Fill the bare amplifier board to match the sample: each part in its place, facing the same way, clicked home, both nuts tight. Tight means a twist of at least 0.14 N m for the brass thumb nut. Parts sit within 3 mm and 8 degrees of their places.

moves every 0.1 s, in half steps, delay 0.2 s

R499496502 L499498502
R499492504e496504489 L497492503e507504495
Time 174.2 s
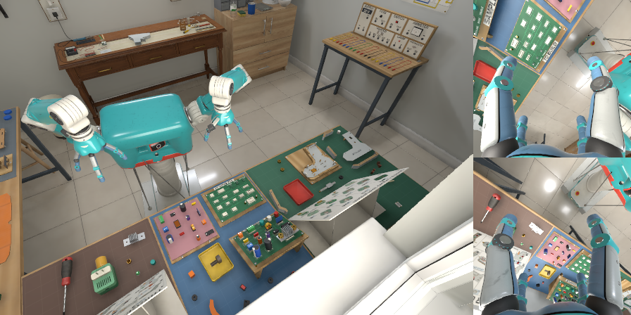C548 R381651382500600499594500534126t500427623i572500623m500572623r428500623e327630419 L484662428500600500406500465126t500573623i573500623m500427623r427500623e498638492

R498480506e492506472 L499480504e515504489
R497464503498500499500e493492474 L499464504498500499500e518496484
R497452503e501472493 L497452503e513480487
R498442506e511458509 L498444506e501466493
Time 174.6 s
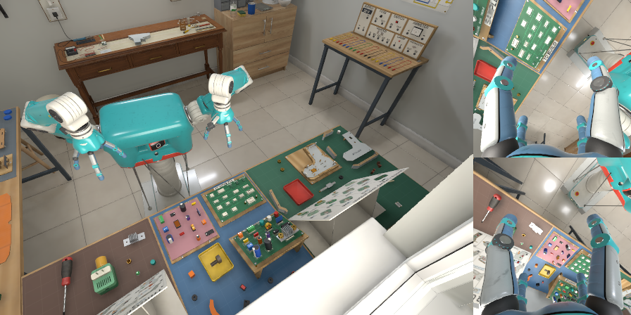C548 R381648383500600499594500534126t500427623i572500623m500572623r428500623e327630416 L484659428500600500406500465126t500573623i573500623m500427623r427500623e499638491

R499446504e513458513 L499446504e494458498
R502452501e511458512 L499452502e493458499
R500456500e506458508 L500456500e496458502
R499456502e505458509 L500456500e495456503
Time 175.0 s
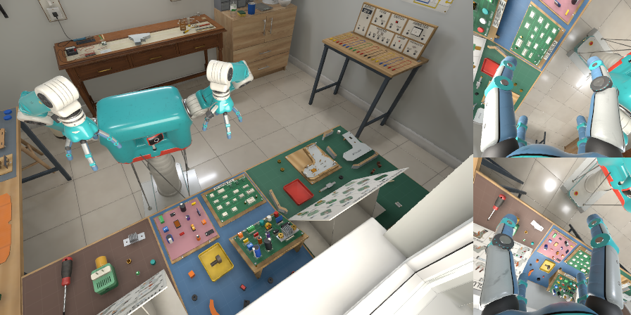C548 R381636383500600499594500534126t500427623i572500623m500572623r428500623e329620417 L483647429500600500406500465126t500573623i573500623m500427623r427500623e499630489

R499458502e506460508 L499456502e495458503
R500458500e506460508 L500458500e496460502
R500458500e506460508 L500458500e497460500
R500458500e509460508 L500458500e496460499
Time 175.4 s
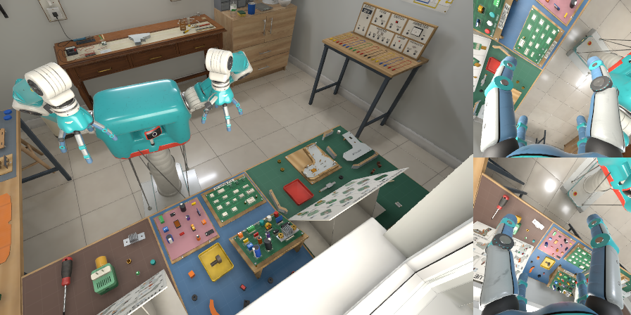C548 R381627383500600499594500534126t500427623i572500623m500572623r428500623e330611419 L483638429500600500406500465126t500573623i573500623m500427623r427500623e498620489

R500462500e507464504 L500462500e497462500
R501474498e497466500 L500472500e500466503
R501486498500500500500e494476498 L498488499502500501500e503478503
R500496500e497490497 L500496500
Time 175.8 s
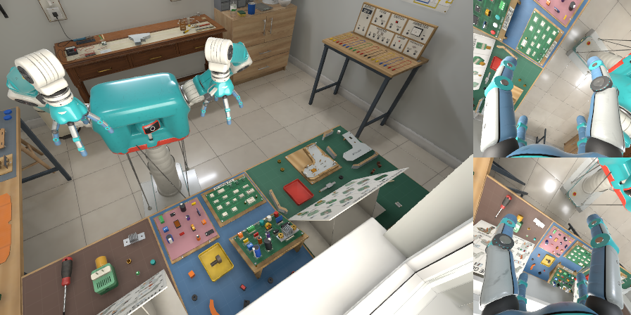C548 R381620383500600499594500534126t500427623i572500623m500572623r428500623e331605420 L484631428500600500406500465126t500573623i573500623m500427623r427500623e497614489

hold
hold
R499492504500500500500
R497494503
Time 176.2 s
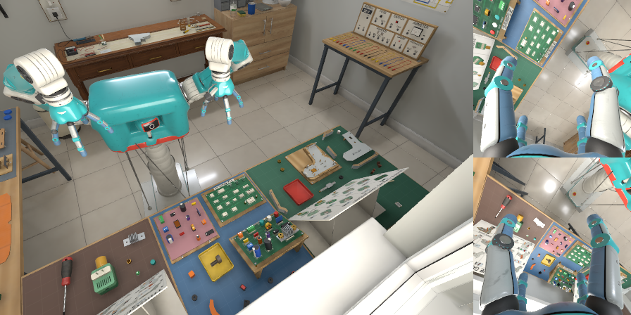C548 R381620382500600499594500534126t500427623i572500623m500572623r428500623e331602420 L484631428500600501406500465126t500573623i573500623m500427623r427500623e498611489

B500500503
B499500509
B498500518
B497500527
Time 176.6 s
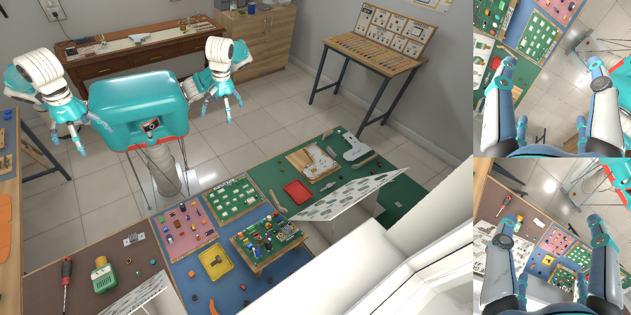C548 R381619382500600499594500534126t500427623i572500623m500572623r428500623e331602420 L484631428500600500406500465126t500573623i573500623m500427623r427500623e498611490

R501496506 B496501535
L500498503 B496502542
R503498500 B495504548
L502498501 B494505555
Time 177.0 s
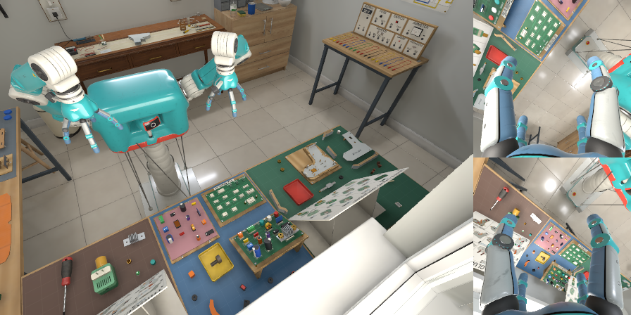C548 R391619385500600499590500544126t500427623i572500623m500572623r428500623e338602417 L489631441500600500410500456126t500573623i573500623m500427623r427500623e497611503

B493506563
R500496503 L500496503 B493508569
B493510576
B492512581
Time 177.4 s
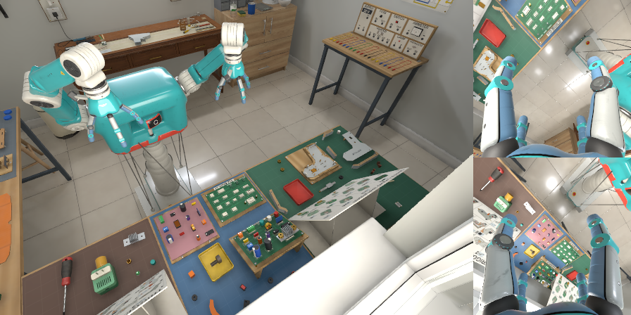C548 R405619390500600499583500555126t500427623i572500623m500572623r428500623e346602414 L494631458500600500417500444126t500573623i573500623m500427623r427500623e494611518

B491514586
R499496502 L497496503 B491517591
B492519596
R502498501 B493522600
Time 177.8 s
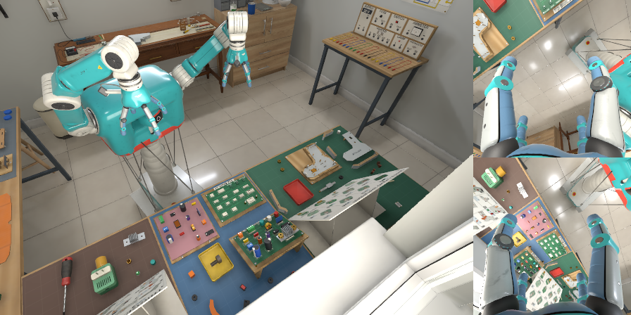C548 R424619400500600499570500571126t500427623i572500623m500572623r428500623e361602412 L497630485500600500431500428126t500573623i573500623m500427623r427500623e485611543

B494524602
B495527600
R500498503 L500498503 B496529598
B496532593
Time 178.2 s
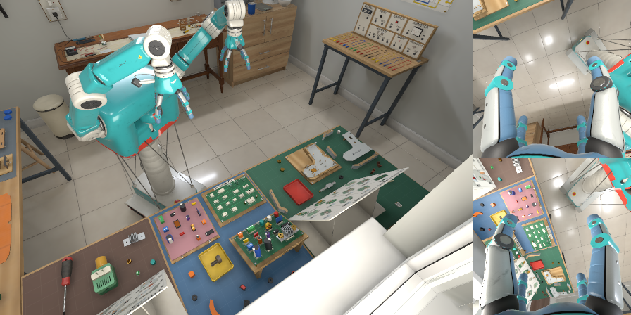C548 R447619419501600500548500588126t500427623i572500623m500572623r428500623e385602414 L493630521500600500453500412126t500573623i573500623m500427623r427500623e463611577

B497534585
B497537580
R500498500 L500496500 B497540572
B496542563
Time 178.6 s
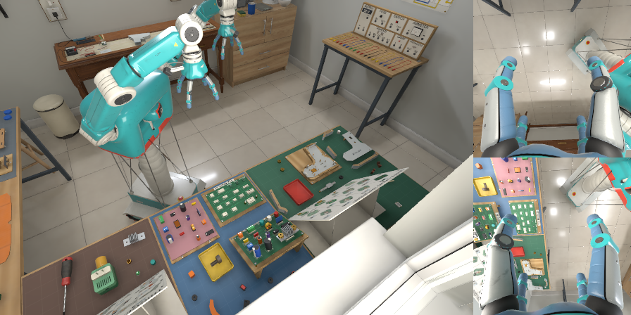C548 R464619441501600500525500597126t500427623i572500623m500572623r428500623e405602420 L483630551500600500476500403126t500573623i573500623m500427623r427500623e441611597

B496544559
L498498499 B496546558
R500498503 B497548550
B498550537
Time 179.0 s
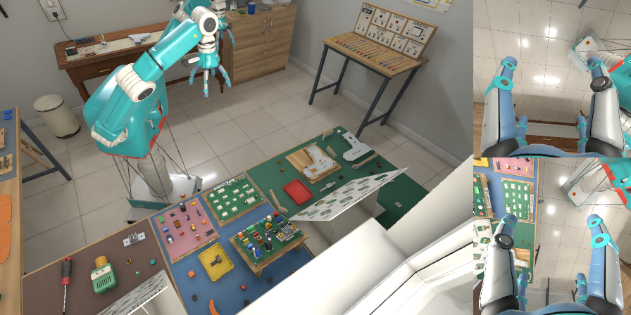C548 R471619455501600500510500600126t500427623i572500623m500572623r428500623e414602425 L474630567500600500491500400126t500573623i573500623m500427623r427500623e428611605

R498498496 L501496496 B498552524
B498554510
L498496496 B497554508
B498554509
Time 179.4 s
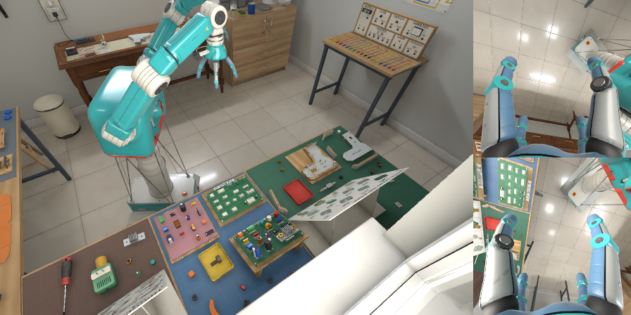C548 R476619466500600500499500600126t500427623i572500623m500572623r428500623e425602431 L468631578500600500502500400126t500573623i573500623m500427623r427500623e414611611

B502554508
B510555494
R504500498 B518555478
R504500493 L505498494 B525555473
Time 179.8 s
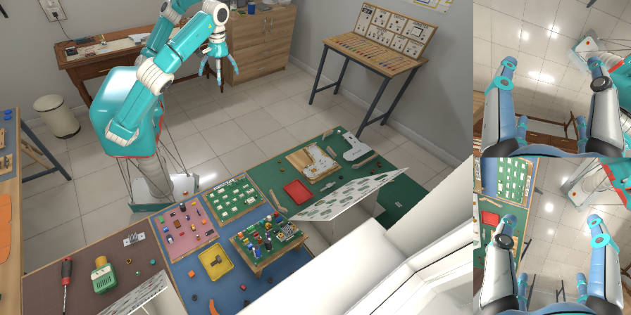C548 R479619472501600500494500600126t500427623i572500623m500572623r428500623e428602434 L465630583500600500507500400126t500573623i573500623m500427623r427500623e410611613

B532554469
B539552464
R500498497 B545551461
B551549459
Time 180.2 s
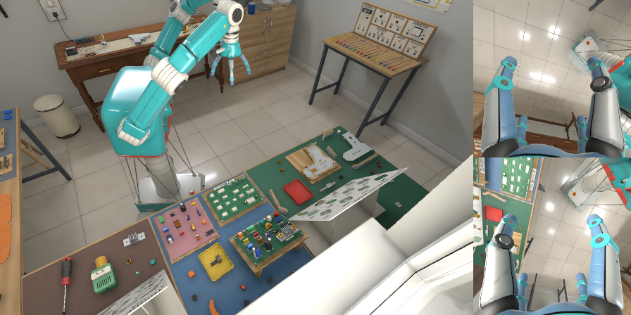C548 R492619471501600500495500600126t500427623i572500623m500572623r428500623e440602434 L479630583500600500506500400126t500573623i573500623m500427623r427500623e422611613

B557547457
B561545455
L501500498 B564543455
B567540455
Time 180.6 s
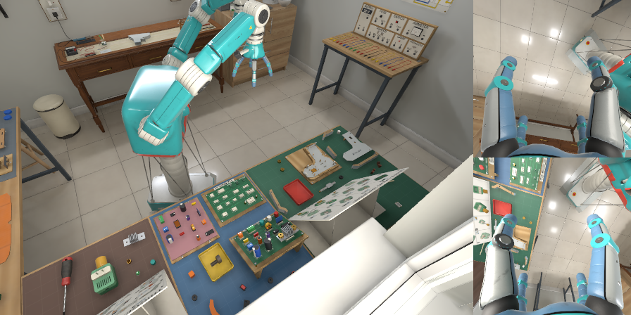C548 R514619468501600500499500600126t500427623i572500623m500572623r428500623e460602433 L506630580500600500502500400126t500573623i573500623m500427623r427500623e448611613

B569538454
L498496499 B569536454
B570533454
B569531455
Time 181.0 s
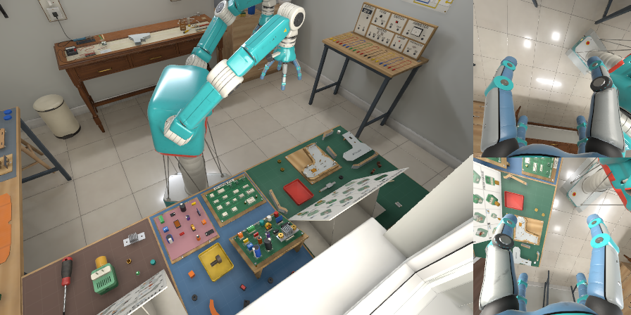C548 R545619462501600500504500600126t500427623i572500623m500572623r428500623e492602429 L543631574500600500497500400126t500573623i573500623m500427623r427500623e491611610

B566529455
R496496499 B564527456
B560525457
B555524459
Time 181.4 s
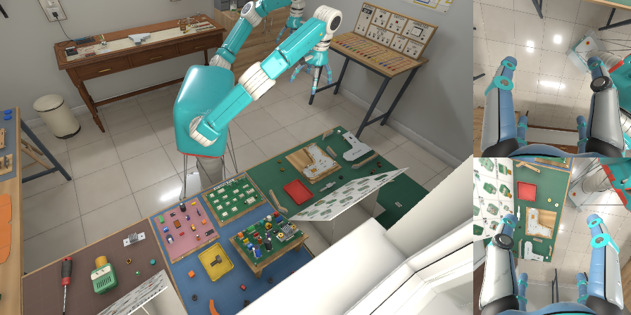C548 R572619455501600500509500600126t500427623i572500623m500572623r428500623e517602425 L575631567500600500492500400126t500573623i573500623m500427623r427500623e525611606

B550522460
B544521462
B537520463
B529519465
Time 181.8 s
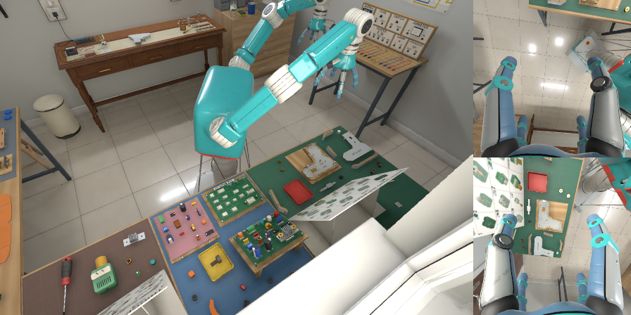C548 R590619449500600500513500599126t500427623i572500623m500572623r428500623e531602422 L597631561499600500488500401126t500573623i573500623m500427623r427500623e545611602

B521518467
B513518469
hold
hold
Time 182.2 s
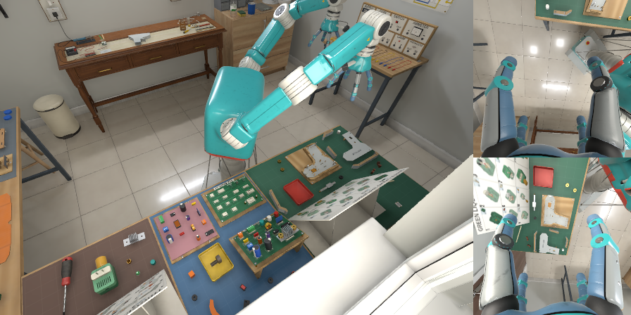C548 R600619446500600500515500599126t500427623i572500623m500572623r428500623e542602420 L609631558499600500486500401126t500573623i573500623m500427623r427500623e560611600

L496498499
L497498503
L499498502
hold
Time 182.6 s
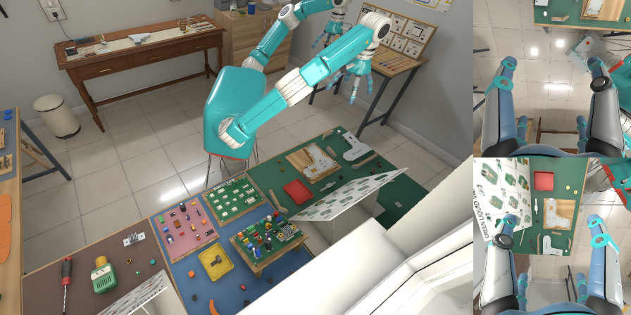C548 R597619441501600500519500598126t500427623i572500623m500572623r428500623e540602418 L612631553500600500482500402126t500573623i573500623m500427623r427500623e567611596

hold
hold
L498500499500498500500t500495500i495500500m500505500r505500500 B500500500
L502504494500496500500t500488500i488500500m500512500r512500500e497496497
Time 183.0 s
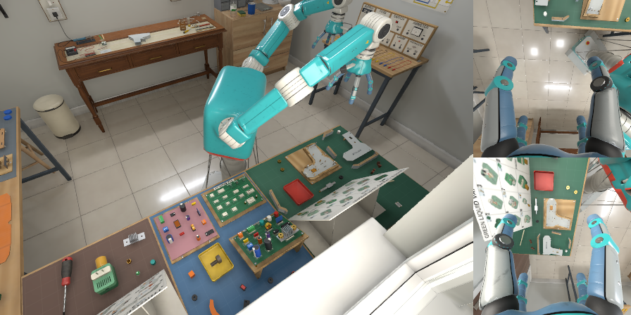C548 R598619441501600500519500598126t500427623i572500623m500572623r428500623e540602418 L612631553500600500482500402126t500573623i573500623m500427623r427500623e567611596

L510518485498488499500t500488500i488500500m500512500r512500500e497492495
L517532473498480496500t500490500i489500500m500511500r511500500e502496491
L529552459497468495500t500494500i489500500m500511500r511500500
L540570445495456496500t500495500i489500500m500511500r511500500
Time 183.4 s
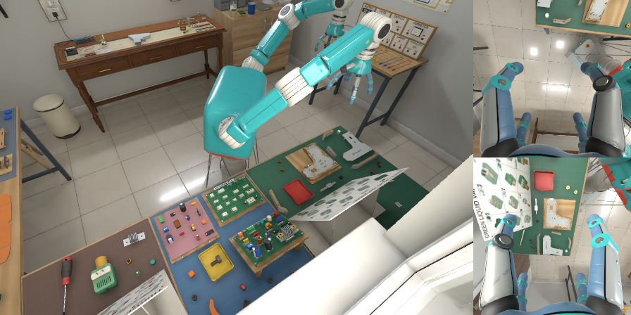C548 R598619441501600500519500598126t500427623i572500623m500572623r428500623e540602418 L615635549501600499490500400107t500560623i560500623m500440623r440500623e567610595

L546582434494448495500t500495500i489500500m500511500r511500500
L551586428492446494500t500494500i489500500m500511500r511500500
L551588425492444494500t500493500i489500500m500511500r511500500
L553590427492442494500t500492500i488500500m500512500r512500500
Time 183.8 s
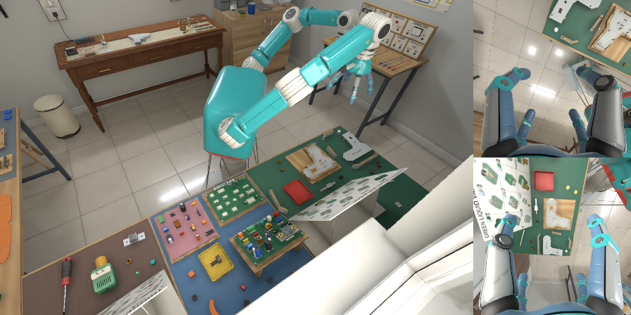C548 R598619441501600500520500598126t500427623i572500623m500572623r428500623e540602418 L623650538504600497521496402090t500554624i549500623m500451623r451500623e571612591

L553590427491442495500t500491500i488500500m500512500r512500500
L551590428490444497500t500491500i488500500m500512500r512500500
L549588431488448495500t500490500i487500500m500513500r513500500
L544586437491452495500t500488500i487500500m500513500r513500500
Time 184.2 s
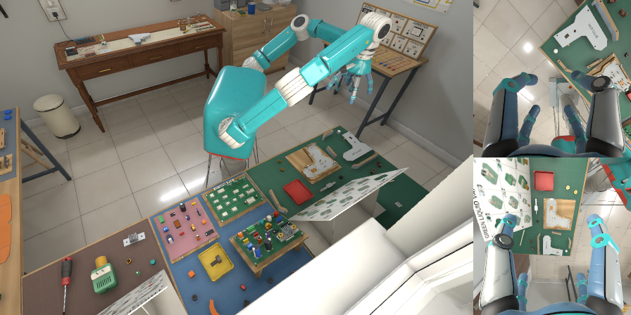C548 R598619441501600500520500598126t500427623i572500623m500572623r428500623e540602418 L637673520510599494564489424064t500543624i534500624m500466624r466500624e583619576

L535584451493462496500t500487500i488500500m500512500r512500500
L525582463493472496500t500487499i494500499m500506499r506500499
L514578480494482498500t500487499i496500499m500504499r504500499
L505574491t500496499i493500498m500507498r507500498
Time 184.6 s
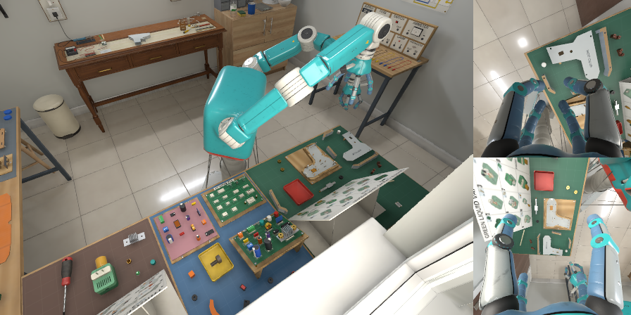C548 R598619441501600500520500598126t500427623i572500623m500572623r428500623e540602418 L645692508514599492583484446037t500529624i521500624m500479624r479500624e589628565

L500568497498498499500t500498500i499500500m500501500r501500500e512524492
L498560499t500498500i497500499m500503499r503500499
L497548500t500492497i492500496m500508496r508500496
L499534502t500499500i499500500m500501500r501500500
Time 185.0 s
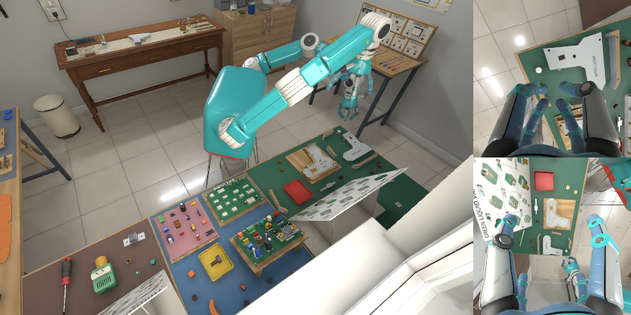C548 R598619441501600500520500598126t500427623i572500623m500572623r428500623e540602418 L646707507515598491584482449027t500523623i518500623m500482623r482500623e592634563

L499518502500500500500t500496499i494500498m500506498r506500498
L497508500t500501502i506500503m500494503r494500503
Li505500502m500495502r495500502
hold
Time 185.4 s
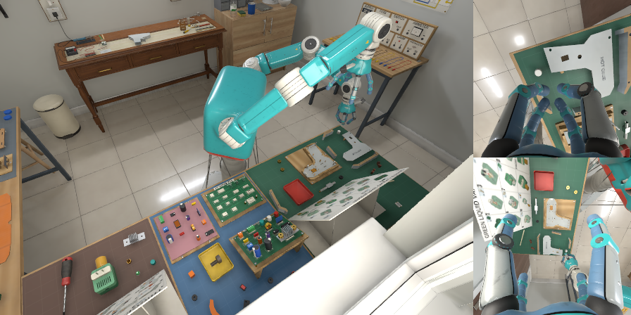C548 R598619441501600500520500598126t500427623i572500623m500572623r428500623e540602418 L646713507515598491584483449018t500518622i514500621m500486621r486500621e593637563

hold
hold
hold
hold
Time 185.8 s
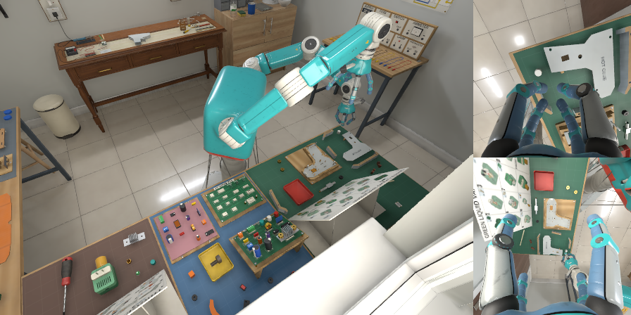C548 R598619441501600500519500598126t500427623i572500623m500572623r428500623e540602418 L646713507515598491584483449025t500519623i519500623m500481623r481500623e593637563

hold
hold
hold
L497494500
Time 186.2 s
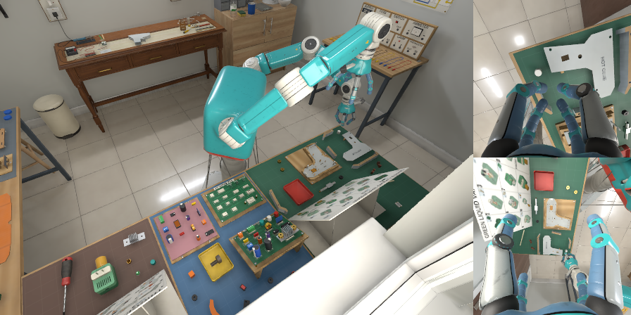C548 R598619441501600500519500598126t500427623i572500623m500572623r428500623e540602418 L646713507515598491584483449025t500519623i519500623m500481623r481500623e593637563

hold
hold
L499496502
hold
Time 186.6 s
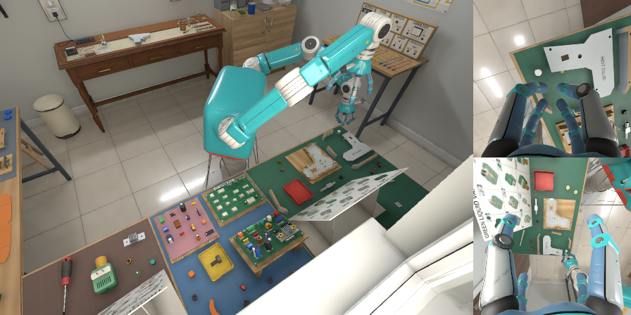C548 R598619441501600500519500598126t500427623i572500623m500572623r428500623e540602418 L646713507515598491584483449025t500519623i519500623m500481623r481500623e593636563

L499498502
L499510504
L500528510
L503558528
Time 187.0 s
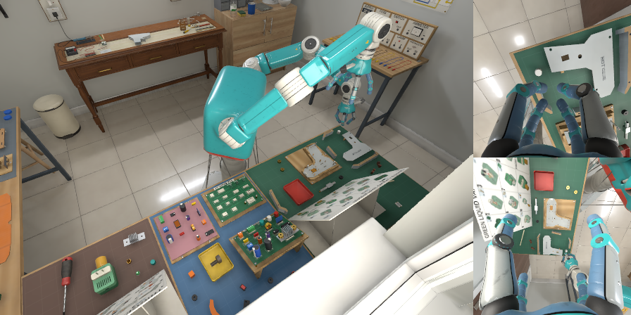C548 R598619441501600500519500598126t500427623i572500623m500572623r428500623e540602418 L646713507515598491584482449025t500519623i519500623m500481623r481500623e593636563

L506578543
L505560535
L502526517
hold
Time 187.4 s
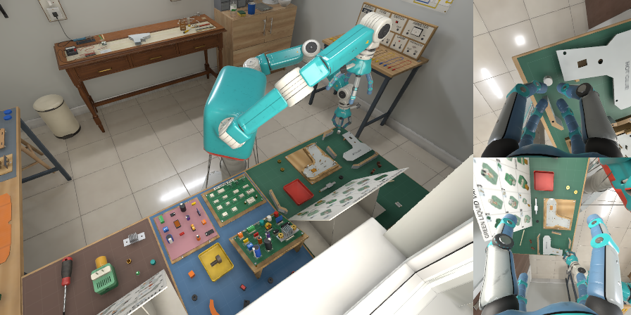C548 R598619441501600500519500598126t500427623i572500623m500572623r428500623e540602418 L647727514515599491584483449025t500519623i519500623m500481623r481500623e595642566

hold
hold
hold
hold
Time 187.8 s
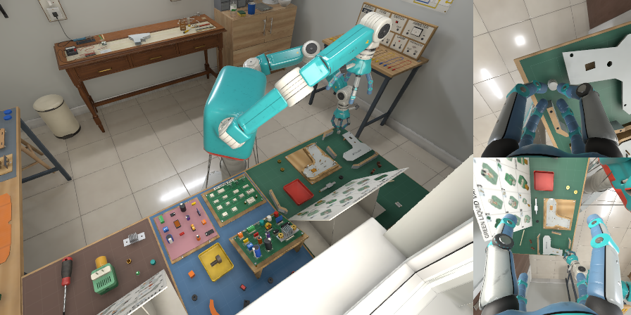C548 R598619441501600500519500598126t500427623i572500623m500572623r428500623e540602418 L647728515515598491584483449025t500519623i519500623m500481623r481500623e595644568

hold
hold
L505500497
L509504495
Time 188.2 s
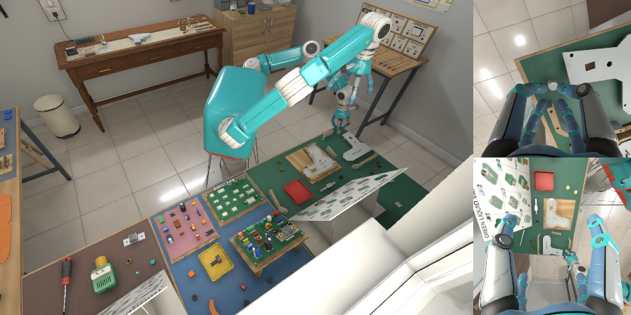C548 R598619441501600500519500598126t500427623i572500623m500572623r428500623e540602418 L647728515515598491584483449025t500519623i519500623m500481623r481500623e595644567

L505510497
L501514498
L500516500
L499518502
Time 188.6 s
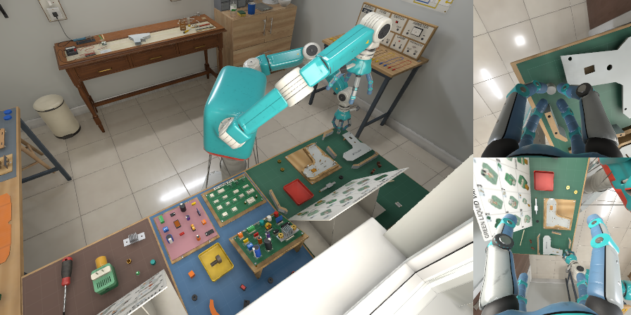C548 R598619441501600500519500598126t500427623i572500623m500572623r428500623e540602418 L649730514515598491584483449025t500519623i519500623m500481623r481500623e596646566

L497514500
L498508499t500495500i496500500m500504500r504500500
Li495500500m500505500r505500500
L499498502t500494500i495500500m500505500r505500500
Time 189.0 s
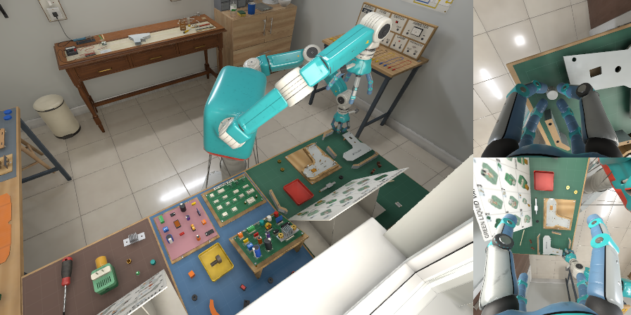C548 R598619441501600500519500598126t500427623i572500623m500572623r428500623e540602418 L649734514515598491584483449025t500519623i519500623m500481623r481500623e597648566

Lt500494500i495500500m500505500r505500500
Lt500495500i495500500m500505500r505500500
Lt500500499i495500500m500501500r506500500
Lt500496497i495500497m500506497r505500497
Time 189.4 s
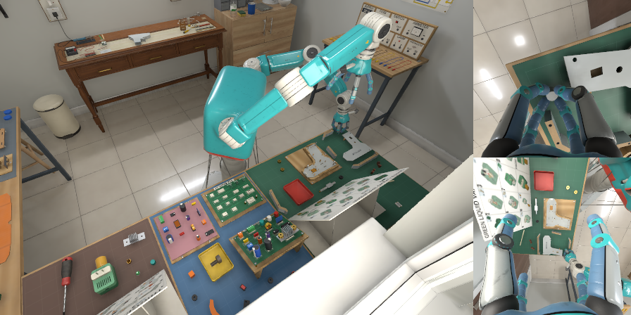C548 R598619441501600500519500598126t500427623i572500623m500572623r428500623e540602418 L649735514515598491584483449014t500513624i514500624m500485624r486500624e597648565

Lt500490495i488500493m500513493r512500493
Lt500486492i481500488m500520488r519500488
Lt500486493i480500488m500520488r520500488
L499494502
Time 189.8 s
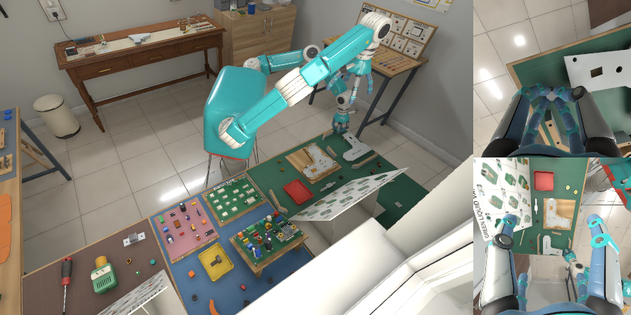C548 R598619441501600500519500598126t500427623i572500623m500572623r428500623e540602418 L649735514515598491584483449011t500512623i513500623m500487623r487500623e597648565

L499482502
L497460500502500501500i482500489
L500418497505500509500t500490494i485500491r518500489
L500384497510500516500
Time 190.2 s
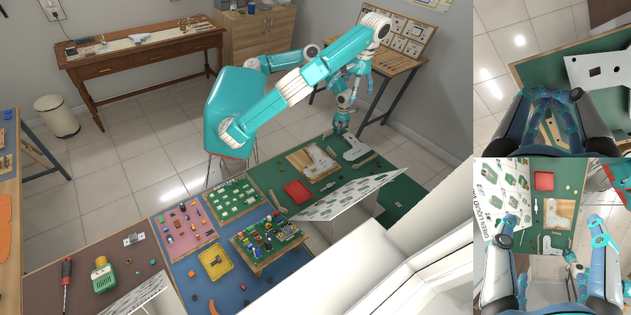C548 R598619441500600500519500598126t500427623i572500623m500572623r428500623e540602418 L649732515515599491584483449006t500507621i510500622m500488622r489500623e596648566

L501376498512500517500
L498392499510500519500i484500490e491472461
L498432499
L498468499503500503500
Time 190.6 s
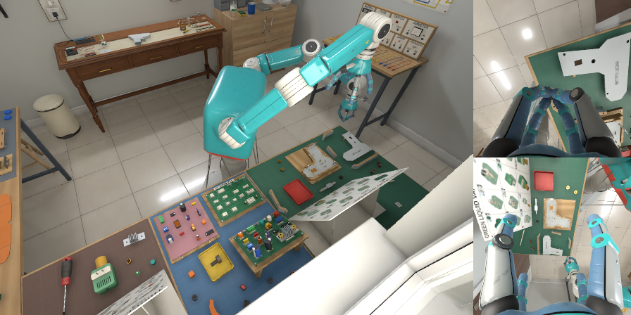C548 R598619441501600500519500598126t500427623i572500623m500572623r428500623e540602418 L649709514504600498586496449006t500507621i510500622m500488622r489500623e594640563

L499490502502500501500
hold
hold
hold
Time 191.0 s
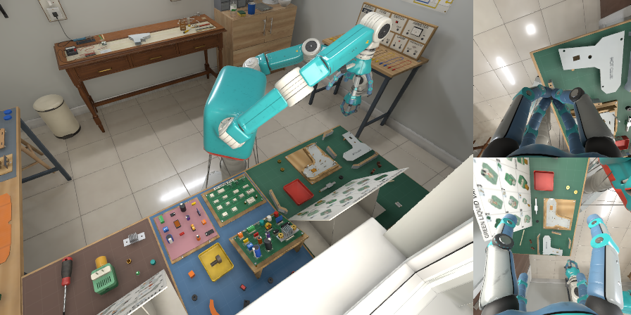C548 R598619441501600500519500598126t500427623i572500623m500572623r428500623e540602418 L649703514500600500586500449006t500507621i510500622m500488622r489500623e593638559

hold
B493500495
B482500486
B470500476
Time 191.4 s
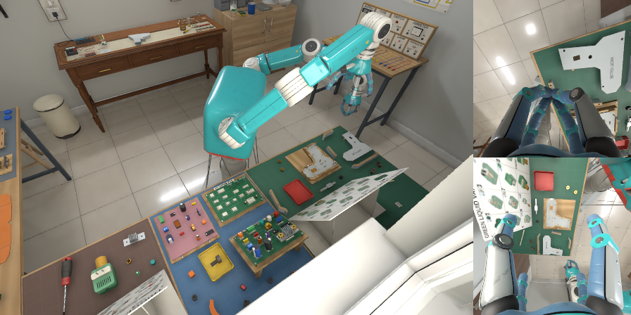C548 R598619441500600500519500598126t500427623i572500623m500572623r428500623e540602418 L649703514500600500586500449006t500507621i510500622m500488622r489500623e593638559

L493490499 B459500467
R494496501 L496496499 B450500458
R497498497 B442500450
L497496500 B438499445
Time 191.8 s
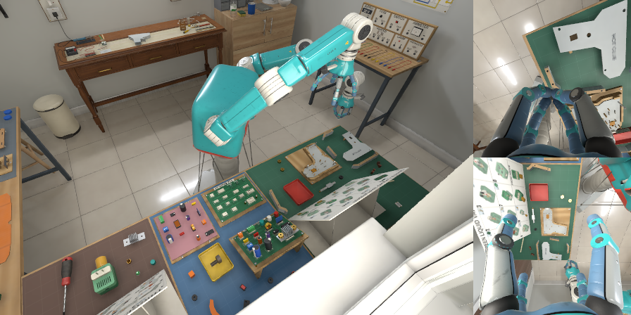C548 R579619439500600500526500597126t500427623i572500623m500572623r428500623e523602419 L635703508500600500582500443006t500507621i510500622m500488622r489500623e585638557

L497494500 B437498441
R499498502 B438498436
L500500497 B441498433
B448497435
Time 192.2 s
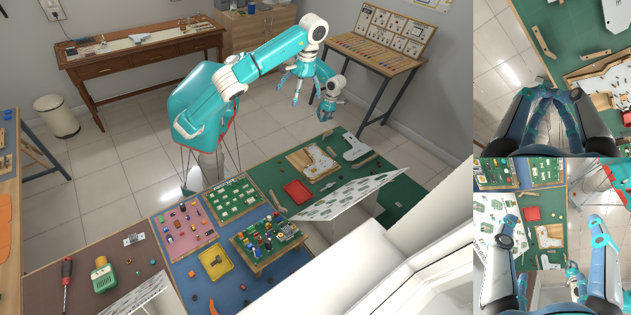C548 R542619437500600500538500593126t500427623i572500623m500572623r428500623e481602425 L607703499500600500574500433006t500507621i510500622m500488622r489500623e561638554

B457496440
B467495446
B479494455
R503498500 L502498501 B491493463
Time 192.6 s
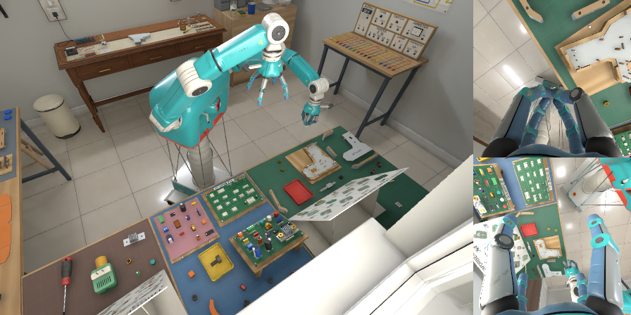C548 R519619437501600500546500589126t500427623i572500623m500572623r428500623e457602431 L588703493500600500568500427006t500507621i510500622m500488622r489500623e548638551

B499492468
L503500500 B504492470
B508490465
B512488460
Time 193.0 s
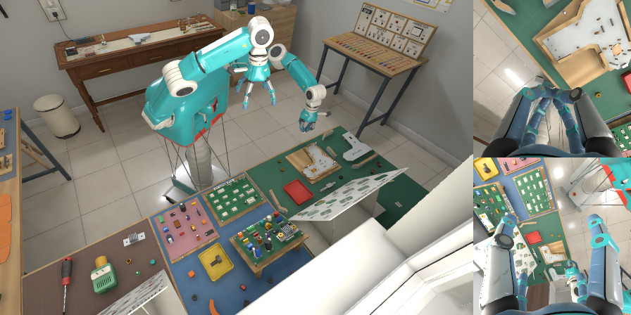C548 R510619430500600500555500584126t500427623i572500623m500572623r428500623e449602430 L585703479500600500561500420006t500507621i510500622m500488622r489500623e550638543

B515486458
B517485453
L500498500 B518482450
B518479452
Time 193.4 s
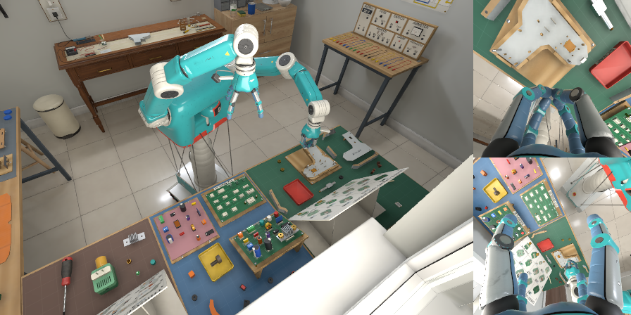C548 R497619413500600499571500570126t500427623i572500623m500572623r428500623e436602426 L580703445500600500542500409006t500507621i510500622m500488622r489500623e560638513

B516477456
B514475462
B512472472
B508470484
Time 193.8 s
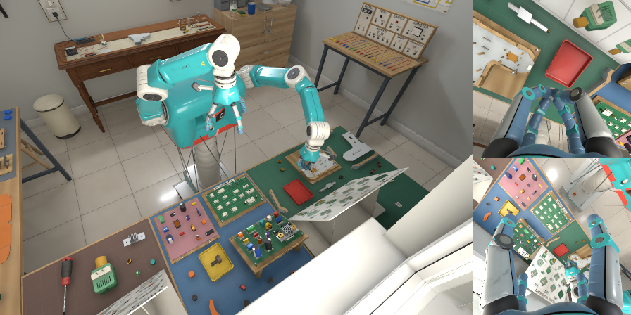C548 R483619398500600499584500555126t500427623i572500623m500572623r428500623e425602423 L570703413500600500524500403006t500507621i510500622m500488622r489500623e564638484

B504468497
L499494507 B500467510
R499494507
hold
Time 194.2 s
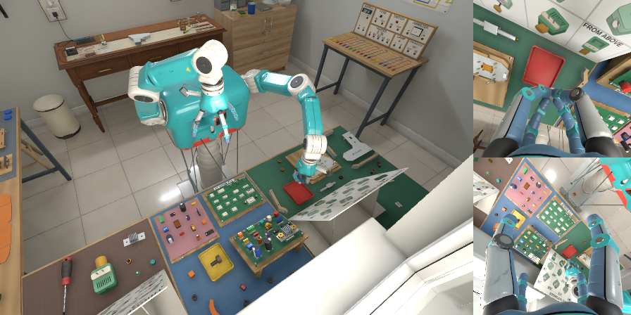C548 R480619394500600500586500551126t500427623i572500623m500572623r428500623e423602421 L568703405500600501519501402006t500507621i510500622m500488622r489500623e565638476

hold
hold
hold
L500496503
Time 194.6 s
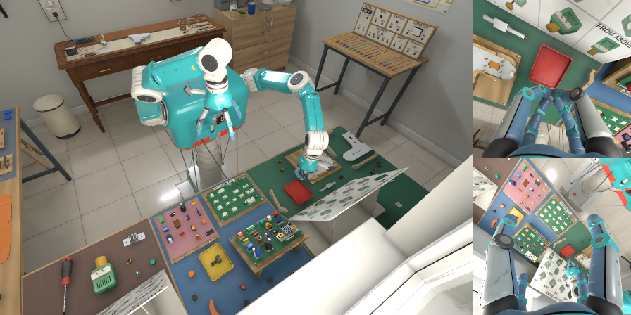C548 R480619395500600500586500552126t500427623i572500623m500572623r428500623e424602422 L568703406500600500520500402006t500507621i510500622m500488622r489500623e565638478

hold
hold
hold
L490508502500502500500 B500500500
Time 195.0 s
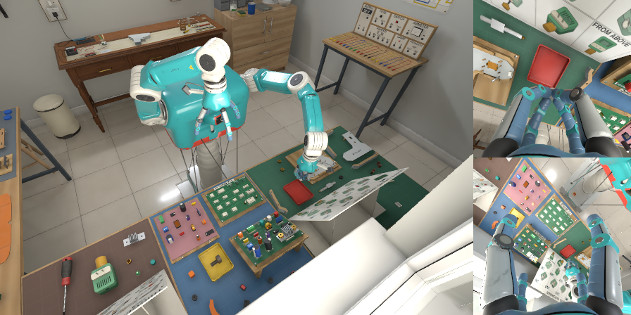C548 R480619395500600499586500551126t500427623i572500623m500572623r428500623e423602422 L568703406500600500519500402006t500507621i510500622m500488622r489500623e565638477

L476522507499506502500
L445550514496516502500
L417568520493524502500
R499496504 L388562527492532504500
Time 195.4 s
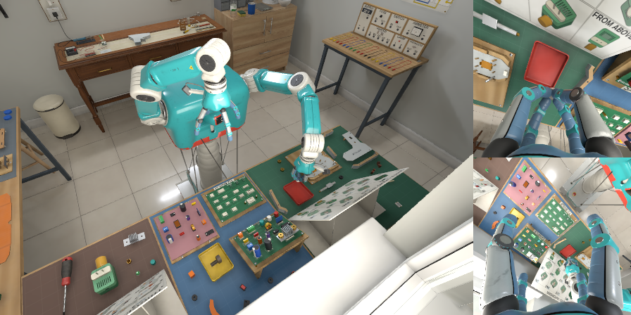C548 R479619395500600499586500551126t500427623i572500623m500572623r428500623e423602422 L562709406499600499513499401006t500507621i510500622m500488622r489500623e566639477

L371542528492538504500
L364520530490540502500
L365504532490540502500
L365498532490540502500e456476482
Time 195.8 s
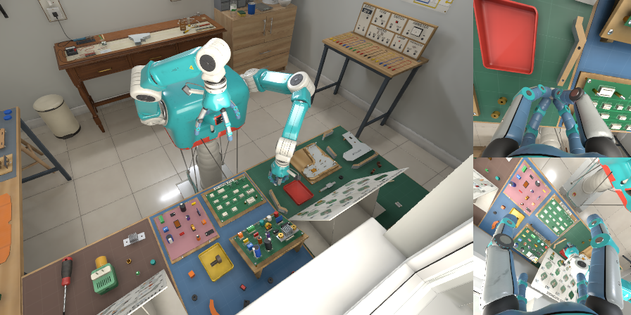C548 R480619395500600499586500551126t500427623i572500623m500572623r428500623e423602422 L539719411497600494490494401006t500507621i510500622m500488622r489500623e564638477

L371498528489538501500e447478477
L383506526489532501500e449488477
L403516524492528501500e452496476
L438520516494518501500
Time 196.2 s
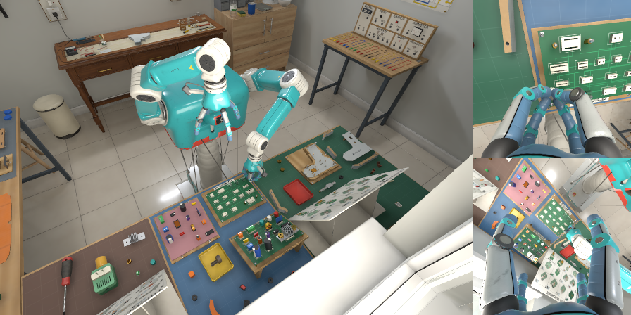C548 R479619395500600499586500551126t500427623i572500623m500572623r428500623e423602422 L510720416493599487462486408006t500507621i510500622m500488622r489500623e555633473

L468518507497510500500
L489512504
hold
hold
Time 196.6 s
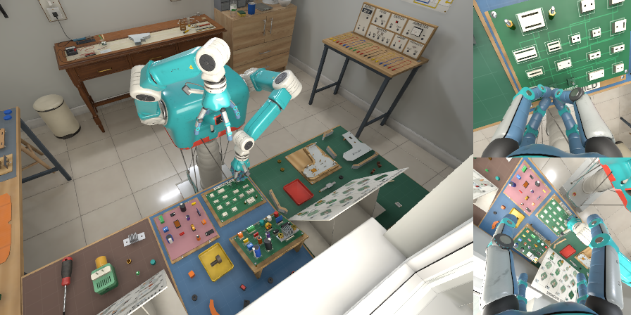C548 R480619395500600499586500551126t500427623i572500623m500572623r428500623e423602422 L499723418492598484452482414006t500507621i510500622m500488622r489500622e547632469

hold
hold
hold
hold
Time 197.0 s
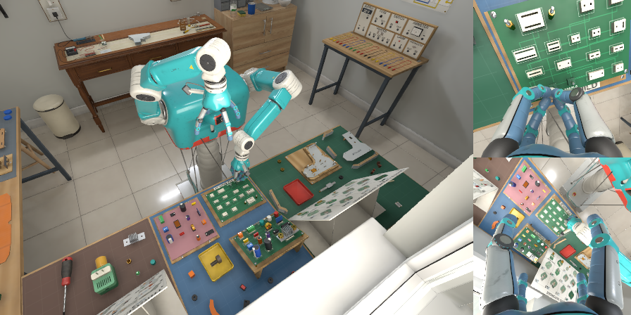C548 R480619395500600499586500551126t500427623i572500623m500572623r428500623e423602422 L499723418492598484452482414006t500507621i510500622m500488622r489500622e548632469

L491506498
L489502494
L489502494
hold
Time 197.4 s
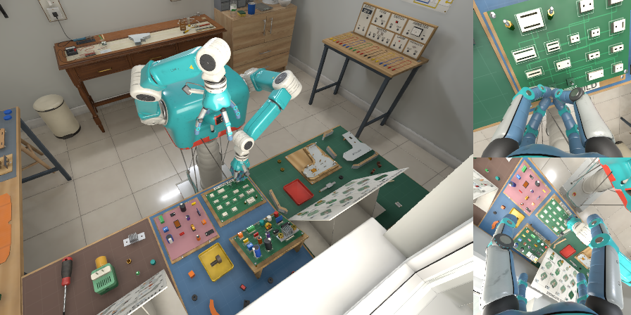C548 R480619395500600499586500551126t500427623i572500623m500572623r428500623e423602422 L498723418492598484452482414006t500507621i510500622m500488622r489500622e547633468

hold
hold
hold
hold
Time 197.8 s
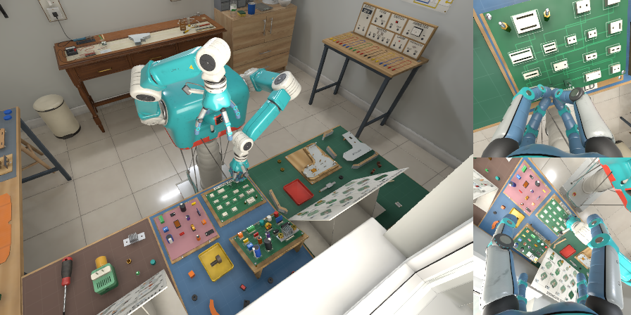C548 R480619395500600499586500551126t500427623i572500623m500572623r428500623e423602422 L498723417492598485452482414006t500507621i510500622m500488622r489500622e547633468

hold
L499494502
L499486502
L502478501
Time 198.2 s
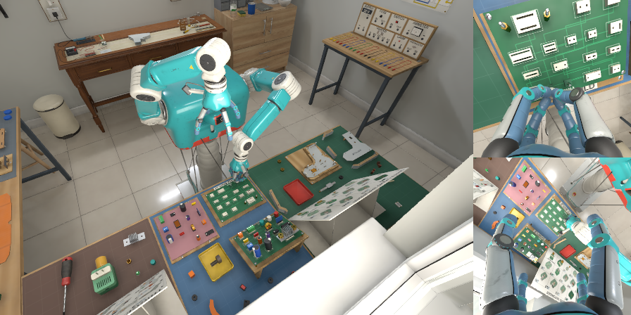C548 R480619395500600499586500551126t500427623i572500623m500572623r428500623e423602422 L498723417491598485452483414006t500507621i510500622m500488622r489500622e547633468

L503474503498500499500
L509480505498502499500
L518490510497506497500
L548498524492514494500
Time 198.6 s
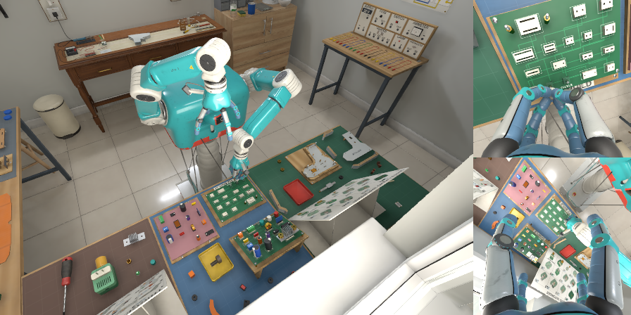C548 R480619395500600499586500551126t500427623i572500623m500572623r428500623e423602422 L498719418492598484451482414006t500507621i510500622m500488622r489500622e547631469

L579502539488522490500
L603518551483528486500
L610536555483532483500
L594550549486528486500e551504539
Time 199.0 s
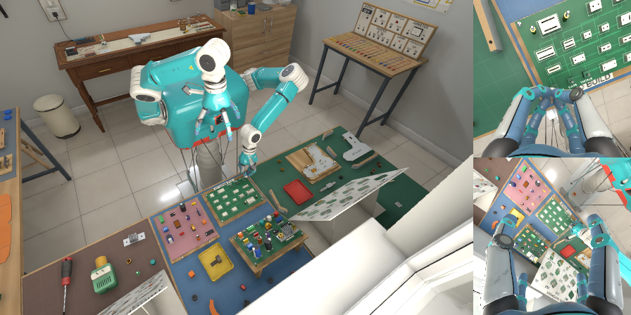C548 R480619395500600499586500551126t500427623i572500623m500572623r428500623e423602422 L511720423495597478440480423006t500507621i510500622m500488622r489500622e555628475

L570552537490520490500
L539536522495512493500
L515514510
L503502503
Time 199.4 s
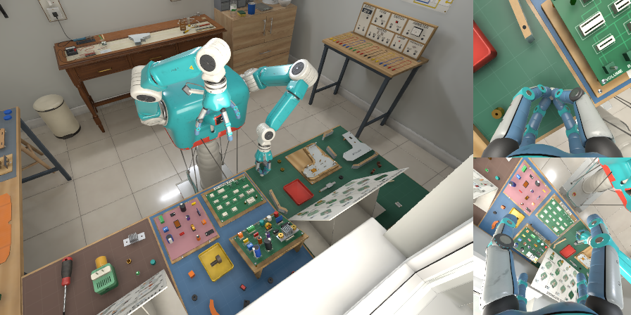C548 R480619395500600499586500551126t500427623i572500623m500572623r428500623e423602422 L530731433499595469425479438006t500507621i510500622m500488622r489500622e567629485

L500498500
hold
hold
L499500502
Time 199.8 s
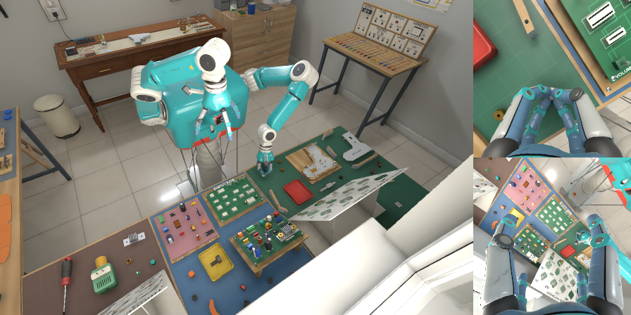C548 R480619395500600499586500551126t500427623i572500623m500572623r428500623e423602422 L531732433500595469424480438006t500507621i510500622m500488622r489500622e568630485

L499504502
L499508502
L499508502
L499508502
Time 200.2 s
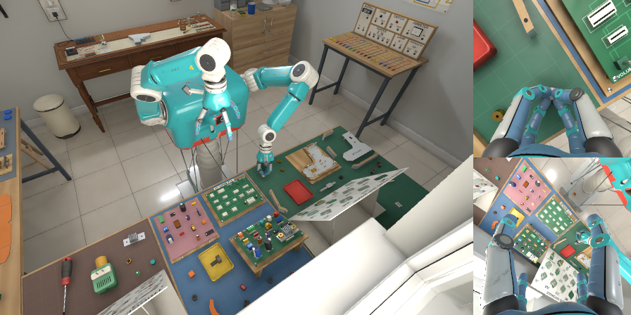C548 R480619395500600499586500551126t500427623i572500623m500572623r428500623e423602422 L530733433500595469424480438006t500507621i510500622m500488622r489500622e568631484

L500508500
L499498502
hold
L500498500
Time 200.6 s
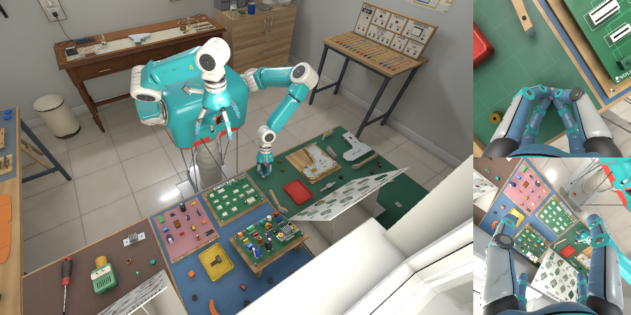C548 R479619395500600499586500551126t500427623i572500623m500572623r428500623e423602422 L530734433500595469424480438006t500507621i510500622m500488622r489500622e568631483

hold
hold
hold
Lt500493496i488500493m500513493r513500493
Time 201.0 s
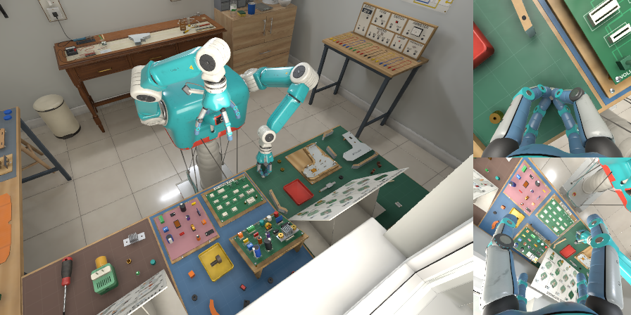C548 R480619395500600499586500551126t500427623i572500623m500572623r428500623e423602422 L530734433500595469424480438006t500507621i510500622m500488622r489500622e568631484

Lt500498499i496500498m500504498r504500498
Lt500501500i501500500m500499500r499500500
Lt500503500i503500500m500498500r498500500
Lt500504500i504500500m500497500r497500500
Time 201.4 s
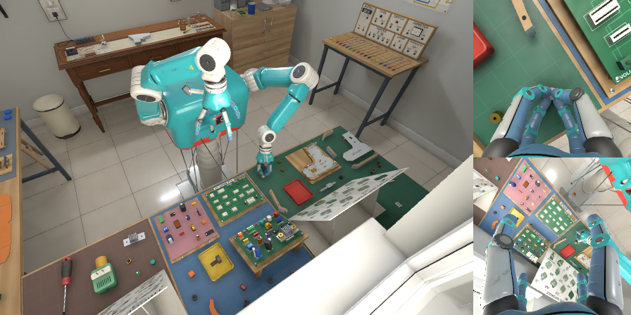C548 R480619395500600499586500551126t500427623i572500623m500572623r428500623e423602422 L530734433500595469424480438006t500508621i510500622m500488623r488500623e568631484

Lt500507501i506500501m500496500r496500500
Lt500512501i510500501m500492500r491500500
hold
Lt500508501
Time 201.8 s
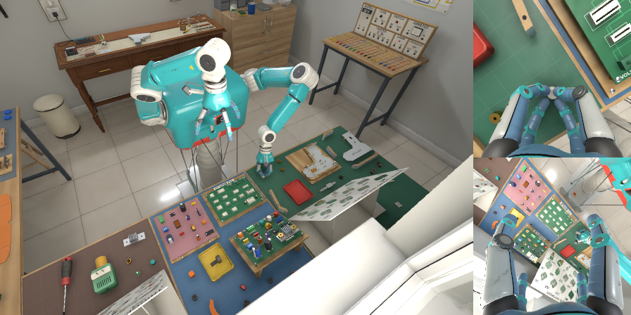C548 R480619395500600499586500551126t500427623i572500623m500572623r428500623e423602422 L530734433500595469424480438018t500515622i516500622m500483623r484500623e568631484

Li504500501
L499496502m500498501
hold
L499492502i501500500
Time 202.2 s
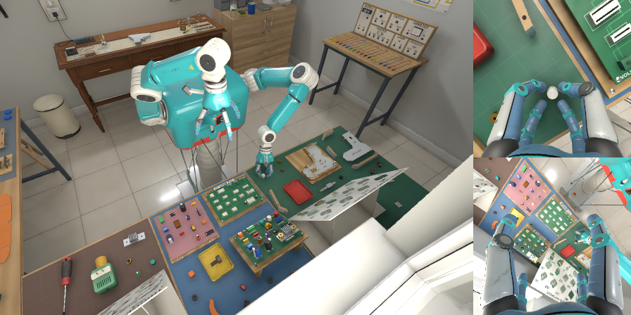C548 R480619395500600499586500551126t500427623i572500623m500572623r428500623e423602422 L530734433500595469424480438030t500522623i522500623m500478623r478500623e568631484

L499476502
L500466500t500497500i497500499m500503499r503500500
L499472502502494501500t500497499i493500498m500507498r505500499
L499484502507484504500t500497500i497500500m500503500r503500500
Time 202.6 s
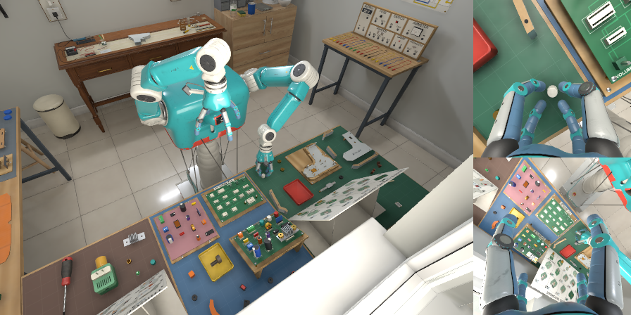C548 R480619395500600499586500551126t500427623i572500623m500572623r428500623e423602422 L530731433500595469425480438032t500522623i523500623m500477624r478500623e568630484

L500492497515460510500t500496499i494500498m500507498r505500498
L501496496524438515500t500492497i488500495m500512495r512500495e487506484
L500498497531422513500t500501501i501500501m500499501r499500501
L498496496532420508500
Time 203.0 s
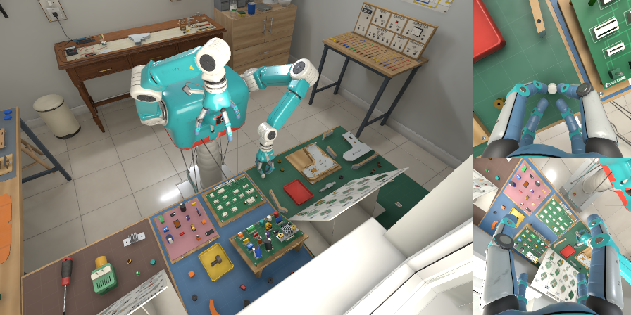C548 R480619395500600499586500551126t500427623i572500623m500572623r428500623e423602422 L531728433500597477441482422021t500518622i517500622m500483622r482500622e567628485

L497496497525436505500
L498496499516456503500i504500501m500496501
L500498500507478501500
hold
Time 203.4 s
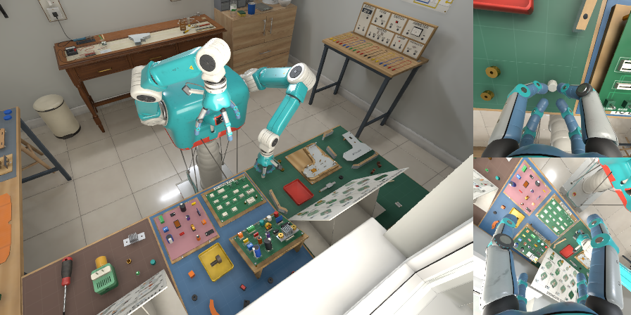C548 R480619395500600499586500551126t500427623i572500623m500572623r428500623e424602422 L531728432500600499491499400025t500520623i519500623m500481623r481500623e564631480

hold
L499496502500500500500
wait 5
L499506502
L499516502
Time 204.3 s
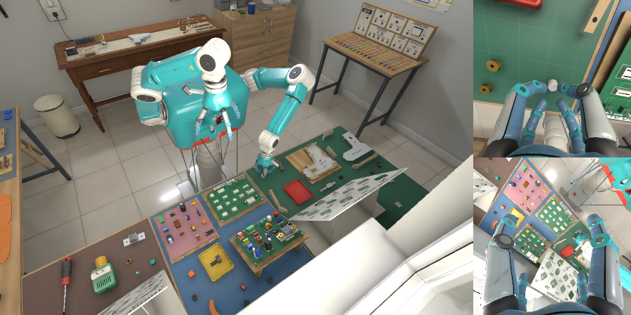C548 R480619395500600499586500551126t500427623i572500623m500572623r428500623e424602422 L531728432500600500495500400025t500520623i519500623m500481623r481500623e563631480

L499526502
L499532502
L499528502
L499518502t500495500i496500500m500504500r504500500
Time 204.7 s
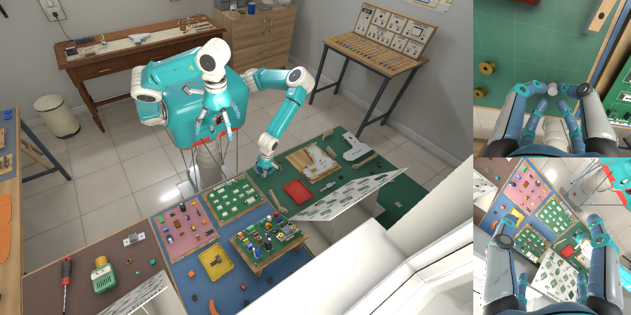C548 R480619395500600499586500551126t500427623i572500623m500572623r428500623e424602422 L530734432500600500495500400025t500520623i519500623m500481623r481500623e563634478

Lt500494500i495500500m500505500r505500500
Lt500494500m500505500r505500500
Lt500494500i495500500m500506500r505500500
Lt500494500i495500500m500506500r505500500
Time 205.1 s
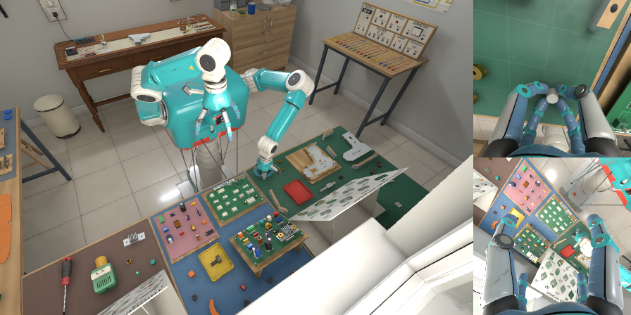C548 R480619395500600499586500551126t500427623i572500623m500572623r428500623e424602422 L530736432500600500494500400018t500515624i516500623m500484623r484500623e563636477

Lt500498499i498500499m500502499r502500499
Lt500494496i492500495m500509495r509500495
Lt500489493i485500491m500517490r516500491
L499496502t500485491i480500488m500521487r520500488
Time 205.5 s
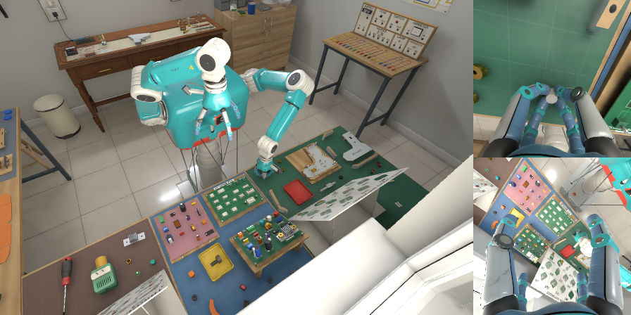C548 R480619395500600499586500551126t500427623i572500623m500572623r428500623e424602422 L530736432500600500494500400014t500513624i514500623m500485624r486500623e563636477

L499478502t500486492i482500490
L497458500
L491438498r518500489
L481430492
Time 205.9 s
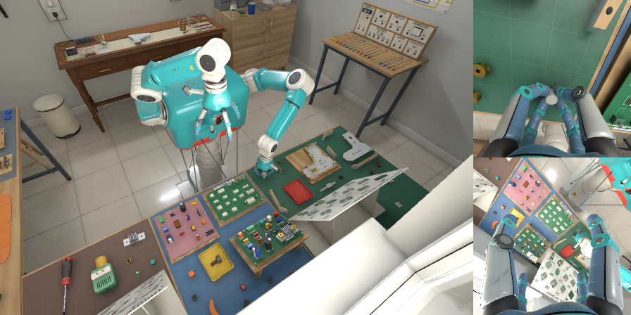C548 R480619395500600499586500551126t500427623i572500623m500572623r428500623e424602422 L530734432500600500495500400012t500512623i513500622m500486623r487500623e563635477

L451450478500498500500
L420480465501494498500e438496459
L396496456501494498500e416508444
L387498451500494500500e412516446
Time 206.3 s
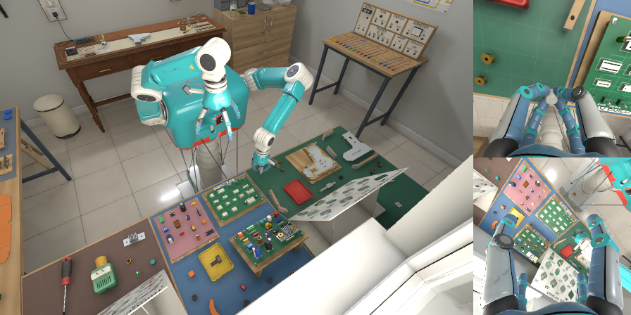C548 R480619395500600499586500551126t500427623i572500623m500572623r428500623e424602422 L523723429500600500496500400012t500512623i513500622m500486623r488500623e560629478

L404502460499494502500
L429504470
L460508483500498500500
L484506494
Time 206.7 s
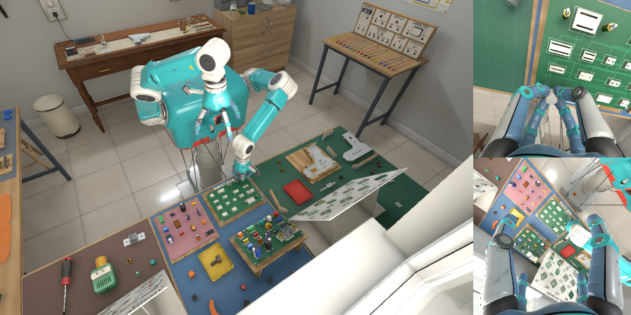C548 R479619395500600499586500551126t500427623i572500623m500572623r428500623e423602422 L501723419500600500500500400012t500512623i513500622m500486623r488500623e543632467

L497502500
hold
hold
hold
hold
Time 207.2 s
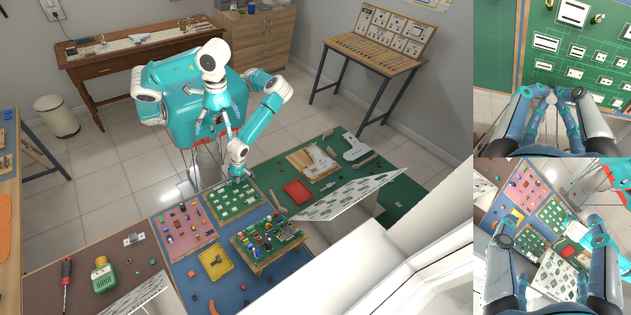C548 R480619395500600499586500551126t500427623i572500623m500572623r428500623e423602422 L498724417500600501501501400012t500512623i513500622m500486623r488500623e538635465

L499498502
hold
hold
hold
L499500502
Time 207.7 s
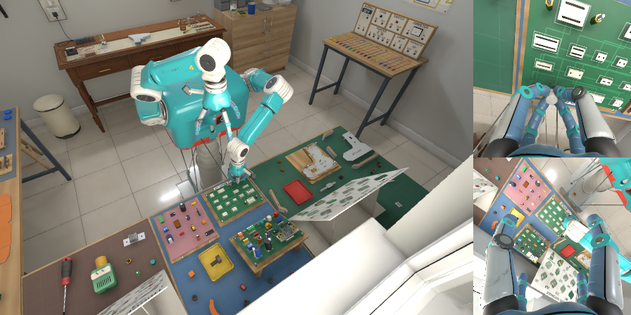C548 R480619395500600499586500551126t500427623i572500623m500572623r428500623e423602422 L498725417500600500501500400012t500512623i513500622m500486623r488500623e538635465

L497504500499500502500
L497506500
L499506502
L500506500
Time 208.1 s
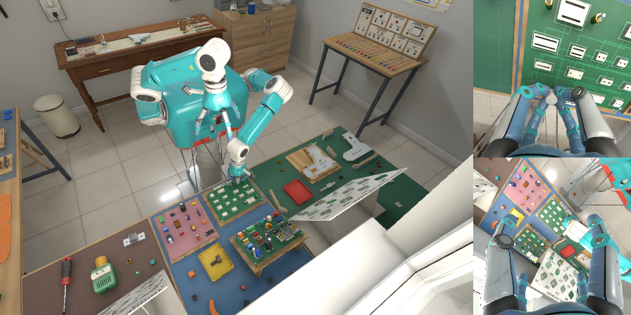C548 R480619395500600499586500551126t500427623i572500623m500572623r428500623e423602422 L498725417500600500501500400012t500512623i513500622m500486623r488500623e538636464

L500506500
hold
hold
hold
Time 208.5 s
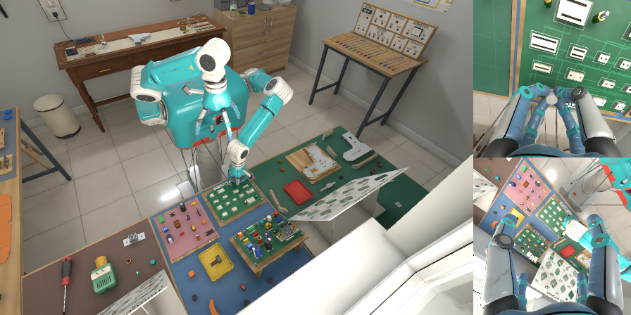C548 R480619395500600499586500551126t500427623i572500623m500572623r428500623e423602422 L498727417500600500501500400012t500512623i513500622m500486623r488500623e538637464

L499502502t500486492i481500489m500521488r519500489
L499506502
L499506502
L499506502
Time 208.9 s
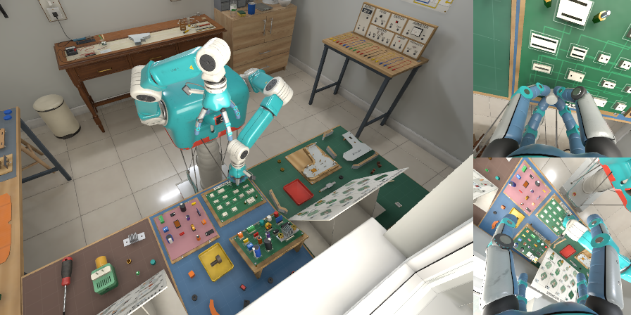C548 R480619395500600499586500551126t500427623i572500623m500572623r428500623e423602422 L498728417500600500501500400012t500512623i513500622m500487623r488500623e538637464

L499510502
L499512502
hold
hold
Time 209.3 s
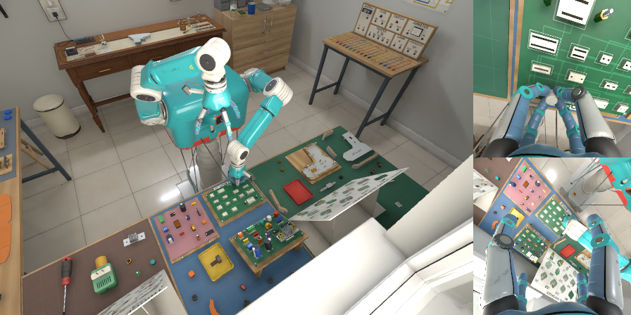C548 R480619395500600499586500551126t500427623i572500623m500572623r428500623e423602422 L498729417500600500501500400012t500512623i513500622m500486623r488500622e538638463

R497502497t500508500i492500500m500492500r508500500 L500502500t500493496i490500495m500511494r510500495
R491508492500502500500t500512500i488500500m500488500r512500500 L500494500t500500501i499500500m500501500r501500500
R478526479500508500500t500511500i489500500m500489500r511500500 L500494500t500501500i501500500m500499500r499500500
R465544466500512500500t500509499i490500499m500490499r510500499 L499492502t500503500i503500500m500498500r498500500
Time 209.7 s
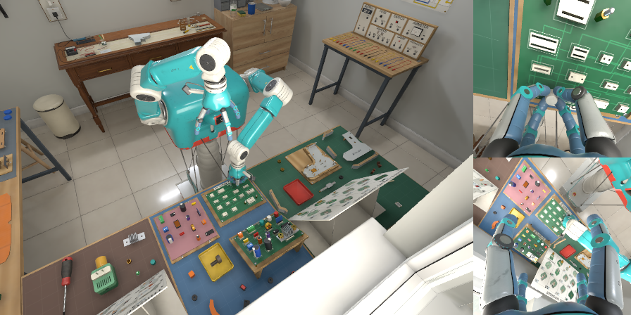C548 R479620395500600499586500551123t500432624i568500624m500568624r432500624e422602421 L498729417500600500501500400012t500512623i513500622m500486623r487500623e538637464

R448568450500518500500t500506500i490500500m500490500r510500500 L499478502t500503499i504500499m500497499r497500499
R437586438500522500500t500505500i489500500m500489500r511500500e418518461 L499456502t500503499m500497499r497500499
R428596433500524500500t500505500i488500500m500488500r512500500e418524464 L499430502t500503500i502500500
R425598431500526500500t500506500i489500500m500489500r511500500e426532465 L500418500t500503500r498500500
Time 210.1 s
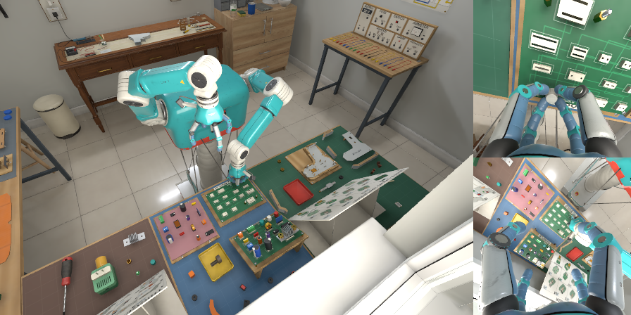C548 R471632385500600500591500541098t500443623i555500623m500555623r445500623e408605414 L498725417500600500501500400018t500515623i516500622m500483623r484500623e539635465

R425602428500526500500t500508500i489500500m500489500r511500500e433538465 L499438502501500498500i501500501r498500501
R424602425500526500500t500508500i488500500m500488500r512500500e440540469 L500470500
R426600426500526500500t500509500i488500500m500488500r512500500e449542471 Lm500500501
R428600427500526500500t500508500i488500500m500488500r512500500e455544473
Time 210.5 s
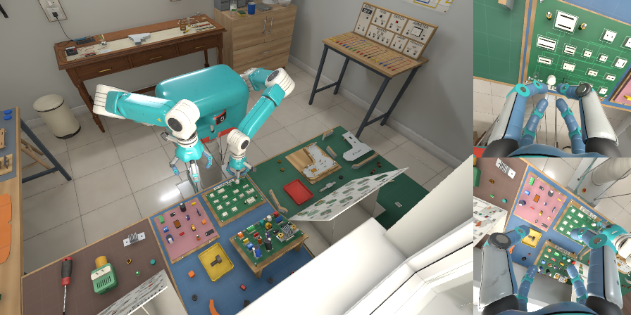C548 R455655369500600500597500523078t500451623i542500623m500542623r458500623e393613406 L498712417500600500501500400023t500518623i518500623m500481623r482500623e539629468

R426602426500526500500t500511500i487500500m500487500r513500500e462546474 L499498502
R426602426498526499500t500512500i487500500m500487500r513500500e469548475
R426602426498526499500t500512500i492500500m500492500r508500500e470560470
R425602428500524500500t500513500i494500500m500494500r506500500
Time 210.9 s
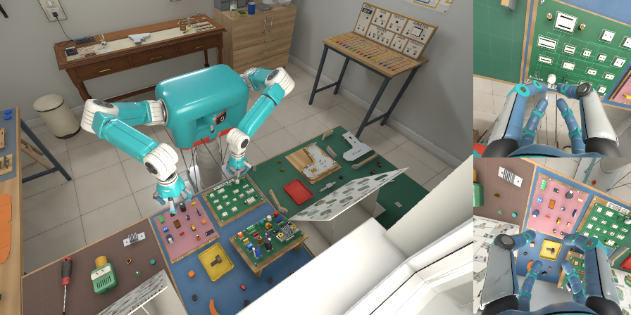C548 R441675355500600500600500506057t500460623i530500624m500530624r470500624e386620402 L498712417500600500501500400024t500519623i519500623m500481623r481500623e539629468

R426602429500524500500t500513500i496500500m500496500r504500500
R432598434499524502500t500503499i492500498m500492498r508500498
R445594444499520502500t500503499i498500499m500498499r502500499
R458590460500514500500t500503500e512548479
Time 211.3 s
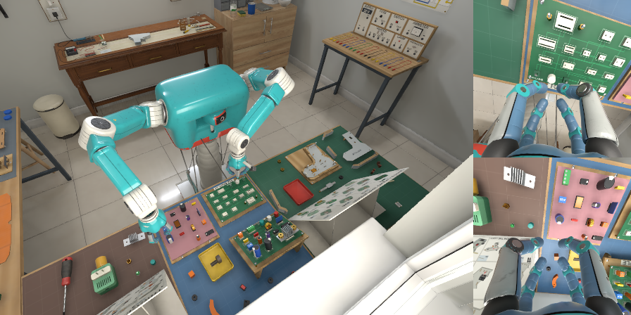C548 R423700337500600501599500485030t500477624i521500624m500521624r479500624e382636394 L498712417500600500501500400024t500519623i519500623m500481624r481500623e539629468

R475574477498508499500
R488554490497504500500
R494534498
R499514502
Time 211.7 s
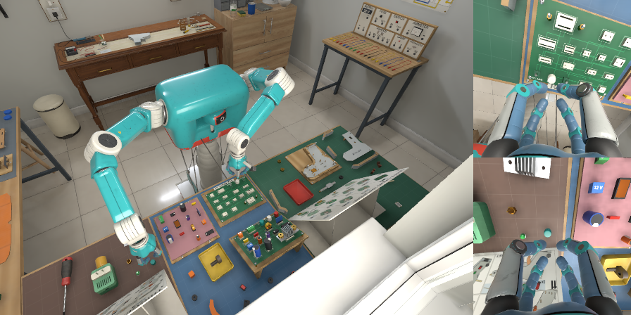C548 R416717329500600501597500476026t500480623i519500623m500519623r481500623e383644391 L498712417500600500501500400024t500519623i519500623m500481624r481500623e539629468

R502502501
hold
hold
hold
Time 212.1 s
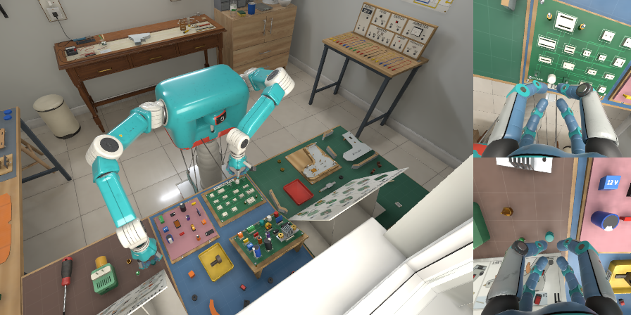C548 R415722329500600500597500475025t500481623i519500623m500519623r481500623e384646390 L498712417500600500501500400024t500519623i519500623m500481624r481500623e539629468

hold
hold
hold
hold
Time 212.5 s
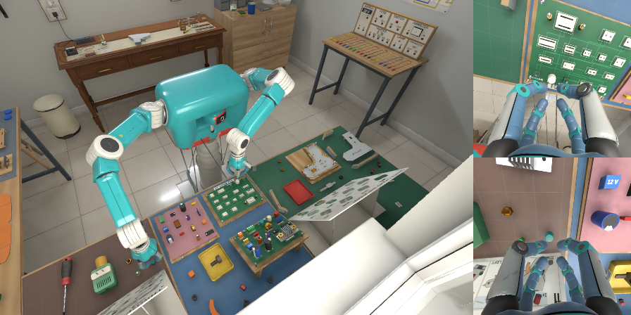C548 R415722329500600500597500475025t500481623i519500623m500519623r481500623e384646390 L498712417500600500501500400024t500519623i519500623m500481624r481500623e539629468

hold
R497494503
hold
hold
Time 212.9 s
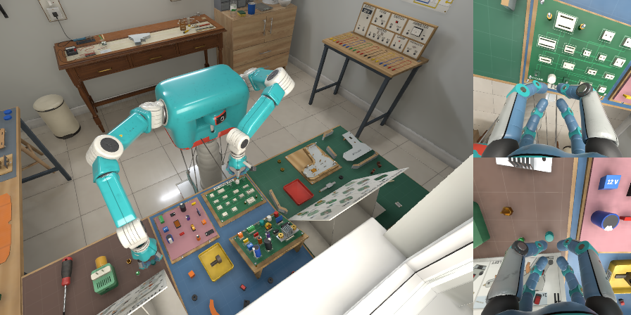C548 R415722329500600500597500475025t500481623i519500623m500519623r481500623e384646390 L498712417500600500501500400024t500519623i519500623m500481624r481500623e539629468

hold
R493506499 L504478508
R487516500 L511458522
R489528501 L526450550
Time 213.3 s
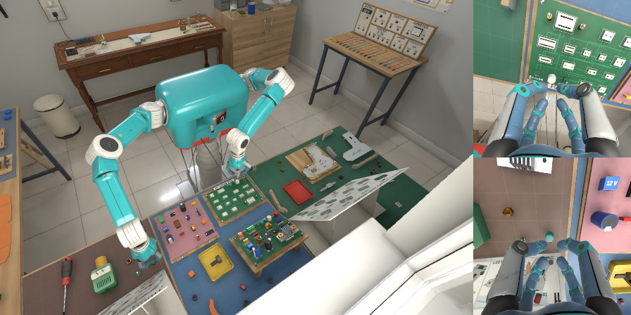C548 R415722329500600500597500475025t500481623i519500623m500519623r481500623e383646390 L498712417500600500501500400024t500519623i519500623m500481624r481500623e539629468

R496534502 L545454578
R500522503 L560470601
R499508502 L567488614
R499504502 L567496620e568464590
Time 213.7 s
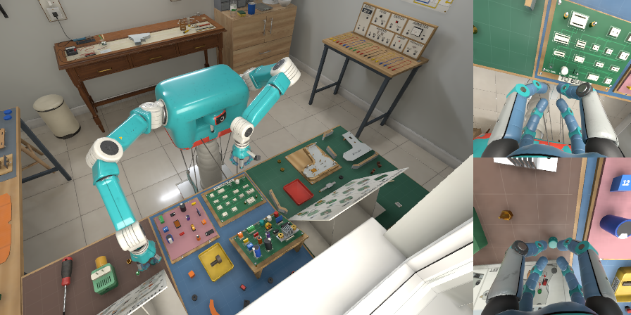C548 R413729329500600500597500476025t500481623i519500623m500519623r481500623e383650389 L505702430500600500501500400024t500519623i519500623m500481623r481500623e551618481

R502510501 L567496620
R500518500 L560496609
R500524500e508510496 L552498592
R499520502e507510495 L533498561
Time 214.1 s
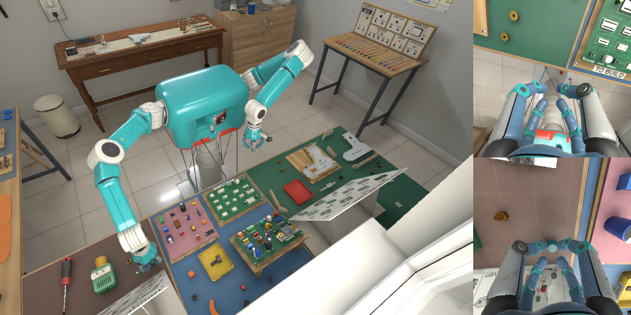C548 R413731329500600500597500476025t500481623i519500623m500519623r481500623e383651389 L518702452500600500501500400024t500519623i519500623m500481624r481500623e562612496

R499514502t500505500i497500501m500497501r503500501e504506498 L516496534
Ri496500501m500496501r504500501 L505486512
R499496502t500505500i495500500m500495500r505500500 L502478504
R499478502t500505500i494500500m500494500r506500500 L500492503
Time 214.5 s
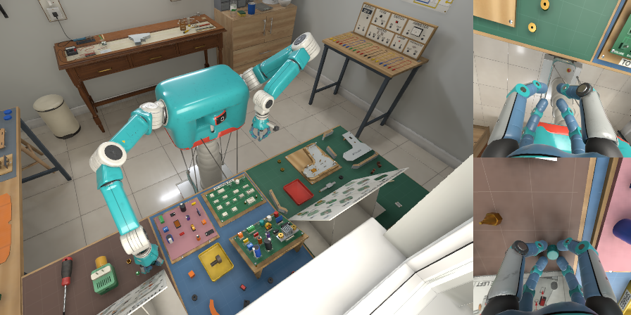C548 R413736328500600500597500476022t500483623i519500623m500519623r481500623e385653388 L526701466500600500501500400024t500519623i519500623m500481624r481500623e570611510

R500458503t500505500i494500500m500494500r506500500 L499508502
R505436507500498500500t500501500i498500500m500499500r506500500 L499512502
R514424517500492500500t500504497i493500496m500493496r506500496 L499506502
R537444540500478500500t500510494i486500491m500485491r513500491e490456515
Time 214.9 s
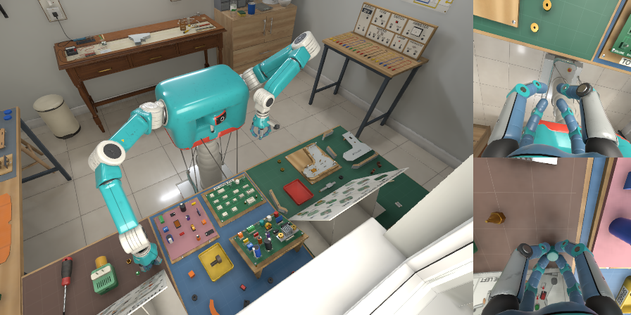C548 R414730329500600500597500476015t500487624i515500625m500515625r486500624e383649389 L526701466500600500501500400024t500519623i519500623m500481623r481500623e570612510

R559476567501464498500t500515491i479500487m500479487r519500487e494462513
R575494588501454498500r519500488e498468512 L500498500
R584496600500448500500
R590496605500446500500t500513493r518500490
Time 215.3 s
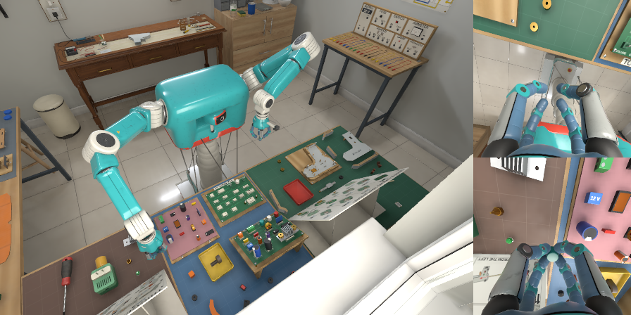C548 R423721339500600500600500495012t500488623i513500623m500514623r487500622e381640392 L526702466500600500501500400024t500519623i519500623m500481624r481500623e570612509

R593496605500444500500e531480500
R593498605501444498500e543480499
R590496605501444498500e551482498
R590496605500444500500e559486497
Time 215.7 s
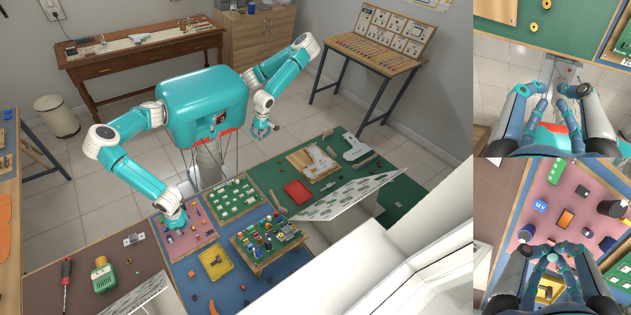C548 R440721359500600500595500531012t500488623i513500623m500514623r487500622e385637393 L526702466500600500501500400024t500519623i519500623m500481624r481500623e570612509

R590496605500446500500e569490497
R593498605501446498500e580492501
R591498603501444498500e587496504
R588496604501446498500e590498510
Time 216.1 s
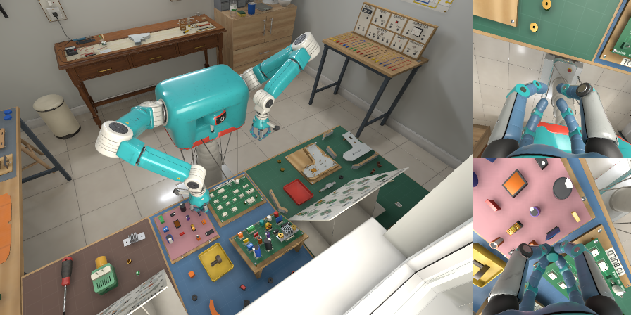C548 R460721381500600499574501567012t500488623i513500623m500514623r487500622e398633393 L526702466500600500501500400024t500519623i519500623m500481624r481500623e570612509

R584496600501448498500e591500515
R572500585500456500500
R556502564500466500500
R532506539501480498500
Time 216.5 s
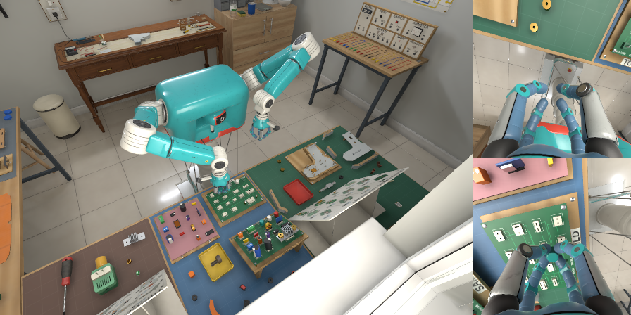C548 R480721403500600500541500591012t500488623i513500623m500514623r487500622e417632395 L526702466500600500501500400024t500519623i519500623m500481624r481500623e570612509

R513508516501492498500
hold
hold
hold
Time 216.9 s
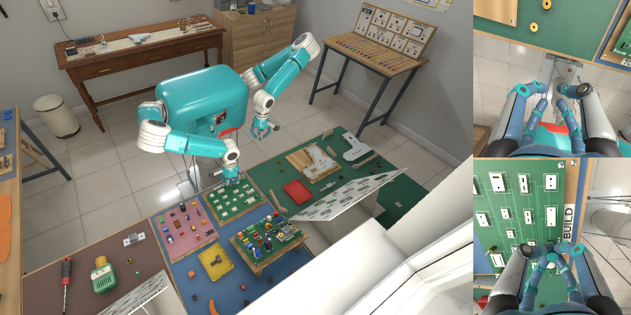C548 R488723413500600500525500597012t500488623i513500623m500514623r488500622e427635397 L526702466500600500501500400024t500519623i519500623m500481624r481500623e570612509

R499498502
hold
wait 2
R501504498
R504510498498500499500
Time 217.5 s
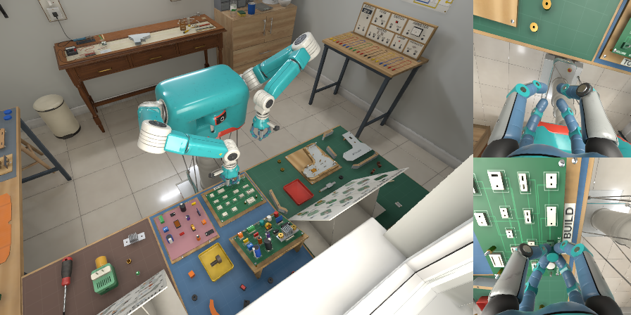C548 R488723413500600500525500597012t500488623i513500623m500514623r488500622e427635397 L526702466500600500501500400024t500519623i519500623m500481624r481500623e570612509

R503510500
R500506500
R499504502
R499502502
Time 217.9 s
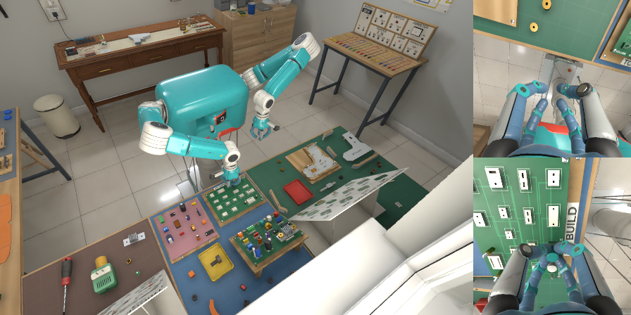C548 R489725412500600500525500597012t500488623i513500623m500514623r487500622e428636396 L526702466500600500501500400024t500519623i519500623m500481624r481500623e570612509

R499504502
R499504502
R499502502
hold
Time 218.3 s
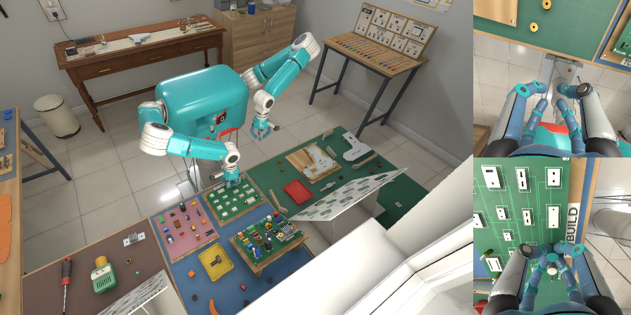C548 R489727412500600500525500597012t500488623i513500623m500514623r487500622e428637396 L526702466500600500501500400024t500519623i519500623m500481624r481500623e570612509

hold
R499502502t500514492i480500488m501479488
R499506502i479500487m501479487r519500489
R499508502
R499506502
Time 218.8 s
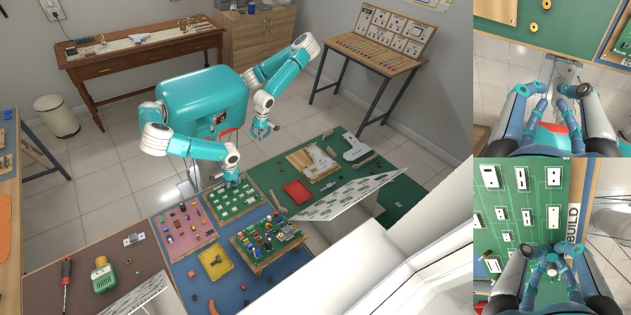C548 R489728412500600500525500597012t500488623i513500623m500514623r487500622e428638396 L526702466500600500501500400024t500519623i519500623m500481624r481500623e570612509

R499510502
R499512502
R499512502
R499510502
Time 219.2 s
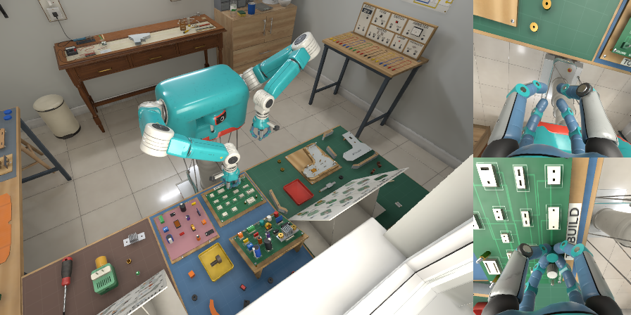C548 R489728412501600499525500597012t500488623i513500622m500513622r487500622e429638396 L526702466500600500501500400024t500519623i519500623m500481624r481500623e570612509

Re506500502
hold
hold
R499500502t500511494i485500492m501484492r515500492
R499490502t500504499i494500498m500494498r505500498
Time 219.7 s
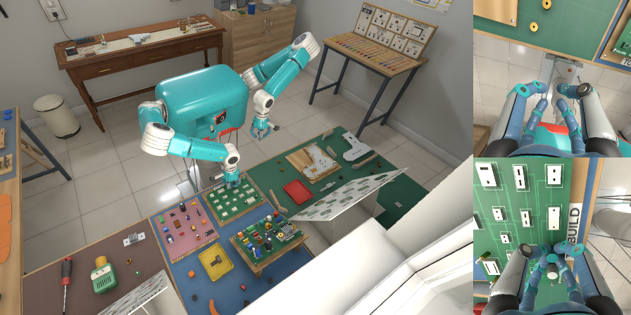C548 R489729412501600499525500597012t500488623i513500622m500513622r487500622e429637396 L526702467500600500501500400024t500519623i519500623m500481624r481500623e570612509

R499490502t500499500i501500500m500501500r499500500
R499488502t500498500i502500500m500502500r498500500
R500476503t500497499i503500499m500503499r497500499
R499464502t500501499i499500499m500498499r502500499
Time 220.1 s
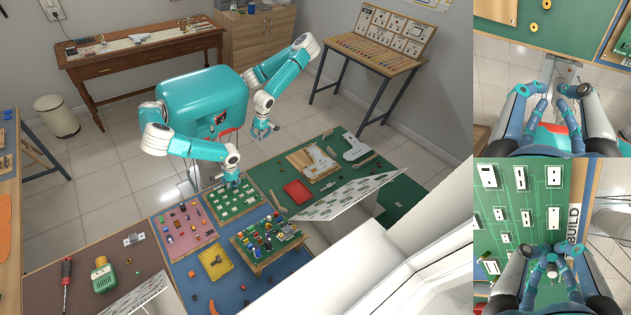C548 R489728412500600500525500597015t500487623i514500623m500515624r485500623e428637396 L526702466500600500501500400024t500519623i519500623m500481624r481500623e570612509

R493470496500504500500t500498500i502500500m500501500r499500500
R482484488500514500500t500497500m500501500r498500500
R458492466500534500500i503500500m500502500e459488493
R433496443500554500500t500498500i502500500m500502500r498500500e434482489
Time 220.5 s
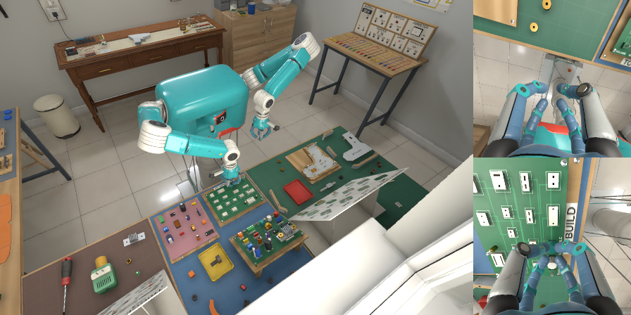C548 R488723412500600500526500596016t500486623i515500622m500516623r485500623e426635397 L526702466500600500501500400024t500519623i519500623m500481624r481500623e570612509

R413498426502572501500e415486487
R401498416502582501500i501500501e402490490
R395498411499586502500e400494496
R396498412499584502500e406498501
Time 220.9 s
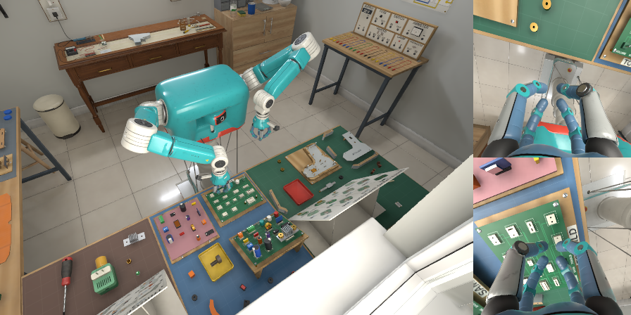C548 R475722400500600500560500580022t500482623i517500622m500518623r483500623e413632394 L526702466500600500500500400024t500519623i519500623m500481624r481500623e570612509

R402496417500580503500e417502504
R412498425502572501500e424512505
R434506445500554500500e440524500
R460510467499534502500
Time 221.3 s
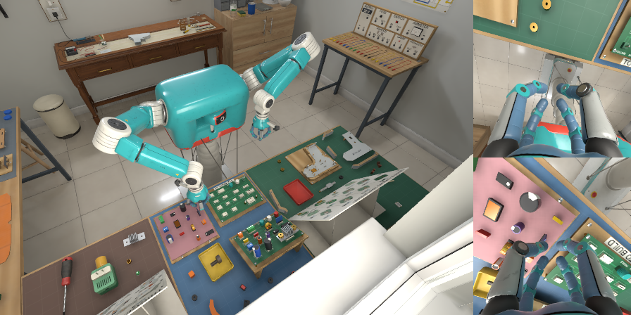C548 R453722381500600500596500529022t500482623i518500623m500518623r483500623e392631394 L526702466500600500501500400024t500519623i519500623m500481624r481500623e570612509

R481506485499516502500
hold
hold
hold
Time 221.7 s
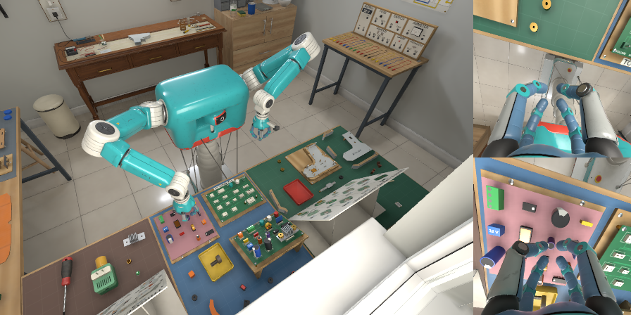C548 R443724373500600500600500500022t500482623i518500623m500518623r483500623e384635394 L526702466500600500501500400024t500519623i519500623m500481624r481500623e570612509

hold
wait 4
R498504499
R497510500
R497518500
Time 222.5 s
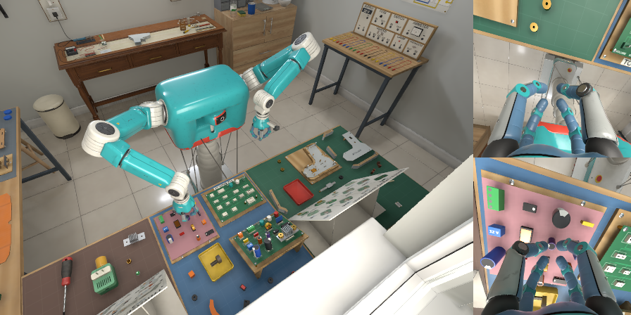C548 R443724373500600500600500501022t500482623i518500623m500518623r483500623e384635394 L526702466500600500501500400024t500519623i519500623m500481624r481500623e570612509

R499522502
R499518502
R499512502t500503500i495500499m500496500r503500500
Rt500504500i494500499r504500500
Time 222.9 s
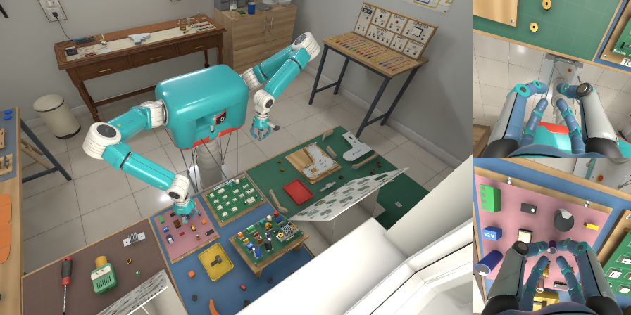C548 R443729373500600500600500501022t500482623i518500623m500518623r483500623e385637393 L526702466500600500501500400024t500519623i519500623m500481624r481500623e570612509

Rt500504500i495500500m500495500
Rt500504500i496500500m500495500r504500500
Rt500504500i496500500m500495500r504500500
Rt500501500i499500500m500499500r501500500
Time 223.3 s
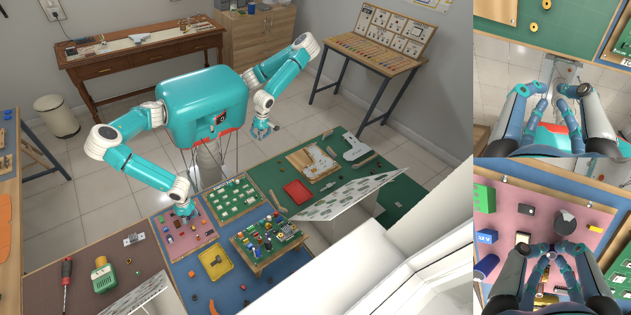C548 R442730373500600500600500501015t500486623i514500623m500514623r486500623e385637393 L526702466500600500501500400024t500519623i519500623m500481624r481500623e570612509

Rt500505497i492500496m500492495r508500496
Rt500510494i484500491m500484490r515500491
Rt500513492i480500487m500480487r519500488
R500490500i481500488m500482489r518500489
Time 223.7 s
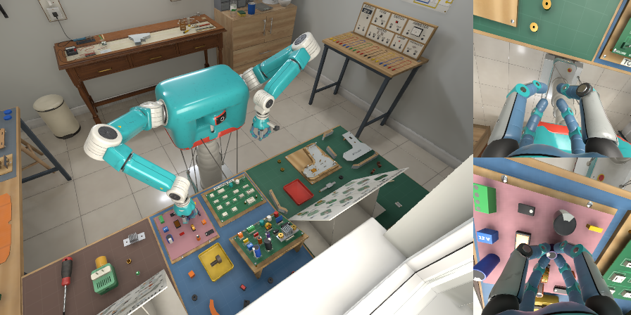C548 R442730373500600500600500501011t500488623i512500623m500512623r487500623e385637393 L526702466500600500501500400024t500519623i519500623m500481623r481500623e570612509

R500480500i482500489
R500466500
R500458503
R506458505500506500500
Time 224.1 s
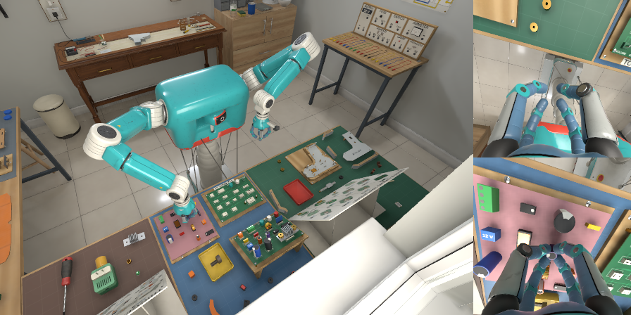C548 R442727373500600500600500500010t500488622i511500622m500512622r488500622e385637393 L526702466500600500501500400024t500519623i519500623m500481624r481500623e570612509

R518464510500518500500
R546478520500542500500e543476502
R576490534500566500500
R599496543500588500500
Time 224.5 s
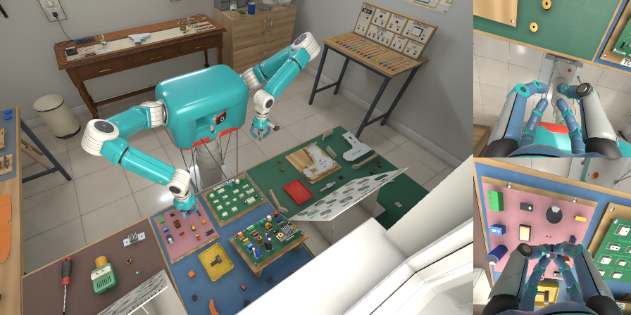C548 R447720375500600500599500485010t500488622i511500622m500512622r488500622e387632395 L525702466500600500501500400024t500519623i519500623m500481624r481500623e570612509

R613498549500600500500e616482504
R616498551502606501500e624482516
R617498552500606500500e623486526
R609500550500600500500e614494532
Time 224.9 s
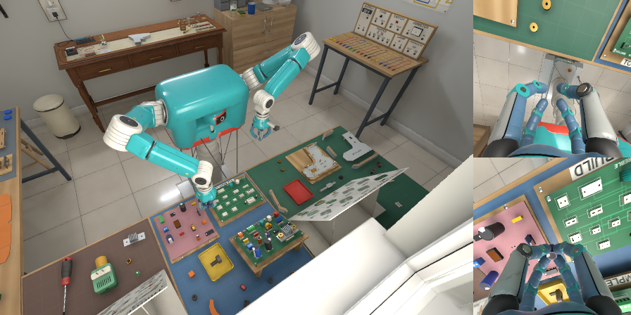C548 R468719383500600500573500431010t500488622i511500622m500512622r488500622e404629395 L526702466500600500500500400024t500519623i519500623m500481624r481500623e570612509

R597504543500588500500e599500534
R566516531500562500500
R536522516498536499500
R515514507500518497500
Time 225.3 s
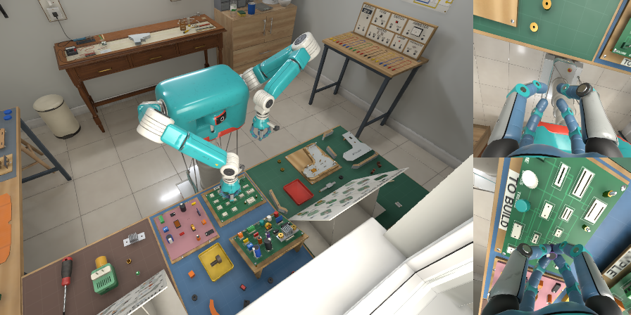C548 R491721393499600500508500400010t500488622i511500622m500512622r488500622e432628403 L526702466500600500501500400024t500519623i519500623m500481624r481500623e570612509

hold
R499498502500500500500
hold
hold
hold
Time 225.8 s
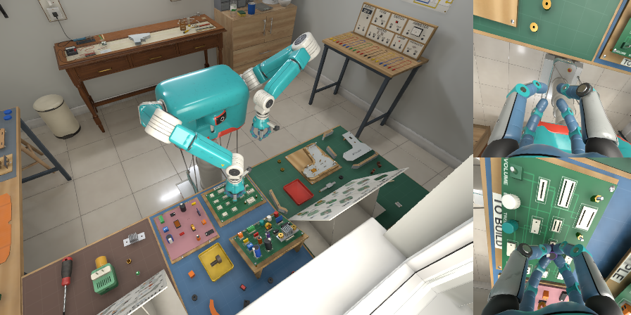C548 R493724394500600499500499400010t500488622i511500622m500512622r488500622e434629403 L526702466500600500501500400024t500519623i519500623m500481624r481500623e570612509

hold
R500498500
R498500499
R497504500
R499506502
R500506503
R499504502
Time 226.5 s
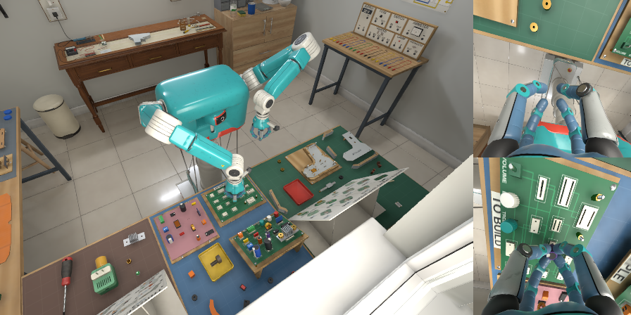C548 R493724394500600499500499400010t500488622i511500622m500512622r488500622e434630403 L526702466500600500501500400024t500519623i519500623m500481624r481500623e570612509

R499506502
hold
hold
R499500502503500500500
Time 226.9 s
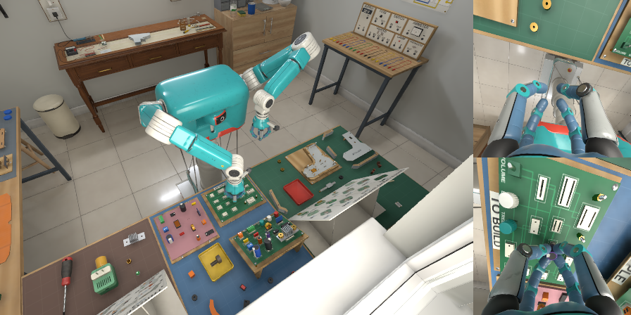C548 R493725394500600499500499400010t500488622i511500622m500512622r488500622e435630403 L526702466500600500501500400024t500519623i519500623m500481624r481500623e570612509

R499496502
R500494500
hold
hold
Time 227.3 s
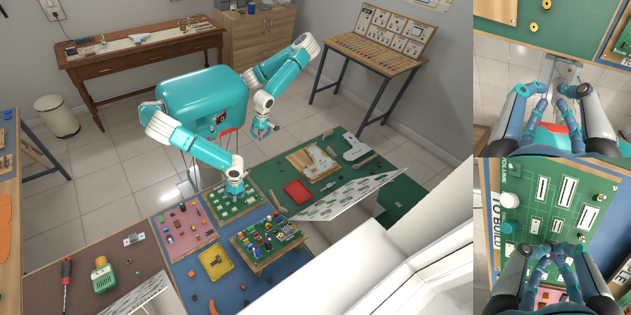C548 R493725394500600501500501400010t500488622i511500622m500512622r488500622e434630402 L526702466500600500501500400024t500519623i519500623m500481623r481500623e570612509

R499500502
R499504502
R499504502
R499504502
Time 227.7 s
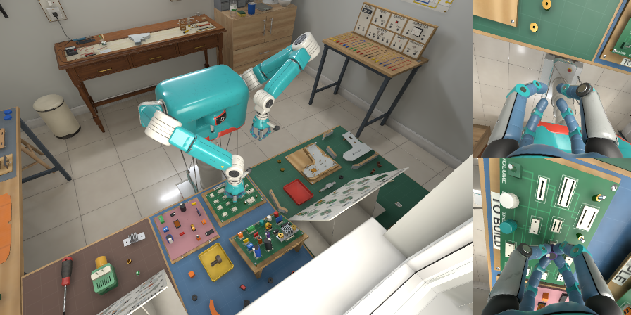C548 R493725394500600500500500400010t500488622i511500622m500512622r488500622e434630402 L526702466500600500501500400024t500519623i519500623m500481624r481500623e570612509

hold
hold
R499500502503498503500
R499496502506498505500
R499494502505500504500
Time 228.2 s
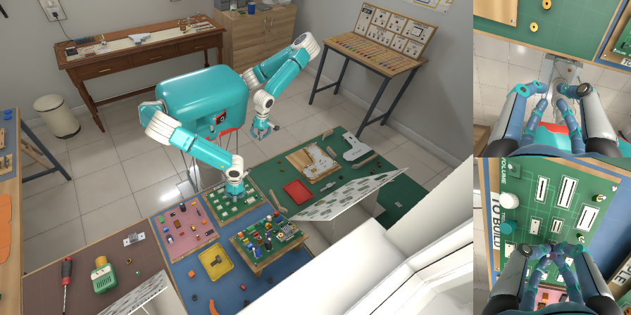C548 R493725394500600501501501400010t500488622i511500622m500512622r488500622e434631402 L526702466500600500501500400024t500519623i519500623m500481624r481500623e570612509

hold
hold
R499500502
R499504502m500483490
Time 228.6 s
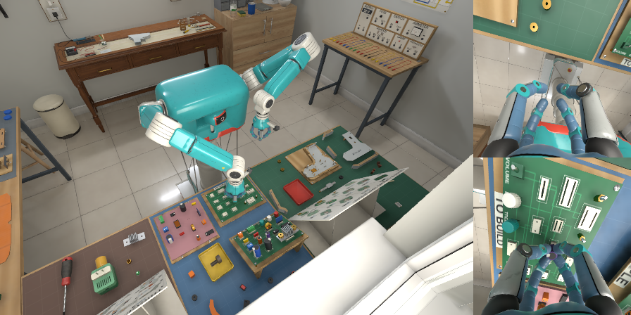C548 R493724394498600503501503400010t500488622i511500622m500512622r488500622e434632402 L526702466500600500501500400024t500519623i519500623m500481624r481500623e570612509

R499506502
hold
hold
R499500502499500502500
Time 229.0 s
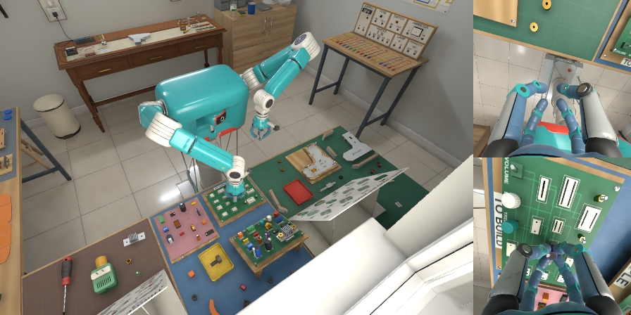C548 R493725394498600503501503400010t500488622i511500622m500512622r488500622e434632402 L526702466500600500501500400024t500519623i519500623m500481624r481500623e570612509

R499496502497500500500
R499494502497500500500
hold
hold
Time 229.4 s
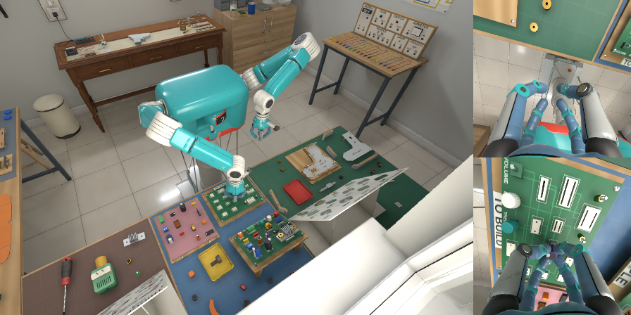C548 R493725394498600502501502400010t500488622i511500622m500512622r488500622e435631402 L526702466500600500501500400024t500519623i519500623m500481624r481500623e570612509

R499500502
R499504502
R499506502
hold
hold
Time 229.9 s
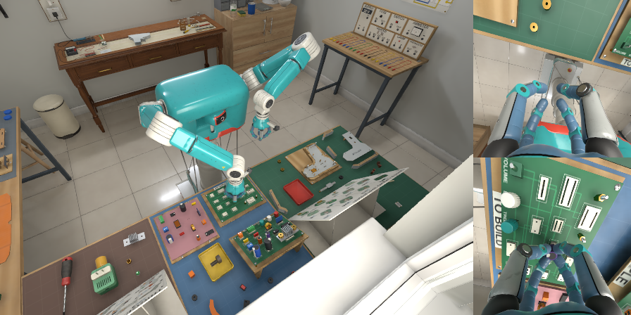C548 R493725394498600501501501400010t500488622i511500622m500512622r488500622e435631402 L526702466500600500501500400024t500519623i519500623m500481624r481500623e570612509

R500500500499500502500
R502496501497500503500
R502494501e509494508
hold
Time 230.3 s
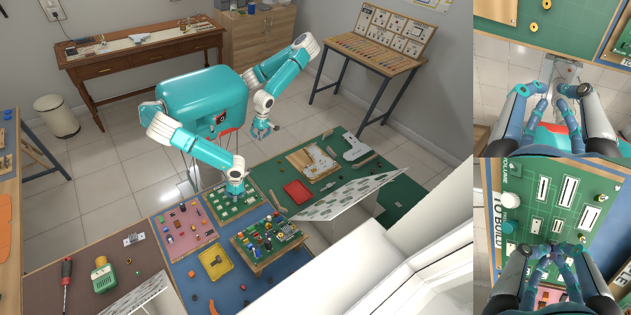C548 R493725394497600501501501400010t500488622i511500622m500512622r488500622e435631403 L526702466500600500501500400024t500519623i519500623m500481624r481500623e570612509

hold
R499500502
R500504500
R499504502
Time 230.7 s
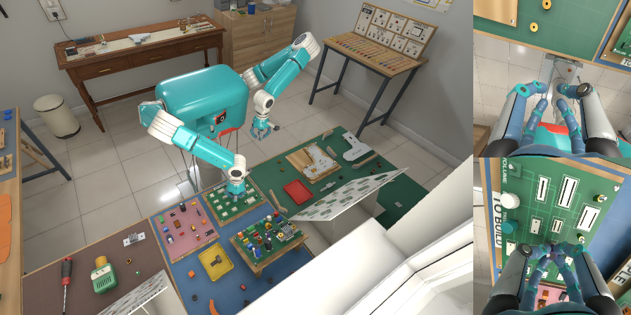C548 R493724394497600500501500400010t500488622i511500622m500512622r488500622e436631403 L526702466500600500501500400024t500519623i519500623m500481623r481500623e570612509

R499504502
Ri482499489m500484491r517499490
hold
hold
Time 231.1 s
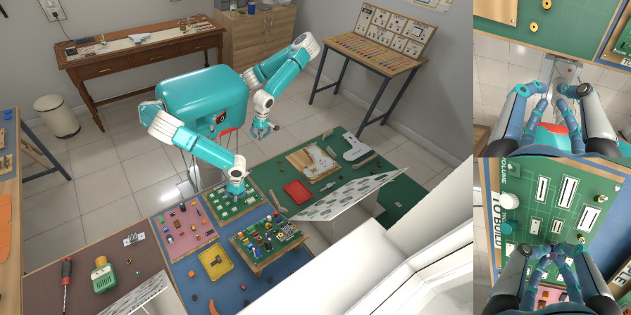C548 R493725394497600500501500400010t500488622i511500622m500512622r488500622e436631403 L526702466500600500501500400024t500519623i519500623m500481624r481500623e570612509

R496496502502500494500
R495490503503500490500
R496490502
hold
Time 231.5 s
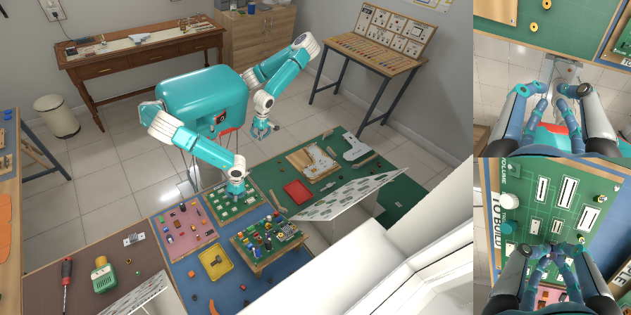C548 R493725394500600501501501400010t500488622i511500622m500512622r488500622e434630402 L526702466500600500501500400024t500519623i519500623m500481624r481500623e570612509

hold
hold
hold
hold
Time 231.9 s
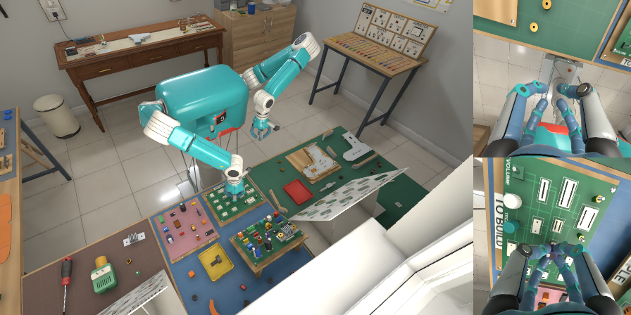C548 R493724394501600502501502400010t500488622i511500622m500512622r488500622e433630402 L526702466500600500501500400024t500519623i519500623m500481624r481500623e570612509

R500494500500494500500
R500492500500482500500
R499492502498458499500
R499494502498434499500e492510491
R499498502498414499500
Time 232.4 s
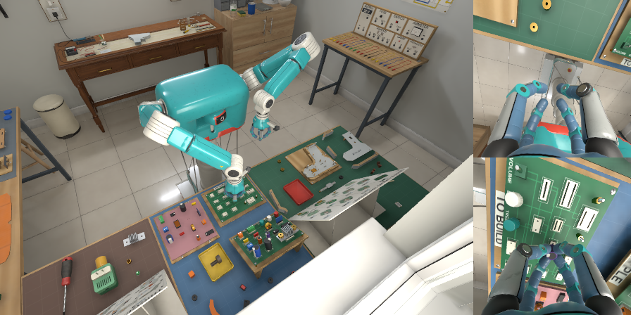C548 R493723394501600502507502400010t500488622i511500622m500512622r488500622e433630402 L526702466500600500501500400024t500519623i519500623m500481624r481500623e570612509

R500498500497400497500
R500496500497394497500e487520484
R499496502498394499500
R500496503498402499500e493518489
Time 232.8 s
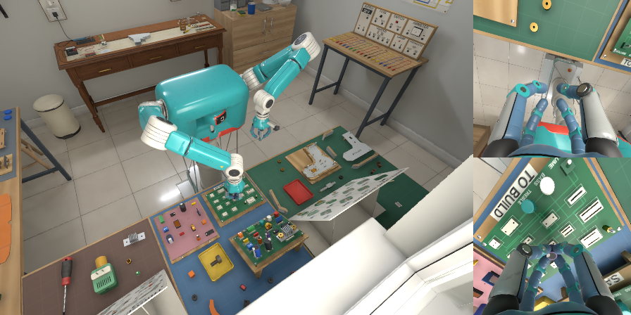C548 R493723394501600501562500422010t500488622i511500622m500512622r488500622e430634399 L526702466500600500501500400024t500519623i519500623m500481624r481500623e570612509

R500498500498412499500
R499498502498438499500
R499498502498464499500
R499496502500484500500
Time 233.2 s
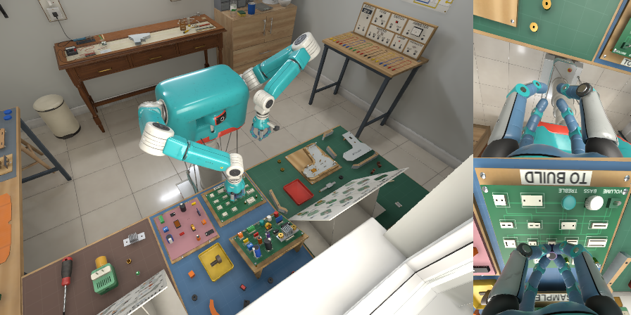C548 R493723394501600500599499489010t500488622i511500622m500512622r488500622e428638396 L526702466500600500501500400024t500519623i519500623m500481624r481500623e570612509

hold
R500498503500500500500
R500498503
hold
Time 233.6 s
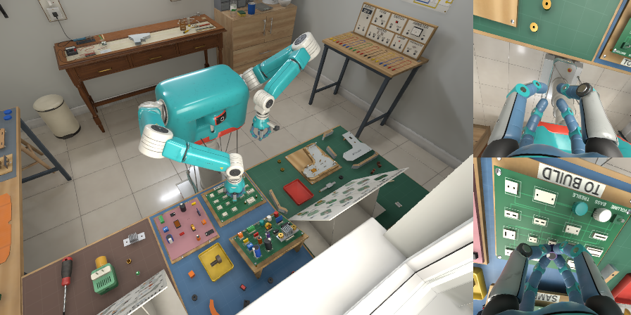C548 R493723394501600500600499500010t500488622i511500622m500512622r488500622e427639395 L526702466500600500501500400024t500519623i519500623m500481624r481500623e570612509

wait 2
R499500502499500502500
R497502503500500503500
R497504503
R500506503
R499506502
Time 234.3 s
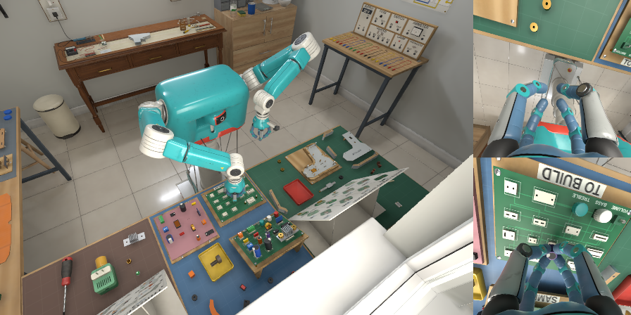C548 R493724394499600501600501500010t500488622i511500622m500512622r488500622e428639395 L526702466500600500501500400024t500519623i519500623m500481624r481500623e570612509

R499506502
hold
hold
hold
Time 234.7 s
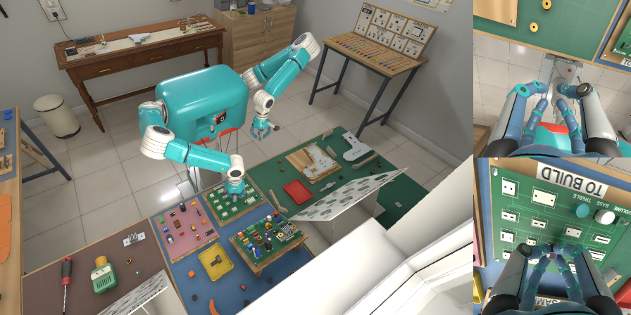C548 R493725394500600500600500500010t500488622i511500622m500512622r488500622e428640395 L526702466500600500501500400024t500519623i519500623m500481624r481500623e570612509

R499508502t500516490i477499484m500478487r522499486
R499512502i475499483m500477486r523499485
R499518502t500517489i475499483m500477485r523499484
R496520502i476499483r523499485
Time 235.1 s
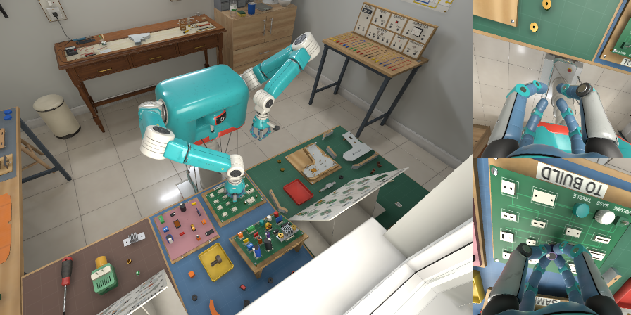C548 R493725394500600500600500500010t500488622i511500622m500512622r488500622e428640395 L526702466500600500501500400024t500519623i519500623m500481624r481500623e570612509

R497516503
Rt500516490m500475483r524500484
R497512503
hold
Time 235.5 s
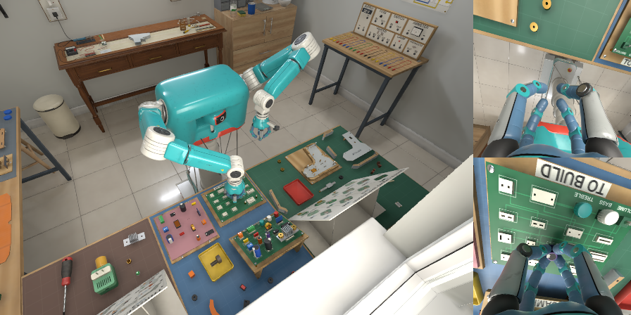C548 R493726394500600500600500500009t500489622i511500622m500512622r488500621e429641395 L526702467500600500501500400024t500519623i519500623m500481624r481500623e570612509

R497510503t500512493i481500488m500481488r518500489e506500502
R497500503t500504498i493500497m500493497r507500497
R500490503t500499500i501500500m500501500r499500500
R500490503t500498500i502500500m500502500r498500500
R500488503t500498500i502500500m500502500
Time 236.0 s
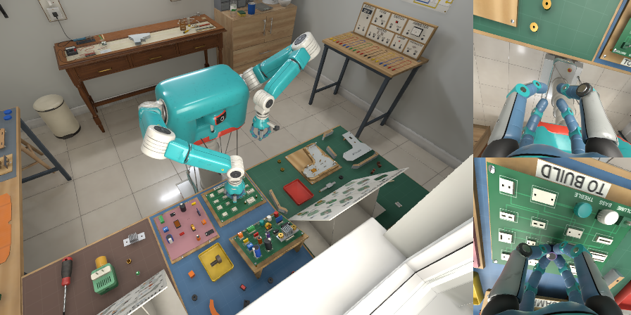C548 R493726394499600500600501500011t500488622i512500622m500512622r487500622e429640395 L526702466500600500501500400024t500519623i519500623m500481624r481500623e570612509

R500474503t500499499r499500499
R497464500
R488470498i502500500m500502500
R474482497t500498501i503500500m500502500r499500501
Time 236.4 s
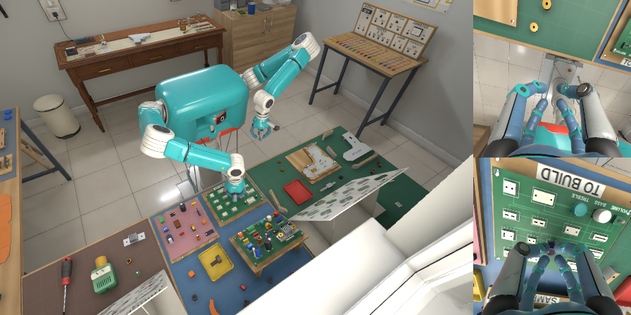C548 R493722394499600501600501500016t500485622i514500622m500514623r485500622e428638396 L526702466500600500501500400024t500519623i519500623m500481624r481500623e570612509

R448492488m500503500r498500501
R423496481498500499500t500498501e429482488
R422498482t500498501i502500501r498500501e431482493
R438496488m500501501e444488496
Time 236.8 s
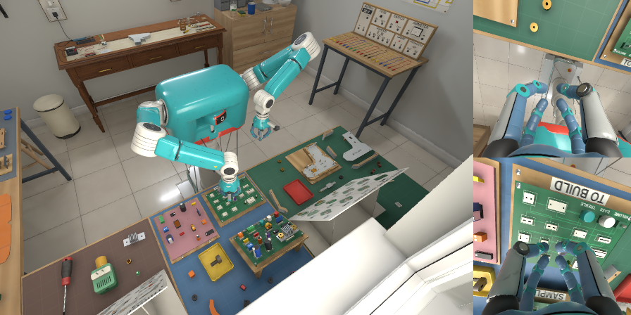C548 R483720392500600500600500500020t500484622i516500622m500517622r484500622e418635394 L526702466500600500501500400024t500519623i519500623m500481624r481500623e570612509

R464496494
hold
R497498500
hold
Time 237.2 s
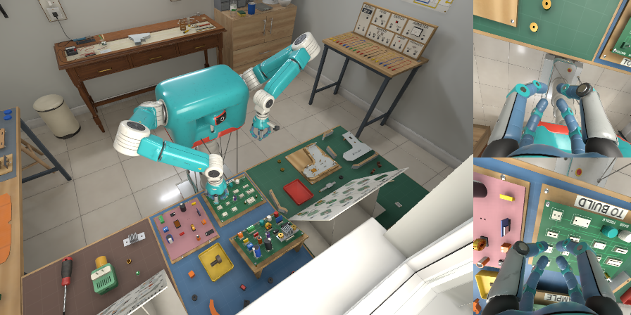C548 R474720390500600500600500500022t500482623i517500623m500518623r482500623e410633393 L526702466500600500501500400024t500519623i519500623m500481624r481500623e570612509

hold
Ri501500500
Rt500492503i512500503m500508503r489500503
Rt500474506i531500505m500525505r465500505
Rt500459503i559500497m500543502r444500498
Rt500454497i561500488m500547497r438500487
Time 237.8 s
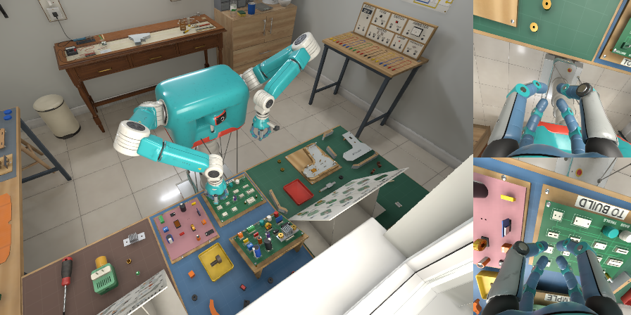C548 R474720390500600500600500500024t500481624i519500624m500519624r481500624e410633393 L526702466500600500501500400024t500519623i519500623m500481623r481500623e570612509

Rt500467495i550500481m500535495
Rt500482495r476500489
Rt500494498i515500489r488500492
Ri507500495r492500494
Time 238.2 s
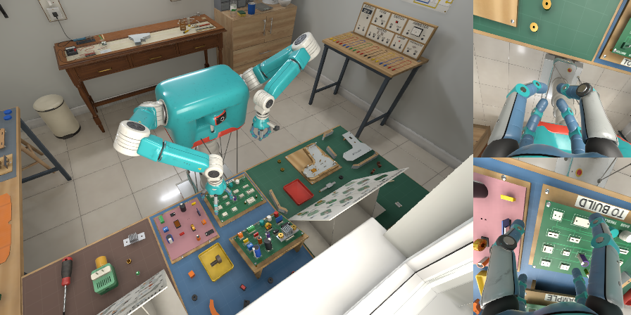C548 R474720390500600500600500500125t500430625i586500616m500568625r416500617e410633393 L526702466500600500501500400024t500519623i519500623m500481624r481500623e570612509

Rt500504499m500497499r493500494
Rt500512500m500488500r495500496
R496498499500502500500t500512500
R488498498500508500500t500511500m500490500
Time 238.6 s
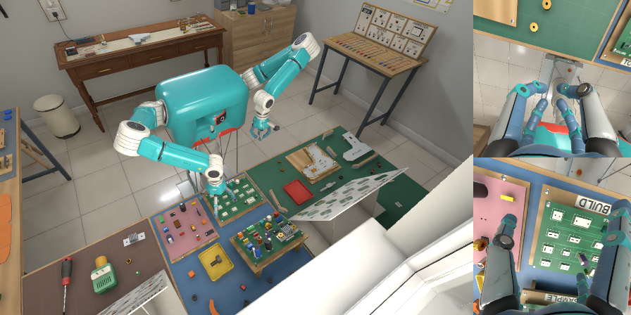C548 R474720390500600500600500500126t500430623i596500608m500570624r406500610e410633393 L526702466500600500501500400024t500519623i519500623m500481624r481500623e570612509

R480498496501512498500t500507499m500490499
R468496495501518498500t500506499m500490499
R455496492501526498500t500505500m500490500
R445496488501534498500t500505500m500488500
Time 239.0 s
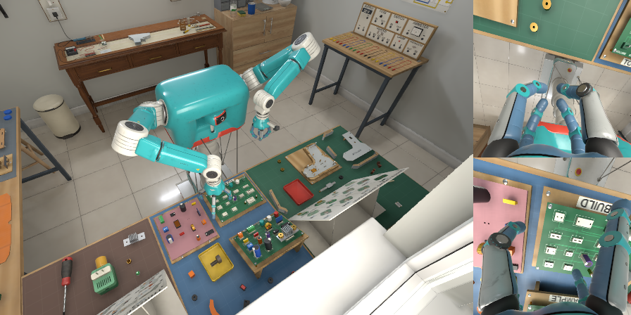C548 R472720389500600500600500495102t500442623i596500609m500558624r404500609e408633393 L526702466500600500501500400024t500519623i519500623m500481624r481500623e570612509

R437496485501538498500t500507500m500488500e441490506
R430496484501542498500t500508500m500488500e438490509
R429496483501542498500t500508500m500488500e434496511
R426498483503542500500t500508500m500488500e432498514
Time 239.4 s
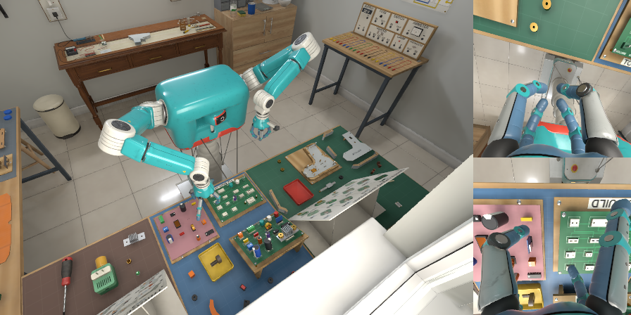C548 R460720386502600501596499472083t500449623i596500609m500545623r404500609e396632394 L526702466500600500501500400024t500519623i519500623m500481624r481500623e570612509

R427498484503544500500t500507500m500488500
R430496484503544500500t500511500m500487500e426516514
R430498484503542500500t500512500m500488500
R433498484503540500500t500512500m500488500
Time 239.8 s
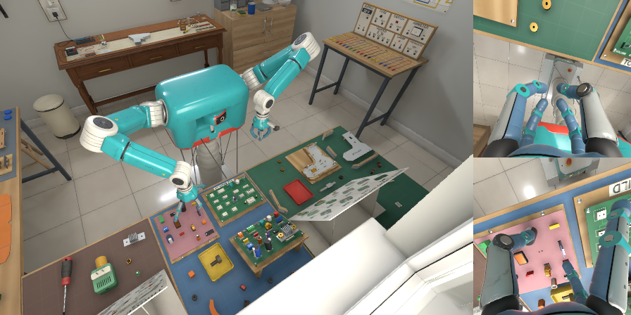C548 R445720382504600502582498442060t500458623i596500609m500532623r404500609e382631396 L526702466500600500501500400024t500519623i519500623m500481624r481500623e570612509

R441496487503536500500t500512500m500494500
R452498489503528500500t500512500m500495499
R464502491503522500500t500511500e463522511
R475508495500514500500t500502499m500492497r501500501
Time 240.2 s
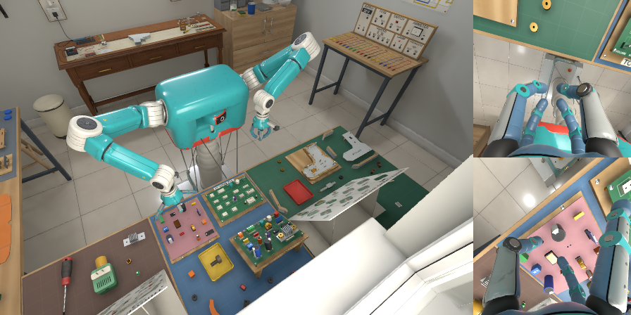C548 R431720379505600503561499421033t500472623i596500609m500519624r404500609e367635401 L526702466500600500501500400024t500519623i519500623m500481624r481500623e570612509

R484514497500508500500t500502500m500499500r500500499
R493522499t500503499m500496499r501500500
R497526500t500509497i498500502m500491496r504500503
R500522500t500501500i500500499m500500501r499500499
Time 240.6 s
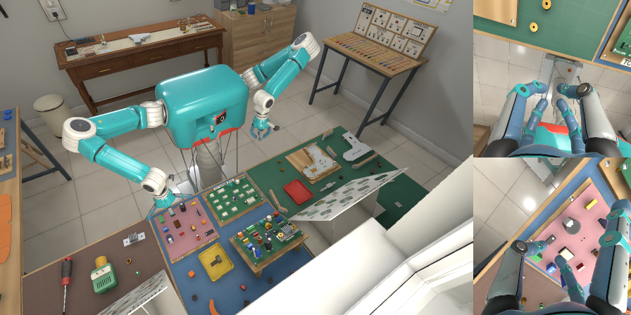C548 R425722378506600503551500414021t500480623i596500609m500514622r404500609e362638402 L526702466500600500501500400024t500519623i519500623m500481624r481500623e570612509

R500516503t500503499i499500501m500495498r499500500
R500506503t500498502i501500499m500506503
Ri503500497r499500499
R500498500i502500498
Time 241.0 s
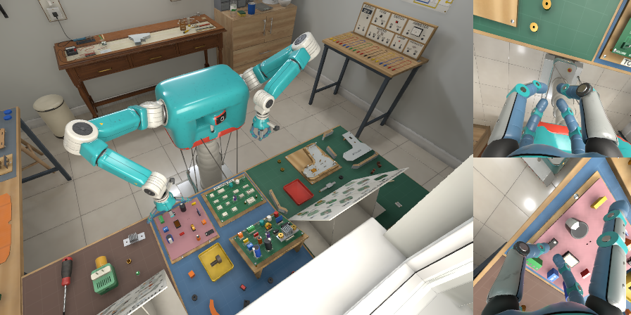C548 R425727377506600504551500414013t500485622i594500610m500511621r405500609e363640401 L526702466500600500501500400024t500519623i519500623m500481624r481500623e570612509

Ri502500498
hold
Ri503500497m500501500r498500498
Rr498500498
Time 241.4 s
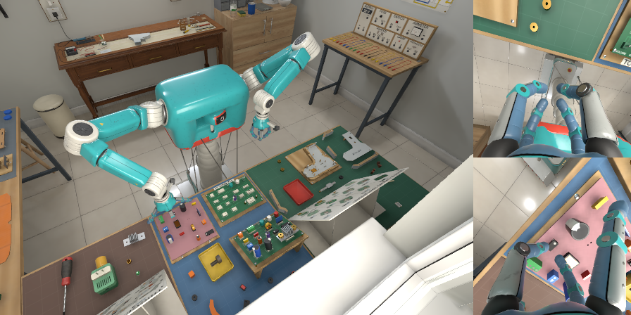C548 R425727377506600504551500414018t500484623i594500610m500515623r407500611e363640401 L526702466500600500501500400024t500519623i519500623m500481624r481500623e570612509

Rr498500498
Rr498500498
Ri502500498r496500496
R499498502
R500504503500502500500
R500510503i503500497
R500518503500502500500
R500522503i502500498
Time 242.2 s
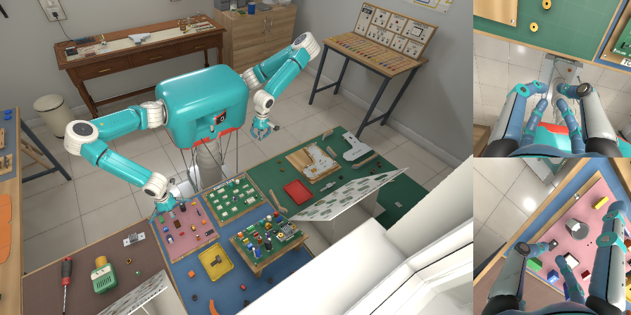C548 R425728378506600504550500414019t500484623i594500611m500516623r408500612e363640400 L526702466500600500501500400024t500519623i519500623m500481624r481500623e570612509

R499520502
R499512502t500504500m500496500
R500504500t500505500m500495500
Rt500505500
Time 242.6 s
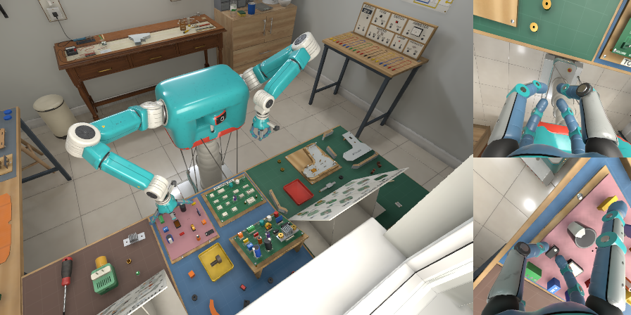C548 R425733378506600504550500413018t500484623i594500611m500516623r408500612e365641399 L526702466500600500501500400024t500519623i519500623m500481624r481500623e570612509

Rt500505500m500495500
Rt500503500m500497500
Rt500503498i502500498m500495497r496500497
Rt500506496i499500500m500490494r499500499
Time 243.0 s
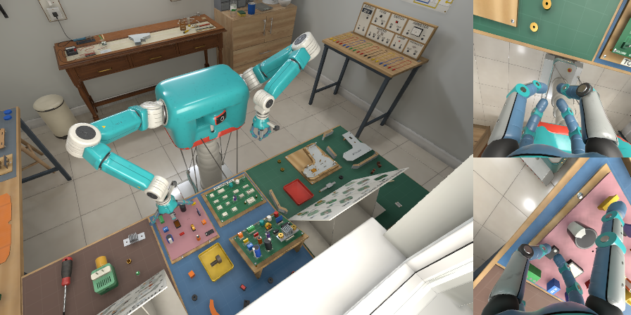C548 R425733378506600503550500413009t500489624i593500611m500512624r408500612e365641399 L526702467500600500501500400024t500519623i519500623m500481624r481500623e570612509

Ri496500503r503500502
Rt500506497i495500504r506500505
R497498500i496500503m500491496
R497490500r505500504
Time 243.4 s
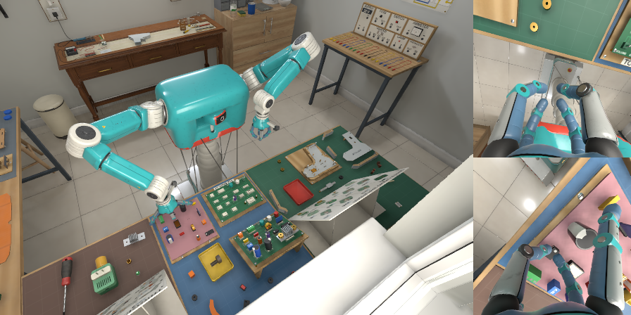C548 R425733378506600504550500413007t500490622i588500615m500511622r409500613e365642399 L526702467500600500501500400024t500519623i519500623m500481624r481500623e570612509

R500484500
R502478501i499500501r503500502
R499468502
R499456502500498500500e493482512
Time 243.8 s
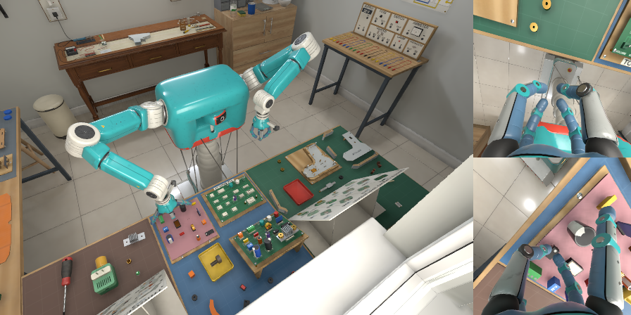C548 R425730378506600504550500413008t500489623i586500617m500511623r414500617e364641400 L526702466500600500501500400024t500519623i519500623m500481624r481500623e570612509

R505446504500492500500i499500501r502500501
R515444504497484500500
R534464510497460500500r503500502
R556486517496434502500
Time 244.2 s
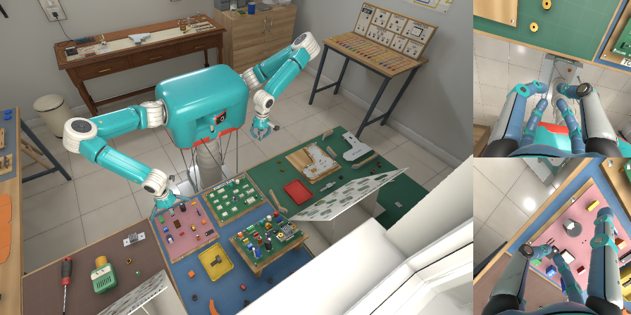C548 R426720378506600503555499416008t500489623i584500618m500511623r416500618e362637402 L526702466500600500501500400024t500519623i519500623m500481624r481500623e570612509

R575498523494414501500r503500502e567492469
R585498526494400501500r501500500e578492468
R588498526494394501500e584496471
R589498527494394501500e586500475
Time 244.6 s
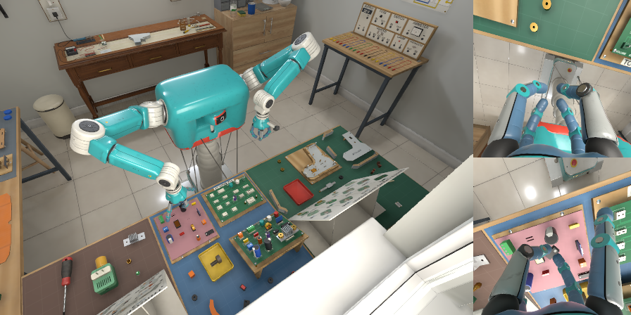C548 R441719382503600502593498463008t500489623i584500618m500511623r419500620e375635396 L526702466500600500501500400024t500519623i519500623m500481624r481500623e570612509

R588498526496396502500r502500501e585506479
R586498527496394502500r504500502e586510483
R588498528499394502500e585512487
R588496528499394502500e589514493
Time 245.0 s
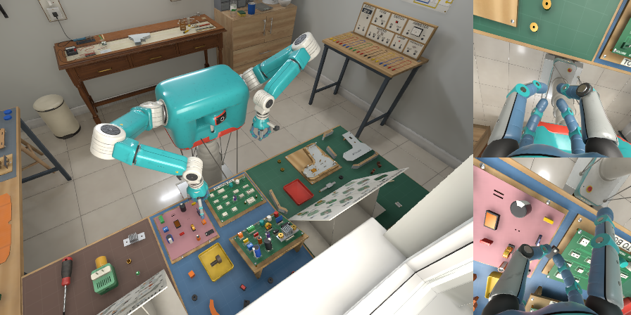C548 R458719387500600501595500531008t500489623i584500618m500511623r419500620e390636392 L526702466500600500501500400024t500519623i519500623m500481624r481500623e570612509

R589498527500392503500r503500501e588518497
R588498526500394503500e588522503
R588498526500394503500e587526507
R585498526500396503500e585524513
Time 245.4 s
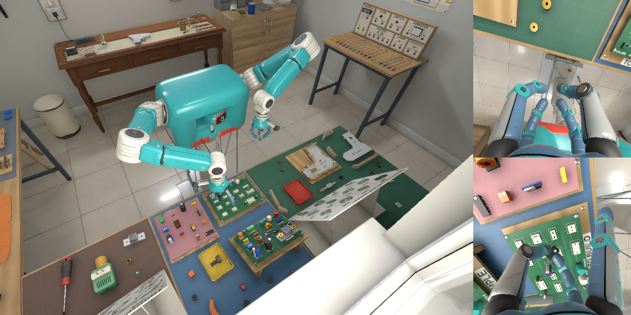C548 R480719393497600500534501594008t500489623i584500618m500511623r424500622e414640391 L526702466500600500501500400024t500519623i519500623m500481624r481500623e570612509

R579498526502402504500
R569500523502414504500
R548510514502440501500
R526522509500466500500
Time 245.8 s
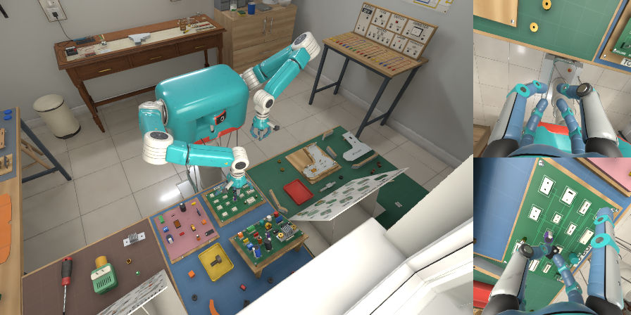C548 R497719398493600498464500593008t500489623i584500618m500511623r425500622e431646394 L526702466500600500501500400024t500519623i519500623m500481624r481500623e570612509

R509526505500486500500
R503524503
R499514502
hold
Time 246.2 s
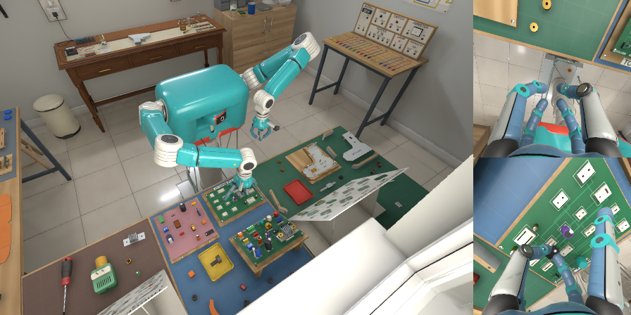C548 R501725400493600497450499586008t500489623i584500618m500511623r425500622e436651395 L526702466500600500501500400024t500519623i519500623m500481624r481500623e570612509

hold
hold
hold
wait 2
R500502500497498500500
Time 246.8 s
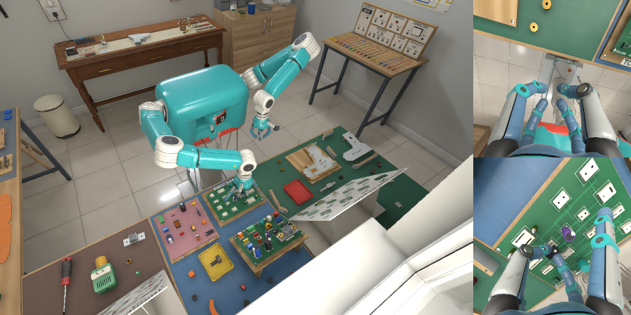C548 R501725399493600497450499586008t500489623i584500618m500511623r425500622e435651395 L526702466500600500501500400024t500519623i519500623m500481624r481500623e570612509

R501506498
R502508501497500500500
R499506502
R499506502
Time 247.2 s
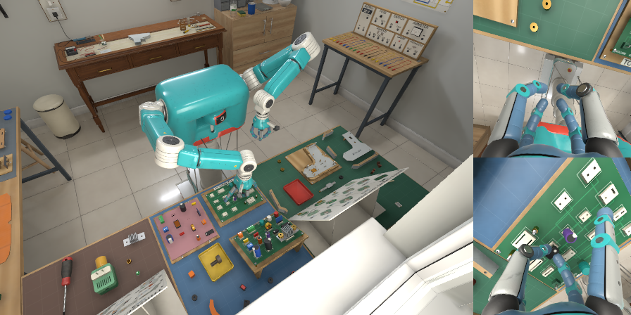C548 R501727399493600495449500586008t500489623i584500618m500511623r425500622e436652395 L526702466500600500501500400024t500519623i519500623m500481624r481500623e570612509

R499504502e506500502
R500502503e505494504
R499498502500500500500e500500500
Re500500500
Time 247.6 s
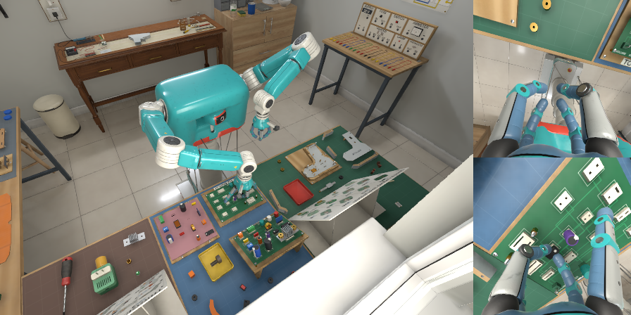C548 R501728399493600495449501586008t500489623i584500618m500511623r425500622e437652396 L526702466500600500501500400024t500519623i519500623m500481624r481500623e570611509

hold
hold
hold
hold
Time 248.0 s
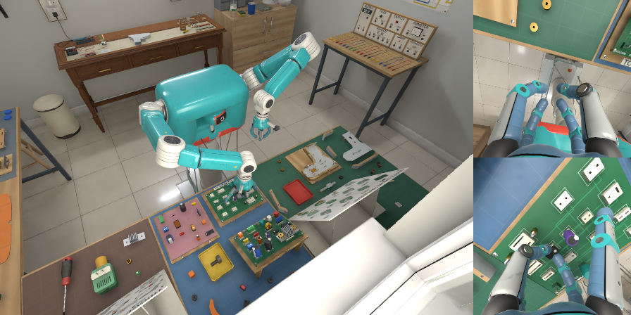C548 R501728399493600495449500586008t500489623i584500618m500511623r425500622e437651396 L526702466500600500501500400024t500519623i519500623m500481624r481500623e570612509

R500496503t500503499m500495498
R502492501t500499500m500499500
R500484500t500499500m500502500
R500480500t500498500m500503500
R500484500
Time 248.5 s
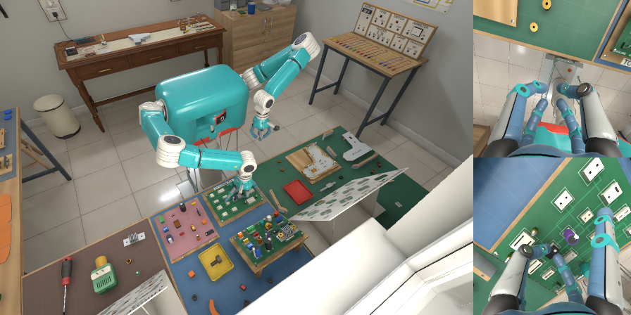C548 R501728399493600495449500586009t500488623i584500618m500511623r425500622e437651396 L526702466500600500501500400024t500519623i519500623m500481624r481500623e570612509

hold
Rt500499500i504500497r492500496
Rt500504500i512500490m500496500r479500487
Rt500505500m500495500
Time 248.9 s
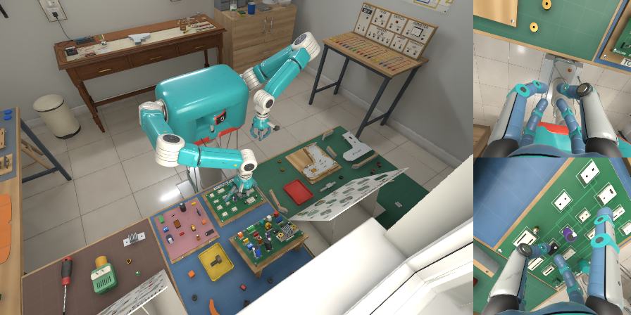C548 R501725399493600495449500586014t500487623i585500618m500514623r424500621e436650396 L526702466500600500501500400024t500519623i519500623m500481624r481500623e570612509

Rt500505500i509500493
Rt500505500m500495500
Rt500505500m500495500
Rt500505500m500495500
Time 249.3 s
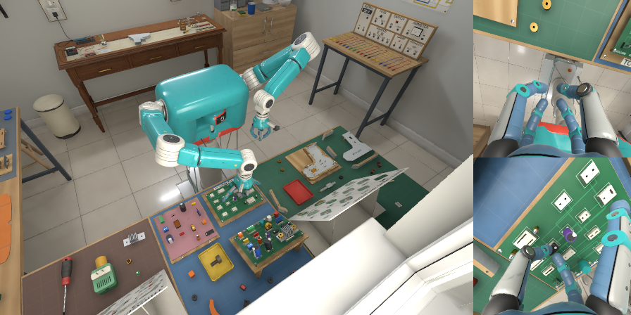C548 R501725399493600495449500586005t500491623i596500609m500510623r405500610e436650396 L526702466500600500501500400024t500519623i519500623m500481624r481500623e570612509

Rt500502499m500497499
R499502502t500505497i499500501m500492496
R499508502t500510494i497500503m500485491r503500502
R499510502i494500505r506500505
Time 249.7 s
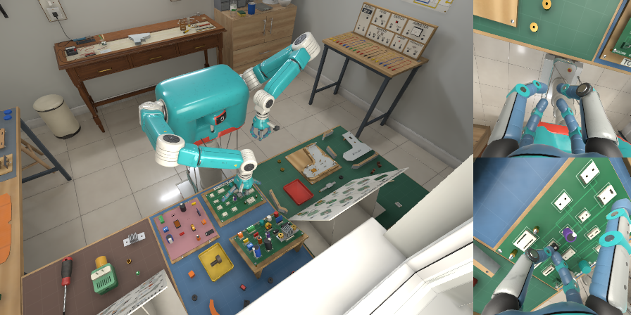C548 R501725399493600495449500586000t500495623i596500608m500506624r404500609e436650396 L526702466500600500501500400024t500519623i519500623m500481624r481500623e570612509

R500510500t500504498i494500505m500495497
Rt500506497i495500504m500492496r505500504
R499510502m500491496r504500503
Rt500508496m500490495
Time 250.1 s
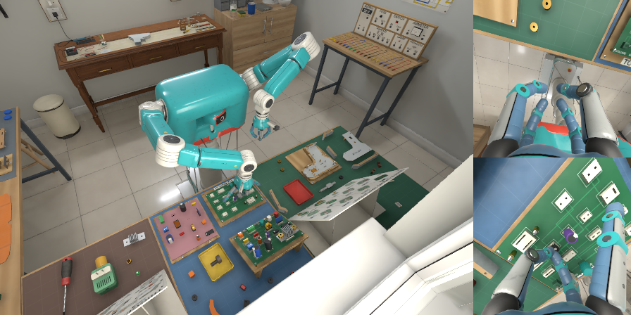C548 R501727399493600495449501586000t500496623i591500613m500505622r409500613e437651396 L526702467500600500501500400024t500519623i519500623m500481624r481500623e570612509

Rm500489494r503500502
Rt500510495i498500501m500488493r503500502
R500512500t500510494m500487492r503500502
R500514500t500511493i497500502m500485491r503500502
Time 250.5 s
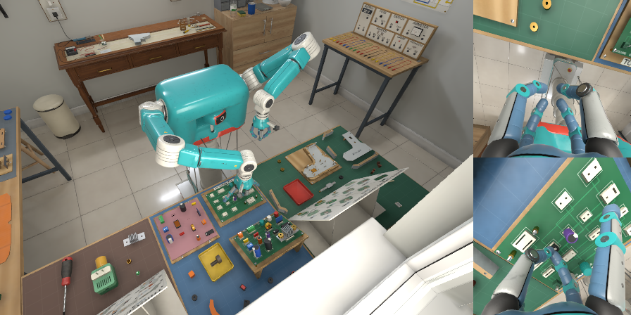C548 R501727399493600495449501586000t500496623i589500614m500504622r413500615e437651396 L526702467500600500501500400024t500519623i519500623m500481624r481500623e570612509

Rt500512492i495500503m500484490r504500502
R500514500t500513492i494500504m500483489
Rt500514491m500482488r504500502
Ri495500503r505500503
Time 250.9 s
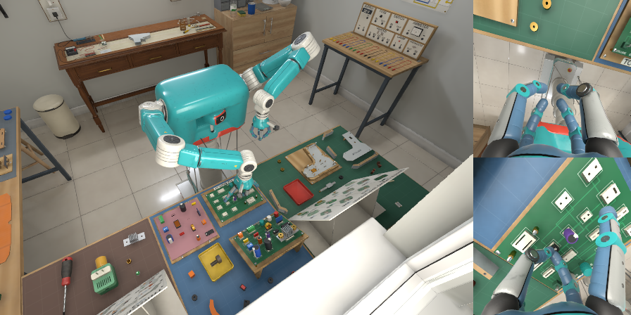C548 R501727399493600495449501586000t500496623i584500618m500504622r417500618e437651396 L525702467500600500501500400024t500519623i519500623m500481624r481500623e570612509

R500510500r506500503
R500500500m500482488
R500486500i498500501
R499470502r502500501
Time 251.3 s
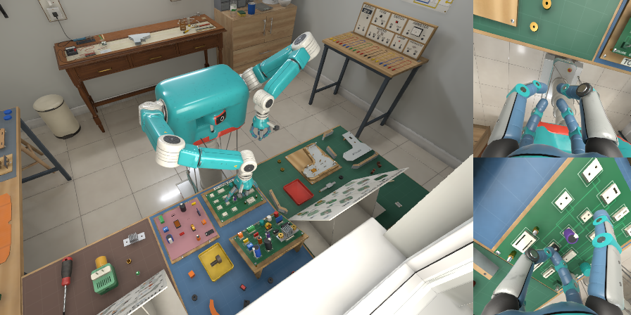C548 R501727399493600495449500586000t500496623i580500620m500504622r423500621e437651396 L526702466500600500501500400024t500519623i519500623m500481624r481500623e570612509

R497458500
R491468498500504500500t500506495i504500498m500489493r495500498
R479484491498514499500t500493499i510500494m500505498r487500493
R450492479497532497500t500484500i514500490m500516500r485500491e453480485
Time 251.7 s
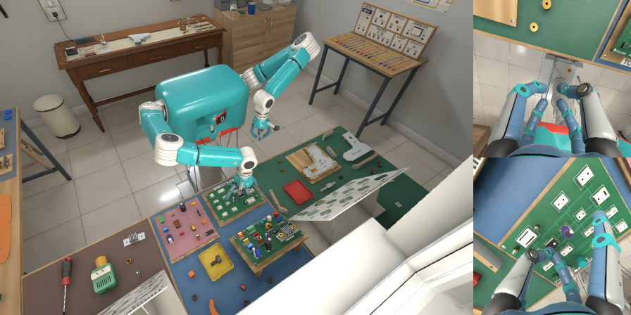C548 R501721399493600495450500587000t500496623i579500620m500504622r423500621e435648396 L526702466500600500501500400024t500519623i519500623m500481624r481500623e570612509

R420496465497550495500t500484501i511500492m500517502e423472478
R393496454496566492500i509500493r492500494
R378496447496578492500i506500495m500507501r493500494
R374498446496580492500
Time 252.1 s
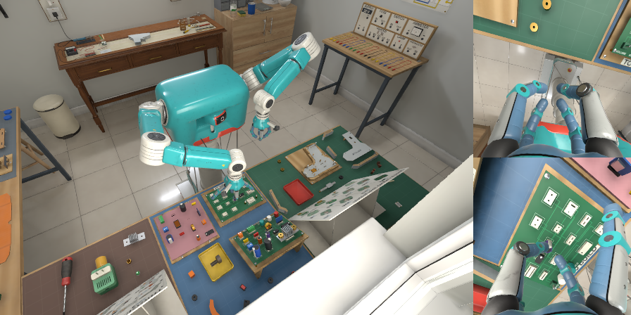C548 R485720391496600495483504599025t500480623i593500612m500519623r409500613e419643391 L526702466500600500500500400024t500519623i519500623m500481624r481500623e570612509

R374498446498582490500m500501500e373488500
R372498444499582492500e376486512
R375498444499580492500e383494520
R381504446501576493500e392504525
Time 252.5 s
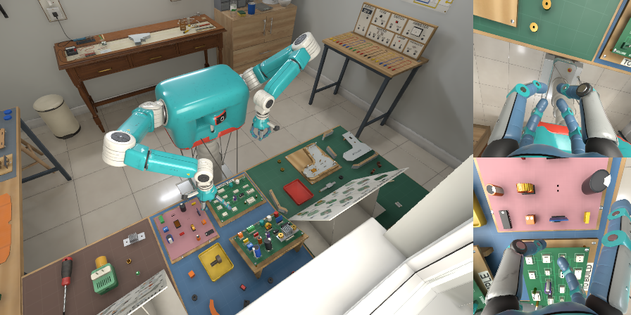C548 R458720379500600495544505590029t500479623i596500609m500521623r404500609e391640390 L526702466500600500501500400024t500519623i519500623m500481624r481500623e570612509

R389514450501572493500e409510526
R417528463499554494500
R444534477501534496500
R472526490501516498500
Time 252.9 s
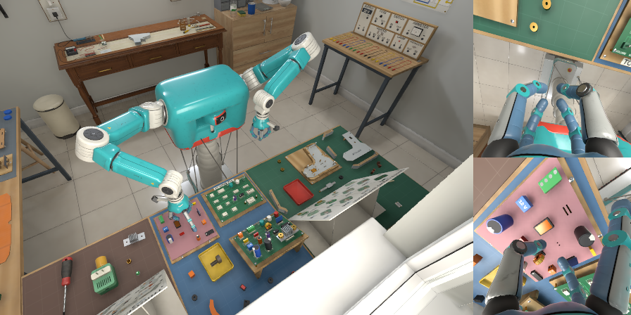C548 R435724369503600494582501557029t500479623i596500608m500521623r404500608e371642395 L526702466500600500501500400024t500519623i519500623m500481624r481500623e570612509

R491510495500506500500
R500498500
hold
hold
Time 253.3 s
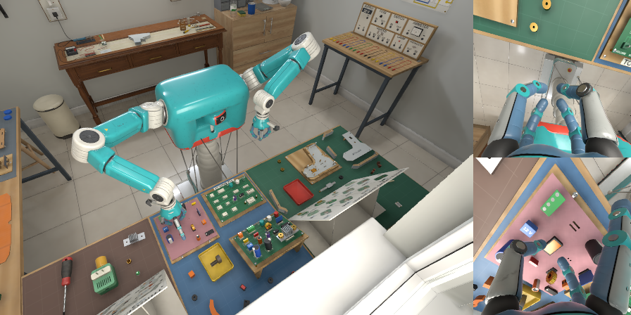C548 R431728367504600494586500550029t500479623i596500608m500521623r404500608e369644396 L526702466500600500501500400024t500519623i519500623m500481624r481500623e570612509

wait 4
R501504498
R503510497
R503518500
R500522503
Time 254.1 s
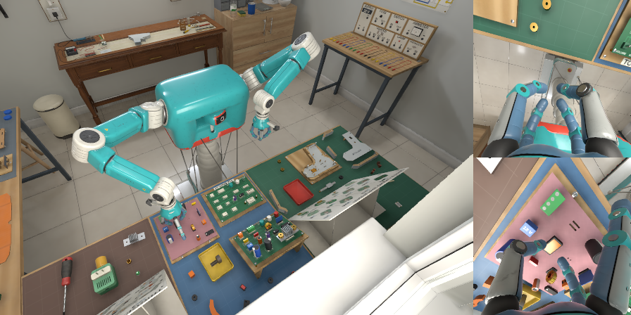C548 R431728367504600494586500551029t500479623i596500608m500521623r404500608e369644396 L526702466500600500501500400024t500519623i519500623m500481624r481500623e570612509

R499520502
R497512500t500505500m500496500
R499504502m500495500
Rt500505500m500495500
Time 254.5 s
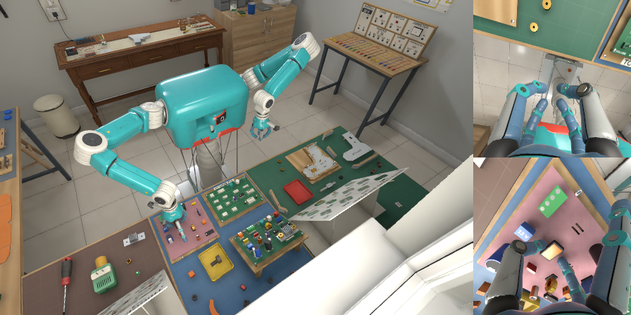C548 R432733367504600494586500551029t500479623i596500608m500521623r404500608e371646394 L526702466500600500501500400024t500519623i519500623m500481624r481500623e570612509

Rt500505500m500495500
Rt500505500m500495500
R499504502t500501499m500498499
Rt500504497i498500502m500493496r502500502
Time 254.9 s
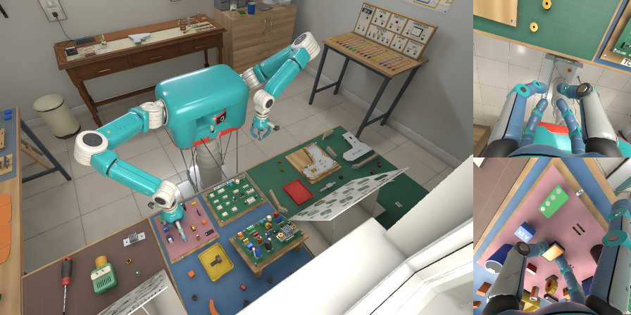C548 R432733367503600494586500551020t500484624i596500608m500517624r404500608e371646394 L526702466500600500501500400024t500519623i519500623m500481624r481500623e570612509

Rt500507496i495500504m500489494r505500504
Rm500490495
R499498502i495500504m500491496r505500504
R500492503i495500504r505500504
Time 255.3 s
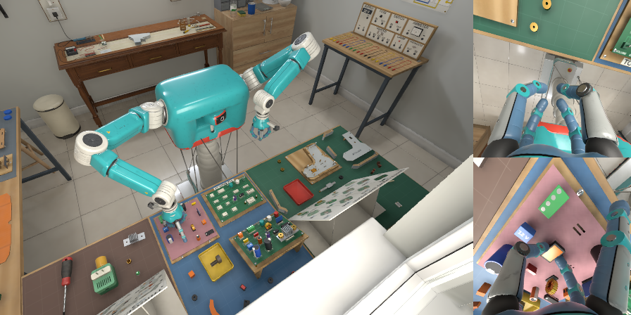C548 R432733367503600494586500551018t500484623i594500611m500515623r406500611e371646394 L526702466500600500501500400024t500519623i519500623m500481624r481500623e570612509

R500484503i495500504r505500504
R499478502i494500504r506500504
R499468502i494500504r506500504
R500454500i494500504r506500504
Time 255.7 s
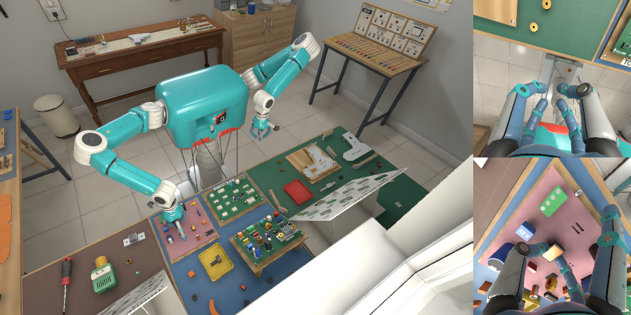C548 R432730367503600494586500551018t500485623i587500616m500516623r413500616e370645395 L526702466500600500501500400024t500519623i519500623m500481624r481500623e570612509

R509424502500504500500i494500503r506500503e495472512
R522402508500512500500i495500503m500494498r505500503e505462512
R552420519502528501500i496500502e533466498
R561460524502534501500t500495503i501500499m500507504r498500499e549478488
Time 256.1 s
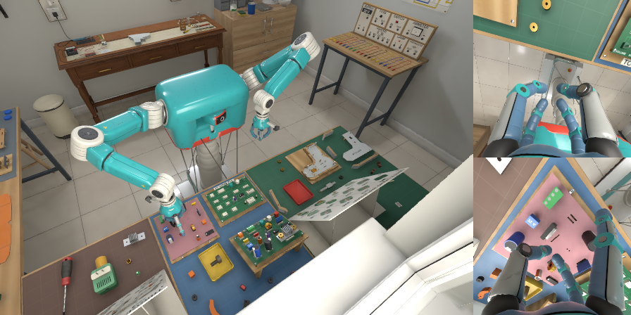C548 R433719367504600494587500548004t500490620i581500619m500508619r419500619e369642397 L526702466500600500501500400024t500519623i519500623m500481624r481500623e570612509

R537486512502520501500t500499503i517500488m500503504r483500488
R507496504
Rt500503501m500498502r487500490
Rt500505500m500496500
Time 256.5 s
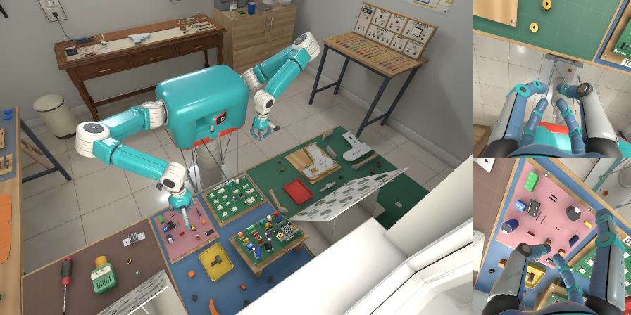C548 R442711370502600494594500533009t500488623i587500616m500511622r412500615e375637396 L526702466500600500501500400024t500519623i519500623m500481624r481500623e570612509

Rt500505500m500495500
Rt500498500m500502500
R497496500500506500500t500486500m500513500
R493496499500516500500t500480500m500520500
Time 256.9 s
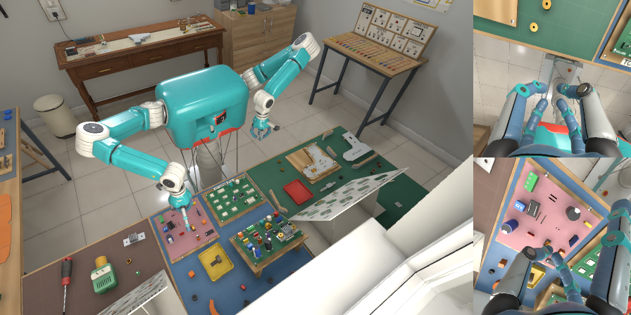C548 R442711370502600495594500533000t500493623i596500609m500507623r404500609e375637396 L526702466500600500501500400024t500519623i519500623m500481624r481500623e570612509

R481498495501538498500
R469498490504564498500t500491500
R460500488507586498500
R456506487507600498500e478498511
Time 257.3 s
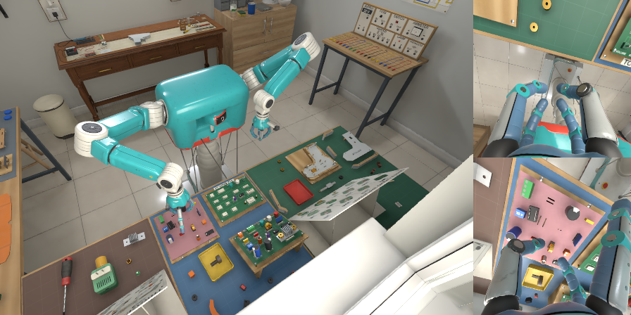C548 R439711369502600495599499513035t500475623i596500608m500524623r404500608e374637396 L526702466500600500501500400024t500519623i519500623m500481624r481500623e570612509

R453528485506602499500e481502508
R456550484504598501500e486512501
R463560488504580501500
R475552492502556501500
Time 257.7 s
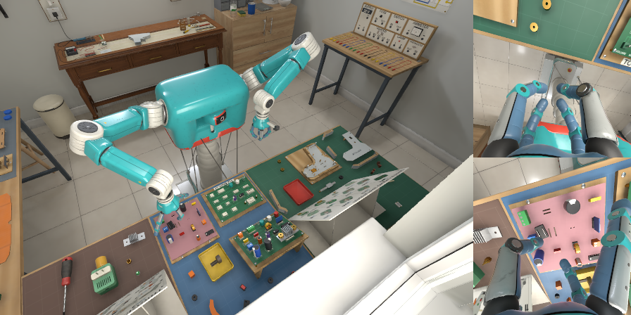C548 R430715366501600499583499444040t500473623i596500608m500527623r404500608e369637398 L526702466500600500501500400024t500519623i519500623m500481624r481500623e570612509

R486532499500532500500
R494512501
R499500502500502500500
hold
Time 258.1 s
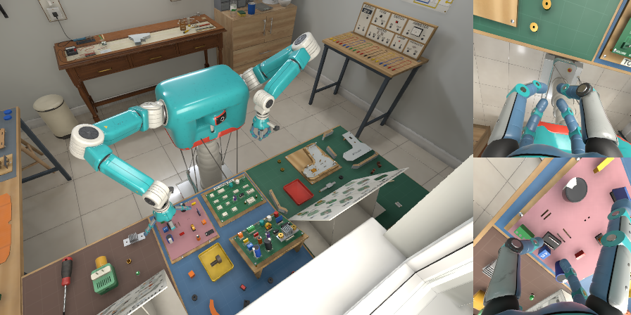C548 R425725365500600500557500418040t500473623i596500608m500527623r404500608e368641397 L526702466500600500501500400024t500519623i519500623m500481624r481500623e570612509

hold
hold
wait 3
R499502504500490500500
R498506506500482500500
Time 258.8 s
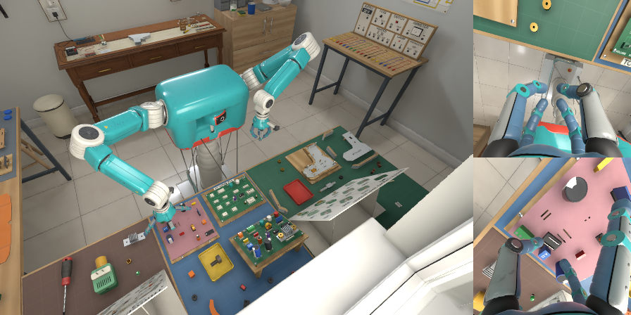C548 R425725365500600500557500418040t500473623i596500608m500527623r404500608e368641397 L526702466500600500501500400024t500519623i519500623m500481624r481500623e570612509

R498512506500486500500
R497516503
R499520502
R500522500
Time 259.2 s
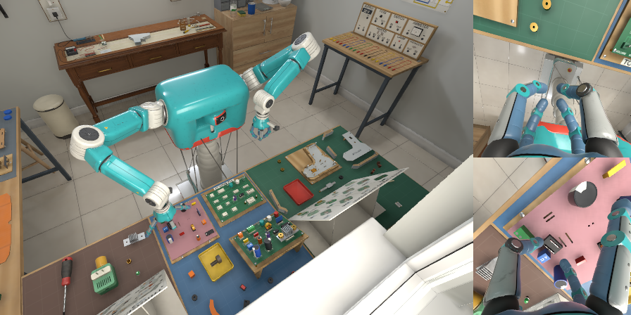C548 R425728365500600500564500423040t500473623i596500608m500527623r404500608e369642397 L526702466500600500501500400024t500519623i519500623m500481624r481500623e570612509

R499518502
R499512502
hold
hold
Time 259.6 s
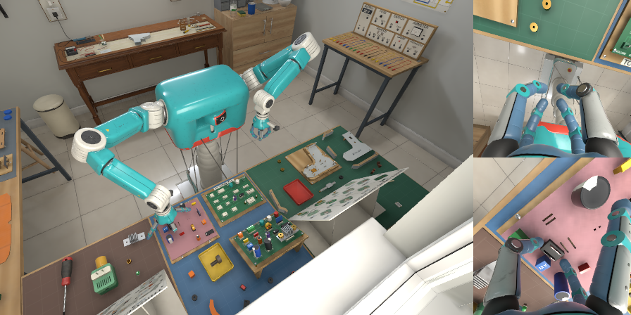C548 R425732365500600500564500423040t500473623i596500608m500527623r404500608e369644396 L526702466500600500501500400024t500519623i519500623m500481624r481500623e570612509

Rm500501500
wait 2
Rt500505500m500495500
hold
Rt500505500
Rt500505500m500495500
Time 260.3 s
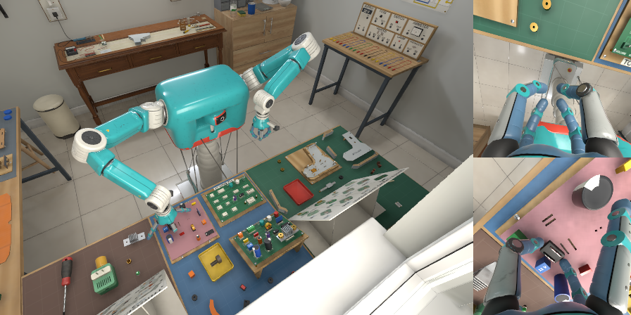C548 R425733365500600500564500423037t500475623i596500608m500525623r404500608e370644395 L526702466500600500501500400024t500519623i519500623m500481624r481500623e570612509

Rt500501500m500499500
Rt500504498i499500501m500494498r501500501
Rt500507496i495500504m500489495r505500504
hold
Ri495500504m500489496r505500504
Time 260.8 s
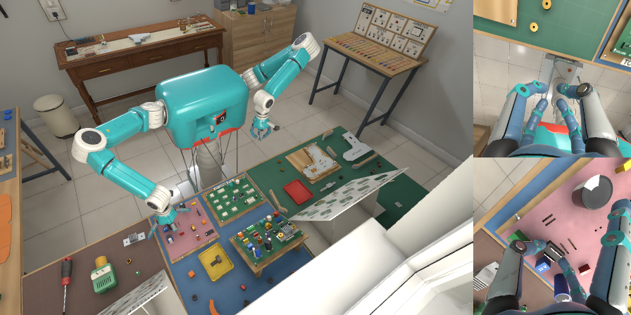C548 R425733365500600500564500423031t500478623i596500609m500523623r404500609e370644395 L526702466500600500501500400024t500519623i519500623m500481624r481500623e570612509

Rt500507498i495500504r505500504
R502494501i495500504r505500504
R502490501i494500504r506500504
R499480502i494500504r506500504
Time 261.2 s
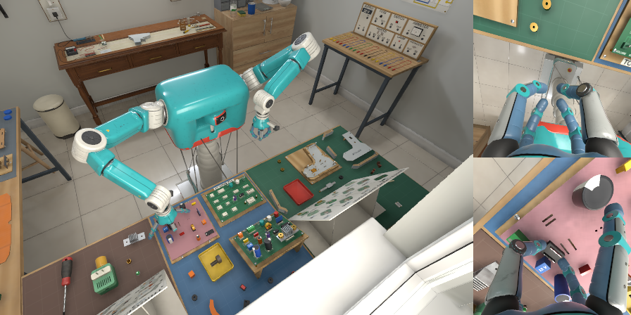C548 R425733365500600500564500423029t500479623i590500614m500522623r410500613e370644395 L526702466500600500501500400024t500519623i519500623m500481624r481500623e570612509

R499472502i494500504r506500504
R499466502i494500503r506500503
R500464500i495500503r506500503e495482509
R499468502
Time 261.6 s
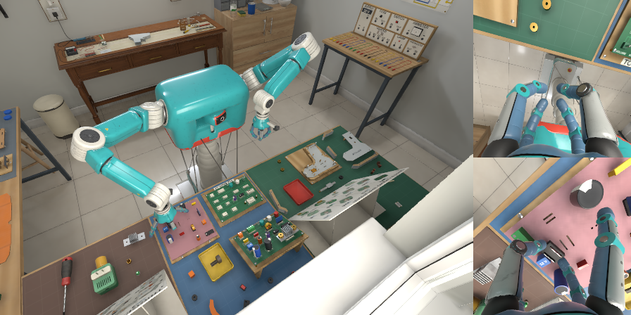C548 R425728365500600500564500423029t500479623i583500619m500522623r417500618e368643397 L526702466500600500501500400024t500519623i519500623m500481623r481500623e570612509

R500476500i496500502r505500502
R499486502
hold
hold
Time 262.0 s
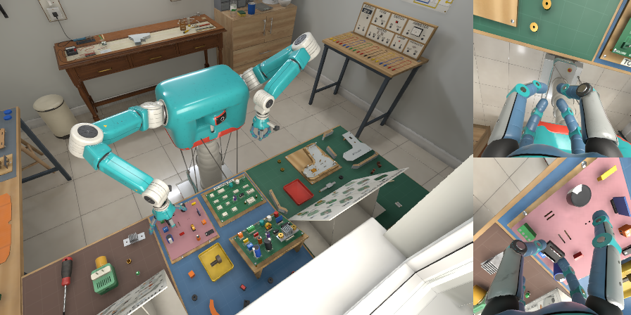C548 R425723365500600500564500423029t500479623i578500621m500522623r423500621e368640398 L526702466500600500501500400024t500519623i519500623m500481624r481500623e570612509

Rt500507497i498500501
hold
R499496502500504500500
R493496502500510500500
R482496506500528500500
R465498510500554500500
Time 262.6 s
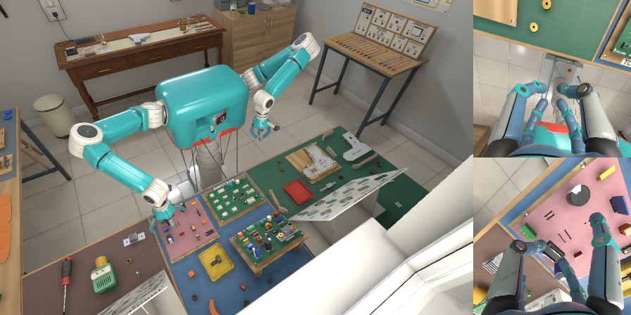C548 R425723365500600500562500422029t500479623i576500622m500522623r424500621e368640398 L526702466500600500501500400024t500519623i519500623m500481624r481500623e570612509

R449498515500578500500
R439496517500594500500
R436496518499604502500e450500536
R435496519499606502500e449502541
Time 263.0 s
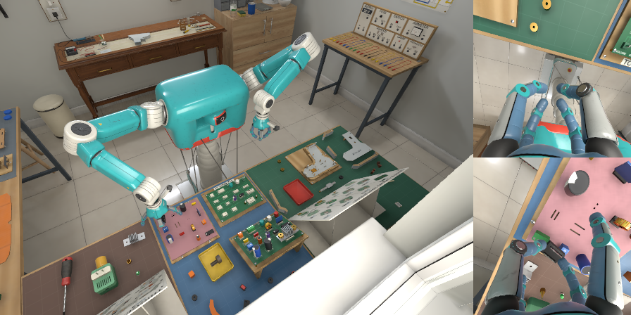C548 R416723368500600501521500402029t500479623i575500622m500522623r424500621e361641401 L526702466500600500501500400024t500519623i519500623m500481624r481500623e570612509

R435498519500606500500e447508542
R435502519500604500500e447518542
R443512515502590501500
R456528513502570501500
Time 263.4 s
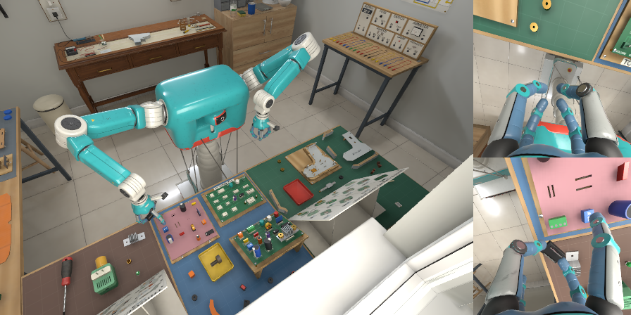C548 R403723372500600500446500416029t500479623i575500622m500522623r424500621e350642410 L526702466500600500501500400024t500519623i519500623m500481624r481500623e571612509

R474530507500542500500
R488518505500520500500
R496504502
R499500502
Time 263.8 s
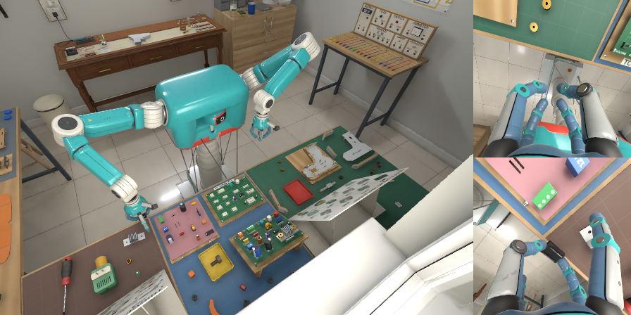C548 R394729374500600500415500448029t500479623i575500622m500522623r424500621e343645415 L526702466500600500501500400024t500519623i519500623m500481624r481500623e570612509

hold
hold
hold
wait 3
R500500500
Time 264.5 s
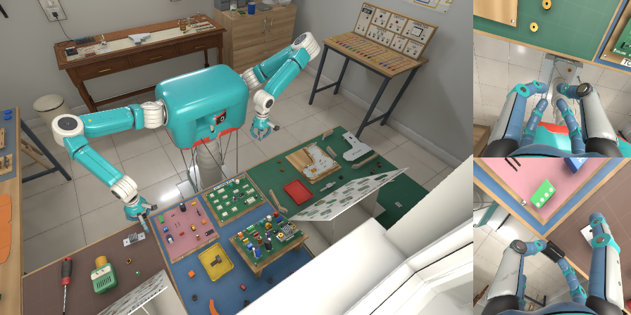C548 R394729374500600500414500449029t500479623i575500622m500522623r424500621e343645415 L526702466500600500501500400024t500519623i519500623m500481624r481500623e570612509

R500506500
R499516502
R500520500
R500518500
R500512500
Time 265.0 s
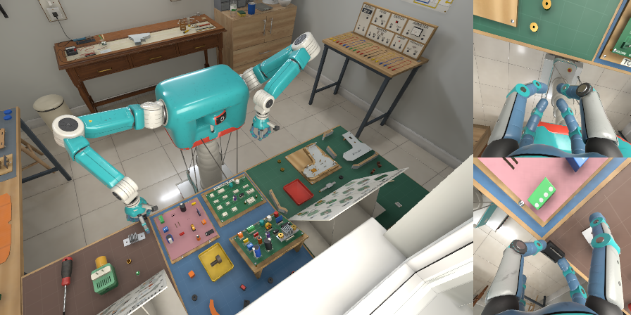C548 R394732374500600500414500448029t500479623i575500622m500522623r424500621e344645414 L526702466500600500501500400024t500519623i519500623m500481624r481500623e570612509

hold
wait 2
R499500502
R499504502
R500508503
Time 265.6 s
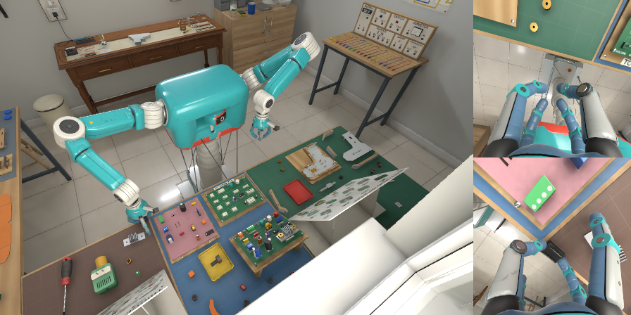C548 R394734374500600500414500449029t500479623i575500622m500522623r424500621e345645413 L526702466500600500501500400024t500519623i519500623m500481624r481500623e570612509

R500510500
R500510500
R499506502
R499498502
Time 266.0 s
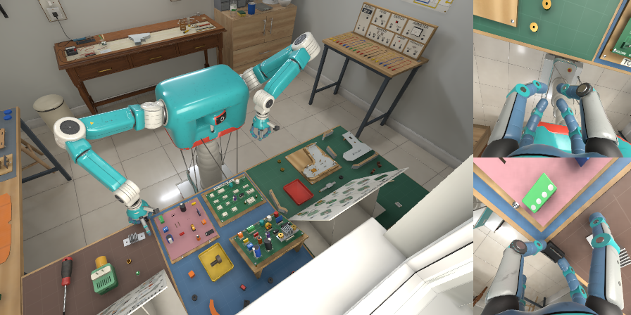C548 R394736374500600500414500448029t500479623i575500622m500522623r424500621e346646412 L526702466500600500501500400024t500519623i519500623m500481624r481500623e570612509

hold
hold
hold
hold
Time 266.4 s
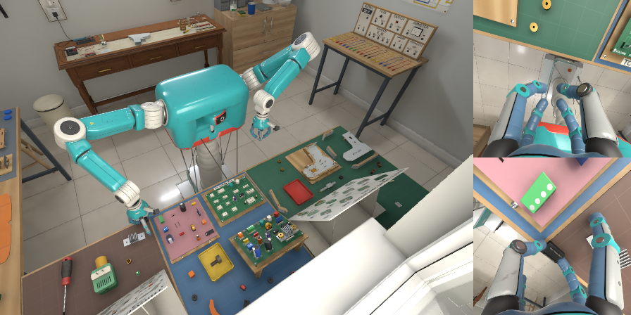C548 R394736374500600500414500448029t500479623i575500622m500522623r424500621e346646412 L526702466500600500501500400024t500519623i519500623m500481624r481500623e570612509

hold
R499496502500502500500t500504499m500494498
Rt500501500m500499500
R500496500498502499500t500499500m500501500
Rt500498500m500503500
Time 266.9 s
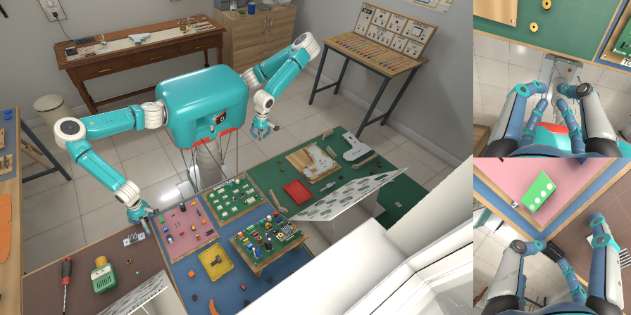C548 R394736374500600500414500449030t500478623i575500622m500522623r424500621e346646412 L526702466500600500501500400024t500519623i519500623m500481624r481500623e570612509

Rt500496500m500504500
R499494502
R499486502t500496500i509500495r492500496
R502476501i512500493r489500494
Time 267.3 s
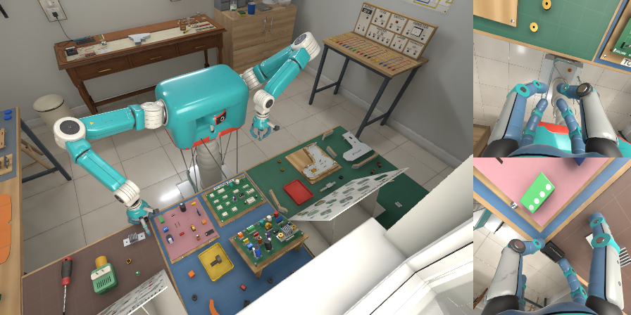C548 R394736374500600500414500450036t500476624i575500622m500525623r424500621e345646412 L526702466500600500501500400024t500519623i519500623m500481624r481500623e570612509

R502468501i512500493m500501500r485500491
R500464500i511500493
R499472502i510500493r492500495
R499484502i508500494r495500496
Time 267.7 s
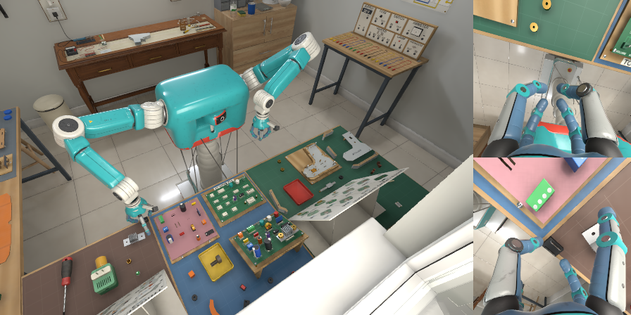C548 R394731374500600500414500450041t500472624i586500616m500527623r413500615e344645414 L526702466500600500501500400024t500519623i519500623m500481624r481500623e570612509

R499492502r495500496
hold
hold
R500498500i501500499
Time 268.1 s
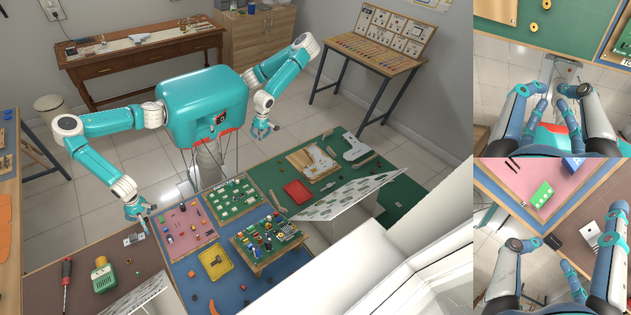C548 R394728374500600500414500450041t500472623i595500610m500527623r406500610e343645415 L526702466500600500501500400024t500519623i519500623m500481624r481500623e570612509

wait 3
Ri502500498
hold
Re497506500
hold
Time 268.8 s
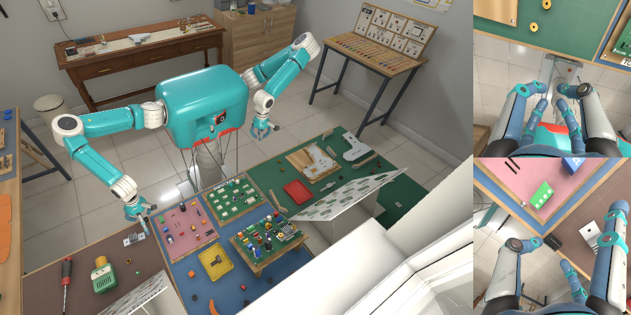C548 R394728374500600500414500450041t500472623i595500610m500527623r404500609e343645415 L526702466500600500501500400024t500519623i519500623m500481624r481500623e570612509

Re494512501
hold
hold
Re494510501
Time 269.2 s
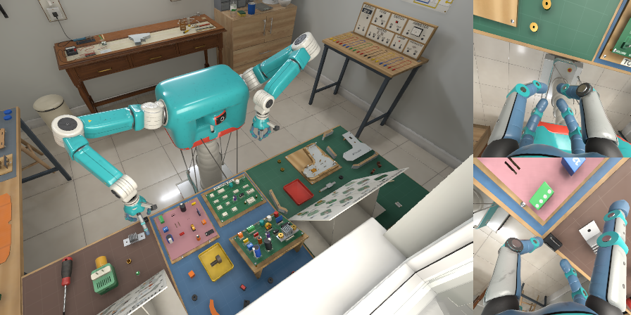C548 R395728373500600500414500450041t500472623i595500610m500527623r404500609e342647415 L526702466500600500501500400024t500519623i519500623m500481624r481500623e570612509

hold
hold
Re497510500
hold
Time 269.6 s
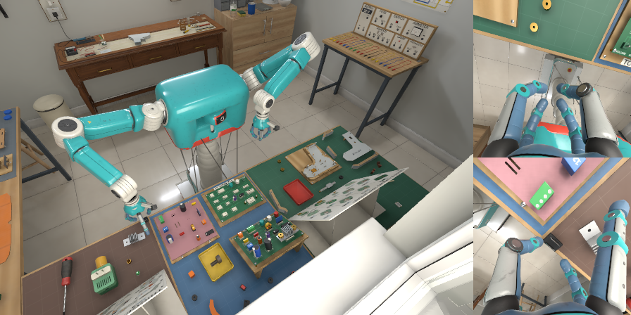C548 R394728374500600500414500450041t500472623i595500610m500527623r404500609e341648416 L526702466500600500501500400024t500519623i519500623m500481624r481500623e570612509

Re493514502
hold
hold
Re498512499
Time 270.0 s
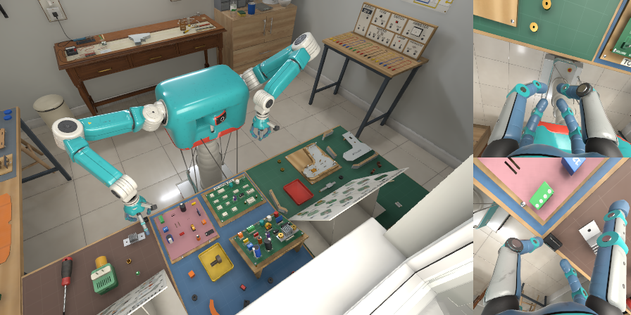C548 R394728374500600500414500450041t500472623i595500610m500527623r404500609e341651416 L526702466500600500501500400024t500519623i519500623m500481624r481500623e570612509

hold
R497500503e493518502
Re493518502
Re493520502
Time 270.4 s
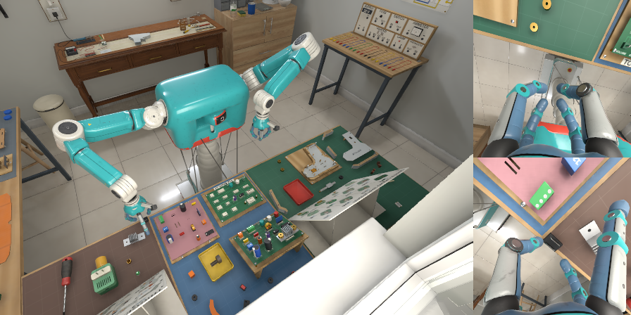C548 R394728373500600500414500450041t500472623i595500610m500527623r404500609e340653416 L526702466500600500501500400024t500519623i519500623m500481624r481500623e570612509

Re493520502
Re494524501
Re494528501
Re490540502
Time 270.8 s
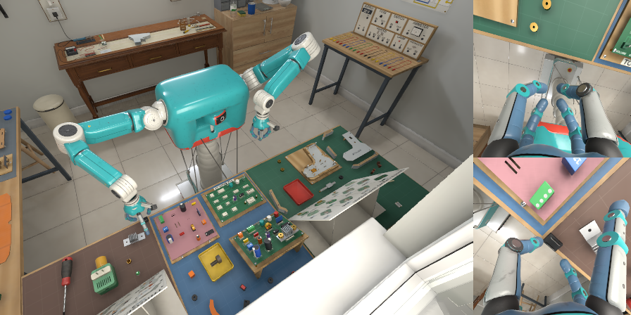C548 R394728374500600500414500449041t500472623i595500610m500527623r404500609e339656416 L526702466500600500501500400024t500519623i519500623m500481624r481500623e570612509

Re490550502
Re494554501
R499498502e496562502
Re497568503
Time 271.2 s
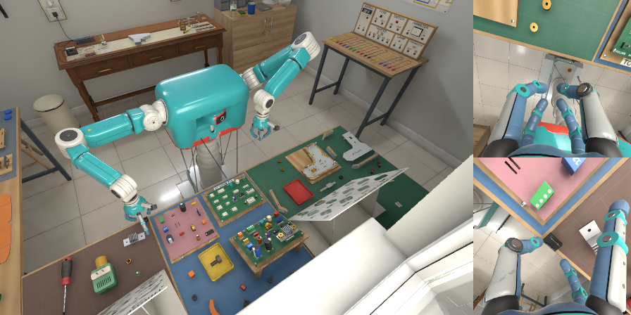C548 R394728374500600500414500449041t500472623i595500610m500527623r404500609e337667417 L526702466500600500501500400024t500519623i519500623m500481624r481500623e570612509

R496496502497500497500e496550507
R497498503495500493500
R498498506488500483500e475520537
R495498509480500468500
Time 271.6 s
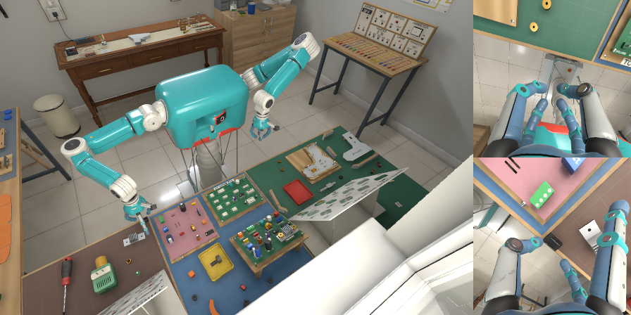C548 R394728374501600499414500449041t500472623i595500610m500527623r404500609e336677418 L526702466500600500501500400024t500519623i519500623m500481624r481500623e570612509

R491500511470500457500
R488500511463502451500
R487500513457502452500
R486500514453504456500
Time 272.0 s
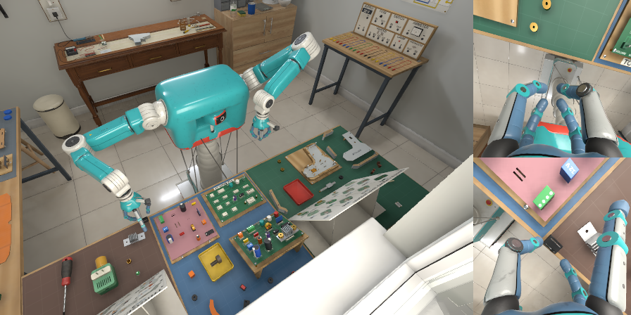C548 R394729375523596485415512448041t500472623i595500610m500527623r404500609e328684431 L526702466500600500501500400024t500519623i519500623m500481624r481500623e570612509

R489502514449506461500
R490502515445506466500
R490502515443508471500
R491504514442512476500
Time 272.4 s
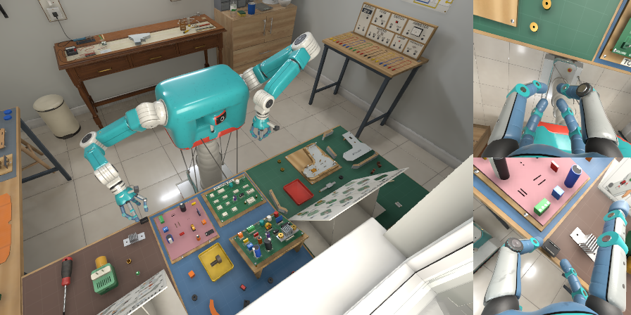C548 R392729377554569451421522443041t500472623i595500610m500527623r404500609e328711468 L526702466500600500501500400024t500519623i519500623m500481624r481500623e570612509

R494504513441514480500
R494504513440516485500
R494504511446516487500e564534573
R492506509456514490500e563534549
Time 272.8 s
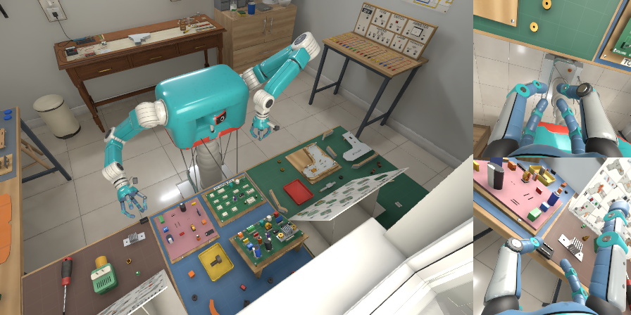C548 R391729379557531424419511443041t500472623i595500610m500527623r404500609e342724492 L526702466500600500501500400024t500519623i519500623m500481624r481500623e570612509

R493512505470510496500e563536531
R499520502486506499500e553530515
R500522500494502501500e535520505
R502520501
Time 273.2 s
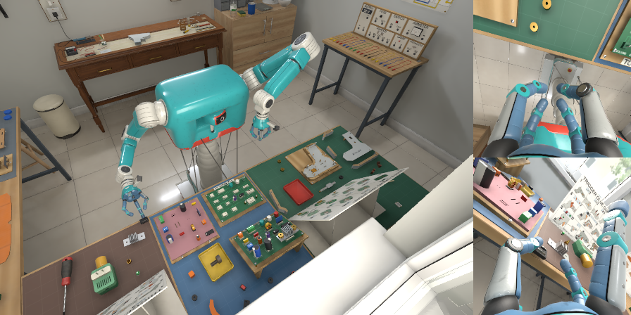C548 R390730381551506414414502449041t500472623i595500610m500527623r404500609e352730499 L526702466500600500501500400024t500519623i519500623m500481624r481500623e570612509

R500512500
hold
hold
R499498502
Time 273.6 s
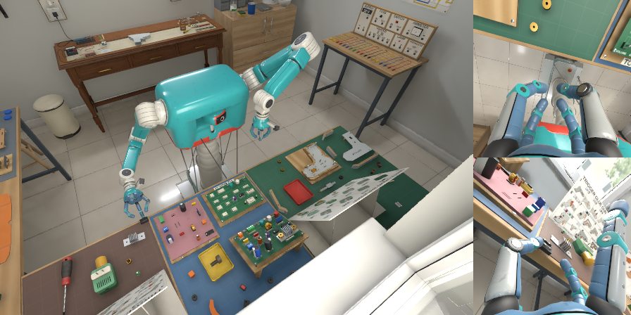C548 R390735381551503414414500449041t500472623i595500610m500527623r404500609e358733500 L526702466500600500501500400024t500519623i519500623m500481624r481500623e570612509

hold
hold
hold
hold
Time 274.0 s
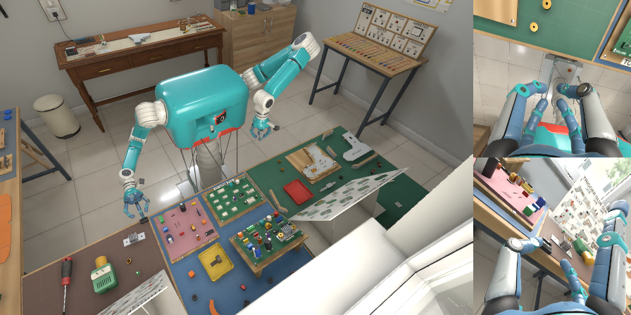C548 R390735381551503414414500449041t500472623i595500610m500527623r404500609e358733500 L526702466500600500501500400024t500519623i519500623m500481624r481500623e570612509

R506502502
R513508503
R515506494
R513502485
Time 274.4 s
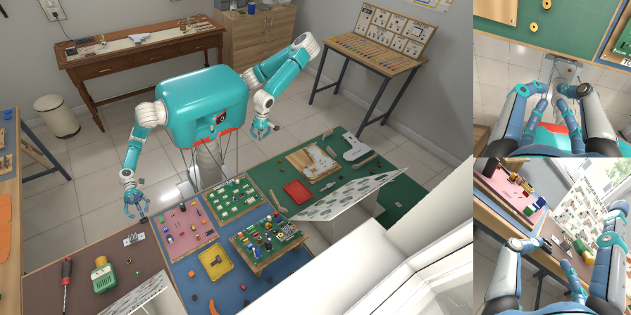C548 R390735381551504414414500449041t500472623i595500610m500527623r404500609e358733500 L526702466500600500501500400024t500519623i519500623m500481624r481500623e570612509

R512500479
R512498479
R511498483
R509498486
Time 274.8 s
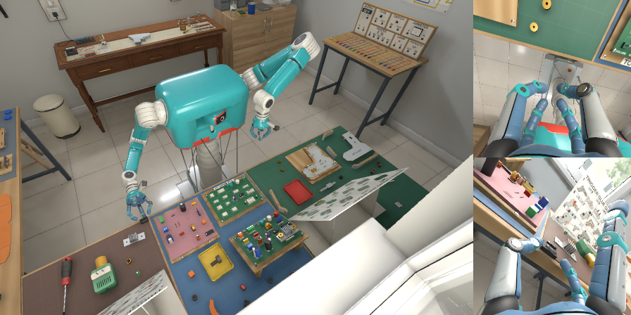C548 R394737378551503414414500449041t500472623i595500610m500527623r404500609e358735496 L526702466500600500501500400024t500519623i519500623m500481624r481500623e570612509

hold
hold
hold
R500500500
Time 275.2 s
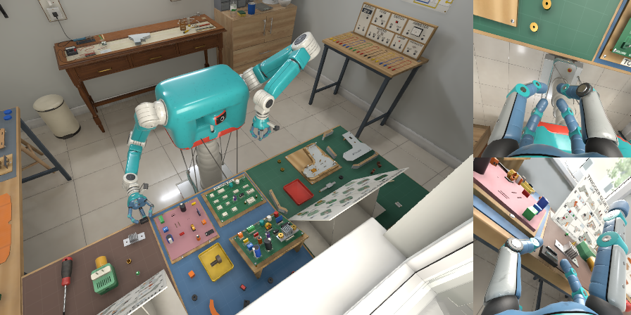C548 R395737375551504414414500449041t500472623i595500610m500527623r404500609e357735493 L526702466500600500501500400024t500519623i519500623m500481624r481500623e570612509

R500506500
R500508500
R499508502
R499506502
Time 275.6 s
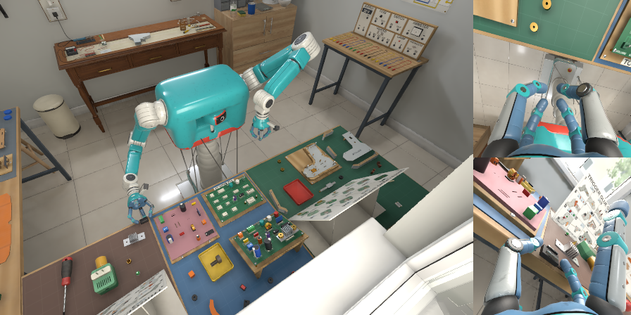C548 R395738375551504414414500449041t500472623i595500610m500527623r404500609e358736494 L526702466500600500501500400024t500519623i519500623m500481624r481500623e570612509

R500496500
hold
hold
hold
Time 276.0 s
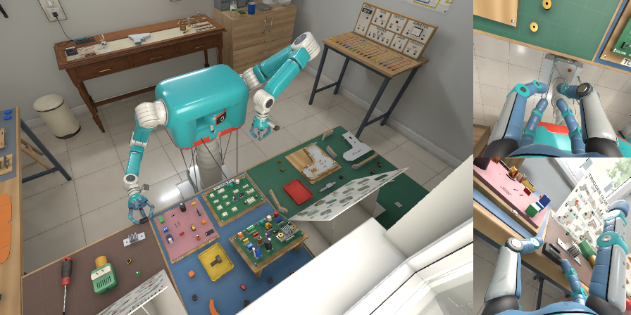C548 R395738375551503414414500449042t500472623i595500610m500527623r404500609e359736494 L526702467500600500501500400024t500519623i519500623m500481624r481500623e570612509

hold
hold
hold
R500498497t500505500i501500499m500495500
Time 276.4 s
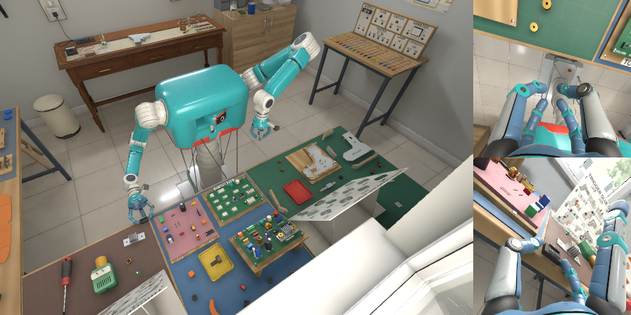C548 R395738375551504414414500449041t500472623i595500610m500527623r404500609e359736494 L526702466500600500501500400024t500519623i519500623m500481623r481500623e570612509

Rt500506500
Rt500506500m500494500
Rt500506500m500494500
Rt500506500m500494500
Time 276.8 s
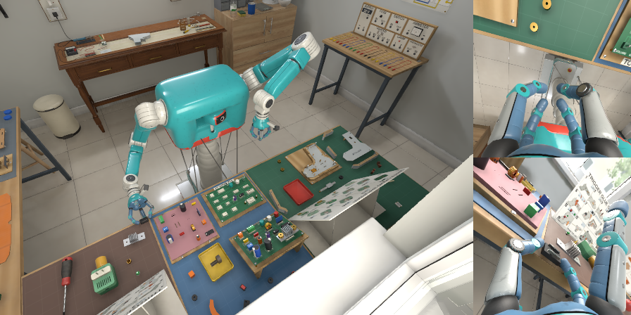C548 R395738375551503414414500449036t500476624i594500610m500525623r404500609e359736493 L526702466500600500501500400024t500519623i519500623m500481624r481500623e570612509

Rt500504498m500494497r500500501
Ri499500500m500493496r503500503
Ri498500501r505500504
R500496500i498500502m500494498
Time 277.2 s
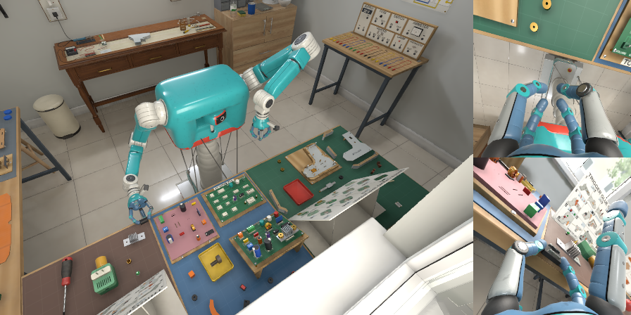C548 R395738375551504414414500449030t500479624i594500610m500523624r404500608e359736493 L526702466500600500501500400024t500519623i519500623m500481624r481500623e570612509

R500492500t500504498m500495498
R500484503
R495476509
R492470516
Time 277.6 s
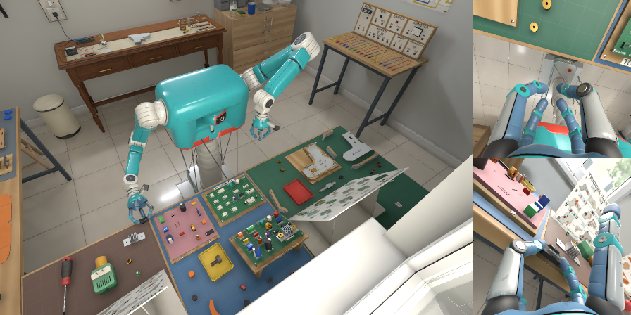C548 R395737375551504414414500449030t500478623i591500613m500522623r412500615e357735493 L526702466500600500501500400024t500519623i519500623m500481624r481500623e570612509

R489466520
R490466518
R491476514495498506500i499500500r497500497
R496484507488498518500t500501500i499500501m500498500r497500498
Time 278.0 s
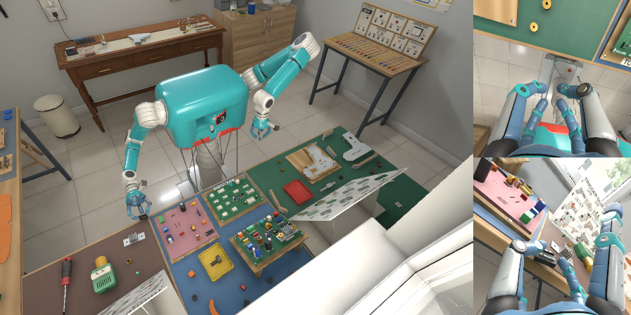C548 R393731378551504414414500449024t500482622i591500613m500519622r413500616e353731496 L526702466500600500501500400024t500519623i519500623m500481624r481500623e570612509

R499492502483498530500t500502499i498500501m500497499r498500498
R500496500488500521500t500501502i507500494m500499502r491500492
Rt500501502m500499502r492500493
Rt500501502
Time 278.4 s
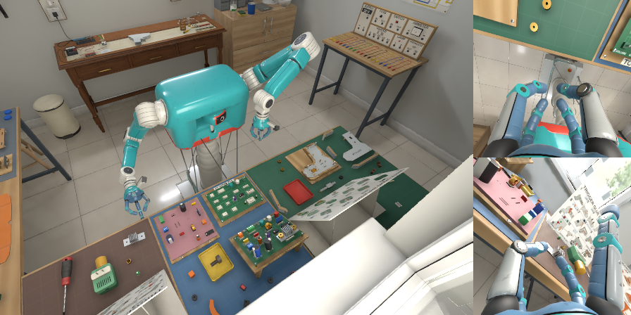C548 R393729379551504414416483449020t500483621i589500615m500516621r412500615e353731497 L526702466500600500501500400024t500519623i519500623m500481624r481500623e570612509

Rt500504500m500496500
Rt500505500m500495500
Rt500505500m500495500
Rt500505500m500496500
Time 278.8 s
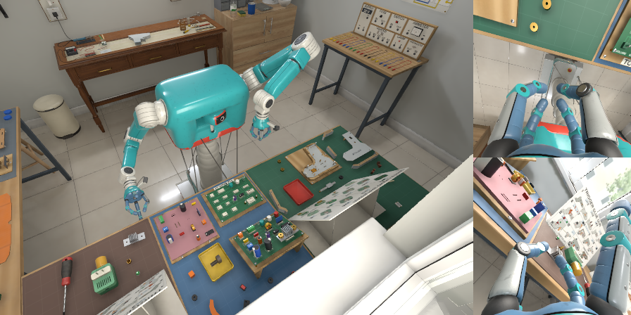C548 R393729379551503414416482449016t500485623i596500609m500515623r404500609e353731497 L526702466500600500501500400024t500519623i519500623m500481624r481500623e570612509

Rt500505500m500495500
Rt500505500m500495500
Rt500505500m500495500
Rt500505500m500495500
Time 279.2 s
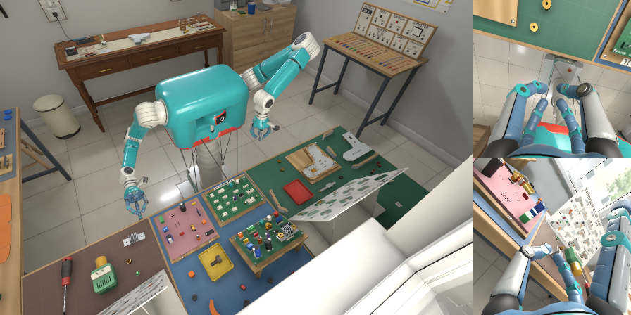C548 R393729379551503414416482449005t500492623i596500609m500510623r404500609e353731497 L526702466500600500501500400024t500519623i519500623m500481624r481500623e570612509

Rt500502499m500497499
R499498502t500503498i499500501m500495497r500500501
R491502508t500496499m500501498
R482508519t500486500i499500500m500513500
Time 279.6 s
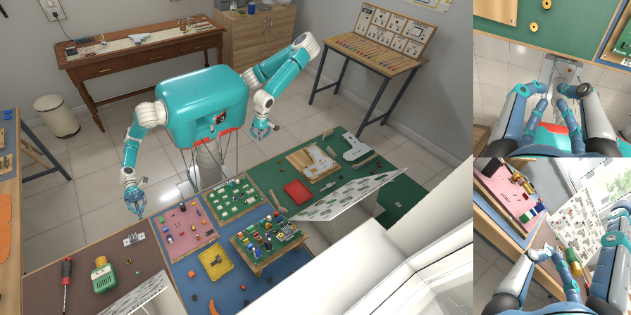C548 R393729379551503414416482449000t500495624i596500609m500506624r404500608e353731497 L526702466500600500501500400024t500519623i519500623m500481624r481500623e570612509

R468518533500500503500t500482500i500500499m500521500
R458528545502500507500t500482500i501500499r498500498
R465540549508498519500
R483552546510496535500t500494500
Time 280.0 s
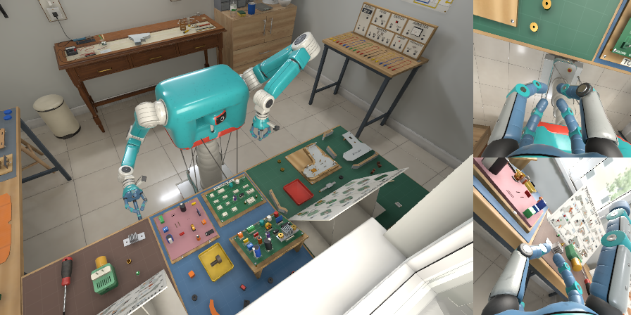C548 R389731383551504414416482449016t500484623i595500610m500514623r406500610e357731502 L526702466500600500501500400024t500519623i519500623m500481624r481500623e570612509

R497568547516492552500
R505580551522488565500
R507590555525480570500
R507596558527474571500e494488508
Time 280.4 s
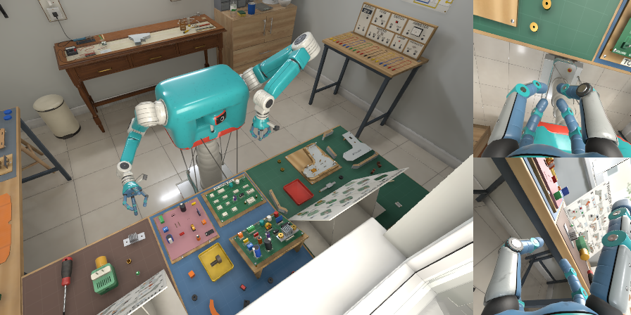C548 R384744393550523416424466445040t500473623i596500608m500526623r405500610e355724511 L526702466500600500501500400024t500519623i519500623m500481624r481500623e570612509

R506600559530470571500
R504600558532466571500
R504600558536458566500
R507602558540454561500
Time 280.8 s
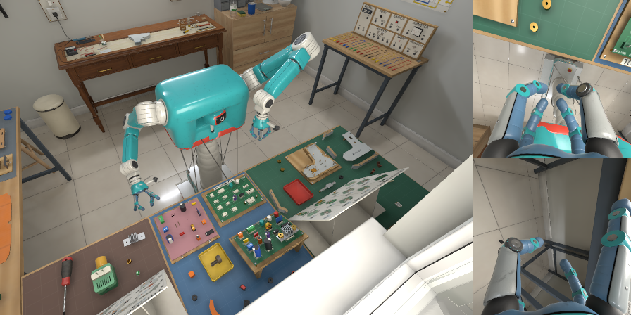C548 R386769408539567436466446423040t500473623i596500608m500527623r405500610e352720512 L526702466500600500501500400024t500519623i519500623m500481624r481500623e570612509

R507602558541450557500
R508600556542448550500
R508596553544450541500
R506586546542454534500
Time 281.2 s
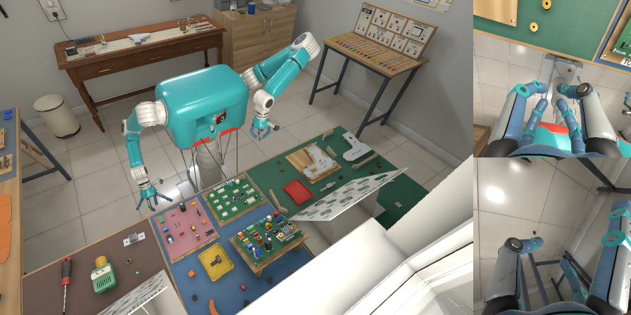C548 R386789420521591465512462408040t500473623i596500608m500527623r405500610e349724505 L526702466500600500501500400024t500519623i519500623m500481624r481500623e570612509

R503558534531468523500
R502530520518482512500
R501510508509492505500
R500502503
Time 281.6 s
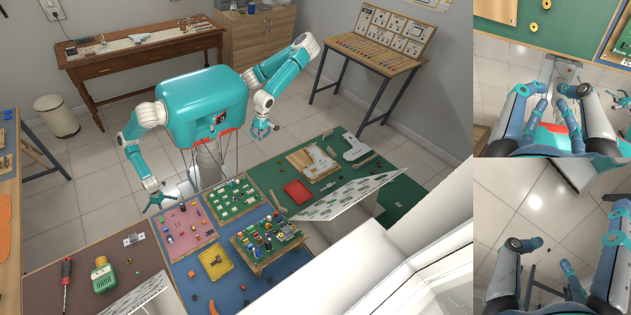C548 R387807430502600496548496412040t500473623i596500608m500527623r405500610e347730490 L526702466500600500501500400024t500519623i519500623m500481624r481500623e570612509

hold
hold
hold
hold
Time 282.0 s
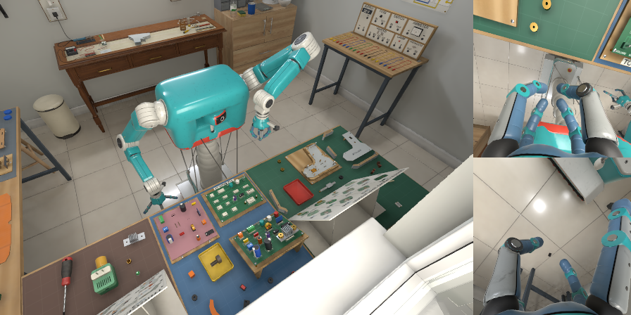C548 R387809431500600500551501414040t500473623i596500608m500527623r405500610e348730488 L526702466500600500501500400024t500519623i519500623m500481624r481500623e570612509

hold
hold
hold
R501500498
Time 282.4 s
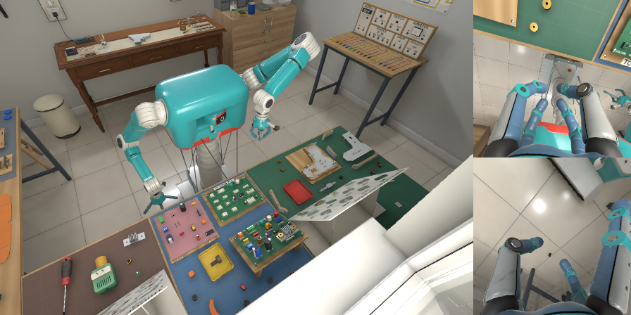C548 R387809431500600500551500414040t500473623i596500608m500527623r405500610e348730488 L526702466500600500501500400024t500519623i519500623m500481624r481500623e570612509

hold
hold
hold
B500500499
B498500494
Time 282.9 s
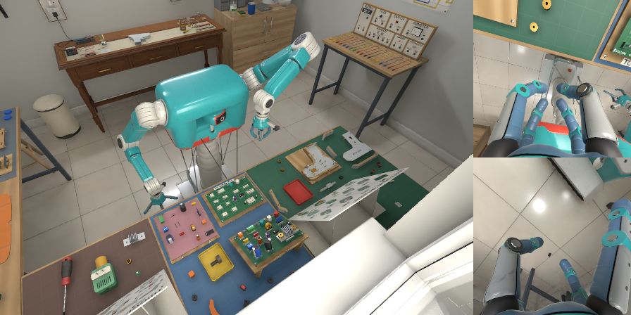C548 R387809431500600500551500414040t500473623i596500608m500527623r405500610e348731487 L526702466500600500501500400024t500519623i519500623m500481624r481500623e570612509

B496500486
B495500477
B493499469
R499498502 L498498499 B490499461
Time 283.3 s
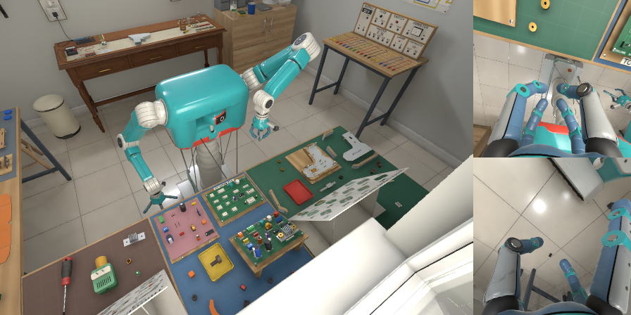C548 R386809433500600500550500413040t500473623i596500608m500527623r405500610e347731490 L525702466500600500499500400024t500519623i519500623m500481624r481500623e570612508

B488498452
B486498445
R500498500 B485497437
L500498500 B483496428
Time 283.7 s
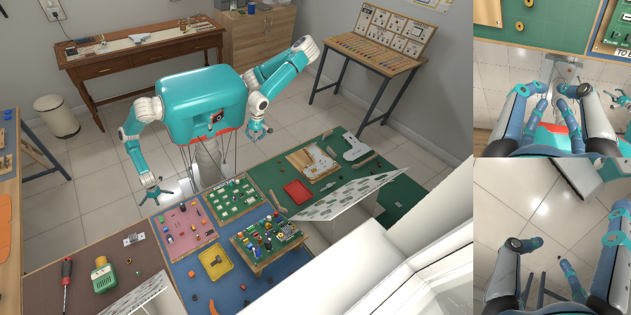C548 R376809446500600500539500408040t500473623i596500608m500527623r405500610e343730509 L517702463500600500488500401024t500519623i519500623m500481624r481500623e567612498

B482495419
R499498502 B481494409
L498498499 B480494402
B479493396
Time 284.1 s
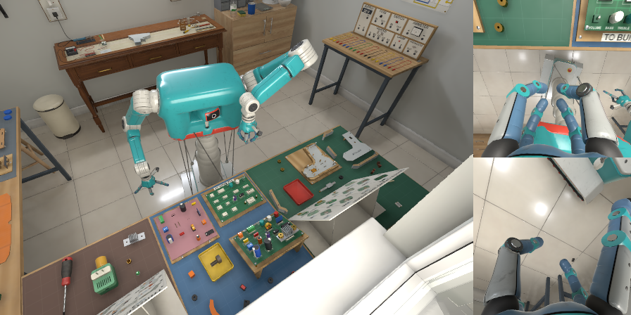C548 R364809466500600500524500403040t500473623i596500608m500527623r405500610e342730535 L507702460500600500472500404024t500519623i519500623m500481624r481500623e561612486

B479492392
L498498499500502500500 B479491387
B480490386
R500498500 B481489385
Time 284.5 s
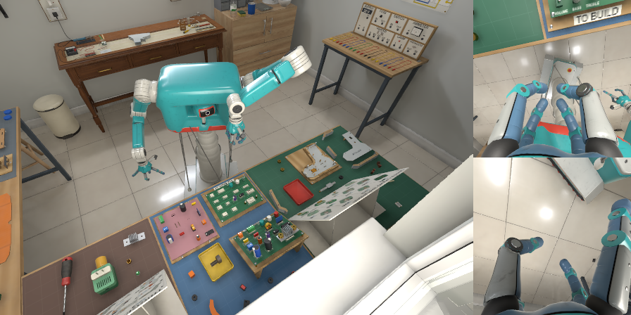C548 R354809492500600500505500400040t500473623i596500608m500527623r405500610e346730560 L493702458500600500454500411024t500519623i519500623m500481624r481500623e553612476

B481488384
B481487387
B481486390
B482485394
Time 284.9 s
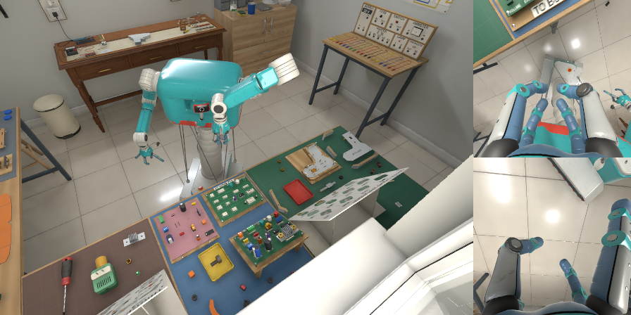C548 R349809524500600500481500402040t500473623i596500608m500527623r405500610e357730592 L476702459500600500434500425024t500519623i519500623m500481623r481500623e538612461

B483484398
B484483402
R500498500 B484482408
B485480416
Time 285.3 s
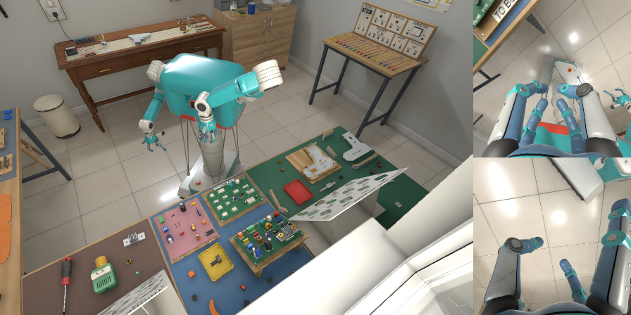C548 R352809557500600500458500409040t500473623i596500608m500527623r405500610e378730623 L459702462500600500417500444024t500519623i519500623m500481624r481500623e518612448

L502498501 B487479422
B489478430
B490478443
L503498500500498500500 B491477455
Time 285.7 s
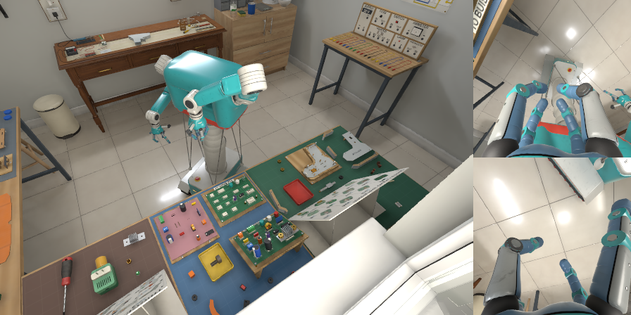C548 R358809578500600500443500418040t500473623i596500608m500527623r405500610e394730638 L448702467500600500409500458024t500519623i519500623m500481624r481500623e504612443

R498498499 B493475465
B495475477
R500498497 B499474490
B505474497
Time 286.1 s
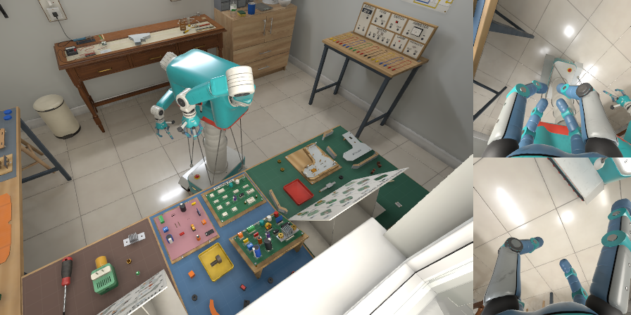C548 R362809588500600500436500423040t500473623i596500608m500527623r405500610e402730644 L441702469500600500406500466024t500519623i519500623m500481623r481500623e496612440

B514474510
R497498497 L500498497 B522474520
B530475521
B537476521
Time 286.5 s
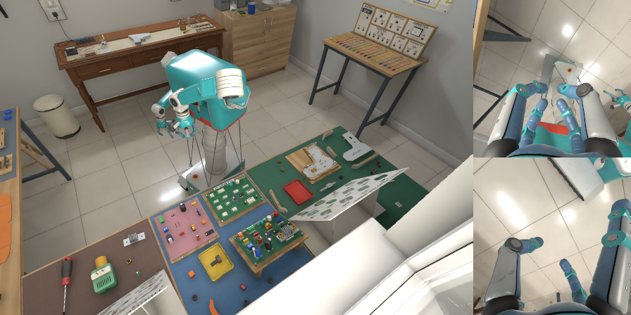C548 R361809589500600500432500427040t500473623i596500608m500527623r405500610e404730643 L434701467500600499404500471024t500519623i519500623m500481624r481500623e488612436

L498500499 B544477521
B551478521
B556479520
B560480520
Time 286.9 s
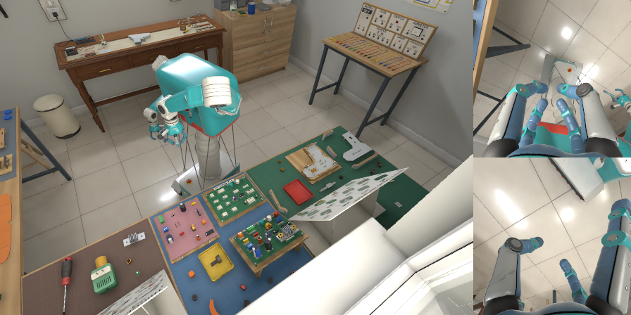C548 R347809574500600500432500427040t500473623i596500608m500527623r405500610e388731626 L421702452500600500404500471024t500519623i519500623m500481624r481500623e472612418

B564481521
B566482521
B568483521
B568484521
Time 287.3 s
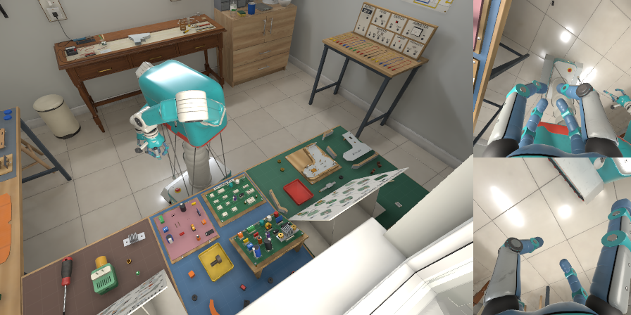C548 R329809554500600500432500427040t500473623i596500608m500527623r405500610e369731605 L402702431500600500404500471024t500519623i519500623m500481624r481500623e453612397

B566485521
L503496503 B564486521
B561487521
R501498498 B557488521
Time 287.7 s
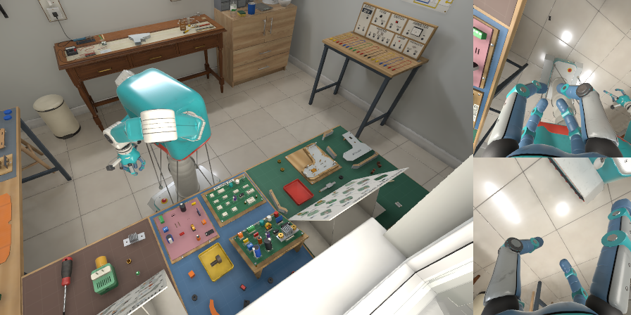C548 R311809535500600500432500427040t500473623i596500608m500527623r405500610e354731588 L383702412500600500404500472024t500519623i519500623m500481624r481500623e437612381

B552489521
B546490522
B538490522
B530491522
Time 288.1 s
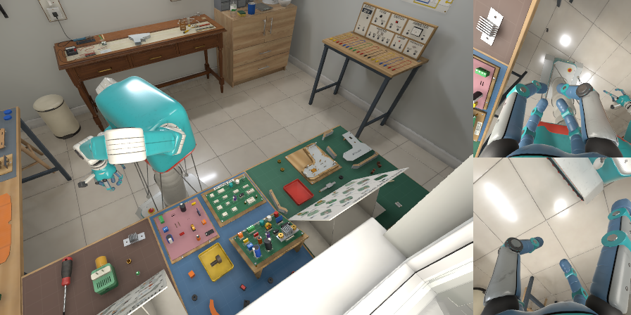C548 R293809516500600500431500427040t500473623i596500608m500527623r405500610e336731570 L365702393500600500404500472024t500519623i519500623m500481624r481500623e419612362

B522491522
B514491522
hold
B499492521
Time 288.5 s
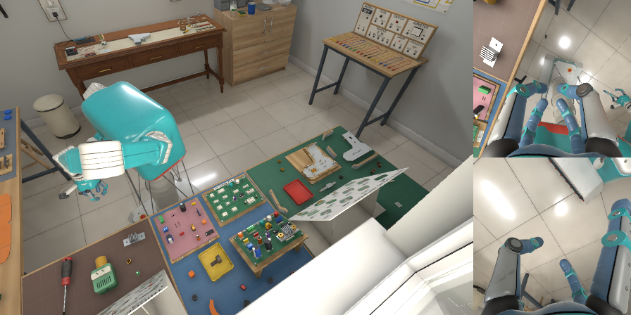C548 R283809505500600500431501427040t500473623i596500608m500527623r405500610e325731558 L355702382500600500404500472024t500519623i519500623m500481624r481500623e409612350

B496493514
B495493517
B495494521
B494495526
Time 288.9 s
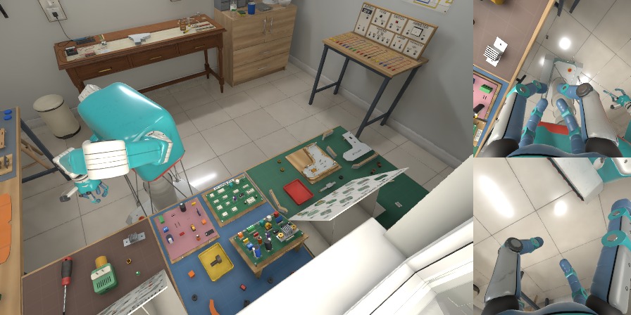C548 R280809500500600500435500424040t500473623i596500608m500527623r405500610e320731556 L358702381500600500406500467024t500519623i519500623m500481624r481500623e413612352

B494495533
L503498500 B494496537
B493497545
B492498551
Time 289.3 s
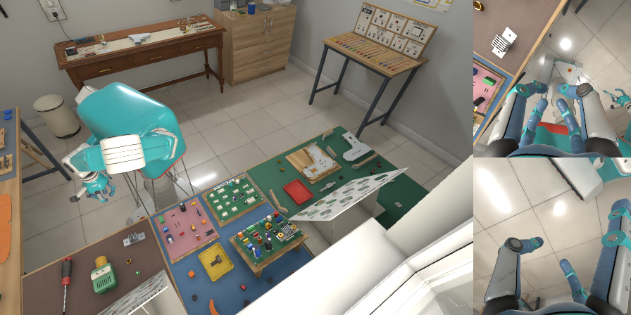C548 R278809494500600500441500419040t500473623i596500608m500527623r405500610e314731552 L366702381500600500409500460024t500519623i519500623m500481624r481500623e423612357

R500498500 B492499554
B492500561
B493501566
R500498500 B493502571
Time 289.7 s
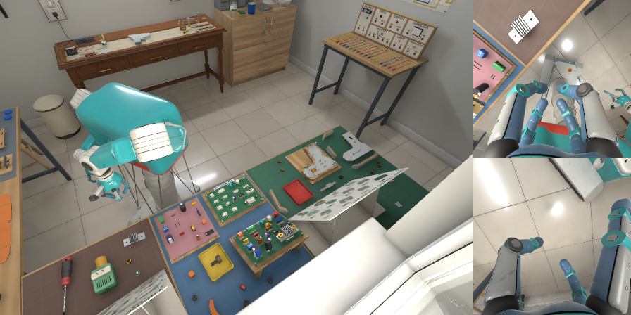C548 R276809482500600500454500411040t500473623i596500608m500527623r405500610e302731545 L379702383500600500416500446024t500519623i519500623m500481624r481500623e440612368

L502498501 B493504575
B492505580
R500498500 B492506585
B492508591
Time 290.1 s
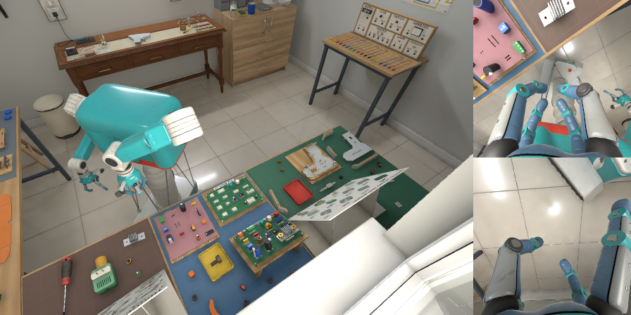C548 R276809463500600500475500403040t500473623i596500608m500527623r405500610e286731528 L398702390500600500429500429024t500519623i519500623m500481624r481500623e463612391

R501498498 L501498498 B491509595
B491511596
B490512599
B490514599
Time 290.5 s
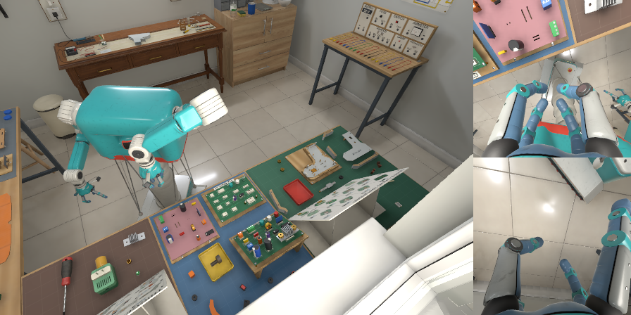C548 R280809443500600500497500400040t500473623i596500608m500527623r405500610e275731509 L416702400500600500447500415024t500519623i519500623m500481624r481500623e479612416

R500498500500498500500 B490516600
B490518599
R500498500500500500500 B489519596
B489521595
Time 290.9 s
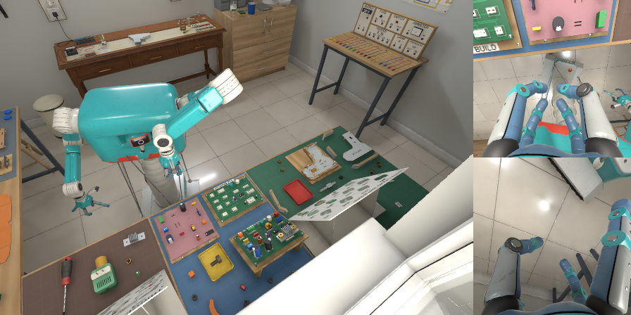C548 R288809425500600500520500402040t500473623i596500608m500527623r405500610e270731491 L430702412501600500467500406024t500519623i519500623m500481624r481500623e487612438

B489523592
B489524588
R500498500 B489526585
B489529578
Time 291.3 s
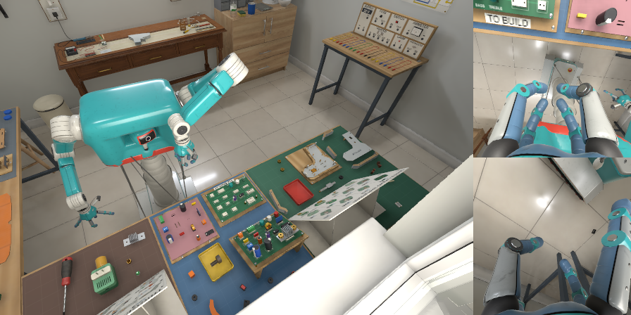C548 R303809405500600500544500410040t500473623i596500608m500527623r405500610e268731461 L444702430500600500493500400024t500519623i519500623m500481623r481500623e492612473

R500498503 B490530574
R499498502 B491531574
B492533568
B493534562
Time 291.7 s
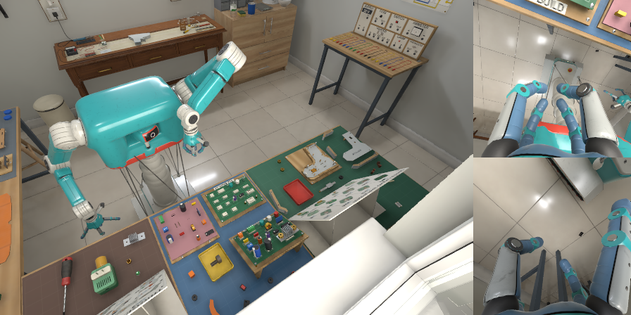C548 R316809395500600500560500420040t500473623i596500608m500527623r405500610e271731445 L449702445500600500511500401024t500519623i519500623m500481623r481500623e489612495

B495535559
B498536555
B500536547
R499498502 B502537533
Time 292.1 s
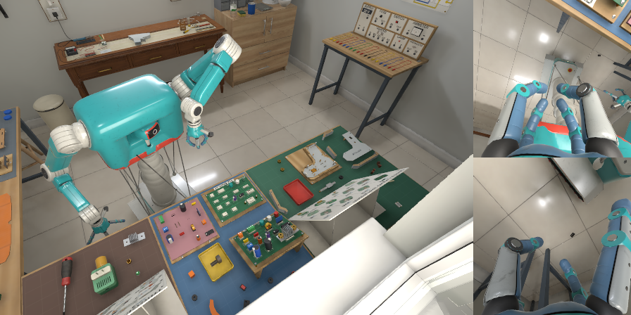C548 R325809390500600500569500428040t500473623i596500608m500527623r405500610e274731434 L451702456500600500523500403024t500519623i519500623m500481624r481500623e485612510

B503538522
B504538511
hold
L497496500
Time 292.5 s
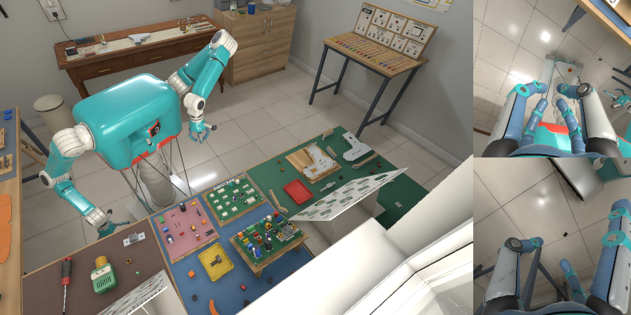C548 R332809387500600500575500434040t500473623i596500608m500527623r405500610e277731428 L453702463500600500531500405024t500519623i519500623m500481624r481500623e482612518

hold
hold
hold
hold
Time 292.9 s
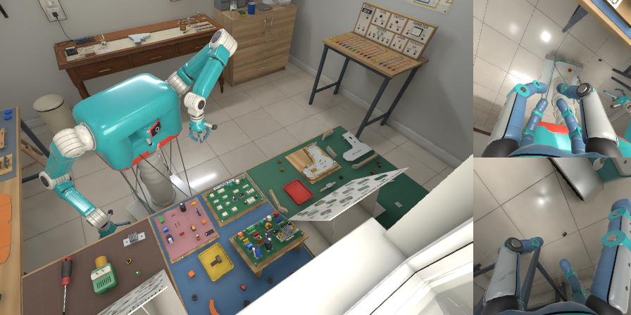C548 R332809386500600500575500434040t500473623i596500608m500527623r405500610e277731427 L453702463500600500532500405024t500519623i519500623m500481624r481500623e482612518

L509496505 B500500500
L522494511
L551486532
R494498501 L585484541500502500500
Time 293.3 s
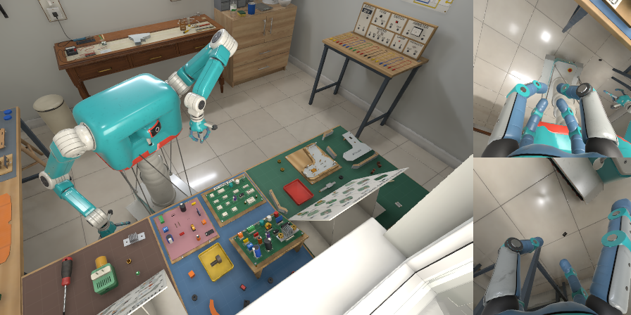C548 R332810386499600500576501435040t500473623i596500608m500527623r405500610e277731427 L454702464500600501532501405024t500519623i519500623m500481623r481500623e482612519

R497498500500502500500 L607482559
L609476582e506546632
R502498501500500500500 L600472595498500499500e491552637
L595474602e482564633
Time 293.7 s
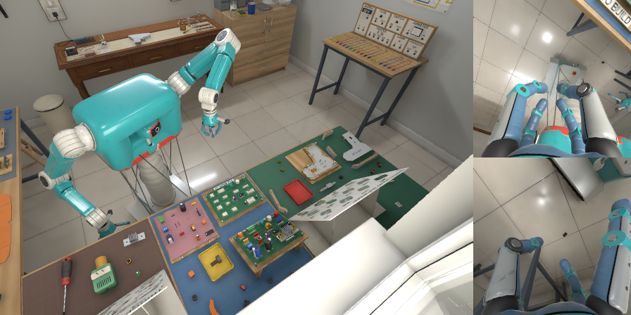C548 R332809386500600500575500434040t500473623i596500608m500527623r405500610e277730428 L470699472500600500531500405024t500519623i519500623m500481623r481500623e486618537

R503498500 L585474611e472574625
L570474617
R500498500 L554474617
L543478611500500500500
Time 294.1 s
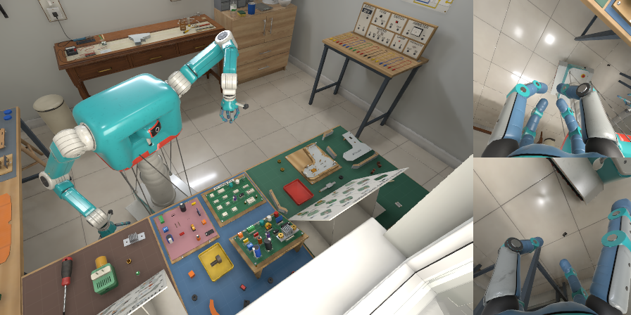C548 R332809386500600500575500434040t500473623i596500608m500527623r405500610e277731427 L492693498500600500531500405024t500519623i519500623m500481623r481500623e481637572

L528482588
L514486558
R500498500 L506490528
hold
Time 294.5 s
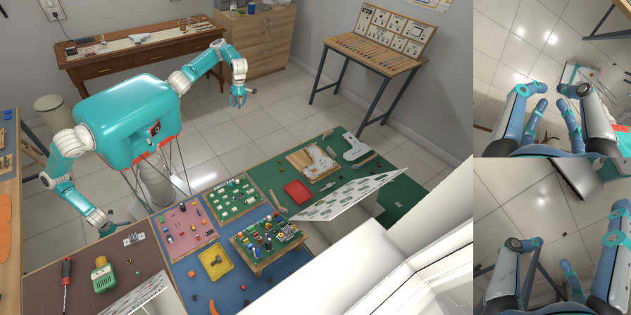C548 R332809386500600500575500434040t500473623i596500608m500527623r405500610e277731427 L500690519499600499532499405024t500519623i519500623m500481623r481500623e472651585

L502498501
hold
hold
hold
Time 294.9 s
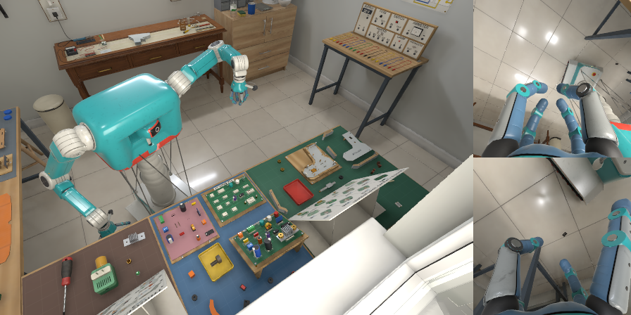C548 R332809386500600500575500434040t500473623i596500608m500527623r405500610e277731427 L500689521500600499531500405024t500519623i519500623m500481623r481500623e472651586

hold
hold
hold
hold
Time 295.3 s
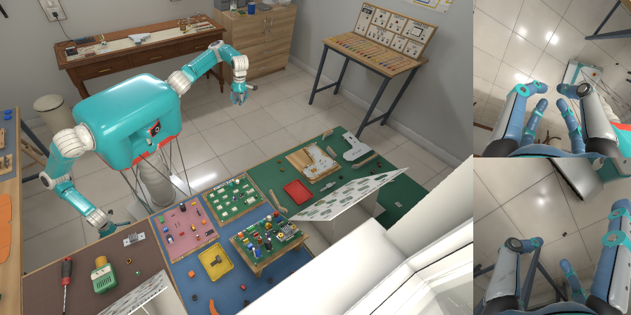C548 R332809386500600500575500434040t500473623i596500608m500527623r405500610e277731427 L500689521500600500531500405024t500519623i519500623m500481623r481500623e472651586

R500500500 L498500499
R500506500e498506496 L500506497e498498499
R499514502500498500500e497514495 L501516498e496504499
R499524502e497522495 L500526500e496516499
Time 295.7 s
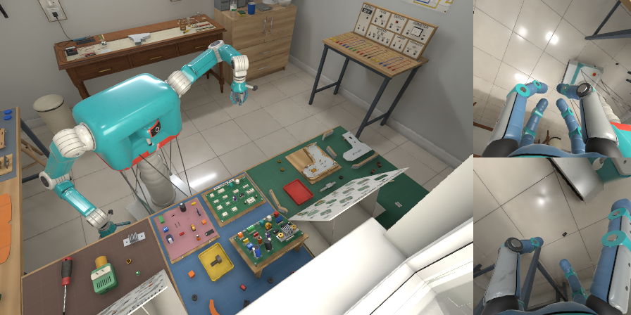C548 R332809386500600500575500434040t500473623i596500608m500527623r405500610e277731427 L500689521500600500532500405024t500519623i519500623m500481623r481500623e472651585

R499532502e497528495 L500532500e497526500
R500538500e499534494 L500540500e497532500
R500546500e502538494 L500548500e496534499
R499550502e502540494 L500552500e496534499
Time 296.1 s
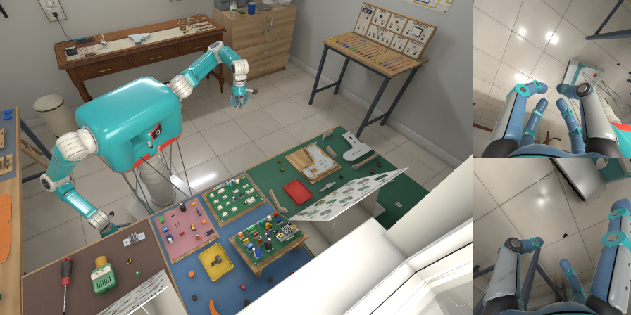C548 R332816387500600500576501435040t500473623i596500608m500527623r405500610e277737426 L501696521500600500532500405024t500519623i519500623m500481623r481500623e471656585

R499546502e502540494 L498546499e497536497
R500540500e499538494 L500540500502500501500e498538499
R500542500500500500500e502538494 L500542500e498540499
R500540500e501536496 L500540500e498538499
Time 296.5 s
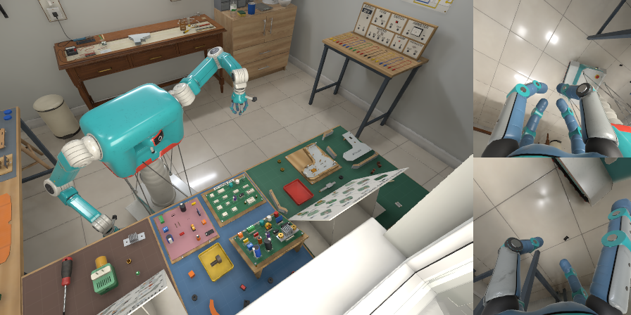C548 R332826387499600501576501435040t500473623i596500608m500527623r405500610e277743425 L501706521500600500532500405024t500519623i519500623m500481623r481500623e470661585

R498538499e501536496 L500538500e496536499
R498540499e501536496 L500542500e496538499
R499538502e501536496 L500540500e496538499
R499538502e501536496 L500540500499500502500e494536498
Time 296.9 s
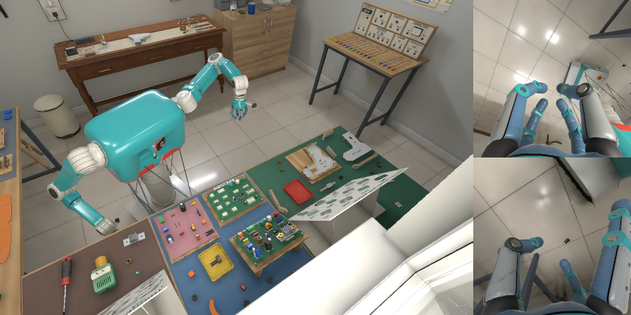C548 R332835387499600501576501435040t500473623i596500608m500527623r405500610e277751424 L501715521499600501532501405024t500519623i519500623m500481623r481500623e470670585

R499542502e502538494 L499542502e493536499
R500540500500500500500e502536494 L500540500e494536498
R500540500e504536495 L500540500e494534498
R500538500e504534495 L500538500e493532496
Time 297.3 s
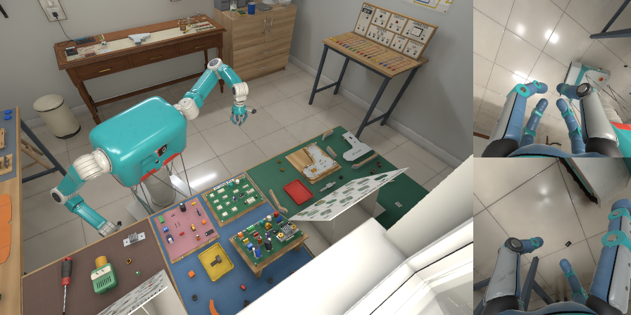C548 R331846387499600501576501435040t500473623i596500608m500527623r405500610e277761423 L501726521499600501532501405024t500519623i519500623m500481623r481500623e469680584

R500540500e504536495 L500540500e491532498
R500538500e502534494 L499538502e490532497
R500538500e502534494 L499538502e490532497
R500538500e502534494 L500538500e491530495
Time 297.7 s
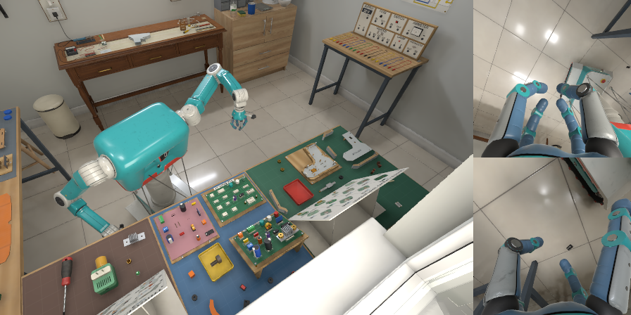C548 R331855387499600501576501435040t500473623i596500608m500527623r405500610e278768422 L501735521499600501532501405024t500519623i519500623m500481623r481500623e467687583

R500538500e504534495 L500540500e489530494
R500538500e504534495 L500540500e487528494
R500538500e504534495 L499540502e485528493
R500540500e502534494 L499540502e485526493
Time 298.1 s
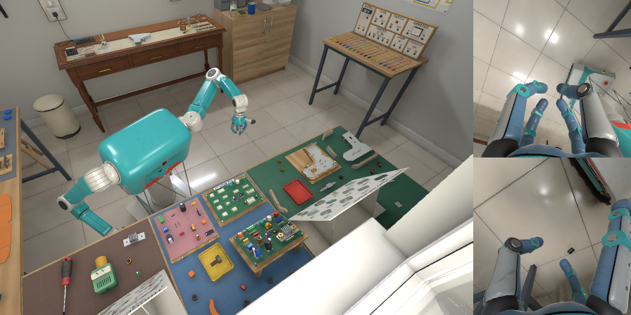C548 R331864387499600501576501435040t500473623i596500608m500527623r405500610e278776421 L501744521499600501532501405024t500519623i519500623m500481623r481500623e464693582

R500540500e504534493 L499538502e484524492
R501538498e504534493 L500536500e482522490
R501534498e502532494 L500534500498500499500e480522489
R501530498e499530494 L499530502e478522489
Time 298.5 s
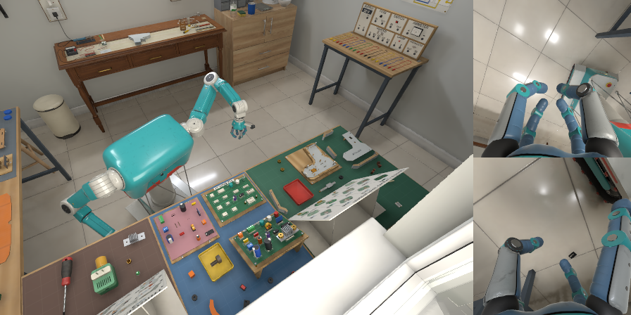C548 R332873387499600501576501435040t500473623i596500608m500527623r405500610e278783420 L501753521499600501531501405024t500519623i519500623m500481623r481500623e461698580

R501522498e499524494 L499520502e481524492
R503512497498500499500e499514494 L499510502e491522498
R501504498 L499502502498500499500e497514503
R500500500
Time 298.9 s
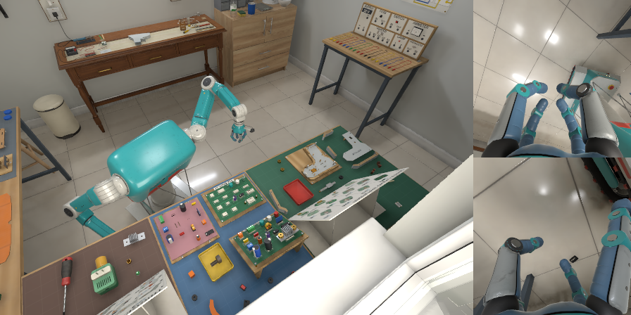C548 R332878387499600501576501435040t500473623i596500608m500527623r405500610e278787419 L501759521500600500531500405024t500519623i519500623m500481623r481500623e458702579

hold
hold
R500500500
hold
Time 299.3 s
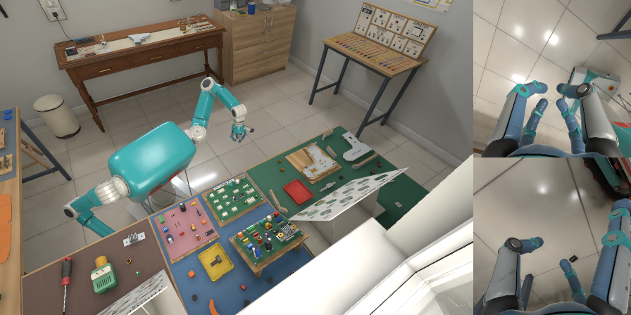C548 R332879386500600500576500434040t500473623i596500608m500527623r405500610e278788418 L501759521500600500531500405024t500519623i519500623m500481623r481500623e457704579

hold
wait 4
R504504495500506500500
R510512485500516500500
R523530462500540500500
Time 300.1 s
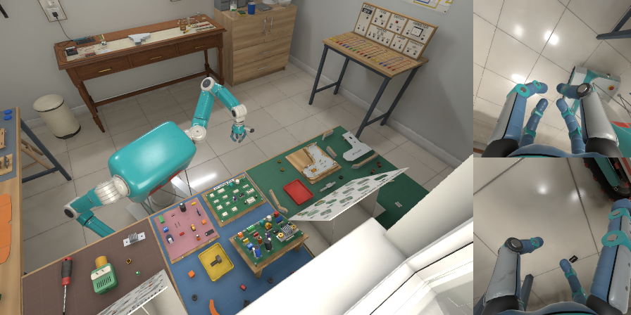C548 R332879386500600500575500434040t500473623i596500608m500527623r405500610e279789418 L501759521500600500531500405024t500519623i519500623m500481623r481500623e457704579

R538548441500562500500
R549564424500580500500
R557574412499594502500
R559576409499598502500
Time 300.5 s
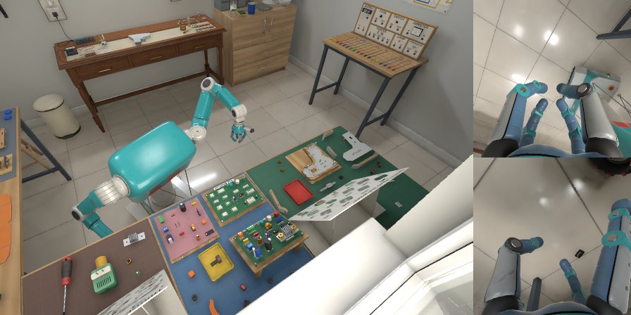C548 R339888376500600500548500412040t500473623i596500608m500527623r405500610e292803418 L501759521500600500531500405024t500519623i519500623m500481623r481500623e457704579

R561576407497598500500
R557574412498592499500
R552566424500582500500
R539546446499560502500
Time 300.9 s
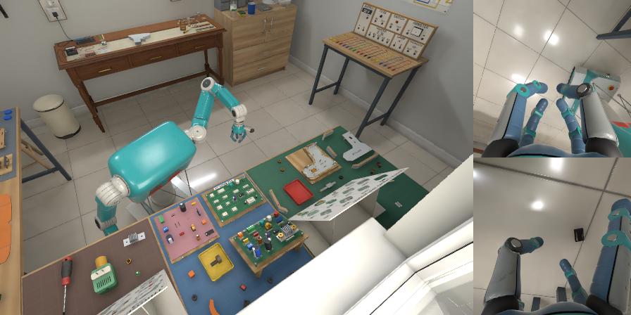C548 R351903359500600500486500401040t500473623i596500608m500527623r405500610e313816412 L501759521500600500531500405024t500519623i519500623m500481623r481500623e457704579

R521526468499536502500
R507512485500518500500
R502502494
hold
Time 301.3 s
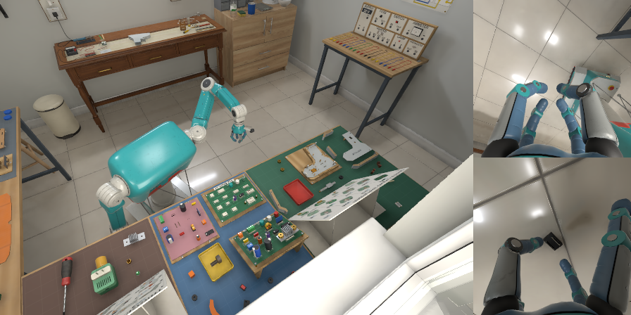C548 R359914346500600501441500419040t500473623i596500608m500527623r405500610e332821400 L501759521500600500531500405024t500519623i519500623m500481623r481500623e457704579

hold
hold
hold
hold
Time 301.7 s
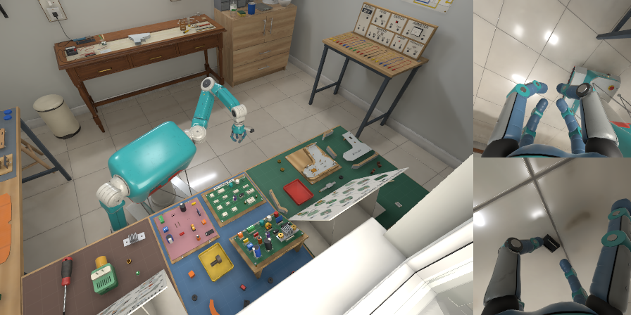C548 R360914345500600500441500420040t500473623i596500608m500527623r405500610e333821400 L501759521500600500531500405024t500519623i519500623m500481623r481500623e457704579

hold
hold
R495502503
R491508508
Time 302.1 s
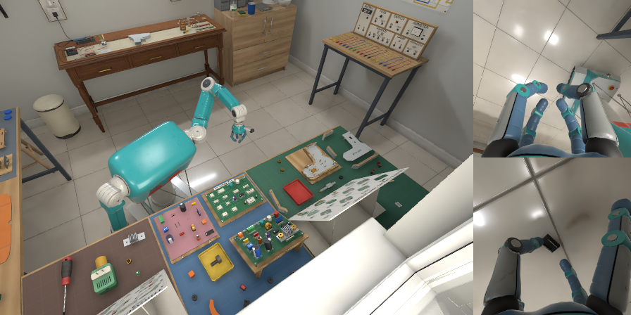C548 R360914346500600500441500419040t500473623i596500608m500527623r405500610e332821400 L501759521500600500531500405024t500519623i519500623m500481623r481500623e457704579

R494512508
R500516503498500499500
R501518498
R498518499
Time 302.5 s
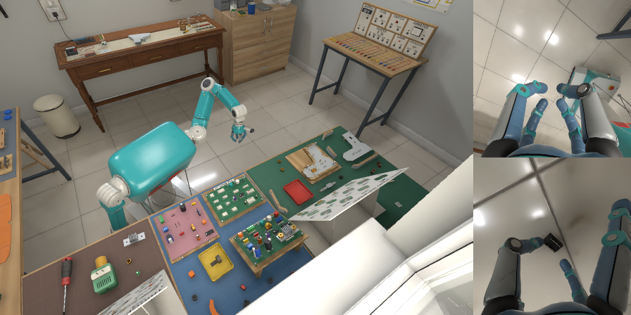C548 R358916347500600500441500419040t500473623i596500608m500527623r405500610e333821400 L501759521500600500531500405024t500519623i519500623m500481623r481500623e457704579

R500514500
R500508500
R500502500
hold
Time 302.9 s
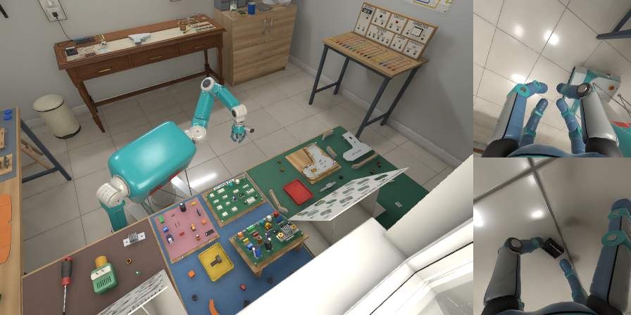C548 R359920347500600500441500419040t500473623i596500608m500527623r405500610e335821398 L501759521500600500531500405024t500519623i519500623m500481623r481500623e457704579

hold
R500498500
R500502500
R500508500
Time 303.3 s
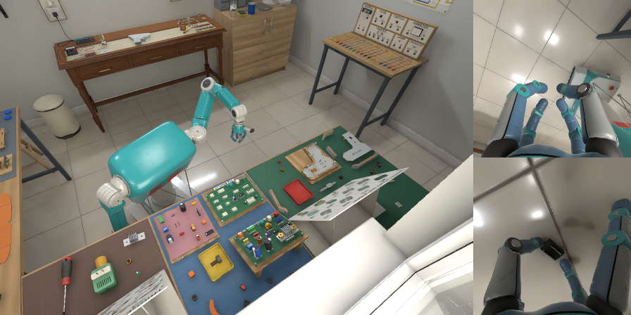C548 R359921347500600500441500419040t500473623i596500608m500527623r405500610e335821398 L501759521500600500531500405024t500519623i519500623m500481623r481500623e457704579

R500510500
R500508500
R500498500m500501501
hold
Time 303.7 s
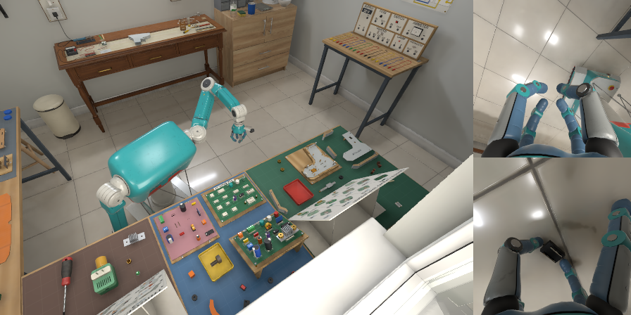C548 R358922347500600500441500419040t500473623i596500608m500527622r405500610e336821397 L501759521500600500531500405024t500519623i519500623m500481623r481500623e457704579

hold
hold
hold
hold
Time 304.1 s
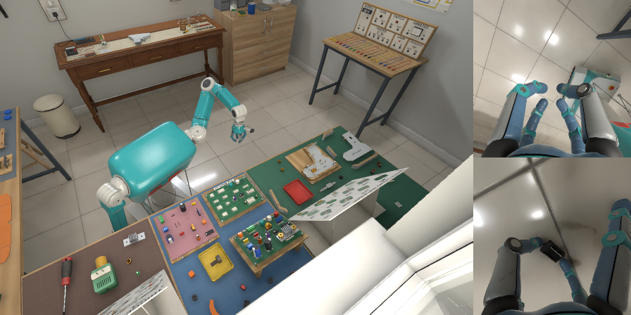C548 R358922347500600500441500419040t500473623i596500608m500526623r405500610e336821397 L501759521500600500531500405024t500519623i519500623m500481623r481500623e457704579

Rt500505500m500496500r499500499
hold
Rm500495500
Rt500505500m500495500
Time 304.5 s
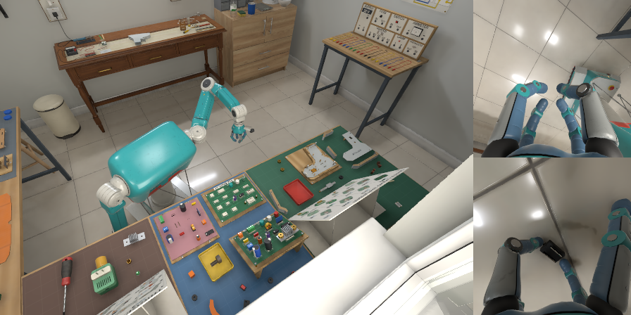C548 R358922347500600500441500419040t500473623i596500608m500526623r405500610e336821397 L501759521500600500531500405024t500519623i519500623m500481623r481500623e457704579

Rt500505500m500495500
Rt500505500m500494500
Rt500502499m500496498
Rt500505497i497500503m500491496r500500499
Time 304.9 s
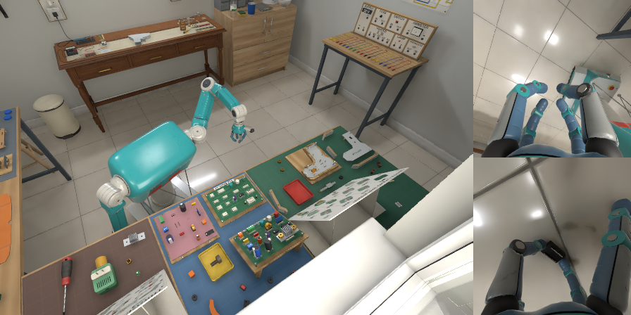C548 R358922346500600499441499419032t500479623i596500608m500524624r406500610e336821397 L501759521500600500531500405024t500519623i519500623m500481623r481500623e457704579

Rt500506497i495500504m500488495r503500503
R502498501t500506497i495500504r506500504
Ri495500504r506500504
R500496500i495500504r505500504
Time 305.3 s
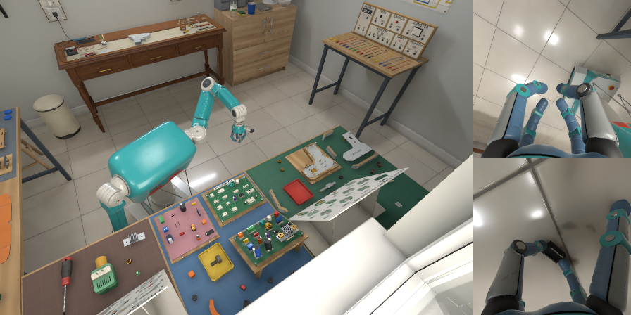C548 R358922346500600500441500419030t500480623i593500611m500523623r408500612e336821397 L501759521500600500531500405024t500519623i519500623m500481623r481500623e457704579

R500494500i495500504r506500504
Rt500507497i494500504
R500494500i494500504
R500492500i495500503r504500502
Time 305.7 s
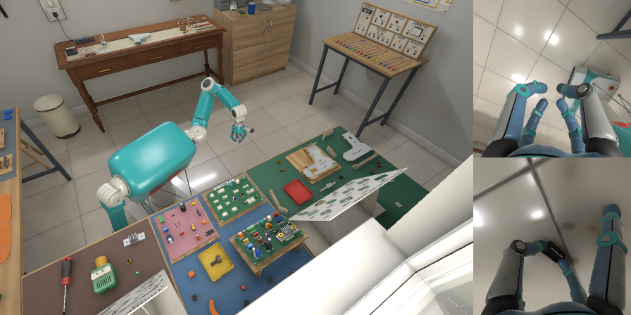C548 R359922347500600500441500419029t500480623i588500615m500523623r415500617e335821397 L501759521500600500531500405024t500519623i519500623m500481623r481500623e457704579

R500488500i495500503r504500502
R500484500
R499478502i497500502r504500502
R499476502
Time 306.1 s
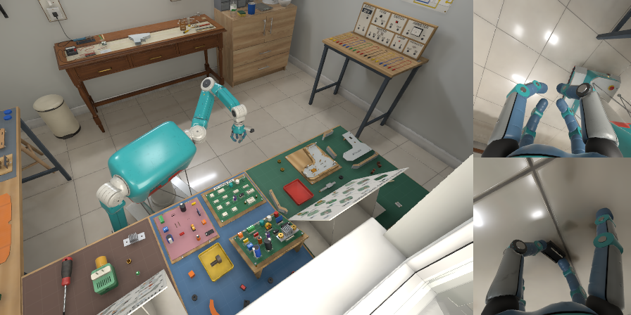C548 R359920346500600500441500419029t500480623i583500619m500523623r419500619e335821398 L501759521500600500531500405024t500519623i519500623m500481623r481500623e457704579

R500478500
R500486500
Ri501500499r502500501
hold
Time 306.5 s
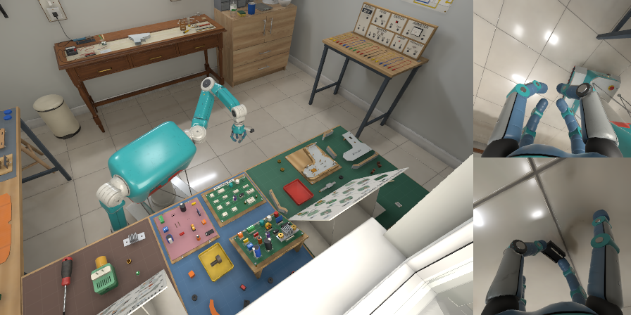C548 R359916347500600500441500419029t500480623i580500620m500523623r422500621e332821401 L501759521500600500531500405024t500519623i519500623m500481623r481500623e457704579

hold
Ri498500501
hold
hold
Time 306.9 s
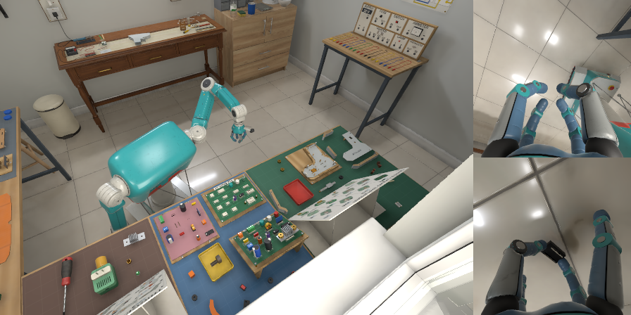C548 R359916347500600500441500419029t500480623i581500620m500523623r424500622e332821401 L501759521500600500531500405024t500519623i519500623m500481623r481500623e457704579

R496492505
R491482514500504500500
R482464534500510500500
R468444554500516500500
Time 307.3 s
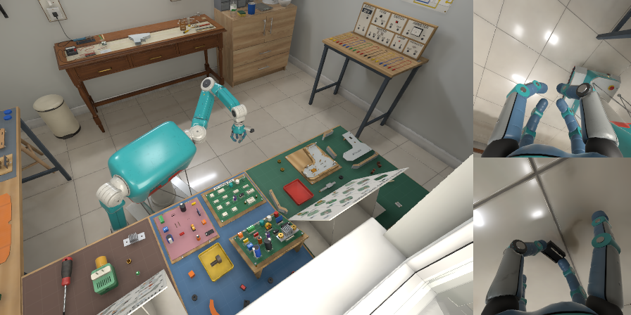C548 R358915347500600500441500420029t500480623i578500621m500523623r424500622e331821403 L501759521500600500531500405024t500519623i519500623m500481623r481500623e457704579

R460432568500518500500
R459424572499520502500
R458422577499520502500
R458422577500520500500
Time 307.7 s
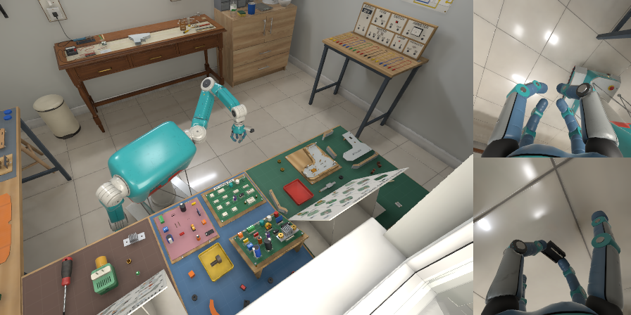C548 R351903359500600500432500427029t500480623i578500621m500523623r424500622e322818423 L501759521500600500531500405024t500519623i519500623m500481623r481500623e457704579

R456422575500522500500
R457424574500522500500
R460428571502520501500
R464434563502518501500e475450568
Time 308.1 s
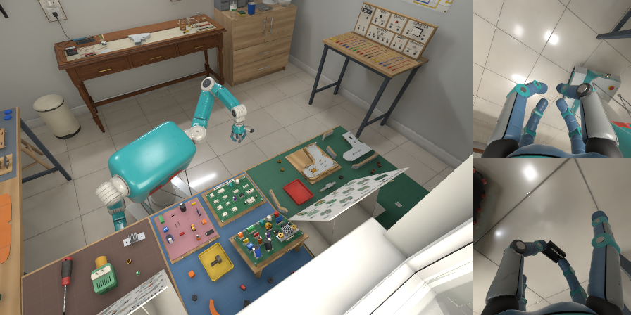C548 R343888374500600499422500437029t500480623i578500621m500523623r424500622e317812439 L501759521500600500531500405024t500519623i519500623m500481623r481500623e457704579

R476454545500512500500e469458541
R486474527500506500500e475474521
R494488511e488490508
Re494498501
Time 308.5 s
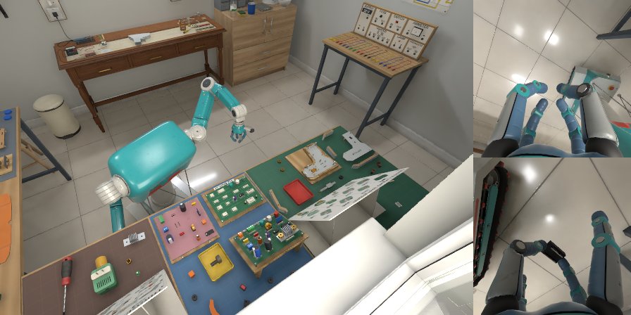C548 R336875388500600499415499448029t500480623i578500621m500523623r424500622e312801454 L501759521500600500531500405024t500519623i519500623m500481623r481500623e457704579

hold
hold
R500496500 L500496500
R501492498e500496500 L499490502e499492502
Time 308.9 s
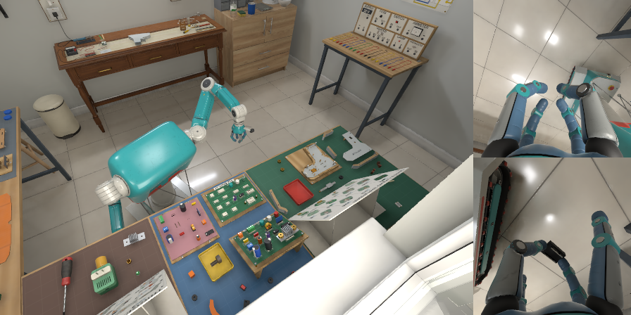C548 R335874388500600500414499449029t500480623i578500621m500523623r424500622e311801454 L501759521500600500531500405024t500519623i519500623m500481623r481500623e457704579

R501486498e502490501 L499484502e497482500
R501480498e502484501 L499478502e497472500
R502472501e500478503 L500472500498500499500e497464500
R500466500500502497500e499472502 L500464500e499458502
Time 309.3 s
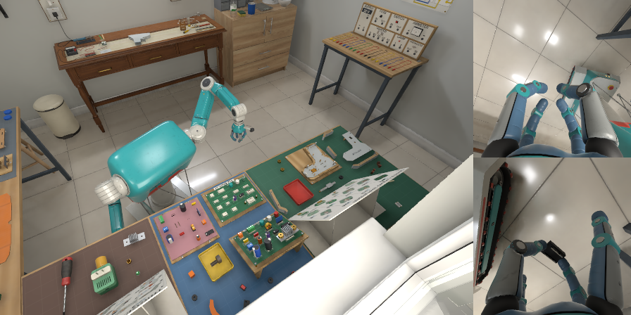C548 R335873388500600499414499448029t500480623i578500621m500523623r424500622e311800454 L500757521500600500531500405024t500519623i519500623m500481623r481500623e457702579

R500460500e499468502 L499460502e502454501
R500454500500500500500e499466502 L499454502e503450503
R501450498e499466502 L499448502e503450503
R501444498e497464503 L498444499e503450503
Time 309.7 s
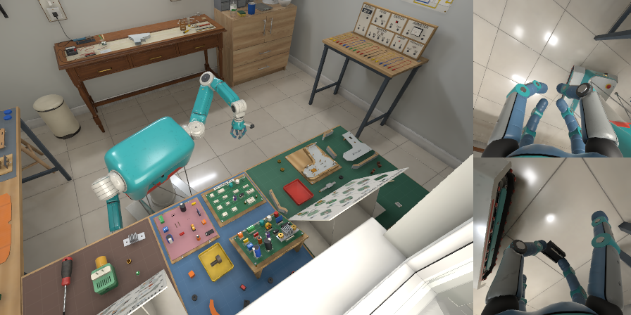C548 R336866388501600499414500449029t500480623i578500621m500523623r424500622e311794455 L500750521501600499531499405024t500519623i519500623m500481623r481500623e457693580

R500448500e499464504 L497448500e503454503
R499454502e500464503 L500454500e505456504
R499456502500500500500e500464503 L500456500e505458504
R500456500e499466502 L500456500e505458504
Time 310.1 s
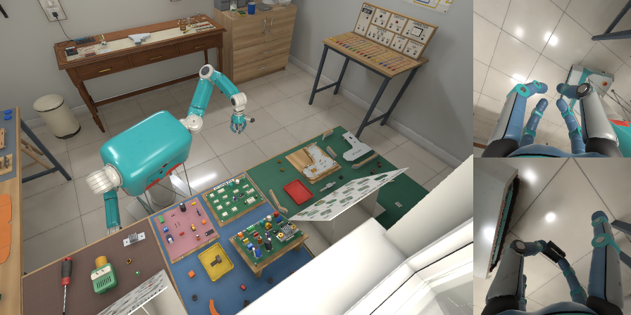C548 R336853388500600499414500449029t500480623i578500621m500523623r424500622e311785455 L500738521501600499531499405024t500519623i519500623m500481623r481500623e457680580

R500458500e499466502 L499458502e505460504
R500458500e500466500 L500458500e505460504
R500460500e500466500 L500458500e505460504
R500458500e499466502 L500456500e505460504
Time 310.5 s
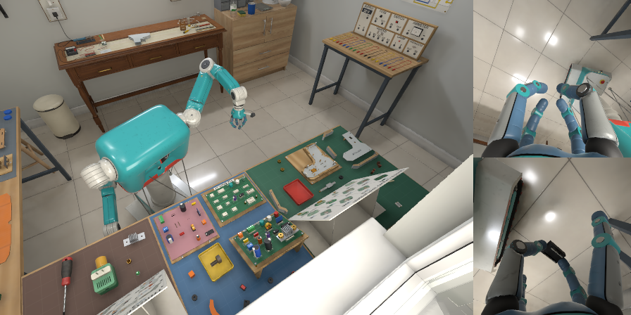C548 R336845388501600499414500449029t500480623i578500621m500523623r424500622e310779456 L500730521501600499531499405024t500519623i519500623m500481623r481500623e458674581

R499458502e499464502 L499458502e505462504
R500458500e499464502 L499460502e505462504
R500456500e500464500 L500456500e505462504
R500456500e499464502 L500454500e505462504
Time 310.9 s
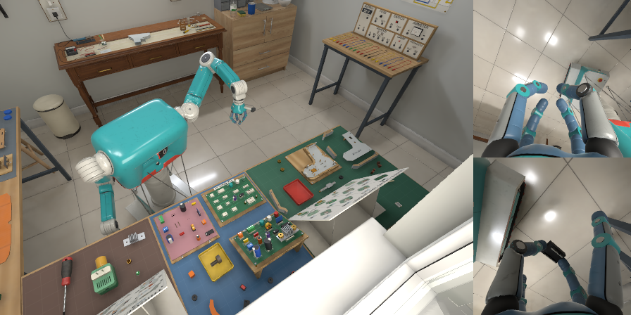C548 R336837388500600499414500449029t500480623i578500621m500523623r424500622e310772456 L500721522501600499531499405024t500519623i519500623m500481623r481500623e459665582

R500458500e499464502 L500456500e505462504
R500458500e500464500 L500460500e506462502
R499458502e500464500 L500460500e506462502
R499458502e500462500 L500458500e505462504
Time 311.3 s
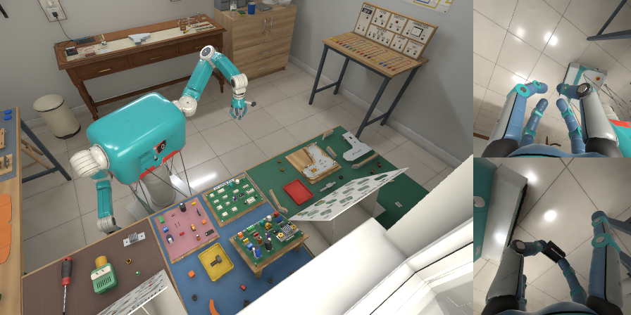C548 R336828388500600499414500449029t500480623i578500621m500523623r424500622e310764456 L500712522501600499531499405024t500519623i519500623m500481623r481500623e461657583

R499456502e500462500 L497456500e505462504
R499456502e500462500 L498456499e505462504
R500458500e500462500 L500458500e506462502
R500456500e500462500 L500456500e506462502
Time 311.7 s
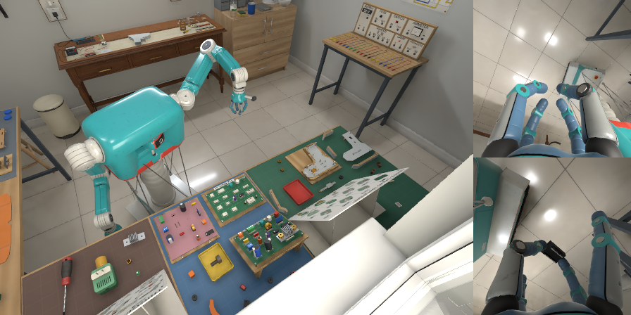C548 R336817388500600499414500449029t500480623i578500621m500523623r424500622e310754456 L500702521501600499531499405024t500519623i519500623m500481623r481500623e462646583

R500454500e500462500 L500454500e504462501
R499456502e500462500 L500456500e504462501
R499460502e500464500 L500460500e504464501
R500458500e500464500 L500458500e504464501
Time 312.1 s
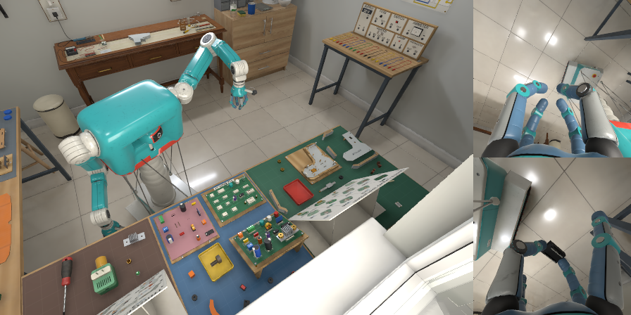C548 R336808388500600499414500449029t500480623i578500621m500523623r424500622e310745456 L500693521501600499531499405024t500519623i519500623m500481623r481500623e463638584

R500460500e501464498 L499460502e504464501
R500460500i499500500m500491497e500462497 L499458502e504464501
R499458502e498462499 L500458500e504464501
R499458502e500462500 L500460500e506464499
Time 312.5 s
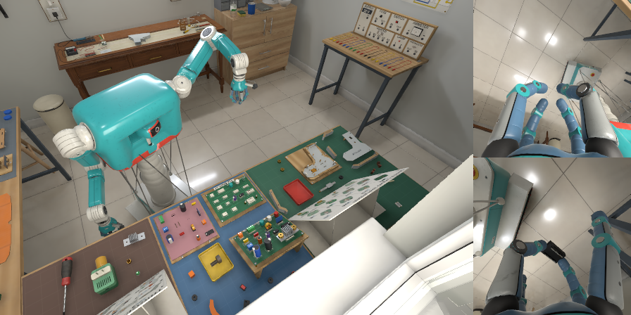C548 R336801388500600499414500449029t500480623i578500621m500523623r424500622e310739456 L500686521501600499531499405024t500519623i519500623m500481623r481500623e464632584

R499458502i498500501e501462498 L500458500e506462499
R499458502502500501500e501462498 L500456500502500501500e506462499
R499458502e500462497 L500458500e504462501
R500456500e498462499 L500458500e502462501
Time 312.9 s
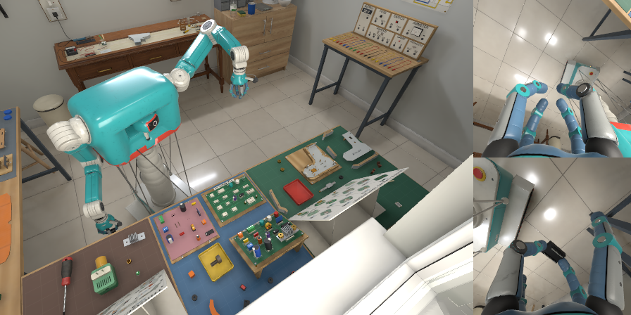C548 R335792388500600499414500449030t500480623i577500621m500523623r424500622e310731457 L500677521501600499531499405024t500519623i519500623m500481623r481500623e464624585

R500458500e500462500 L500458500e502464501
R500458500e500462500 L500458500e502464501
R499460502e500460500 L500460500e502462501
R499464502e500460500 L500464500e502462501
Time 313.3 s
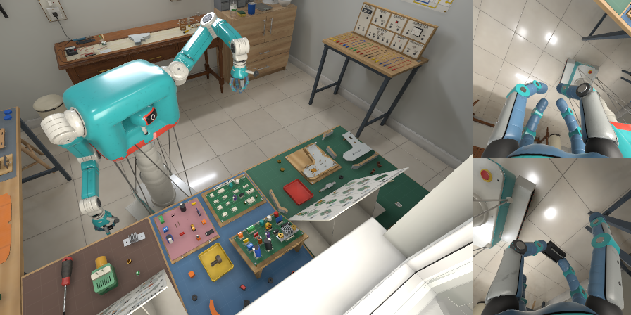C548 R335783388500600500414500449030t500480623i575500622m500523623r424500622e310723456 L500668521500600500531500405024t500519623i519500623m500481623r481500623e465616584

R500470500e501462498 L500470500e502462501
R500476500e501472498 L500478500e500472500
R498482499e500484500 L498484499e500482500
Re500494500 L498490499e500492500
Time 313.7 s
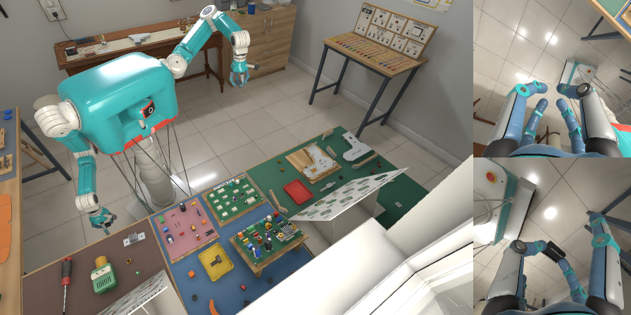C548 R335776388500600500414500449030t500480623i575500622m500523623r424500622e310713456 L501660521500600500531500405024t500519623i519500623m500481623r481500623e466606585

hold
hold
R503494500500500497500
R506488499497498495500
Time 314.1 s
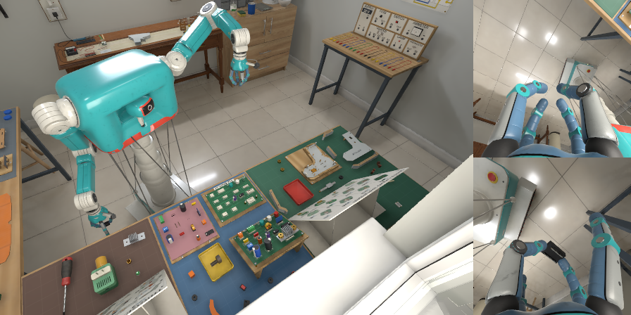C548 R335774388500600500414500449030t500480623i575500622m500523623r424500622e310712456 L501659521500600500531500405024t500519623i519500623m500481623r481500623e466605585

R514478499487496487500e479488516
R524468496478492479500e461478525
R534456494469490472500e454470534
R539450493464488465500e445464535
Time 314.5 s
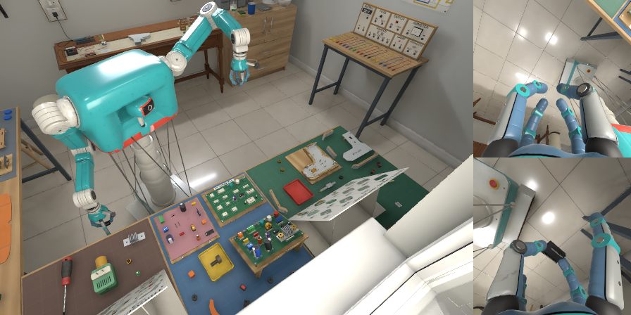C548 R338770388509599491416503446030t500480623i575500622m500523623r424500622e305709459 L501659521500600500531500405024t500519623i519500623m500481623r481500623e466606585

R543446494464486462500e450462536
R543446494464486462500e462462534
R545446493462488464500
R543446492461488465500
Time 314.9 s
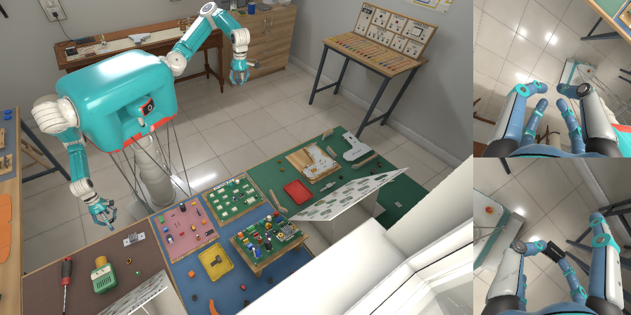C548 R348759386537587468423509436030t500480623i575500622m500523623r424500622e296702467 L500659521500600500531500405024t500519623i519500623m500481623r481500623e466606584

R543446492461488465500
R543448492461490465500
R543448492460490464500
R543448492460490464500
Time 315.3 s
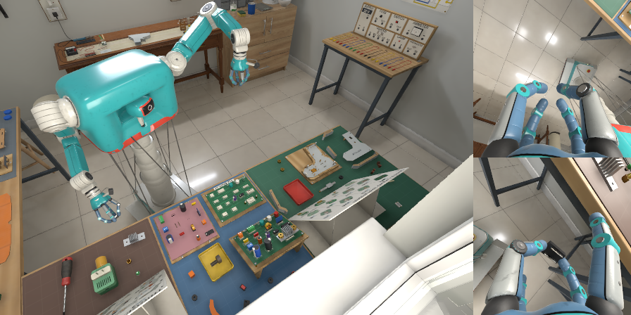C548 R359748384560563451431509428030t500480623i575500622m500523623r424500622e288696470 L500659521500600500531500405024t500519623i519500623m500481623r481500623e466606584

R544448490460492467500
R543450489463494467500
R538456492466494469500
R529464493473496476500
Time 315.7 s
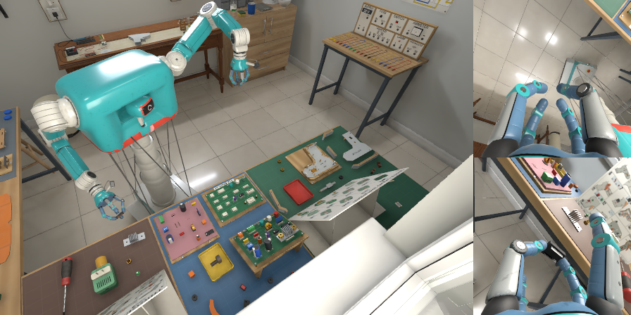C548 R367738382574534442437504422030t500480623i575500622m500523623r424500622e279694462 L500659521500600500531500405024t500519623i519500623m500481623r481500623e466606585

R519476495483498483500
R511486499491498492500 L500498503
R504494501495498496500
R500496500498500499500
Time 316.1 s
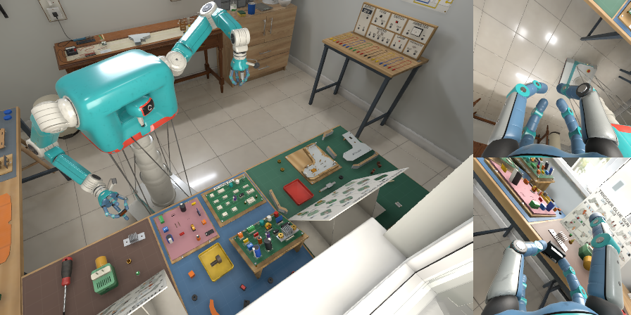C548 R373731381579512440439501420030t500480623i575500622m500523623r424500622e273696448 L501659521500600500531500405024t500519623i519500623m500481623r481500623e466606585

hold
hold
hold
hold
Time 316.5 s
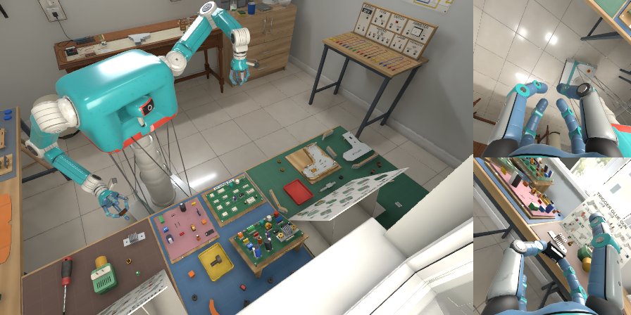C548 R373731381579511440440500420030t500480623i575500622m500523623r424500622e273696447 L500659521500600500531500405024t500519623i519500623m500481623r481500623e466605585

hold
R507500495
R515502489
R525506482500498497500
R535508477498498496500
R541510472497500497500
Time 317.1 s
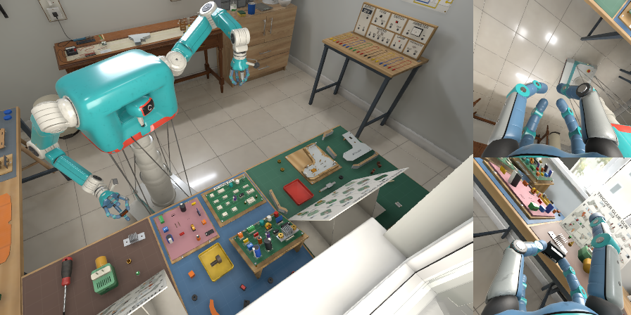C548 R375731379579510440440500420030t500480623i575500622m500523623r424500622e276699445 L500659521500600500531500405024t500519623i519500623m500481623r481500623e466605585

R544510472497500497500
R543510473
R535508477500500497500
R524506483
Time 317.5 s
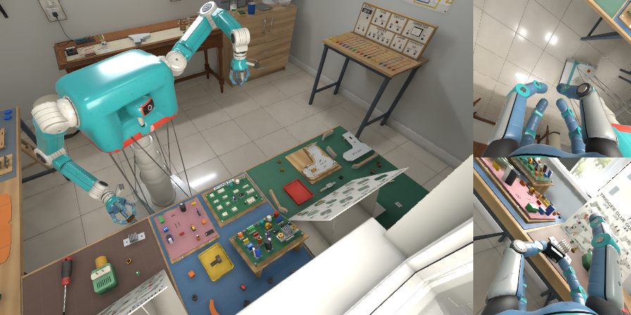C548 R384734374580507441440500420030t500480623i575500622m500523623r424500622e284706440 L501659521500600500531500405024t500519623i519500623m500481623r481500623e466605585

R516504490498500499500
R511502493
R507500495
hold
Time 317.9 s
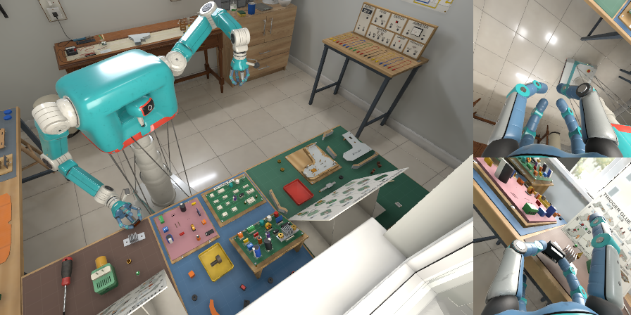C548 R389735370580506440440500420030t500480623i575500622m500523623r424500622e287708438 L501659521500600500531500405024t500519623i519500623m500481623r481500623e466605585

hold
hold
hold
hold
R500502500
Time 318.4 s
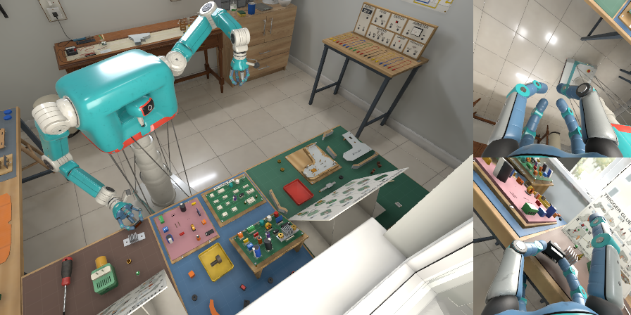C548 R390736370580505440440500420030t500480623i575500622m500523623r424500622e288709437 L501659521500600500531500405024t500519623i519500623m500481623r481500623e466605585

R500508500
R500510500
R500508500
R500508500
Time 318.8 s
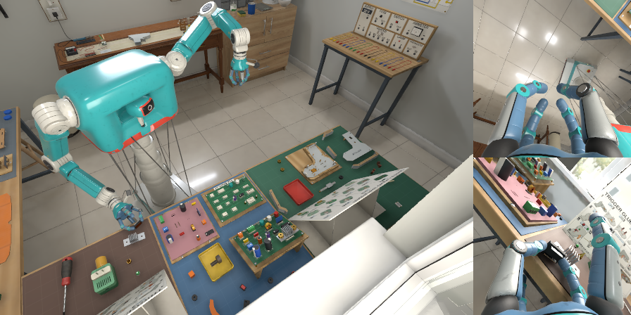C548 R390737370580505440440500420030t500480623i575500622m500523623r424500622e288709436 L501659521500600500531500405024t500519623i519500623m500481623r481500623e466605585

R500496500
hold
hold
hold
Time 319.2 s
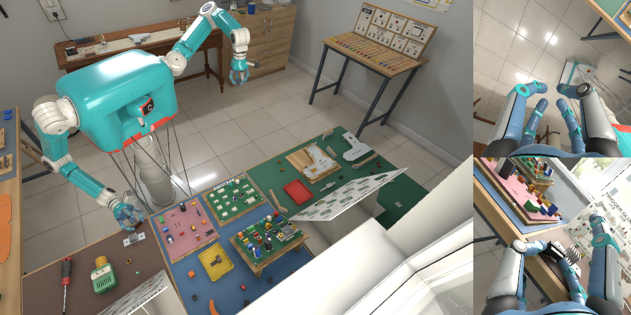C548 R390737370580505440440500420030t500480623i575500622m500523623r424500622e288709436 L500659521500600500531500405024t500519623i519500623m500481623r481500623e466605585

R499498502
hold
Rt500504499m500493498
Rt500501500m500498500
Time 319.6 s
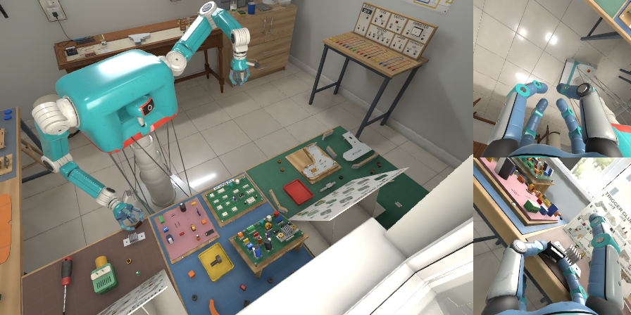C548 R390737370580506440440500420030t500480623i575500622m500523623r424500622e288709436 L501659521500600500531500405024t500519623i519500623m500481623r481500623e466605585

Rt500499500m500501500
R500498500500502500500t500498500m500502500
Rt500497499m500504499
R496498502t500496500
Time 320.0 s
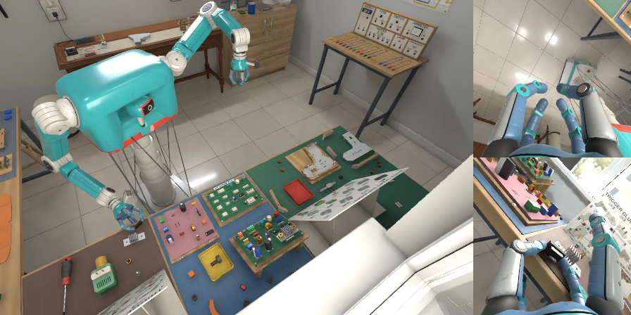C548 R390737370580505440440500420032t500479623i575500622m500524624r424500622e288709436 L501659521500600500531500405024t500519623i519500623m500481623r481500623e466605585

R493496505t500496500i505500498r495500498
R490492510t500497500i512500494m500501500r488500493
R485486511t500498500i512500493
R484482510505498504500i509500494r490500494
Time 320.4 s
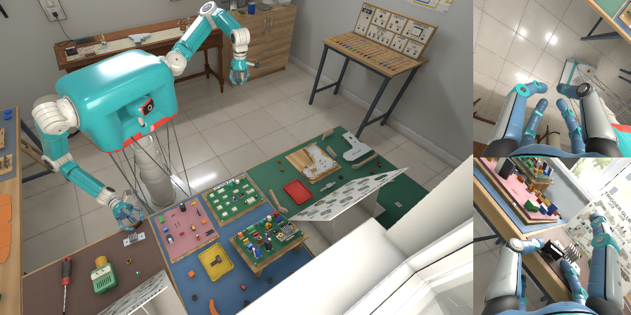C548 R389737370580506440440500420039t500474623i578500621m500527623r422500621e288709438 L500659521500600500531500405024t500519623i519500623m500481623r481500623e466605585

R488478508511498509500t500499500i509500492r490500493
R497476503522496521500i510500492r491500493
R505478497530494530500i510500492e569510583
R507478495535492536500e577518548
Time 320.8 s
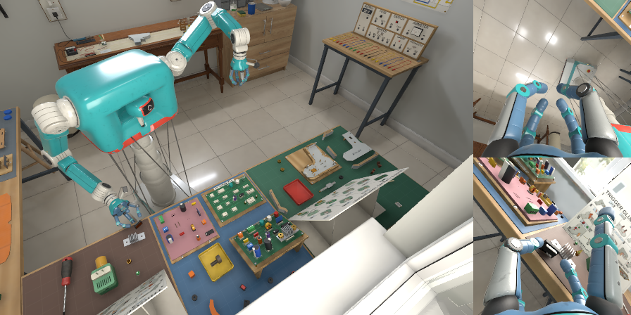C548 R387733372580517442441502419041t500473623i589500615m500527623r407500612e289707448 L500659521501600500531500405024t500519623i519500623m500481623r481500623e466605585

R508482494541494541500i503500497r497500498e563528495
R509484492543496546500i502500498e544538437
R509484492545496550500i502500498e531540380
R509486492542498553500r499500499e546536356
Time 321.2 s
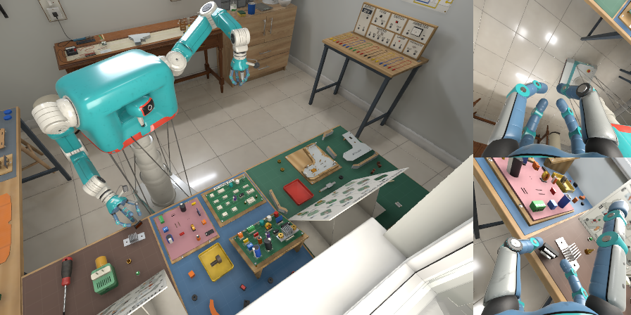C548 R388730371573550454443508418041t500473623i594500611m500527623r405500610e300711453 L501659521500600500531500405024t500519623i519500623m500481623r481500623e466605585

R509490492541500554500e577528359
R511494493540500559500i503500497
R514498493539498560500i503500497
R515496494530498548500e553476363
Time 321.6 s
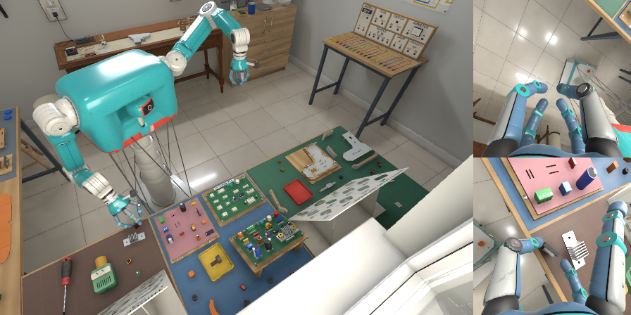C548 R390729369542588477440508421041t500473623i594500611m500527623r404500608e317719419 L501659521500600500531500405024t500519623i519500623m500481623r481500623e466605585

R508498499519498534500i502500498e490454352
R498502499514500524500e475448373
R500502500513500521500e489448397
R503500500513500521500i502500498e502450416
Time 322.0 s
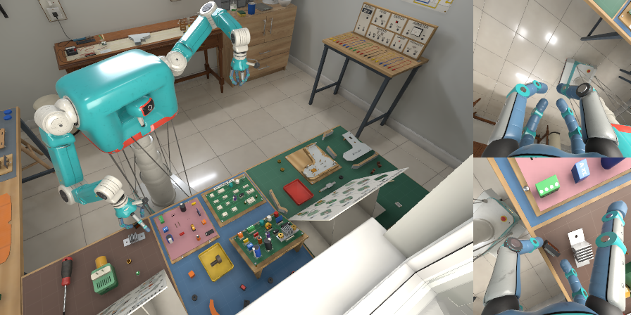C548 R391729369517598491439503421041t500473623i594500611m500527623r404500608e323714396 L501659521501600500531500405024t500519623i519500623m500481623r481500623e465605585

R503500500512500517500e510460438
R501500498508500512500e510470459
R500498500505500507500i502500498
R500498500
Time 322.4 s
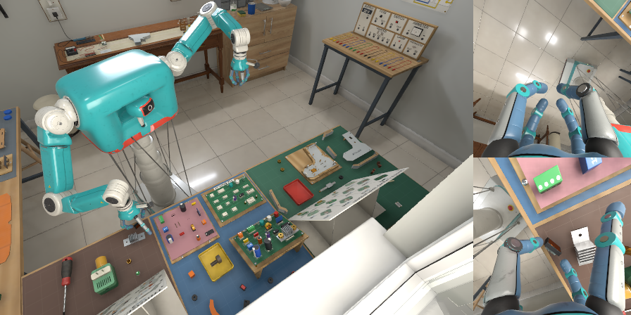C548 R391729368501600499438500422041t500473623i593500612m500527623r404500608e323703376 L501659521500600500531500405024t500519623i519500623m500481623r481500623e466605585

Ri502500498
Ri502500498
Ri502500498
hold
hold
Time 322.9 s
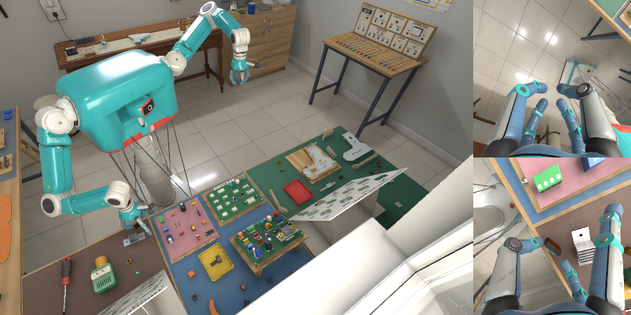C548 R391729368500600500438500422041t500473623i591500613m500527623r404500608e323702376 L501659521500600500531500405024t500519623i519500623m500481623r481500623e466605585

R497496500e495492491
R497498497i504500497e491486485
R497506497e490488487
R498516499e491492492
R497520500i503500497e492494494
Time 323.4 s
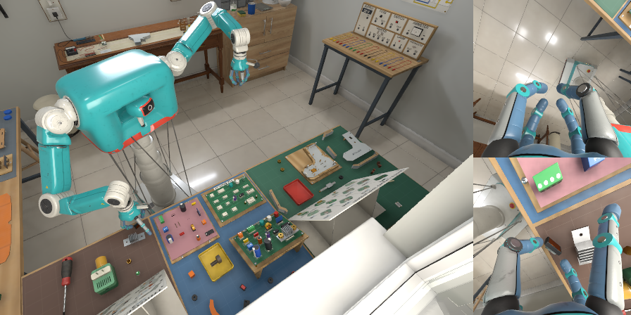C548 R391729368500600500438500422041t500473623i590500614m500527623r404500608e322701374 L501659521500600500531500405024t500519623i519500623m500481623r481500623e466605585

R499518502i503500497e492492494
R499514502i503500497e494492492
R500510500i502500498e496492492
Re498494496
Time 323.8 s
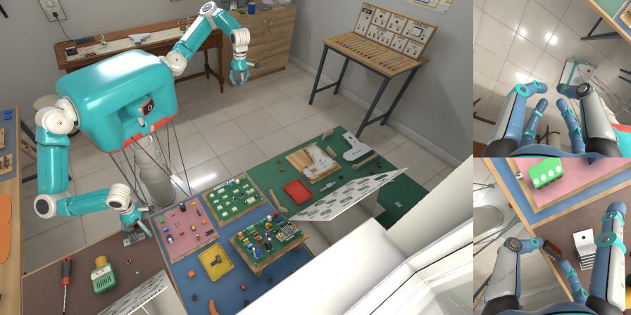C548 R391734368500600500438500422041t500473623i593500612m500527623r404500608e320699372 L501659521500600500531500405024t500519623i519500623m500481623r481500623e466605585

hold
Ri502500498
Ri504500496
hold
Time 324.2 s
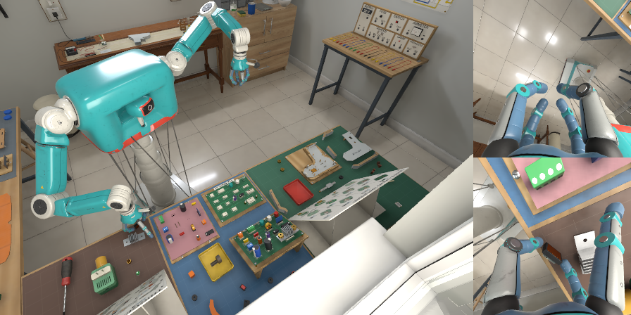C548 R391735368500600500438500422041t500473623i592500612m500527623r404500608e320698371 L501659521501600500531500405024t500519623i519500623m500481623r481500623e466605585

hold
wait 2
R497500500t500503500m500497500e498492490
Rt500504500m500496500e496490489
Rm500496500
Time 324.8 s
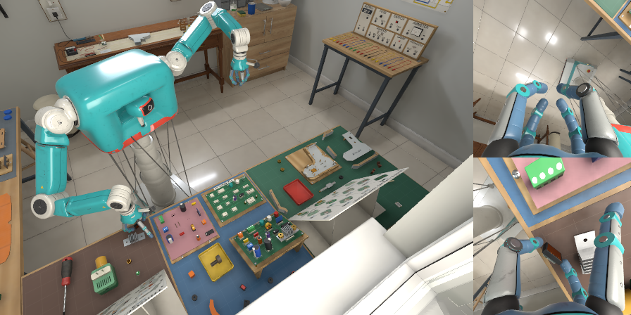C548 R391735368500600500438500422041t500473623i592500612m500527623r404500608e319697371 L501659521500600500531500405024t500519623i519500623m500481623r481500623e466605585

Rt500504500m500496500
Rt500504500m500496500
Rt500504500m500496500
Rt500501499m500498499
Rt500504498i503500498m500493497r503500502
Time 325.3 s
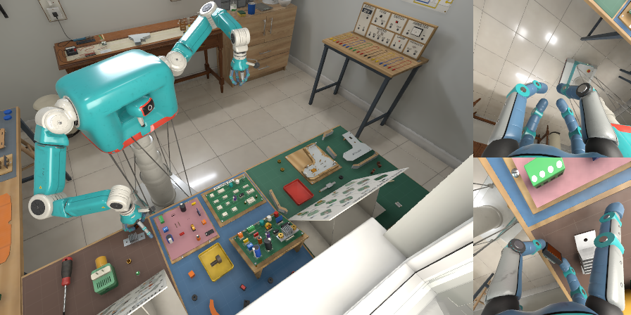C548 R390735368500600500438500422031t500478623i592500612m500523623r404500608e319696370 L501659521500600500531500405024t500519623i519500623m500481623r481500623e466605585

Rt500506497i499500501m500490495r505500504
Ri496500503m500490496r505500504
Ri494500505r505500504
Ri494500504r505500504
Ri495500504r505500504
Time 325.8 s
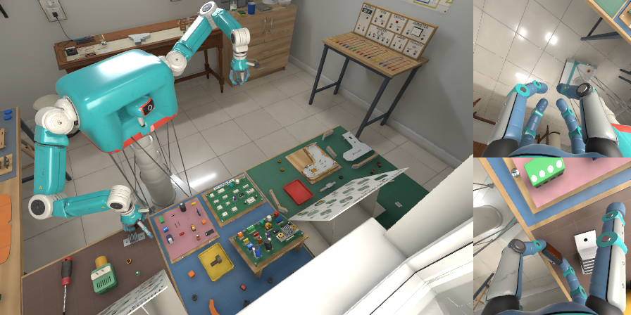C548 R390735368500600500438500422030t500478623i592500612m500521622r407500611e319697370 L501659521500600500531500405024t500519623i519500623m500481623r481500623e466605585

Ri496500503r506500504
Ri495500503r506500504
R500496500i498500501m500492497r506500504
Rr506500503
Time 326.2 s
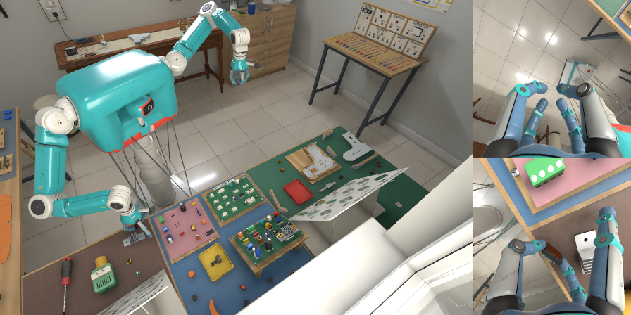C548 R390736368500600500438500422030t500478623i586500617m500521622r413500616e319697370 L501659521500600500531500405024t500519623i519500623m500481623r481500623e466605585

R500494500i499500501r505500503e500490490
R500492500i497500501r504500502
R499490502i497500501r504500502
R499490502i499500500r503500501
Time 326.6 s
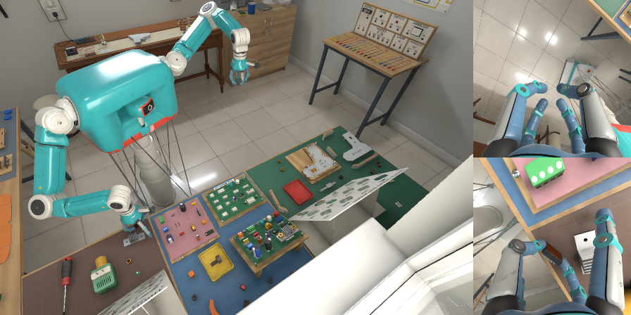C548 R390735368500600500438500422030t500478623i583500618m500521622r420500620e319696369 L501659521500600500531500405024t500519623i519500623m500481623r481500623e466605585

R500490500i497500501
R500492500495498496500i496500502r502500501
R497494500492498491500
R496496502488500483500
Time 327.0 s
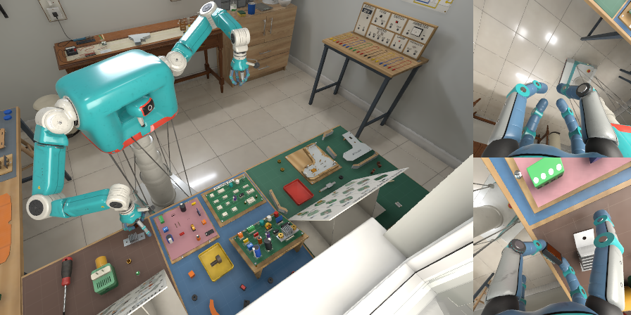C548 R390734368500600500438500422030t500478623i580500620m500521622r424500621e319695368 L501659521500600500531500405024t500519623i519500623m500481623r481500623e466605585

R495498503482500478500
R496498505480500473500
R496498505479500472500
R496498505479500469500
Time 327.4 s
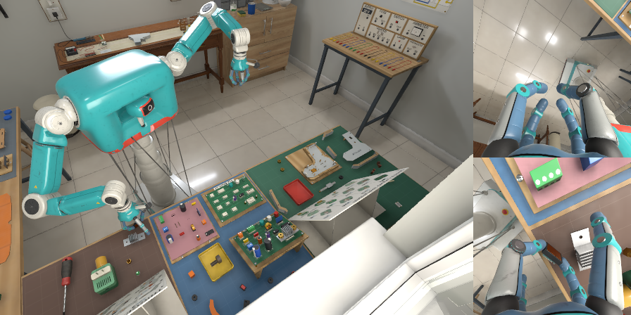C548 R390733368514598489438500421030t500478623i576500622m500521622r425500622e310696371 L501659521500600500531500405024t500519623i519500623m500481623r481500623e466605585

R496500505477500468500
R496500502476500470500e444502534
R496502502477500471500
R497502503479500469500
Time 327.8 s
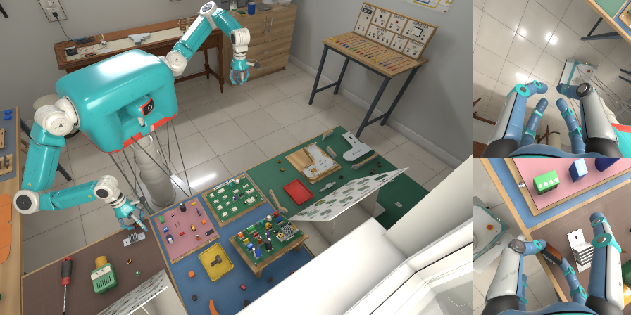C548 R390733368533591476439502421030t500478623i576500622m500521622r425500622e301697377 L501659521500600500531500405024t500519623i519500623m500481623r481500623e466605585

R496502505479500469500
R495502503476500470500e453506557
R496502502476502470500
R497504500477502468500
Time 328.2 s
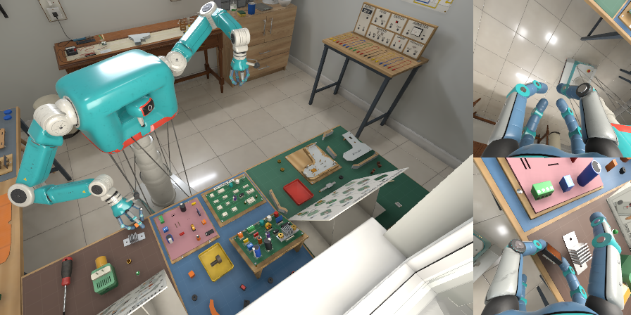C548 R390734368555574460439502421030t500478623i576500622m500521622r425500622e287698389 L501659521500600500531500405024t500519623i519500623m500481623r481500623e466605585

R499504502477500468500
R496504502477500471500
R496504502477500471500
R499504502477500471500
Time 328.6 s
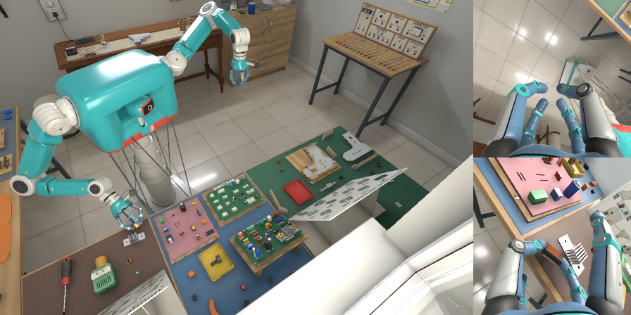C548 R390735368568554450439503420030t500478623i576500622m500521622r425500622e282701401 L501659521500600500531500405024t500519623i519500623m500481623r481500623e466605585

R499504502479500472500e521530623
R496504502482500478500
R496502502484500482500
R499500502489500485500
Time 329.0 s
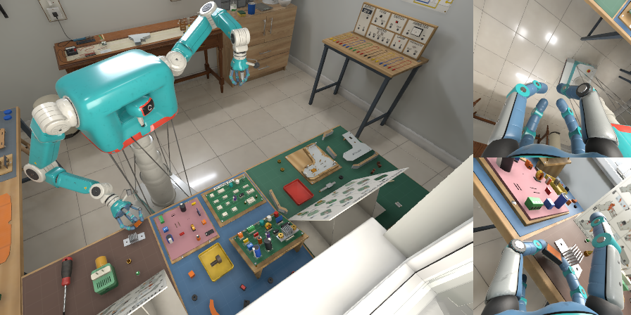C548 R390735369578528443440503420030t500478623i576500622m500521622r425500622e283707430 L501659521500600500531500405024t500519623i519500623m500481623r481500623e466605585

R500502500493500489500
R500500500
R500498500498502499500
hold
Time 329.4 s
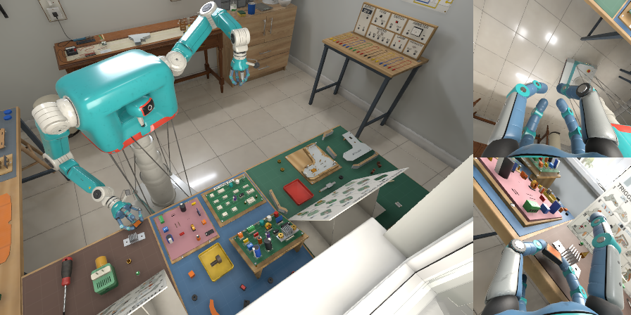C548 R390736369580517442441503419030t500478623i576500622m500521622r425500622e289709440 L501659521500600500531500405024t500519623i519500623m500481623r481500623e466605585

hold
hold
hold
hold
R500500500
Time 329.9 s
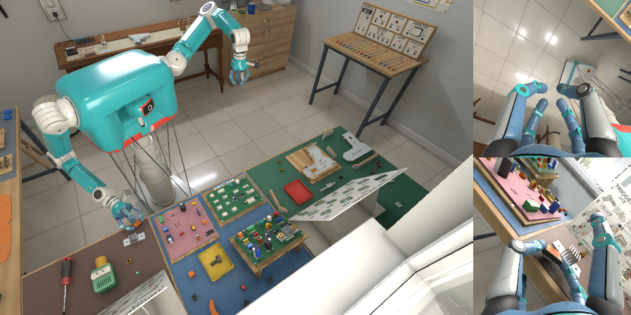C548 R390736369579516441440503420030t500478623i576500622m500521622r425500622e290709442 L501659521500600500531500405024t500519623i519500623m500481623r481500623e466605585

R500504500
R500508500t500507497i499500500m500492498
R499510502
R499508502
R500496500
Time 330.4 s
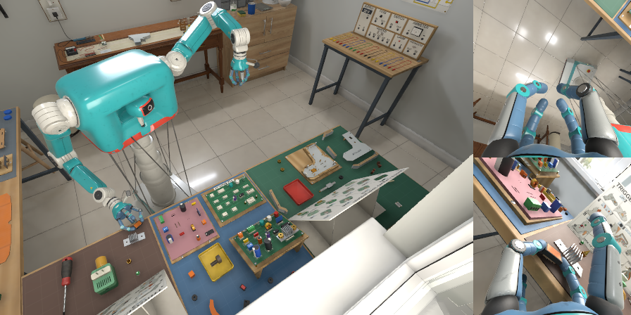C548 R390737369579516441440503420030t500479622i575500622m500522623r425500622e291710443 L501659521500600500531500405024t500519623i519500623m500481623r481500623e466605585

hold
hold
hold
hold
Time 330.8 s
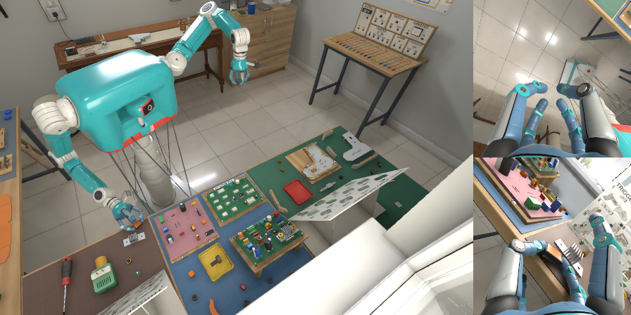C548 R390737369579516441440503420030t500479622i575500622m500522623r425500622e292710443 L501659521500600500531500405024t500519623i519500623m500481623r481500623e466605585

hold
R498498499500498500500t500504499m500493498
Rt500501500m500498500
R500498500t500499500m500501500
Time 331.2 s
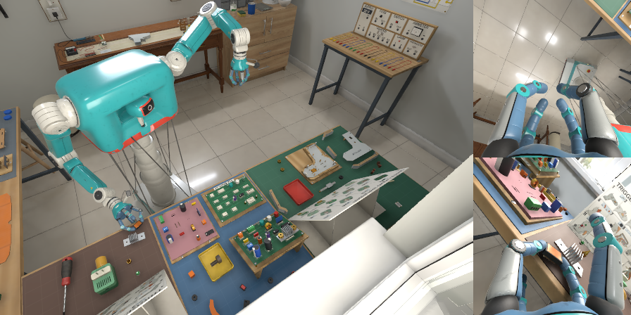C548 R390737369580516442441503420030t500479622i575500622m500522623r425500622e291710443 L501659521500600500531500405024t500519623i519500623m500481623r481500623e466605585

Rt500498500m500503500
R500496500t500497500m500504500
R499496502t500496500m500504500
R495496503i507500497m500504500r493500496
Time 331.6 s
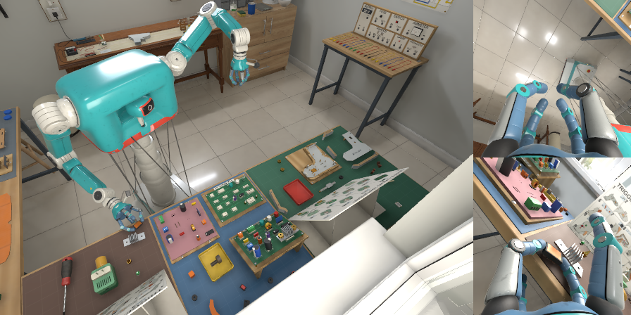C548 R390737369580516442441503419035t500476623i575500622m500525624r425500622e291710442 L501659521500600500531500405024t500519623i519500623m500481623r481500623e466605585

R491494508i514500492r488500494
R481490513t500498500i514500492r488500493
R472488521i513500492r489500493
R462486528i510500493r494500495
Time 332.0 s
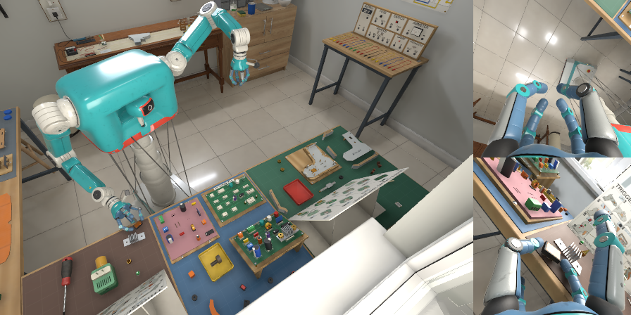C548 R388736371580516442441503419042t500473623i585500616m500528624r414500617e289708444 L501659521500600500531500405024t500519623i519500623m500481623r481500623e466605585

R458482533r494500495
R458482533i504500497
R463486526
R472490518
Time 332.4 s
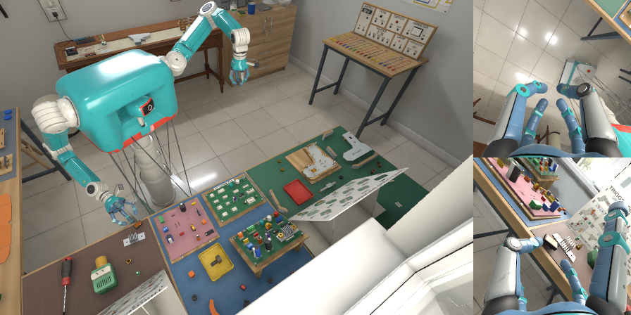C548 R379733377580516442441503419043t500472623i595500609m500528624r412500615e284702453 L500659521500600500531500405024t500519623i519500623m500481623r481500623e466605585

R483492512i501500499
R492494506
hold
hold
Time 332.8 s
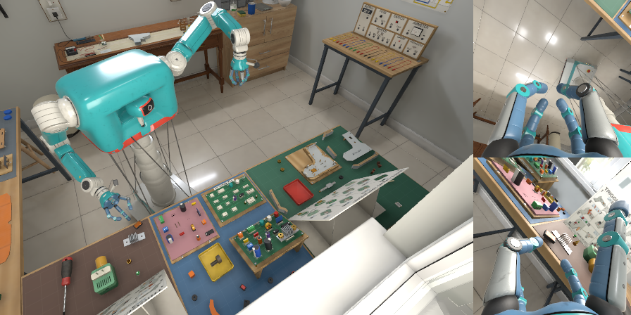C548 R375732380580516442441503419043t500472623i595500610m500528624r411500615e282699457 L501659521500600500531500405024t500519623i519500623m500481623r481500623e466605585

Ri502500498
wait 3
B500500497
B499500490
B498500477
B498500464
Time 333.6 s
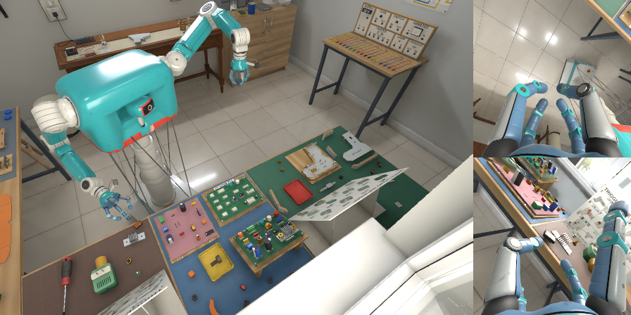C548 R375732380580516442441503419043t500472623i595500610m500528624r411500615e282699457 L501659521500600500531500405024t500519623i519500623m500481623r481500623e466605585

L500498497 B497499453
R498500499 B496500443
B496499436
B496498430
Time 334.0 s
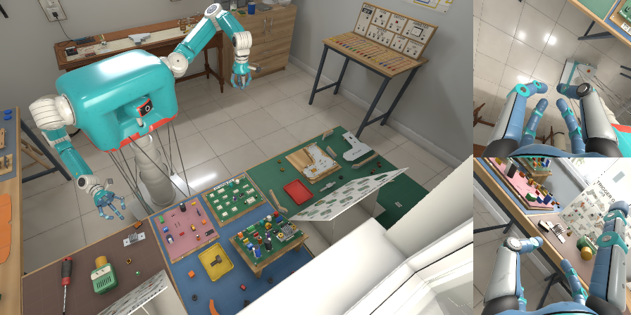C548 R365732381574516435434503425043t500472623i595500610m500528624r411500615e279699466 L503659510500600500523500403024t500519623i519500623m500481623r481500623e474605576

L500498497 B496498423
R498498499 B495498418
B495497417
B496496419
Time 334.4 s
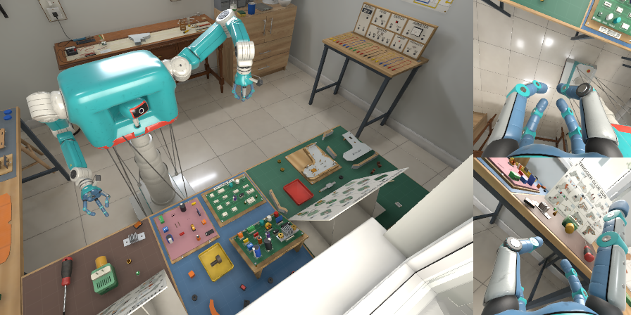C548 R341732386558516420419503442043t500472623i595500610m500528624r411500615e276699491 L504659481500600500501500400024t500519623i519500623m500481623r481500623e493606549

L500498497 B496495419
B495496423
B495495429
B496494437
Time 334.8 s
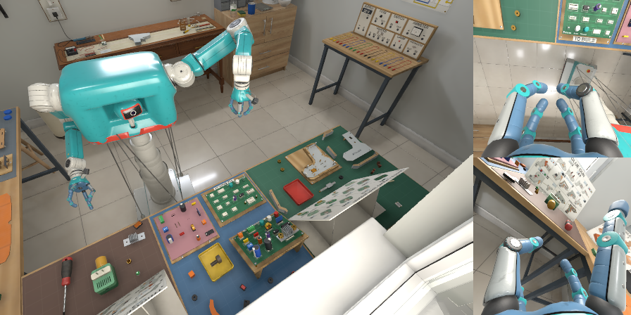C548 R320732396540516410408504460043t500472623i595500610m500528624r411500615e279699512 L500659453500600500479500402024t500519623i519500623m500481623r481500623e504606523

B497493446
R501498498 L502498501 B498493457
L502498504 B499492469
B500492482
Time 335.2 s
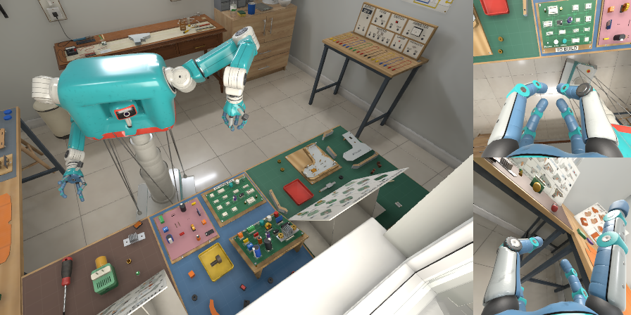C548 R306732406525516404403503475043t500472623i595500610m500528624r411500615e284699526 L493659435500600500464500407024t500519623i519500623m500481623r481500623e507606504

R500498500
R503498500 L502498504
hold
hold
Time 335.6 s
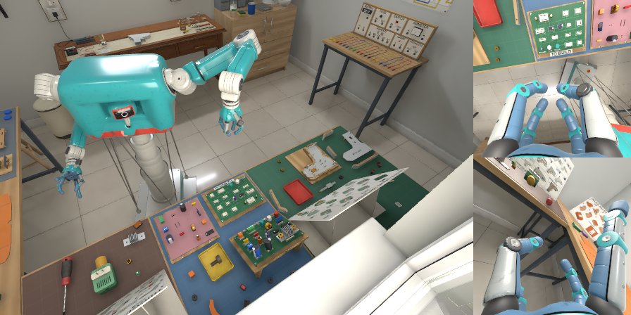C548 R303732408521516404402503479043t500472623i595500610m500528624r411500615e285699528 L491659430500600500460500408024t500519623i519500623m500481623r481500623e507606501

hold
hold
hold
B500500500
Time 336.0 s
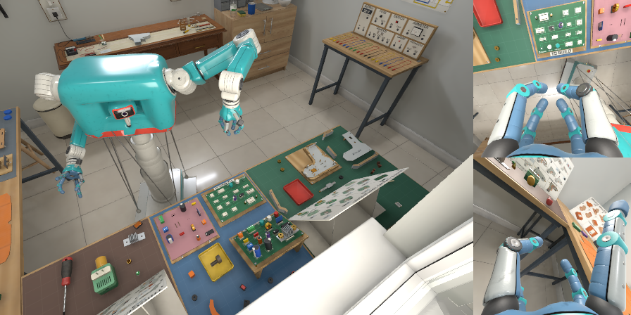C548 R303732409521516404402503479043t500472623i595500610m500528624r411500615e285699529 L491659431500600500460500408024t500519623i519500623m500481623r481500623e507605501

R500502500e496504499 L500502500
R500514503e488514498 L500514503e497510500
R500530500e487528497 L500530497e494520501
R500540497e490538497 L500542497e493528499
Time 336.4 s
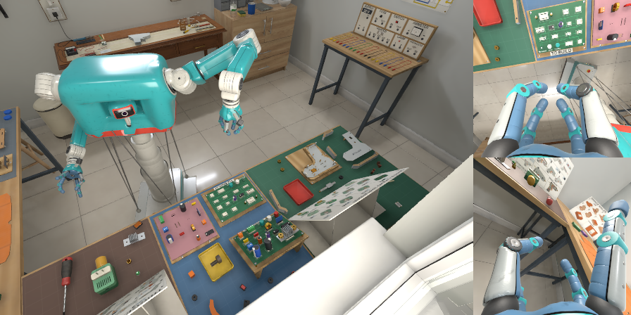C548 R303732410521516403402503479043t500472623i595500610m500528624r411500615e285699530 L491659432500600499460500408024t500519623i519500623m500481623r481500623e507606502

R500548500e494542495 L502548501e493530499
R500548503e495540496 L500548503e493530499
R500542500e495538496 L500542500e492528501
R501538498e495538496 L500538500e492528501
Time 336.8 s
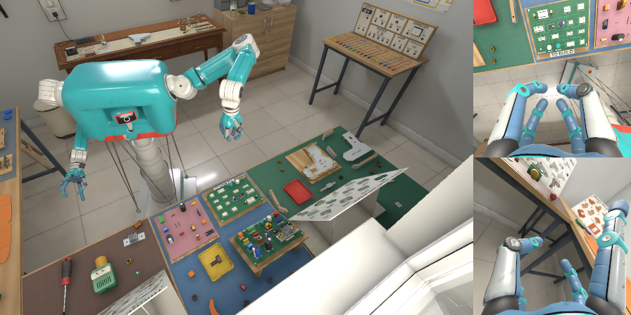C548 R303743409521516404402503479043t500472623i595500610m500528624r411500615e283708528 L491670431500600500460500408024t500519623i519500623m500481623r481500623e505613501

R500538500e494538498 L500538500e492528501
R500540500e494538498 L502540501e492530501
R500538500e494538498 L500538500e492530501
R500540500e494538498 L500538500e490530500
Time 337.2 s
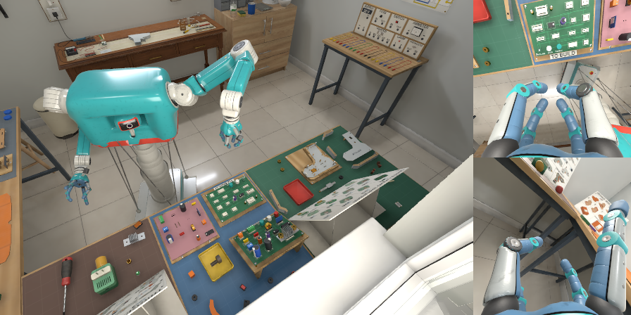C548 R303752409521516404402503479043t500472623i595500610m500528624r411500615e281717527 L491679431500600500460500408024t500519623i519500623m500481623r481500623e504619501

R500538500e494538498 L499540502e490530500
R500538500e494536498 L499538502e490528500
R500532500e494534498 L500532500e489526501
R500520500e493528499 L502520501e487522503
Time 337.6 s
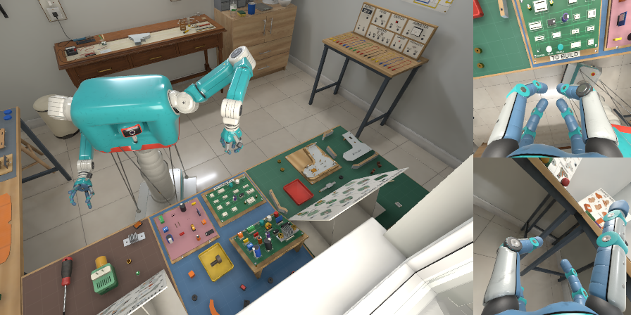C548 R303760409521516404402503479043t500472623i595500610m500528624r411500615e280723527 L491687431500600500460500408024t500519623i519500623m500481623r481500623e502624502

Re493514499
R500498500 L499496502
hold
hold
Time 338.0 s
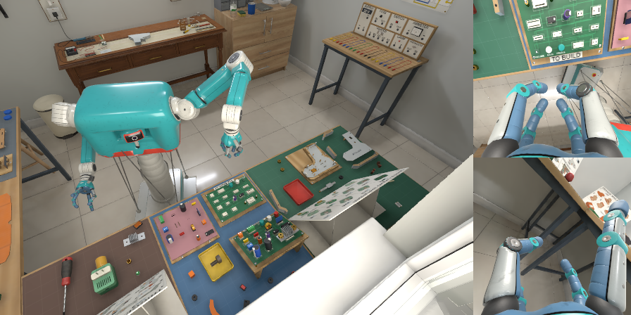C548 R303765409521516404402503479043t500472623i595500610m500528624r411500615e279728527 L491692431500600499460500408024t500519623i519500623m500481623r481500623e500628502

hold
Lt500501501i501500501m500499500r499500500
Lt500509504i513500504m500491503r488500503
Lt500527506i541500504m500473505r466500505
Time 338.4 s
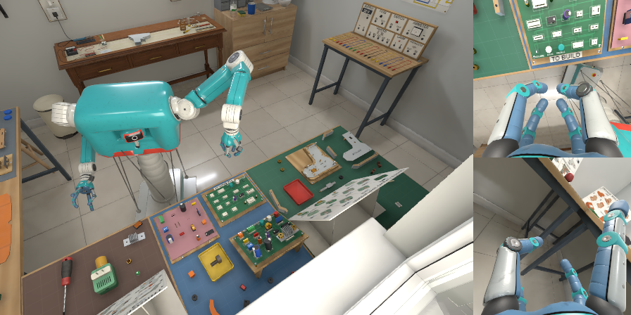C548 R303765409521516404402503479043t500472623i595500610m500528624r411500615e279728527 L491692431500600500460500408024t500519623i519500623m500481623r481500623e500628502

Lt500540503i560500495m500456502r436500494
Lt500544497i563500483m500455497r436500485
Li544500481m500468494r453500481
Lt500517495m500483495r478500486
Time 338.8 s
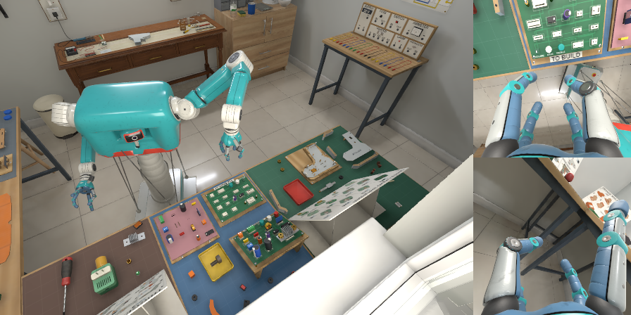C548 R303765409521516404402503479043t500472623i595500610m500528624r411500615e279728527 L491692431500600500460500408069t500542629i551500629m500460629r452500629e500628502

Lt500506498i510500492r491500493
Lt500502499i504500496r495500496
L500500500t500495500m500505500
L495506493500502500500t500488500m500512500
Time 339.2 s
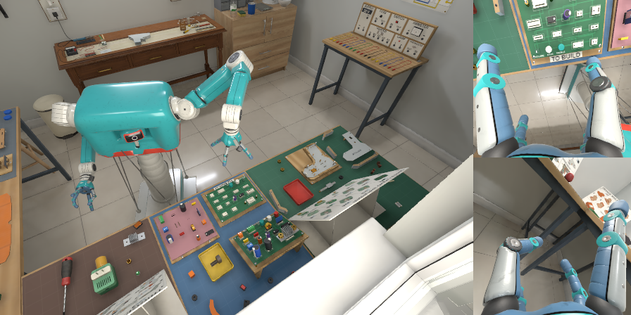C548 R303765409521516404402503479043t500472623i595500610m500528624r411500615e279728527 L491692431500600500460500408126t500573624i594500611m500428623r407500611e500628502

L486516486500506500500t500488500m500512500
L468536466500516500500t500490499m500511499
L454554449500524500500t500493499m500511499
L449560445500528500500t500495500m500511500
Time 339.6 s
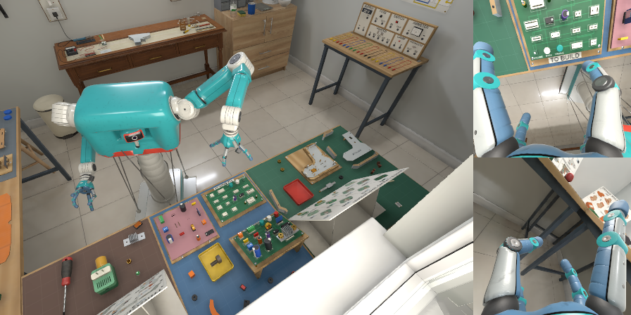C548 R303765409521516404402503479043t500472623i595500610m500528624r411500615e279728527 L490694429500600500458500409111t500563624i596500608m500438624r404500609e501630500

L448554447499528502500t500495500m500512500e550636404
L447548448499526502500t500494500m500513500e523608405
R497498500 L440546443498530499500t500493500m500512500e501580398
L425546431498540499500t500492500m500512500e486584382
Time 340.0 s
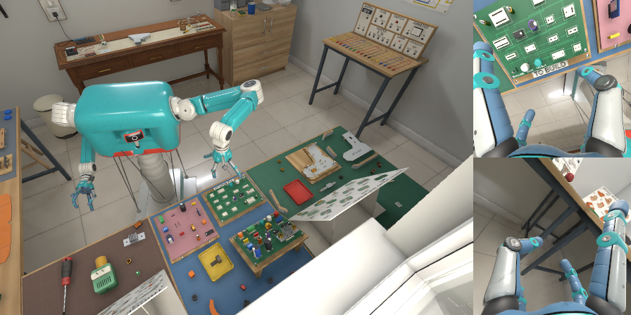C548 R303765409521516404402503479043t500472623i595500610m500528624r411500615e279728527 L478707417499600500440499420089t500554623i596500608m500452623r404500609e515659477

L408540419498548499500t500492500m500512500e466586366
L398524419500552500500t500492500m500512500e447570366
L396508422500552500500t500491500m500512500e432544372
L396498428498552499500t500488500m500511500e428510389
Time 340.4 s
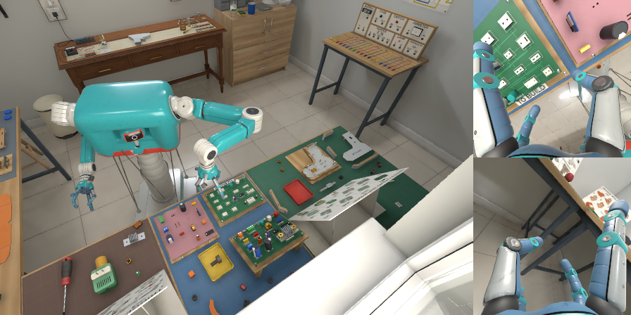C548 R303765409521516404402503479043t500472623i595500610m500528624r411500615e279728526 L461717401500600500418500442065t500545623i596500608m500466623r404500609e508676449

L398498435498552499500t500488500m500505500e425496402
L396496441499554502500t500488500m500504500e419494413
L398498447499552502500t500490500m500501500e422484425
L397496452497552500500t500497499i500500501m500508498r501500500
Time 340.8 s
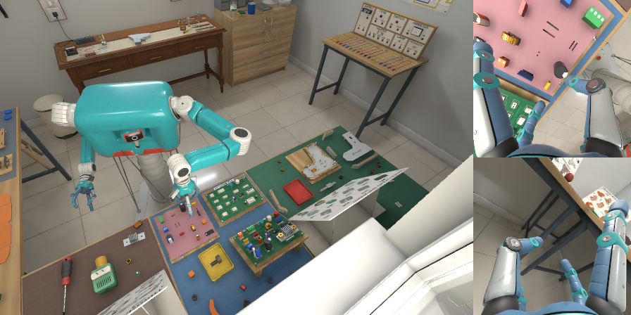C548 R303765409521516404402503479043t500472623i595500610m500528624r411500615e279728526 L439718385501600500402501478042t500532623i596500608m500476623r404500609e492677427

L398498457497552500500t500497500m500501500r499500499
L397496465499552502500t500498499m500503499r499500499
L398498470500550500500t500493498i497500503m500505497r499500499
L401500476500550500500t500499500i499500500m500499500r498500498
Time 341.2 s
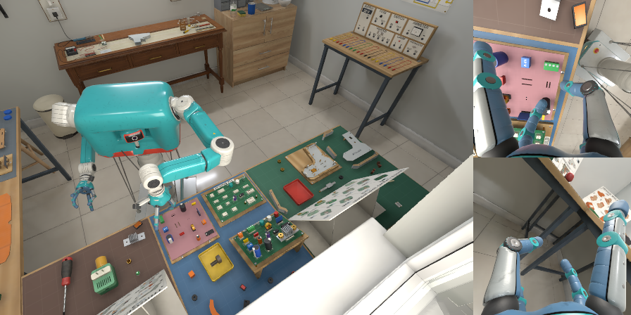C548 R303765409521516404402504479043t500472623i595500610m500528624r411500615e279729526 L419718375500600500401500513032t500526623i597500608m500480622r406500611e477675416

L410504480499546502500t500498499m500503499r499500499
L434514489499534502500t500497499i497500502m500506498r501500501
L455524494499522502500t500500501i502500498m500499501r497500497
L476520498499512502500t500497499i503500498m500503499r498500498
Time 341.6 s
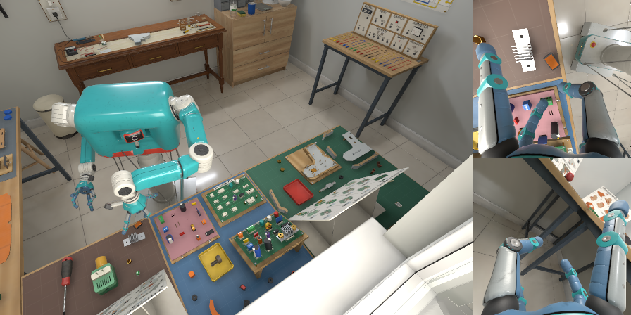C548 R303765409521516404402504479043t500472623i595500610m500528624r411500615e279728526 L396719369500600501414500551026t500522622i593500611m500482621r407500611e455675407

L492508501t500502502m500493503r497500497
L499500502t500501501r498500498
Li503500497r498500498
hold
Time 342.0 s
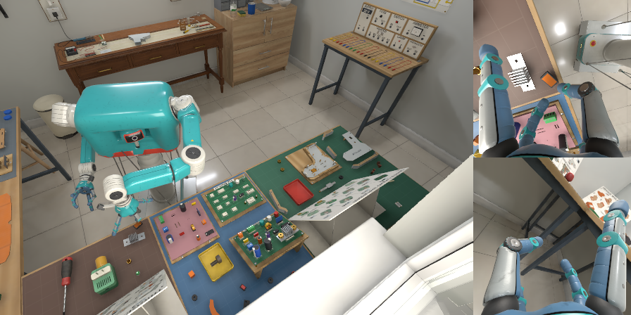C548 R303765409521516404402503479043t500472623i595500610m500528624r411500615e279728526 L392722368500600500418500558025t500521622i594500611m500482622r408500612e452676406

Lm500499500r498500498
Lr498500498
hold
hold
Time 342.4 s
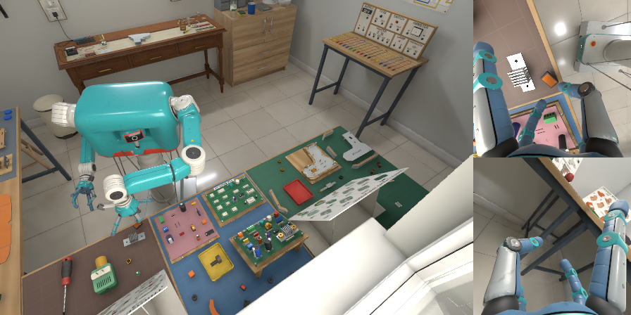C548 R303765409521516404402503479043t500472623i595500610m500528624r411500615e279728526 L392723368500600500418500557030t500522623i596500609m500478623r409500613e453676406

L499502494505500494500
L499508489510500490500r496500497
L498518490508500494500
L500526497
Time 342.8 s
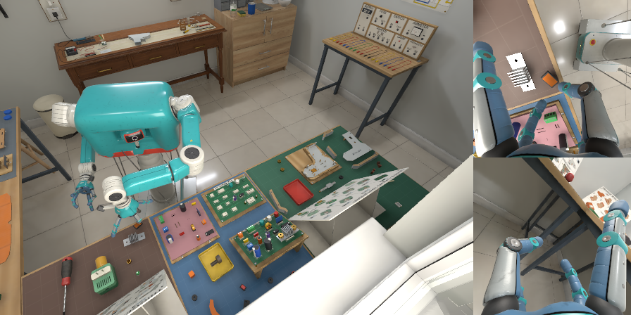C548 R303765409521516404402503479043t500472623i595500610m500528624r411500615e279728526 L392724367503600504418500557030t500522623i596500608m500478623r410500614e449676406

L500532500r497500497
L499532502500500500500r497500497
L499530502r497500497
L502526501r498500498
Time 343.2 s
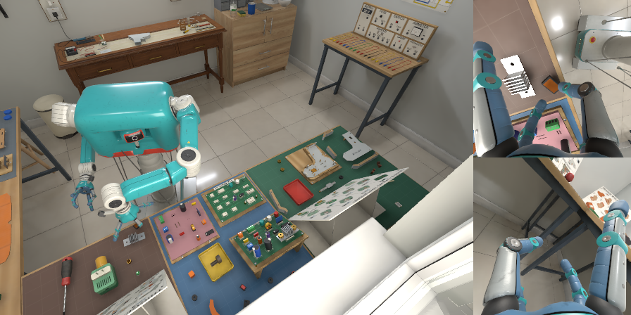C548 R303765409521516404402504479043t500472623i595500610m500528624r411500615e279728526 L392730367504600506418500557030t500522623i596500608m500478623r407500611e448679406

L500518500
L499512502
L499506502r498500498
Lr496500496
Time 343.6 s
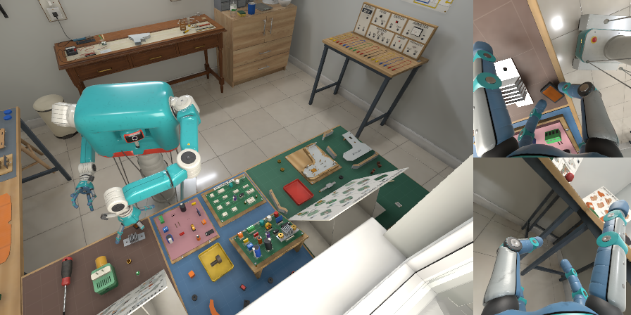C548 R303765409521516404402503479043t500472623i595500610m500528624r411500615e279728526 L392735367504600506418500557030t500522623i596500608m500478623r408500612e448682406

hold
hold
hold
hold
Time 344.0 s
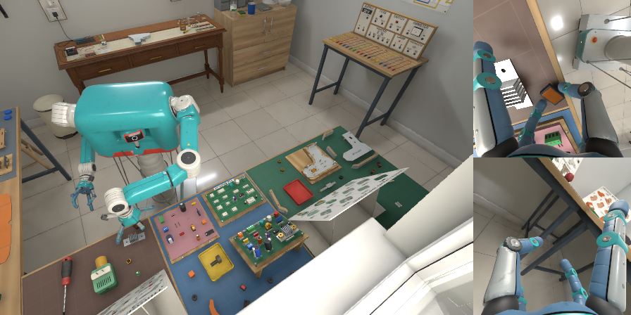C548 R303765409521516404402503479043t500472623i595500610m500528624r411500615e279728526 L392736367504600506418500557030t500522623i596500608m500478623r408500612e448682406

hold
hold
Lt500496500m500504500
Lt500495500m500505500
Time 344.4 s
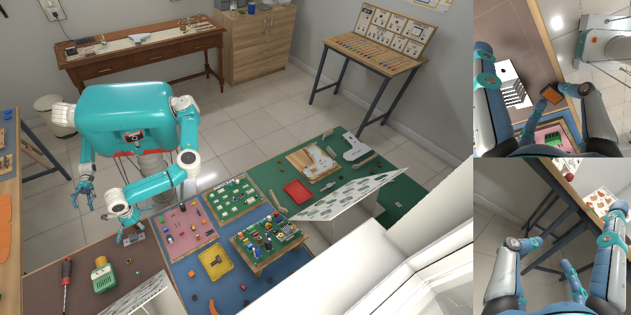C548 R303765409521516404402503479043t500472623i595500610m500528624r411500615e279728526 L392736367504600506418500557030t500522623i596500608m500478623r408500612e448682406

Lt500495500m500505500
Lt500495500m500505500
Lt500495500m500505500
Lt500499499m500502499
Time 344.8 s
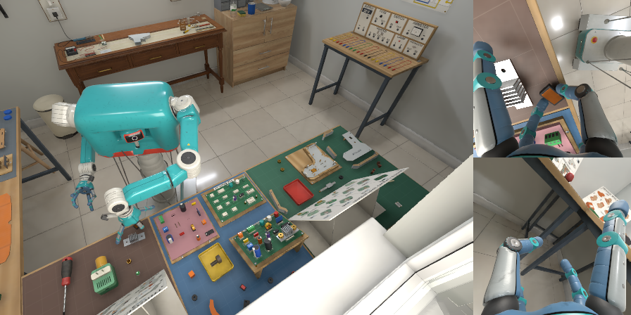C548 R303765409521516404402503479043t500472623i595500610m500528624r411500615e279728526 L392736367504600506418500557020t500517623i596500608m500483623r408500612e448682406

Lt500496497i498500501m500507496r497500497
L499498502t500493496i495500504m500511494r499500500
Li495500504r503500502
Li495500504r504500503
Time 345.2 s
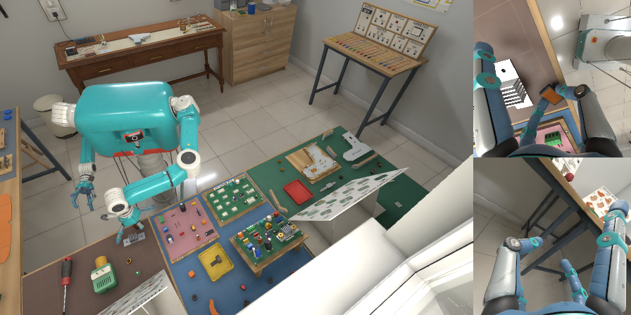C548 R303765409521516404402503479043t500472623i595500610m500528624r411500615e279728526 L392736367504600506418500557018t500516623i595500609m500484623r408500612e448682406

Li495500504r505500504
Li495500504r506500504
Li494500504
Li494500504
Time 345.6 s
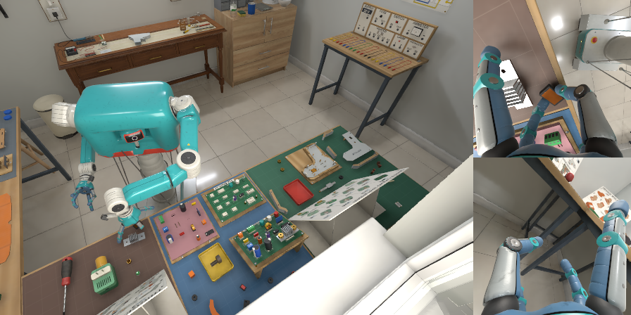C548 R303765409521516404402503479043t500472623i595500610m500528624r411500615e279728526 L392736367504600506418500557017t500515623i589500614m500484623r412500615e448682406

L502496501i494500503r504500502
L502494501i494500503r504500502
L500490500i494500503r505500503
L500488500
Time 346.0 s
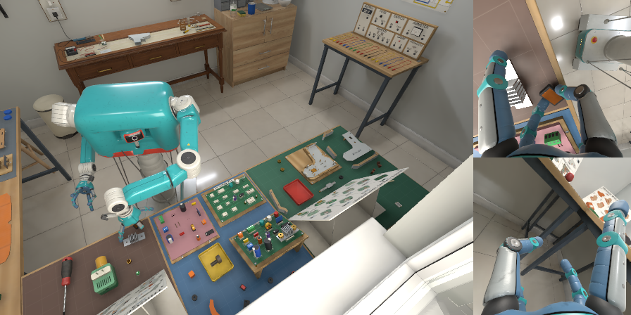C548 R303765409521516404402503479043t500472623i595500610m500528624r411500615e279728526 L392736367504600506418500557017t500515623i583500618m500484623r417500619e448682406

L500486500i497500502m500509496r504500502
L502484501i497500502r502500501
L503484500
L504486498
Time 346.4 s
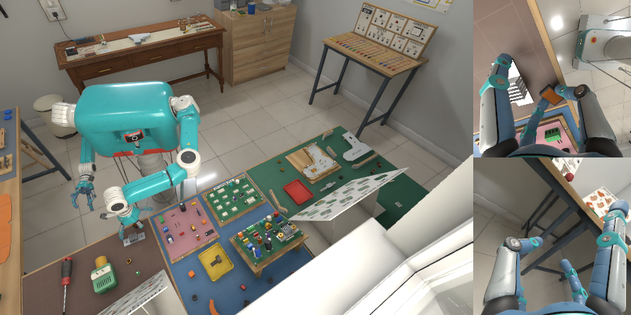C548 R303765409521516404402503479043t500472623i595500610m500528624r411500615e279728526 L392733367504600506418500557017t500515623i578500621m500484623r423500621e448681406

L504490498
L503492500
hold
hold
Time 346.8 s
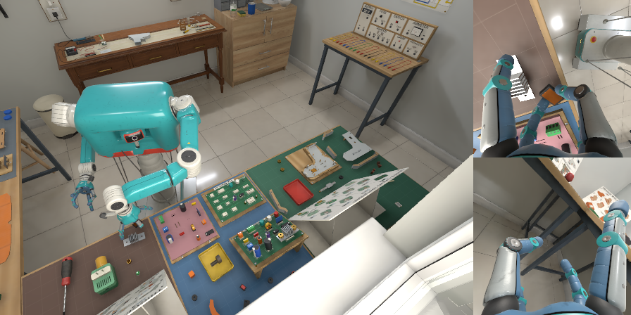C548 R303765409521516404402503479043t500472623i595500610m500528624r411500615e279728526 L393731367504600506418500557017t500515623i576500622m500484623r422500621e448680406

hold
L509480502500494500500
L522458505500486500500
L552436512498466499500
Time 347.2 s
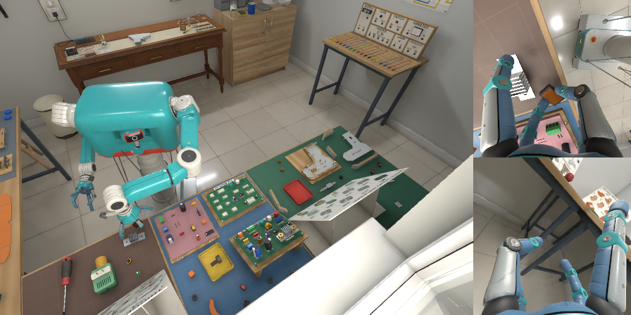C548 R303765409521516404402504479043t500472623i595500610m500528624r411500615e279729526 L393730367504600506417500556017t500515623i576500622m500484623r422500621e449679406

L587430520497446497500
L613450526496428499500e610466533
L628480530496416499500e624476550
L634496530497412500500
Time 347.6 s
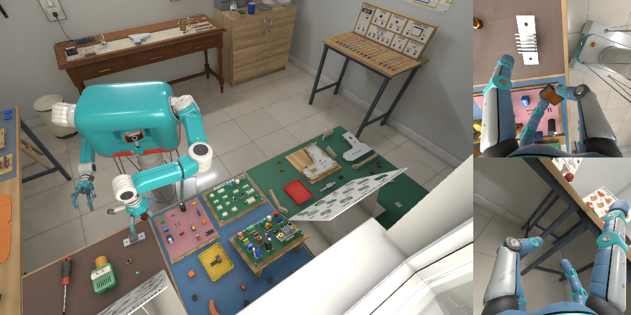C548 R303765409521516404402504479043t500472623i595500610m500528624r411500615e279728526 L410717370503600504402502522017t500515623i576500622m500484623r422500621e466672410

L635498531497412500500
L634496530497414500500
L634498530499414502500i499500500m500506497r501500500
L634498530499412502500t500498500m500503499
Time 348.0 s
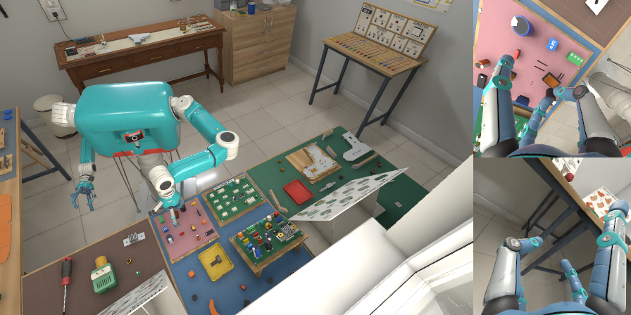C548 R303765409521516404402503479043t500472623i595500610m500528624r411500615e279728526 L439717377501600502409501458005t500510620i576500622m500491620r422500621e491670425

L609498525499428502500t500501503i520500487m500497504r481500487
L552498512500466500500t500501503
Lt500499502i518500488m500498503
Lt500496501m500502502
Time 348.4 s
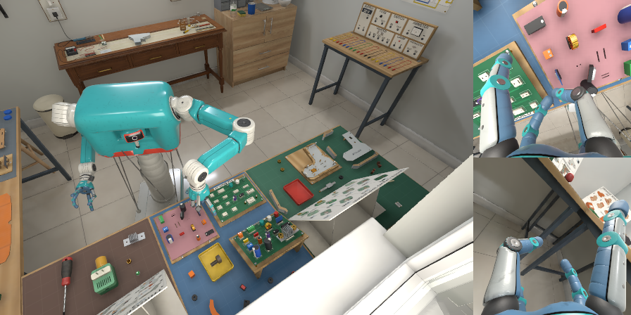C548 R303765409521516404402503479043t500472623i595500610m500528624r411500615e279728526 L461717382499600500439499420004t500509622i584500618m500492621r415500617e503668439

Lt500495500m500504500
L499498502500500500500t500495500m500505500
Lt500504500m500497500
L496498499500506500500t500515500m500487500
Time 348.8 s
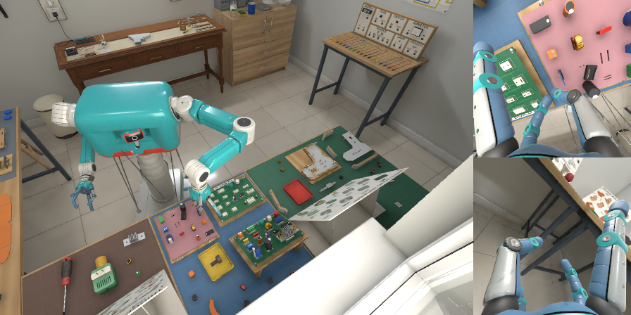C548 R303765409521516404402503479043t500472623i595500610m500528624r411500615e279728526 L461717382499600501440500420000t500506623i596500609m500492623r404500609e503668440

L487496497497518500500t500516500m500486500
L464496491493542499500
L442498486490566497500
L429506483487582494500
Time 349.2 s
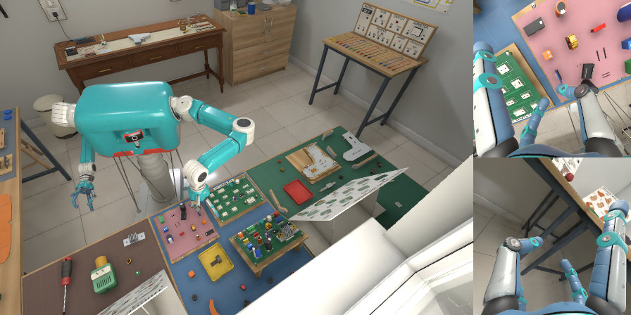C548 R303765409521516404402503479043t500472623i595500610m500528624r411500615e279728526 L457717381499600499428498431025t500520623i596500609m500482623r404500609e502669438

L426516483488584493500
L442532486492566494500
L461542491494544495500
L483532496496522499500
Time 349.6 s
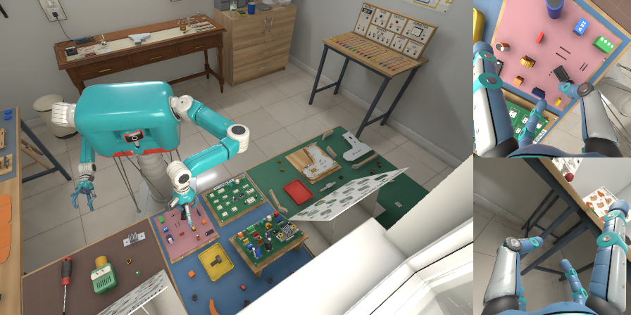C548 R303765409521516404402504479043t500472623i595500610m500528624r411500615e279728526 L443721377501600491402499480029t500521623i596500609m500479624r404500609e495673430

L494514501
hold
L499498502500500500500
hold
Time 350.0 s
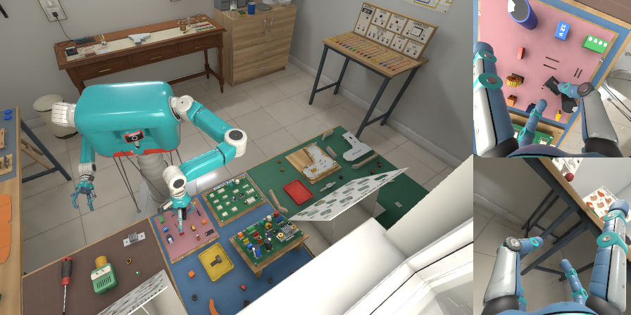C548 R303765409521516404402503479043t500472623i595500610m500528624r411500615e279728526 L440726376501599489400500490029t500521623i596500609m500479624r404500609e494675429

hold
hold
hold
hold
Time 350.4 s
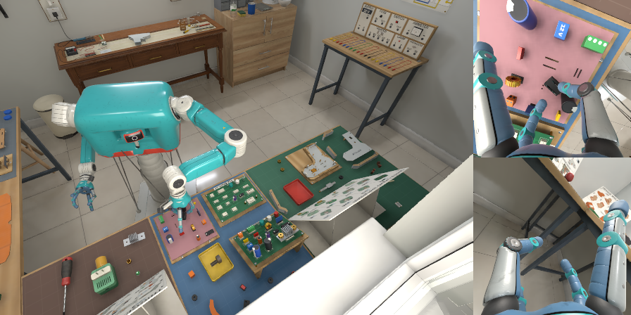C548 R303765409521516404402503479043t500472623i595500610m500528624r411500615e279728526 L440726376501599489400500491029t500521623i596500609m500479624r404500609e494675429

L500504500
L497512500500498500500
L497522500
L499528502
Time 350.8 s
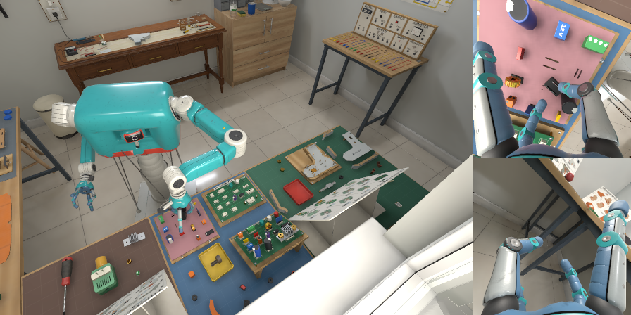C548 R303765409521516404402503479043t500472623i595500610m500528624r411500615e279728526 L440727376501599489401500490029t500521623i596500609m500479624r404500609e494676428

L502524501
L499518502t500495500m500505500
Lt500494500m500506500
Lt500494500
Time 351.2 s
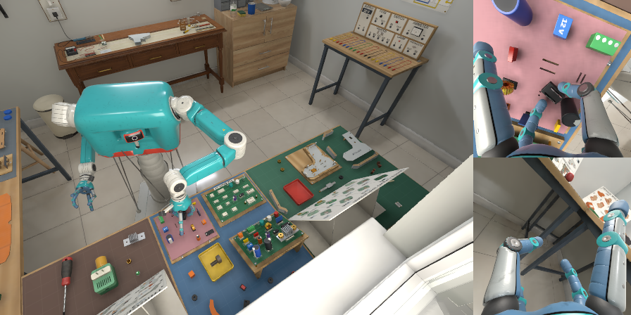C548 R303765409521516404402503479043t500472623i595500610m500528624r411500615e279728526 L440732376501599490401500490029t500521623i596500609m500479624r404500609e494678428

L500500500t500494500m500506500
Lt500498499m500503499
Lt500495497i498500502m500508496r502500502
Lt500493496i495500504m500511494r505500504
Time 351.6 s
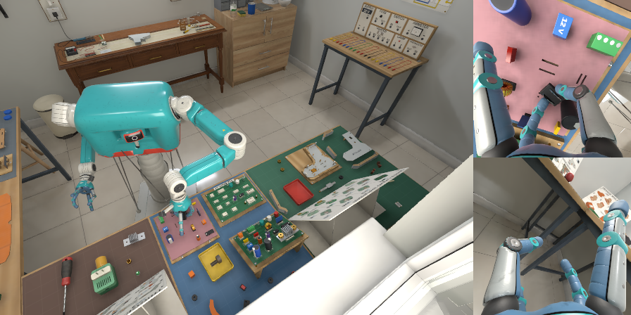C548 R303765409521516404402503479043t500472623i595500610m500528624r411500615e279728526 L440733376501599489401500490019t500516624i596500609m500483624r404500609e494679428

L499498502
L497494500t500492496i495500504r505500504
L493490496500498500500i495500504r505500504
L486488491500494500500i495500504r505500504
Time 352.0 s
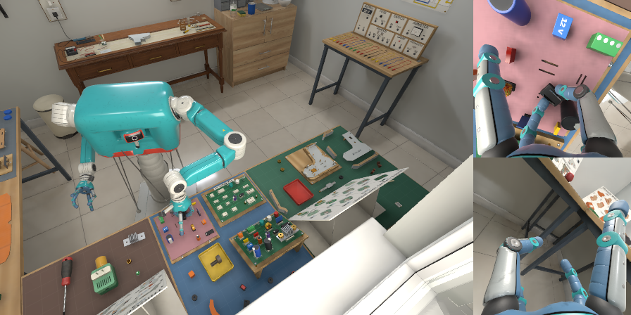C548 R303765409521516404402503479043t500472623i595500610m500528624r411500615e279728526 L440733376501599490401500490017t500516623i591500613m500485623r409500613e493679428

L477492487500484500500i494500504r506500504
L470496483500474500500i494500504r506500504
L464498481500464500500
L464498481500458500500i495500503r505500503
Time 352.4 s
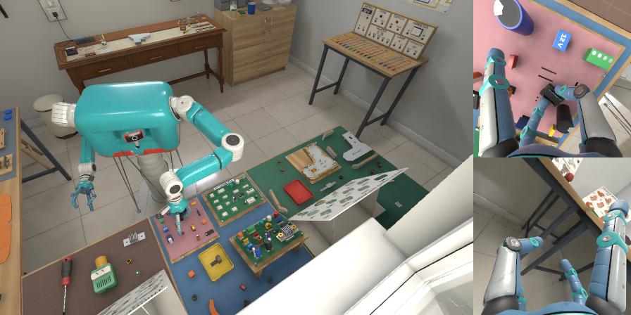C548 R303765409521516404402503479043t500472623i595500610m500528624r411500615e279728526 L436732374502599490402500481017t500515623i586500617m500484623r414500617e491679426

L470498483500462500500
L479500488500470500500
L487504494498480499500
L494504498498490499500i498500501r502500501
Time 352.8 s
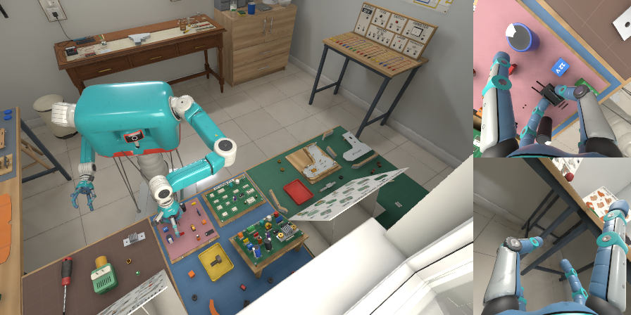C548 R303765409521516404402504479043t500472623i595500610m500528624r411500615e279728526 L429732370505599491411500455017t500515623i581500620m500484623r419500620e483680420

L497502500500496500500
Lt500494498m500508497
Lt500498499i501500500m500503499r499500500
Lt500501500m500499500
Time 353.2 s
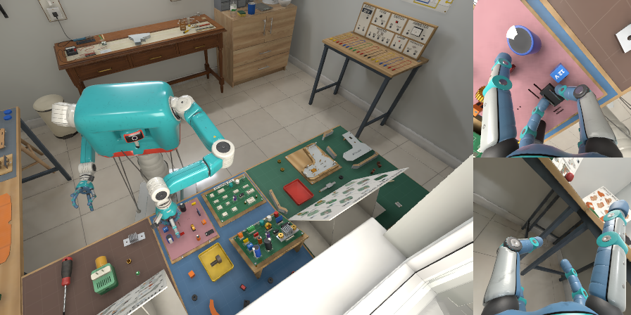C548 R303765409521516404402503479043t500472623i595500610m500528624r411500615e279728526 L428733369506599491414500448017t500515623i579500620m500484623r421500620e481681418

Lt500502500m500498500
Lt500503500m500496500
Lt500503500i501500499r498500499
Li502500499m500497500
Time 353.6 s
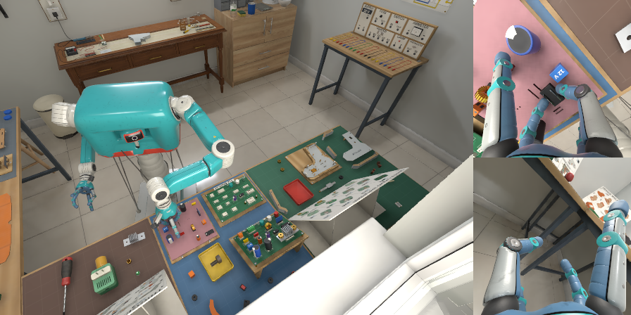C548 R303765409521516404402503479043t500472623i595500610m500528624r411500615e279728526 L428733369505599491414500448021t500517623i581500620m500483623r419500620e481681418

Lt500502500i501500499
Li499500500
L500496500i499500500
L500492500i499500500
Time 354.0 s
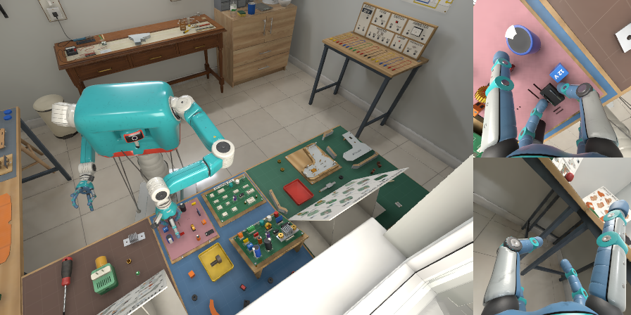C548 R303765409521516404402503479043t500472623i595500610m500528624r411500615e279728526 L428733369505599491414500448026t500520623i581500620m500480623r417500619e481681418

L500478500i503500498r497500498
L502462501t500504500i509500494m500496500r494500496
L502462501501506498500t500507500i511500493m500493500
L500474500503518497500i511500492m500493500r490500492
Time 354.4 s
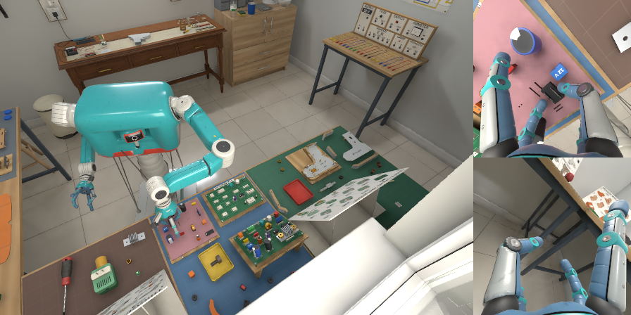C548 R303765409521516404402503479043t500472623i595500610m500528624r411500615e279728526 L428730369505599491414500448027t500520623i581500619m500480623r417500619e481680418

L498486499507540495500i508500494
L498494499511566493500i506500495
L500498500515586491500r495500495
L500498500518598491500
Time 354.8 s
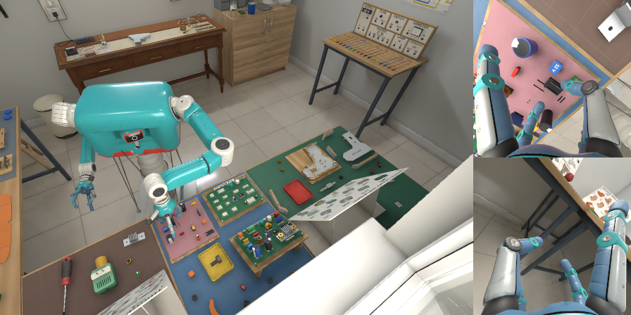C548 R303765409521516404402503479043t500472623i595500610m500528624r411500615e279728526 L428726369507600494403505476041t500527623i594500610m500473623r410500614e480676417

L498496499519604492500r495500496
L498498499519604495500
L499498502520598498500r495500496
L500498500518588500500
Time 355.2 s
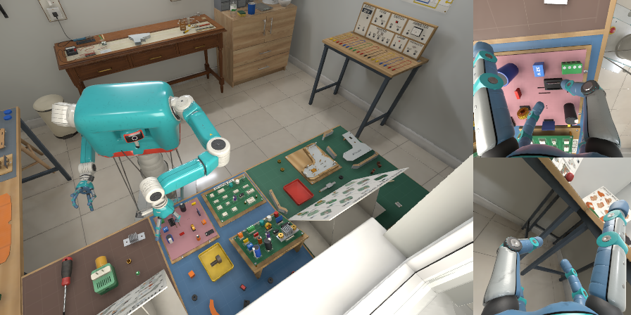C548 R303765409521516404402503479043t500472623i595500610m500528624r411500615e279728526 L428726369511599502413508549041t500527623i596500609m500472623r407500611e476674415

L500498500514562501500
L499498502510538500500
hold
L500496500500504500500
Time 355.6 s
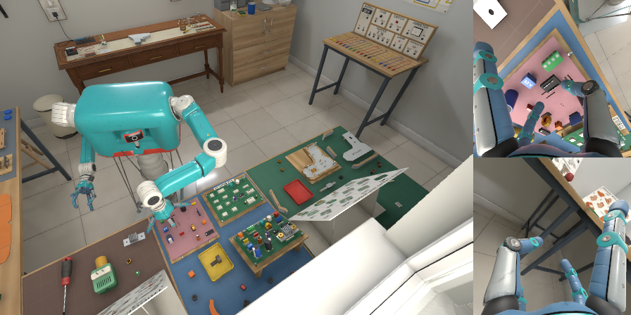C548 R303765409521516404402503479043t500472623i595500610m500528624r411500615e279728526 L428726369513599508447500584041t500527623i596500609m500472623r405500609e474674413

hold
hold
L500498500500500500500
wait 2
L499504502
L499512502
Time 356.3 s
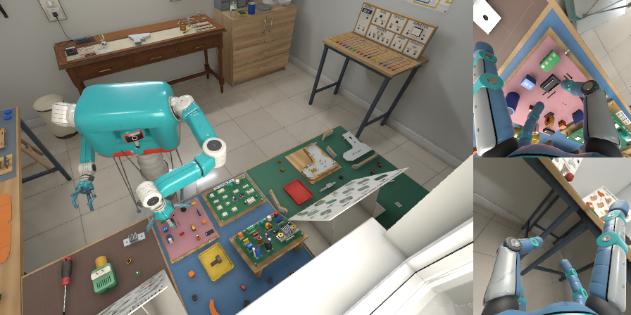C548 R303765409521516404402503479043t500472623i595500610m500528624r411500615e279728526 L428726369513599508448500586041t500527623i596500609m500472623r404500609e473674413

L500522503
L502528501
L499526502
L499518502
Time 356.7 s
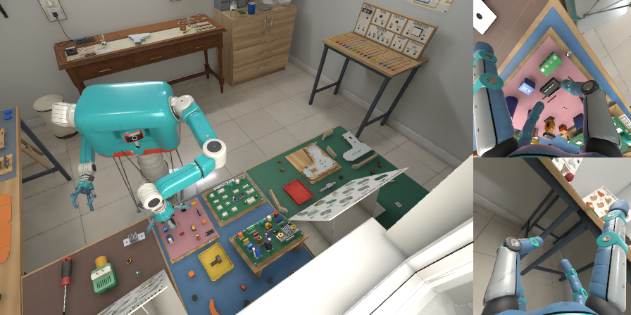C548 R303765409521516404402503479043t500472623i595500610m500528624r411500615e279728526 L428731369513599508448500586041t500527623i596500609m500472623r404500609e473676413

L500508500
hold
hold
Lt500495500m500503501
Lm500504501
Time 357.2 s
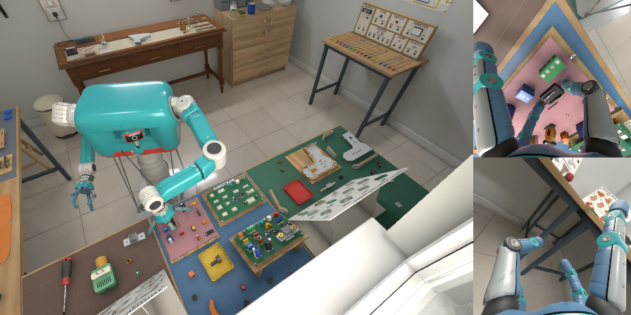C548 R303765409521516404402503479043t500472623i595500610m500528624r411500615e279728526 L428733369513599508448500586041t500527623i596500609m500473623r404500609e473677413

Lt500494500
Lt500494500m500505500
Lt500495500m500506500
Lt500498500m500502500
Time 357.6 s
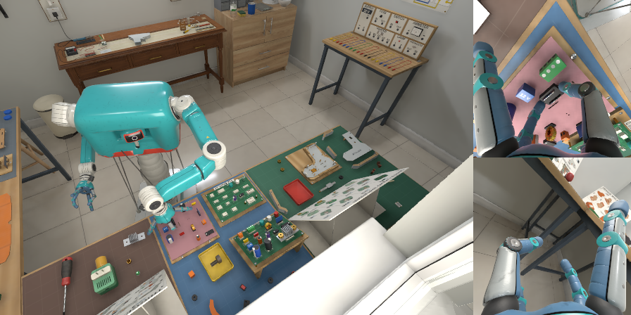C548 R303765409521516404402503479043t500472623i595500610m500528624r411500615e279728526 L428733369513599508448500586032t500521623i596500609m500475624r404500609e473677413

Lt500496498i499500501m500507498
Lt500493496i495500504m500512495r503500502
Lr506500505
Lt500492497i495500504m500512496r507500506
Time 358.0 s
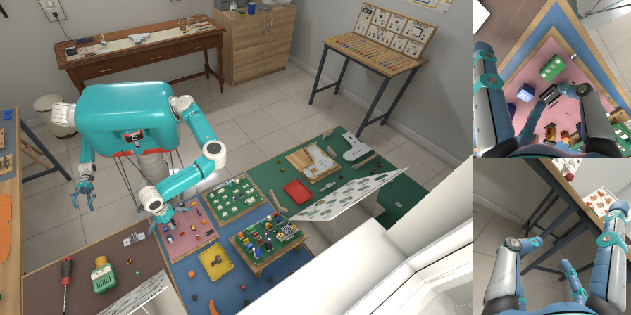C548 R303765409521516404402503479043t500472623i595500610m500528624r411500615e279728526 L428733369513599508448500586030t500520623i595500610m500476623r405500610e473677413

Li495500504r506500504
L500498503i495500504r504500503
L500496503i494500504
L499494502i494500504r504500502
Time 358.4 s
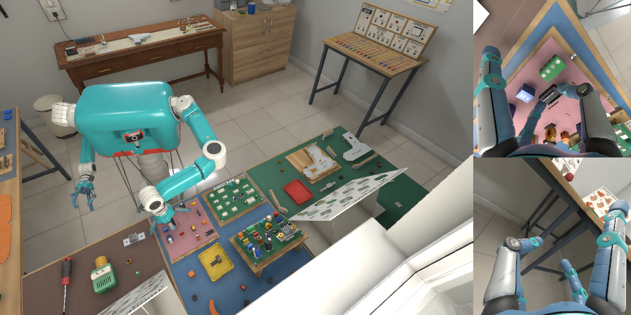C548 R303765409521516404402503479043t500472623i595500610m500528624r411500615e279728526 L428733369513599508448500586029t500519623i589500614m500477623r414500616e473677413

L499490502i494500504r502500501
L500484500t500494497i494500503m500510496
L500482500t500496498i498500501m500507497r501500501
L500482500i501500499m500507498r501500500
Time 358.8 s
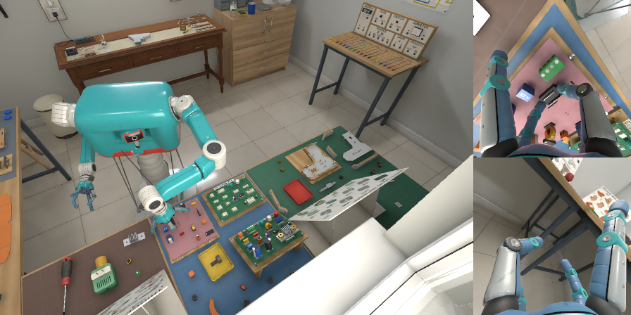C548 R303765409521516404402503479043t500472623i595500610m500528624r411500615e279728526 L428732369513599508448500586029t500519623i583500618m500477623r417500618e473677413

L499484502m500506498r499500499
L500490503i503500498r496500497
L502494501i503500498r497500498
hold
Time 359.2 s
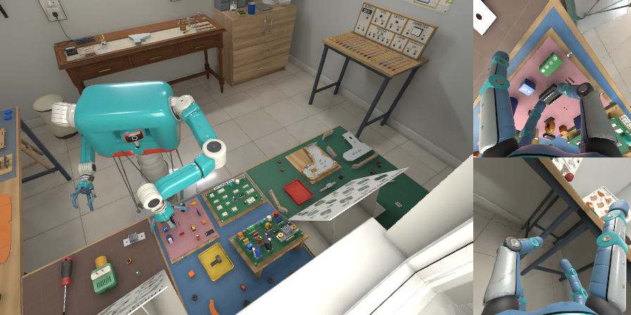C548 R303765409521516404402503479043t500472623i595500610m500528624r411500615e279728526 L428729369513599508448500586030t500520623i583500618m500477623r416500618e473675413

hold
hold
L499488502
L497478500500498500500
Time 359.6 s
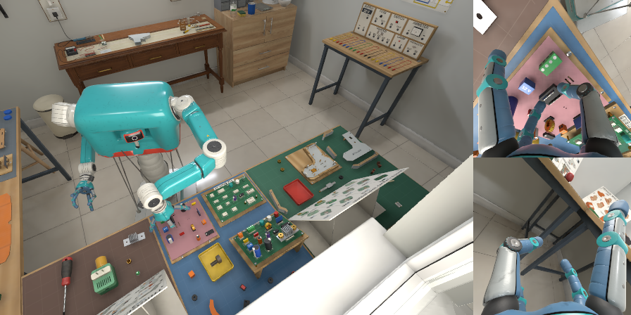C548 R303765409521516404402503479043t500472623i595500610m500528624r411500615e279728526 L428729369513599508448500586030t500520623i585500617m500477623r414500617e473675413

L492470501497490500500
L484470500496476499500
L473480498493456499500
L460494498492442501500
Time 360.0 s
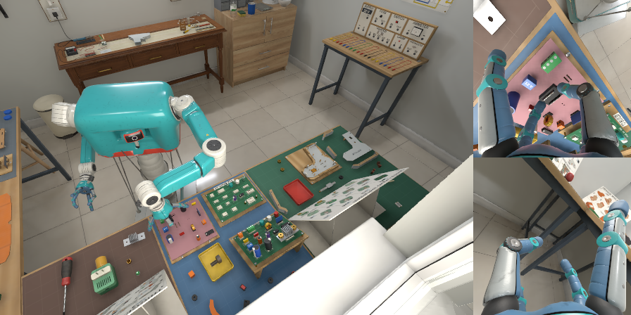C548 R303765409521516404402503479043t500472623i595500610m500528624r411500615e279728526 L427724369512599508444501583030t500520623i585500617m500477623r414500617e473673413

L454502499489432501500
L454502499489428501500t500495498m500508497
L452500499490426502500t500494498i499500500m500509497r501500501
L453500497492426504500i498500501m500510496r503500501
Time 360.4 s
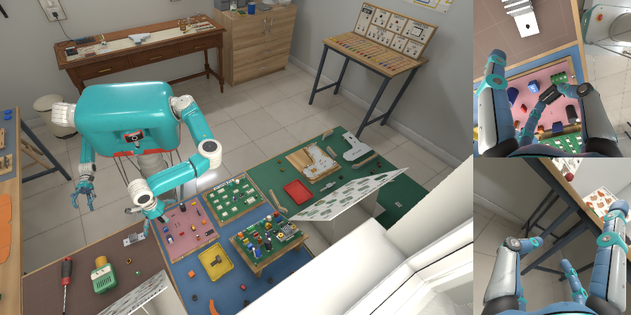C548 R303765409521516404402503479043t500472623i595500610m500528624r411500615e279728526 L417724368509599505410506544030t500520623i585500617m500477623r414500617e468673411

L453502497492426504500t500493497i496500502m500511496r503500502
L452502499493426502500t500492497m500512496r504500502
L452502499495426503500i496500502r506500503
L453502497493428505500i496500502r505500503
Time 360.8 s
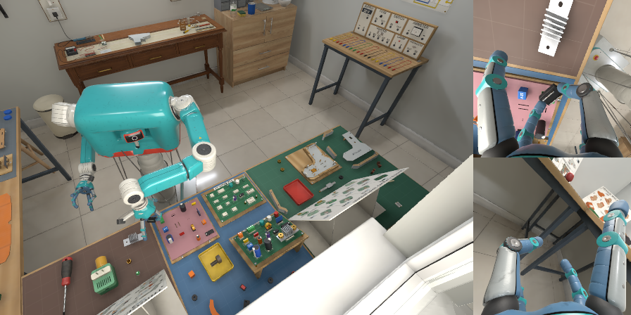C548 R303765409521516404402503479043t500472623i595500610m500528624r411500615e279728526 L406725367505600503401505489029t500520623i582500618m500477623r417500618e461675408

L460500498496436505500r505500502
L467500499496446505500
L479500501494466501500i497500502r503500501
L489500504494484498500t500494498i498500501m500508497r499500500
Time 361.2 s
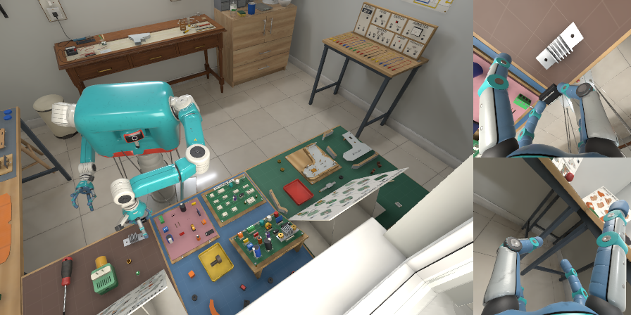C548 R303765409521516404402504479043t500472623i595500610m500528624r411500615e279728526 L397725366500600500417500445029t500520623i579500620m500477624r423500621e456676407

L495500503489496494500t500496498i502500499m500506497r496500498
L497502503485500487500i506500497m500506498r493500497
L499504504480500483500i507500497r493500496
L498504506476500482500i506500497r494500497
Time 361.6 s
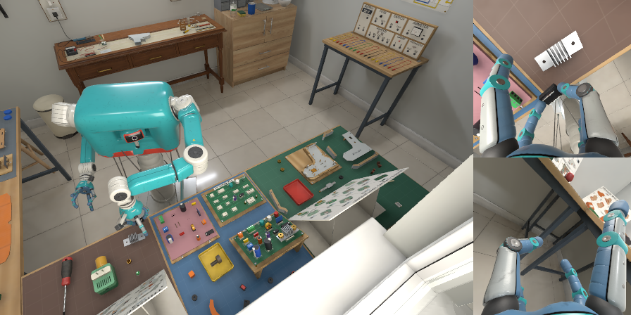C548 R303765409521516404402503479043t500472623i595500610m500528624r411500615e279728526 L396726367506600492421500439030t500520623i579500620m500477623r421500620e455675407

L498504506472500480500
L498506506472500477500
L495508506472500477500
L495508506471500479500
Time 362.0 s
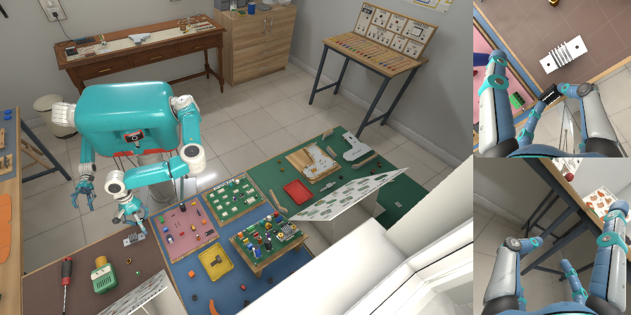C548 R303765409521516404402503479043t500472623i595500610m500528624r411500615e279728526 L396727367518595476421500439030t500520623i585500617m500476624r415500617e453674406

L498508506469500477500i501500499r499500499
L498508506469500477500
L498508506471500479500
L498508506472500477500e456482497
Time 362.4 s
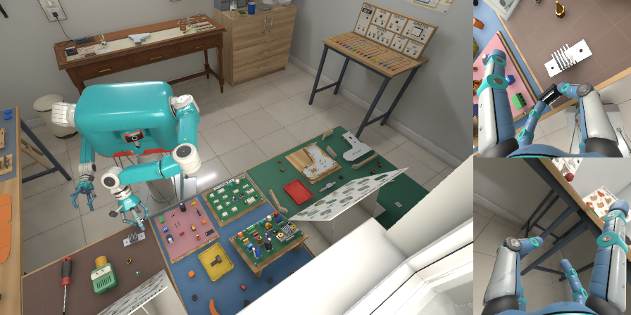C548 R303765409521516404402503479043t500472623i595500610m500528624r411500615e279728526 L395729368536581454421500439030t500520623i585500616m500476624r414500617e445673405

L498508506471500476500e444464498
L496508505469500477500e432464501
L499510504472498477500e434474505
L500508503472498477500e434488508
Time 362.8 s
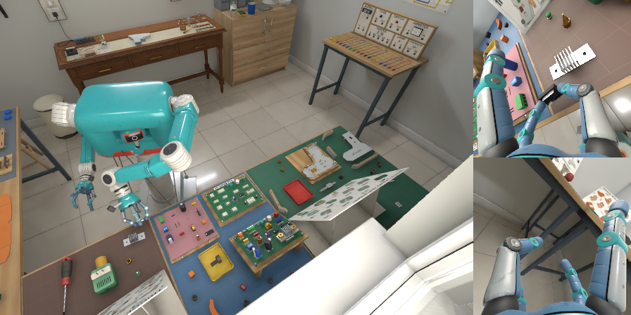C548 R303765409521516404402503479043t500472623i595500610m500528624r411500615e279729527 L395731368548562438421500439030t500520623i586500616m500476624r414500616e434667405

L499508504471500479500e434494511
L499510504472500480500e436506512
L499506502476500482500e457524508
L497504503480500483500e478540505
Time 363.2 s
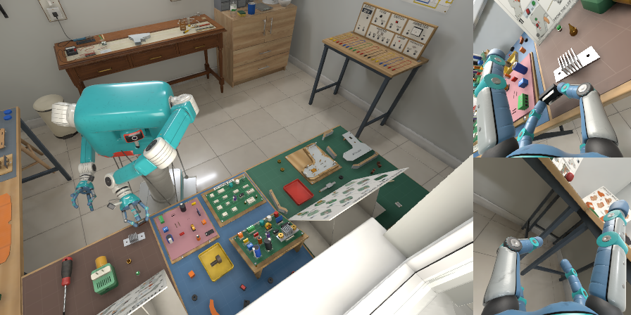C548 R303765409521516404402504479043t500472623i595500610m500528624r411500615e279728526 L394733369557539427421500439030t500520623i586500616m500476624r414500616e419666407

L500504503485500487500
L499504502488500490500e492530504
hold
hold
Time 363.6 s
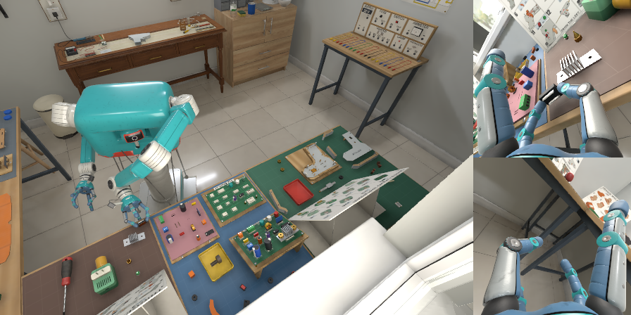C548 R303765409521516404402504479043t500472623i595500610m500528624r411500615e279728526 L394734369560523423421500439030t500520623i586500616m500476624r414500616e416673408

hold
hold
hold
hold
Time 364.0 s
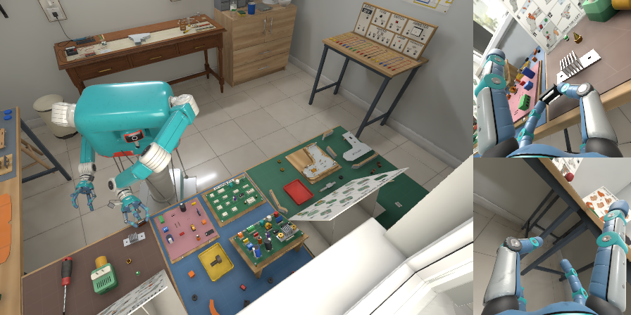C548 R303765409521516404402503479043t500472623i595500610m500528624r411500615e279728526 L394734369560523423421500439030t500520623i586500616m500476624r414500616e416674408

hold
L502500501
L500504503
L499508502e506518499
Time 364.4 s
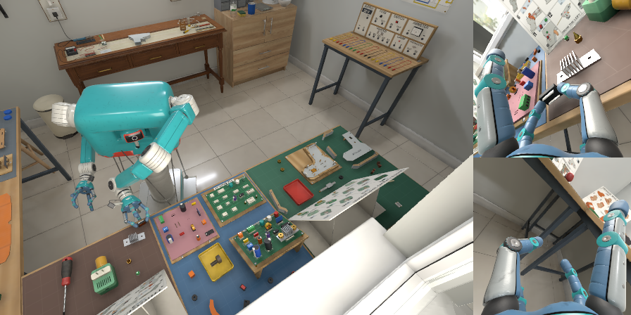C548 R303765409521516404402503479043t500472623i595500610m500528624r411500615e279728526 L394734369560523423421500439030t500520623i586500616m500476624r414500616e416674408

L500510500
L500510500
L499508502
L500496500
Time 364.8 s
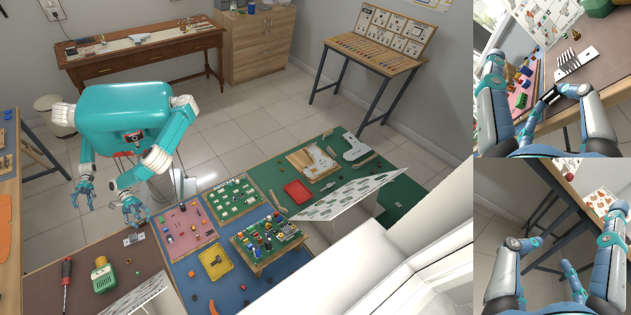C548 R303765409521516404402503479043t500472623i595500610m500528624r411500615e279729527 L394736369560523423421500438030t500520623i586500616m500476624r414500616e416676408

hold
hold
hold
hold
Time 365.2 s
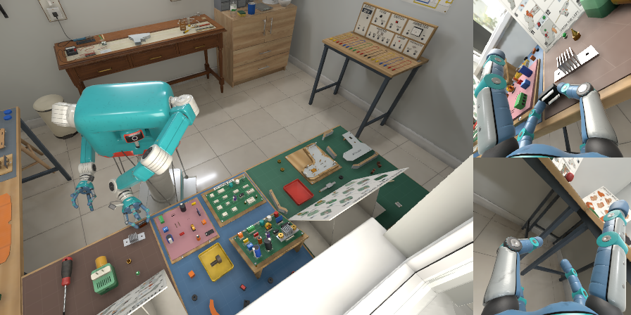C548 R303765409521516404402503479043t500472623i595500610m500528624r411500615e279728527 L394736369560523423421500438030t500520623i586500616m500476624r414500616e416677408

Lt500497499m500508497
L500496503t500498499m500506498
Lt500499500m500502500
L499496502497500500500t500501500m500499500
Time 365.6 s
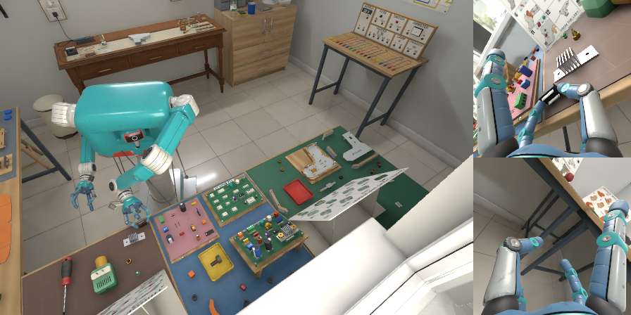C548 R303765409521516404402503479043t500472623i595500610m500528624r411500615e279728527 L394736369560523423421500438030t500520623i586500616m500477623r414500616e416677408

Lt500502500m500497500
L500498500500500500500t500503500m500496500
L502496501503500503500t500505500i501500500m500495500r499500500
L502494501506500505500t500507500i505500497m500495500r495500496e501480498
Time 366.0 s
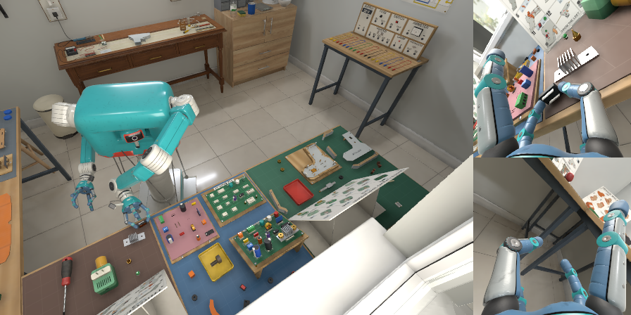C548 R303765409521516404402503479043t500472623i595500610m500528624r411500615e279728527 L394736369560522423421500438035t500523623i586500616m500474624r414500616e416677408

L502492501512500510500i507500495m500497500r493500495e503464497
L503490500521500515500i507500494r496500496e514448496
L504488501531500523500i506500495r493500494e532444493
L504486501538500529500r496500496e557448490
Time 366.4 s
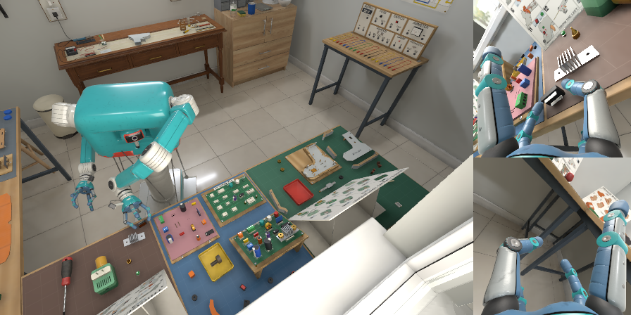C548 R303765409521516404402504479043t500472623i595500610m500528624r411500615e279729527 L394736369558531425421500439045t500529624i591500613m500470624r410500614e417672407

L504484498546500535500r496500497
L504480495549500538500i501500499
L501484496551500539500
L501488496551500539500
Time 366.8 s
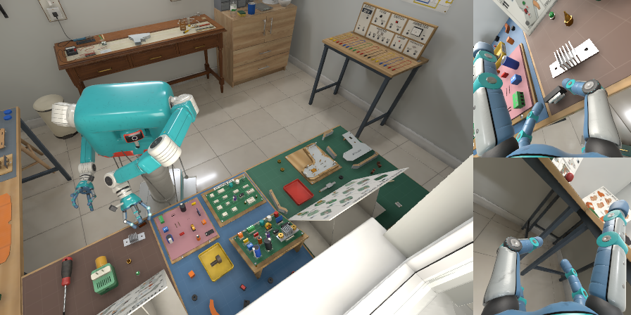C548 R303765409521516404402503479043t500472623i595500610m500528624r411500615e279728526 L395733369547564439421500439046t500529623i596500609m500470624r404500609e428661406

L504490493551500539500
L505492494551500539500
L504494493548500537500
L504494493541500531500
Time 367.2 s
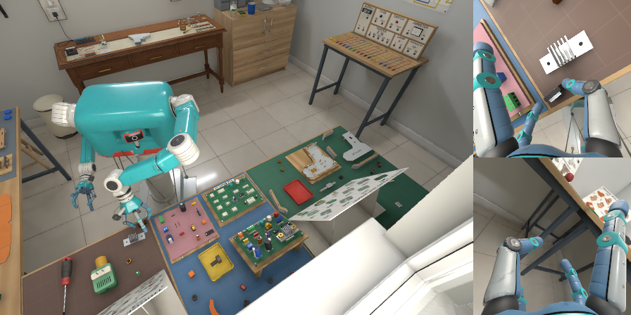C548 R303765409521516404402503479043t500472623i595500610m500528624r411500615e279728526 L395732368520594474421500438046t500530623i596500609m500470624r404500609e449661406

L503496497531500525500
L503498500522500518500
L500498500511500509500
hold
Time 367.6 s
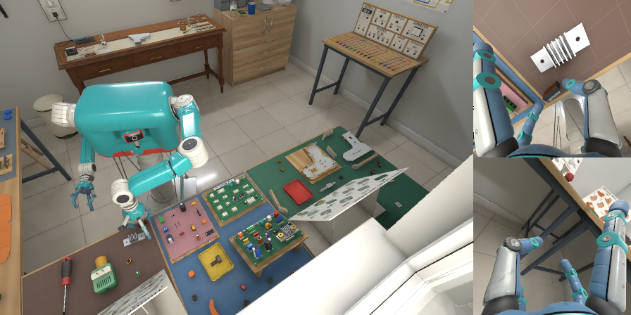C548 R303765409521516404402503479043t500472623i595500610m500528624r411500615e279728526 L396732368501600498421499438046t500530623i596500609m500470624r404500609e455666407

hold
hold
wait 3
L503502500
L506506499501498498500
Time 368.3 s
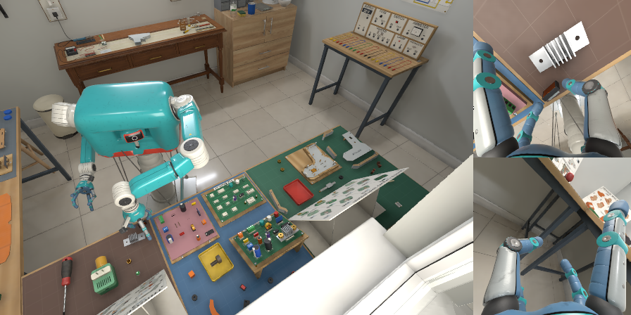C548 R303765409521516404402503479043t500472623i595500610m500528624r411500615e279728526 L396732368500600499421499438046t500530623i596500609m500470624r404500609e455666407

L506510499
L502512501
L500510500
L500504500
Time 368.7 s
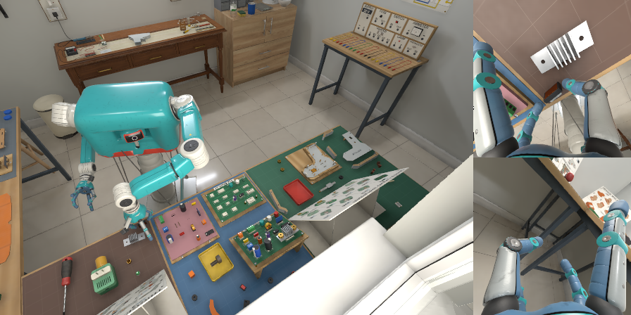C548 R303765409521516404402503479043t500472623i595500610m500528624r411500615e279728526 L396734368500600500422500438046t500530623i596500609m500470624r404500609e455667407

L500500500
Lt500495500m500506500
Lt500494500
Lt500494500m500507500
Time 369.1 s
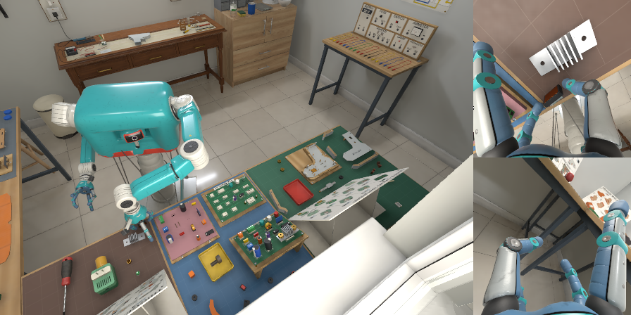C548 R303765409521516404402503479043t500472623i595500610m500528624r411500615e279728526 L396736368500600500422500438046t500529623i596500609m500470624r404500609e455668407

Lt500494499m500507499
Lt500494499m500507499
Lt500494500m500504500
Lt500497499m500506498
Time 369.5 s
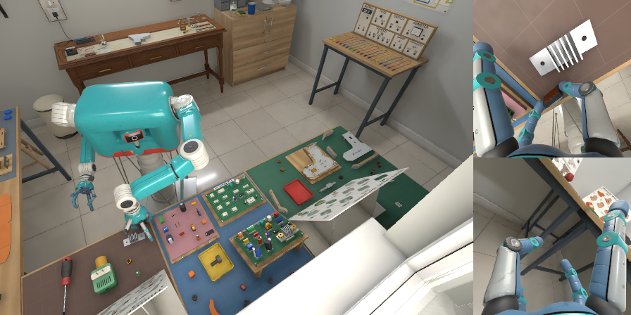C548 R303765409521516404402503479043t500472623i595500610m500528624r411500615e279728526 L396736368500600500422500438032t500522623i596500609m500477624r404500609e455668407

Lt500494497i497500503m500511495r503500502
Li495500504m500513494r506500505
Lt500492497i495500504m500513495
Lt500491497i495500504r505500504
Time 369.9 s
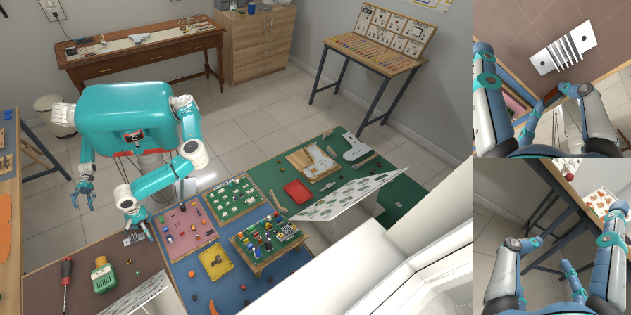C548 R303765409521516404402503479043t500472623i595500610m500528624r411500615e279728526 L396736368500600500422500438030t500522623i595500609m500478623r406500610e455668407

Li495500504m500511496r505500504
Li494500504r505500504
Li494500504m500512495r506500504
L499498502i494500504e506512502
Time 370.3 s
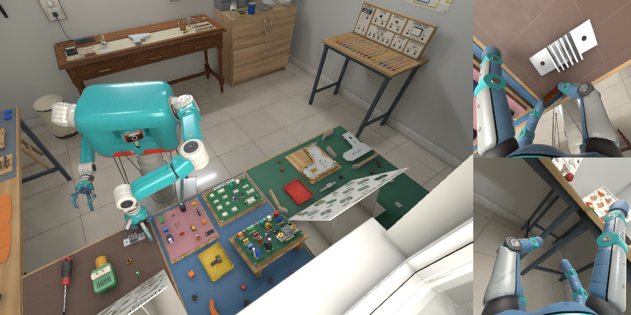C548 R303765409521516404402503479043t500472623i595500610m500528624r411500615e279728526 L396736368500600500422500438029t500521624i588500615m500478623r412500615e455668407

Li494500503r502500502e504524501
Li494500503r503500502e506528502
L500496500i494500503
L500494500i495500503r501500500
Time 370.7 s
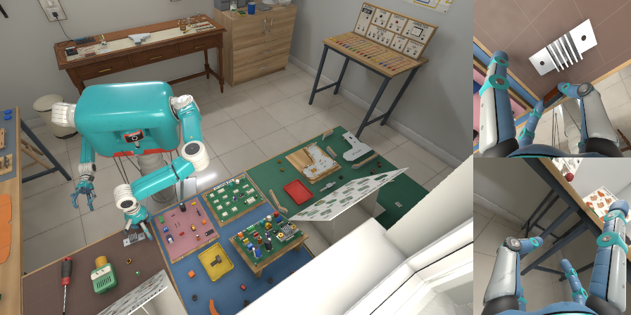C548 R303765409521516404402503479043t500472623i595500610m500528624r411500615e279729526 L396736368500600500422500438029t500521624i582500619m500478623r415500618e455671407

L500490500
L500488503
L500490503496500499500
L499490502491502495500
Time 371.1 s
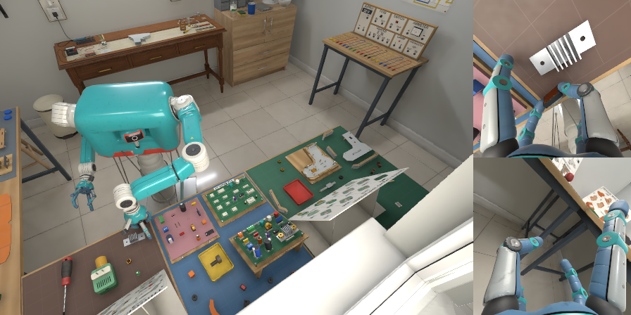C548 R303765409521516404402503479043t500472623i595500610m500528624r411500615e279728527 L396734368500600500422500438029t500521624i576500622m500478623r420500621e456672407

L497492503486502489500
L496496505478502482500
L496498505472500480500
L496500505471500479500
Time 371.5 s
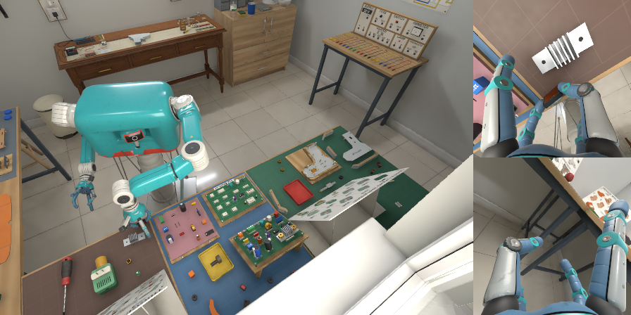C548 R303765409521516404402503479043t500472623i595500610m500528624r411500615e279728527 L396733368508599489421500439029t500521624i576500622m500478623r420500621e455669406

L496500505471500476500
L496500505471500476500
L498500506469500477500
L498502506471500479500
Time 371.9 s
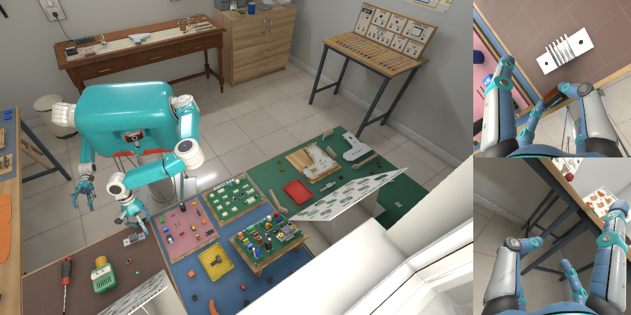C548 R303765409521516404402503479043t500472623i595500610m500528624r411500615e279729527 L396733368523593471421500438029t500521624i576500622m500478623r420500621e450666406

L496502505471500479500
L497500503471500476500
L497502503471500476500
L497502503469500477500
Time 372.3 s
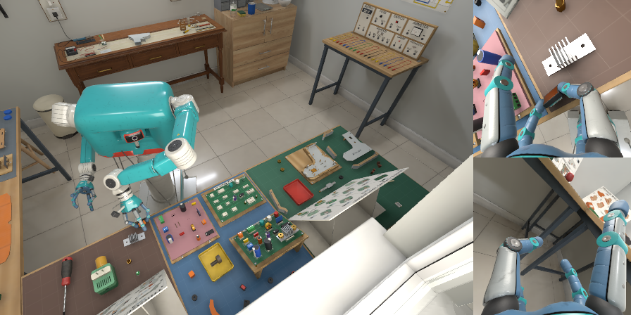C548 R303765409521516404402503479043t500472623i595500610m500528624r411500615e279729527 L395734368539577449421500438029t500521624i576500622m500478623r420500621e440665405

L497502503469500477500
L497502503469500477500
L497504503472500477500
L497504503472500477500
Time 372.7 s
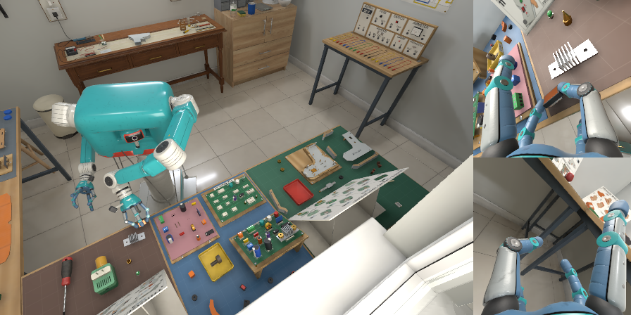C548 R303765409521516404402503479043t500472623i595500610m500528624r411500615e279729527 L395734369550559436421500439029t500521624i576500622m500478623r420500621e432666405

L497502503472500480500
L499502502474500481500
L499502502478500482500
L499502502483500486500
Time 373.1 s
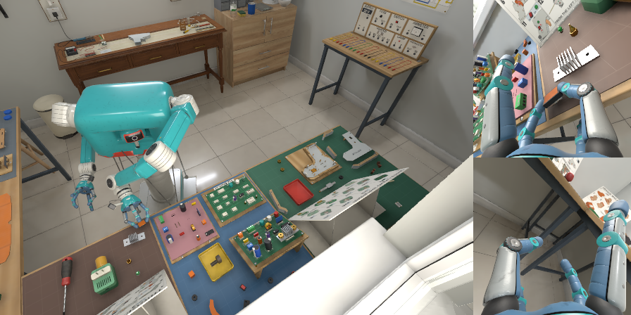C548 R303765409521516404402504479043t500472623i595500610m500528624r411500615e279729527 L395735369557535426421500439029t500521624i576500622m500478623r420500621e422670406

L499500502488500493500
hold
hold
L500498500
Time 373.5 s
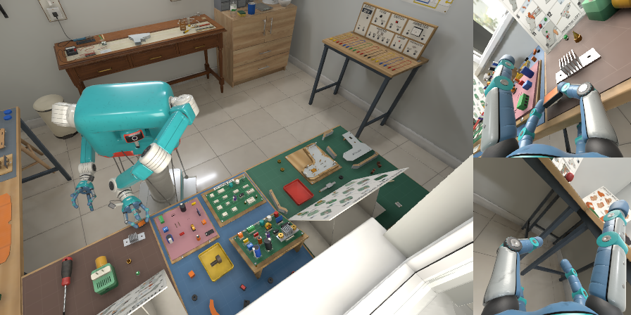C548 R303765409521516404402504479043t500472623i595500610m500528624r411500615e279729527 L394735369560522423421499439029t500521624i576500622m500478623r420500621e416675408

L500504500
L500508500
L499508502
L500508503
L500496500
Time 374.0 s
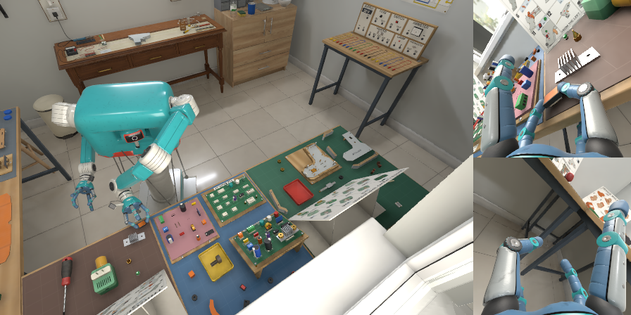C548 R303765409521516404402503479043t500472623i595500610m500528624r411500615e279729527 L394736369560522423421499439029t500521624i576500622m500478623r420500621e415675408

hold
hold
L500498503
hold
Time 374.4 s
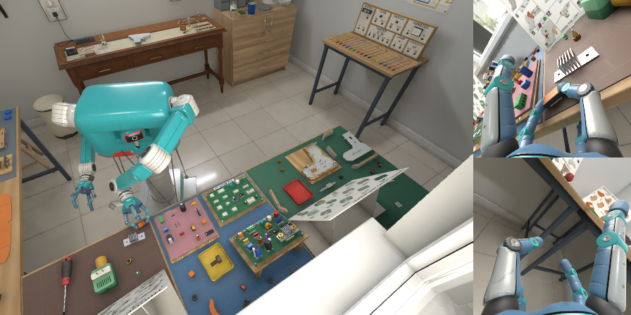C548 R303765409521516404402503479043t500472623i595500610m500528624r411500615e279729527 L394736369560522423421499439029t500521624i576500622m500479623r420500621e415675408

hold
Lt500493497m500508497
L500496500503500500500t500498499m500503499r499500499
Lt500501500m500499500r499500500
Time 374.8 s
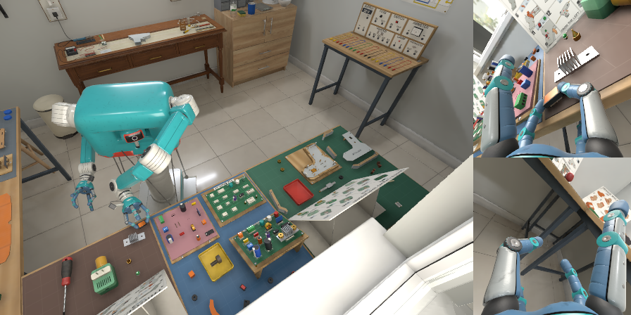C548 R303765409521516404402503479043t500472623i595500610m500528624r411500615e279729527 L394736369560522423421499439029t500521624i576500622m500479623r420500621e415676408

Lt500502500m500498500
L502496501502500501500t500503500m500497500
L502494501505498504500t500504500m500496500e497480500
L500490500512498510500t500506500i510500494m500495500r492500495e501464498
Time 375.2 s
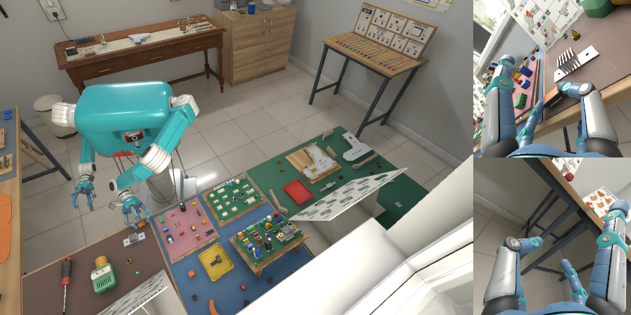C548 R303765409521516404402504479043t500472623i595500610m500528624r411500615e279729527 L394736369560523423421500439034t500524624i576500622m500476624r420500621e416675408

L500486500521500515500i514500491r492500495e514450496
L503482500532500524500t500502499i515500490r488500491e535438492
L503478500541500531500i513500491r493500495e563442490
L503472500549498538500e586450490
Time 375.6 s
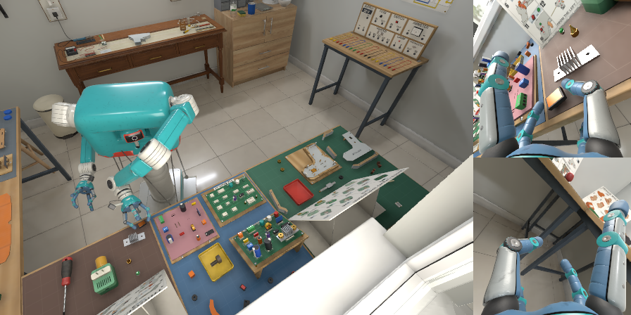C548 R303765409521516404402504479043t500472623i595500610m500528624r411500615e279729527 L395734369556542429421501438044t500529624i587500615m500472624r413500616e419665407

L504470498557500541500i505500496r497500497
L503472497561508540500i503500498r497500497
L504476495565518535500r497500497
L505482494567534529500
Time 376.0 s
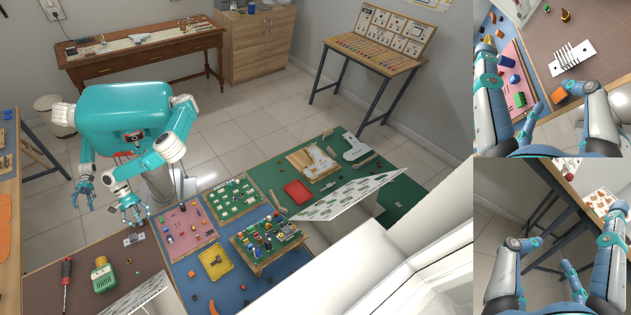C548 R303765409521516404402504479043t500472623i595500610m500528624r411500615e279728526 L395730369540576449421501439044t500528623i595500610m500471624r409500613e434657406

L504490493565550525500t500497500m500506499r493500494
L502496494558568521500t500496500
L501496496549584517500t500496500m500506499r494500495
L503496497535594511500t500496500m500504500
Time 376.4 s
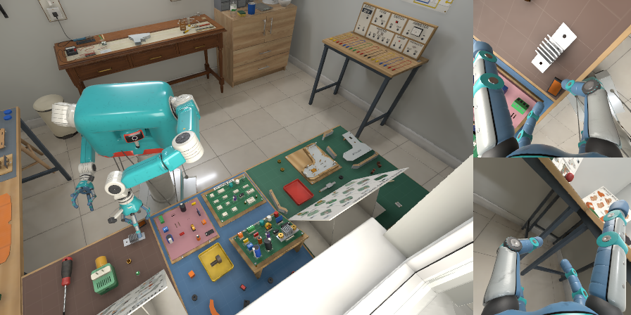C548 R303765409521516404402503479043t500472623i595500610m500528624r411500615e279728526 L395728368510599490403507475038t500526623i596500608m500475623r407500612e452660407

L501498498525600508500t500498500m500503499r498500498
L500498500513598503500t500495498i497500502m500508497r501500501
L499498502507590498500t500499500i499500500m500502500r499500499
L499498502503574497500t500497499i498500501m500505499r501500501
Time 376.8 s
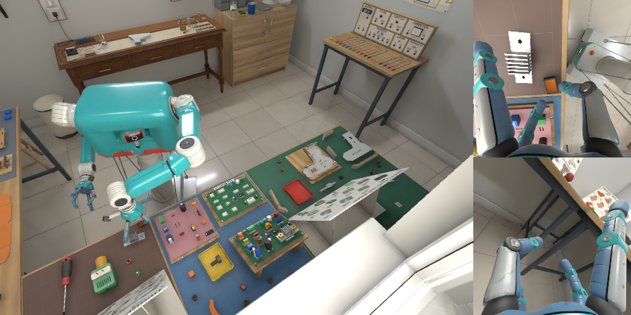C548 R303765409521516404402503479043t500472623i595500610m500528624r411500615e279728527 L396728368503600506411500545029t500522622i596500609m500479622r405500609e452664406

L499498502501556498500t500501501i502500499m500498501r499500499
L500498500501532498500i501500500m500497501
Lt500501501i501500499
L500496500
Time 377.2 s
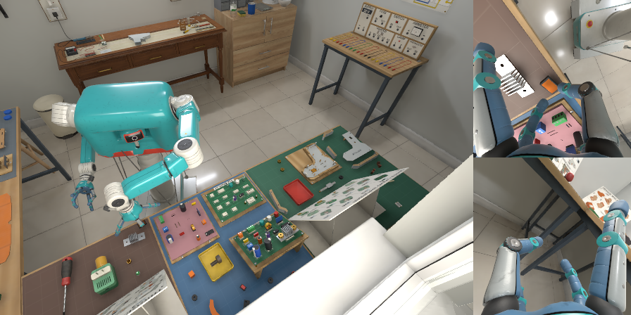C548 R303765409521516404402503479043t500472623i595500610m500528624r411500615e279728527 L395729368507600506436500577026t500521622i595500609m500482622r405500610e450665406

hold
Li502500498
Li502500498
Li502500498
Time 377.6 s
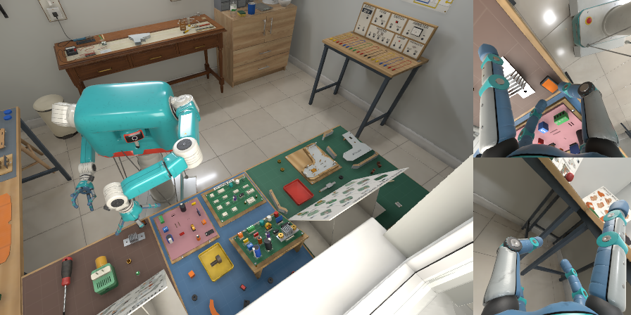C548 R303765409521516404402503479043t500472623i595500610m500528624r411500615e279728526 L395728368508599506437500578029t500522623i592500612m500479623r405500610e449665406

hold
Li502500498
Li502500498
Li502500498
L500504500499498502500
L500512500
L502522501i504500497
L500528500
L500526500
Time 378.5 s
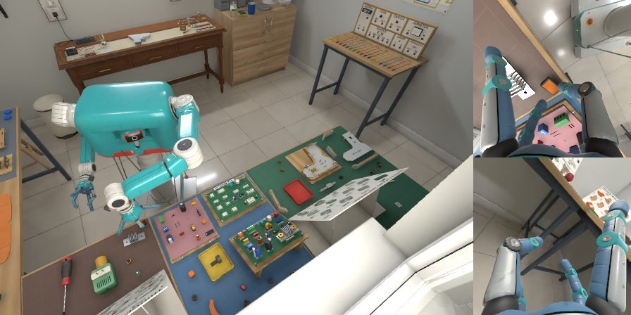C548 R303765409521516404402503479043t500472623i595500610m500528624r411500615e279728526 L396730368507600506437500577029t500522623i590500614m500479623r405500610e450666406

L502518501i503500497
L502508501i503500497
L499504502i503500497
Li502500498
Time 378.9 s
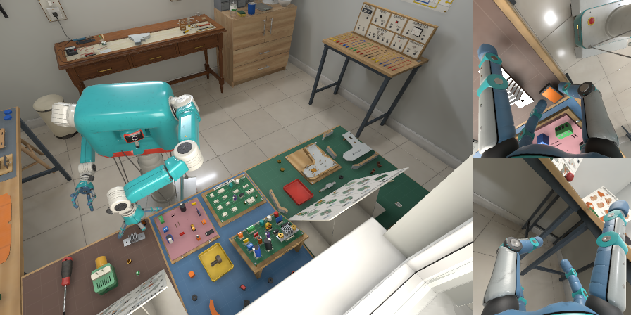C548 R303765409521516404402503479043t500472623i595500610m500528624r411500615e279728526 L396736368507600506437500577029t500522623i593500611m500479623r405500610e449669405

hold
Lt500496500i504500497m500504500
Lt500495500
Lt500495500m500505500
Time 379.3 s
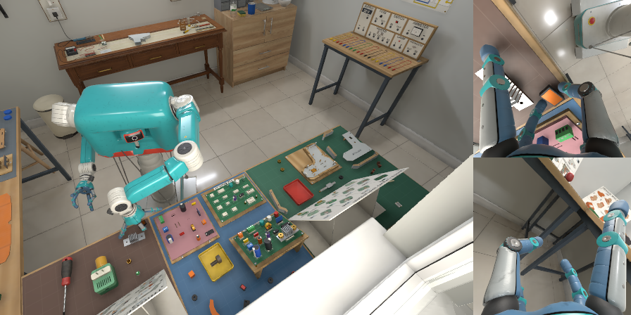C548 R303765409521516404402503479043t500472623i595500610m500528624r411500615e279728526 L395736368507600506437500577028t500521623i592500612m500479623r405500610e449669405

Lt500495500m500505500
Lt500495500m500505500
Lt500499500m500501500
Lt500496498i500500499m500506497r500500499
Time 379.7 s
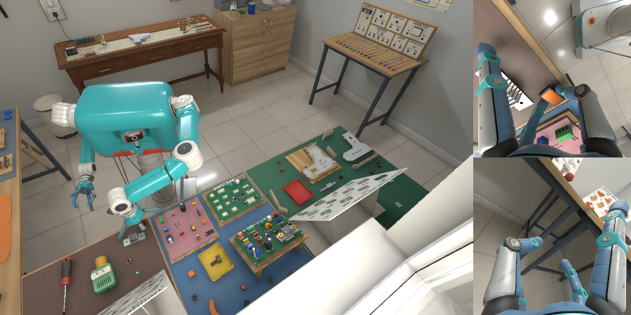C548 R303765409521516404402503479043t500472623i595500610m500528624r411500615e279728526 L395736368507600506437500577020t500516623i595500610m500483623r405500610e449669405

Lt500495497i498500502m500508496r503500502
Lt500493497i496500503m500509496r504500504
Li496500503r504500503
hold
L502494501i495500503r502500501
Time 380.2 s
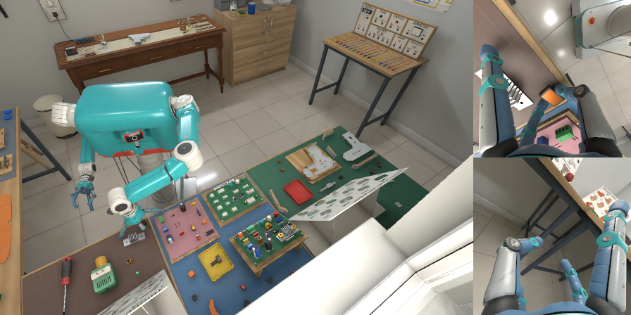C548 R303765409521516404402503479043t500472623i595500610m500528624r411500615e279728526 L396736368507600506437500577018t500515623i590500614m500484623r411500614e449669405

L502492501i495500503r504500502
L500490500i495500503r505500503
L499490502i495500503r505500503
L500486500r505500503
L500484500
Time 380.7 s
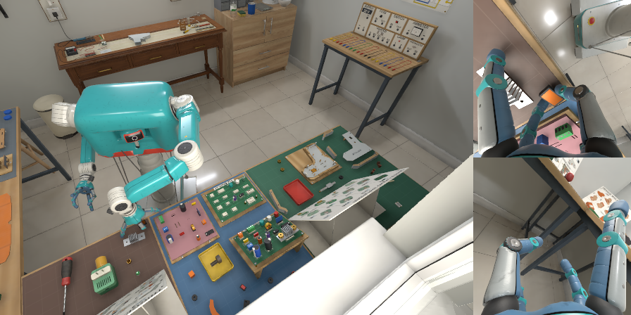C548 R303765409521516404402503479043t500472623i595500610m500528624r411500615e279728526 L396735368507600506437500577018t500515623i585500616m500484623r414500616e450669405

L500484500
L499486502
L499490502
L500494500
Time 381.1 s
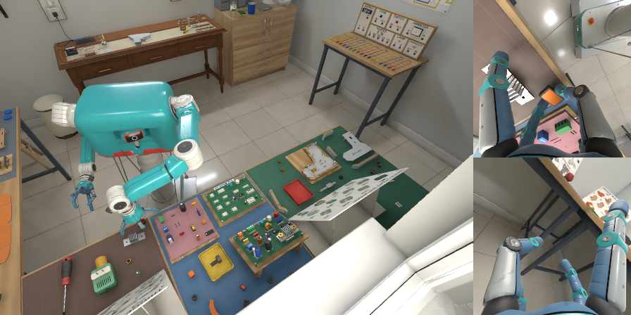C548 R303765409521516404402503479043t500472623i595500610m500528624r411500615e279728526 L396733368507600506437500577018t500515623i582500619m500484623r419500619e450667406

L502496501
hold
hold
hold
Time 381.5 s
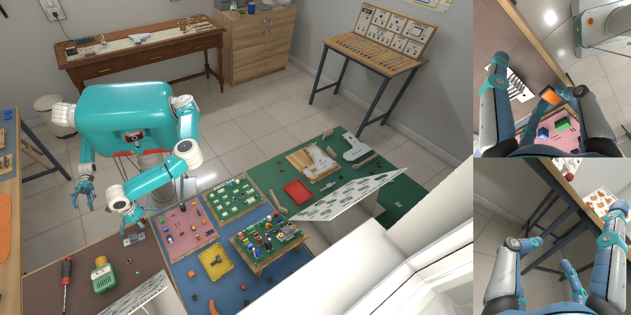C548 R303765409521516404402503479043t500472623i595500610m500528624r411500615e279728526 L396732368507600506437500577018t500515623i582500619m500484623r419500619e450667406

L504484501500496500500
L512472505499490502500
L523464506497482500500
L536462509498474499500
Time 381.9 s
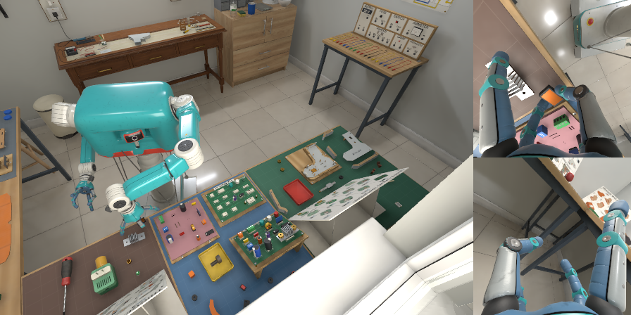C548 R303765409521516404402504479043t500472623i595500610m500528624r411500615e279728526 L397729368507600506434500575018t500515623i582500619m500484623r419500619e452665406

L551458511497464500500
L564460514496454499500
L577474517496444499500
L584488520496438499500e579480534
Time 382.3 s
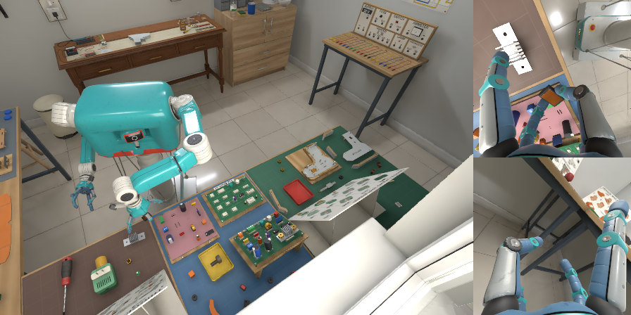C548 R303765409521516404402503479043t500472623i595500610m500528624r411500615e279728526 L407721371505600504417502555018t500515623i582500619m500484623r419500619e463660409

L590496520496436502500e581482543
L590498520496436502500
L590498520497434500500
L588498518497434500500
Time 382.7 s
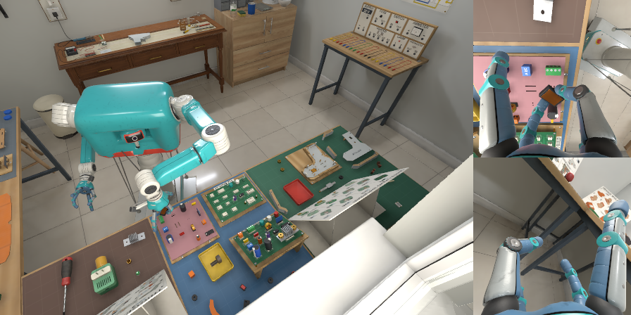C548 R303765409521516404402503479043t500472623i595500610m500528624r411500615e279729527 L426720375503600503401503511018t500515623i582500619m500484623r419500619e480656418

L590498520497434500500
L590498520497436503500
L588498518497436503500
L587498520499434502500
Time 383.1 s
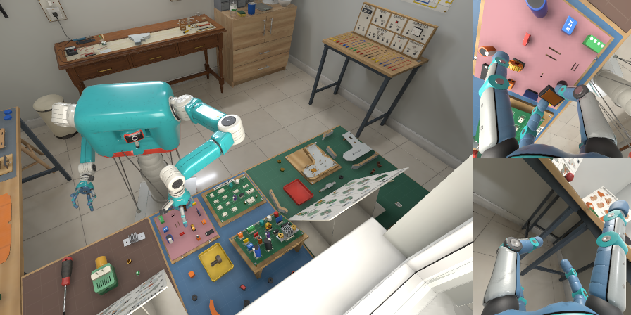C548 R303765409521516404402503479043t500472623i595500610m500528624r411500615e279729527 L443720379501600501405502468018t500515623i582500619m500484623r419500619e490655427

L588498518499434502500
L590496520497434503500
L590496520499436504500
L590496520499436504500
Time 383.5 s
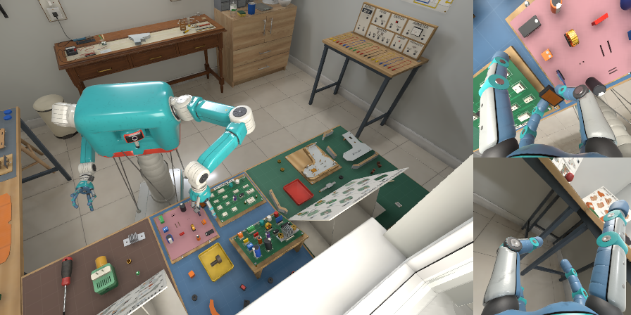C548 R303765409521516404402503479043t500472623i595500610m500528624r411500615e279729527 L463720383499600500432499427018t500515623i582500619m500484623r419500619e501654440

L588498518500436503500e524490556
L588498518500434503500e519490552
L590498517501434506500e518496551
L590498520501436506500e514498545
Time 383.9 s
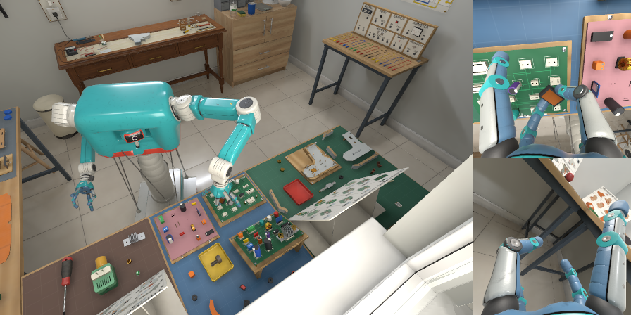C548 R303765409521516404402503479043t500472623i595500610m500528624r411500615e279728526 L485720388496600497481497402018t500515623i582500619m500484623r419500619e509653456

L586498519502440504500
L580498516502442504500
L567502513502450504500
L555504512500460503500
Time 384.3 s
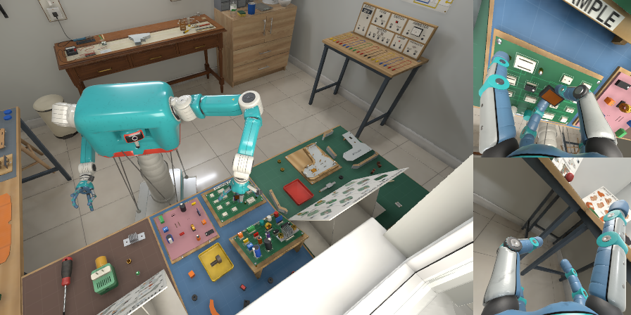C548 R303765409521516404402504479043t500472623i595500610m500528624r411500615e279729527 L503720392494600496527497404018t500515623i582500619m500484623r419500619e512653465

L542508509500470503500
L531512507500478503500
L515518504500488500500
L504520501
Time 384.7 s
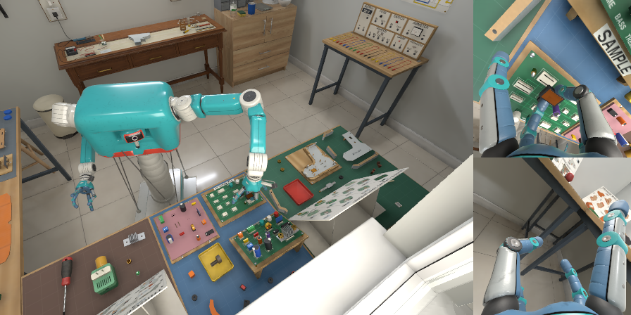C548 R303765409521516404402503479043t500472623i595500610m500528624r411500615e279729527 L513722394493600494550499414018t500515623i582500619m500484623r419500619e512653467

L500516500500500500500
L500512500
hold
hold
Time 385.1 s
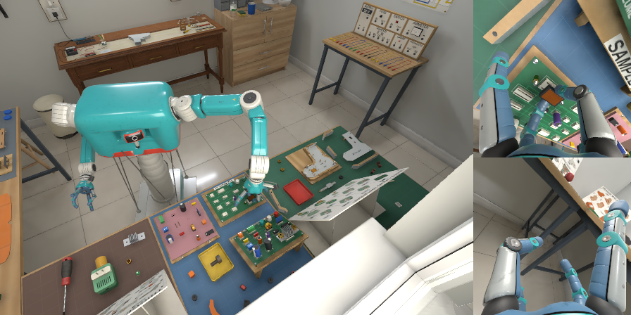C548 R303765409521516404402503479043t500472623i595500610m500528624r411500615e279729527 L514726394493600494552499414018t500515623i582500619m500484623r419500619e513654467

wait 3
L499502504498500499500
L499506507498500496500
L499506507
L499504502
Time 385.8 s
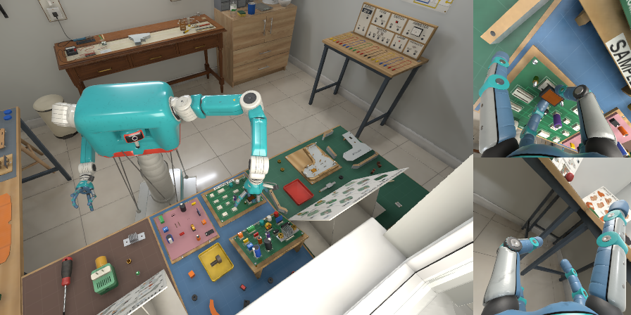C548 R303765409521516404402503479043t500472623i595500610m500528624r411500615e279729527 L513727395494600494552498414018t500515623i582500619m500484623r419500619e513654468

L500504500
L500504500
L499506502
L499506502
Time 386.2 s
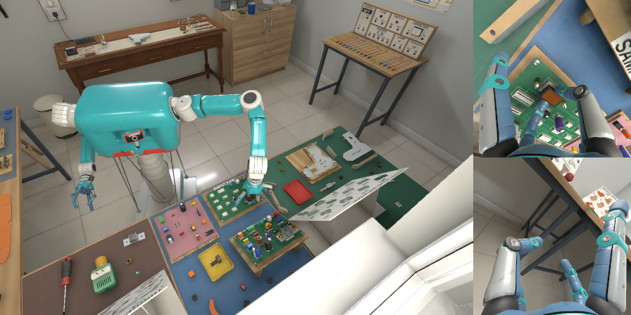C548 R303765409521516404402503479043t500472623i595500610m500528624r411500615e279729527 L513728395495600493552497414018t500515623i582500619m500484623r419500619e513655467

hold
hold
hold
hold
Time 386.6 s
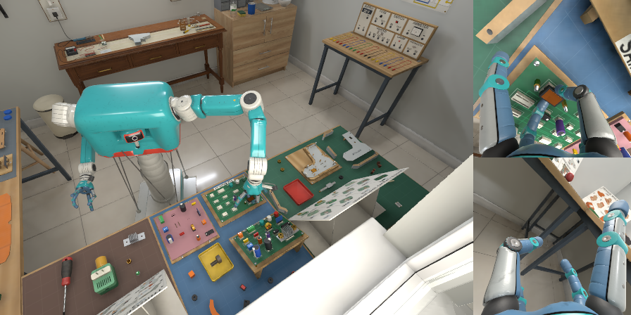C548 R303765409521516404402503479043t500472623i595500610m500528624r411500615e279729527 L513730395495600493552497414018t500515623i582500619m500484623r419500619e513655467

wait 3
Lt500497499m500504499
Lt500501500m500501500
Lt500502500m500498500
Lt500503500m500497500
Lt500503500m500497500
hold
Li507500496r493500496
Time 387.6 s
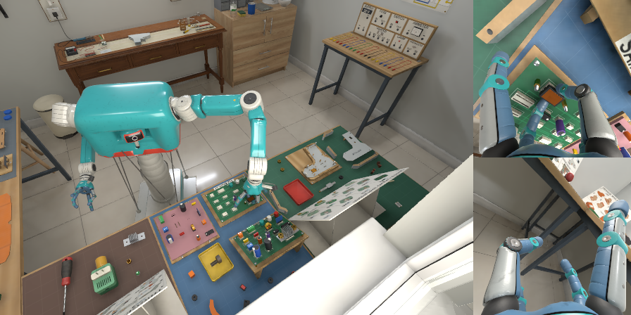C548 R303765409521516404402503479043t500472623i595500610m500528624r411500615e279729527 L513730395495600493552497414023t500518624i582500619m500481623r419500619e513655467

Li510500493r490500493
L500492500i511500492r488500492
L500480500i508500494r491500493
L500476500t500494500i506500495m500506500r493500494
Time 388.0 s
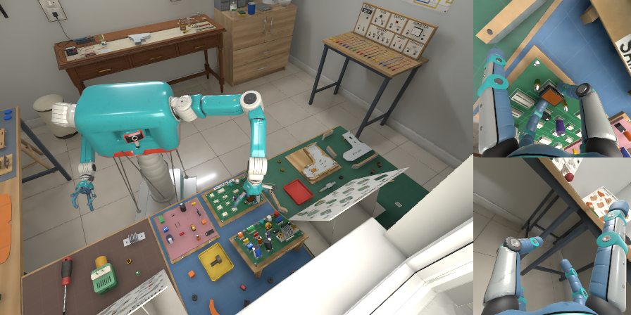C548 R303765409521516404402503479043t500472623i595500610m500528624r411500615e279729527 L513729395495600493552497414026t500520624i590500613m500480624r411500614e513655467

L500486500r496500497
Lt500494499m500506499
Lt500493499m500507499
Lm500506500
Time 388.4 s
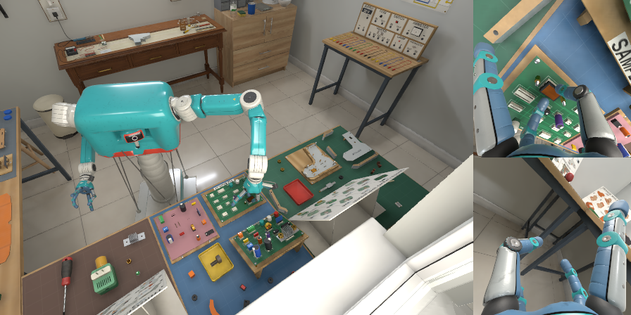C548 R303765409521516404402503479043t500472623i595500610m500528624r411500615e279729527 L513726395495600493552497414017t500515624i595500609m500484624r404500609e513654468

Lt500495500m500505500
Lt500495500m500505500
Lt500495500m500501499
Lt500495500m500501499
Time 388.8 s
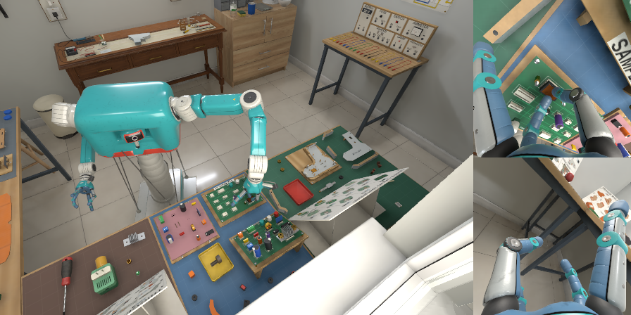C548 R303765409521516404402503479043t500472623i595500610m500528624r411500615e279729527 L513726395495600493552497414004t500508623i596500609m500490624r404500608e513654468

Lt500499499m500505498
L502500501t500495496i498500502m500512494r502500502
L500504503t500495496i496500503m500513494r504500504
L500510500t500494496i495500504m500512494r505500504
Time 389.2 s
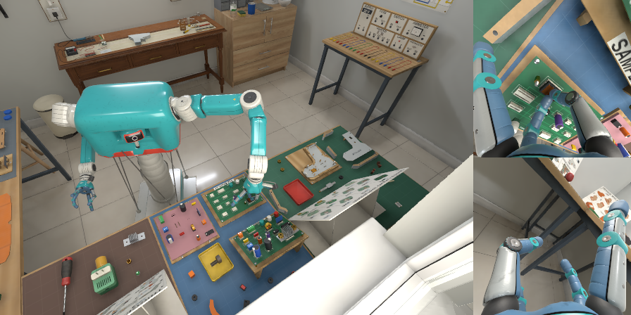C548 R303765409521516404402503479043t500472623i595500610m500528624r411500615e279729527 L513726395495600493552497414000t500504623i596500609m500492623r404500608e513654468

L500514500t500499500i495500504m500503499r506500505
L500516500t500494497i495500503m500510495
L500516500t500491495i495500504m500514492r505500504
Lt500491494i494500504m500515491r503500502
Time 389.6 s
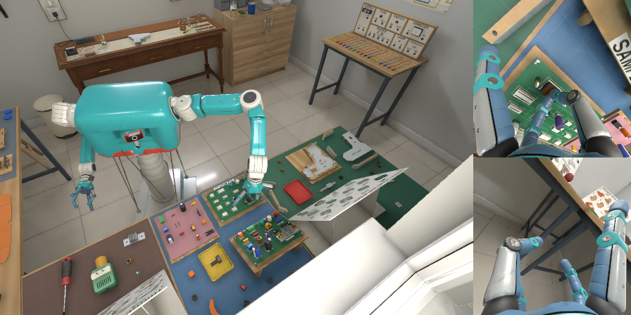C548 R303765409521516404402504479043t500472623i595500610m500528624r411500615e279729527 L513727395495600493552496415000t500504622i590500613m500495622r409500613e513655468

Lt500490494m500516490r503500502
Lt500489493i494500503m500517489
L500508500i494500503r501500500
L499496502i495500503
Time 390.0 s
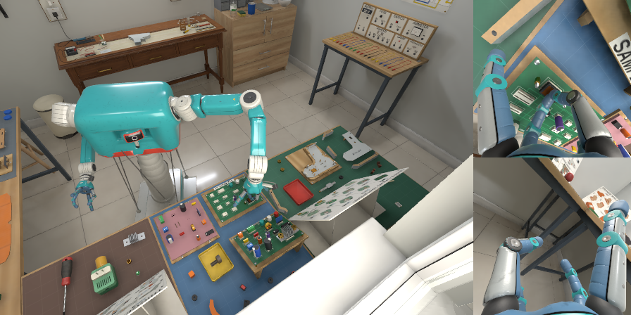C548 R303765409521516404402504479043t500472623i595500610m500528624r411500615e279729527 L513727395495600493552496415000t500503622i585500617m500495621r415500617e513655468

L499480502i496500502r499500499
L500462500i497500502
L496456499500502500500t500492495i499500501m500514491r498500499
L488464495500504500500t500504499i507500496m500500497r491500493
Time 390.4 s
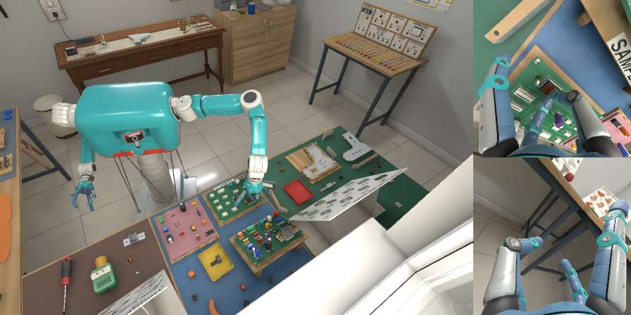C548 R303765409521516404402503479043t500472623i595500610m500528624r411500615e279729527 L513724395495600493552497414000t500504622i579500620m500496622r419500620e513654468

L465478489500514500500t500517501i514500492m500485501r486500490
L431488480500528497500t500518501i515500490m500479502r489500491e493494474
L402494468498538496500t500517502i512500491r491500493e489496457
L381498462499546494500i505500496r496500497e483500439
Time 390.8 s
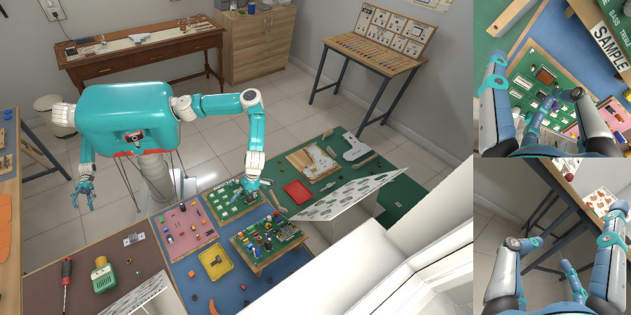C548 R303765409521516404402503479043t500472623i595500610m500528624r411500615e279728527 L505719392495600494542497409016t500516622i591500613m500487622r410500614e512652466

L371498459501552496500r497500497e478504430
L371498459500554497500t500501500i503500497r497500497e470504421
L368498459500552497500i502500498r497500497e461504416
L368498459501552496500
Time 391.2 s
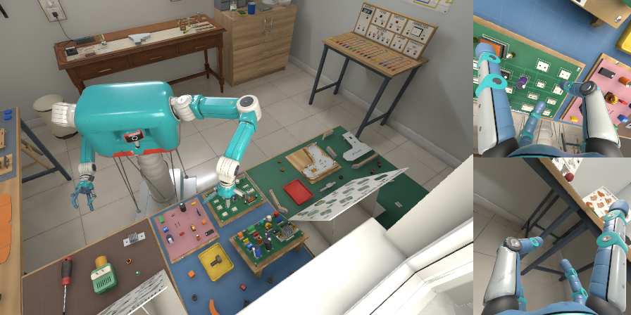C548 R303765409521516404402503479043t500472623i595500610m500528624r411500615e279728527 L479719383496600496506496400037t500525624i595500610m500475623r407500611e507653451

L369498457500552497500
L369496457500552497500
L370496460500552497500
L370498460500552497500e411504419
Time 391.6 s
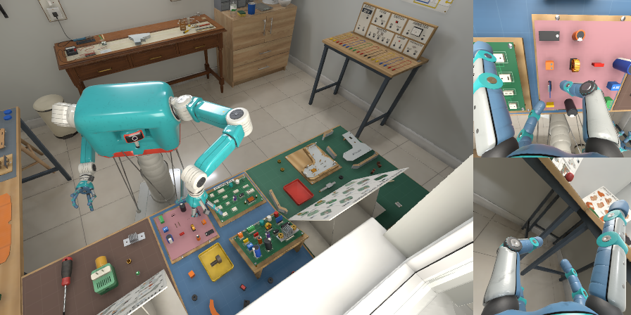C548 R303765409521516404402503479043t500472623i595500610m500528624r411500615e279729527 L454719374497600497471496404037t500525623i596500608m500475623r404500609e498654436

L369498457500552497500
L369498457500552497500
L369498457498554499500
L371498459498552499500
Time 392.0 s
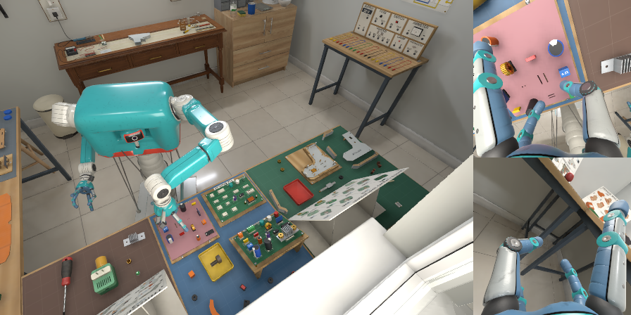C548 R303765409521516404402503479043t500472623i595500610m500528624r411500615e279729527 L422719364499600499433499426037t500525623i596500608m500475623r404500609e473656414

L381510462501548498500
L400528470501540498500
L430534478500528500500
L463526488497516500500
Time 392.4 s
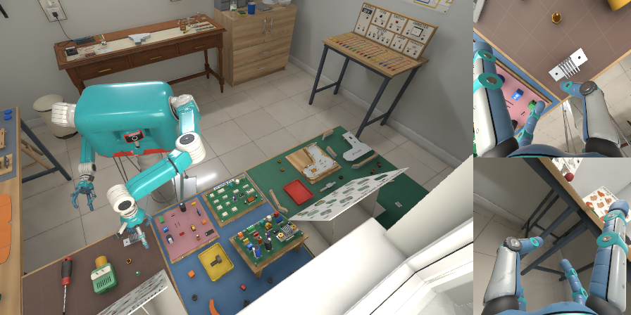C548 R303765409521516404402504479043t500472623i595500610m500528624r411500615e279729527 L397722355500600501411501454037t500525623i596500608m500475623r404500609e447662406

L485514496
hold
L500498500500500500500
hold
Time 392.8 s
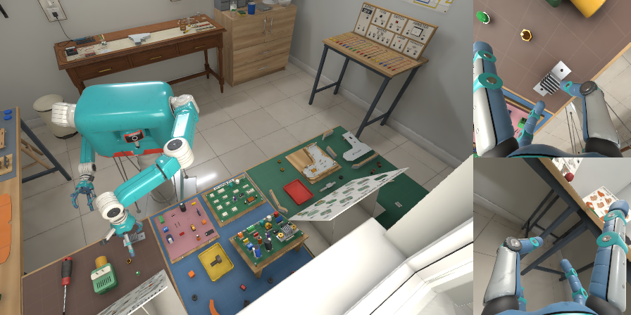C548 R303765409521516404402503479043t500472623i595500610m500528624r411500615e279729527 L391726353500600500408500461037t500525623i596500608m500475623r404500609e441664405

hold
hold
hold
hold
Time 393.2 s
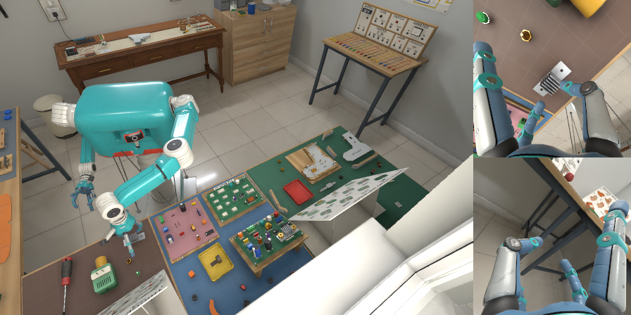C548 R303765409521516404402503479043t500472623i595500610m500528624r411500615e279729527 L391726353500600500408500461037t500525623i596500608m500475623r404500609e441665405

L501502498500498500500
L502506494500496500500
L501512496
L498518499
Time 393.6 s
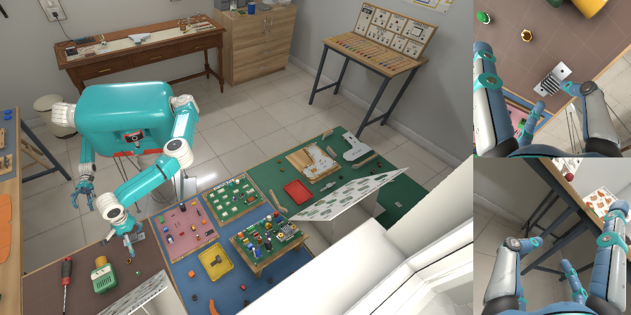C548 R303765409521516404402503479043t500472623i595500610m500528624r411500615e279729527 L392727353500600500408500460037t500525623i596500608m500475623r404500609e441665405

L499522502
L500524500
L500518500
L499510502t500495500m500505500
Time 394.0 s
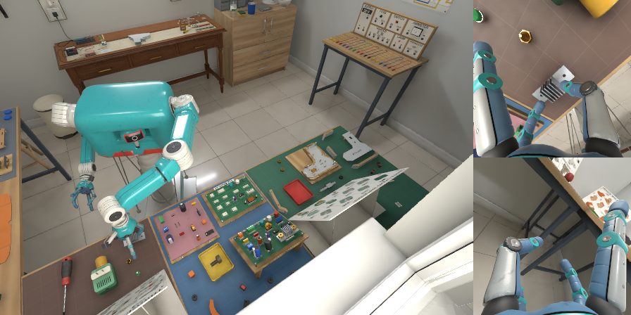C548 R303765409521516404402503479043t500472623i595500610m500528624r411500615e279729527 L392732352500600500409500459037t500525623i596500608m500475623r404500609e440668405

L500504503
L502500501t500494500m500505500
Lt500494500m500506500
Lt500499500m500503500
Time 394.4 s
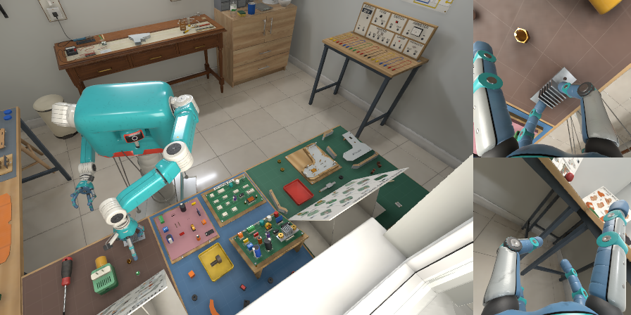C548 R303765409521516404402503479043t500472623i595500610m500528624r411500615e279729527 L392734352500600500409500459029t500521623i596500608m500478623r404500609e440669405

Lt500495497i499500501m500509496r501500501
Lt500490495i495500504m500516492r504500503
Lt500485492m500521488r505500504
L499494502t500486493i495500504m500519490r505500504
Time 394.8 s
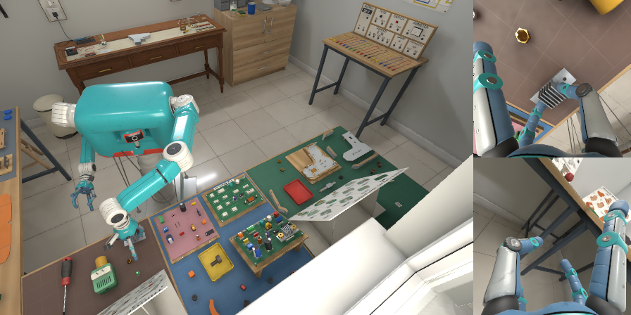C548 R303765409521516404402503479043t500472623i595500610m500528624r411500615e279729527 L392734352500600500409500459025t500519623i595500609m500481623r405500609e440669405

L499478502t500485493i495500504m500519490r505500504
L502458501t500486493i495500504r505500504
L507434504i494500504r506500504
L519422508500498500500i494500504r506500504
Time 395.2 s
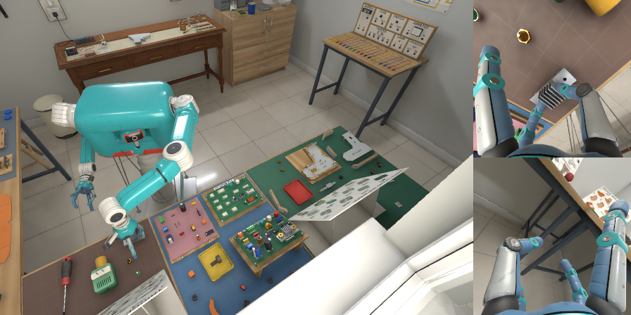C548 R303765409521516404402503479043t500472623i595500610m500528624r411500615e279729527 L392731352500600500409500459024t500519623i590500613m500481623r410500614e440668405

L552442519i494500504r506500504
L584474530502498501500i494500503r506500503
L612494537502496501500i494500503r506500503
L623498542i495500503r506500503
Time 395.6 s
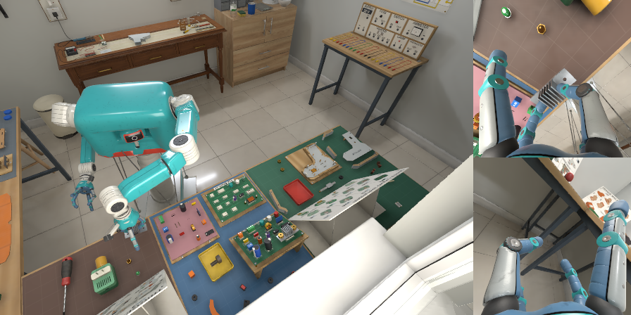C548 R303765409521516404402504479043t500472623i595500610m500528624r411500615e279729526 L402718356500600500409500458024t500519623i583500618m500481623r418500618e453660407

Re500500500 L630498547500498500500i495500502r505500502e619484551
L630498547500496500500
L629496544
L631496543502496501500
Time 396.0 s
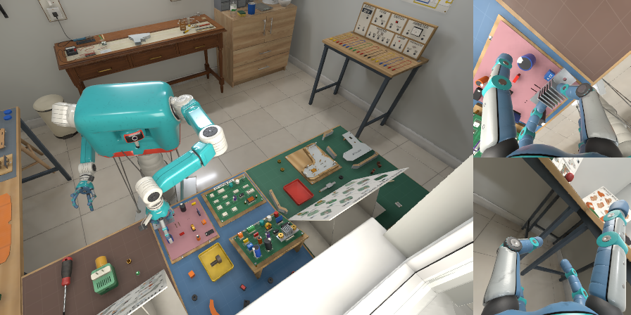C548 R303765409521516404402504479043t500472623i595500610m500528624r411500615e278728526 L430718366500600499410499456024t500519623i576500621m500481623r424500621e479657418

L629498544502496501500
L629498544
L629498544501496498500
L629498544e554490583
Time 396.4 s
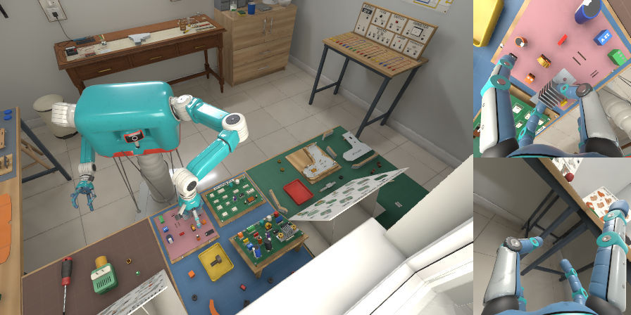C548 R303765409521516404402503479043t500472623i595500610m500528624r411500615e278729526 L455718375499600500411499454024t500519623i575500621m500481623r425500622e494656431

L629498544500496500500e545488584
L628496543e538492580
L629498544500496500500e530496574
L626498542500496500500e522496565
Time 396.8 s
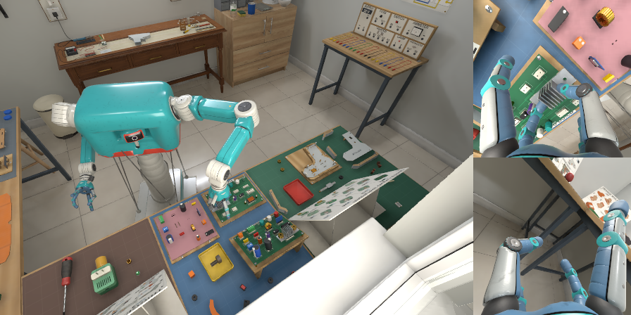C548 R303765409521516404402503479043t500472623i595500610m500528624r411500615e279728526 L486718386499600500413499451024t500519623i575500621m500481623r425500622e508654453

L609500538e515498551
L587500530500498500500e509496536
L553506518e505500519
L525508508
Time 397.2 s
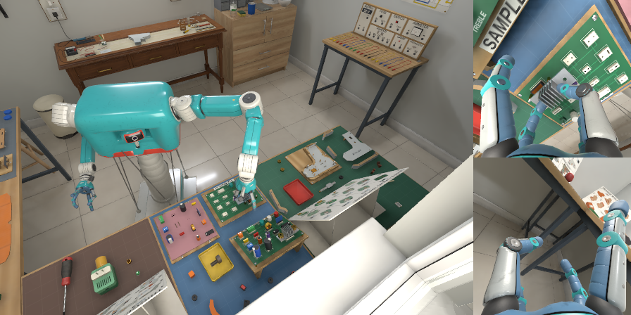C548 R303765409521516404402503479043t500472623i595500610m500528624r411500615e279729527 L508719394499600500414499450024t500519623i575500621m500481623r425500622e512654463

L509506502
L502500501
hold
hold
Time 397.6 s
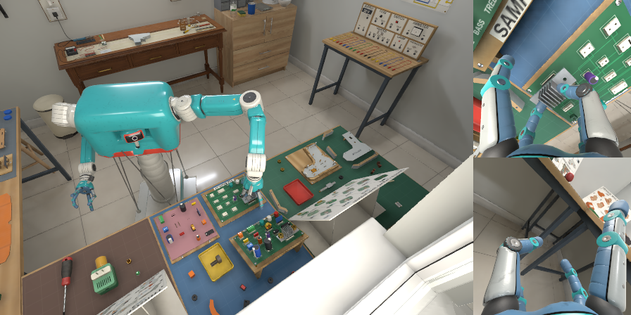C548 R303765409521516404402503479043t500472623i595500610m500528624r411500615e279729527 L513720395499600500414499449024t500519623i575500621m500481623r425500622e512654466

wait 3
L498500499
L498504499500498500500
L500506500
L500506500
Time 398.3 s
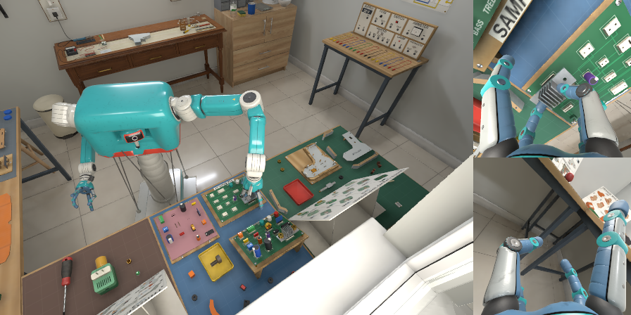C548 R303765409521516404402503479043t500472623i595500610m500528624r411500615e279729527 L513721395499600500414499449024t500519623i575500621m500481623r425500622e512654466

L500506500
L500508500
L500508500
L500506500
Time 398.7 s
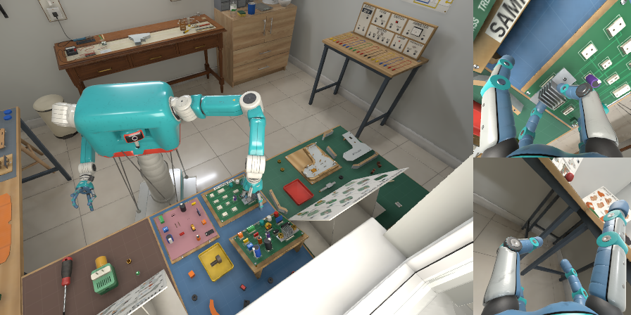C548 R303765409521516404402503479043t500472623i595500610m500528624r411500615e279729527 L513723395499600500414499449024t500519623i575500621m500481623r425500622e512655465

L499504502
L499500502
hold
hold
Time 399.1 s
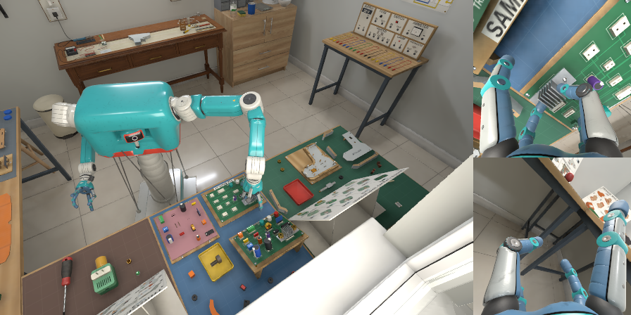C548 R303765409521516404402503479043t500472623i595500610m500528624r411500615e279729527 L513724395499600500414499449024t500519623i575500621m500481623r425500622e512655465

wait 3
Lt500493497m500510496
L500498500t500501500m500501500
Lt500502500m500499500
L500494500t500503500m500497500
L500480500t500503500m500496500
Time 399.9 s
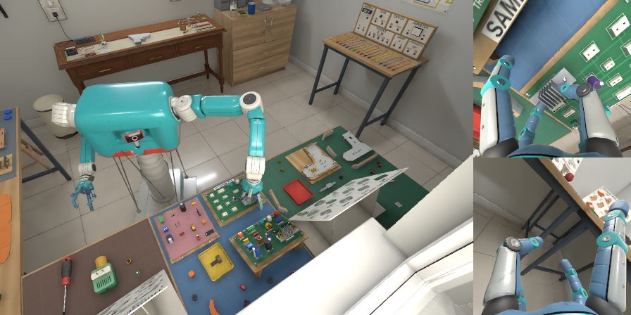C548 R303765409521516404402503479043t500472623i595500610m500528624r411500615e279729527 L513724395499600500414499449027t500520623i575500621m500480623r425500622e512655465

L502466501t500498500i501500499m500502500r499500499
L505472507500494500500t500496499i520500487m500505499r479500487
L510486513500484500500t500491497i517500490m500513496r483500490
L527494530501458498500t500500501i518500489m500501500r483500489
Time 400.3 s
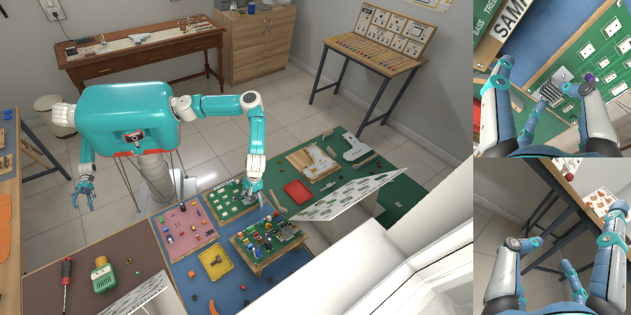C548 R303765409521516404402503479043t500472623i595500610m500528624r411500615e279729527 L513720395499600500414499448029t500521623i576500621m500478623r424500621e512654466

L544496547501432498500t500502501m500497501r492500494
L557498563500412500500i504500497r496500497
L565498572502400501500i501500499r498500498
L568498574502396501500
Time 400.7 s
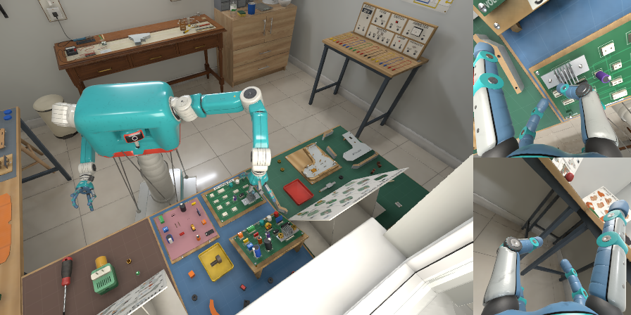C548 R303765409521516404402503479043t500472623i595500610m500528624r411500615e279729527 L522719405500600500448500415025t500520623i596500609m500481623r404500609e513652475

L568498574503394500500
L568498574503394500500
L568500574500394500500
L568502574500394500500
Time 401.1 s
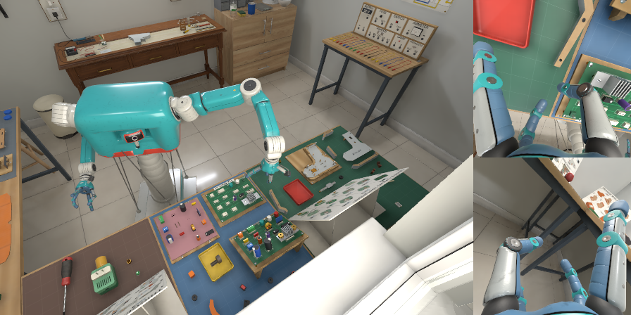C548 R303765409521516404402503479043t500472623i595500610m500528624r411500615e279729527 L535719419499600500514501401027t500520623i596500609m500480623r404500608e513650484

L567506573503394500500
L562526566503402500500
L555544559500416500500
L538544542500442500500
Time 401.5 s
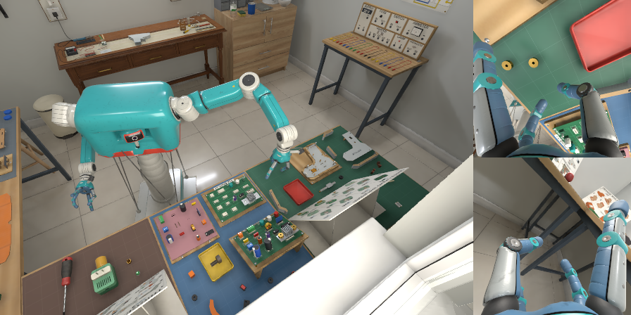C548 R303765409521516404402503479043t500472623i595500610m500528624r411500615e279729526 L551722437500600500585500447027t500520623i596500608m500480623r404500608e512648494

L522532523500466500500
L508516509500486500500
L502504504501496498500
hold
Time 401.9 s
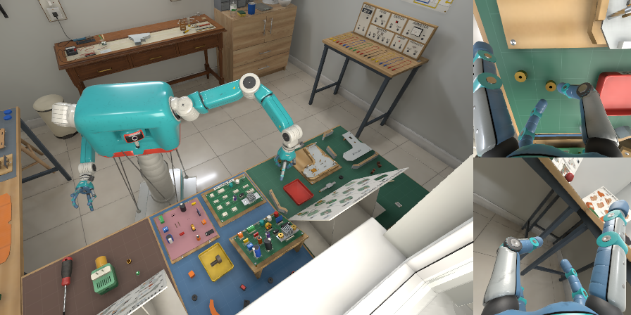C548 R303765409521516404402503479043t500472623i595500610m500528624r411500615e279729527 L556729443499600500597500475027t500520623i596500608m500480623r404500608e512649493

hold
hold
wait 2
L497504500
L494512501
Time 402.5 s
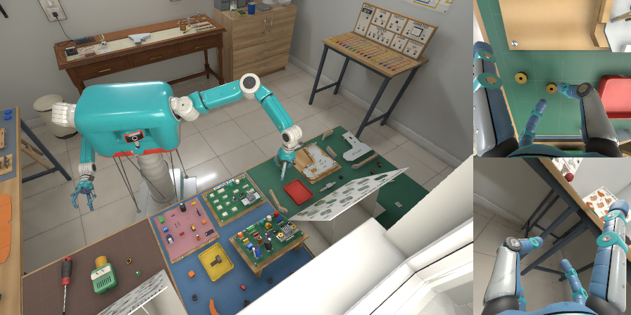C548 R303765409521516404402503479043t500472623i595500610m500528624r411500615e279729527 L556729443500600500597500476027t500520623i596500608m500480623r404500608e512649493

L494522501
L498528499
L500524500
L502514501t500496500m500504500
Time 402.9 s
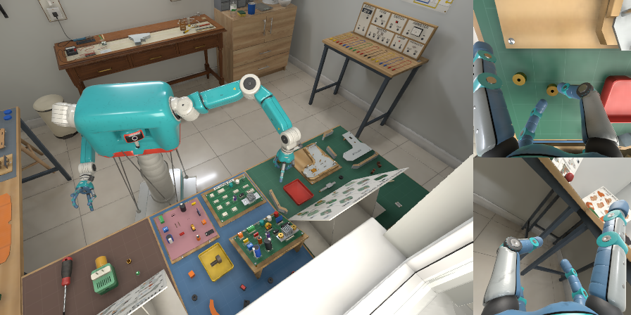C548 R303765409521516404402503479043t500472623i595500610m500528624r411500615e279729527 L555734443500600500597500475027t500520623i596500608m500480623r404500608e513650492

L500506500t500495500m500505500
L500500500t500495500
Lt500495500m500505500
Lt500495500m500505500
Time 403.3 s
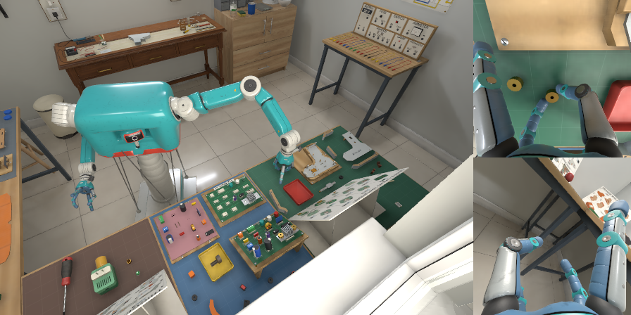C548 R303765409521516404402504479043t500472623i595500610m500528624r411500615e279729527 L556736443500600500597500475018t500516623i596500608m500484623r404500608e513650491

Lt500498499m500503499
Lt500495497i498500502m500508496r501500501
Lt500492495i495500504m500513493r503500503
L500498500t500491495m500513493r505500504
L500482500t500494497i495500504m500508496r505500504
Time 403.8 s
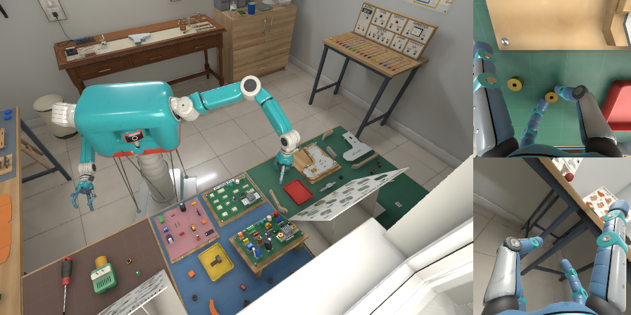C548 R303765409521516404402503479043t500472623i595500610m500528624r411500615e279729527 L556736443500600500597500475016t500515624i596500609m500485624r404500608e513650491

L498458499t500497499i495500504m500505498r505500504
L494418495500502500500i495500504r505500504
L484386484500506500500i494500504r505500503
L462386461499512502500t500496498r505500504
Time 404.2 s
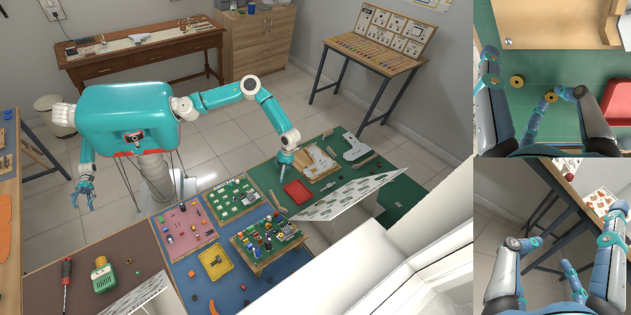C548 R303765409521516404402503479043t500472623i595500610m500528624r411500615e279729527 L555732443500600500597500475015t500514623i590500613m500485623r409500612e512649493

L440412438500518500500t500495497m500507496r505500503
L422448418500524500500t500494497i496500502m500508496r504500503
L408478407500528500500t500496498i496500502m500507497r504500503
L405496401502528501500i498500501m500505498r503500501
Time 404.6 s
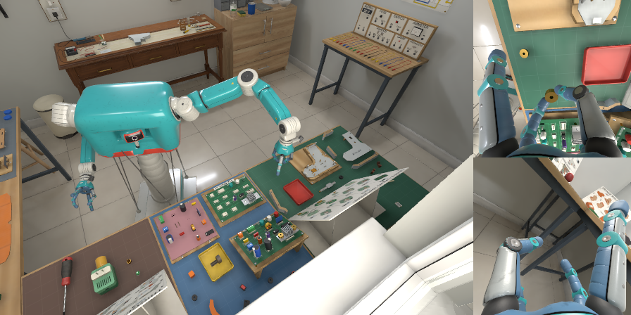C548 R303765409521516404402503479043t500472623i595500610m500528624r411500615e279729527 L546709433500600500594499465015t500514623i585500617m500485623r415500617e511646494

L405498401500528500500r501500500
L404498400500530500500i501500499r499500499
L405500404499530502500i502500499e500520415
L415514415499526502500
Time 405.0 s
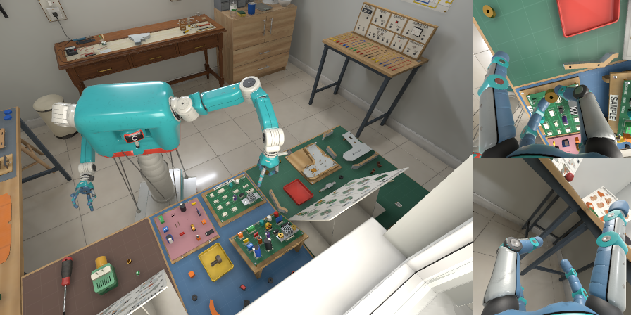C548 R303765409521516404402503479043t500472623i595500610m500528624r411500615e279729527 L528708414500600500586500449016t500514623i582500618m500485623r419500619e513650484

L428528427500522500500
L453550453500514500500
L476564475499506502500
L492552494499502502500
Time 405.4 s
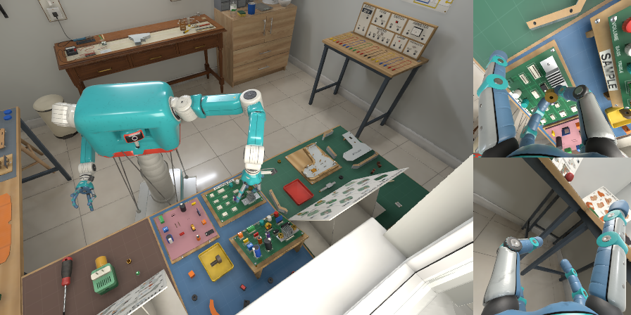C548 R303765409521516404402504479043t500472623i595500610m500528624r411500615e279729527 L508713393500600500573500431016t500514623i584500617m500485623r416500618e512656464

L498530499
L500512500
hold
hold
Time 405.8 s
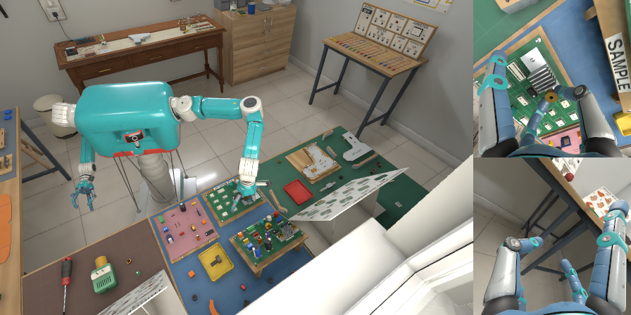C548 R303765409521516404402503479043t500472623i595500610m500528624r411500615e279729527 L507723391499600500572500430016t500514623i584500617m500485623r416500618e512659462

L500496503
hold
hold
hold
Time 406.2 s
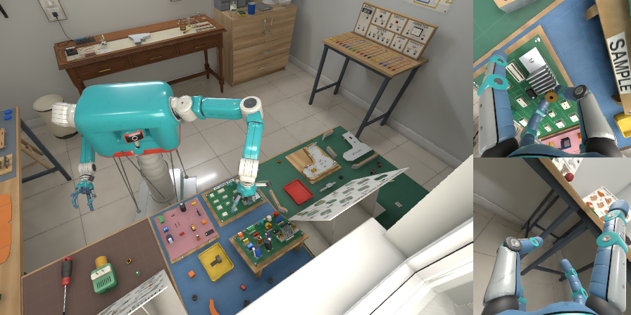C548 R303765409521516404402503479043t500472623i595500610m500528624r411500615e279729527 L507723391499600500572500430016t500514623i584500617m500485623r416500618e512659462

L498500499501500498500
L498504499504500498500
L498504499
L498504499
L500504500
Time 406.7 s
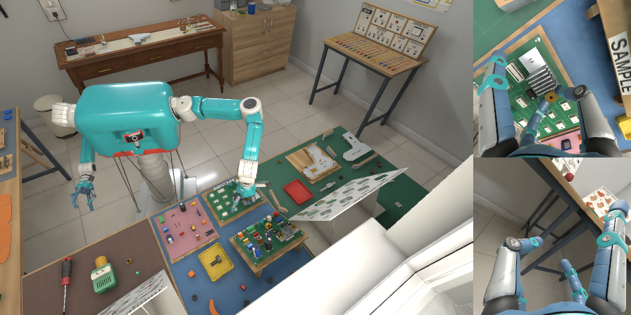C548 R303765409521516404402503479043t500472623i595500610m500528624r411500615e279729527 L507724391500600502572501430016t500514623i584500617m500485623r416500618e512659461

hold
L500500500
hold
hold
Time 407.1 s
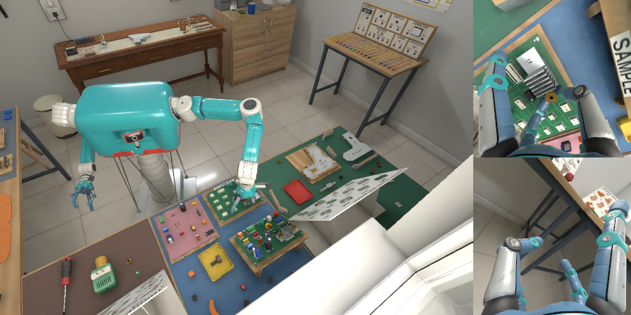C548 R303765409521516404402503479043t500472623i595500610m500528624r411500615e279729527 L507725391500600502572501430016t500514623i584500617m500485623r416500618e512660461

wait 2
L500498503500530500500
L500498503500554500500t500498499m500504498
L499496502500540500500t500499500m500501500
Lt500501500m500499500
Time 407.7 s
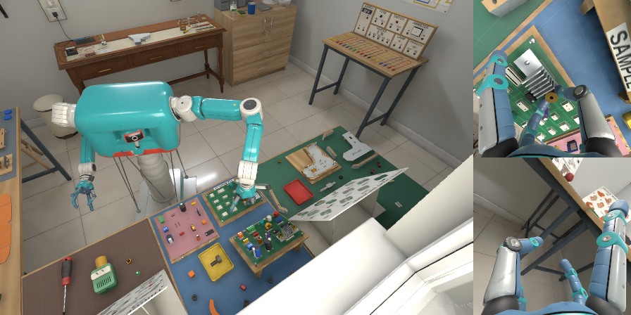C548 R303765409521516404402503479043t500472623i595500610m500528624r411500615e279729527 L507725391500600502556501417015t500514623i584500617m500485623r416500618e512660461

Lt500502500m500497500
L500498500
hold
L500498503t500501500i503500498r497500498
L500496516502500494500i507500495r492500495
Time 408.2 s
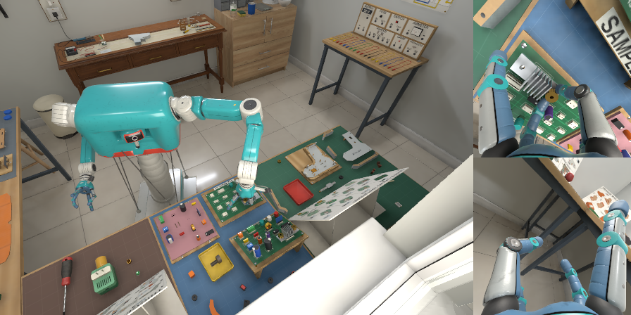C548 R303765409521516404402503479043t500472623i595500610m500528624r411500615e279729527 L507725391501600502551501414020t500517623i584500617m500483623r416500618e512660461

L498496527503500490500i509500494r491500493
L477496515502500491500
L461498497i505500497r497500497
L480500468t500491497r497500497
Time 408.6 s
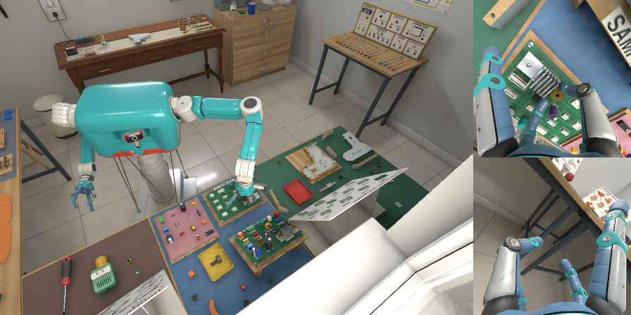C548 R303765409521516404402503479043t500472623i595500610m500528624r411500615e279729527 L506725394505600503551500414028t500524625i591500613m500483623r408500613e512659462

L515498453t500490496r495500495
L540498473t500497498i502500498r494500495
L542498509t500501500i503500497
L521498541t500502501r495500495
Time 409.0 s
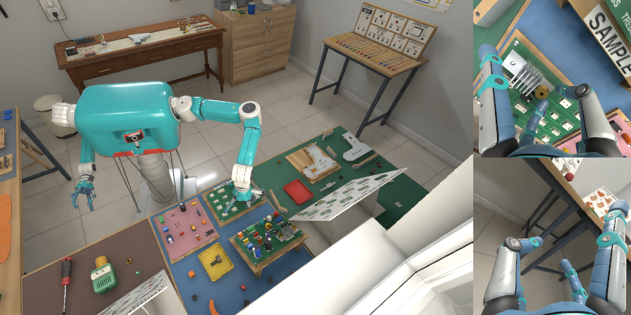C548 R303765409521516404402503479043t500472623i595500610m500528624r411500615e279729527 L505725387506600504551500414020t500516622i593500612m500482623r409500613e511661456

L496500551i502500498m500508498r498500498
L462498528r499500499
L451496496i502500498
L474500466t500493498i502500498e489506463
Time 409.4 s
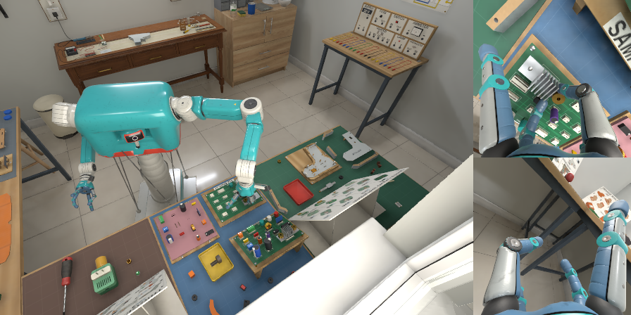C548 R303765409521516404402503479043t500472623i595500610m500528624r411500615e279729527 L507725394506600503552499414026t500521624i593500612m500481623r406500611e512660462

L514498452502502501500t500490497i502500498m500499500r497500497e486508455
L542498475t500497499i504500496m500499500
L542500511
L523498542r497500497
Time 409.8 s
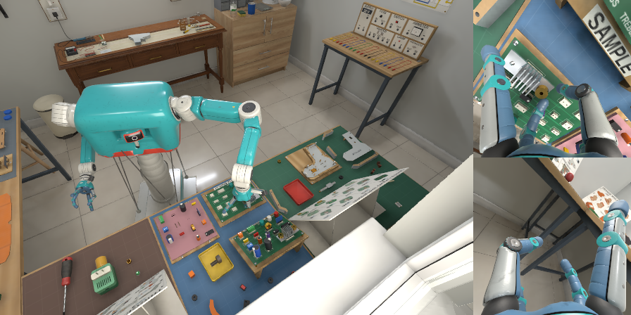C548 R303765409521516404402503479043t500472623i595500610m500528624r411500615e279728526 L505725387505600504551500414021t500517623i591500613m500482623r406500611e511660456

L496500551t500501500m500508498
L461498525
L453496495m500502500
L474500466t500493498
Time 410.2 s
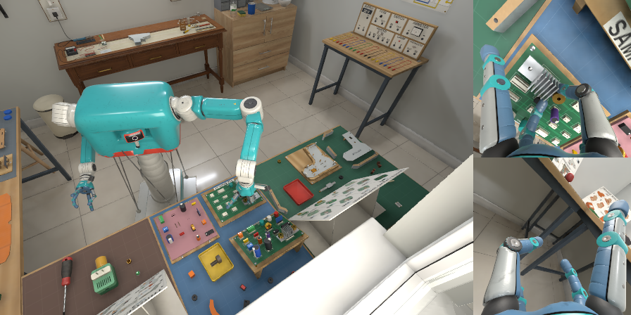C548 R303765409521516404402503479043t500472623i595500610m500528624r411500615e279728526 L507725394506600503551500414026t500521624i592500612m500481623r406500611e512659462

L512498453t500491497
L540498473t500497499
L542498509
L523498542t500501501m500502499
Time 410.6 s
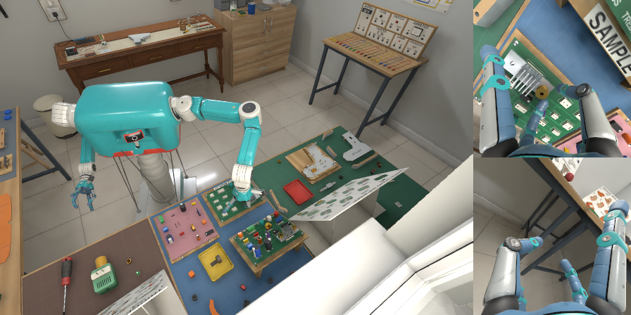C548 R303765409521516404402504479043t500472623i595500610m500528624r411500615e279728527 L506725387505600504551501414023t500517623i592500612m500480624r406500611e511661456

L496500551m500508497
L460498527
L453496495
L474498466t500493497m500501500
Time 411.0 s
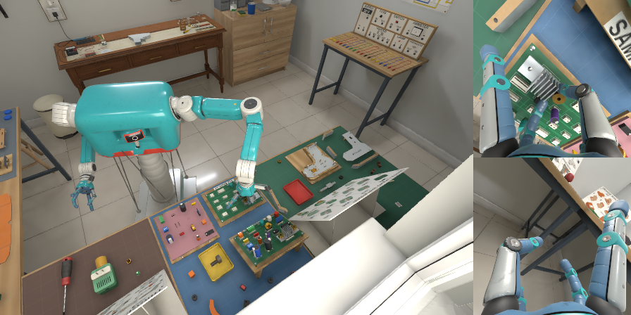C548 R303765409521516404402503479043t500472623i595500610m500528624r411500615e279728526 L507725394506600503551500414026t500521625i592500612m500482623r406500611e512659462

L514498452t500490496m500500501
L540498473t500497498m500499500
L544498510t500499500
L523498542t500501501m500502499
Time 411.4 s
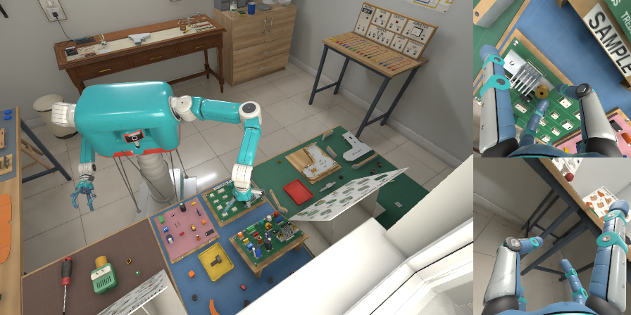C548 R303765409521516404402504479043t500472623i595500610m500528624r411500615e279728527 L506725387505600504551501414022t500516622i592500612m500481624r406500611e511662456

L496500551m500508498
L460498527
L451496496
L474500466e489508463
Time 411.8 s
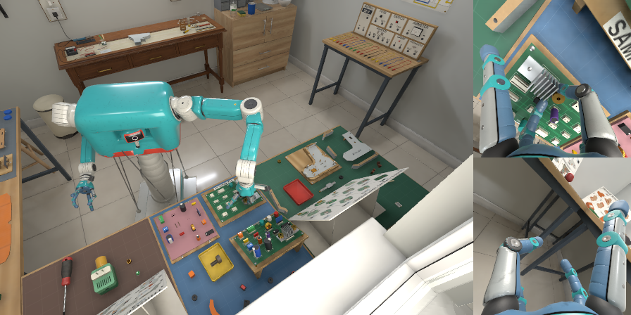C548 R303765409521516404402503479043t500472623i595500610m500528624r411500615e279728526 L506725394506600503551499414028t500524625i592500612m500482623r406500611e512659462

L514498452t500491497e486508455
L540498473t500497499
L542498511t500499500m500499500
L523498542t500501500
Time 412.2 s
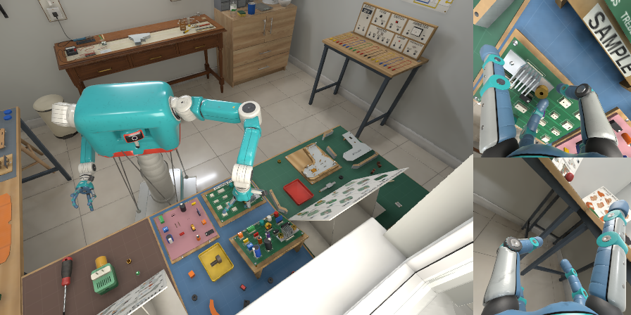C548 R303765409521516404402503479043t500472623i595500610m500528624r411500615e279728526 L505725387505600504551500414021t500517623i592500612m500483623r406500611e511661456

L498500553m500507498
L462500528
L450496501m500502500
L458498494t500492498
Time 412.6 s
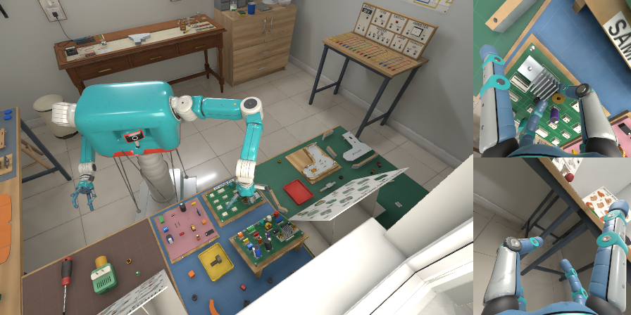C548 R303765409521516404402503479043t500472623i595500610m500528624r411500615e279728526 L506725394506600503551499414029t500525625i592500612m500482623r406500611e512659462

L482498500t500489497
hold
Lt500499500
L502498494t500501500
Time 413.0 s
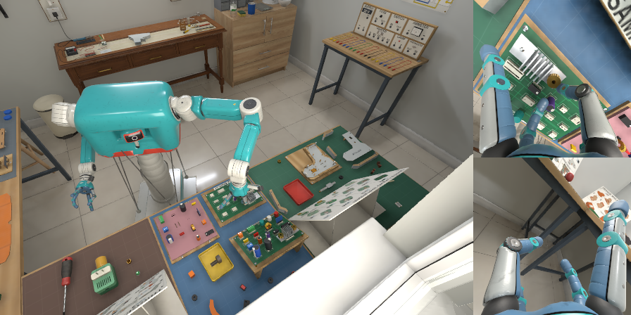C548 R303765409521516404402503479043t500472623i595500610m500528624r411500615e279728526 L501725393506600503551500414020t500516623i592500612m500482624r406500610e512659461

L516498471r497500497
L531498453
L542498475
L542496511
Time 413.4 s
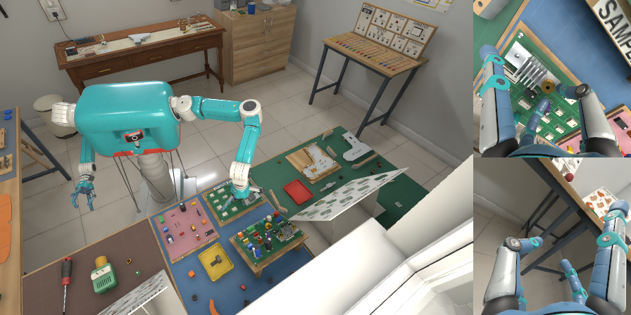C548 R303765409521516404402503479043t500472623i595500610m500528624r411500615e279728526 L503725389505600504551500414021t500517623i592500612m500482624r406500610e511660458

L523496542m500502499
L495500550m500508497
L460498527
L453496495
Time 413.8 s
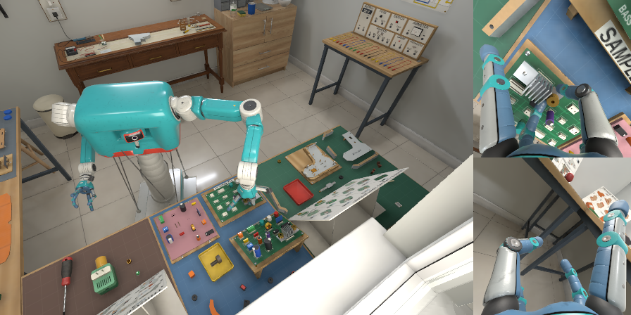C548 R303765409521516404402503479043t500472623i595500610m500528624r411500615e279728526 L508725393506600504551500414023t500518623i592500612m500481624r406500610e512659462

L474500466
L514500452t500491497
L542498475t500497499
L542498511t500499500
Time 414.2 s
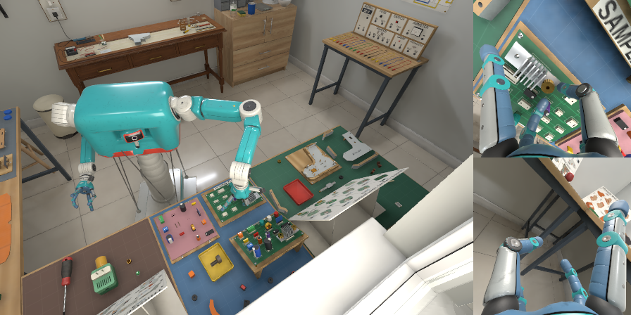C548 R303765409521516404402504479043t500472623i595500610m500528624r411500615e279728526 L503725389506600503551500414022t500519623i592500612m500483623r406500610e512660459

L523498542t500501501m500502500
L496500551m500508498
L460498527t500501500
L453496495m500502499e494494485
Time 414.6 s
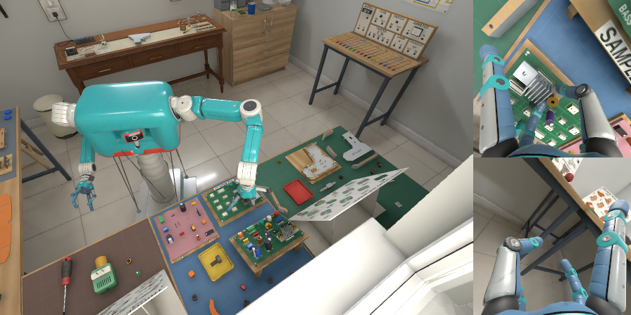C548 R303765409521516404402503479043t500472623i595500610m500528624r411500615e279728526 L509725392506600504551500414024t500517623i592500612m500480624r406500610e512661460

L475498464t500492497i502500498
L514498452t500490497m500499500
L540498473t500497499i504500496m500499500
L541498510
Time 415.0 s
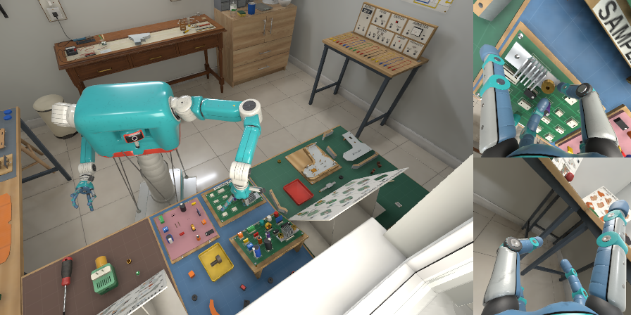C548 R303765409521516404402504479043t500472623i595500610m500528624r411500615e279729527 L504725388506600504551500414021t500518623i592500613m500483623r406500610e511661456

L521498543t500501500
L498500553m500508498
L463498526
L453496495m500502499
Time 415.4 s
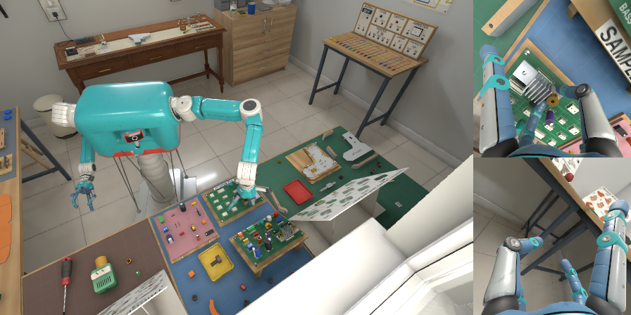C548 R303765409521516404402503479043t500472623i595500610m500528624r411500615e279729527 L508725394506600503551500414024t500518623i592500612m500481624r406500610e512659462

L474500466t500493498
L512498453t500491497
L540498473t500497499m500499500
L542498509
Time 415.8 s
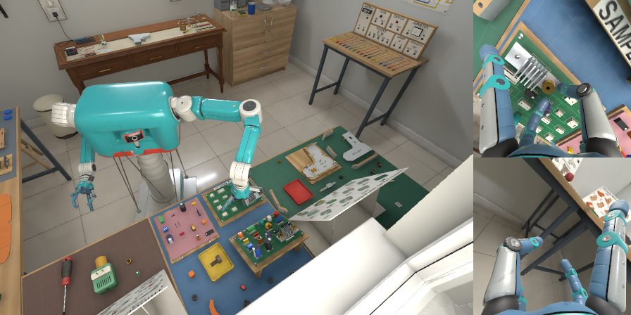C548 R303765409521516404402504479043t500472623i595500610m500528624r411500615e279729527 L503725389506600504551500414022t500519623i592500612m500483623r406500610e511660459

L523498542t500501501i502500498m500502500
L496500551m500508498
L460498527
L453496495i502500498
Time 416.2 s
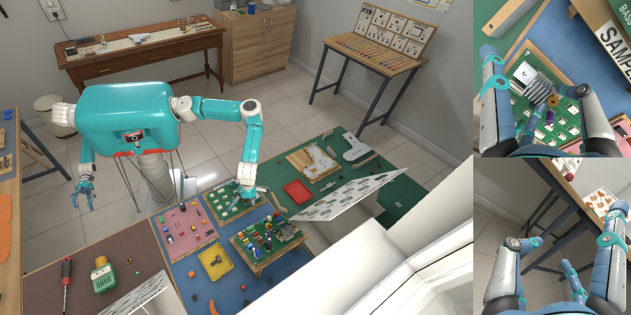C548 R303765409521516404402503479043t500472623i595500610m500528624r411500615e279729527 L508725394506600504551500414024t500518623i592500613m500481624r406500610e512660462

L474500466t500493497
L514498452t500490496
L540498473t500497498m500499500
L542498511t500499500
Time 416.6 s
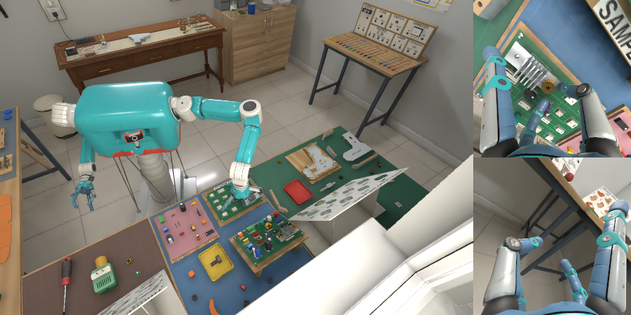C548 R303765409521516404402504479043t500472623i595500610m500528624r411500615e279729527 L503725389506600503551500414023t500519624i590500614m500483623r406500610e512660459

L523498542t500501501m500501500
L496500551m500508498
L460498527
L453496495m500502500
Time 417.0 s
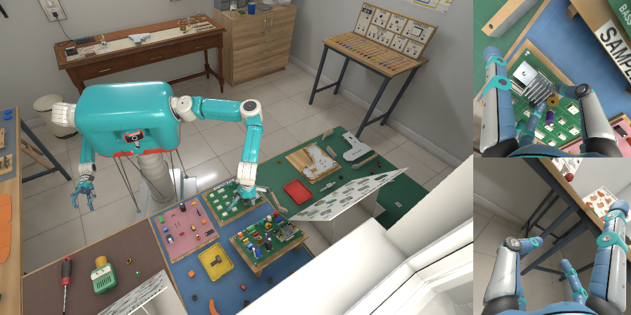C548 R303765409521516404402503479043t500472623i595500610m500528624r411500615e279729527 L509725392506600504551500414024t500517623i590500614m500479624r405500610e512661460

L474500466e489508463
L514498452t500491497e486508455
L540496473t500497499
L542498511t500499500
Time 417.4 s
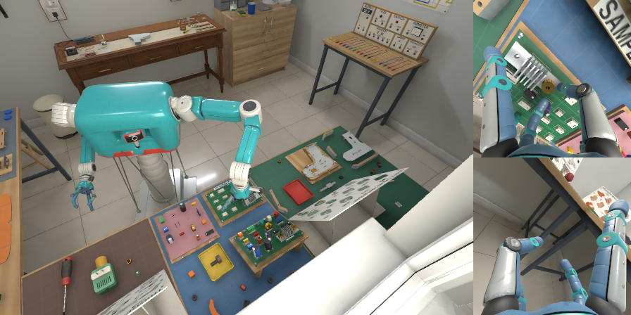C548 R303765409521516404402504479043t500472623i595500610m500528624r411500615e279729527 L503725389506600503551500414023t500519624i590500614m500482624r405500610e512660459

L523498542t500501500m500502499
L496500551m500508497
L460500527
L449496499m500502499
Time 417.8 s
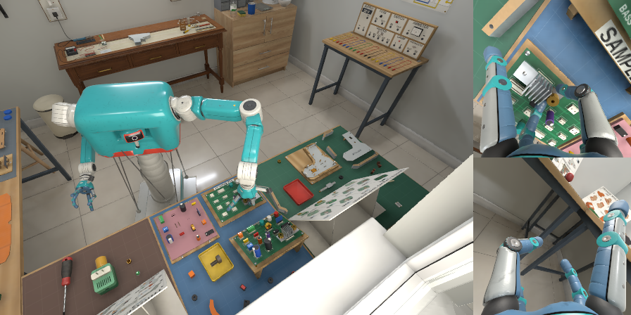C548 R303765409521516404402503479043t500472623i595500610m500528624r411500615e279729527 L508725393506600504551500414023t500518623i590500614m500481624r405500610e512659462

L458498494t500493498
Lt500489497m500499500
L499498502t500496498
Lt500499499
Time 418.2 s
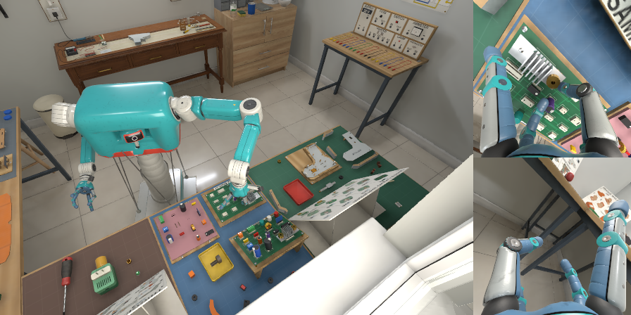C548 R303765409521516404402504479043t500472623i595500610m500528624r411500615e279729526 L501725393506600503551500414022t500518623i590500614m500483623r405500610e512659461

Lt500501500
hold
L507498485t500501501
L524498458
L539498459
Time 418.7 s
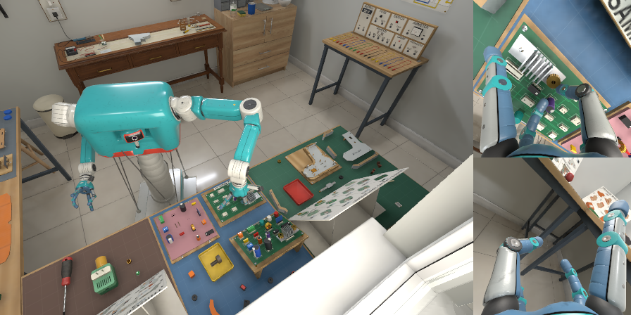C548 R303765409521516404402503479043t500472623i595500610m500528624r411500615e279729527 L501725393506600504551500414022t500517623i590500614m500482623r405500610e512660460

L545498493
L531496528
L511498553m500505499
L477500541m500509498
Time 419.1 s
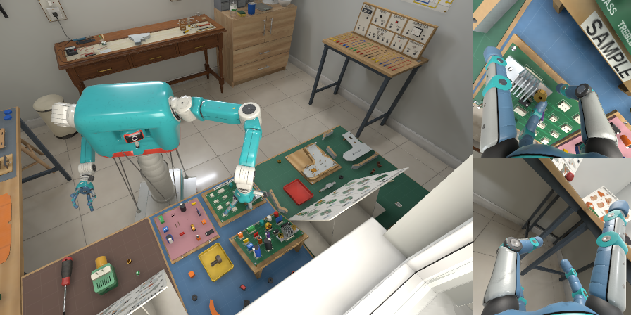C548 R303765409521516404402504479043t500472623i595500610m500528624r411500615e279728527 L507725388505600504551501414029t500518623i590500614m500475625r405500610e511661458

L450496511m500503499
L461498478
L490500453t500490497
L530498460
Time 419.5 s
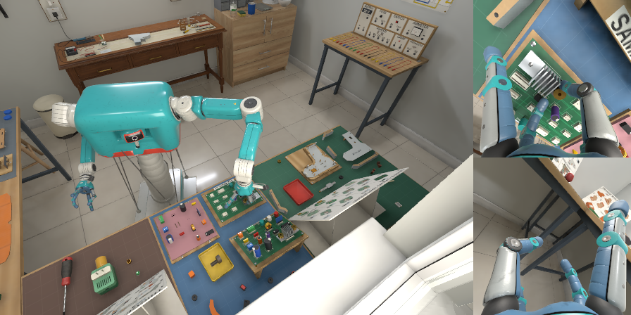C548 R303765409521516404402503479043t500472623i595500610m500528624r411500615e279729526 L503725393506600503551500414029t500526626i590500614m500483623r405500610e512660460

L546498491t500498499
L532496518498490499500
L511498530501470496500t500501500
L498500527501454498500m500508498
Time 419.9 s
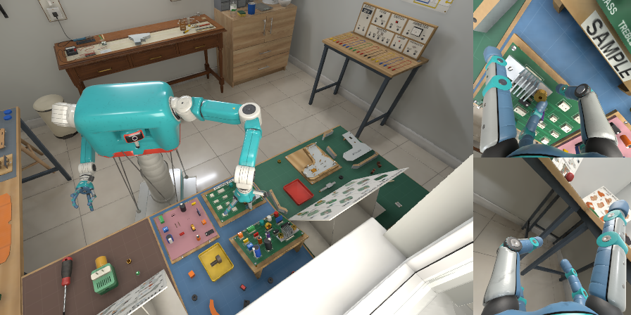C548 R303765409521516404402504479043t500472623i595500610m500528624r411500615e279729527 L506725387504600503551500414026t500517623i590500614m500477624r405500609e511662457

L488498508502442501500m500508498
L496498502500452500500m500502499e498494499
L500498500500476500500
L499496502m500499500
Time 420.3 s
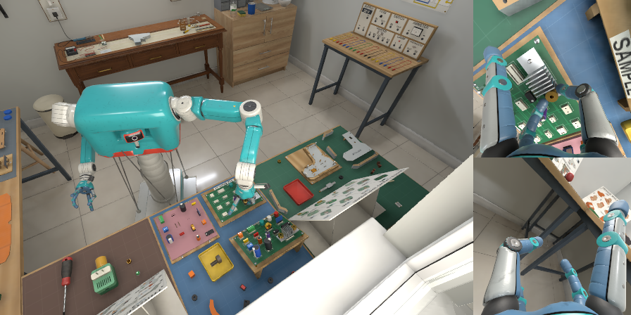C548 R303765409521516404402504479043t500472623i595500610m500528624r411500615e279729527 L507725391504600505578500438021t500518623i590500614m500483623r405500609e512661459

hold
Lm500499501
hold
Lt500496500i506500494m500503500r499500499
Lm500505500
Lt500495500m500505500
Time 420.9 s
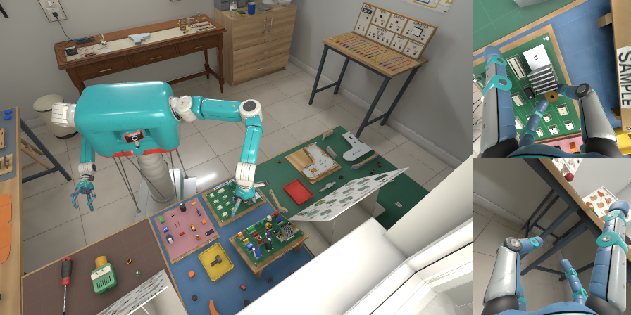C548 R303765409521516404402503479043t500472623i595500610m500528624r411500615e279729527 L507725391504600505582500442021t500517623i590500614m500482623r405500609e511660459

Lt500501500m500505500
Lt500494497m500508496r499500499
Lt500482490i502500498m500524484r501500501
Lt500472480i499500501m500535469r504500503
Lt500471478i497500503m500537465r506500505
L500498500500502500500i496500503m500538465r506500505
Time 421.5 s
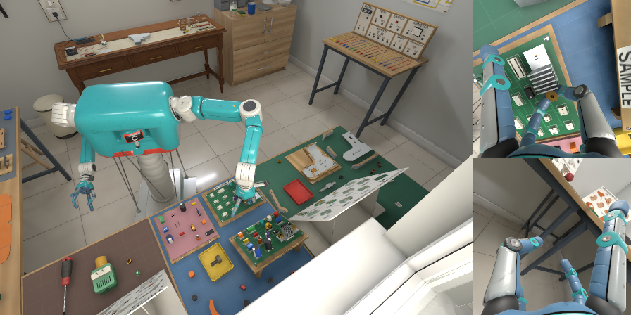C548 R303765409521516404402503479043t500472623i595500610m500528624r411500615e279729527 L507725391504600506582500442014t500514623i592500612m500487623r405500610e511660459

L500496500500516500500i496500503r505500504
L499496502500530500500i496500503r505500503
L499496502500536500500
L499496502498536499500
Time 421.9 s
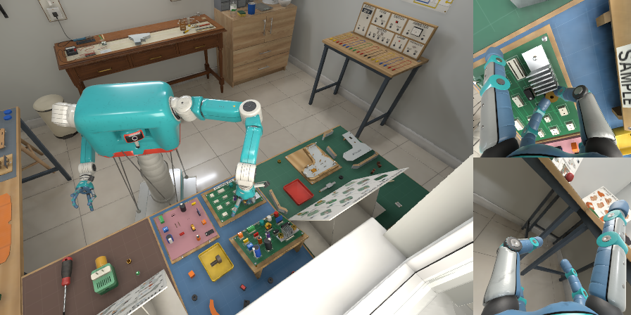C548 R303765409521516404402503479043t500472623i595500610m500528624r411500615e279729527 L507726391504600505576500436011t500513622i588500616m500488622r412500615e512660459

L499496502498536499500r505500503
L499496502500536500500
L500496500500528500500m500537466r506500503
L500496500500518500500
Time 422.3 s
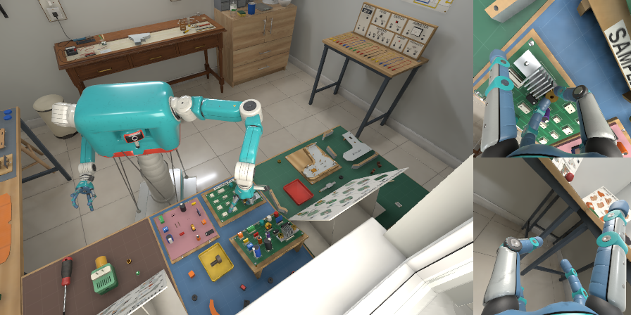C548 R303765409521516404402503479043t500472623i595500610m500528624r411500615e279729527 L507726391506600504557500418011t500513622i585500617m500488622r417500618e512660459

L499496502500512500500
L499496502500512500500r504500502
L500496500500512500500
L500496500500512500500
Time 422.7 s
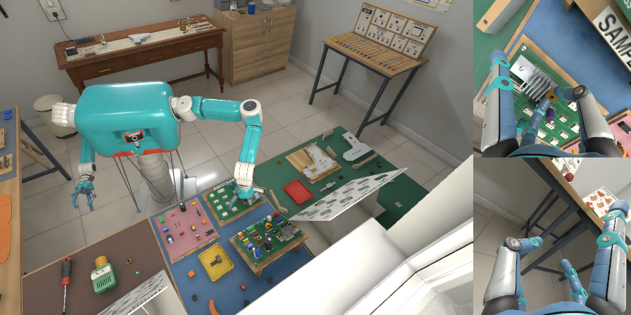C548 R303765409521516404402503479043t500472623i595500610m500528624r411500615e279729527 L507726391506600504547500411011t500513622i585500618m500488622r422500620e512660460

L499496502499512502500
L500498500500498500500
hold
hold
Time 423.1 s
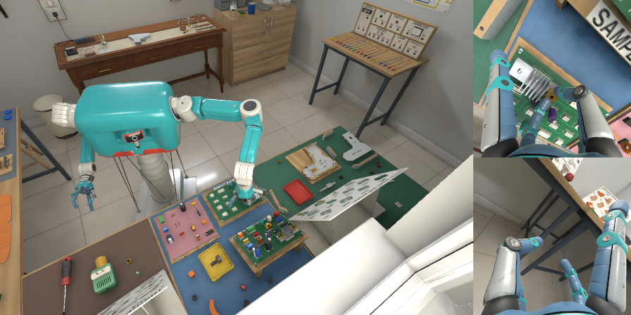C548 R303765409521516404402503479043t500472623i595500610m500528624r411500615e279729527 L507726391506600503539500408011t500513622i585500618m500488622r425500622e512660460

hold
hold
L499496502500498500500t500478485m500531476
L499496502498494499500t500492496m500512494
L499496502497492500500t500501500m500499500
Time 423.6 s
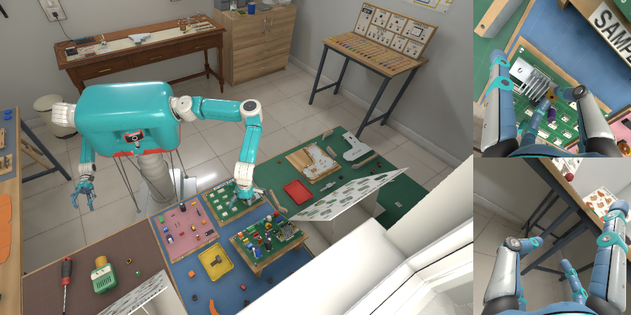C548 R303765409521516404402503479043t500472623i595500610m500528624r411500615e279729527 L507726391506600504542501409011t500512622i585500618m500487622r425500622e512661459

L499492502499492502500t500502500m500498500
L499476502500494500500t500503500m500497500
L500460500t500502499m500497499
L502460501i502500499m500496500r496500498
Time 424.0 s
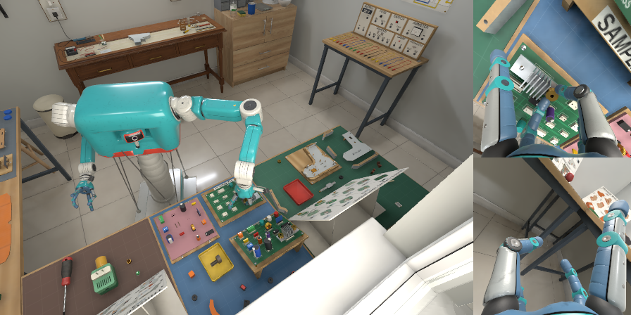C548 R303765409521516404402503479043t500472623i595500610m500528624r411500615e279729527 L506724391506600503548500412017t500516623i585500618m500485623r425500622e512660460

L503470503t500503500i505500496m500496500r488500494
L505482507500498500500
L512492517500494500500t500502501i509500493m500498501r489500493
L531498544499484502500i509500493r493500495
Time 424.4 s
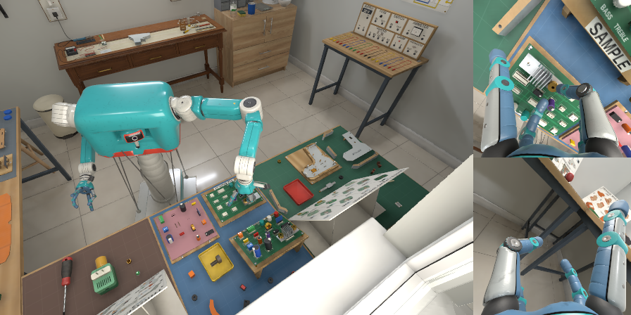C548 R303765409521516404402503479043t500472623i595500610m500528624r411500615e279729527 L507718391506600503548499412023t500518622i586500617m500482622r418500619e512658461

L552498572499474502500t500501501
L569498596497466503500i505500495r495500496
L577498605496462502500
L583498610496460502500i502500498r497500497
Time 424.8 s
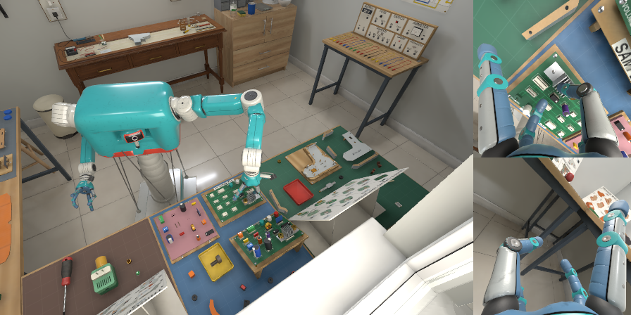C548 R303765409521516404402503479043t500472623i595500610m500528624r411500615e279729526 L515717403505600503560499420026t500520623i594500611m500480623r410500614e513655470

L583498610497460503500i502500498r497500497
L583500610497460503500i502500498r496500497
L583502610499460502500
L582516609499460502500r497500497e482482550
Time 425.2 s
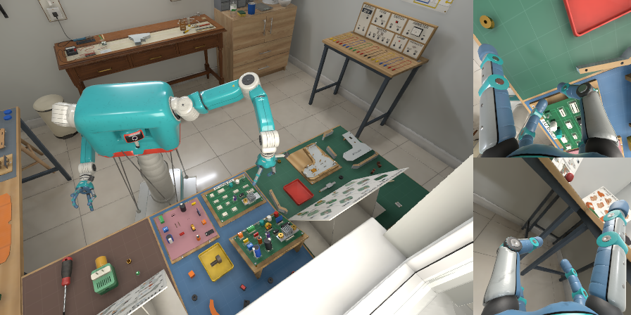C548 R303765409521516404402503479043t500472623i595500610m500528624r411500615e279729526 L532717427503600501581498442027t500520623i593500611m500480623r410500614e512647491

L577534605497462503500i502500498r497500497e489494535
L564550586497470503500i502500498r497500497
L547552562502478501500r494500495
L525534533502488501500i502500498
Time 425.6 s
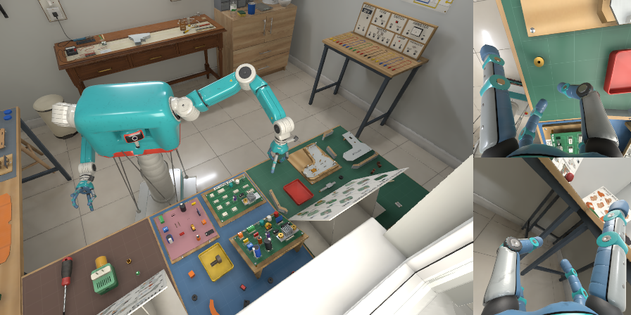C548 R303765409521516404402503479043t500472623i595500610m500528624r411500615e279729527 L549723450501600500594499467027t500520623i592500612m500480623r409500613e508643502

L510514513500494500500
Lr498500498
Li504500497
hold
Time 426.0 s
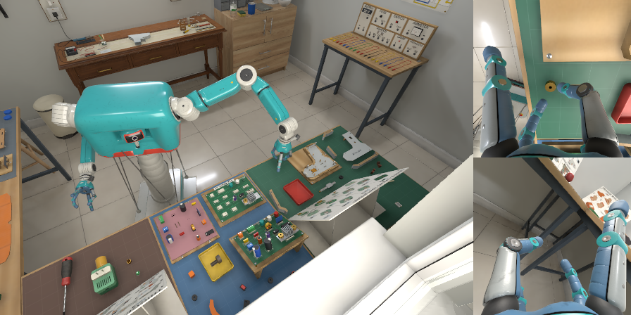C548 R303765409521516404402503479043t500472623i595500610m500528624r411500615e279729527 L554729457500600500597500475027t500520623i590500614m500480623r403500608e508643502

hold
Li503500497r498500498
Li503500497
Li503500497
Li502500498
hold
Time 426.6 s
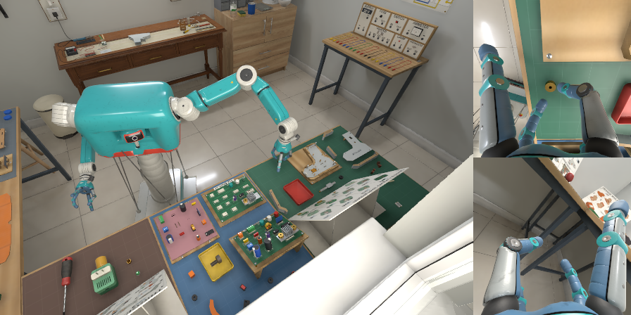C548 R303765409521516404402503479043t500472623i595500610m500528624r411500615e279729527 L554729456500600500597500475027t500520623i592500612m500480623r405500610e508643502

hold
L497502503i502500498
L498506506i504500496
L498512506
L500516503
L500520500
L500522500
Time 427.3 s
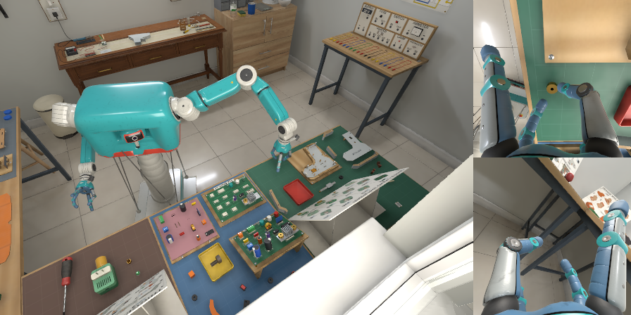C548 R303765409521516404402503479043t500472623i595500610m500528624r411500615e279729527 L553731457500600500597500475027t500520623i592500612m500480623r405500610e508643502

L500516500
L500510500t500495500m500505500r498500498
Lt500494500m500506500
hold
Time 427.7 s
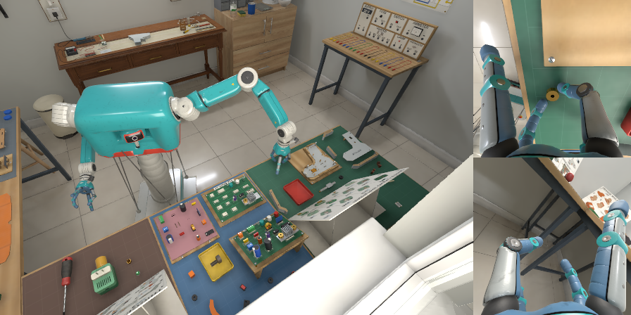C548 R303765409521516404402503479043t500472623i595500610m500528624r411500615e279729527 L553736457500600500597500475026t500520623i592500612m500480623r405500610e509645500

Lt500494500m500506500
Lt500494500m500502500
Lt500496498m500506497r498500499
Lt500494496i502500498m500511494r501500500
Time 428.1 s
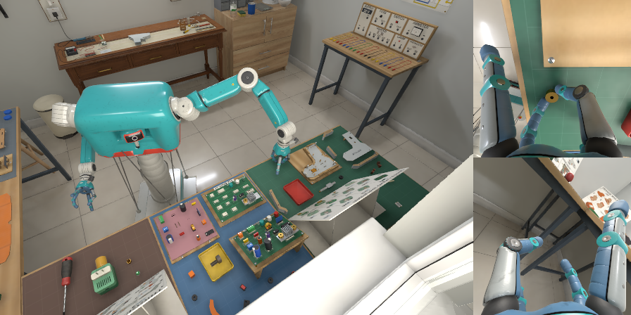C548 R303765409521516404402504479043t500472623i595500610m500528624r411500615e279729527 L553736457500600500597500475016t500515624i592500612m500485624r406500610e509645500

Lt500491494i499500501m500516491r504500503
L499498502i496500503m500514493r505500504
L499482502i496500503m500514493r505500504
L498460499i496500503r505500504
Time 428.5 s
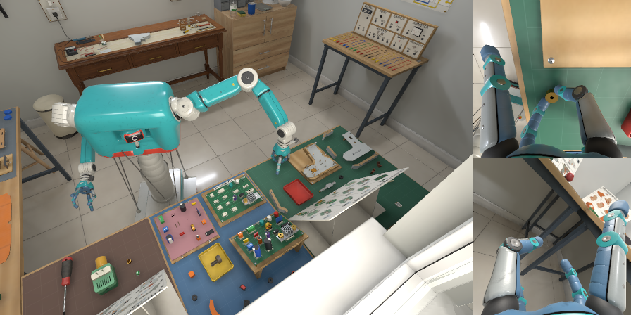C548 R303765409521516404402503479043t500472623i595500610m500528624r411500615e279729527 L553736457500600500597500475014t500514623i591500613m500486623r407500611e509645500

L496430492500502500500i496500503r506500504
L490414481500506500500
L471434453500512500500r506500504
L454468426500520500500r506500503
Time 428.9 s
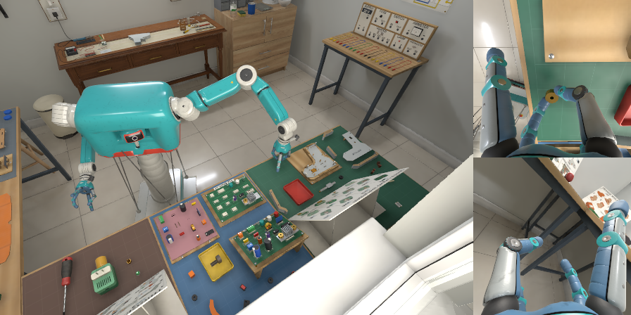C548 R303765409521516404402503479043t500472623i595500610m500528624r411500615e279729527 L553728457500600500597500474014t500514623i587500616m500486623r412500615e508643503

L442490401500526500500r506500503
L432496387500530500500
L428496383500532500500r505500502
L429496382500530500500
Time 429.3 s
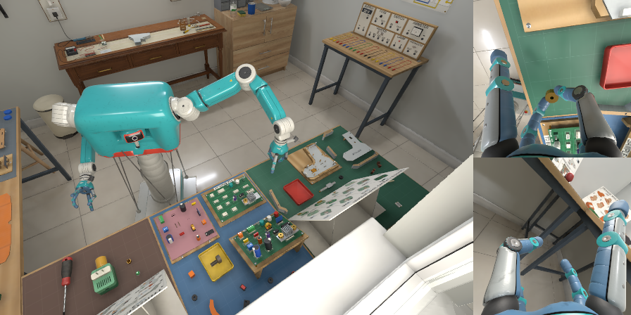C548 R303765409521516404402503479043t500472623i595500610m500528624r411500615e279729527 L544719442500600500592499462014t500514623i585500618m500486623r420500619e509643500

L430498383499530502500
L432498387499530502500e510536412
L443500406500524500500
L454502426498520499500
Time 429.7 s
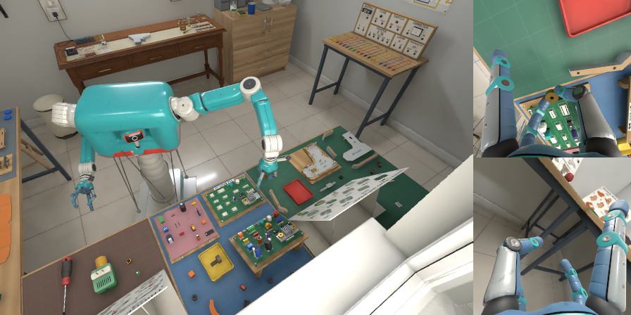C548 R303765409521516404402503479043t500472623i595500610m500528624r411500615e279729527 L529719416500600500581500441014t500514623i585500618m500486623r424500621e513651484

L475514458
L488522483500504500500
L497516497500502500500
hold
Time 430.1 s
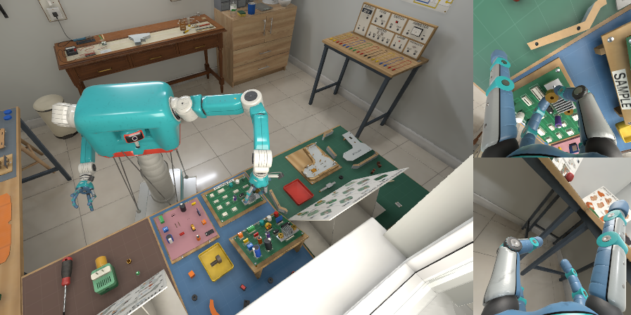C548 R303765409521516404402503479043t500472623i595500610m500528624r411500615e279729527 L520722399500600500572500430014t500514623i585500618m500486623r424500621e514657469

hold
hold
L500498500
hold
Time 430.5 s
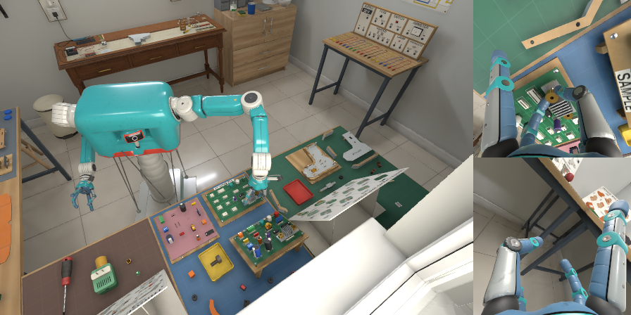C548 R303765409521516404402503479043t500472623i595500610m500528624r411500615e279729527 L519723399500600500571500430014t500514623i585500618m500486623r424500621e514657470

hold
L500502500
L502504501501500498500
L502506501
L499504502
L499504502
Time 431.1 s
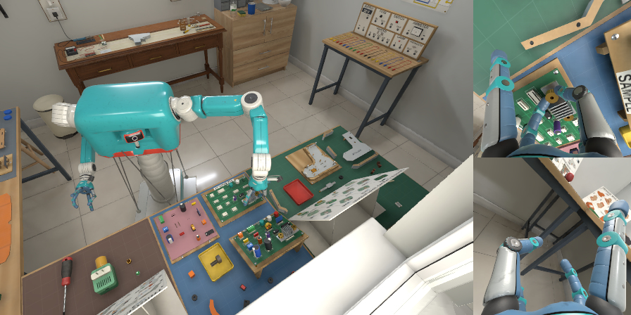C548 R303765409521516404402503479043t500472623i595500610m500528624r411500615e279729527 L520724399501600500571500430014t500514623i585500618m500486623r424500621e514657469

hold
L500500500
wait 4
L499498502500528500500
L499498502500552500500t500493496m500510495
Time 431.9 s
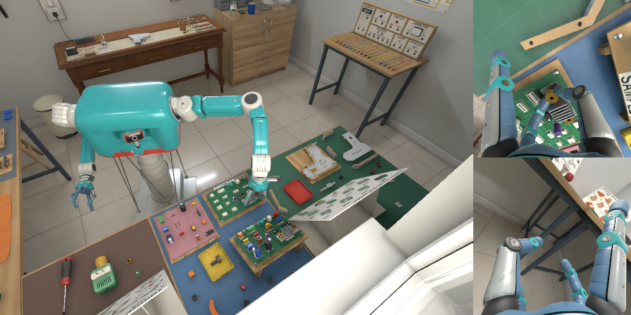C548 R303765409521516404402504479043t500472623i595500610m500528624r411500615e279729527 L520725399501600500571500430013t500513623i585500618m500486623r424500621e514658469

L500500500500540500500t500497499m500503499
Lt500501500m500499500
L500498500t500502500m500498500
Lt500503500m500497500
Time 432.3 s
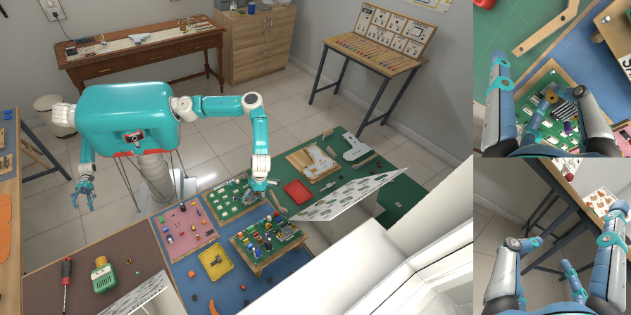C548 R303765409521516404402503479043t500472623i595500610m500528624r411500615e279729527 L519725399501600500552500414014t500514623i585500618m500486623r424500621e514658469

hold
Li501500499r499500499
Li506500496r491500495
L498498499499500502500i505500497r486500492
L500496487491500514500i510500492r487500493
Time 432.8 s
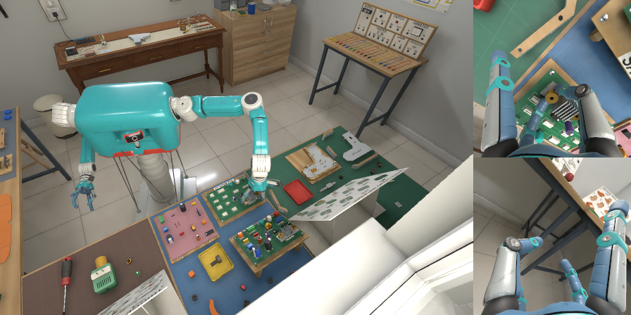C548 R303765409521516404402503479043t500472623i595500610m500528624r411500615e279729527 L519725399501600500551500414021t500517623i584500618m500483623r424500621e514658469

L505494478485500524500i507500494r488500492
L525494489488500518500i506500495r492500494
L541496510i504500496
L522498536499500502500m500509497
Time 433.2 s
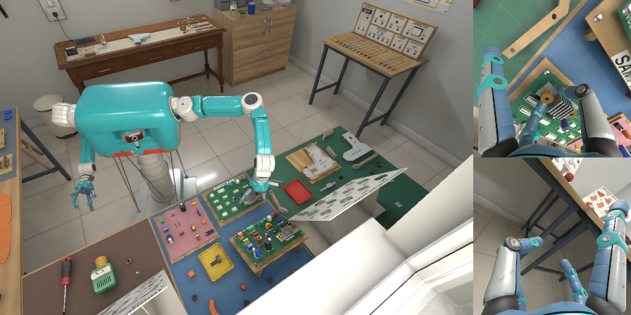C548 R303765409521516404402504479043t500472623i595500610m500528624r411500615e279729527 L520725396489599494551500414027t500517623i592500612m500477625r409500613e514659469

L485498550m500511496
L459496528m500504499r499500499
L457498493r499500499
L475500458t500498499i500500501m500499501r499500499
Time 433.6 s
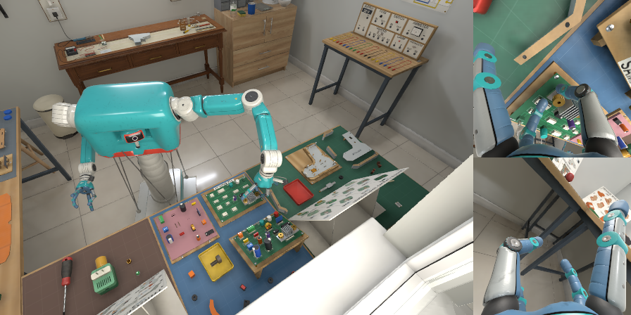C548 R303765409521516404402503479043t500472623i595500610m500528624r411500615e279729527 L521725403488599493551500414021t500518624i595500609m500483623r406500610e514656476

L498500449t500493497i501500500
L537498474t500495498m500499500
L546498507
L524498537t500500501m500507497
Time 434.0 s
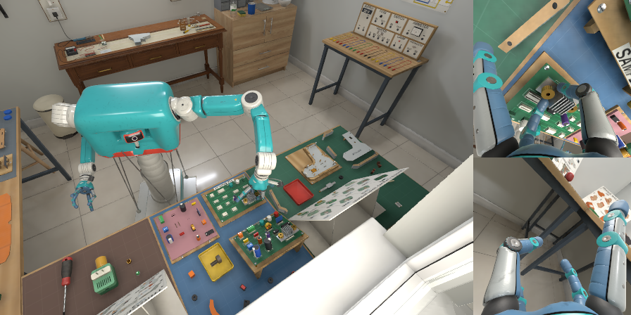C548 R303765409521516404402504479043t500472623i595500610m500528624r411500615e279729527 L519725396487599493551500414025t500518623i596500609m500479624r405500609e514659469

L485500550m500510497
L459498528m500504499
L458496491m500501500
L475498458t500497498
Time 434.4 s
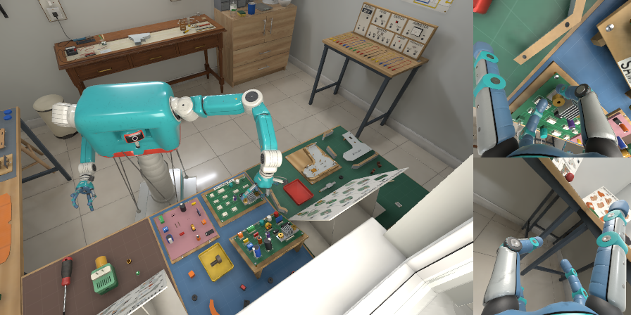C548 R303765409521516404402503479043t500472623i595500610m500528624r411500615e279729527 L521725403488599493551500414023t500519624i596500609m500482623r404500609e514656476

L501500452t500492497
L539498475
L547498505
L524500537t500501500
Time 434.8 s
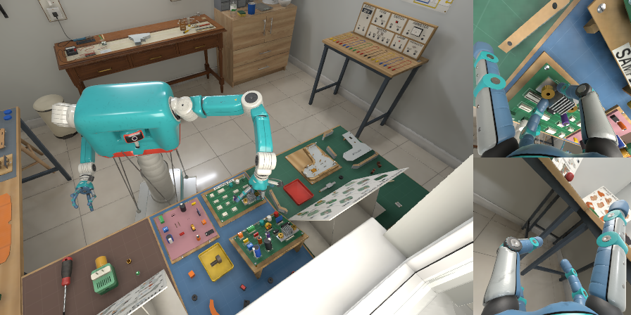C548 R303765409521516404402504479043t500472623i595500610m500528624r411500615e279729527 L519725396487599493551500414024t500518623i596500609m500480624r404500609e514659469

L485500550t500501500m500510497
L459496528m500504499
L456496490m500501499
L476498457m500499500
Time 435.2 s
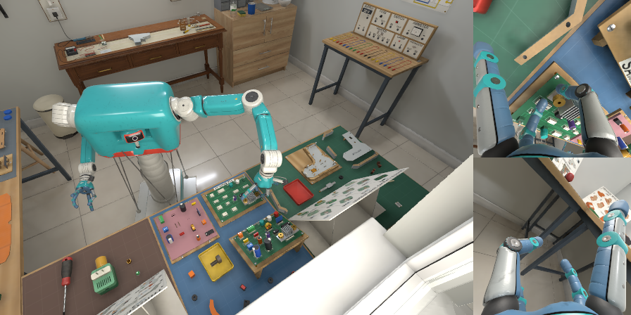C548 R303765409521516404402503479043t500472623i595500610m500528624r411500615e279729527 L521725404488599493551500414022t500518623i596500609m500482623r404500609e514656477

L498498449t500493498m500499500e497518451
L537498476
L547498505t500499500
L522500536m500507498
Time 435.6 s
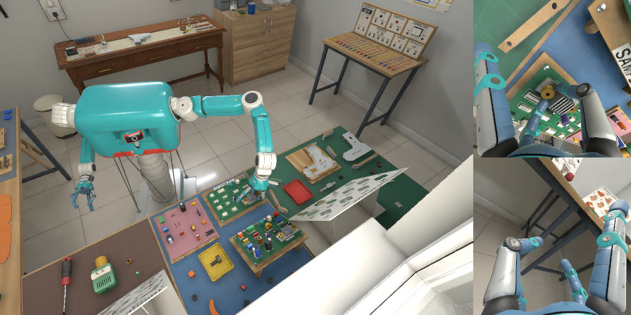C548 R303765409521516404402504479043t500472623i595500610m500528624r411500615e279728527 L519725396487599493551500414025t500518623i596500609m500479624r404500609e514659469

L485500550m500510497
L459496528m500504499
L456496490m500501500
L476498457
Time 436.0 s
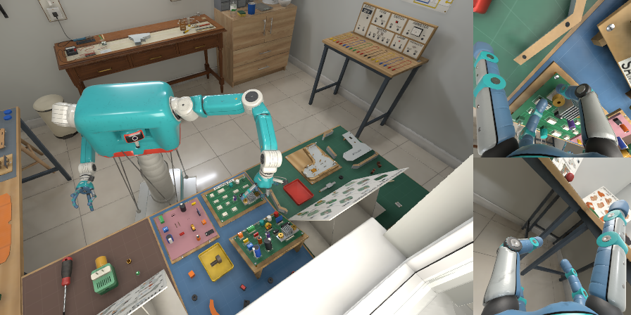C548 R303765409521516404402503479043t500472623i595500610m500528624r411500615e279729526 L522725403488599493551500414022t500517623i596500609m500481623r404500609e514656475

L498498449t500494498
L537498476t500495498
L546500507t500499499
L524500537m500507498
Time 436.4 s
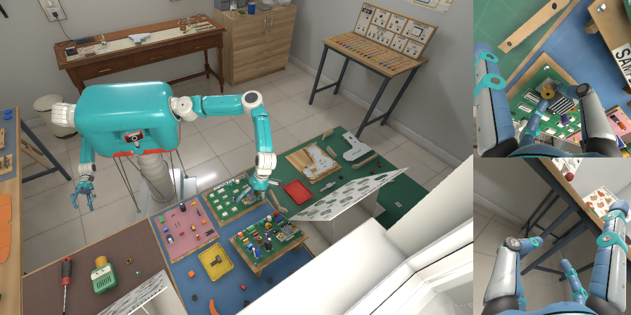C548 R303765409521516404402504479043t500472623i595500610m500528624r411500615e279729527 L519725396487599493551500414025t500518623i596500609m500479624r404500609e514659469

L485500550m500510497
L459496528t500500501m500504499
L456496490m500501500
L476498457
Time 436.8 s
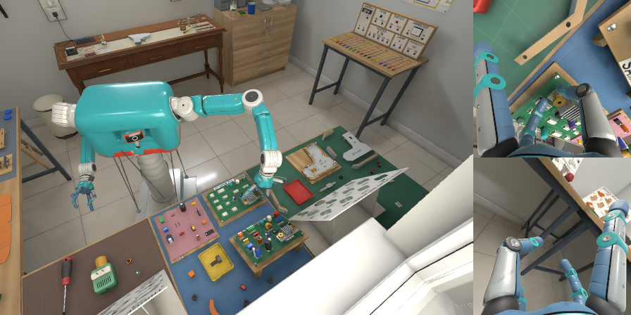C548 R303765409521516404402503479043t500472623i595500610m500528624r411500615e279729526 L521725404488599493551500414022t500518623i596500609m500483623r404500609e514656477

L495500447t500494498m500499500
L537498474t500495498
L551498501t500499499
L541498510m500507498
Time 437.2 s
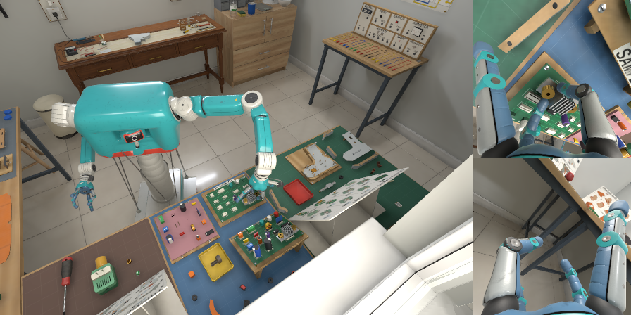C548 R303765409521516404402504479043t500472623i595500610m500528624r411500615e279729527 L519725396488599493551500414024t500518623i596500609m500480624r404500609e514660469

Lm500511496
Lm500505498
Lm500502499
L496498505m500501500
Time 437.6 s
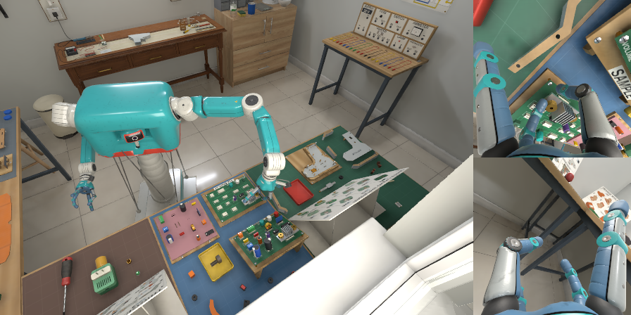C548 R303765409521516404402503479043t500472623i595500610m500528624r411500615e279729526 L525725397488599493551500414022t500517623i596500609m500482623r404500609e514660470

L483498527
L468498549
L459496528
L459498490m500499500
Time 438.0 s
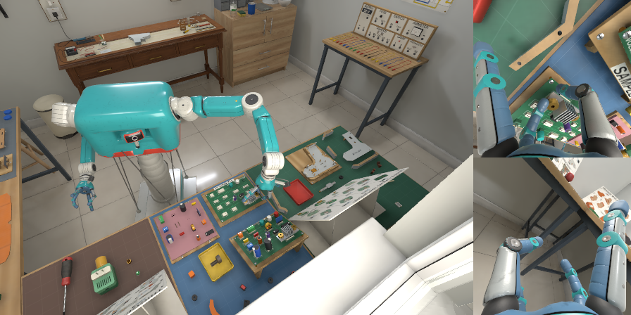C548 R303765409521516404402503479043t500472623i595500610m500528624r411500615e279729526 L523725401488599493551500414021t500517623i596500609m500483623r404500609e514657475

L475498458
L496498448
L537498474t500495499e497512469
L547500505e498496496
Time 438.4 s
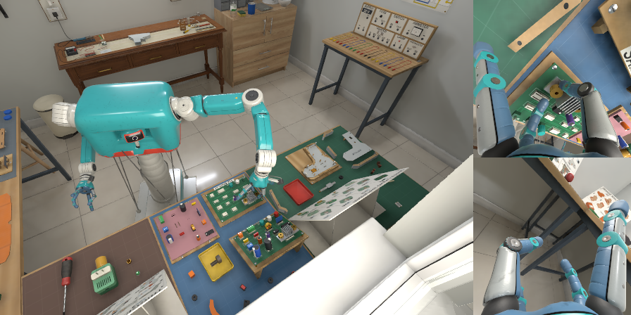C548 R303765409521516404402504479043t500472623i595500610m500528624r411500615e279729526 L518725398488599493551500414023t500520624i596500609m500483623r404500609e514659471

L524498537t500499500m500507499
L485498550t500501500m500510498
L459496528t500501500m500504499
L456496490m500501500
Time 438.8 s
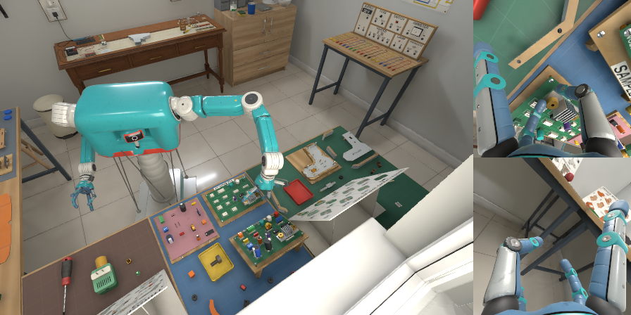C548 R303765409521516404402503479043t500472623i595500610m500528624r411500615e279729527 L524725400488599493551500414024t500517623i596500609m500479624r404500609e514658472

L476498457
L496500448t500494498m500499500
L537498474t500495498
L547498505
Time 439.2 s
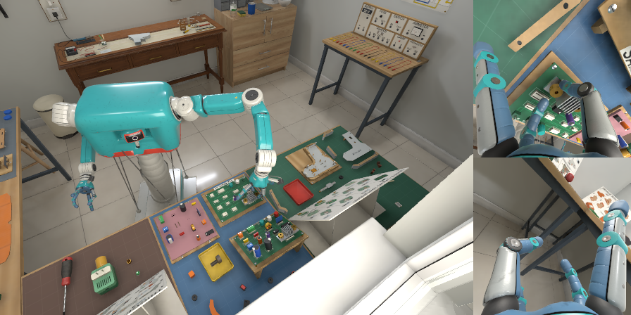C548 R303765409521516404402504479043t500472623i595500610m500528624r411500615e279729526 L518725398488599493551500414023t500520624i596500609m500483623r404500609e514658471

L524498537t500499500m500507498
L485500550t500500501m500510497
L459498528m500504499
L458496491t500501500m500501500
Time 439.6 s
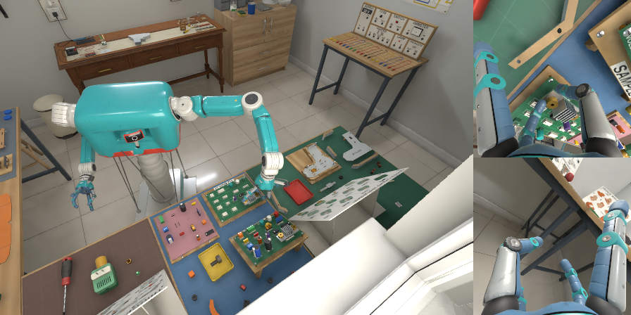C548 R303765409521516404402503479043t500472623i595500610m500528624r411500615e279729526 L523725401488599493551500414023t500517623i596500609m500480624r404500609e514657475

L475498458
L498500449t500493497
L539498475t500495498
L547500505
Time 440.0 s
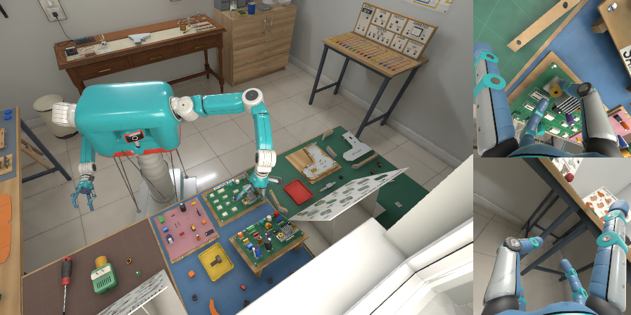C548 R303765409521516404402504479043t500472623i595500610m500528624r411500615e279729526 L518725398488599493551500414024t500520624i596500609m500482623r404500609e514659471

L524500537t500500501
L485500550m500510496
L459496528t500501500m500504498
L458496491
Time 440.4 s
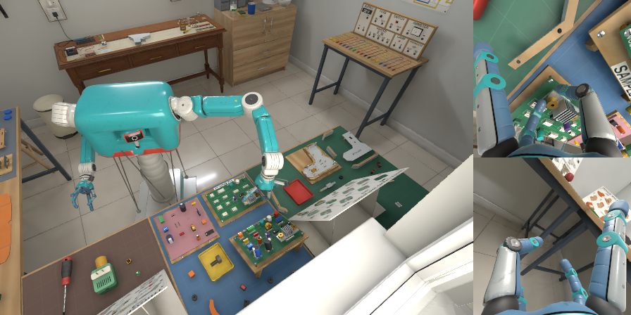C548 R303765409521516404402503479043t500472623i595500610m500528624r411500615e279729526 L523726401488599493551500414023t500517623i596500609m500480624r404500609e514657475

L475498458m500500501
L499498450t500492498m500499501
L539498475
L547498505t500498500
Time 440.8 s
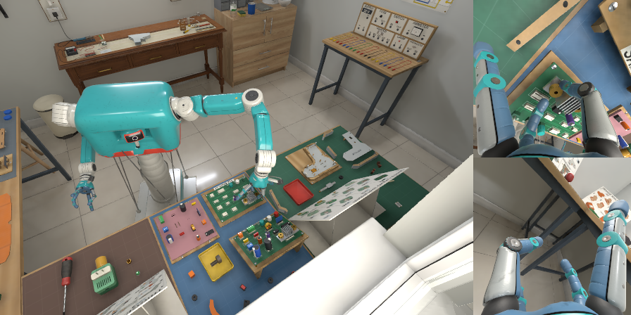C548 R303765409521516404402503479043t500472623i595500610m500528624r411500615e279729526 L517725400488599493551500414025t500522624i596500609m500483623r404500609e514658473

L524498537m500507498
L485500550t500501500m500510496
L459496528m500504498
L456496490m500501500
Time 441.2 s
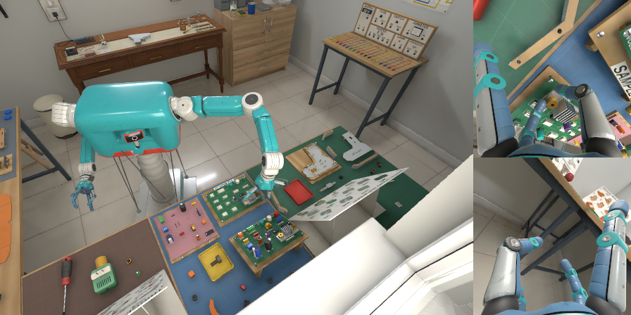C548 R303765409521516404402503479043t500472623i595500610m500528624r411500615e279729526 L523725401488599493551500414023t500517623i596500609m500480624r404500609e515657475

L475498458
L498500449t500493498
L539498475
L547498505
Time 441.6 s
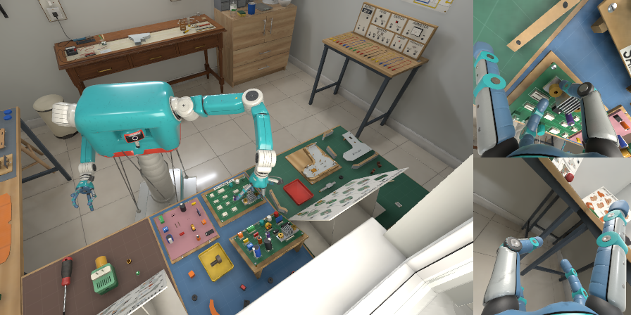C548 R303765409521516404402504479043t500472623i595500610m500528624r411500615e279729526 L518725398488599493551500414024t500520624i596500609m500482623r404500609e514659471

L524500537t500501500m500507497
L485500550t500501500m500510496
L459496528m500504498
L456496490m500501500
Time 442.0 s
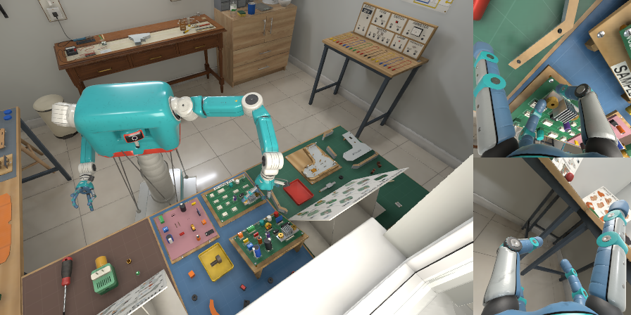C548 R303765409521516404402503479043t500472623i595500610m500528624r411500615e279729526 L523726401488599493551500414023t500517623i596500609m500481624r404500609e515657475

L476498457m500499501e497508466
L499500450t500493498e497520451
L539496475e497514472
L550500502500500500500
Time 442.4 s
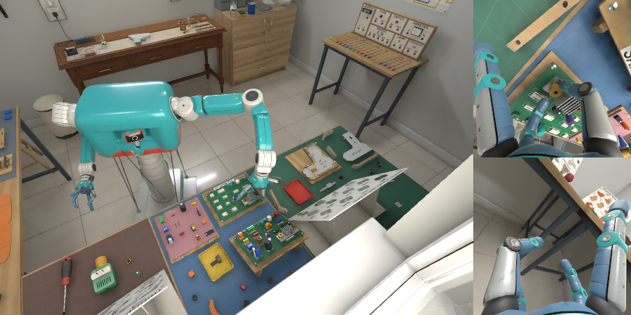C548 R303765409521516404402504479043t500472623i595500610m500528624r411500615e279729526 L518725398488599493551500414024t500520624i596500609m500482623r404500609e514659471

L538498508m500507498
Lm500511496
hold
Lm500502499
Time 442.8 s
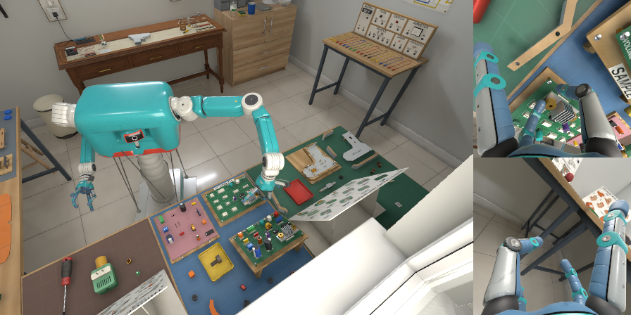C548 R303765409521516404402503479043t500472623i595500610m500528624r411500615e279729527 L525725397488599493551500414026t500517623i596500609m500478625r404500609e514659470

L498498506
L484498529
L469498547
L457496530
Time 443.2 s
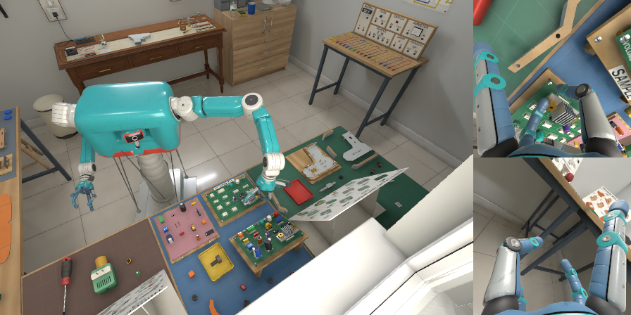C548 R303765409521516404402503479043t500472623i595500610m500528624r411500615e279729527 L525725398488599493551500414021t500517623i596500609m500483623r404500609e514658472

L457498493500496500500m500499500
L478500474500482503500t500497499m500499501
L496498473500466503500t500493498
L512498489502448501500t500492497
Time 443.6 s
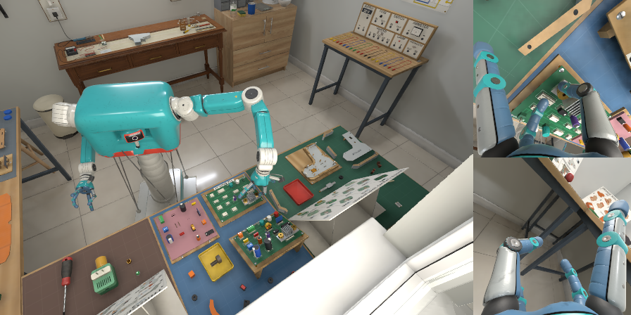C548 R303765409521516404402503479043t500472623i595500610m500528624r411500615e279729527 L519725402489599492554499416029t500525625i596500609m500483623r404500609e514657475

L507498498502444501500t500494498
L500496500500464500500t500499500
L500496500
L502498501500498500500
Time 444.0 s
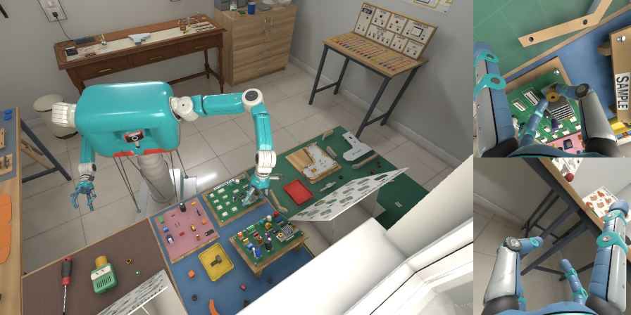C548 R303765409521516404402503479043t500472623i595500610m500528624r411500615e279729527 L519725399492599489580500440021t500517623i596500609m500482623r404500609e514657475

hold
Lt500495500m500505500r499500500
Lm500506500
Lt500499500m500506500
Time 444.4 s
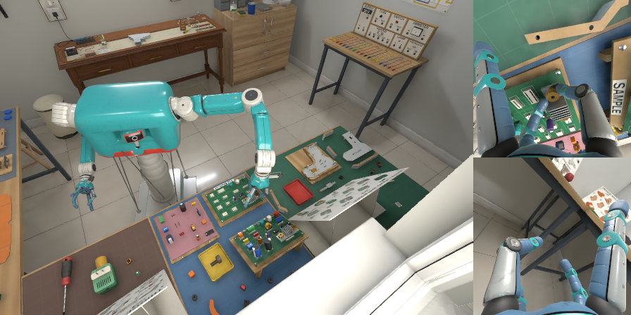C548 R303765409521516404402503479043t500472623i595500610m500528624r411500615e279729527 L520725399492599489582500442022t500517623i596500609m500482624r404500609e514657475

Lt500501499
Lt500486493i499500501m500518490r502500502
Lt500474484i497500503m500531476r504500503
L500498500500502500500t500473483i493500505m500532474r506500505
L498496499500516500500t500476484i493500505r505500504
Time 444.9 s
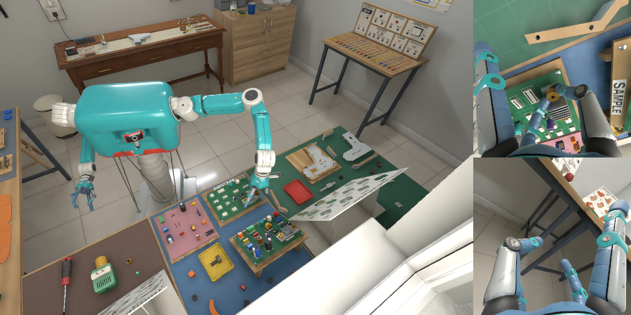C548 R303765409521516404402503479043t500472623i595500610m500528624r411500615e279729527 L520725399492599489581500442014t500515623i596500609m500487624r404500609e514657475

L498496499499530502500t500474481i495500504m500534471r505500504
L497496497497536500500t500472479i494500504m500536467r505500504
L495496496497538500500t500471478m500537466r506500504
L494496495499540502500i494500504r506500504
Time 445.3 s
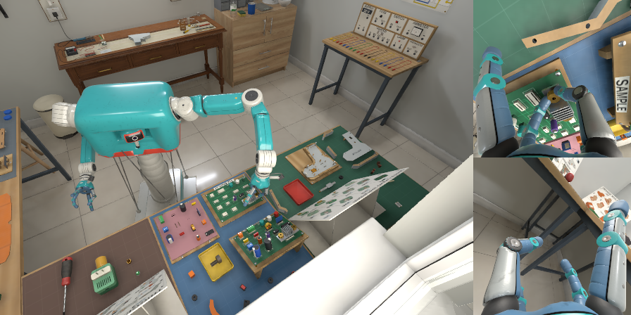C548 R303765409521516404402503479043t500472623i595500610m500528624r411500615e279729527 L520726400491599490573500431011t500513622i589500614m500488622r410500614e514657474

L492496494500538500500i494500503
L491494495500536500500i494500503r505500503
L491494495499536502500
L491496495499536502500i495500503
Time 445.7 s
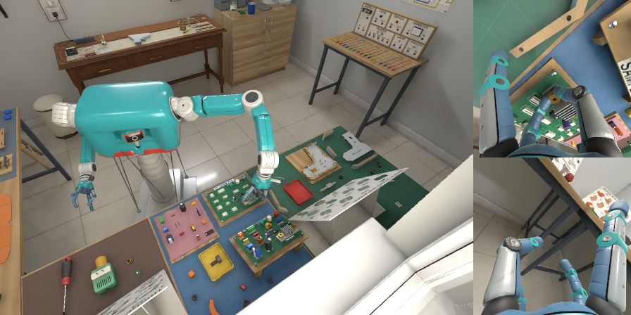C548 R303765409521516404402503479043t500472623i595500610m500528624r411500615e279729527 L521726400489599493551500414010t500512622i582500619m500489622r416500618e514658473

L490496497499534502500
L490494497499526502500r502500501
L490496497499516502500
L490496497499512502500
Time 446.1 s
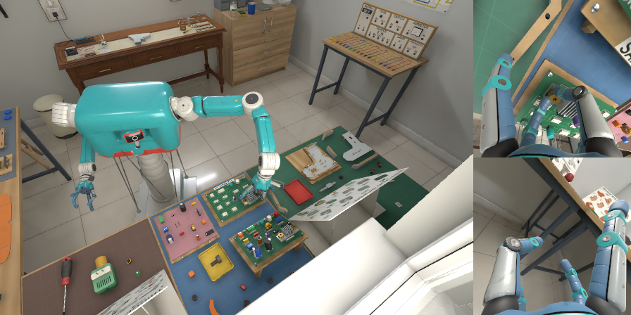C548 R303765409521516404402503479043t500472623i595500610m500528624r411500615e279729527 L521726400487599496530500405010t500512622i577500622m500489622r419500620e514659471

L488494498499512502500i501500499r502500501
L488494498499512502500
L488496498499512502500
Li499500500
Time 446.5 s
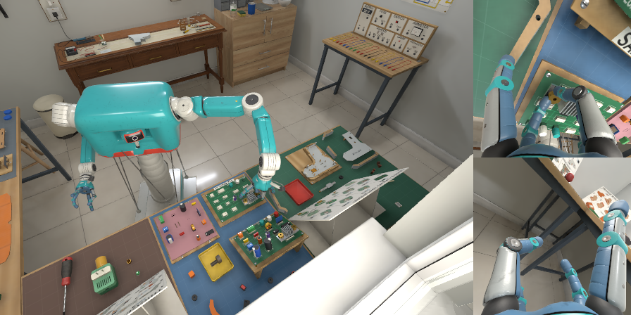C548 R303765409521516404402503479043t500472623i595500610m500528624r411500615e279729527 L521726399487599496524500403010t500512622i576500622m500489622r421500620e514660471

hold
hold
L499496502500500500500
hold
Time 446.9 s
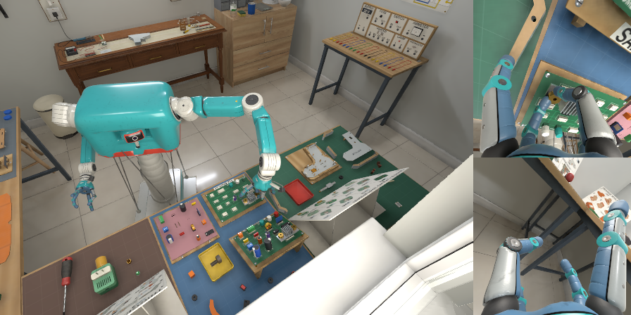C548 R303765409521516404402503479043t500472623i595500610m500528624r411500615e279729527 L521726399487599497520499402010t500512622i575500622m500489622r422500621e514660471

hold
L484488494t500484487m500527473r501500500
hold
Lt500485488i501500500m500527473
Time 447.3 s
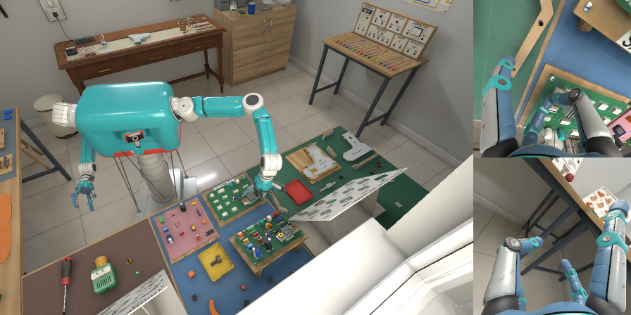C548 R303765409521516404402503479043t500472623i595500610m500528624r411500615e279729527 L523727400488599497520500402000t500501616i575500622m500497618r422500621e514660471

Lt500492494i507500497m500518484r494500497
Lt500507502i512500494m500499498r488500493
Lt500517505i515500491m500485504
Lt500519506m500485504r489500492
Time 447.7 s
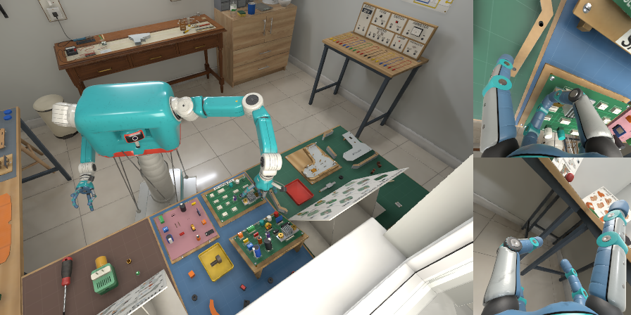C548 R303765409521516404402503479043t500472623i595500610m500528624r411500615e279729527 L523726400488599497520500402000t500502618i579500621m500495620r420500620e514660471

Lt500519506i509500493r490500492
Lt500517506i507500494
Lt500505502
Lt500498500m500499500
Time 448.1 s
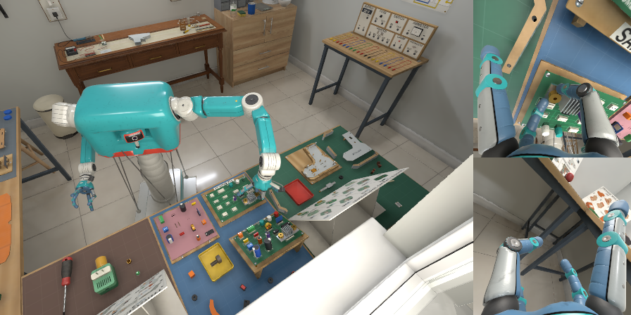C548 R303765409521516404402504479043t500472623i595500610m500528624r411500615e279729527 L521726399487599497520499402028t500522623i593500611m500481623r406500610e514660471

Lt500495499m500501500
hold
hold
Lt500498500r499500500
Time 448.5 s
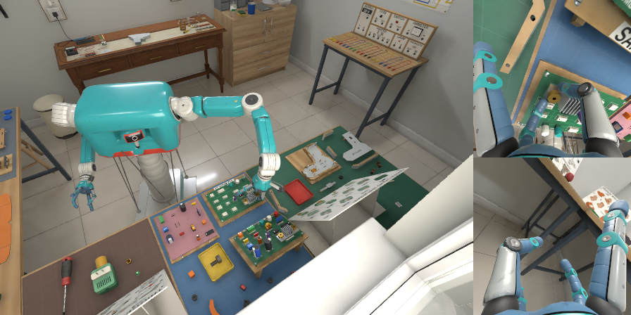C548 R303765409521516404402503479043t500472623i595500610m500528624r411500615e279729527 L521726399487599497519499402027t500521623i596500609m500480624r405500609e514660471

Lt500499500m500502499
Lt500496498i499500501m500507497r501500501
L499498502500492500500t500499500i501500500m500501500r501500500
L494496501502456501500
L492496501502418501500r499500499
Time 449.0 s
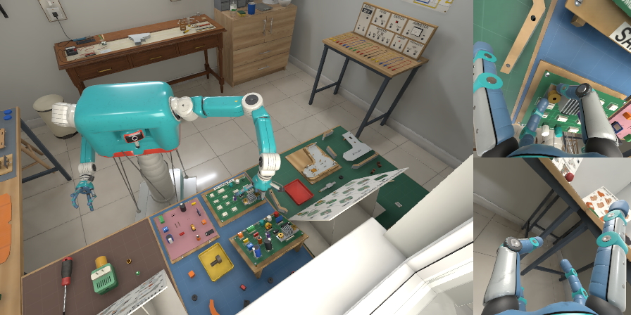C548 R303765409521516404402503479043t500472623i595500610m500528624r411500615e279729527 L521726399487599496522499402018t500517622i596500609m500485622r405500609e514660471

L494498501502402501500r499500500
L496498502502408501500r499500500
L499498502500444500500
L500498500500480500500
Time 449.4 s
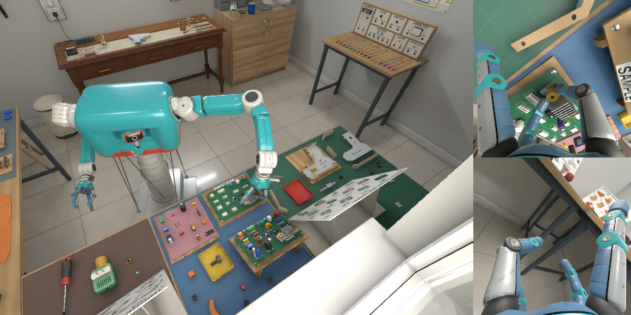C548 R303765409521516404402503479043t500472623i595500610m500528624r411500615e279729527 L520725399491599489576500435021t500518623i595500609m500483623r403500608e515658475

hold
hold
Lt500495500i501500499m500505500
hold
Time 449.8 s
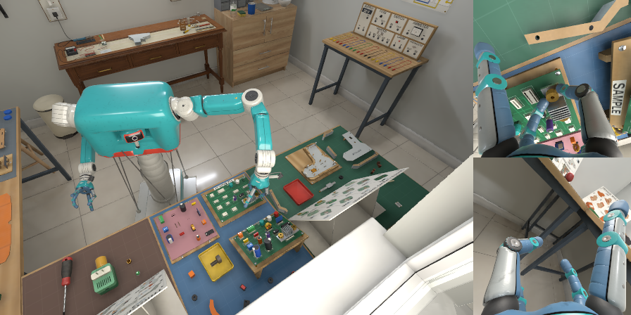C548 R303765409521516404402503479043t500472623i595500610m500528624r411500615e279729527 L520725399492599489582500442021t500518623i595500609m500483623r404500608e515657475

Lt500495500m500506500
Lt500499499m500502499
L499498502t500487493i500500499m500519489r502500501
Lt500476483i498500502m500533474r504500503
L499498502500504500500t500470476i495500504m500539463r505500504
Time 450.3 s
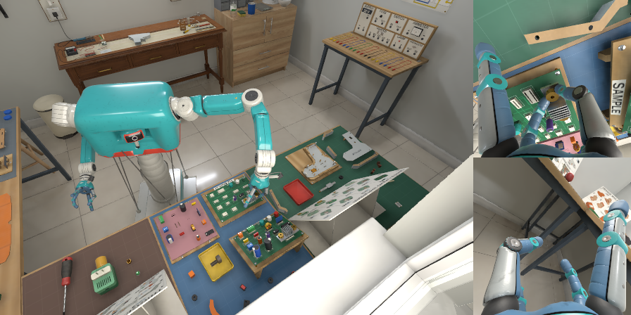C548 R303765409521516404402503479043t500472623i595500610m500528624r411500615e279729527 L520725399492599489582500442015t500515623i595500610m500487623r404500609e515657475

L500496500500518500500i494500504m500537465r505500504
L500496500500530500500t500471478i494500504m500537466r505500504
L500496500498536499500i494500504r505500504
L499496502497538500500t500472479i494500504r506500504
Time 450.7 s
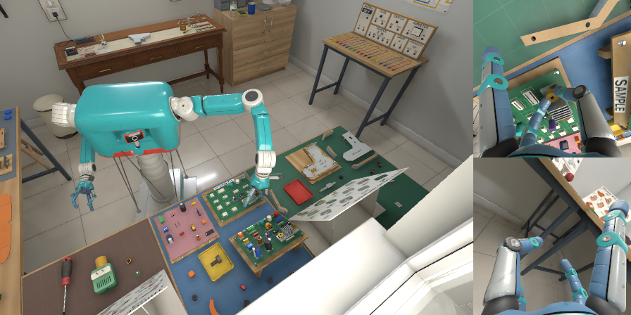C548 R303765409521516404402503479043t500472623i595500610m500528624r411500615e279729527 L520726399491599490576500435011t500513622i589500615m500488622r409500613e515658475

L499496502499538502500
L500496500500534500500i494500503r506500504
L500496500500526500500r506500503
L499496502500516500500r506500503
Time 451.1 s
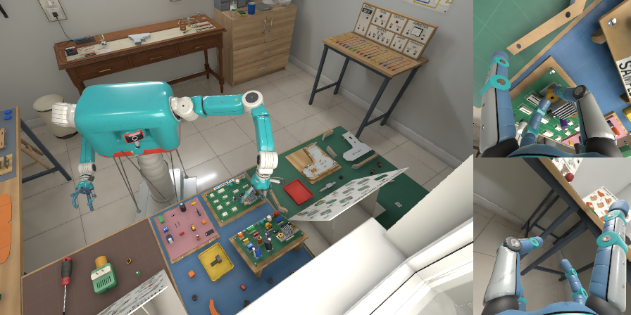C548 R303765409521516404402503479043t500472623i595500610m500528624r411500615e279729527 L520726399488599492556500417011t500513622i583500619m500488622r415500617e515659473

L499496502500512500500i496500502
L500498500500500500500r505500502
hold
hold
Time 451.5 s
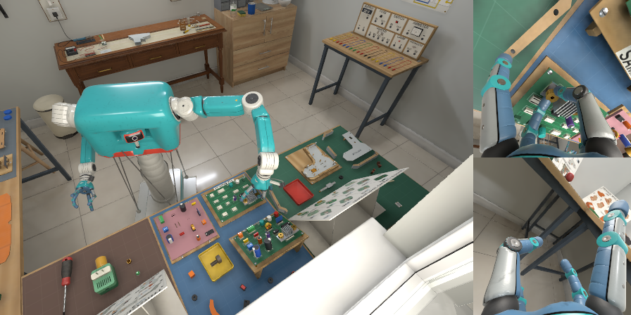C548 R303765409521516404402503479043t500472623i595500610m500528624r411500615e279729527 L520726399487599494547500411011t500513622i578500621m500488622r421500620e515659472

hold
L499496502
Lt500476483m500534472
L499496502500498500500t500489494m500516491
L499496502500494500500t500501500m500499500
L499494502500492500500t500502500m500498500
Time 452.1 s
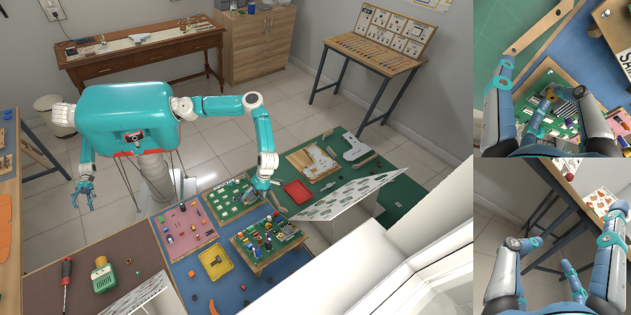C548 R303765409521516404402503479043t500472623i595500610m500528624r411500615e279729527 L520726399488599493550500413012t500513622i576500622m500488622r424500621e515659473

L499494502500492500500t500502500m500497500
L500480500500494500500t500503499m500497499
L502462501i501500499m500496500r499500499
L502458501i504500498r496500498
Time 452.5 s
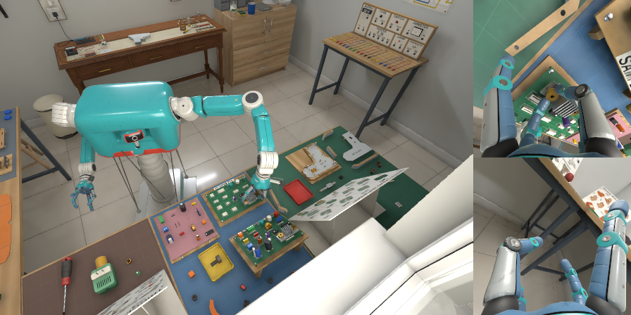C548 R303765409521516404402503479043t500472623i595500610m500528624r411500615e279729527 L519724399488599492554500416018t500517623i576500622m500485623r424500621e515659473

L499466502t500503501i511500494m500496501r488500494
L493480499501502498500t500504501i512500493m500495500r488500493
L483492496500504497500t500504501i511500493m500496500r486500491
L452496492500510497500i511500492m500497500r489500492
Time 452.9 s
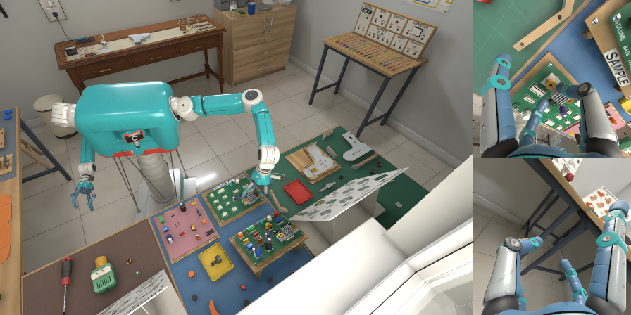C548 R303765409521516404402503479043t500472623i595500610m500528624r411500615e279729527 L519717399488599492555500416024t500519622i582500619m500481623r418500618e514657474

L419496488500516497500
L390498482501520496500i506500495
L372498480501524493500r498500498
L364498479502526491500i502500498
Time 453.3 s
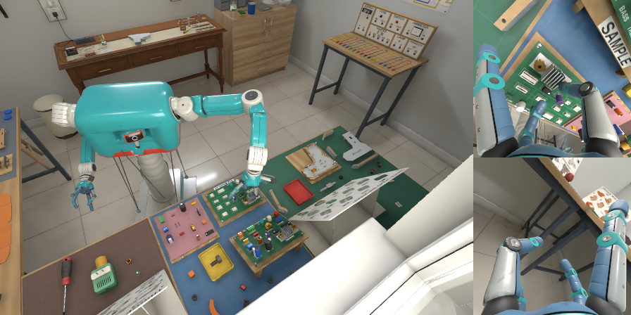C548 R303765409521516404402503479043t500472623i595500610m500528624r411500615e279729527 L503717396490599494545499411031t500522623i594500610m500478623r405500610e514658471

L364496479502528494500r499500499
L364496479502528494500e476518418
L363498478502526494500e465518407
L366498478502526494500e453520399
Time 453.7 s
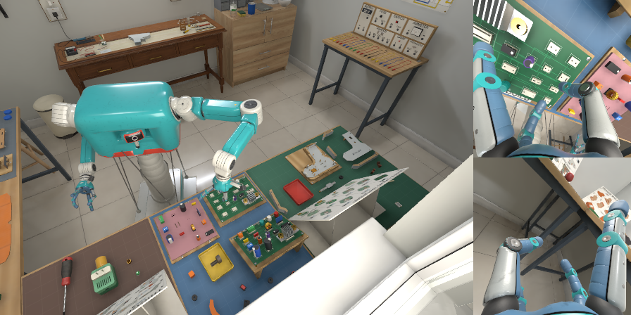C548 R303765409521516404402503479043t500472623i595500610m500528624r411500615e279728527 L474717391495600497526498403031t500522623i596500608m500478623r404500609e511662456

L367498479504526495500e443516399
L385504483504524495500e440514412
L408514486501518496500e446518430
L442520491501512498500
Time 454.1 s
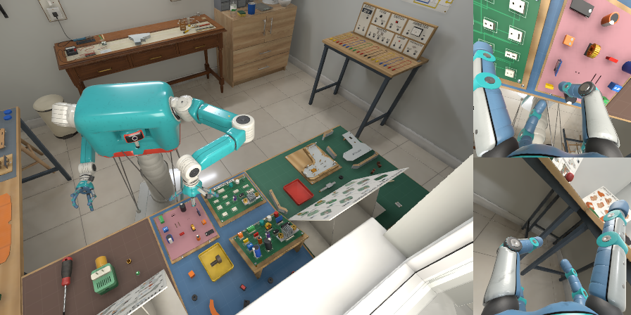C548 R303765409521516404402503479043t500472623i595500610m500528624r411500615e279729527 L449717386498600499509499400031t500522623i596500608m500478623r404500608e503665439

L473516496
L490504500
L499502502
hold
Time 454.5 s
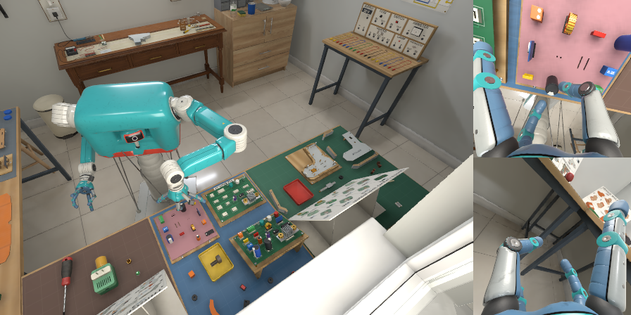C548 R303765409521516404402503479043t500472623i595500610m500528624r411500615e279729527 L438721384500600500502500400031t500522623i596500608m500478623r404500608e494668429

hold
hold
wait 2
L500504503
L500512503
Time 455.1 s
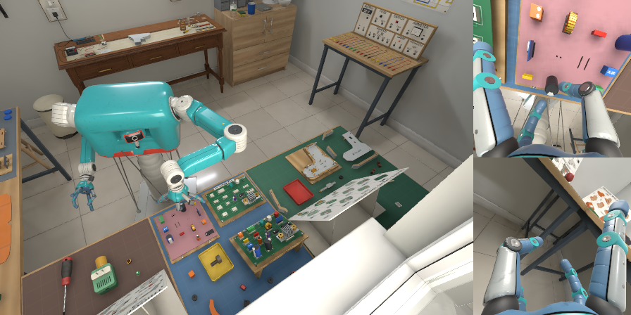C548 R303765409521516404402503479043t500472623i595500610m500528624r411500615e279729527 L438722384500600500502500400031t500522623i596500608m500478623r404500608e494668429

L500520503
L499526502
L499522502
L500514500t500496500m500503500
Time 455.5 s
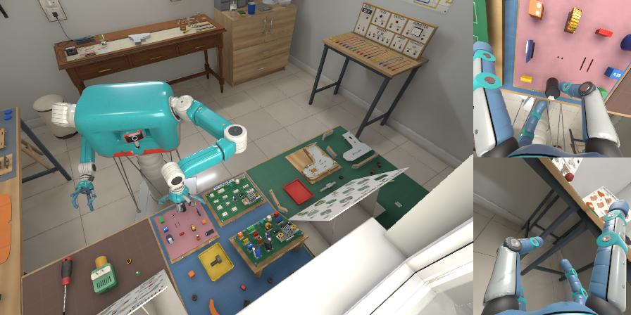C548 R303765409521516404402503479043t500472623i595500610m500528624r411500615e279729527 L438725385500600500502500400031t500522623i596500608m500478623r404500608e494670429

L500506500t500495500m500504500
Lm500504500
Lt500495500m500504500
Lt500495500m500504500
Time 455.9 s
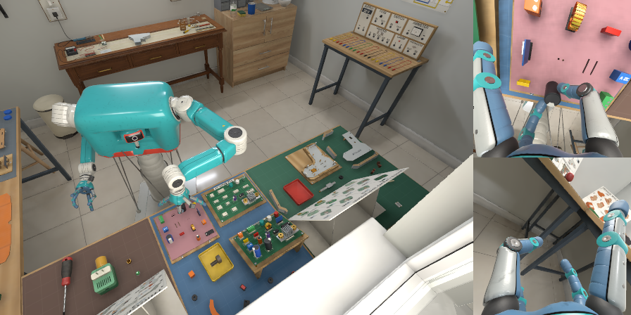C548 R303765409521516404402503479043t500472623i595500610m500528624r411500615e279729527 L438728385500600500502500400025t500519623i596500608m500480623r404500608e494672429

Lt500501500m500502500
Lt500497498i499500501m500505498r501500501
Lt500493496i497500503m500510495r502500502
L499496502t500490495i495500504m500513493r505500504
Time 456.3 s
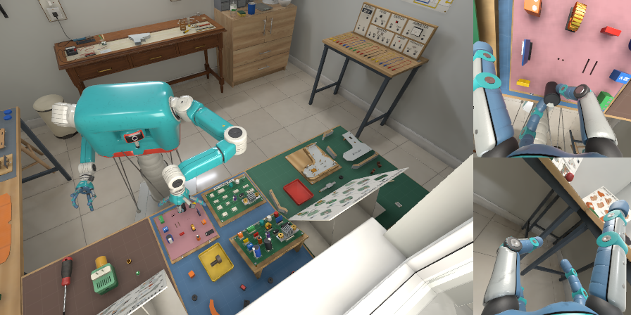C548 R303765409521516404402503479043t500472623i595500610m500528624r411500615e279729527 L438728385500600500502500400023t500518624i596500608m500482624r404500608e494672429

L500490500i495500504r505500504
L500480500t500491496i495500504r505500504
L500466500i495500504r505500504
L502458501i494500504r505500504
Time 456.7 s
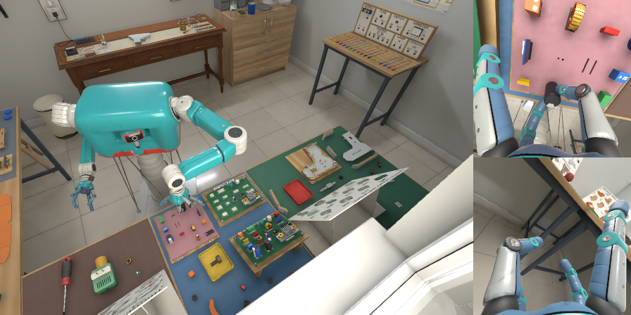C548 R303765409521516404402503479043t500472623i595500610m500528624r411500615e279729527 L438727385500600500502500400020t500516623i592500612m500483622r408500612e494671429

L509458502498506499500i494500504r506500504
L521462499498518499500i494500504r506500504
L551476498500542500500i494500503r506500503
L581492499502566501500i494500503r506500503
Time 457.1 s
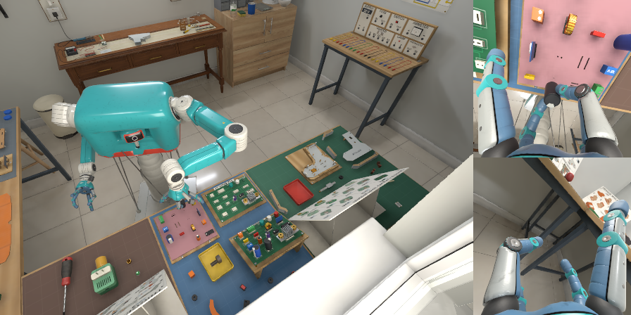C548 R303765409521516404402504479043t500472623i595500610m500528624r411500615e279729527 L440718384500600500496500400020t500516623i585500617m500483622r415500617e496667430

L605498498499582502500i494500503m500512495r506500503
L615498499499592502500i495500503r505500503
L616498497499596502500
L615498496498596499500
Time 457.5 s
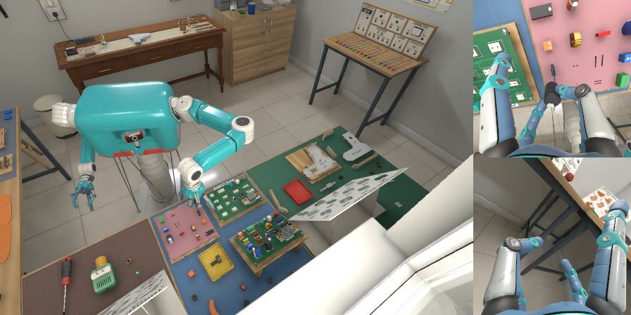C548 R303765409521516404402503479043t500472623i595500610m500528624r411500615e279729527 L458718384499600500450500413020t500516623i579500620m500483622r421500620e502666438

L613498497498594499500
L611502498498590499500e516492537
L592510498499576502500e511492527
L558520499500550500500e507502516
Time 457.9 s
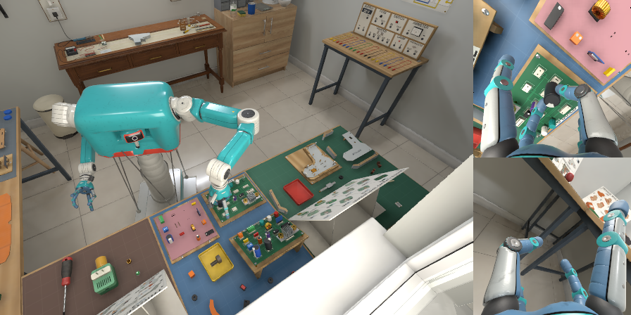C548 R303765409521516404402503479043t500472623i595500610m500528624r411500615e278729527 L483718384500600501406500466020t500516623i576500622m500483623r423500622e508665450

L531520500498528499500
hold
hold
hold
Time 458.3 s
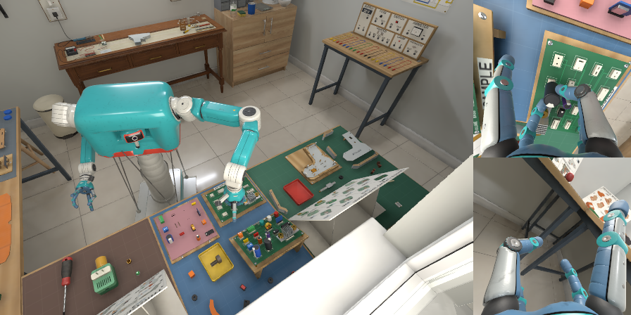C548 R303765409521516404402503479043t500472623i595500610m500528624r411500615e279729527 L495722384500600501400500498020t500516623i576500622m500483623r424500622e510665454

hold
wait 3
L500500500500500497500
L500504497501500496500
L500506497501500496500
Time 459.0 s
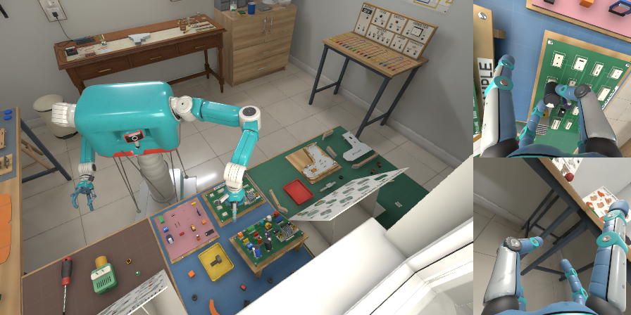C548 R303765409521516404402503479043t500472623i595500610m500528624r411500615e279729527 L494722384501600500400501498020t500516623i576500622m500483623r424500622e510665454

L500506500
L499506502
L500504500
L500502500
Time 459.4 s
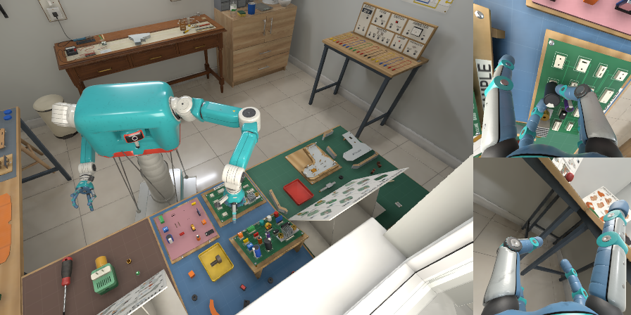C548 R303765409521516404402503479043t500472623i595500610m500528624r411500615e279729527 L494724384503600501400503498020t500516623i576500622m500483623r424500622e510666453

hold
hold
L502504501t500486493i502500499m500521489r499500499
L502506501t500480488m500529481
L502510501t500479487i501500499m500529480r500500499
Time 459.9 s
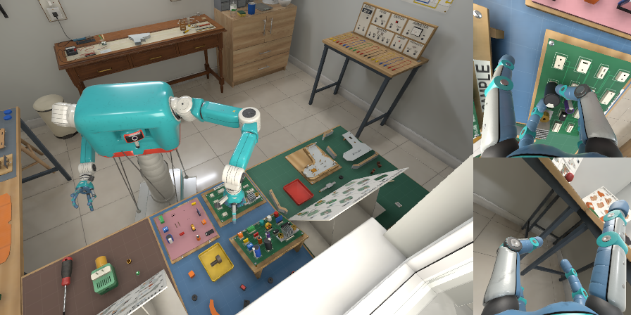C548 R303765409521516404402503479043t500472623i595500610m500528624r411500615e279729527 L494724384503600501400503498020t500516623i576500622m500483623r424500622e510666453

L502514501m500529480r501500500
L502516501i499500500
L502518501m500529481r501500501
L502518501
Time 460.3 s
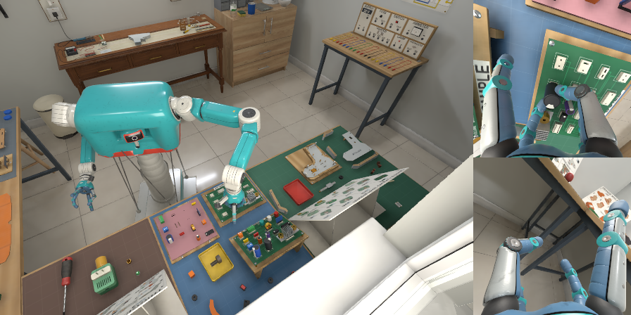C548 R303765409521516404402504479043t500472623i595500610m500528624r411500615e279729527 L494725384503600500400503498018t500515622i577500621m500484622r424500621e510666453

hold
hold
L502504501t500489495m500516492
L500492500t500501500m500501500
L500492500t500501500m500499500
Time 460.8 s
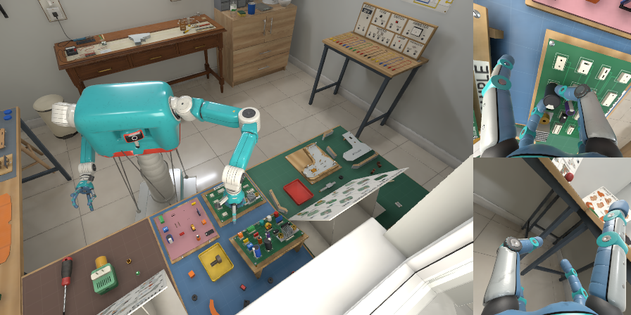C548 R303765409521516404402504479043t500472623i595500610m500528624r411500615e279729526 L494725384503600500400503498018t500515622i576500621m500484622r425500622e510666453

L500490500t500502500m500498500
L500476500t500502499m500498499
L499462502t500499499m500501499
L492468504500498500500
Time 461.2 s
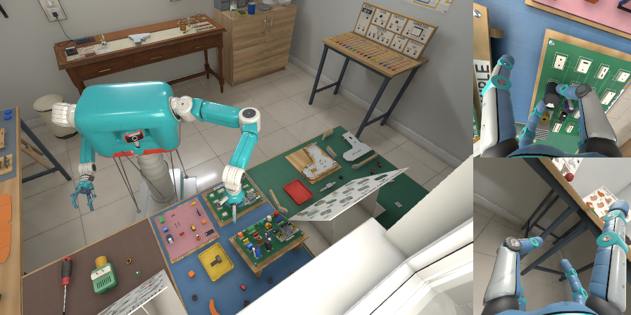C548 R303765409521516404402503479043t500472623i595500610m500528624r411500615e279729527 L494723384503600501400503498023t500518623i576500621m500481623r425500622e510665453

L478480505498494499500t500500501i508500496m500501500r491500495
L447490511496482499500t500502501i514500492m500499501r488500494
L412494519493472499500i514500492r488500493
L387498524490464500500t500502500i512500492r489500493
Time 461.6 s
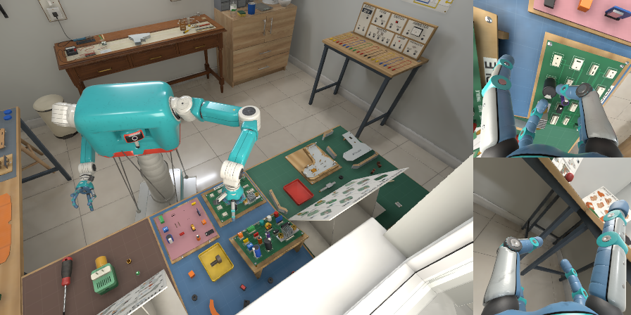C548 R303765409521516404402503479043t500472623i595500610m500528624r411500615e279729527 L492718384503600500400503496022t500517622i577500621m500482622r424500621e510664453

L372500527488458498500t500501500i508500494r492500494
L371506528488456498500i506500495r492500494
L382514527490460500500
L410532522493470502500r497500497
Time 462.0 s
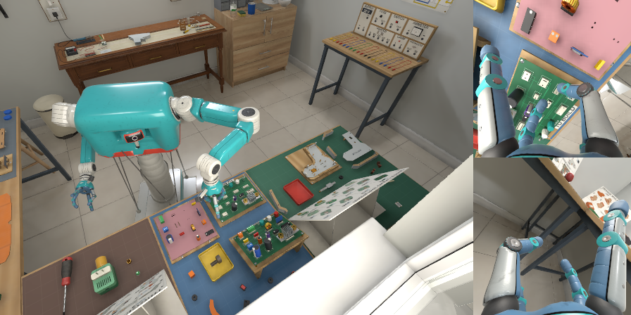C548 R303765409521516404402503479043t500472623i595500610m500528624r411500615e279729527 L469718388505600494404503471026t500520623i592500612m500480623r409500613e508664450

L443544513496480502500e481526466
L472536506497488500500r498500498e490518481
L490518502r498500498e497508495
Lr498500498
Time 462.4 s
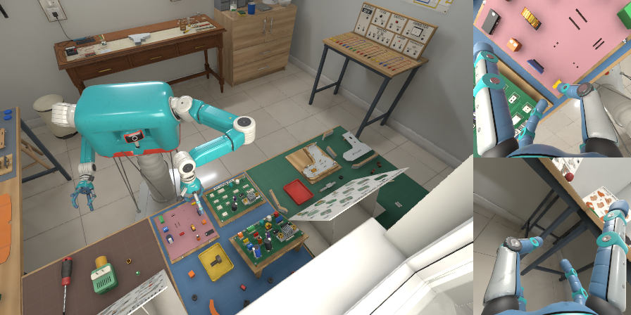C548 R303765409521516404402504479043t500472623i595500610m500528624r411500615e279729527 L450725392507599489413501450026t500520623i596500609m500480623r406500610e503669440

hold
hold
Lr498500498
hold
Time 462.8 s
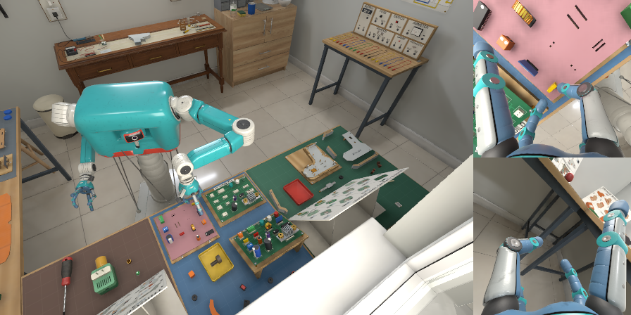C548 R303765409521516404402503479043t500472623i595500610m500528624r411500615e279728526 L448727392507599488415500448026t500520623i596500609m500480623r407500611e503670439

hold
Lr498500498
Lr496500496
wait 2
L501500498500502500500
L504504495
L503510497
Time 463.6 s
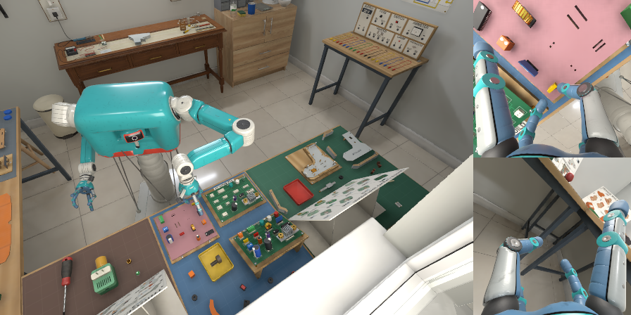C548 R303765409521516404402503479043t500472623i595500610m500528624r411500615e279728526 L449727392507599488414500449026t500520623i596500609m500480623r408500612e503670440

L500512500
L500514500
L500516500
L499514502
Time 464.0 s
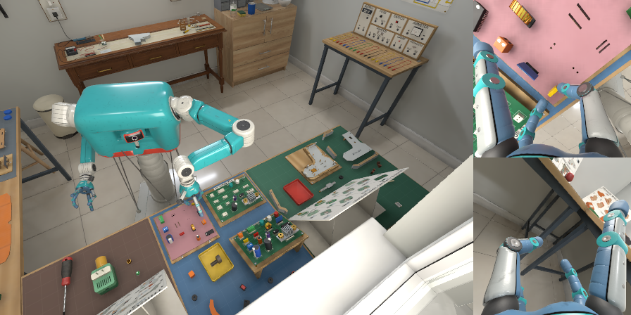C548 R303765409521516404402503479043t500472623i595500610m500528624r411500615e279728526 L449730391507599488414500449026t500520623i596500609m500480623r408500612e503672439

L499508502
hold
hold
L500498500t500497500m500503500
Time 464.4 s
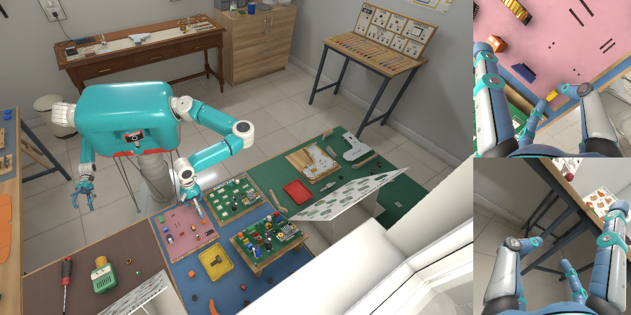C548 R303765409521516404402503479043t500472623i595500610m500528624r411500615e279728526 L449733391507599488414500449026t500520623i596500609m500480623r408500612e503673439

Lt500496500m500504500
Lt500496500m500504500
Lt500496500m500504500
Lt500496500m500504500
Lt500497500m500502500
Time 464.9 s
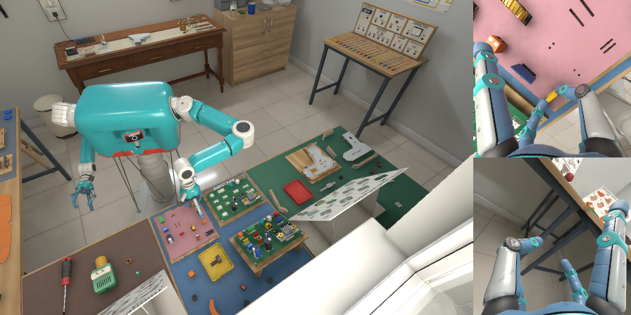C548 R303765409521516404402503479043t500472623i595500610m500528624r411500615e279728526 L449733391507599488414500449019t500516623i596500609m500484623r408500612e503673439

Lt500496498m500507497r497500497
Lt500491495i497500502m500514492r499500499
Lt500488492i494500505m500520488r502500502
L502490501r504500503
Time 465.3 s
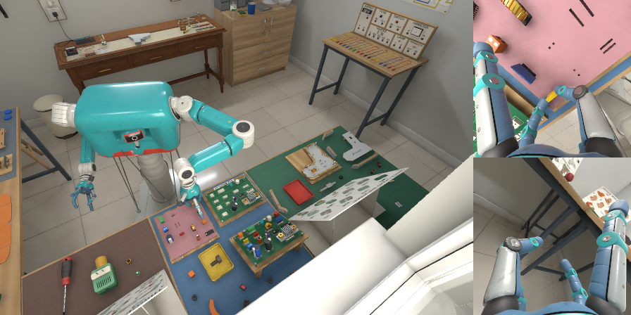C548 R303765409521516404402503479043t500472623i595500610m500528624r411500615e279728526 L449733391507599488414500449015t500514623i595500609m500485623r408500612e503673439

L502480501t500488494i495500504r504500503
L500470500t500488494i495500504m500518490r504500503
L500466500i494500504r504500503
L509474502i494500504
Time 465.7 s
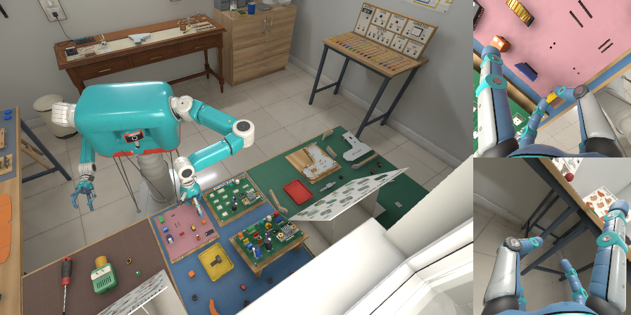C548 R303765409521516404402503479043t500472623i595500610m500528624r411500615e279728526 L449730391507599488414500449013t500513622i590500614m500486622r412500616e503672439

L523486503
L555494506500500503500i495500503
L585498507502500504500
L596498509502500504500
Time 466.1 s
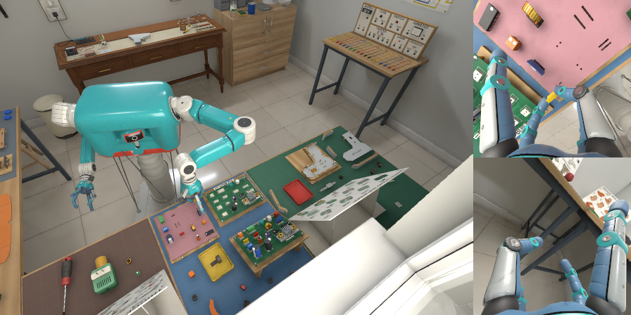C548 R303765409521516404402504479043t500472623i595500610m500528624r411500615e279728526 L452726392507599488414500449013t500513622i584500618m500486622r416500618e504669441

L589498508503500503500
L562498507
L532498503i498500501
hold
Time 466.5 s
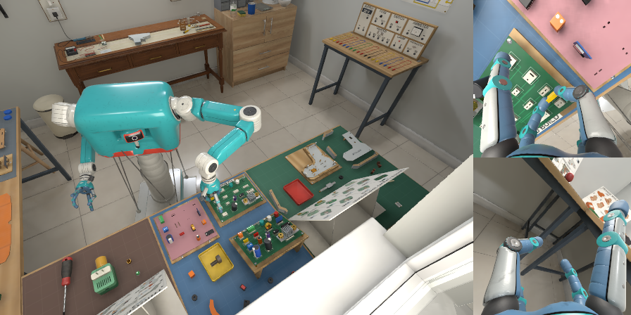C548 R303765409521516404402503479043t500472623i595500610m500528624r411500615e279728526 L472726394505599490414499449013t500513622i581500620m500486622r416500618e511665456

hold
hold
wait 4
L500502500
L500506497500500497500
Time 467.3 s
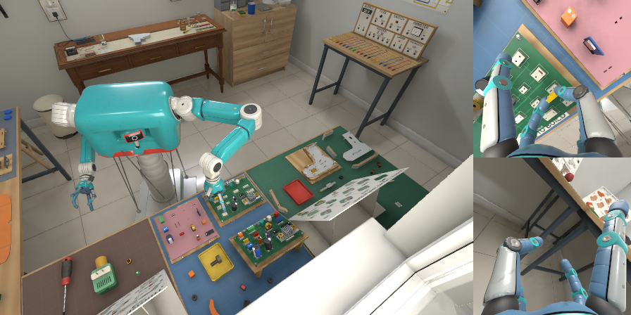C548 R303765409521516404402503479043t500472623i595500610m500528624r411500615e279728526 L474726394505599490414499449013t500513622i579500621m500486622r416500618e512665458

L501508498
L500506500
L499506502
L500506500
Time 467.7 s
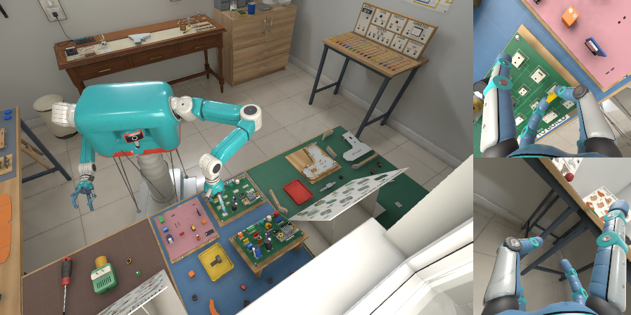C548 R303765409521516404402503479043t500472623i595500610m500528624r411500615e279728526 L474727393506599490414500449013t500513622i579500621m500486622r416500618e512665457

L500502500
hold
hold
L500504500t500481488m500526482r499500499
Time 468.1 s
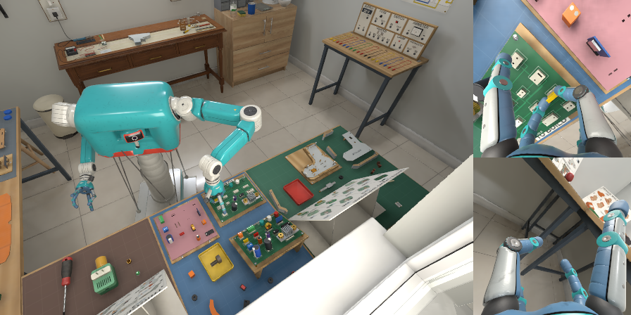C548 R303765409521516404402503479043t500472623i595500610m500528624r411500615e279728526 L474729393506599490414500449013t500513622i579500621m500487622r416500618e512666457

L500508500t500475482m500534473
L502512501i499500500m500534472
L502516501
L502520501i499500500
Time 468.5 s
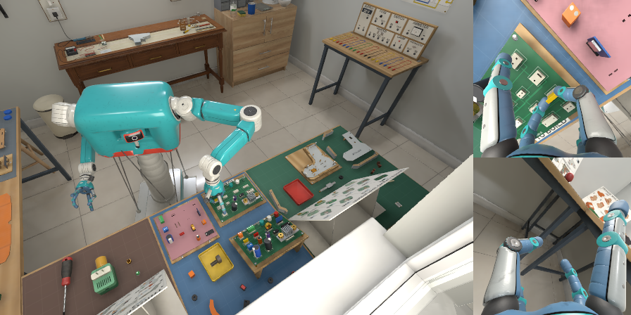C548 R303765409521516404402504479043t500472623i595500610m500528624r411500615e279728526 L474729393506599490414500449012t500512622i579500621m500487622r417500619e512666457

L502522501i497500501m500534473r497500498
hold
L502520501
hold
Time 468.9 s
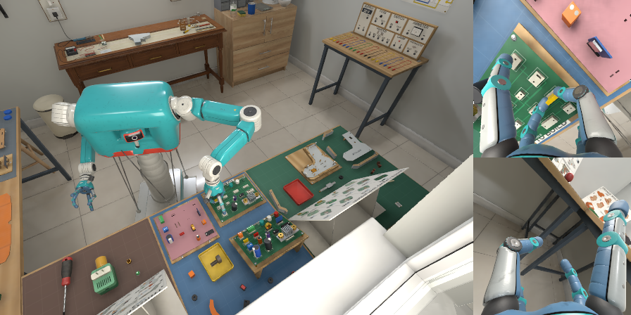C548 R303765409521516404402504479043t500472623i595500610m500528624r411500615e279728526 L474730393506599489414500449012t500512621i577500621m500487621r418500620e512667457

hold
L502506501t500487493m500520489r499500499
L499492502t500499500m500501500r500500501
L500492500t500501500m500499500
L500490500t500502499m500498499r499500499
L500476500
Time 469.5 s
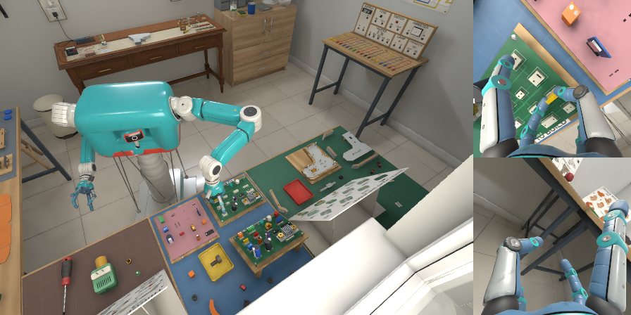C548 R303765409521516404402503479043t500472623i595500610m500528624r411500615e279729526 L474729393506599490414500449013t500513622i575500622m500486622r419500620e512667457

L500462500t500499499i502500499m500502499r498500499
L494462495t500505500i508500496m500496500r494500496e495482493
L484472484502500501500t500506501i514500492m500495501r491500494
L461484463503500503500t500507502i514500492m500494502r490500493
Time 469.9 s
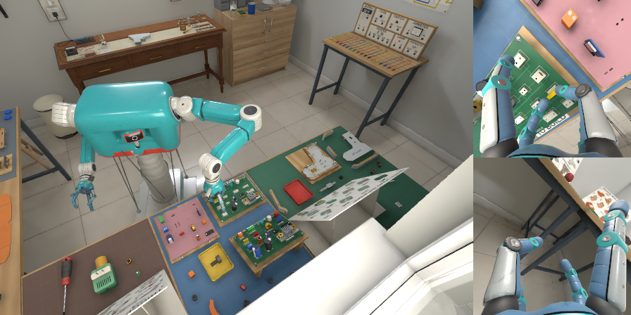C548 R303765409521516404402503479043t500472623i595500610m500528624r411500615e279728527 L474725393506599490414500449017t500515621i576500622m500484621r418500619e512665457

L439494439506500502500i513500491r490500493
L420496418506500502500m500497501
L407496408506500502500i505500495r496500496
L401496406506500502500t500501500i503500497r497500497
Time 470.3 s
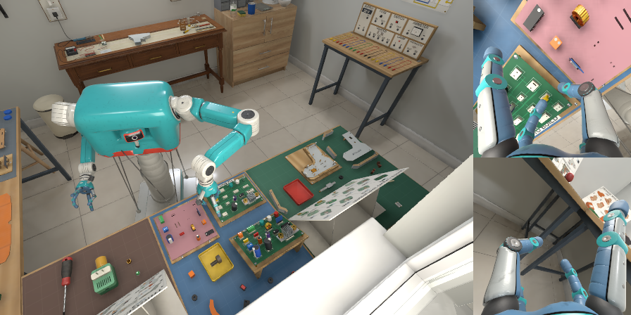C548 R303765409521516404402503479043t500472623i595500610m500528624r411500615e279728526 L464722383504600493414500449029t500522623i592500612m500479623r407500612e503668440

L400498405505500504500
L406498407503500503500
L414498416503500503500
L436496437503500503500
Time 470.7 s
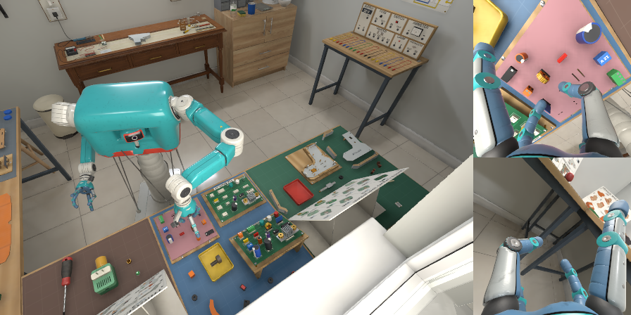C548 R303765409521516404402503479043t500472623i595500610m500528624r411500615e279728526 L445721364502600497414500449032t500522623i595500609m500477623r407500611e488671423

L459496459
L482498480
L494498495
L500498500
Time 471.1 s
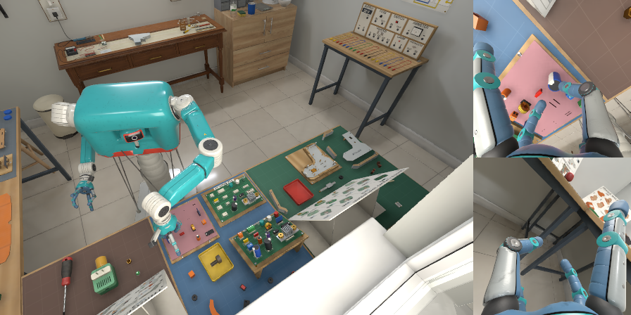C548 R303765409521516404402504479043t500472623i595500610m500528624r411500615e279728526 L431721350500600501414501449032t500523623i595500609m500477623r407500611e468671411

hold
hold
hold
hold
hold
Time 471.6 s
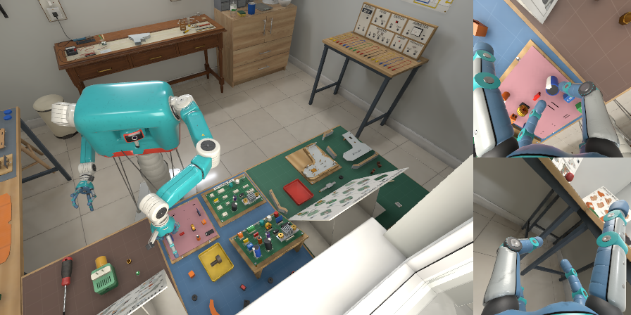C548 R303765409521516404402503479043t500472623i595500610m500528624r411500615e279728526 L430721349500600500414500449032t500523623i595500609m500477623r407500611e467671411

hold
L500504503
L500512503
L500522503
L499528502
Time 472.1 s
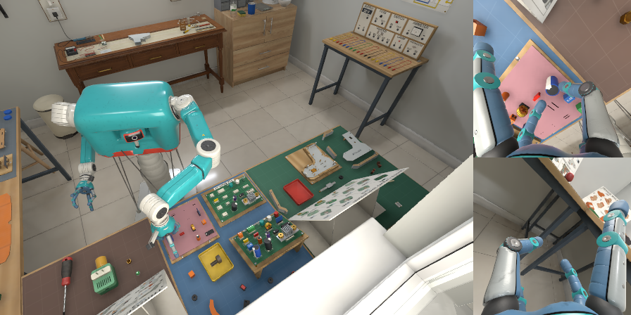C548 R303765409521516404402503479043t500472623i595500610m500528624r411500615e279728526 L430723350500600500414500449032t500523623i595500609m500477623r407500611e468672411

L499522502
L502514501t500496500i501500500m500504500
L500506500t500495500m500505500
Lm500505500
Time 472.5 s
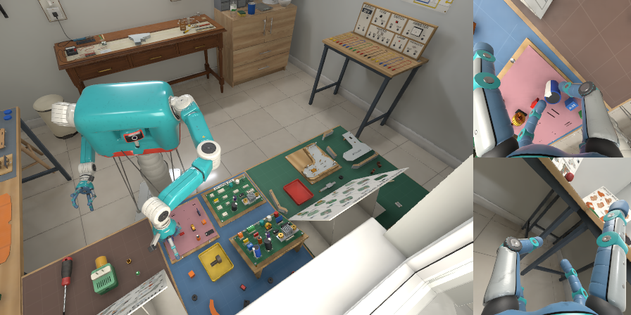C548 R303765409521516404402503479043t500472623i595500610m500528624r411500615e279728526 L431728350500600500414500449031t500522623i596500608m500478623r407500611e468675411

Lt500495500m500505500
Lt500495500m500505500
Lt500499499m500502499
L500498503t500496498i499500501m500507497r497500498
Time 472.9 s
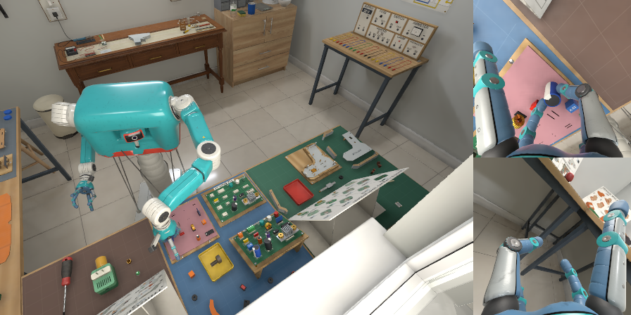C548 R303765409521516404402503479043t500472623i595500610m500528624r411500615e279728526 L430729349500600500414500449022t500517624i596500608m500482624r407500611e468675411

Lt500493496i497500503m500512494r500500499
L502496501t500491495i494500505m500514493r503500503
L500490500i494500505r505500504
L500480500t500490496i494500505r505500504
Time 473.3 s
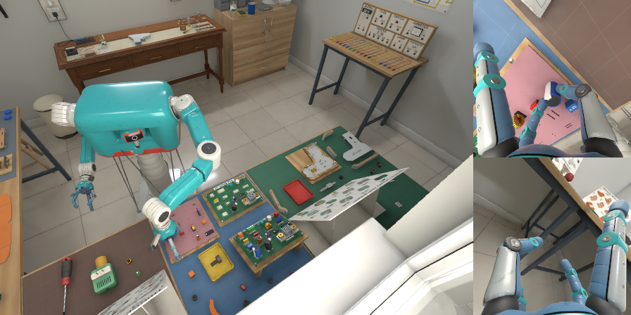C548 R303765409521516404402503479043t500472623i595500610m500528624r411500615e279728526 L430729350500600500414500449020t500517623i595500610m500483623r407500611e468675411

L499466502t500491496i495500504r505500504
L500454503i495500504r506500504
L508436506500506500500r506500504
L521424509500516500500
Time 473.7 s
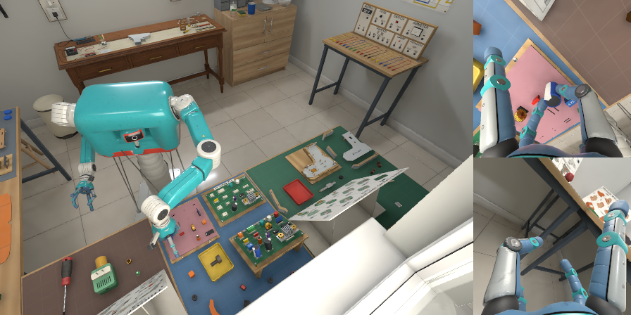C548 R303765409521516404402503479043t500472623i595500610m500528624r411500615e279728526 L430724350500600500414500449020t500517623i588500615m500483623r412500615e468673411

L549444525500540500500i498500501r504500502
L578476541502564501500
L605496552502584501500r503500502
L618498558500598500500i497500502r504500502
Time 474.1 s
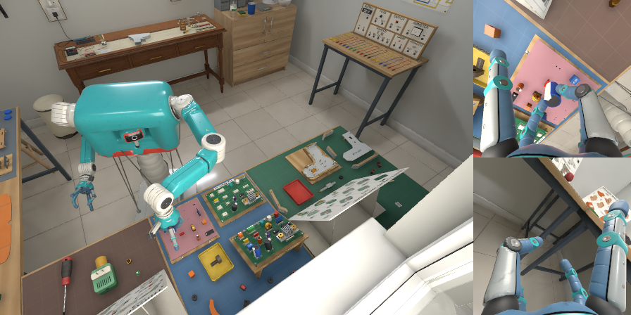C548 R303765409521516404402504479043t500472623i595500610m500528624r411500615e279728526 L438712353500600500405500468020t500517623i585500618m500483623r418500619e473667413

L621496561500604500500
L623498562502604501500i496500502r501500500
L615508558502598501500i499500500r501500500
L605518552502588501500r502500501
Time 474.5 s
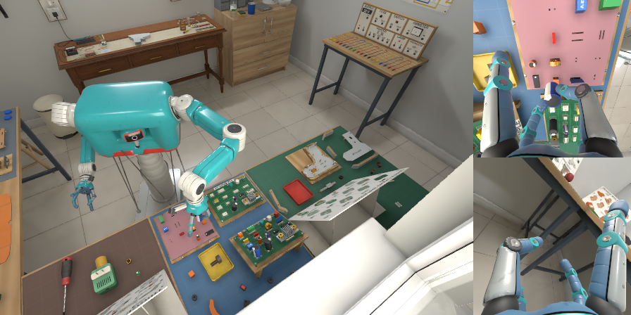C548 R303765409521516404402503479043t500472623i595500610m500528624r411500615e278728526 L466712368500600501412500548020t500517623i582500619m500483623r422500621e497666432

L576534539503566500500i498500501r503500501
L547546525500542500500
L522538511500522500500i496500502
L507518504
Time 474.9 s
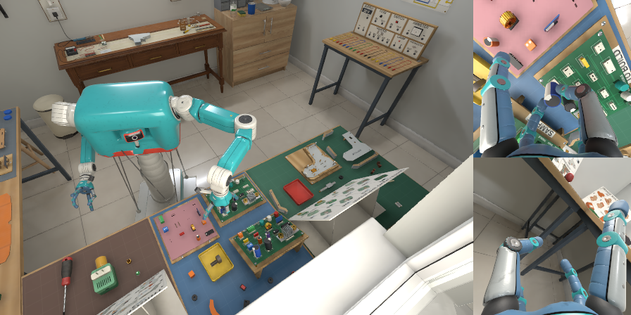C548 R303765409521516404402503479043t500472623i595500610m500528624r411500615e278728526 L483717377500600502444498583020t500517623i580500620m500483623r424500622e505667443

L500504500
hold
Li498500501
hold
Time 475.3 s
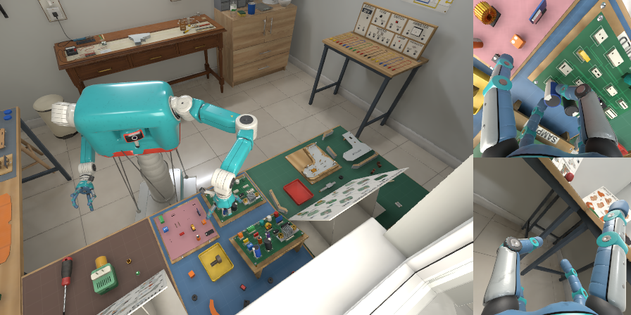C548 R303765409521516404402503479043t500472623i595500610m500528624r411500615e279728526 L484722378500600502449498586020t500517623i577500621m500483623r425500622e506669445

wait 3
L497500500500500497500
L497504500499500494500
L497506500
L499506502
L500506500
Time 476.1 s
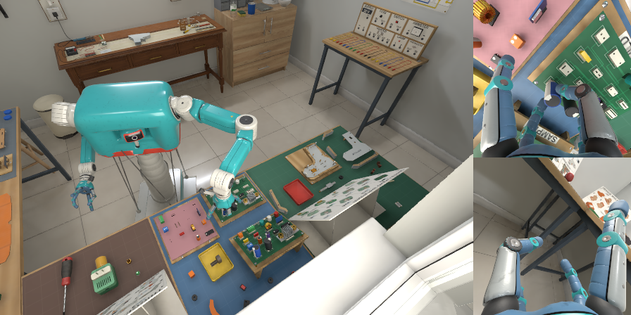C548 R303765409521516404402503479043t500472623i595500610m500528624r411500615e279728526 L484723377503600502449500586020t500517623i576500622m500483623r425500622e506669444

L500506500
hold
hold
hold
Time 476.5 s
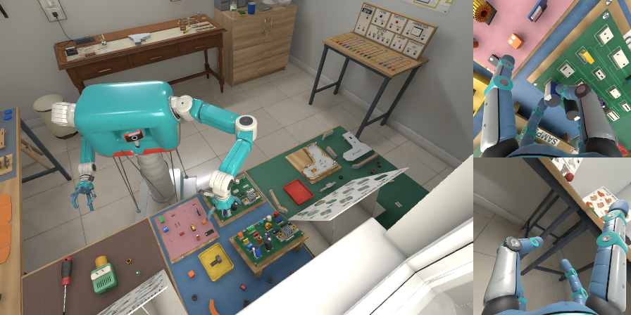C548 R303765409521516404402503479043t500472623i595500610m500528624r411500615e279728526 L484724377503600502449500586020t500517623i576500622m500484623r425500622e506670444

L500502500t500485492i502500499m500521488r498500499
L500506500t500479487m500529480
L500510503i501500499m500530480r499500500
L502512501t500479487i499500500
L502516501m500529481r501500501
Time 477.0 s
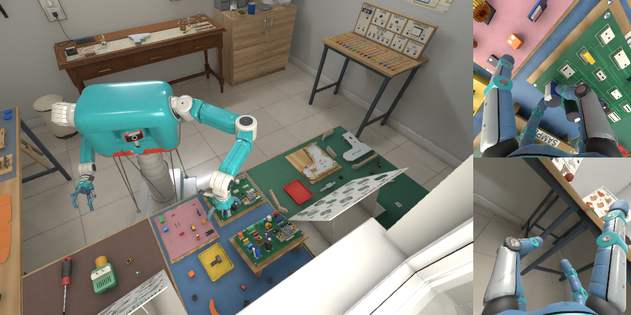C548 R303765409521516404402504479043t500472623i595500610m500528624r411500615e279728526 L484725377503600502449500586018t500516622i577500621m500484622r424500621e506670444

L502518501
L502518501
hold
hold
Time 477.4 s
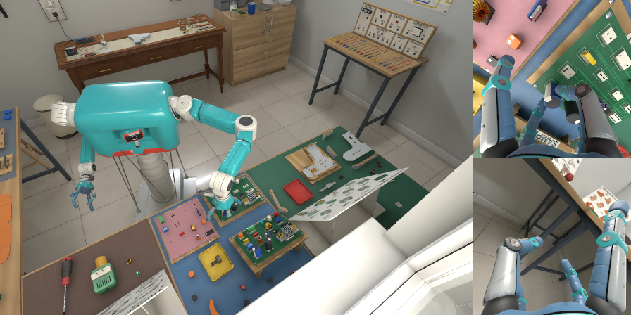C548 R303765409521516404402504479043t500472623i595500610m500528624r411500615e279728526 L484725377503600501449500586018t500516622i576500622m500484622r424500622e506670444

L500504500t500489495m500516492
L500494500t500500501m500501500
L500492500t500501500m500499500
L499490502t500502499m500498500
L499476502t500502499m500498500
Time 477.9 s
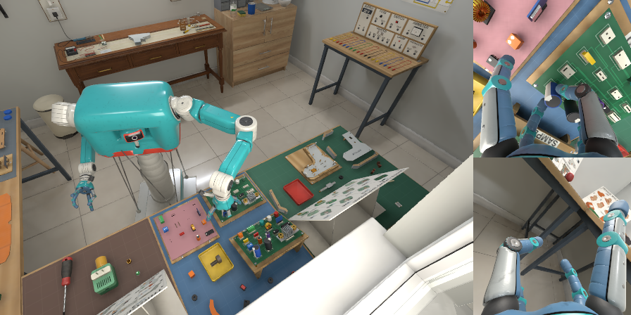C548 R303765409521516404402503479043t500472623i595500610m500528624r411500615e279728526 L484725377503600502449500586021t500518623i576500622m500483623r424500622e506670444

L498464499500498500500t500499499m500502499
L491468498500494500500m500501499
L480480496500484500500t500499500i508500496m500500499r492500496
L448490488498460499500t500501501i512500494m500498501r488500493
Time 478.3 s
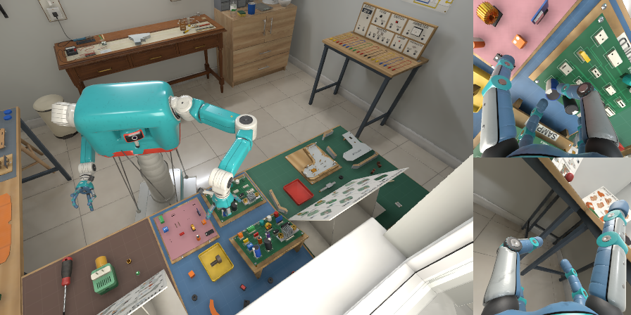C548 R303765409521516404402503479043t500472623i595500610m500528624r411500615e279728526 L483719377503600502447500585022t500518622i576500622m500482622r424500622e505668444

L416494480498438499500t500502501i512500493r486500491e470498455
L389496471499418502500t500502501i511500493r487500491
L373498468499404502500i509500493r490500493
L368498469497400500500i508500494r493500495
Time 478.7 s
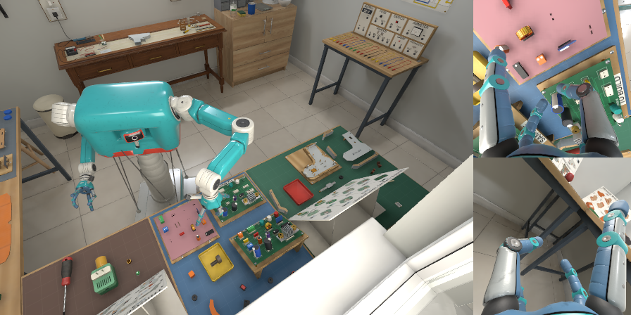C548 R303765409521516404402503479043t500472623i595500610m500528624r411500615e279728526 L467718372502600502417501555025t500519623i588500615m500480623r411500614e499668435

L366498468497400500500
L373504468499402502500
L382514470499408502500i502500498r499500499
L410530478499430502500
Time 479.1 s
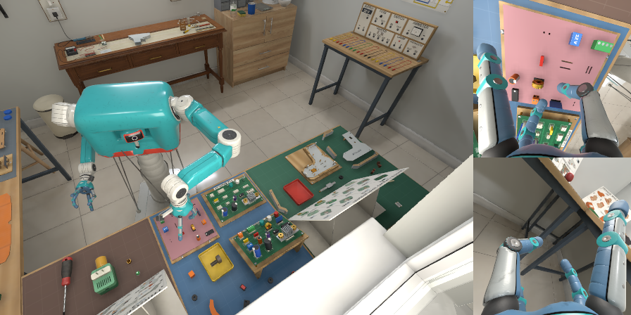C548 R303765409521516404402503479043t500472623i595500610m500528624r411500615e279728527 L438719365501600501401501485026t500520623i595500610m500480623r405500609e483670419

L441540487499454502500i501500499
L471530494499476502500i502500498
L488514498i503500497
L500502500
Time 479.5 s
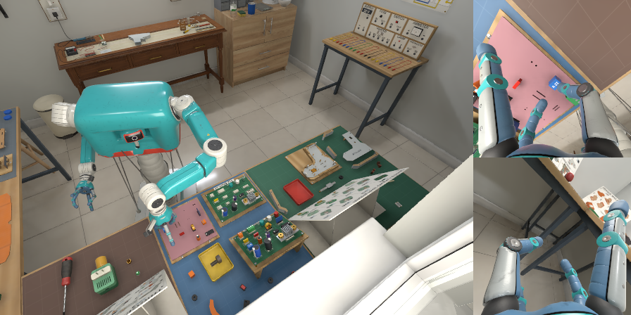C548 R303765409521516404402503479043t500472623i595500610m500528624r411500615e279728527 L424726361500600501413500450026t500520623i594500610m500480623r404500609e474674413

L502500501500500500500
hold
hold
hold
hold
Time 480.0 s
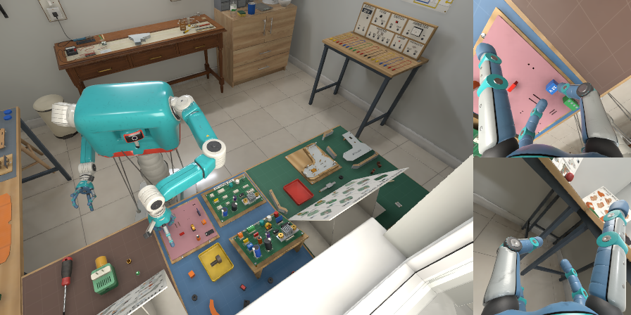C548 R303765409521516404402503479043t500472623i595500610m500528624r411500615e279728526 L424727361500600500414500448026t500520623i594500610m500480623r404500609e473675413

hold
L500502500500498500500
L498508499
L497518500500498500500
L499522502
L500518503
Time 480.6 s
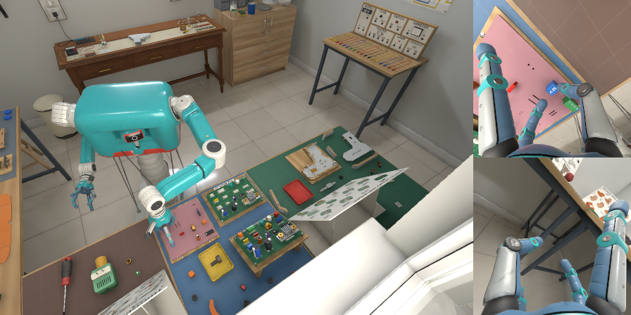C548 R303765409521516404402503479043t500472623i595500610m500528624r411500615e279728526 L424728360500600500415500448026t500520623i594500610m500480623r404500609e472676413

L500510500t500496500i502500498m500504500
Lt500495500m500505500
Lt500495500m500505500
Lt500495500m500506500
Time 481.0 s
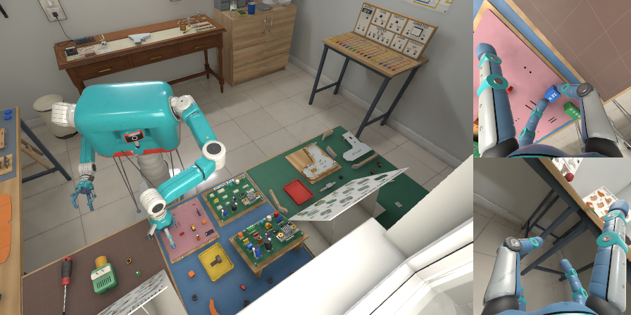C548 R303765409521516404402503479043t500472623i595500610m500528624r411500615e279728526 L423732361500600500415500447025t500519623i594500610m500481623r404500609e472677413

Lt500499500m500504500
Lt500495497i502500498m500508496r501500501
Lt500490494i499500501m500515491r504500504
Lt500486492i496500503m500520487r505500504
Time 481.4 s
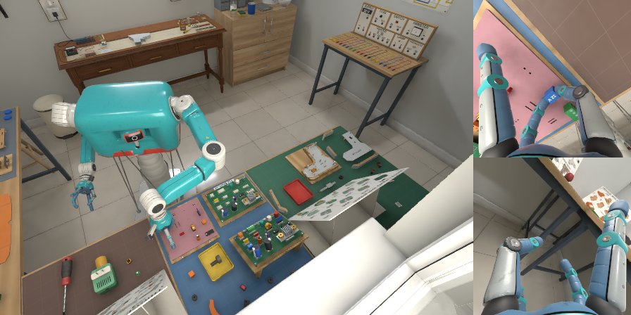C548 R303765409521516404402503479043t500472623i595500610m500528624r411500615e279728526 L423732361500600500415500447017t500515624i594500611m500485624r404500609e472678413

Li494500504m500519489r505500505
L500490503i494500504r507500505
L500480503i494500504r505500503
L500466500i494500504r505500503
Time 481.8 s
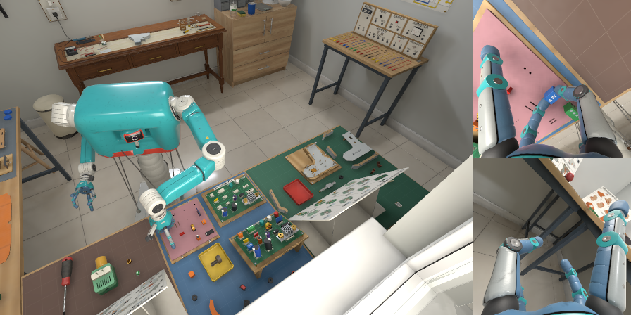C548 R303765409521516404402503479043t500472623i595500610m500528624r411500615e279728526 L424732361500600500415500447014t500514623i589500614m500486623r410500614e473677413

L500458500500498500500i494500503r506500504
L503456503500494500500i494500503r506500503
L511462506500484500500i494500503r506500503
L525476513500458500500t500486493i495500503
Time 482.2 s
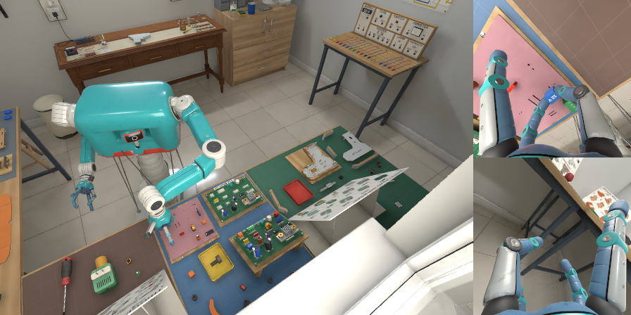C548 R303765409521516404402503479043t500472623i595500610m500528624r411500615e279728526 L424726361500600500415500447014t500514623i583500618m500486623r415500617e473675413

L542492519501434498500i495500502r504500502
L555498524501414498500
L561498527501400498500
L564498529503394500500
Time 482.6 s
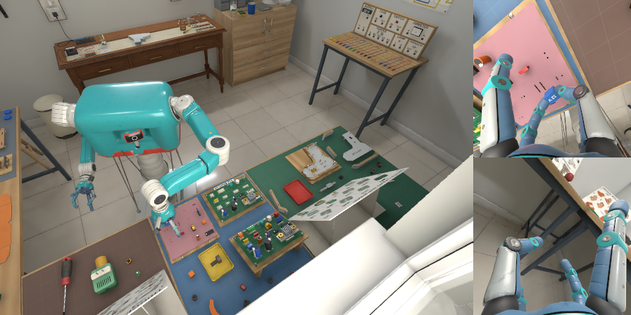C548 R303765409521516404402503479043t500472623i595500610m500528624r411500615e279728526 L429721363500600500434500424014t500514623i577500621m500486623r421500620e478672416

L564498529501394498500
L564498529501394498500
L564498529501392498500
L566498531501392498500
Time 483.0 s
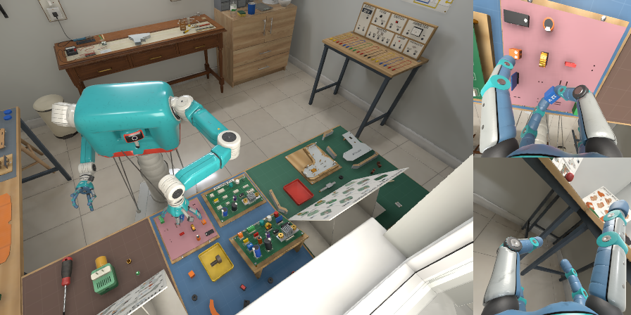C548 R303765409521516404402503479043t500472623i595500610m500528624r411500615e279728526 L444722370501600500515500401014t500514623i575500622m500486623r424500622e491671426

L564498529501394498500
L565498528501392498500
L565498528501392498500
L564498529501394498500
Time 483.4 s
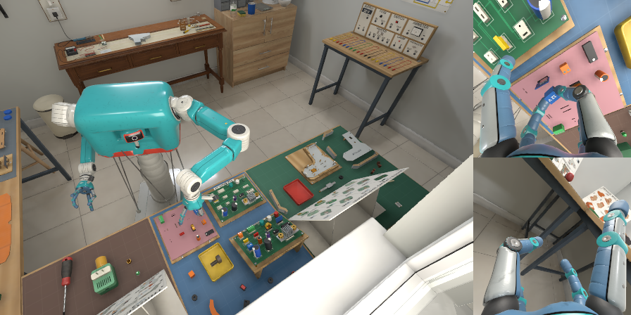C548 R303765409521516404402503479043t500472623i595500610m500528624r411500615e279728526 L457722376501600501575500434014t500514623i575500622m500486623r424500622e498670433

L564498529501396498500
L559500525500404497500
L549506522500418497500
L531514515501444498500
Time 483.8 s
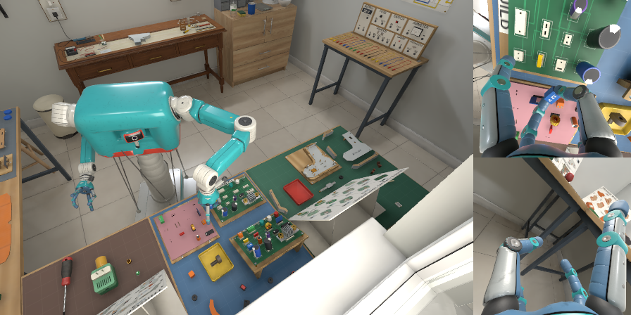C548 R303765409521516404402503479043t500472623i595500610m500528624r411500615e279728526 L472722383501600502599499517014t500514623i575500622m500486623r424500622e507668446

L518520510500470500500
L507514504500488500500
L503504503500496500500
L500498500
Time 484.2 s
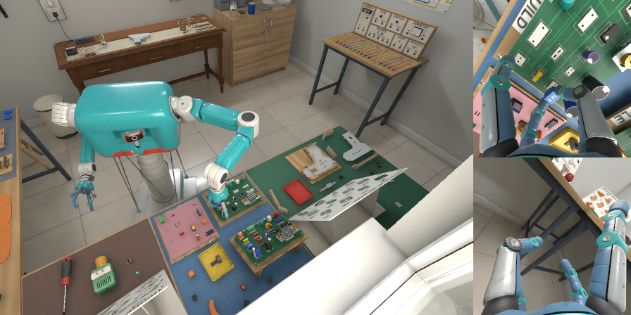C548 R303765409521516404402503479043t500472623i595500610m500528624r411500615e279728526 L478725386501600502586498551014t500514623i575500622m500486623r424500622e509668450

hold
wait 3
L498500499498500499500
L497502497497500497500
L497504500498500496500
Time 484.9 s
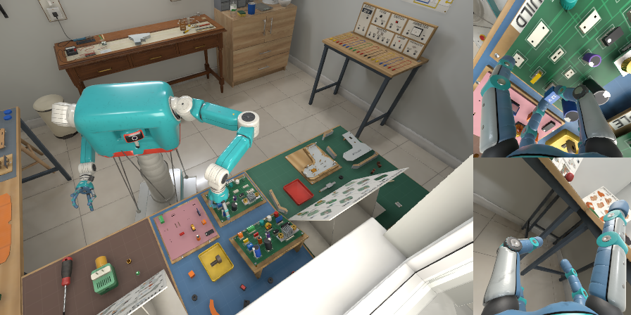C548 R303765409521516404402503479043t500472623i595500610m500528624r411500615e279728526 L479726386501600502586498551014t500514623i575500622m500486623r424500622e509669449

L499506502
L500506500
L500506500
hold
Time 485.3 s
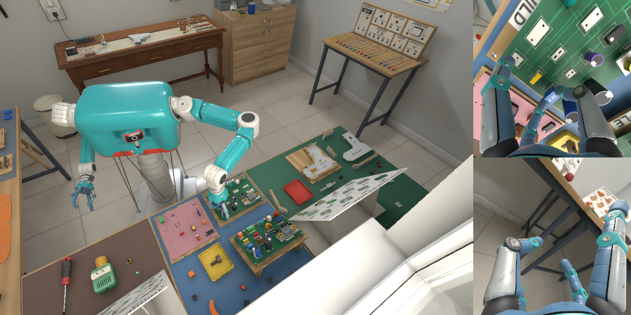C548 R303765409521516404402503479043t500472623i595500610m500528624r411500615e279728526 L478727385504600501586497551014t500514623i575500622m500486623r424500622e508669449

hold
hold
L499504502t500482489i501500500m500524485r501500500
L499510502t500481488m500526483
L500514500
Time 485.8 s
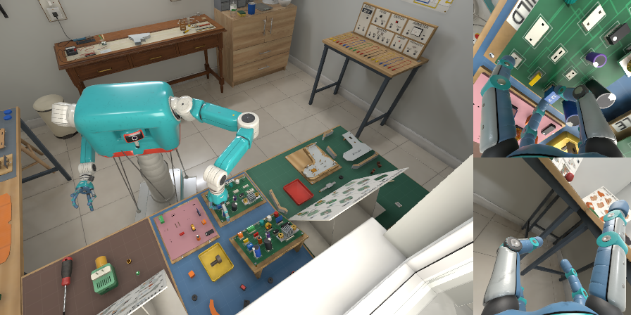C548 R303765409521516404402503479043t500472623i595500610m500528624r411500615e279728526 L478728385504600500586497551014t500514623i575500622m500486623r424500622e508670449

L500516500t500481488
L499516502
hold
L500516503502500501500
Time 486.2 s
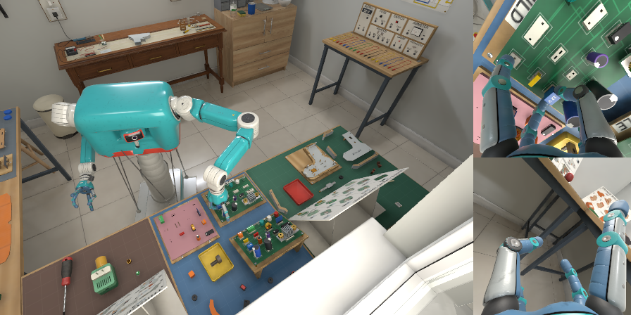C548 R303765409521516404402504479043t500472623i595500610m500528624r411500615e279728526 L478729385504600500586497551013t500513622i576500622m500487622r425500622e508670449

hold
hold
L500518500
L502522501
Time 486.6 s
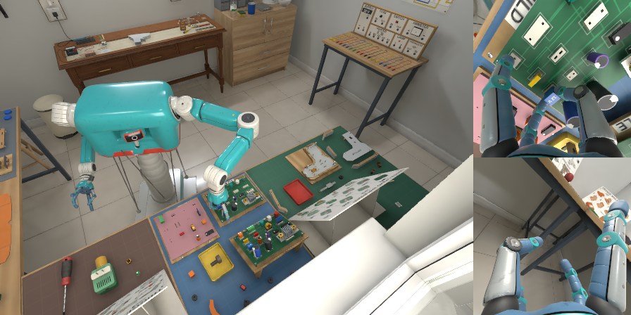C548 R303765409521516404402504479043t500472623i595500610m500528624r411500615e279728526 L478729385503600499586497552013t500513622i576500622m500487622r425500622e509670449

Lm500526482
hold
L500520500
hold
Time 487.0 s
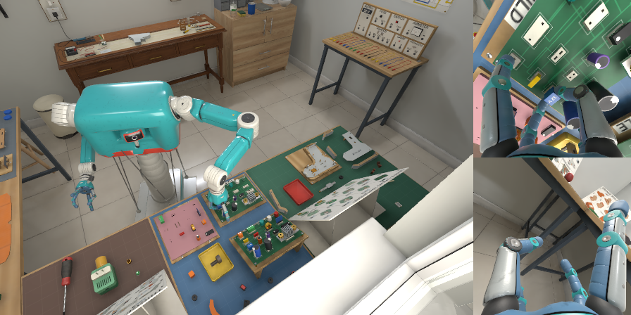C548 R303765409521516404402504479043t500472623i595500610m500528624r411500615e279728526 L478729385504600499586497552013t500513622i576500622m500487621r425500622e509670449

L500516500t500486492m500520488
L502504501t500495498m500507497e500494500
L500494503t500501500m500499500
L500492503t500502500m500498500
L500490500t500502500m500498500
L500478500
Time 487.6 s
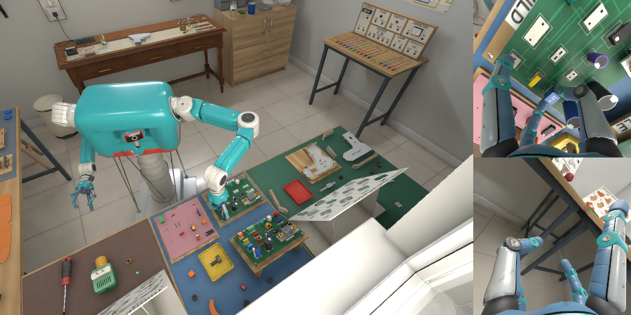C548 R303765409521516404402504479043t500472623i595500610m500528624r411500615e279729526 L478729385503600500586497551016t500515622i576500622m500486622r425500622e509669449

L499470502t500503500i501500499m500497500r499500499
L492476501500506500500t500507500i510500495m500493500r490500495
L478488495501516498500i512500493m500492501r488500494
L448496488503538497500t500506501i515500491r485500491
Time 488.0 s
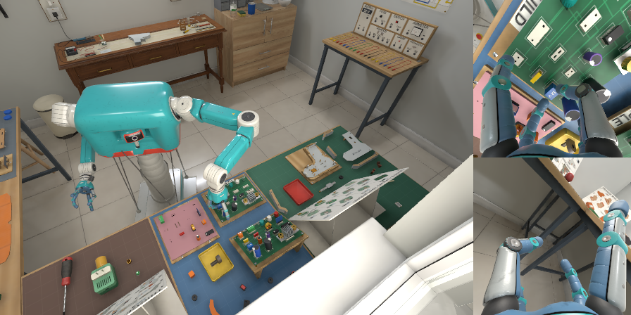C548 R303765409521516404402503479043t500472623i595500610m500528624r411500615e279728527 L478724386503600500586497551022t500518622i576500621m500483622r424500621e508667449

L414498481505562497500i512500492r489500493
L387498477507582498500r491500493
L373498475508592496500i505500496r494500495
L364498474510598498500m500499500
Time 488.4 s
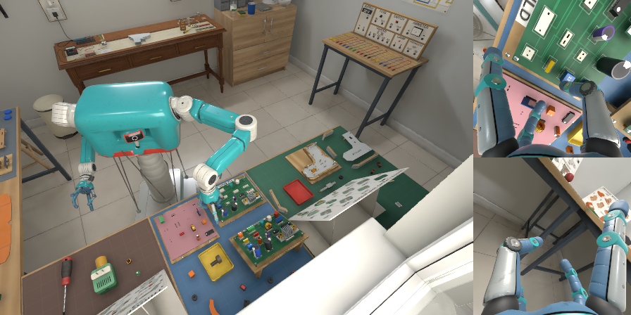C548 R303765409521516404402503479043t500472623i595500610m500528624r411500615e279728527 L467724383505600502596495526035t500524623i591500613m500476623r410500614e504669442

L365496472511596499500r498500498
L369498473511596499500i501500499r498500498
L378498475511590499500
L403504482510570500500r498500498
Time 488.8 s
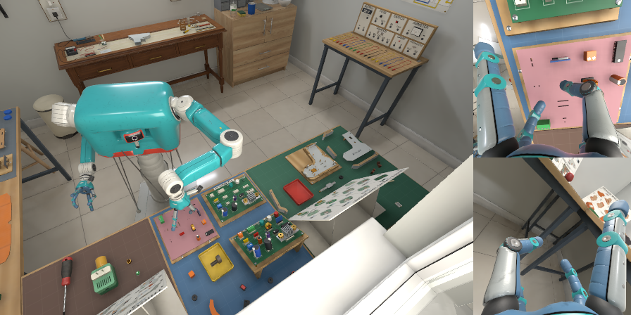C548 R303765409521516404402503479043t500472623i595500610m500528624r411500615e279728527 L439724377509599505590494456036t500525623i595500609m500475623r407500612e487672422

L432510488506548502500i501500499r496500496
L467512493502526501500
L488512498i502500498
hold
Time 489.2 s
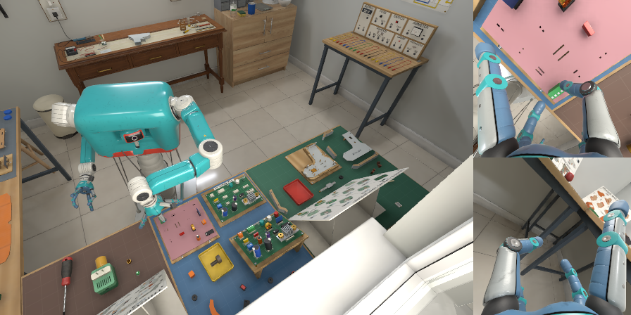C548 R303765409521516404402503479043t500472623i595500610m500528624r411500615e279728527 L417725372512599507553500415036t500525623i595500610m500475623r408500612e467674410

hold
L500498500
hold
hold
hold
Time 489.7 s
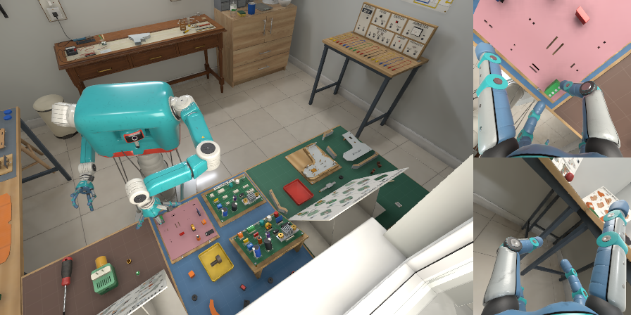C548 R303765409521516404402503479043t500472623i595500610m500528624r411500615e279728527 L416727371512599507551499414036t500525623i595500610m500475623r408500612e467674410

hold
L499502502
L499510502
L502518501
L502520501
L500518500
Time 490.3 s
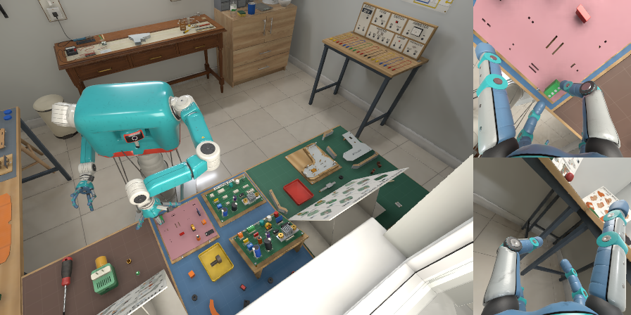C548 R303765409521516404402503479043t500472623i595500610m500528624r411500615e279728526 L416729372512599507551499414036t500525623i595500610m500475623r408500612e467676411

L499512502t500495500m500504500
Lt500494500
Lm500504500
L500498500t500498499m500505500
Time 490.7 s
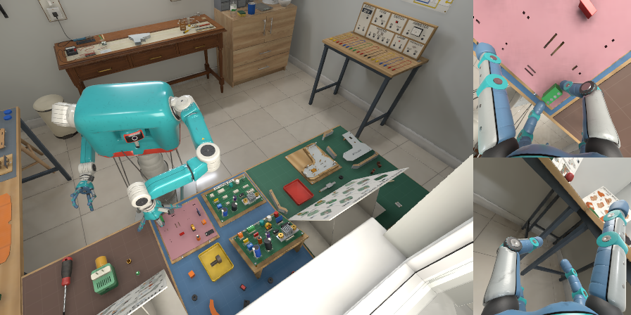C548 R303765409521516404402503479043t500472623i595500610m500528624r411500615e279728526 L416732372512599507551500414033t500523623i595500610m500476623r408500612e467677411

Lt500500499
Lt500498499m500501500
Lt500492497i501500499m500507496r497500497
Lt500487495i498500502m500514493r499500500
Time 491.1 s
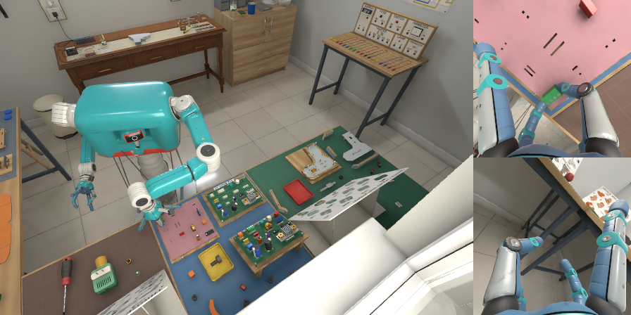C548 R303765409521516404402503479043t500472623i595500610m500528624r411500615e279728526 L416732372512599507551499414028t500521623i595500610m500480623r408500612e467677411

L500496500t500485493i495500504m500519490r502500502
L500490500i494500505r504500503
L499480502i494500505r505500504
L500468503i495500504r505500504
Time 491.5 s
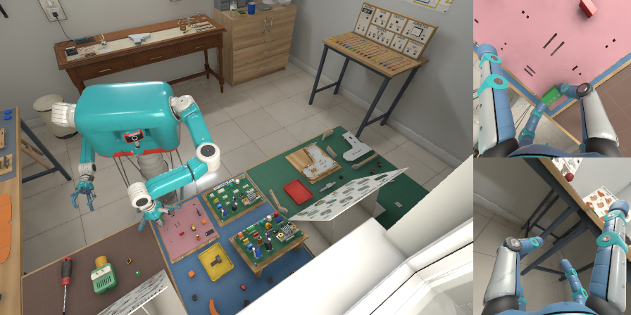C548 R303765409521516404402503479043t500472623i595500610m500528624r411500615e279728526 L416732371512599507551499414025t500519623i592500613m500480622r409500613e467677411

L503458503t500487494r505500503
L507462504502506501500
L518474512502514501500
L547486528500532503500i499500501r504500502
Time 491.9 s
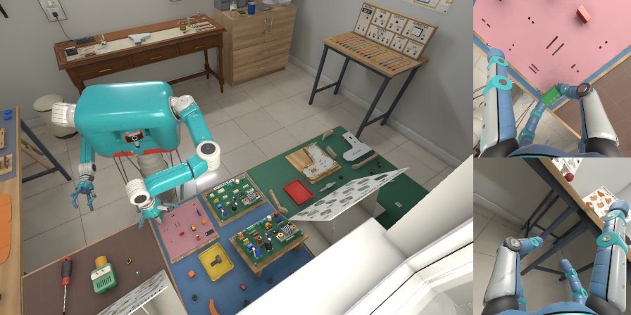C548 R303765409521516404402503479043t500472623i595500610m500528624r411500615e279728526 L416727372512599507551499414025t500519623i587500616m500480622r414500617e468674411

L577494542501554506500r505500503
L601498557501572506500
L614498566499582504500r504500502
L620498568499584504500e611480604
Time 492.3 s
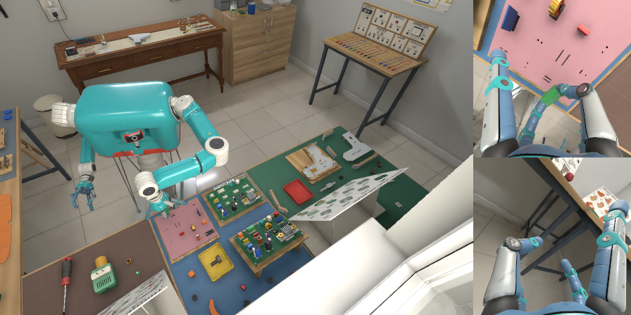C548 R303765409521516404402503479043t500472623i595500610m500528624r411500615e278728526 L429723378511599504523501403025t500518623i585500618m500480622r419500620e485672420

L620498568497586503500e601470619
L620498568499586502500m500519490r502500501
L619498567498584499500
L610498562497580497500
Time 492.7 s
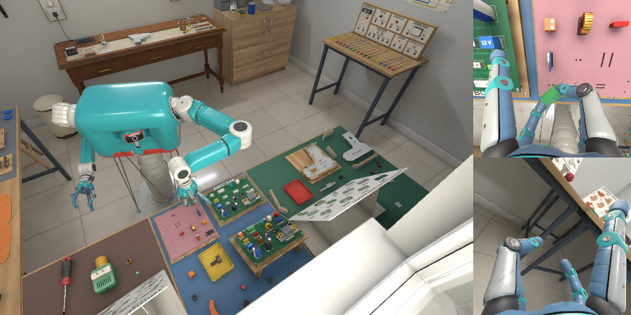C548 R303765409521516404402503479043t500472623i595500610m500528624r411500615e278728526 L454723393509600496460499408025t500518623i585500618m500480622r422500621e507666446

L593498553497568497500
L563504536498546496500
L534512518500526497500
L515510507500512500500
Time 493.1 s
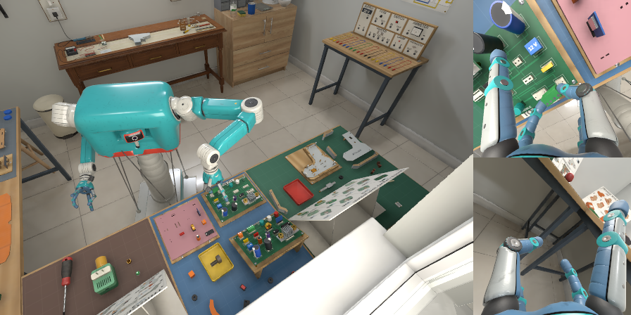C548 R303765409521516404402503479043t500472623i595500610m500528624r411500615e278729526 L475723405507599491421500439025t500519623i585500618m500480622r424500622e514660467

hold
hold
hold
hold
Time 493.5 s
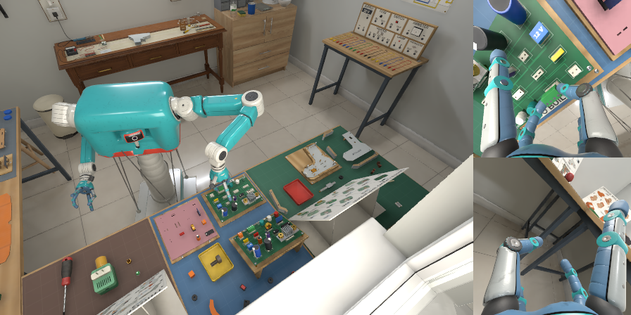C548 R303765409521516404402503479043t500472623i595500610m500528624r411500615e279729526 L479725408506599489414500449025t500519623i585500618m500480622r424500622e514658472

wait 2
L498500499497500497500
L497504500497500495500
L496506502
L499506502498500499500
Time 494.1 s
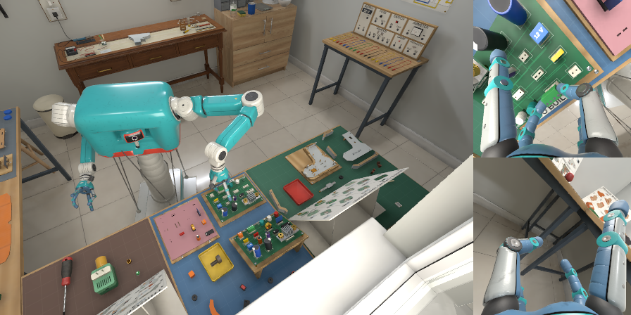C548 R303765409521516404402503479043t500472623i595500610m500528624r411500615e279729527 L479726407508599488414501449025t500519623i585500618m500480622r424500622e514658472

L500506500
L500506500
L500504500
hold
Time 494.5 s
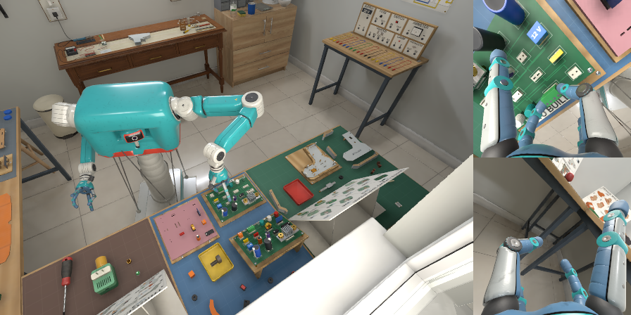C548 R303765409521516404402503479043t500472623i595500610m500528624r411500615e279729527 L479727407509599487414501449025t500519623i585500618m500480622r424500622e514659471

hold
L500502500t500485493m500522488
L500506500t500479488m500530481
L500510500t500478487m500531480
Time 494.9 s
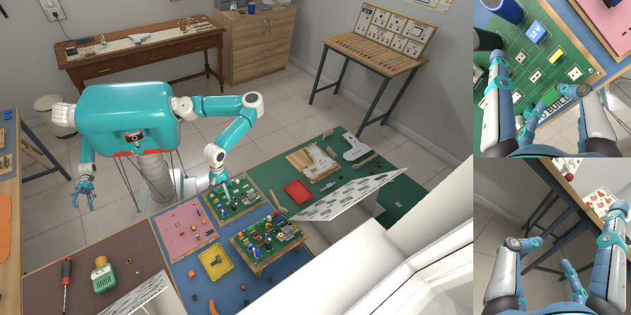C548 R303765409521516404402503479043t500472623i595500610m500528624r411500615e279728526 L479728407509599487414501449024t500518623i585500618m500480622r424500622e514659471

L500512500
L502516501t500479488
L502518501
L502518501
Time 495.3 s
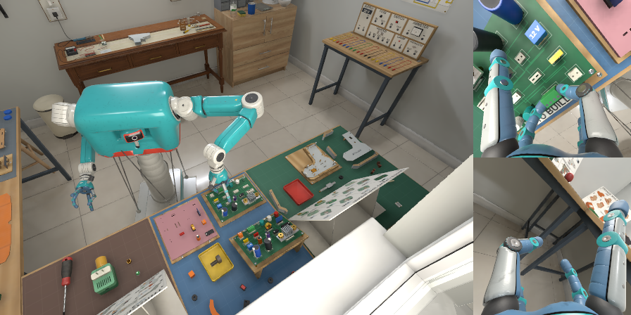C548 R303765409521516404402504479043t500472623i595500610m500528624r411500615e279728526 L479729407509599487414501449023t500517622i585500618m500480622r424500622e514659471

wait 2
L500504500t500489495m500517493
L500494500t500501500m500501500
L500492500t500501500m500499500
L500490500t500502500m500498500
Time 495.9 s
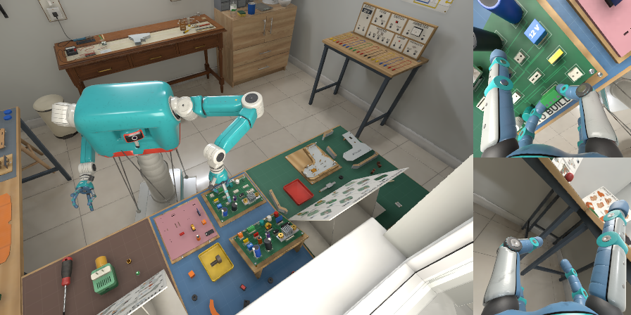C548 R303765409521516404402504479043t500472623i595500610m500528624r411500615e279729526 L479729407509599487414501449024t500518622i585500618m500480622r424500622e514659471

L500476500t500501499
L500464500t500499500i511500491m500502500r480500487
L497468495502500501500t500493498i510500492m500510497r483500489
L492480481503500503500t500488495i505500496m500517493r491500494
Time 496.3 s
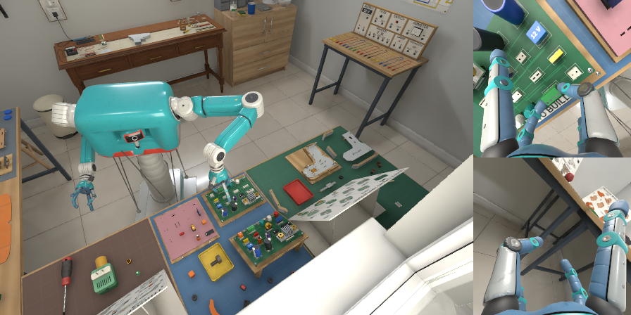C548 R303765409521516404402503479043t500472623i595500610m500528624r411500615e279729527 L479725407509599487414501449029t500520622i585500617m500478622r423500622e514658472

L479490449507500504500t500500501i505500495m500501501r492500494
L465494420511500506500t500501501i503500498m500499501r495500496e481538404
L453498394515500510500t500498500i499500501m500503499r499500499e464540377
L449498380515500510500t500503501i502500498m500496502r497500498
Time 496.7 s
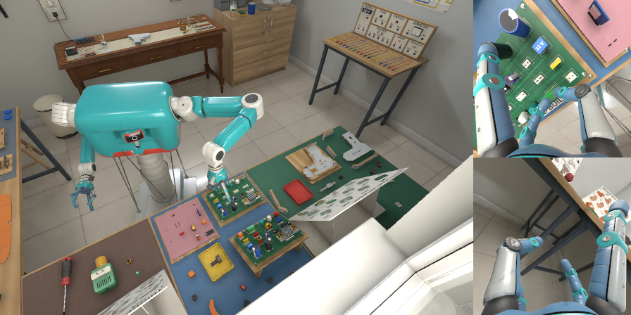C548 R303765409521516404402503479043t500472623i595500610m500528624r411500615e279728527 L476722400506599491414501448013t500514621i593500611m500487620r408500612e512662460

L449504386515500510500i501500499
L456512399512500507500t500505502
L472520433508500506500
L485524465503500503500
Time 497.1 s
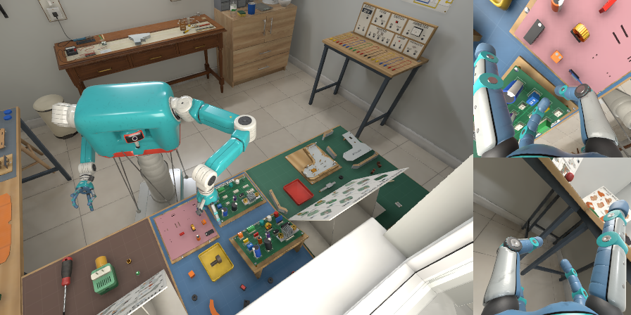C548 R303765409521516404402503479043t500472623i595500610m500528624r411500615e279729527 L465723376498600503414500448020t500517622i595500609m500483622r404500609e499670434

L496514486
hold
hold
hold
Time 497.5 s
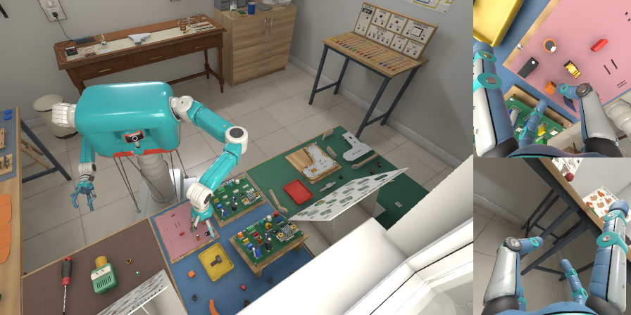C548 R303765409521516404402504479043t500472623i595500610m500528624r411500615e279729527 L462727368497600506414500448023t500518623i596500609m500482623r404500609e495673430

hold
hold
hold
L502500504500502500500
L503504505
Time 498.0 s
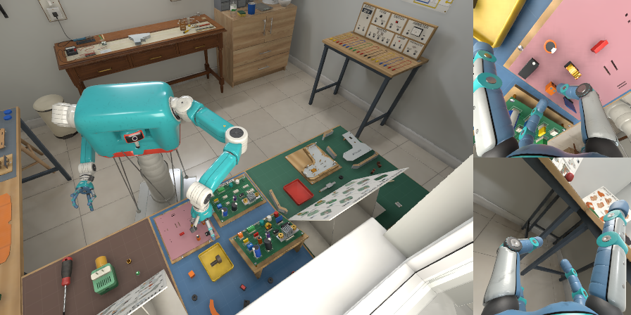C548 R303765409521516404402503479043t500472623i595500610m500528624r411500615e279729527 L462727368497600506414500448023t500518623i596500609m500482623r404500609e495673430

L502508504500502500500
L500512503
L499516502
L500516500
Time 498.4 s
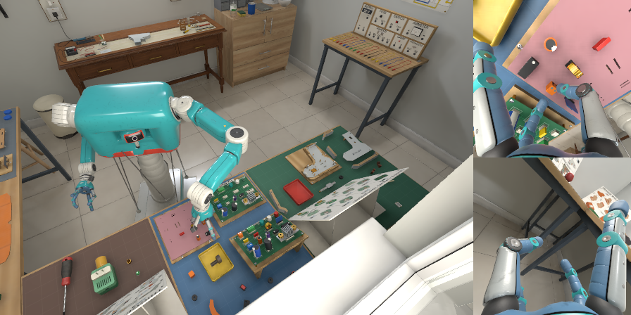C548 R303765409521516404402503479043t500472623i595500610m500528624r411500615e279729527 L463728369497600506414500450023t500518623i596500609m500482623r404500609e496674430

L502512501
L500506500t500496500m500504500
hold
L499498502t500495500m500505500
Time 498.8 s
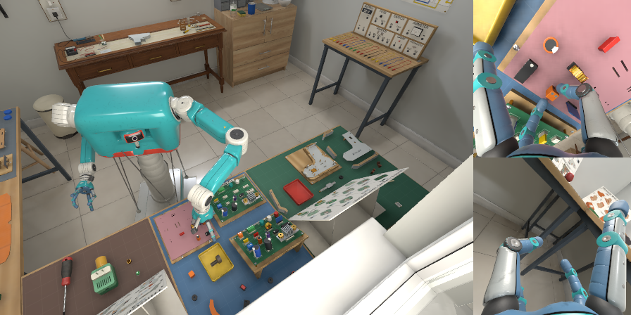C548 R303765409521516404402503479043t500472623i595500610m500528624r411500615e279729527 L463732369497600506414500450023t500518623i596500609m500482623r404500609e496675430

Lt500495500m500505500
Lt500495500m500505500
Lt500499500m500501500
Lt500495497i499500501m500508496r501500501
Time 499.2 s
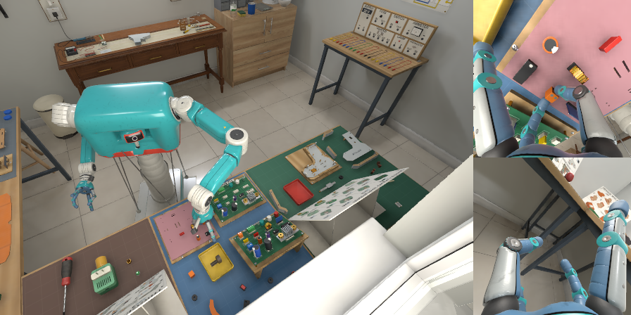C548 R303765409521516404402503479043t500472623i595500610m500528624r411500615e279729527 L462732369497600506414500450014t500514623i596500609m500486623r404500609e496675430

Lt500490494i496500504m500515491r504500504
Lt500486492i495500504m500520488r505500504
L500490500i495500504r506500505
L500480500i495500504r507500505
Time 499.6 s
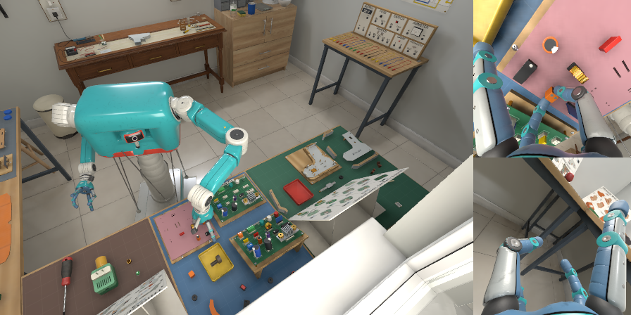C548 R303765409521516404402503479043t500472623i595500610m500528624r411500615e279729527 L462732369497600506414500450011t500512623i595500609m500487623r404500609e496675430

L500468500i495500504r505500503
L500460503500502500500i494500504
L502464507500506500500i494500504
L503474513500516500500
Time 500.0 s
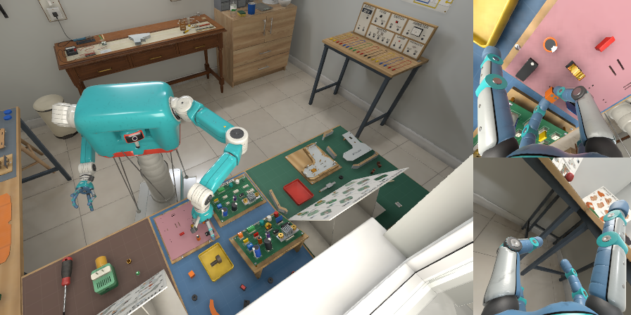C548 R303765409521516404402503479043t500472623i595500610m500528624r411500615e279729527 L462728369497600506414500450010t500512623i589500615m500488623r416500618e496673430

L506486531499542502500i495500503r497500498
L509494549497568500500
L515498564497586500500
L516498572497598500500i497500501
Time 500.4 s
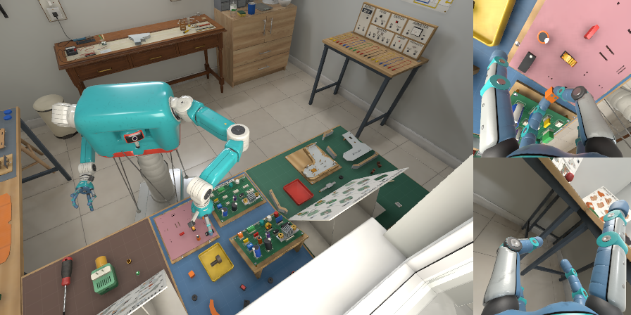C548 R303765409521516404402504479043t500472623i595500610m500528624r411500615e279729527 L463723374498600506404499471010t500512623i583500619m500488623r419500620e500670435

L515498577499604502500
L515498577500606500500i498500501e533482558
L514498571500600500500i496500502e525478552
L512500561503586500500
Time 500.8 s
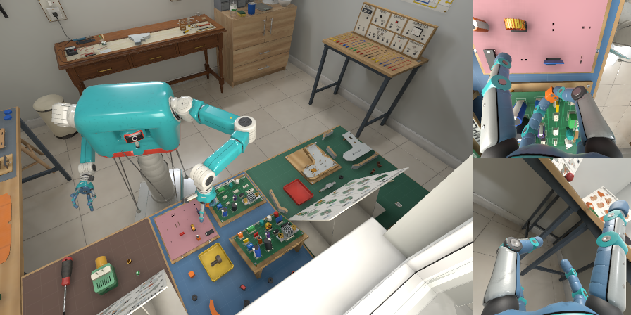C548 R303765409521516404402503479043t500472623i595500610m500528624r411500615e278729527 L467723389502600505410500543010t500512623i579500620m500488623r418500619e507668447

L508506543503560500500
L504510524502534501500
L502508510502516501500
hold
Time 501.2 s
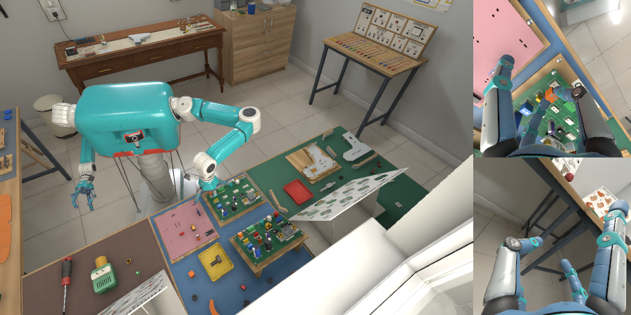C548 R303765409521516404402503479043t500472623i595500610m500528624r411500615e278729527 L469724400505600504443499582010t500512623i576500622m500488623r418500619e510665454

hold
hold
hold
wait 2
L499500502498500496500
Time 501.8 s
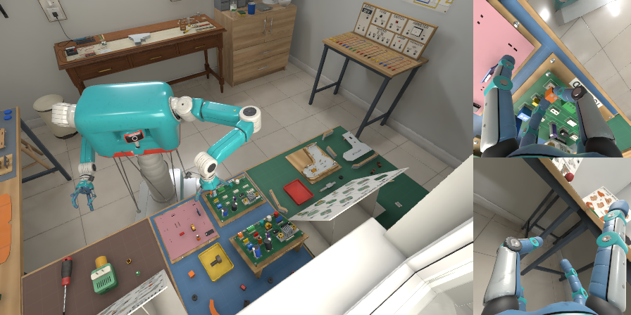C548 R303765409521516404402503479043t500472623i595500610m500528624r411500615e279729527 L469725401504600505449498586010t500512623i575500622m500488623r418500619e511666455

L499504502497500495500
L499506502
L499506502
L500506500
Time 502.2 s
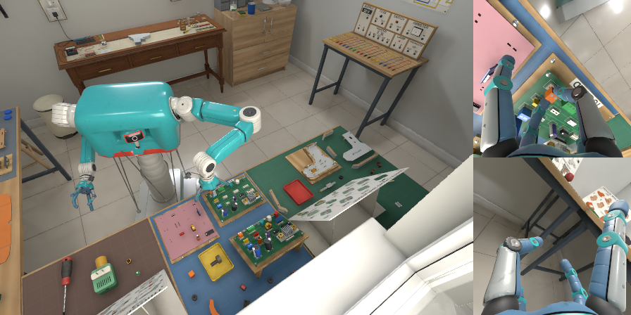C548 R303765409521516404402503479043t500472623i595500610m500528624r411500615e279729527 L469726401507600503449501586010t500512623i575500622m500488623r417500619e511666455

L500506500
hold
hold
hold
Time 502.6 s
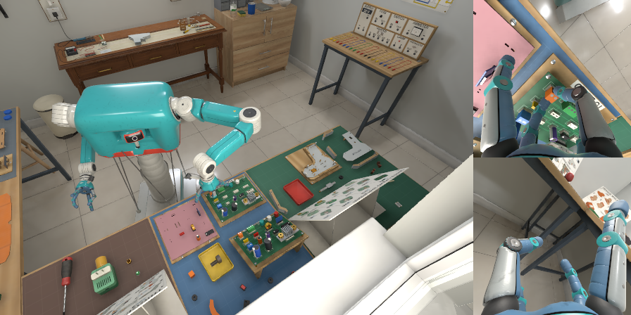C548 R303765409521516404402503479043t500472623i595500610m500528624r411500615e279729527 L469728401507600503449501586010t500512623i575500622m500488623r417500619e511667454

L500502500t500481488m500525483
L500506500t500480487m500527481
L500510500
L500512500t500480487m500527481
L502514501
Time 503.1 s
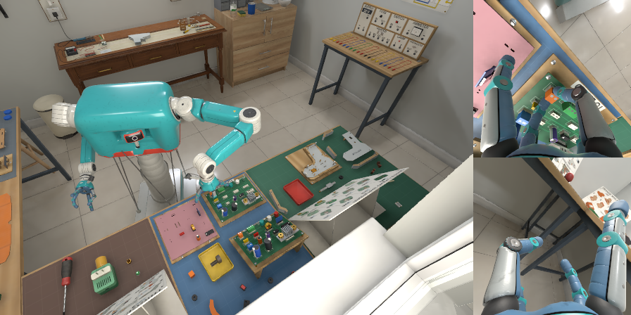C548 R303765409521516404402504479043t500472623i595500610m500528624r411500615e279729527 L469728401507600503449501586009t500511622i575500622m500488622r417500619e511667454

L502518501
hold
Lm500527481
hold
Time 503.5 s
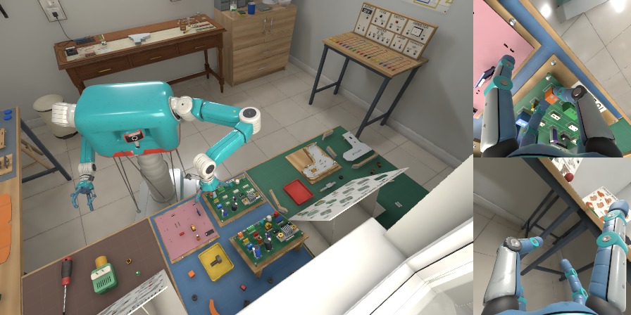C548 R303765409521516404402504479043t500472623i595500610m500528624r411500615e279729527 L469729401507600502449502586009t500511622i575500622m500488622r417500619e511667454

hold
L500504500t500490495m500515492r499500499
L500494500t500499500m500501500r499500500
L500494500t500502500m500499500
L500492500t500502499m500498499r499500499
L502480501t500502499m500498499
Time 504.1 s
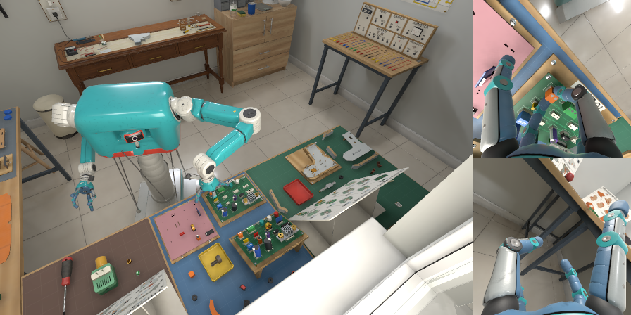C548 R303765409521516404402503479043t500472623i595500610m500528624r411500615e279729527 L469728401507600503449501586012t500513623i575500622m500487623r418500619e511667454

L500470500t500499500i521500486m500501500r488500491
L494476495t500494498i519500488m500508497
L488488483t500489495i511500493m500515493r495500496
L473496454499500502500t500500501i508500494m500500501r494500495
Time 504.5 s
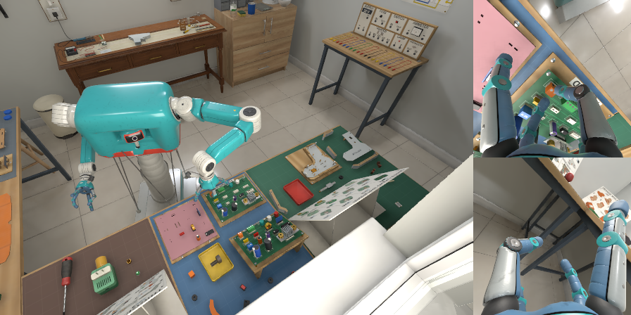C548 R303765409521516404402503479043t500472623i595500610m500528624r411500615e279729527 L469724401507600503449501586015t500514622i584500618m500486622r413500616e511666455

L454498426497500503500t500500501i503500497m500501500r497500498
L438498402499500504500t500506503i505500496m500492504r495500496
L430498390499500504500
L426498385496500505500t500503501m500496502e418514401
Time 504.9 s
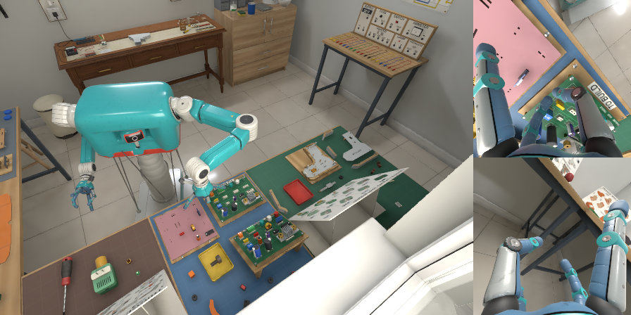C548 R303765409521516404402503479043t500472623i595500610m500528624r411500615e279729527 L461724389505600502449501586005t500510622i594500610m500492621r405500610e506669445

L428496389496500505500
L438498405496500505500m500499501
L454504426
L474512456496500502500
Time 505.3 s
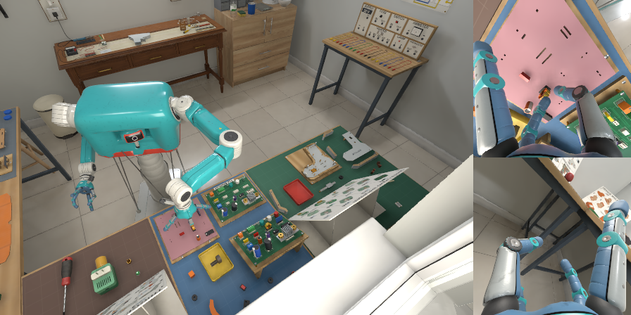C548 R303765409521516404402504479043t500472623i595500610m500528624r411500615e279729527 L446724365501600502449499586012t500513623i597500608m500487623r404500609e489672424

L488518483
L498512496
hold
hold
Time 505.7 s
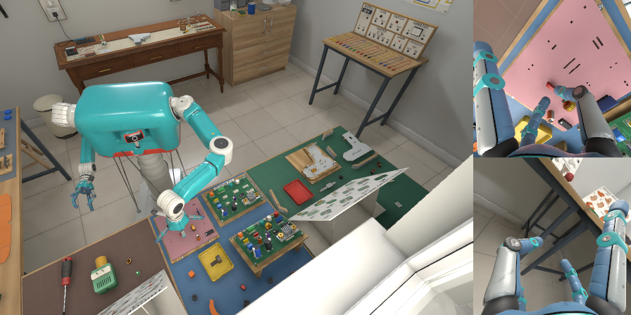C548 R303765409521516404402503479043t500472623i595500610m500528624r411500615e279729527 L441727356500600500449500586013t500513623i597500608m500487623r404500608e480674417

hold
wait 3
L500504500500498500500
L500510500
L499518502
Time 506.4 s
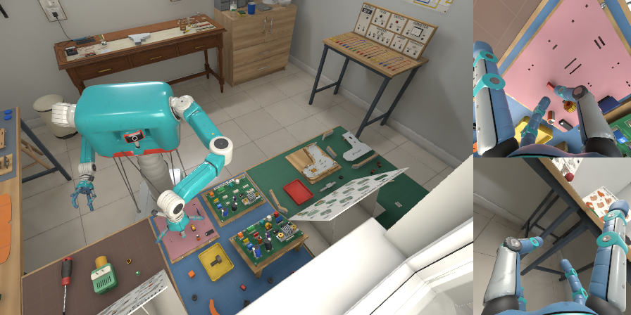C548 R303765409521516404402503479043t500472623i595500610m500528624r411500615e279729527 L441727356500600500448500586013t500513623i597500608m500487623r404500608e480675417

L499522502
L499518502
L500510500t500496500m500504500
L500504500t500495500m500505500
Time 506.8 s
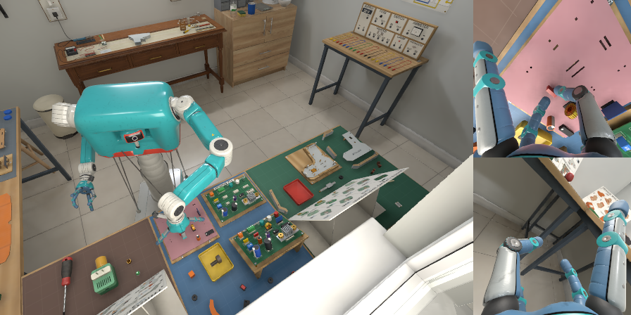C548 R303765409521516404402503479043t500472623i595500610m500528624r411500615e279729527 L441732356500600500448500585013t500513623i597500608m500487623r404500608e479677417

Lm500505500
Lt500495500m500506500
Lt500495500m500506500
Lt500499500m500503499
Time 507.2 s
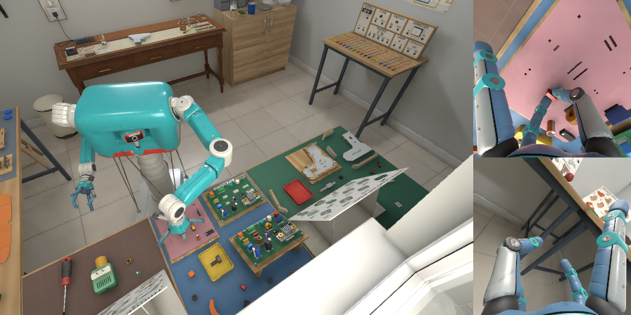C548 R303765409521516404402503479043t500472623i595500610m500528624r411500615e279729527 L441733356500600500448500585005t500509623i597500608m500491624r404500608e479678417

Lt500495496i499500501m500509494r501500501
Lt500490493i496500503m500516489r503500503
Lt500486491i494500505m500520486r506500505
L500490500t500487492m500518488r507500505
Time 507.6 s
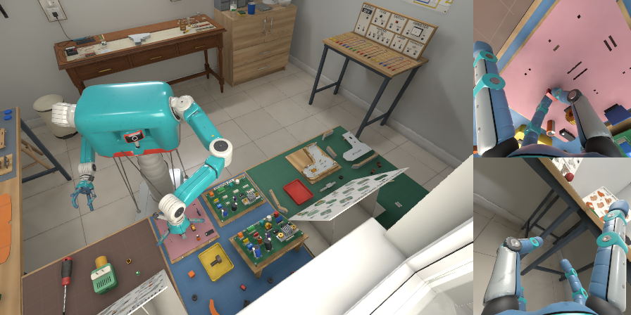C548 R303765409521516404402503479043t500472623i595500610m500528624r411500615e279729527 L441733356500600500448500585001t500508623i596500609m500493623r404500609e479678417

L500480500i495500504m500518488r506500505
L499466502i495500504r505500504
L500456503i495500504r506500504
L506446508i494500504r505500503
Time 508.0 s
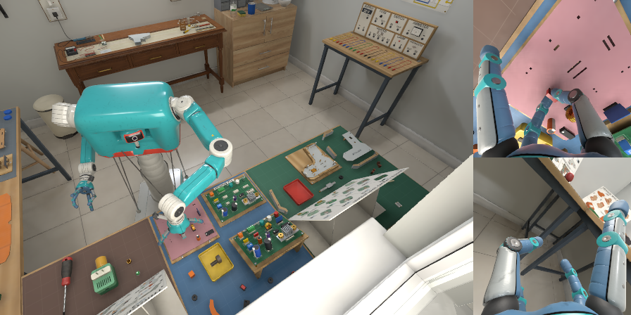C548 R303765409521516404402503479043t500472623i595500610m500528624r411500615e279729527 L441731356500600500448500585000t500507623i591500613m500494623r410500614e479677417

L516444516
L539462537i498500501r504500502
L563486562502500501500i497500502r505500503
L585498583
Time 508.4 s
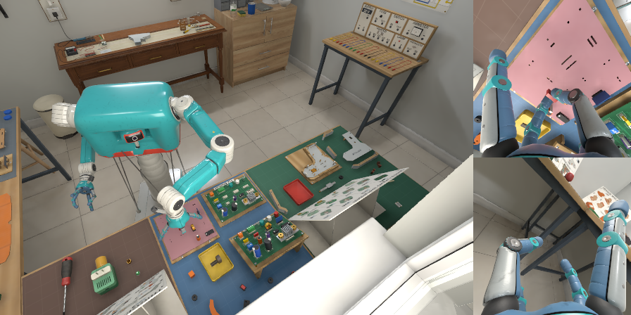C548 R303765409521516404402504479043t500472623i595500610m500528624r411500615e279729527 L443721357500600500448500585000t500507623i584500618m500494623r416500618e481672418

L594498593i497500502r504500502
L596498597i499500500
L596500597502502501500
L594506593r502500501
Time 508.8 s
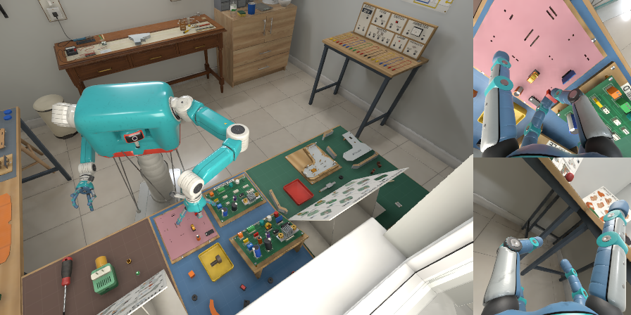C548 R303765409521516404402503479043t500472623i595500610m500528624r411500615e278729527 L462719377500600500448500585000t500507623i582500620m500494623r421500621e503669440

L585514583502500501500i497500501
L561526561
L539532537i495500502r501500500
L519522518
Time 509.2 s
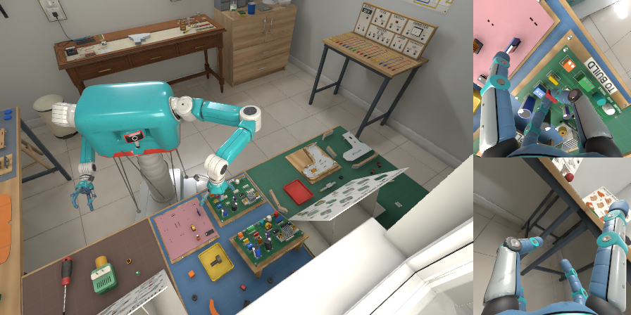C548 R303765409521516404402503479043t500472623i595500610m500528624r411500615e278729526 L481722396499600500448499586000t500507623i580500620m500494623r423500622e513664461

hold
hold
hold
L500498500
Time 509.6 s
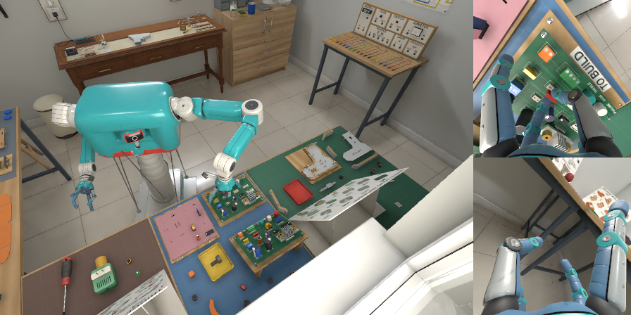C548 R303765409521516404402503479043t500472623i595500610m500528624r411500615e278729527 L484726399499600501449499586000t500507623i576500621m500494623r424500622e514664464

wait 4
L502504501
L502510501
L502510501
L499508502
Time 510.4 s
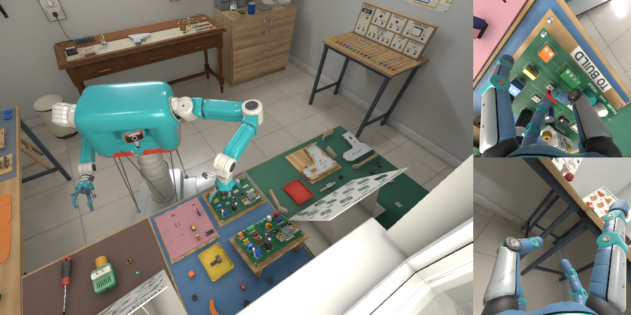C548 R303765409521516404402503479043t500472623i595500610m500528624r411500615e279729527 L484727399499600501449499586000t500507623i576500621m500494623r424500622e514664464

L499506502
L500506500
hold
hold
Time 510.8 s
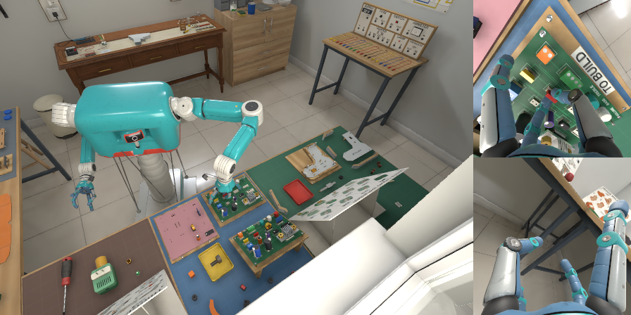C548 R303765409521516404402503479043t500472623i595500610m500528624r411500615e279729527 L484729399499600501449499586000t500507623i576500621m500494623r424500622e514665464

L502506501t500484489m500521485
L502510501t500477481i501500500m500531473r499500500
L502514501t500475479i500500501m500533469
L502518501r501500500
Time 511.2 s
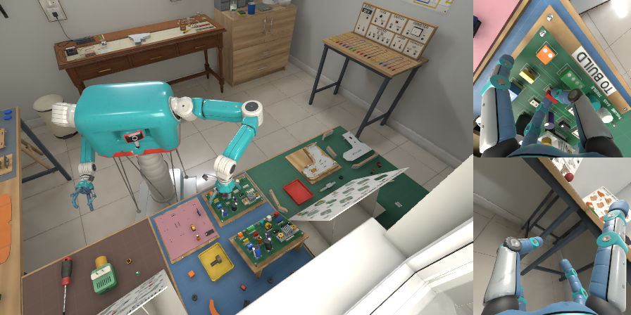C548 R303765409521516404402504479043t500472623i595500610m500528624r411500615e279729527 L484729399499600501449499586000t500506622i576500621m500494622r424500622e514665464

L502522501m500533470
L502526501t500476481m500534469
Li501500499
hold
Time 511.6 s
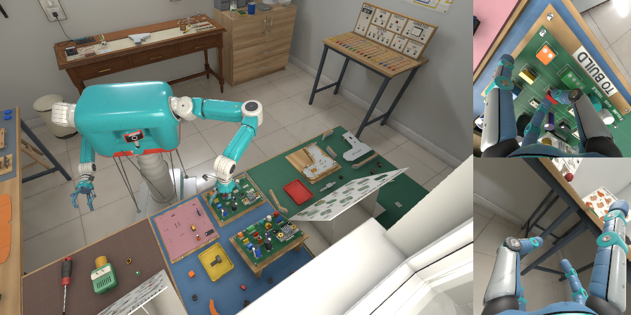C548 R303765409521516404402504479043t500472623i595500610m500528624r411500615e279729527 L484730399500600500449500586000t500506621i577500622m500495621r425500622e514665464

hold
L502530501i499500500
L502532501
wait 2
L500514503503500500500
L499500502500500500500
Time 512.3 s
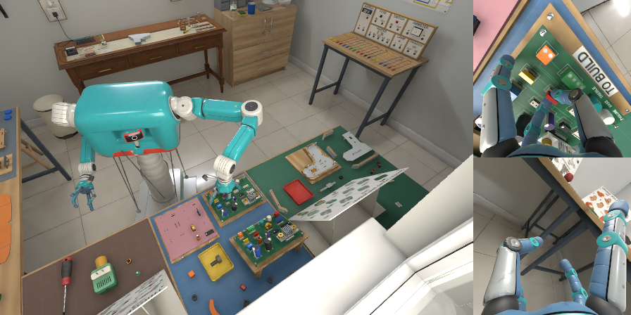C548 R303765409521516404402504479043t500472623i595500610m500528624r411500615e279729527 L484730399500600499449500586000t500506621i576500622m500495621r425500622e514666464

L499498502
L499498502
hold
hold
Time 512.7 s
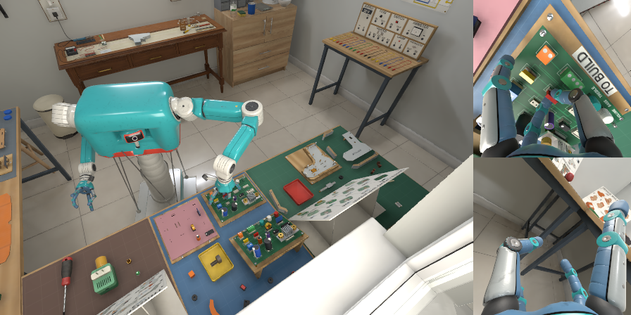C548 R303765409521516404402503479043t500472623i595500610m500528624r411500615e279729527 L484729399500600499448500586000t500506621i576500622m500494622r425500622e514665464

L500498500t500487491m500520486
L500496500t500501500m500501500
L500492500t500501500m500499500
L500490503t500502500m500497500
L500490503t500501499
Lt500501499i501500499m500498499r499500499
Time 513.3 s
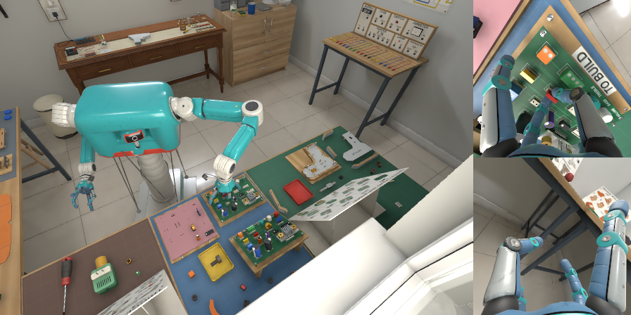C548 R303765409521516404402503479043t500472623i595500610m500528624r411500615e279729527 L484729399500600500449500586003t500509622i576500622m500493623r425500622e514665464

Lt500501500i503500499m500498500r497500499
Lt500498502i521500487m500502501r479500487
hold
Lt500497501
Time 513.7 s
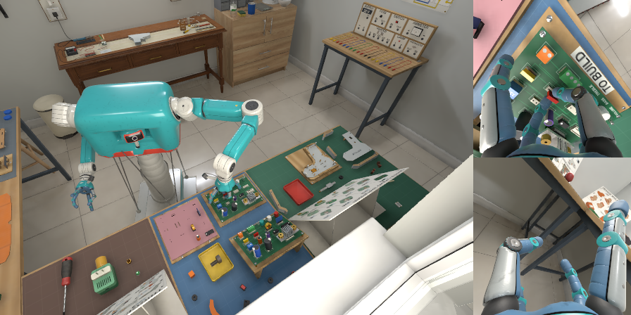C548 R303765409521516404402503479043t500472623i595500610m500528624r411500615e279729527 L484728400500600499449500586006t500510622i581500619m500490622r420500619e514664465

Lt500496500m500505500
Lt500494496i501500499m500509495r498500499
Lt500484489i498500502m500523483r503500503
Lt500476480i495500504m500534468r505500504
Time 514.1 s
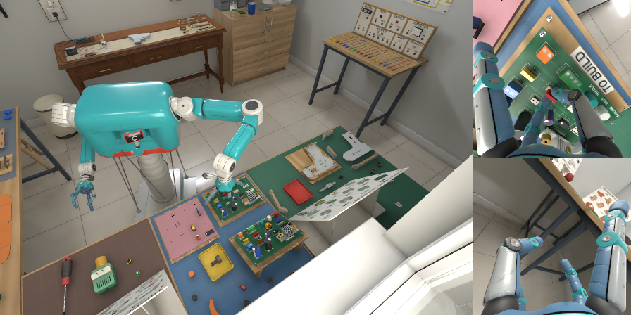C548 R303765409521516404402503479043t500472623i595500610m500528624r411500615e279729527 L484728400500600499449500586002t500508624i596500609m500492624r404500609e514664465

Lt500474478i495500504m500534466r505500504
L500500500t500475479i495500504m500534467r505500504
L500504500t500475480i495500504r505500504
L500508500i495500504r506500504
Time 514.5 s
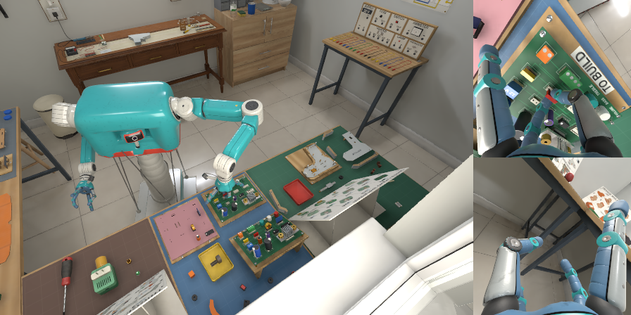C548 R303765409521516404402503479043t500472623i595500610m500528624r411500615e279729527 L484728400500600499449500586000t500506622i591500613m500494622r409500613e514664465

L499510502i494500504r506500504
L500510500
L500514500r505500503
L499518502i497500502r505500503
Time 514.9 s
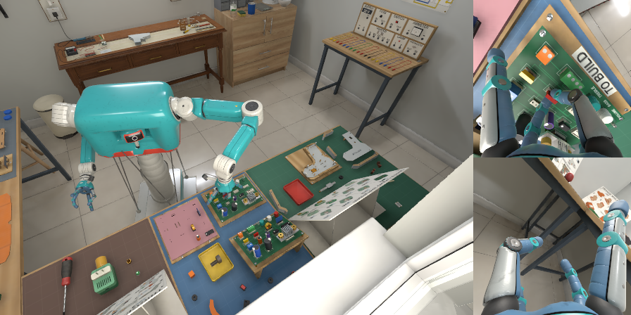C548 R303765409521516404402504479043t500472623i595500610m500528624r411500615e279729527 L484729399500600499448501586000t500506622i586500617m500494622r415500617e514665464

Li496500502
hold
hold
L499520502i497500501
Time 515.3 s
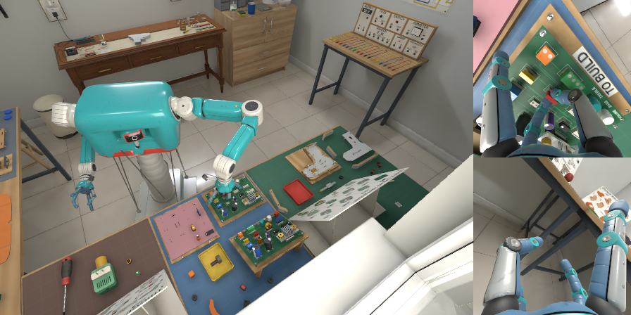C548 R303765409521516404402504479043t500472623i595500610m500528624r411500615e279729527 L484730399500600499448501586000t500506622i581500619m500494622r420500620e514665464

L499524502
Li497500501r501500500
Li497500501m500534468
hold
Lr502500501
L500522500t500481486m500528478
L502510501t500493496m500511494r501500500
L500496503t500501500i501500500m500499500r499500500
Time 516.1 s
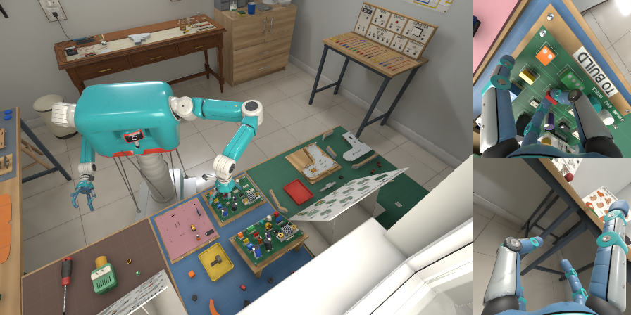C548 R303765409521516404402504479043t500472623i595500610m500528624r411500615e279729527 L484730399500600498448501586000t500506622i575500622m500494622r422500621e514665464

L500478503t500502500m500498500e499486502
L497464503t500503500m500497500e497480500
L499472502
L500490503t500501499
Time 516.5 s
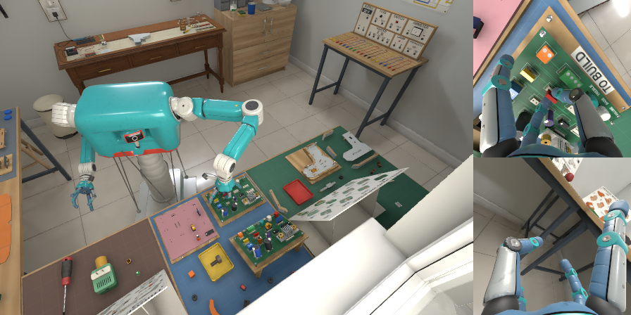C548 R303765409521516404402503479043t500472623i595500610m500528624r411500615e279729527 L484726400500600499449500586004t500509622i576500621m500491622r421500621e514663465

Lt500501500i504500498m500498500r496500497
Lt500497501i520500487m500502501r483500487
Lt500498501m500503501r483500488
L500498500t500497501
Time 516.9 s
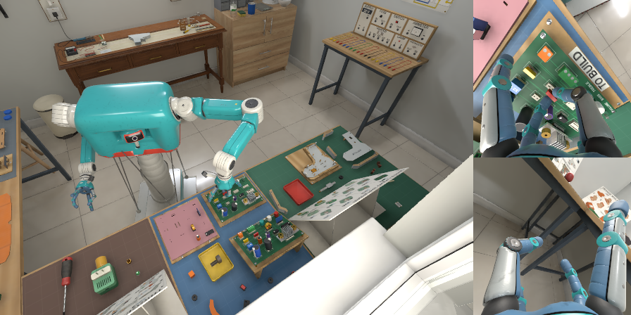C548 R303765409521516404402504479043t500472623i595500610m500528624r411500615e279729527 L484725400500600499449500586006t500510622i582500619m500490622r417500618e514662465

Lt500495500m500505500
Lm500505500
L500502500t500496497m500507496
L500508500t500485490i498500502m500523484r502500502
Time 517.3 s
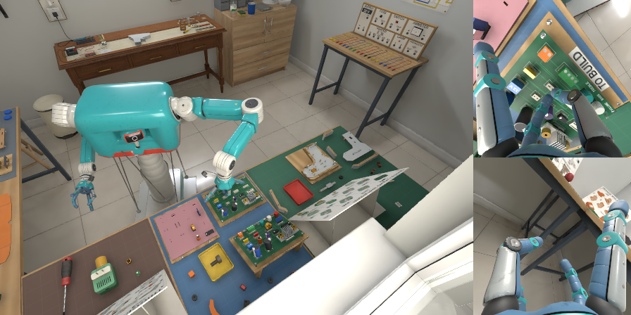C548 R303765409521516404402503479043t500472623i595500610m500528624r411500615e279729527 L484725400500600499448500586000t500505623i596500609m500494624r404500609e514662465

L500512500t500476481i495500504m500534469r505500504
L500512500t500475481i493500505m500534469r506500505
L500510500t500483487i494500505m500526479r506500505
L499510502t500490493i495500504m500517488r505500504
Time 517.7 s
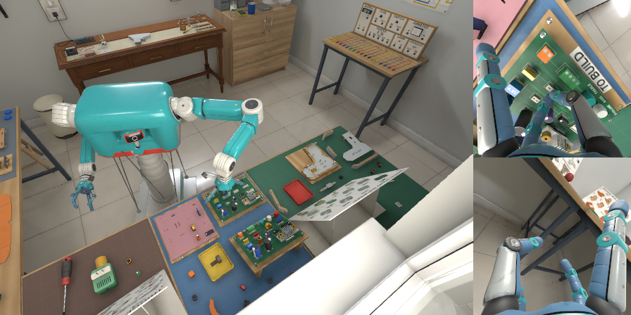C548 R303765409521516404402503479043t500472623i595500610m500528624r411500615e279729527 L484727400500600499449500586000t500503622i593500611m500496622r407500611e514663465

Lt500498498i494500504m500508495r505500504
Lt500501499m500503498r506500504
L500498500i498500502m500502498r502500501
Li498500501r499500499
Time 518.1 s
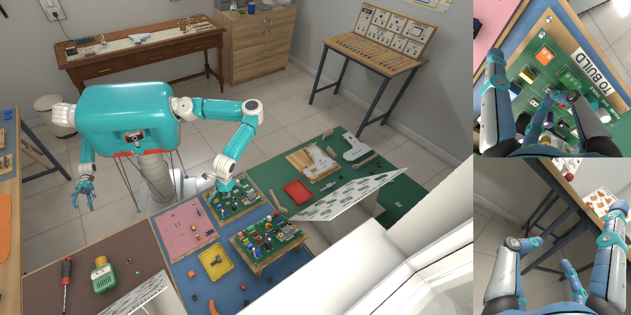C548 R303765409521516404402503479043t500472623i595500610m500528624r411500615e279729527 L484729400500600499448500586000t500505622i585500617m500496623r413500616e514664465

L500496500i499500500r498500499
L500480500i501500499r500500499
L502464501i502500499r501500500
L511466509t500503500i505500497m500497500r498500498
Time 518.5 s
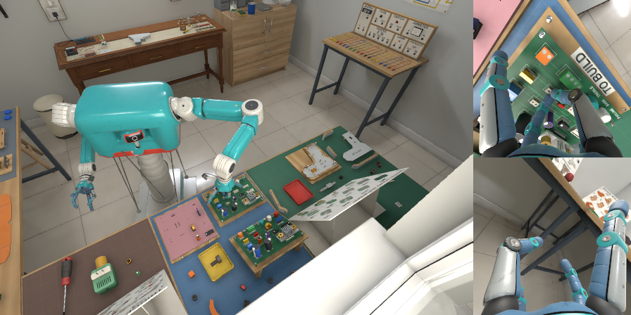C548 R303765409521516404402503479043t500472623i595500610m500528624r411500615e279729527 L484728400500600500449500586000t500506622i583500618m500495622r413500616e514664465

L520478517t500511501i508500494m500488501r492500494
L528490523t500516501i509500493m500482501r491500494
L529496521501500498500i508500493r493500494
L520498514m500490501r495500496
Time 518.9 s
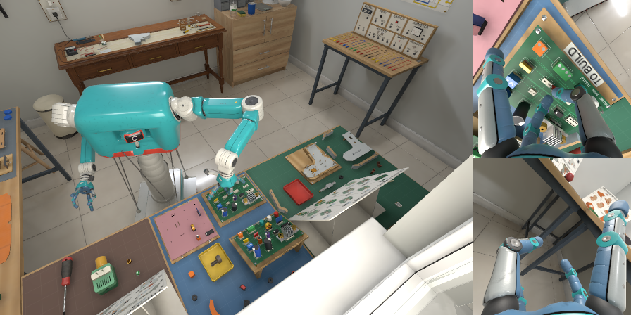C548 R303765409521516404402503479043t500472623i595500610m500528624r411500615e279729527 L488723403500600499448500586014t500515622i591500613m500487623r409500612e514660469

Lt500502500m500496500
Li502500499
Lt500499500i501500500m500501500
hold
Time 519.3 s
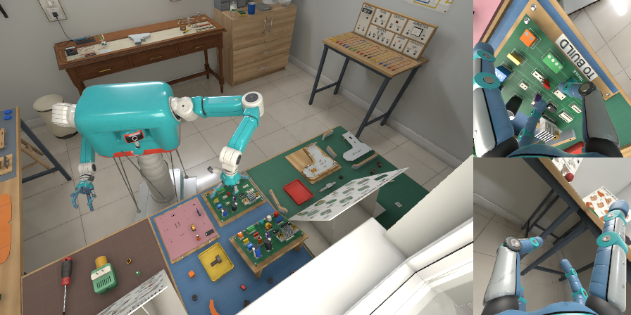C548 R303765409521516404402503479043t500472623i595500610m500528624r411500615e279729527 L490723404500600500449500586030t500522623i596500608m500478623r403500608e514659471

hold
hold
Lt500499501m500501500
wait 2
L495498496500512500500t500496500m500504500
L489502491500524500500t500496499m500504499r501500501
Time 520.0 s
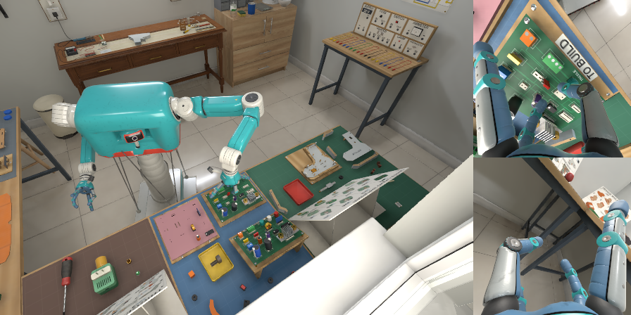C548 R303765409521516404402503479043t500472623i595500610m500528624r411500615e279729527 L490723404500600500448500586027t500520623i596500609m500479623r403500608e514659471

L488508490500526500500t500494497i497500502m500507497r504500503
L489512491500522500500t500498500i500500499m500502500r501500500
L495514496500514500500t500497499i499500500m500504499r501500500
L498516499t500498500i496500503m500504499r503500503
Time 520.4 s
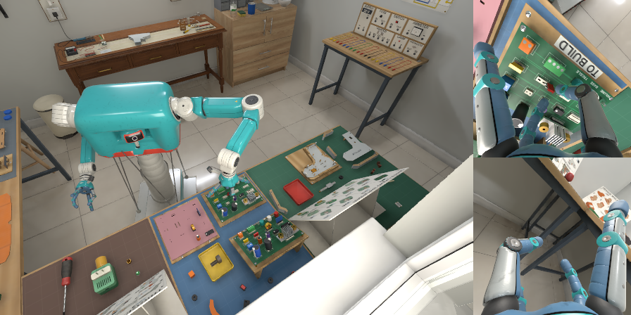C548 R303765409521516404402503479043t500472623i595500610m500528624r411500615e279729527 L488724402500600500464500593017t500515622i594500610m500485622r406500611e514661468

L500514500t500501500i502500499m500499500r498500499
L500512500t500498499i501500500m500503499r500500501
L499506502t500500501i503500498m500499502r498500498
Lt500499500i499500500m500502500r499500499
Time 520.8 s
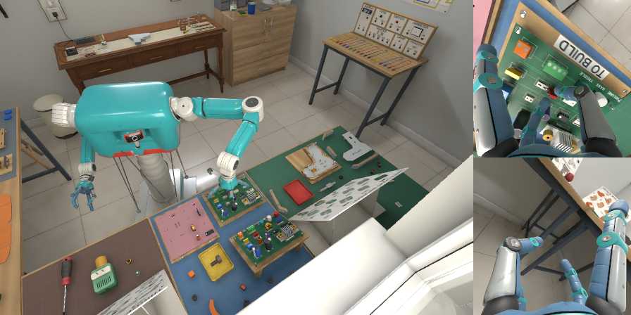C548 R303765409521516404402503479043t500472623i595500610m500528624r411500615e279729527 L488728402500600500466500594015t500515622i595500609m500486622r405500610e514663468

Lt500498499i497500502m500504498r502500502
L502498501t500499500i500500499m500501500r499500499
Lt500501501i502500498m500498501
Lm500497502
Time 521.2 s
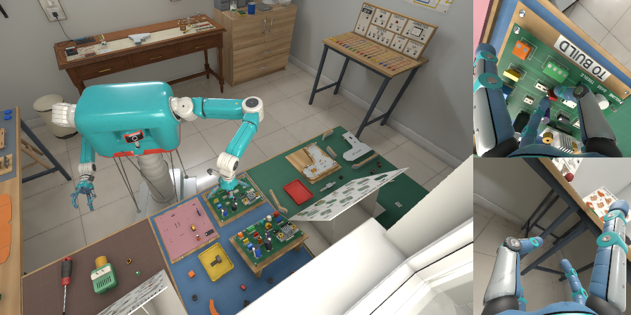C548 R303765409521516404402503479043t500472623i595500610m500528624r411500615e279729527 L488728402500600500466500594010t500513622i593500610m500489621r405500610e514663468

Lt500498501i502500499m500501501
Lt500496501m500503501
Lt500495500m500504500
Lt500495500m500505500
Lt500494500m500505500
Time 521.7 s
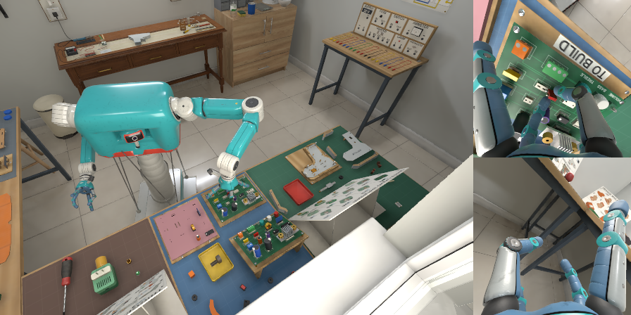C548 R303765409521516404402503479043t500472623i595500610m500528624r411500615e279729527 L488728402500600500466500594011t500512623i597500608m500488623r406500611e514663468

Lt500495500m500505500
Lt500499499m500502499
Lt500496496i499500501m500508495r498500499
Lt500493495i495500504m500511493r502500501
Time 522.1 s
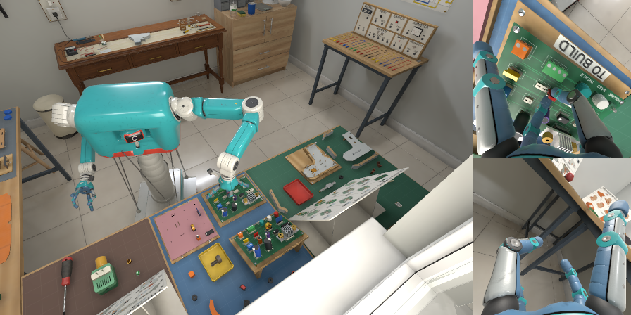C548 R303765409521516404402503479043t500472623i595500610m500528624r411500615e279729527 L488728402500600500466500594002t500507624i596500608m500491624r406500611e514663468

Li494500505r505500504
Li494500505r505500504
L500494500i495500504r505500504
L500488500i495500504r506500504
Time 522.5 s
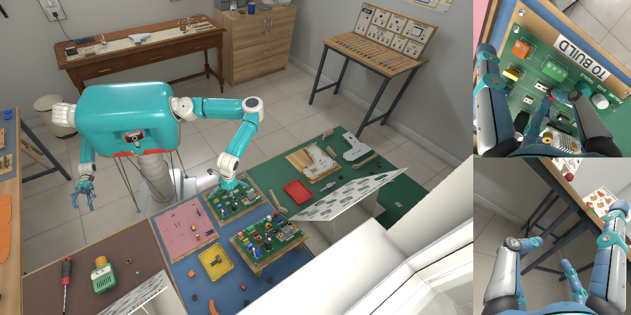C548 R303765409521516404402503479043t500472623i595500610m500528624r411500615e279729527 L488728402500600500466500594001t500507623i592500612m500493623r409500613e514663468

L500480500i494500504r506500504
L499474502r506500504
L496468502500498500500r506500503
L495464503500496500500i497500502
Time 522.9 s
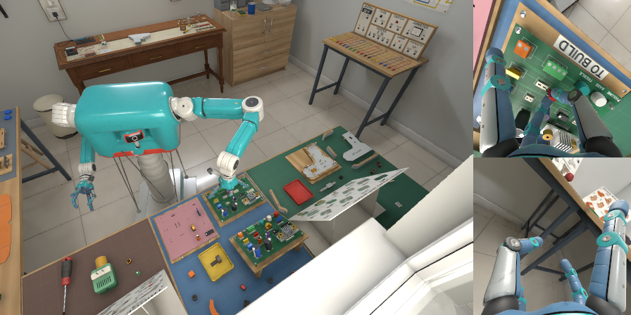C548 R303765409521516404402503479043t500472623i595500610m500528624r411500615e279729527 L488726402500600500466500594001t500507623i586500617m500493623r415500617e514662468

L491466505500494500500i496500502
L489474507500492500500r504500502
L493484505
Li497500501m500508496r504500502
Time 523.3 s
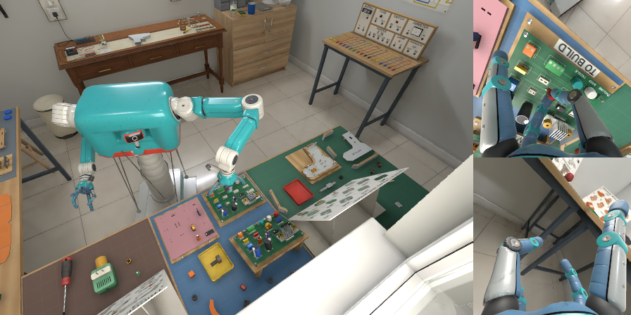C548 R303765409521516404402503479043t500472623i595500610m500528624r411500615e279729527 L487720403500600500464500593000t500506623i583500619m500493622r420500620e514660469

hold
L500498500i496500502
hold
hold
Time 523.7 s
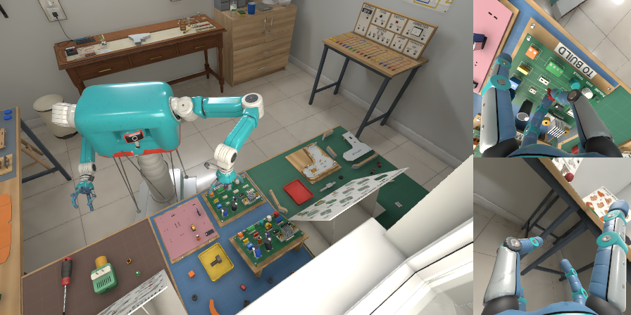C548 R303765409521516404402503479043t500472623i595500610m500528624r411500615e279729527 L486718403500600500461500592000t500506623i578500621m500493623r424500622e514659469

L494498498500496500500
L484498494500492500500
L469496490500488500500
L453496485500480500500
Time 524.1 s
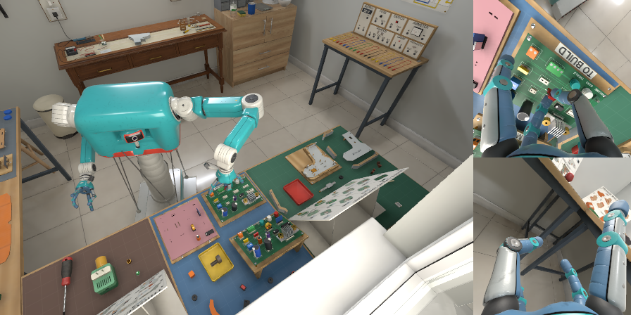C548 R303765409521516404402503479043t500472623i595500610m500528624r411500615e279729527 L485718403500600500460500591001t500507623i576500622m500493623r424500622e514660468

L435498478500472500500
L424498473500468500500e481516435
L415498471500464500500
L407496468500458500500
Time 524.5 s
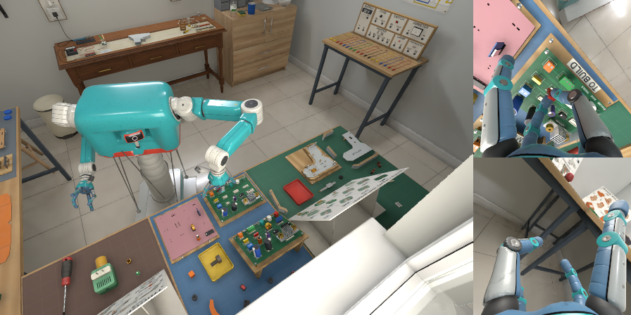C548 R303765409521516404402503479043t500472623i595500610m500528624r411500615e279729527 L473718399500600500445500583001t500507623i576500622m500493623r424500622e511663457

L403498467500456500500
L403498467500458500500
L401496466500458500500
L404496465500456500500
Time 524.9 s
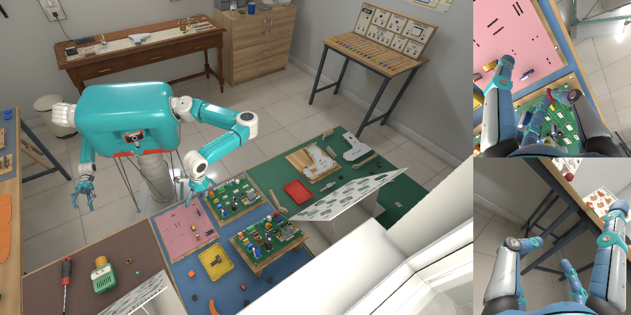C548 R303765409521516404402503479043t500472623i595500610m500528624r411500615e279729527 L456718392500600500425500566001t500507623i576500622m500493623r424500622e506667444

L403498467502456501500
L405498468500458500500
L403498467500456500500
L401500466500456500500
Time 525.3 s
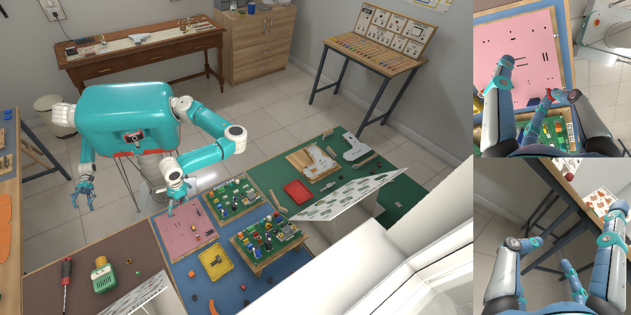C548 R303765409521516404402503479043t500472623i595500610m500528624r411500615e279729527 L432718383500600501406500535001t500507623i576500622m500493623r424500622e488671423

L403508467500458500500
L406518467498458499500
L410532470497460500500
L419538472499464502500
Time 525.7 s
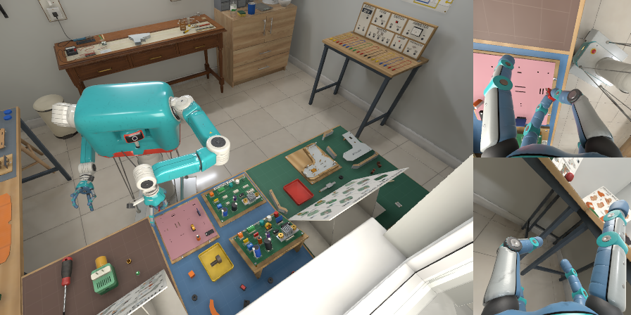C548 R303765409521516404402503479043t500472623i595500610m500528624r411500615e279729527 L411720375500600501400500503001t500507623i576500622m500493623r424500622e469672411

L434540477499470502500
L446538481499476502500
L465528489500486500500
L481518495500492500500
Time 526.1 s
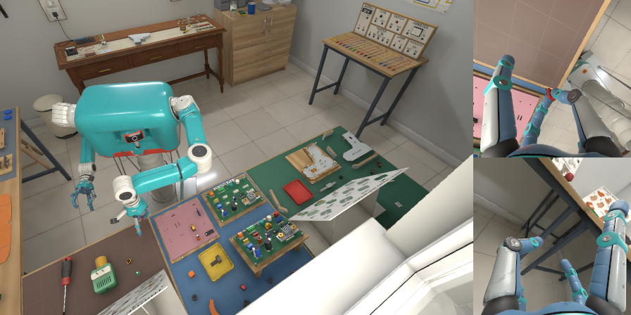C548 R303765409521516404402504479043t500472623i595500610m500528624r411500615e279729527 L395728369500600500402500478001t500507623i576500622m500493623r424500622e455677407

hold
hold
hold
hold
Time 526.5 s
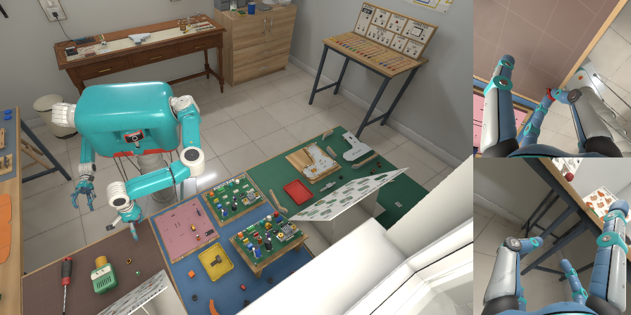C548 R303765409521516404402504479043t500472623i595500610m500528624r411500615e279729527 L391732368500600500404500473001t500507623i576500622m500493623r424500622e452678406

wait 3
L499500502
L497504503
L496506505
L497508503
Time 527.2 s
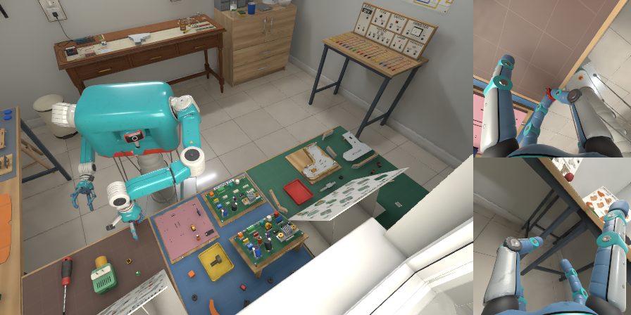C548 R303765409521516404402503479043t500472623i595500610m500528624r411500615e279729527 L391732368500600500404500473001t500507623i576500622m500493623r424500622e452679406

L499508502
L499506502
L499502502
L502502501
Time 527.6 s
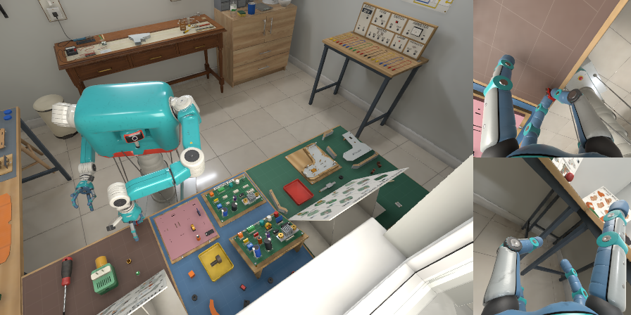C548 R303765409521516404402503479043t500472623i595500610m500528624r411500615e279729527 L391735369500600500404500473001t500507623i576500622m500493623r424500622e452680406

L502502501
L500498500
hold
hold
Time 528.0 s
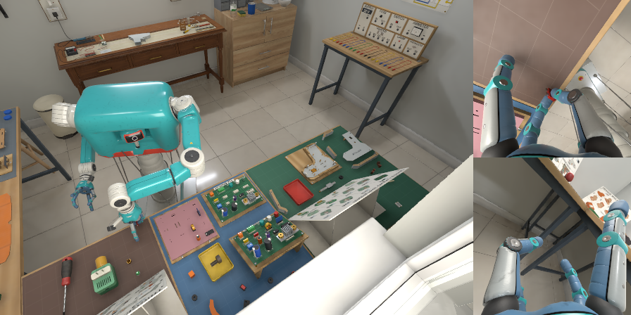C548 R303765409521516404402503479043t500472623i595500610m500528624r411500615e279729527 L391735369500600500404500473001t500507623i576500622m500493623r424500622e452680406

hold
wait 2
Lt500494497
Lt500497499m500504498
Lt500501500m500499500
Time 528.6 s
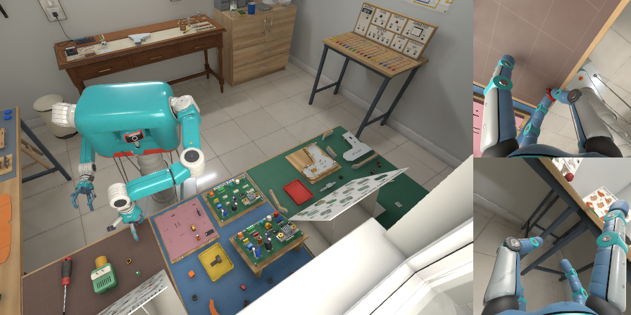C548 R303765409521516404402503479043t500472623i595500610m500528624r411500615e279729527 L391735369500600500404500473001t500507623i576500622m500493623r424500622e452680406

Lt500502500m500498500
Lt500503500m500497500
Lt500504500m500496500
hold
Li509500495r491500495
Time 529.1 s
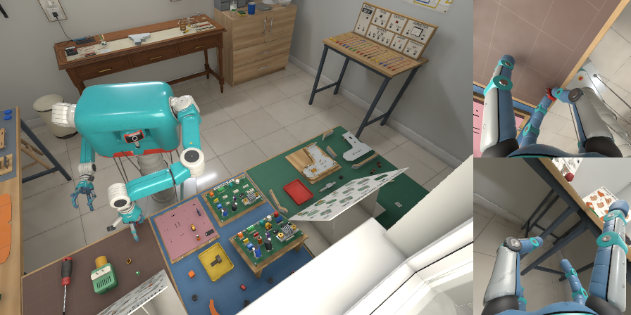C548 R303765409521516404402503479043t500472623i595500610m500528624r411500615e279729527 L391735369500600500404500473005t500509623i576500622m500491623r424500622e452680406

Li512500493r487500493
Lt500501500i512500493r484500490
Li511500493r488500492
Li510500493r491500493
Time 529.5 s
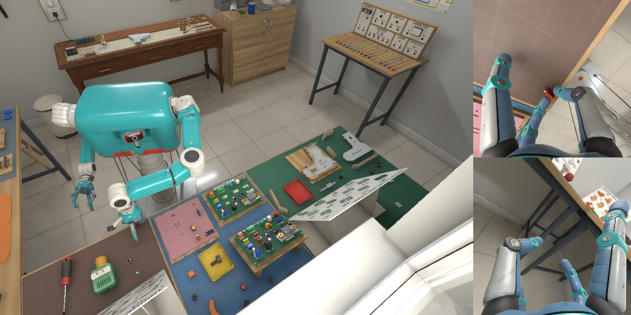C548 R303765409521516404402503479043t500472623i595500610m500528624r411500615e279729527 L391735369500600500404500473011t500512623i584500618m500488623r415500617e452680406

Li507500494
Lt500501500i504500496m500499500r497500497
L500496503494500498500t500505500i502500498m500495500
L500496503488500495500i503500497r499500499
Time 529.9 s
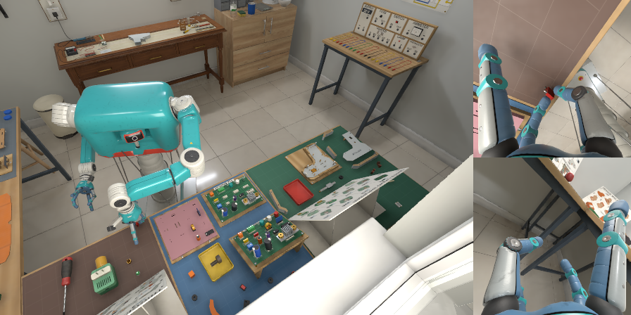C548 R303765409521516404402503479043t500472623i595500610m500528624r411500615e279729527 L391735369500600500404500473012t500513623i594500611m500487623r406500610e452680406

L499496504478500495500
L499498504468500492500
L501498506458498489500
L499498507449500487500
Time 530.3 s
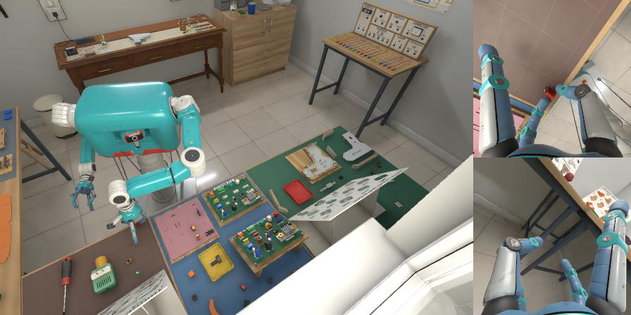C548 R303765409521516404402504479043t500472623i595500610m500528624r411500615e279729527 L391735369502600491404500473020t500517623i593500611m500483623r404500609e453679406

L499498507443500484500
L499500507442500483500
L498502506442500483500
L498504506439500483500
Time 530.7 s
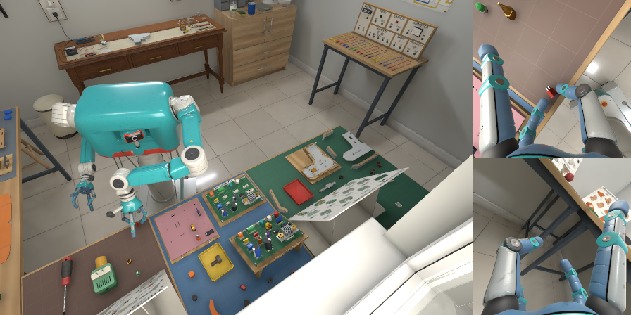C548 R303765409521516404402503479043t500472623i595500610m500528624r411500615e279729527 L391735369513589456404500473021t500518623i593500611m500483623r404500609e454677406

L499504504440500485500e441490493
L500506503443500484500e421468492
L502506501446498484500e412474497
L502506501449498487500e408496505
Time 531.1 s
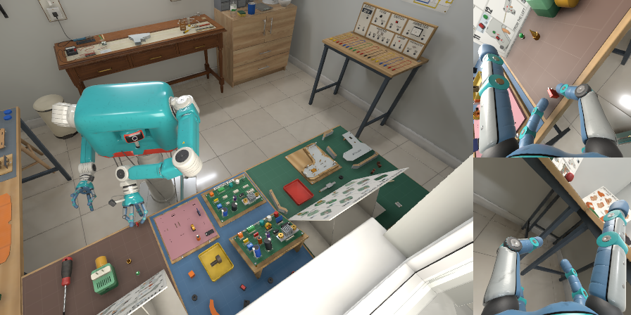C548 R303765409521516404402503479043t500472623i595500610m500528624r411500615e279729527 L391735369523554419404500473022t500518623i593500611m500483623r404500609e440674405

L502504501455500489500e418502508
L502504501464500491500e436508509
L500502500475500492500e447508511
L499500502484500494500
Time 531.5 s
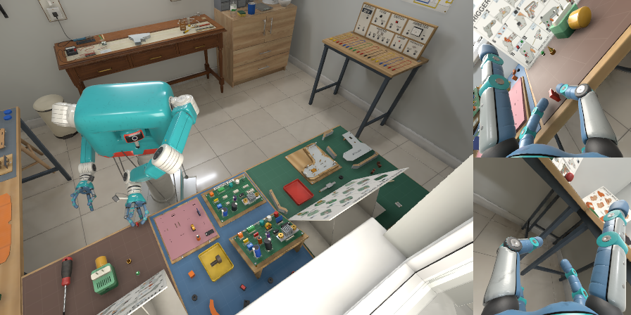C548 R303765409521516404402504479043t500472623i595500610m500528624r411500615e279729527 L390736369526520406404500473022t500518623i593500611m500483623r404500609e423674406

L500498503491498498500
L502500501
L500498500500500500500
L500498500
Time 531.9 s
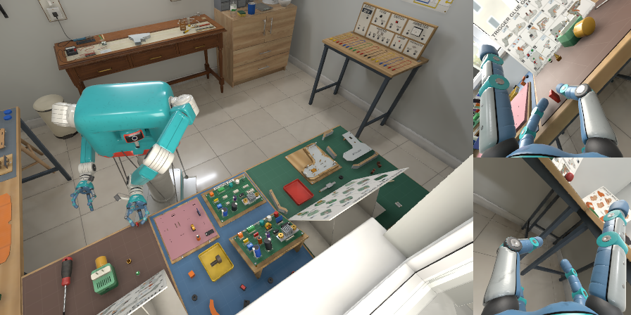C548 R303765409521516404402503479043t500472623i595500610m500528624r411500615e279729527 L391736369528508404404499472022t500518623i593500611m500483623r404500609e419675407

hold
hold
L497500500498500499500t500498500m500502500
L494502501497498497500t500497499i503500497m500503499
Lt500494497i501500499m500508496r503500503
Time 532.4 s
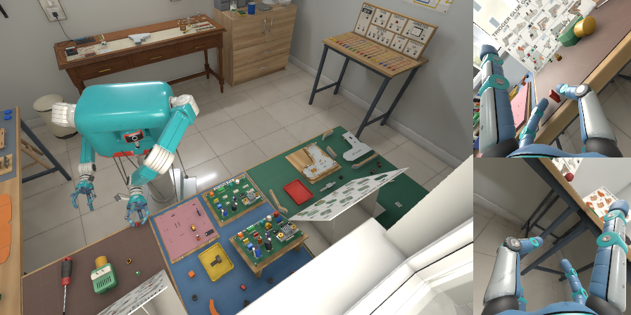C548 R303765409521516404402503479043t500472623i595500610m500528624r411500615e279729527 L391736369527509404404500473022t500518623i593500611m500483623r404500609e419675407

Lt500495500i503500497m500505500r499500500
hold
Lr499500499
Lt500496501m500504501
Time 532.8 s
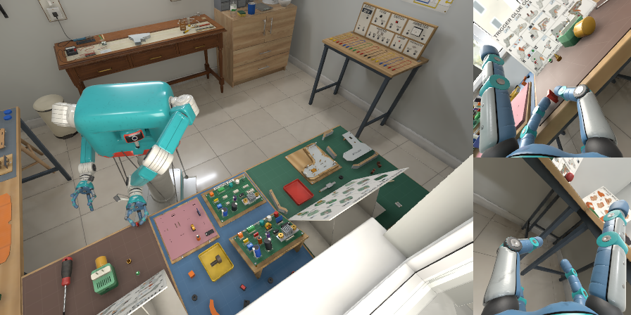C548 R303765409521516404402503479043t500472623i595500610m500528624r411500615e279729527 L390737369528507404404500472010t500512622i592500612m500488622r404500609e418676407

Lt500495500m500505500
Lt500495500m500505500
Lt500494500m500506500
Lt500498499m500504498
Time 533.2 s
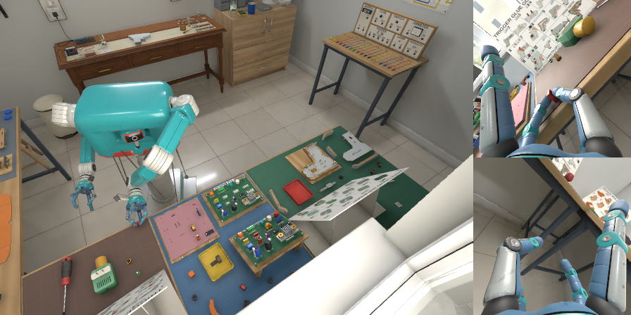C548 R303765409521516404402503479043t500472623i595500610m500528624r411500615e279729527 L390737369528507404404500472004t500508624i592500612m500491624r405500610e418676407

Lt500495496i502500498m500509494r501500500
Lt500493495i499500501m500512492r504500503
Lt500493495i496500503m500510493r506500505
Lt500492496i496500503m500511495r505500504
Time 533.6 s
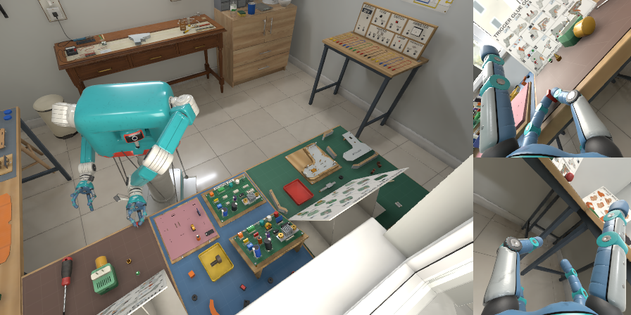C548 R303765409521516404402503479043t500472623i595500610m500528624r411500615e279729527 L390737369528507404404500472001t500507623i592500612m500493623r406500611e418676407

Li496500503m500510495r504500503
L499494502502500501500i495500503
L499490502503500503500e498484499
L500482503510500503500e498464499
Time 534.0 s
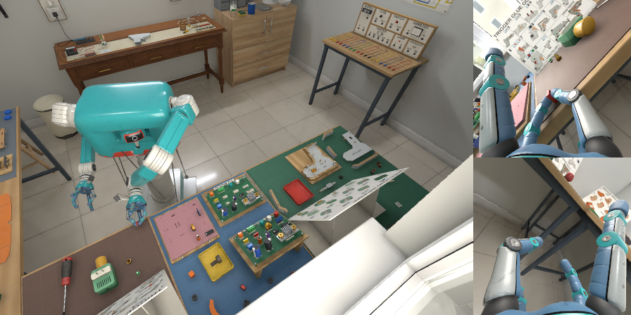C548 R303765409521516404402503479043t500472623i595500610m500528624r411500615e279729527 L390737369528507404404500472001t500507623i588500615m500493623r412500616e418676407

L500478503519500505500i496500502m500511494r501500501e501442498
L499474502532500508500i495500503e507420501
L500472503542500511500e528412500
L502468501551500513500
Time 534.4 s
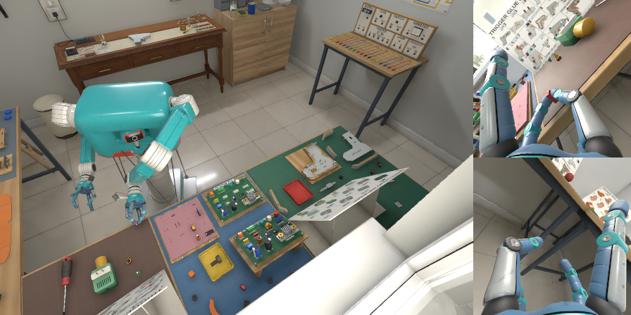C548 R303765409521516404402503479043t500472623i595500610m500528624r411500615e279729527 L390734370527519406404500472001t500507623i582500619m500493623r415500617e418664407

L501468498555498514500
L501464496561498517500e591448502
L499466494566500518500e594464505
L501466493567500519500
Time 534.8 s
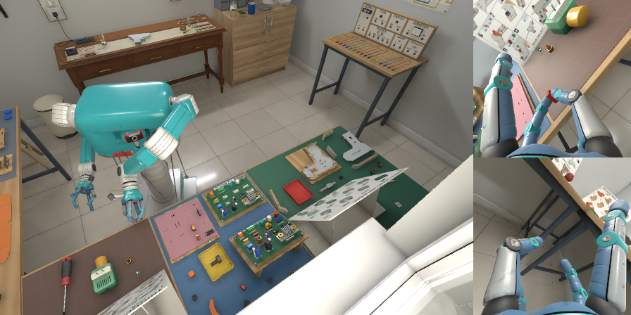C548 R303765409521516404402503479043t500472623i595500610m500528624r411500615e279729527 L390729370525551417404500472001t500507623i579500621m500493623r415500618e428652407

L501468493566500521500
L501472493562500520500
L501476493558502517500
L501482493551502513500
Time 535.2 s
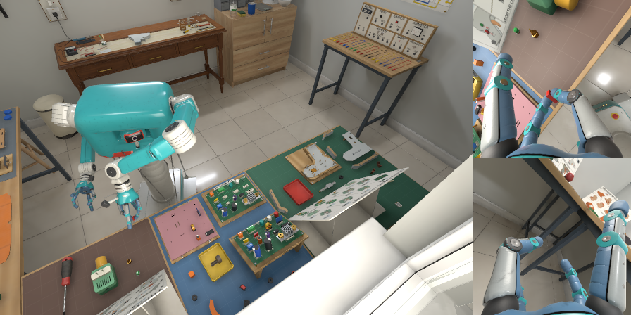C548 R303765409521516404402504479043t500472623i595500610m500528624r411500615e278729527 L390722369513589457404500471001t500507623i579500621m500493623r415500618e448647409

L501486496544500513500
L501492498534500510500
L500494500523500506500
L500496500513500503500
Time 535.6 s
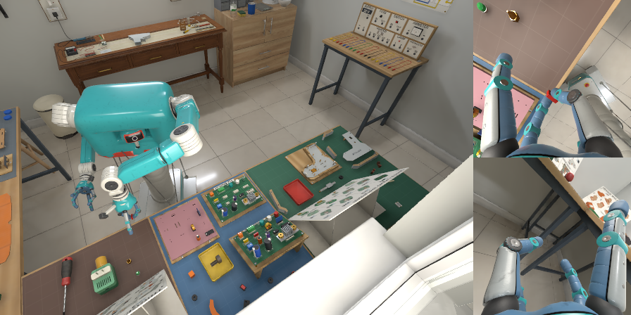C548 R303765409521516404402503479043t500472623i595500610m500528624r411500615e279729527 L390720368503599488404500472001t500507623i579500621m500493623r415500618e450651408

hold
hold
hold
L506498502500504500500
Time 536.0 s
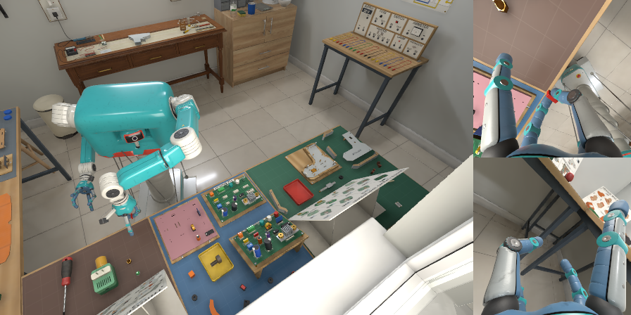C548 R303765409521516404402503479043t500472623i595500610m500528624r411500615e279729527 L390719368500600500404500472001t500507623i579500621m500493623r415500618e449653407

L516498506500508500500
L538498513500514500500
L558498521501522498500
L576498527501530498500
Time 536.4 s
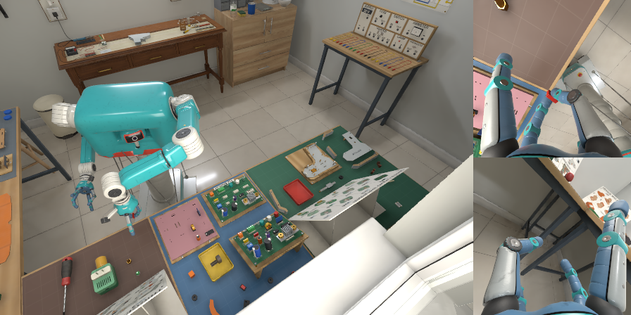C548 R303765409521516404402504479043t500472623i595500610m500528624r411500615e279729527 L394719370500600500402500478001t500507623i579500621m500493623r415500618e453653408

L588498528503536500500
L598498532503538500500
L604498534503540500500e587490546
L607496536503542500500e588492554
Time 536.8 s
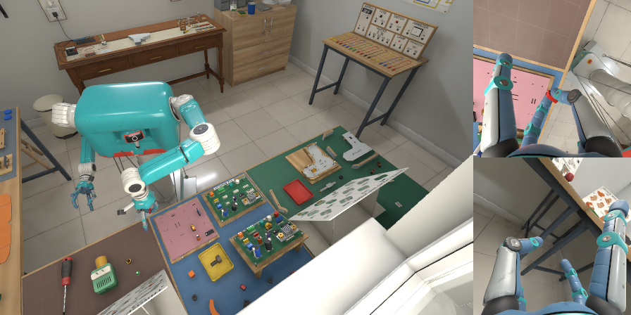C548 R303765409521516404402503479043t500472623i595500610m500528624r411500615e278729527 L410719375501600501400501499001t500507623i579500621m500493623r415500618e466653412

L607496536503544500500e585498560
L606498535503544500500e580504563
L604498534504542498500e570500566
L609498535504542498500e562496569
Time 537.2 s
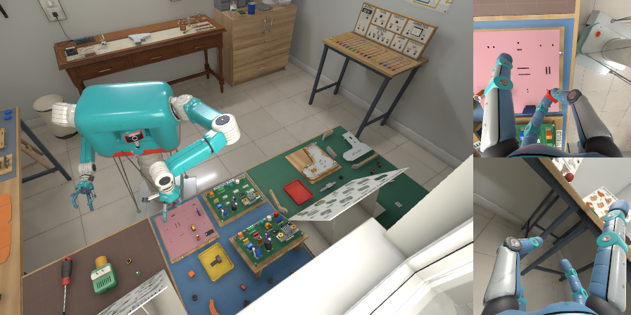C548 R303765409521516404402503479043t500472623i595500610m500528624r411500615e278728526 L436719384501600502406501535001t500507623i579500621m500493623r415500618e489652427

L609498535504542501500
L604498534504542501500
L603500533503542500500
L598506532503540500500
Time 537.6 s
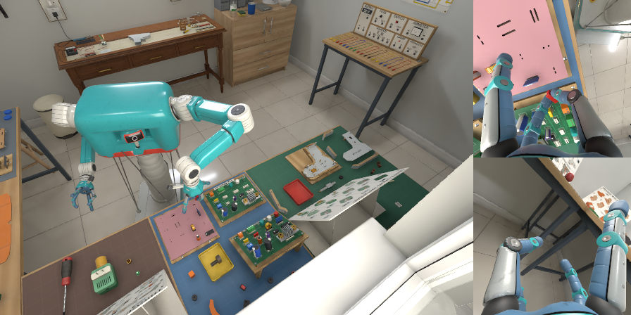C548 R303765409521516404402503479043t500472623i595500610m500528624r411500615e278729527 L459719392503600505421499562001t500507623i579500621m500493623r415500618e502652443

L590514530504536501500
L572522523503530500500
L556526517502524501500
L532522511502514501500
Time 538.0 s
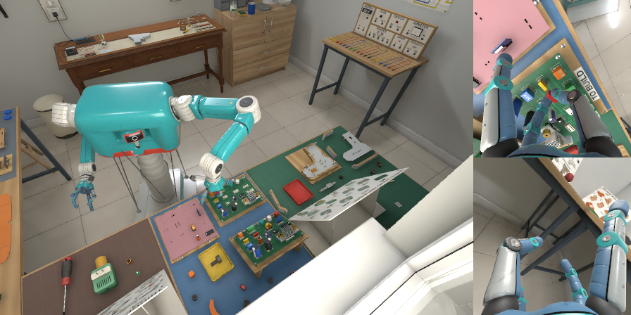C548 R303765409521516404402503479043t500472623i595500610m500528624r411500615e278729527 L478723398504600506441497580001t500507623i579500621m500493623r415500618e509653457

L516514506501506498500
hold
L502500501
hold
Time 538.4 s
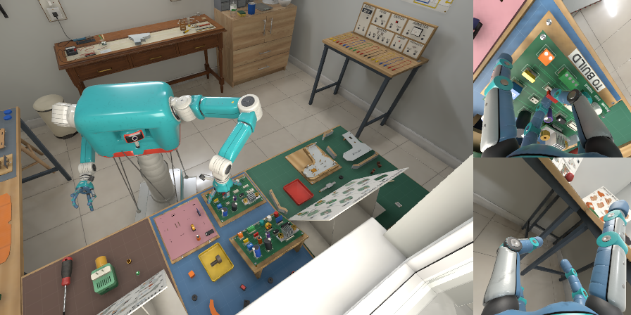C548 R303765409521516404402503479043t500472623i595500610m500528624r411500615e278729527 L483726400504600507446497584001t500507623i579500621m500493623r415500618e510654459

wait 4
L501500498
L504502495
L503504497
L501504498
L500502500
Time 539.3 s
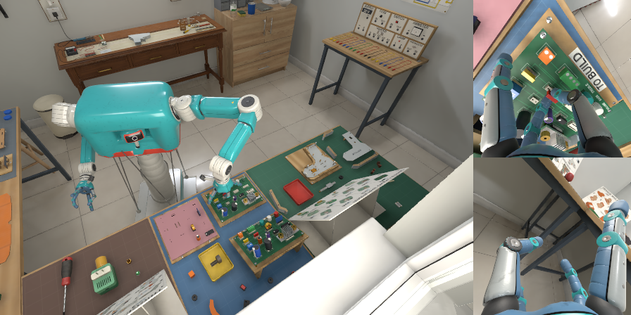C548 R303765409521516404402503479043t500472623i595500610m500528624r411500615e279729527 L484727399504600507446497584001t500507623i579500621m500493623r415500618e510654458

hold
L499500502
L499502502
L500504500
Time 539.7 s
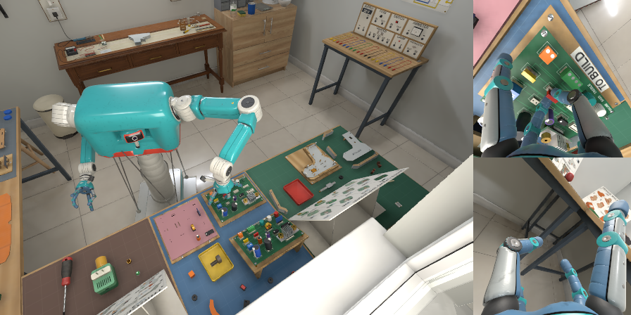C548 R303765409521516404402503479043t500472623i595500610m500528624r411500615e279729527 L484728399504600507446497584001t500507623i579500621m500493623r415500618e510655458

L500502500
L500500500
hold
hold
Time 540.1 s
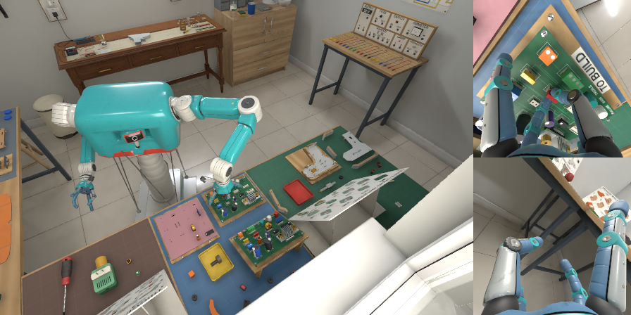C548 R303765409521516404402503479043t500472623i595500610m500528624r411500615e279729527 L484729399505600507446497584001t500507623i579500621m500493623r415500618e510655458

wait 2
Lt500496498m500506497
Lt500501500m500501500
Lt500502500m500498500
Lt500503500m500497500
Lt500503500m500496500
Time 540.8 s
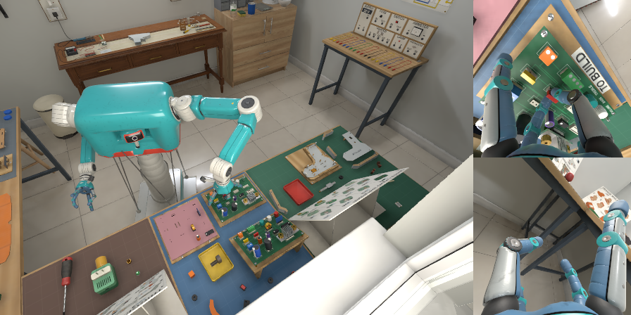C548 R303765409521516404402503479043t500472623i595500610m500528624r411500615e279729527 L484729399505600507446497584002t500508624i579500621m500492624r415500618e510655458

Lt500504500i505500497m500495500r497500498
Li510500494r494500496
Li513500491m500498500
Li512500491r496500497
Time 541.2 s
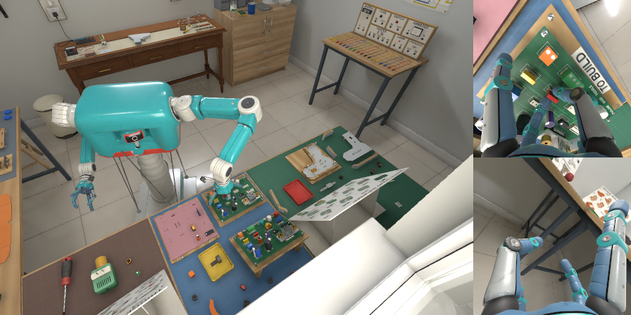C548 R303765409521516404402503479043t500472623i595500610m500528624r411500615e279729527 L484729399505600507446497584010t500512624i580500620m500488623r414500617e510655458

Li507500494r497500497
Li506500495r497500497
Lr497500497
Lr496500497
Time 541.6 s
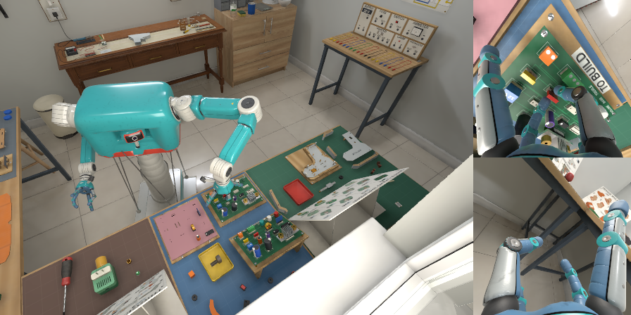C548 R303765409521516404402503479043t500472623i595500610m500528624r411500615e279729527 L484729399505600507446497584012t500513624i593500611m500487623r410500614e510655458

hold
hold
L502490504493504502500r497500497
L502480504489506504500r497500497
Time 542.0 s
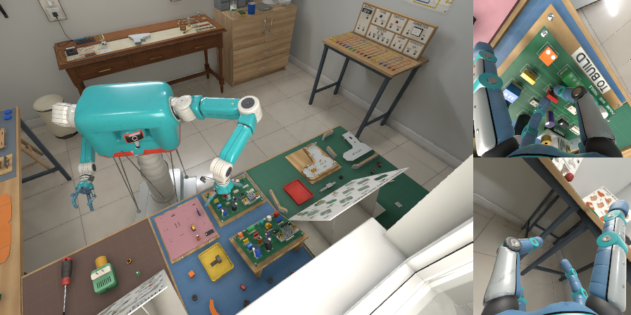C548 R303765409521516404402503479043t500472623i595500610m500528624r411500615e279729527 L484729399505600507446497584012t500513624i596500609m500487623r409500613e510655458

L502476504489504507500r497500497
L500478503494500508500r498500498
L502486501r498500498
L500492500499500502500
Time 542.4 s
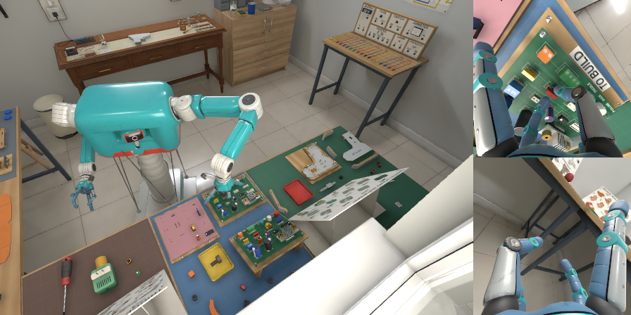C548 R303765409521516404402503479043t500472623i595500610m500528624r411500615e279729527 L484726400502600501449500586012t500513624i596500609m500487623r408500612e511654462

hold
L500498500
Lt500495500m500505500r494500495
Lt500494500
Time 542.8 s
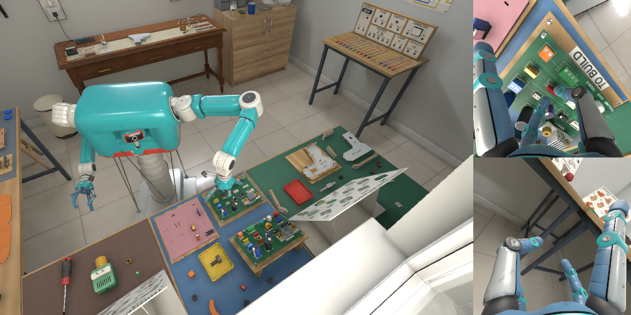C548 R303765409521516404402503479043t500472623i595500610m500528624r411500615e279729527 L484724400500600499449500586012t500513624i596500609m500487623r410500614e512653464

Lt500494500m500506500
Lt500494499m500506499
Lt500495499m500506499
L500502500t500494497m500509496
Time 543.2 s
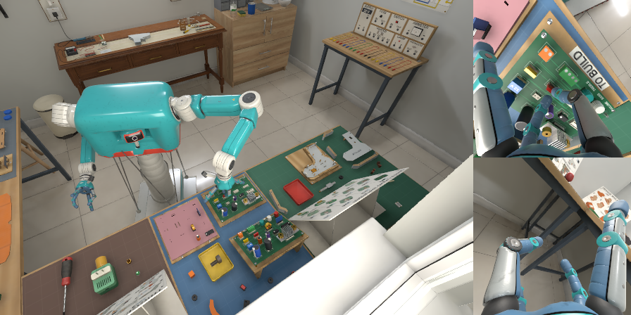C548 R303765409521516404402503479043t500472623i595500610m500528624r411500615e279729527 L484724400500600499449500586001t500506624i596500609m500492624r404500609e512653464

L500508500t500487492i496500504m500519488r502500502
L499512502t500485490i495500504m500521485r507500505
L500510503t500492496i495500504m500511493
L500508503t500494497i495500504m500509495r505500504
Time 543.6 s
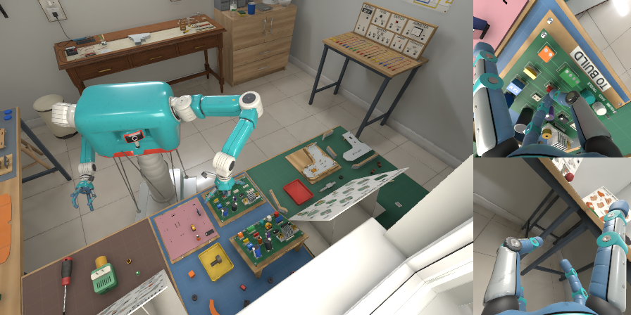C548 R303765409521516404402503479043t500472623i595500610m500528624r411500615e279729527 L484726399500600499449501586000t500504623i593500611m500496623r406500611e512654463

Lt500486491i495500504m500520486r506500504
Lt500479484i494500504m500530475
Li494500504r506500504
Lm500529475r506500503
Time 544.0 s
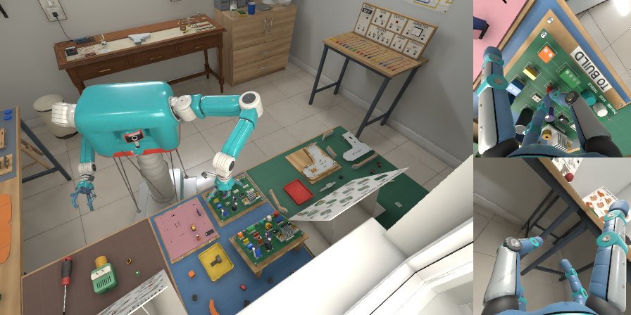C548 R303765409521516404402504479043t500472623i595500610m500528624r411500615e279729527 L484726399500600499449501586000t500503622i588500616m500495623r414500616e512654463

L500512503i495500503r506500503
L500516503r506500503
L500522503t500480485i496500502r505500503
L500524503i497500502r504500502
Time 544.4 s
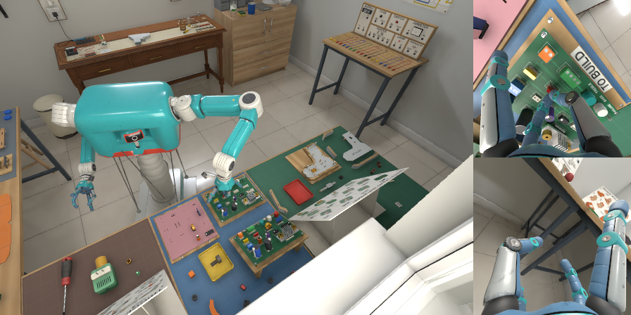C548 R303765409521516404402504479043t500472623i595500610m500528624r411500615e279729527 L484726399500600499449501586000t500503622i582500619m500496622r420500620e512654463

L500524503i497500501m500529476e498500493
Lr502500501
hold
Li498500501
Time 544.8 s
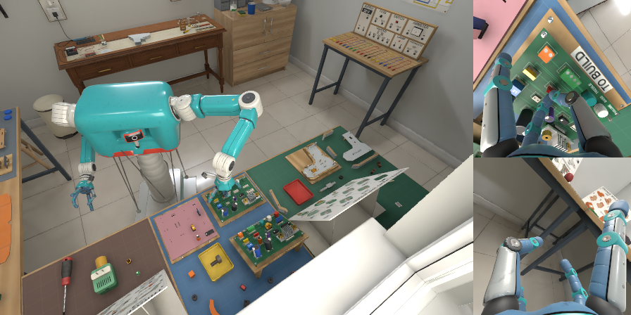C548 R303765409521516404402504479043t500472623i595500610m500528624r411500615e279729527 L484726399500600498449502586000t500503622i579500621m500495622r424500622e511653463

L500520503t500481486i498500501m500528478
L500506503t500483488m500526481
L500490503t500484489m500524482
L500476503t500485490m500523484
L500466500t500486490m500522484
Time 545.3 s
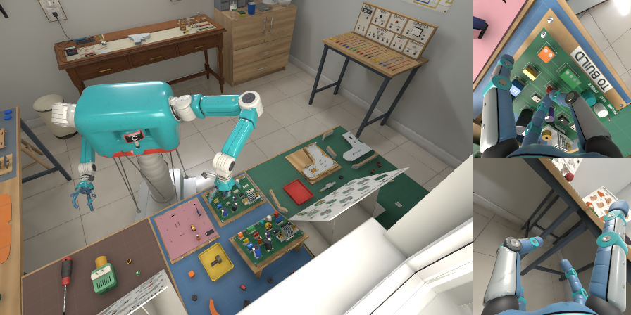C548 R303765409521516404402504479043t500472623i595500610m500528624r411500615e279729526 L484726399500600499449501586000t500503622i576500622m500495623r425500622e511653463

L494476495500494500500t500492494i505500498m500515489r495500497
L486490486500482500500t500503499i513500493m500501497r488500494
L470496467502458501500t500511501i515500491m500490500r485500491
L454498446502434501500t500511501m500489501r486500491
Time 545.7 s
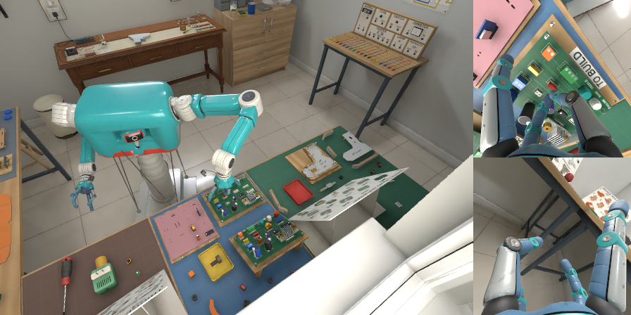C548 R303765409521516404402503479043t500472623i595500610m500528624r411500615e279729527 L483722399500600499446500584000t500504622i578500621m500496622r423500621e511652464

L436498429501412498500i507500495
L427498419501400498500i506500495r495500496e454502405
L422498415500394500500i505500495r497500497
L424496417500394500500r497500497
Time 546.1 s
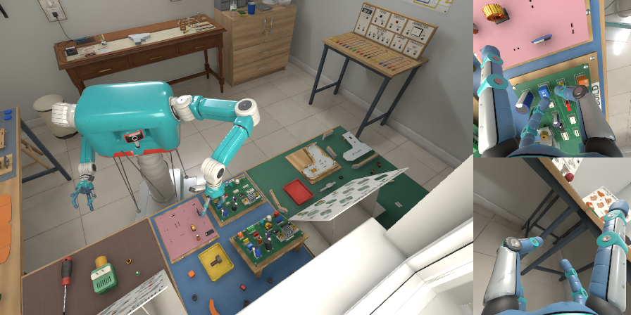C548 R303765409521516404402503479043t500472623i595500610m500528624r411500615e279729527 L472722386500600500410500544015t500515623i592500612m500486623r408500612e507654451

L429498423500400500500i503500497r497500497
L437500432500412500500i502500498r498500498
L457506452498438499500i502500498r496500496
L476510473498464499500
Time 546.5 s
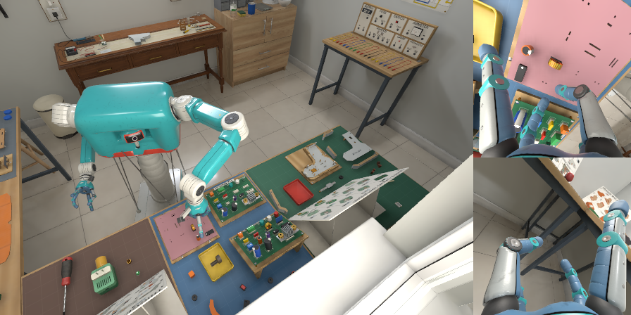C548 R303765409521516404402503479043t500472623i595500610m500528624r411500615e279729527 L456722368500600500404500471017t500515623i593500611m500485623r408500612e494655431

L490508490500484500500i502500498
Li502500498
Li504500496
hold
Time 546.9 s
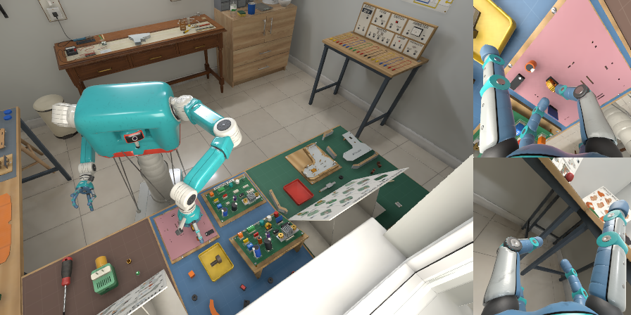C548 R303765409521516404402504479043t500472623i595500610m500528624r411500615e279729527 L452724363500600501414500448017t500515623i592500613m500485623r408500612e487656423

hold
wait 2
L500504500
L498514499
L498524499
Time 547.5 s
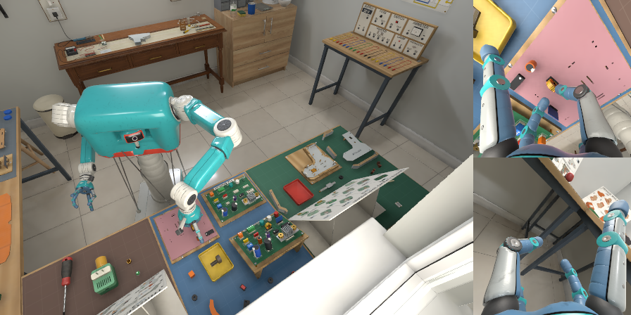C548 R303765409521516404402503479043t500472623i595500610m500528624r411500615e279729527 L452724363500600500414500449017t500515623i592500612m500485623r408500612e487656424

L500528500
L500524500
L500516500t500496500m500504500
L499508502t500495500m500505500
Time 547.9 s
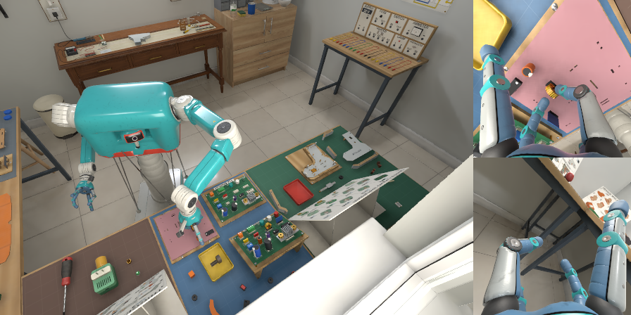C548 R303765409521516404402503479043t500472623i595500610m500528624r411500615e278729527 L452729362500600500414500449017t500515623i592500612m500485623r408500612e486660423

Lt500495500
L502498501t500495500m500505500
Lt500495500m500505500
Lt500495500m500505500
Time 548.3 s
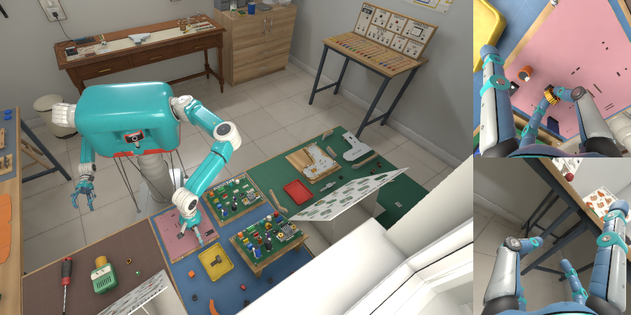C548 R303765409521516404402503479043t500472623i595500610m500528624r411500615e278729527 L452731362500600500414500449009t500511623i592500612m500488623r408500612e486660422

Lt500498500m500506500
Lt500498499m500502499
Lt500495497i503500497m500507496r497500497
Lt500491494i501500499m500511492r499500500
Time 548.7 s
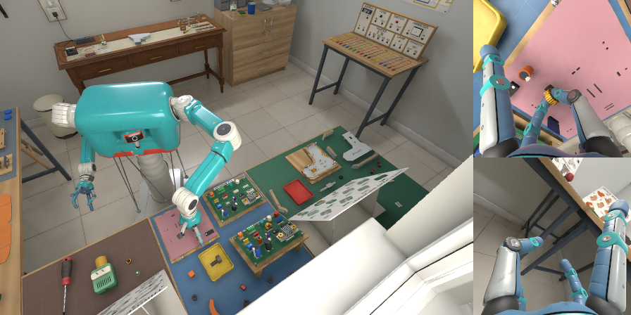C548 R303765409521516404402503479043t500472623i595500610m500528624r411500615e278729527 L452731362500600500414500449002t500507624i592500612m500492624r408500612e487660423

L499496502t500490494i498500502m500514491r503500502
L499490502t500494496i496500503m500508495r504500503
L500480500t500497499m500505498r505500503
L500466500i499500501r505500503e499480504
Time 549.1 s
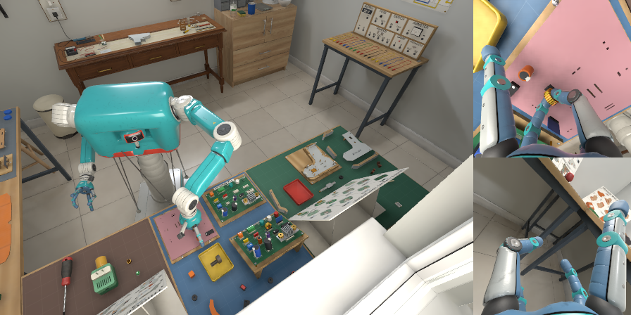C548 R303765409521516404402503479043t500472623i595500610m500528624r411500615e279729527 L452731362500600500414500449000t500506622i590500614m500494622r409500613e487660423

L502454501i499500500e499474504
L505448507500506500500t500496498m500505497r503500502e507472514
L514448517500516500500
L538466539500538500500i497500502
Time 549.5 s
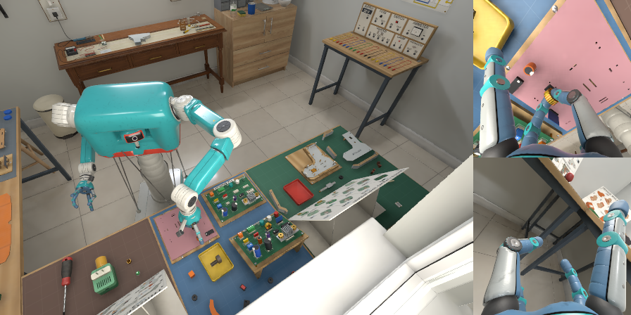C548 R303765409521516404402503479043t500472623i595500610m500528624r411500615e279729527 L452725362500600500414500449000t500506623i588500615m500494623r414500616e487657423

L563486562499562502500
L585498580499580502500m500506497
L596498592499592502500t500495497i497500502m500508496r501500501
L597498596500598500500t500494496i497500502m500509495r503500502
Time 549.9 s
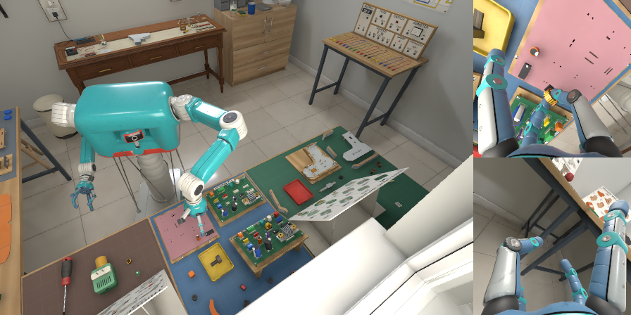C548 R303765409521516404402503479043t500472623i595500610m500528624r411500615e279729526 L462718372500600499402500482000t500506623i585500617m500493623r416500618e499653437

L597498596500600500500t500493496i496500502m500510494r504500502
L594502593500598503500t500492496m500511494
L588508588500590503500i497500502m500513493r503500501
L569524567500570500500i496500502r504500502
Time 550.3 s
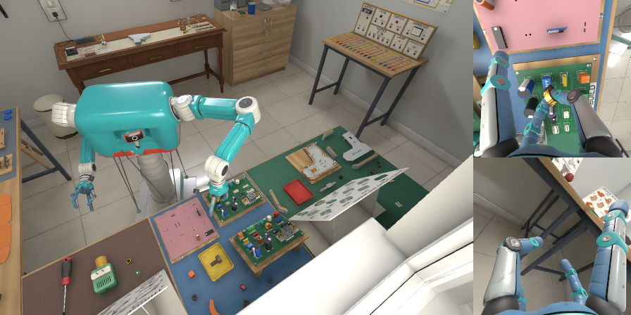C548 R303765409521516404402504479043t500472623i595500610m500528624r411500615e278729526 L483718393499600499414500552000t500506622i581500619m500494623r419500619e511652462

L547534544500550500500t500492495r504500502
L525526523500528500500i498500501
L508510509t500493496i498500500m500511494
L500500503t500496498i499500500m500507496
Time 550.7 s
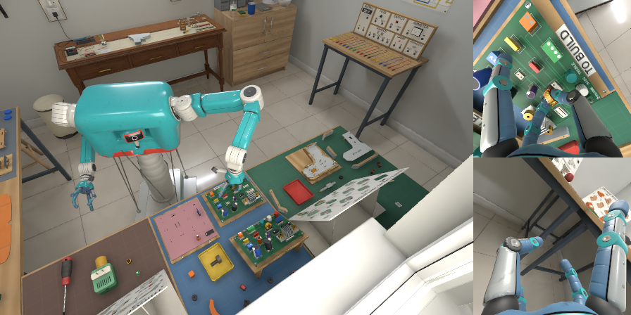C548 R303765409521516404402503479043t500472623i595500610m500528624r411500615e278729526 L495723406498600500445499584000t500505623i578500621m500494623r423500621e513652473

Lt500497498i502500499m500506497r497500498
Li505500497r495500497
Lt500496498i506500497r494500497
Li505500497r495500497
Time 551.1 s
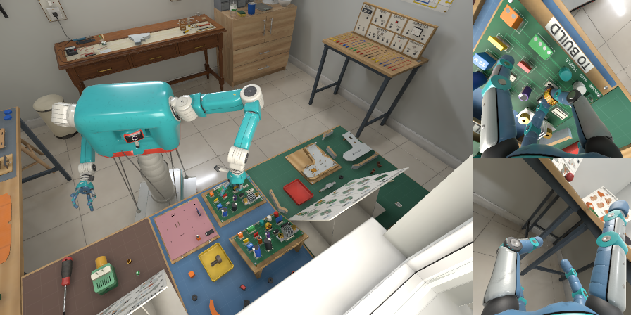C548 R303765409521516404402503479043t500472623i595500610m500528624r411500615e279728526 L497725407498600500449499586000t500506623i576500621m500494623r424500622e513652474

hold
hold
L500500500496502499500
L497502500493502496500
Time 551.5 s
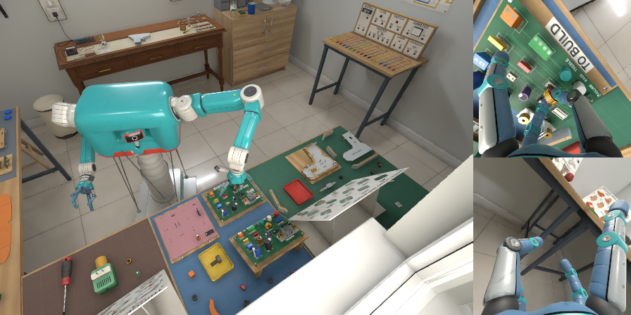C548 R303765409521516404402503479043t500472623i595500610m500528624r411500615e279728527 L497725407499600500448499586000t500506623i583500618m500494623r418500618e513652474

L499504502494500498500
L502506501
L502508501
L500506500
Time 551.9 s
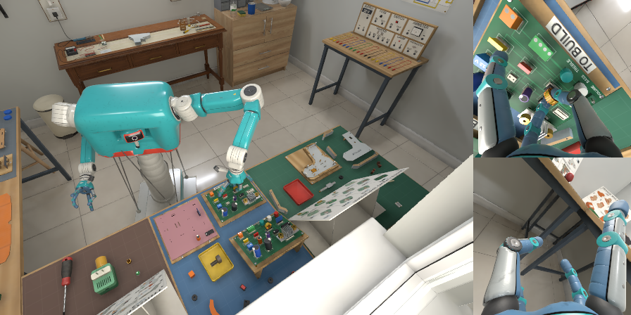C548 R303765409521516404402504479043t500472623i595500610m500528624r411500615e279728526 L496726407500600497449503586000t500506623i583500618m500494623r417500618e513652476

hold
hold
L500504500t500494496m500509495r499500500
L500508500t500490494i499500501m500514491r501500501
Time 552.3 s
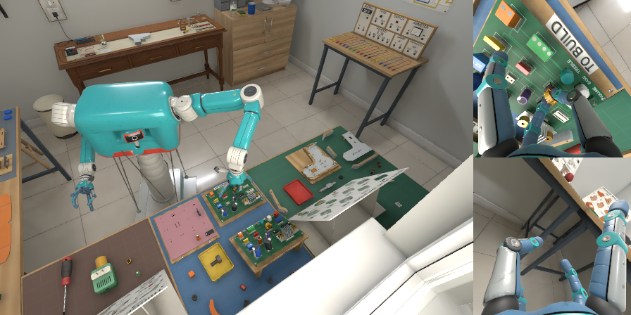C548 R303765409521516404402504479043t500472623i595500610m500528624r411500615e279728526 L497727407500600497449503586000t500506623i583500618m500494623r417500618e513652475

L500512500t500486492i497500502m500518488r503500502
L502516501t500485491i496500502m500520486r505500503
Lt500484490i494500503m500522484r505500503
L500514500r505500503
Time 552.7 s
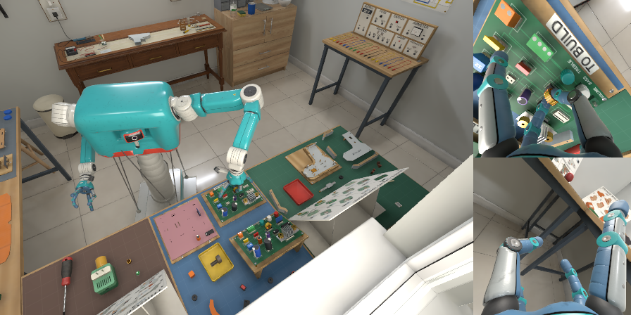C548 R303765409521516404402504479043t500472623i595500610m500528624r411500615e279728526 L496727407500600496449503586000t500506622i582500618m500494622r417500618e513652475

Li496500502
hold
Lt500488493m500517489r501500500
L502504501t500496498i501500500m500506497r499500500
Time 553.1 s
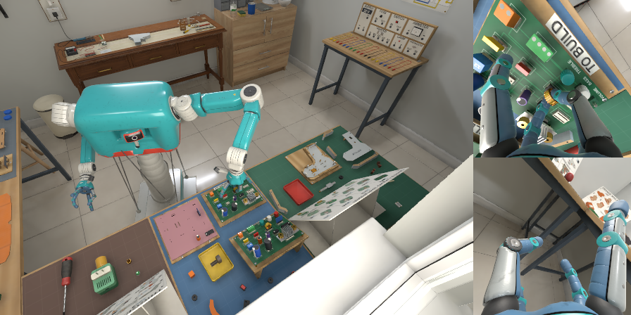C548 R303765409521516404402504479043t500472623i595500610m500528624r411500615e279728526 L496727407500600496449504586000t500505622i577500621m500494622r423500622e513652475

L500496503t500501500m500499500r499500499
L502492501t500502500i501500499m500498500
L502490501t500504500m500497500
L502474501t500504499m500496499
L500460500t500503499i506500497m500497499r494500497
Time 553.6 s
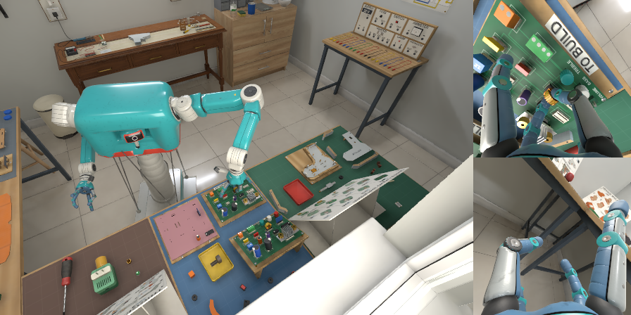C548 R303765409521516404402503479043t500472623i595500610m500528624r411500615e279729526 L496727407500600497449503586001t500507623i577500621m500492623r423500621e513652475

L493462496500494500500t500502499m500498499
L484474492500484500500t500501500i508500496r492500496
L462488477502460501500t500501501i509500495m500499501r490500494e494496464
L441494462503434503500i510500494r489500493
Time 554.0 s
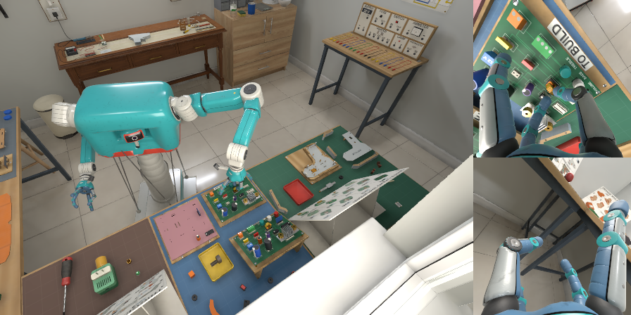C548 R303765409521516404402503479043t500472623i595500610m500528624r411500615e279728527 L496721407500600496447503585009t500512622i581500619m500489622r419500619e513651476

L424496448503414503500i509500493r491500493
L414498444503402503500i507500494r494500495
L409498441503396500500r497500497
L407498439503396500500r498500498
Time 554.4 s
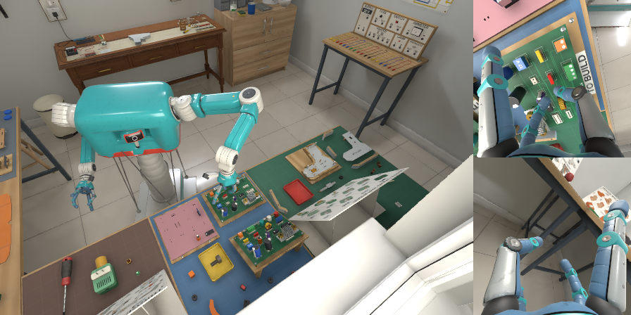C548 R303765409521516404402503479043t500472623i595500610m500528624r411500615e279729527 L485719399500600498416501554011t500513623i592500612m500488623r408500612e511651465

L412502443502400501500e456500412
L420506450502408501500r496500496
L444514464502434501500
L467524481500460500500
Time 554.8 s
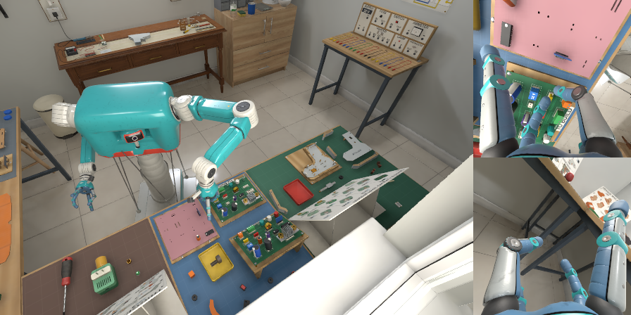C548 R303765409521516404402503479043t500472623i595500610m500528624r411500615e279729527 L465720386500600499402500481011t500513623i592500612m500488623r409500613e504652445

L486518491500482500500
hold
hold
L500498503
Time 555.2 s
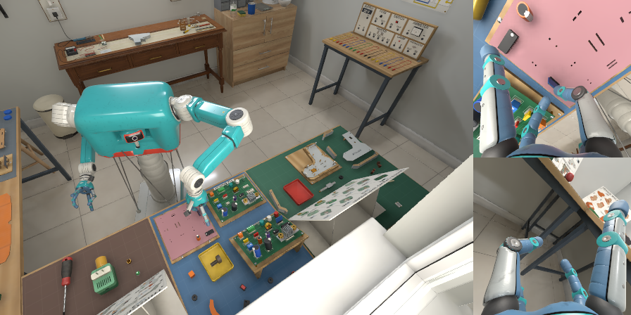C548 R303765409521516404402503479043t500472623i595500610m500528624r411500615e279729527 L456724380500600500414501449011t500513623i592500612m500488623r408500612e498654436

hold
hold
hold
L499504502
L497512500
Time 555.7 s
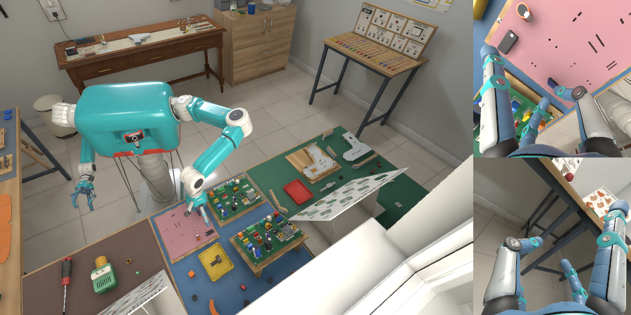C548 R303765409521516404402503479043t500472623i595500610m500528624r411500615e279729527 L456724380500600500414500449011t500513623i592500612m500488623r408500612e498654436

L497522500
L500526500
L500522500
L500514500t500496500i504500496m500504500
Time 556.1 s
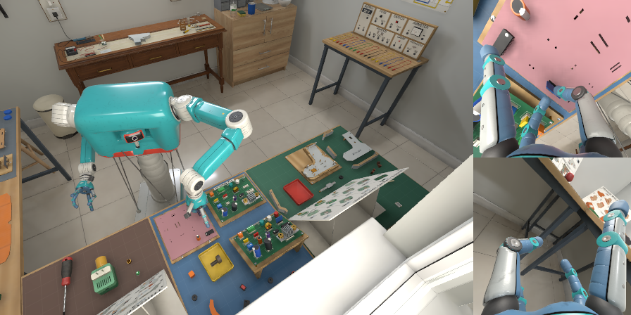C548 R303765409521516404402503479043t500472623i595500610m500528624r411500615e278729527 L456728380500600500414500449011t500513623i592500612m500488623r408500612e498656435

Lt500495500m500505500
Lt500495500m500505500
Lt500495500m500505500
Lt500495500m500505500
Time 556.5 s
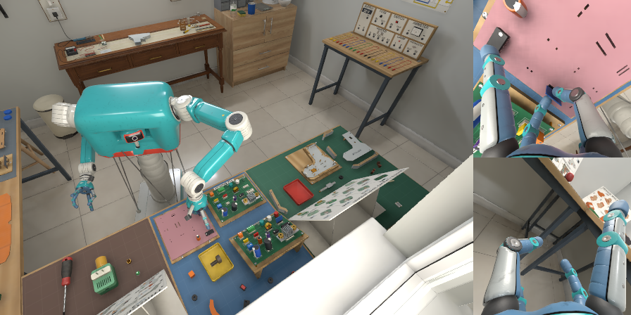C548 R303765409521516404402503479043t500472623i595500610m500528624r411500615e278729527 L456731380500600500414500449004t500508623i592500612m500491623r408500612e498657435

Lt500497498m500505497
Lt500494495i502500499m500510493r499500499
Lt500494495i498500502m500511492r502500502
Lt500492496i496500503m500511494r504500503
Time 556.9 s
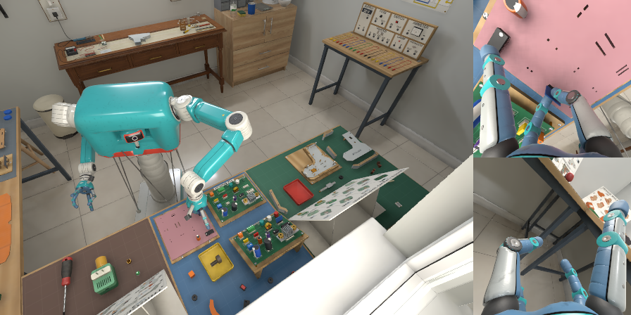C548 R303765409521516404402503479043t500472623i595500610m500528624r411500615e279729527 L456731380500600500414500449001t500507624i592500612m500492624r408500612e498657435

L499492502i494500504r504500503
L499482502i495500504r504500503
L502466501i494500504r504500503
L502454501500498500500i494500504
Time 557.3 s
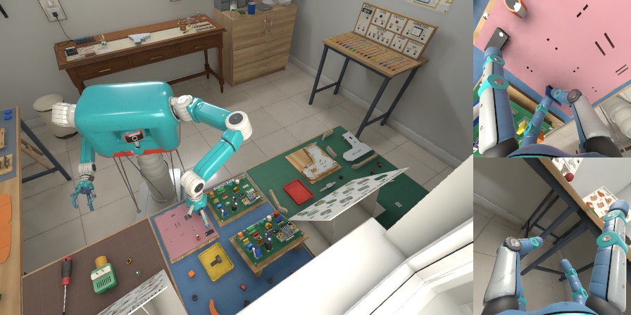C548 R303765409521516404402503479043t500472623i595500610m500528624r411500615e279729527 L456729380500600500414500449000t500507623i587500616m500493623r413500616e498657435

L506436505500492500500i497500502r502500501
L518426512500484500500i498500501
L546446530500462500500
L574476548500438500500e540480574
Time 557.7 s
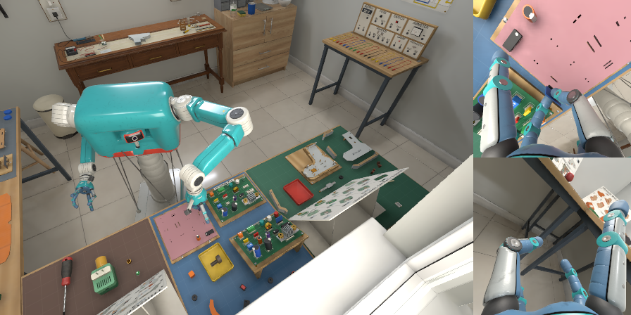C548 R303765409521516404402504479043t500472623i595500610m500528624r411500615e279729527 L457719381500600500416500446000t500507623i583500619m500493623r416500618e499653437

L598494563500418500500i498500501e545482594
L609496572500406500500
L614498576502400501500
L614500573502402501500i497500501
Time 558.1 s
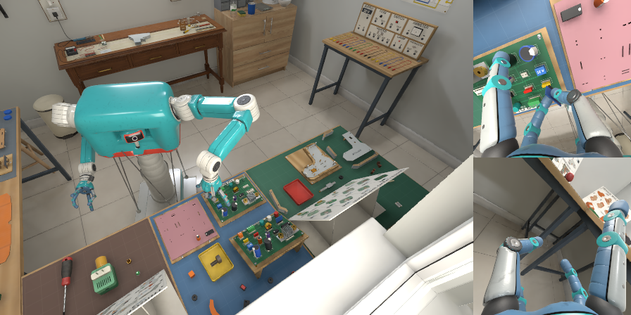C548 R303765409521516404402504479043t500472623i595500610m500528624r411500615e279729527 L474714392500600499453499412000t500507623i581500619m500493623r419500620e506649452

L612504571502404501500
L603512567502412501500
L579532552502430501500i497500501
L552548535501454498500
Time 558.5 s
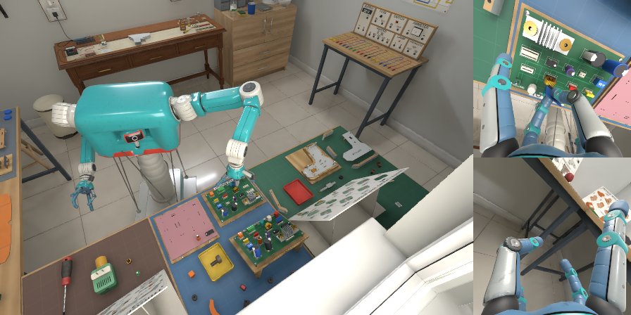C548 R303765409521516404402503479043t500472623i595500610m500528624r411500615e278729527 L501715410499600499531500405000t500507623i578500621m500493623r419500620e513649480

L527540517501476498500
L511522506
L500508500
hold
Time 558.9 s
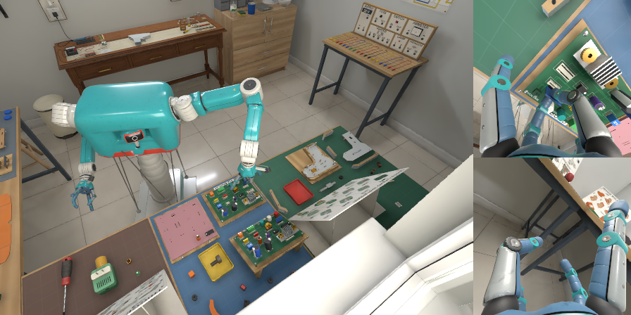C548 R303765409521516404402503479043t500472623i595500610m500528624r411500615e278729527 L509724415499600500552500414000t500507623i576500621m500493623r419500620e513650484

hold
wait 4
L498502499
L496504499500500497500
L497506500
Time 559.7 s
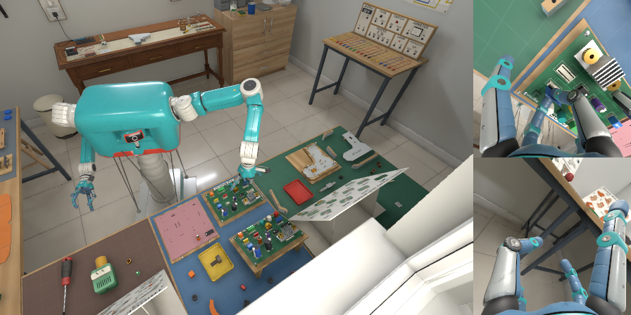C548 R303765409521516404402503479043t500472623i595500610m500528624r411500615e279729527 L508724415500600500551500414000t500507623i576500621m500493623r419500620e513650483

L500506500
L502506501
L500506500
hold
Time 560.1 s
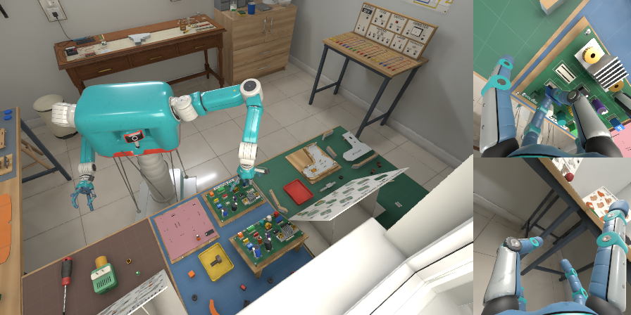C548 R303765409521516404402503479043t500472623i595500610m500528624r411500615e279729527 L508726414501600500551499414000t500507623i576500621m500493623r419500620e513650483

hold
hold
L500502500t500490494m500515492
L500504500t500489494m500516491
L499506502
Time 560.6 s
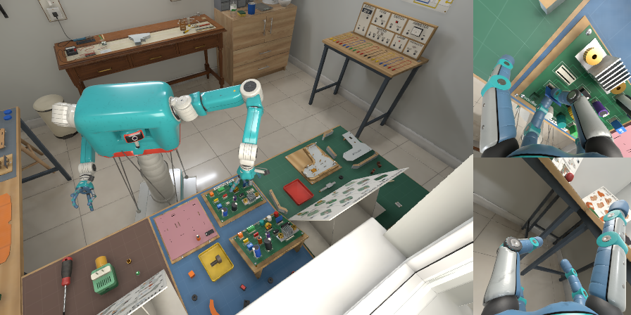C548 R303765409521516404402503479043t500472623i595500610m500528624r411500615e279729527 L508727414501600500551499414000t500506623i576500621m500493623r419500620e513650482

L499506502
L502506501
hold
hold
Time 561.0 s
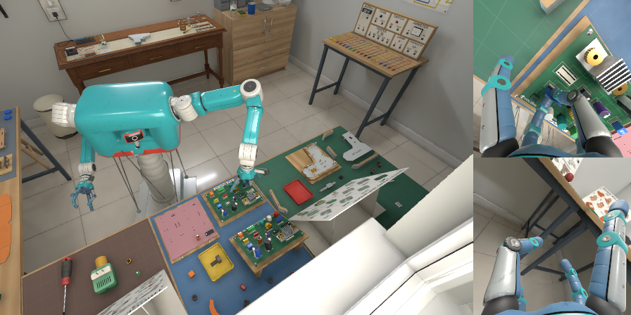C548 R303765409521516404402504479043t500472623i595500610m500528624r411500615e279729527 L508727414501600500551499414000t500506623i576500621m500493623r419500620e513650482

L500500500t500495497m500508496r498500499
L502496501t500501500m500501500r499500500
L502496501t500502500m500499500
L502492501t500502500m500497500
L502478501t500503499m500496499
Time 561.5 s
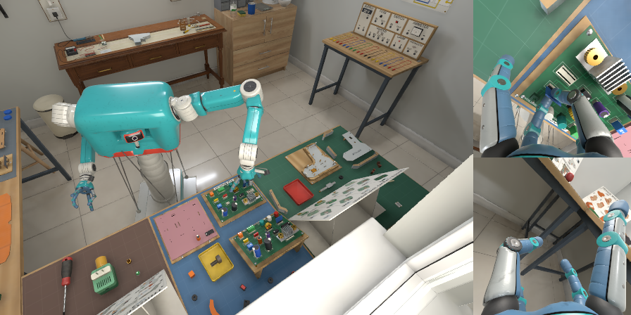C548 R303765409521516404402504479043t500472623i595500610m500528624r411500615e279729527 L508727415501600500551499414002t500508624i576500621m500492624r419500620e513650482

L498460499t500503499i501500499
L490448490t500503500i508500496r495500497
L484446482i514500492r491500494
L479466475502500501500r490500493
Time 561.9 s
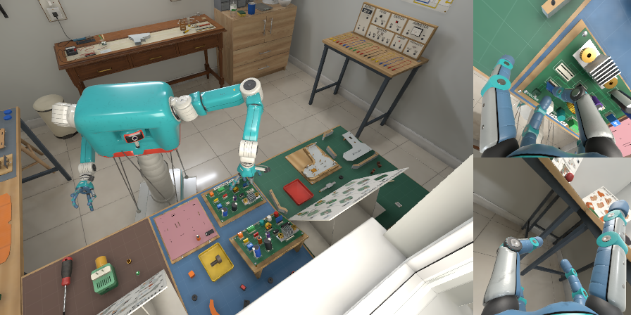C548 R303765409521516404402503479043t500472623i595500610m500528624r411500615e279729527 L508721414501600500551499414008t500511623i576500621m500489623r419500620e513650484

L478486474i510500493
L486498483i508500495
Li506500496r496500497
Li504500497r496500497
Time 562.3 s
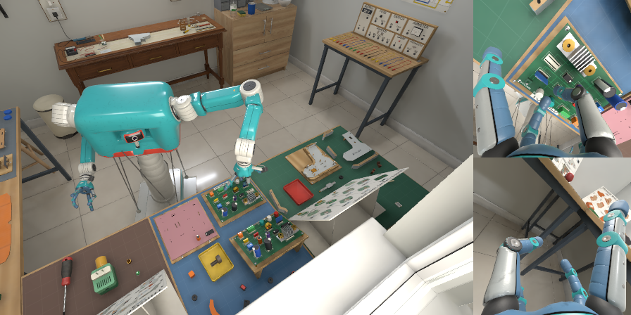C548 R303765409521516404402503479043t500472623i595500610m500528624r411500615e279729527 L504715409500600500551500414010t500512623i590500613m500488623r409500613e513649479

Li502500498
L500498500t500501500
Lt500509503i499500501m500491503r501500501
Lt500528506i493500505m500472506r509500506
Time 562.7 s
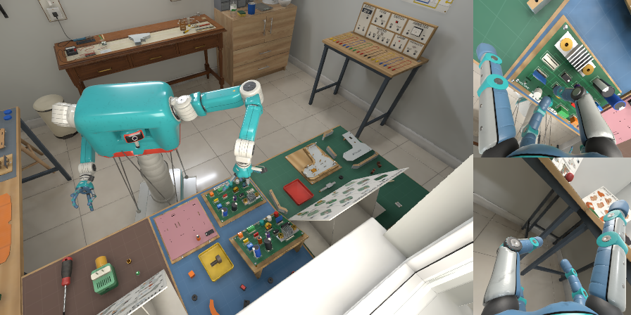C548 R303765409521516404402503479043t500472623i595500610m500528624r411500615e279729527 L504716409500600500551500414010t500512623i594500611m500488623r406500611e513649479

Lt500545504i485500510m500452504r517500511
Lt500551497i482500510m500448498r519500511
Li486500507m500462494r514500507
Lt500519494m500479494r508500504
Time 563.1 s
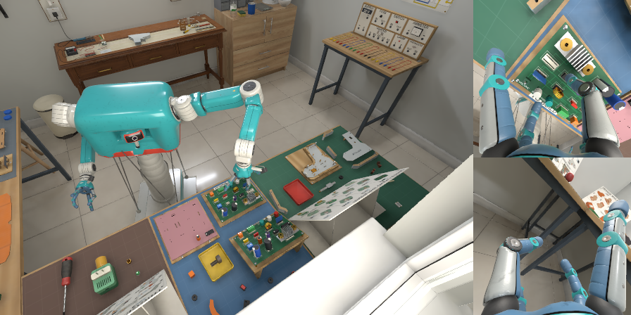C548 R303765409521516404402503479043t500472623i595500610m500528624r411500615e279729527 L504716409500600500551500414092t500554629i581500620m500448629r419500619e513649479

hold
Lt500502499
hold
Lt500495500i495500500m500504500r505500500
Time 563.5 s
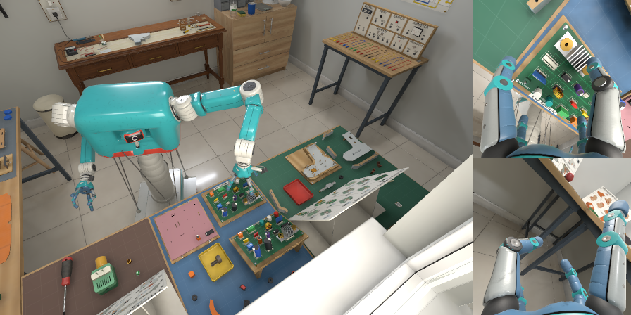C548 R303765409521516404402503479043t500472623i595500610m500528624r411500615e279729527 L504716409500600500551500414126t500572623i574500623m500428623r427500623e513649479

L498498499500498500500t500487500i487500500m500512500r512500500
L494498495500496500500i487500500
L486498483500492500500t500490500i488500500m500510500r510500500
L476496470500484500500t500494500i488500500m500510500r511500500
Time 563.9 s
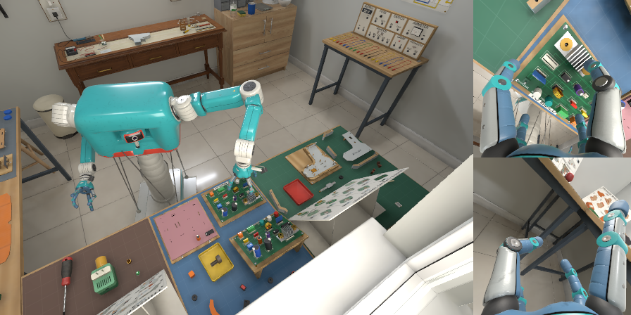C548 R303765409521516404402503479043t500472623i595500610m500528624r411500615e279729527 L503716408500600500552500415115t500564623i565500623m500435624r435500624e513649478

L463496454500476500500t500495500i488500500m500511500r511500500e492496447
L452498442500468500500t500496500i488500500m500511500r511500500
L447498433500464500500t500495500i488500500m500510500r511500500
L442498429500462500500t500493500i488500500m500511500r511500500
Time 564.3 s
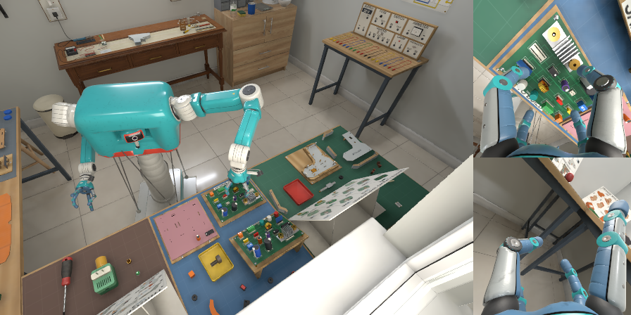C548 R303765409521516404402503479043t500472623i595500610m500528624r411500615e279729527 L497715400500600500564500423095t500556623i551500623m500447624r447500624e512649471

L439496426500460500500t500492500i488500500m500511500r511500500
L439496426500460500500t500491500i488500500m500512500r512500500
L440498425500460500500t500491500i488500500m500512500r512500500
L440498428500460500500t500490500i488500500m500513500r513500500e453498422
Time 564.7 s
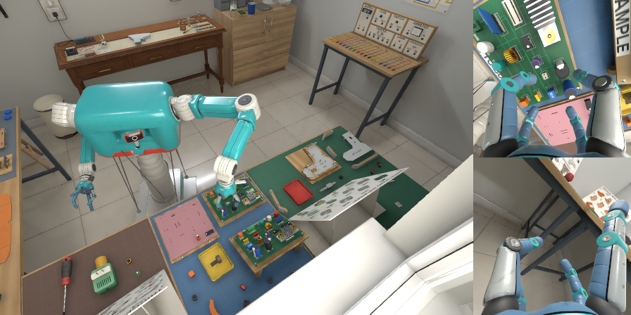C548 R303765409521516404402503479043t500472623i595500610m500528624r411500615e279729527 L483715382500600501585500448072t500546623i536500623m500461624r461500624e505650449

L440498428500460500500t500488500i488500500m500513500r513500500
L439496426498460499500t500488500i489500500m500514500r513500500
L442498429498462499500t500487500i494500500m500507500r507500500
L447498433500464500500t500487499i495500499m500507499r507500499
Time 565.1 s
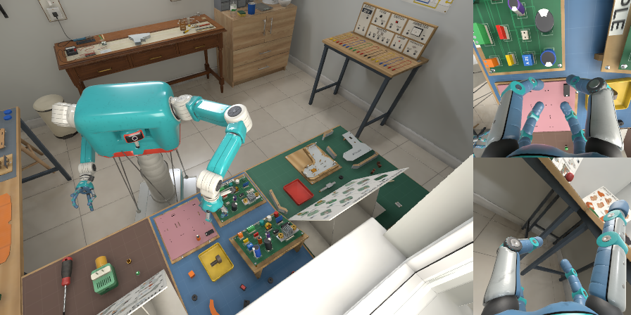C548 R303765409521516404402504479043t500472623i595500610m500528624r411500615e279729527 L472716368500600501596500472048t500535624i525500623m500473624r473500624e497650436

L453498443500470500500t500494500
L463500457498476499500t500496498i491500497m500510496r510500496
L476510473498484499500t500497500i499500500m500501500r501500500
L489520485499492502500t500496499i497500499m500504499r504500499
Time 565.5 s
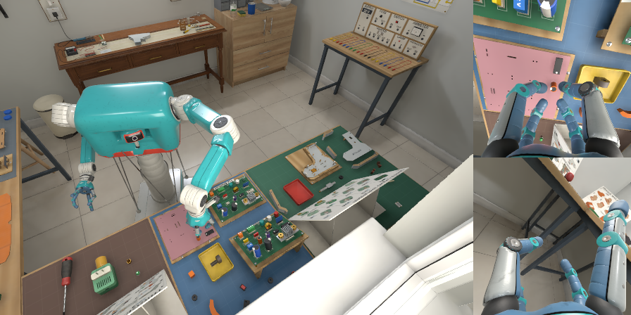C548 R303765409521516404402504479043t500472623i595500610m500528624r411500615e279729527 L461716354500600501600500496028t500523623i519500623m500481623r481500623e484652423

L497532495t500492497i492500496m500509496r509500496
L500536500t500501500i501500500m500499500r499500500
L499530502t500497499i495500498m500504498r504500498
L499518502t500502502i506500503m500493503r493500503
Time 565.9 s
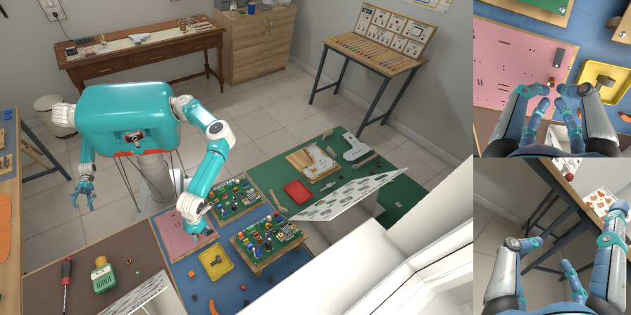C548 R303765409521516404402503479043t500472623i595500610m500528624r411500615e279729527 L458721351499600500600501502015t500517621i512500620m500488621r488500621e480655419

L499506502t500499500i499500500m500501500r501500500
Lt500496498i494500497m500506497r506500497
L502498501t500500501i504500501m500496501r496500501
Li506500502
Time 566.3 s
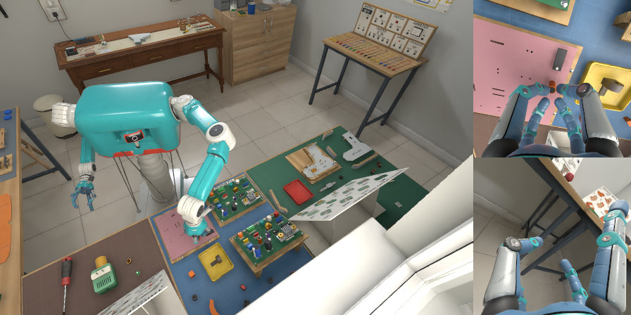C548 R303765409521516404402503479043t500472623i595500610m500528624r411500615e279729527 L458725351500600500600500502018t500518622i514500621m500486622r486500622e480658418

hold
Li504500502
hold
hold
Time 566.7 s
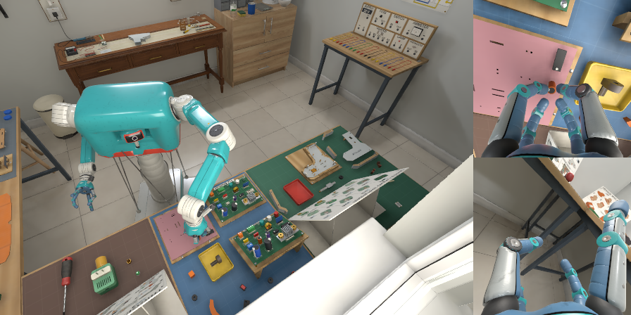C548 R303765409521516404402503479043t500472623i595500610m500528624r411500615e278729527 L459725351500600500600500502022t500518623i518500623m500482623r482500623e480658418

L497502500
L497508500
L497518500
L499522502
L499518502
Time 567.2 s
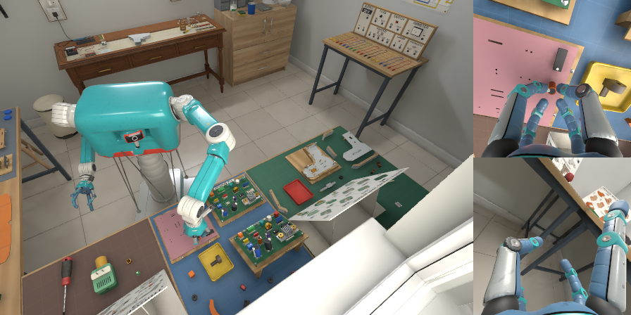C548 R303765409521516404402503479043t500472623i595500610m500528624r411500615e278729527 L458728351500600500600500502022t500518623i519500623m500482623r482500623e480659418

L500510500t500496500i495500500m500503501r503500501
L500504500t500495500m500504501r504500501
Lt500495500i494500500m500505500
Lt500495500i494500500m500506500r506500500
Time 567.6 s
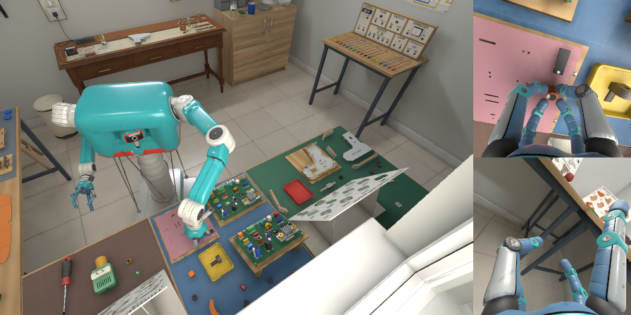C548 R303765409521516404402503479043t500472623i595500610m500528624r411500615e279729527 L458731351500600500600500502018t500515623i516500624m500483624r483500624e480661418

Lt500495500i494500500m500506500r506500500
Lt500500499i499500499m500501499r506500499
Lt500496498i493500497m500506497r506500497
Lt500491495i486500492m500514492r513500492
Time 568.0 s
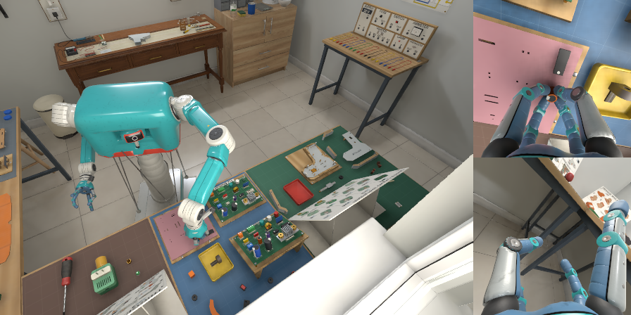C548 R303765409521516404402503479043t500472623i595500610m500528624r411500615e279729527 L458731351500600500600500502013t500513624i513500625m500486625r487500625e480661418

Lt500489494i483500491m500516491r515500491
L502490501
L500480500r514500492
L500468500
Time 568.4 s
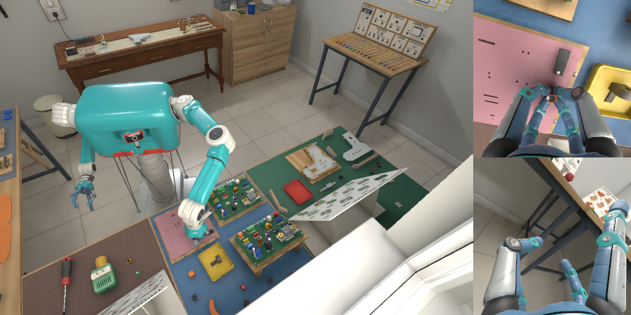C548 R303765409521516404402503479043t500472623i595500610m500528624r411500615e279729527 L458731351500600500600500502011t500512623i512500624m500488623r488500623e480661418

L500454503500502500500
L504418508500508500500
L510388516500518500500
L526394537500540500500
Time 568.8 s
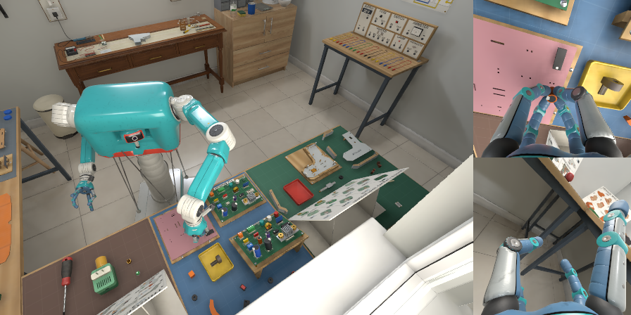C548 R303765409521516404402503479043t500472623i595500610m500528624r411500615e279729527 L458723351500600500600500501010t500512623i512500624m500488623r488500623e480658418

L546424561500566500500
L560462578500588500500t500490495i483500491r515500492
L567494589500602500500i484500491r514500492
L569530596500606500500m501515492r515500492e574508589
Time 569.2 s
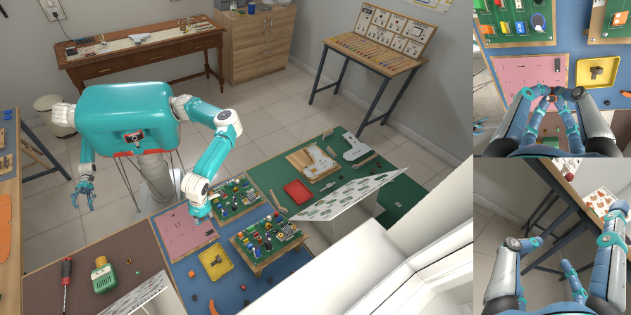C548 R303765409521516404402504479043t500472623i595500610m500528624r411500615e279729527 L467703363500600500590500456010t500512623i512500624m500488623r488500623e491647431

L569556593499604502500t500488494i482500489m501517490r517500490e566514590
L564574586499598502500t500487493i480500488m501519489r518500489e554520583
L556580577500588500500i479500487m501520488r519500488
L540564556500564500500t500487492m501520488
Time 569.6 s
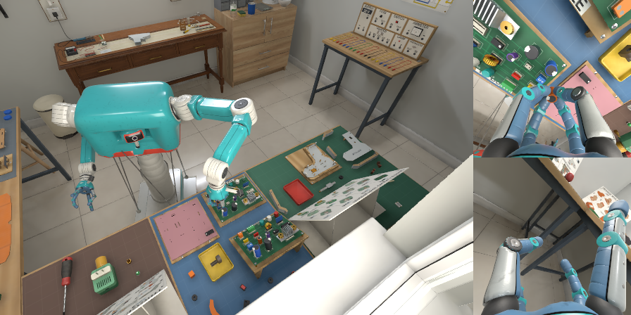C548 R303765409521516404402503479043t500472623i595500610m500528624r411500615e278729527 L480712381499600500542500409010t500511623i512500623m500488623r488500623e503649446

L521538531500538500500m501520488
L508514512500516500500t500489493i482500489m501517490r516500490
L503502505t500491495i485500491m501514492r513500492
Lm501514492
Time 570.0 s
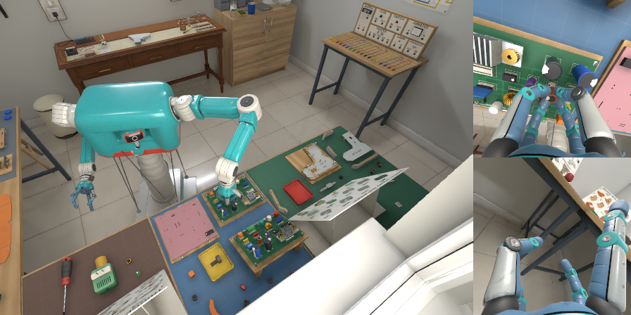C548 R303765409521516404402503479043t500472623i595500610m500528624r411500615e278729527 L487724391500600500502500400010t500511623i512500623m500488623r488500623e509653457

L500498500m501514493r514500493
Lm501514493
hold
Lm501515492
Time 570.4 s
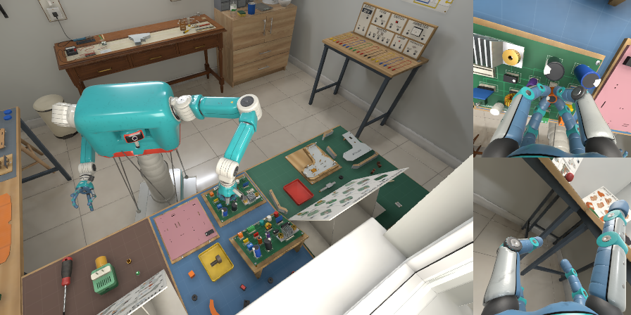C548 R303765409521516404402503479043t500472623i595500610m500528624r411500615e279729527 L487724391500600500502500400010t500512623i512500623m500487623r488500623e510653457

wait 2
L500500497501500498500
L499504494503500497500
L498506496
L500506500m501515492
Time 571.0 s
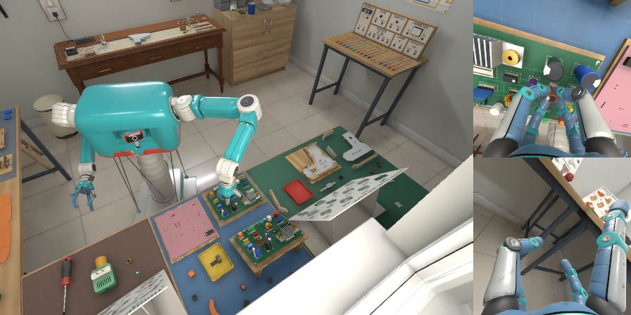C548 R303765409521516404402503479043t500472623i595500610m500528624r411500615e279729527 L487724391500600501502501400010t500512623i512500623m500488623r488500623e509653457

L500506503m501515492
L499506502m501515492
Lt500490495i484500491m501516492r515500492
Lt500489494i482500490m501517490r517500490
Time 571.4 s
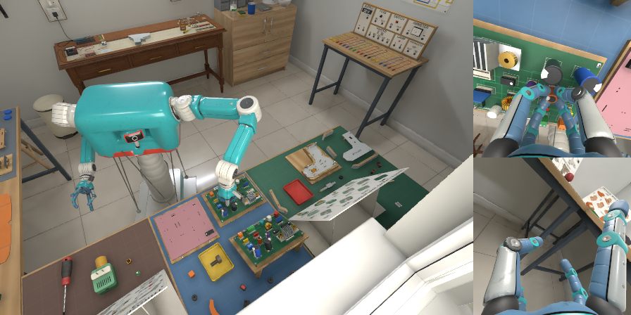C548 R303765409521516404402503479043t500472623i595500610m500528624r411500615e279729527 L487726391501600501502501400010t500512623i512500623m500488623r488500623e509654456

Lt500488493i480500488m501519489r519500489
Lt500487493m501520488r519500488
L500504500503500500500m501520488
L502500501506500502500m501520488
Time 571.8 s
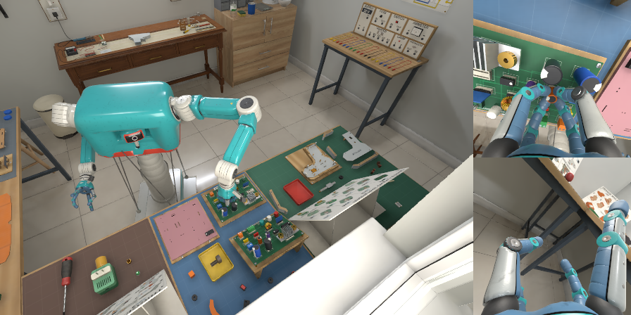C548 R303765409521516404402504479043t500472623i595500610m500528624r411500615e279729527 L487726391501600501502501400010t500511623i512500623m500488623r488500623e509654456

L502498501509500505500i479500488m501520488
L500496503506500505500m501520489
L499492502503500503500t500491496i485500492m502514493r513500493
L500496500m502514492
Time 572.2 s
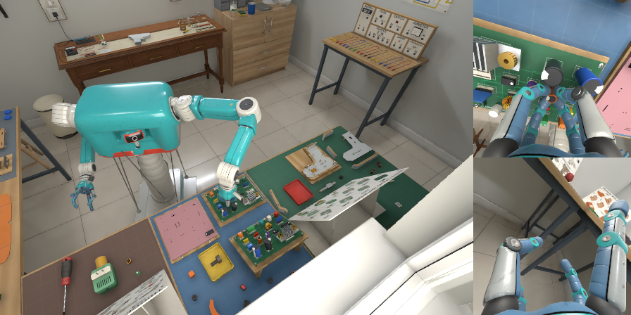C548 R303765409521516404402503479043t500472623i595500610m500528624r411500615e279729527 L487726391499600506502506400010t500511623i512500623m500488623r488500623e509654454

L500502500m502514492
L500504500m502514492
L500506503t500490494i484501491m502515492r515501492
Lt500488494i482501490m502517491r516501491
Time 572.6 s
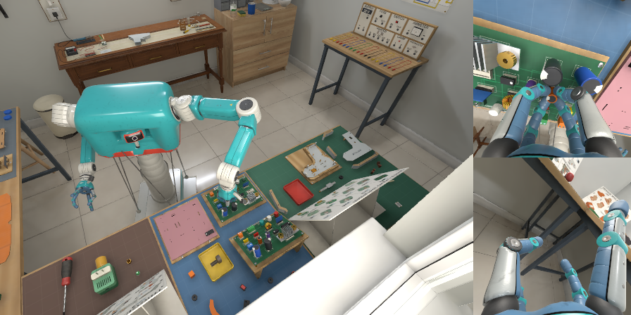C548 R303765409521516404402503479043t500472623i595500610m500528624r411500615e279729527 L487726391498600506502506400010t500512623i512500623m500488623r488500623e508654454

Lt500487493i480501488m502519489r518501490
Li479501487m502520488r519501488
Li479501487m502520488r519501489
Li479501487m502520488r519501489
L500500503500500497500i479501487m502520488
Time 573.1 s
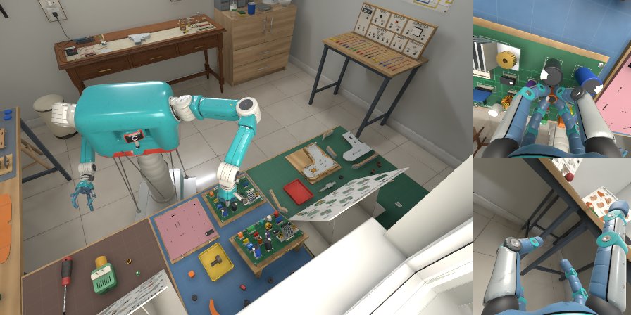C548 R303765409521516404402504479043t500472623i595500610m500528624r411500615e279729527 L487726391498600506502506400010t500511623i512500623m500488623r488500623e508654454

L500498503498500493500i479501487m502520488
L500496503499500494500i479501487m502520488r519501489
L500494503t501487492i479501487m502520488r519501489
L499496502t501491495i485501492m502514493r513501493
L500500500i485501492m502514493r513501493
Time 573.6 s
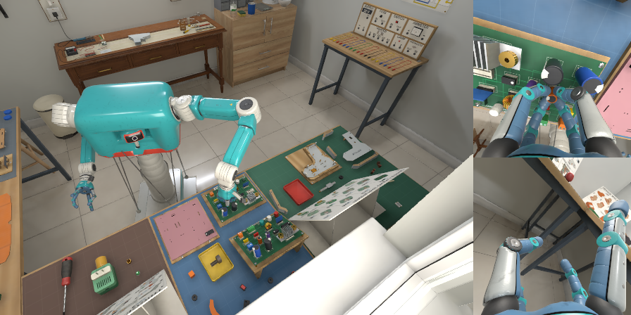C548 R303765409521516404402503479043t500472623i595500610m500528624r411500615e279729527 L487726391501600506502506400010t500511623i512500623m500488623r488500623e508654454

L500504500i484501491m502514492r513501493
L502506501i484501491m502514492r513501493
Lt501489494i483501490m502516491r515501492
Lt501488494i481501489m502518490r517501491
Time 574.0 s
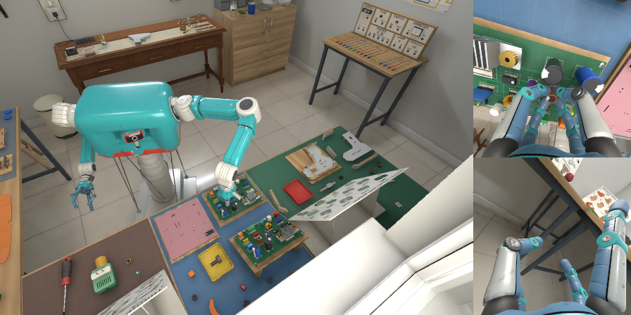C548 R303765409521516404402504479043t500472623i595500610m500528624r411500615e279729527 L487726391501600505502505400010t500512623i512500623m500488623r488500623e508654454

Lt501487492i479501487m502520488r519501489
Li479501487m502520488r519501489
Li479501487m502520488r519501489
L500500500501500498500i479501487m502520489r519501489
L500498500i479501487m502520489r519501489
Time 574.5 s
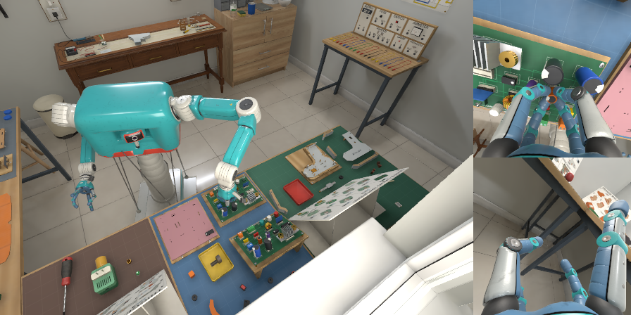C548 R303765409521516404402504479043t500472623i595500610m500528624r411500615e279729527 L487726391501600505502505400010t500511623i512500623m500488623r488500623e508654454

L500496500t501487493i479501487m502520489r519501489
L500494500t501487493i479501487m502520488r519501489
L500496500t501491495i485501491m502514492r513501493
L500500500i484501491m502514492r513501493
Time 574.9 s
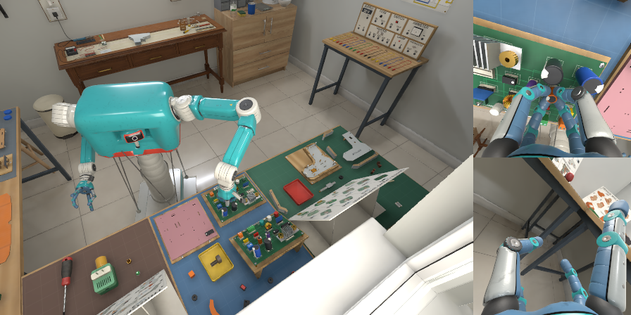C548 R303765409521516404402503479043t500472623i595500610m500528624r411500615e279729527 L487726391502600506502506400010t500511623i512500623m500488623r488500623e508654454

L499504502i484501491m502514492r513501493
L499506502i484501491m502514492r513501493
Li484501491m502514492r513501493
Li484501491m502514492r513501493
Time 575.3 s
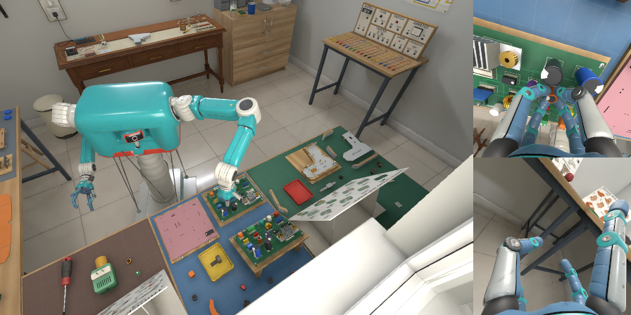C548 R303765409521516404402503479043t500472623i595500610m500528624r411500615e279729527 L487726391502600506502506400010t500512623i512500623m500488623r488500623e508654453

Li484501491m502514492r513501493
Li484501491m502514492r513501493
L500500500t501489494i482501490m502516491r515501492
L500504500t501487493i480501488m503519489r518501490
L500510503t501487493i479501488m503519489r519501490
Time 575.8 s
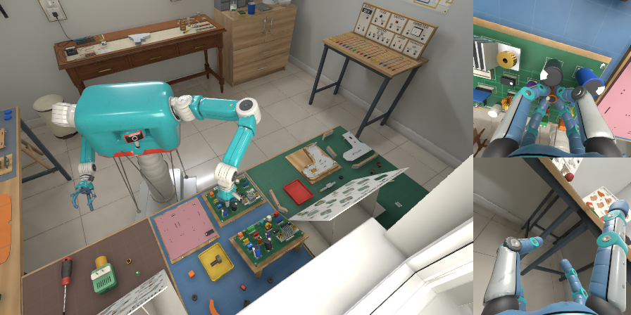C548 R303765409521516404402503479043t500472623i595500610m500528624r411500615e279729527 L487727391502600506502506400010t500512623i512500623m500488623r488500623e508654453

L500514503t501485491i477501485m503522486r521501487
L500518503t501483490i474501483m502524484r523501485
Lt501482489i472501481m502526483r525501483
L500516503i473500481m500526482r526500482
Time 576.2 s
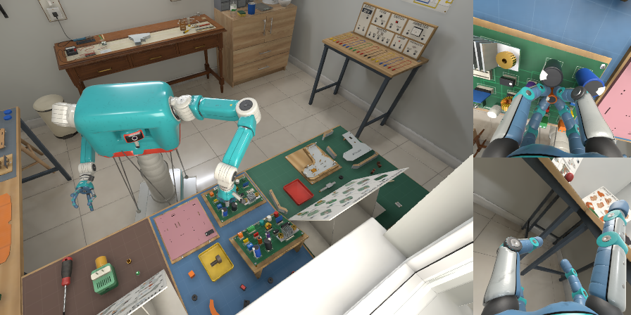C548 R303765409521516404402504479043t500472623i595500610m500528624r411500615e279729527 L487727391502600505502505400010t500511623i512500623m500488623r488500623e508655453

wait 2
L500504503t500491495i485500492m500514492r514500492
L500494503t500500501i499500500m500501500r501500500
L499494502t500501500i501500500m500499500r499500500
L499490502t500502500i502500500m500498500r498500500
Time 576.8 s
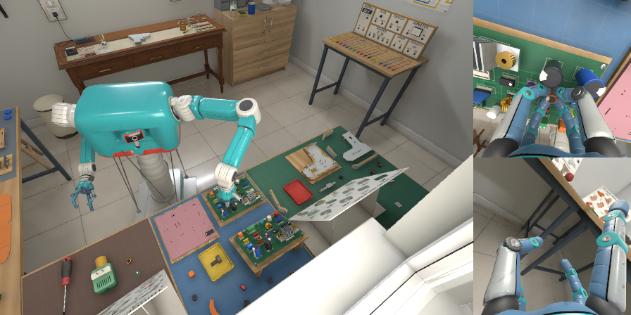C548 R303765409521516404402503479043t500472623i595500610m500528624r411500615e279729527 L487727391502600506502506400011t500512623i512500623m500487623r488500623e508655453

L500476500t500503499i503500499m500497499r497500499
L498458499
L493446489497500500500t500502499m500498500
L488446480494500501500t500502500i502500500m500498500r498500500e493478496
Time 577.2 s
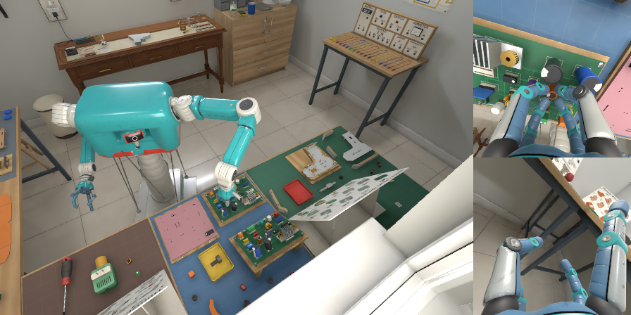C548 R303765409521516404402503479043t500472623i595500610m500528624r411500615e279729527 L487724391502600506502506400016t500515623i515500623m500485623r486500623e508654454

L486466473493500502500r498500501
L484488472492500504500m500499501
L488498483
Li501500500
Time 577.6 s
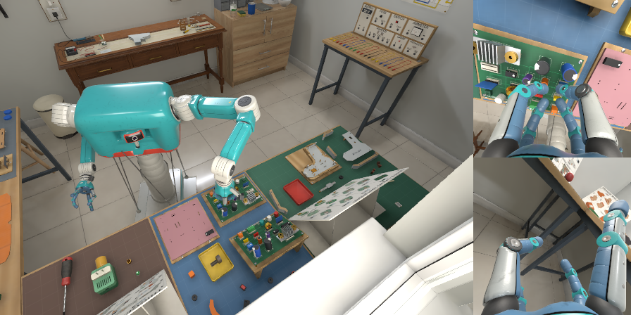C548 R303765409521516404402503479043t500472623i595500610m500528624r411500615e279729527 L484716385501600501502501400020t500517623i517500623m500483623r483500623e507651452

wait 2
Lt500501501m500499500r499500500
Lt500509503i511500503m500492502r488500504
Lt500526506i535500505m500474505r461500504
Lt500541503i556500499m500456502r441500497
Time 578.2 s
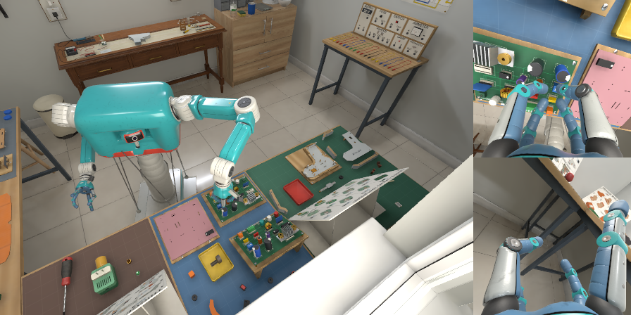C548 R303765409521516404402503479043t500472623i595500610m500528624r411500615e279729527 L483716385500600500502500400021t500517623i518500623m500483623r483500623e507651451

Lt500546498i566500484m500453498r440500488
Lt500533495m500465495r453500481
Lt500518495i528500485
Li513500491
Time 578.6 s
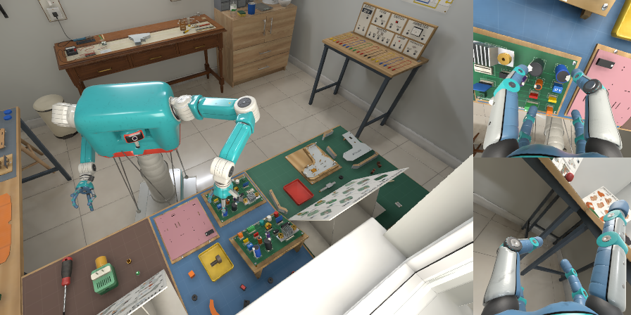C548 R303765409521516404402503479043t500472623i595500610m500528624r411500615e279729527 L484716385500600500502500400096t500555628i567500626m500446628r431500625e507651451

Lr494500495
Lt500496500m500503500
L498498499500496500500t500487500i501500499m500512500r498500498
L497498495500486500500
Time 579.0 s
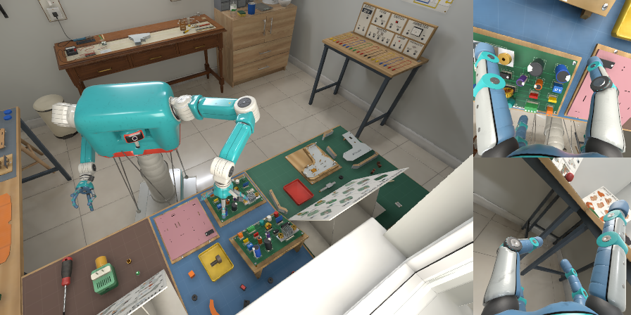C548 R303765409521516404402503479043t500472623i595500610m500528624r411500615e279729527 L484716385500600500502500400126t500573623i596500609m500427623r405500610e507651451

L491498485498466499500t500490499m500510499
L488498477498446499500t500493499m500509499
L481498469498428499500t500495500m500510500
L476496463497412500500t500495500m500511500
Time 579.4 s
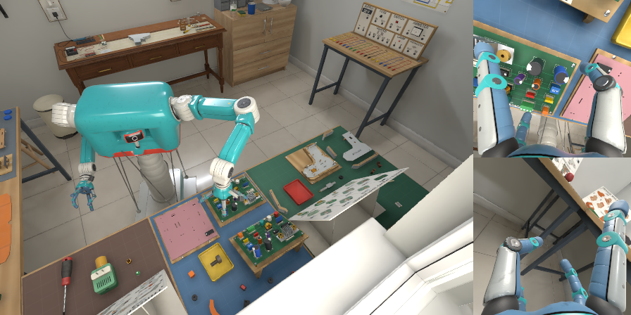C548 R303765409521516404402503479043t500472623i595500610m500528624r411500615e279729527 L483716383501600500515500401107t500560623i595500609m500440624r404500609e506651450

L475496458497406500500t500495500m500512500
L476498460497404500500t500493500m500511500e474492463
L476498460497402500500t500492500m500511500e474494466
L475496458494402501500t500492500m500512500e472496464
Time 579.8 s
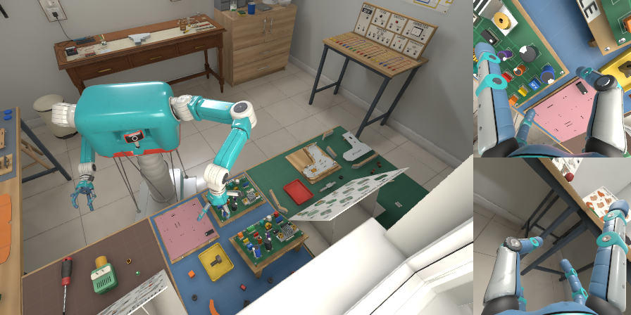C548 R303765409521516404402503479043t500472623i595500610m500528624r411500615e279729527 L478716374501600498575498434086t500553623i595500610m500453623r404500608e500651440

L476498460494404501500t500492500m500512500
L475498461495406503500t500493500m500511500
L478498464495412503500t500489500m500506500
L480500468496422502500t500488500m500504500
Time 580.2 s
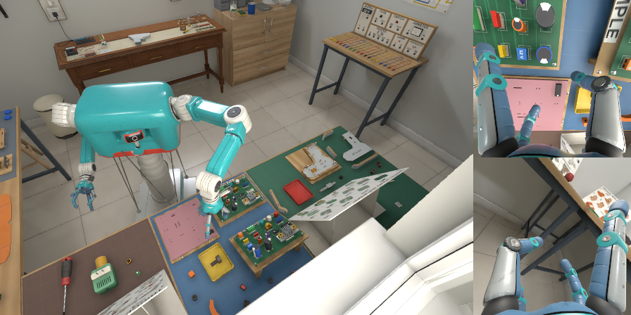C548 R303765409521516404402503479043t500472623i595500610m500528624r411500615e279729527 L473716366503600496600497491066t500544623i595500610m500464624r404500608e496650435

L485506477496444502500t500491500
L492518488499466502500t500498499i501500499m500508498r501500501
L498538496t500497500m500501500r499500500
L498552499500496500500t500496499m500506498r501500501
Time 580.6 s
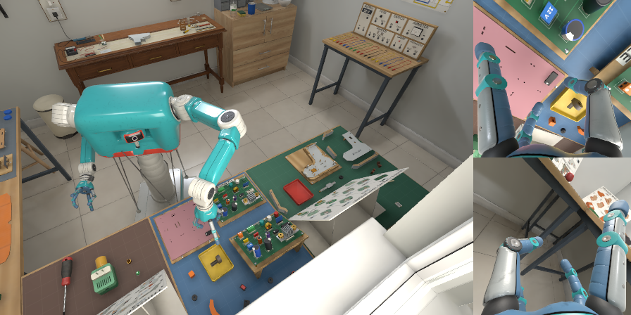C548 R303765409521516404402504479043t500472623i595500610m500528624r411500615e279729527 L469716359503600494589500545047t500532623i595500610m500471624r404500608e491651429

L500548500t500490498i499500501m500510496r504500504
L502536501t500499500i502500498m500499500r501500500
L500518500t500501501m500495501r498500498
hold
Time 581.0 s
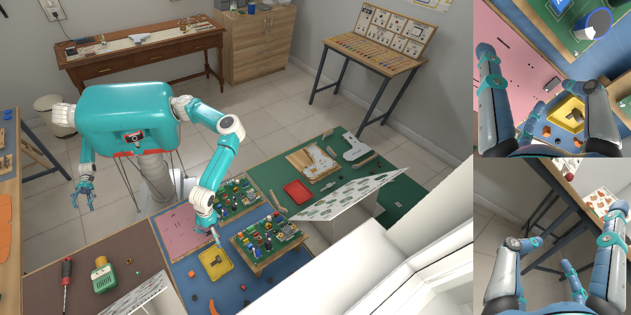C548 R303765409521516404402503479043t500472623i595500610m500528624r411500615e279729527 L469726358504600495586500552036t500527622i594500610m500477622r406500610e490655427

hold
Lm500498501
hold
hold
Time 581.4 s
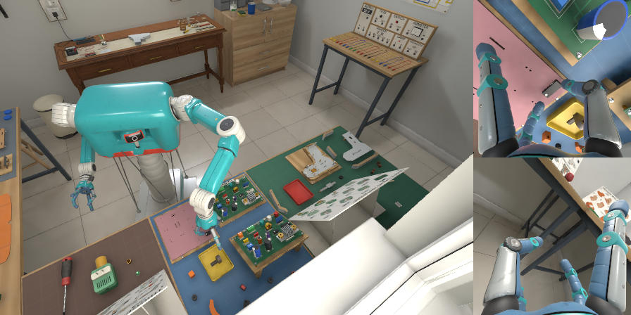C548 R303765409521516404402503479043t500472623i595500610m500528624r411500615e279729527 L469729358504600495586500551043t500528623i594500610m500472623r404500608e490657426

hold
L500502500
L501508498499502502500
L501516498
L502520501
L500518503
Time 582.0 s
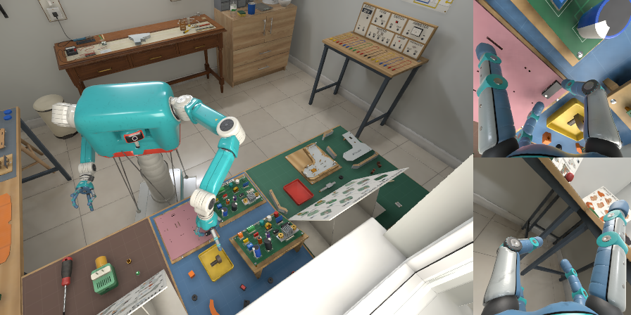C548 R303765409521516404402503479043t500472623i595500610m500528624r411500615e279729527 L469730358503600494586500551043t500528623i594500610m500472623r404500608e490657426

L499512502
hold
hold
L502504501501500498500t500496500m500502501
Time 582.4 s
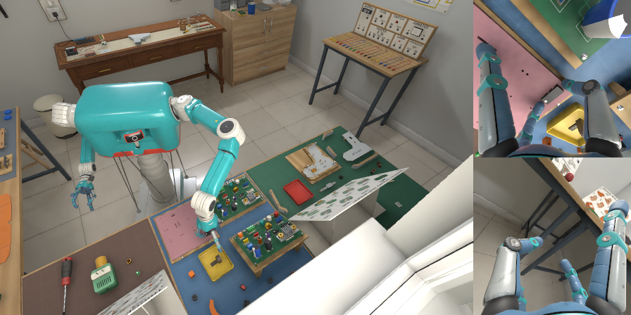C548 R303765409521516404402504479043t500472623i595500610m500528624r411500615e279729527 L469733358503600494586501551041t500528623i594500610m500473622r404500608e490659426

Lt500495500m500503501
Lt500495500
Lt500495500m500504500
Lt500500499m500505500
Lt500500499
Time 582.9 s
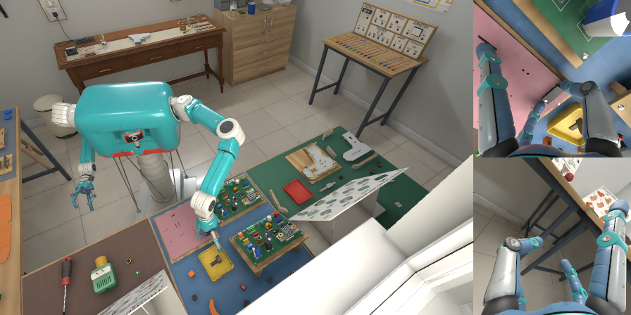C548 R303765409521516404402504479043t500472623i595500610m500528624r411500615e279729527 L469733358503600494586501551037t500525623i594500610m500474623r404500608e490659426

Lm500504500
Lm500504500
hold
Lm500500501
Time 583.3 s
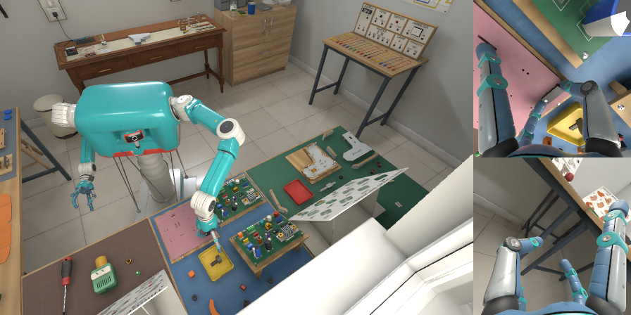C548 R303765409521516404402504479043t500472623i595500610m500528624r411500615e279729527 L468733357503600494586501551034t500526623i595500610m500478623r404500608e490659426

Lt500496499i501500499m500505499r502500501
Lt500492497i498500502m500509496r505500504
Li495500504r505500504
Li494500505r505500504
Li494500505r505500504
Li495500504m500508498r505500504
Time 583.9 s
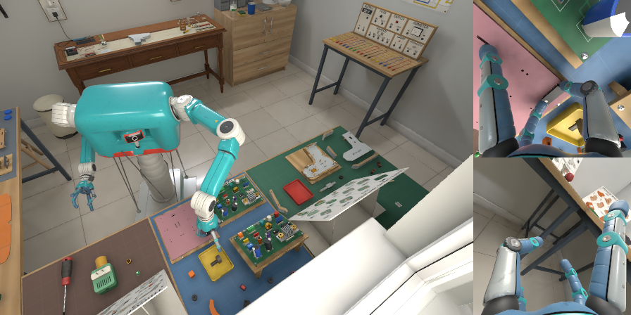C548 R303765409521516404402504479043t500472623i595500610m500528624r411500615e279729527 L469734358503600494586500551032t500525623i591500613m500479622r409500612e490659426

Lr506500504
Lr506500504
Li498500501r506500503
Lr506500503
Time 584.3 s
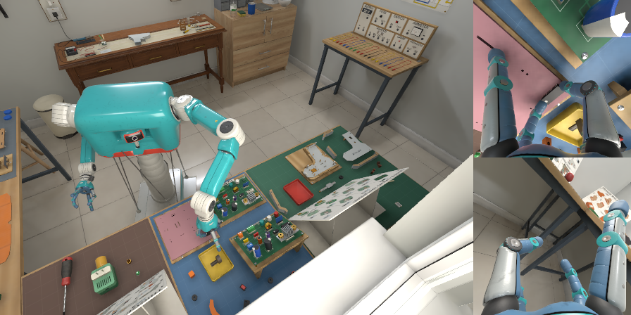C548 R303765409521516404402504479043t500472623i595500610m500528624r411500615e279729527 L469734358503600494586500551032t500525623i586500617m500479622r415500617e490659426

L500500503r506500503
L502496501
L502492501r504500502
L502486501
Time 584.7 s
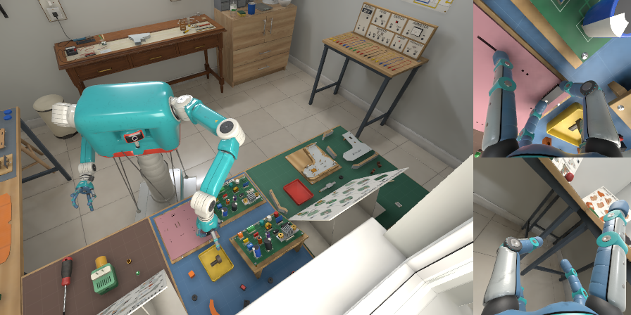C548 R303765409521516404402504479043t500472623i595500610m500528624r411500615e279729527 L469733358503600494586500551032t500524622i582500619m500479622r421500620e490659426

L500484503
L500482503t500495498m500510496r502500501
L500480500
L500478500
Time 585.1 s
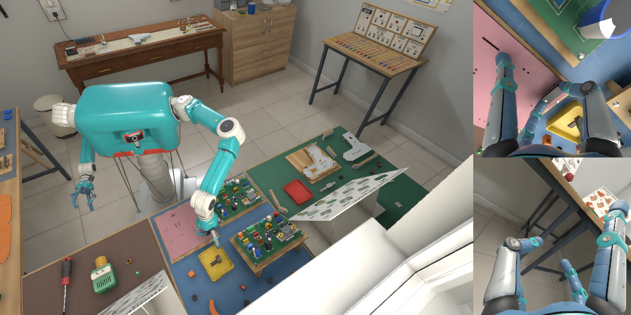C548 R303765409521516404402503479043t500472623i595500610m500528624r411500615e279729527 L469731358503600494586500551032t500524622i581500620m500479623r424500621e490658426

L500480500
L499484502
L500490500
hold
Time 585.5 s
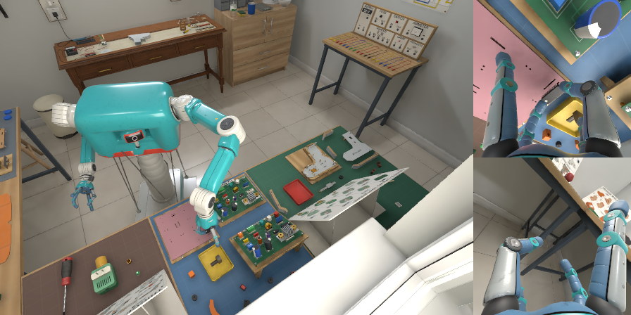C548 R303765409521516404402503479043t500472623i595500610m500528624r411500615e279729527 L469727358503600494586500551032t500524622i581500620m500479622r425500622e490656427

hold
hold
L502482504500504500500
L506466508501512498500
L513450516503526500500
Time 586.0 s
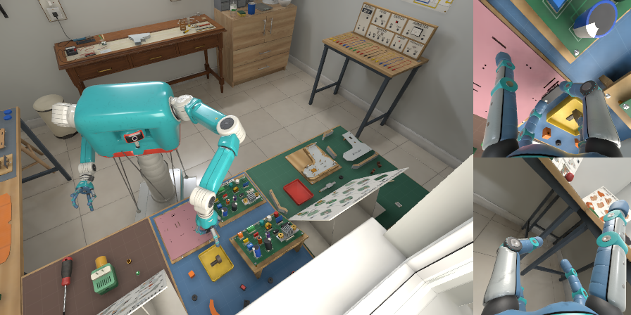C548 R303765409521516404402503479043t500472623i595500610m500528624r411500615e279729527 L469727358503600494586500551032t500524622i581500620m500479622r425500622e490656427

L519444524503540500500
L527444530504554498500
L533452535506564499500e522476533
L536468538507574501500
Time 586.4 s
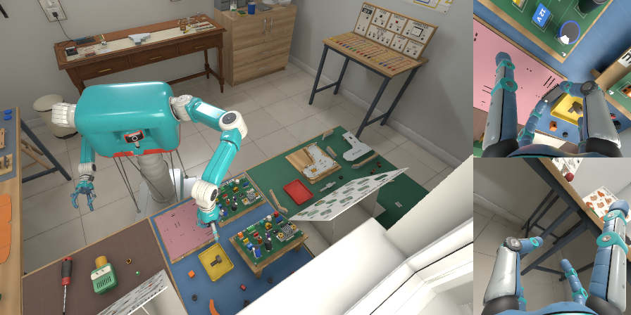C548 R303765409521516404402503479043t500472623i595500610m500528624r411500615e279729527 L472716362503600495596499529032t500524622i581500620m500479622r425500622e494651432

L538484542507578501500
L540496543504580501500
L541498544504582501500
L541498544506582502500
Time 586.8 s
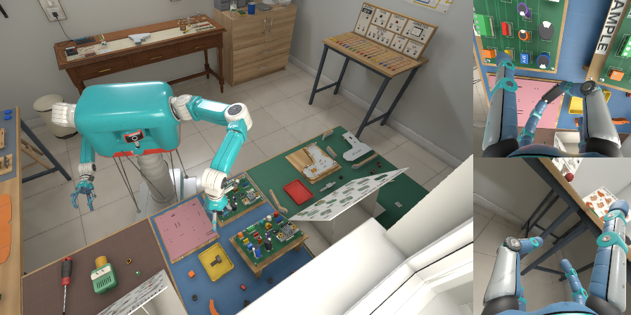C548 R303765409521516404402503479043t500472623i595500610m500528624r411500615e279729527 L479711369501600499598499482032t500524622i581500620m500479622r425500622e498649438

L541498544505582504500
L540498543503582505500
L540498543503582505500
L541498544503582505500
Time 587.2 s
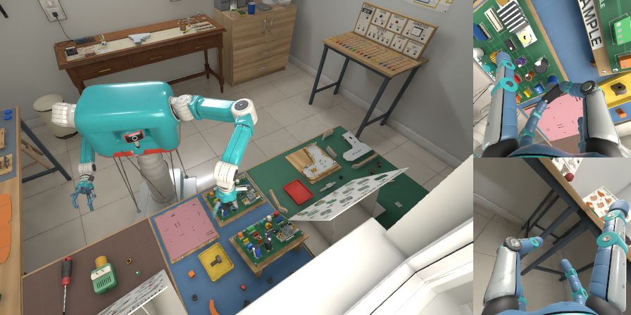C548 R303765409521516404402504479043t500472623i595500610m500528624r411500615e278729527 L488711379500600503570502429032t500524622i581500620m500479622r425500622e504650447

L541498544505582507500e515498538
L540498543504582508500e512494536
L540498543502582507500
L541506544501582508500
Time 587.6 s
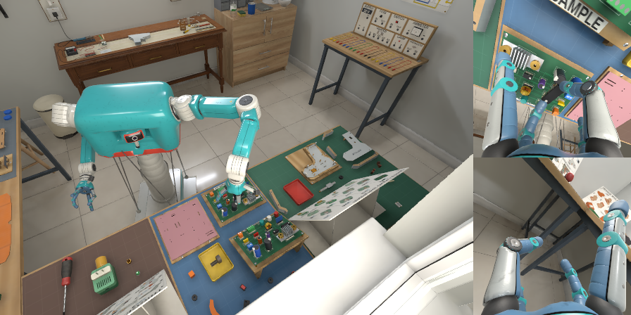C548 R303765409521516404402503479043t500472623i595500610m500528624r411500615e279729527 L497711388498600507516507402032t500524622i581500620m500479622r425500622e508651456

L540516543502582510500
L538530539501578511500
L536540538501572511500
L533544535501564508500
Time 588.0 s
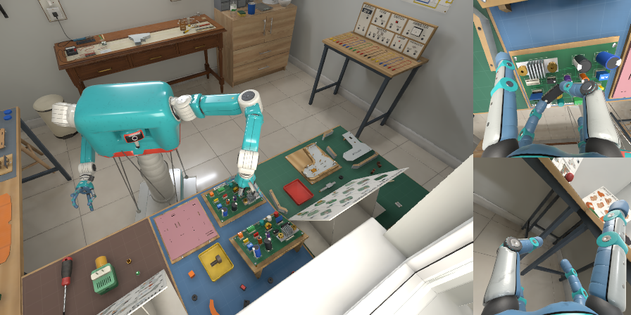C548 R303765409521516404402503479043t500472623i595500610m500528624r411500615e279729527 L506714399496599511450507414032t500524622i581500620m500479622r425500622e511652465

L527544530499554507500
L518536520501538506500
L511524512500522503500
L503510505499510502500
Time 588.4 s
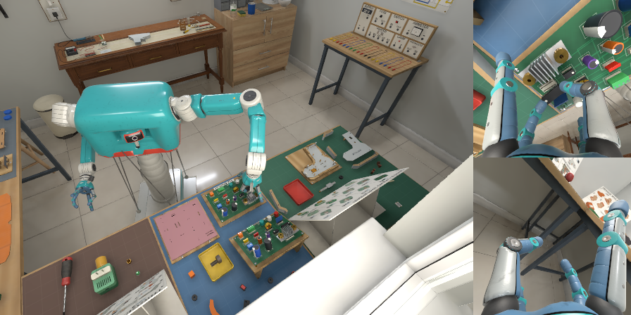C548 R303765409521516404402503479043t500472623i595500610m500528624r411500615e279729527 L513723406495599513417503444032t500524622i581500620m500479622r425500622e513654469

hold
L500498500
hold
hold
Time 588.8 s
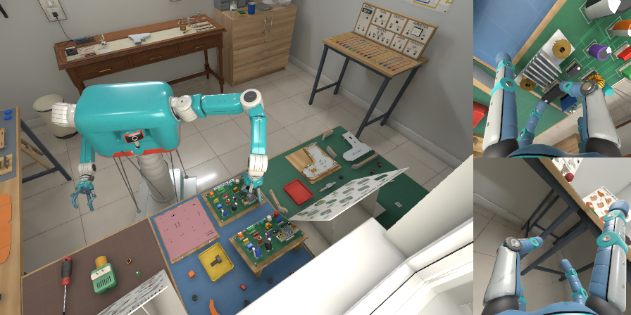C548 R303765409521516404402503479043t500472623i595500610m500528624r411500615e279729527 L514726407495599514414502450032t500524622i581500620m500479622r425500622e513654469

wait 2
L499500502
L500504503497500500500
L500508503
L500508500
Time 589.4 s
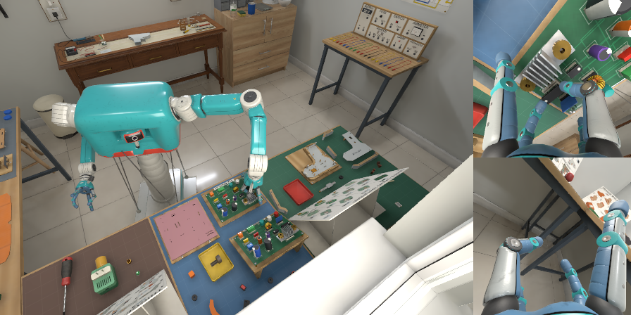C548 R303765409521516404402503479043t500472623i595500610m500528624r411500615e279729527 L513726407495599513414502450032t500524622i581500620m500479622r425500622e513654469

L500506500
L500504500
L500502503
hold
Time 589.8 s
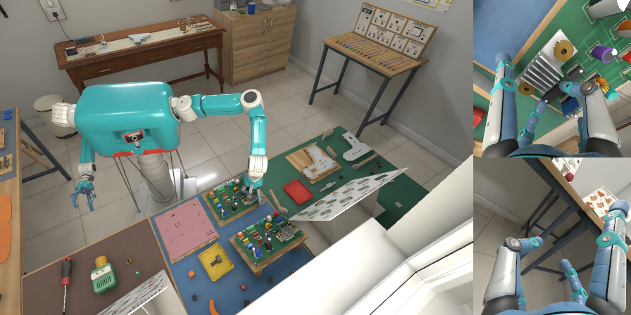C548 R303765409521516404402503479043t500472623i595500610m500528624r411500615e279729527 L514728407495599512414502450032t500524622i581500620m500479622r425500622e513655469

L500498500
hold
hold
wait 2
Lt500497499i502500499m500505498
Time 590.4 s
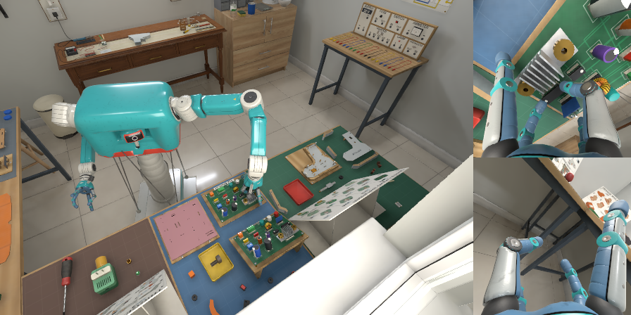C548 R303765409521516404402503479043t500472623i595500610m500528624r411500615e279729527 L514729407495599512414502450032t500524622i581500620m500479622r425500622e513655469

Lt500501500i501500500m500501500
Lt500502500m500498500
Lt500502500m500497500
Lm500498500
Lm500498500r499500499
Li507500495m500497500r490500495
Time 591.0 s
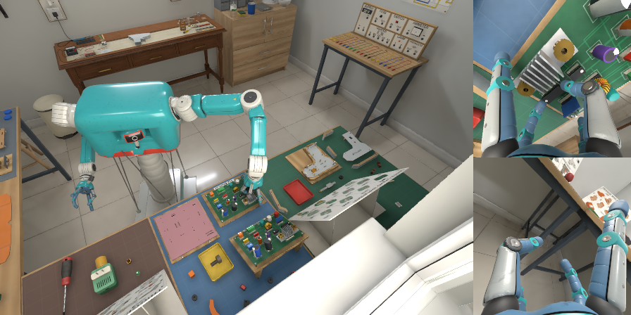C548 R303765409521516404402503479043t500472623i595500610m500528624r411500615e279729527 L514729407495599512414502450036t500527623i581500620m500477623r425500622e513655469

Li508500494r486500492
L500492500496500499500i508500494m500497500r487500493
L499484502490498497500i509500493r490500493
L499480502488498495500t500493501i508500493m500508501r491500493
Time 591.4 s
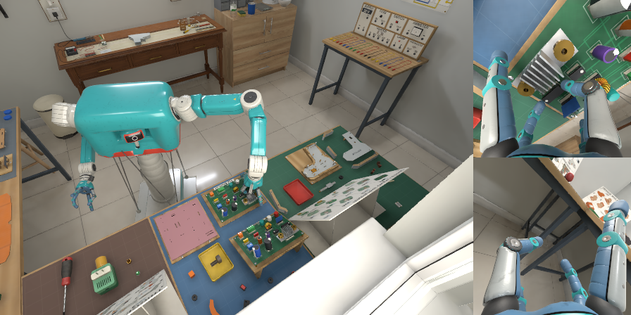C548 R303765409521516404402503479043t500472623i595500610m500528624r411500615e279729527 L514729407495599512414502450039t500527623i586500617m500475623r417500618e513655469

L499488502t500496500m500502500
Lt500495498i502500499m500509497r497500498
Lt500495500i502500499m500505500r498500498
Lt500497501r499500499
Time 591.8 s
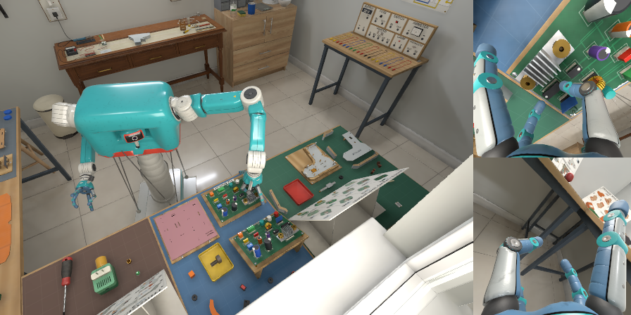C548 R303765409521516404402503479043t500472623i595500610m500528624r411500615e279729527 L513726407497600506414501449032t500523623i594500610m500477624r406500610e513653473

hold
Lt500499500m500502500
Lt500493497i499500501m500510496r499500499
Lt500497500i500500499m500502500r497500497
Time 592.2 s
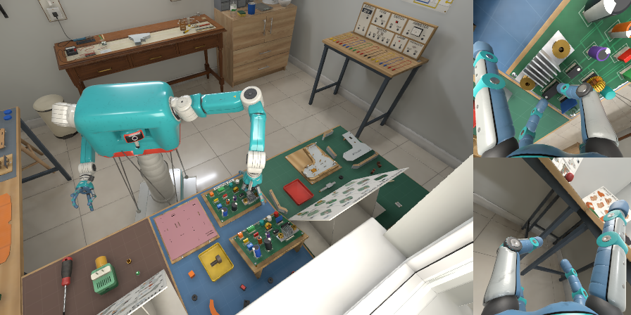C548 R303765409521516404402503479043t500472623i595500610m500528624r411500615e279729527 L513726407497600506414501449024t500519623i596500609m500481623r406500611e513653473

Lt500496498i499500500m500507497r497500498
L500500500t500501501i501500499m500497501r496500497
L500506500t500501501i502500498m500498501
L500512500i502500498
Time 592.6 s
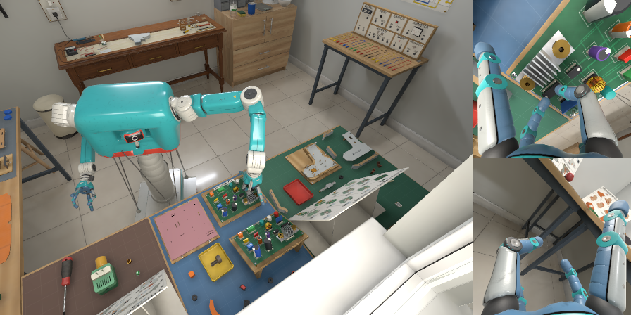C548 R303765409521516404402503479043t500472623i595500610m500528624r411500615e279729527 L513726407497600506414501449014t500515622i594500611m500487622r406500611e513653473

L500516500i503500497m500498501
L502518501
L500518503t500502501m500498502
Lm500498502
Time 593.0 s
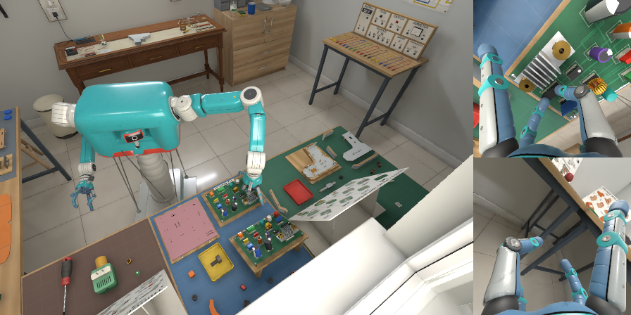C548 R303765409521516404402504479043t500472623i595500610m500528624r411500615e279729527 L513727407497600506414500449016t500515622i593500611m500485622r405500610e513654473

Lt500503502
L502516501502500501500m500497502
Lt500503502
Lt500504502m500497503
L500510503m500496503
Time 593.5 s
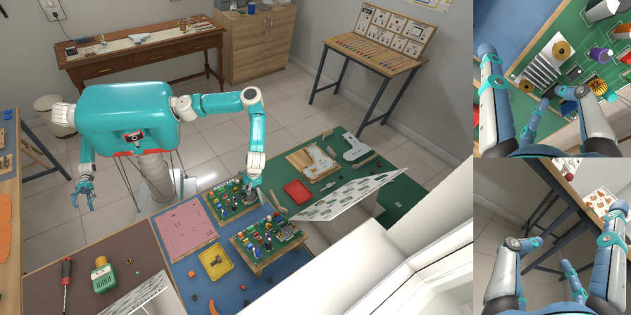C548 R303765409521516404402504479043t500472623i595500610m500528624r411500615e279729526 L513727407497600505414500449016t500515622i594500611m500485622r405500610e513654473

L502498501
L502482501t500504502
L499466502t500504502m500495503
L499438502498496499500t500504500m500495500
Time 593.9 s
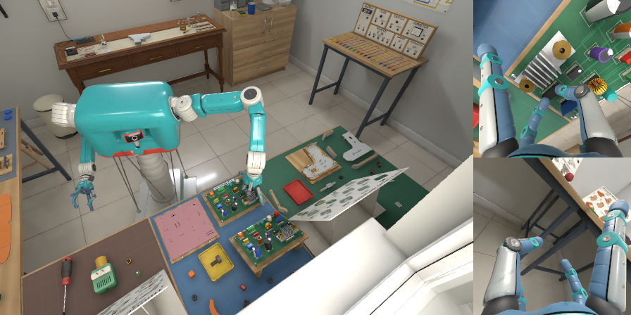C548 R303765409521516404402504479043t500472623i595500610m500528624r411500615e279729527 L513727407497600506414500449016t500516623i594500611m500486623r405500610e513654473

L500404503497488497500t500502499m500497499
L502402507497472495500m500498498
L501434511495454493500
L501468511494456495500
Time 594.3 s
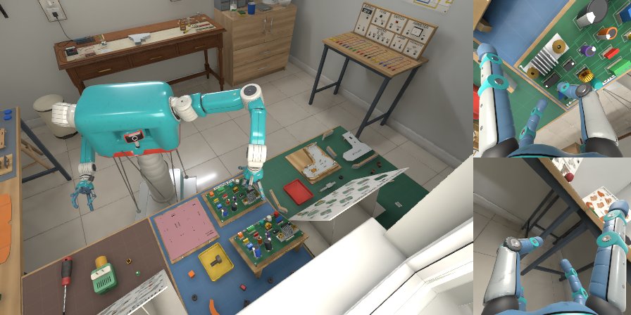C548 R303765409521516404402503479043t500472623i595500610m500528624r411500615e279729527 L513711407498600504418500443027t500521624i594500611m500480624r405500610e513650477

L502486507497470497500
L500496503498486499500
hold
hold
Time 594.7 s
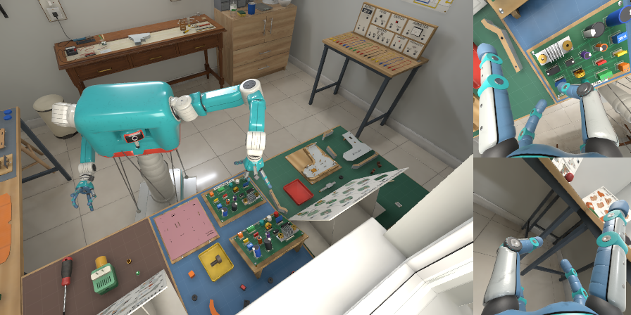C548 R303765409521516404402503479043t500472623i595500610m500528624r411500615e279729527 L514705409500600500436501423028t500521623i594500611m500479623r405500610e513649481

hold
R500496500 L500496500
R500490500e498494499 L500490500e500490500
R500480500e497484500 L500480500e499482502
R500472500e496476499 L499470502e500476503
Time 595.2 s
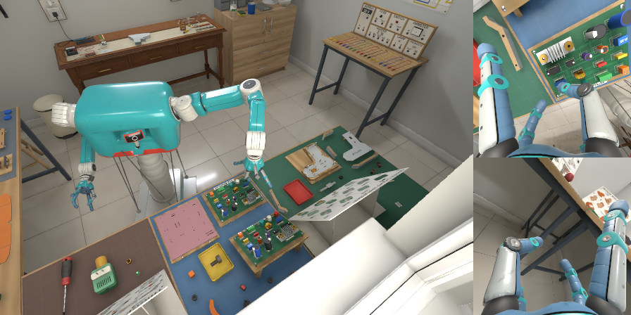C548 R303765409521516404402503479043t500472623i595500610m500528624r411500615e278728527 L514705409501600500437500423028t500521623i594500611m500479623r405500610e513648481

R500464500e497470500 L499464502e500470503
R500458500e497464500 L500458500e502466501
R500450500e497460503 L500450500e502462501
R499444502e499458504 L500444503499500502500e500460503
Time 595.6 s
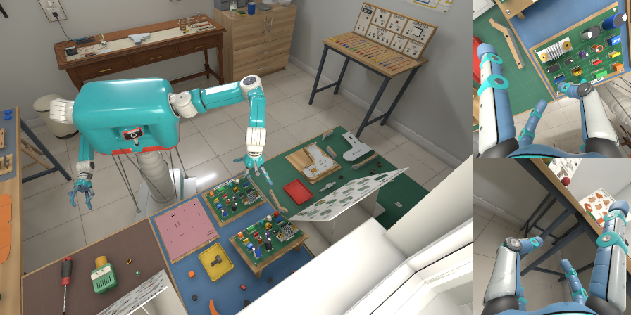C548 R303758409521516404402503479043t500472623i595500610m500528624r411500615e278722527 L514698409501600500437500423028t500521623i594500611m500479623r405500610e513642481

R499450502e497460503 L500448500e500462503
R500452500e499462502 L500454500e500462500
R500458500e500464500 L500460500e501462498
R500458500e500464500 L500458500e500464500
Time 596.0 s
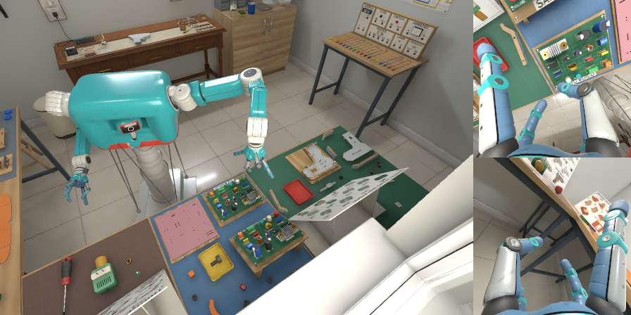C548 R303747409521516404402504479043t500472623i595500610m500528624r411500615e277713527 L514687409500600499437499423028t500521623i594500611m500479623r405500610e513633481

R500460500e498464499 L499460502e501464498
R502458501e498462499 L499458502e501464498
R500456500e499460502 L500456500e501462498
R500456500e500460500 L500456500e501462498
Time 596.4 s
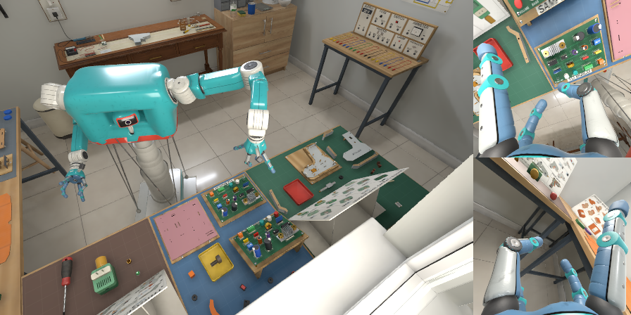C548 R303738409521516404402504479043t500472623i595500610m500528624r411500615e277705528 L514679409500600499437500423028t500521623i594500611m500479623r405500610e513625481

R499456502e500460500 L500456500e500460500
R499458502e499462502 L500458500e500462500
R500460500e498464499 L500458500e501464498
R500456500e500462500 L500458500e501464498
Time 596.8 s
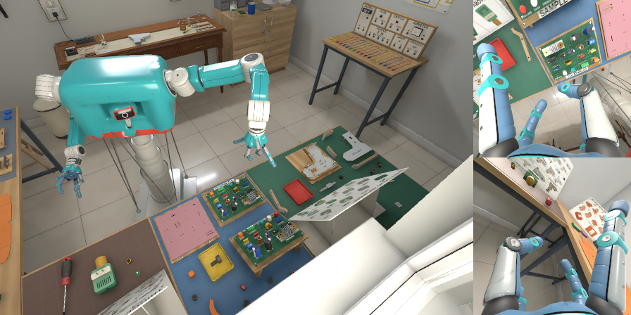C548 R303729409521516404402503479043t500472623i595500610m500528624r411500615e277696528 L514670409500600499437500423028t500521623i594500611m500479623r405500610e513617481

R500456500e500460500 L500458500e501464498
R499458502e500460500 L500458500e501462498
R500456500e500460500 L499456502e501462498
R500458500e500460500 L499456502e501462498
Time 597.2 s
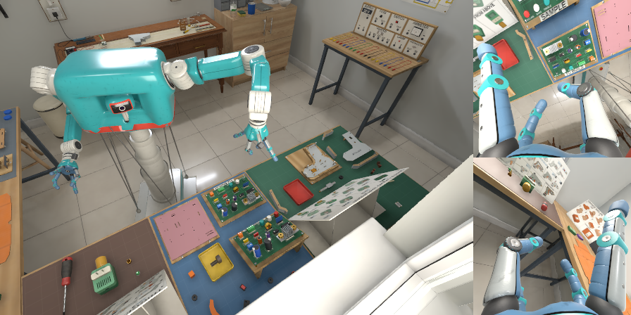C548 R303720409521516404402503479043t500472623i595500610m500528624r411500615e277687528 L514661409500600499437500423028t500521623i594500611m500479623r405500610e513609481

R500454500e500458500 L502454501e501462498
R502454501e499458502 L500454500e501462498
R500456503e499458502 L500456500e500462497
R499458502e498460499 L500458500e501464498
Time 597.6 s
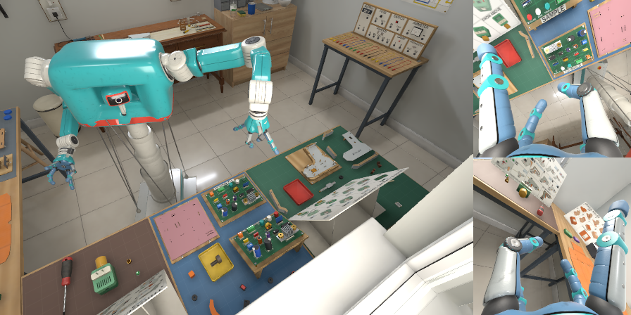C548 R303711409521516404402504479043t500472623i595500610m500528624r411500615e277678528 L514651409500600499437500423028t500521623i594500611m500479623r405500610e513600481

R498456499e498460499 L500458500e501464498
R500458500e498460499 L499458502e501464498
R500460500e498460499 L502460501e501464498
R499466502e497460497 L502466501e501466498
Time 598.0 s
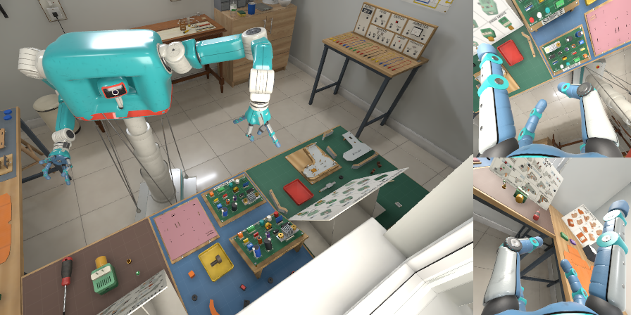C548 R303702409521516404402503479043t500472623i595500610m500528624r411500615e277670528 L514643409500600499436500423028t500521623i594500611m500479623r405500610e513593481

R500474500e495468496 L500474500e501472498
R500484500e497480497 L497484500
R500492500e500494500 L499492502
hold
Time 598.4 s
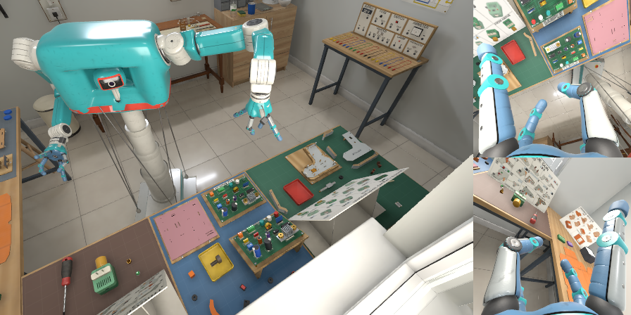C548 R303696409521516404402503479043t500472623i595500610m500528624r411500615e276664527 L514637409500600499437500423028t500521623i594500611m500479623r405500610e514587481

hold
L500496500
hold
Li502500498
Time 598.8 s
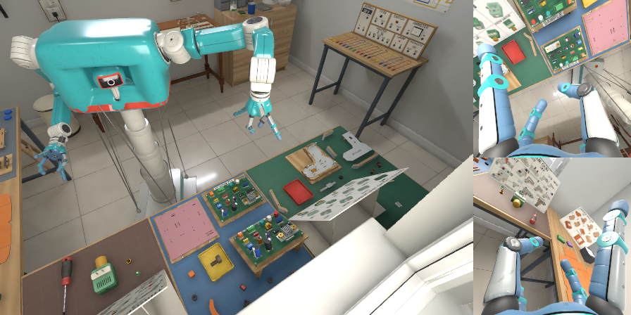C548 R303696409521516404402503479043t500472623i595500610m500528624r411500615e276663527 L514636409500600499437500423028t500521623i594500611m500479623r405500610e514586481

Lt500508502i499500500m500493502r502500501
Lt500524505i492500506m500476505r509500507
Lt500538503i485500510m500459503r517500511
Lt500542498i483500509m500456498r518500510
Li488500505m500468495r513500506
Lt500518495
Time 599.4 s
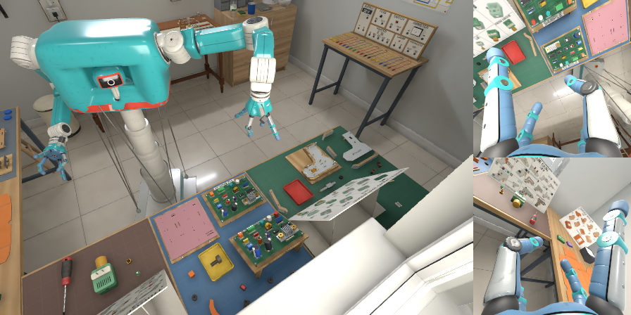C548 R303696409521516404402503479043t500472623i595500610m500528624r411500615e276663527 L514636409500600499437500423068t500542628i585500618m500460628r414500617e514586481

Lt500507497i499500499
Lt500503499m500497499
hold
B500500499
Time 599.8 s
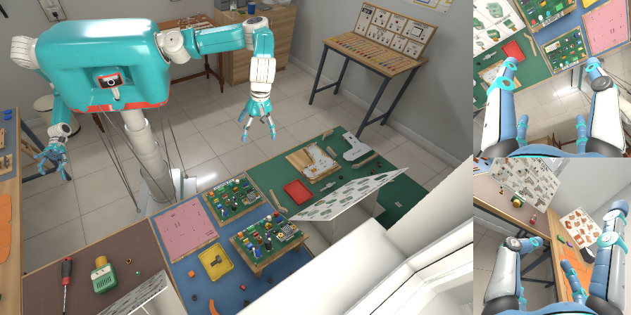C548 R303696409521516404402503479043t500472623i595500610m500528624r411500615e276663527 L514636409500600499436500423126t500572623i572500623m500429623r428500624e514586481

B501500494
B502500485
B504500473
L498498499 B505500464
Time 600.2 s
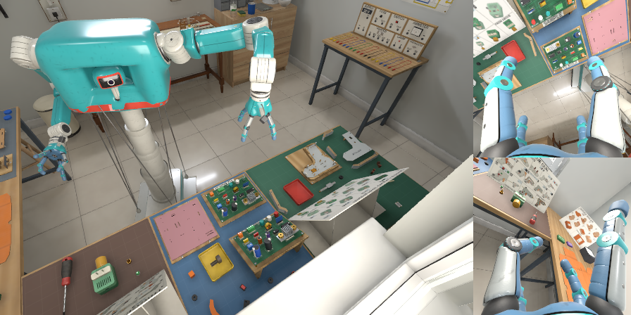C548 R303696409521516404402503479043t500472623i595500610m500528624r411500615e276663527 L514636409500600499436500423126t500573623i573500623m500427623r427500623e514586481

L498498496 B506499455
R499498502 B507499448
B509498441
L498498499 B510498435
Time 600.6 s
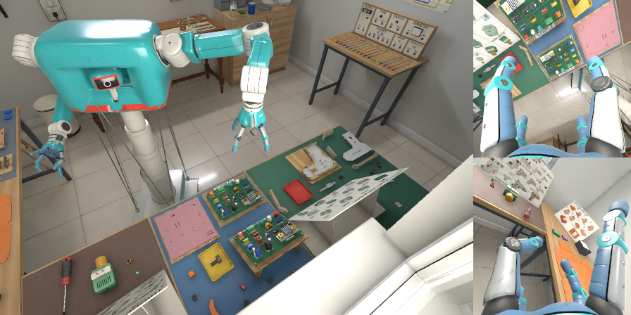C548 R296696413512516402401503488043t500472623i595500610m500528624r411500615e281663533 L506636394500600499430500429126t500573623i573500623m500427623r427500623e513587465

B510497429
L498498499 B511497425
R500498503500502500500 B512495422
L498498499501500498500 B512494422
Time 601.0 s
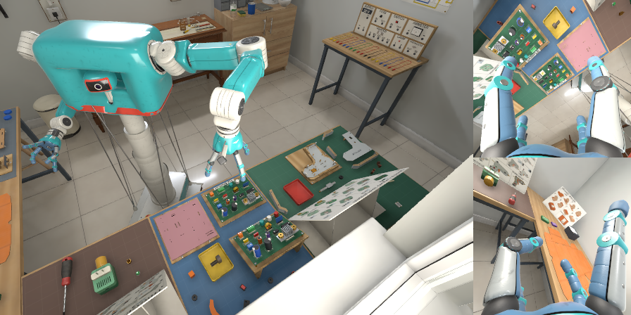C548 R282696425491516402400503509043t500472623i595500610m500528624r411500615e294663548 L483636362500600499416500445126t500573623i573500623m500427623r427500623e503587426

B512494420
B513493422
B513491426
B511491431
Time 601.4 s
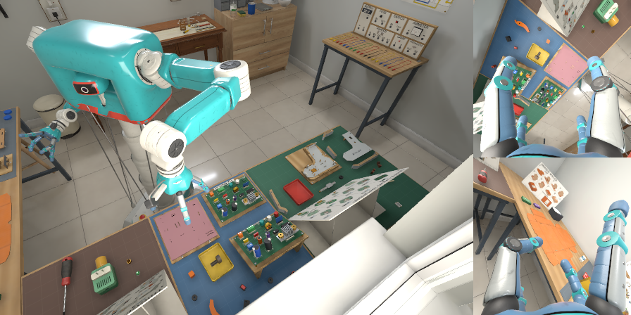C548 R270696443466516407406503535043t500472623i595500610m500528624r411500615e313663558 L448636331500600500405500468126t500573623i573500623m500427623r427500623e483587387

B510490434
B510487438
B510486442
R496498499 B508486447
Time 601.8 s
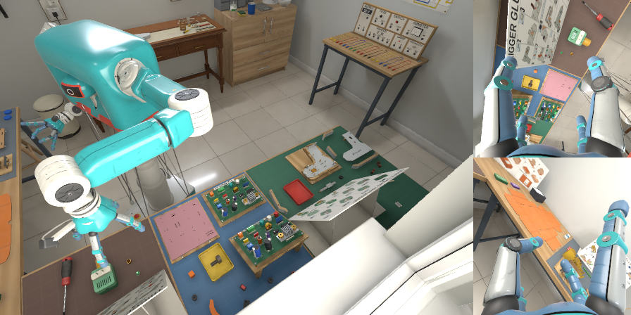C548 R263696458448516416415503553043t500472623i595500610m500528624r411500615e326663562 L414636312500600500401500488126t500573623i573500623m500427623r427500623e464587363

B506485451
R503496500 B505483462
B503482469
L499496502 B502481474
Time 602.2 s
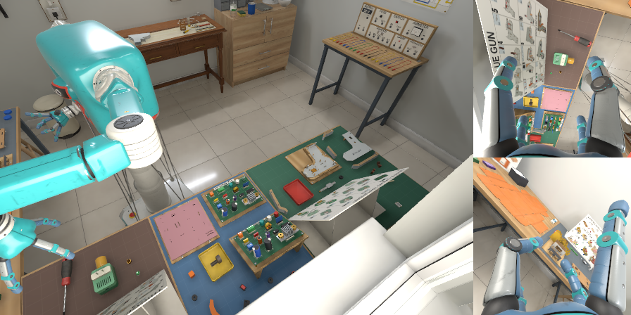C548 R259696474433516428427503569043t500472623i595500610m500528624r411500615e341663563 L379636301500600500400500508126t500573623i573500623m500427623r427500623e438587342

B501481478
L504498501 B499480487
R500498500500498500500 B497479493
B494479492
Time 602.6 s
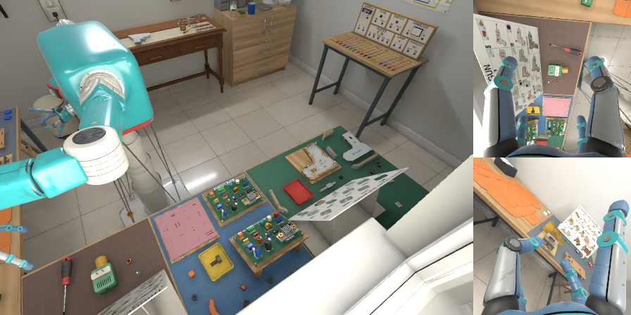C548 R258696481426516435434503575043t500472623i595500610m500528624r411500615e349663562 L361636297500600500402501517126t500573623i573500623m500427623r427500623e424587332

B488479487
B479480475
L505496504 B470481458
B463483445
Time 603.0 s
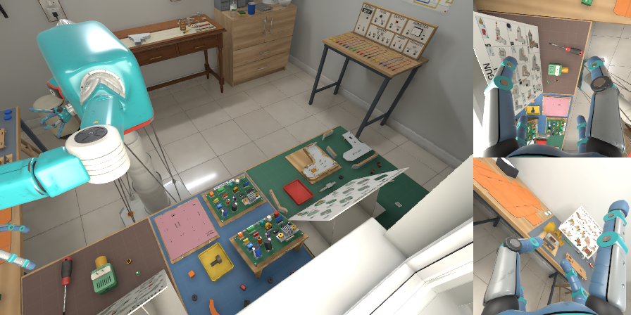C548 R258696481427516433433503574043t500472623i595500610m500528624r411500615e348663564 L364636298501600500401501516126t500573623i573500623m500427623r427500623e427587335

R503496503 L500496503 B455484435
L497498500 B448485427
B442486421
B437486417
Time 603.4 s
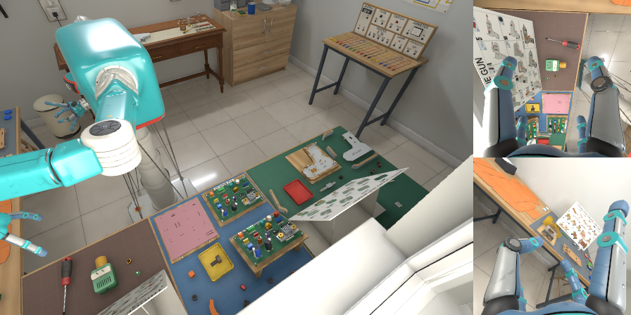C548 R275696499422516440439503579043t500472623i595500610m500528624r411500615e375663576 L365636309500600500403500524126t500573623i573500623m500427623r427500623e430587339

R502498501500502500500 L502498501 B433487414
B431488412
R502498501 L500498500 B430489409
B431489409
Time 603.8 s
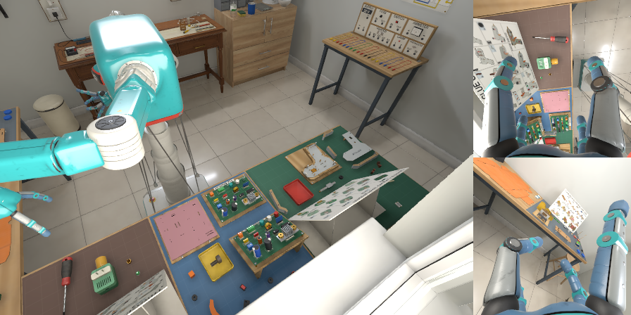C548 R300696523414516451451504587043t500472623i595500610m500528624r411500615e405663583 L363636322500600500407500537126t500573623i573500623m500427623r427500623e431587343

B432491408
B435492409
B439492412
B444493416
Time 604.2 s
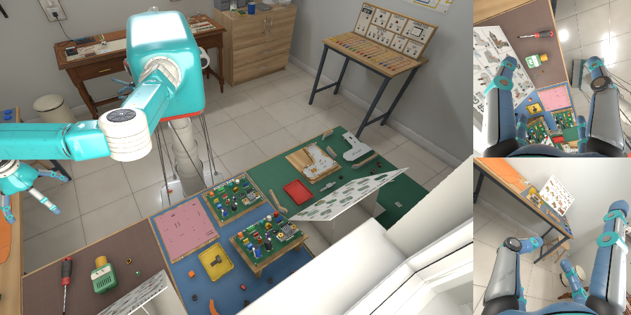C548 R341696551406516469469504595043t500472623i595500610m500528624r411500615e461663590 L364636342500600499416500555126t500573623i573500623m500427623r427500623e435587350

B450494422
B458495429
R497498497 B465496436
L498500499 B473497444
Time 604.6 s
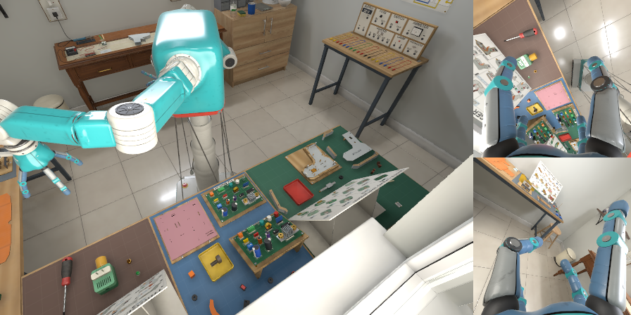C548 R370696566403516481482504598043t500472623i595500610m500528624r411500615e489663590 L365636356500600499424500565126t500573623i573500623m500427623r427500623e437587354

B481497453
R498498499 B491497465
L497500497
R496500499500498500500
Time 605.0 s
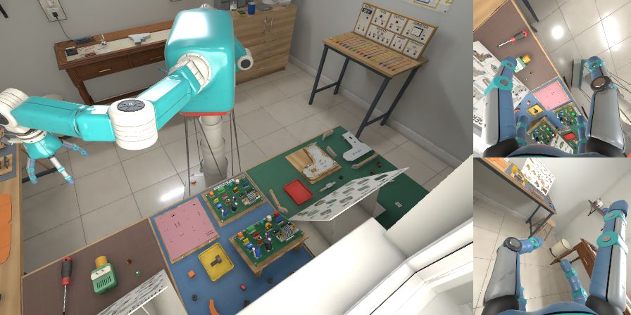C548 R391695575402516492492503600043t500472623i595500610m500528624r411500615e512663585 L363636367500600499432500573126t500573623i573500623m500427623r427500623e433587358

R497498497 L503498497
hold
hold
hold
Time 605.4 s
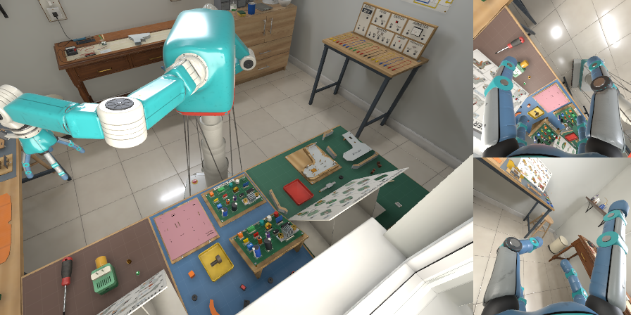C548 R392696577402516494494503600043t500472623i595500610m500528624r411500615e514663585 L359636369500600499434501575126t500573623i573500623m500427623r427500623e430587358

hold
hold
hold
B500500498
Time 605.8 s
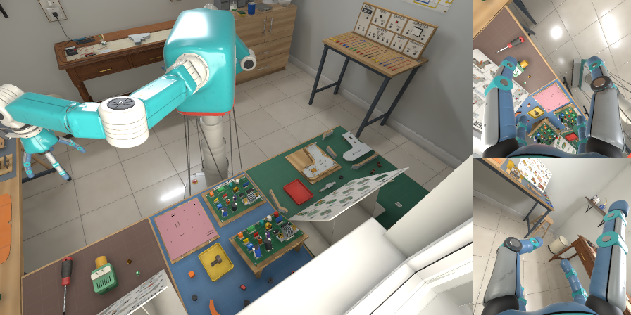C548 R392696577401516494494503600043t500472623i595500610m500528624r411500615e513663585 L360636369500600499434500575126t500573623i573500623m500427623r427500623e431587358

B503500489
B508500473
R499500502 L495500503 B512500459
B514500448
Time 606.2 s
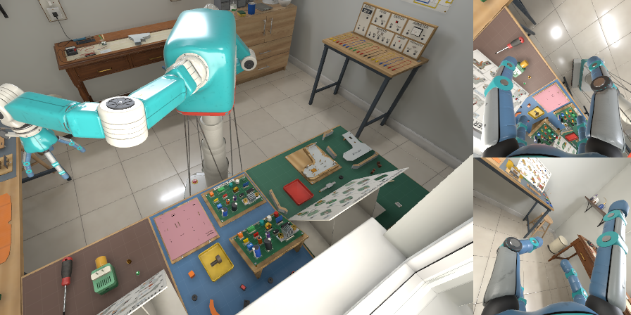C548 R394695579401516497497503600043t500472623i595500610m500528624r411500615e515663583 L356636372500600500436500576126t500573623i573500623m500427623r427500623e423587360

L497498500 B515500442
B516499442
B514498449
B511498461
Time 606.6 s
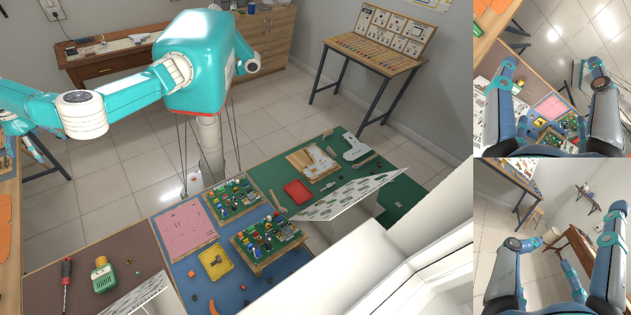C548 R400696589402516511511503599043t500472623i595500610m500528624r411500615e521663576 L332636389500600500447500585126t500573623i573500623m500427623r427500623e400587366

B507497476
L507496495
L508496496
R503496500
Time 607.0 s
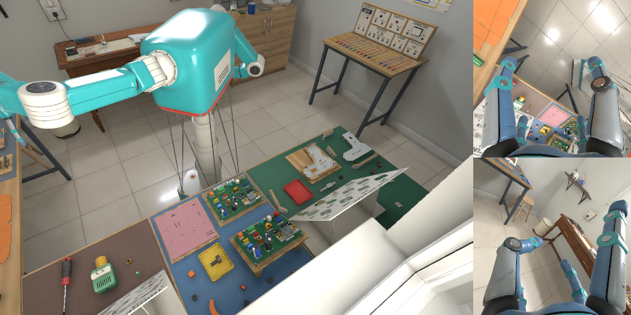C548 R405696596404516523524503597043t500472623i595500610m500528624r411500615e524663568 L313636406500600499458501591126t500573623i573500623m500427623r427500623e378587375

hold
hold
hold
hold
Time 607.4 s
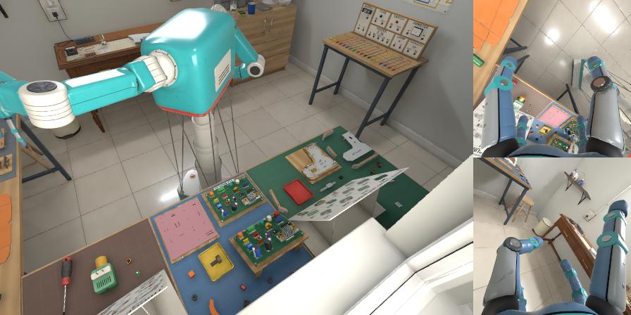C548 R406696596404516523524503597043t500472623i595500610m500528624r411500615e524663568 L314636406500600499458500591126t500573623i573500623m500427623r427500623e379587375

B499500501
B495500507
B487500516
B479500524
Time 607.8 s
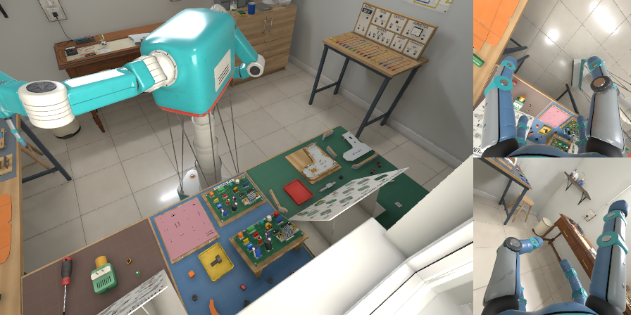C548 R406696596404516523524503597043t500472623i595500610m500528624r411500615e524663568 L314636406500600499458500591126t500573623i573500623m500427623r427500623e379587375

L511494496 B472502528
L505496497 B466502539
R498498499 B460502553
L503498497 B454501565
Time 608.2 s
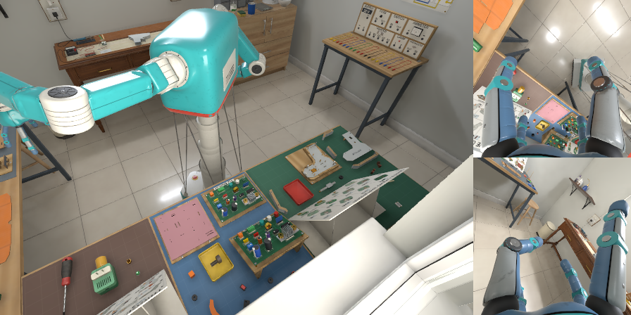C548 R407695590403516516516503599043t500472623i595500610m500528624r411500615e528663572 L330636394500600499452500587126t500573623i573500623m500427623r427500623e397586368

B449502572
R503498500 B445503580
R498498499 L500498500 B442503590
L501498498 B440501600
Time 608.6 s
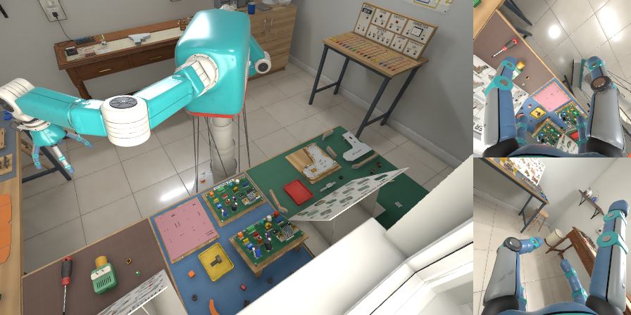C548 R416695578401516499500503600043t500472623i595500610m500528624r411500615e538663580 L373636372500600499438500578126t500573623i573500623m500427623r427500623e449586356

B440501605
R502498501500498500500 L502496501 B440501609
L497500497 B440499610
R498498499 B441497607
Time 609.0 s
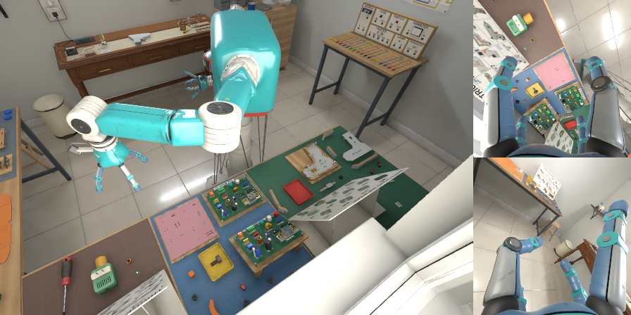C548 R426695563404516479479503598043t500472623i595500610m500528624r411500615e545663592 L427636353500600499423500564126t500573623i573500623m500427623r427500623e506586353

B444499598
B449500590
B453499583
R499498502 L497500500 B459498570
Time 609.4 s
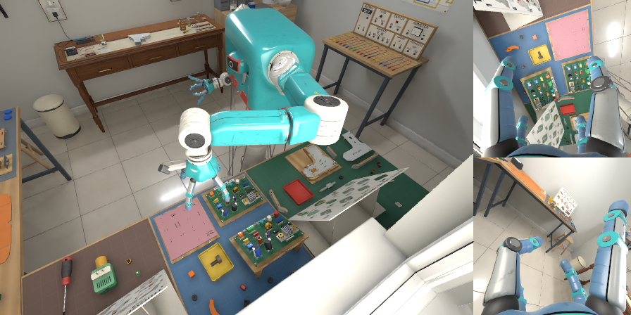C548 R435695551410516459459503591043t500472623i595500610m500528624r411500615e545663601 L480635345500600499411500547126t500573623i573500623m500427623r427500623e549586359

R499500507 L496494507 B466499561
L494498501 B474499551
B482499538
R497498500500502500500 L496500499 B490498522
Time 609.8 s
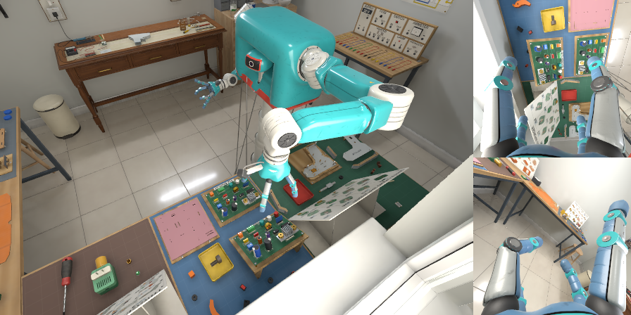C548 R445695541418516445444503583043t500472623i595500610m500529624r411500615e545663609 L522635346500600499405500531126t500573623i573500623m500427623r427500623e589586371

R498500506
L493498499
hold
hold
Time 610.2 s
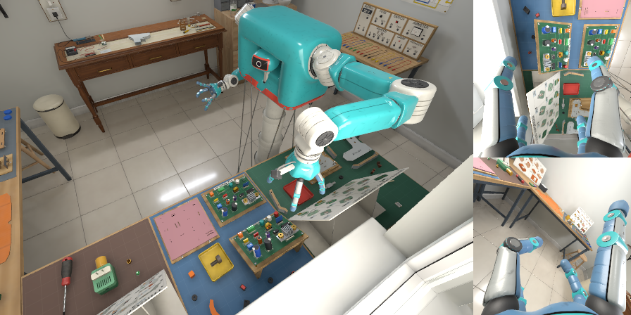C548 R447695537422516440440503580043t500472623i595500610m500529624r411500615e543663611 L537636347500600499403500525126t500573623i573500623m500427623r427500623e602586376

L503496503
hold
hold
hold
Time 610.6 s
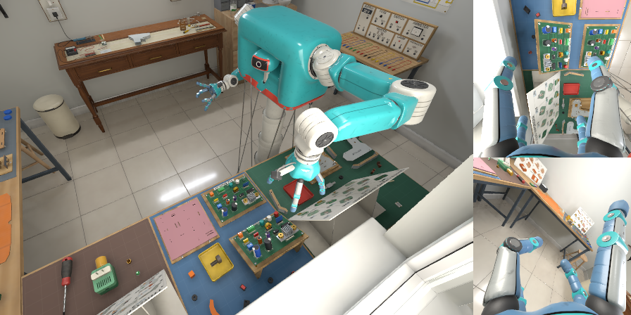C548 R447696536422516440439503579043t500472623i595500610m500529624r411500615e543663611 L537636346500600499403500525126t500573623i573500623m500427623r427500623e602587377

hold
Lt500499500i499500500m500501500r501500500 B500500500
L504498501500494500500t500490500i490500500m500509500r510500500
L508498499500482500500t500488500i488500500m500512500r512500500
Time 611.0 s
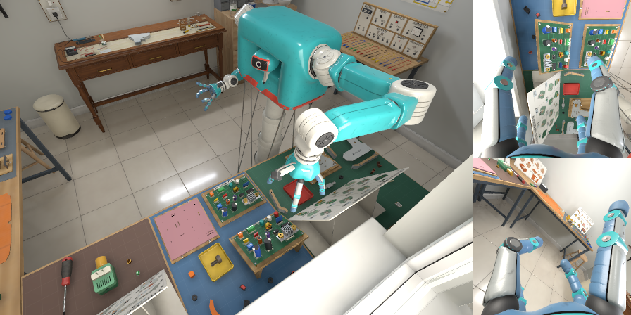C548 R447696536422516440439503579043t500472623i595500610m500529624r411500615e543663611 L537636346500600499403500524126t500573623i573500623m500427623r427500623e602587377

L520498498501458498500t500489500i489500500m500511500r511500500
L534498497501434496500t500492500i489500500m500511500r511500500
L542498496501414496500t500494500i489500500m500511500r511500500
L548498495501400496500t500495500i489500500m500511500r511500500
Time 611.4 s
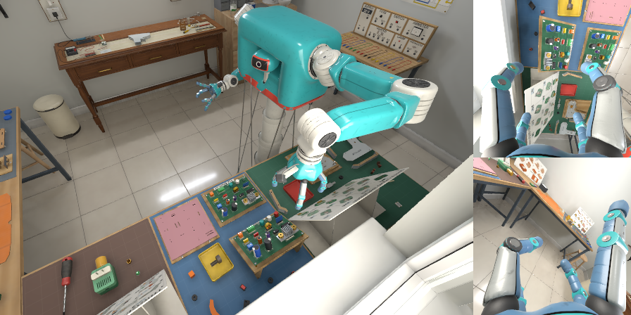C548 R447696536422516440439503579043t500472623i595500610m500529624r411500615e543663611 L539636346501600500400501509109t500561623i561500623m500439623r439500623e604586377

L551498495499394494500t500495500i489500500m500511500r511500500
L553498495498394493500t500493500i489500500m500511500r511500500
L551498495498394493500t500492500i488500500m500511500r512500500
L551498495498394493500t500492500i488500500m500512500r512500500
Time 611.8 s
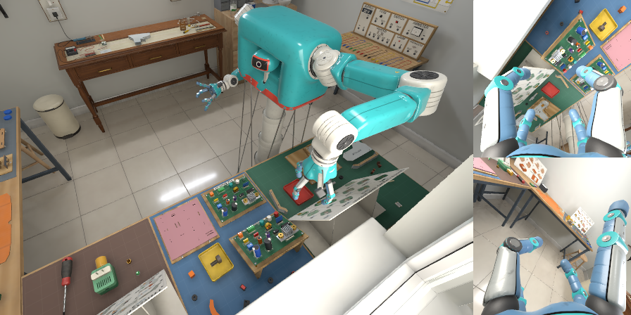C548 R447696536422516440439503579043t500472623i595500610m500529624r411500615e543663611 L549636345504600501419503442090t500555624i549500623m500451623r451500623e609582381

L552498494496392492500t500492500i488500500m500512500r512500500
L552498494496392492500t500492500i488500500m500512500r512500500
L551498495495394491500t500489500i487500500m500513500r513500500
L551498495495394491500t500488500i494500500m500506500r506500500
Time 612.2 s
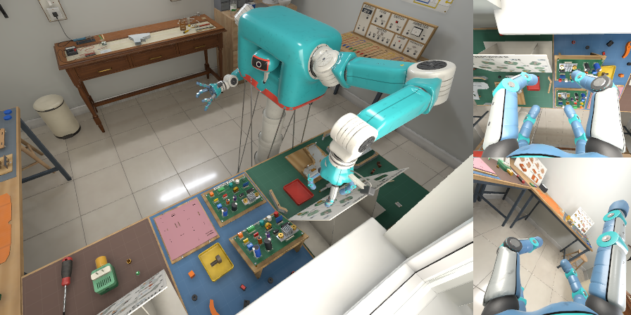C548 R447696536422516440439503579043t500472623i595500610m500529624r411500615e543663611 L562636344507600503496503400065t500544624i534500624m500465624r466500624e616577386

L551498495492394491500t500487500i494500500m500506500r506500500
L553498495492396491500t500487499m500504499
L557498500492404491500t500496499i491500498m500509498r509500498e519482524
L567498506494416492500t500497500i498500500m500502500r502500500e524478530
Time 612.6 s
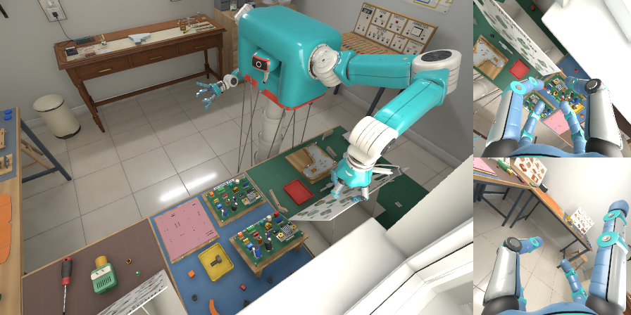C548 R447696536422516440439503579043t500472623i595500610m500529624r411500615e543663611 L572636343510599504561497420045t500532624i526500624m500474624r474500624e619574389

L586498521497442495500t500497499i495500498m500505498r505500498
L604498534497468497500t500491497i490500496m500509496r510500496
L618498545498486499500t500498500i502500500m500498500r498500500
L624500550e538460583
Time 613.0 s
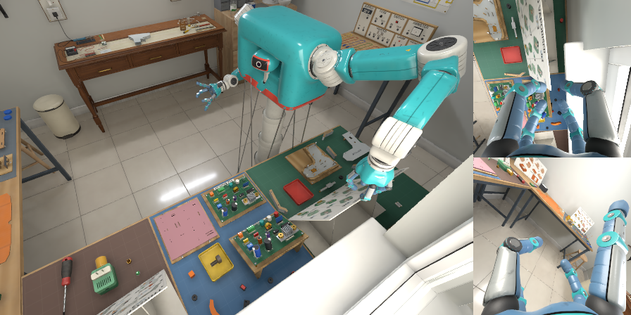C548 R447696536422516440439503579043t500472623i595500610m500529624r411500615e543663611 L587636345512599506595490469033t500525623i521500623m500479623r479500623e624568397

L629512551e536472579
L626528549e529482568
L620558547e523496547
L605582542498500499500e519510524
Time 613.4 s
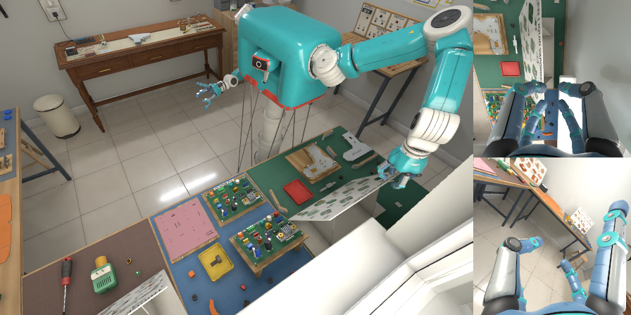C548 R447696536422516440439503579043t500472623i595500610m500529624r411500615e543663611 L613637356512599506596490475031t500523623i521500622m500478622r479500622e632559414

L577590529e513518497
L544584518e505520478
L521558509e500516474
L506530502e498510483
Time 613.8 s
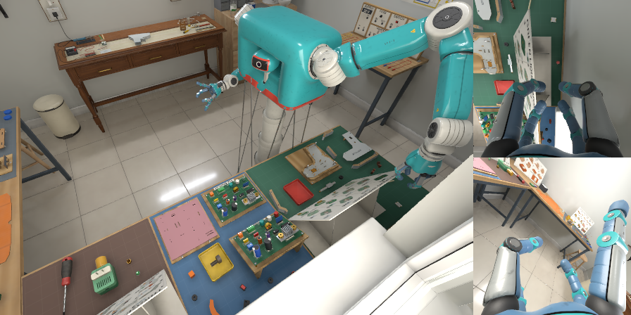C548 R447695536422516440439503579043t500472623i595500610m500528624r411500615e543663611 L636653365512599506596489475032t500523623i522500623m500477623r478500623e636560420

L500512500
hold
hold
hold
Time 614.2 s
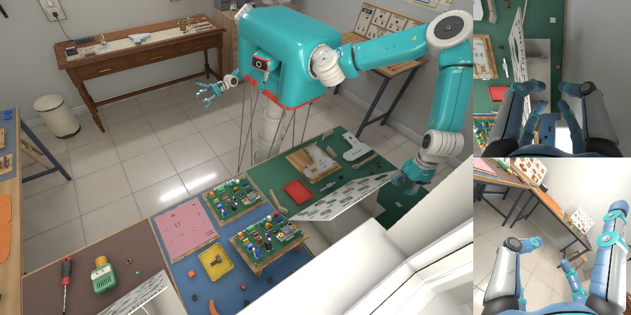C548 R447696536422516440439503579043t500472623i595500610m500529624r411500615e543663611 L638662366513599506596489475032t500523623i522500623m500477623r478500623e636562417

hold
hold
hold
L502514494495500509500
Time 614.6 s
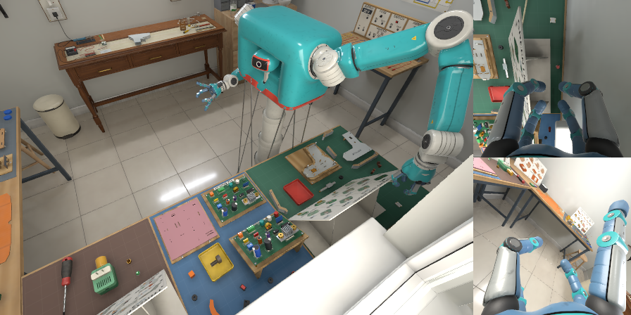C548 R447696536422516440439503579043t500472623i595500610m500529624r411500615e543663611 L638662366513599506596489475032t500523623i522500623m500477623r478500623e636562417

L503532490490500515500
L505544488490498515500e501518483
L503550490491500511500
L503558490496500505500
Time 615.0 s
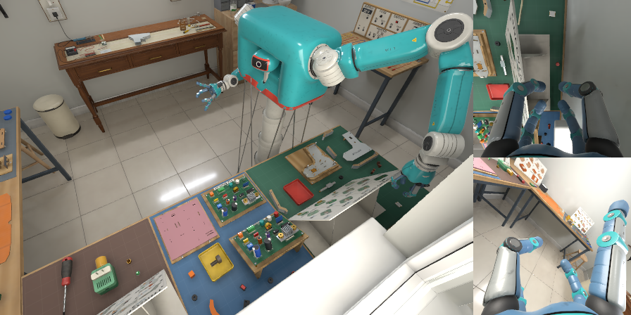C548 R447696536422516440439503579043t500472623i595500610m500529624r411500615e543663611 L639666365507600502597494475032t500523623i522500623m500477623r478500623e637564416

L504564493
L504568495
L500568500e478534445
L499568502502500501500e467534439
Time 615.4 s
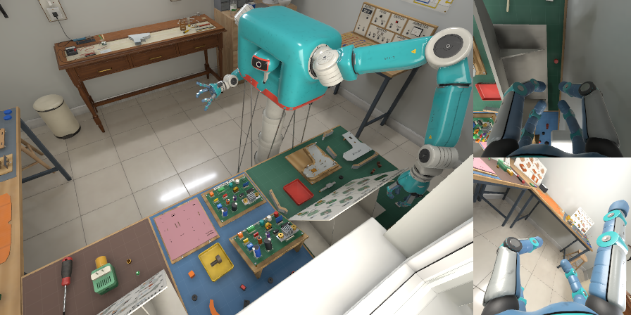C548 R447696536422516440439503579043t500472623i595500610m500529624r411500615e543663611 L639679363502600499597498476032t500523623i522500623m500477623r478500623e636570409

L499566502e461540437
L499560502501500498500e460538444
L499554502e455538448
L500550503e451540447
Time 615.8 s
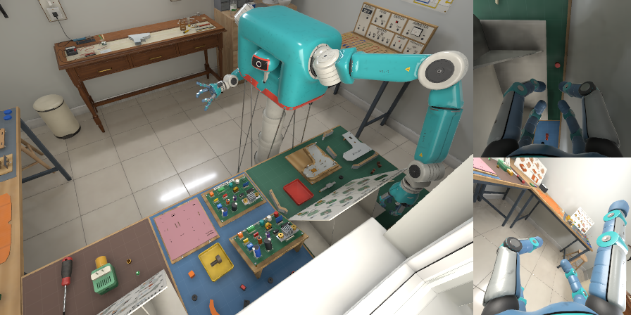C548 R447696536422516440439503579043t500472623i595500610m500529624r411500615e543663611 L639694363501600500597499476032t500523623i522500623m500477623r478500623e630578396

L503552503500500497500e454548452
L504552501
L504558501498498499500
L510562500
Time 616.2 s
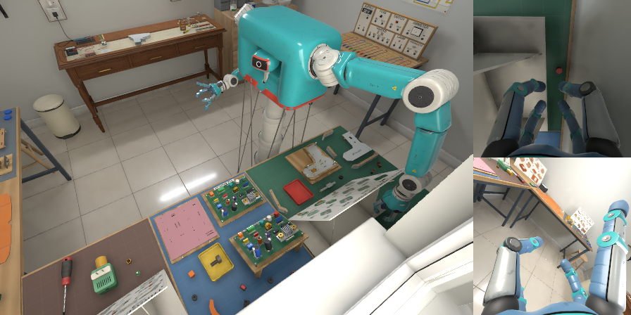C548 R447696536422516440439503579043t500472623i595500610m500529624r411500615e543663611 L639706363502600500597498475032t500523623i522500623m500477623r478500623e620587385

L511558499497500500500e502560494
L509550495e510554500
L508530496e504534501
L501510498
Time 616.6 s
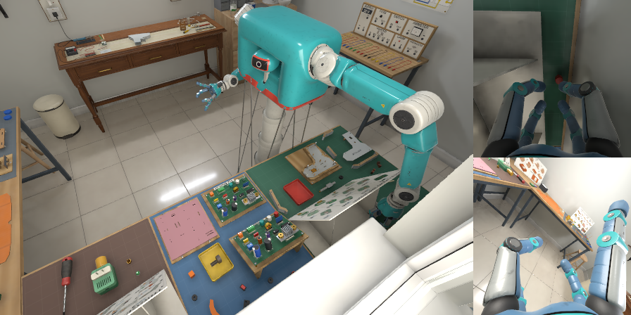C548 R447696536422516440439503579043t500472623i595500610m500528624r411500615e543663611 L641719363502600499597498476032t500523623i522500623m500477623r478500623e617600381

hold
hold
hold
hold
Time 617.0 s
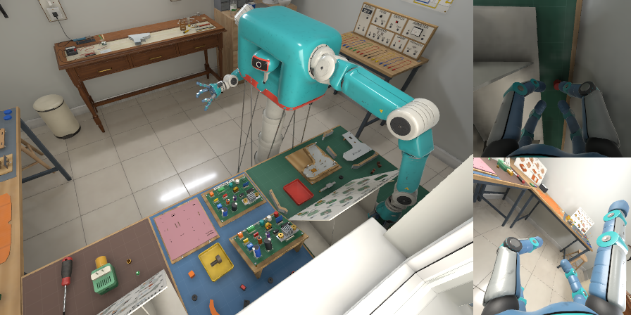C548 R447696536422516440439503579043t500472623i595500610m500529624r411500615e543663611 L642724362502600499597497476032t500523623i522500623m500477623r478500623e617604381

L500498500
hold
hold
L494508495
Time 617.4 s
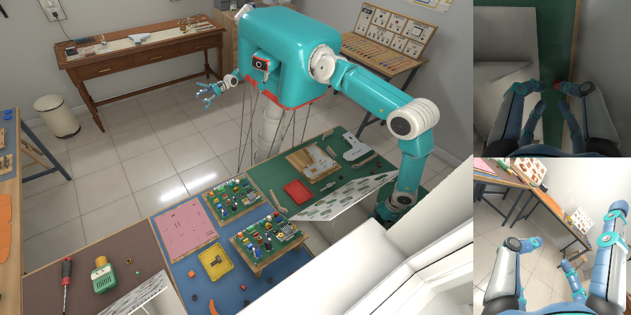C548 R447696536422516440439503579043t500472623i595500610m500529624r411500615e543663611 L642724362502600499597497476032t500523623i522500623m500477623r478500623e617604381

L488518490
L489528491
L497532495
L503532497
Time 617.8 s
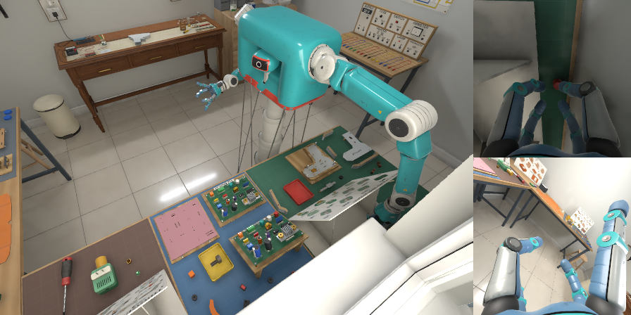C548 R447696536422516440439503579043t500472623i595500610m500529624r411500615e543663611 L640726361502600499597497475032t500523623i522500623m500477623r478500623e616608380

L505528497499500502500
L504526498
L500524500
L499514502
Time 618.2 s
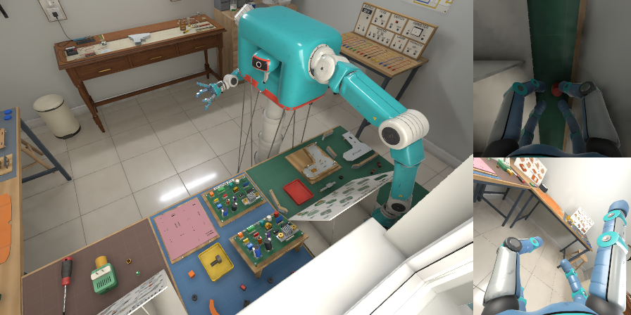C548 R447696536422516440439503579043t500472623i595500610m500529624r411500615e543663611 L641733360502600498597498475032t500523623i522500623m500477623r478500623e615616381

L500504500
Lt500495500i497500501m500503501r504500500
hold
hold
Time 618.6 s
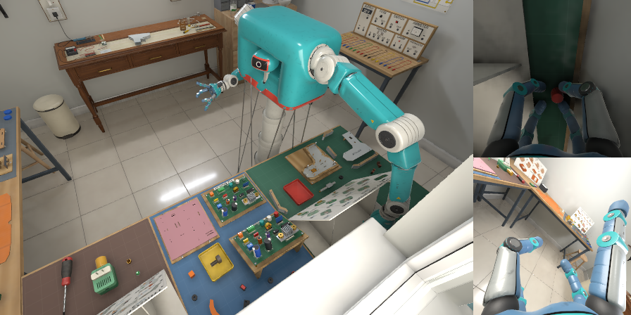C548 R447696536422516440439503579043t500472623i595500610m500529624r411500615e543663611 L641736360502600498597498475032t500523623i522500622m500477622r478500623e615618381

Lt500495500i495500500m500504500r504500500
Lt500495500i495500500m500505500r504500500
Li495500500m500505500r504500500
Lt500495500i495500500m500504500r505500500
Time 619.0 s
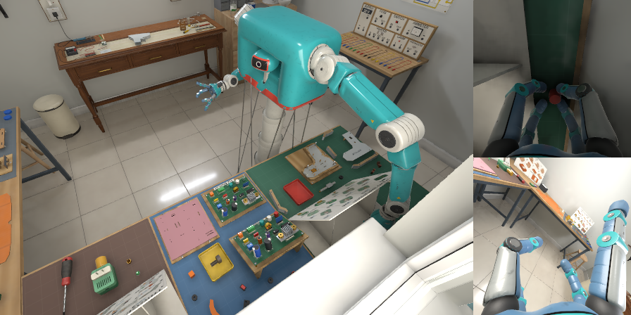C548 R447696536422516440439503579043t500472623i595500610m500529624r411500615e543663611 L641736360502600498597498476023t500517623i520500623m500480623r482500623e615618381

Lt500495500i495500500m500504500r505500500
Lt500495500i495500500m500505500r505500500
Lt500501500i495500500m500499500r499500500
Lt500495497i493500497m500507497r507500496
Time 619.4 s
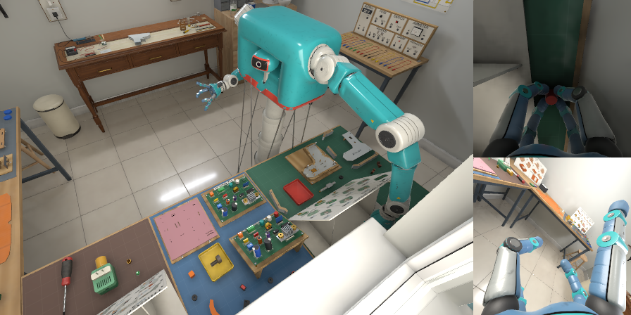C548 R447696536422516440439503579043t500472623i595500610m500529624r411500615e543663611 L641736360502600498597498475015t500512623i515500623m500484623r486500623e615618381

Lt500490494i486500492m500514492r515500492
Lt500485492i482500489m500520489r521500488
Lt500486492
Lr519500489
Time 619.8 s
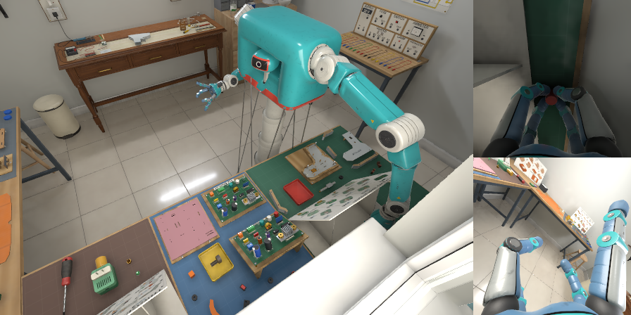C548 R447696536422516440439503579043t500472623i595500610m500529624r411500615e543663611 L641736360502600498597498475013t500511623i513500623m500485623r486500623e615618381

hold
L498500499
L498498499
L498490499
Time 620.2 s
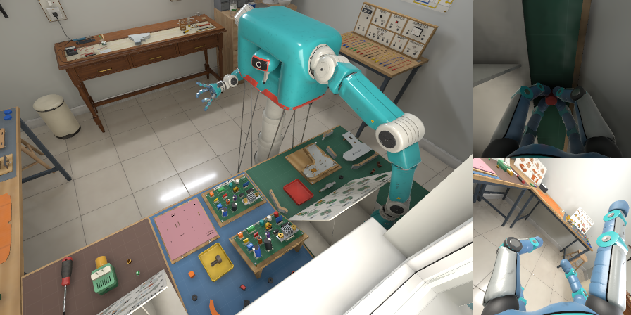C548 R447696536422516440439503579043t500472623i595500610m500529624r411500615e543663611 L641736360502600498597498475012t500511623i513500622m500485622r487500623e615618381

L500480500
L500474503
L499474504
L497474503
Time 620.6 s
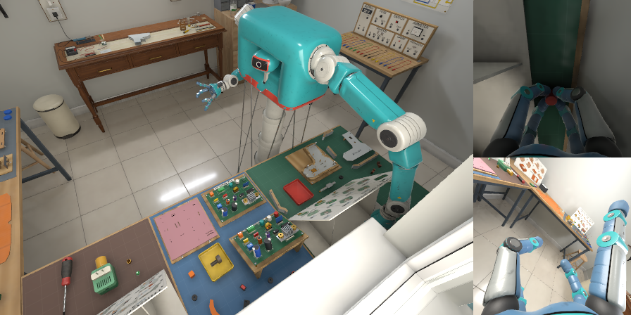C548 R447696536422516440439503579043t500472623i595500610m500529624r411500615e543663611 L641733360502600498597498475012t500511623i513500622m500485622r487500623e616614381

L497470503
L499466504501500498500
L501462506
L500470503
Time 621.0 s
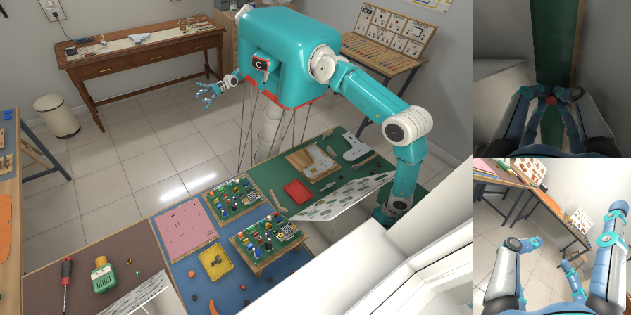C548 R447696536422516440439503579043t500472623i595500610m500528624r411500615e543663611 L640728361502600498597498475012t500511623i513500622m500485622r487500623e616608381

hold
L500496500
hold
hold
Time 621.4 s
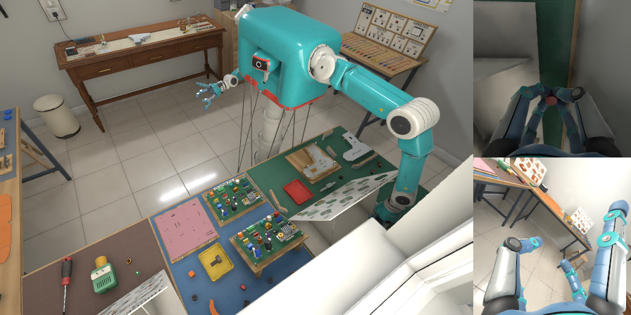C548 R447696536422516440439503579043t500472623i595500610m500529624r411500615e543663611 L640723361503600499597497476012t500511623i513500622m500485622r487500623e617604381

hold
hold
hold
L496480502
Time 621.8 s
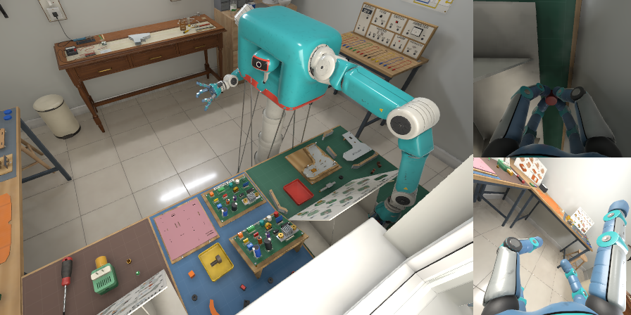C548 R447696536422516440439503579043t500472623i595500610m500529624r411500615e543663611 L640723361502600499597497475012t500511623i513500622m500485622r487500623e617604381

L492460504503500500500
L491444505
L489436504
L490428502502500501500
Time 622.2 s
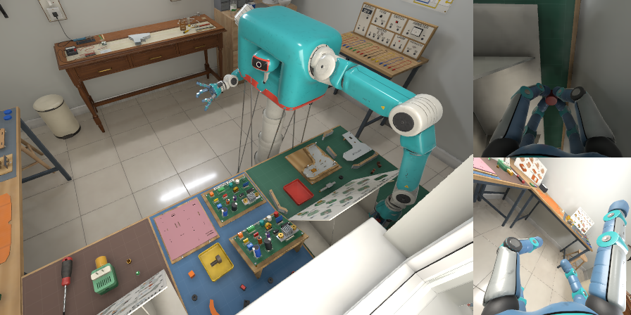C548 R447696536422516440439503579043t500472623i595500610m500529624r411500615e543663611 L640719361503600499597497475012t500511623i513500622m500485622r487500623e617600381

L494426501
L500424500500500503500e533438542
L504422498e522436539
L505414497497500500500m499518490
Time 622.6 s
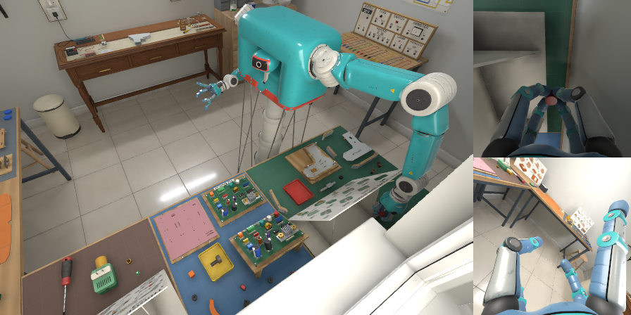C548 R447696536422516440439503579043t500472623i595500610m500528624r411500615e543663611 L638703362502600500597498476012t500511623i513500622m500485622r487500623e623583388

L500416497m499518490
L496422499m499518490
L500424500m499518490
L499426502m499518490
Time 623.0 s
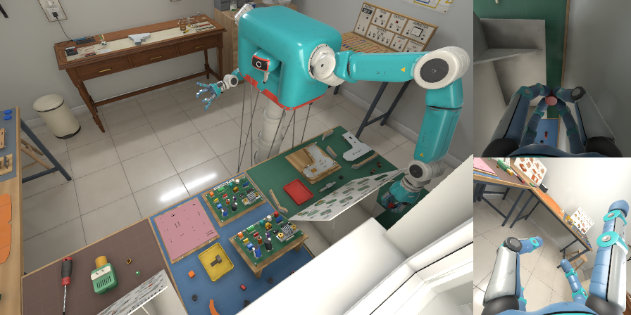C548 R447696536422516440439503579043t500472623i595500610m500529624r411500615e543663611 L638686362502600498597498476012t500511623i513500622m500485622r487500623e625568397

L498424506m499518490
L496422507m498518490
L493428505m498518490e500458544
L481456498500502500500m498518490
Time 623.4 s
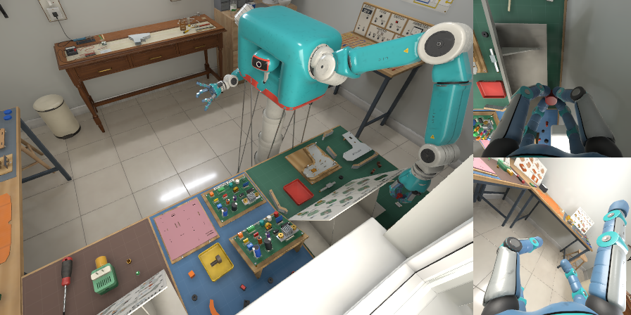C548 R447696536422516440439503579043t500472623i595500610m500529624r411500615e543663611 L638672362502600498597498476012t500511623i513500622m500485622r487500623e625560404

L462482489500506500500m498518490
L424494479500512500500m498518490
L390494469502516501500m498518490
L371492464502518501500m498518490
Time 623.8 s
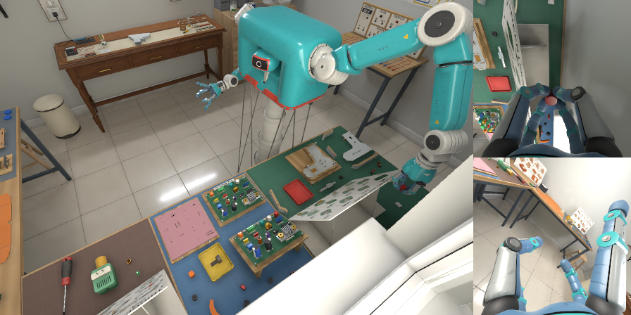C548 R447696536422516440439503579043t500472623i595500610m500529624r411500615e543663611 L632661361502600498596497473012t500511623i513500622m500485622r487500623e622553408

L367492463500520500500m498518490
L368492462500520500500m498518490e478520464
L370492463502520501500m498518490
L385492467499518502500m498518490
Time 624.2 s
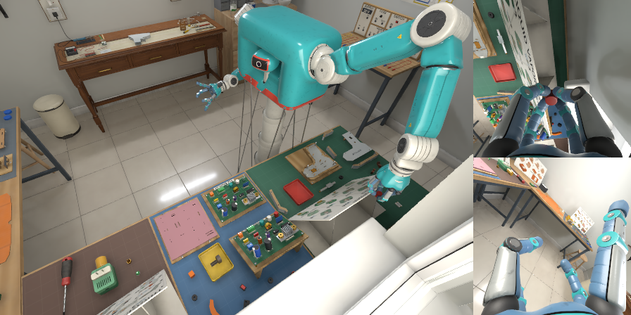C548 R447696536422516440439503579043t500472623i595500610m500529624r411500615e543663611 L604660354503600499591497459012t500511623i513500622m500485622r487500623e615555401

L408494473499514502500m498518490
L446494484499508502500m498518490
L479496493m498518490
Lm498518490
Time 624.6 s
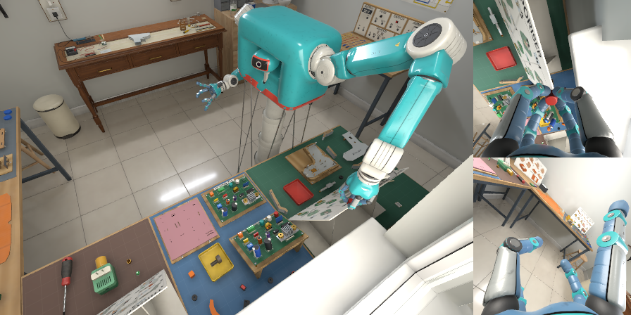C548 R447696536422516440439503579043t500472623i595500610m500529624r411500615e543663611 L583660347502600498586497450012t500511623i513500622m500485622r487500623e614561395

Lm498518490
Lm498518490
Lm498518490
L499500502500502500500m498518490
L492506504500504500500m498518490
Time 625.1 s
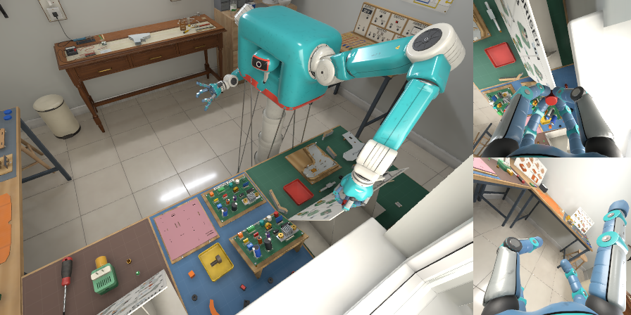C548 R447696536422516440439503579043t500472623i595500610m500529624r411500615e543663611 L581659346502600498586497449012t500511623i513500622m500485622r487500623e614562394

L479520506500508500500i483499490m498518490r519499489
L449552515503520500500i483499490m498518490r519499489
L419584526503534500500i483499490m498518490r519499489
L401608538503544500500i483499490m498518490r519499489
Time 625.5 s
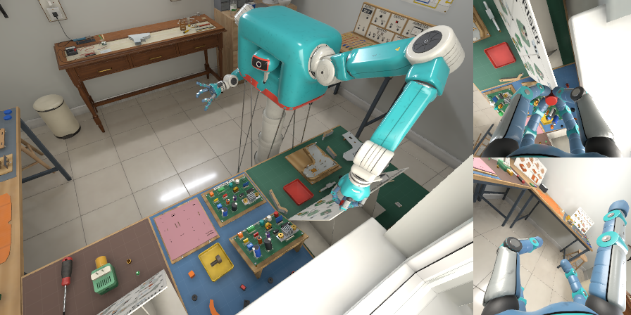C548 R447696536422516440439503579043t500472623i595500610m500529624r411500615e543663611 L578662347502600498584497446012t500511623i513500622m500485622r487500623e614564392

L395618546502548501500i483499490m497518490r519499489e499688450
L389624559500550503500i483499490m497518490r519499489
L386628572502552501500t499488493i483499490m497518490r519499489
L392614584502554501500t499488493i483499490m497518490r519499489
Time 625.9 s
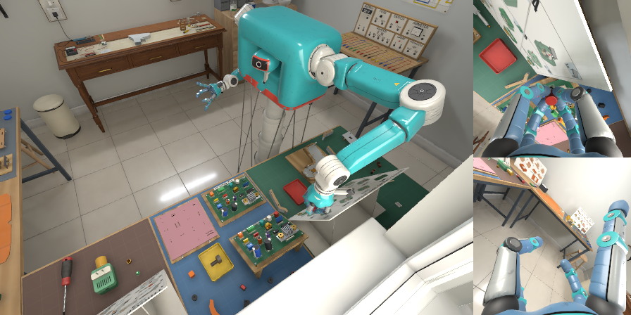C548 R447696536422516440439503579043t500472623i595500610m500529624r411500615e543663611 L556687356502600500561499421012t500511623i513500622m500485622r487500623e613606379

L398592595502556504500t499487493i483499490m497518490r519499489
L406556604502554504500t499487493i483499490m497518490r519499489
L410526615502554501500t499487493i483499490m497518490r519499489
L416506625502554501500t499487493i483499490m497518490r519499489
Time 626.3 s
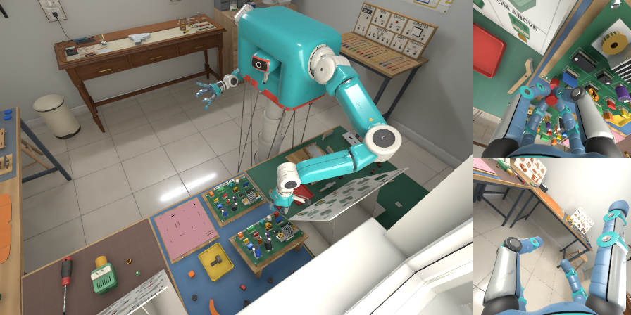C548 R447696536422516440439503579043t500472623i595500610m500529624r411500615e543663611 L536709371501600502529501404012t500511623i513500622m500485622r487500623e601628378

L424500634503552503500t499487493i483499490m497518490r519499489
L435500633502550504500t499487493i483499490m497518490r519499489
L443504629502546504500t499487493i483499490m497518490r519499489
L459516601503534503500t499487492m497518490
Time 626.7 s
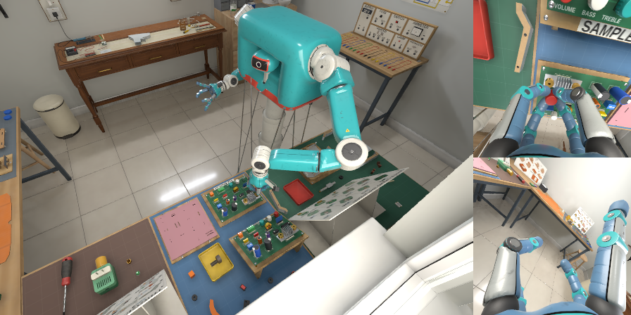C548 R447696536422516440439503579043t500472623i595500610m500529624r411500615e543663611 L515713401501600503485503401012t500511623i513500622m500485622r487500623e580644382

L476526563502520501500t499487492i483499490m497518490r519499489
L491520529502510501500t499487492i483499490m497518490r519499489
L497506510t499488493i483499490m497518490r519499489
Lt499488493i483499490m497518490r519499489
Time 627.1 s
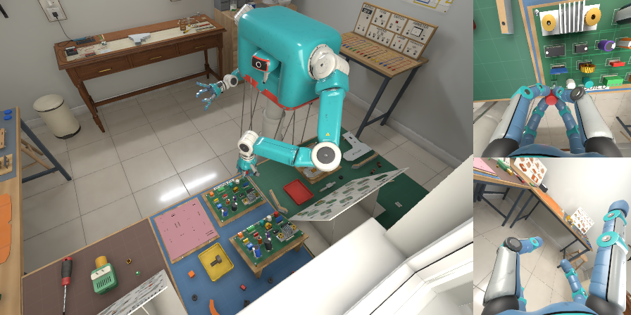C548 R447696536422516440439503579043t500472623i595500610m500528624r411500615e543663611 L507717419500600504464504407012t500510623i513500622m500485622r487500623e571651387

L500498500t499488493i483499490m497518490r519499489
Lt499487493i483499490m497518490r519499489
Lt499487493i483499490m497518490r519499489
Lt499487493i483499490m497518490r519499489
Lt499487492i483499490m497518490r519499488
Lt499487492i483499490m497518490r519499488
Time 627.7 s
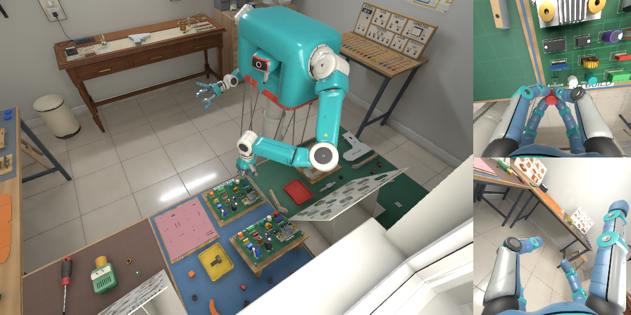C548 R447696536422516440439503579043t500472623i595500610m500529624r411500615e543663611 L507718420500600505463504407012t500511623i513500622m500485622r487500623e570651387

Lt499487492i483499490m497518490r519499488
Lt499488493i483499490m497518490r519499489
Lt499488493i483499490m497518490r519499489
L500498500498500499500t499488493i483499490m497518490r519499489
L497506500494500501500t499487493i483499490m497518490r519499489
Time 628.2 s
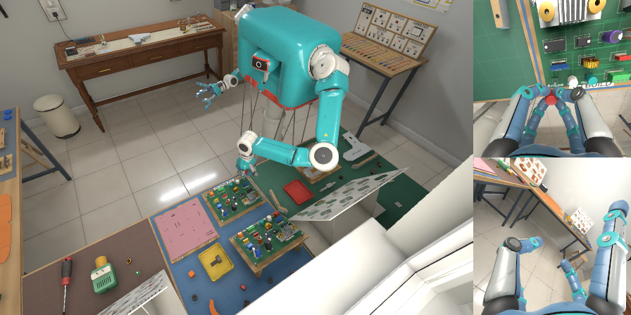C548 R447696536422516440439503579043t500472623i595500610m500529624r411500615e543663611 L507718420500600505463504407012t500510623i513500622m500485622r487500622e570651387

L492516501490500502500t499487493i483499490m497518490r519499489
L493528502492500501500t499487493i483499490m497518490r519499489
L496536502t499487492i483499490m497518490r519499488
L499528502499500502500t499487492i483499490m497518490r519499488
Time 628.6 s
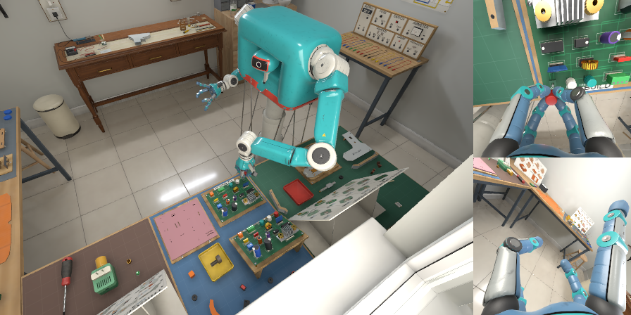C548 R447696536422516440439503579043t500472623i595500610m500529624r411500615e543663611 L506721420500600500463500407012t500511623i513500622m500485622r487500622e569652388

Lt499487492i483499490m497518490r519499488
Lt499488493i483499490m497518490r519499489
Lt499488493i483499490m497518490r519499489
Lt499488493i483499490m497518490r519499489
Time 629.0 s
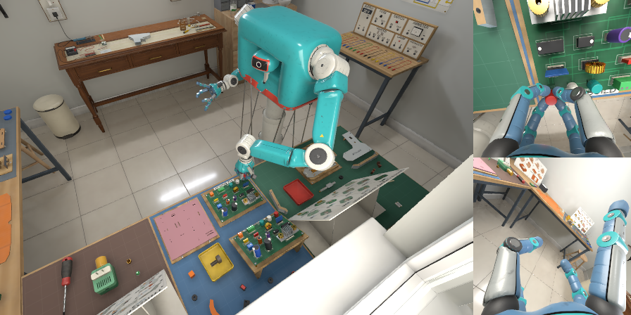C548 R447696536422516440439503579043t500472623i595500610m500529624r411500615e543663611 L505725420499600499463499407012t500510623i513500622m500485622r487500622e568655390

Lt499487493i483499490m497518490r519499489
Lt499487493i483499490m497518490r519499489
Lt499487493i483499490m497518490r519499489
Lt499487492i483499490m497518490r519499488
Lt499487492i483499490m497518490r519499488
Lt499487492i483499490m497518490r519499488
Lt499488493i483499490m497518490r519499489
Lt499488493i483499490m497518490r519499489
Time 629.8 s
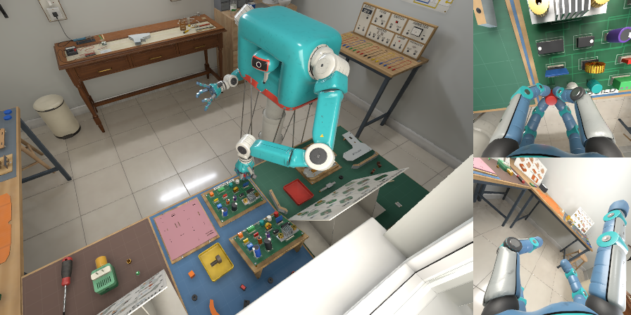C548 R447696536422516440439503579043t500472623i595500610m500529624r411500615e543663611 L505725420499600499463499407012t500510623i513500622m500485622r487500622e568655390

L500502500t499487493i483499490m497518490r519499489
L500504500t499487493i483499490m497518490r519499489e496496499
L500506500t499487493i483499490m497518490r519499489
L500506497497500500500t499487492i483499490m497518490r519499489
L500506500t499487492i483499490m497518490r519499489
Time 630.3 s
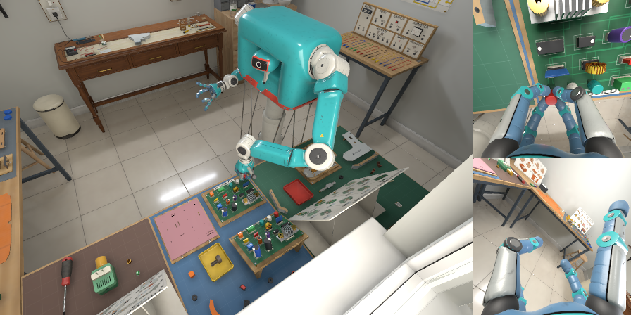C548 R447696536422516440439503579043t500472623i595500610m500529624r411500615e543663611 L505726420499600499463499407012t500511623i513500622m500485622r487500622e568654390

L500506500t499487492i483499490m496518490r519499488
Lt499487493i483499490m496518490r519499489
L502500501t499488493i483499490m496519490r519499489
Lt499488493i483499490m496519490r519499489
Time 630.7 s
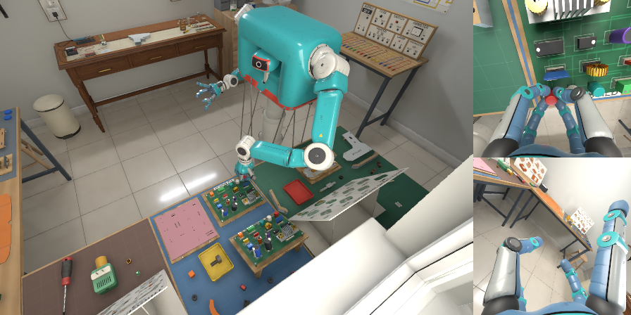C548 R447696536422516440439503579043t500472623i595500610m500529624r411500615e543663611 L505728420499600498463498407012t500510623i513500622m500485622r487500622e568655391

Lt499487492i483499490m496518490r519499489
Lt499487492i483499489m496519489r520499488
L500500500t499486492i482499489m496520489r521499488
L500504500t499486492i482499489m496520489r521499487
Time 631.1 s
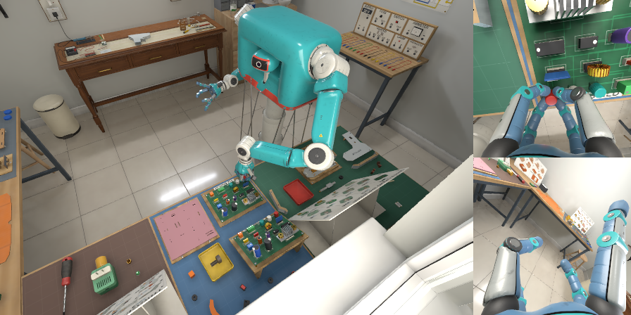C548 R447696536422516440439503579043t500472623i595500610m500529624r411500615e543663611 L505728420499600498463498407012t500510623i513500622m500485622r487500622e568655391

L500508500t499486492i482499490m496520489r521499488
L500508500t499486492i482499489m496520489r521499487
L500510500t499487492i482499490m496520489r521499488
L502512501t499487492i482499490m496520489r521499488
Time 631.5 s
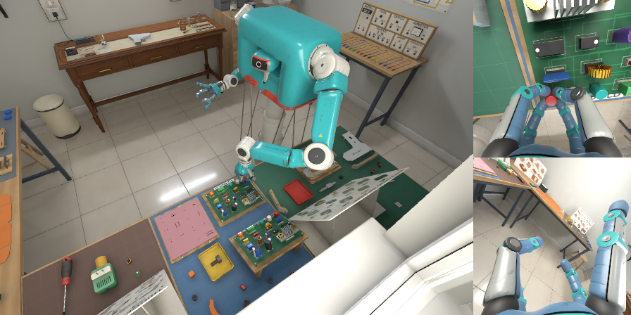C548 R447696536422516440439503579043t500472623i595500610m500529624r411500615e543663611 L505729420499600498463498407012t500510623i513500622m500485622r488500622e568655391

L500512500t499487492i482499490m496520489r520499488
Lt499487492i482499489m496520489r519499488
Lt499487492i482499489m496519489r520499488
Lt499487492i482499489m496519489r519499488
Lt499489494i484499492m498517492r516499491
L502504501t500495498i493499497m499507497r507499497
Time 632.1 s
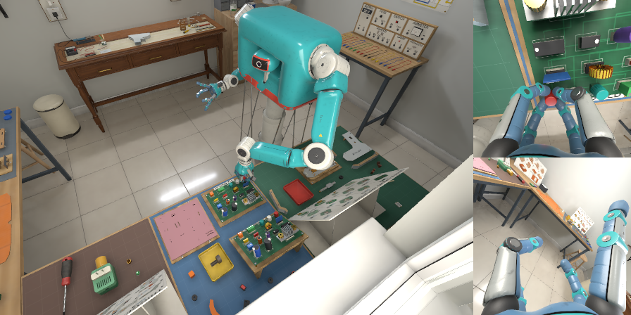C548 R447696536422516440439503579043t500472623i595500610m500529624r411500615e543663611 L505730420499600498463497407011t500510622i513500622m500485622r488500622e567656391

L502496501t500501500i500500501m500500501r499500500
L502494501t500502500i502500500m500498500r499500500
L500494500t500503500i503500500m500497500r498500500
L500482500t500503499i504500499m500496499r497500499
L500464500t500501499i501500499m500499499r499500499
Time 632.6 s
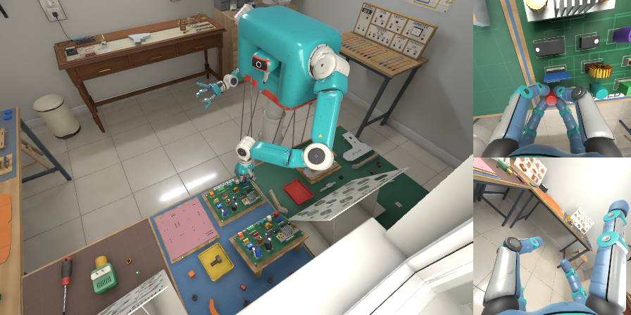C548 R447696536422516440439503579043t500472623i595500610m500529624r411500615e543663611 L505729420499600498463498407016t500513623i515500623m500483623r485500623e568656391

L498430493t500510500i510500500m500490500r490500500
L497398482500496500500t500519501i518500501m500482501r482500501
L488408454501490498500t500520501i519500501m500482501r481500501
L478442423503484500500m500488501
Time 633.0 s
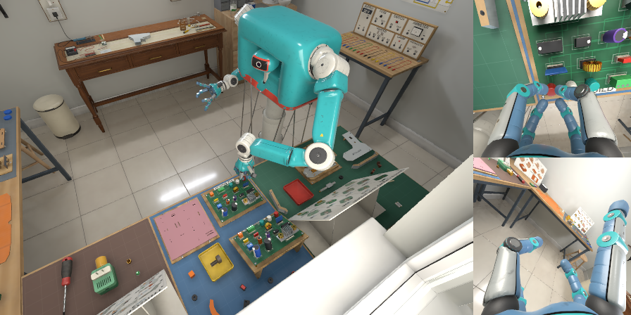C548 R447696536422516440439503579043t500472623i595500610m500529624r411500615e543663611 L505718419499600498463497407027t500519623i520500622m500478622r481500622e568650387

L470472401504480498500m500495500
L469490396503480497500
L475498417501484498500t500501500r498500500
L484498448500490500500
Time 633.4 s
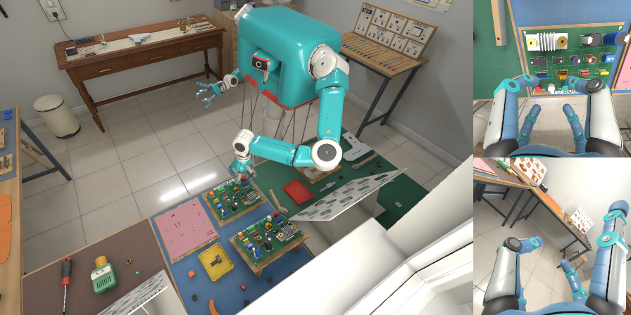C548 R447696536422516440439503579043t500472623i595500610m500529624r411500615e543663611 L500707402500600500475500403058t500536623i536500623m500464623r465500623e568643382

L493498476500494500500
hold
hold
hold
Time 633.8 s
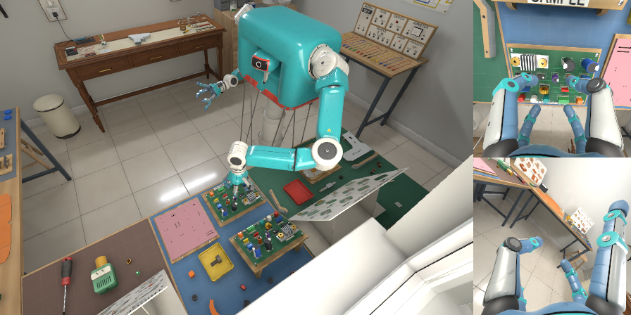C548 R447696536422516440439503579043t500472623i595500610m500529624r411500615e543663611 L497707392501600500482501402059t500536623i537500623m500464623r463500623e567642382

hold
hold
hold
hold
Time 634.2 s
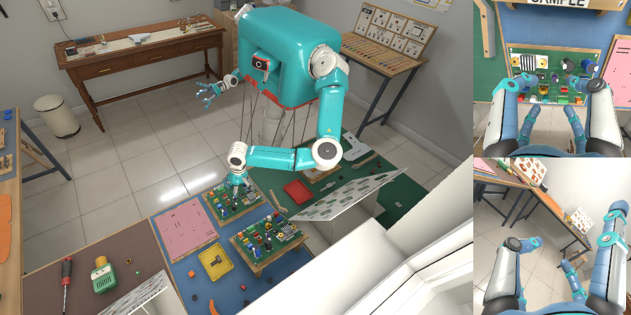C548 R447696536422516440439503579043t500472623i595500610m500529624r411500615e543663611 L497707392500600500482500402059t500536623i537500623m500464623r463500623e567642382

hold
hold
hold
hold
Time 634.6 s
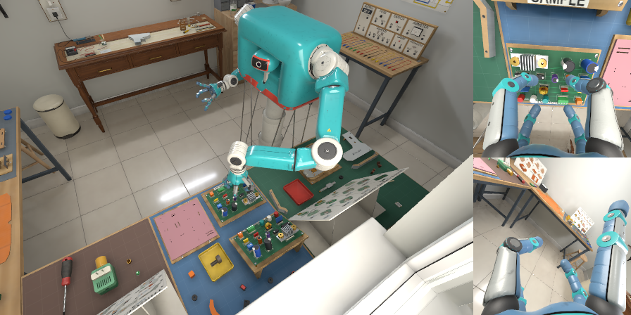C548 R447696536422516440439503579043t500472623i595500610m500529624r411500615e543663611 L497707392500600500482500402059t500536623i537500623m500464623r463500623e567642382

done
